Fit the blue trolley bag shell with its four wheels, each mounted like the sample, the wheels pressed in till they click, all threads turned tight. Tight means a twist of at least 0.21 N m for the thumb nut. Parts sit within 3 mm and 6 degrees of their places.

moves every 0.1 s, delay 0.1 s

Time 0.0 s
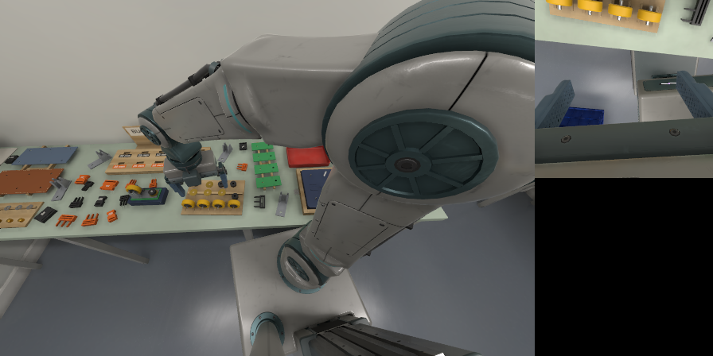C556 R459615315500600500597500524110e529520274

hold
B495500500
B482500500
B467500500
B460500500
B466500500
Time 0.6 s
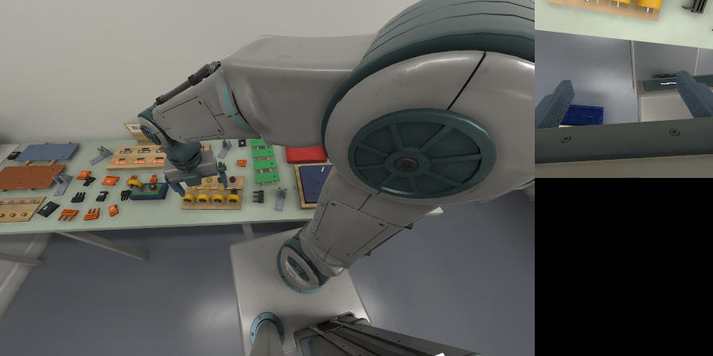C556 R459615315500600500597500524110e528520275

B482500500
hold
hold
hold
hold
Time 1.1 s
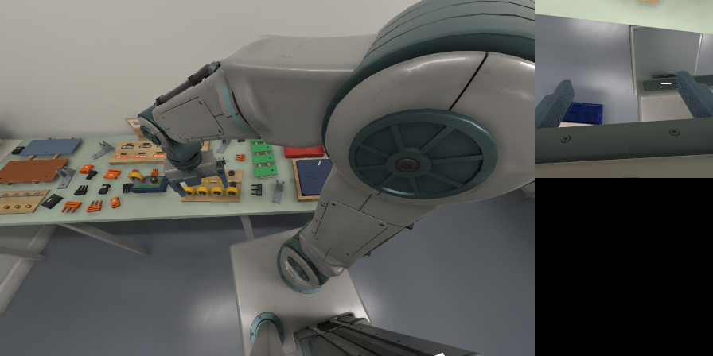C556 R459615315500600500597500524110e529520274

hold
hold
R507506509500494500496
R515513520500486500489
R524522534500477500500
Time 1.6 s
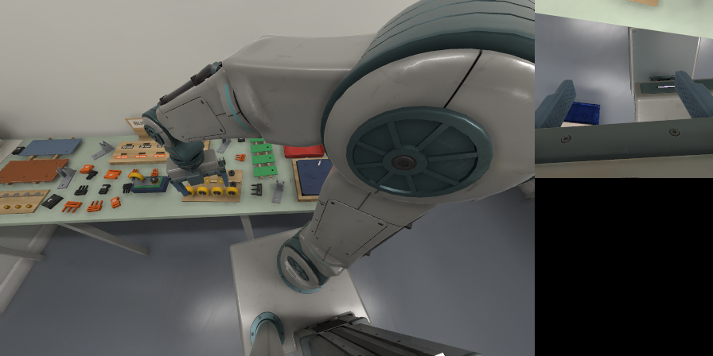C556 R462617319500600500594500533099e528520275

R531528543500470500492
R535531548500466500500
R536532549500465500492
R536532550500464500500
R536532550501464500492
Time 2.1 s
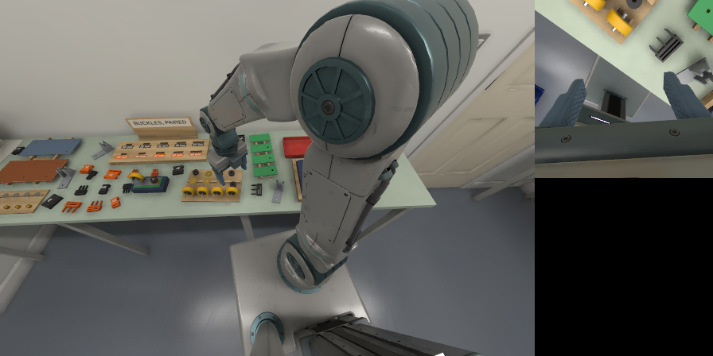C556 R478633343500600499560501580083e523522288

R536532550501465500500
R536532549501465500493
R535531548501466499500
R533529545501468499496
R526523536500474500500
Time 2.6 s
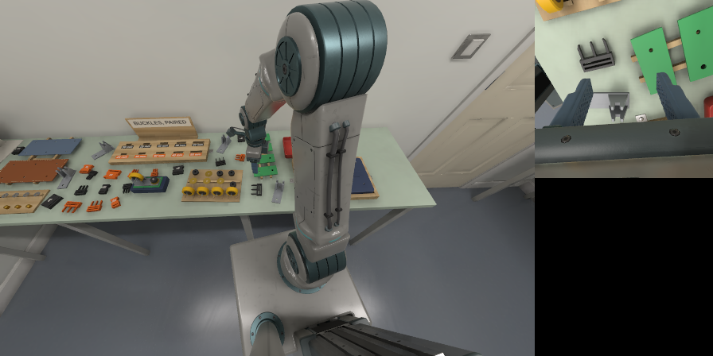C556 R496649368500600500504500600064e522528311

R518516526500481500500
R510508514501489500500
R504504506501495500500
R501501502
hold
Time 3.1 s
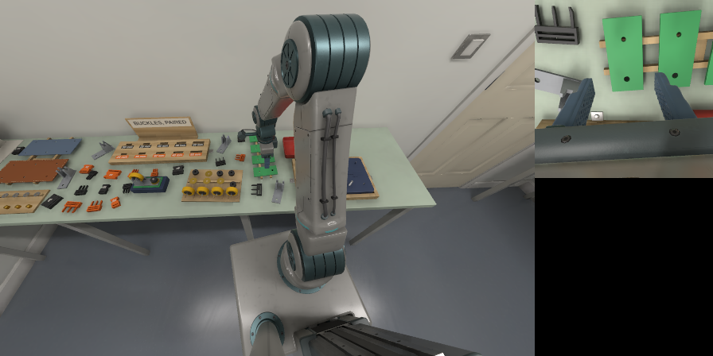C556 R501654375500600500485500599064e523532318

hold
hold
R500511500
R499523501
R499533501
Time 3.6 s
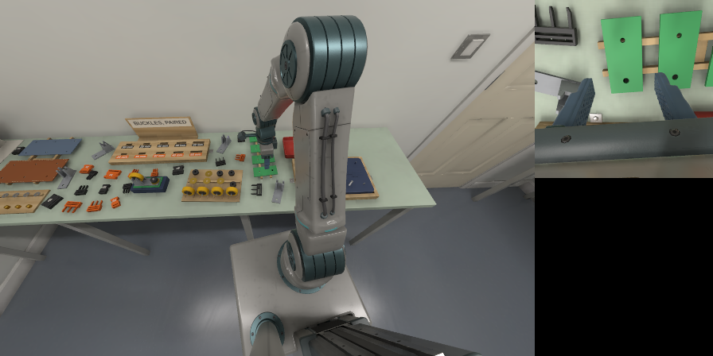C556 R501658375500600500485500599064e523534321

R499536501
R499532500500501500500
R499525500
R500514499
R500507499
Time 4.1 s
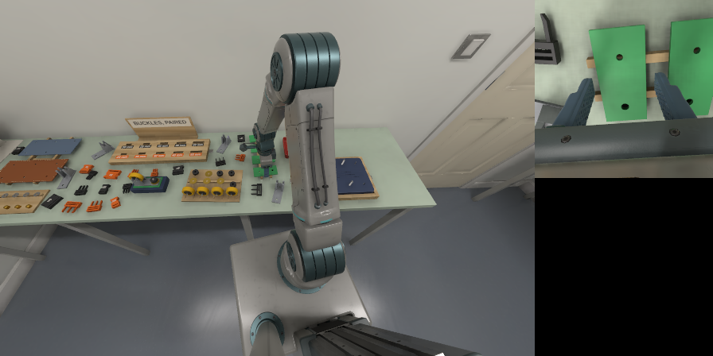C556 R501673375500600500486500599064e520540331

hold
hold
R500500500500500500460
R501500500500500500460
R500500500500500500460
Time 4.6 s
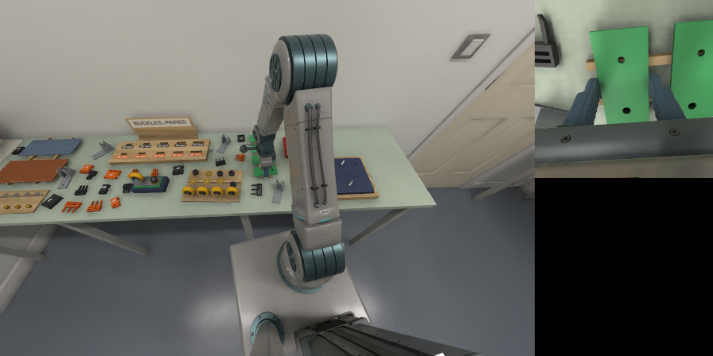C556 R501673376500600500486500599051e519541331

R500500500500500500490
R500500500500500500490
R500500500500500500490
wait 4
R502486499
R505471498
R518461491500501500500
R533462484500502500500
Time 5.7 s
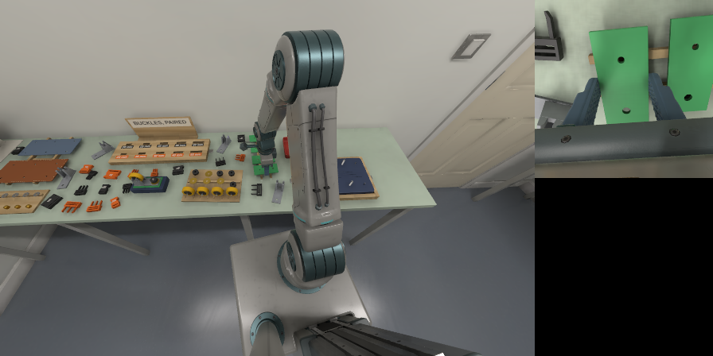C556 R502666375500600500486500599051e523535324

R548470478500502500500
R557479474499503500500
R560485473499503500500
R560486472500503500500
R560485472500503500500
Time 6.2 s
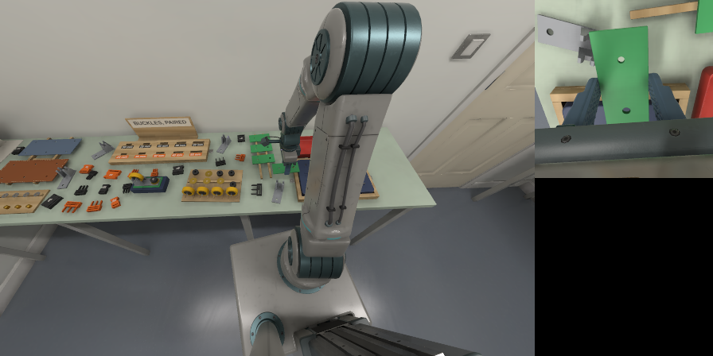C556 R529653363500600500490500600051e535526305

R558485473500503499500
R550490477499503499500
R540496481
R525509489500501500500
R511519495
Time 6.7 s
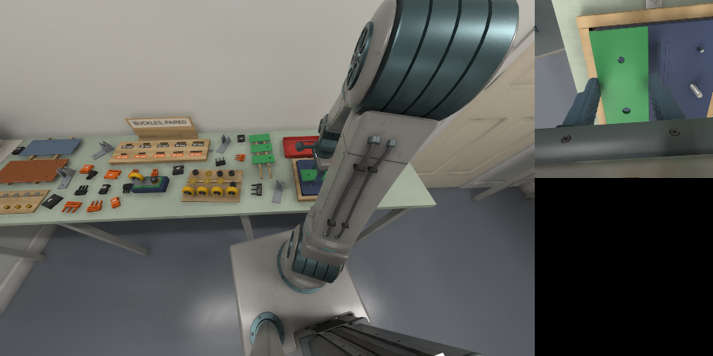C556 R555648351500600500495500600051e540523296

R502517499
R500508501
R500502500
R500501500
R500501500
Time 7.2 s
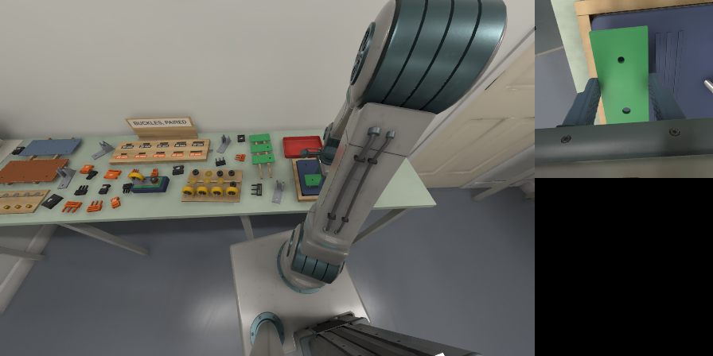C556 R556654351500600500495500600051e542524300

hold
hold
hold
R501502500
R501504501499500499500
R501505501
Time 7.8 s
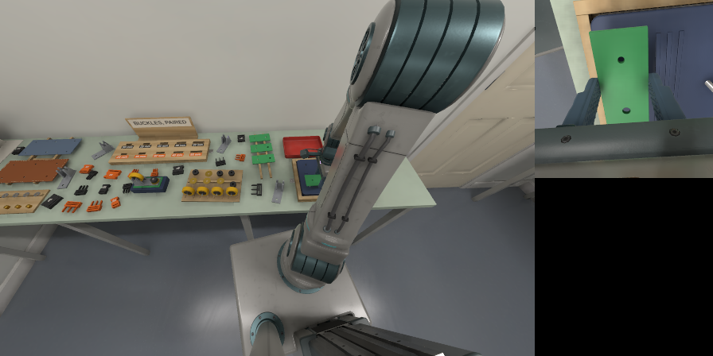C556 R556655351500600500495500600051e542525302

R500505500
R501505500
R501506500
R500506500
R500506500
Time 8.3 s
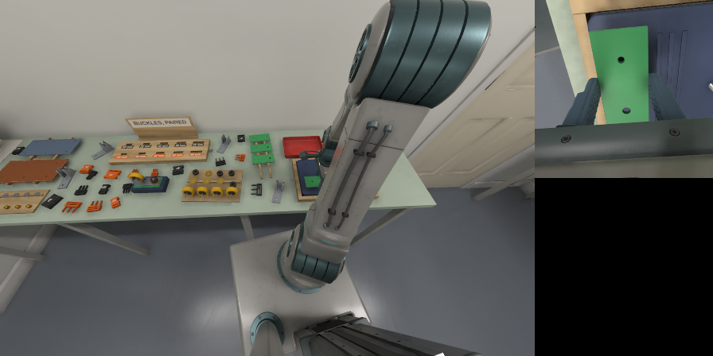C556 R557658351501600499495501600051e543526304

R500505500
R500505500
R500506499
R500506500
R500506500
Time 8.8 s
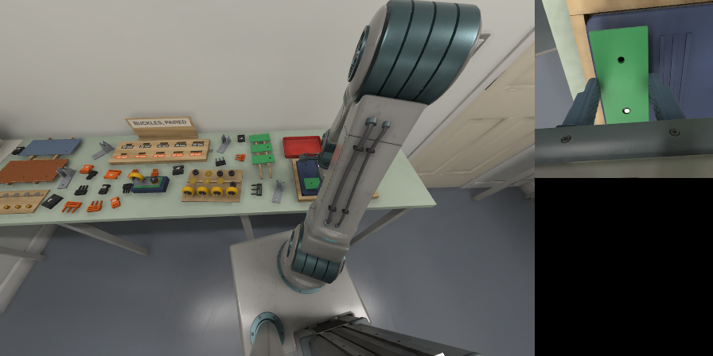C556 R557661351501600499495501600051e544527307

R500506500
R500506500
R500506500
R500505500
R500505500
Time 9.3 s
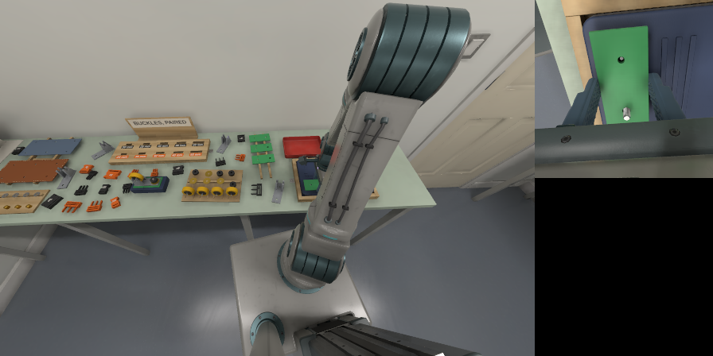C556 R557664351501600499495501600051e545528310

R500506500
R500506500
R500504500
R500503500
R500500500
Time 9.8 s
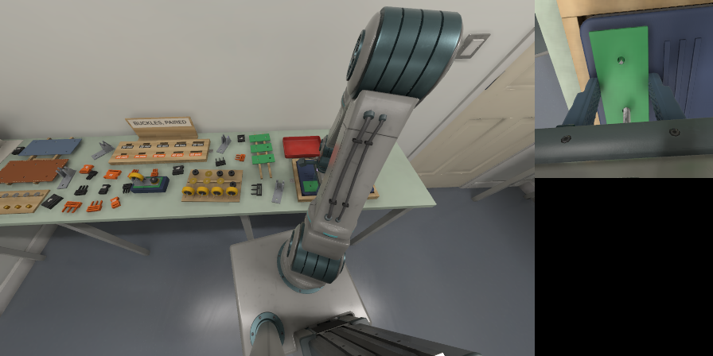C556 R557666351500600500495500600051e545529313

hold
hold
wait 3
R500500500500500500510
R500500500500500500509
hold
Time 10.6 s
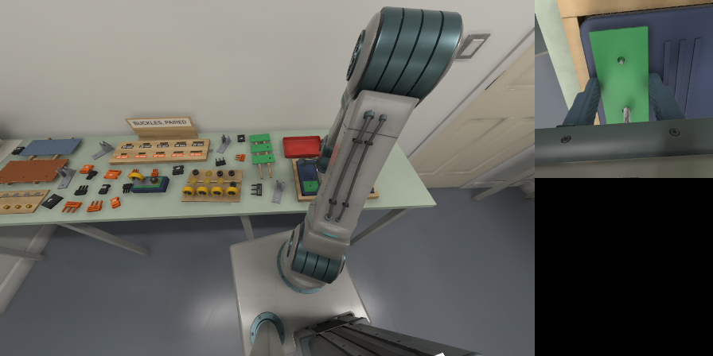C556 R557666351500600499495501600060e545529312

hold
R500499500
R499490501
R497476502
R487470509
R474473519500499500500
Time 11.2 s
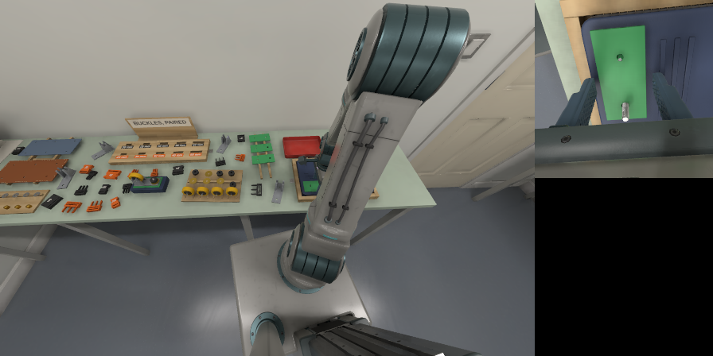C556 R556660352501600500495500600060e542526306

R461486530500498500500
R453498537500497500503
R448507540
R446508541500497500500
R446508541
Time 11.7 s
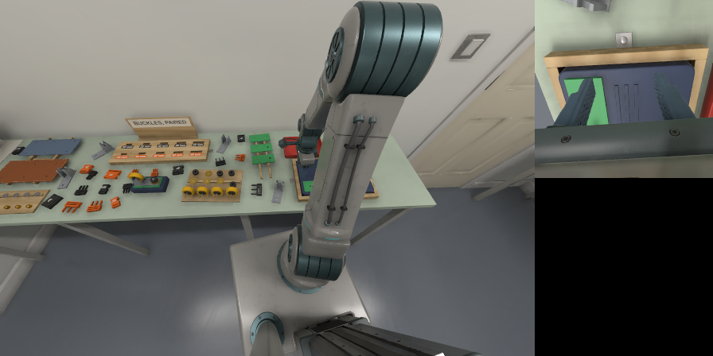C556 R533656368501600499492501600063e534530315

R447508541500497501500
R448508540501497501500
R448508539501497500500
R455506533
R466505525500499500500
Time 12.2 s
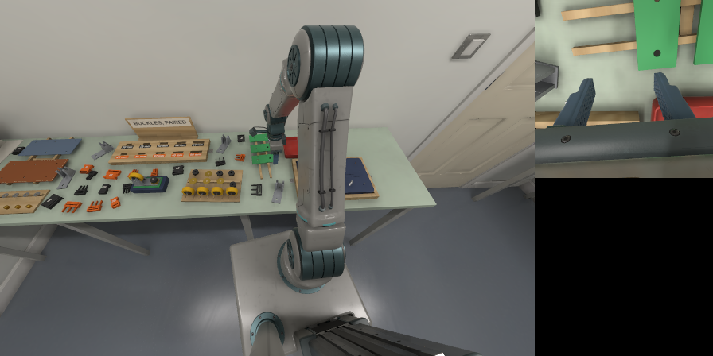C556 R505660389501600500487501599063e523540331

R481502515
R491501508501499501500
R497500503
R500500501
hold
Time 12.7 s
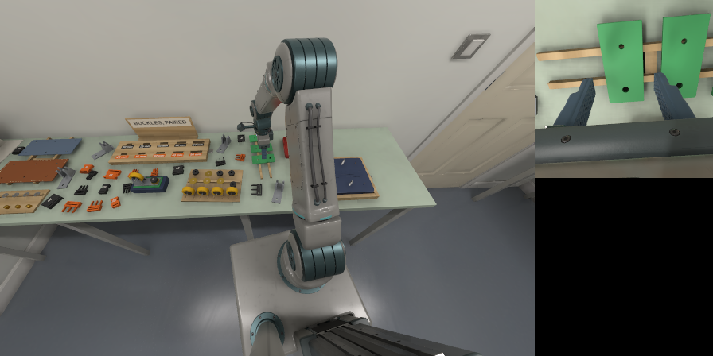C556 R498661394500600500485500599063e520543334

R500500500
hold
R500508500
R500520499
R501527499
R501526500
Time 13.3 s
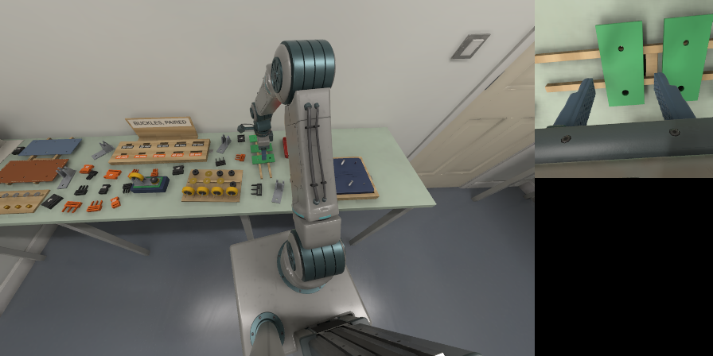C556 R498666394500600500486500599063e520546337

R500518500
R499510500
R500504500
hold
hold
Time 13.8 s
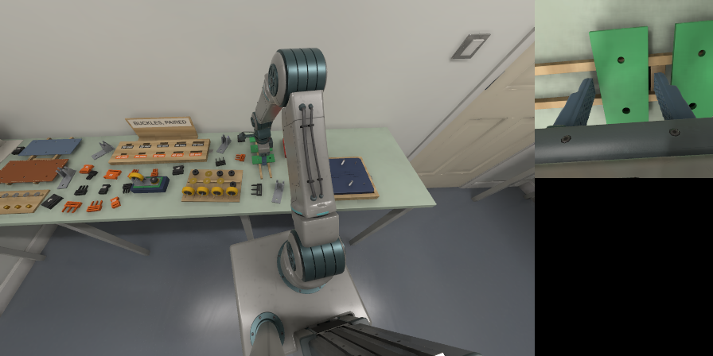C556 R498673394500600500486500599063e519548340

R500499500500500500460
R500499500500500500460
R500500500500500500490
R500500500500500500490
R500500500500500500490
hold
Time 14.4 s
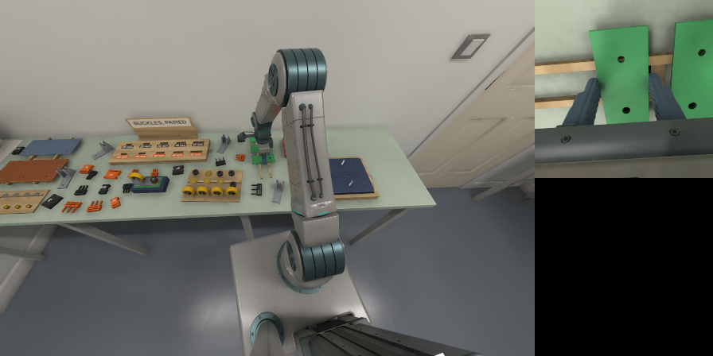C556 R498673394500600500486500599051e519548340

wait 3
R501486499
R505472498
R519463495500501500500
R535464491499502500500
R550472487499503500500e522478475
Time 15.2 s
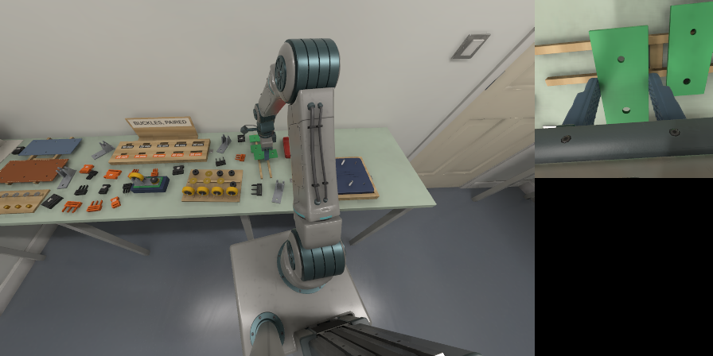C556 R505660392500600500487500599051e525541332

R559481484500503500500
R562487483500503500500
R564488483500503500500
R564488483499503500500
R561488484500503500500
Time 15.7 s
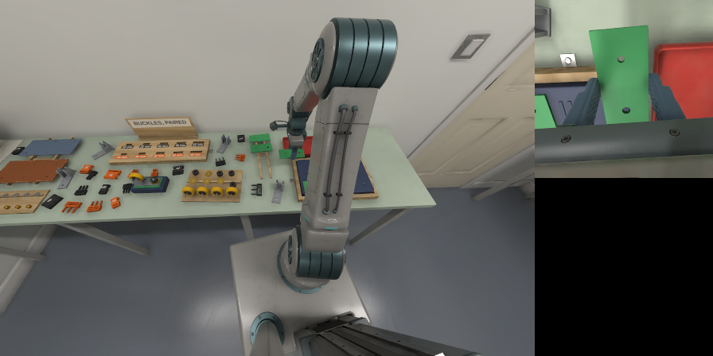C556 R537652384500600500492500600051e538533321

R552492486500502499500
R541498489500502499500
R524511493
R510519498
R502517500
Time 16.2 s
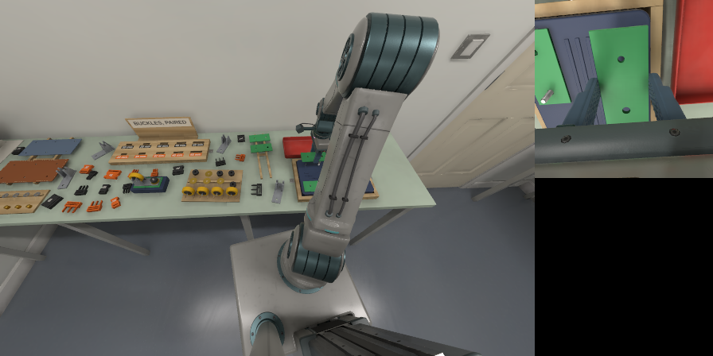C556 R555654380500600500495500600051e544533319

R500508501
hold
R500501500
hold
hold
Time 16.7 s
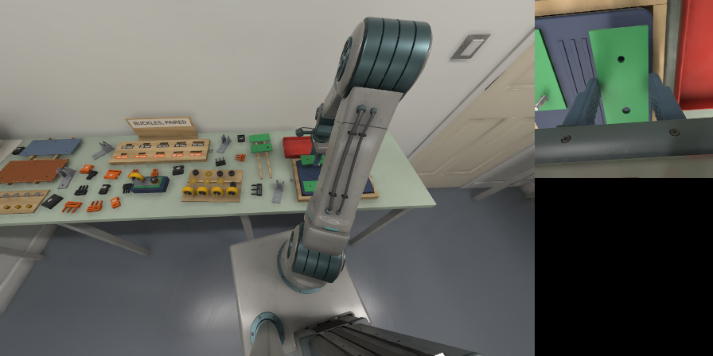C556 R555657380500600500495500600051e545534321

hold
R499501500
R499502500
R499504500
R500505500
R500506500
R500506500
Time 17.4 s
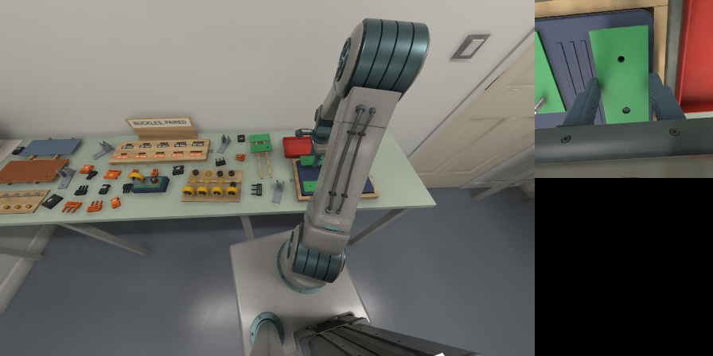C556 R555659380500600500495500600051e545534322

R500506500
R500506500
R500506500
R500506500
R500505499
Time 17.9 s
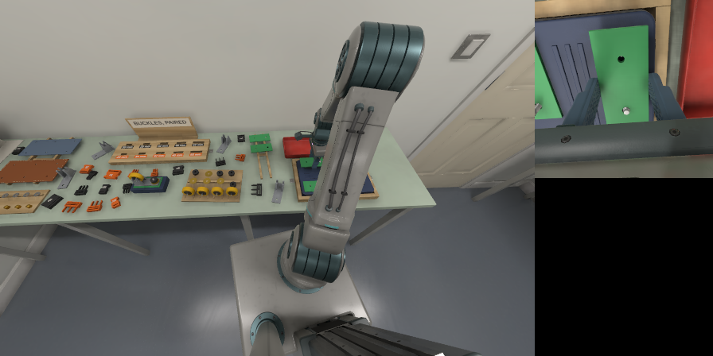C556 R555662380500600500495500600051e546536324

R500505499
R500506500
R500506500
R500506500
R500506500
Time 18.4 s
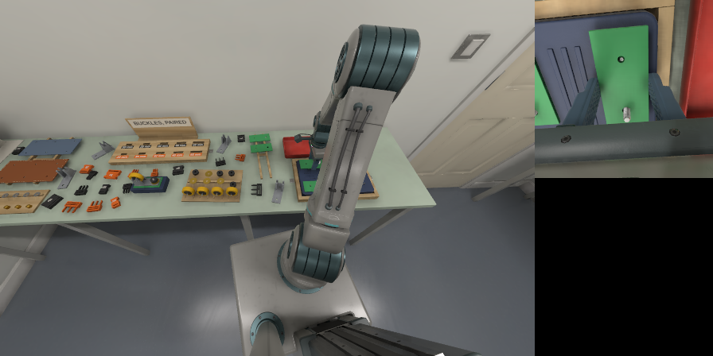C556 R555665380500600500495500600051e546537326

R500505500
R500504500
R500503500
hold
R500500500
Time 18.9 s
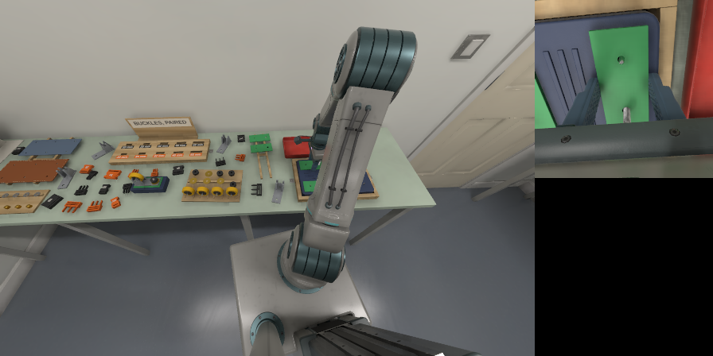C556 R555666380500600500495500600051e546538327

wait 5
R500500500500500500510
R500500500500500500509
hold
hold
hold
hold
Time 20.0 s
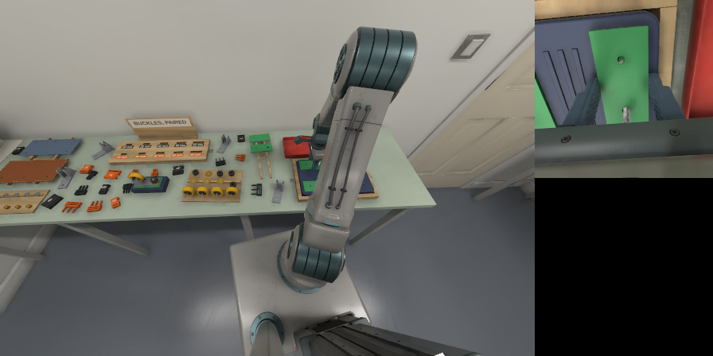C556 R555666380500600500495500600060e546538327

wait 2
R499493500
R498480501
R490472505
R478471513500499500500
R464481521500498500500
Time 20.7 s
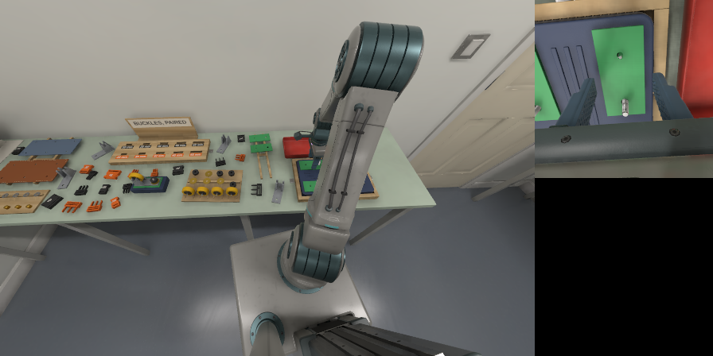C556 R552658381500600500495500600060e543534323

R452494528500498500500
R445505531500498500503
R443508532500497500500
R444508532500497500500
R445508532500497500500
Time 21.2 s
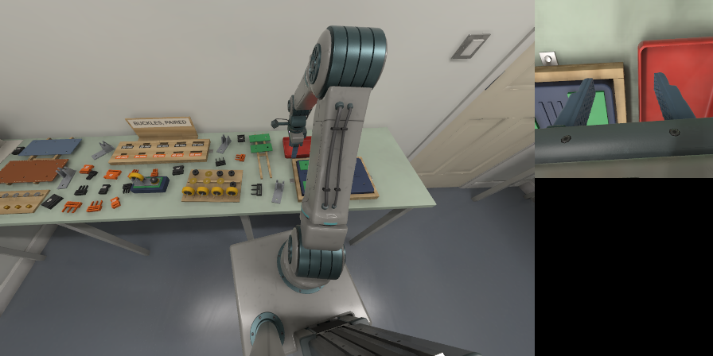C556 R526657396501600500490500600063e532540332

R445508532
R446508531500498500500
R453506526500498500500
R465505520501498501500
R478503512
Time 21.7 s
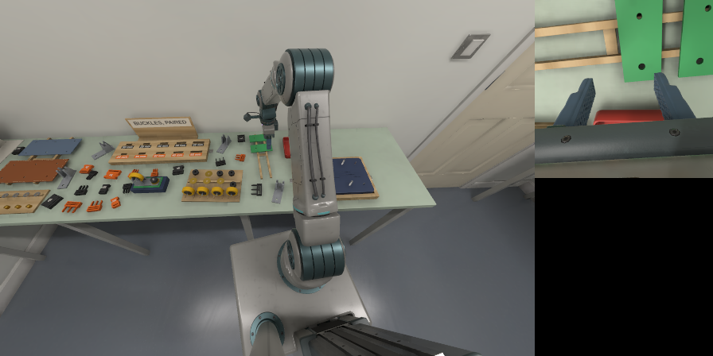C556 R500661410501600499487501599063e520551343

R489501506
R495500503500499500500
hold
hold
hold
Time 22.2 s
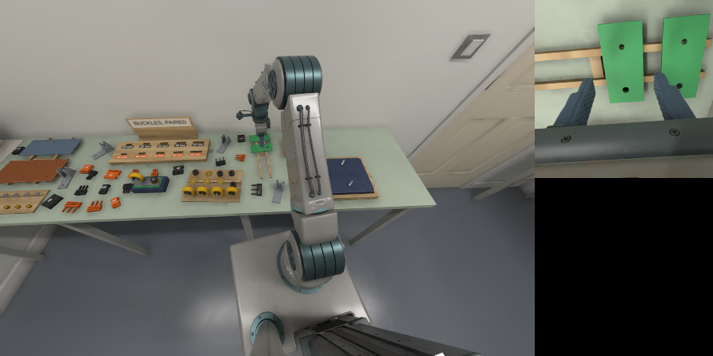C556 R495661413500600500485500599063e519553344

R501512500
R500523500
R500529500
R500524500
R501516500
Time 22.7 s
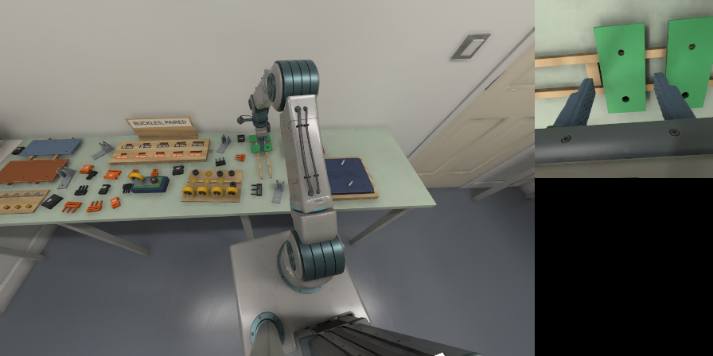C556 R495670413500600500485500599063e518558348

R500508500
hold
hold
R500500500500500500460
R500500500500500500460
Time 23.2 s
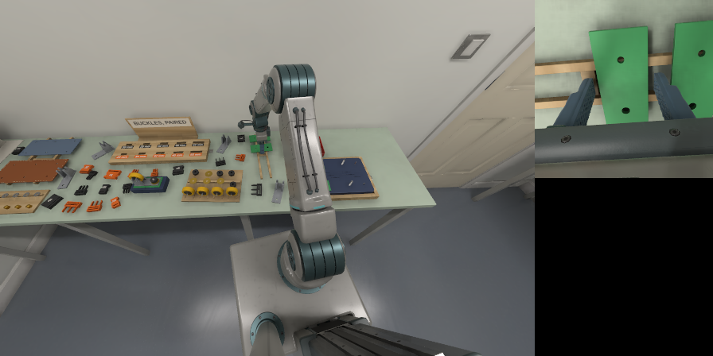C556 R495673413500600500485500599063e518559349

R500500500500500500460
R500500500500500500490
R500500500500500500490
R500500500500500500490
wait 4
R501486500
R502470499500502500500
R508455497500507500500
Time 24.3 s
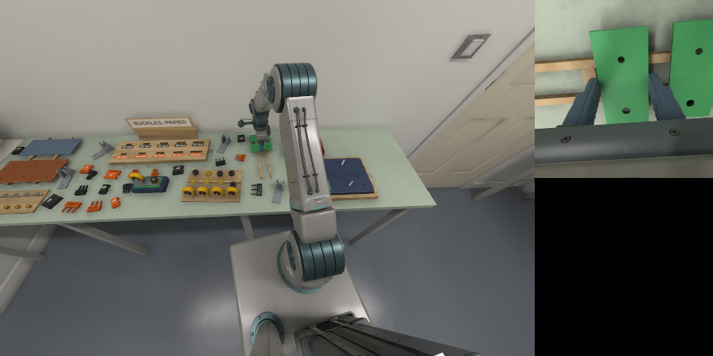C556 R495668413500600500486500599051e519556347

R517450495500515500500
R532456491500528500500e507472474
R545468486500541500500
R554482483500549500500
R559491482500552500500
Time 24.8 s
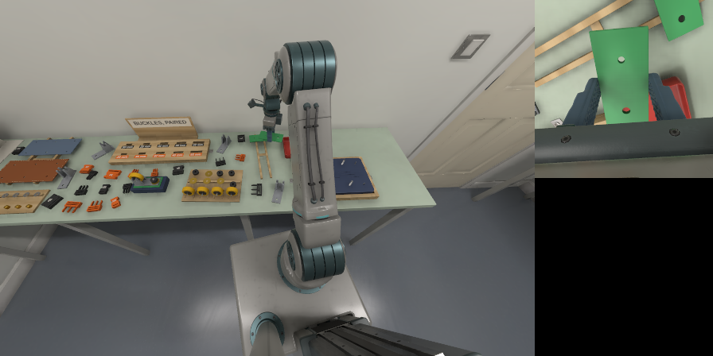C556 R513649408500600500541500591051e523543334

R561496481500553500500
R560496481500553500500
R559495482500553500500
R560495482500553500500
R560496482500553500500
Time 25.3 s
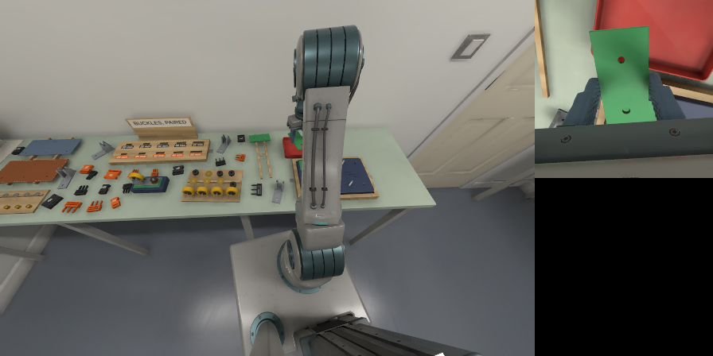C556 R544646399499600500598500519051e530537328

R560496481499553500500
R560495481499554500500
R559496481500554500500
R559496482500553499500
R559496482500552499500
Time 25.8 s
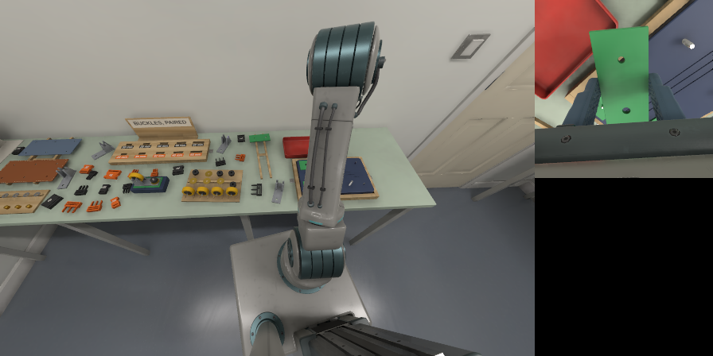C556 R575645389499600500571501430051e536537328

R556496483500550500500
R551498484500546500500e510510513
R539509488500535500500
R524522493500522500500
R512530497500511499500
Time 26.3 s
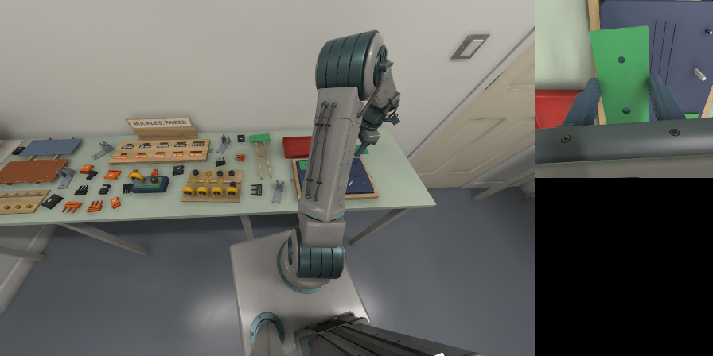C556 R598648382499600500508500400051e542543335

R504530499
R500521500
R500510500
R500503500
R499501500
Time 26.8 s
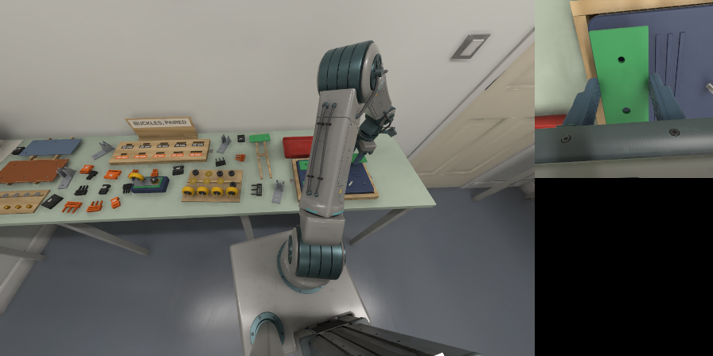C556 R600657382500600500505500400051e543547339

hold
hold
hold
R500501500
R500503500500500501500
R500504501
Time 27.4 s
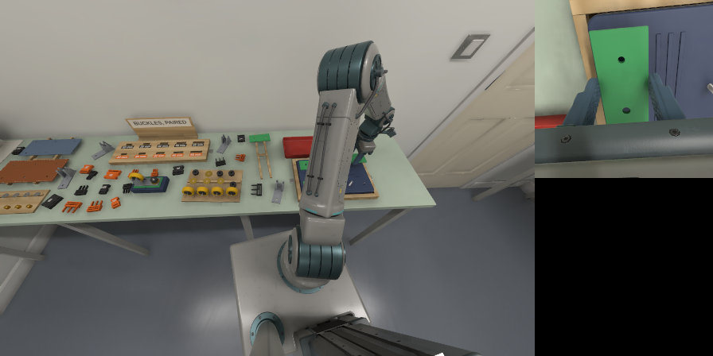C556 R599658382499600500505500400051e544547339

R500505501
R500505500
R500506500
R500506500
R500506500
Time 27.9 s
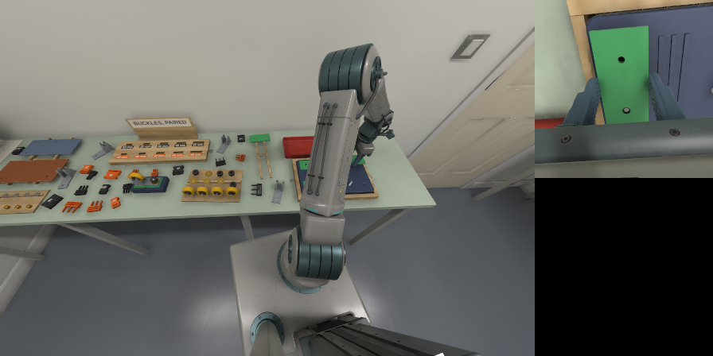C556 R599661383499600500505500400051e544548340

R500506500
R500506500
R500506500
R500505499
R500505500
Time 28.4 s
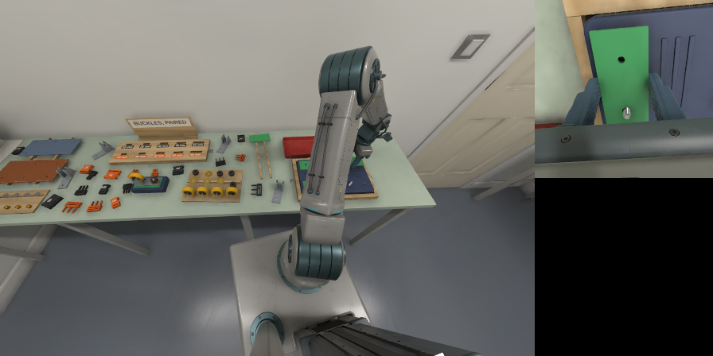C556 R599664382499600500505500400051e545550341

R500505500
R500506500
R500506500
R500505500
R500504500
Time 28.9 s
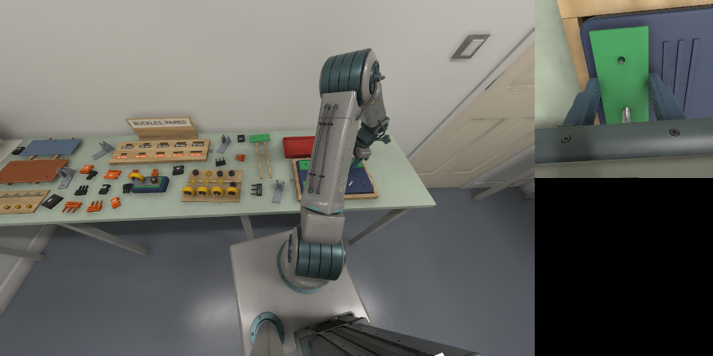C556 R599667382499600500505500400051e546551343

hold
R500500500
hold
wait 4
R500500500499500500510
R500500500499500500509
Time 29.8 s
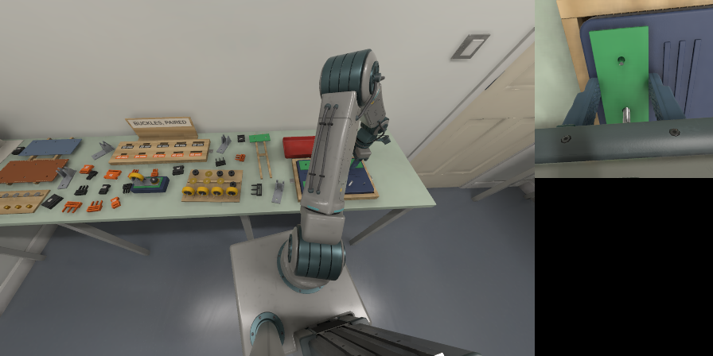C556 R599667383499600500505500400051e546551343

hold
hold
R499495500
R499483501
R495469502
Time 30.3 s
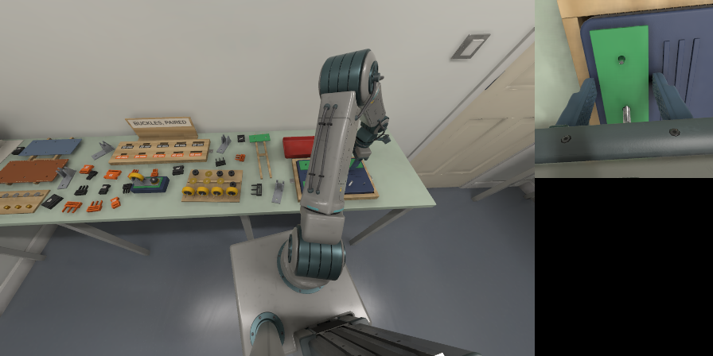C556 R599664383499600500505500400060e545550342

R484459507
R470460514500499500500
R455474522
R445489526500499500500
R440499529500498500500
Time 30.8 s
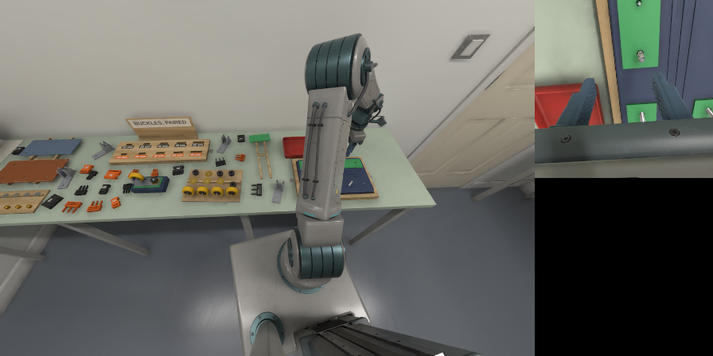C556 R582649391499600500506500400060e533543336

R439503529500498500503
R439505529500498500500
R439505529
R439505529501498500500
R439505529
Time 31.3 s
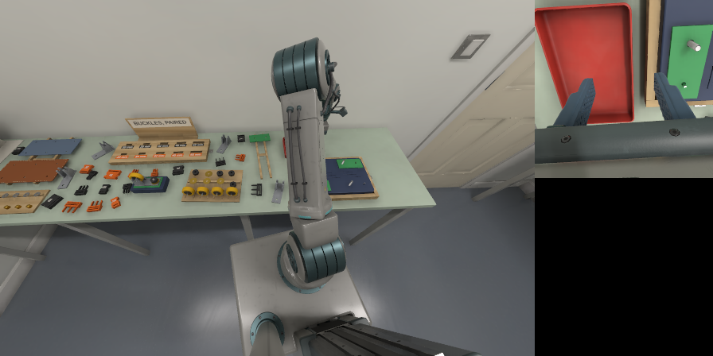C556 R550651405500600500509500400063e518546338

R439505529500498500500
R439504530
R439504529500498500500
R439504529
R439505529500498500500e473527511
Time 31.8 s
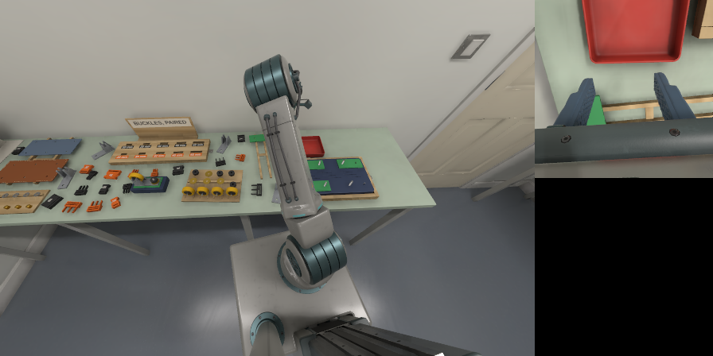C556 R518653420500600499512499401063e504556343

R440505528
R445505526501498500500
R456507521
R473514513
R488519506
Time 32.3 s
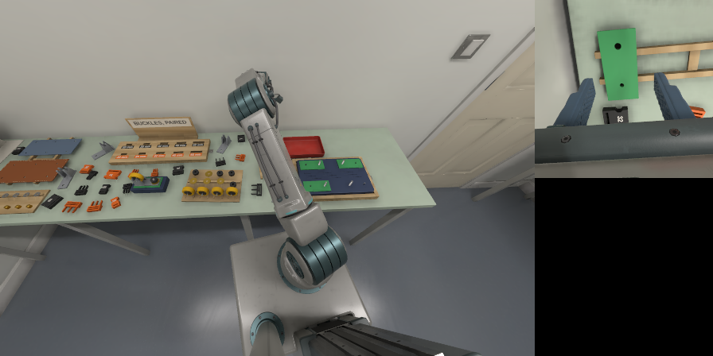C556 R493657431500600500514500401063e495570348

R497515502
R500507500
hold
hold
R501500500
hold
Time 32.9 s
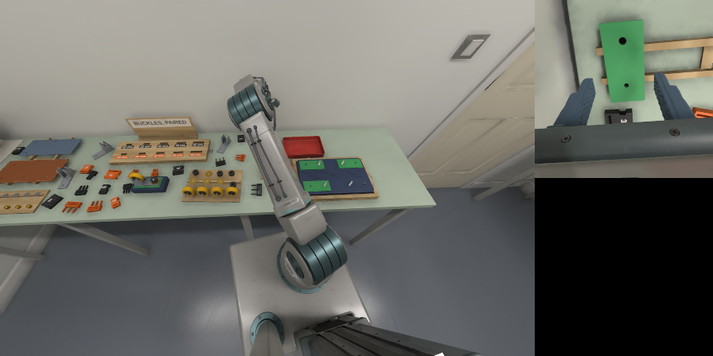C556 R492661432500600500514500401063e494572349

hold
R500512500
R500524499
R500530499
R501526499
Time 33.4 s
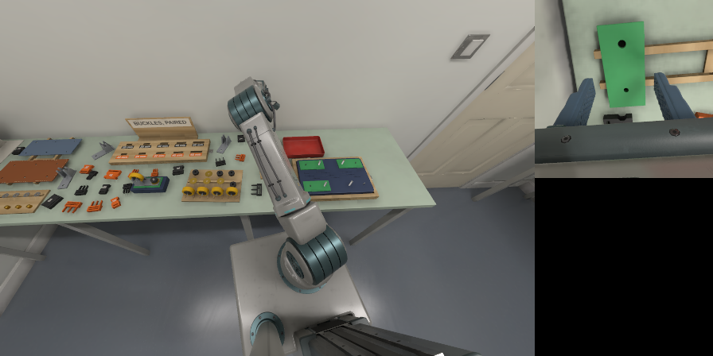C556 R492668432500600500514500401063e494576351

R501518500
R500509500
hold
hold
R500500500499500500460
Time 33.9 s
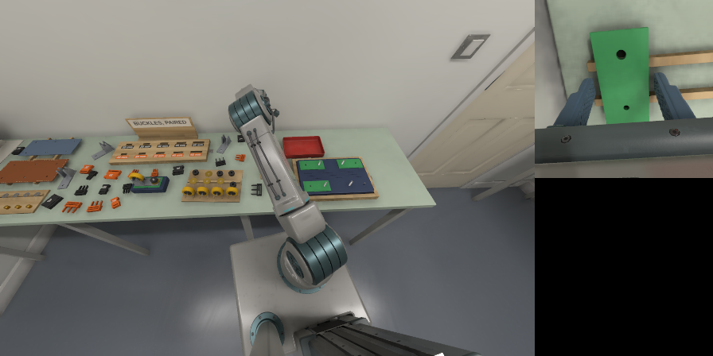C556 R493674432500600500514500401063e493578352

R500500500499500500460
R500500500500500500460
R500500500500500500490
R500500500500500500490
R500500500500500500490
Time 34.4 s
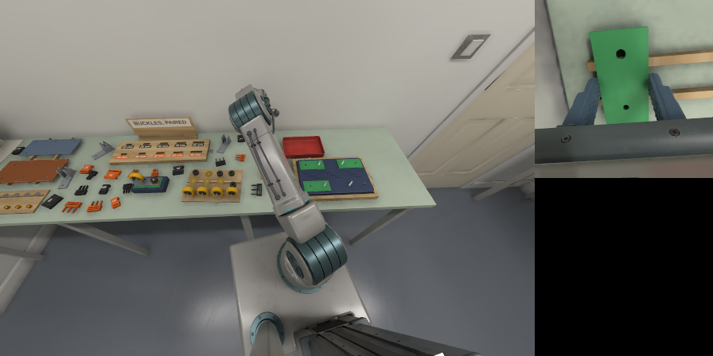C556 R492674432500600499514499401051e494578352

hold
hold
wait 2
R501487500
R501473499500499500500
R505458496500496500500
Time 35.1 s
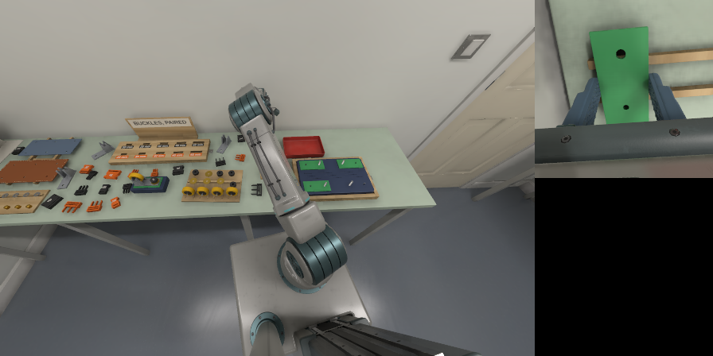C556 R493669431500600500515500401051e494575351

R510451493500492500500
R520451486500485500500
R530458479500477500500
R540472471499469500500
R546484466499463500500e525463478
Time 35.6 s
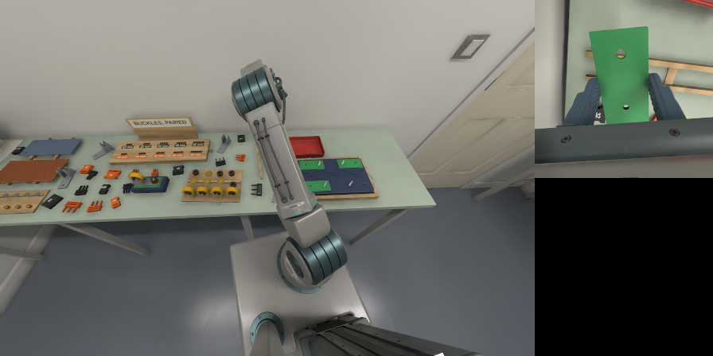C556 R504647423500600500546500411051e502556341

R551494463499459500500
R551499461499458500500
R552500461499458500500
R552500462500458500500
R552500462500458500500
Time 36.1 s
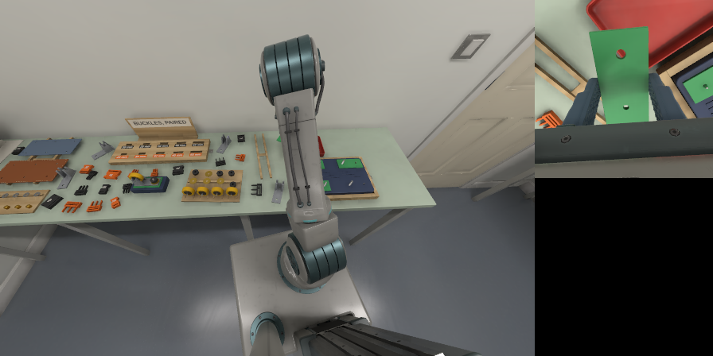C556 R531646404500600500594500466051e519540330

R552500462499458500500
R552500462499457500500
R551500462500457500500
R551500461500458500500
R551500461500458499500
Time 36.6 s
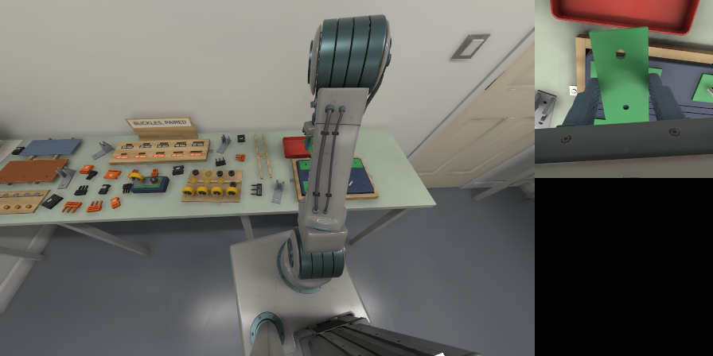C556 R558646384500600500592500540051e536532320

R552500462500458500500
R552500462500457500500
R552500462500457500500
R550500462500458499500
R548500464500460500500
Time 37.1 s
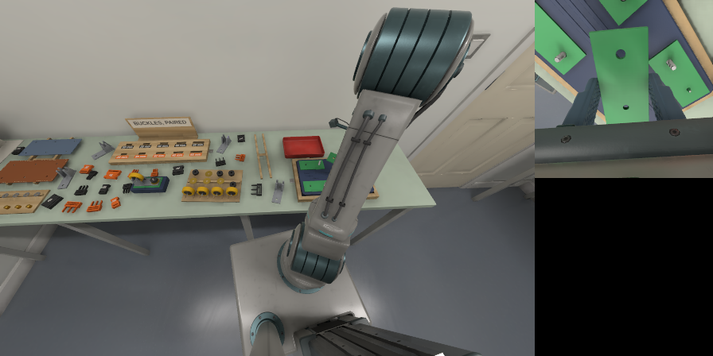C556 R585646365500600501539499592051e550529309

R544502467500463500500
R535509475500471500500
R523517483500480499500
R511523491499490499500
R504524497
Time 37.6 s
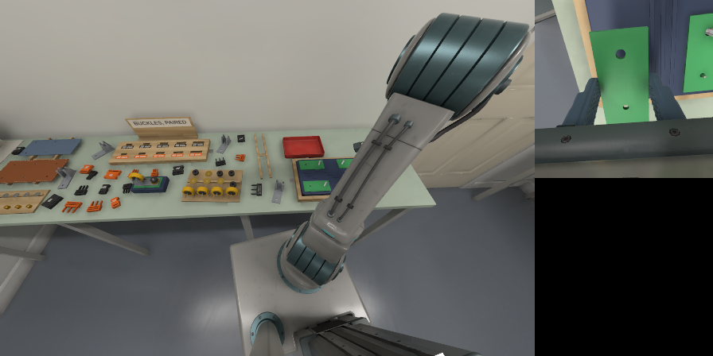C556 R601652353500600500495500600051e559531308

R500517500500499500500
R500508500
R500502500
hold
hold
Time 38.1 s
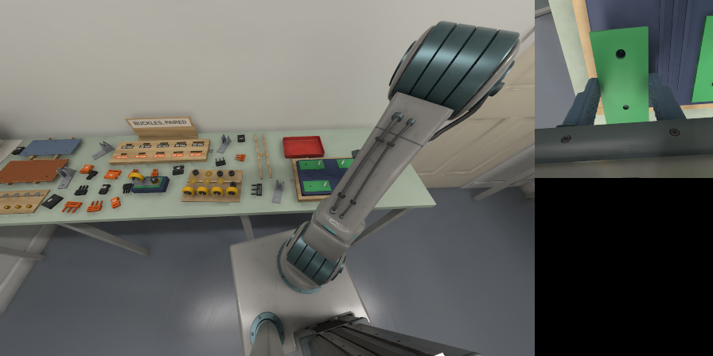C556 R601657353500600500494500600051e562532310

R500500500
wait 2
R499501500
R499503501500501500500
R500504501
R500505501
R500505500
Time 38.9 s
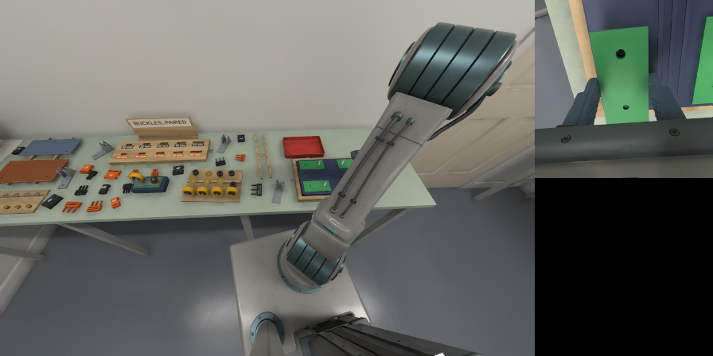C556 R601659354500600500495500600051e562533311

R500506500
R500506500
R500506500
R500505500
R500506500
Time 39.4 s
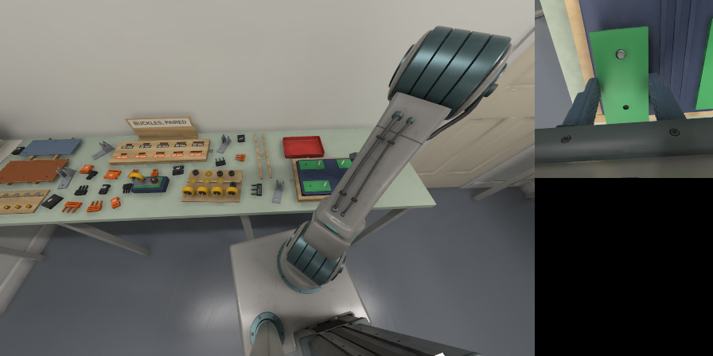C556 R601662354500600500495500600051e564534313

R500506500
R500506500
R500505500e500503506
R500506500
R500506500
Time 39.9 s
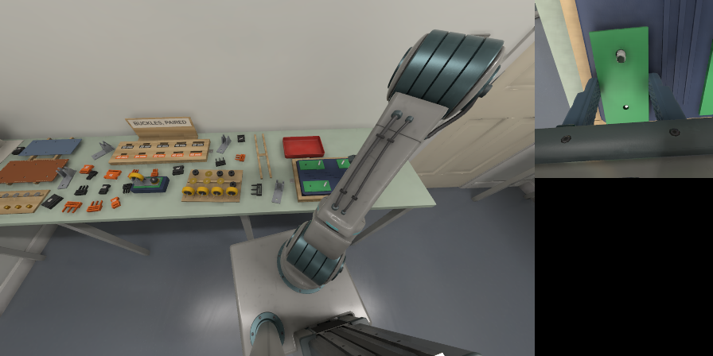C556 R601665354500600500495500600051e565536315

R500506500
R500505500
R500503500
R500500500
hold
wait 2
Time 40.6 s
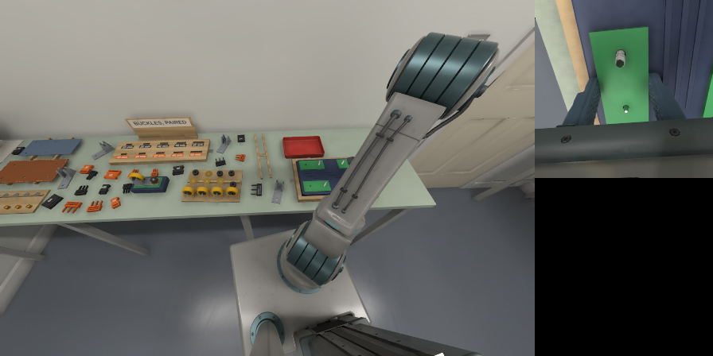C556 R601667354500600500495500600051e565537316

hold
hold
R500500500500500500510
R500500499500500500509
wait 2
R500498500
R500488501
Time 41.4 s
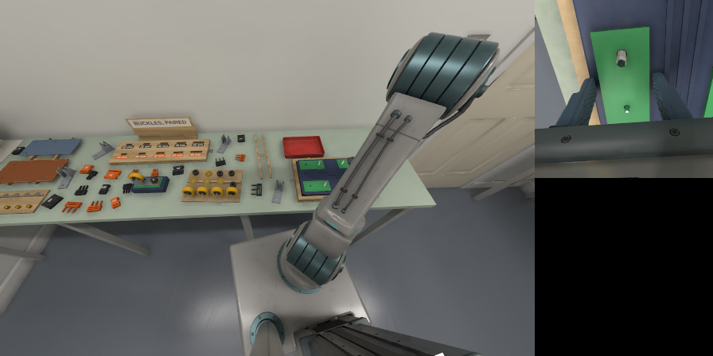C556 R601667354500600500495500600060e565536316

R498475501
R492462504500503500500
R484454508500506500500
R471459515500511500500
R458470520499515501500
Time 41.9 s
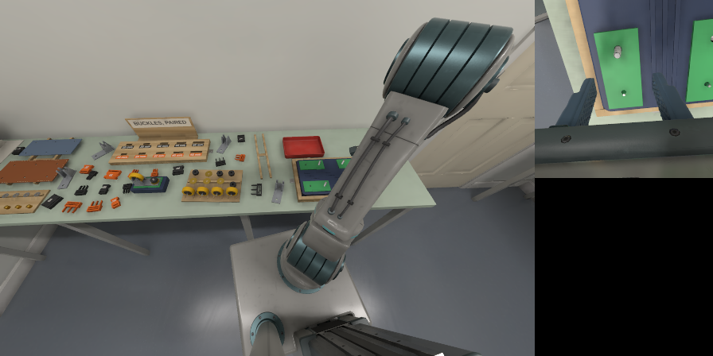C556 R596650356500600501501499600060e554529307

R449485525499519501500
R445495527500521500500
R442501527500521500500
R442502528500521500500
R442502529500522500500
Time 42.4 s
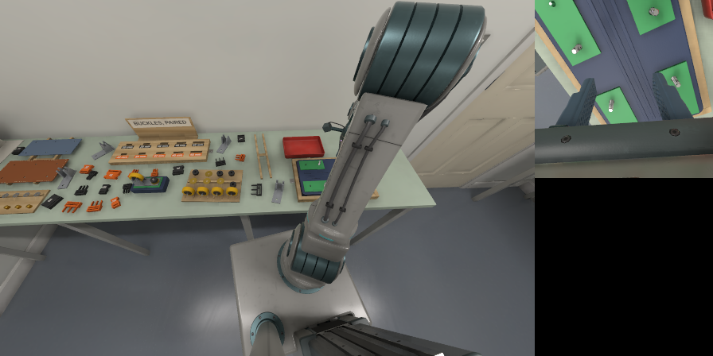C556 R569644369500600500535500594060e542527309

R442502529500522500500
R442502528500522500500
R442502528500522500500
R442502528500521501500
R442502528501521501500
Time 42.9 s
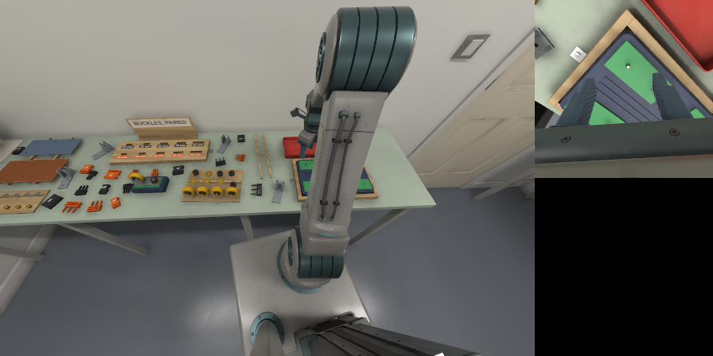C556 R539646383500600500568500573060e531531317

R443503528500522500500
R442503528500522500500
R442502529500521500500
R442501528501521500500
R442502528501522500500
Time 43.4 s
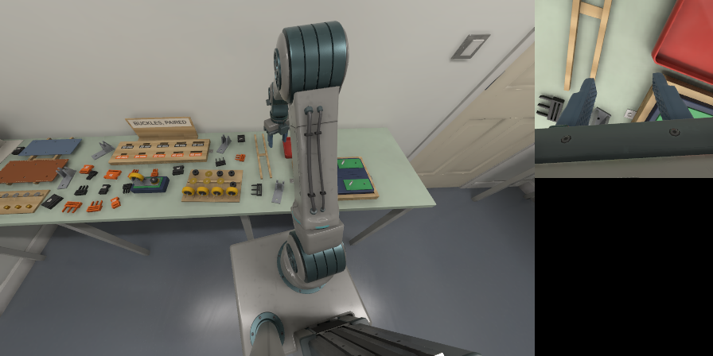C556 R508647397500600499590500543060e516538327

R442503528501522500500
R442502528500521500500e464526517
R442502528500521500500e464530517
R442502528501521500500e465533517
R442502528501522500500
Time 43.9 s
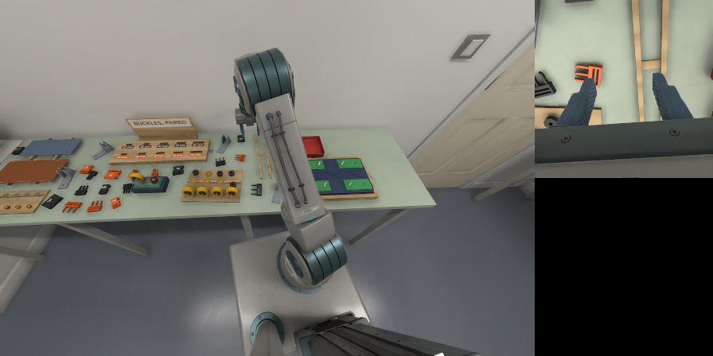C556 R478648411501600499600499505060e497553336

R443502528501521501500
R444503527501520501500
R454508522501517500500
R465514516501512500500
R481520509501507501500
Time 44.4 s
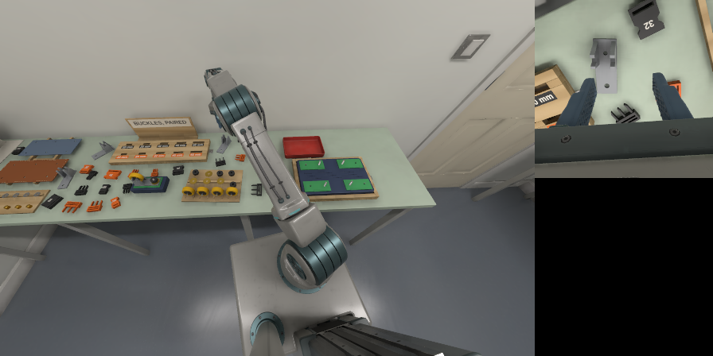C556 R451651424501600499596499471060e485576346

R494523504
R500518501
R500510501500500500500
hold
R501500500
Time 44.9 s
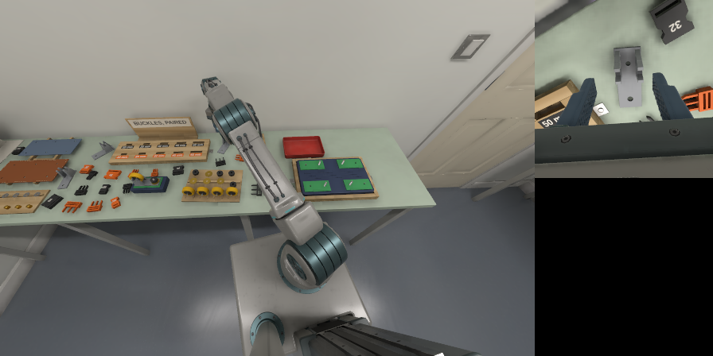C556 R448659426500600500594500466060e483581348

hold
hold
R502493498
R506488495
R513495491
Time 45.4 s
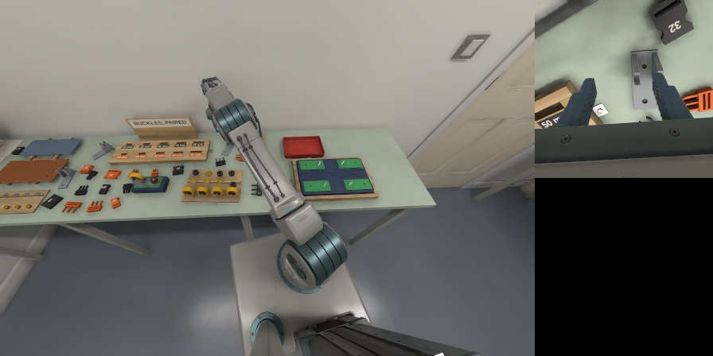C556 R448657425500600500594500467060e484578346

R518507488
R514510490
R507505494
R502502498
R501501500
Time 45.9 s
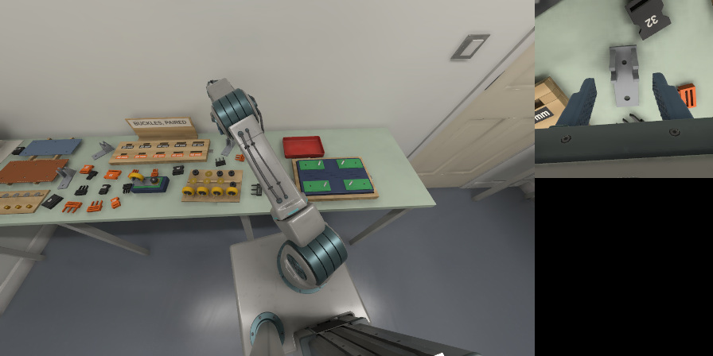C556 R454659421500600500594500467060e485572344

hold
hold
R500512500
R500523500
R500530500
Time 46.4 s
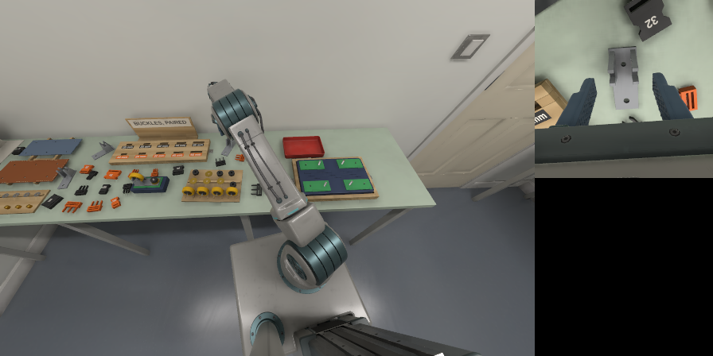C556 R454664421500600500594500467060e485574345

R500527501
R500519500
R500510500
hold
hold
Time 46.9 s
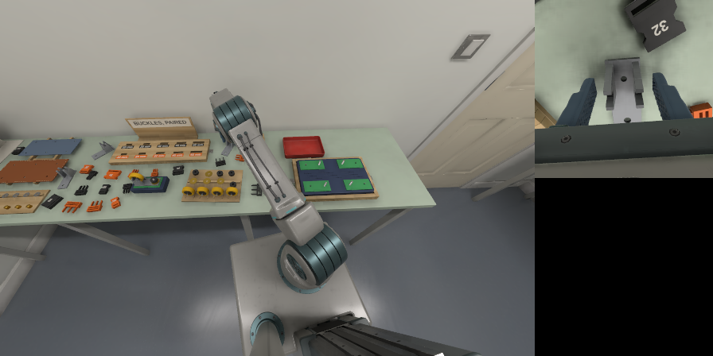C556 R454672421500600500594500467060e484578346

R500499500500500500460
R500500500500500500460
R500500500500500500460
R500500500500500500490
R500500500500500500490
R500500500500500500490
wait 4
R501486500
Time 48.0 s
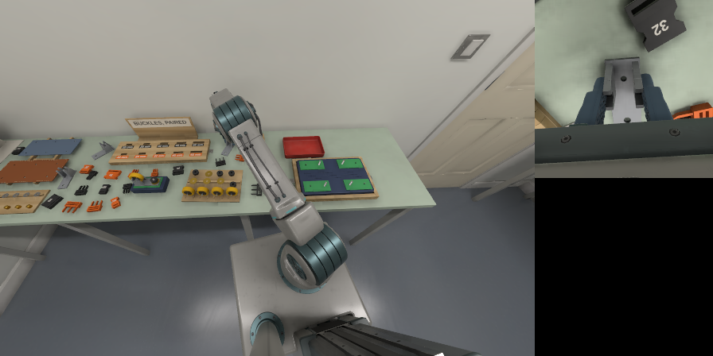C556 R454672421500600500594500467034e484578346

R501471500500501500500
R505456498
R511451495500503500500
R522450490500505501500
R533456485500507500500
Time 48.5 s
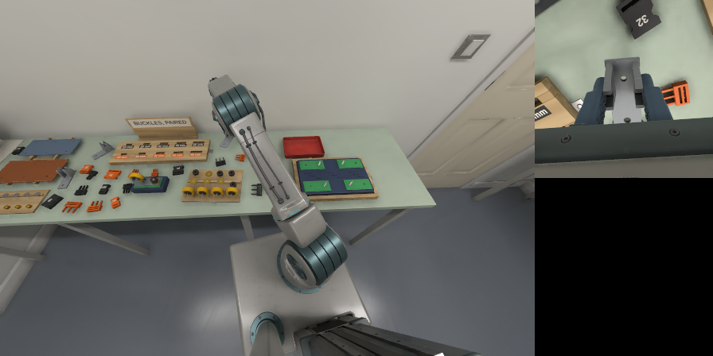C556 R459652419500600500593500463034e488565341

R546468480500510500500
R553480477499512500500
R558491474499513500500e521467477
R560497473500513500500
R560500473500513500500
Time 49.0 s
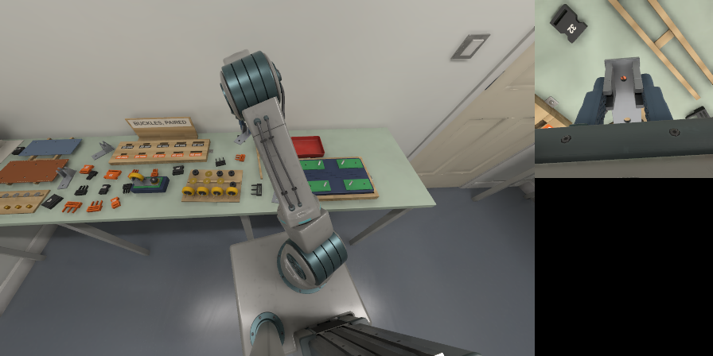C556 R486642407499600500583501445034e499545329

R561499473499513500500
R561500473499514500500
R560500473500514499500
R560500473500513499500
R560500473499513500500
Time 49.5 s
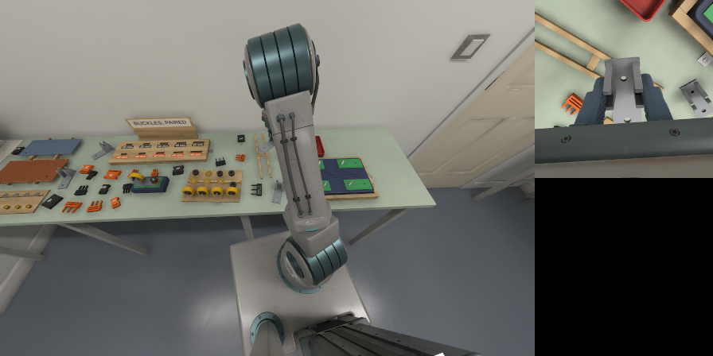C556 R517642394500600501568501426034e512535320

R560500473499513500500
R560500473500513500500
R560500473500514500500
R560500473500514500500
R560500473500513500500
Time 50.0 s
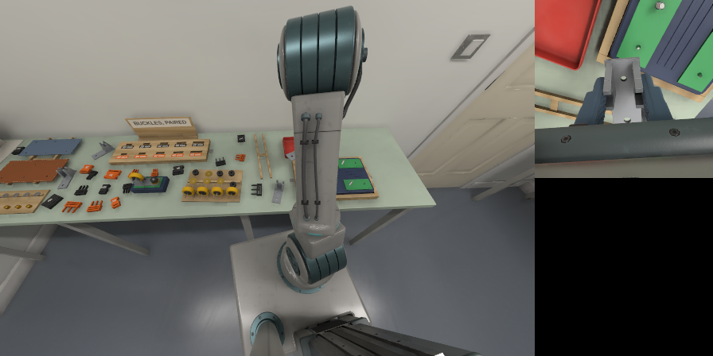C556 R549642380499600501548501412034e524530315

R560499473500513499500
R560500473499513499500
R560500473499513500500
R560500473500513500500
R560500473500514500500
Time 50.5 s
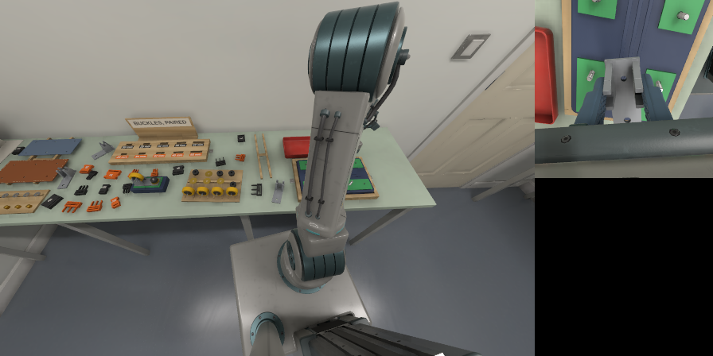C556 R580642366499600500526501403034e534529314

R560500473500513500500
R557501474500513500500e521508513
R547507479500510499500
R533515485500507499500
R518523492500504499500
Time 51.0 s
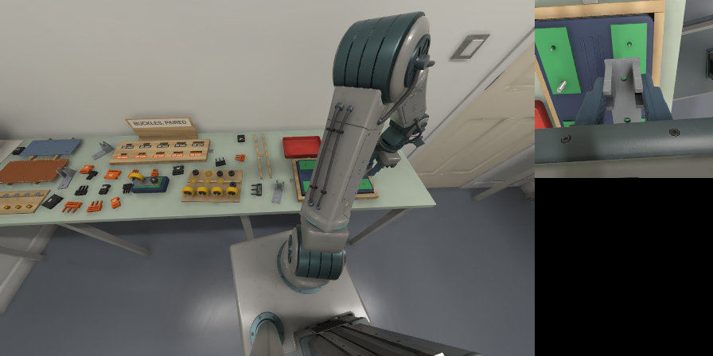C556 R606646355499600501506501400034e545533321

R507525497
R500518500
R499509501
hold
R500501500
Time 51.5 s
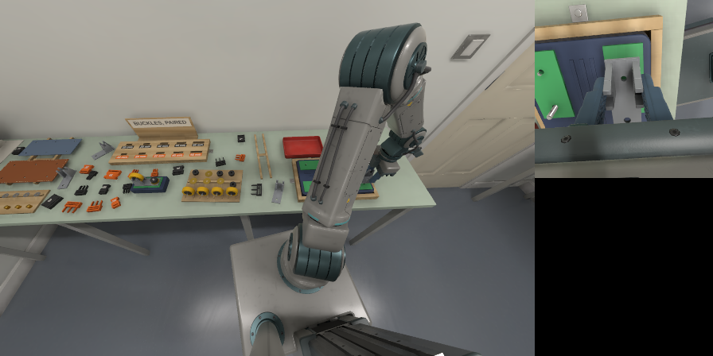C556 R608653354500600501505501400034e548537325

hold
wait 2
R500501500499500500500
R500503500498499500500
R500504500
R500505500
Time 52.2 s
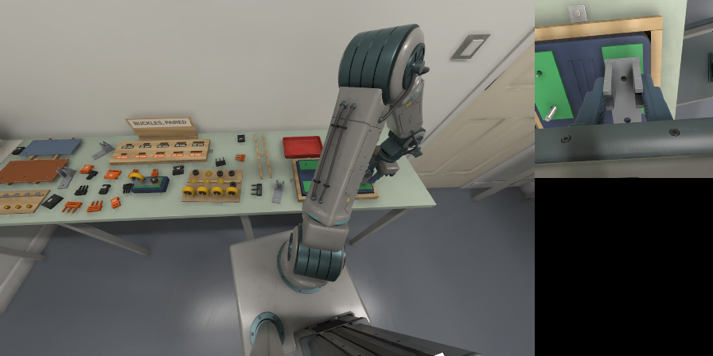C556 R608654354500600499506499400034e549538326

R500505500
R500506500
R500506500
R500506499
R500506500
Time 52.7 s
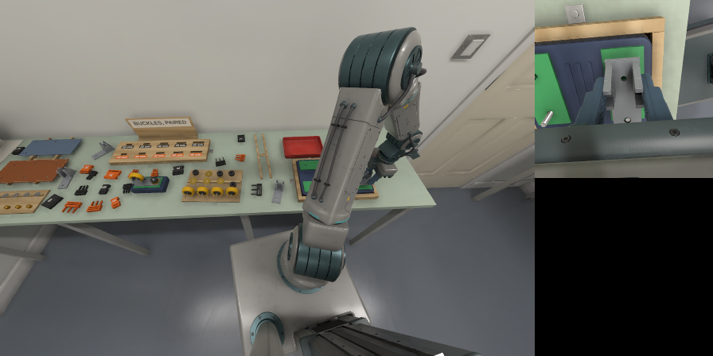C556 R608657354500600499506499400034e550539328

R500505500
R500505500
R500506500
R500506500
R500506500
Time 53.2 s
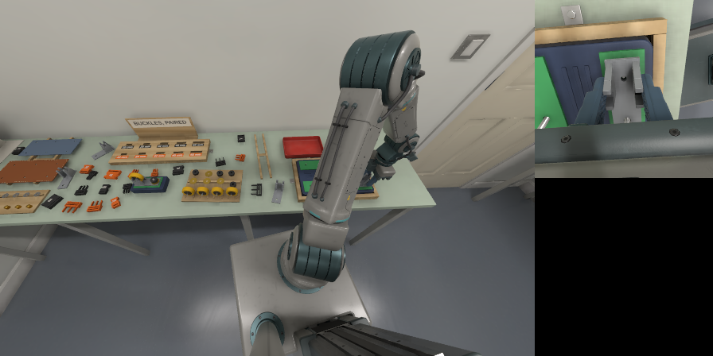C556 R608660354500600499506499400034e551540329

R500505500
R500503500
R500502500
hold
R500500500
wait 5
R500500500500500500513
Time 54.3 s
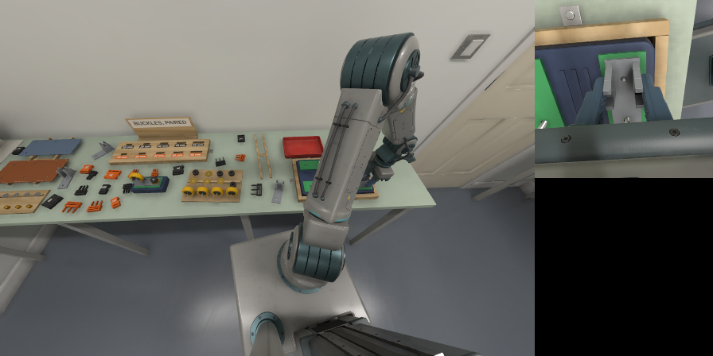C556 R608662354500600499506499400034e551541330

hold
hold
hold
R500496499
R500483500
R498469500500499500500
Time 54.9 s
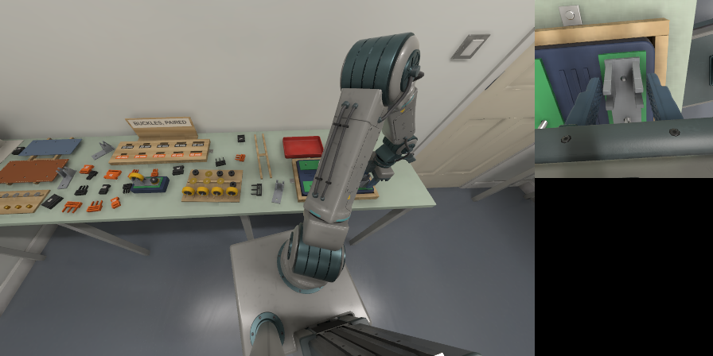C556 R608661354500600499506499400047e550539328

R492459501500497500500
R481461501500493500503
R463476501500486501500
R448495500500479501500
R438507501500475500500
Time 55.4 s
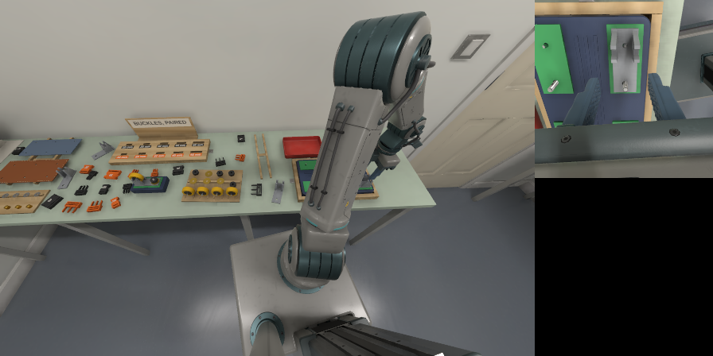C556 R597645354499600499520500402050e540530315

R434511501500473500500
R433512501500473500500
R434512501500473501504
R433513502500473501500
R433513501500474501500
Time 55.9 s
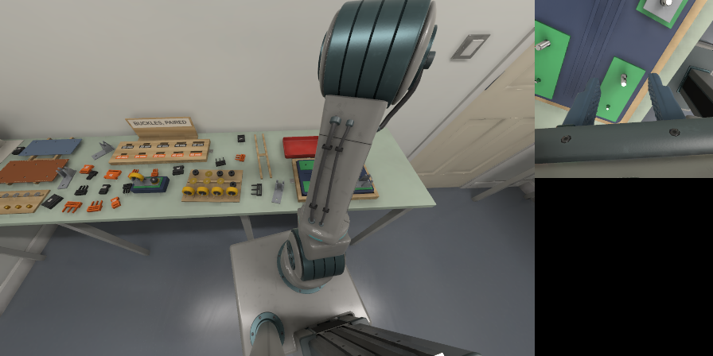C556 R563650354500600500564500423054e532525305

R433512501500474500500
R434512501500473500503
R435512501500474501500
R441511501500476501500
R455508501500482501500
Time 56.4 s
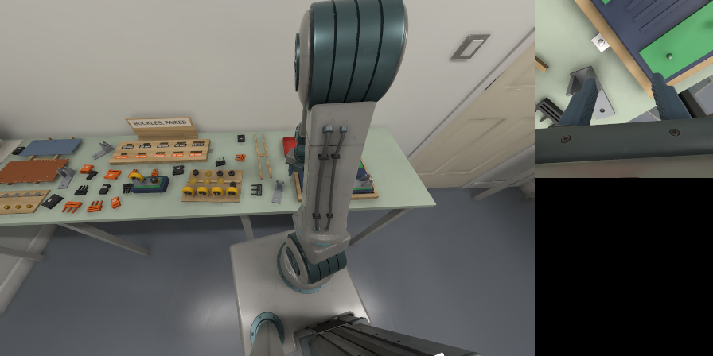C556 R529657354500600500592500460057e522526305

R469505501500488500500
R483503501500493500500
R492501501
hold
hold
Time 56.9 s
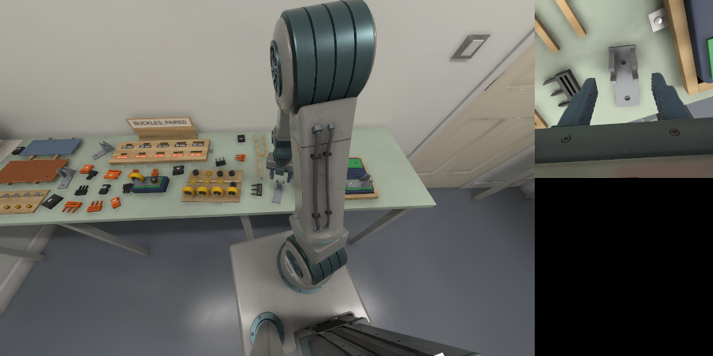C556 R517659355500600500597499476057e519527306

R501512500501499501500
R501524500
R501530500
R500527500
R501519499
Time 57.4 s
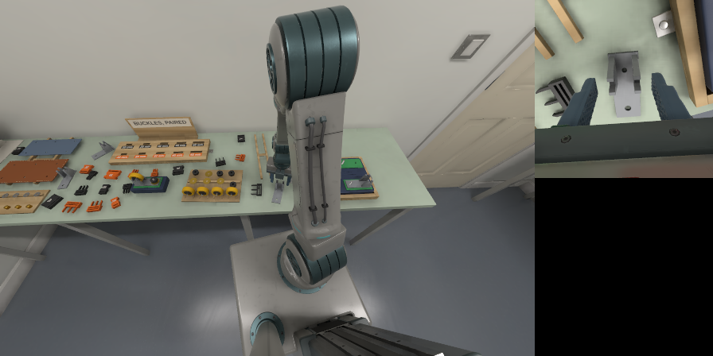C556 R517668355499600500597501477057e517532316

R501510500
R500503500
hold
R500500500
R500500500500500500460
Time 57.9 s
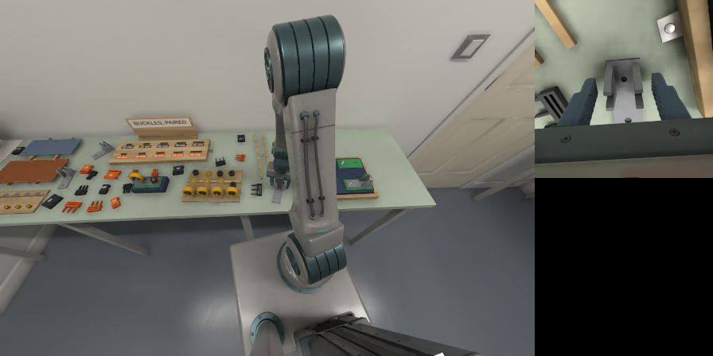C556 R517672355499600500597501477057e517533319

R500500500500500500460
R500500500500500500460
R500500500500500500490
R500500500500500500490
R500500500500500500490
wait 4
R500487500
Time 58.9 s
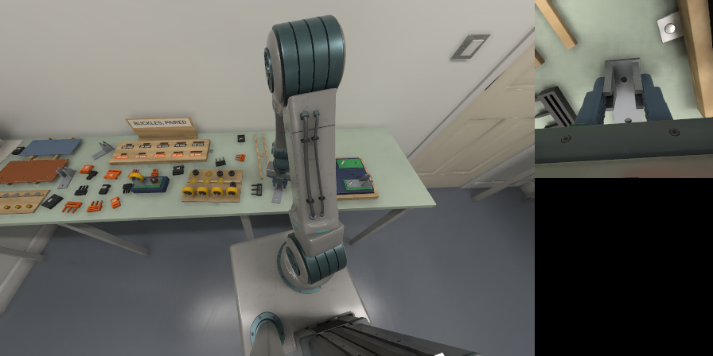C556 R517672355499600501597501477034e517533319

R502472500500501500500
R510459503500504500500
R522457506499509500500
R539466512499516500500
R552479516500521500500
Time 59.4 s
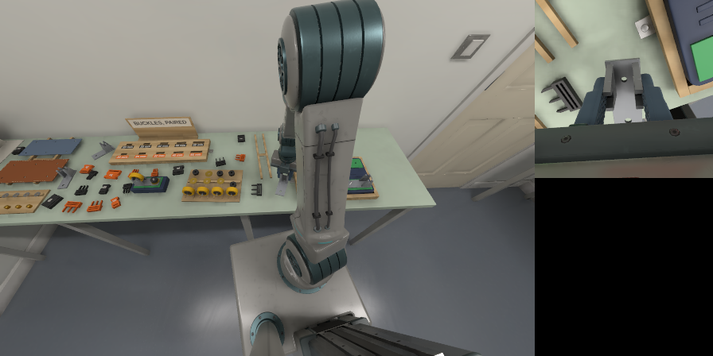C556 R526655357499600500594501465034e523526304

R560489519500524500500
R562493519500526500500
R562494519500526499500
R562494519500526499500e509510525
R562494519500526500500e510512528
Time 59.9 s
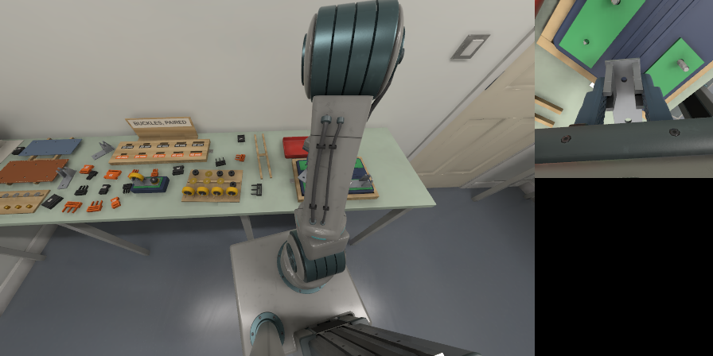C556 R557650367499600500569500427034e529529313

R563494519500526500500
R563494519500525499500
R562494519500525499500
R561494519500525499500
R559495518500524500500
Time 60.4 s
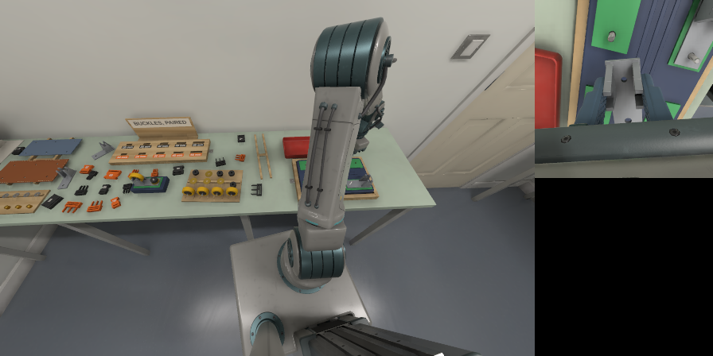C556 R590647378499600500529500404034e538538328

R550499515501520500500
R537504511501515500500
R521512506500509499500
R509519503500504499500
R501516502
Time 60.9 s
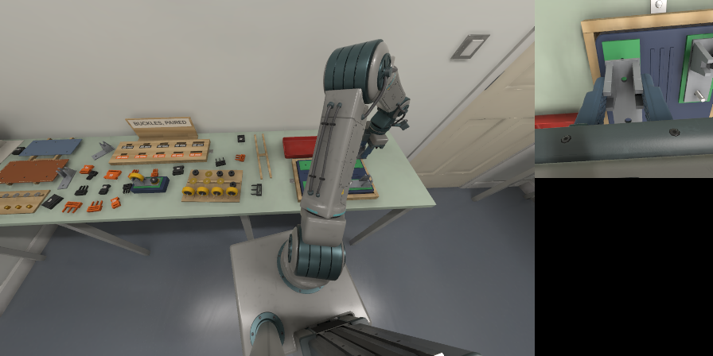C556 R606651383499600500505500400034e546547338

R499508500
R499502500
R500501500
R500501500
hold
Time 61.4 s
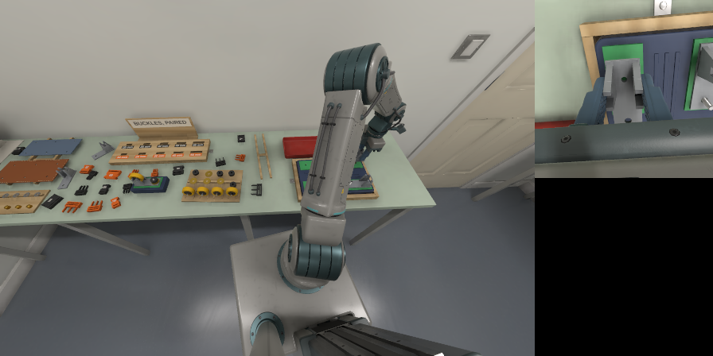C556 R606654383500600500505500400034e547547339

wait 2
R500501500
R501502500
R501504500500501500500
R501505500
R500506500
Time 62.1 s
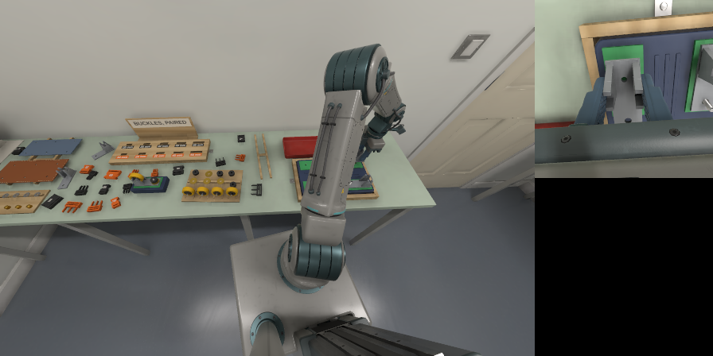C556 R607655383500600500504500400034e547548340

R500506500
R500506500
R500506499
R500505499
R499505500
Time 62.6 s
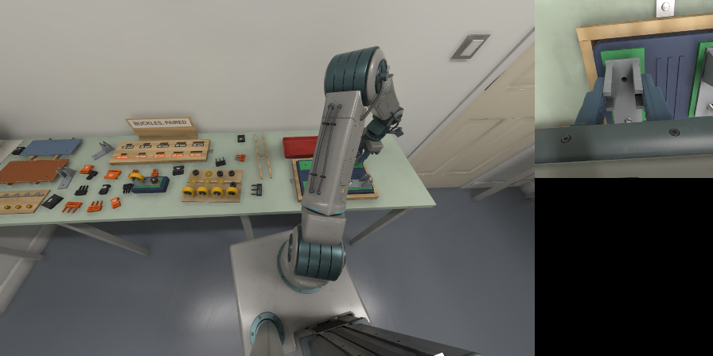C556 R607658383500600500504500400034e548549341

R499506501
R500506500
R500506500
R500506500
R500505500
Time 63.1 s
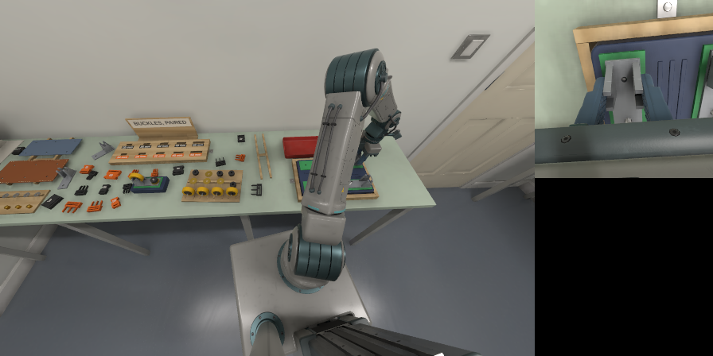C556 R606661383499600500504500400034e549551342

R500503500
hold
R500500500500500500500
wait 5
R500500500500500500513
hold
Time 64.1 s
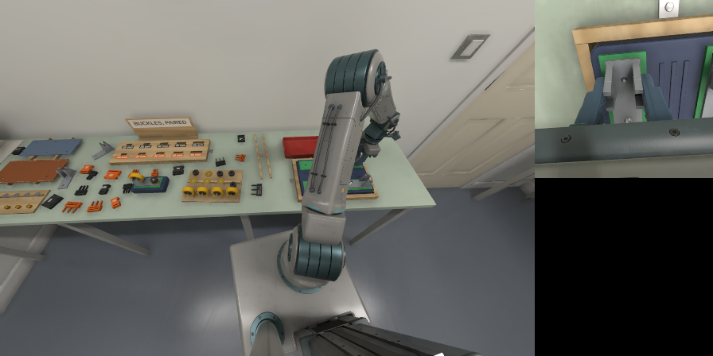C556 R607662383500600501504501400034e549551342

hold
hold
hold
R500490500
R500476499
R496462500500498500500
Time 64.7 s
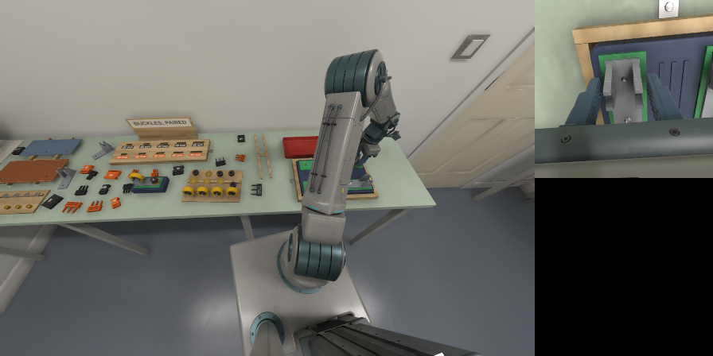C556 R607659383500600500504501400047e548549340

R489454502500496500500
R473459505500491500500
R455471508500486500500
R442482510499482500500
R437488511499480500503
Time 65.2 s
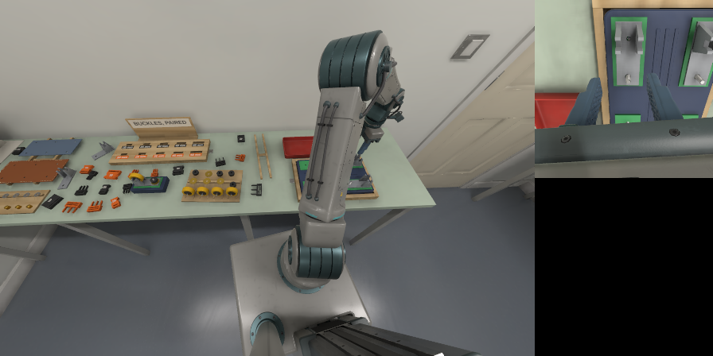C556 R593641385500600501520501402047e537538329

R436491511500478500500
R436492512500478501500
R436491512500479501500
R438492511499480500500
R448493509500483500500
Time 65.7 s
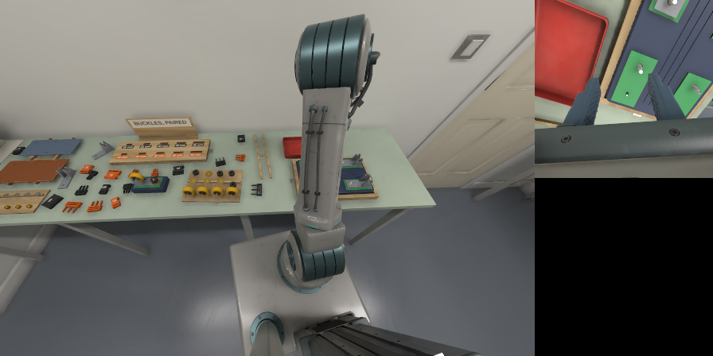C556 R560636391500600500555500416050e526533321

R463495507500488500500
R479497504500493500500
R489499502500496500500
R495499501
hold
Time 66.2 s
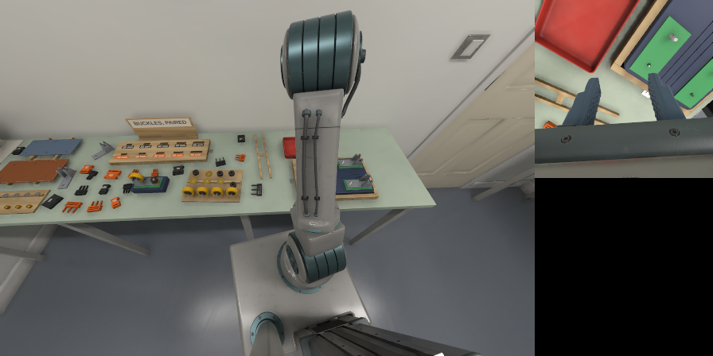C556 R545634393501600500568500427050e523532319

hold
hold
B500500501
B499500505
B497500513
B494500523
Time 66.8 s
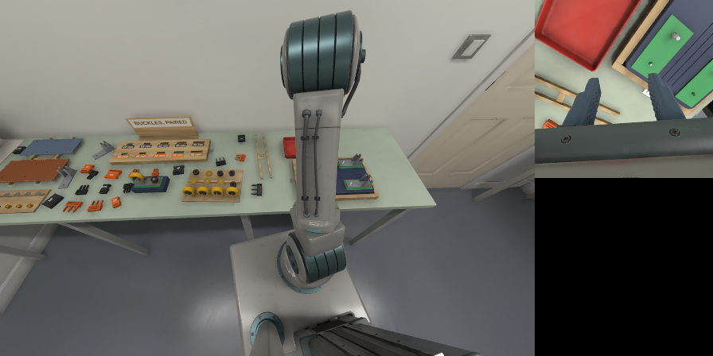C556 R545634393500600500568500427050e523532319

B492500532
R499500500 B490500540
B489499547
B487499554
B485499560
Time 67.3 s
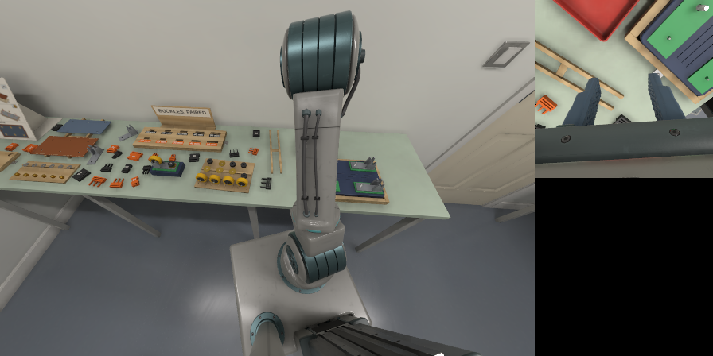C556 R545634393500600500568500427050e523532319

B484499566
R500500499 B483499572
R499500500 B481499577
B480498580
B479498584
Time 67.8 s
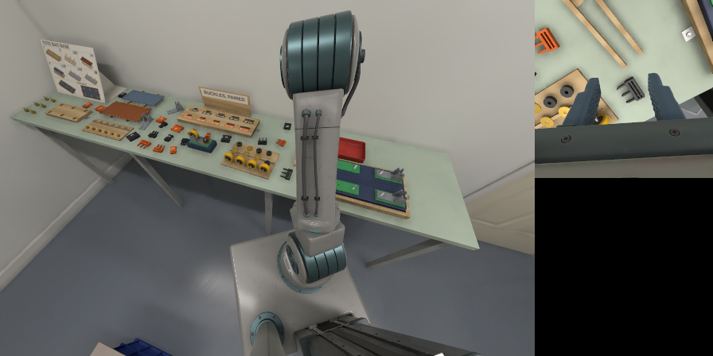C556 R545634393500600500568500427050e523532319

B479498586
B479498586
B479498587
B479498587
B479498585
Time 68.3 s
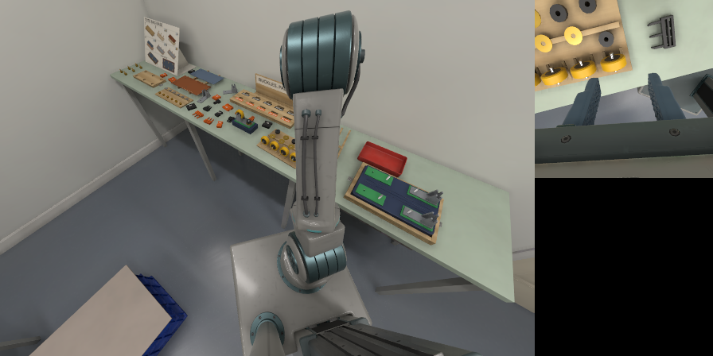C556 R545634393500600500568500427050e523532319

B479498583
B480498580
B481498576
B482498571
B483499566
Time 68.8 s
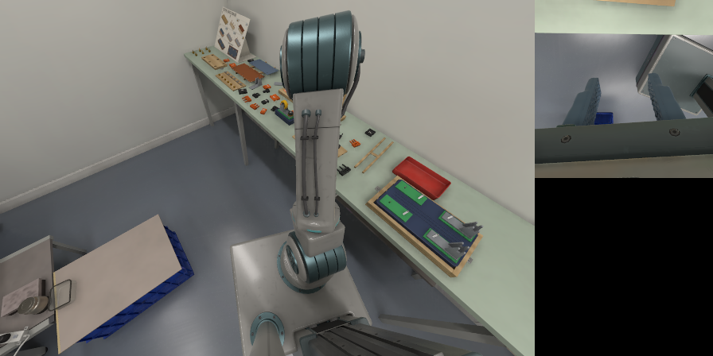C556 R545634393500600500568500427050e523532319

B485499561
B487499555
R501500500 B488499549
B490499541
B492499533
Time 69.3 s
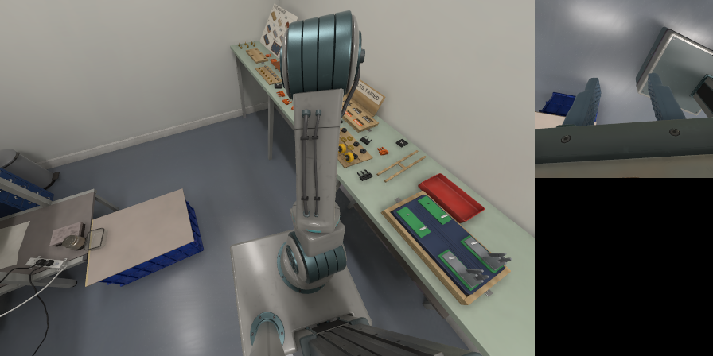C556 R545634393500600500568500427050e523532319

B494499524
B496499516
R501500500
hold
hold
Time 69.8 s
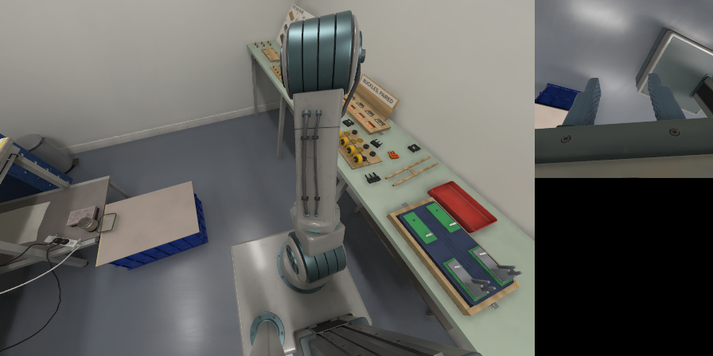C556 R545634393500600500568500427050e523532319

hold
hold
B501500500
B505500499
B512500497
B519500496
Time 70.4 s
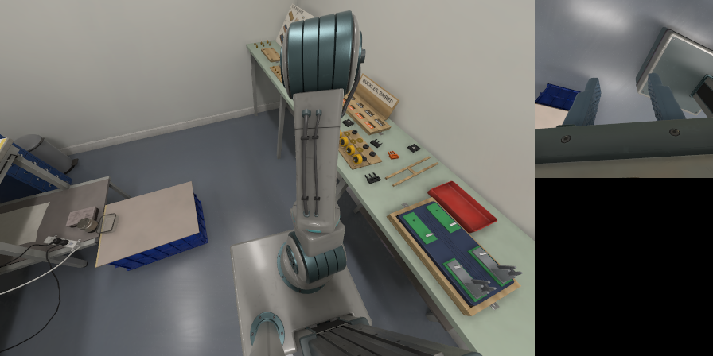C556 R545634393500600501568500427050e523532320

B526500496
B533500496
B540500495
B546500492
B551500490
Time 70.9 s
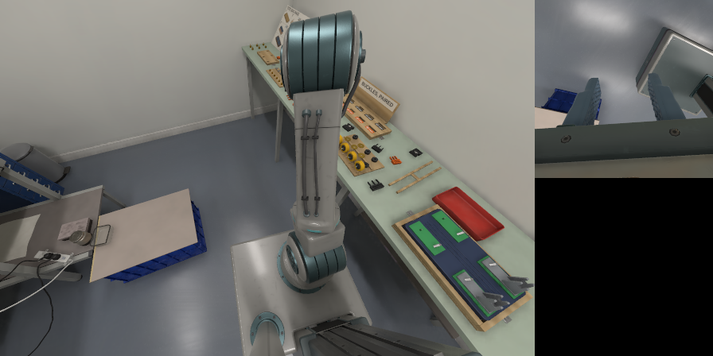C556 R545634393500600500568500427050e523532322

B556500488
B561500486
B566500484
B569499483
B572499482
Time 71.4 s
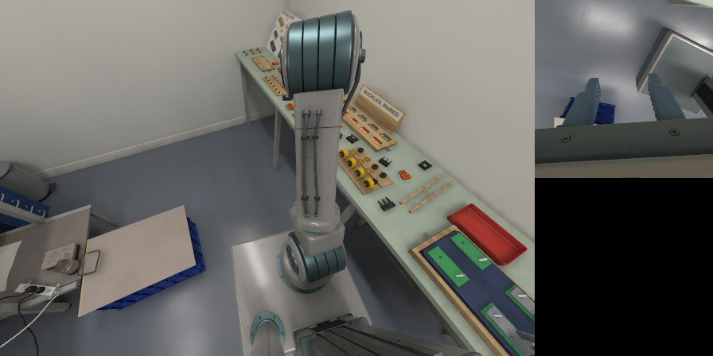C556 R545634393500600500568500427050e522532323

B573499481
B575499482
B576499482
B576499482
B575499482
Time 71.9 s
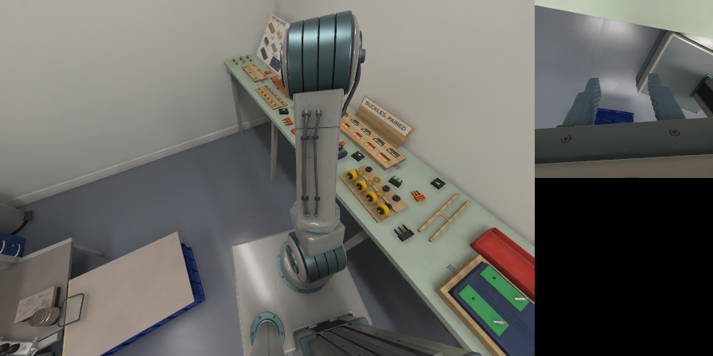C556 R545634393500600500568500427050e522532323

B574499481
B572499482
B569499483
B566499484
B562499485
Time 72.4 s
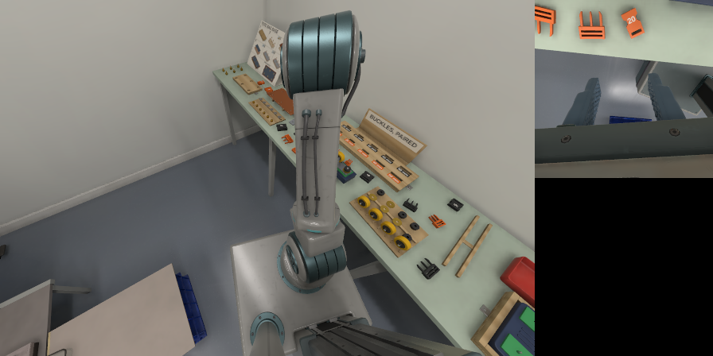C556 R545634393500600500568500427050e523532322

B557499486
B552499487
B547499489
B541499491
B534500493
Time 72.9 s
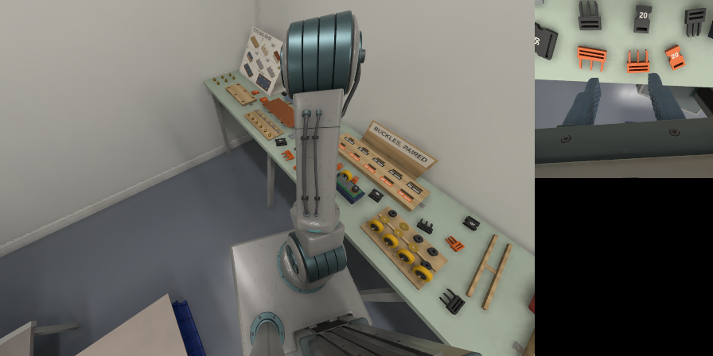C556 R545634393500600500568500427050e523532321

B527500495
B521500496
B514500495
hold
hold
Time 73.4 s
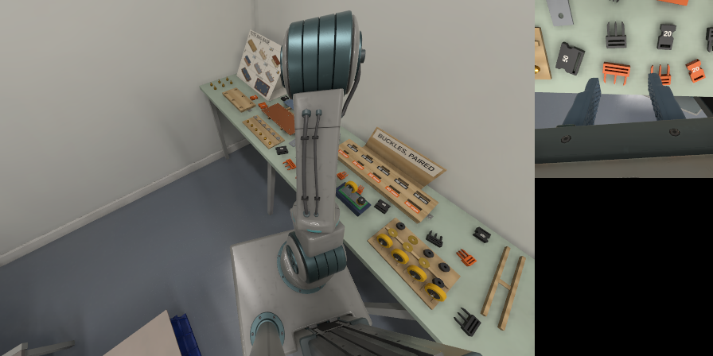C556 R545634393500600500568500427050e523532319

hold
hold
hold
hold
R501506510
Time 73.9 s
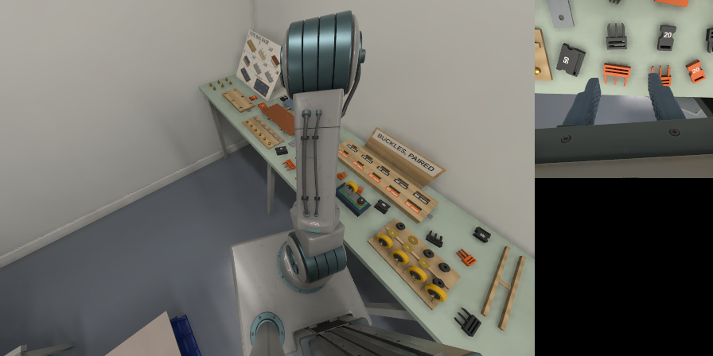C556 R545634393500600500568500427050e523532319

R502514522
R504523537
R505528546
R506531551
R505532552
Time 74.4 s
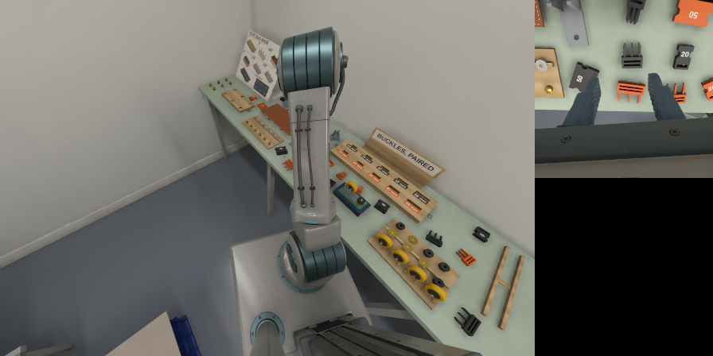C556 R547644409500600500568500427050e523546338

R504531551
R504528547
R503522537
R502515526
R501508514
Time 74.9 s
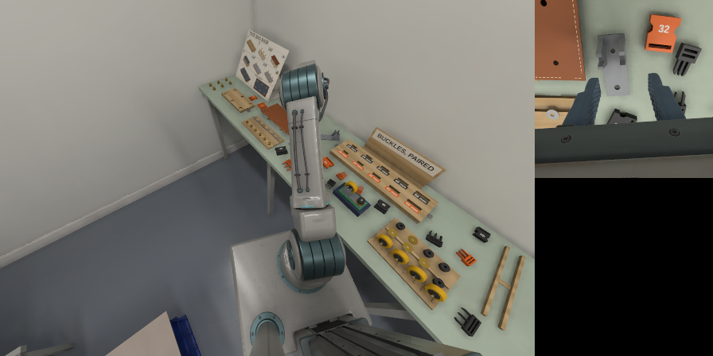C556 R548658432500600500568500426050e526566355

R501504507
R501501502500500500500
hold
hold
hold
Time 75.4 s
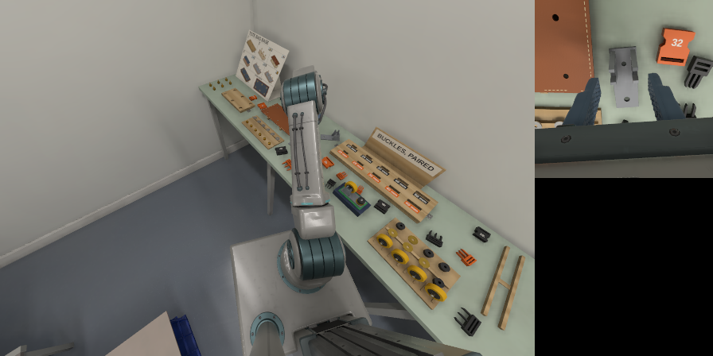C556 R549659435500600500568500426050e527568356

R499511499
R499523499
R499530499
R500527500
R500519500
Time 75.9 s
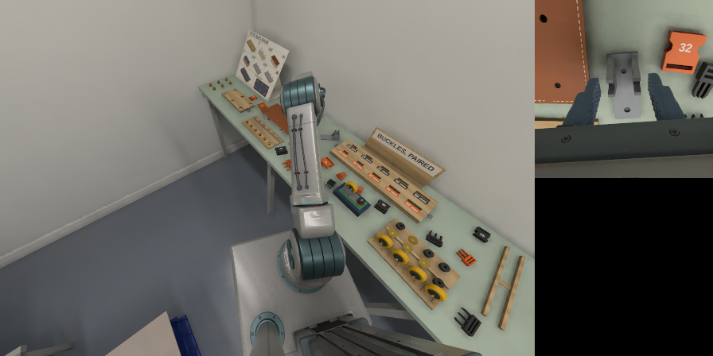C556 R549670434500600500568500426050e527572358

R500510500
R500504500
hold
R500500500
R500499500500500500460
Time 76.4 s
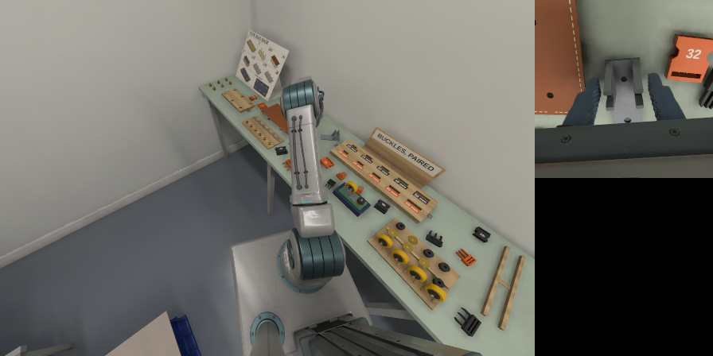C556 R549672434500600500568500426050e527574359

R500499499500500500460
R500500500500500500460
R500500500500500500490
R499500500500500500490
R499500500500500500490
hold
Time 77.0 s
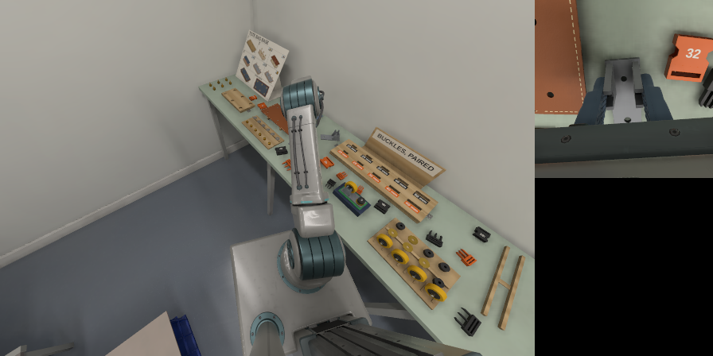C556 R548672434500600500568500426034e527573359

hold
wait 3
R500486499
R501471499
R503456495
R506450489500498500500
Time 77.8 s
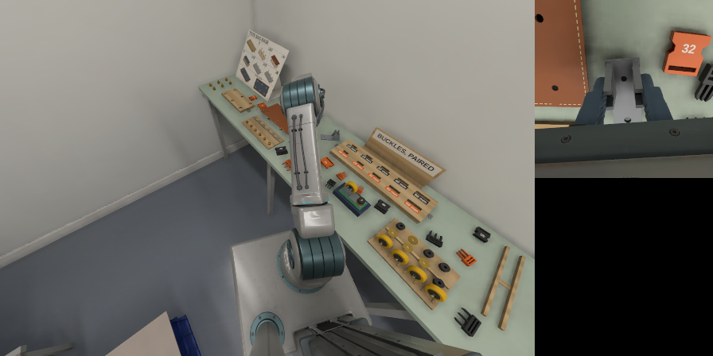C556 R549665434500600500568500426034e527568356

R512450478500496500500
R519456467500495500500
R525468457500493500500
R529480449500492500500e507463466
R531491444499491500500
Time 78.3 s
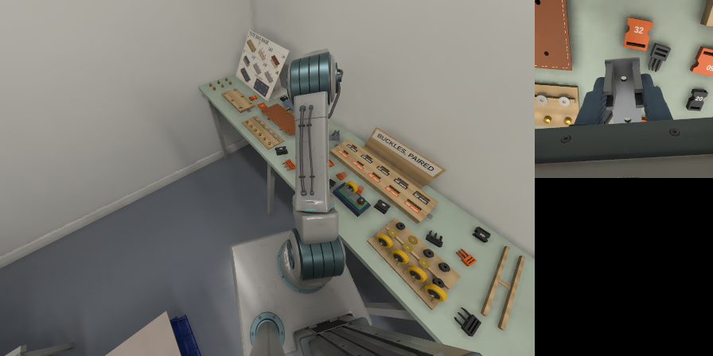C556 R557643419500600501574501433034e530547340

R532497442499490500500
R533499441499490500500
R532500441499490500500
R531500442499490500500
R531500442500490500500
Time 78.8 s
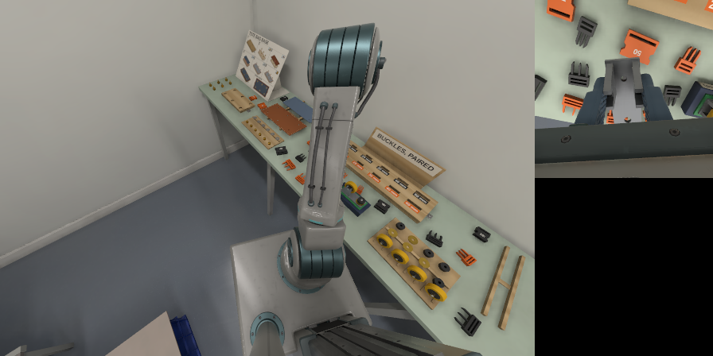C556 R574642389500600501585500447034e538534323

R532499441500491500500
R532499441500491500500
R532500442499490500500
R532500442499490500500
R532499442499490500500
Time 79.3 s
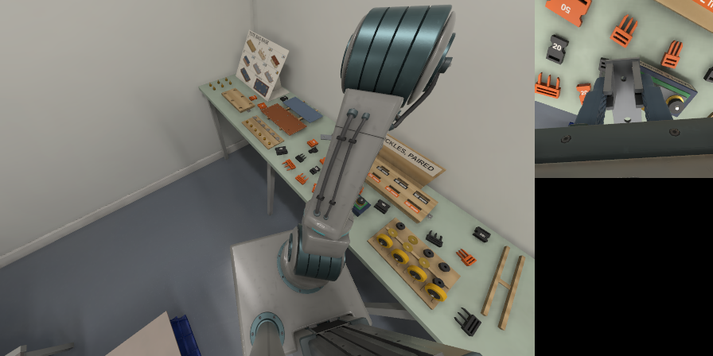C556 R591642358500600501593501463034e545527307

R531499442500490500500
R532500442500490500500
R532500441500490500500
R532500441499490499500
R532499442499490499500
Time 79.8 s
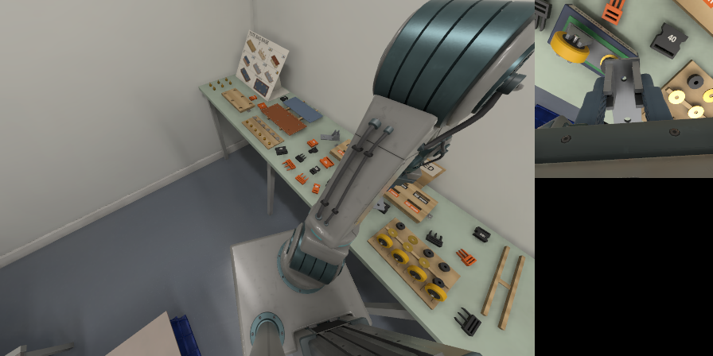C556 R608642328499600501598501481034e551525296

R532499442500490500500
R532500442500490500500
R532500442500490500500
R532499442499490499500
R532499442499490499500
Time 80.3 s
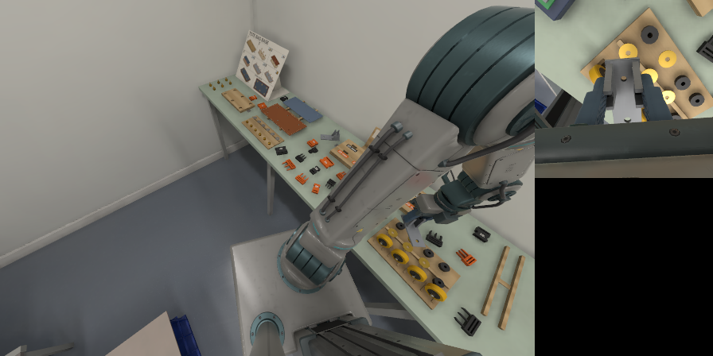C556 R625642298499600501600501498034e560526291

R532499442499490500500
R532500441500490500500
R532500442500490499500
R531500442500490499500
R531499442499490500500
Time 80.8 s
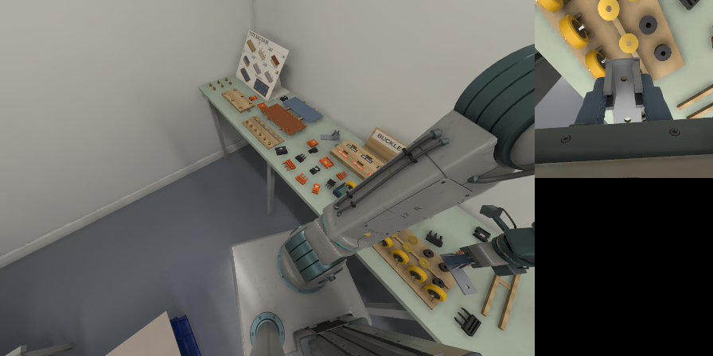C556 R642641268500600501599500516034e576531286

R532499442499490500500e535518483
R532500442500490500500e535520480
R532500442500490499500
R532500441500490499500
R532499442500490499500
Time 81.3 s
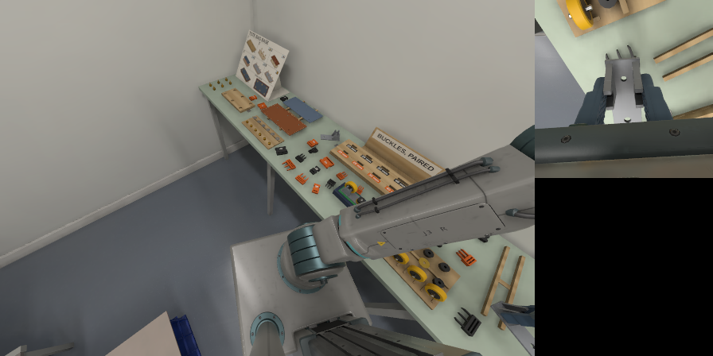C556 R659641238499600501594500533034e594542273

R532499442499490500500
R532500443499490500500
R532500443500490500500
R532500443500490499500
R531501444500490499500
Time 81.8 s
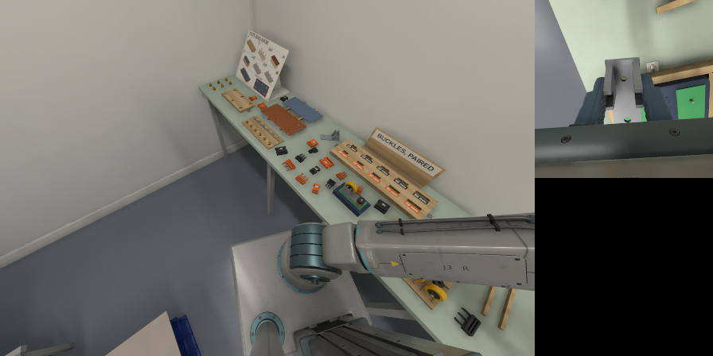C556 R676641208499600501587500550034e608561253

R526507455500492499500
R519515467499494499500
R511522483
R505524494
R502518500500500500500
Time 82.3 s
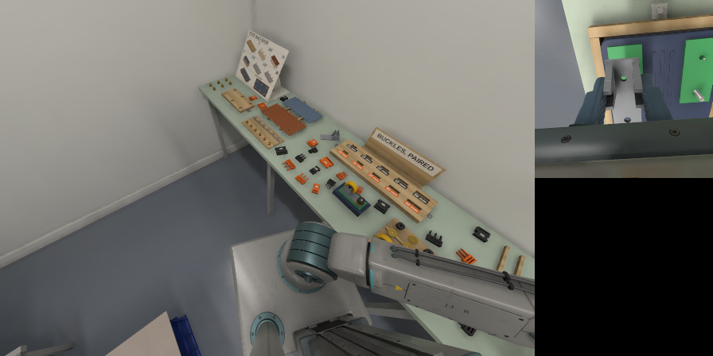C556 R686648190500600501581500559034e614579239

R500509501
hold
R500500500
R500500500
hold
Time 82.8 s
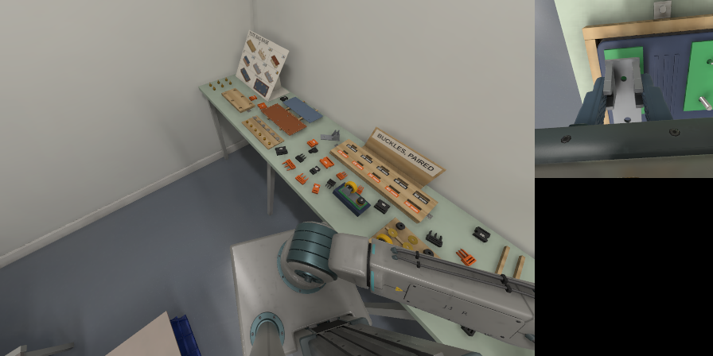C556 R686652190500600501581500559034e614581239

hold
hold
R500501499
R501502498500500499500
R502504497
R501505498500500499500
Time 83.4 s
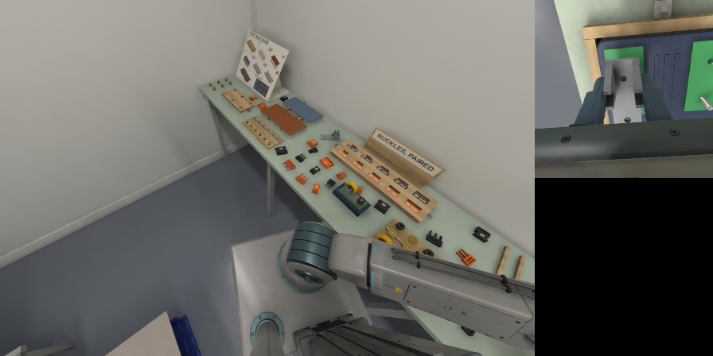C556 R686653189500600501581499559034e614581238

R500506500
R500506501
R500506500
R500506500
R499506500
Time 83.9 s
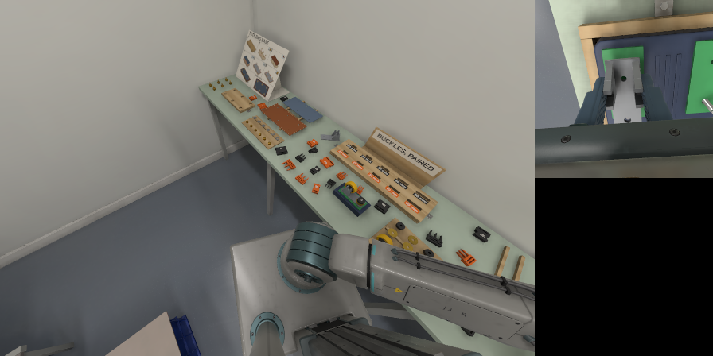C556 R687656189501600501581499559034e615582238

R500505500
R500506500
R500506500e503504502
R499505500e503503503
R500505500
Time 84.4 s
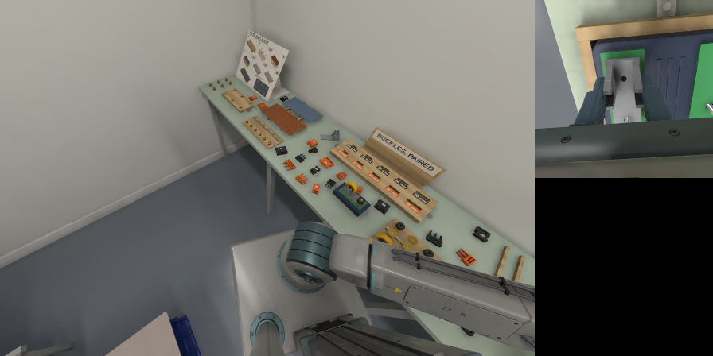C556 R687659189501600501581499559034e616584239

R500505500
R500506500
R499505500
R499504500
hold
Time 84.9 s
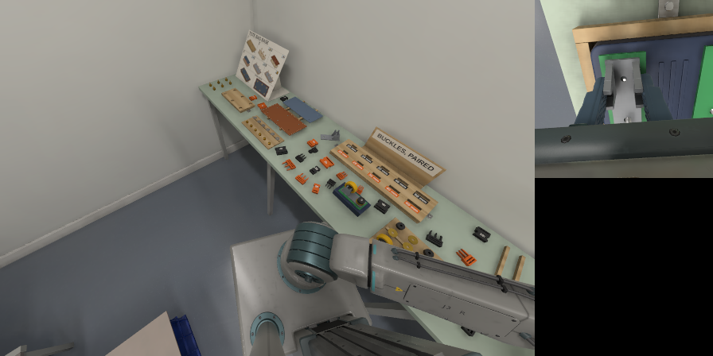C556 R687661189501600501581499559034e616584239

R500500500
hold
hold
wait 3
R500500500500500500513
hold
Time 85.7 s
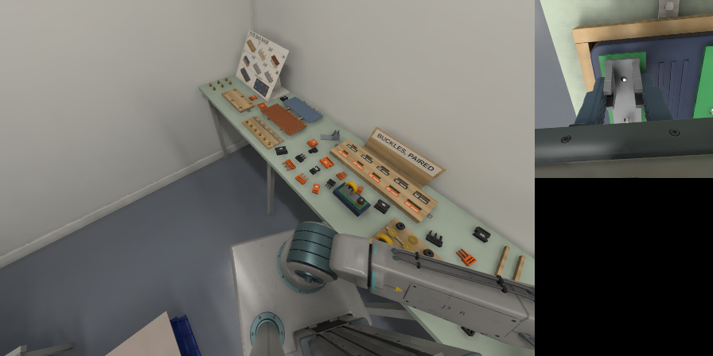C556 R687661189501600501581499559036e616585239

hold
hold
R500499501
R500490500
R499476500
R498462504500501500500
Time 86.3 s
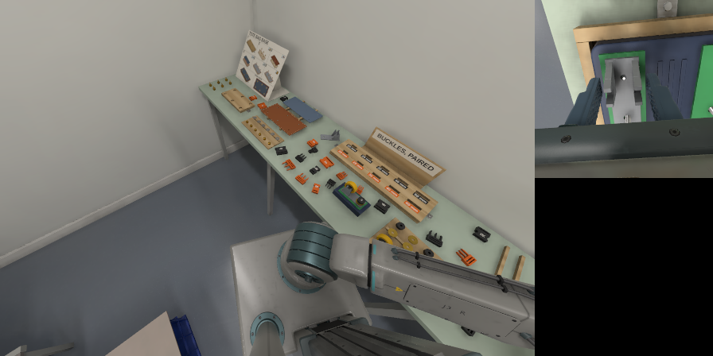C556 R687657189501600501581499559047e615583239

R496454511500503500500
R490462527500507500500
R484478544500512500500
R480492557500515500500
R478498561500517500500
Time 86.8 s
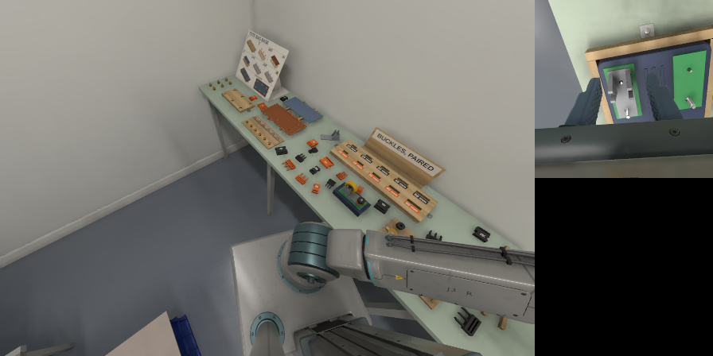C556 R681642206501600501589499546047e609562253

R477501562500517500500e483465548
R477501563501517501500e482471547
R478502564501517501500
R478502563500517501500
R478502563500517501500
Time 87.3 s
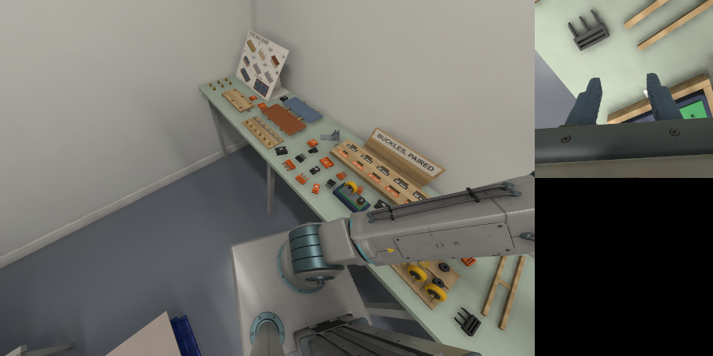C556 R669643239501600501599499516047e599547277

R478502564500517500500
R478502564501517500500
R478501564501517501500
R479501563500517501500
R479502563500517500503
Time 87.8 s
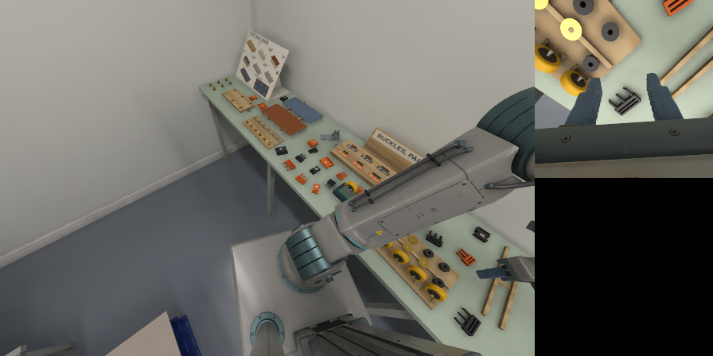C556 R657644272501600500599499486047e586539293

R478502563500517500500e475494531
R478502563501517500500e476496530
R478502564501517501500
R478502564500517501500
R478502564500517500500
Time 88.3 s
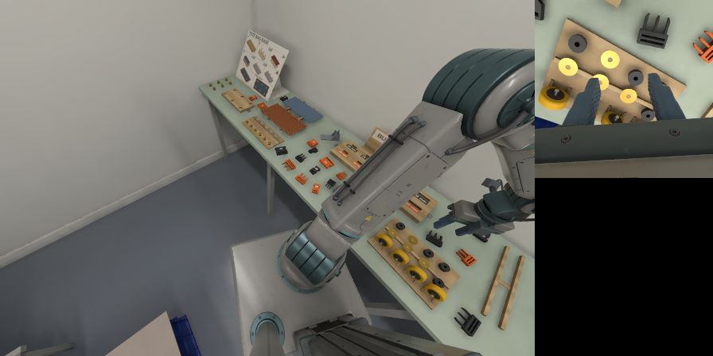C556 R645645305501600500590500457050e573536308

R479502564500517500500
R479501563501517500500
R479502563501517500500
R478502563501517500500e479509529
R478502564500517501500
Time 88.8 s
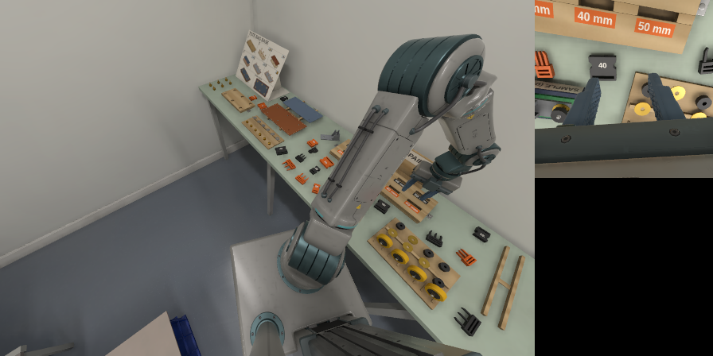C556 R634646337501600500573500431050e562539322

R478502564500517501500
R479502564500517500500
R479501563501517500500
R478501564501517500500
R478502564501517500500
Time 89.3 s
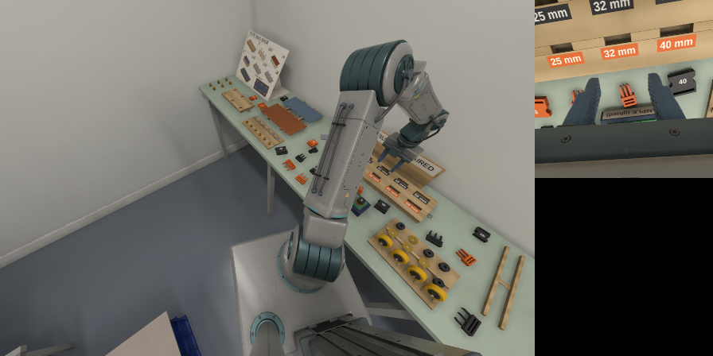C556 R622647370500600500549500413050e552547337

R478502564500517500500e483525529
R478502563500517500500e484528529
R478502564501517500500
R478502564501517500500
R478502563501517500500
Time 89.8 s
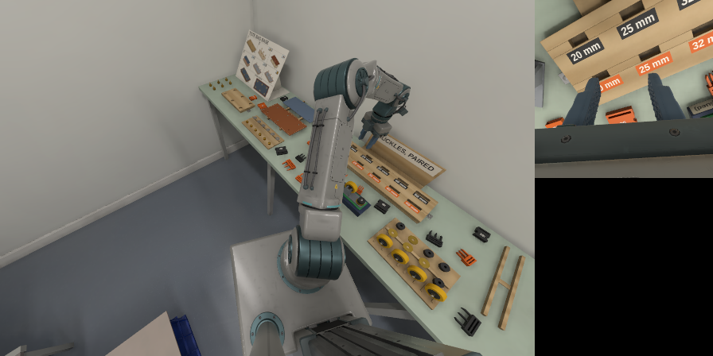C556 R610648403500600500520500402050e545561351

R477502564500517500500
R478502563500516500500
R481506555501514500500
R485511544501512500500
R491518527501508500500
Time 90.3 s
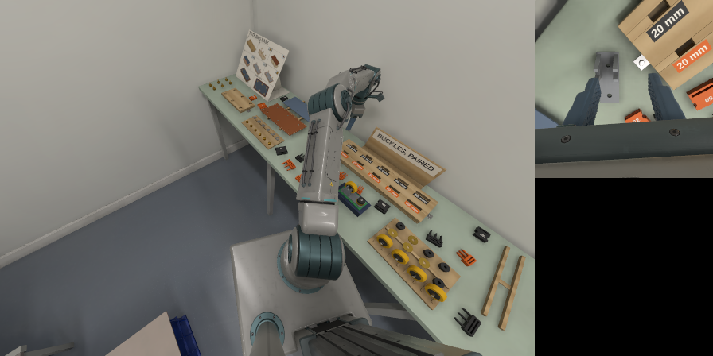C556 R600651432500600499493499400050e549582361

R497525512
R500522503501501500500
R501513500
hold
hold
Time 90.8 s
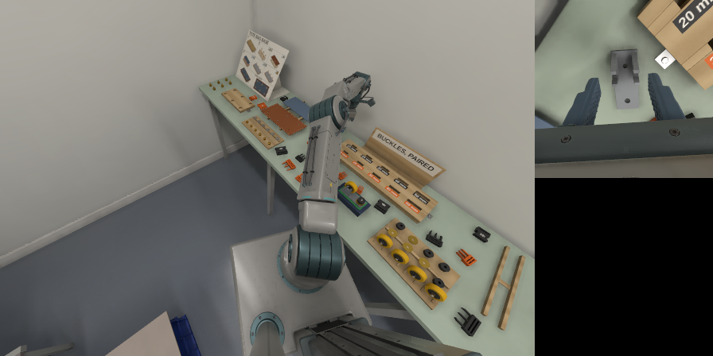C556 R599659436500600500490500401050e550588363

hold
R500500500
hold
R498505500
R494513499500502500500
R494520499e491508504
R497524500
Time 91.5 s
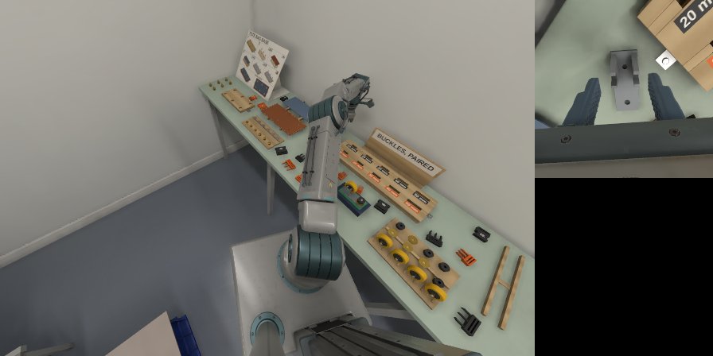C556 R597663435500600500488500401050e548589364

R500523500
R501519500
R500513500
R500508500
R500503500
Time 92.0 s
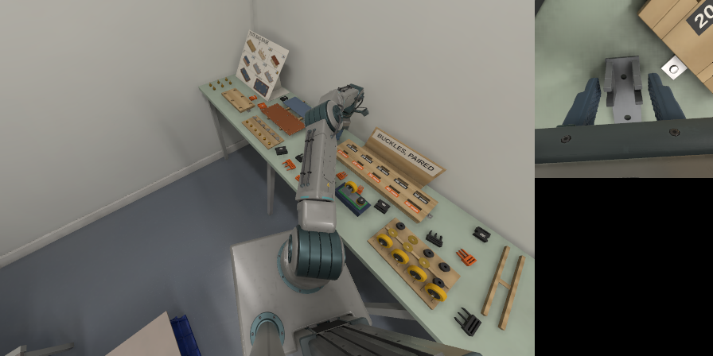C556 R597672436500600500488500401050e548593365

hold
R500500500500500500460
R500500500500500500460
R500500500500500500490
R500500500500500500490
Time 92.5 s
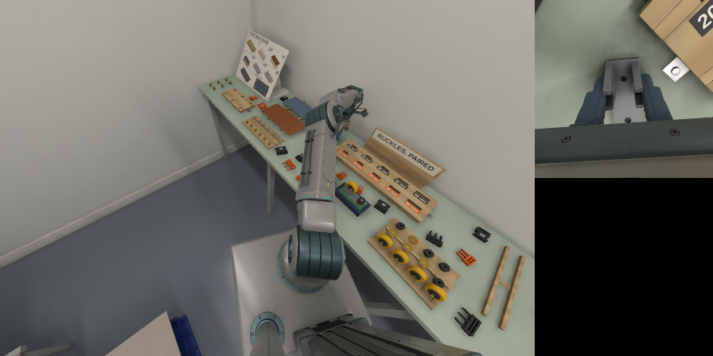C556 R597673436500600500488500401034e548593365

R500500500500500500490
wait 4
R500486499
R500471498
R502456494500498500500
R504451486500495500500
R510452473500490500500
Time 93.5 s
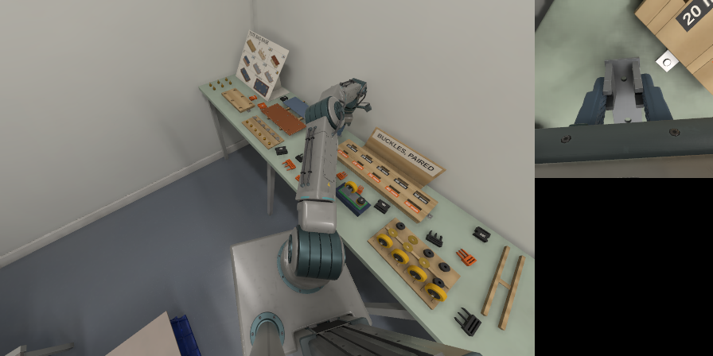C556 R598660434500600500490500401034e547583362

R514460459500486500500
R518474448499482500500e490456479
R520486441499479500500e493459478
R521493438499478500500e499462476
R521494437499478500500e504464473
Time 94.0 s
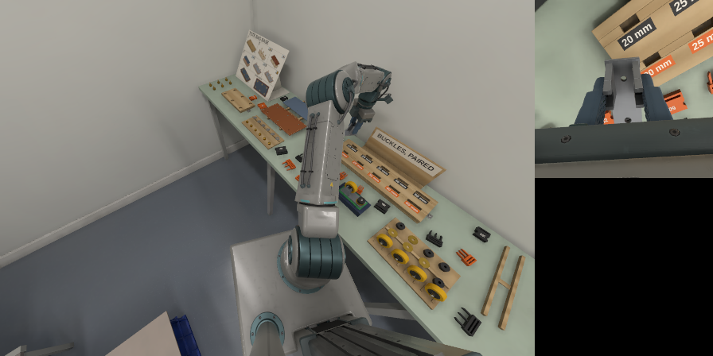C556 R606645410500600500520500402034e544561351

R522495437499478500500e508467472
R522495437499478500500e510470471
R522494437500478500500e512472470
R521494437500477500500
R521494437499477500500
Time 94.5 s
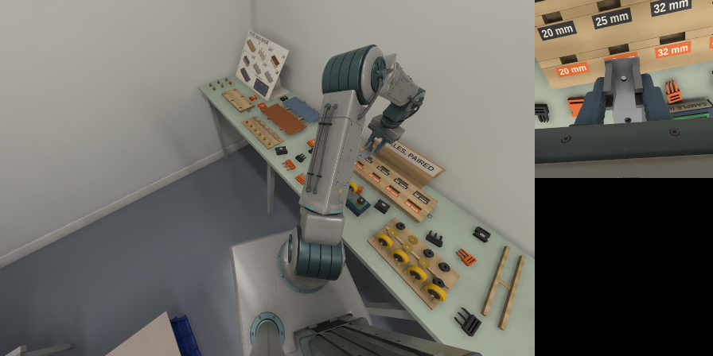C556 R617642378500600501556501417034e549545335

R521495437499478500500
R521495438499478500500
R521495437499478500500
R521495438499478500500
R521494438500478500500e515489473
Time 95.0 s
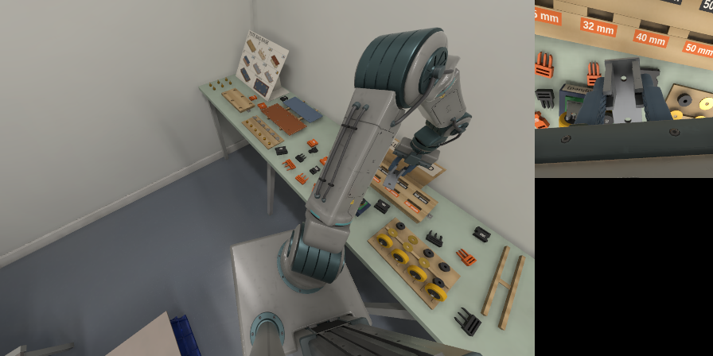C556 R629640345500600500584500446034e558535319

R521494438500477500500
R521495438500477500500
R521495437499478500500
R521494437499478500500
R520494438499477500500
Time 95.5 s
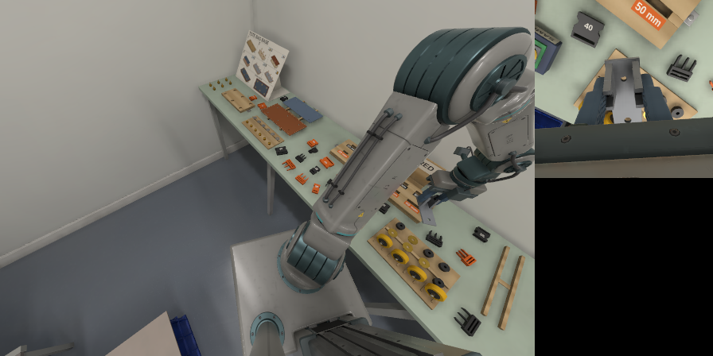C556 R640637313500600500599500484034e566532305

R521494438500477500500
R520495440500478500500
R519495443500480500500
R515496455499484500500
R511497469499488500500
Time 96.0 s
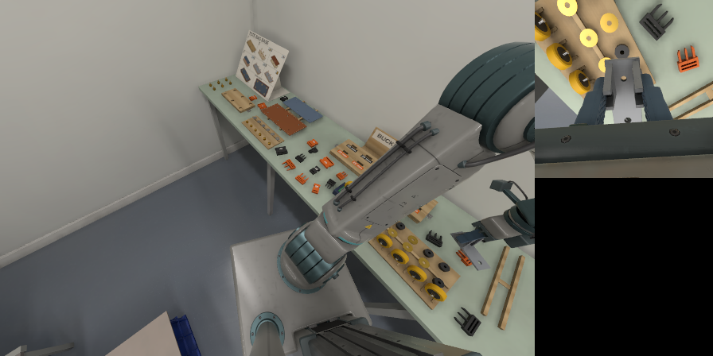C556 R651634282500600500598500522034e576533293

R506499484500493500500
R503499492
hold
hold
hold
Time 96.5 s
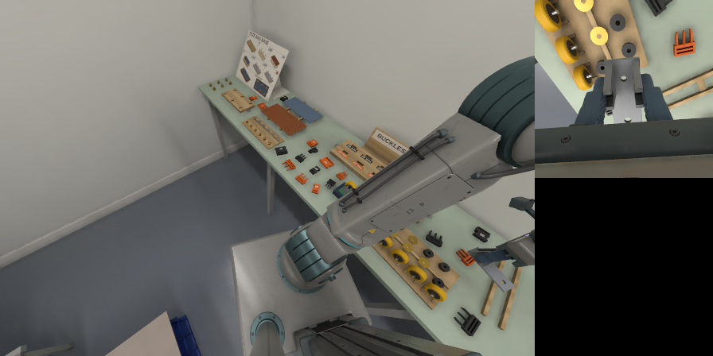C556 R653634276500600500595500530034e578533292

hold
hold
B496500502
B488500505
B478500508
R500500498 B469500512
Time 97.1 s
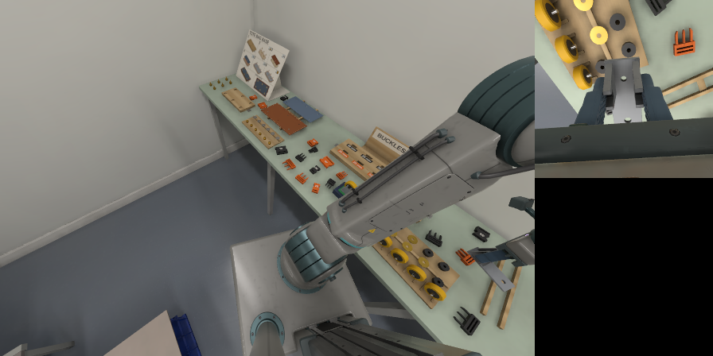C556 R653634276500600500595500530034e578533290

B462499516
B454499519
B447499521
R500500499500499500500 B441499521
B436498524
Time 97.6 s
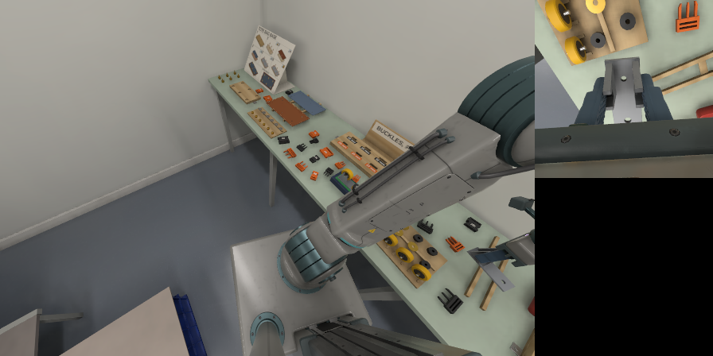C556 R653634276500600500595500530034e578533289

B432498526
B429498526
B427498526
B426498527
B427498527
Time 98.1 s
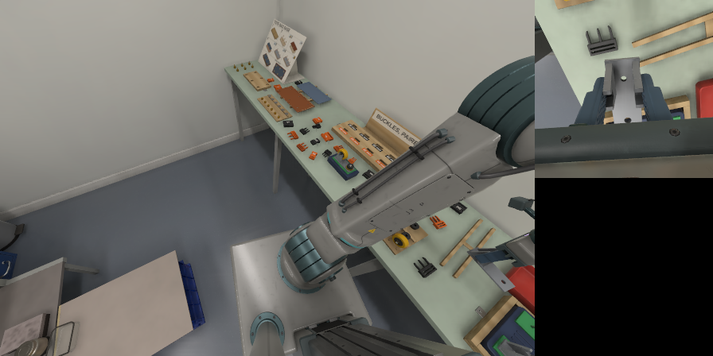C556 R653634276500600500595500531034e578533288

B428498526
R500499501 B431498526
Re500501504 B435498525
B440499522
B445499519
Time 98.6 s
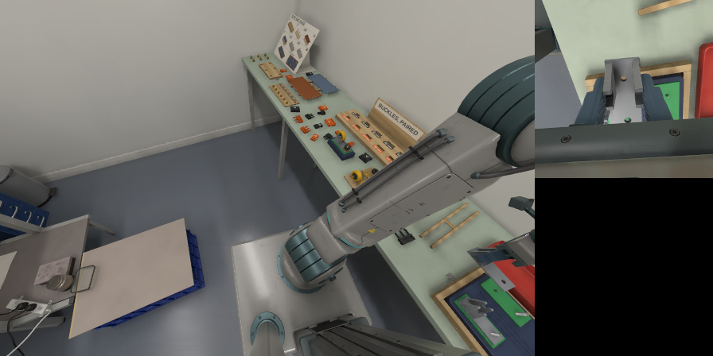C556 R653634276500600500595500531034e578533290

B451499517
R500500500 B458499517
B467499512
B475499509
B484500505
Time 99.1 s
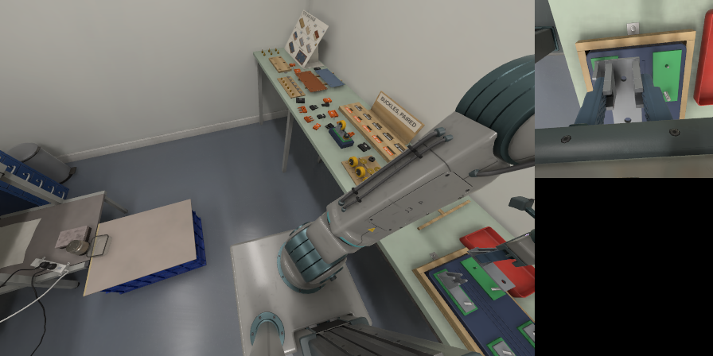C556 R653634276500600500595500531034e578533292

hold
hold
hold
hold
R500500499
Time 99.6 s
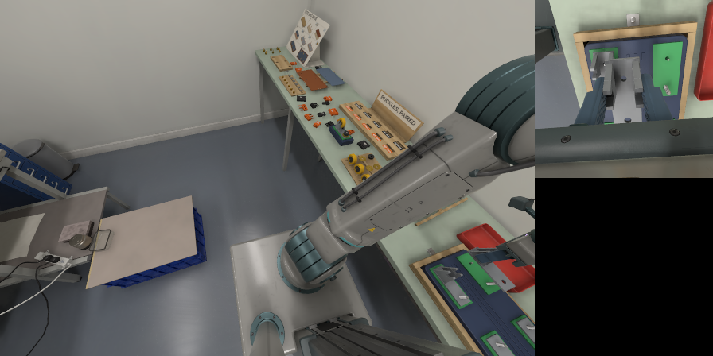C556 R653634276500600500595500531034e578533292

hold
hold
hold
R513507500
R528516501
R543526502500500499500
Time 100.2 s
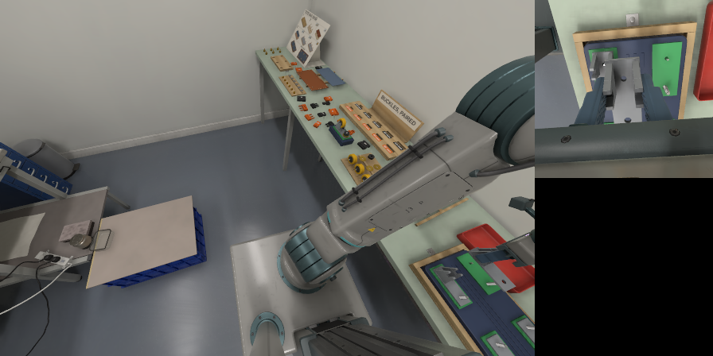C556 R657635276500600500595500531034e584537294

R548530502
R536531501
R520528500
R507518500
R501508499
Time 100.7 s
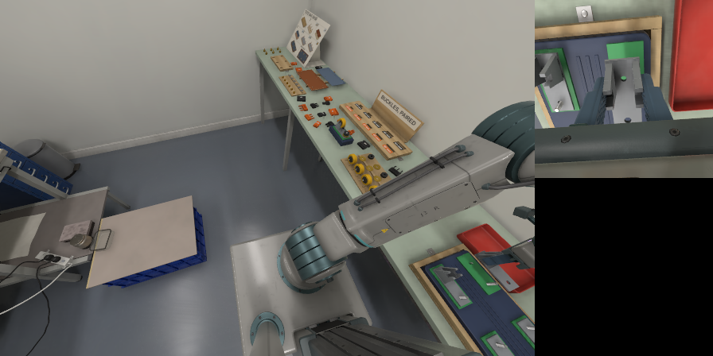C556 R673650276500600501595500530034e598549295

R500503500
R500501500
hold
hold
R499500500
hold
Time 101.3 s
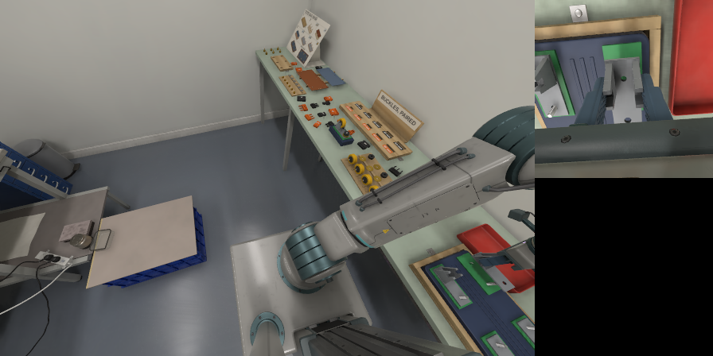C556 R673652276501600501595499530034e599550295

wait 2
R500500501
R501502501
R501504501
R500505500
R499506500
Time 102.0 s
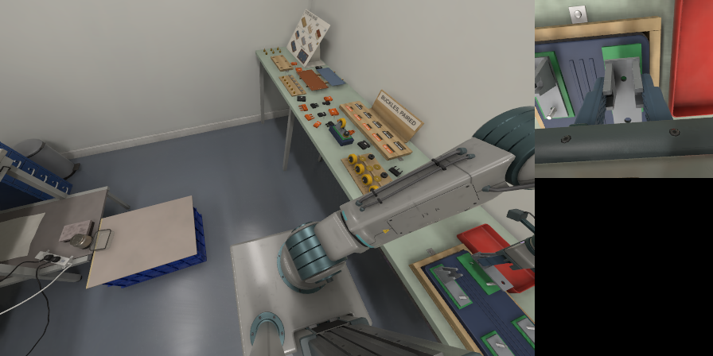C556 R673653277501600501595499530034e599550295

R499506500
R500506500
R500506500
R500506500
R500506500
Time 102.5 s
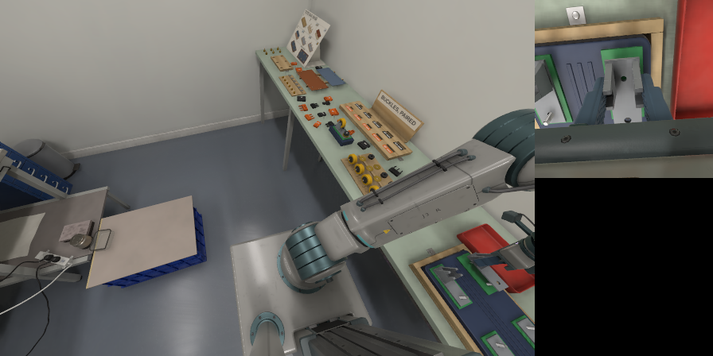C556 R673656277501600501595499530034e600552295

R500506500
R500505500
R500505500
R500506500
R500506500
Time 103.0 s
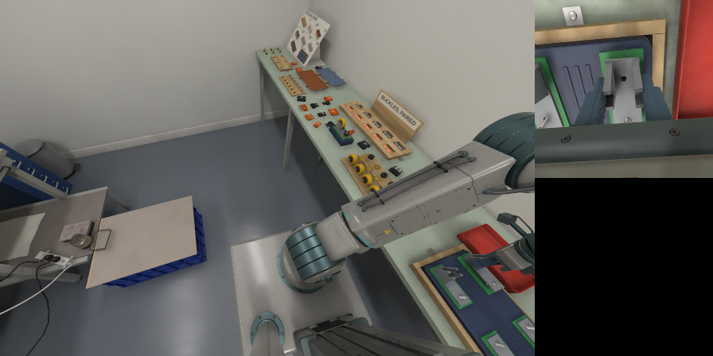C556 R673659277501600501595499530034e602553295

R500506500
R500505500
R499505500
R499504500
hold
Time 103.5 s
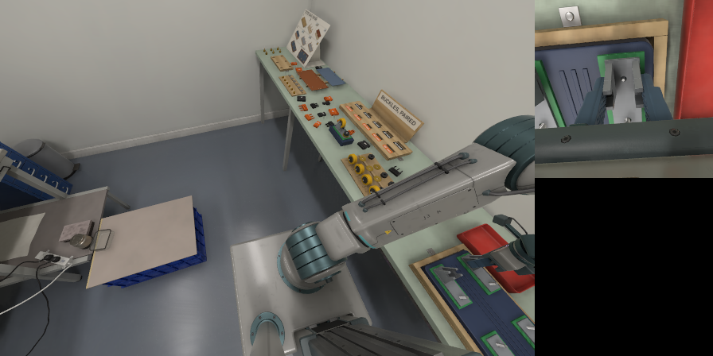C556 R673662277501600501595499530034e603554295

R500500500
hold
hold
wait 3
R500500500500500500513
hold
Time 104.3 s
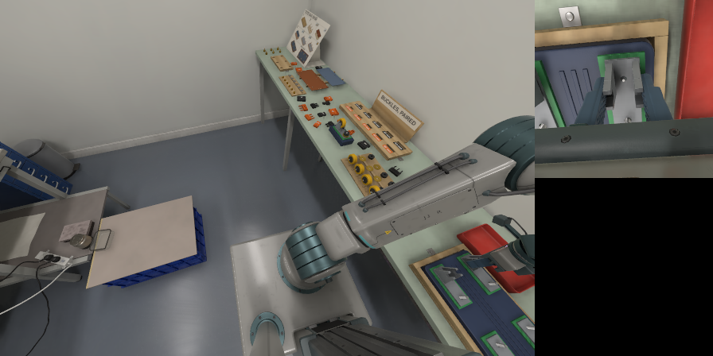C556 R673662277501600501595499530039e603554295

hold
hold
R499494500
R499481500
R498467502
R496458508500502500500
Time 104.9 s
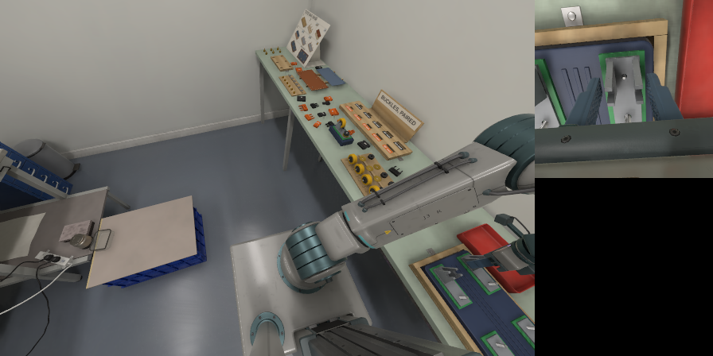C556 R673657277501600501595499530047e600551295

R491460520500504500500
R482475537500507500500
R475492552500509501500
R471502559500511501500
R470505561500512500500e475494530
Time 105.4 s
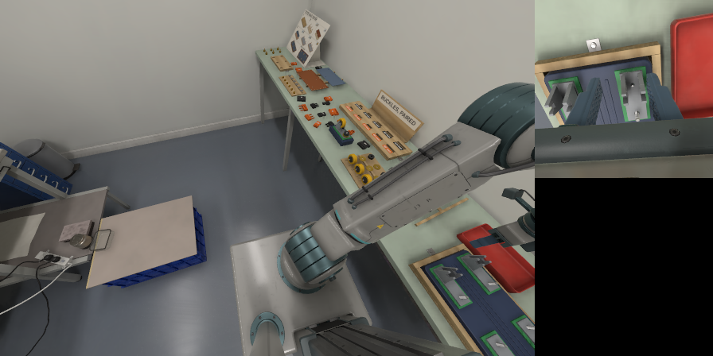C556 R665644294500600501598500520047e587542303

R470507562500512500500
R470507562500511500497
R471507561500511500497
R470506561500511500500
R470506562500511501500
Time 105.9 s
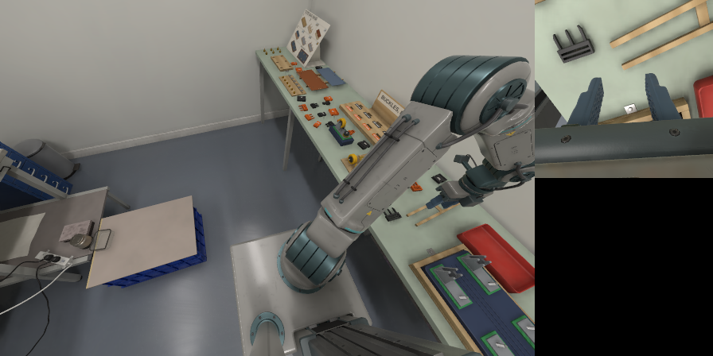C556 R649647325501600500600499499044e574541317

R470507562500512501500
R471507561500512500500e478509529
R472507559500511500500e478510529
R474508553500509500500e482511525
R480512541501507500500e488512520
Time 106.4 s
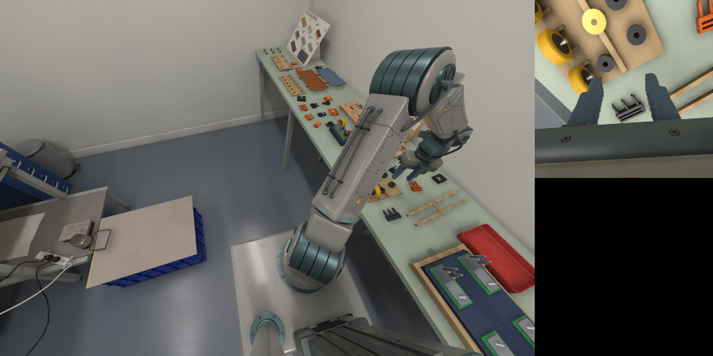C556 R633651356500600499598500479044e563546331

R489519523501504500500e497512515
R496522508500502500500
R500516501
R500508500
R500502500
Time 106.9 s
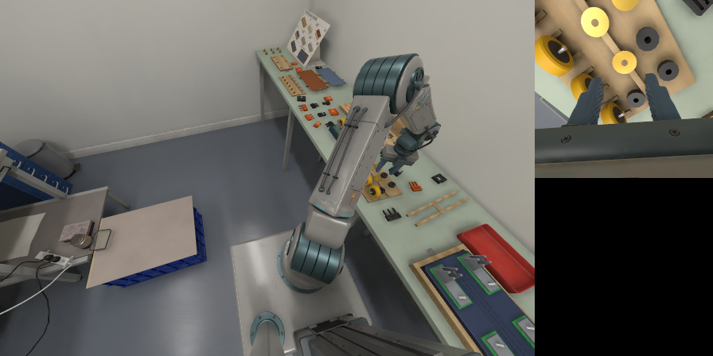C556 R629659365500600499596500473044e563550336

hold
hold
R500496500500503500500
R500493500500508500500
R500497500501520500500
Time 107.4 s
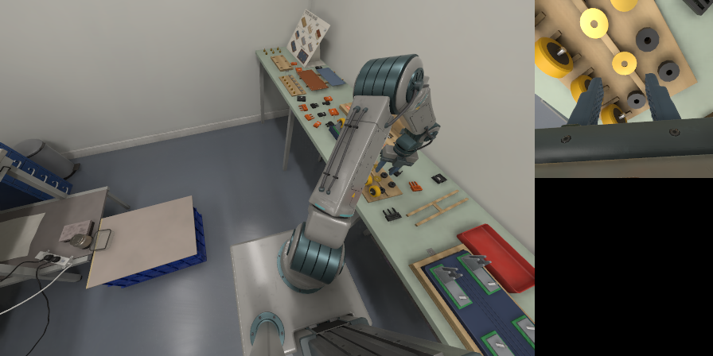C556 R629658365500600499595500469044e562550336

R500505501501532500500
R501511501500542500500
R501513501500546500500
R501512501501544500500
R501510500501540500500e494514514
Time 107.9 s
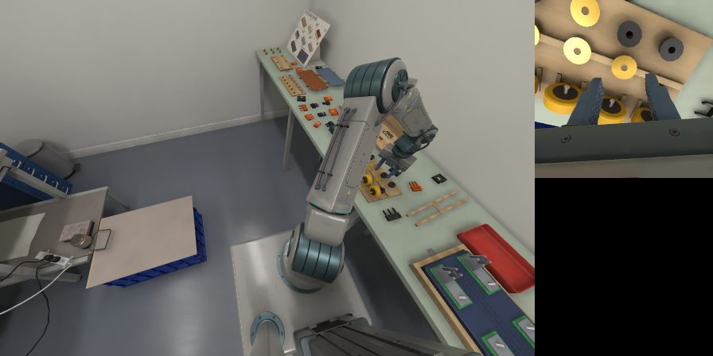C556 R629663365500600500552500415044e560555342

R501509500500529500500
R500509500500517500500
R500507500
R500505500500502500500
hold
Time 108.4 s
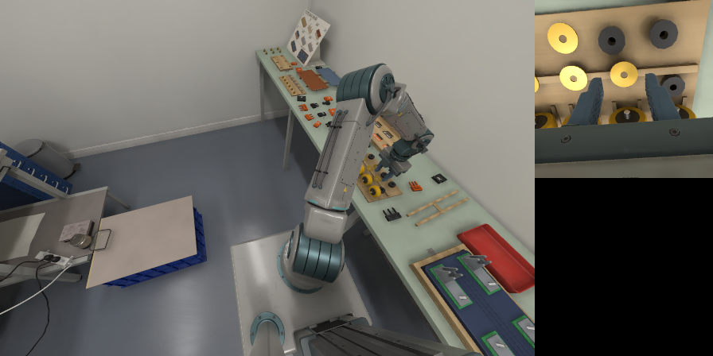C556 R630667366500600500525501403044e559559346

hold
hold
R500500500
R500502500
R500504499
R500505499
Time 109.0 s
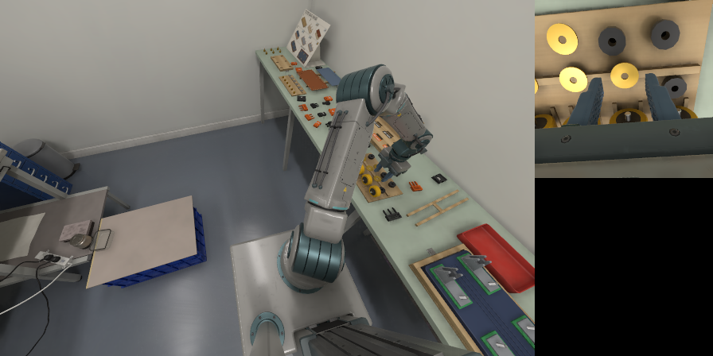C556 R630668366500600500525500403044e559560347

R500505500
R500505500
R500505500
R500505500
R500505500
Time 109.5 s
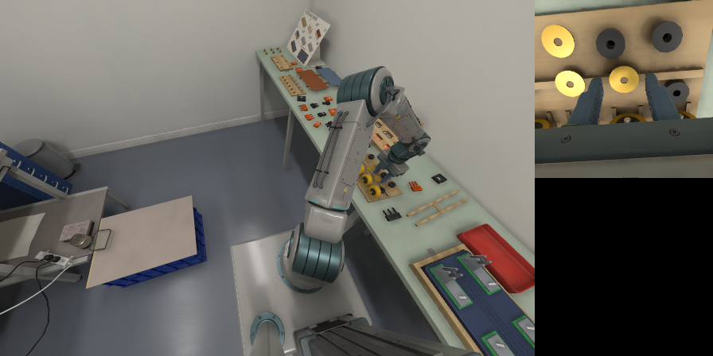C556 R630671366500600500525500403044e560561347

R500505500
R500504499
R500503500
R500502500
R500502500
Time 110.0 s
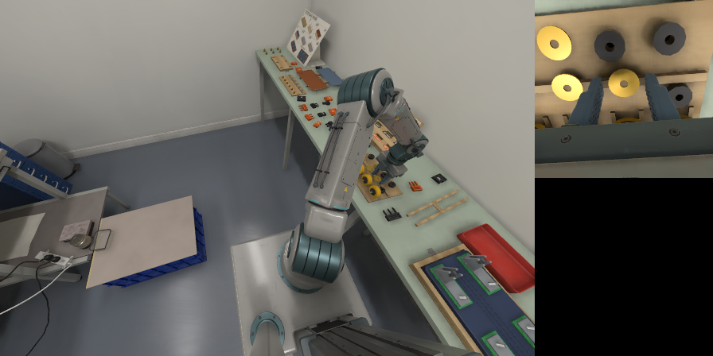C556 R630673366500600500525500403044e561562348

R500502500
hold
R500500500
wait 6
R500500500500500500491
hold
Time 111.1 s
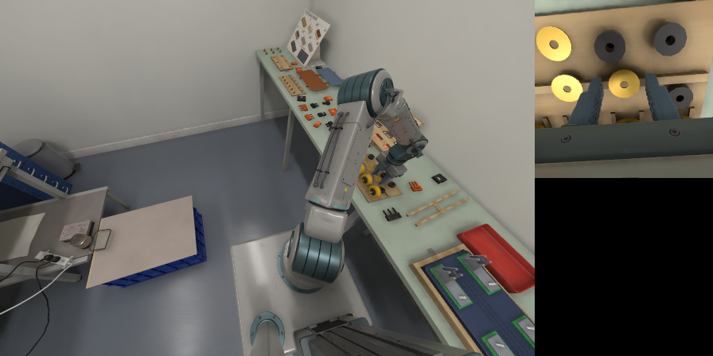C556 R630673366500600500525500403035e561562348

R500500500500500500494
hold
R500497500
R500486499
R500472496
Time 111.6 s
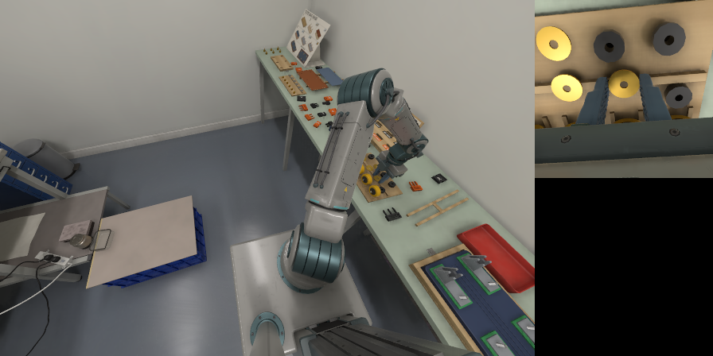C556 R630671365500600500525500403033e560561347

R502461483
R505459468
R509470451
R511484440
R512492434e513483476
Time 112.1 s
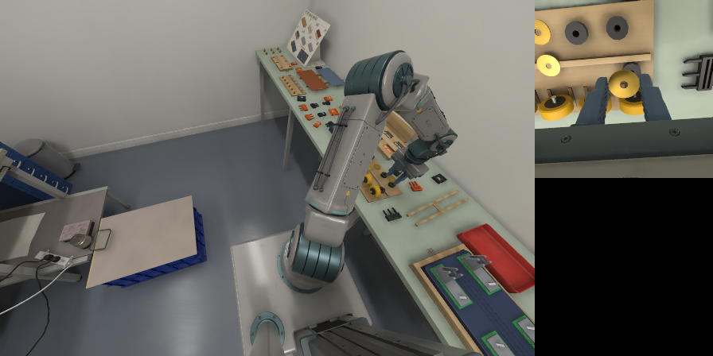C556 R633655347500600501525501403033e560548335

R512494433500500500500e514486476
R511495433e516488476
R511495433
R512495433
R512495433
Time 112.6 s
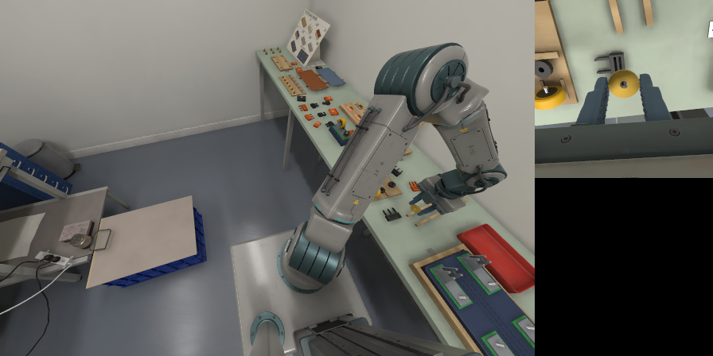C556 R640652312500600501525501403033e569542322

R512495433
R512494433e521498476
R511494434e522501476
R511495434e523502475
R512495433
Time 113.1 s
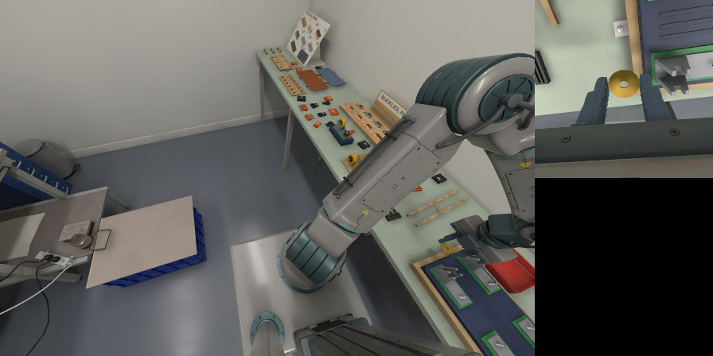C556 R646649278500600501525501403033e581541308

R512496435
R509502446
R506511460
R504520479
R502525492
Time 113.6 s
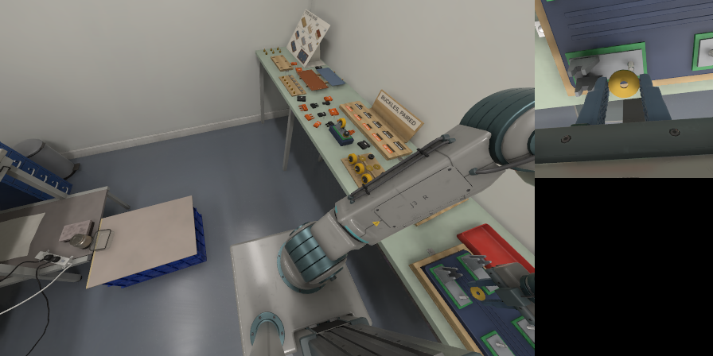C556 R651653253500600501525501403033e593545297

R500520500
R500510500
hold
R500501500
hold
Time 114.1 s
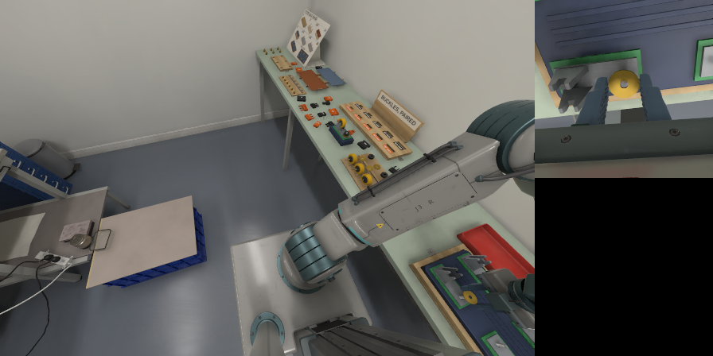C556 R651658253500600501525501403033e595547296

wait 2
R500501500
R499502500500500501500
R499504499
R500505499
R500506500
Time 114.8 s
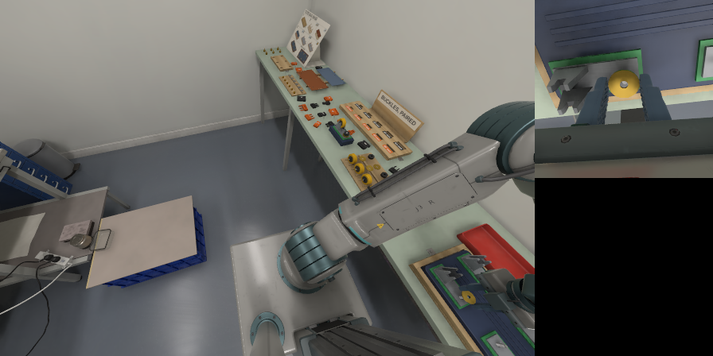C556 R651660253499600501525501403033e596548296

R500506500
R500506500
R500506500e504505503
R500506501
R500506501
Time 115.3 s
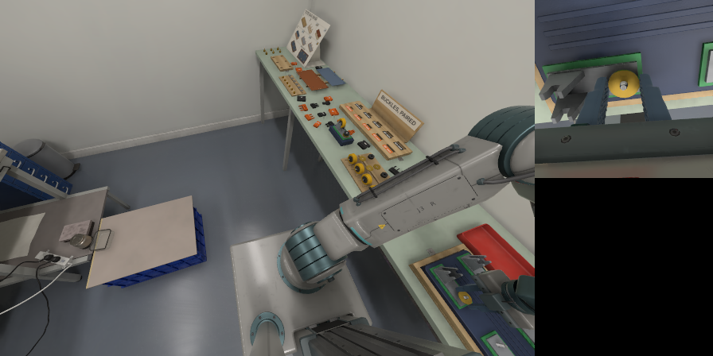C556 R651663253499600501525501403033e598550297

R500505500
R500504499
R500502500
hold
hold
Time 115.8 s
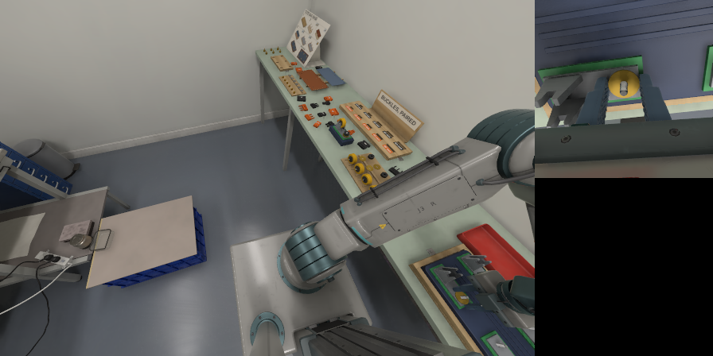C556 R651665253499600501525501403033e599551297

R500500500500500500510
R500500500500500500507
hold
hold
R500493500
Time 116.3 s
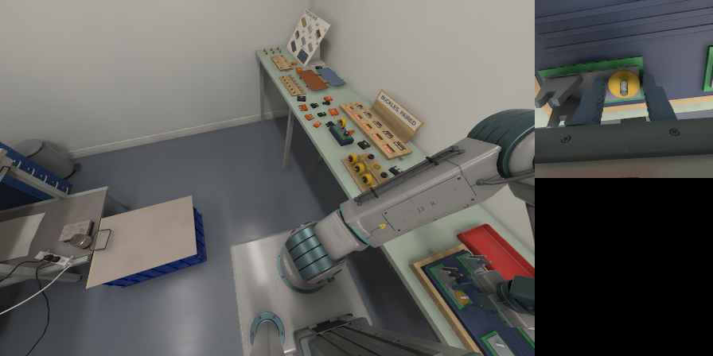C556 R651665253499600501525501403040e599551297

R499480500
R499466505
R497455513
R495457527
R492467541
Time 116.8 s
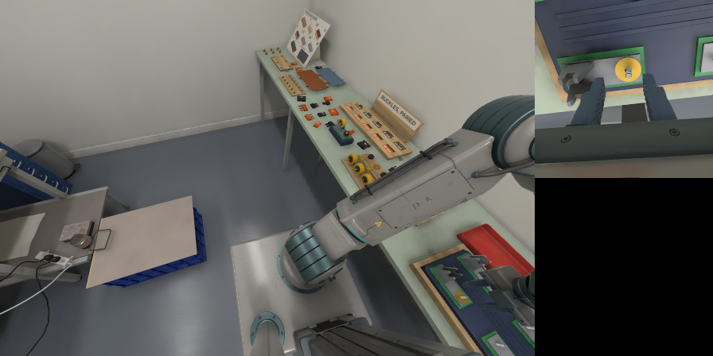C556 R650650256500600501525501403040e588542299

R490482553
R489496560e473493526
R489505563e477498528
R489508564e479501527
R489508564500500500503e479502525
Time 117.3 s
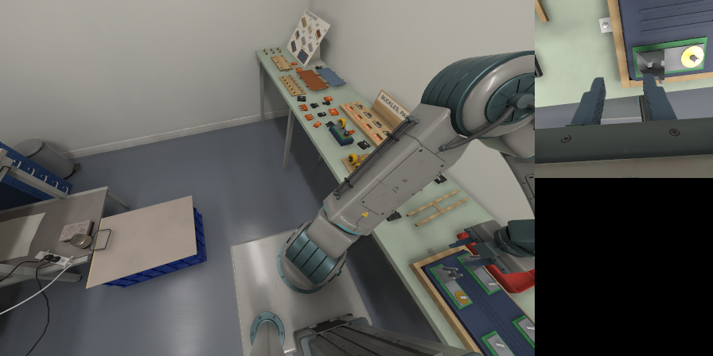C556 R644645285499600500525501403040e574539312

R488508564e480503524
R488508564e481504524
R488508563e482506525
R488508563e483509525
R488507564e484510525
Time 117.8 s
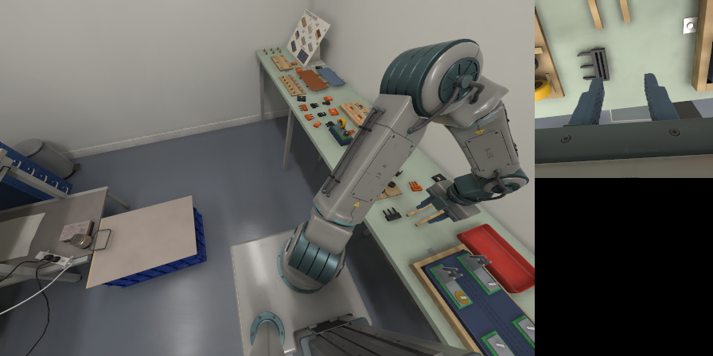C556 R638649318499600500525500403043e564542325

R489507564e485512524
R489508564e486514524
R488508564e486516525
R488507563e487517525
R488508563e488519524
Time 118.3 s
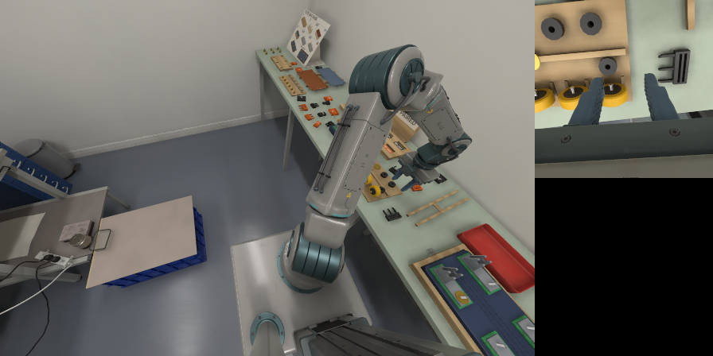C556 R631653351499600500525500403043e557550338

R488508563
R490511557
R492517544501500499500
R495524528
R498526513
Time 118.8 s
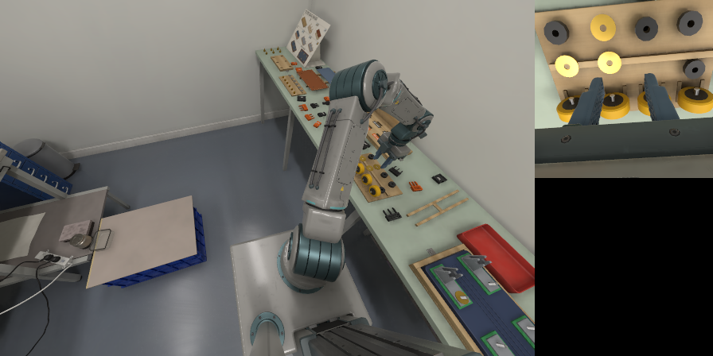C556 R626659379500600500525500403043e555561348

R500522503500500500500
R501514499
hold
R500501499
R500500500
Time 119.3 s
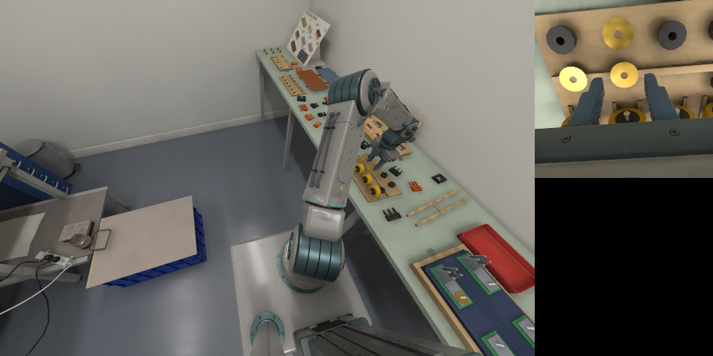C556 R626667381500600500525500403043e556564350

hold
R500500500
R500501500
R500503499
R500504500
R500505500
R500505500
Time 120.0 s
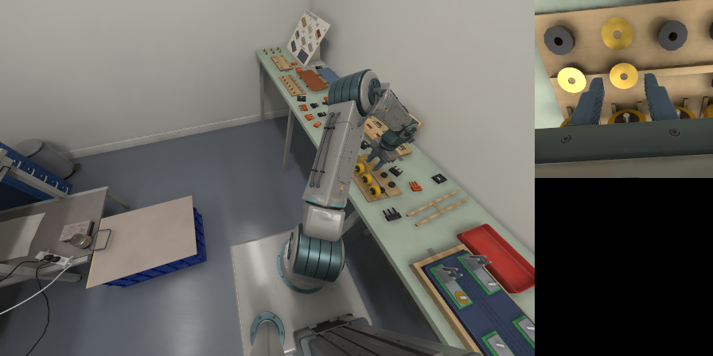C556 R625669381500600500525500403043e556565351

R500505499
R500504500
R500504500
R500505500
R500505500
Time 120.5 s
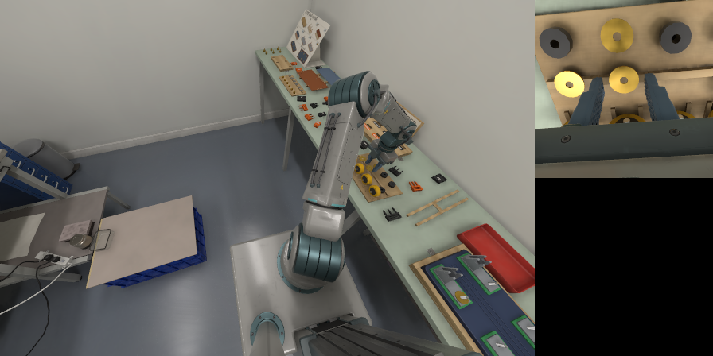C556 R626671380500600500525500403043e557566351

R500504500
R500503500
R500502500
R500502500
hold
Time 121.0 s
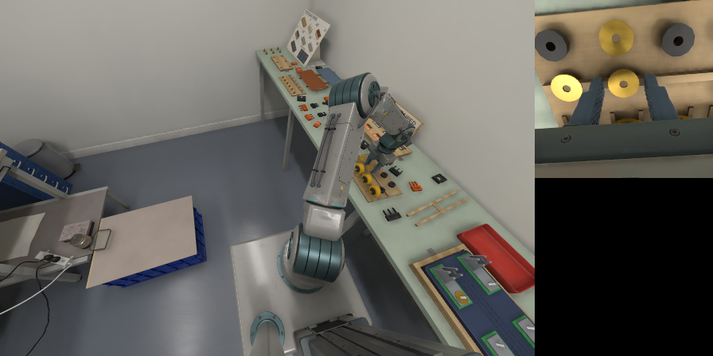C556 R626673380500600500525500403043e558566352

R500500500
hold
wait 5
R499500500500500500493
hold
R500500500500500500494
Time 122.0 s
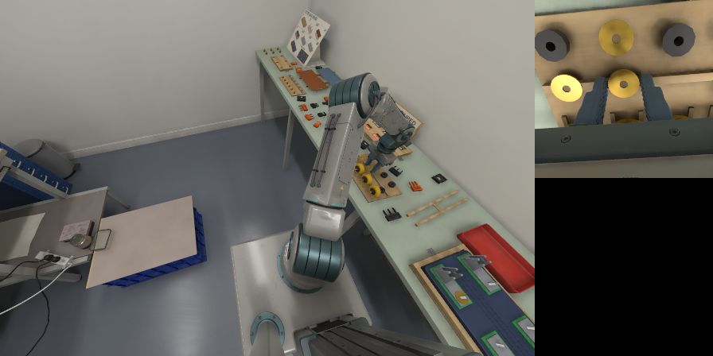C556 R625673380500600500525500403036e557566352

hold
R500498500
R500486499
R501473497500500500497
R505460489
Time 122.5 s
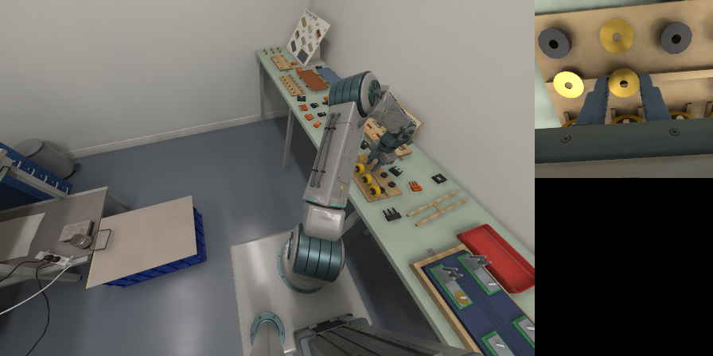C556 R626668380500600500525500403033e556563350

R509456479
R515462464
R521475451
R525486443e515485480
R526493441e518489481
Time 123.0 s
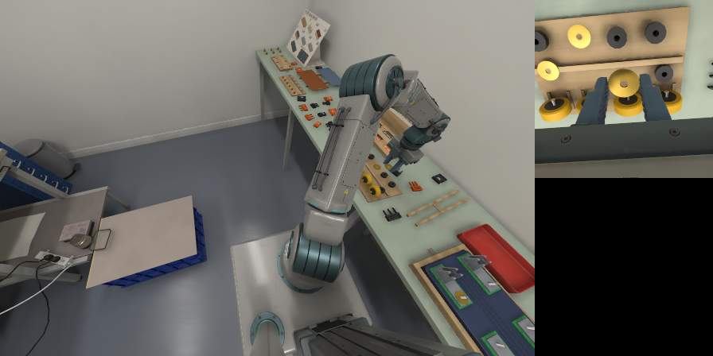C556 R634651361500600501525501403033e559552339

R525496440e521491481
R525496440e522492480
R526495440e523494480
R526495440e525496480
R526495440e526497479
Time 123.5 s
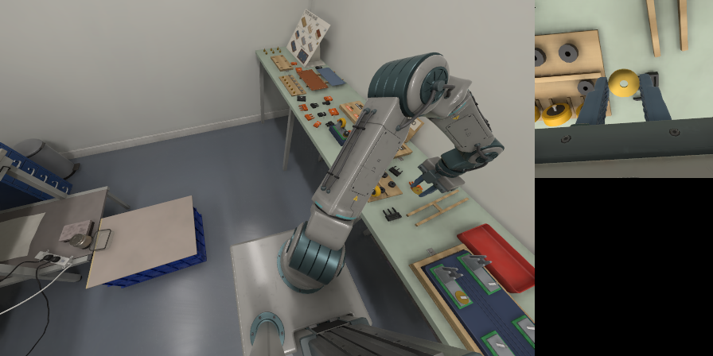C556 R648649330500600500525501403033e571548329

R525496440e526499478
R525496440e527502478
R525496440
R526495441
R526495441
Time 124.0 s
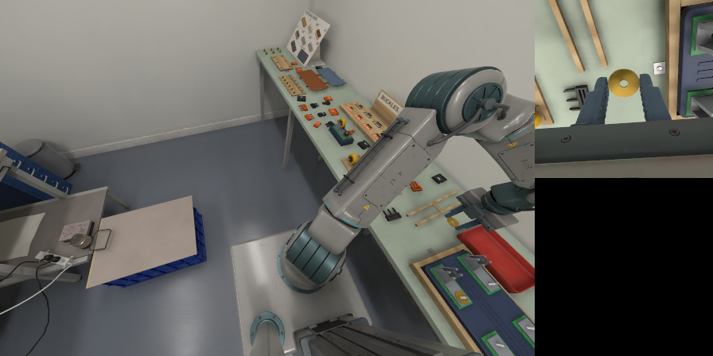C556 R662647299500600501525501403033e585549317

R526495440
R525496440
R525497442e529514473
R523499446e528516474
R518511459
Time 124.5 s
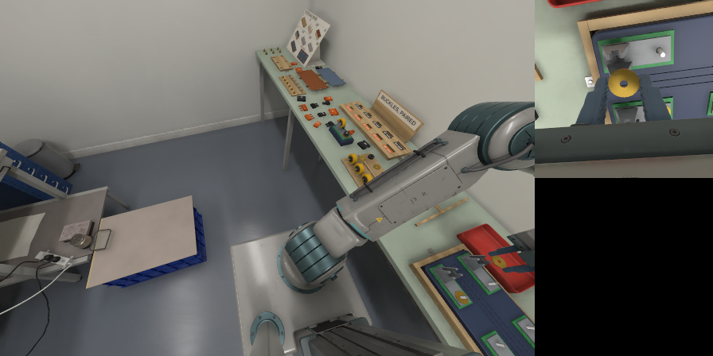C556 R675645269500600501525501403033e601555302

R512524474
R505530488
R501528496
R500518500
R500509501
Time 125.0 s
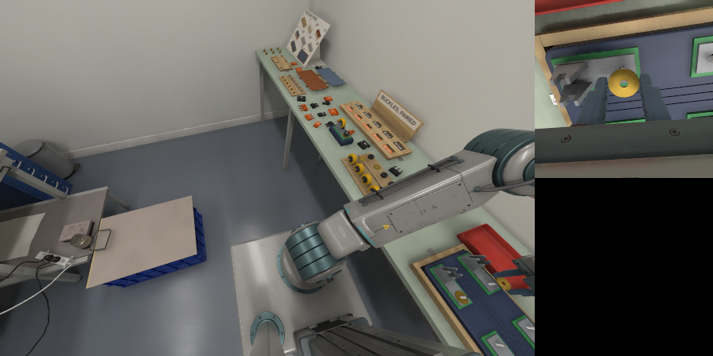C556 R678658261500600501525501403033e608562298

hold
hold
R500500500
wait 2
R500501500
R499502500
R499504500501500499500
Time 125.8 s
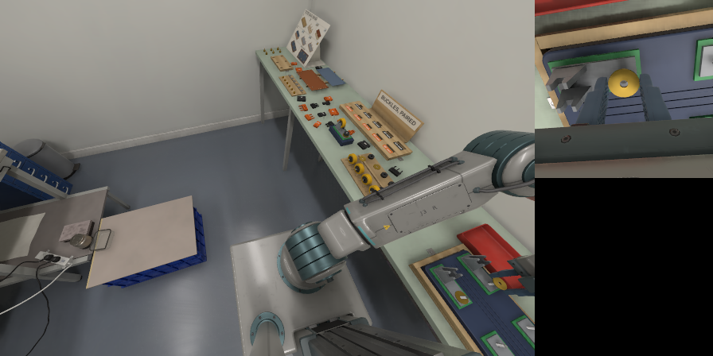C556 R678659262500600501525501403033e608562298

R499505501
R500506500
R500506500
R500506500
R499505500
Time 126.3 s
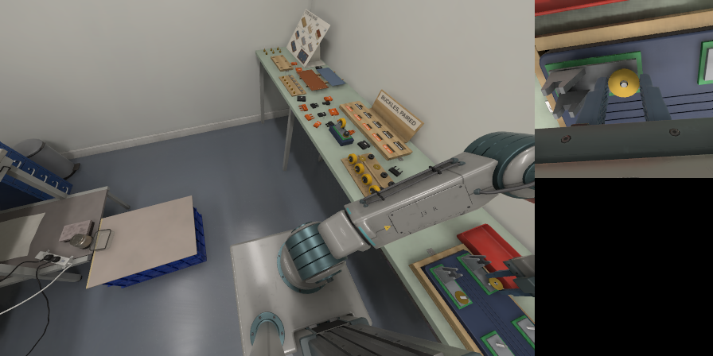C556 R678662262501600502525501403033e609563298

R500506500
R500506500
R500505500
R499504500
hold
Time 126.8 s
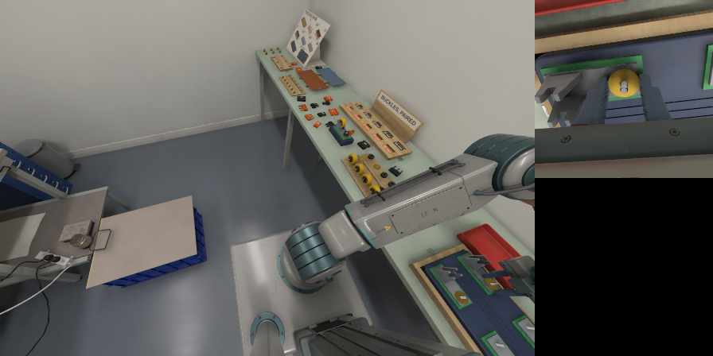C556 R678664262501600502525501403033e609564298

R500501500
hold
hold
R500500500500500500510
R500500500500500500507
R500498500
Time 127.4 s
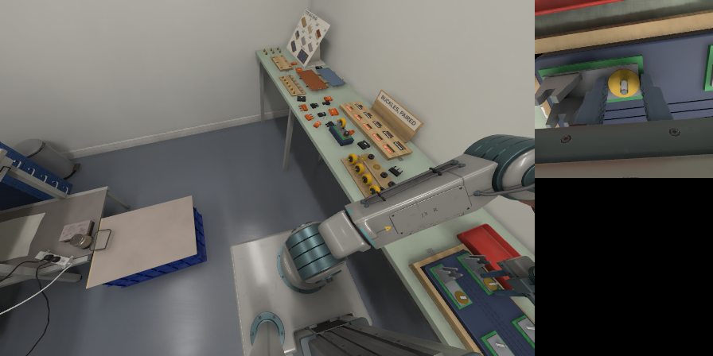C556 R678665262501600502525501403043e610564298

R500487500
R499473501
R496459508e484482507
R493453518
R489460534
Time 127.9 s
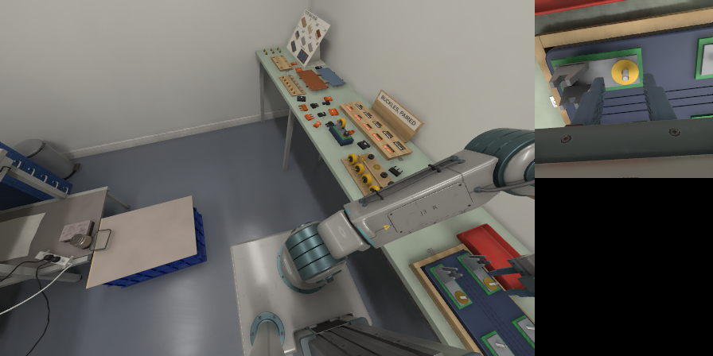C556 R677652264501600502525501403040e603557300

R485474547
R481490556500500501500
R480500560
R480506562e476496531
R480507562500500500503
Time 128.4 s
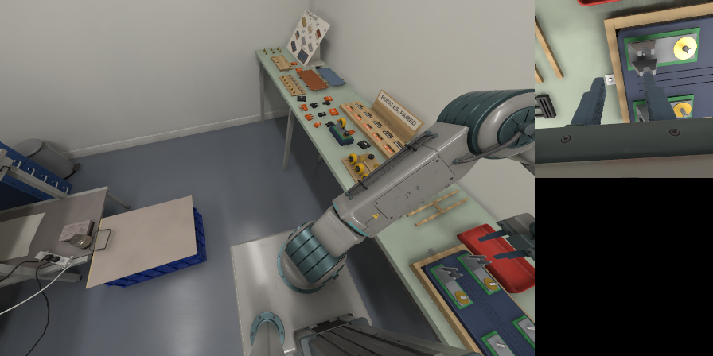C556 R668644290501600501525501403040e589550313

R480508562
R480507561
R480508562500500501500
R480508563
R480508562e480508526
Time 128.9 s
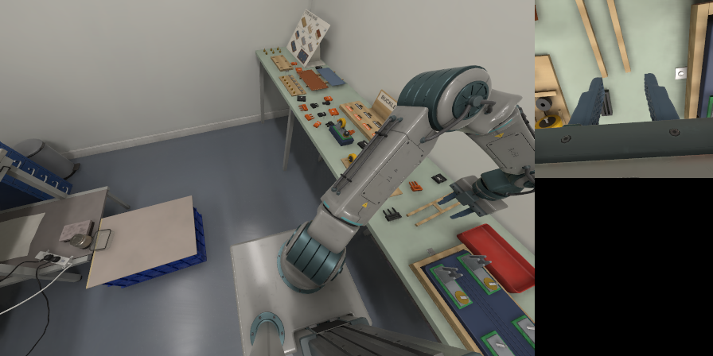C556 R657648322500600501525501403043e578550327

R480507562e480509526
R480507562e481510525
R480507562
R480507562
R480507562
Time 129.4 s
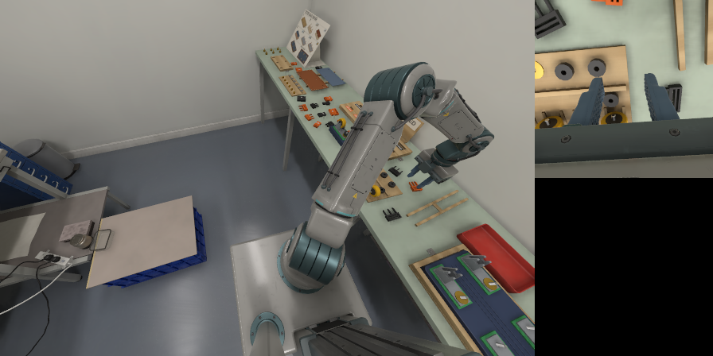C556 R647652354500600501525501403043e568556339

R480507561500500500500
R481510558
R485519546e493524520
R490529531
R496533515
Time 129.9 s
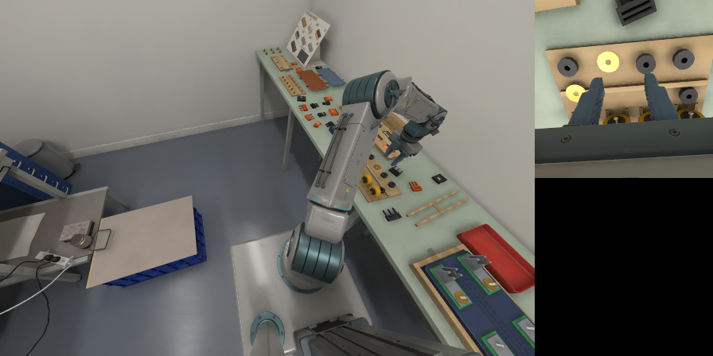C556 R637659382500600500524500403043e564567350

R499530505
R501520499
R500510499
hold
hold
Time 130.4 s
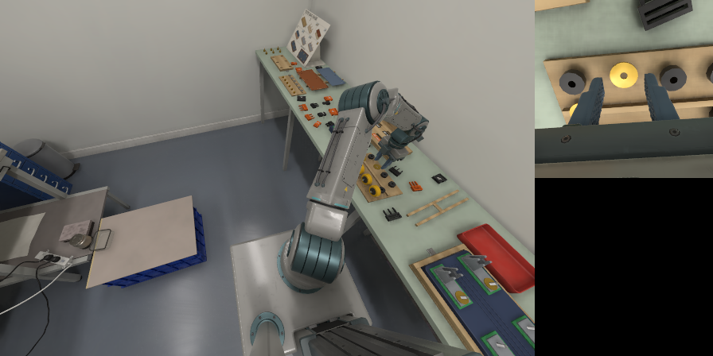C556 R636669384499600500524501403043e565571352

hold
R500501500
R500503500
R500504500
R500505500
R500505500
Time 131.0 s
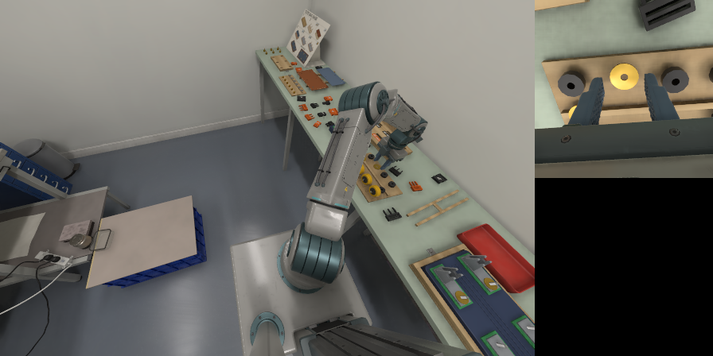C556 R636671384499600501524501403043e565572352

R500505500
R500505500
R500505500
R500505500500499500500
R500504500
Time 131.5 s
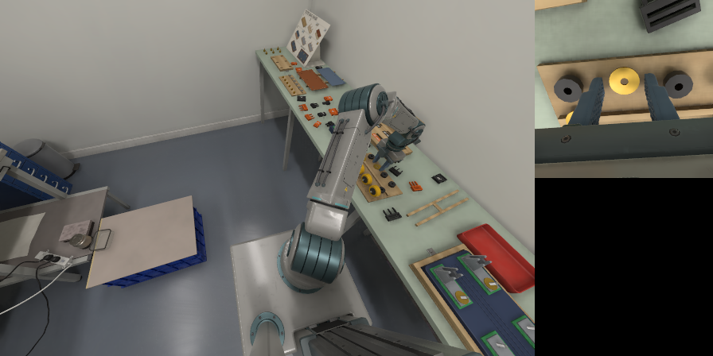C556 R636674384499600501525501403043e566573352

R500504500
hold
R500502500
R500500500
hold
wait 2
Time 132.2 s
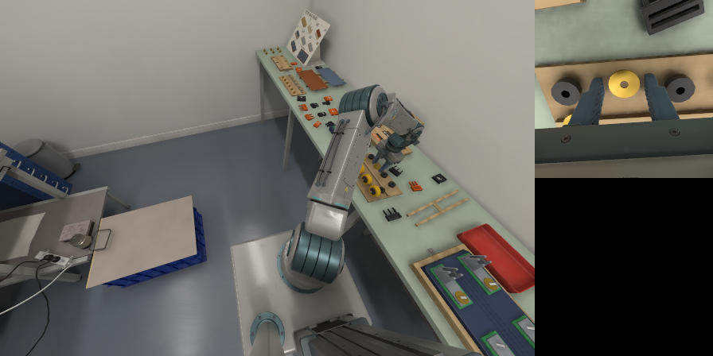C556 R637675384499600501525501403043e566574353

hold
hold
hold
R500500500500500500493
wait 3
R500500500500500500494
hold
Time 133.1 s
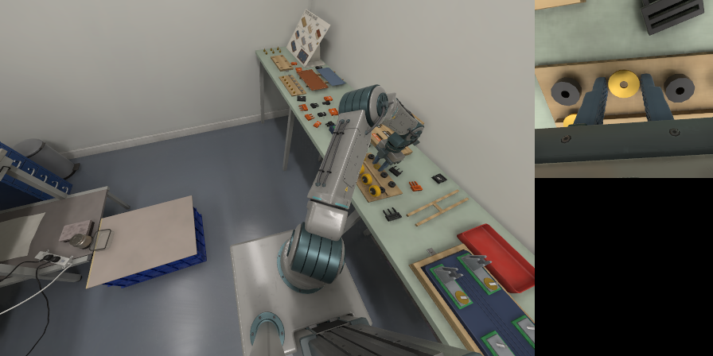C556 R637675384499600501525501403032e566574353

R500497500
R500486499
R500472498500500500497
R502458493
R504451486
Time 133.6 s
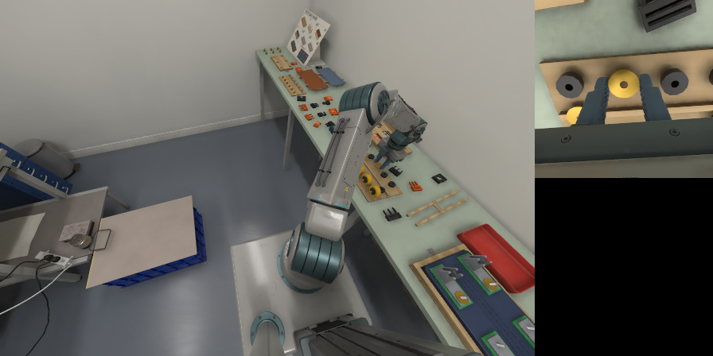C556 R637667384500600501525501403032e565568350

R508453473
R512460461
R517472450e504477479
R519484443
R520494439
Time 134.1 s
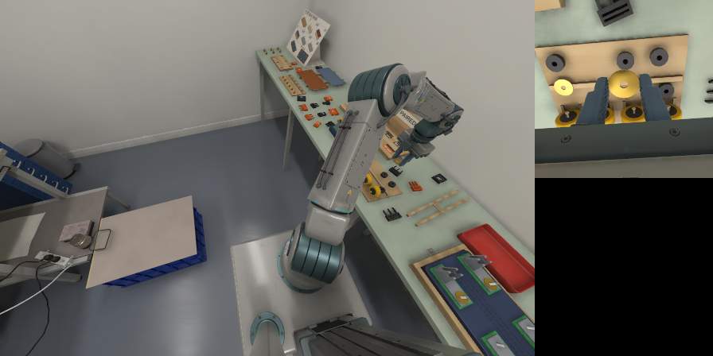C556 R643647365500600501525501403032e566555339

R520498438
R520500437
R520500437e519494481
R521501437
R521501437
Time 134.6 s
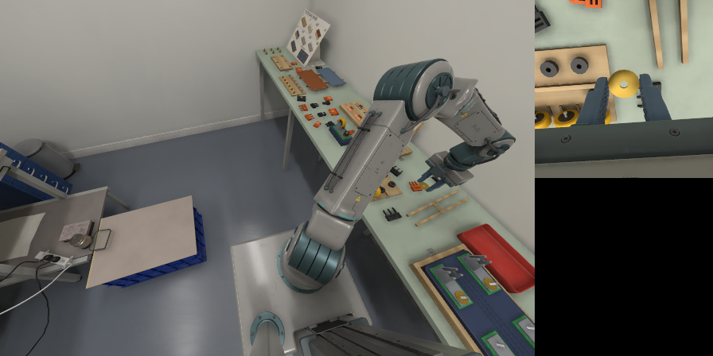C556 R654646333499600501525501403032e576550328

R520501437
R520500437
R520500438
R520501437e526506477
R520501437
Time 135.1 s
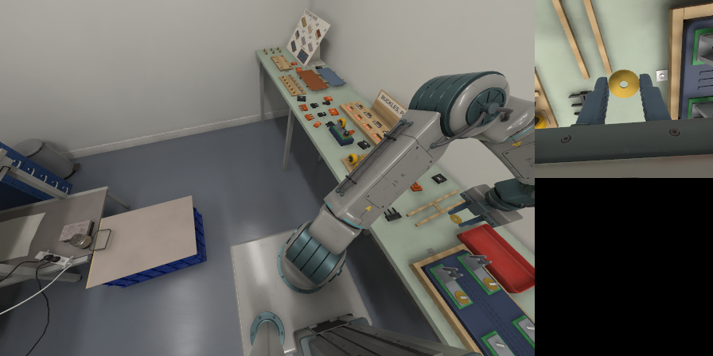C556 R665647301499600501525501403032e589550315

R521500438
R520500438
R520501437
R520501437
R520501438e527518467
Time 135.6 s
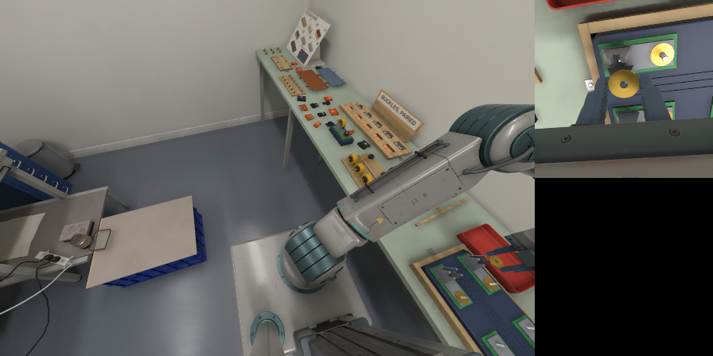C556 R676647268500600501525501403032e603556299

R520500438e526521466
R520501440
R516507449
R512515462
R507523481
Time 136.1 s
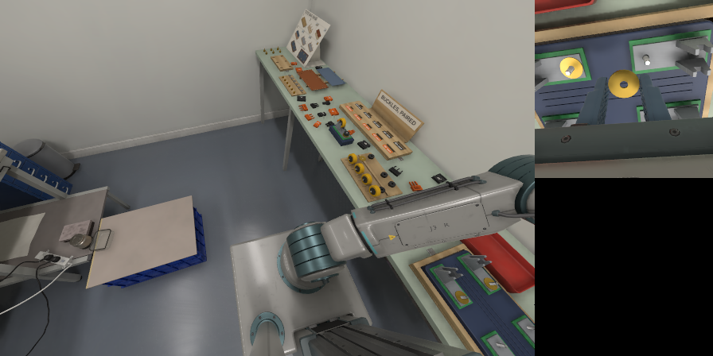C556 R685649239500600501525501403032e615567282

R503526493
R500519499
R500509500
R500502501
R500501501
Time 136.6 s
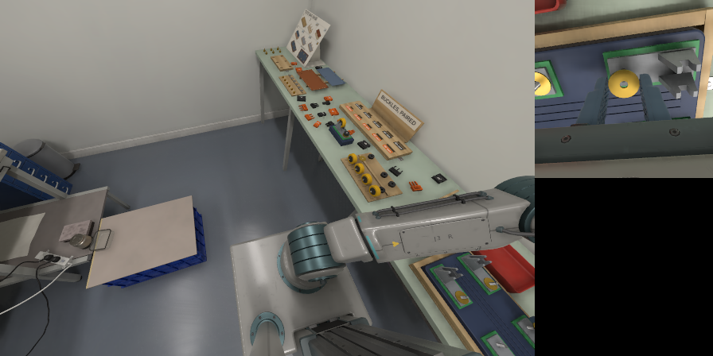C556 R687658235500600501525501403032e617571280

hold
hold
hold
R500501500
R500503500
R500504500500500499500
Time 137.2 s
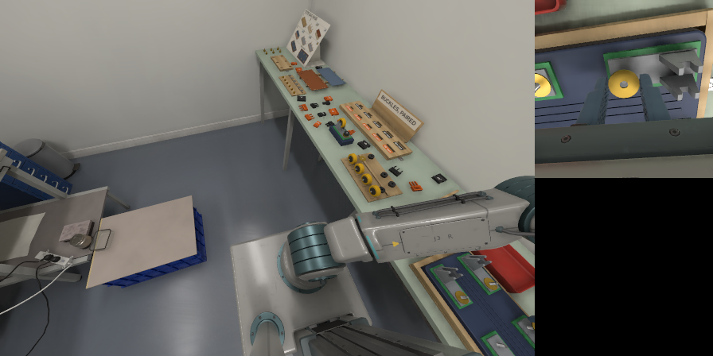C556 R687659235500600501525501403032e617571280

R500505500
R500505500
R500506500
R500506500
R500506500
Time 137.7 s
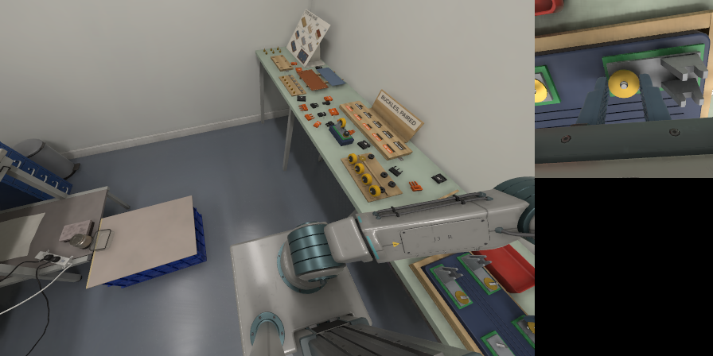C556 R687662236501600501525501403032e618572280

R500506500
R500506500
R499505500
R500503500
R500501500
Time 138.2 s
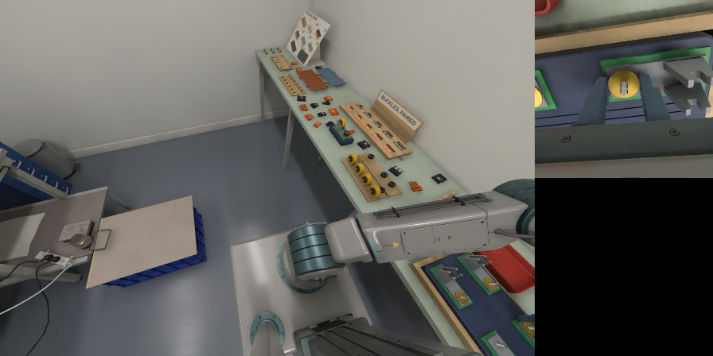C556 R687665235501600501525501403032e618573280

hold
hold
R500500500500500500507
hold
hold
hold
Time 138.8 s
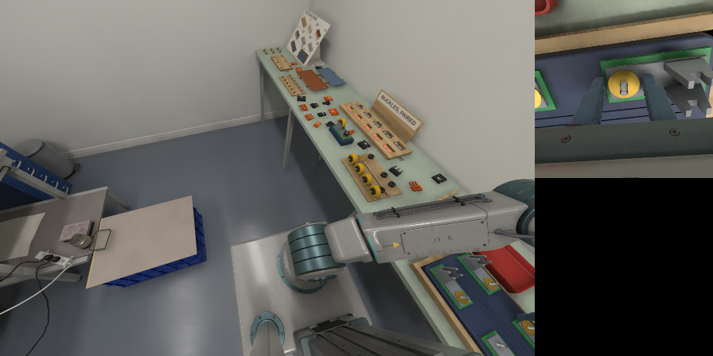C556 R687665235501600501525501403039e618573280

R500492500
R499479501
R496466508
R491459520
R485464536e479472528
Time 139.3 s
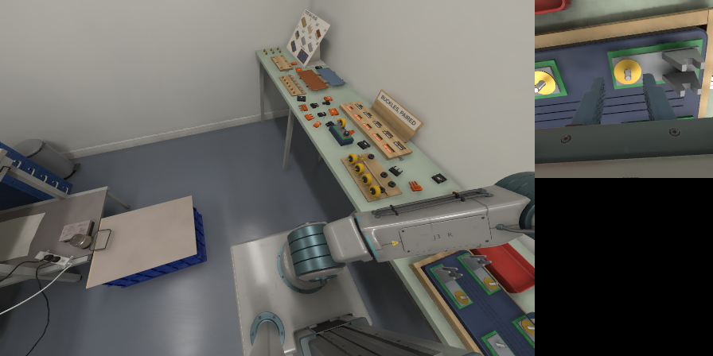C556 R685653239501600501525501403039e614566283

R480479551e475473537
R476492560e473476540
R475497562e472478538
R475498562e471481536
R475499563e470484534
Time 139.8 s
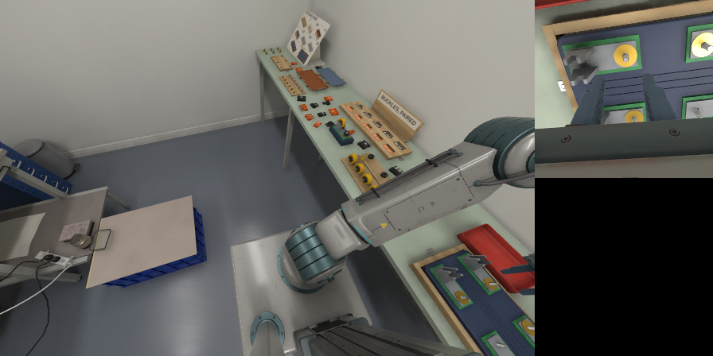C556 R673647268501600501525500403039e599553302

R475499563501501501503e470487531
R475499563
R476498562500500500500
R476499563
R475499563
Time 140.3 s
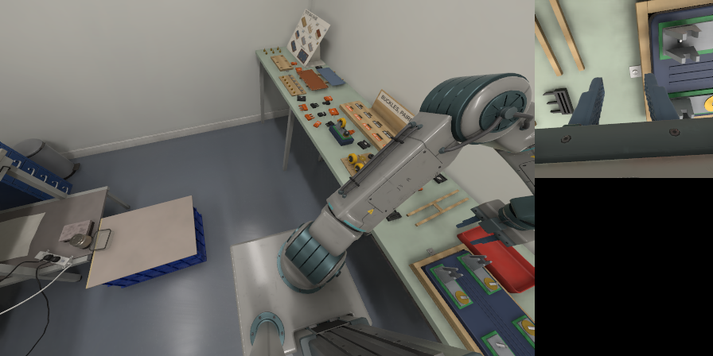C556 R660646301501600501525500403042e583547317

R475499563
R476498562e473499524
R476499562e474502524
R475499563e475503523
R475499563
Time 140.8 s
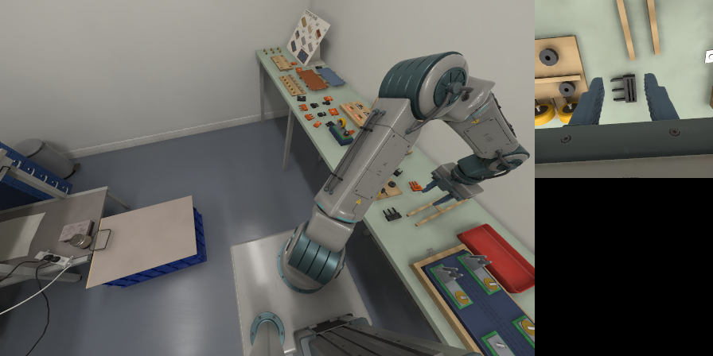C556 R647646333501600500525500403042e569546329

R475499563
R476499563
R476499563
R475498563
R475499563500500501500e483516521
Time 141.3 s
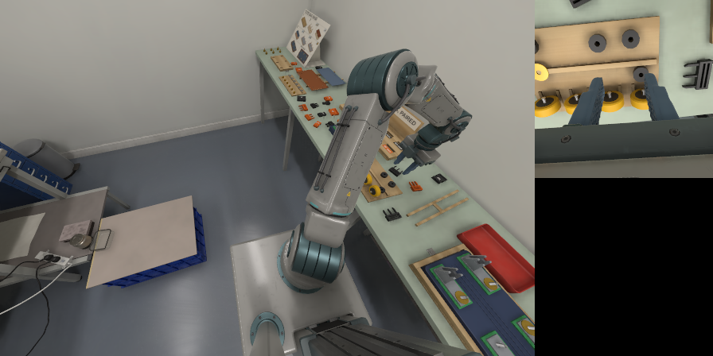C556 R634645366501600500525500403042e558550339

R475499563e485519522
R477505559e488520521
R479514552e492522520
R485527538
R492540521
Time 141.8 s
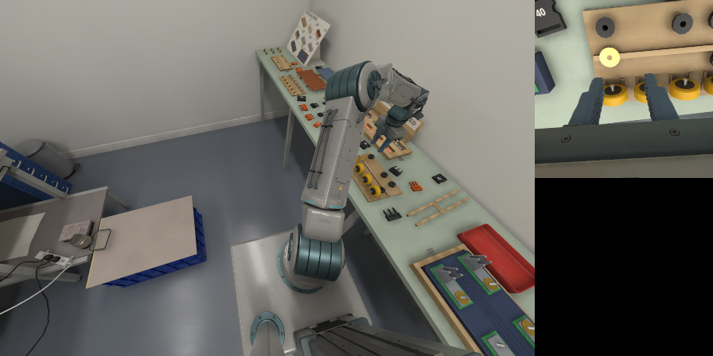C556 R622650394500600500524500403042e553561350

R498543508
R500538501
R500527500
R500515499
R501505500
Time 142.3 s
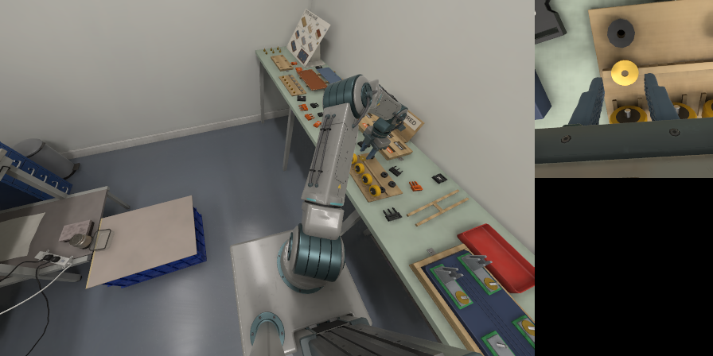C556 R621667396499600500525500403042e555569354

hold
R500500500
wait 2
R500501499
R500503499
R500505499
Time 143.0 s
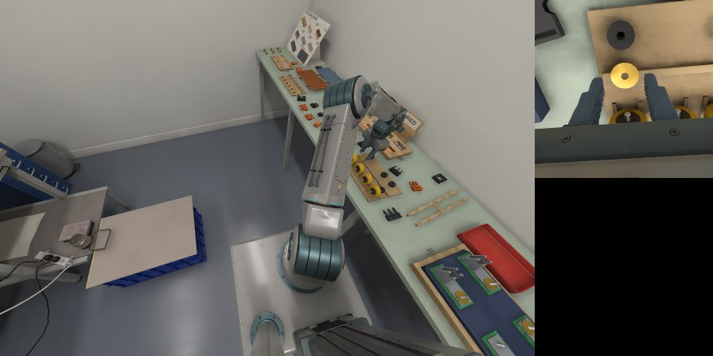C556 R621668396500600500525500403042e555569354

R500505499
R500505499500499499500
R500504500
R499505500500500500500
R500505500
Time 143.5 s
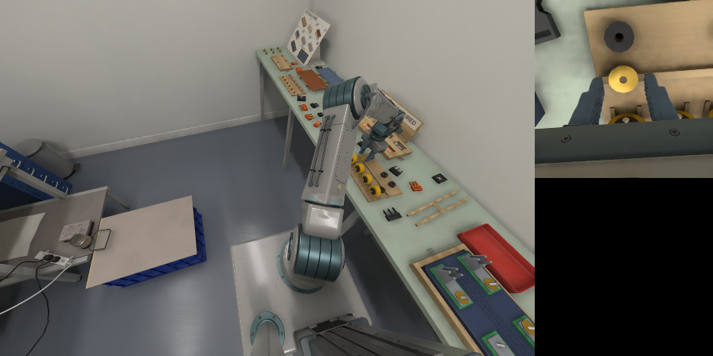C556 R621670395500600500525500403042e555570355

R500505500
R500504501
R500503501
R500503500
hold
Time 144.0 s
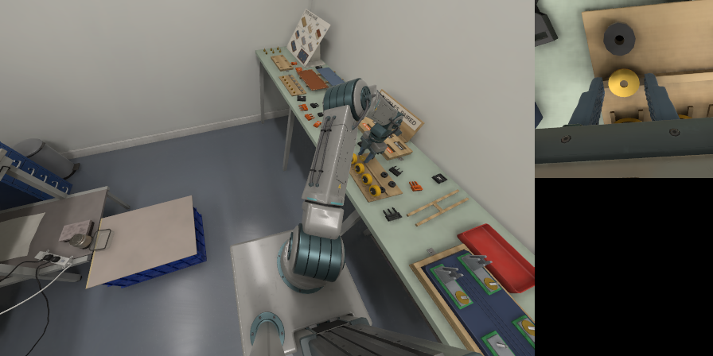C556 R621672396500600500525500403042e556571355

R500502500
R500500500
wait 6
R500500500500500500493
hold
hold
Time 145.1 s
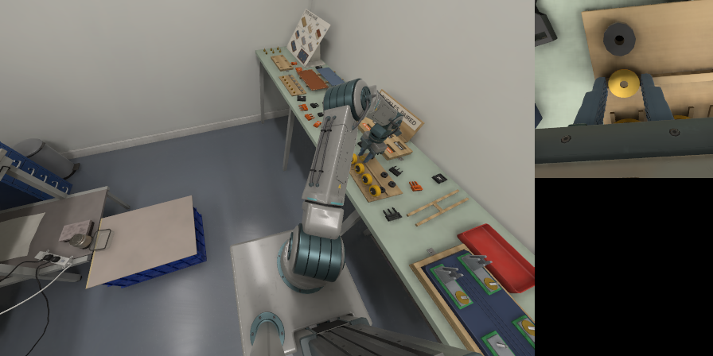C556 R621673395500600500525500403035e556571355

hold
R500500500500500500494
hold
R500497500
R500486499
R500472497
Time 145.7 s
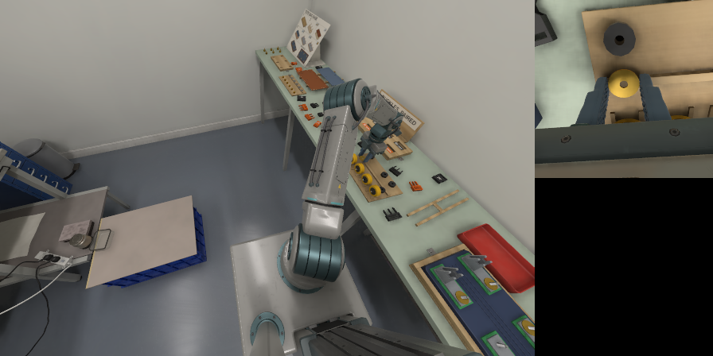C556 R621672395500600500525500403033e555570355

R501458490
R504452481
R508457465
R510468452
R512482441e501473476
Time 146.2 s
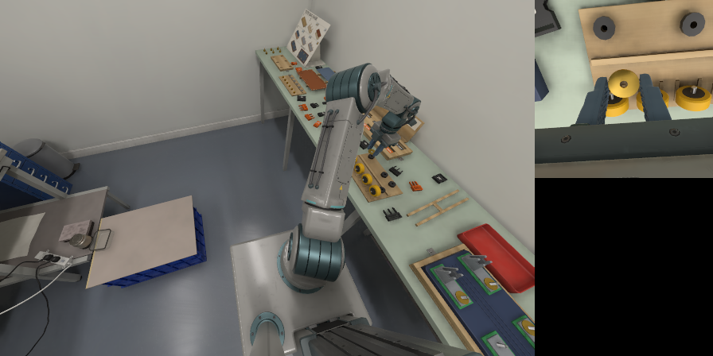C556 R624651385500600501525500403033e554555344

R513492437
R514497435
R514498435
R514498434
R514498435
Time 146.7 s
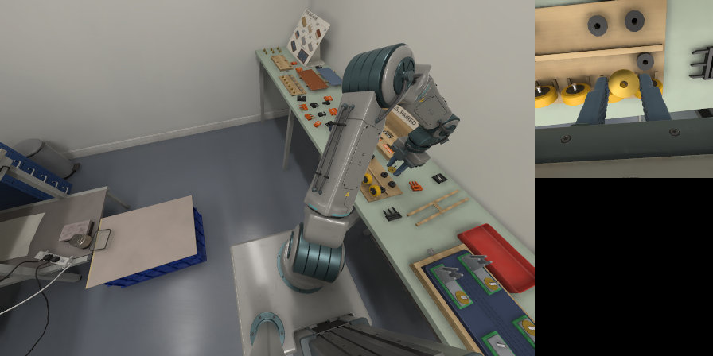C556 R631647352500600501525501403033e558544331

R514498435e514489479
R513498435
R513498435
R514498435
R514498435
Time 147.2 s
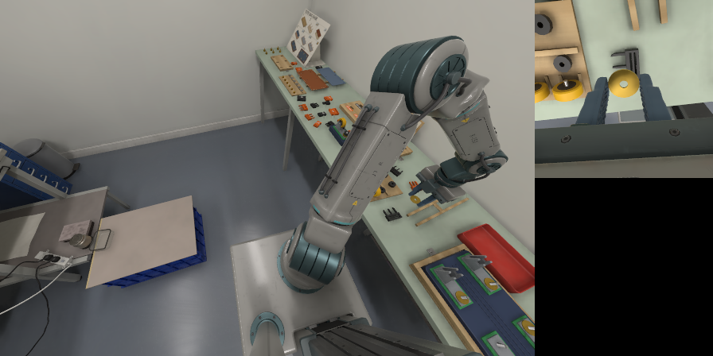C556 R638647319500600501525501403033e566539319

R514498435
R513498435e522500479
R513499435e523503480
R514499435e525504478
R514498434e526505476
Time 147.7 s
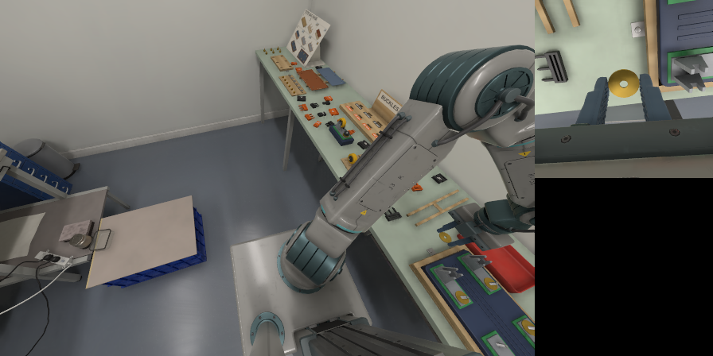C556 R646646285500600501525501403033e578539307

R514497435
R513498435
R513498435
R514498435
R514498436
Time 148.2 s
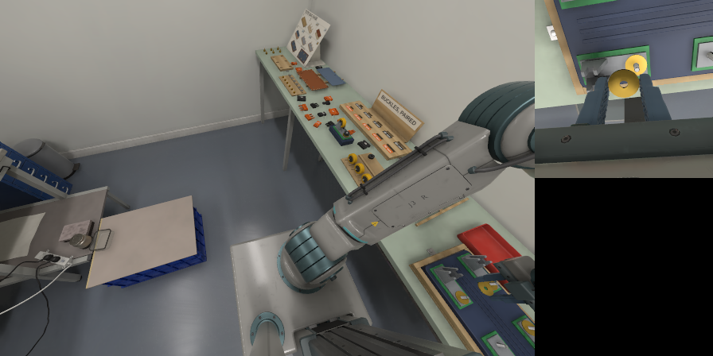C556 R653645251500600501525501403033e592543292

R513501440
R509512454e524519476
R506524469
R503531485499500500500
R501529495
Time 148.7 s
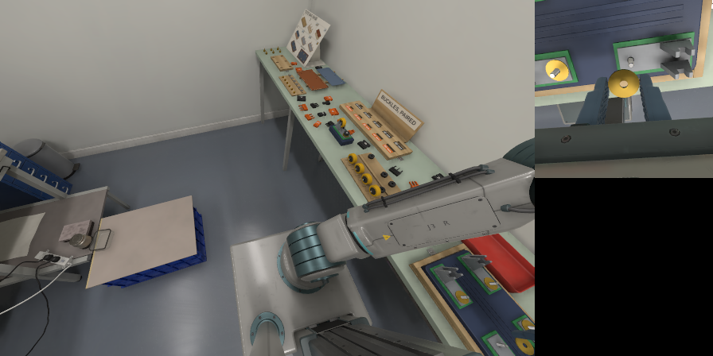C556 R659651227500600501525501403033e604552280

R500519500
R500508501
R500503501
hold
hold
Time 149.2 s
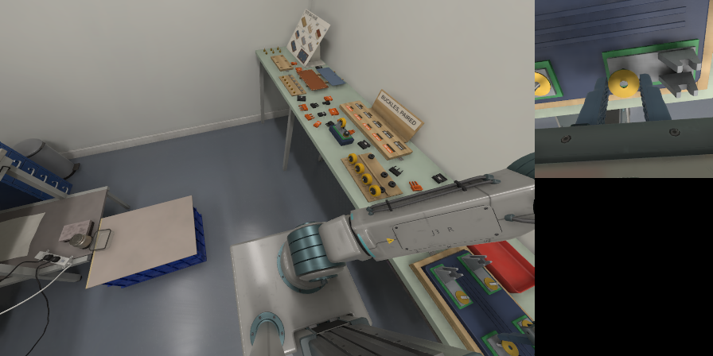C556 R659658227500600500525500403033e606554280

R500500500
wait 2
R500501500
R500502500
R501504500
R500505500
R500506500
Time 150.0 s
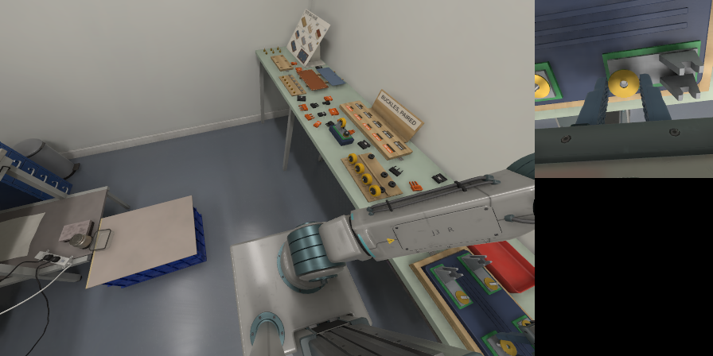C556 R659660227500600500525500403033e607555280

R500506500
R500506500
R500505500
R500505500
R500506500
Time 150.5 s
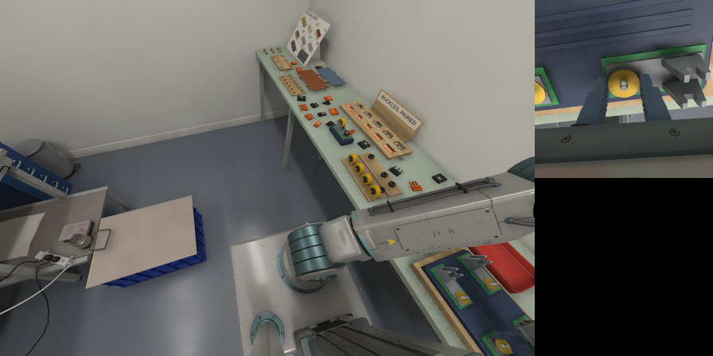C556 R659662227500600500525500403033e608556279

R500505500
R499503500
R499502500
hold
R500500500
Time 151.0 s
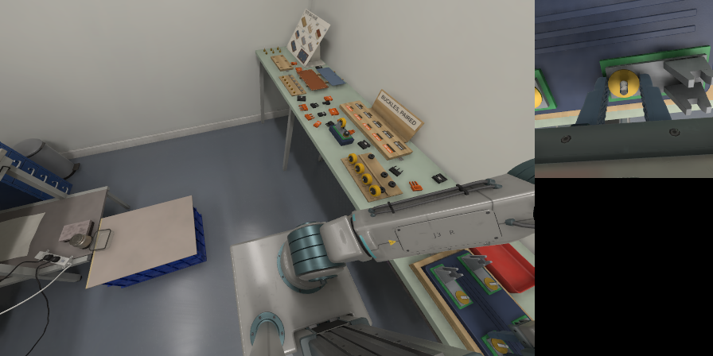C556 R659664227500600500525500403033e608557279

hold
hold
R500500500500500501510
R500500500500500501507
hold
hold
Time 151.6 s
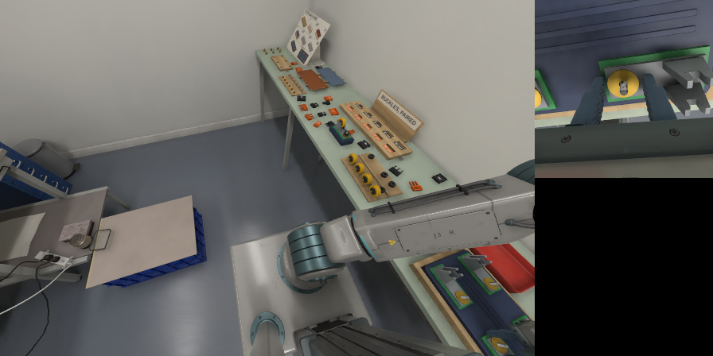C556 R659664227499600500525501403040e608558279

R500492500
R500479501
R499468510501498499500
R497465525501494499500
R495471542500490500500
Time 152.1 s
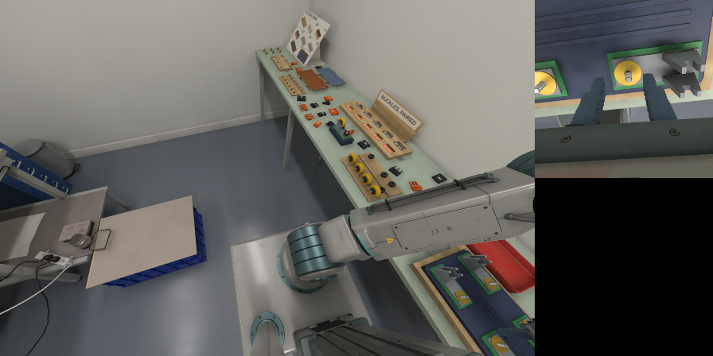C556 R659653231500600501529501404040e602551282

R493483557500487501500e475481532
R493493565500485500500
R492497567500485500500
R492497567500485500500
R492496567500485500500
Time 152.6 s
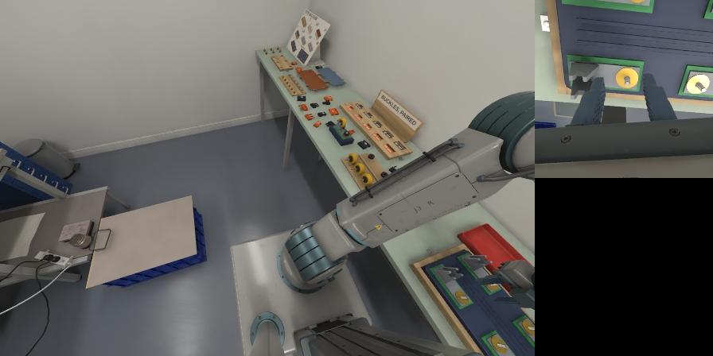C556 R655648263500600500552500415040e589542297

R493496567500485500500
R492496566500485500500
R492497566500484500500
R492497567501484501500e482498522
R492496567501485501500
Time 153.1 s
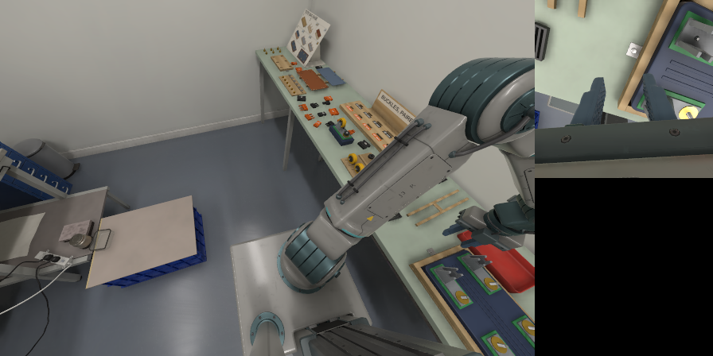C556 R650646298500600500574500432040e578539308

R493496567500485500500
R493496567500485500500
R492496567500485500500
R492497567500485500503
R492497567501484500500
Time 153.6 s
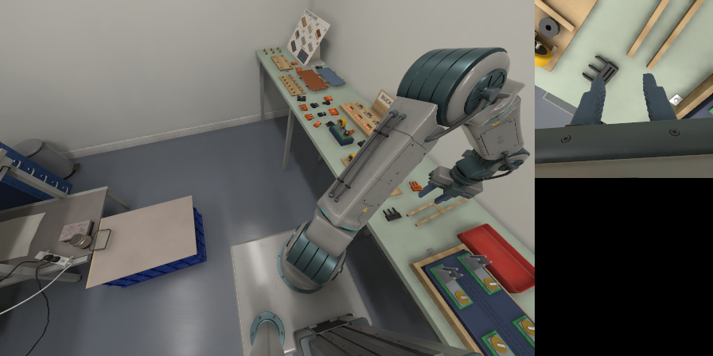C556 R646644333500600500589500455043e571541319

R493502562501485500500
R494512555500487500500e499516524
R495526540500491500500e503520524
R498539522
R500542507501498500500
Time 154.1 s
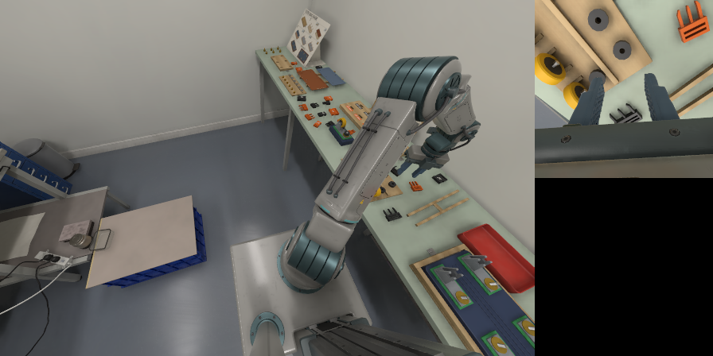C556 R643653357500600500596500473043e572549330

R500538501
R500527500500500499500
R500515499
R500506499
hold
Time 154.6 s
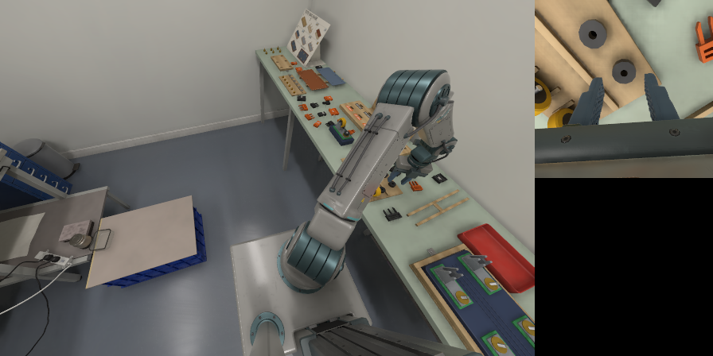C556 R642666357500600500596500473043e576554333

hold
hold
R501507502
R501514503501500501500
R501517502
R501514500
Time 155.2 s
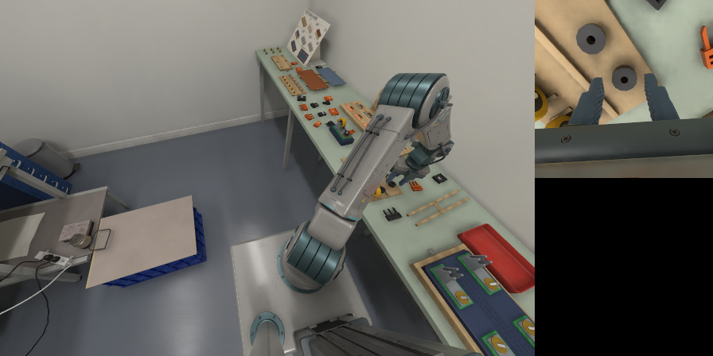C556 R643670358499600501596501473043e578557334

R500509500
R500505500
R500502500
hold
R499500500500500500460
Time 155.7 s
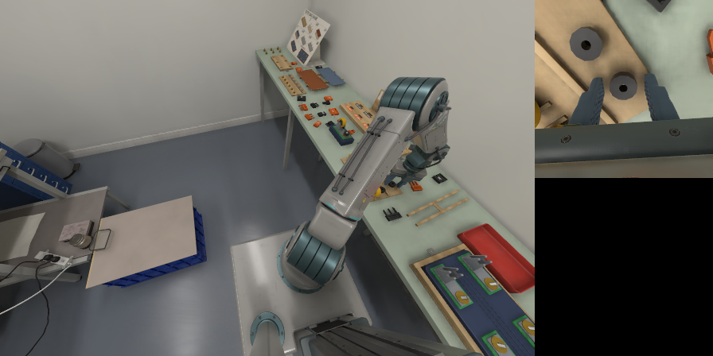C556 R643673358499600501596501473043e579558335

R499500500500500500460
R500500500500500500468
hold
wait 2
R500486499
R500470498
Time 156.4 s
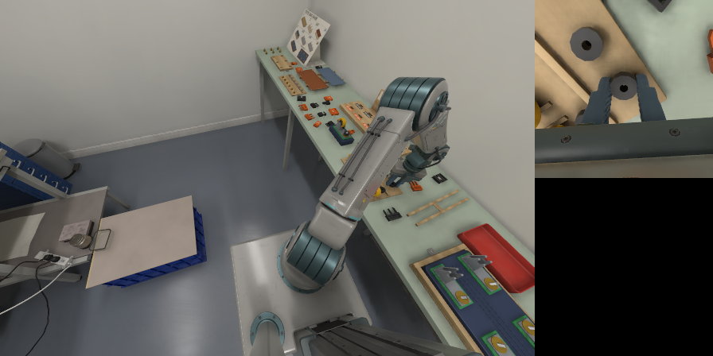C556 R643673358499600501596501473026e579558334

R501455491500498499500
R502451482500495500500
R503456467500492500500
R505466453500489500500e494475471
R506479441500486500500
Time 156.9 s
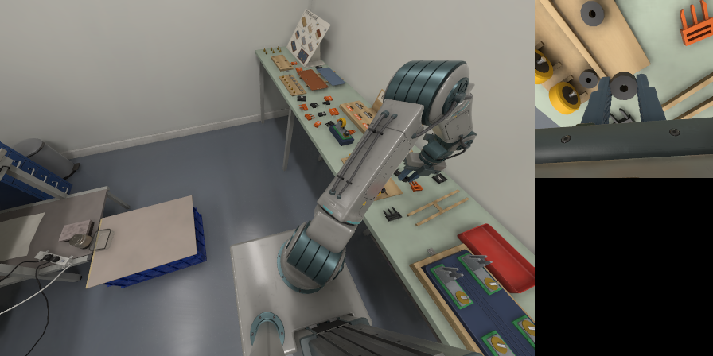C556 R644651348500600501598500481026e573544322

R507489436499484501500
R508496433499483500500
R508498433500483500500
R507497433500484500500
R507497433500484500500
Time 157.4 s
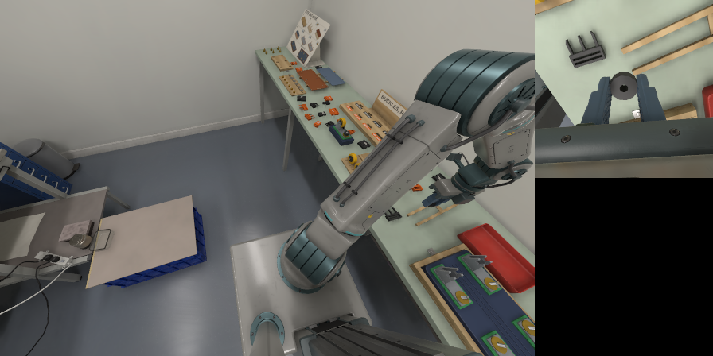C556 R648647314500600501599500510026e577537305

R507497433499483500500
R507497433499483500500
R507497433500483500500
R507497433500483500500e511501473
R508497433500484499500e512502474
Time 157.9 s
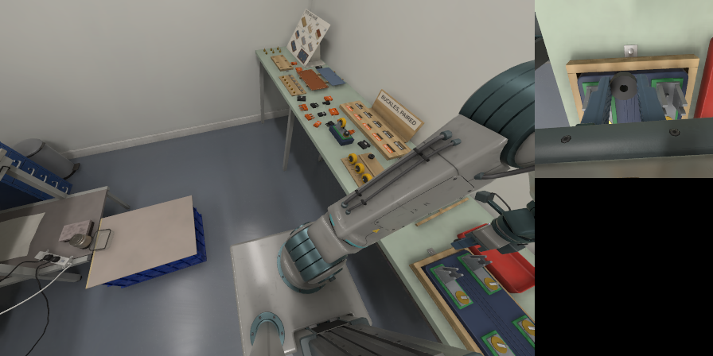C556 R652645280500600501592500539026e582536289

R508497434499484499500
R507497433499483500500
R507497433500483500500
R507498434500483500500
R507501438500484500500e510509458
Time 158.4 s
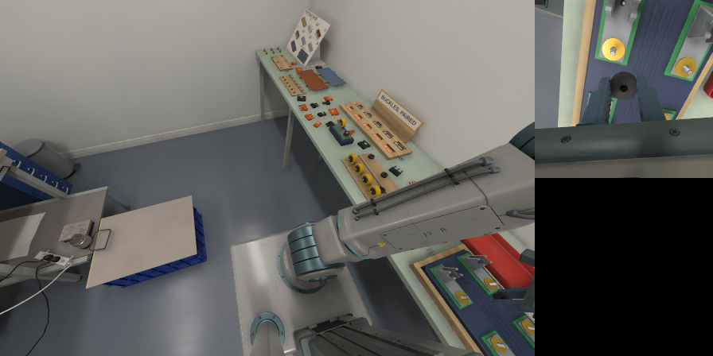C556 R657644245500600501576499565026e590539273

R505511452500488500500e508510457
R503523467500492499500e508512463
R502530485e508512473
R501530496e506510478
R500520500e503506485
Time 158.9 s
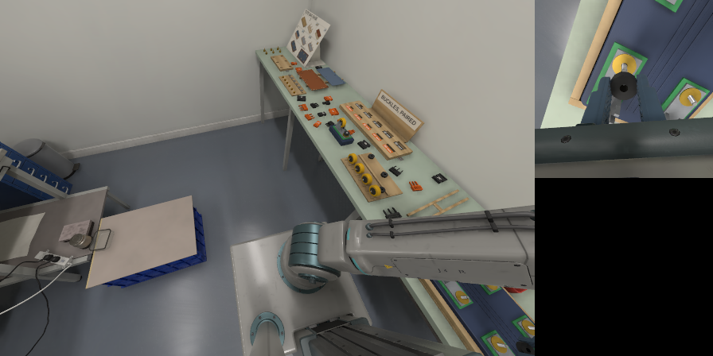C556 R659653226500600501565499576026e594545255

R500509501500500500500e501503491
R500503501e499501495
Re499501495
hold
Re498500495
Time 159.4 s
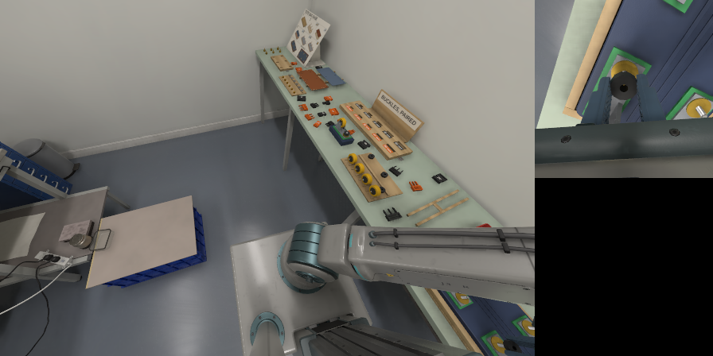C556 R659657227500600501565499576026e594545252

hold
hold
hold
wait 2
R500501500
R502503501499500500500
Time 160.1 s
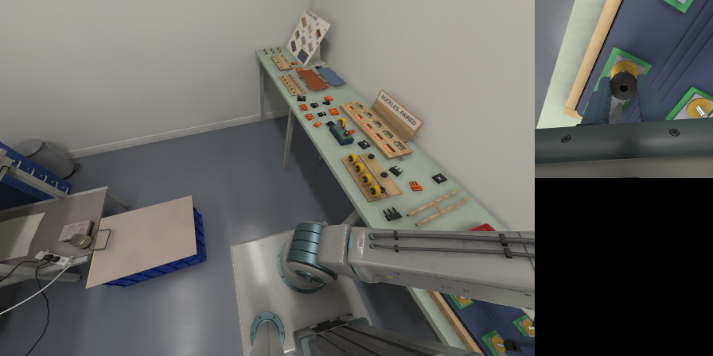C556 R659657227500600501565499576026e593545251

R502505501
R501505501
R500506500
R500508500
R500508500
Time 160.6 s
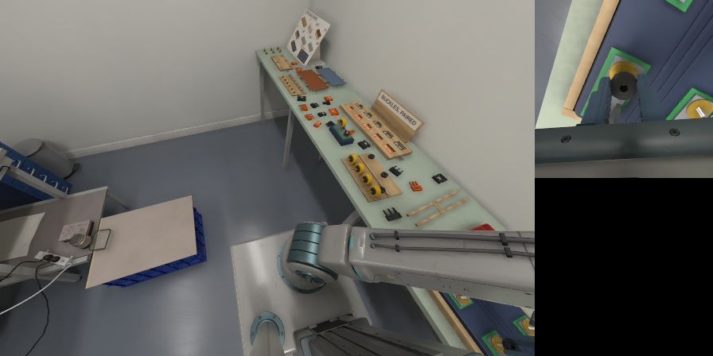C556 R660659227500600500565500576026e595547251

R500504500
hold
R500501500
hold
hold
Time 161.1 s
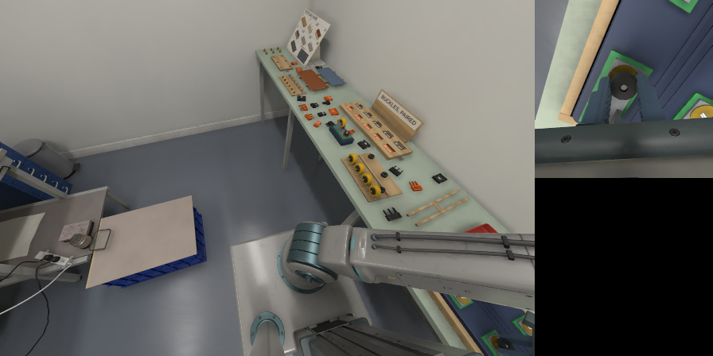C556 R660661227500600500565499576026e595547251

R500500500500525500505
R500500500500550500500
R500500500500561500500
R500500500500562500500
R500500500500562500500
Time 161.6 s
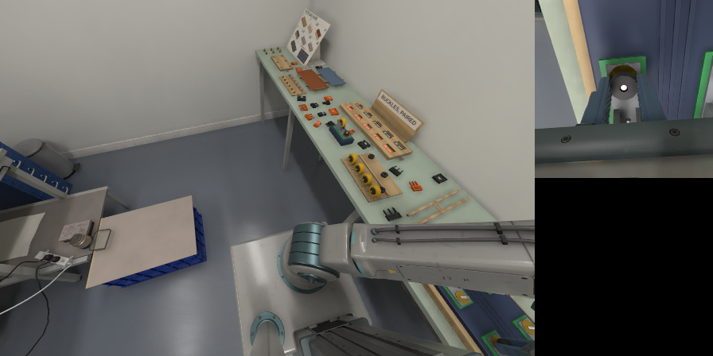C556 R660661227500600501600500508026e598548258

R501500500500562500500
R501500500500562500500
R501499500500562500500
R501499500500562500500
R501499500499562500500
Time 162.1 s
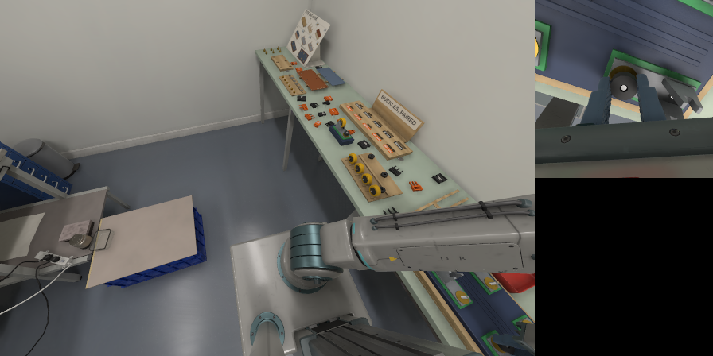C556 R660662227500600501551501414026e602550267

R500499500499563500500
R500499500500563499500
R501499500500562499500
R501498500500562500500
R501498500500562500500
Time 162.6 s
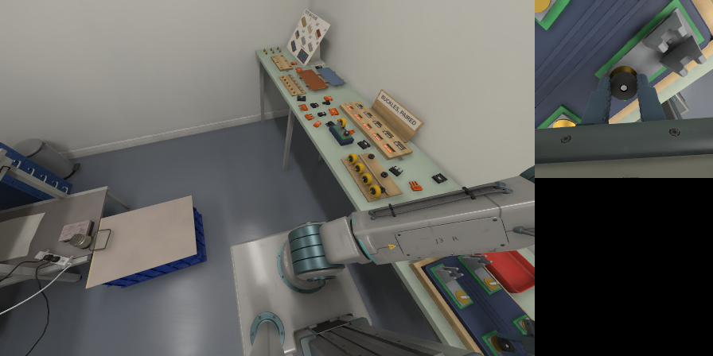C556 R660662227500600501445501416026e606555277

R501498500500562500500e509513521
R501498500500562499500
R501498500500562499500
R501498500500562499500
R501498500500563499500
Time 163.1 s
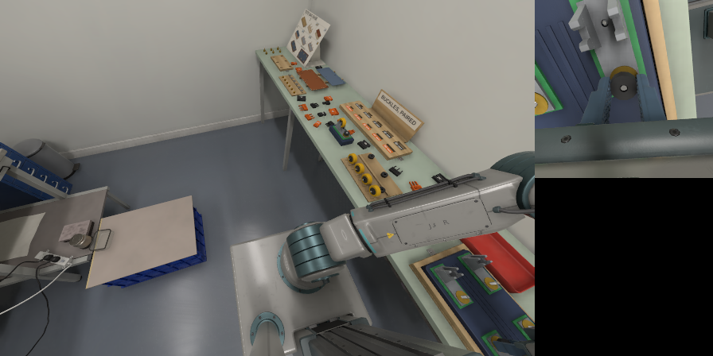C556 R660662227500600500401500512026e611562287

R501498500500563499500
R501498500500562499500e508517516
R501497500500562499500
R501497500500558499510
R501498500500538499500
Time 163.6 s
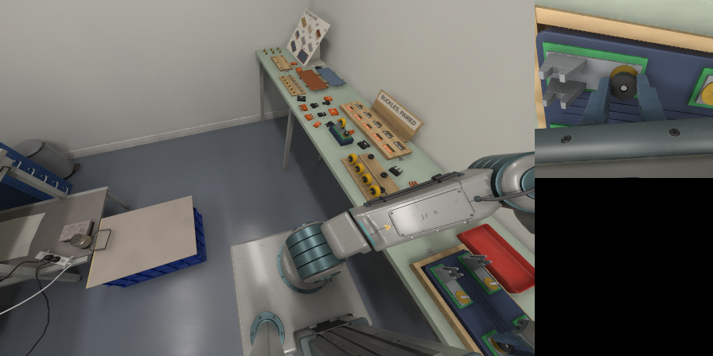C556 R660662227499600500466499594031e615571295

R501499500500515499500
R499501500
R499500500500496500500
R499500500500475500500
R500500500500453500500e495489491
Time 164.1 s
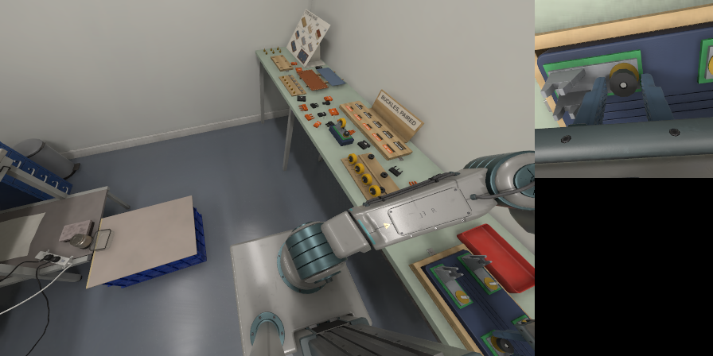C556 R660662227500600500466500594036e614570294

R499500499500440500500
R499501500499438500500
R499500500499438500500
R500500500500438500500
R500500499500437501500e494487484
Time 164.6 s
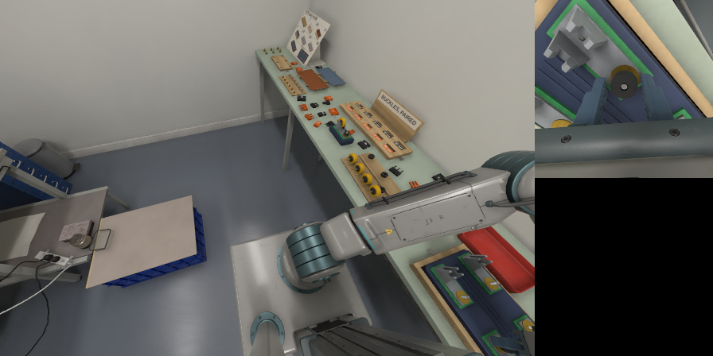C556 R660662227501600500401501513036e610561287

R500500499500437501500
R500500500500438500500
R500500500500438500500
R499500500499438500500
R499500500499438500500
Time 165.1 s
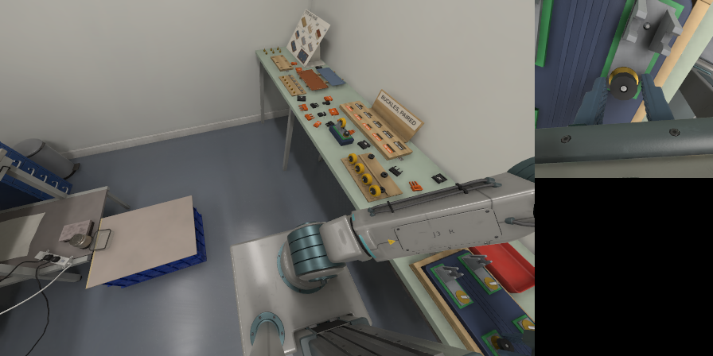C556 R660662227500600500445500416036e606555278

R499500500500438500500
R500500500500438500500
R500500500500438500500
R500500500500438500500
R499500500500438501500
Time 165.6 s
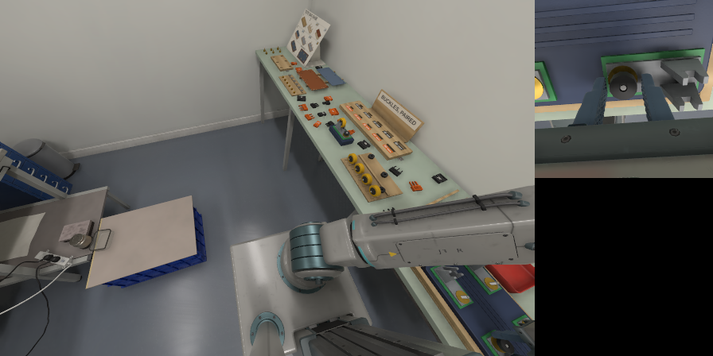C556 R660662227501600501551500414036e602550267

R500500500499437500500
R500500500500437500500e493496484
R499501500500438500500
R500501500500438500500
R500500500500438500500
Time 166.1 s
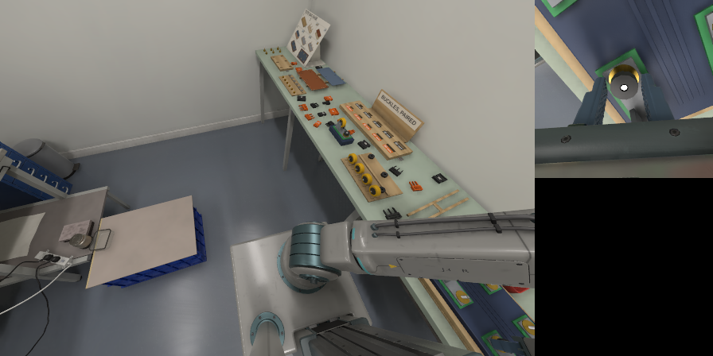C556 R660662227500600500600500509036e598548258

R500500500500438500500
R500500500500442500485
R499500500500463500500
R499500500500485500500
hold
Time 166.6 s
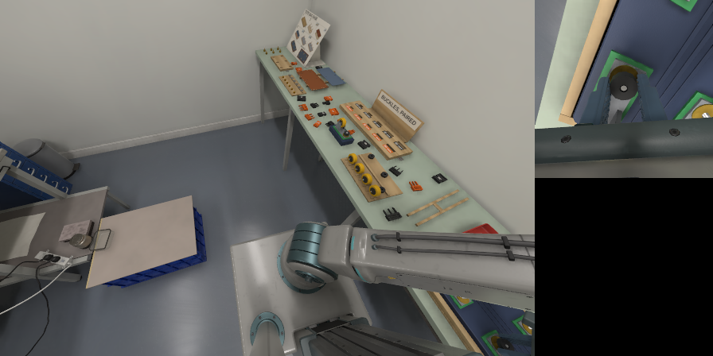C556 R660662227500600500565499576028e595547250

R499500500500500500493
hold
R499500500500501500504
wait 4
R499500500500525500500
R499500500500550500500
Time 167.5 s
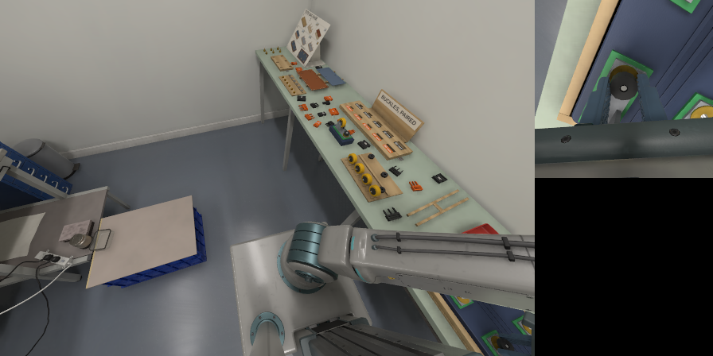C556 R660662227501600500567499575028e596547252

R500500500500562500500
R500499500500562500500
R500499500500562500500
R500499500500563500500
R500499500500563500500
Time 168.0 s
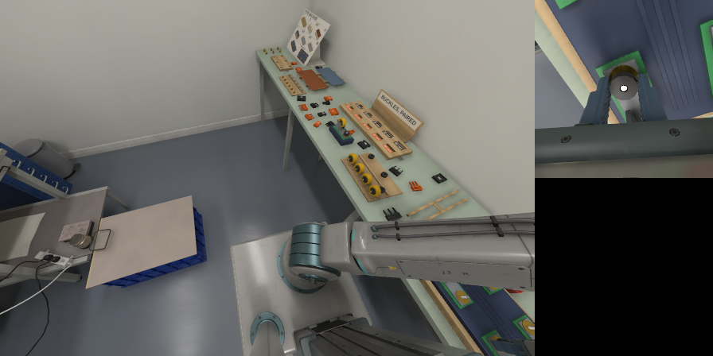C556 R660662227500600501597500475028e600549261

R501499500500562500500
R501499500500562499500
R501498500500562499500
R500498500500562500500
R500498500500562500500
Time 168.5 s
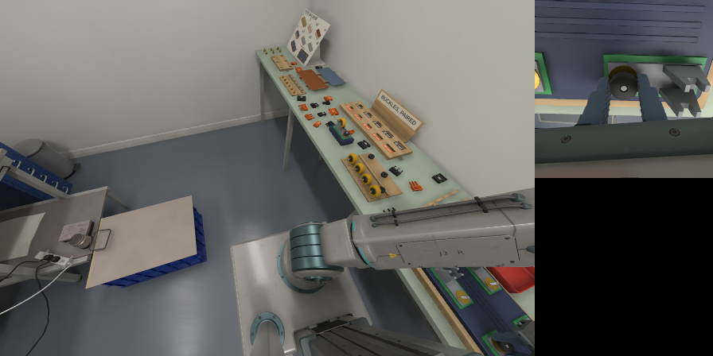C556 R660662227500600501520501402028e604552271

R500498500500562500500
R501498500500562500500
R501498500500563500500
R501498500500563499500
R501497500500562499500
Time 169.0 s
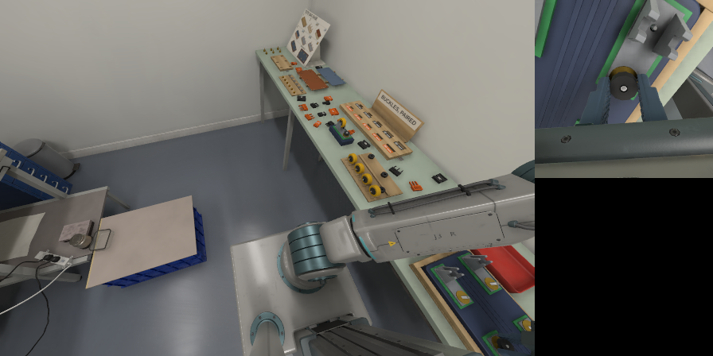C556 R660662227500600501421500439028e608557281

R501497500500562499500
R501497500500562499500
R500498500500562499500
R500498500500562499500
R500498500500563499500e508517517
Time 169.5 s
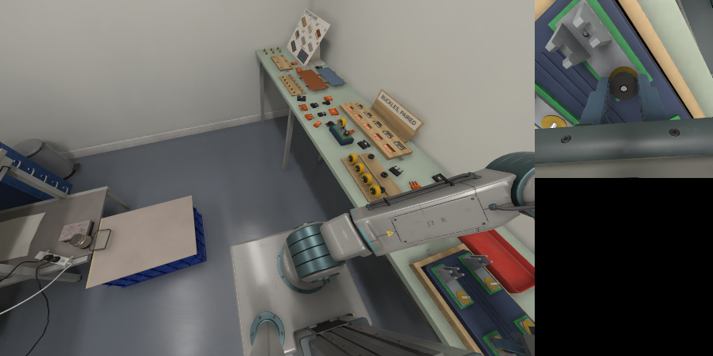C556 R660662227500600500410500544028e612565290

R501498500501563499500
R500498501500558499510
R500498501500537500508
R500498501500515500500
R500500499
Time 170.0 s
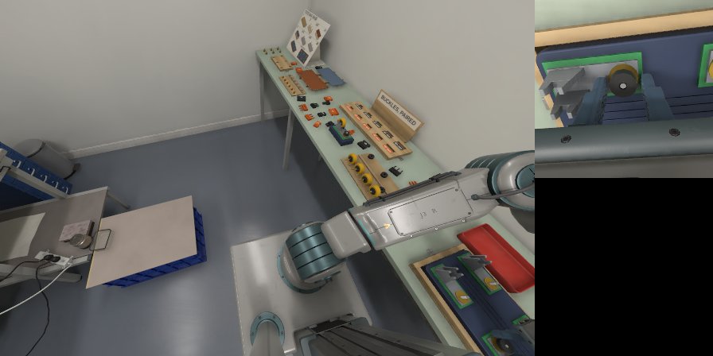C556 R660662227500600500478500598036e615571295

R499501499500496500500
R499501500500475500500
R500500500500452500500e495489491
R499500500500440500500
R500500500499438501500
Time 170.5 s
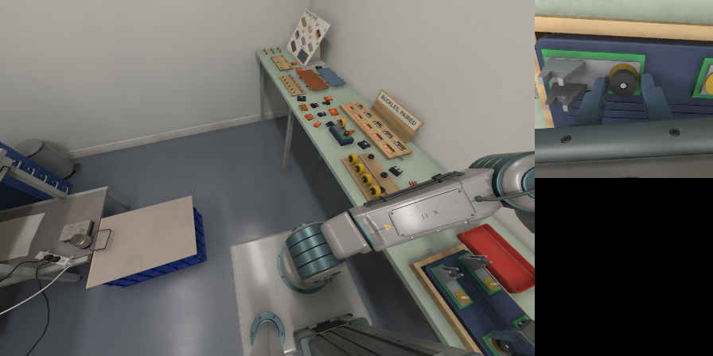C556 R660662227501600500439500579036e613566292

R499500499499438501500
R500500500500437500500
R499500500500437500500
R500500500500438500500
R500500500500438500500
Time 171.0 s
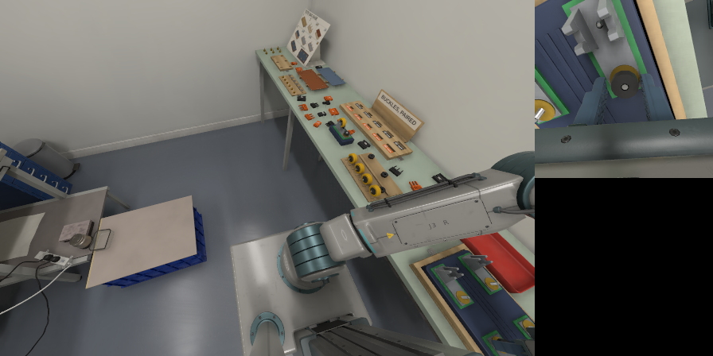C556 R660662227501600500402501479036e609558282

R500500499500438500500e493489484
R499500500499438500500
R499500500499438500500
R499500500500438501500
R500500500500438501500
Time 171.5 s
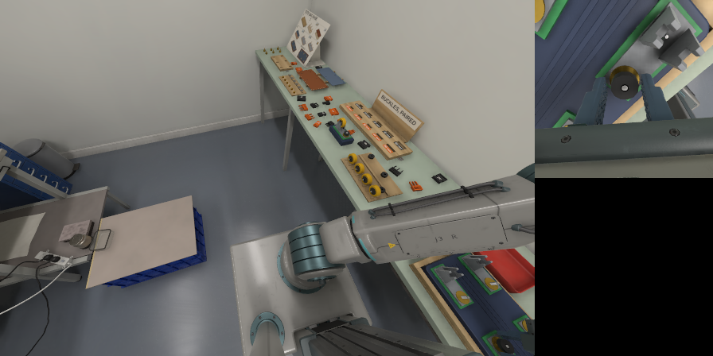C556 R660662227501600500476501403036e605552273

R500501500500438500500
R500500500500437500500
R499500500500438500500
R500500500500438500500
R500500500500438500500
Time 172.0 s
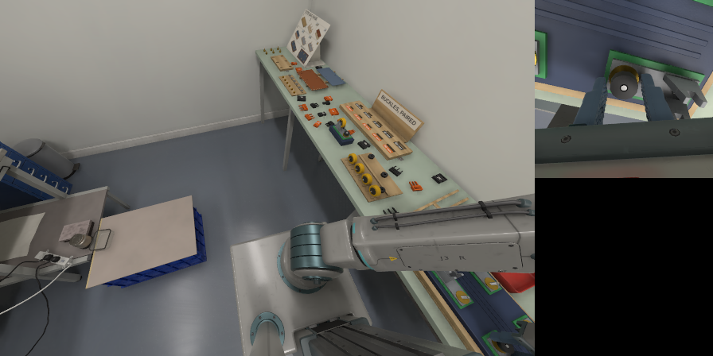C556 R660662227500600501577500436036e600549262

R500500500500438500500
R500500500500438500500
R499500500500438500500
R499500500500438500500
R500500500500442500485
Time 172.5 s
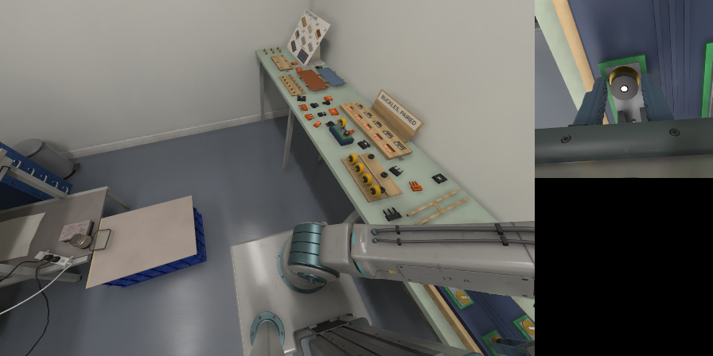C556 R660662227500600500591500541036e596548252

R500500500500462500500
hold
hold
hold
hold
R500501500500525500500
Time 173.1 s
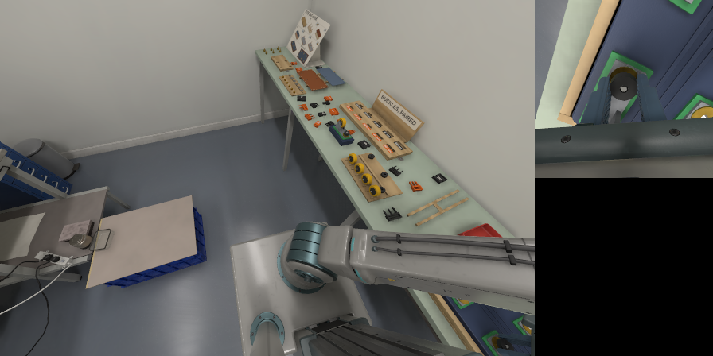C556 R660662227500600500565500576027e595548249

R500500500500549499500
R500500500500561499500
R500500500500562500500
R500500500500563500500
R500500500500563500500
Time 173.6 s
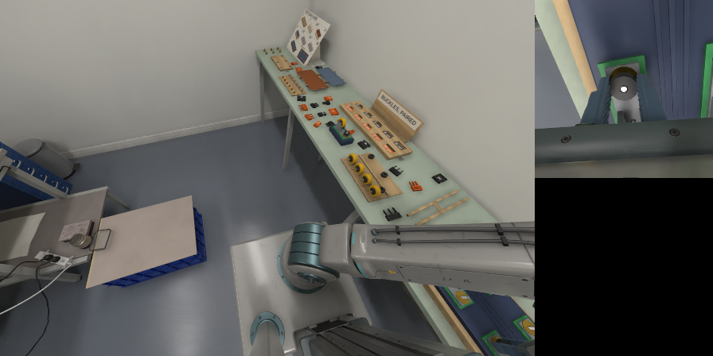C556 R660662227500600501600500498027e599548258

R500500500500562500500
R500499500500562500500e509505523
R500499500500562500500
R500499500500562500500
R500499500500562500500
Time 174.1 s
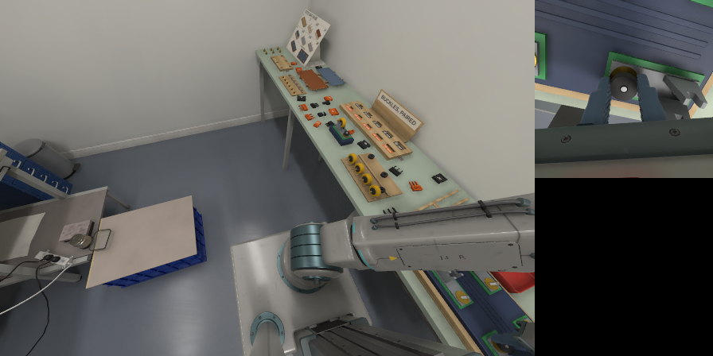C556 R660662227500600501542500409027e603551269

R500499500500563500500
R500499500500563500500
R500498500500562500500
R500498500500562500500
R500498500500562500500
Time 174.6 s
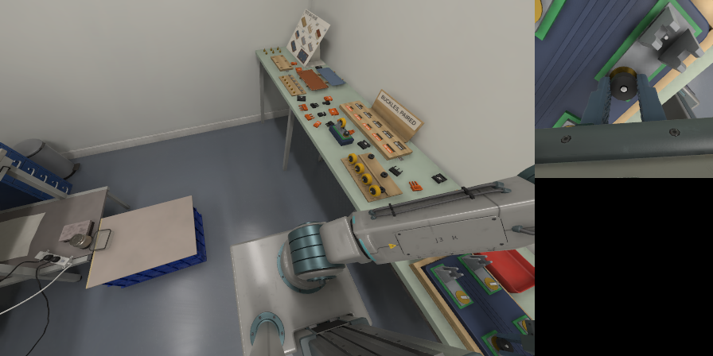C556 R660663227500600501436501423027e607556279

R501498501500562500500
R501498501500562499500
R500498501500562499500e508516520
R501498501500562500500
R501498501500562500500
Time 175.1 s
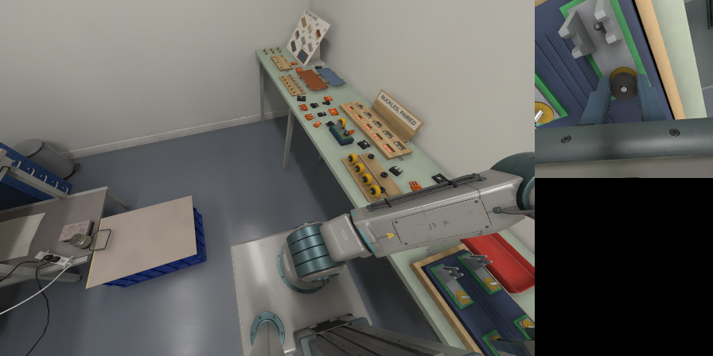C556 R660662227500600501403500523027e612564289

R501498501500562500500
R501498501500563499500
R501498501500559499510
R501498501501538499500
hold
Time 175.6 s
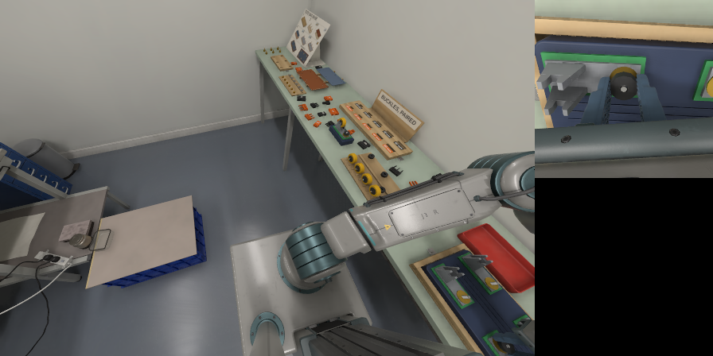C556 R660662227500600500473500596037e614570295

R499500499500502500500
R499501499500496500500
R499501500500475500500e499496497
R499501499499452500500
R499500500499440500500
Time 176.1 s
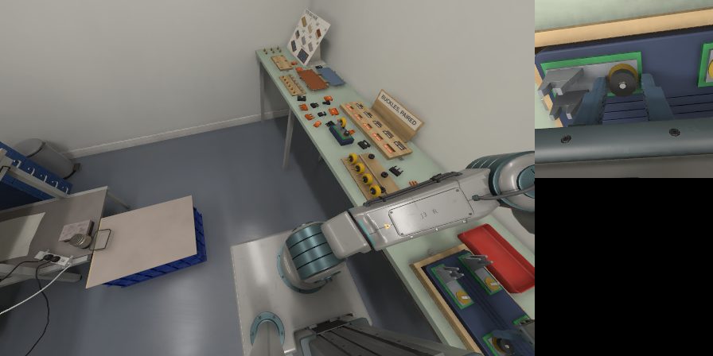C556 R660662227501600501457500590036e614569293

R500500500499438501500
R500500499500438501500
R500500500500438500500
R499500500500438500500
R499500500499437500500
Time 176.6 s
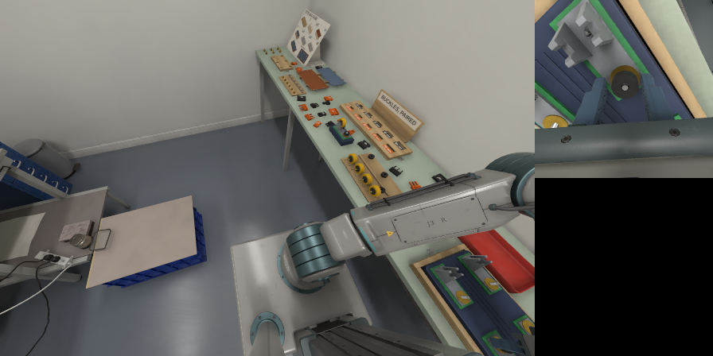C556 R660662227501600501400501502036e610560284

R500500500499437500500e493489484
R500500500500438501500
R499500500500438501500
R500500499500438500500
R499500500500438500500
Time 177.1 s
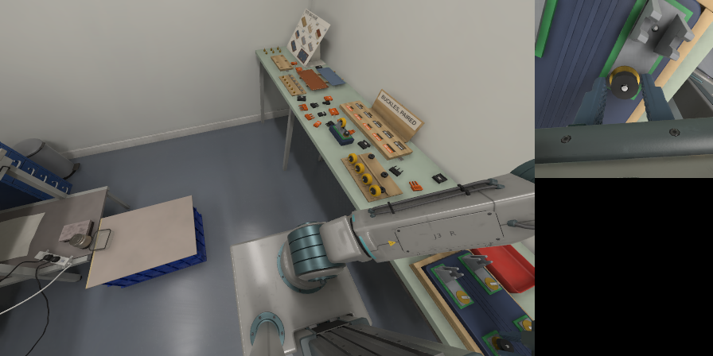C556 R660662227500600500455501411036e605554275

R500500500500438500500
R500500500500438500500
R500500499500438500500
R499500500500438500500
R500500500500438500500
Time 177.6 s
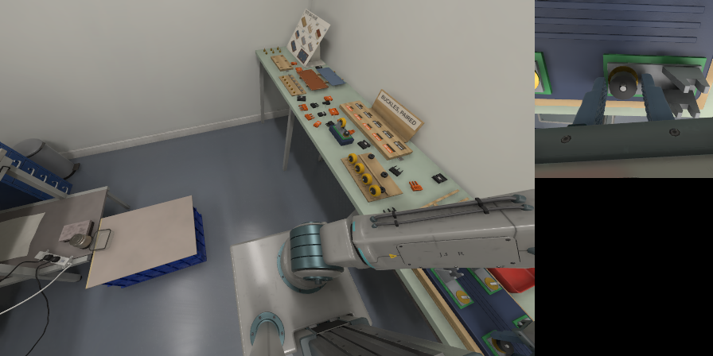C556 R660662227500600501560500420036e601550264

R500500500500438500500
R499501500500438500500
R499501500500438500500
R500500500500438500500
R500500500500437500500
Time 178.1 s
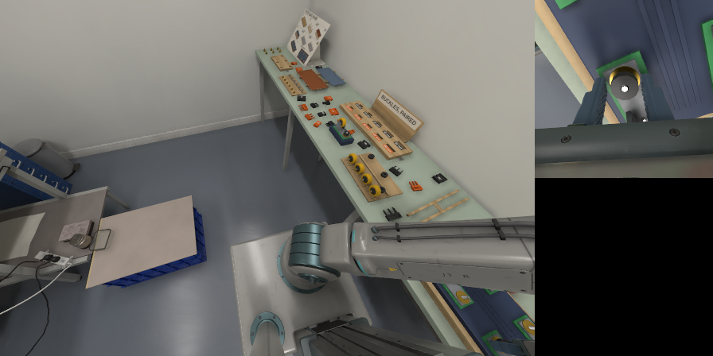C556 R660662227500600501598500519036e597548254

R500500500500441500484
R499500500500463500500
R499500500500486500500
hold
hold
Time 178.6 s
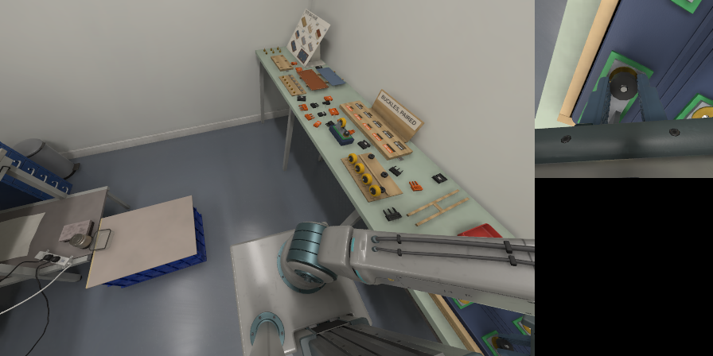C556 R660662227500600500565500576028e595548249

R499500500500500500504
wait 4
R500500500500525500500
R500500500500550499500
R500500500500562499500e508500522
R500500500500563500500
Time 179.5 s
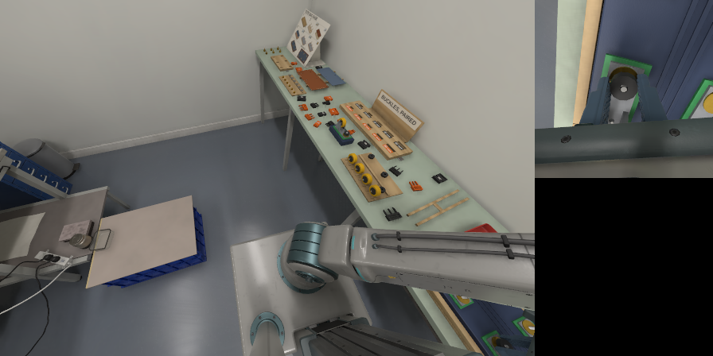C556 R660662227500600500591500541028e597548255

R500499500500563500500
R500499500500562500500
R500499500500562500500
R500499500500562500500
R500499500500562500500
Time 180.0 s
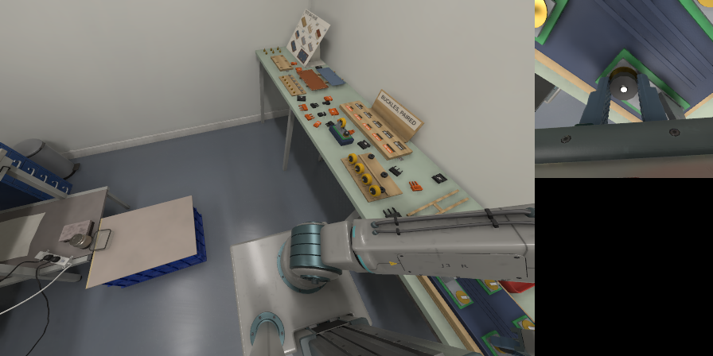C556 R660663227500600501576500436028e601550265

R501498500500562500500
R501498500500562500500
R501498500500562500500
R500498500500563500500
R500498500500563500500
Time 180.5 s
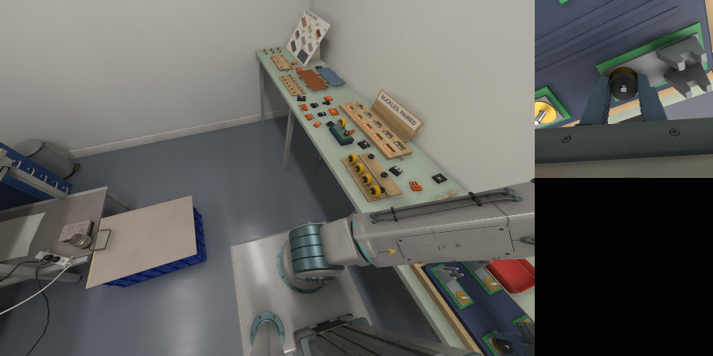C556 R660663227500600501476501403028e606554275

R500498500500562500500e509512523
R500498500500562500500
R500497501500562500500
R500497501500562500500
R500498500500562499500
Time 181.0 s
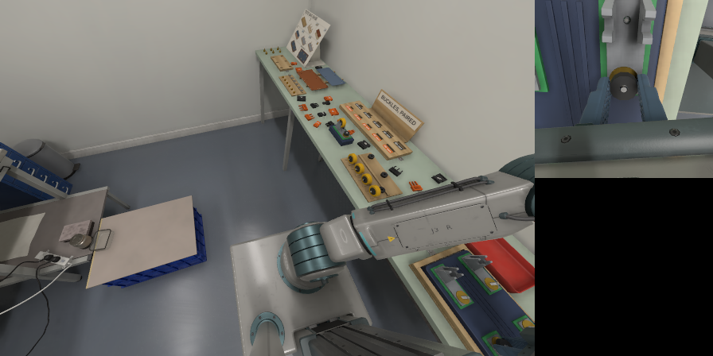C556 R660663227500600501402500479028e610561285

R501498500500562499500
R501498500500563500500
R501498500500563500500
R501498500500562499500e507518516
R501498501500558499510
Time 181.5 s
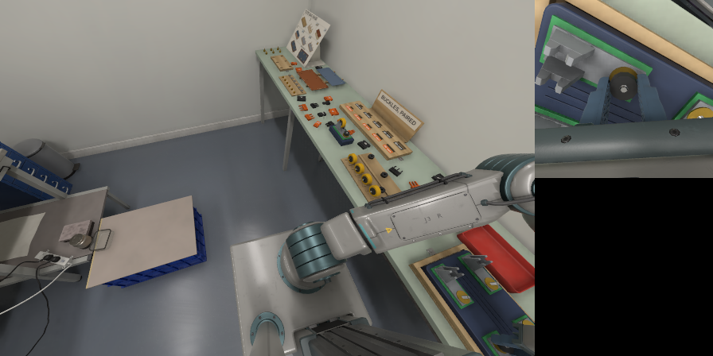C556 R660663227500600500439500579028e614569293

R501498501500537499508
R500499500500515500500
hold
R499501500500496500500
R499500500500475500500
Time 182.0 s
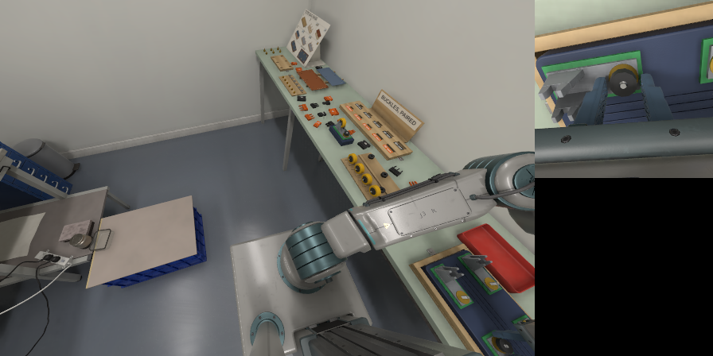C556 R660662227500600500478500598036e615571295

R499500500500452500500
R500500499500440500500
R499500500499438500500e494486487
R499500500499438500500
R500500500499438501500
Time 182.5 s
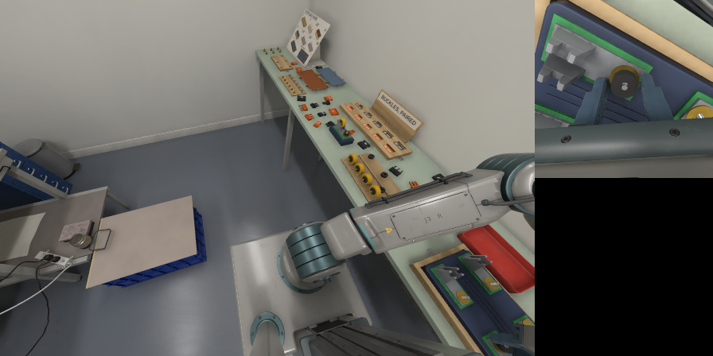C556 R660662227501600500410500545036e612564289

R500500499500438501500
R500500500500437500500
R499500500500437500500
R499500500500438500500
R500500500500438500500
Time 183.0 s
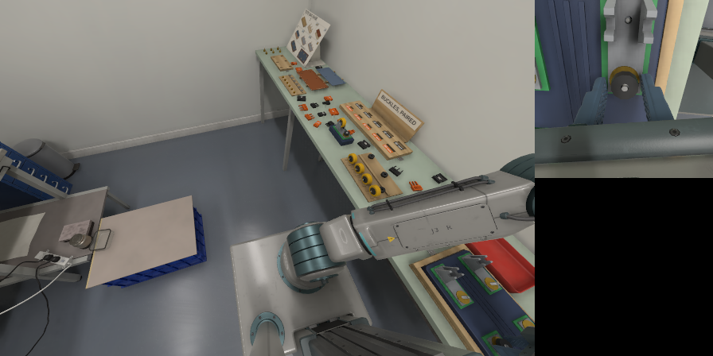C556 R660662227500600500421501439036e607556279

R500500500499438500500
R499500500499438500500
R499500500500438501500e494493483
R500500499500438501500
R500500500500438500500
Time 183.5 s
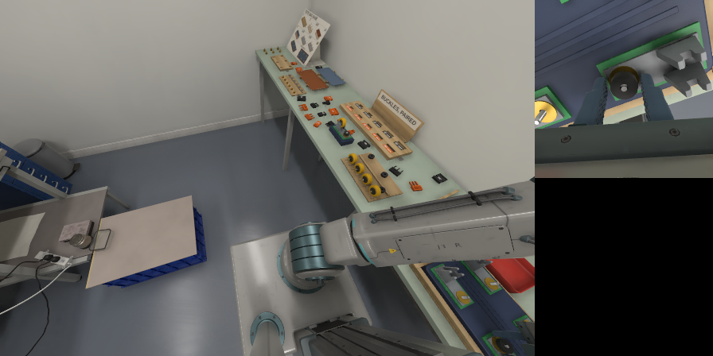C556 R660662227500600500520500402036e604551269

R500500500500438500500
R499501500500438500500
R500500500500438500500
R499500500500438500500
R500500500500438500500
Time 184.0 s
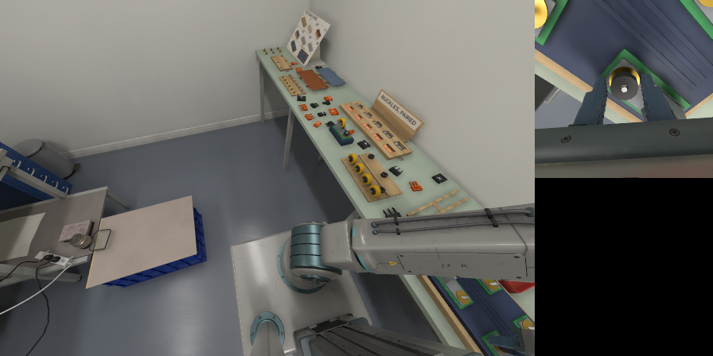C556 R660662227500600501597500475036e599549259

R500500500500442500481
R500500500500462500500
R500500500500485500500
hold
hold
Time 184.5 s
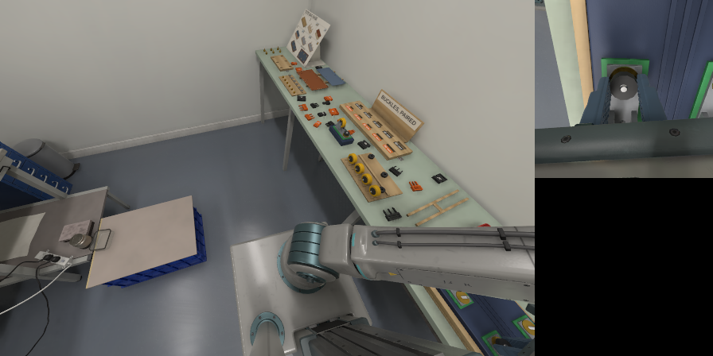C556 R660662227500600500591499541027e597548254

hold
R499500500500523500500
R499500500500546500500
R500500500500558500500
R500500501500558500500
R500500501500558500500
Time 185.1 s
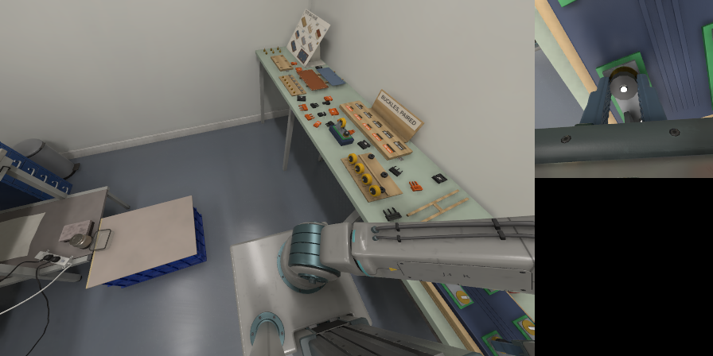C556 R660663227500600501598500479027e600549260

R500499500500558500500
R500499500500558500500e508506522
R500499500500558500500
R501499500500558500500
R501499500500558500500
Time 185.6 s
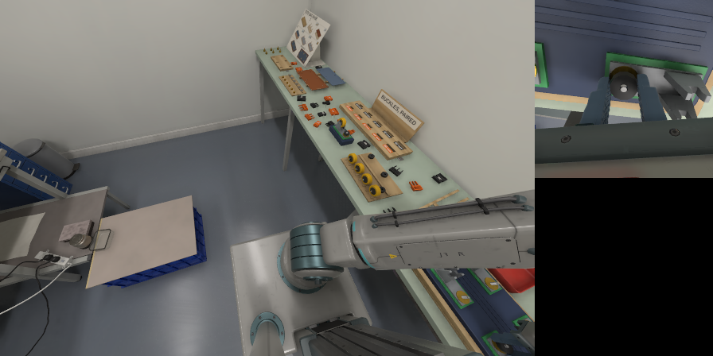C556 R660663227500600501532501405027e604552270

R501499500500558500500
R500499500500558500500
R500498500500558500500
R501498500500558500500
R501498500500559500500
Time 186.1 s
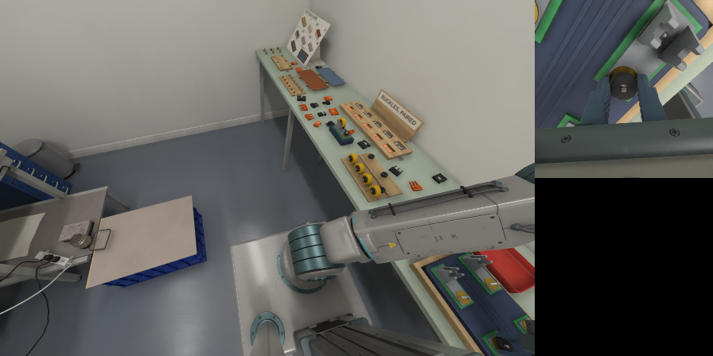C556 R660663227500600501434501425027e608557279

R501498500500558500500
R501498500500558499500
R501498500500556499500e507513518
R501498500500546499500
R501497500500535500500
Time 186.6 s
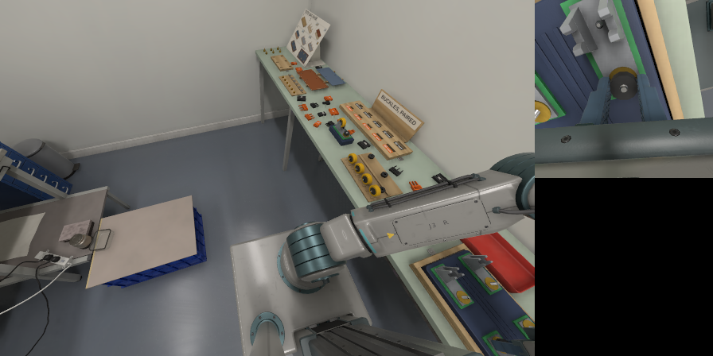C556 R660663227500600501401500517027e612564288

R501497500500529499500
R501498500500527499500
R500498500500527499500
R501498501500527499500
R501498501500527499500
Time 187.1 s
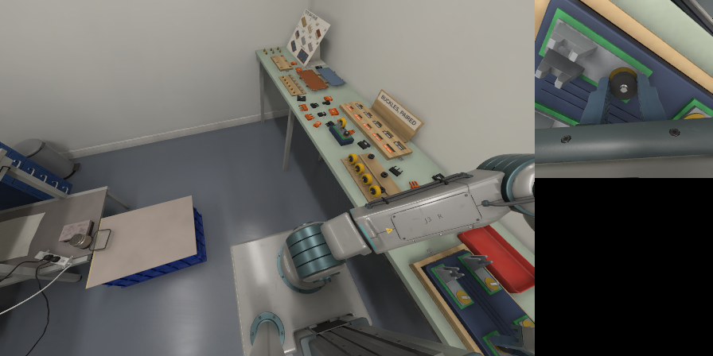C556 R660663227500600501423500564027e613567291

R501498501500527499500
R501497501500527499500e503508508
R501497501500527499500
R500498501500528499500
R500498501500528499500
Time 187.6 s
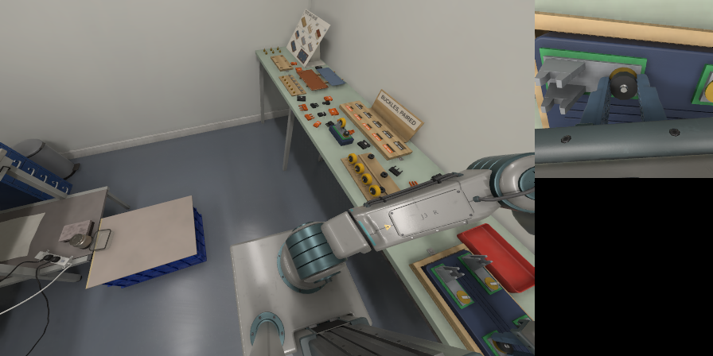C556 R660663227500600501462499592027e615571295

R501498501500527500500
R501498501500526500500
R500500500500498500500
R499499500
hold
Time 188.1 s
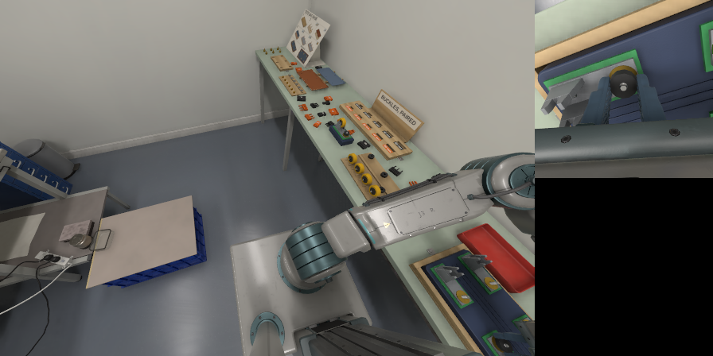C556 R660663227500600501486499599026e615572295

hold
hold
R499498500500508500500
R499498500500515500500
R499498500500512500500
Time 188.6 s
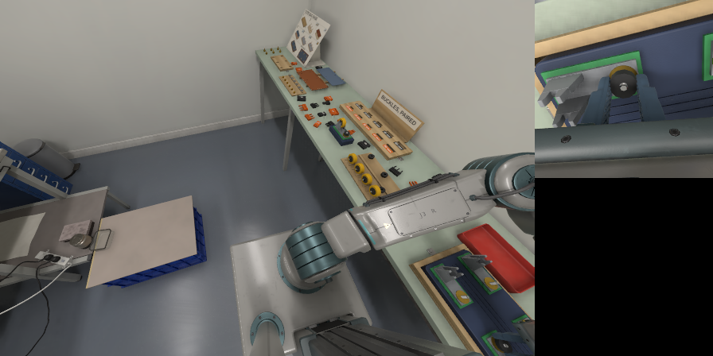C556 R660663227500600501491499600026e615573296

hold
hold
R500498500500511500500
R500498500500519500500
R500498500500516500500
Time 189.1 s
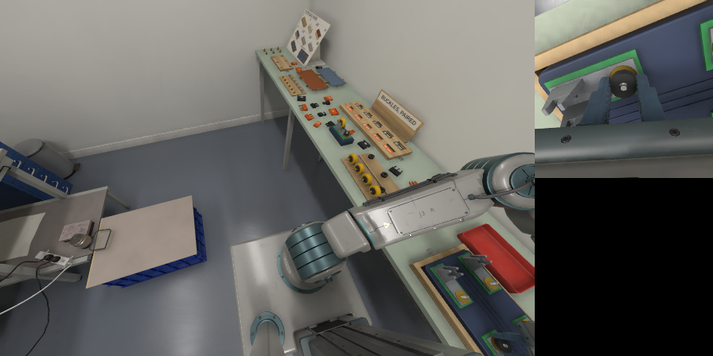C556 R660664227500600500507499600026e616574296

hold
hold
hold
R500500500500500500500
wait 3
R500500500500500500512
hold
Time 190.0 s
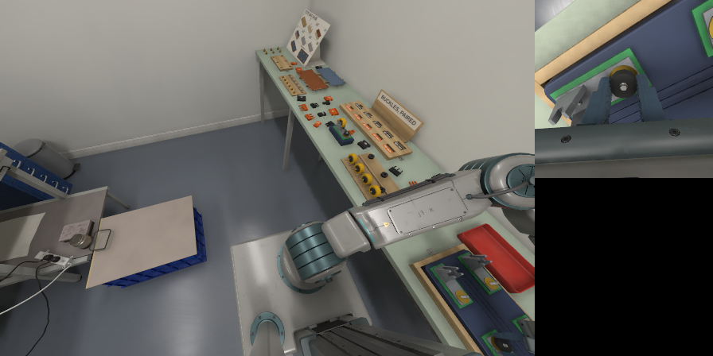C556 R660664227500600500516499599026e616574297

hold
hold
R499494500
R499481501
R499467505500498500500
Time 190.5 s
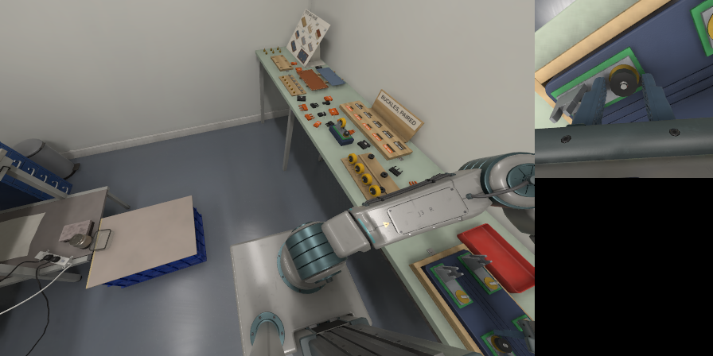C556 R660660227500600500516500599038e615573297

R498458515500492500500
R496462529500483500500
R493476547500473500500
R491491560500466501500e468478535
R491498566500463501500e467481535
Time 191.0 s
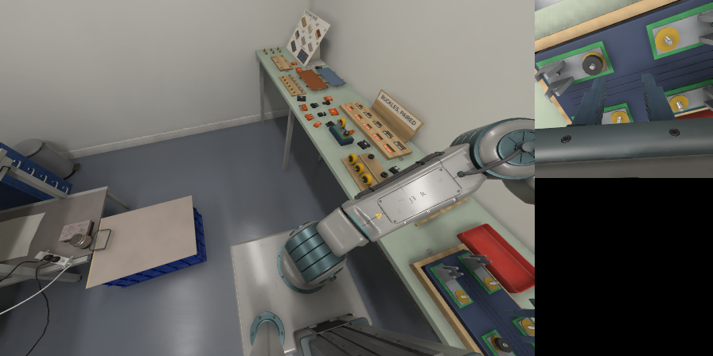C556 R657646245500600500480500598038e602560308

R491500566500462500500e465482531
R491501566500461500500e465482527
R491501567500461500500
R491501567500461500500
R491501566500462501500
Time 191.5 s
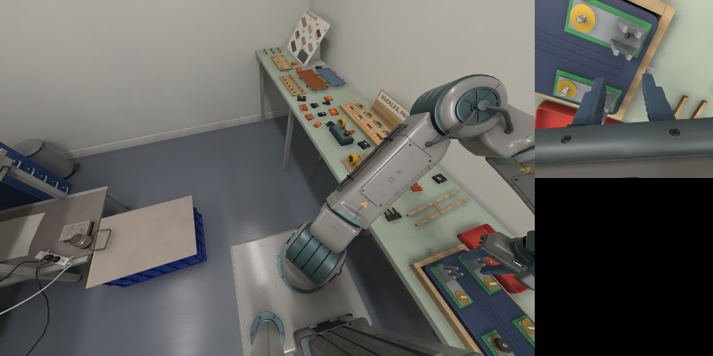C556 R652646279501600500421500562038e584551322

R491500566500462501500
R492501566500462500503
R491501567501462500500
R491501566501461500500
R492500566500461500500
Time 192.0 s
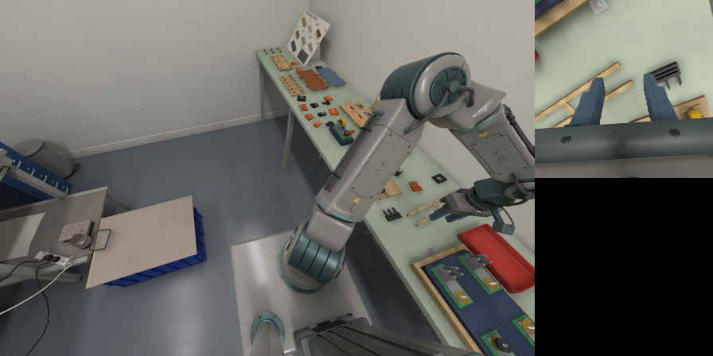C556 R647646314500600501400500497041e571546327

R491500566500462500500
R491501567500462500500e488505513
R491501567500462500500
R491501567500461500500
R492502564501463500500
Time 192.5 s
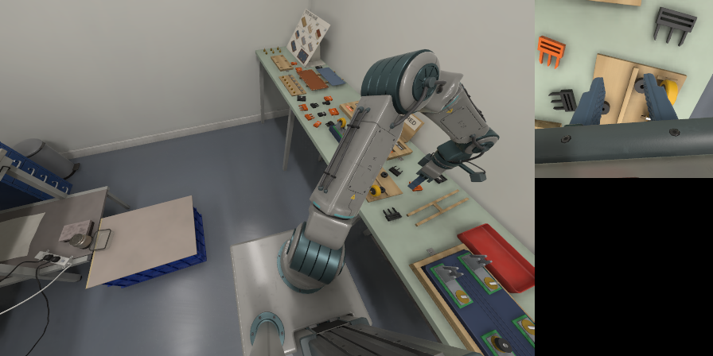C556 R642646348500600500426500433041e565548334

R492504559501466500500
R493512549500471500500
R495527533500481500500
R499537517500490500500
R500537506
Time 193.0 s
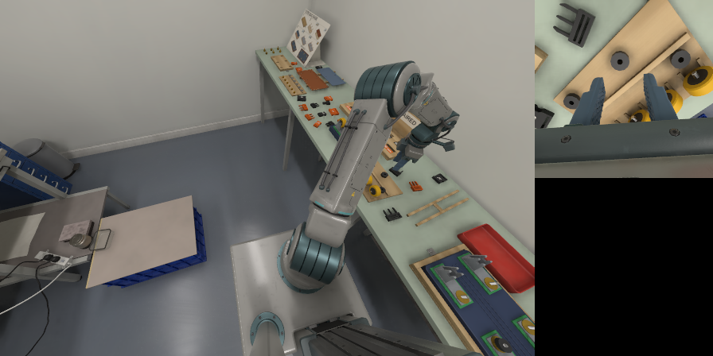C556 R639656370500600500461500408041e567557340

R500528502
R500517499
R500508499
hold
hold
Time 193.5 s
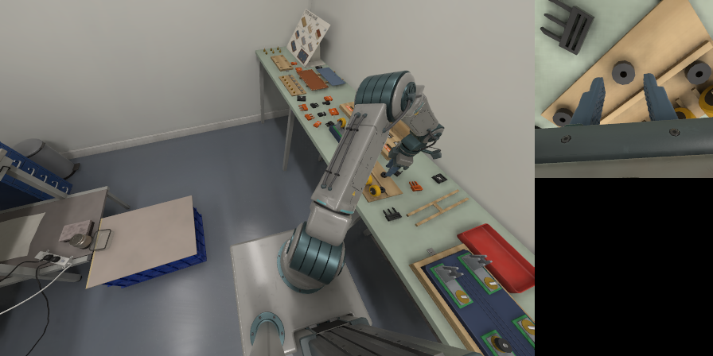C556 R639665370500600500462500408041e569560343

hold
R500508500
R500517500
R500521500
R500517500
R499511500
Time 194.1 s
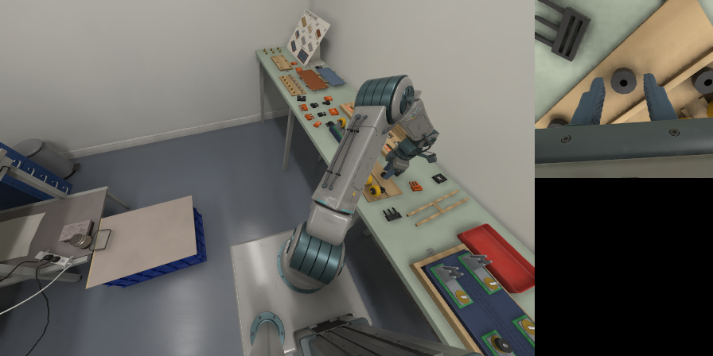C556 R639672370500600500461500408041e571564344

R500505500
R500502500
hold
R500500500500501500460
hold
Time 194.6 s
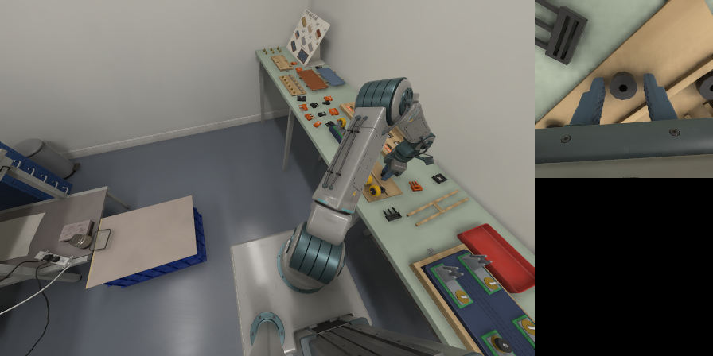C556 R639673371500600501461500408036e571564345

R500500500500500500500
hold
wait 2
R500487500
R500472499500499500500
R501458494500496500500e489479489
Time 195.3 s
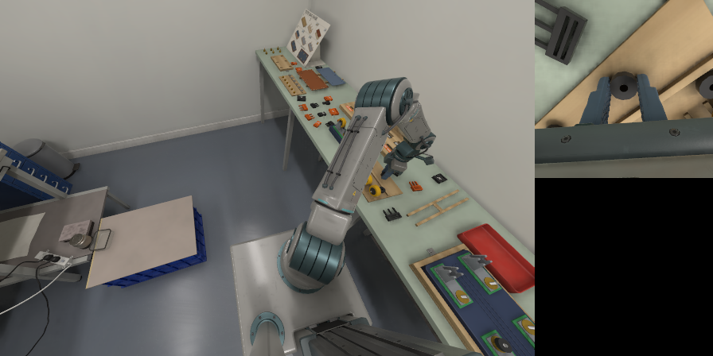C556 R639670370500600501461500408028e570562343

R501452487500491500500
R502454474500481500500
R504462460500471500500
R505477447500463501500
R505489440499457501500
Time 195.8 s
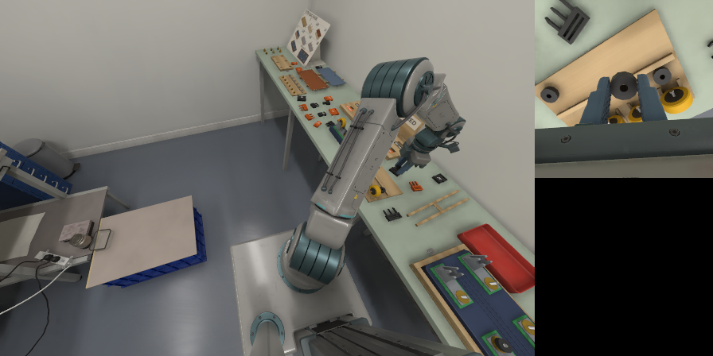C556 R640649358500600501493501400028e568546329

R506496436499454500500
R506497436500453500500
R506497436500452500500
R506496436500452500500
R505496436499453500500
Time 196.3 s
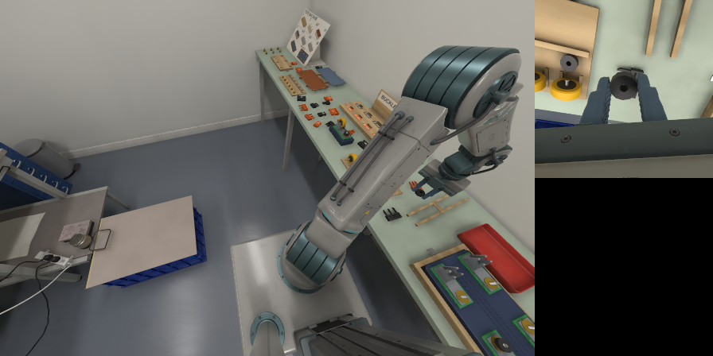C556 R644646325500600501569501428028e574536308

R505496436499453500500
R506497437500453500500
R506497436500452500500
R506496436500452500500
R505496437500453499500
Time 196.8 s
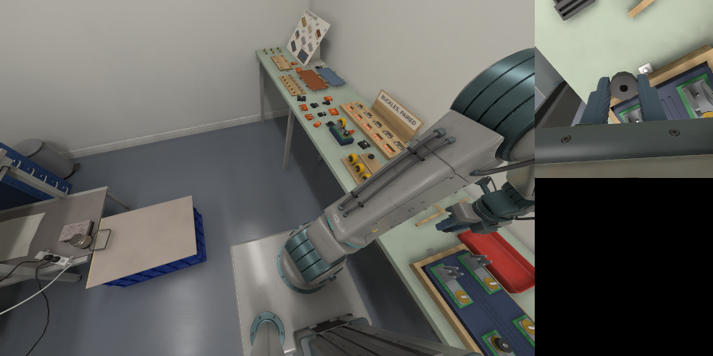C556 R647644292499600501600501504028e577533289

R506496437500453499500
R506497437499453500500
R506498442499457500500
R504501451500463500500
R503513466500474500500
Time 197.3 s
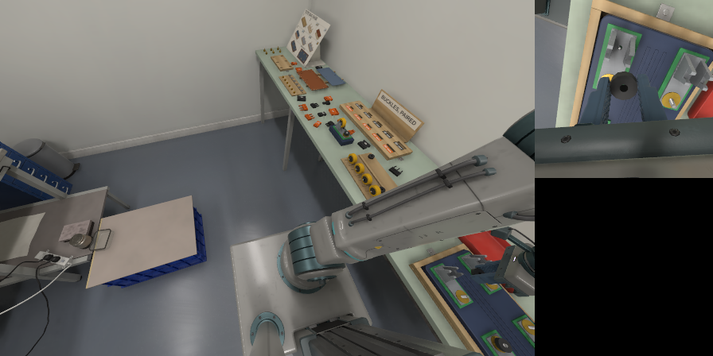C556 R651643261500600500567500574028e581533273

R501526480500484500500
R501531491499492500500e516510488
R500527497e513509488
R500517500e507506490
R500508501e503503493
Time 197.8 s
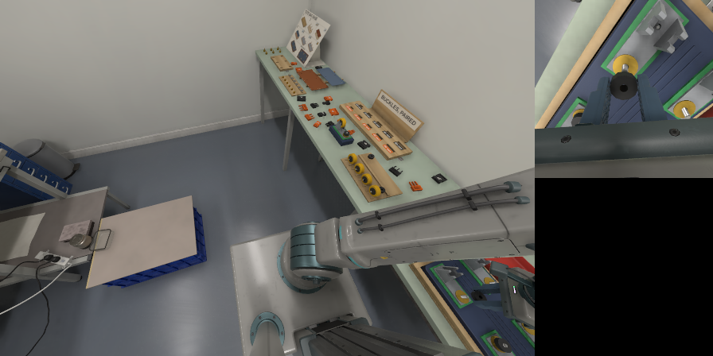C556 R651655253500600500550501587028e588538267

R500503501e500501494
R500501500501500500500
R500501500
Re499500495
hold
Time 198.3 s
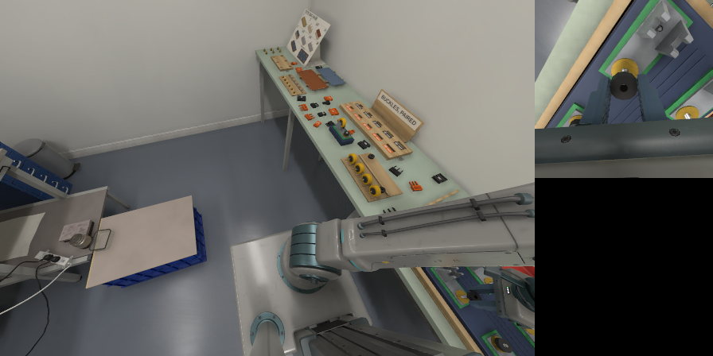C556 R651656253500600500550500587028e588538264

hold
hold
hold
R500501500
R499503501
R499505501
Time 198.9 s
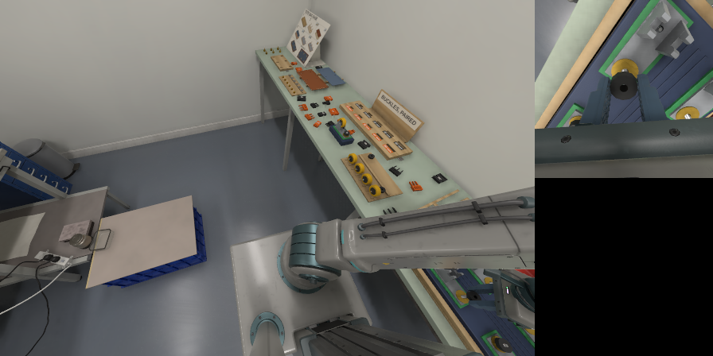C556 R651657253500600500550500587028e588538263

R500506500
R500506500
R500506500
R500505500
R500505500
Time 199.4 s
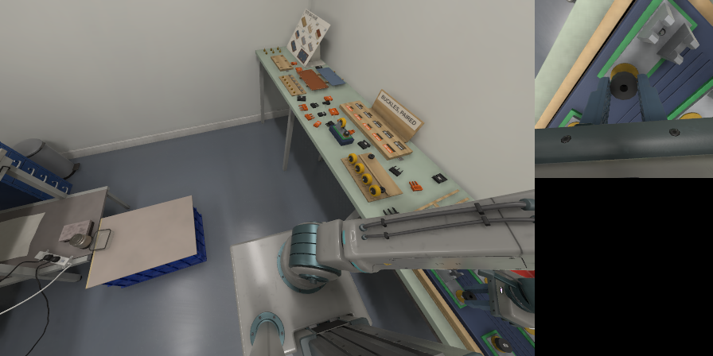C556 R651660253500600500550500587028e589539263

R500504500
hold
hold
hold
R500500500500525500504
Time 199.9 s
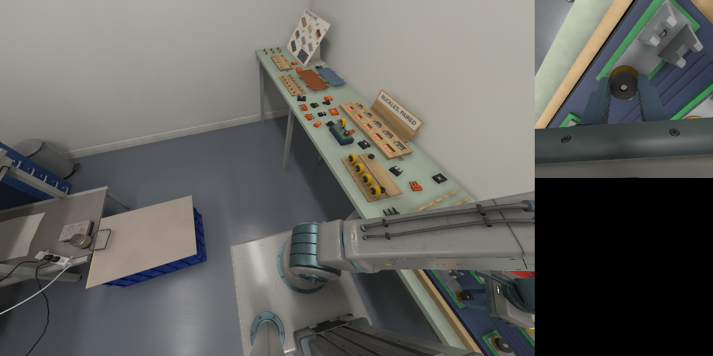C556 R651661253500600500550500587028e590540263

R500500500500550500500
R500500500499561500500
R500500500499562500500
R500499500500562500500
R501499500500562500500
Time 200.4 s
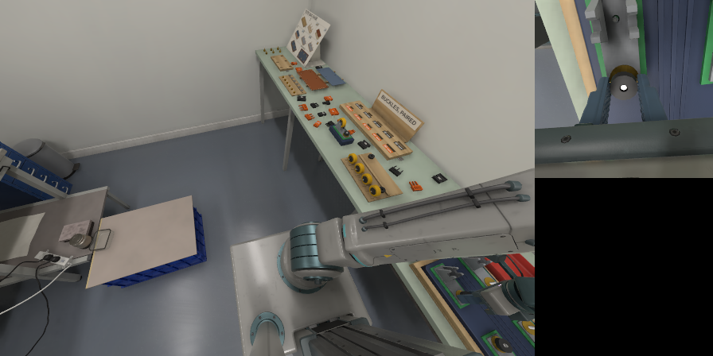C556 R651661253500600501600500504028e592540272

R501499500500562500500
R501499500500563500500
R501499500500562500500
R501499500500562500500
R501498500500562500500
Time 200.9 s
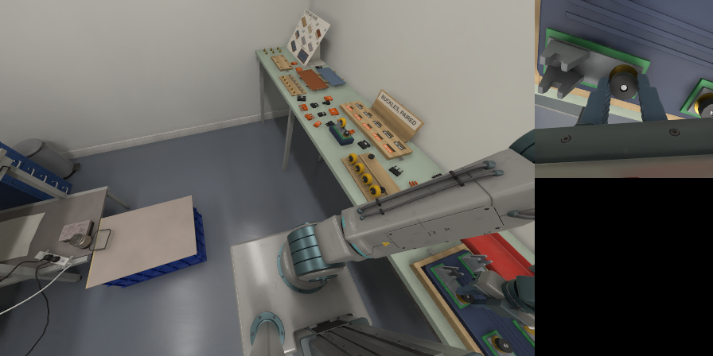C556 R651661253500600501548501412028e594543282

R501498500500562500500
R501498500500562500500
R501498501500563500500
R501498501500563499500e506511525
R501498501500562499500
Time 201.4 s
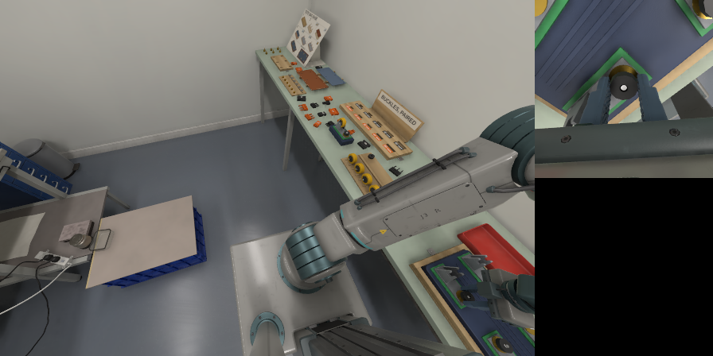C556 R651662253500600500442500419028e597547294

R501498501501562499500
R501498501501562499500
R501498501501562499500
R501498501501562499500
R501498501501562499500e505518523
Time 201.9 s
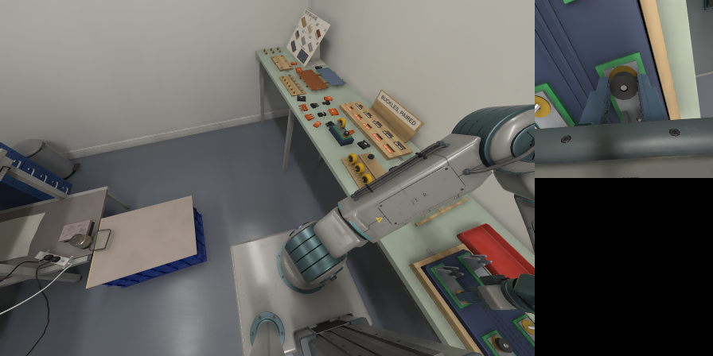C556 R651662253500600500401500516028e599555305

R501498501500563499500
R501498501500563500500
R501498501501558499510
R501498500500537499508
R499500500500511500500
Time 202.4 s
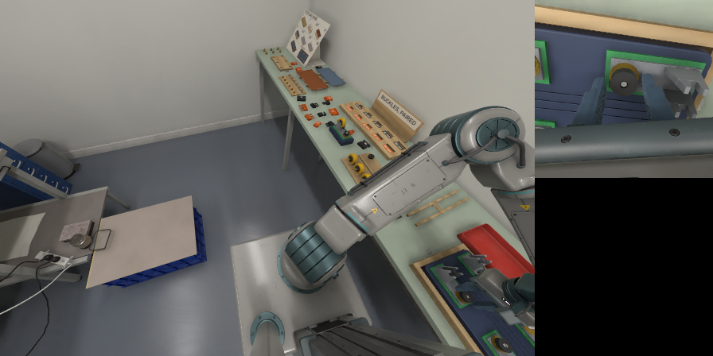C556 R651661253501600500459500591036e602563314

R500501500500478500500
R500501499500453500500
R499500499500440500500e495483483
R499500500499438500500
R499500500499437500500
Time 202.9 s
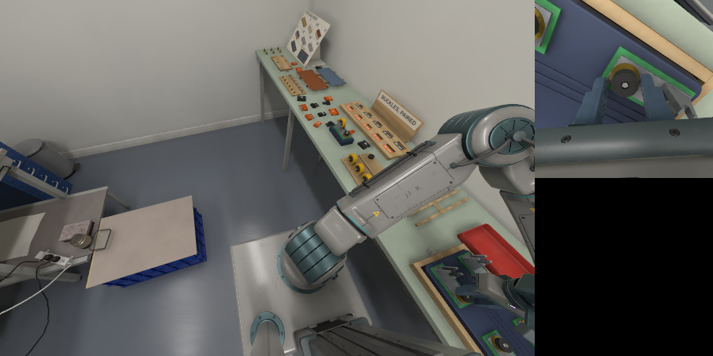C556 R651662253501600501408501539036e600557308

R499500499499437501500
R500500499500438501500
R500500500500438500500
R500500500500438500500
R499500500500438500500
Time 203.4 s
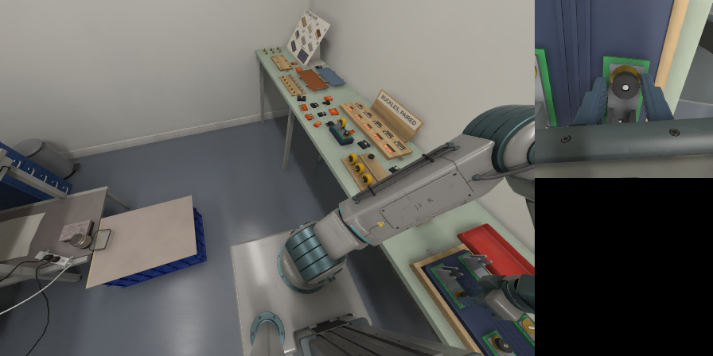C556 R651661253501600501425501434036e597548296

R500500500500438500500
R499500500500438500500
R499500500499438500500
R500500500499438500500
R500500500500438500500
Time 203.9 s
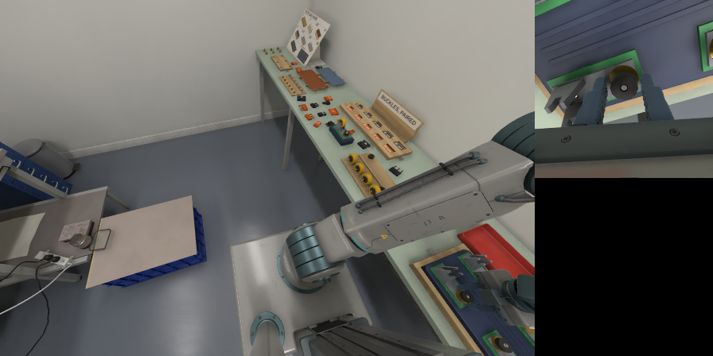C556 R651661253500600500527500404036e594543284

R500500499500438500500e497495482
R499500500500438500500
R500500501500437500500
R500500500500438500500
R500500499500438500500
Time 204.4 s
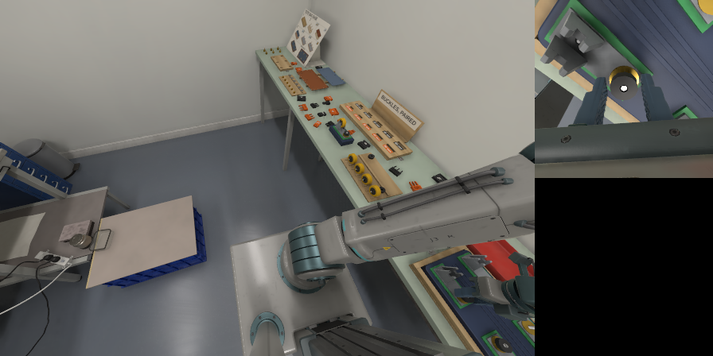C556 R651661253500600501598500482036e592541274

R499501500500438500500
R500500500500438500500
R500500500500438500500
R500500500500442500485
R500500500500462500500
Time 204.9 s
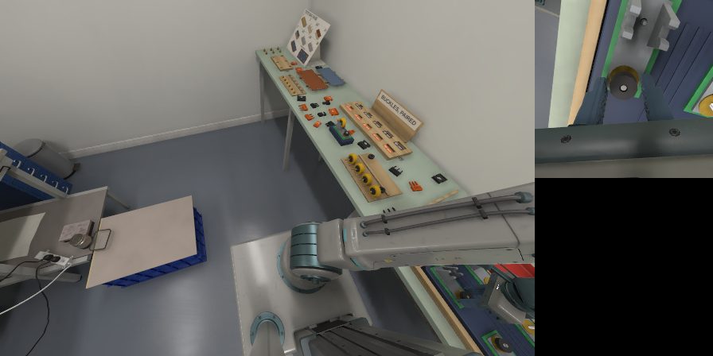C556 R651662253500600500561500579036e590540264

hold
R500500500
hold
hold
R500500500500525500500
R500500500500550500500
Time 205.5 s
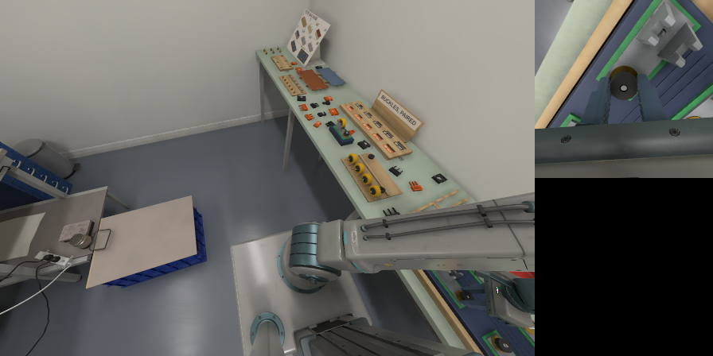C556 R651662253500600500560500580027e591540264

R500500500500562500500
R500500500500562500500
R500499500500562500500
R500499500500562500500
R500499500500562500500
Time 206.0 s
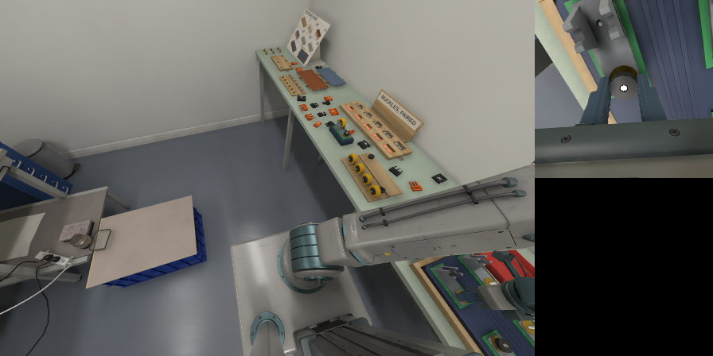C556 R651662253500600501598501482027e592541274

R500499500499562500500
R501499500499562500500
R501499500500562500500
R501499500500562499500
R501498500500562499500
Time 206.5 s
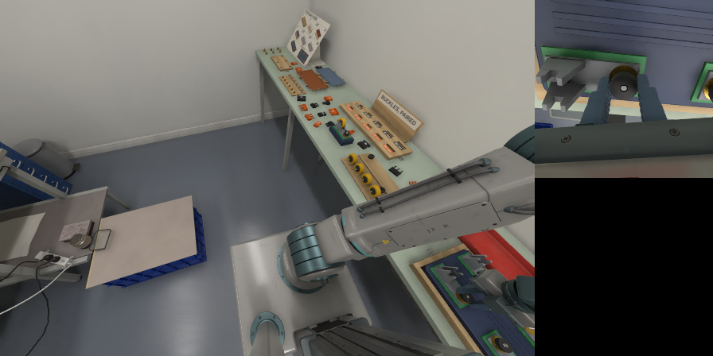C556 R651662253500600501527501404027e595544284

R501498500500563500500
R501498500500563500500
R501498500500562499500
R501498500500562499500
R501498500500562500500
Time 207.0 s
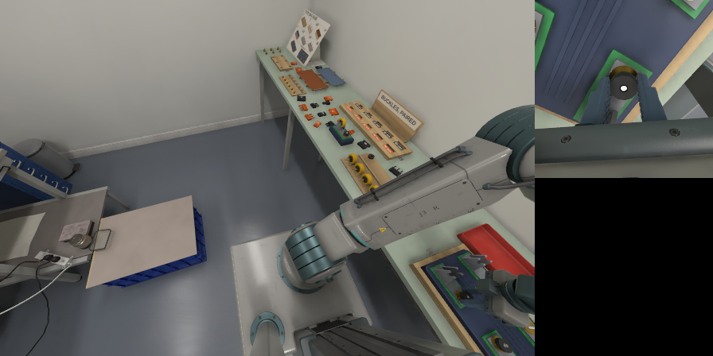C556 R651662253500600501425501434027e597548295

R501498500500562500500
R501498500500562499500
R501498500500563499500
R501498500500563499500
R501498500500562499500e505519523
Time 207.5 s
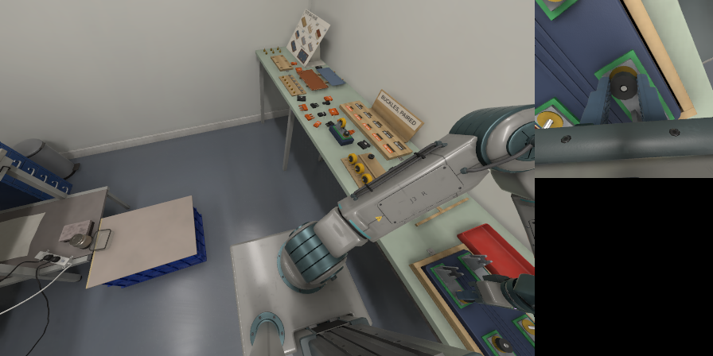C556 R651662253500600500408500538027e600556307

R501498501500562499500
R501498501500558499510
R501498501500537499509
R500499500500515500500
hold
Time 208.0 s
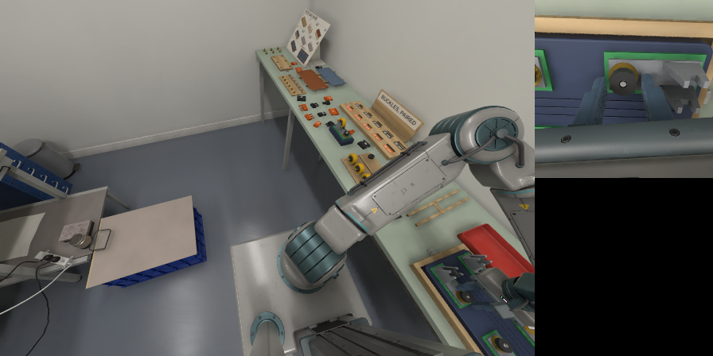C556 R651662253501600500461500592036e602563314

R500501499500496500500
R500500500500475500500
R499500500500452500500
R499500499500440500500e495483482
R499500500500438500500
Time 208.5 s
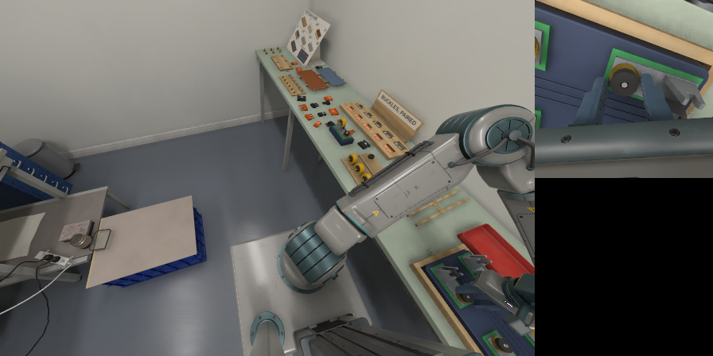C556 R651662253501600501418500558036e600558309

R500500500499438500500
R500500500499438500500
R499500500499437501500
R499500500500437501500
R500500499500438500500
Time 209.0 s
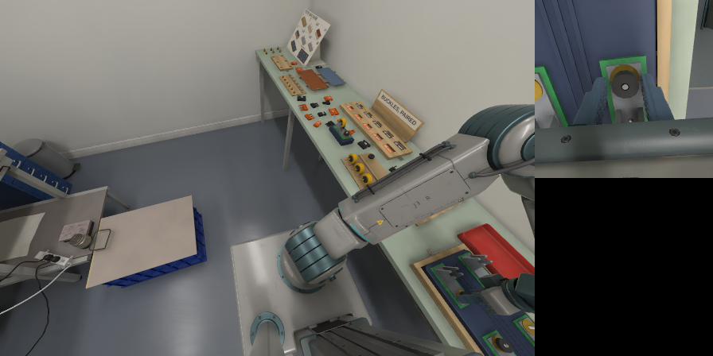C556 R651662253500600501413500451036e597549298

R500500499500438500500
R500500500500438500500
R500500501500438500500
R499501500500438500500
R499500500499438500500
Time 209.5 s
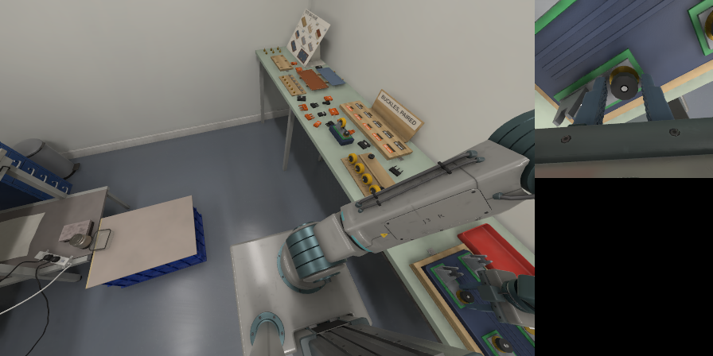C556 R651662253500600501505501400036e595544285

R499500500499438500500
R500500500500438500500
R500501499500438501500
R500500499500438500500
R500500500500438500500e497496484
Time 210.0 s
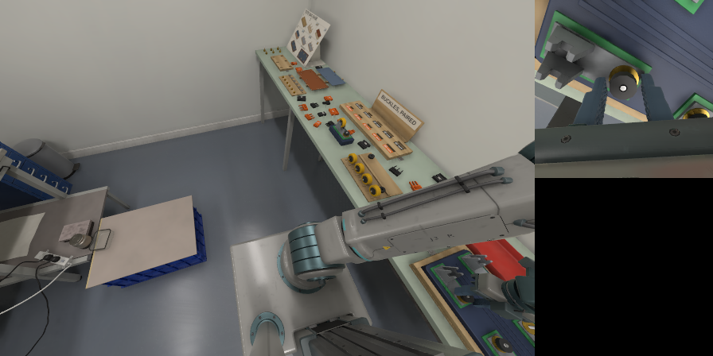C556 R651662253500600500592500461036e592541275

R499500500500438500500
R500501501500438500500
R500500500500438500500
R500500500500438500500
R500500500500442500485
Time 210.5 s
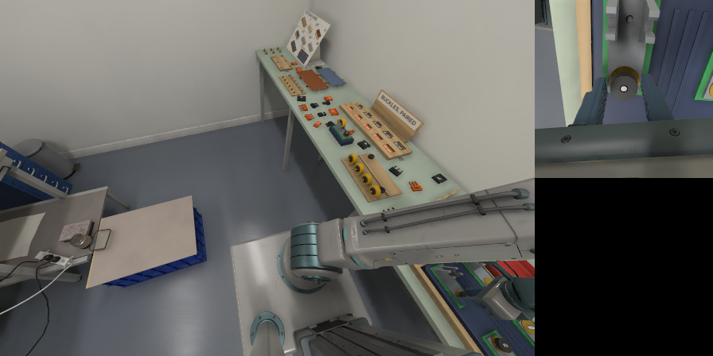C556 R651662253500600500576500565036e591540265

R500500500500462500500
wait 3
R500500500500500500500
hold
hold
R500500500500525500500
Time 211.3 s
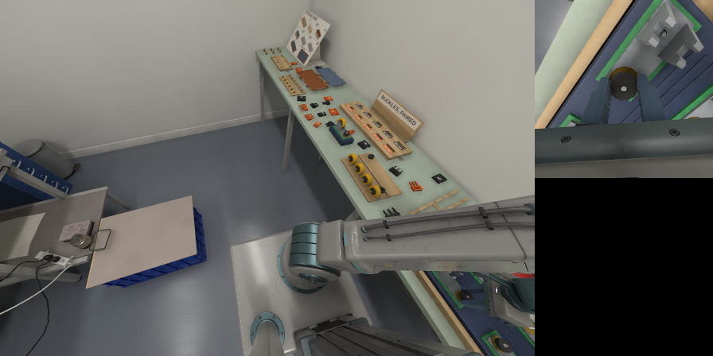C556 R651662253500600500550500587027e590540262

R500500500500550500500
R500499500500562500500
R500499500500562500500
R500499500500562500500
R500499500500562500500
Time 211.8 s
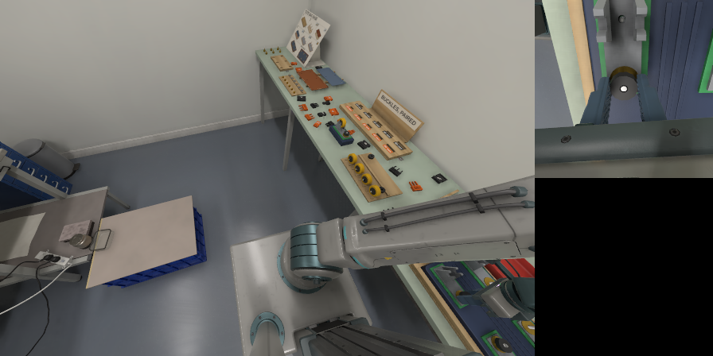C556 R651662253500600500599500515027e592541271

R500499500500562500500
R500499500500562500500
R500499500500562500500
R501498500500562500500
R501498500499563500500
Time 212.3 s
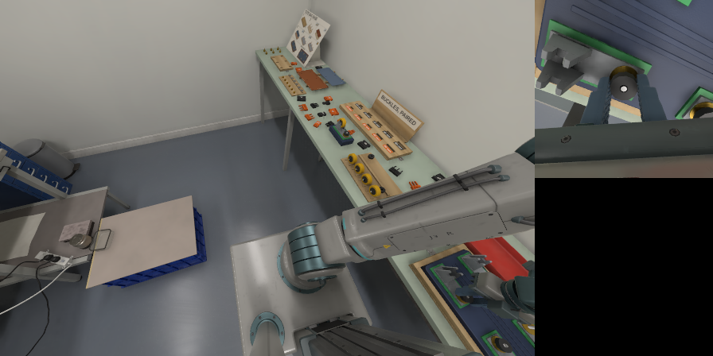C556 R651662253500600501557501418027e594543281

R501498500499563500500
R501498500500562499500e504508525
R501498500500562499500
R501498500500562499500
R501498500500562500500
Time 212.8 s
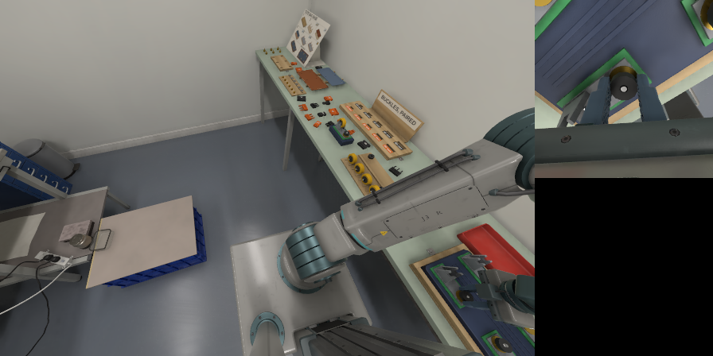C556 R651662253500600501451501413027e597547293

R501498500500562500500
R501498501500562500500
R501498501500562500500
R501498501500562499500
R501498501501562499500
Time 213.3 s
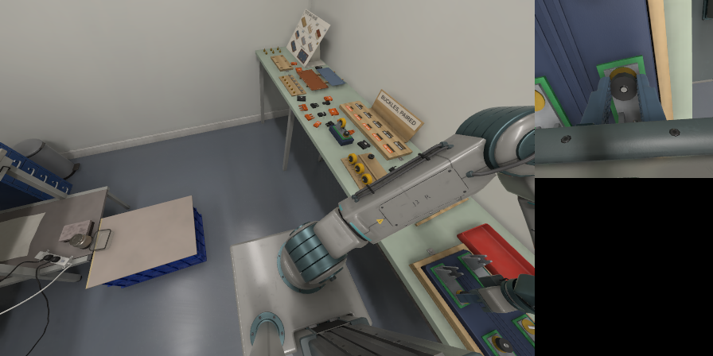C556 R651662253500600500400500505026e600555305

R501498501501563499500
R502498501501563499500e505520521
R502499501500558499510
R502499501500537499500
R500500500500515500500
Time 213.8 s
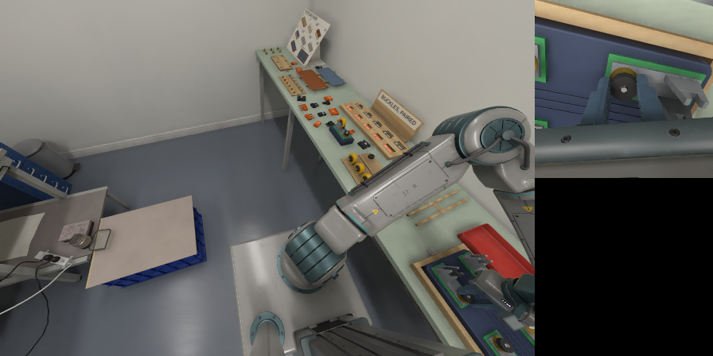C556 R651662253500600500456500590036e602563314

R499500499
R499500500500496500500
R499501500500475500500
R499501499500452500500
R499500499500440500500
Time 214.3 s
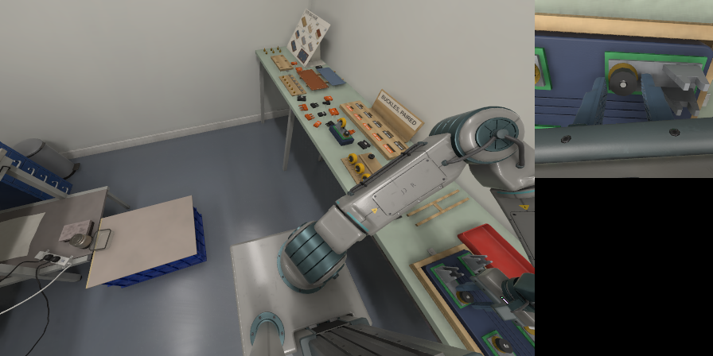C556 R651662253501600500442500581036e601560311

R500500500500438500500
R500500501499438500500e495484482
R500500500499438500500
R499500500499437501500
R499500499500437501500
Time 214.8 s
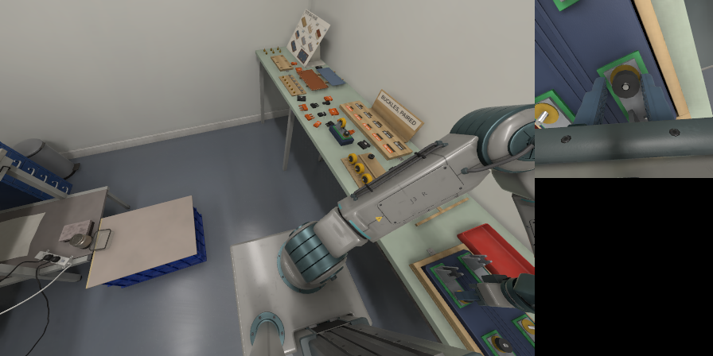C556 R651662253501600500401501484036e598551300

R500500500500438500500
R500500500500438500500
R499500500500438500500
R499500500500438500500
R499500500500438500500
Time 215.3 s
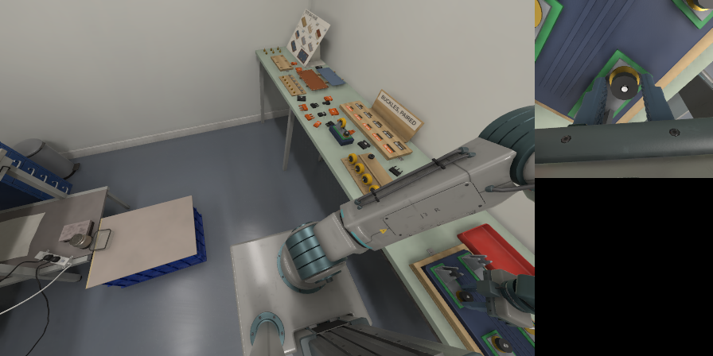C556 R651662253500600501472501404036e595545288

R500500500499438500500
R500500500499438500500
R500500500500438500500
R499500499500438501500
R500500499500438500500e497497483
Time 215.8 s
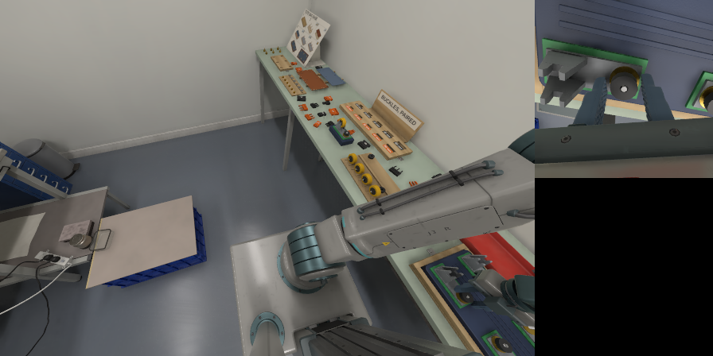C556 R651662253500600501574500433036e593542277

R500500500500438500500
R499501501500438500500
R500500500500438500500
R500500500500438500500
R500500500500438500500
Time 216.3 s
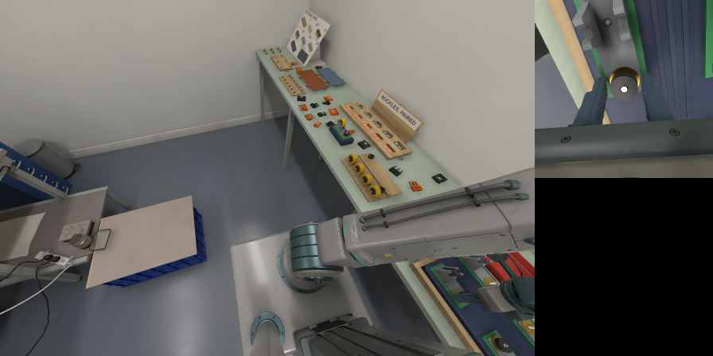C556 R651662253500600500593500537036e591540268

R500500500500442500485
R500500500500462500500
hold
hold
hold
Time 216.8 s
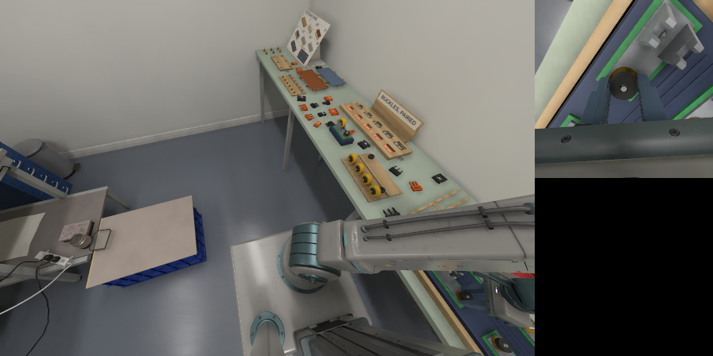C556 R651662253500600500550500587028e590540262

R500500500500500500493
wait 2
R500500500500525500500
R500500500500550500500
R500500500500562500500
R500500500500562500500
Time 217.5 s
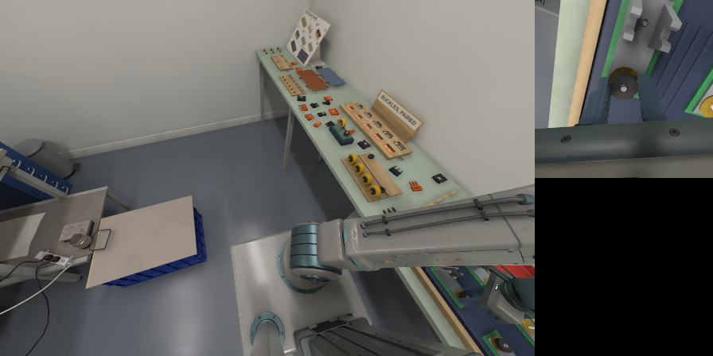C556 R651662253500600500588500547028e591541267

R500500500500562500500
R500499500500562500500
R500499500500562500500
R500499500500562500500
R500499500500562500500
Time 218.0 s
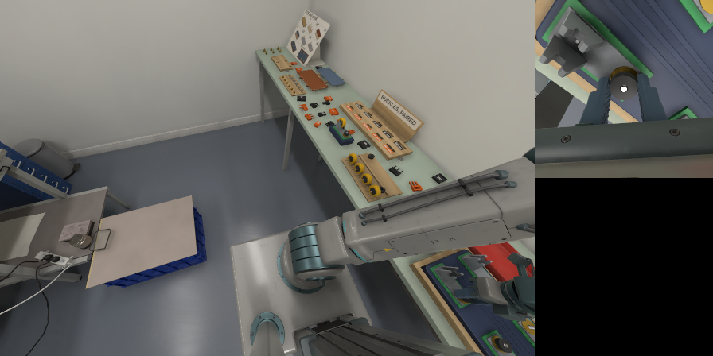C556 R651662253500600501581501441028e593542277

R501499500500562500500
R501499500500563500500
R501498500500563500500
R501498500500562500500e505509526
R501498500500562500500
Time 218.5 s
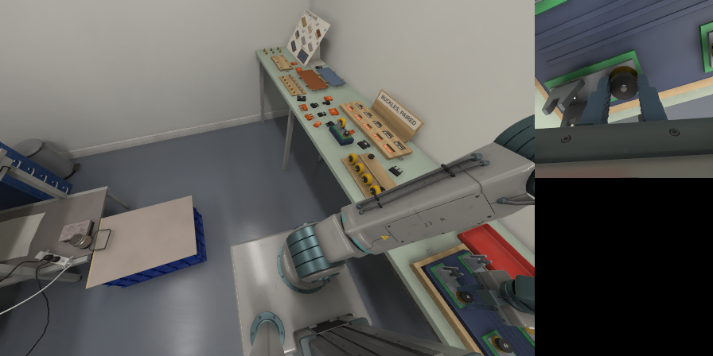C556 R651663253500600501482501402028e596545289

R501498500500562500500
R501498500500562500500
R501498500500562499500
R501498500500562499500
R501498501500562499500
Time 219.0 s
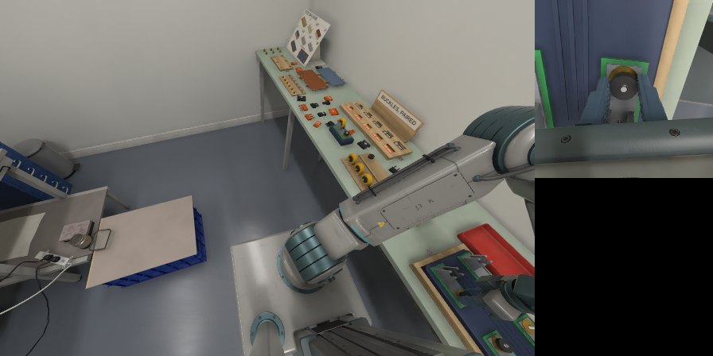C556 R651663253500600501404500472028e599552301

R501498501500562499500
R501498501501563499500
R501498501501563499500
R501498501501562499500e505520521
R501498501500558500510
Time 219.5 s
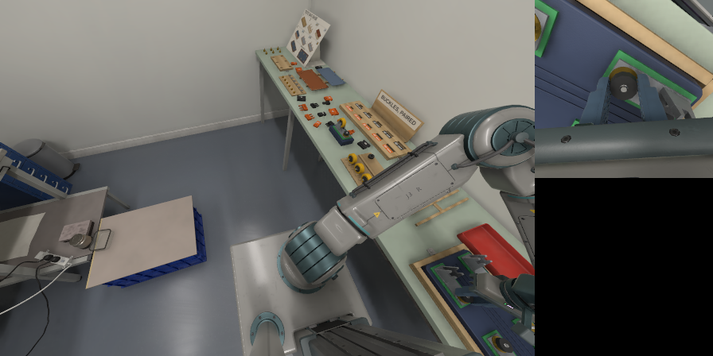C556 R651663253500600501433500574028e601561311

R501498500500538500508
R500500500500511500500
R499501499500478500500
R499501500500452500500
R499500499500440500500
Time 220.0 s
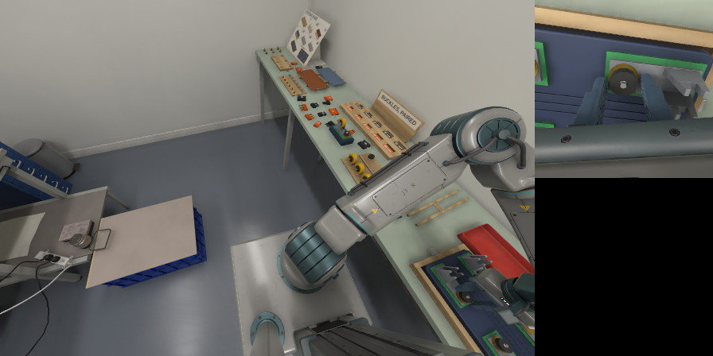C556 R651662253501600500433500574036e601560311

R499500499499438500500
R500500500499438500500e495484481
R500500500500437500500
R500500500500437501500
R499500500499438500500
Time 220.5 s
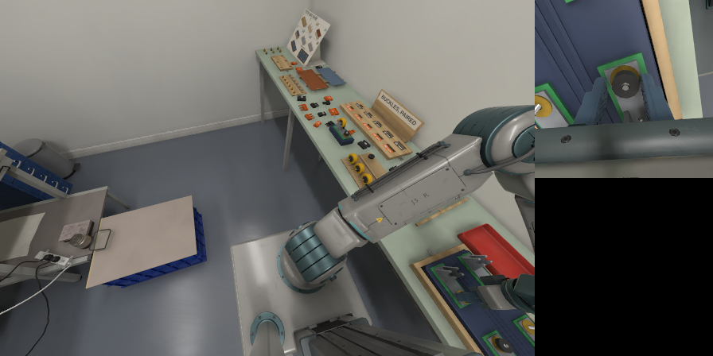C556 R651662253501600501404501472036e598551300

R499500500499438500500
R499500500500438500500
R500500499500438501500
R500500500500438500500
R500500500500438500500
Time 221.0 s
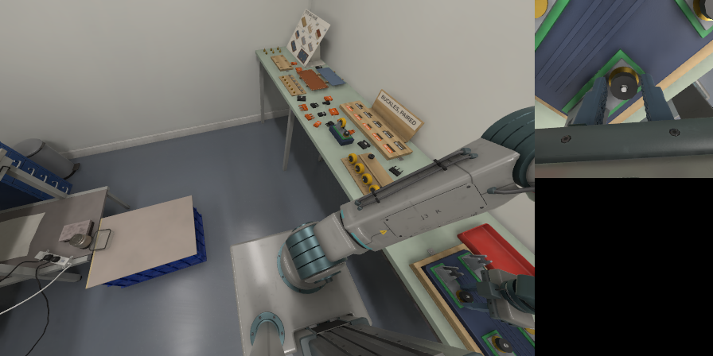C556 R651662253500600501483501402036e596545288

R499500500500438500500
R499501500499438500500
R500500500499438500500e497495483
R500500500500438500500
R500500500500437500500
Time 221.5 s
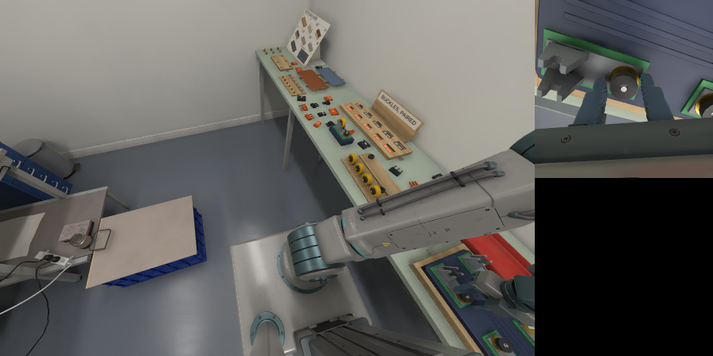C556 R651662253500600500581500441036e594542278

R499500499500438500500
R499500500500438500500
R500501500500438500500
R500500500500442500481
R500500500500463500500
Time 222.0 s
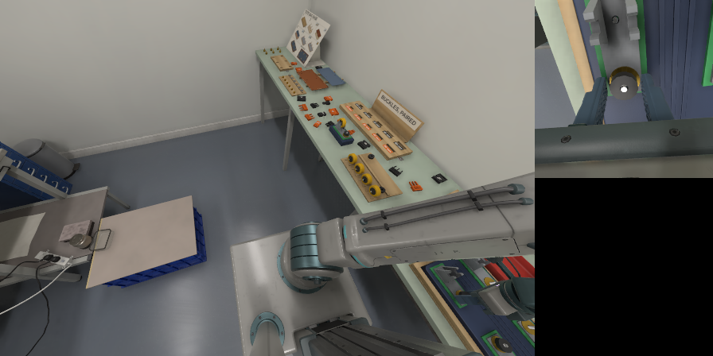C556 R651662253500600500589500545031e591541267

R500500500500485500500
hold
hold
hold
R500500500500524500500
R500500500500547500500
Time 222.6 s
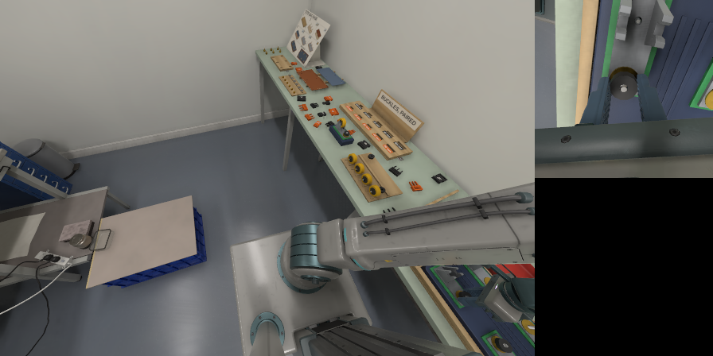C556 R651662253500600500584500555027e592541267

R500500500500557500500
R500499500500558500500
R500499500500558500500
R500499500500558500500
R501499500500558500500
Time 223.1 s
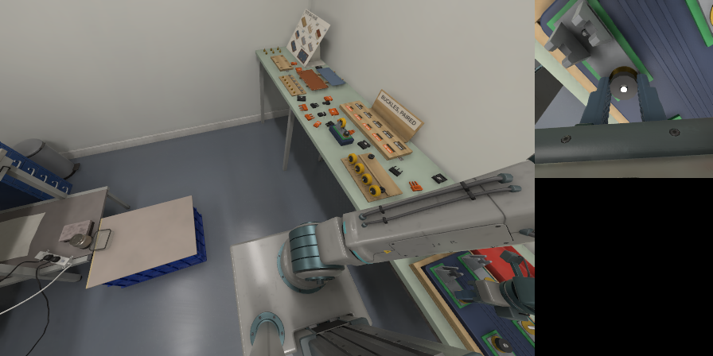C556 R651663253500600501590500457027e593542276

R501499500500558500500e505506523
R501499500500558500500
R501499500500558500500
R501498500500558500500
R501498500500558500500
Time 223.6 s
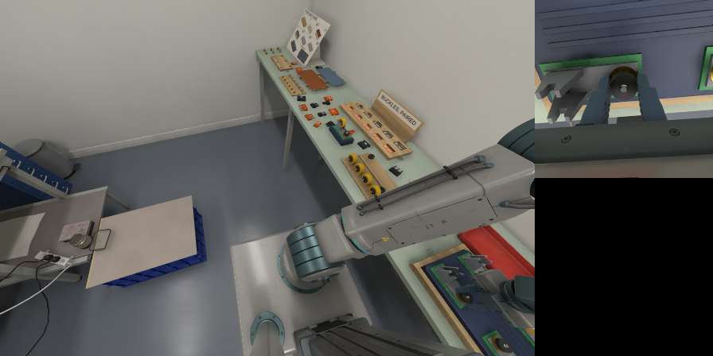C556 R651663253500600501509501400027e596545287

R501498500500558500500
R501498500500558499500
R501498500500558499500
R501498500500558499500
R501498500501558499500
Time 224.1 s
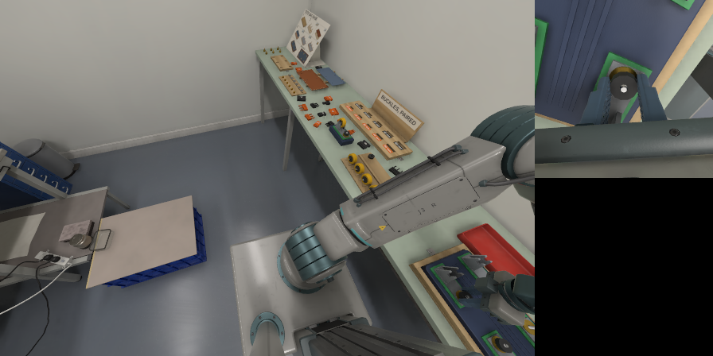C556 R651663253500600500418500442027e598550298

R501498500501556499500
R501497501500546499500e504513519
R501497501500535499500
R501498501500529499500
R501498500501527499500
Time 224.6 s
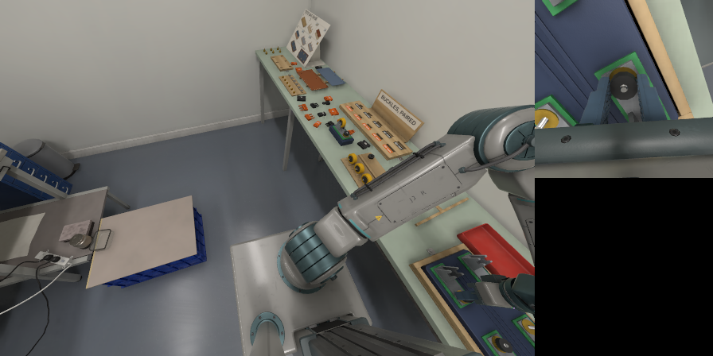C556 R651663253500600500402500521027e600557307

R501498500501527499500
R502498500500527499500
R501498500500527499500
R502497500500527499500
R501498501500528499500
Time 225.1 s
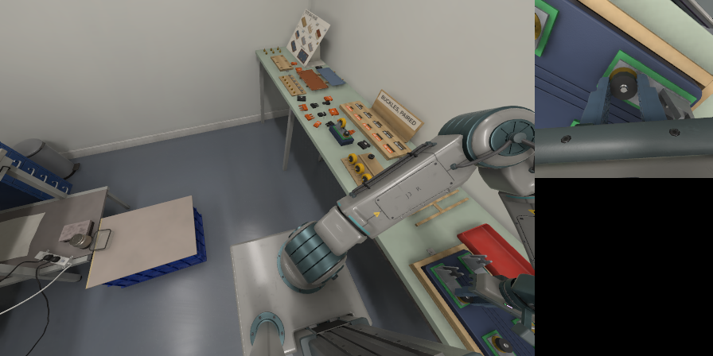C556 R651663253500600500424500565027e601560311

R501498501500528499500
R501498501500527499500
R501498501500527499500e502509509
R501498501500527499500
R501498501500527499500
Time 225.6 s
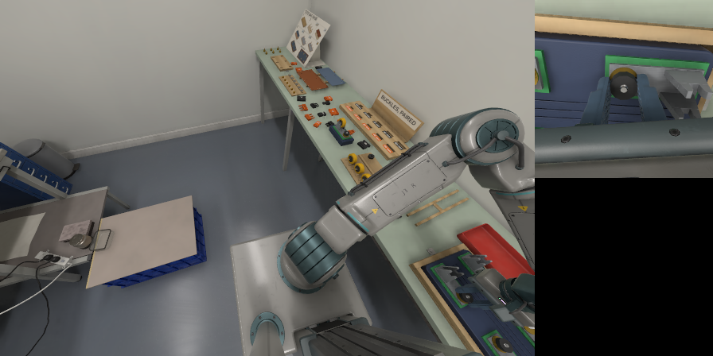C556 R651663253500600500464500593027e603565315

R501498501500527499500
R501498501500526499500
R500499500500517500500
R500498500
R500500500500500500500
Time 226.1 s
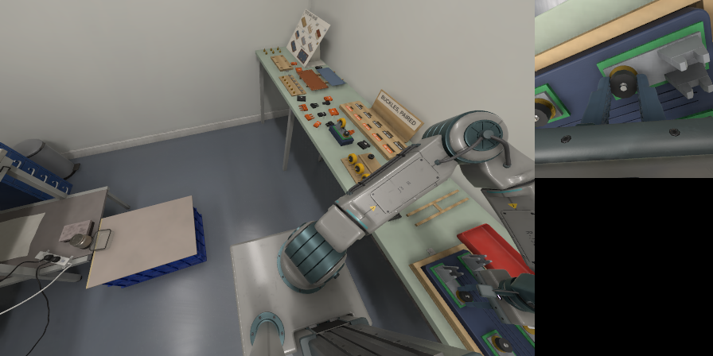C556 R651663253501600500502500600026e603568318

hold
hold
hold
hold
R500499500500507500500
R500499500500514500500
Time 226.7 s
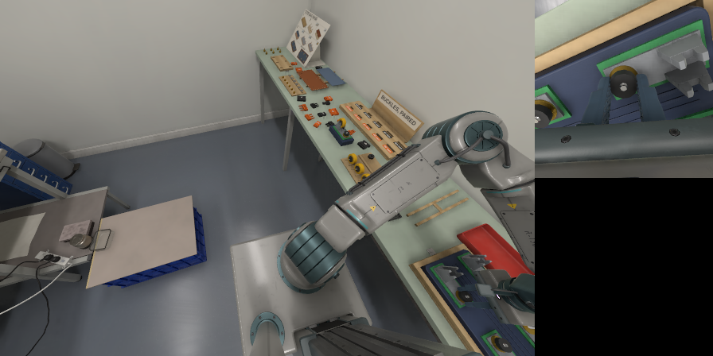C556 R651663253501600500503500600026e603568318

R500498501500512500500
R500498501
hold
hold
R500500500500500500500
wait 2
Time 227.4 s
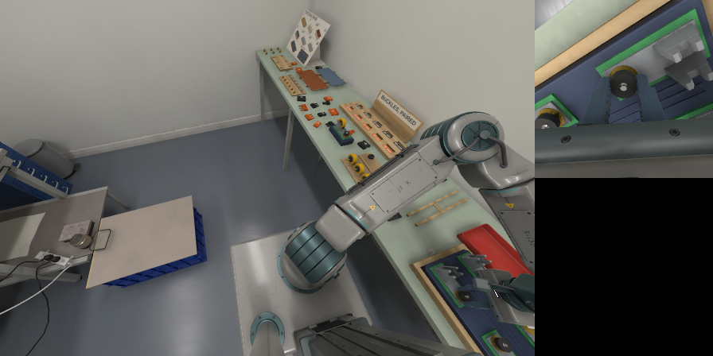C556 R651664253501600500516500599026e604569318

hold
R500500500
hold
hold
hold
R500500500500500500512
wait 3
R499497500
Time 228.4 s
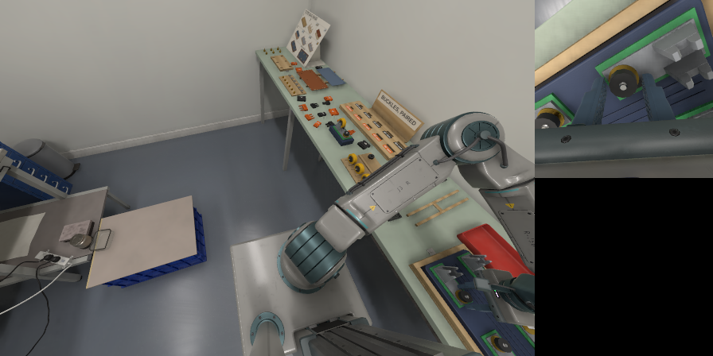C556 R651664253501600500516500599038e604569318

R499484501
R499470503500498500500
R497461510500491500500
R495461519500481501500
R492474531500467501500
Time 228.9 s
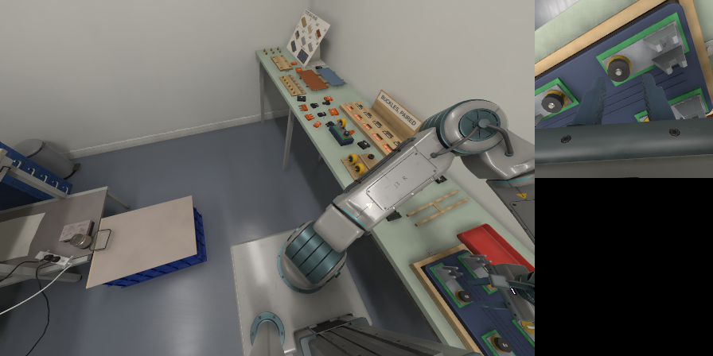C556 R650649257501600500503500600038e596560320

R490489541499456501500
R489499547499451501500e467480513
R490502549500449501500e469482510
R489504549500449501500
R489504549500448500500
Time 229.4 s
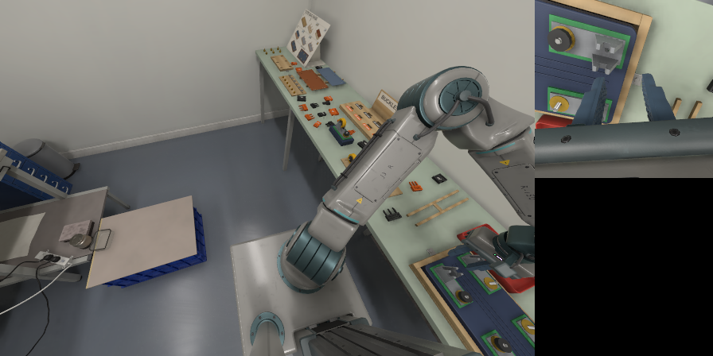C556 R645647280500600499426501567038e579549325

R489503549500448500500
R489503548500449500503
R489503548500449501500
R489503549500448501500
R490503549500448500500
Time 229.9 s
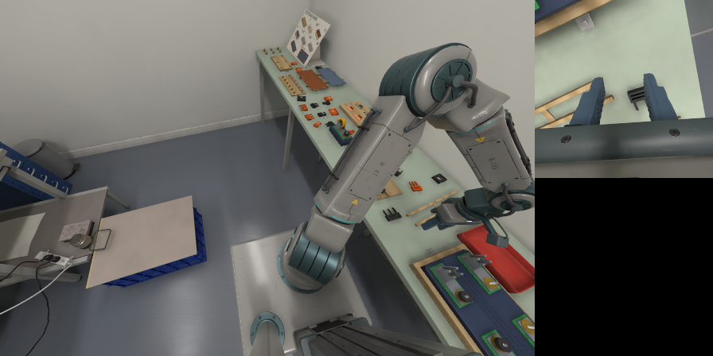C556 R639649306500600500402500480041e567541323

R489503549500449500500
R489503549500449500500
R489503549500449500500
R490503549500448501500
R489503548500449501500
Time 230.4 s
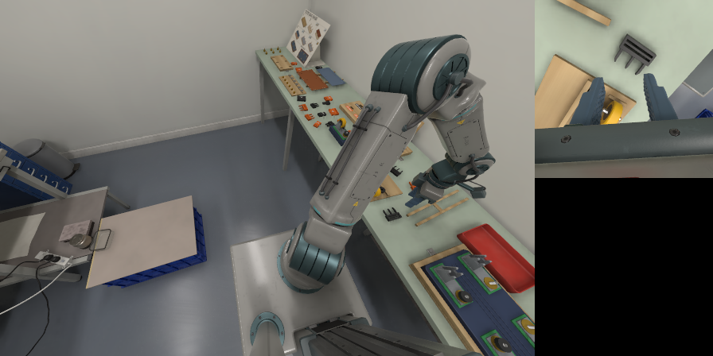C556 R633650331500600500458500409041e563539322

R490503546500451500500
R491506542500456500500
R493517531500467500500e505510512
R496527519500480500500
R498532508501491500500
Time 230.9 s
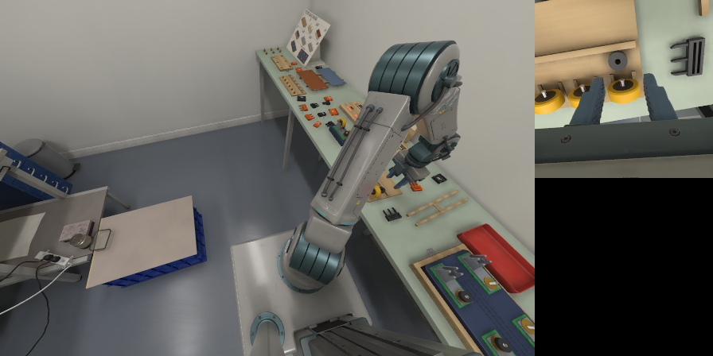C556 R628657350500600500524500403041e564543327

R500528502
R500519500500500500500
R500509500
hold
R500501499
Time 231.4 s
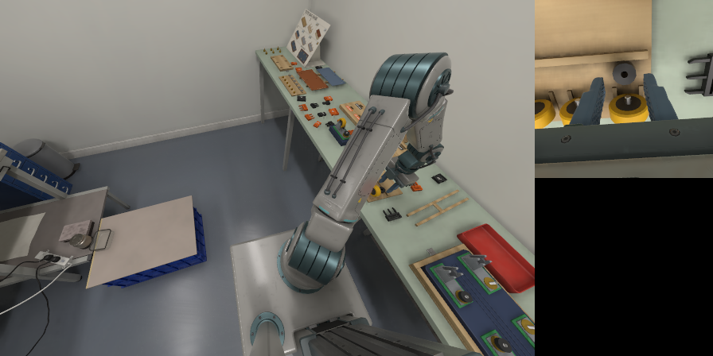C556 R629665350500600500526500403041e568546330

hold
hold
R500508500
R500515500500501501500
R500518500
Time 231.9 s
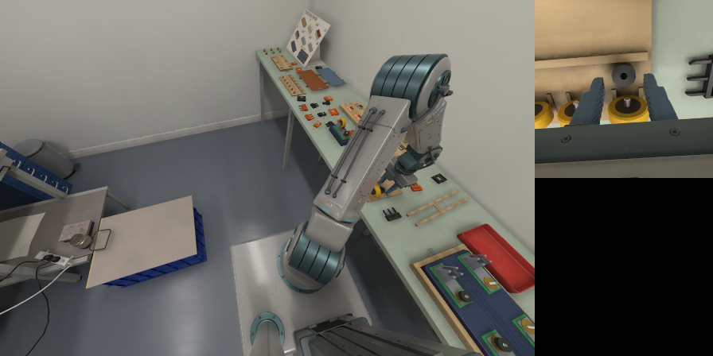C556 R628669350500600500526500403041e569548331

R501515500
R500510499
R500505500
hold
hold
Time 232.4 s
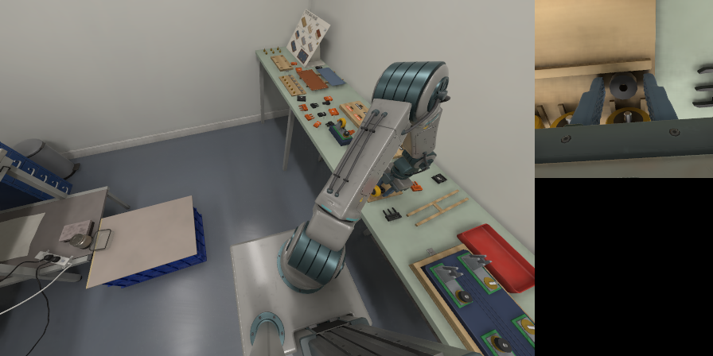C556 R628673350499600500525501403041e571551332

R500500500500500500460
hold
hold
hold
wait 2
R500486500
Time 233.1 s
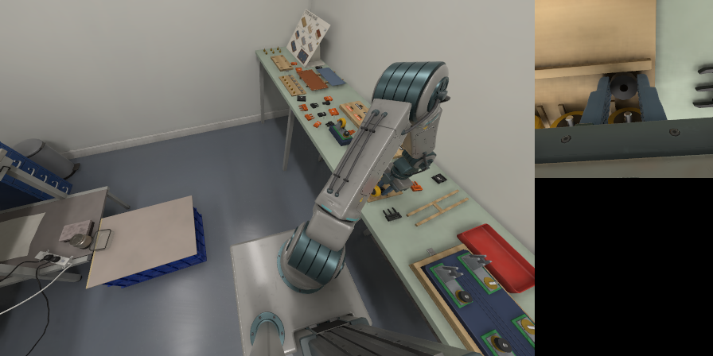C556 R629673350499600500525501403027e571551332

R500471499500499500500
R502456495500497500500
R505451489500494500500
R511451478500488500500
R516457467500482500500
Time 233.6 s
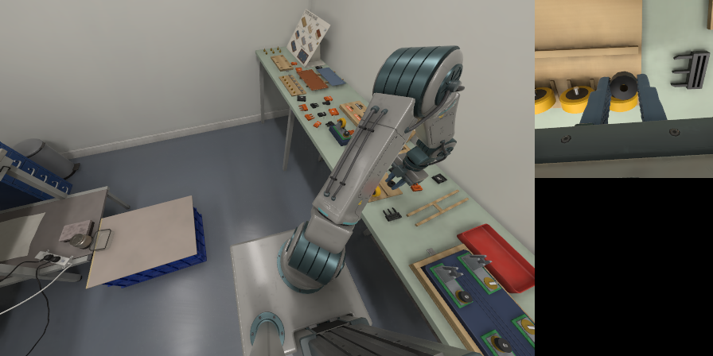C556 R631653346500600500534501406027e565540322

R523472455500475501500
R527486447500470501500
R529496442500467500500
R529500441500466499500
R529502441500466499500
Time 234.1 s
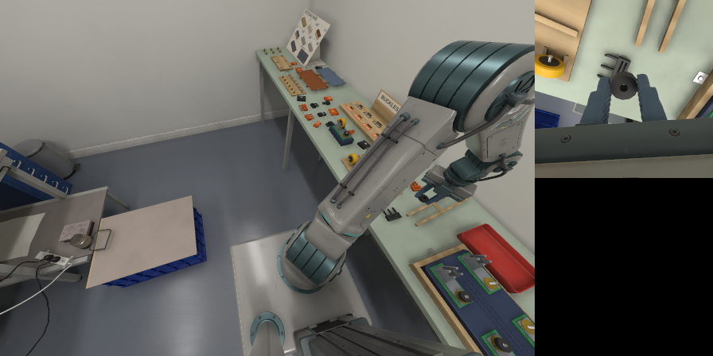C556 R645645319499600501577501436027e574536306

R529503441500466500500
R529503440499466500500
R529503440500466500500
R529503441500465500500
R530503441500465499500
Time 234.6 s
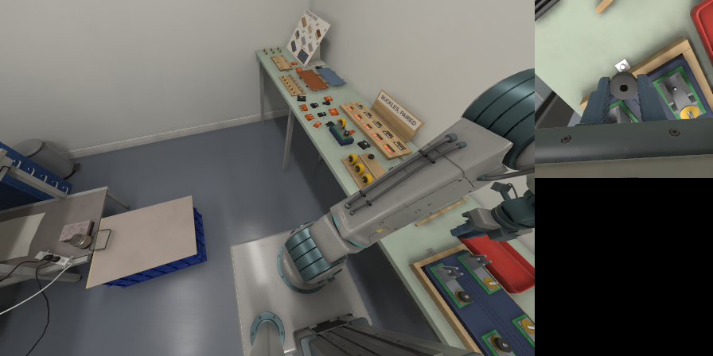C556 R660646288499600501600501492027e587539291

R529502441500466499500
R529502441500466499500
R529503441500466500500e524518468
R529503441500466500500e524521467
R529503442500466499500
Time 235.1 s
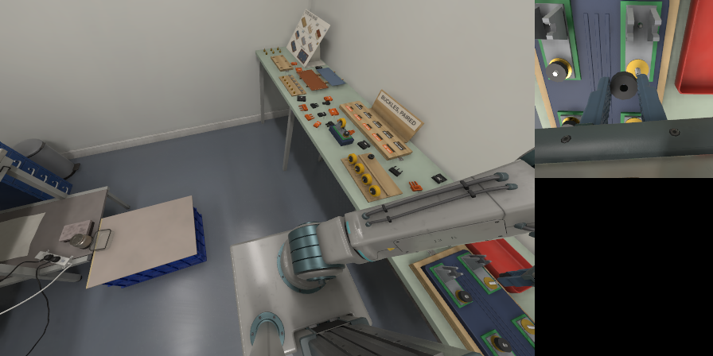C556 R676648258499600501586500551027e600548274

R528503444500467499500
R523504453499472499500
R518508464499479500500
R511515480500487500500
R505522492
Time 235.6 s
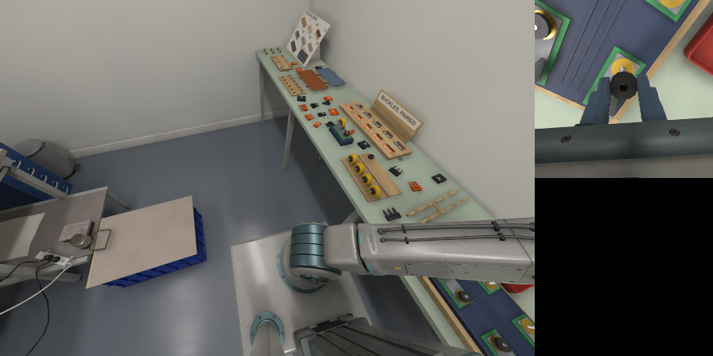C556 R687652236500600500557500582027e609560259

R501517499
R500508500
R499502500
hold
R500500500
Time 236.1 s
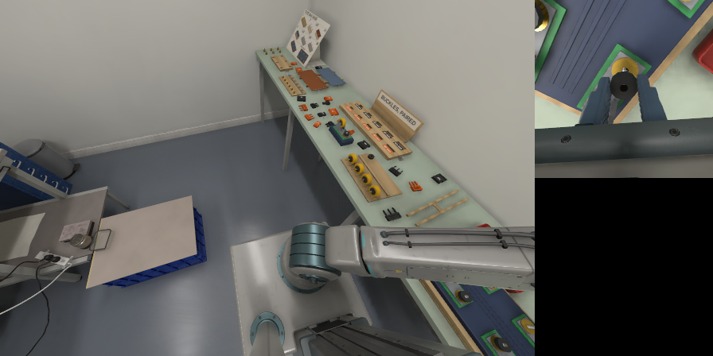C556 R687656236500600500556500583027e610562259

R500500500
hold
hold
R500500500
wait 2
R500501501
R500503501
R500505501
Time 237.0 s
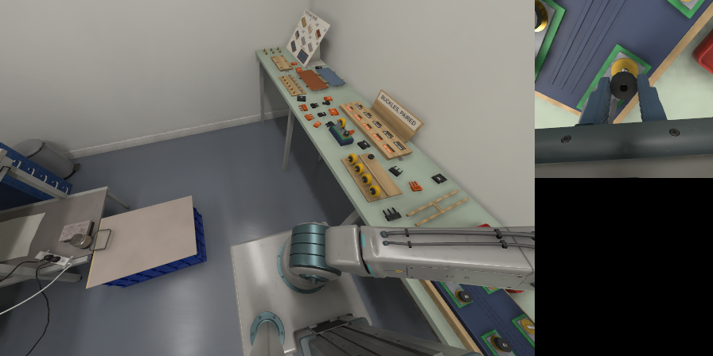C556 R687657236500600500556500583027e611562259

R500506500
R500506500
R500506500
R500507500
R500505500
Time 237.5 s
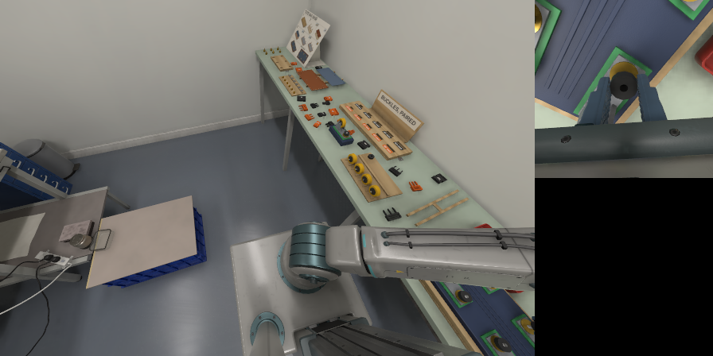C556 R687660236500600500556500583027e612564258

R500504500
hold
R500501500
hold
hold
R500500500500524500504
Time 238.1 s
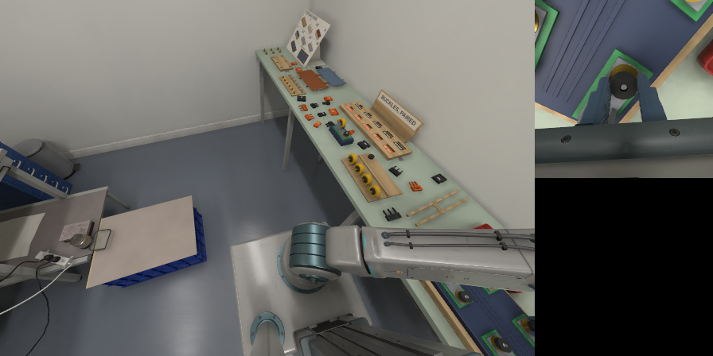C556 R687662236500600500556500583027e612564258

R500500500500549500500
R500500500500561500500
R500500500500562500500
R500500500499562500500
R501500500499562500500
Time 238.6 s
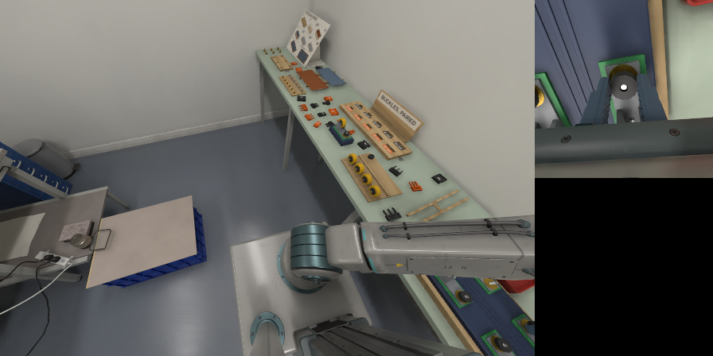C556 R687662236500600501600500498027e614565265

R501500500500563500500
R501500500500563499500
R501499500500562499500
R501499500500562500500
R501499500500562500500
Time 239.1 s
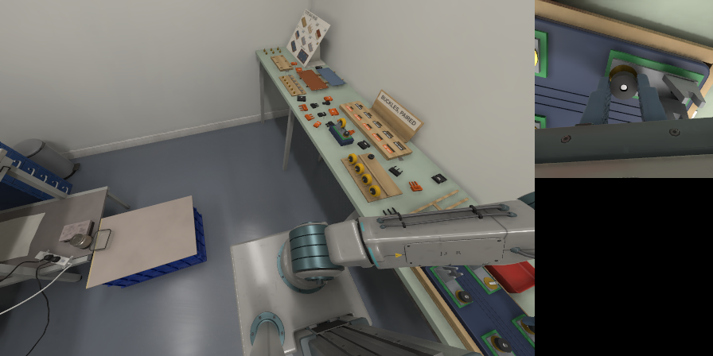C556 R687662236500600501542501409027e616568273

R502499500500562500500
R502499500500562500500
R502499500499563500500
R502498500499563499500e504510516
R502498500500562499500
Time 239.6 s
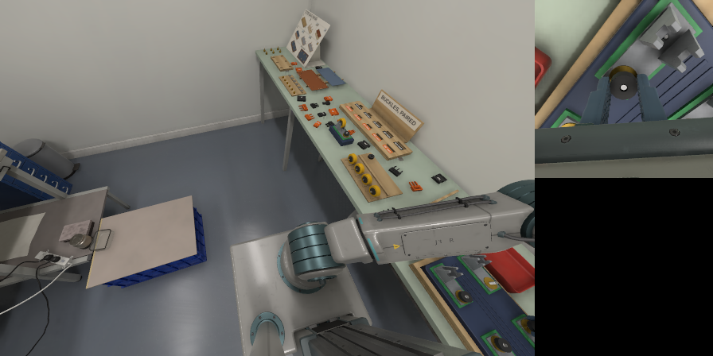C556 R687662236500600501436501423027e618573280

R502498500500562499500
R502498500500562499500
R502498500500562499500
R502498500500562499500e504512513
R502498500500563499500
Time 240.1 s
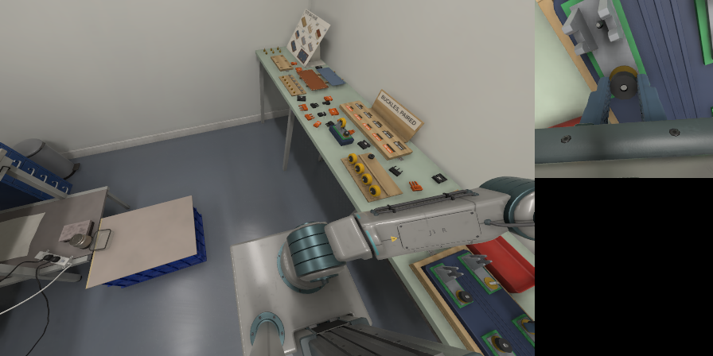C556 R687662236500600501403500523027e620578286

R502498500500563500500
R502498500500562500500
R502498501500558499510
R502498501500538499509
hold
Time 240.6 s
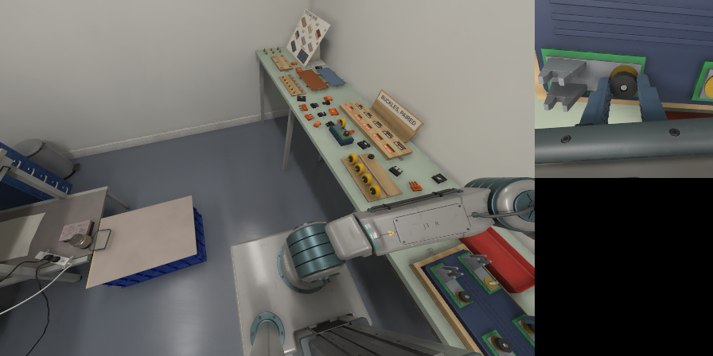C556 R688662236501600501465500594036e621583290

R499500499
R499500499500496500500
R499500500499475500500e501499499
R500500500499452500500
R500500500500440500500
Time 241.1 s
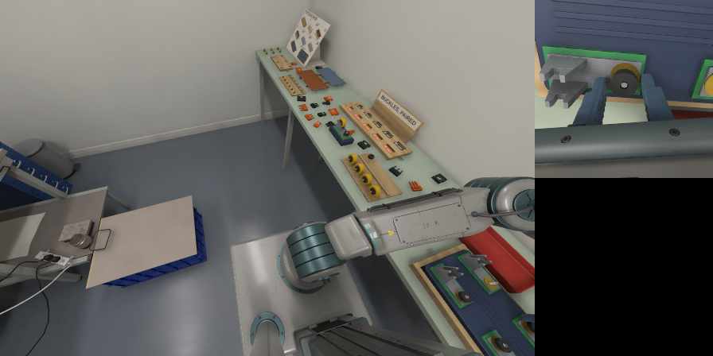C556 R687662236501600500438500578036e621582289

R500500499500438500500
R499500500500438500500
R500500501499438500500e497490492
R499500500499438500500
R499500499500437501500
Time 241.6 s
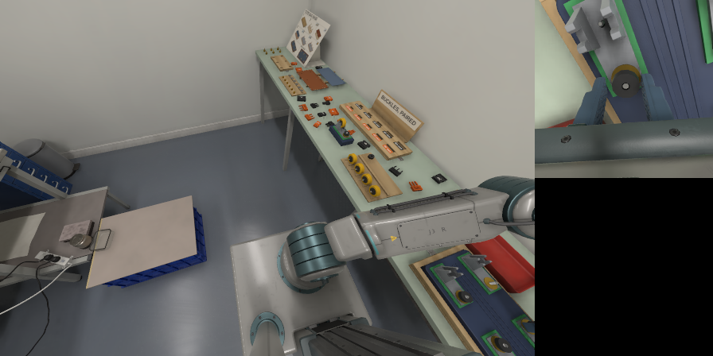C556 R687662236501600501402501479036e619576284

R500500499500437501500
R500500499500438500500e497492489
R499500501500438500500
R499500500500438500500
R500500500500438500500
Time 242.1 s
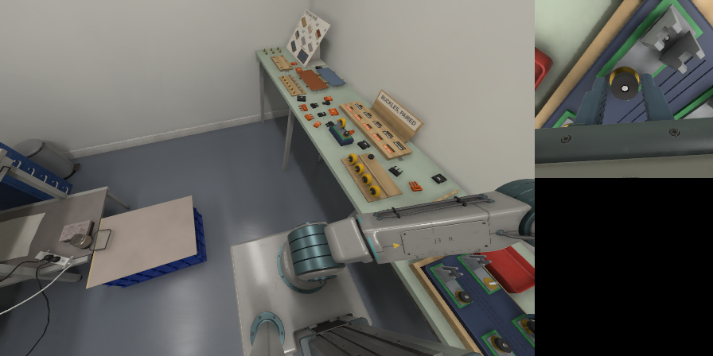C556 R687662236500600501476501403036e617571277

R500500500500438500500
R500500500499437500500
R499500500500437500500
R500500500500438500500
R500500499500438500500
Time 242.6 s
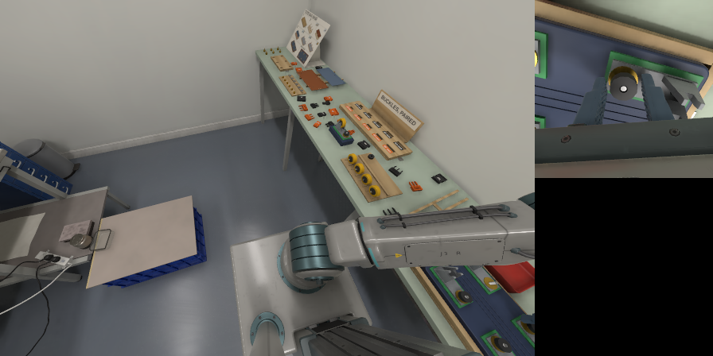C556 R687662236500600501577501436036e615567269

R500500500500438500500e496496488
R499500500500438500500
R499501501500438500500
R500500499500438500500
R500500499500438500500
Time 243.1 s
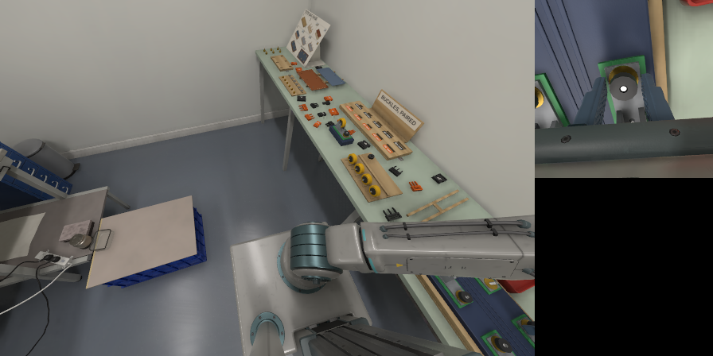C556 R687662236500600500591500541036e613565262

R500500500500442500485
R500500500500462500500
hold
hold
R500500500500500500493
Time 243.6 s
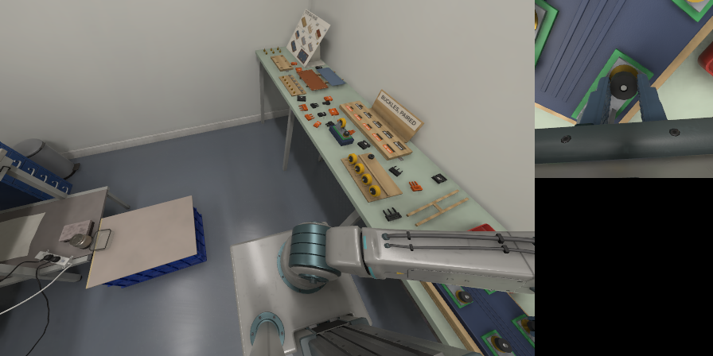C556 R688662236500600500555500583027e612564257

R500500500500500500504
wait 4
R500500500500525500500
R500500500500550500500
R500499500500562500500
R500499501500562500500
R500499501500562499500
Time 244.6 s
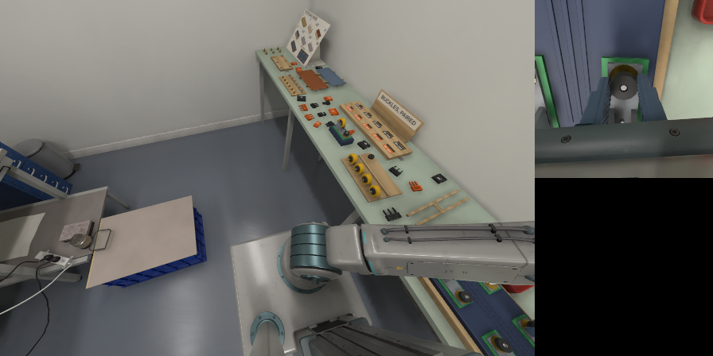C556 R687662236500600501598500520027e613565263

R501499501500562499500e505504519
R501499500500562500500
R501499500500562500500
R501498500500562500500
R501498500500563500500
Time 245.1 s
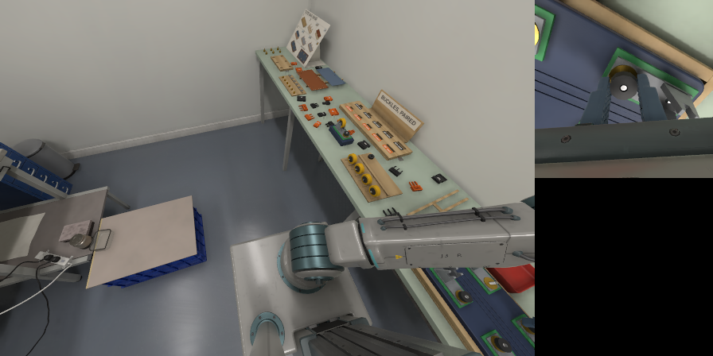C556 R687662236500600501561501421027e616568271

R502498500500563500500
R502498500500562499500
R502498500500562499500
R502498500499562499500e505510517
R502498500499562500500
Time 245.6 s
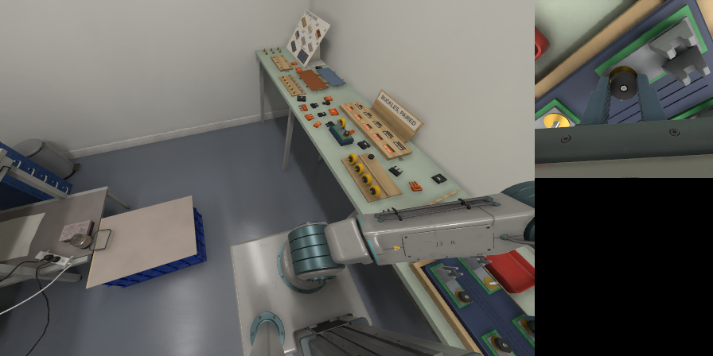C556 R687663236500600501456501410027e618572279

R502497500500562500500
R502497500500563499500
R501497501500563499500
R501497501500562499504
R501497501500562499500e504512513
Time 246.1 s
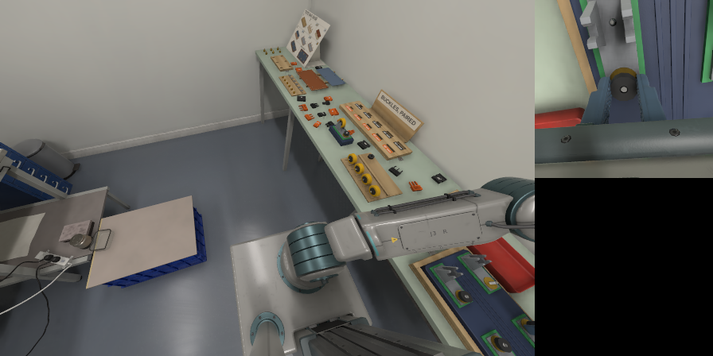C556 R687663236500600501400500501026e619577285

R502497501500562499500
R502497501500562500500
R502497501500562499500
R502497501500559499510
R503497501500538499500
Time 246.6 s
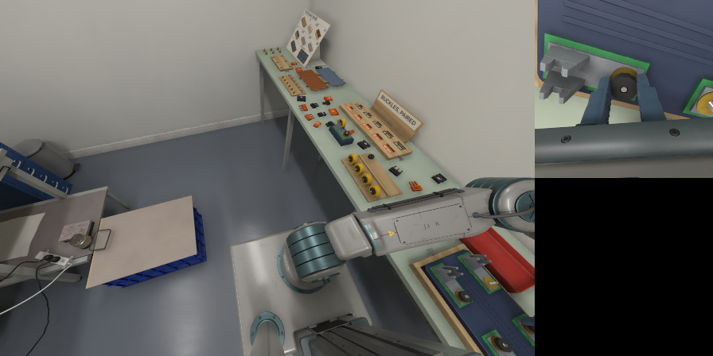C556 R687663236500600501455499589028e621583290

R502497501500515499500
hold
R499501500500496500500
R500501500500475500500e500499498
R500500499500452500500
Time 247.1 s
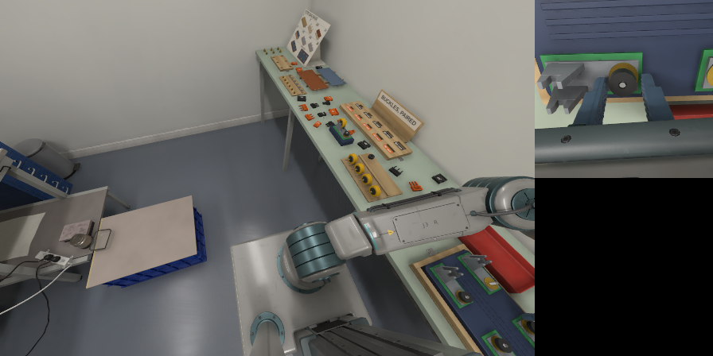C556 R687662236501600501455500589036e621583290

R499500499499440500500
R500499499499438500500
R499500500500438501500
R500500500500438501500e498491490
R500500500500437500500
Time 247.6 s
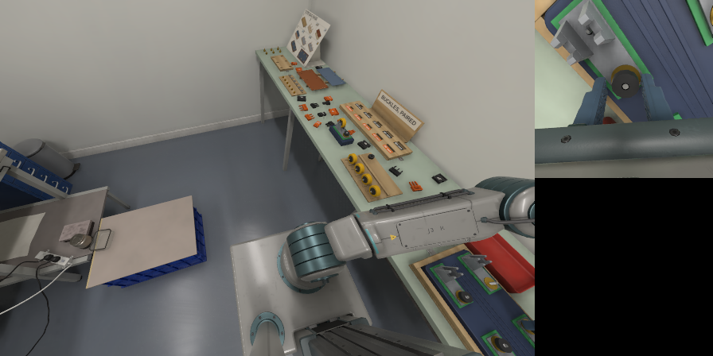C556 R687662236500600501400500501036e620577285

R500500500500437500500
R499500500500438500500
R499500499500438500500
R499500500500438500500e497493490
R500500500500438500500
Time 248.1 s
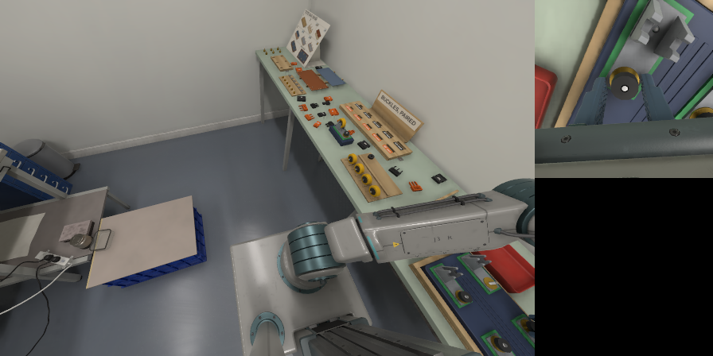C556 R687662236500600501455501411036e618572279

R500500501499438500500
R500500499499437500500
R500500499500437500500
R500500500500438500500
R500499500500438500500
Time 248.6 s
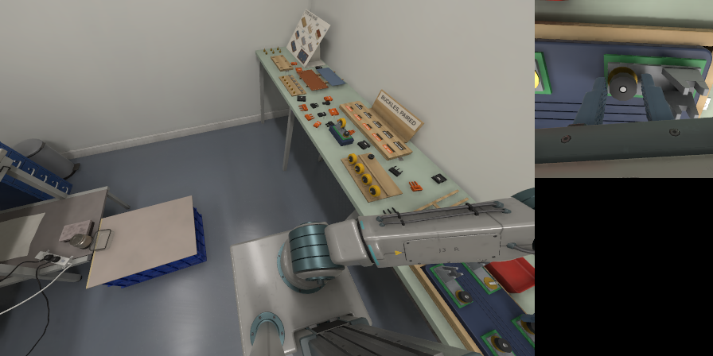C556 R688662236500600501561500421036e615568272

R499500500500438500500
R499501500500438500500
R499500500500438500500
R500500500500438500500
R500500500500438500500e497498487
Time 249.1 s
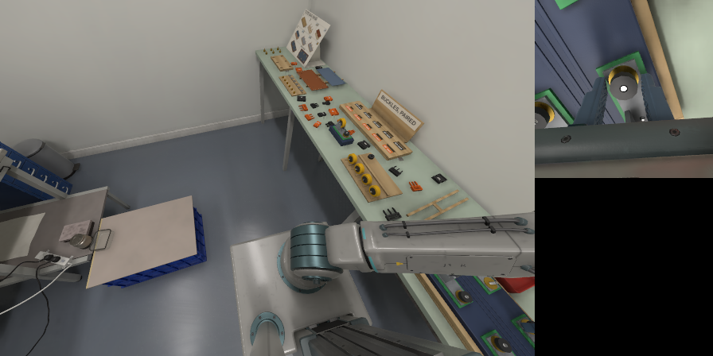C556 R687662236500600501598500520036e613565263

R500500500500438500500
R500500500500441500485
R500500499500462500500
R500500500500485500500
hold
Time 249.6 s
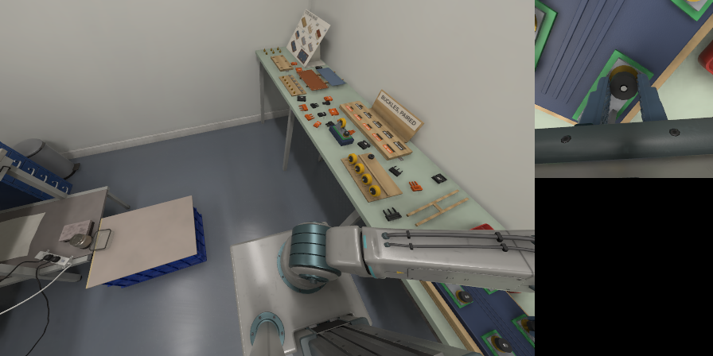C556 R687662236500600500555500584028e612564258

R500500500500501500493
hold
R500500500500500500504
hold
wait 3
R500500500500525500500
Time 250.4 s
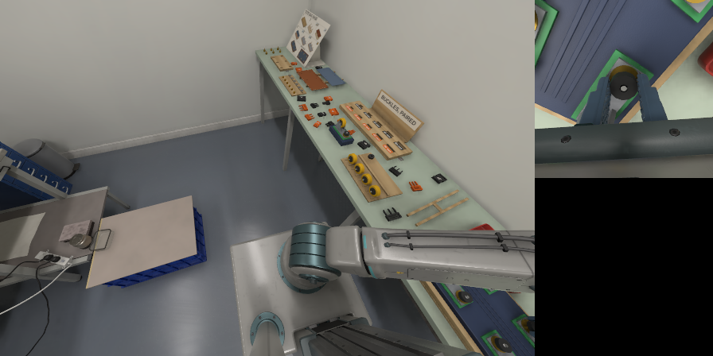C556 R687662236500600500555500583028e612564258

R500500500500550500500
R500500500500562500500
R500500500500562500500
R500500500500562500500
R501499500500562500500
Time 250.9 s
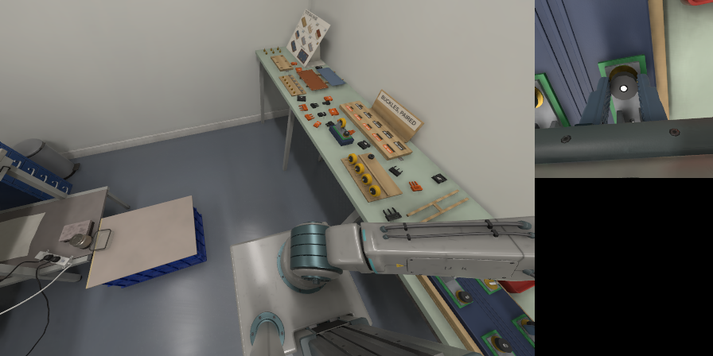C556 R687662236500600501600500498028e614566265

R501499500499562500500
R501499500499562500500e505506519
R501499500500563500500
R501499500500563499500
R501499500500562499500
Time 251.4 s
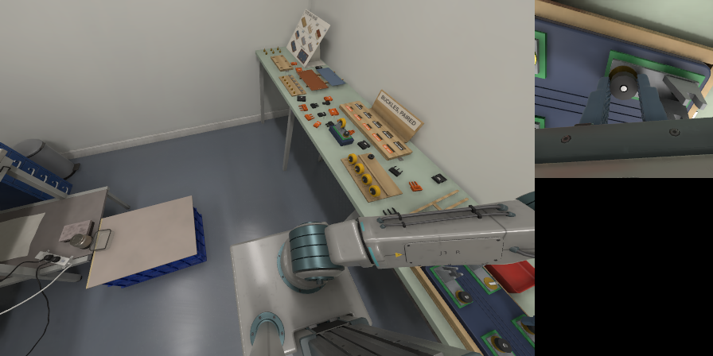C556 R687663236500600501542501409028e616569273

R501498500500562500500
R501498500500562500500
R502498500500562500500e504511516
R502498500500563499500
R502498500500563499500
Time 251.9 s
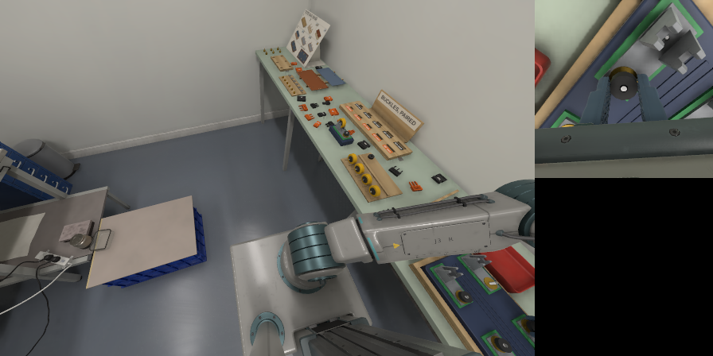C556 R687663236500600501437501423028e618573280

R502498500500562499500
R502498500500562500500
R502498500500562500500
R502497500499562500500e504513513
R502497501499562500500
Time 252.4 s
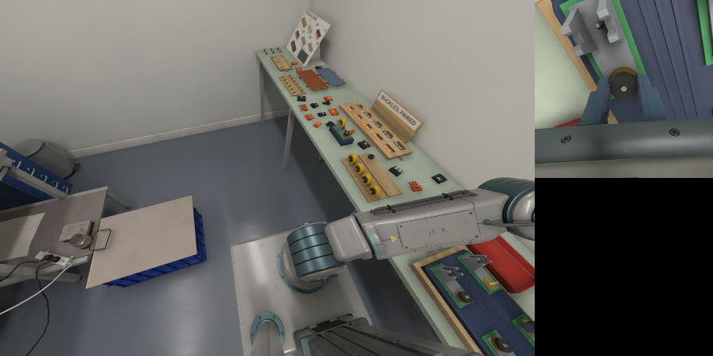C556 R687663236500600501403500523028e620579286

R502497501500563499500
R502497501500563499500
R502497501500558499510
R502497501500537499508
R499499500500511500500e501504503
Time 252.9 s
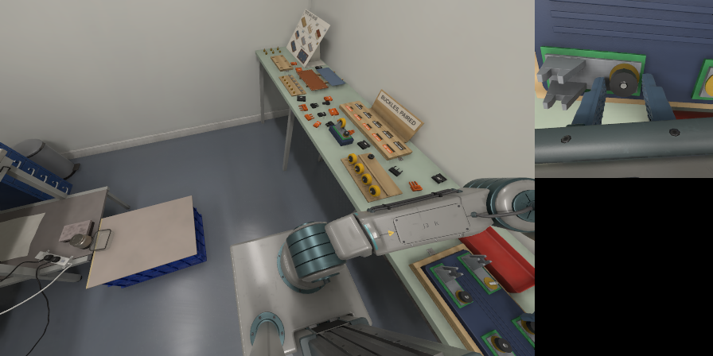C556 R688662236501600501465500594036e621583290

R499501499500478500500
R500501500500452500500
R499500499500440500500
R499500500499438500500
R499500500499438500500e498491493
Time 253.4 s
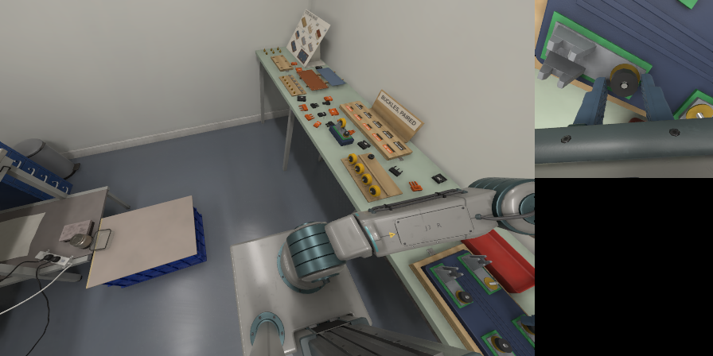C556 R687663236500600501410500544036e620579287

R500500500500437500500
R500500499500437500500
R500499499500438500500
R499500500500438500500
R500500500500438500500
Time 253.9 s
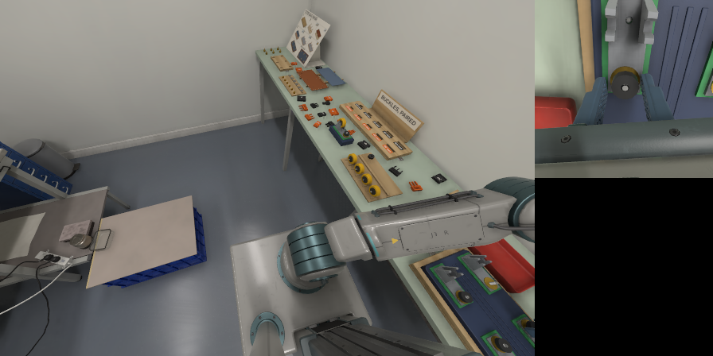C556 R687662236501600501421501439036e618574281

R500500500499438500500e498493490
R500500500499438500500
R499501501500437501500
R499500499500437501500
R500499499500438500500
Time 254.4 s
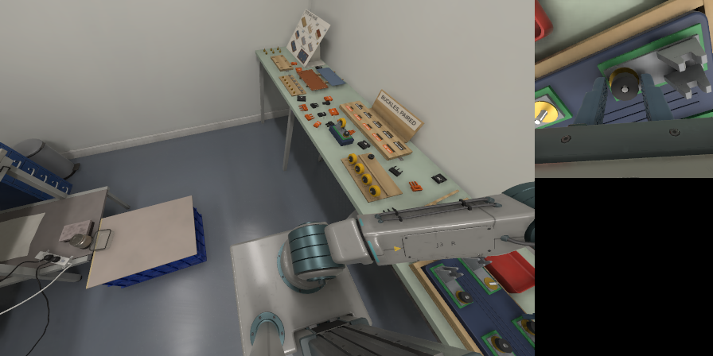C556 R687663236500600501521501402036e617570275

R500500500500438500500
R500500500500438500500
R499500500500438500500
R499500500500438500500e496495488
R500500500500438500500
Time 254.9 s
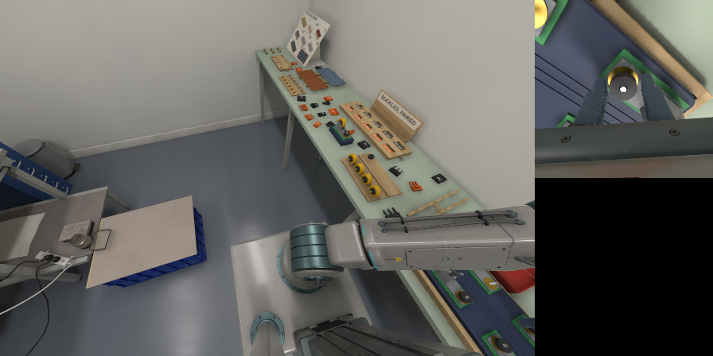C556 R687662236500600501597500476036e614566267

R500501500500438500500
R499500500500437500500
R499500500500437500500
R500500500500442500485
R500500500500463500500
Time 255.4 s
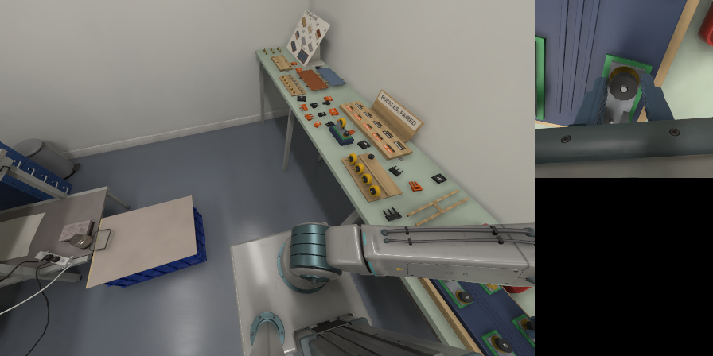C556 R687662236500600500566500575027e612564259

R500500500500485500500
hold
hold
hold
R500500500500525500500
R500500500500550500500
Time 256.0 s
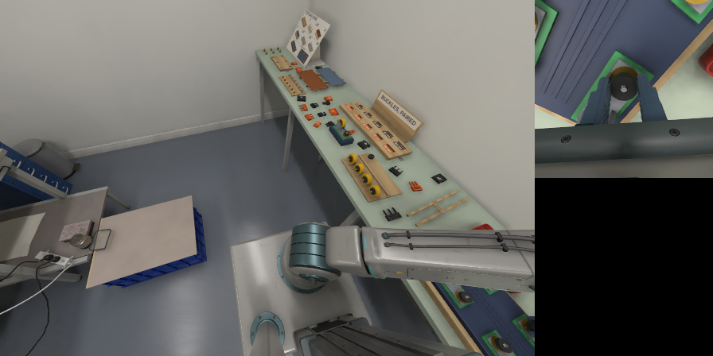C556 R687662236500600500557500582027e612564259

R501500500500562500500
R501500500500562499500
R501499500500562499500e505504519
R501499500500563500500
R501499500500563500500
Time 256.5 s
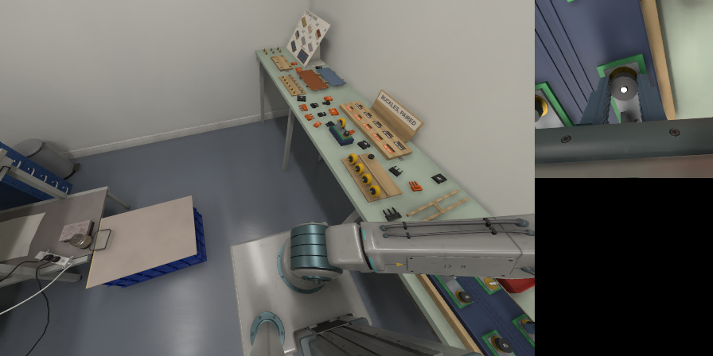C556 R687663236500600501599500487027e614566267

R501499500499562500500
R501499500500562500500
R501499500500562500500
R501498500500562500500
R501498500500563500500
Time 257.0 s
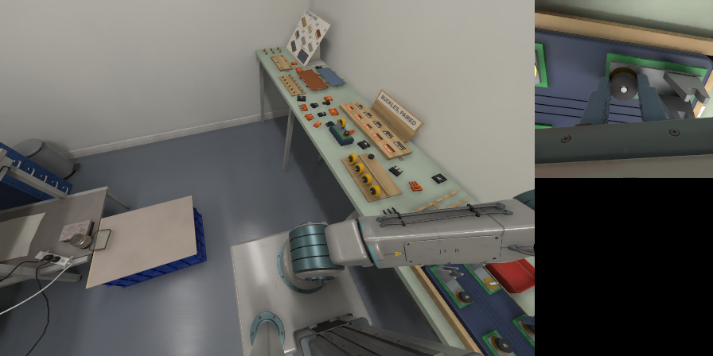C556 R687663236500600501532501405027e617570275

R501498500500563499500e504509517
R501498501500562499500
R501498501500562500500
R501498501500562500500
R501498501500562500500
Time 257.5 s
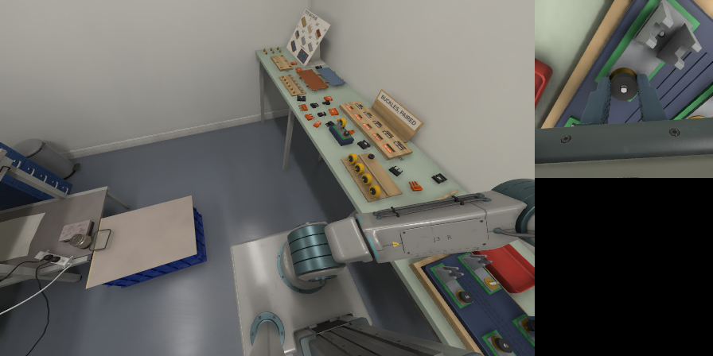C556 R687663236500600501429501430027e619575282

R501497501500562500500
R501497501500563500500
R501497501500563500500e504512513
R502497501500562500500
R502497501500562499500
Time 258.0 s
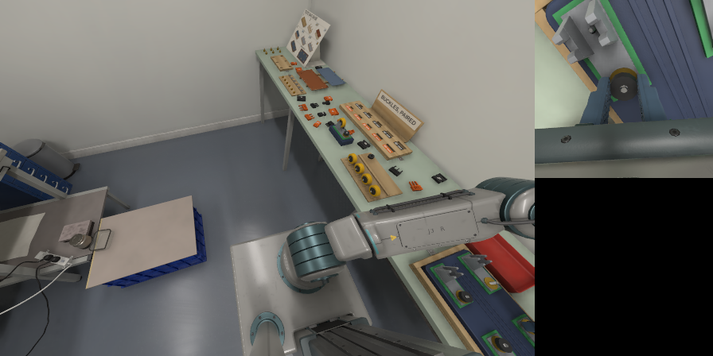C556 R687663236500600501406500534027e621581288

R502497501500562499500
R502497501500558499510
R502497501500538499509
hold
hold
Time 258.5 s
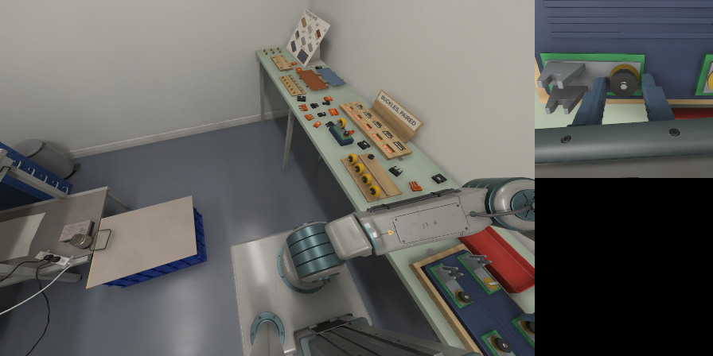C556 R688663236501600501467500594036e621584290

R499500500500496500500
R500500500500475500500e500500499
R500500500500453500500
R499501500499440500500
R499500500499438500500
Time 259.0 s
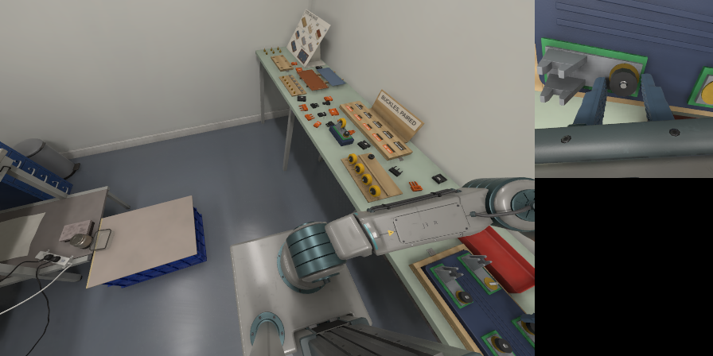C556 R687663236501600501430500571036e621581289

R499500500500438501500
R500500499500438501500
R500500499500437500500e497491491
R500499500500437500500
R500500500500438500500
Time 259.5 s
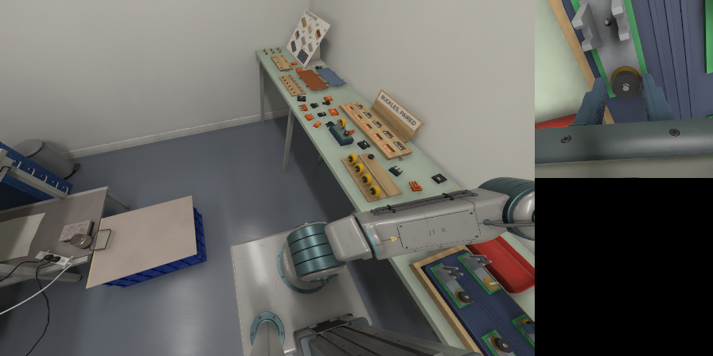C556 R687663236500600501405501468036e619576284

R500500499500438500500
R499500499500438500500
R499500500499438500500
R500500500499437500500
R500500500500437500500
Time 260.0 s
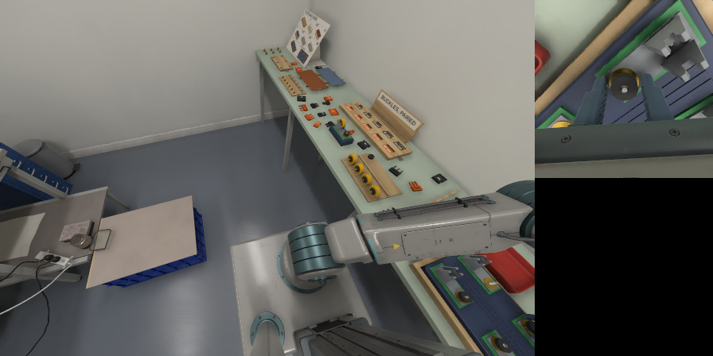C556 R687663236500600501487501401036e617571276

R500500500500438500500e497494488
R499500500500438500500
R499500501500438500500
R500500500500438500500
R500501499500438500500
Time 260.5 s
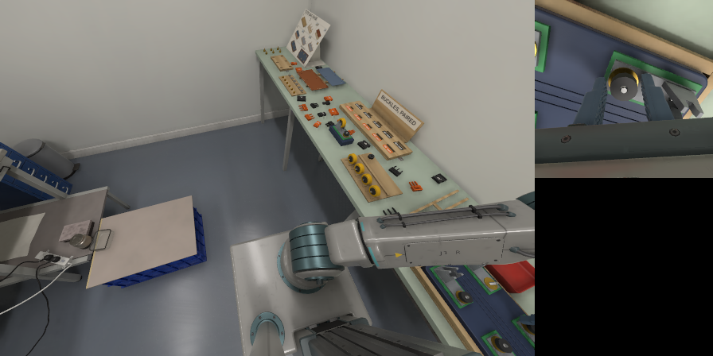C556 R687663236500600501584500445036e615567269

R500500500500438500500
R499499500500438500500
R499500500500441500481
R500500500500462500500
R500500500500485500500
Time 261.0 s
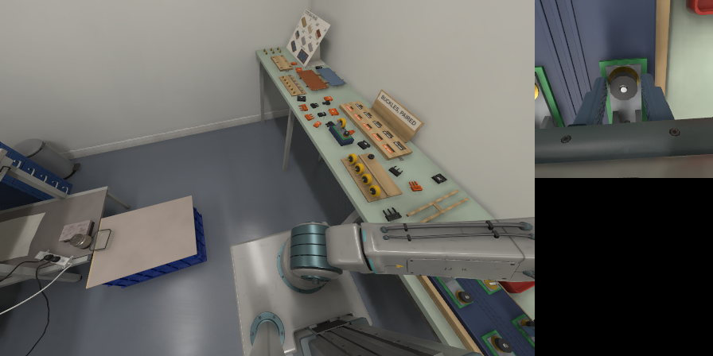C556 R687663236500600501588500547028e613565261

hold
hold
hold
R500500500500524500500
R500500500500547500500
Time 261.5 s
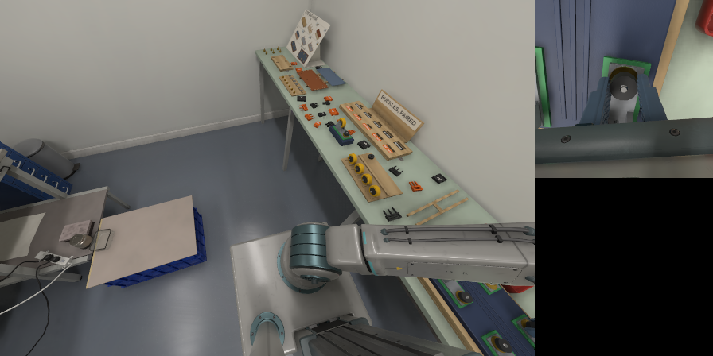C556 R687663236500600501591500541027e613565262

R500500500500557500500e505505519
R501500500500558500500
R501499500499558500500
R501499500499558500500
R501499500500558500500
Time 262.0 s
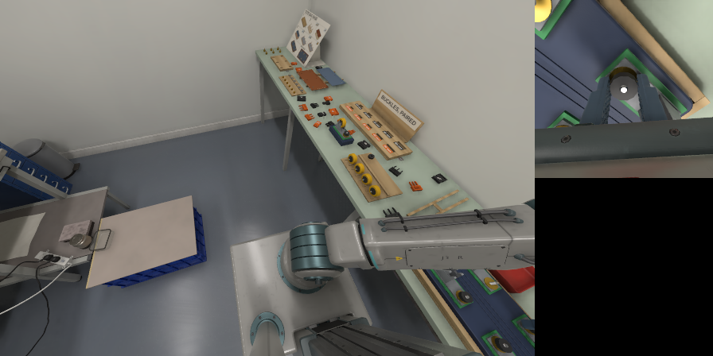C556 R687663236500600501582501443027e615567270

R501499500500558500500
R501499500500558500500
R501499500500558500500
R501499500500558500500
R501498500500558500500
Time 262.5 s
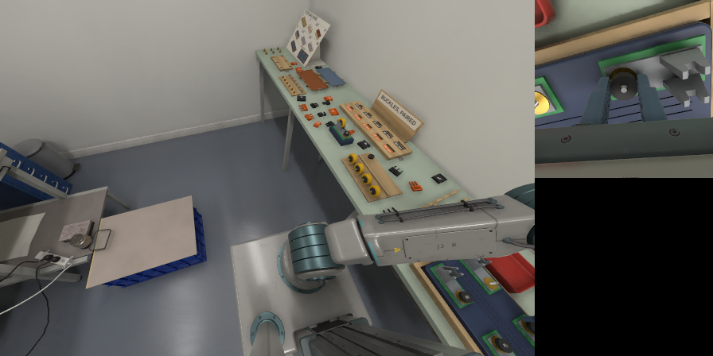C556 R687663236500600501492501400027e617571277

R501498501500559500500e504509515
R501498501500559500500
R501498501500558500500
R501498501500558500500
R501498501500558500500
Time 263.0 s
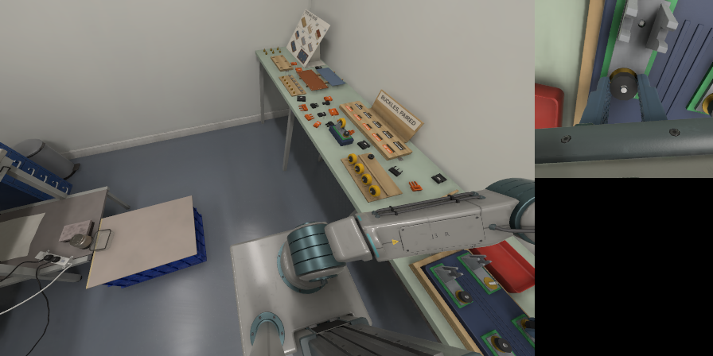C556 R687663236500600501410500457027e619576283

R501498501500556500500e503511512
R502498501500546500500
R502498501500535500500
R502498501500528499500
R502497501500527499500
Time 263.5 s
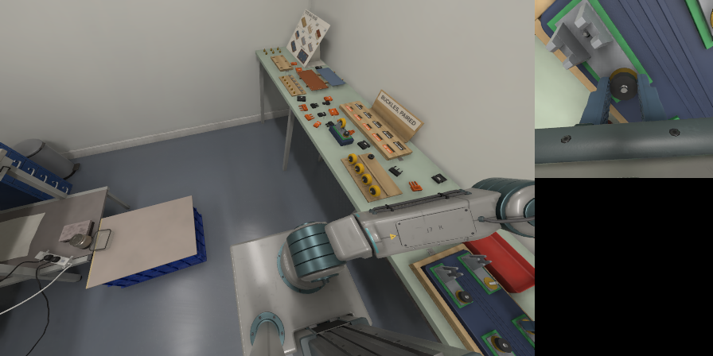C556 R687664236500600501405500532027e621580287

R502497501500527499500
R502497501500527499500
R502497501500527499500
R502497501500527499500
R502497501500527499500e501506506
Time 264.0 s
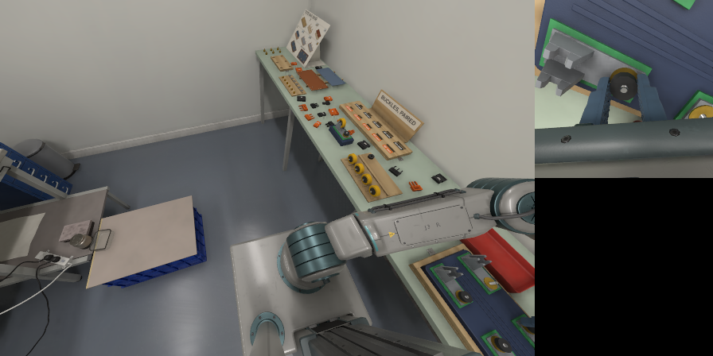C556 R687664236500600501432500573027e621582289

R502497501500527499500
R502497501500527499500
R502497502500527499500
R502497502500527499500
R502497502500527499500
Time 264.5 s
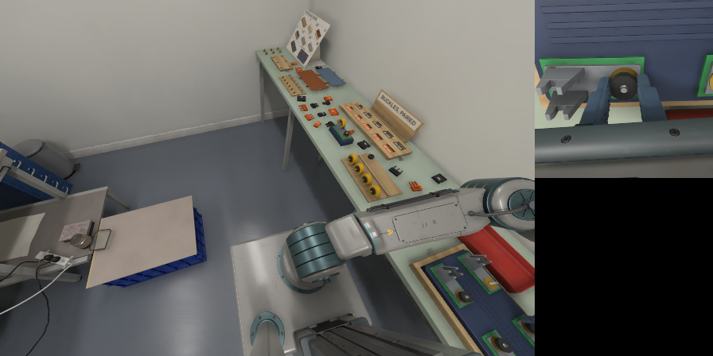C556 R687664236500600500474499597027e622585291

R502497501500528499500
R502497501500526499500
R500500500500499500500
hold
hold
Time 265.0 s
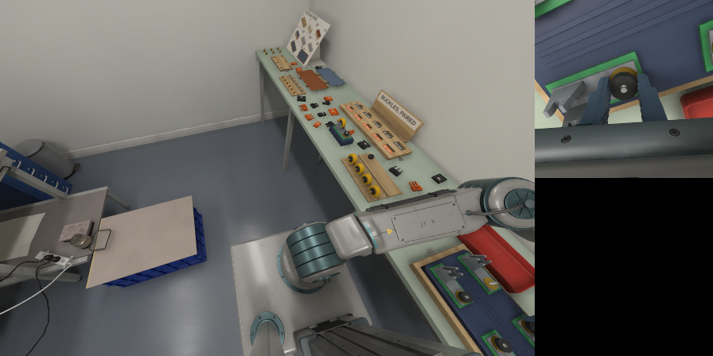C556 R687664235500600500494500600027e622586291

hold
hold
R500500501500510500500
R500500501500519500500
R500500501500517500500
hold
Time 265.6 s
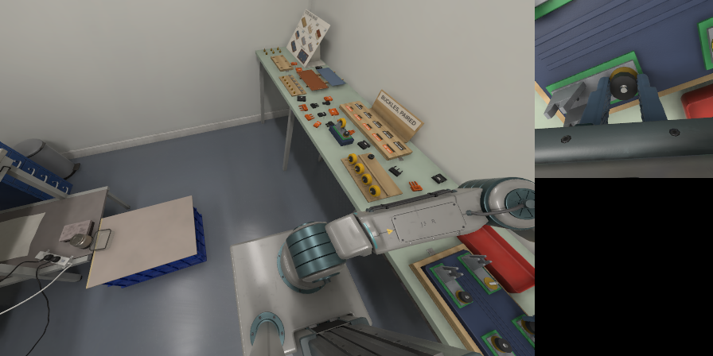C556 R687664235500600500509500600027e622586292

hold
hold
R500500501500501500511
hold
hold
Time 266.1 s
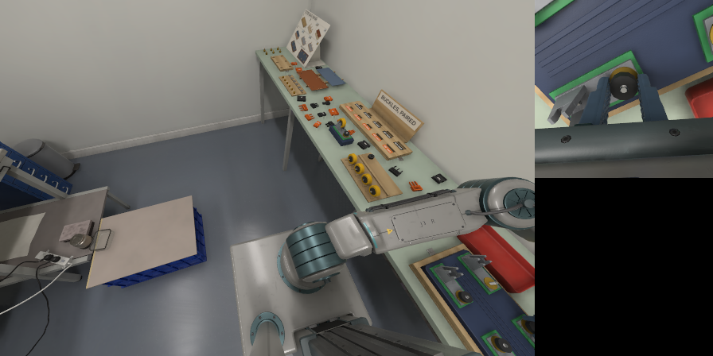C556 R687664236500600500512500599038e622586292

hold
R499492500
R499479500
R497466506500497500500e493484506
R495459516500491500500e488478513
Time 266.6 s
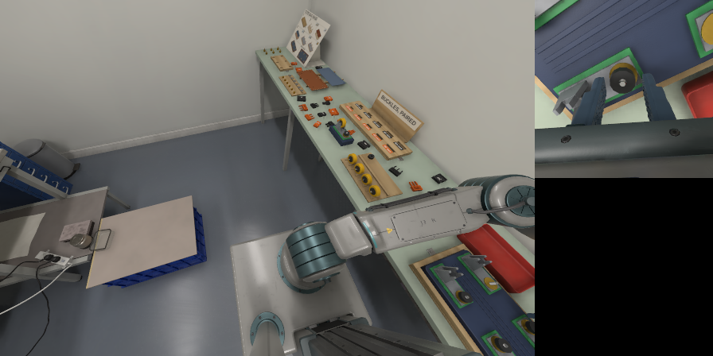C556 R686656236500600500511500599038e621583293

R490464532500483500500e483474525
R484478547500475500500e477474536
R481492559500470500500e473476543
R480499563500467500500e470478542
R480500563500467501500e469479537
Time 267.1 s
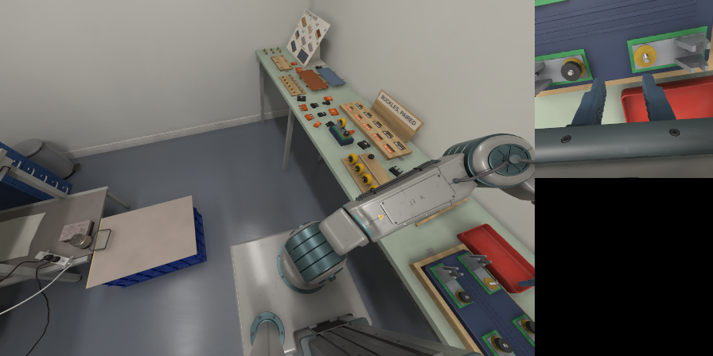C556 R679646261500600500467500594038e608570310

R479500563500467501500e468481534
R480500563500467501500e467483531
R480501563500467500500e467484528
R480501563500467500500e467485524
R480500564500467500500e468486521
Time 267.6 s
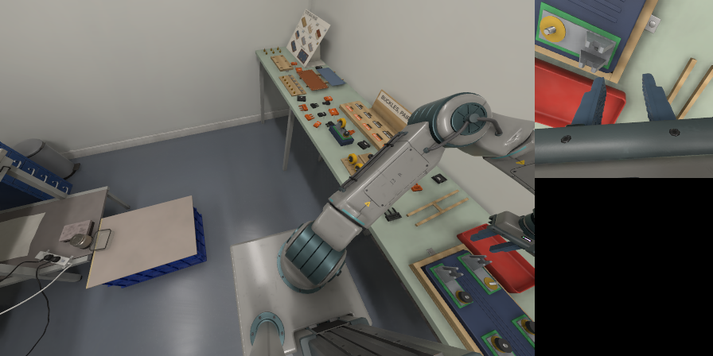C556 R668647293500600500419500559038e591561326

R480500563500467501500e469489518
R480501563500467501500e471491516
R480501563501467500500e473492514
R480501563501466500500
R480500563500466500503
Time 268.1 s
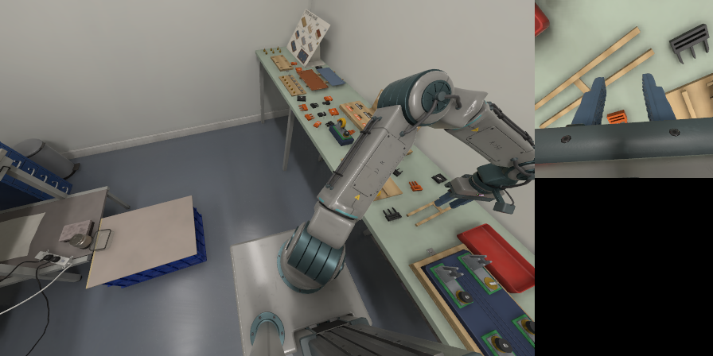C556 R657647326500600500400500502038e576556334

R480500563500467500500
R480501564500467500500
R480501563500467500500
R480501563500467501500
R480500563500467501500
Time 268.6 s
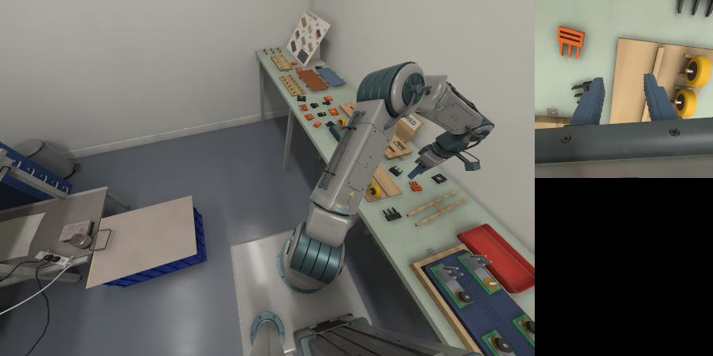C556 R646647359500600500417500445041e567556340

R480501564501467500500e491511514
R479501563501467500500
R480502561500468500500
R482505556500470500500
R486515545500476500500
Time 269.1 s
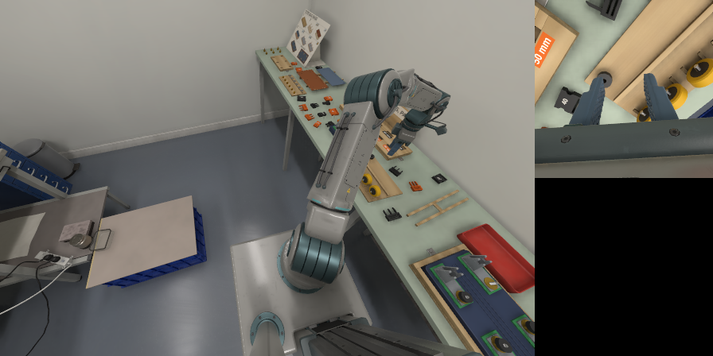C556 R636648391500600500461500408041e564563347

R491529529501485500500
R496537514501493500500
R499537505
R500527501
R500515499500500500500
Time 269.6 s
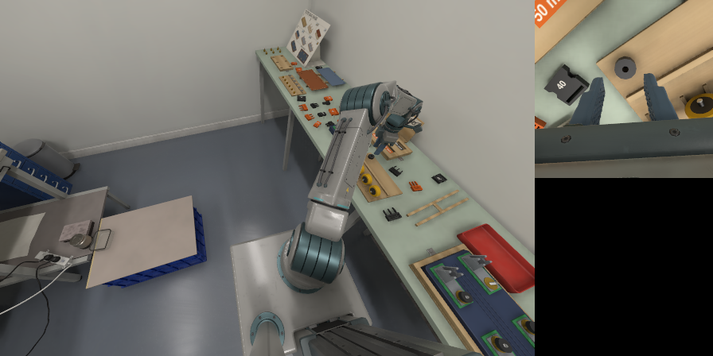C556 R633664399499600500474500403041e566572352

R500505499
hold
R500500500
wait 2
R500509499500501500500
R500517499
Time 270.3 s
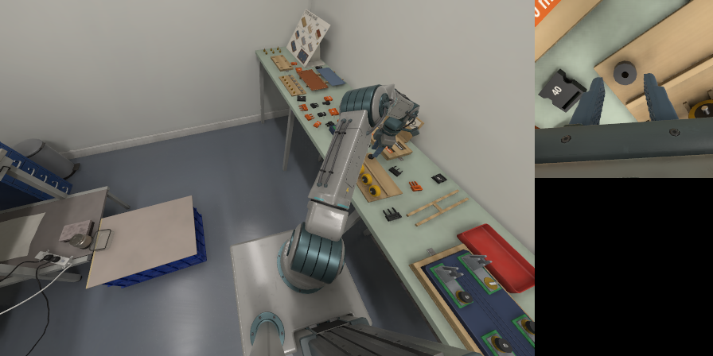C556 R633665399500600500474500403041e567573352

R499520499500501500500
R500516499
R500510499
R500505500
hold
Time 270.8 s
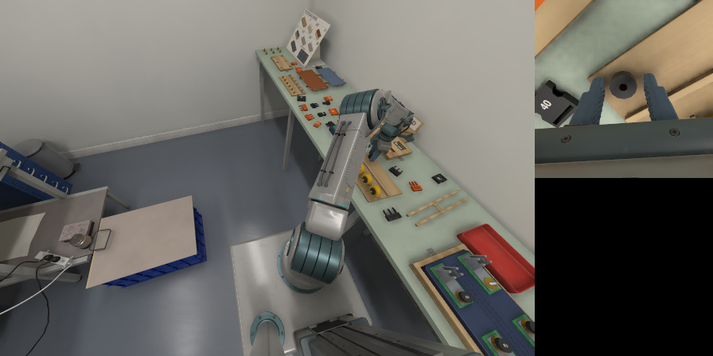C556 R633673398499600500473500404041e568577354

hold
R500500500500500500460
R500500500500500500460
R500500500500500500467
hold
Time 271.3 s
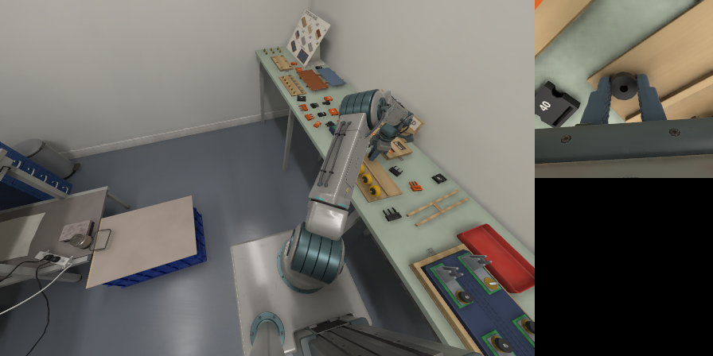C556 R633674398499600500473500404027e568577354

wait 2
R500486500
R501471498
R502455493500496500500e493476490
R505450484500490500500e494471486
R510454470500481500500
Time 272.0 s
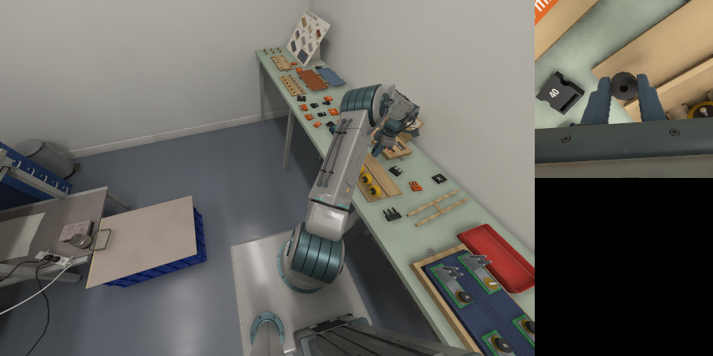C556 R634661397500600500477500403027e565568350

R514465455500473500500
R518480443500466500500
R520491438499462500500
R521496436499460500500
R521497436499460500500
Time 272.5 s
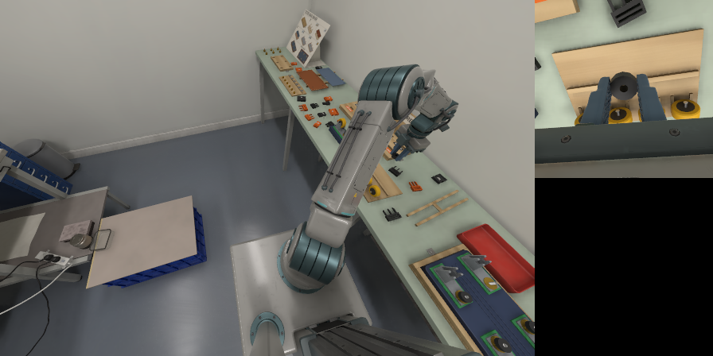C556 R642648371500600501532501405027e571552334

R521497435500460500500
R521497435500459500500
R521497436499459500500
R520497436499459500500
R520497436500460500500
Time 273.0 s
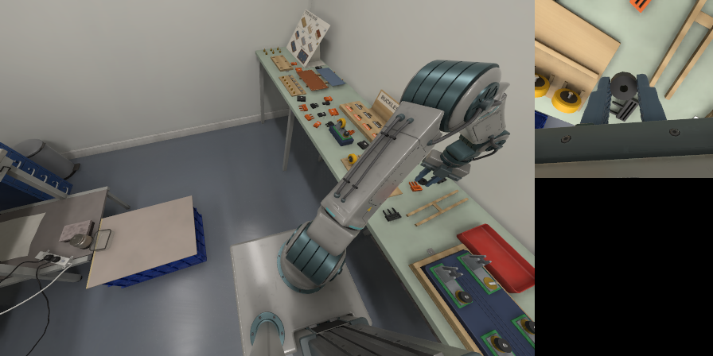C556 R654646338500600501587500450027e581544314

R521497435500460500500
R521497435499459500500
R521497437499459500500
R521497437500460500500
R520497436500460500500e515503466
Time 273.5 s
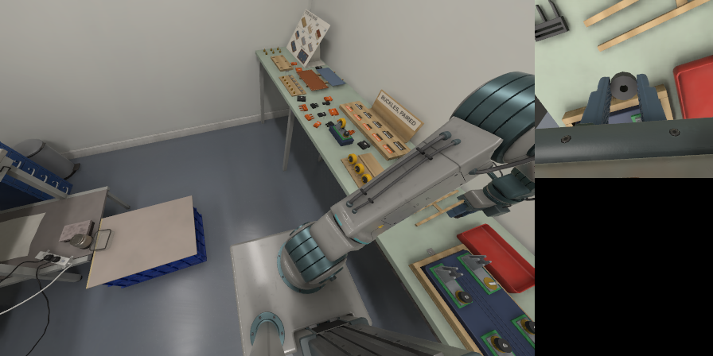C556 R665645305500600500598500520027e590542295

R520497435500459500500e515505466
R520497437500459500500
R520497439500461500500
R518500444500465499500
R514511458500473499500
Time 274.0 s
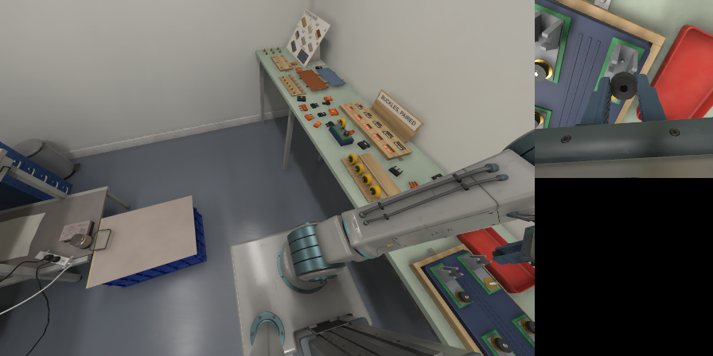C556 R676643272500600500561500579027e598546277

R509524473500482500500
R504531488499491500500e513514486
R501529496e510511489
R499519500e506507494
R500509501e503503499
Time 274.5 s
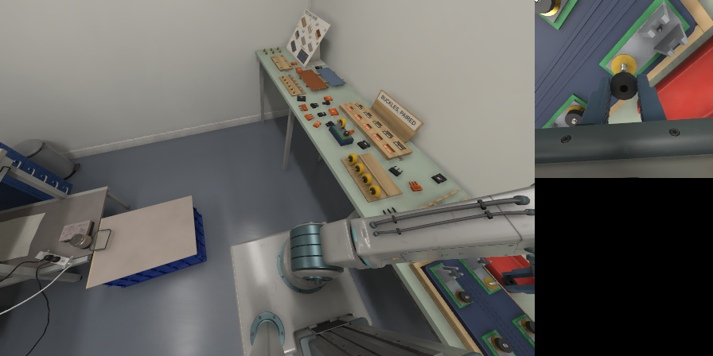C556 R679655262500600500542500591027e604552270

R500503501e502502500
R500501500e501501500
Re501501500
hold
R500500500501499500500
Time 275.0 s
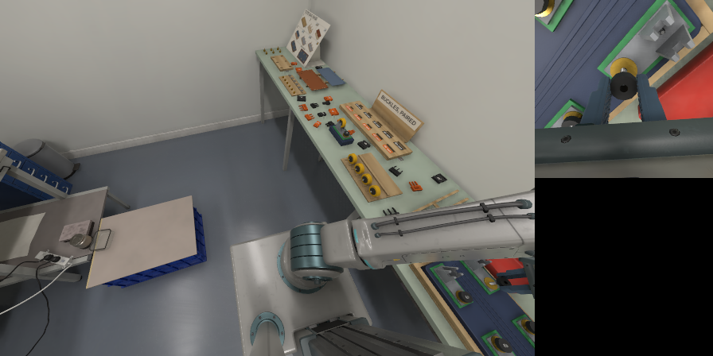C556 R679657262500600500542500591027e604552270

hold
R500500500500500500500
hold
hold
hold
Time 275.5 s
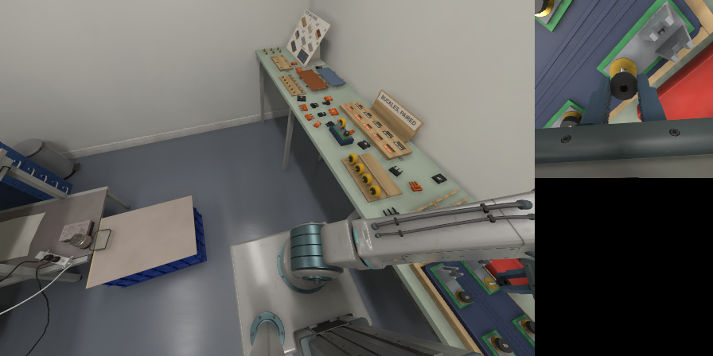C556 R679657262500600500542500591027e604552269

R499502500
R499504500
R499505500
R499505500
R499505500
R500506500
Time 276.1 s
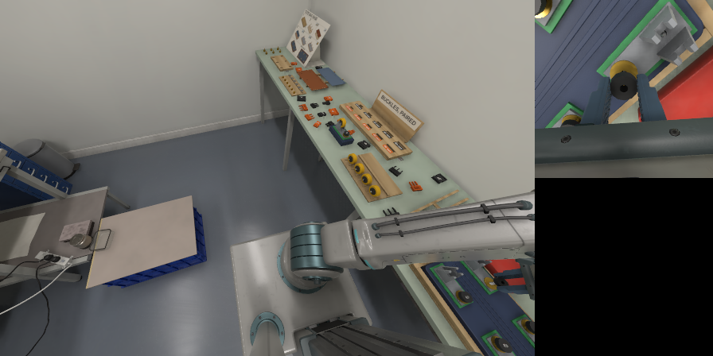C556 R679659262500600500542500591027e605553269

R501506500
R500506500
R500504500
hold
hold
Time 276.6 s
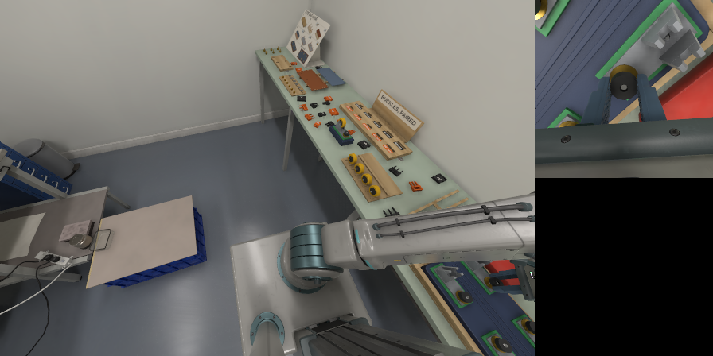C556 R679661262500600500542500591026e606554269

R500500500500525500504
R500500500500550500500
R500500500500561500500
R501500500500562500500
R501500500500562499500
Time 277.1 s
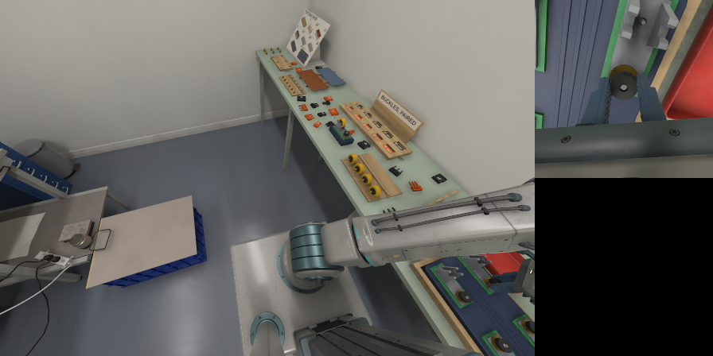C556 R679662262500600501589500545027e607555276

R501500500500562499500
R501500501500562500500
R501499501500563500500
R501499501500562500500
R501499501500562499500
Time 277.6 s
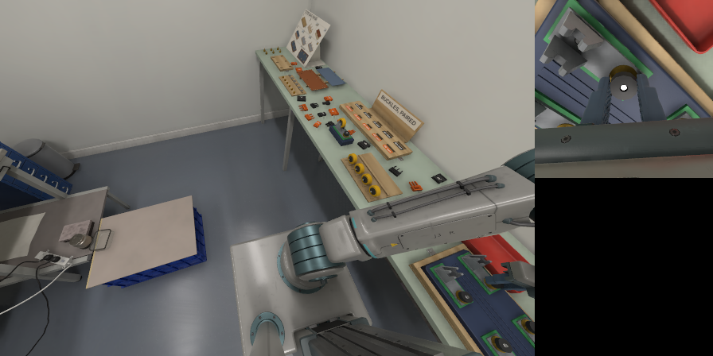C556 R679662262500600501580501440026e608557285

R501499500500562499500
R501499500500563500500
R502499500500562500500
R502498501500562500500
R502498501500562499500
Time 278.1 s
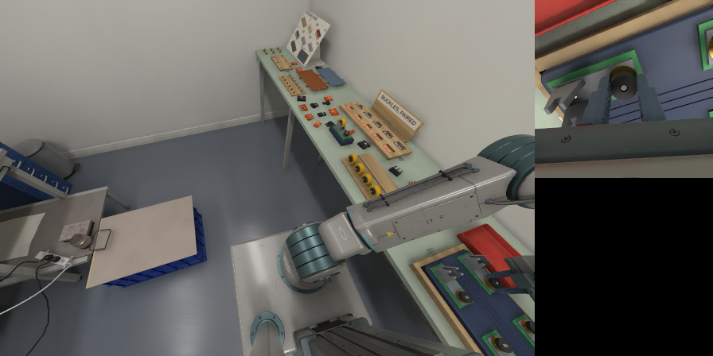C556 R679662262500600501481501402026e609562295

R502498501500563499500e502512520
R502498501500563499500
R502498501500562499500
R502498501500562499500
R502497501500562499500
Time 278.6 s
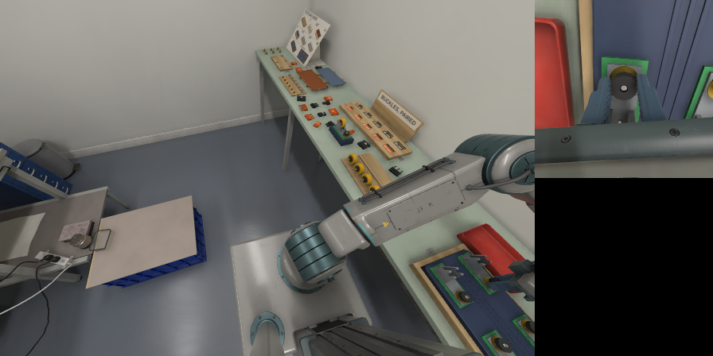C556 R678662262499600500403499474026e610568304

R502497501500562499500e502515517
R502497501500562498500
R502497501500562499500
R502497501500558499510
R502497501500538499500
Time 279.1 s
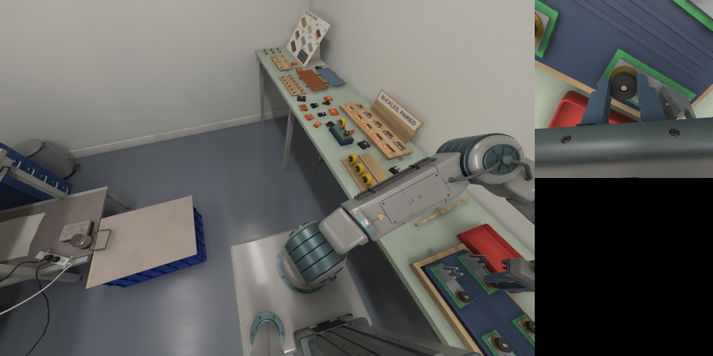C556 R678663262499600500434499575026e611576311

R501498501
R500500500500503500500
R500501500500496500500
R499501500500475500500
R499500499500452500500e498491493
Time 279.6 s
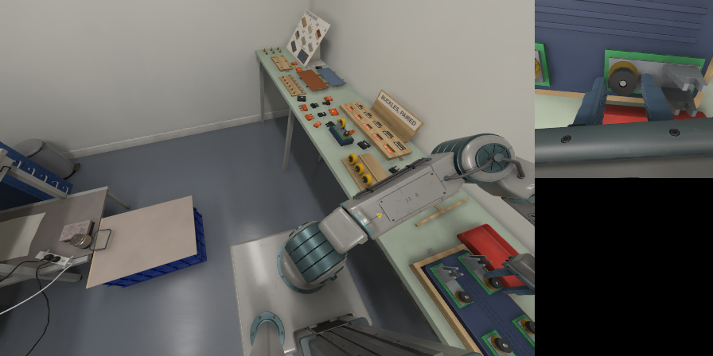C556 R679662262500600500448500586036e611575311

R499499499499440500500
R500500500499438500500
R500500500500438500500
R500500499500438500500
R500500500499438500500
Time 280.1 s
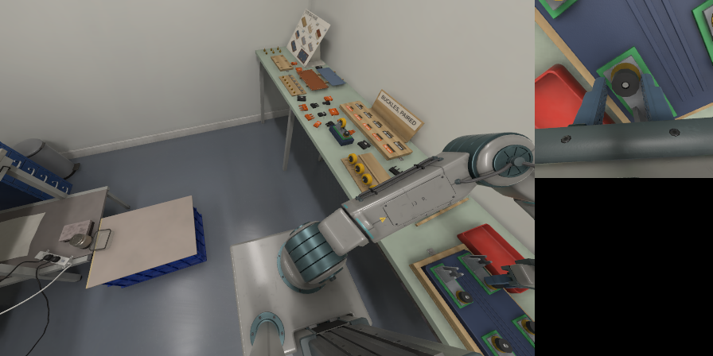C556 R679662262501600500400501496036e610568304

R499500500499438501500e498489486
R499500500500437501500
R500500499500437500500
R500500499500438500500
R500500500500438500500
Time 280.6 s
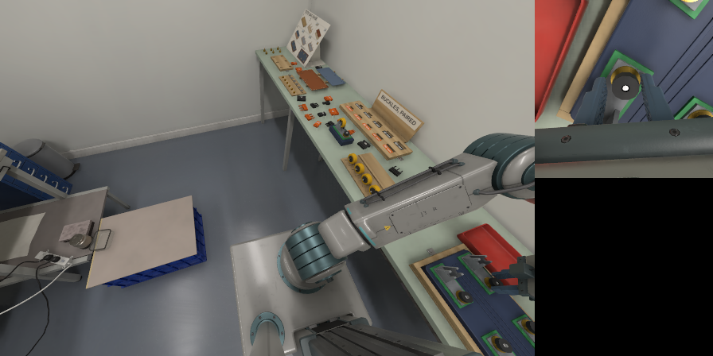C556 R679662262501600501460501408036e609561295

R500500501500438500500
R500500500499438500500e498492485
R499501500499438500500
R500500500500438500500
R499500499500438501500
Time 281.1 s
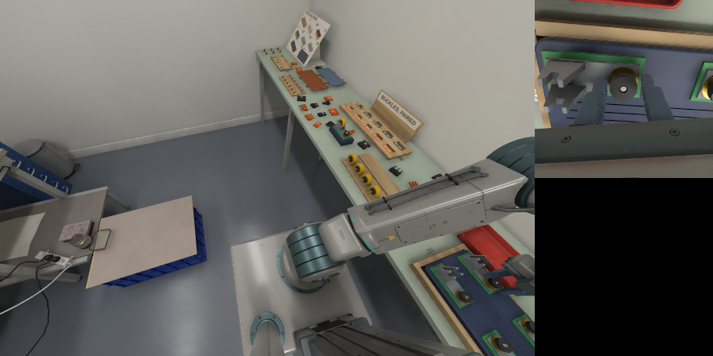C556 R679662262501600500564500423036e607557285

R499500499500438500500
R500500501500437500500
R500500500500437500500
R500500500500438500500
R499500500500438500500
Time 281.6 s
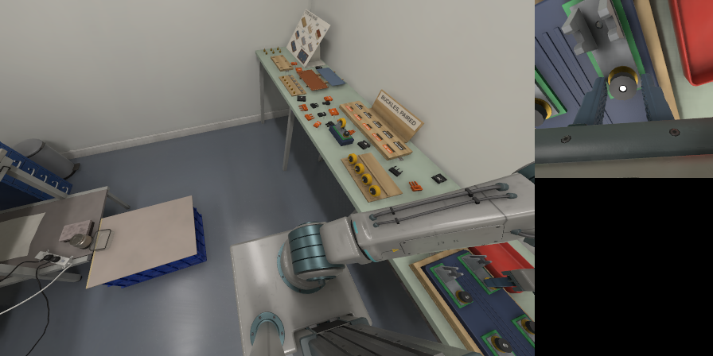C556 R679662262500600501597500525036e607555275

R499500500500438500500e498498484
R500501500500442500485
R500501500500463500500
R500500500500485500500
hold
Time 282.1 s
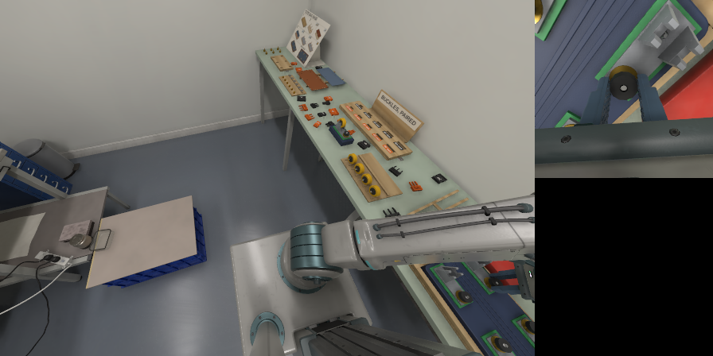C556 R679662262500600500542500591028e606554269

R500500500500500500493
R500500500500501500504
hold
hold
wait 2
R500500500500525500500
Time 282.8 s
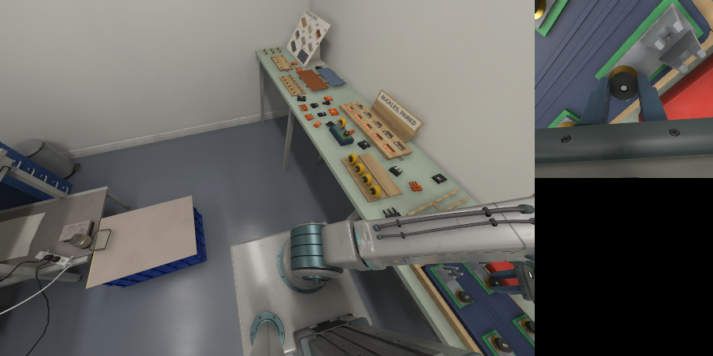C556 R679662262500600500542500591028e606554269

R500500500500549500500
R500500500500561500500
R500500500500562500500
R501499500500563500500
R501499500500563500500
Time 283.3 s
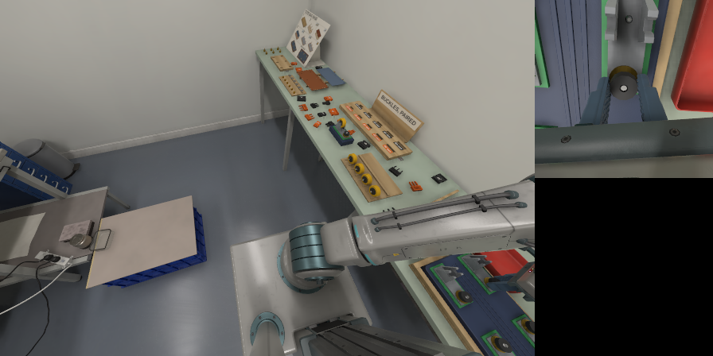C556 R679662262500600501597500524028e607555277

R501499500500562499500
R501499500500562499500
R501499500500562500500
R501498500500562500500e503508524
R502498500500562499500
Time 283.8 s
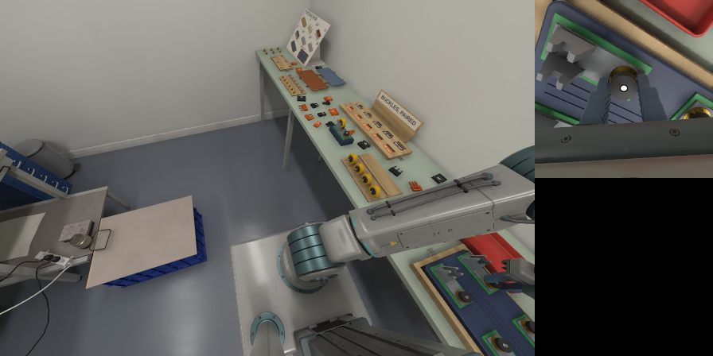C556 R679662262500600501565501424028e608558288

R502498501500563499500
R502498500500563499500
R502498500500562500500
R502498500500562500500
R502498500500562499500
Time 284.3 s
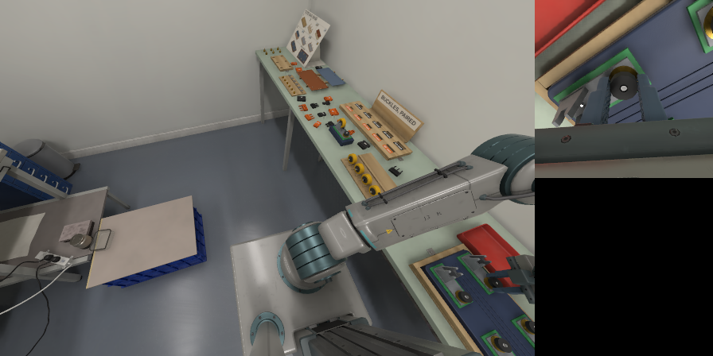C556 R678663262500600501460501409028e609563297

R502497500500562499500
R502497500500562499500
R502497500500563499500e502515518
R502497501500563499500
R502497501500562499500
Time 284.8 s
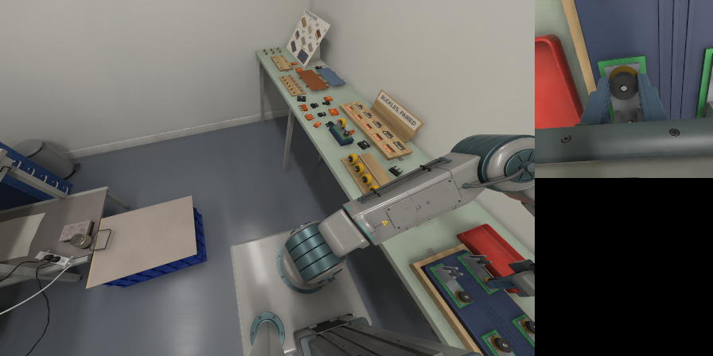C556 R678663262500600501400500497028e610570306

R502497501500562499500
R502497501500562499500
R502497501500558499510e502514512
R502497501500537499508
R501497500500515500500
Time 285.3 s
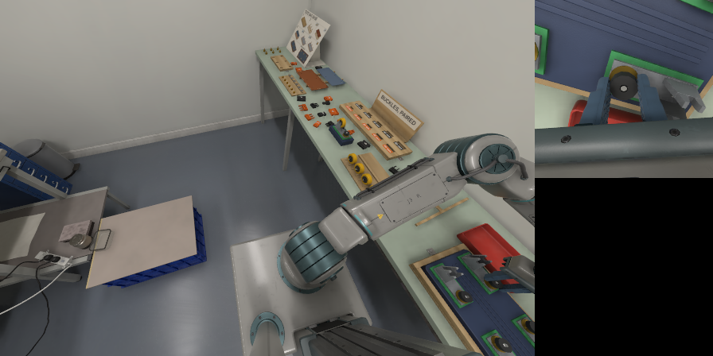C556 R679662262500600500448500585038e611577312

hold
R499501499500496500500
R499501500500475500500
R499500500500452500500
R500500499499440500500e498487490
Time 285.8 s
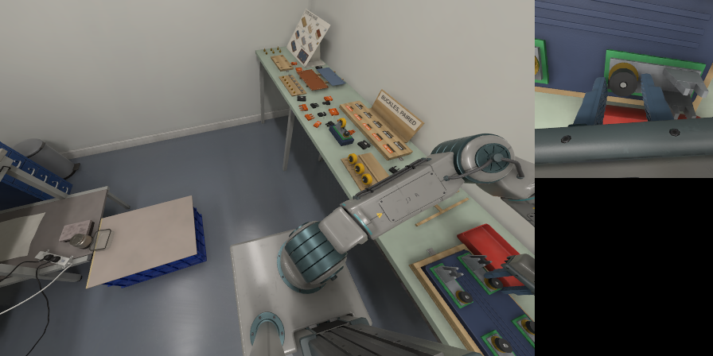C556 R679662262500600500434500575036e611574310

R500500500499438500500
R500500501500438500500
R500500499500438500500
R499500499499438500500
R499500500499437501500e498489486
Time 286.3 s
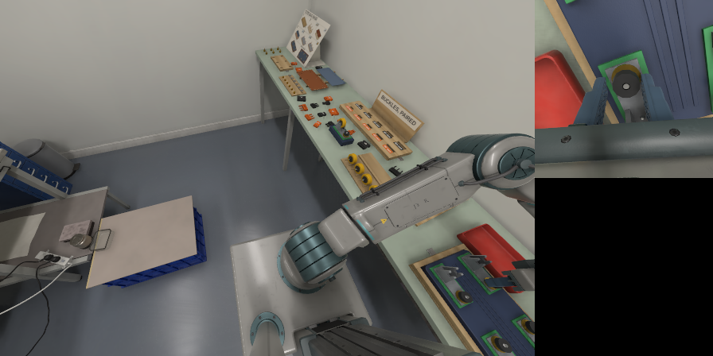C556 R679662262501600500403501474036e610567303

R499500500500437501500
R500500499500438500500
R500500500500438500500
R500500501500438500500
R500500500500438500500
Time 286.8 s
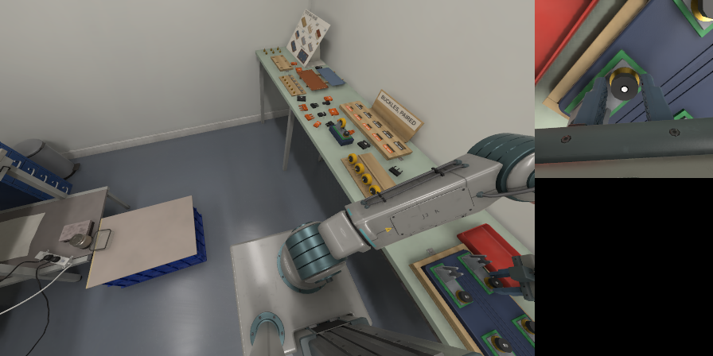C556 R679662262500600501481501402036e609561293

R500500499499438500500e498492484
R499500500499438500500
R500500501500438500500
R499500499500438501500
R499500499500437500500
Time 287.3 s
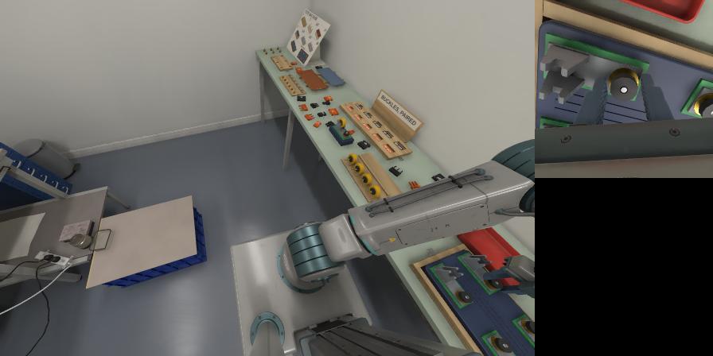C556 R679662262500600501580500439036e607557284

R500500500500437500500
R500500500500438500500
R500501500500438500500
R500500500500438500500e498498484
R499500500500438500500
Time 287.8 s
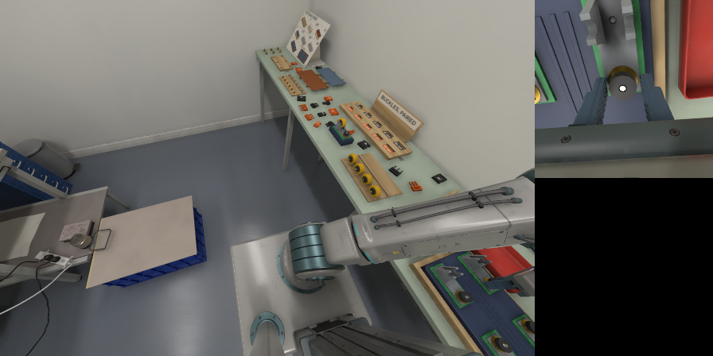C556 R679662262500600501589500546036e606555273

R499500501500442500485
R500500500500463500500
R500500499500485500500
hold
hold
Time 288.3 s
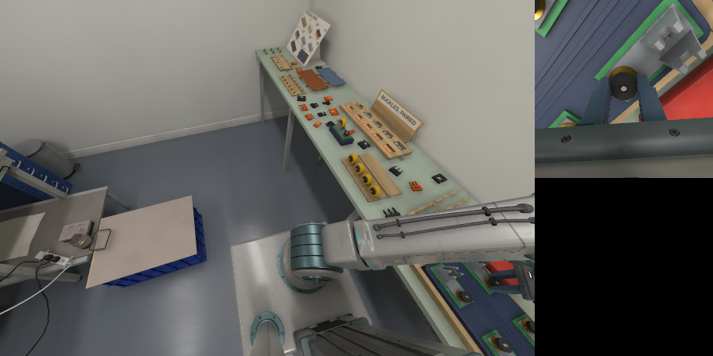C556 R679662262500600500541500591027e606554269

hold
R500500500500526500500
R500500500500550500500
R500500500500562500500
R501500500500562500500
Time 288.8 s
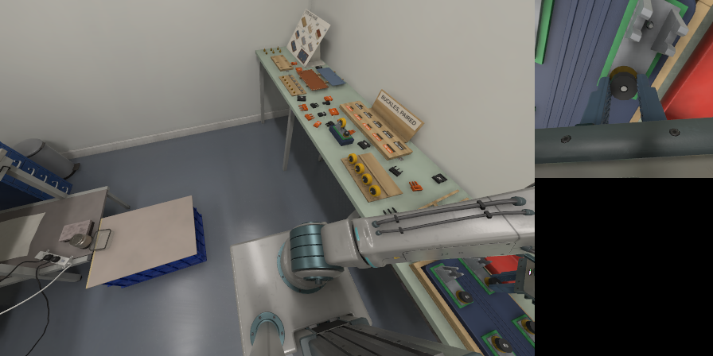C556 R679662262500600501584500555027e606555273

R501499500500562500500
R501499500500562500500
R501499500499563500500
R501499500499563500500
R501499500500562500500e503507523
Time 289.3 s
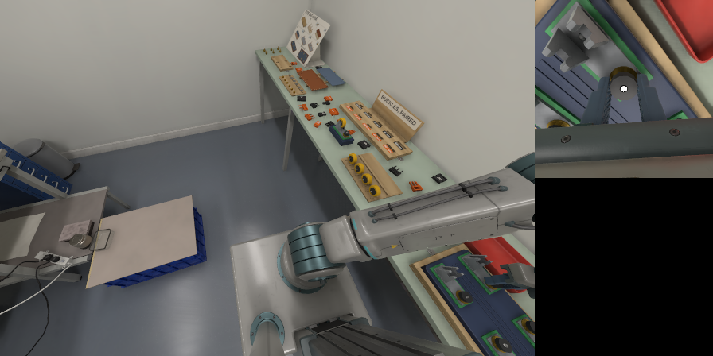C556 R679662262500600501586501449027e608557283

R501499500500562499500
R501498500500562499500
R502498500500562499500
R502498500500563499500
R502498500500563499500
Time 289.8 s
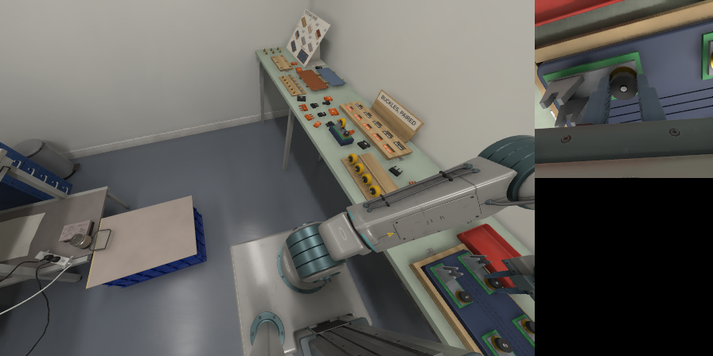C556 R679663262500600501492501400027e609561294

R502498500500562499500
R502498501500562499500
R502497501500562499500e502513519
R502497501500562499500
R502497501500562499500
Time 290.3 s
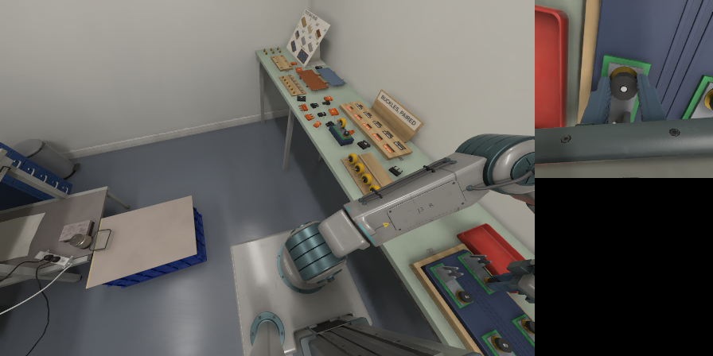C556 R678663262500600500407500463027e610568303

R502497501500563499500
R502497501500563499500
R502497501500562499500e502515515
R502497501501562499500
R502497501500558499510
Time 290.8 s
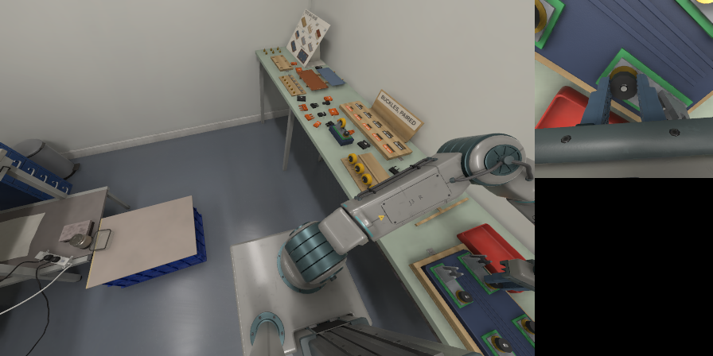C556 R678663262499600500426499568026e611575310

R502497501500538499500
hold
hold
R499501500500496500500
R499500500500475500500e499495497
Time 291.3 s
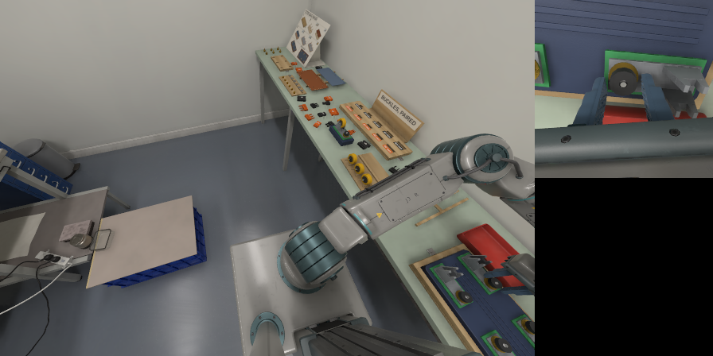C556 R679662262500600500451500587036e611577312

R500500499500452500500
R500500499500440500500
R500500499500438500500e498487488
R499500501499438500500
R499500500499438500500
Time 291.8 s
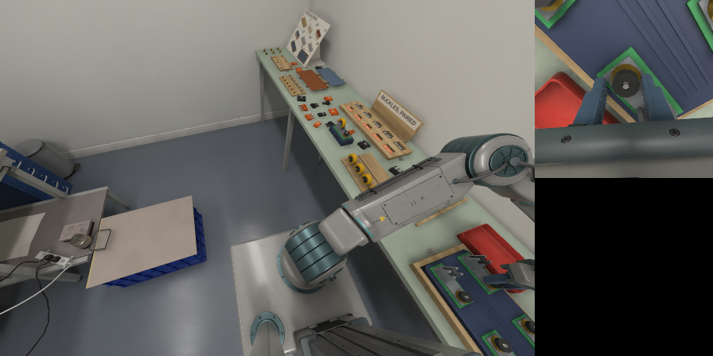C556 R679663262501600500400501508036e610571307

R500500500500438501500
R500500499500438501500
R500500500500437500500
R499499500500437500500
R499500500499438500500e498490485
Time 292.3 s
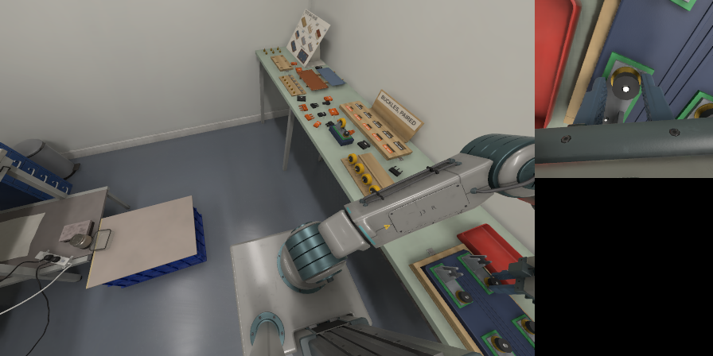C556 R679662262500600501450501413036e609563297

R500501500499438500500
R500500500500438500500
R500500499500438500500
R500500499500438500500
R499500500500438500500
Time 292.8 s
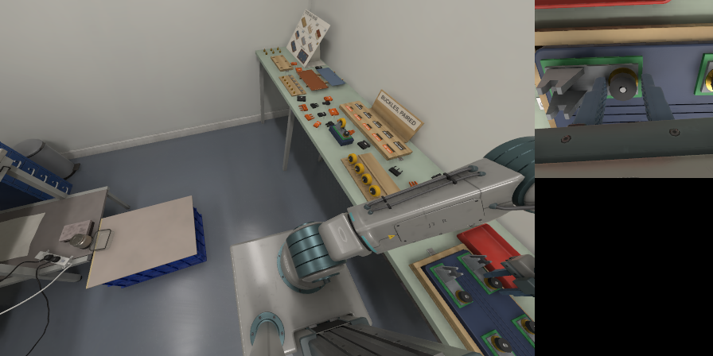C556 R679663262501600501555500417036e608558288

R499500500500438500500
R499500500499438500500e499495484
R500500500499437500500
R500500500500437500500
R500501499500438501500
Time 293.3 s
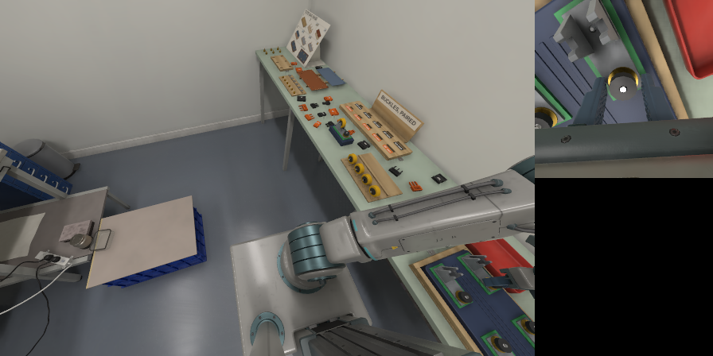C556 R679663262500600501599500514036e607556278

R500500500500438500500
R500500501500438500500
R499500500500442500485
R499500500500463500500
R500500500500485500500
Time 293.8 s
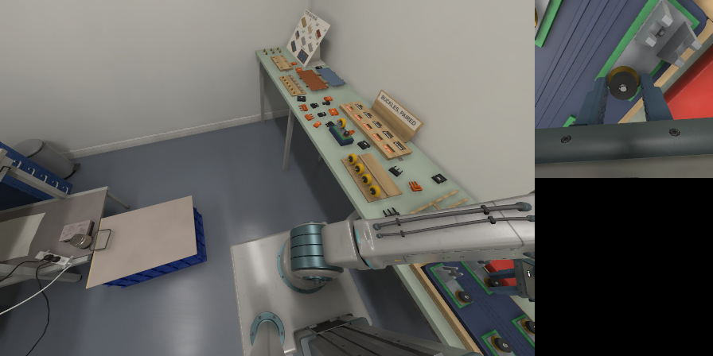C556 R679663262500600500544500590028e606555269

hold
hold
R500500500500501500493
hold
R500500500500500500504
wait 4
R500500500500525500500
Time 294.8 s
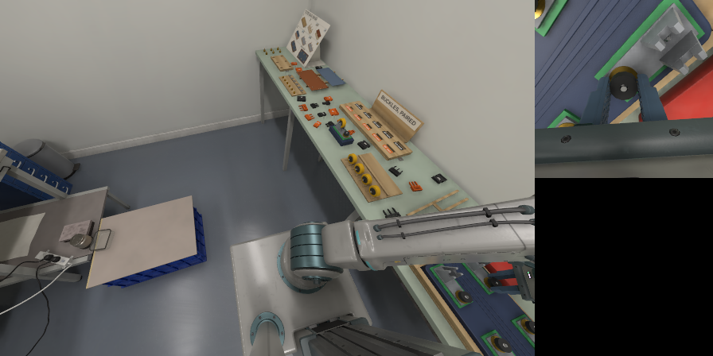C556 R679663262500600500542500591028e606555268

R500500500500550500500
R500500500500562500500
R500500500500562500500
R500499500500562499500
R501499501500562499500
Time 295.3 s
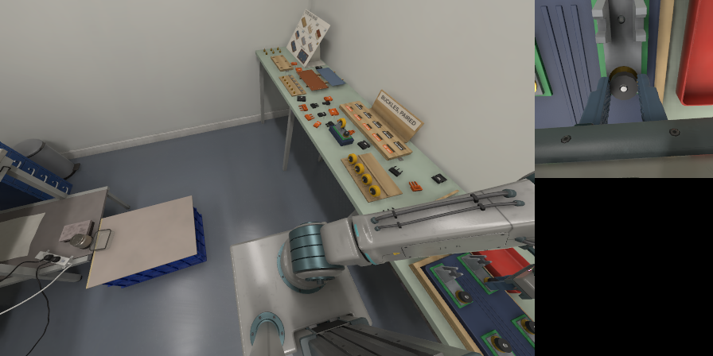C556 R679663262500600501599500514028e607556277

R501499501500562499500
R501499501500560500500
R501499501500546500500
R501499500500531499500
R502499500500522499500
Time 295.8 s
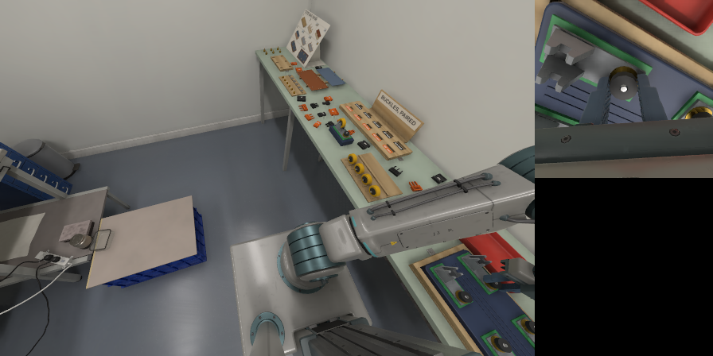C556 R679663262500600501572501431028e608557285

R502498500500520500500
R502498500500520500500
R502498501500523499500
R502498501500537499500
R502498501500552499500
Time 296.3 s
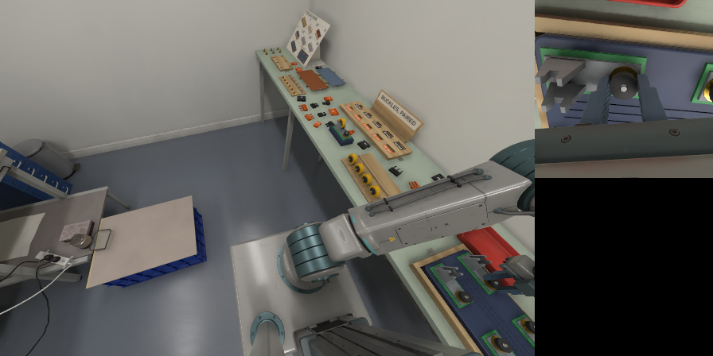C556 R679663262500600501534501406028e608559289

R502498501500560499500e502510521
R502498500500562499500
R502498500500562499500
R502497500500562499500
R502497500500563499500
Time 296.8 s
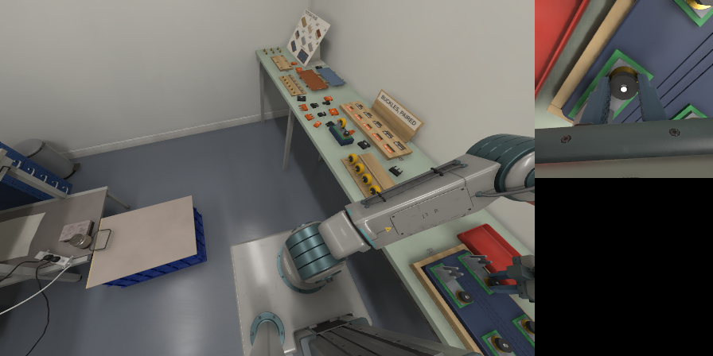C556 R678663262500600501432501427028e609564299

R502497500500563499500
R502497500500562500500
R502497500500562500500e502515518
R502497501500562499500
R502497501500562499500
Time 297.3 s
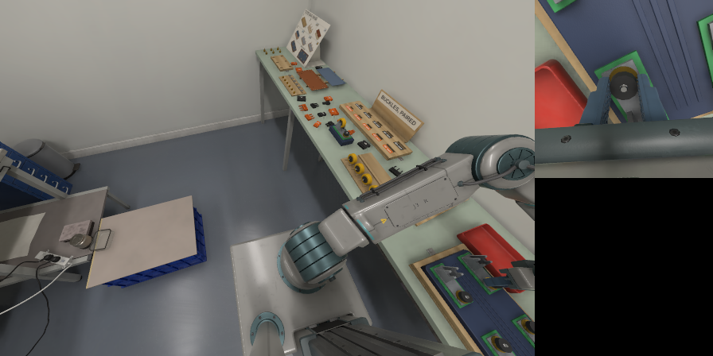C556 R678663262500600501404500529028e611572307

R502497501500562499500
R502497501500558499510
R502497501500538499508
Re500505505
R499500499500503500500
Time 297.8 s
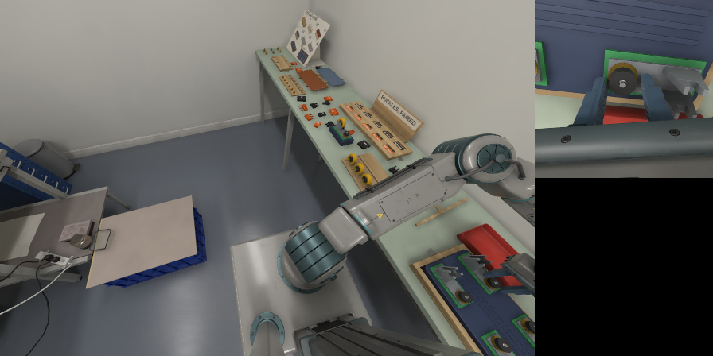C556 R679663262500600501453500588036e611577311

hold
hold
R500500499500495500500
R500500499499475500500
R500500500499453500500
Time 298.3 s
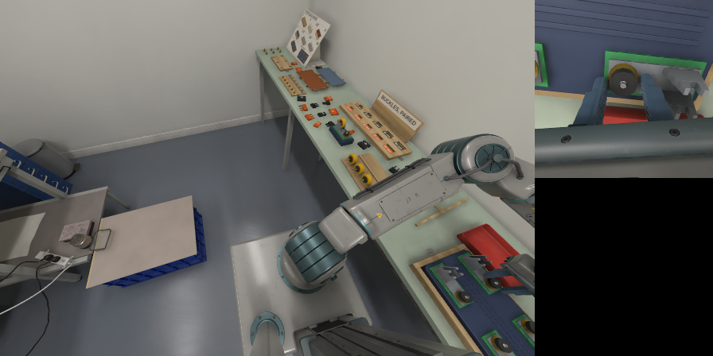C556 R679663262500600500441500581036e611576311

R499500500500440500500
R500500499500438501500
R500500499499438500500e498488488
R500500500499438500500
R499500500500437500500
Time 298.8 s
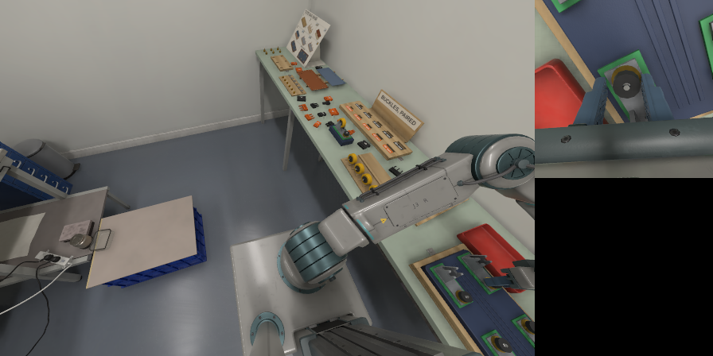C556 R679663262501600500401501485036e610569304

R500499499500437501500
R500500500500438501500
R500501501500438500500
R499500500500438500500
R499500499499438500500e498490485
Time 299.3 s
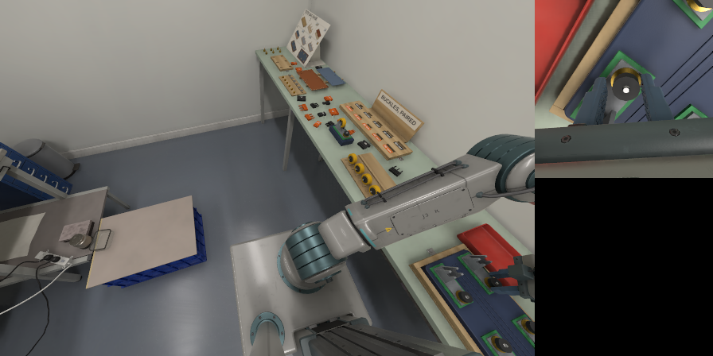C556 R679663262500600501470501405036e609562295

R500500500499438500500
R500500500500438500500
R500500499500438500500
R499500499500438500500
R499500501500437500500
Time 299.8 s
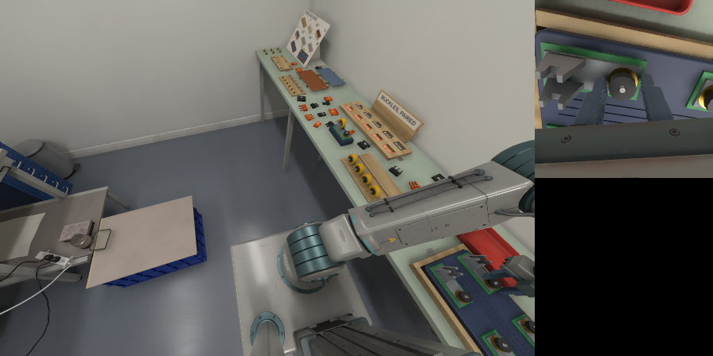C556 R679663262501600501572500431036e608557285

R499500500500437501500
R500500500500438500500
R500501500500438500500e498497484
R499501500500438500500
R500500500500442500481
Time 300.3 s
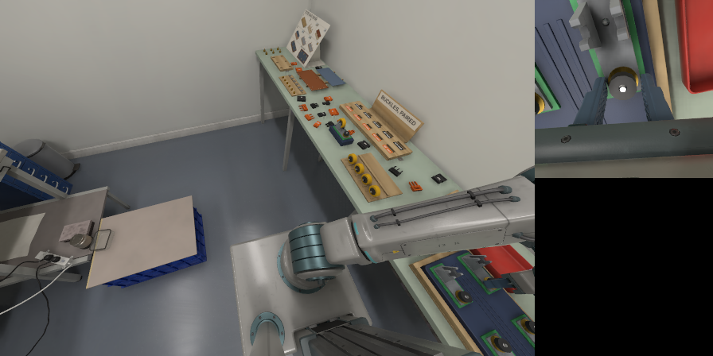C556 R679663262500600501594500535036e607555275

R500499499500463500500
R500499500500485500500
hold
hold
hold
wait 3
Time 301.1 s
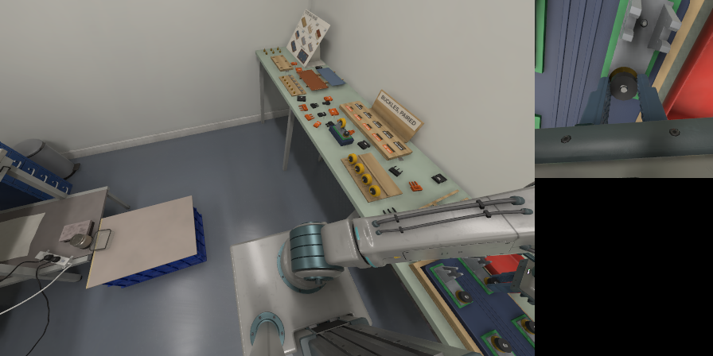C556 R679663262500600501577500564027e607555272

hold
R501498500500523500500
R501498500500547500500
R501498500500558499500
R501498500500558499500
R501498500500559500500
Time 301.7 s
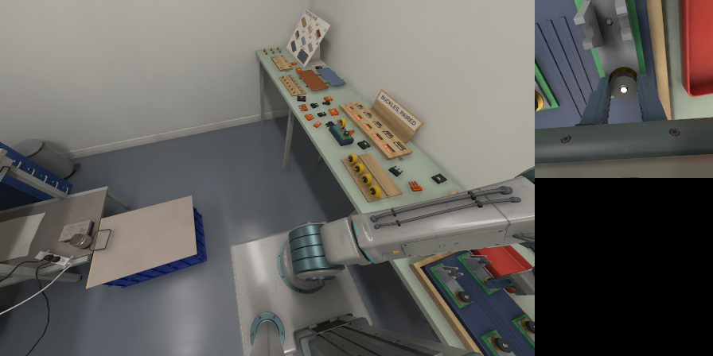C556 R679663262500600501600500497027e607556278

R501498500500559500500
R501498500499559500500
R501497500499559500500
R502497500500558499500e502507522
R502497500500558499500
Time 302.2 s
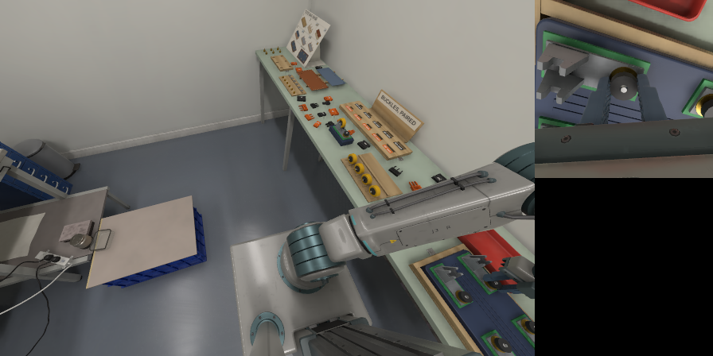C556 R678663262500600501548501412027e608559288

R502497500500559499500
R502497500500559499500
R502497501500559499500
R502496501500558499500
R502496501500558499500
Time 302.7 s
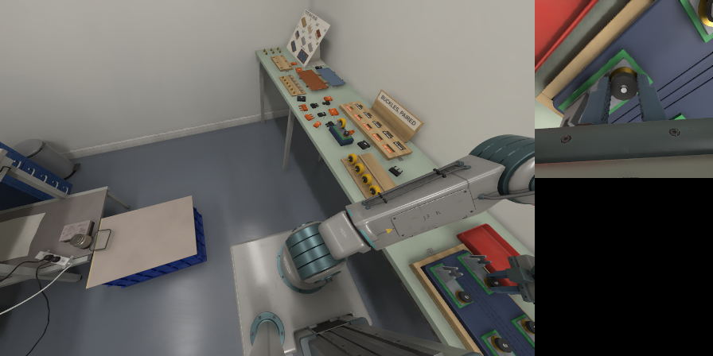C556 R678664262500600501448501415027e609564297

R502496500500559499500
R502496500500559499500
R502496500500557499500e502514518
R502496501499546499500e501511515
R502497501499535499500e501508510
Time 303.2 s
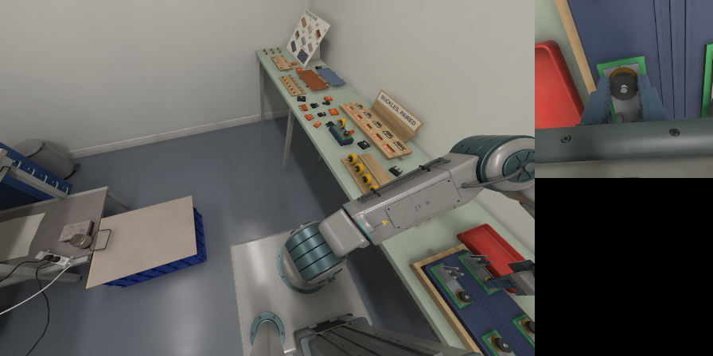C556 R678663262500600500400500495027e610570305

R502497501500529499500
R502496501500528499500
R502496501500528499500
R502496501500528499500
R502496501500527499500
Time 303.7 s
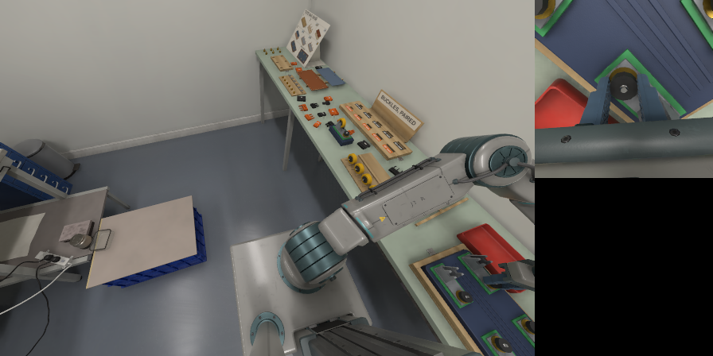C556 R678664262499600500411499545027e611573308

R502496501500527499500
R502496501500528499500e500507507
R502496501500528499500e500507508
R502496501500528498500e500506507
R502496501500527498500
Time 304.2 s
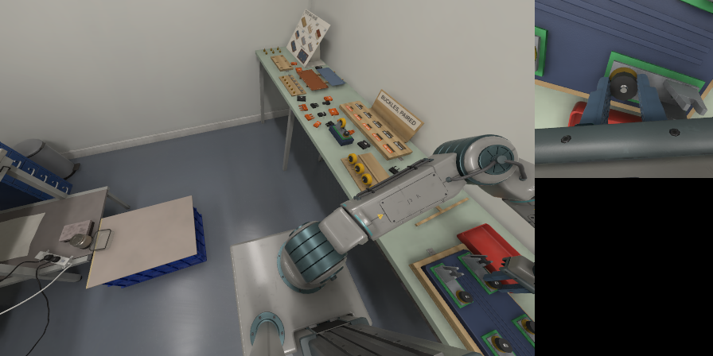C556 R678664262499600500442499581027e612577311

R500500500500500500500
hold
hold
hold
hold
R499498499500501500500
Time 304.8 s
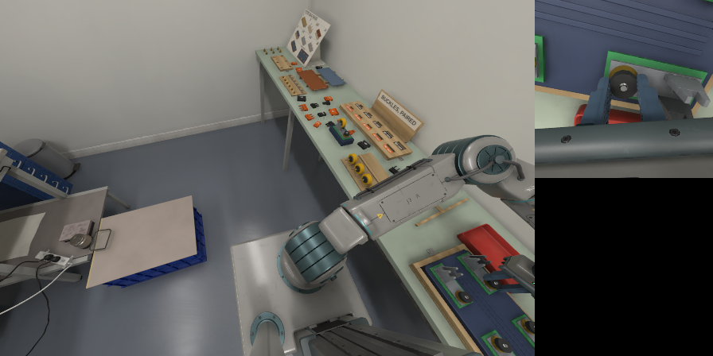C556 R678664262499600500442499582026e612577311

R499498500500508500500
R499498500500515500500
R499498500500512500500
hold
hold
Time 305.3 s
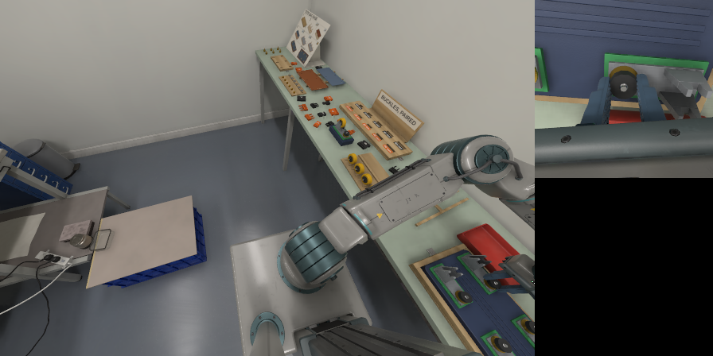C556 R678664262499600500454499589026e612577312

R500498500500507500500
R500498500500513500500
R500498500500515500500
R499498500500514500500
R499498500500510500500
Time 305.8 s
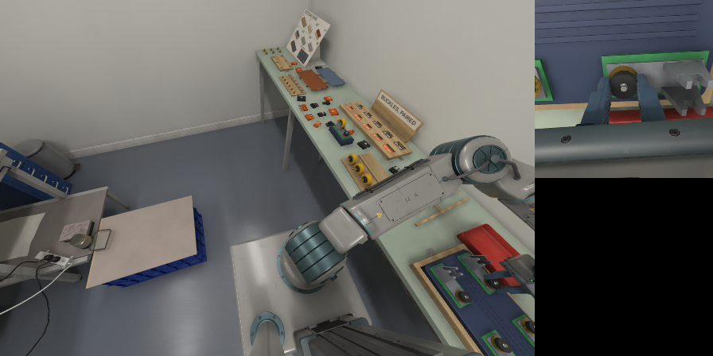C556 R678664262499600500471499596026e612578312

hold
hold
R500498500500501500512
hold
hold
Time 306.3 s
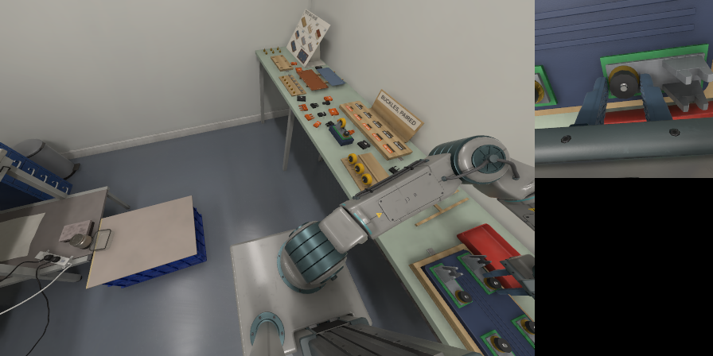C556 R679663262499600500474499597038e612578312

hold
R499499501
R499488501
R499474502
R495460507500496500500e487481506
R489456516500491500500
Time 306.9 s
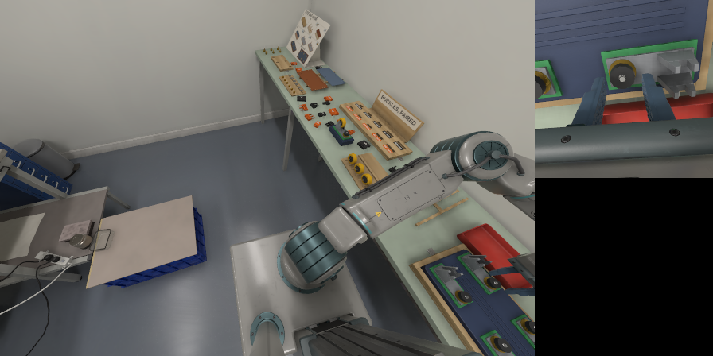C556 R678654263499600500473499596038e609574313

R479465529500485500500
R471479541500479500500
R465493549500474500500
R463501552500473500500
R463504552500473500500e457481526
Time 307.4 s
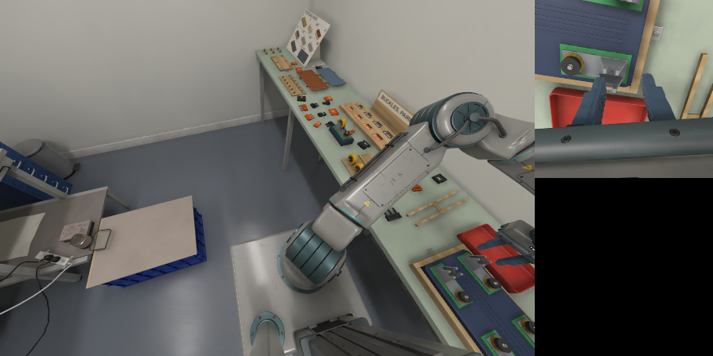C556 R663644284500600500439500579038e590559325

R463504552500472501500e457483523
R463504553500472501500
R463505552500472500497
R463505552501473500500
R462504552501473501500
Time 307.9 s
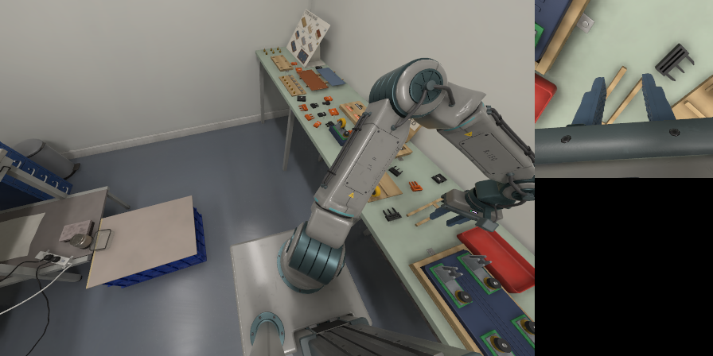C556 R643647311500600500408500540035e567550334

R463504553500473501500
R463504553500472500500
R463505553500473500500
R465504549500474500500e469495503
R471507542500478500500e476498504
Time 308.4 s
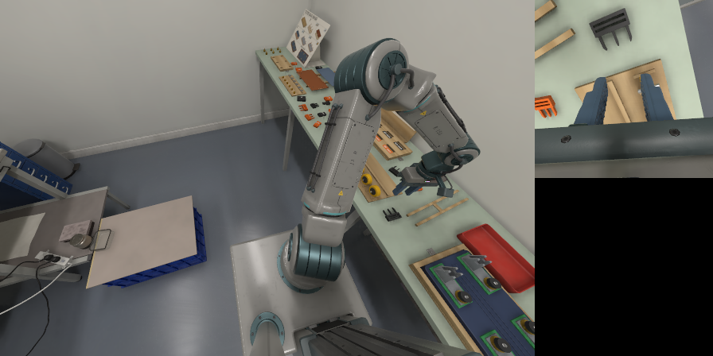C556 R624649338500600500400500492035e549545336

R478510532501483500500e485501504
R487517518501490500500
R495521507
R499517501
R501509500
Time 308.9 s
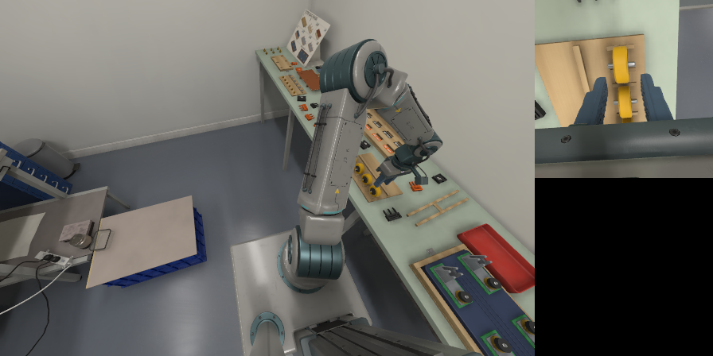C556 R617657346500600501403500475035e546547339

hold
R500500500
hold
hold
R501508500499500500500
R502516500
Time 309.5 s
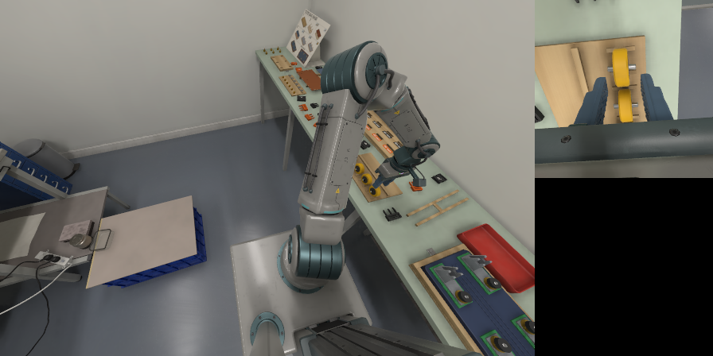C556 R618658347500600500403500476035e547548340

R502518500
R501515500
R500509500
R500505500
hold
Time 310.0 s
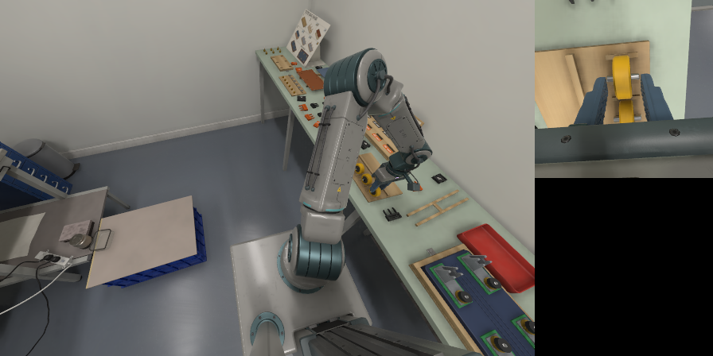C556 R618665347500600500403500476035e549551342

hold
R500500500500499500465
hold
hold
hold
hold
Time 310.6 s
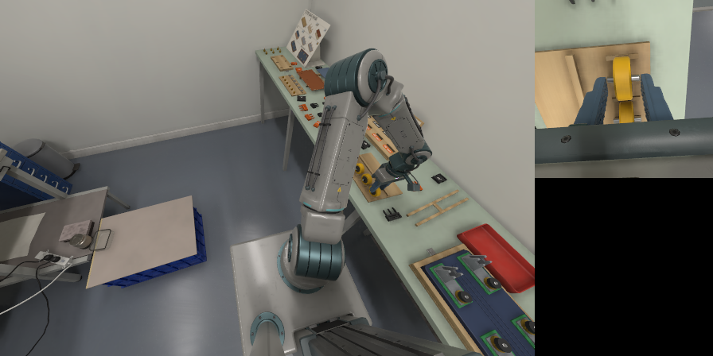C556 R618665347500600500403500475034e550551342

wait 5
R500501500
hold
hold
R500487500
R501473497
R505462485
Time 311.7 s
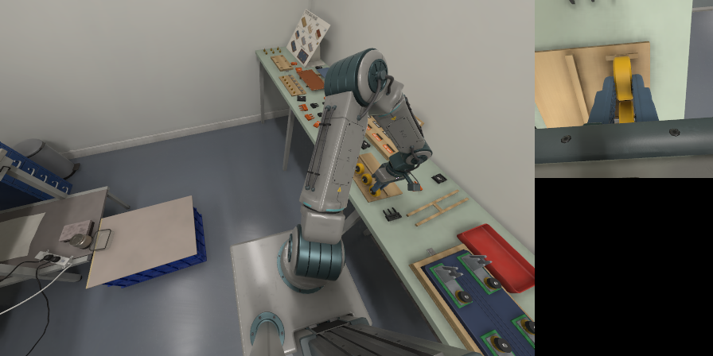C556 R618662346500600500403500475017e548549340

R510461471
R516469455500500501500
R519480444500499501500
R521487439
R521489438500499500500
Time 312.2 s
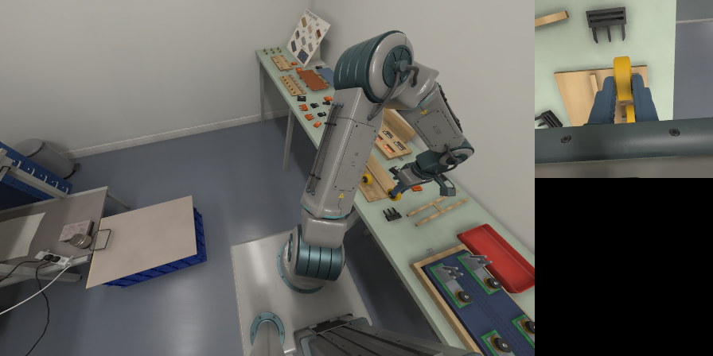C556 R625647326499600501403500474017e553539327

R521489438e524494481
R521488439499499500500
R521488439499499500500
R521488439500499500500
R521488439500499500500
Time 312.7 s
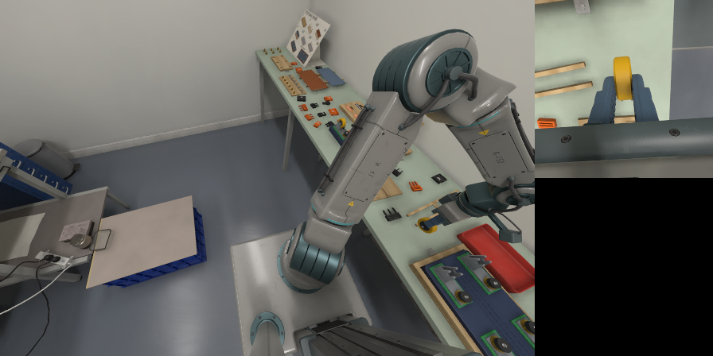C556 R637641295499600500404499472017e567537316

R521489441500498500500
R518494450
R513500461
R507510478
R503518491
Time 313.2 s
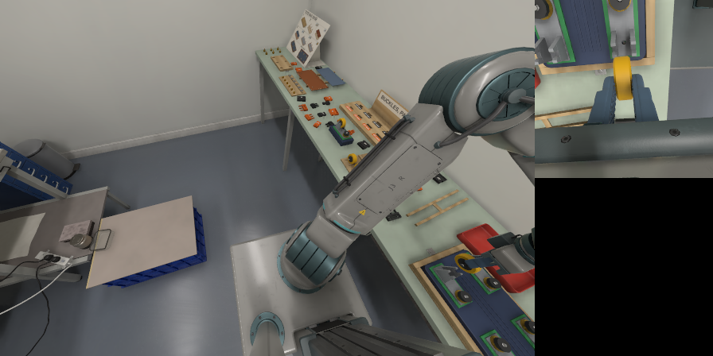C556 R646638269499600501404499471017e579539308

R501516498
R500508500
R500503500
hold
hold
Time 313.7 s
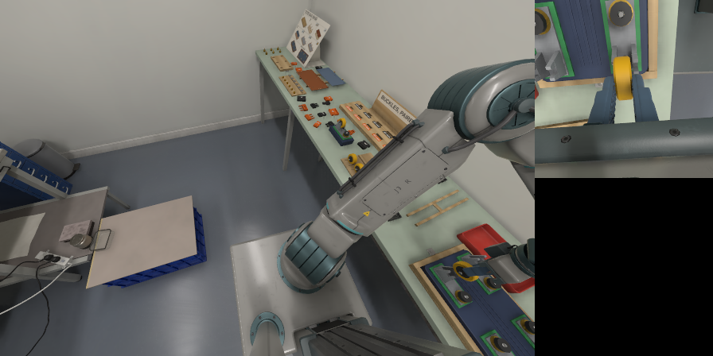C556 R647644268499600501404500471017e582541308

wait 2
R499501500
R498503499499499500500
R499506499
R500509500
R500511500
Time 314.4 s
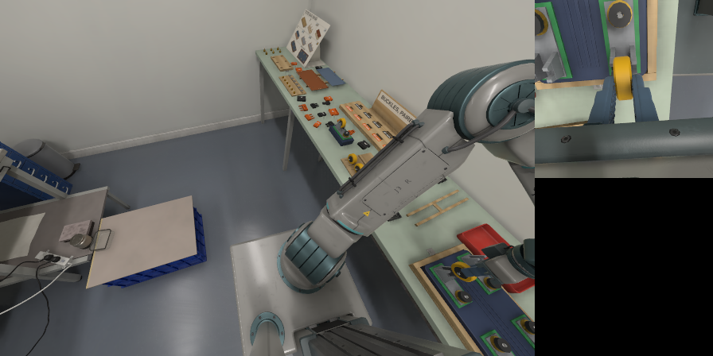C556 R646645268499600500405499470017e583542308

R500512500
R500511500e506506504
R500510500
R500508500
R500507499
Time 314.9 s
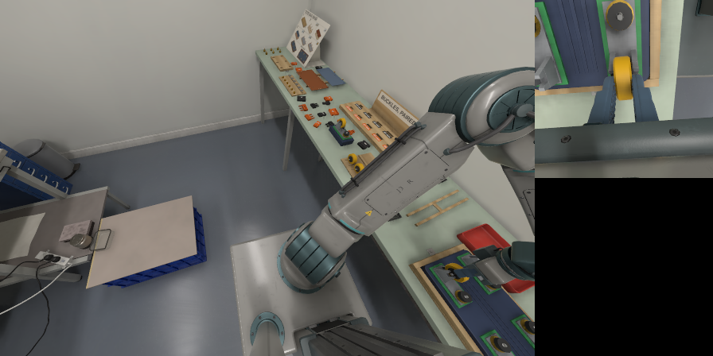C556 R646651268499600500405499470017e586544309

R500507500
R499507500
R499506500
R499507500
R499510500
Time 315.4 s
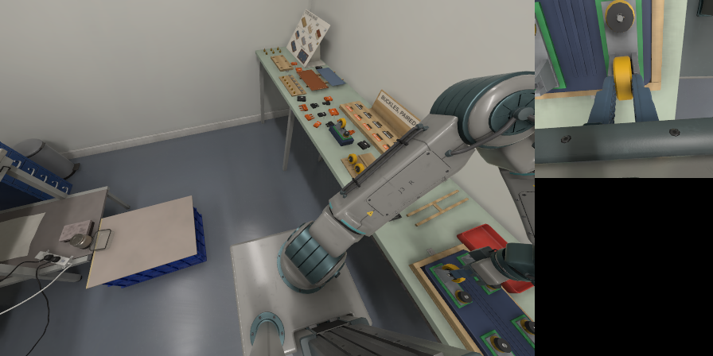C556 R646653268499600500405500470017e587545309

R499512500
hold
hold
R499509500
R500506500
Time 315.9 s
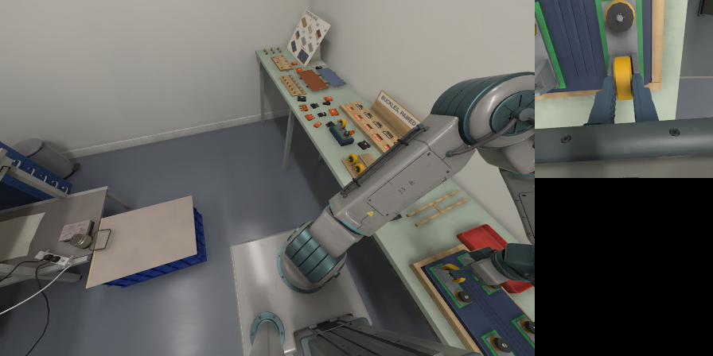C556 R647653268500600500405500470017e588545309

R500503500
R500500500
R500499500
hold
hold
R500499500500500500513
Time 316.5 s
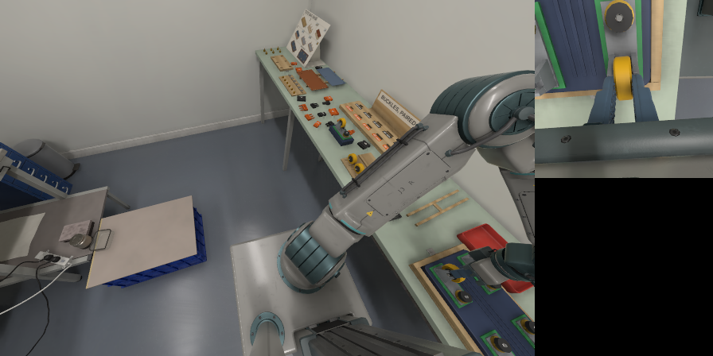C556 R646653268500600500405500470017e586545309

hold
hold
R500500500
R500493500
R500480501
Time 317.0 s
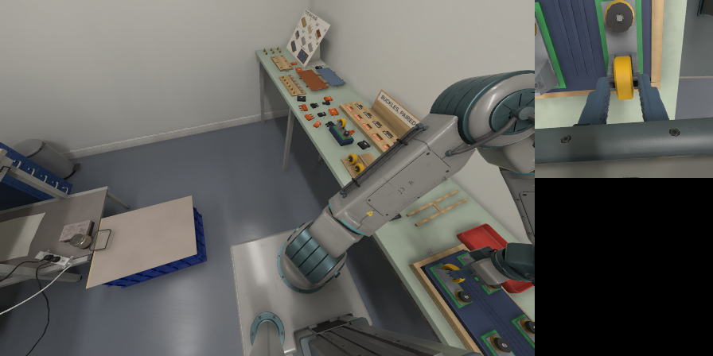C556 R646652268500600500405500470030e586544309

R497470509
R493468521
R488477537500501501500
R483492551
R480503560500501500500
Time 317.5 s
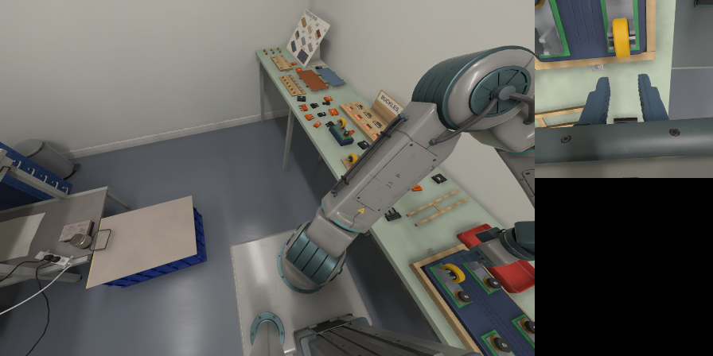C556 R642640282499600500404499471030e572538313

R480507563
R480507563500501500503e471502524
R480508562e473505525
R479508563500501500500
R479508562501501500500
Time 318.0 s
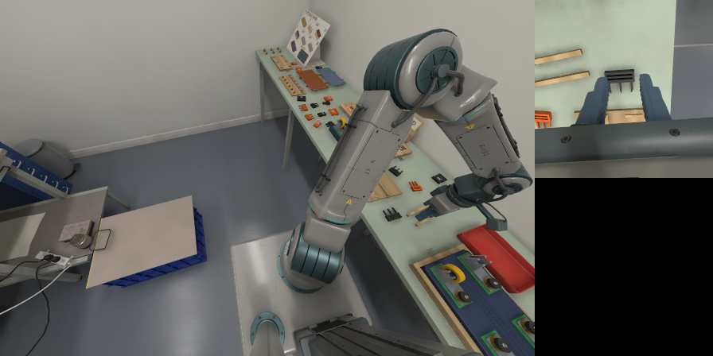C556 R631644314500600499404499472033e557539325

R480508562501501500500
R480508563
R480508563500501500500
R479507562
R481508557501501500500
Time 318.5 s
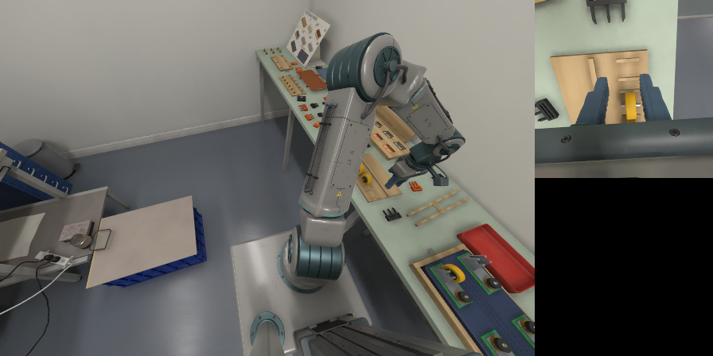C556 R620648346500600499403499474033e545544336

R484510550
R489515535
R494521518e499516516
R498521505e502513512
R500514501500500500500e503507506
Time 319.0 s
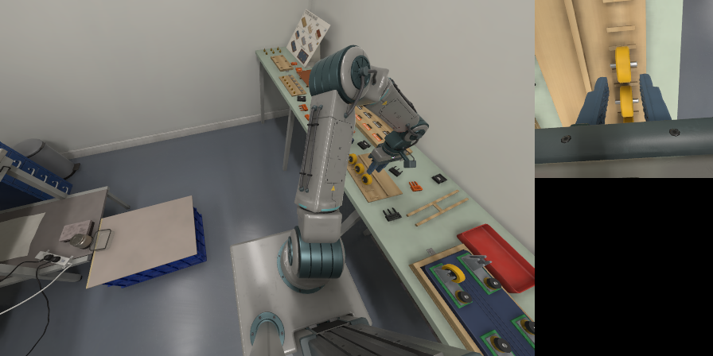C556 R614657362499600500403499474033e541552344

hold
R500501500
hold
hold
hold
R500508499
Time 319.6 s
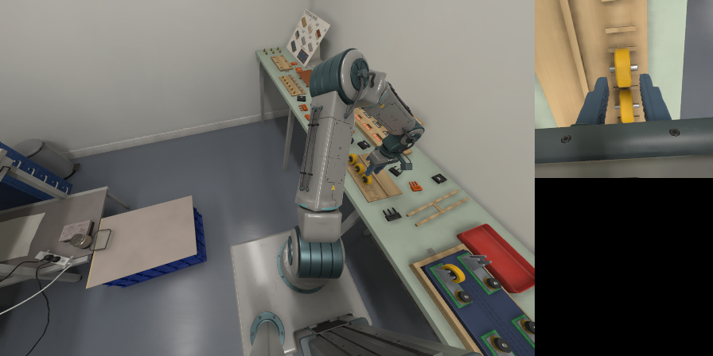C556 R614658362499600500403499474033e542552345

R500515499
R500518499500501500500
R500514499
R500509500
R500505501
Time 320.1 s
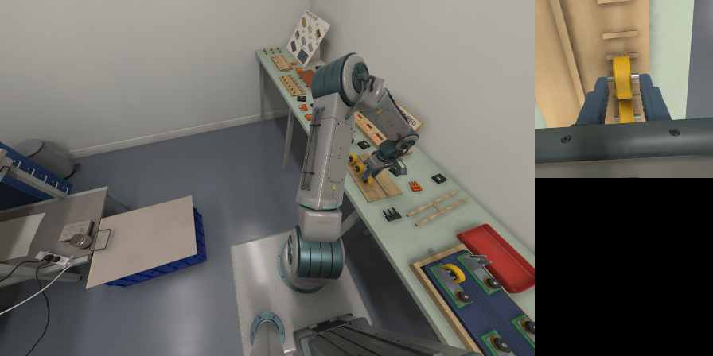C556 R614665361499600500403499475033e544555347

hold
hold
R500500499500500500467
hold
hold
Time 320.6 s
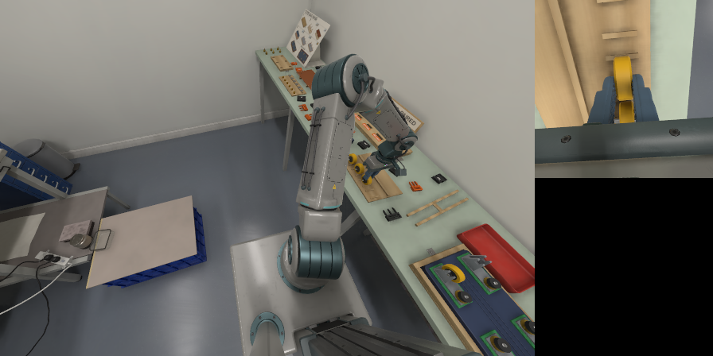C556 R614666361499600500403499475017e544556347

hold
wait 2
R500485499
R502470497
R510461486
R519462472500499500500
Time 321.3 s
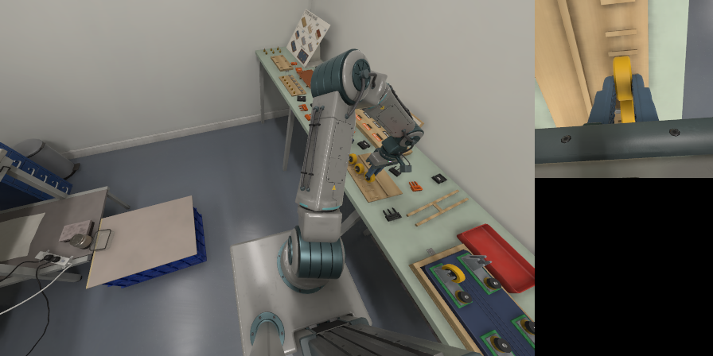C556 R616656359500600500403500475017e543551343

R530472457
R535483448
R538490444500499500500
R538490444e532498486
R538489443
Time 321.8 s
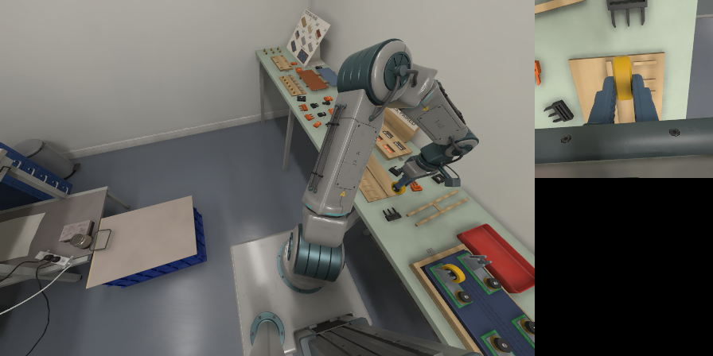C556 R633646334500600501404500473017e556545333

R538490444499499500500
R539490444
R538491444
R538490444500499499500
R538490444
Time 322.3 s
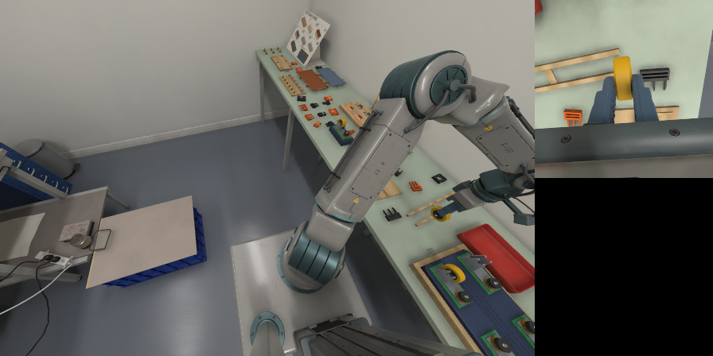C556 R654641305500600500404500472017e576546324

R538490444500499500500
R537491446
R533493452500499500500e535515479
R526499462e528515483
R516510477499499499500
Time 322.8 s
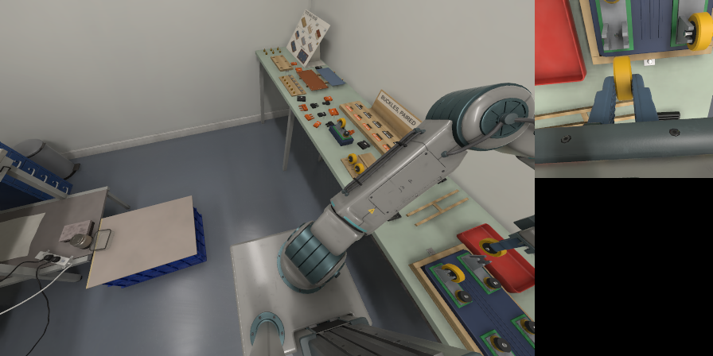C556 R672637279499600501404499471017e594553312

R507520490
R502516498
R500509499
hold
R499501500
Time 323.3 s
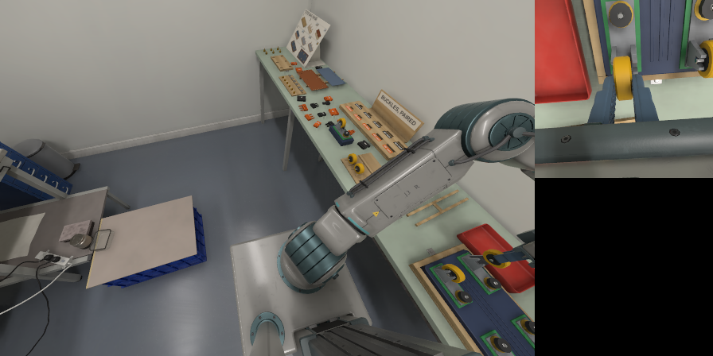C556 R674643276500600500405500470017e598556311

R500500501
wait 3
R499501500500500501500
R499503501
R500507501
R500509500
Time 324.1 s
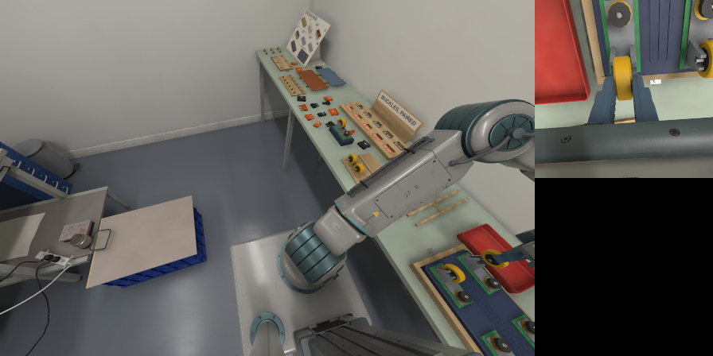C556 R673644277499600500405499470017e598557311

R500511499
R500512500
R500511500
R500510500
R499508500
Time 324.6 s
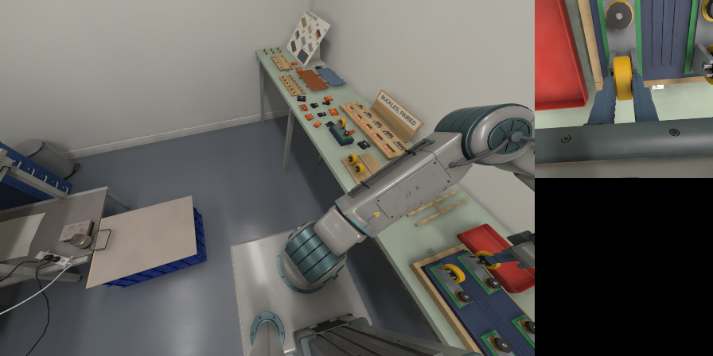C556 R674650277499600500405499470017e600559311

R500507500
R500506500
R500507500
R500507500
R500508500
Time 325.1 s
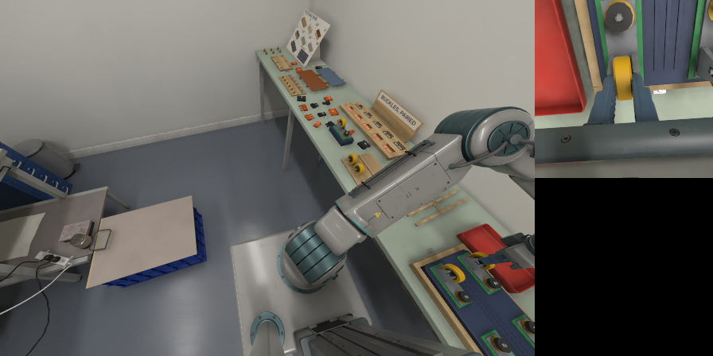C556 R674654277499600500405499470017e601560312

R500511500
R499513500
R499514500
hold
hold
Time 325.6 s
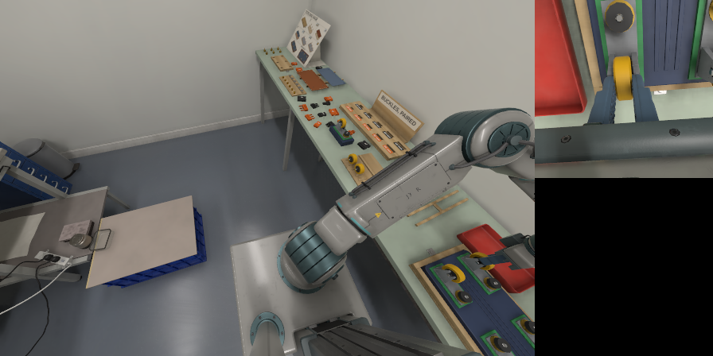C556 R674654277500600500405500470017e602560311

R500511501
R500507501
R500503501
R500499501
hold
R500498500
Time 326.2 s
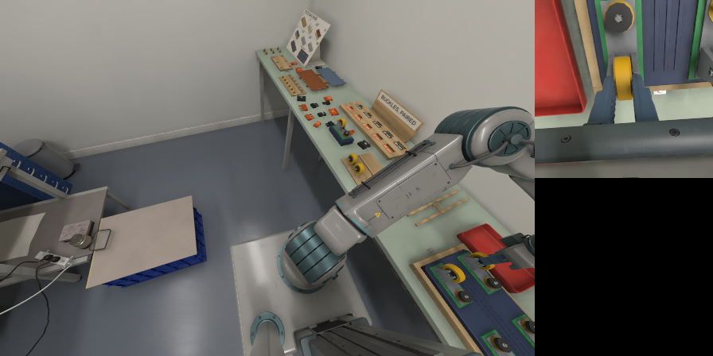C556 R673654277500600500405500470017e601560311

hold
hold
R500500500500500500500
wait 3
R500500500500500500513
hold
hold
R499500500
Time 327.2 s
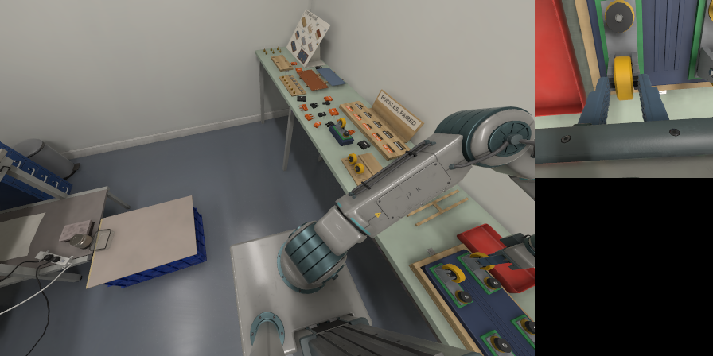C556 R674654277500600500405500470030e601560311

R499494500
R499481501
R496469507
R489466519
R480474534
R471489546
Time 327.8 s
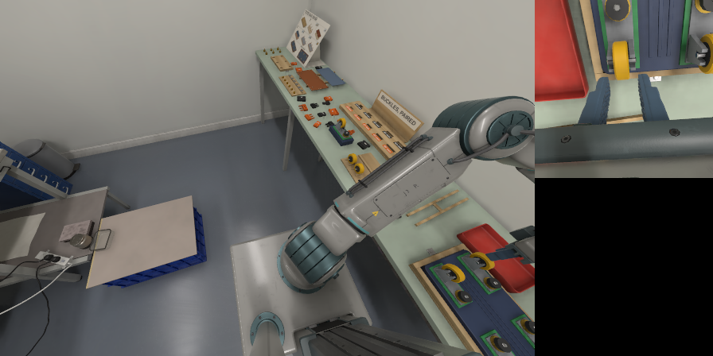C556 R670642282500600500405500470030e592552314

R466501554500501501500
R464506558
R465507558500501500503e462493526
R464507558e462495524
R464506558500501500500e463496521
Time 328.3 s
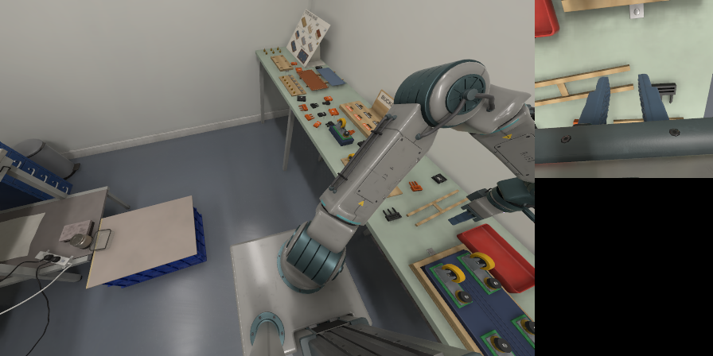C556 R653642310500600500404500471033e572547327

R464506558e465497519
R465507557e466499519
R465507557501501500500e467502518
R464507557e468504517
R464507558500501500500e469506516
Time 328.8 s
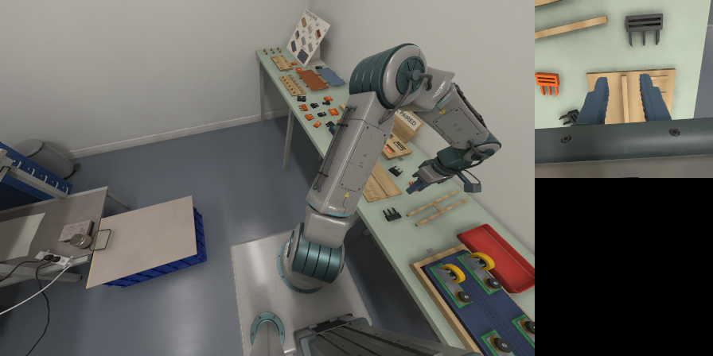C556 R634646339500600500404500473033e554547337

R465506558e470507515
R465506558e472509515
R466507555e474511515
R469509550501501500500
R476512538
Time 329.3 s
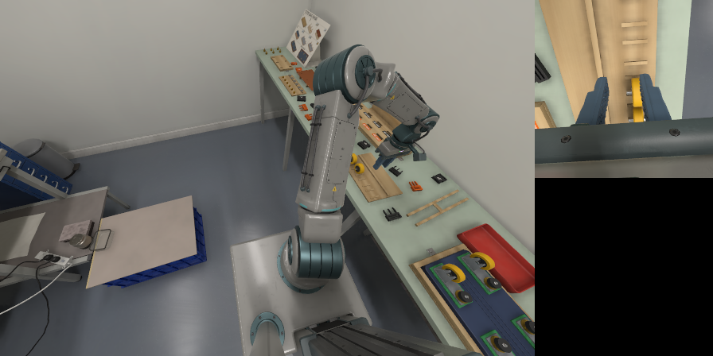C556 R615649369500600499404500473033e540552344

R487519521
R495522508500500501500
R500517501
R500508500
hold
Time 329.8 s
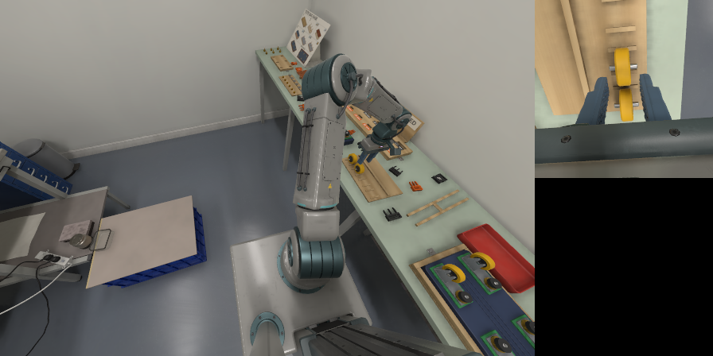C556 R610658377499600499403499474033e539556348

R500500500
hold
hold
R500511500500501499500
R500521500
R500520500
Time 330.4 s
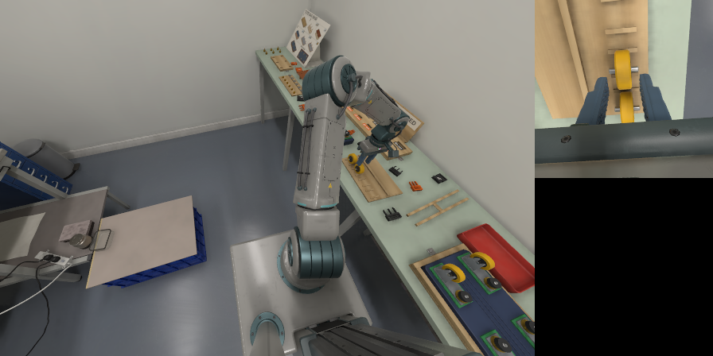C556 R610662377500600500403500475033e540558350

R500511500
hold
R500501500
hold
R500500500500500500467
hold
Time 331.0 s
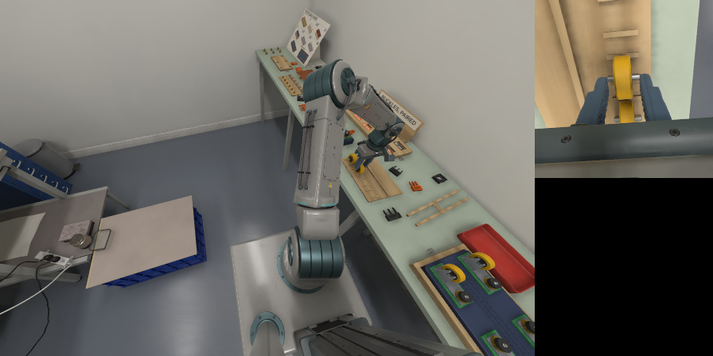C556 R610665377500600500403500475033e540560351

hold
hold
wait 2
R500486499
R501471498
R502457492
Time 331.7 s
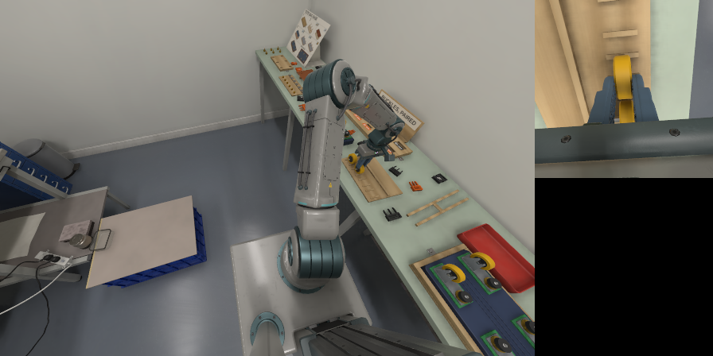C556 R610662376500600500403500475017e539557348

R504452484
R509455470e498474477
R514465456e503476476
R517479445e509478476
R519489440500499500500e514482477
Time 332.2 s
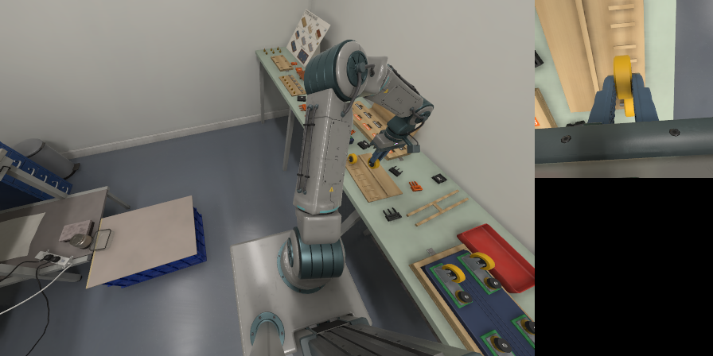C556 R615641362500600500403500475017e539544336

R520495437e517485478
R520497437e519487479
R519497436e520488480
R519497437e522491481
R520497437500499500500
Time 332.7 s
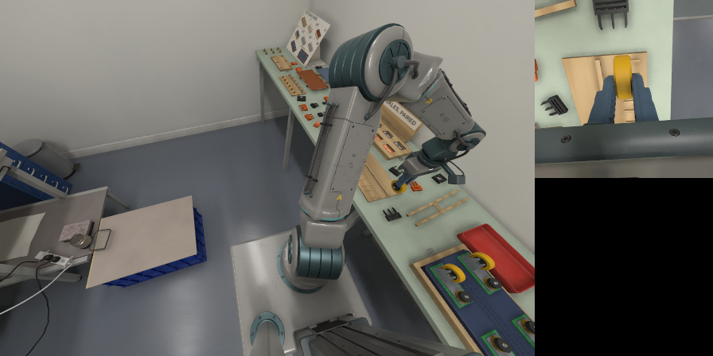C556 R625638330500600500403500474017e549537325

R520497437
R520497436
R519497437499500500500
R519497437499499500500
R520496437
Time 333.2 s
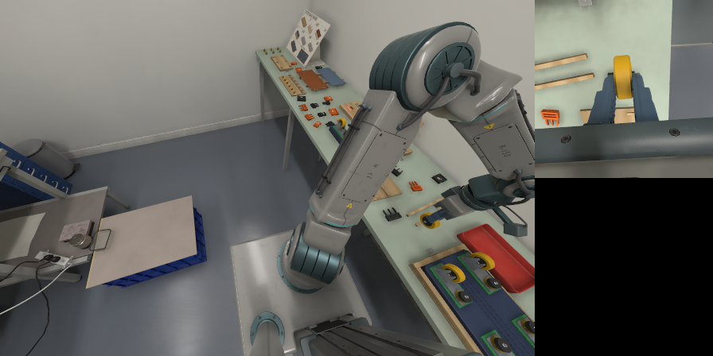C556 R636637297500600501404500473017e563535315

R520496436
R520497437
R519497437e535510481
R519497437499499500500
R520497437
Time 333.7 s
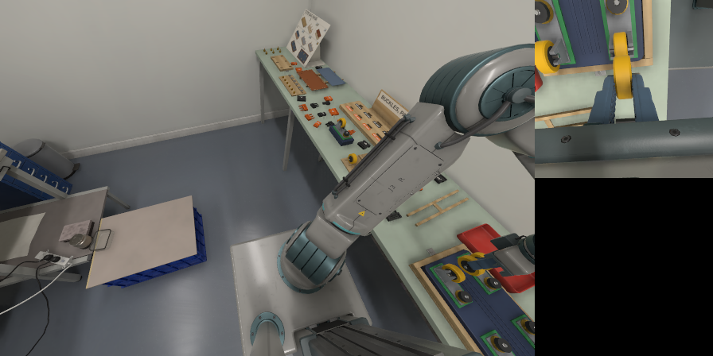C556 R647635264500600500404500472017e581539304

R520497437
R520496437500500500500
R520496437500499500500
R520497438
R518498440
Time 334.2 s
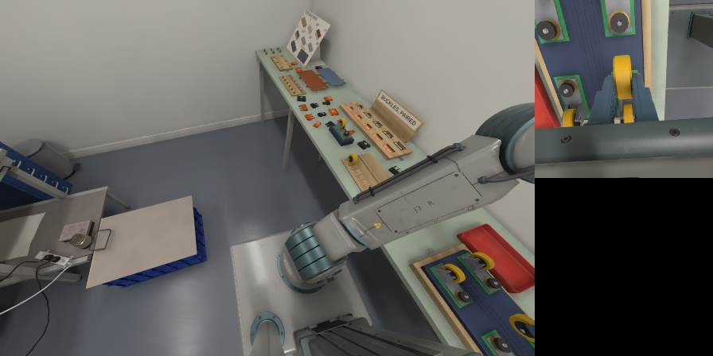C556 R657634231499600500404499471017e599548286

R515505450
R511513464
R506522481
R503525493e510513497
R500518500e507509502
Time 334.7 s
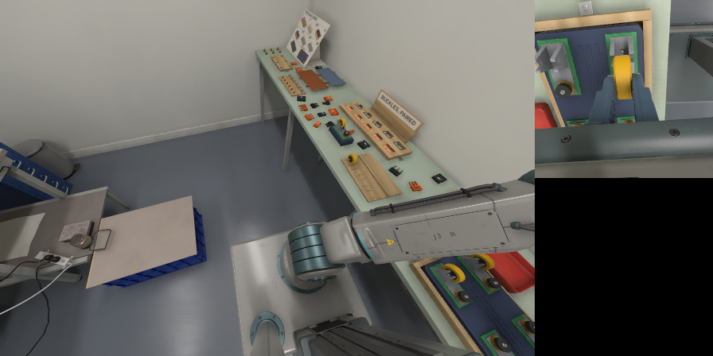C556 R663640212500600501404500471017e608557275

R500509501
R500502500500499500500
R500501500
hold
hold
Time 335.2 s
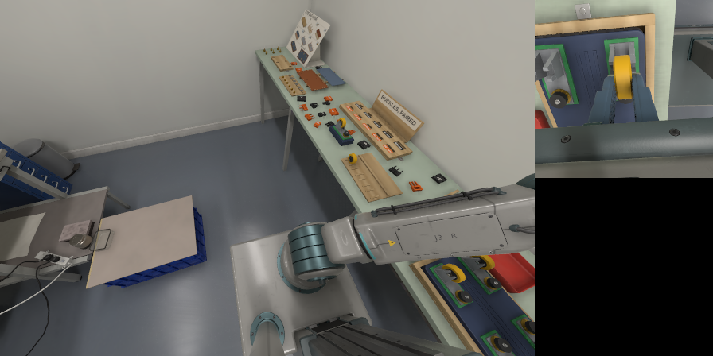C556 R664644212500600500405500470017e609558275

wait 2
R500501501500501500500
R501503501
R501506501500501500500
R500508500
R500510500
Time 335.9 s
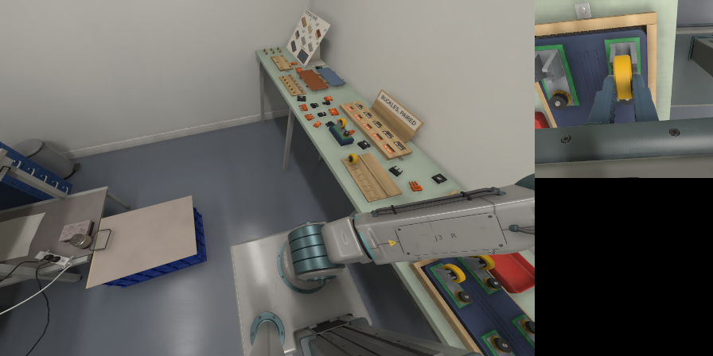C556 R664646212499600501404500471017e610559275

R500511500
R500511500
R499510500
R500508500
R500507500
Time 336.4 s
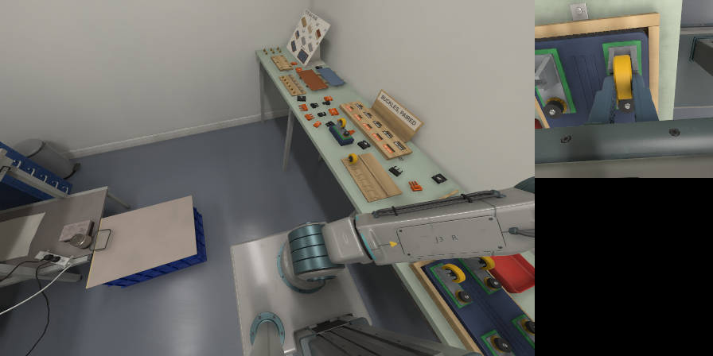C556 R664651212500600501404500471017e611561275

R500507500
R500507500
R500507500
R500508500
R500511500
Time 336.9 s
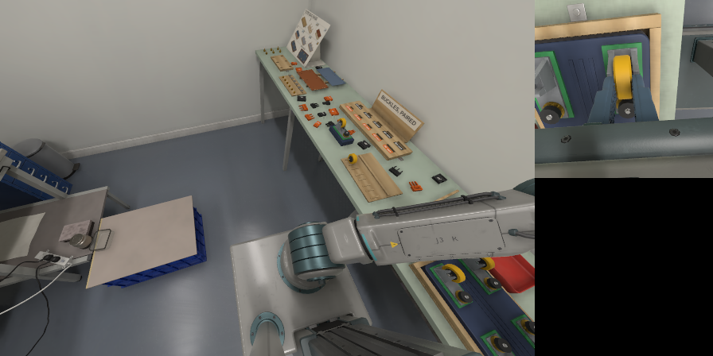C556 R664653212500600500404500471017e612562274

R500514500
R500515500
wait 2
R500511500
R500507500
R500503500
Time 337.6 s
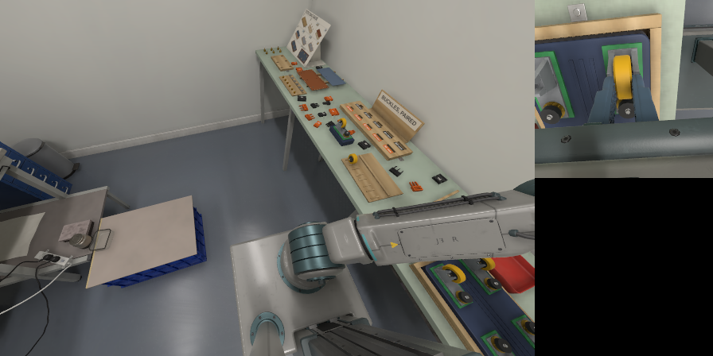C556 R664653212500600500404500471017e612562274

R500499500
hold
R500498500
hold
hold
R500500500500500500500
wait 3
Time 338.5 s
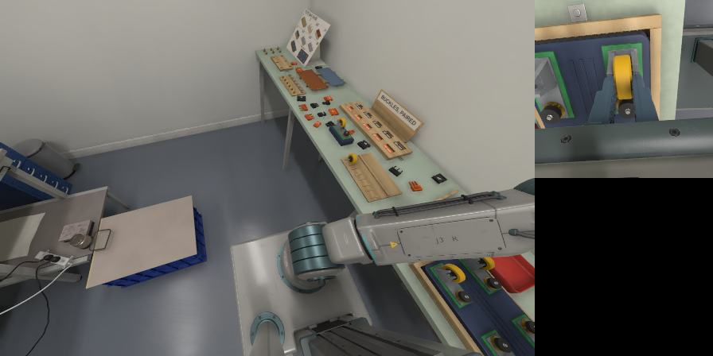C556 R664653212500600500404500471017e611561274

R500500500500500500513
hold
hold
hold
R499494501
R499481501
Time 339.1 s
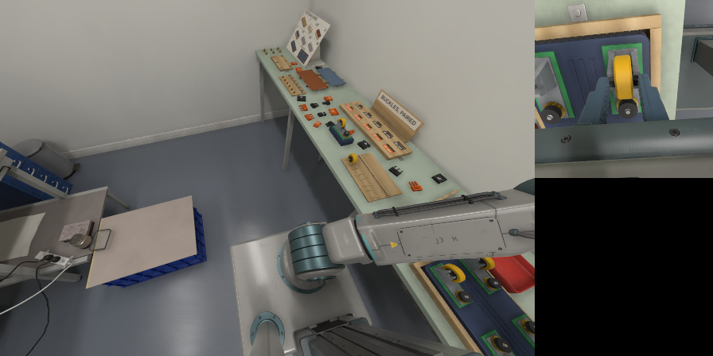C556 R664652212500600500404500471030e611561275

R498469507
R494465521
R489472537
R483486552
R480499561500501500500
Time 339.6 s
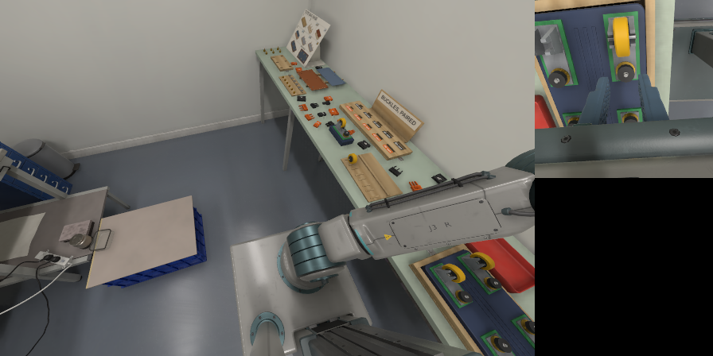C556 R660639226500600500404500471030e601550285

R480504565
R480505565
R480505564e469487536
R480504564
R480504565
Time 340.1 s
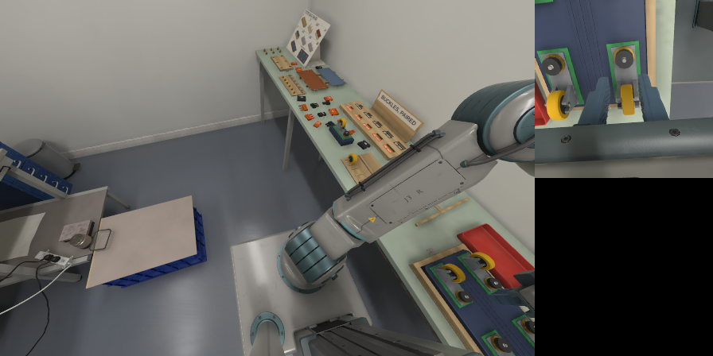C556 R649641259500600500404500472030e585541304

R480504565501501501503
R480504565
R481504565
R480505565500500500500
R480505565
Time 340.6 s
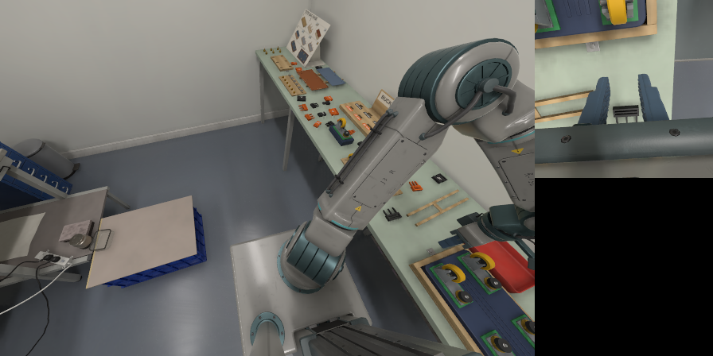C556 R638643293500600500404500473033e568538316

R480504565
R480504564
R480504564
R481504565500501500500e475509524
R481504565e476511525
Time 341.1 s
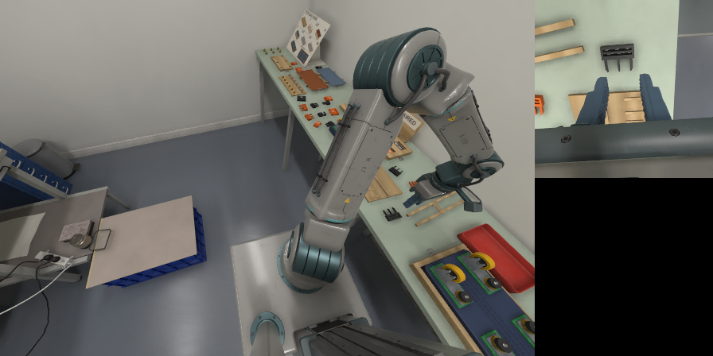C556 R627645327500600499404500473033e553540328

R480504565e477512523
R480504565e479513521
R480504565e481515521
R480504565e483517521
R480504565e484519521
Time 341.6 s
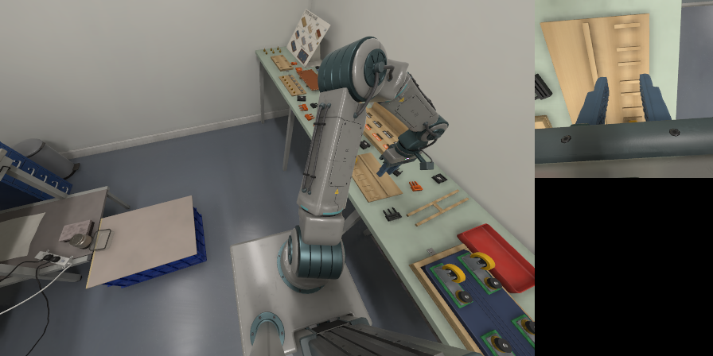C556 R616648360500600499404499474033e542547339

R480504565501501500500e486521522
R481505561
R483507554
R488511541
R493519523
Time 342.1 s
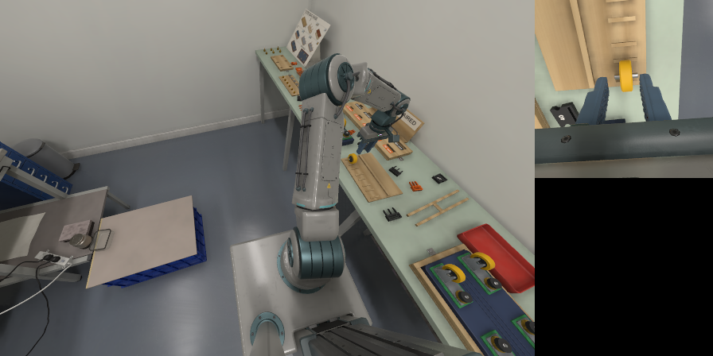C556 R607651389500600499403499475033e537558350

R497522509
R500516502
R501507500
hold
R500500499
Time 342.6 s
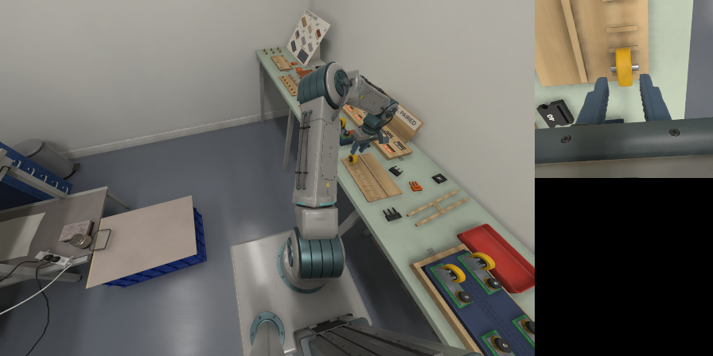C556 R606658392500600500403499475033e538561352

hold
hold
R499508500
R499515499
R499517499500501499500
R500514500
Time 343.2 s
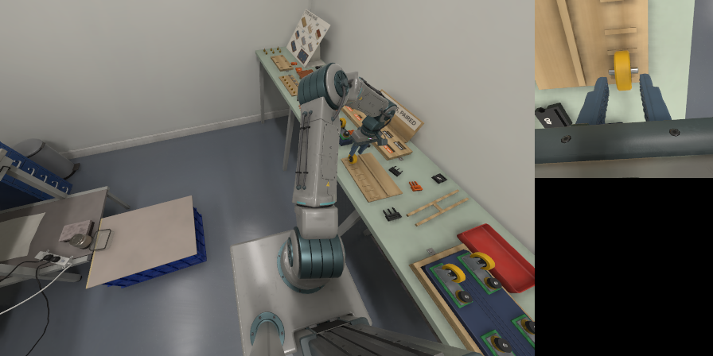C556 R606662391500600500403500475033e538563353

R500509500500500500500
R501505500
hold
hold
R499500500500500500467
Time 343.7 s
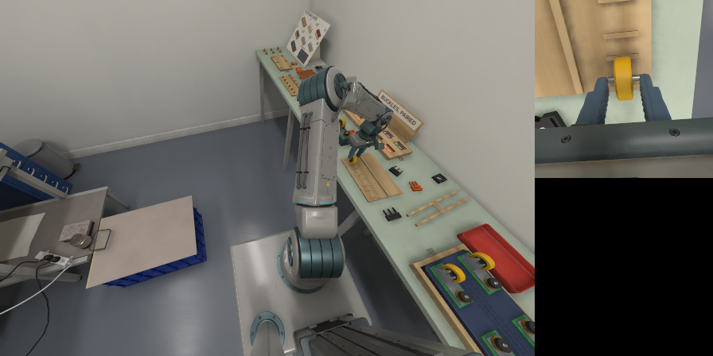C556 R606665391500600500403500475033e539565354

hold
hold
hold
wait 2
R500486500
R501470498
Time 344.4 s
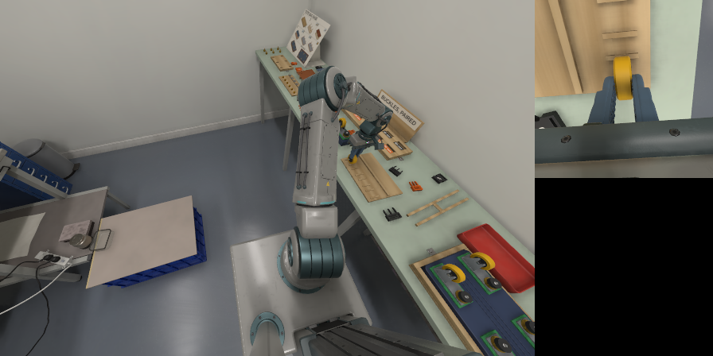C556 R606665391500600500403500475017e538564354

R504456492
R508451483
R515455470e501475480
R520465457e505477479
R525480447e511479480
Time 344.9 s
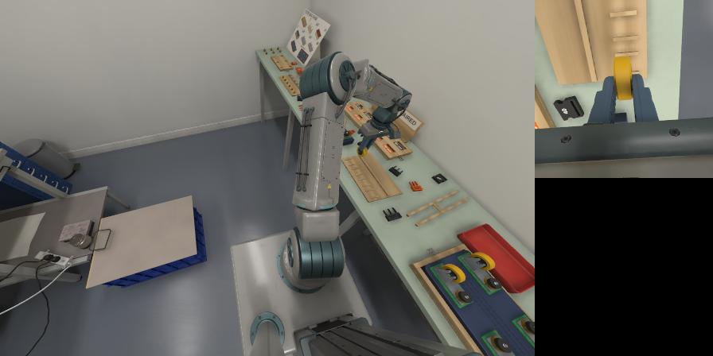C556 R611643382500600500403500475017e538551344

R529490442e517482480
R530496440500499500500e520485482
R530497439
R529497439
R530497439
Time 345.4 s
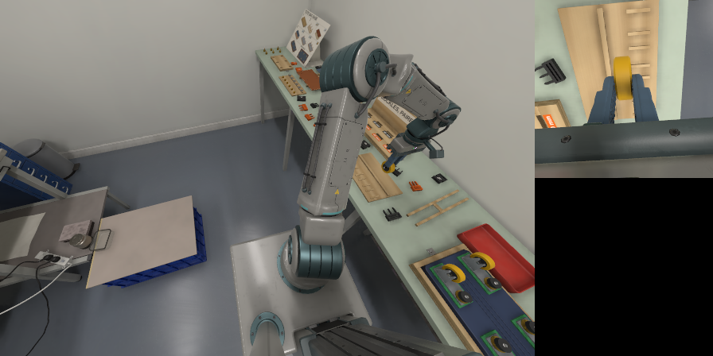C556 R626639352500600501403500474017e549543334

R529497439
R529497439
R529497440500499500500
R530497440
R530497440
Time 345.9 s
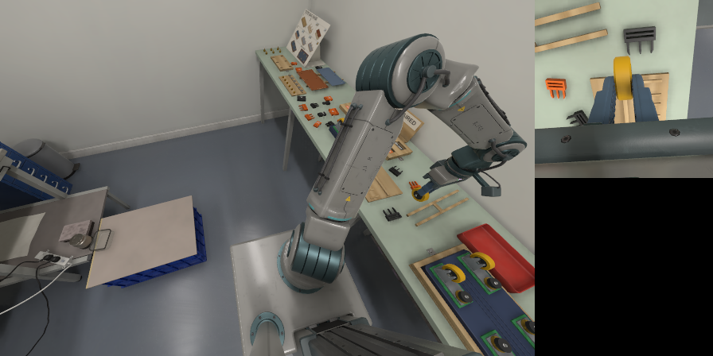C556 R641637321500600501404500473017e564541324

R529497439e532506485
R529497439499499500500
R529497440
R530497440
R529496440
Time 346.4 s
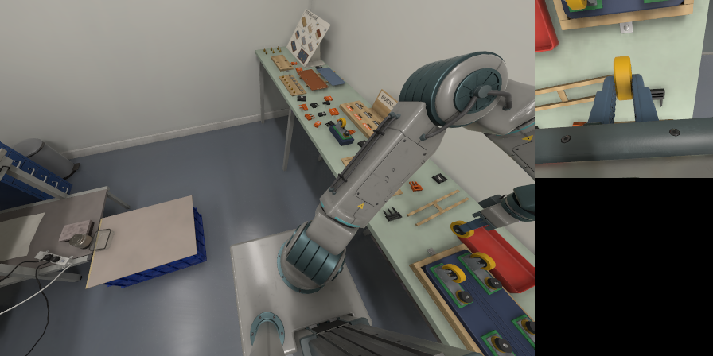C556 R657636290499600500404499472017e582545314

R529497440
R529497440500499499500
R530497440
R530496439
R530497440
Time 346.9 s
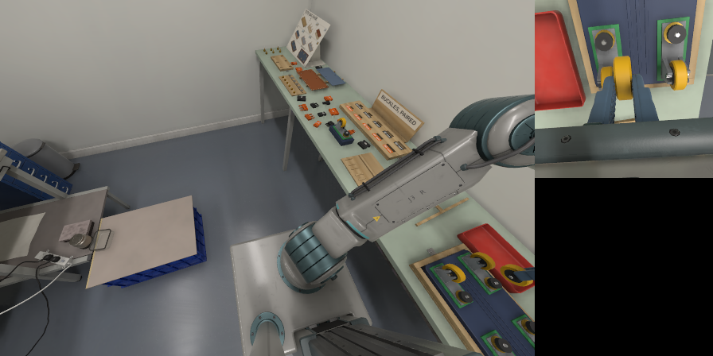C556 R673634259500600501404500472017e601553297

R529498440500499500500e533527459
R529498440
R528499442
R523504451
R518512465
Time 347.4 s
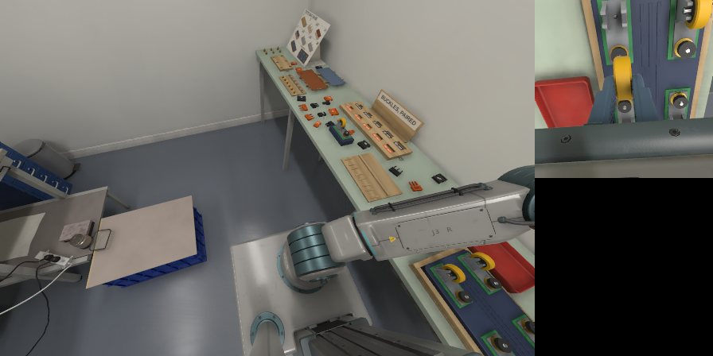C556 R688633228499600501404500471017e616568273

R511521482
R504526493
R500519499
R500509501
R500502501
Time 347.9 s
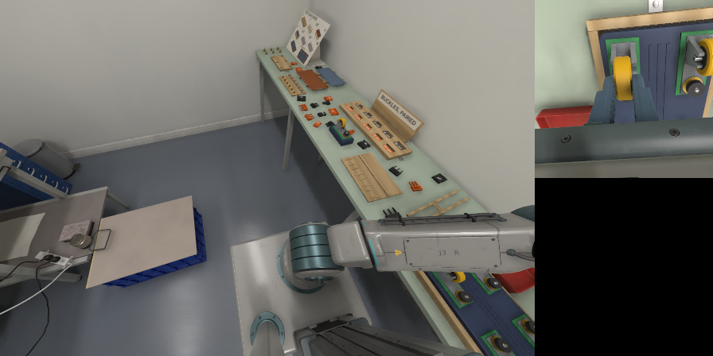C556 R692643220500600501404500471017e619574269

R500501501
hold
R500500500
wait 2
R499501500
R499503500499501500500
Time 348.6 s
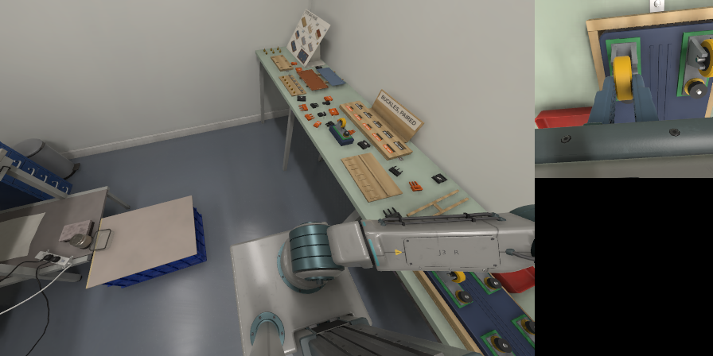C556 R692643221500600501404500471017e619575269

R499505501
R500508501
R500510500
R500512499
R500511500
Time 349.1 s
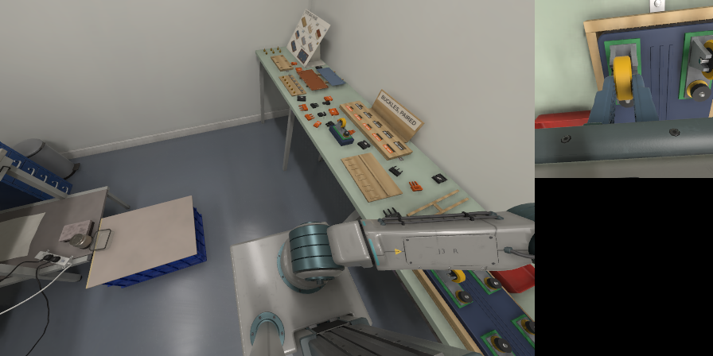C556 R691647221500600500404500472017e620576270

R500510500
R500508500
R499507500
R499507500
R500507500
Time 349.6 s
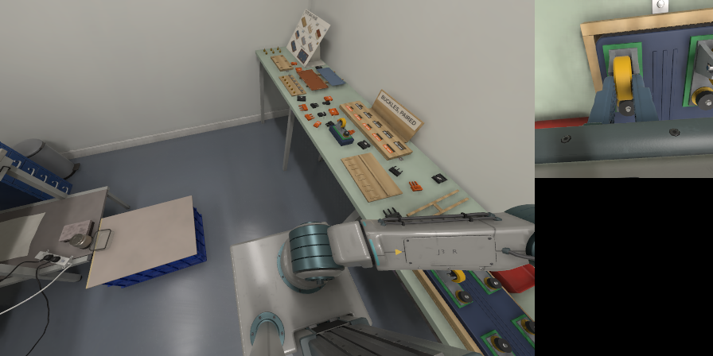C556 R691652221500600500404500472017e620577270

R500507500
R500509500
R500512500
R500516500
hold
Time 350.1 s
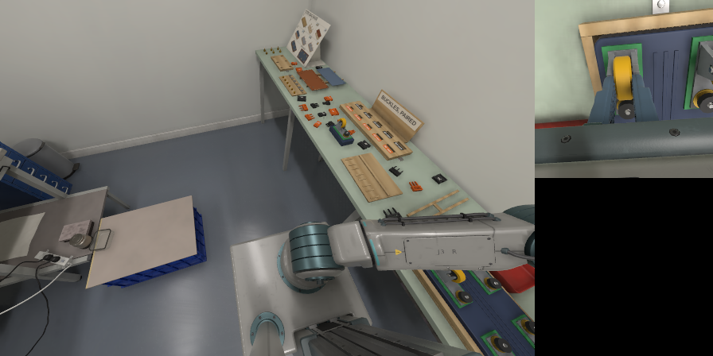C556 R692653221500600500404500472017e621578270

hold
R500512500501500501500
R500508500
R500503500
R500499500
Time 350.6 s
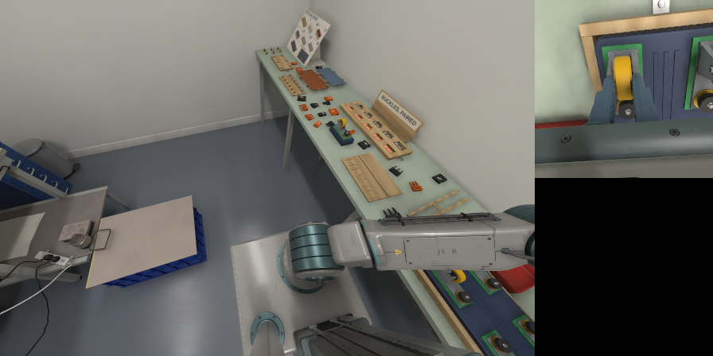C556 R692653221501600500404500472017e621577270

R500498500
hold
hold
R500500500500500500500
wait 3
R500500500500500500513
hold
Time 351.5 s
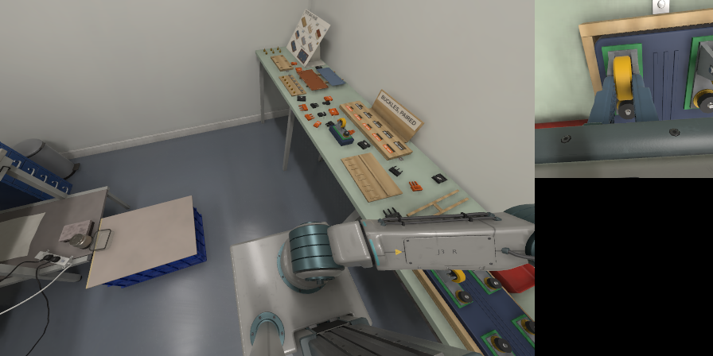C556 R691653221500600500404500472017e620577270

hold
hold
R499495500
R499484500
R499470500501500500507
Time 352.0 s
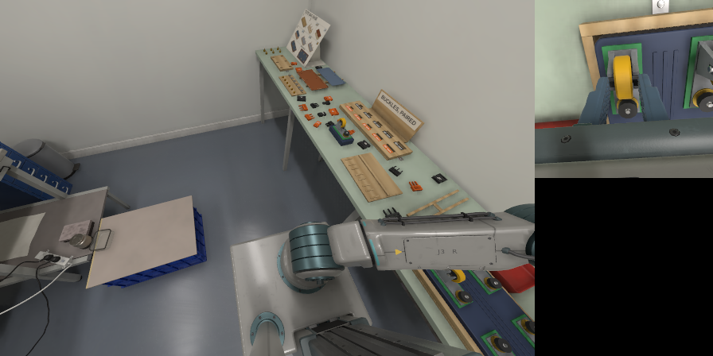C556 R691650221500600500404500472030e620576270

R496460501
R491454503500500501520
R484453506
R480459507500500500511
R481469506
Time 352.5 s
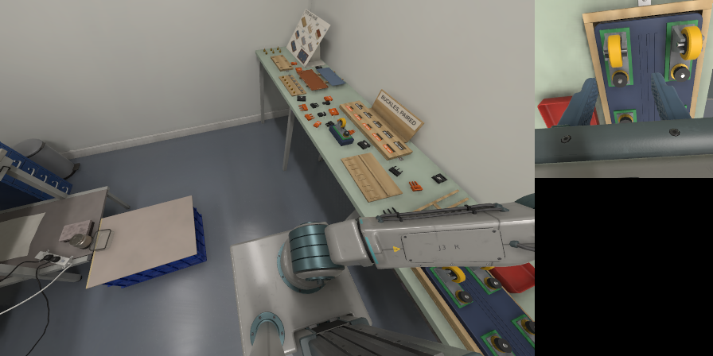C556 R686628223500600500404500472068e613564272

R487480504
R494490503
R498496501
R499498500
hold
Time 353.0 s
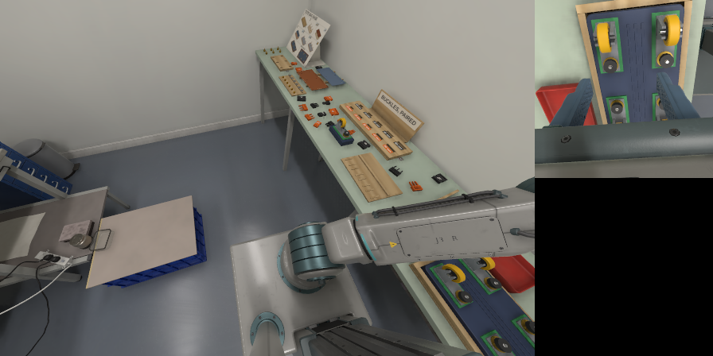C556 R682623224500600500404500472068e610559274

hold
hold
hold
hold
hold
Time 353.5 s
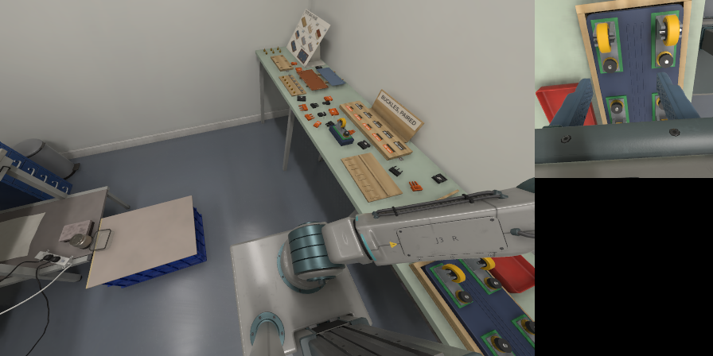C556 R682623224500600500404500472068e610559274

hold
hold
hold
hold
hold
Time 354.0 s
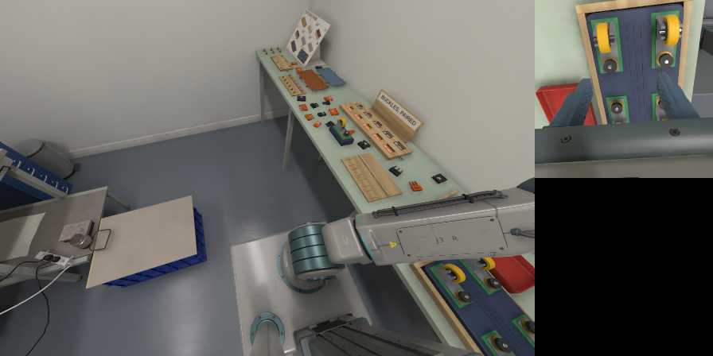C556 R682623224500600500404500472068e610559274

done
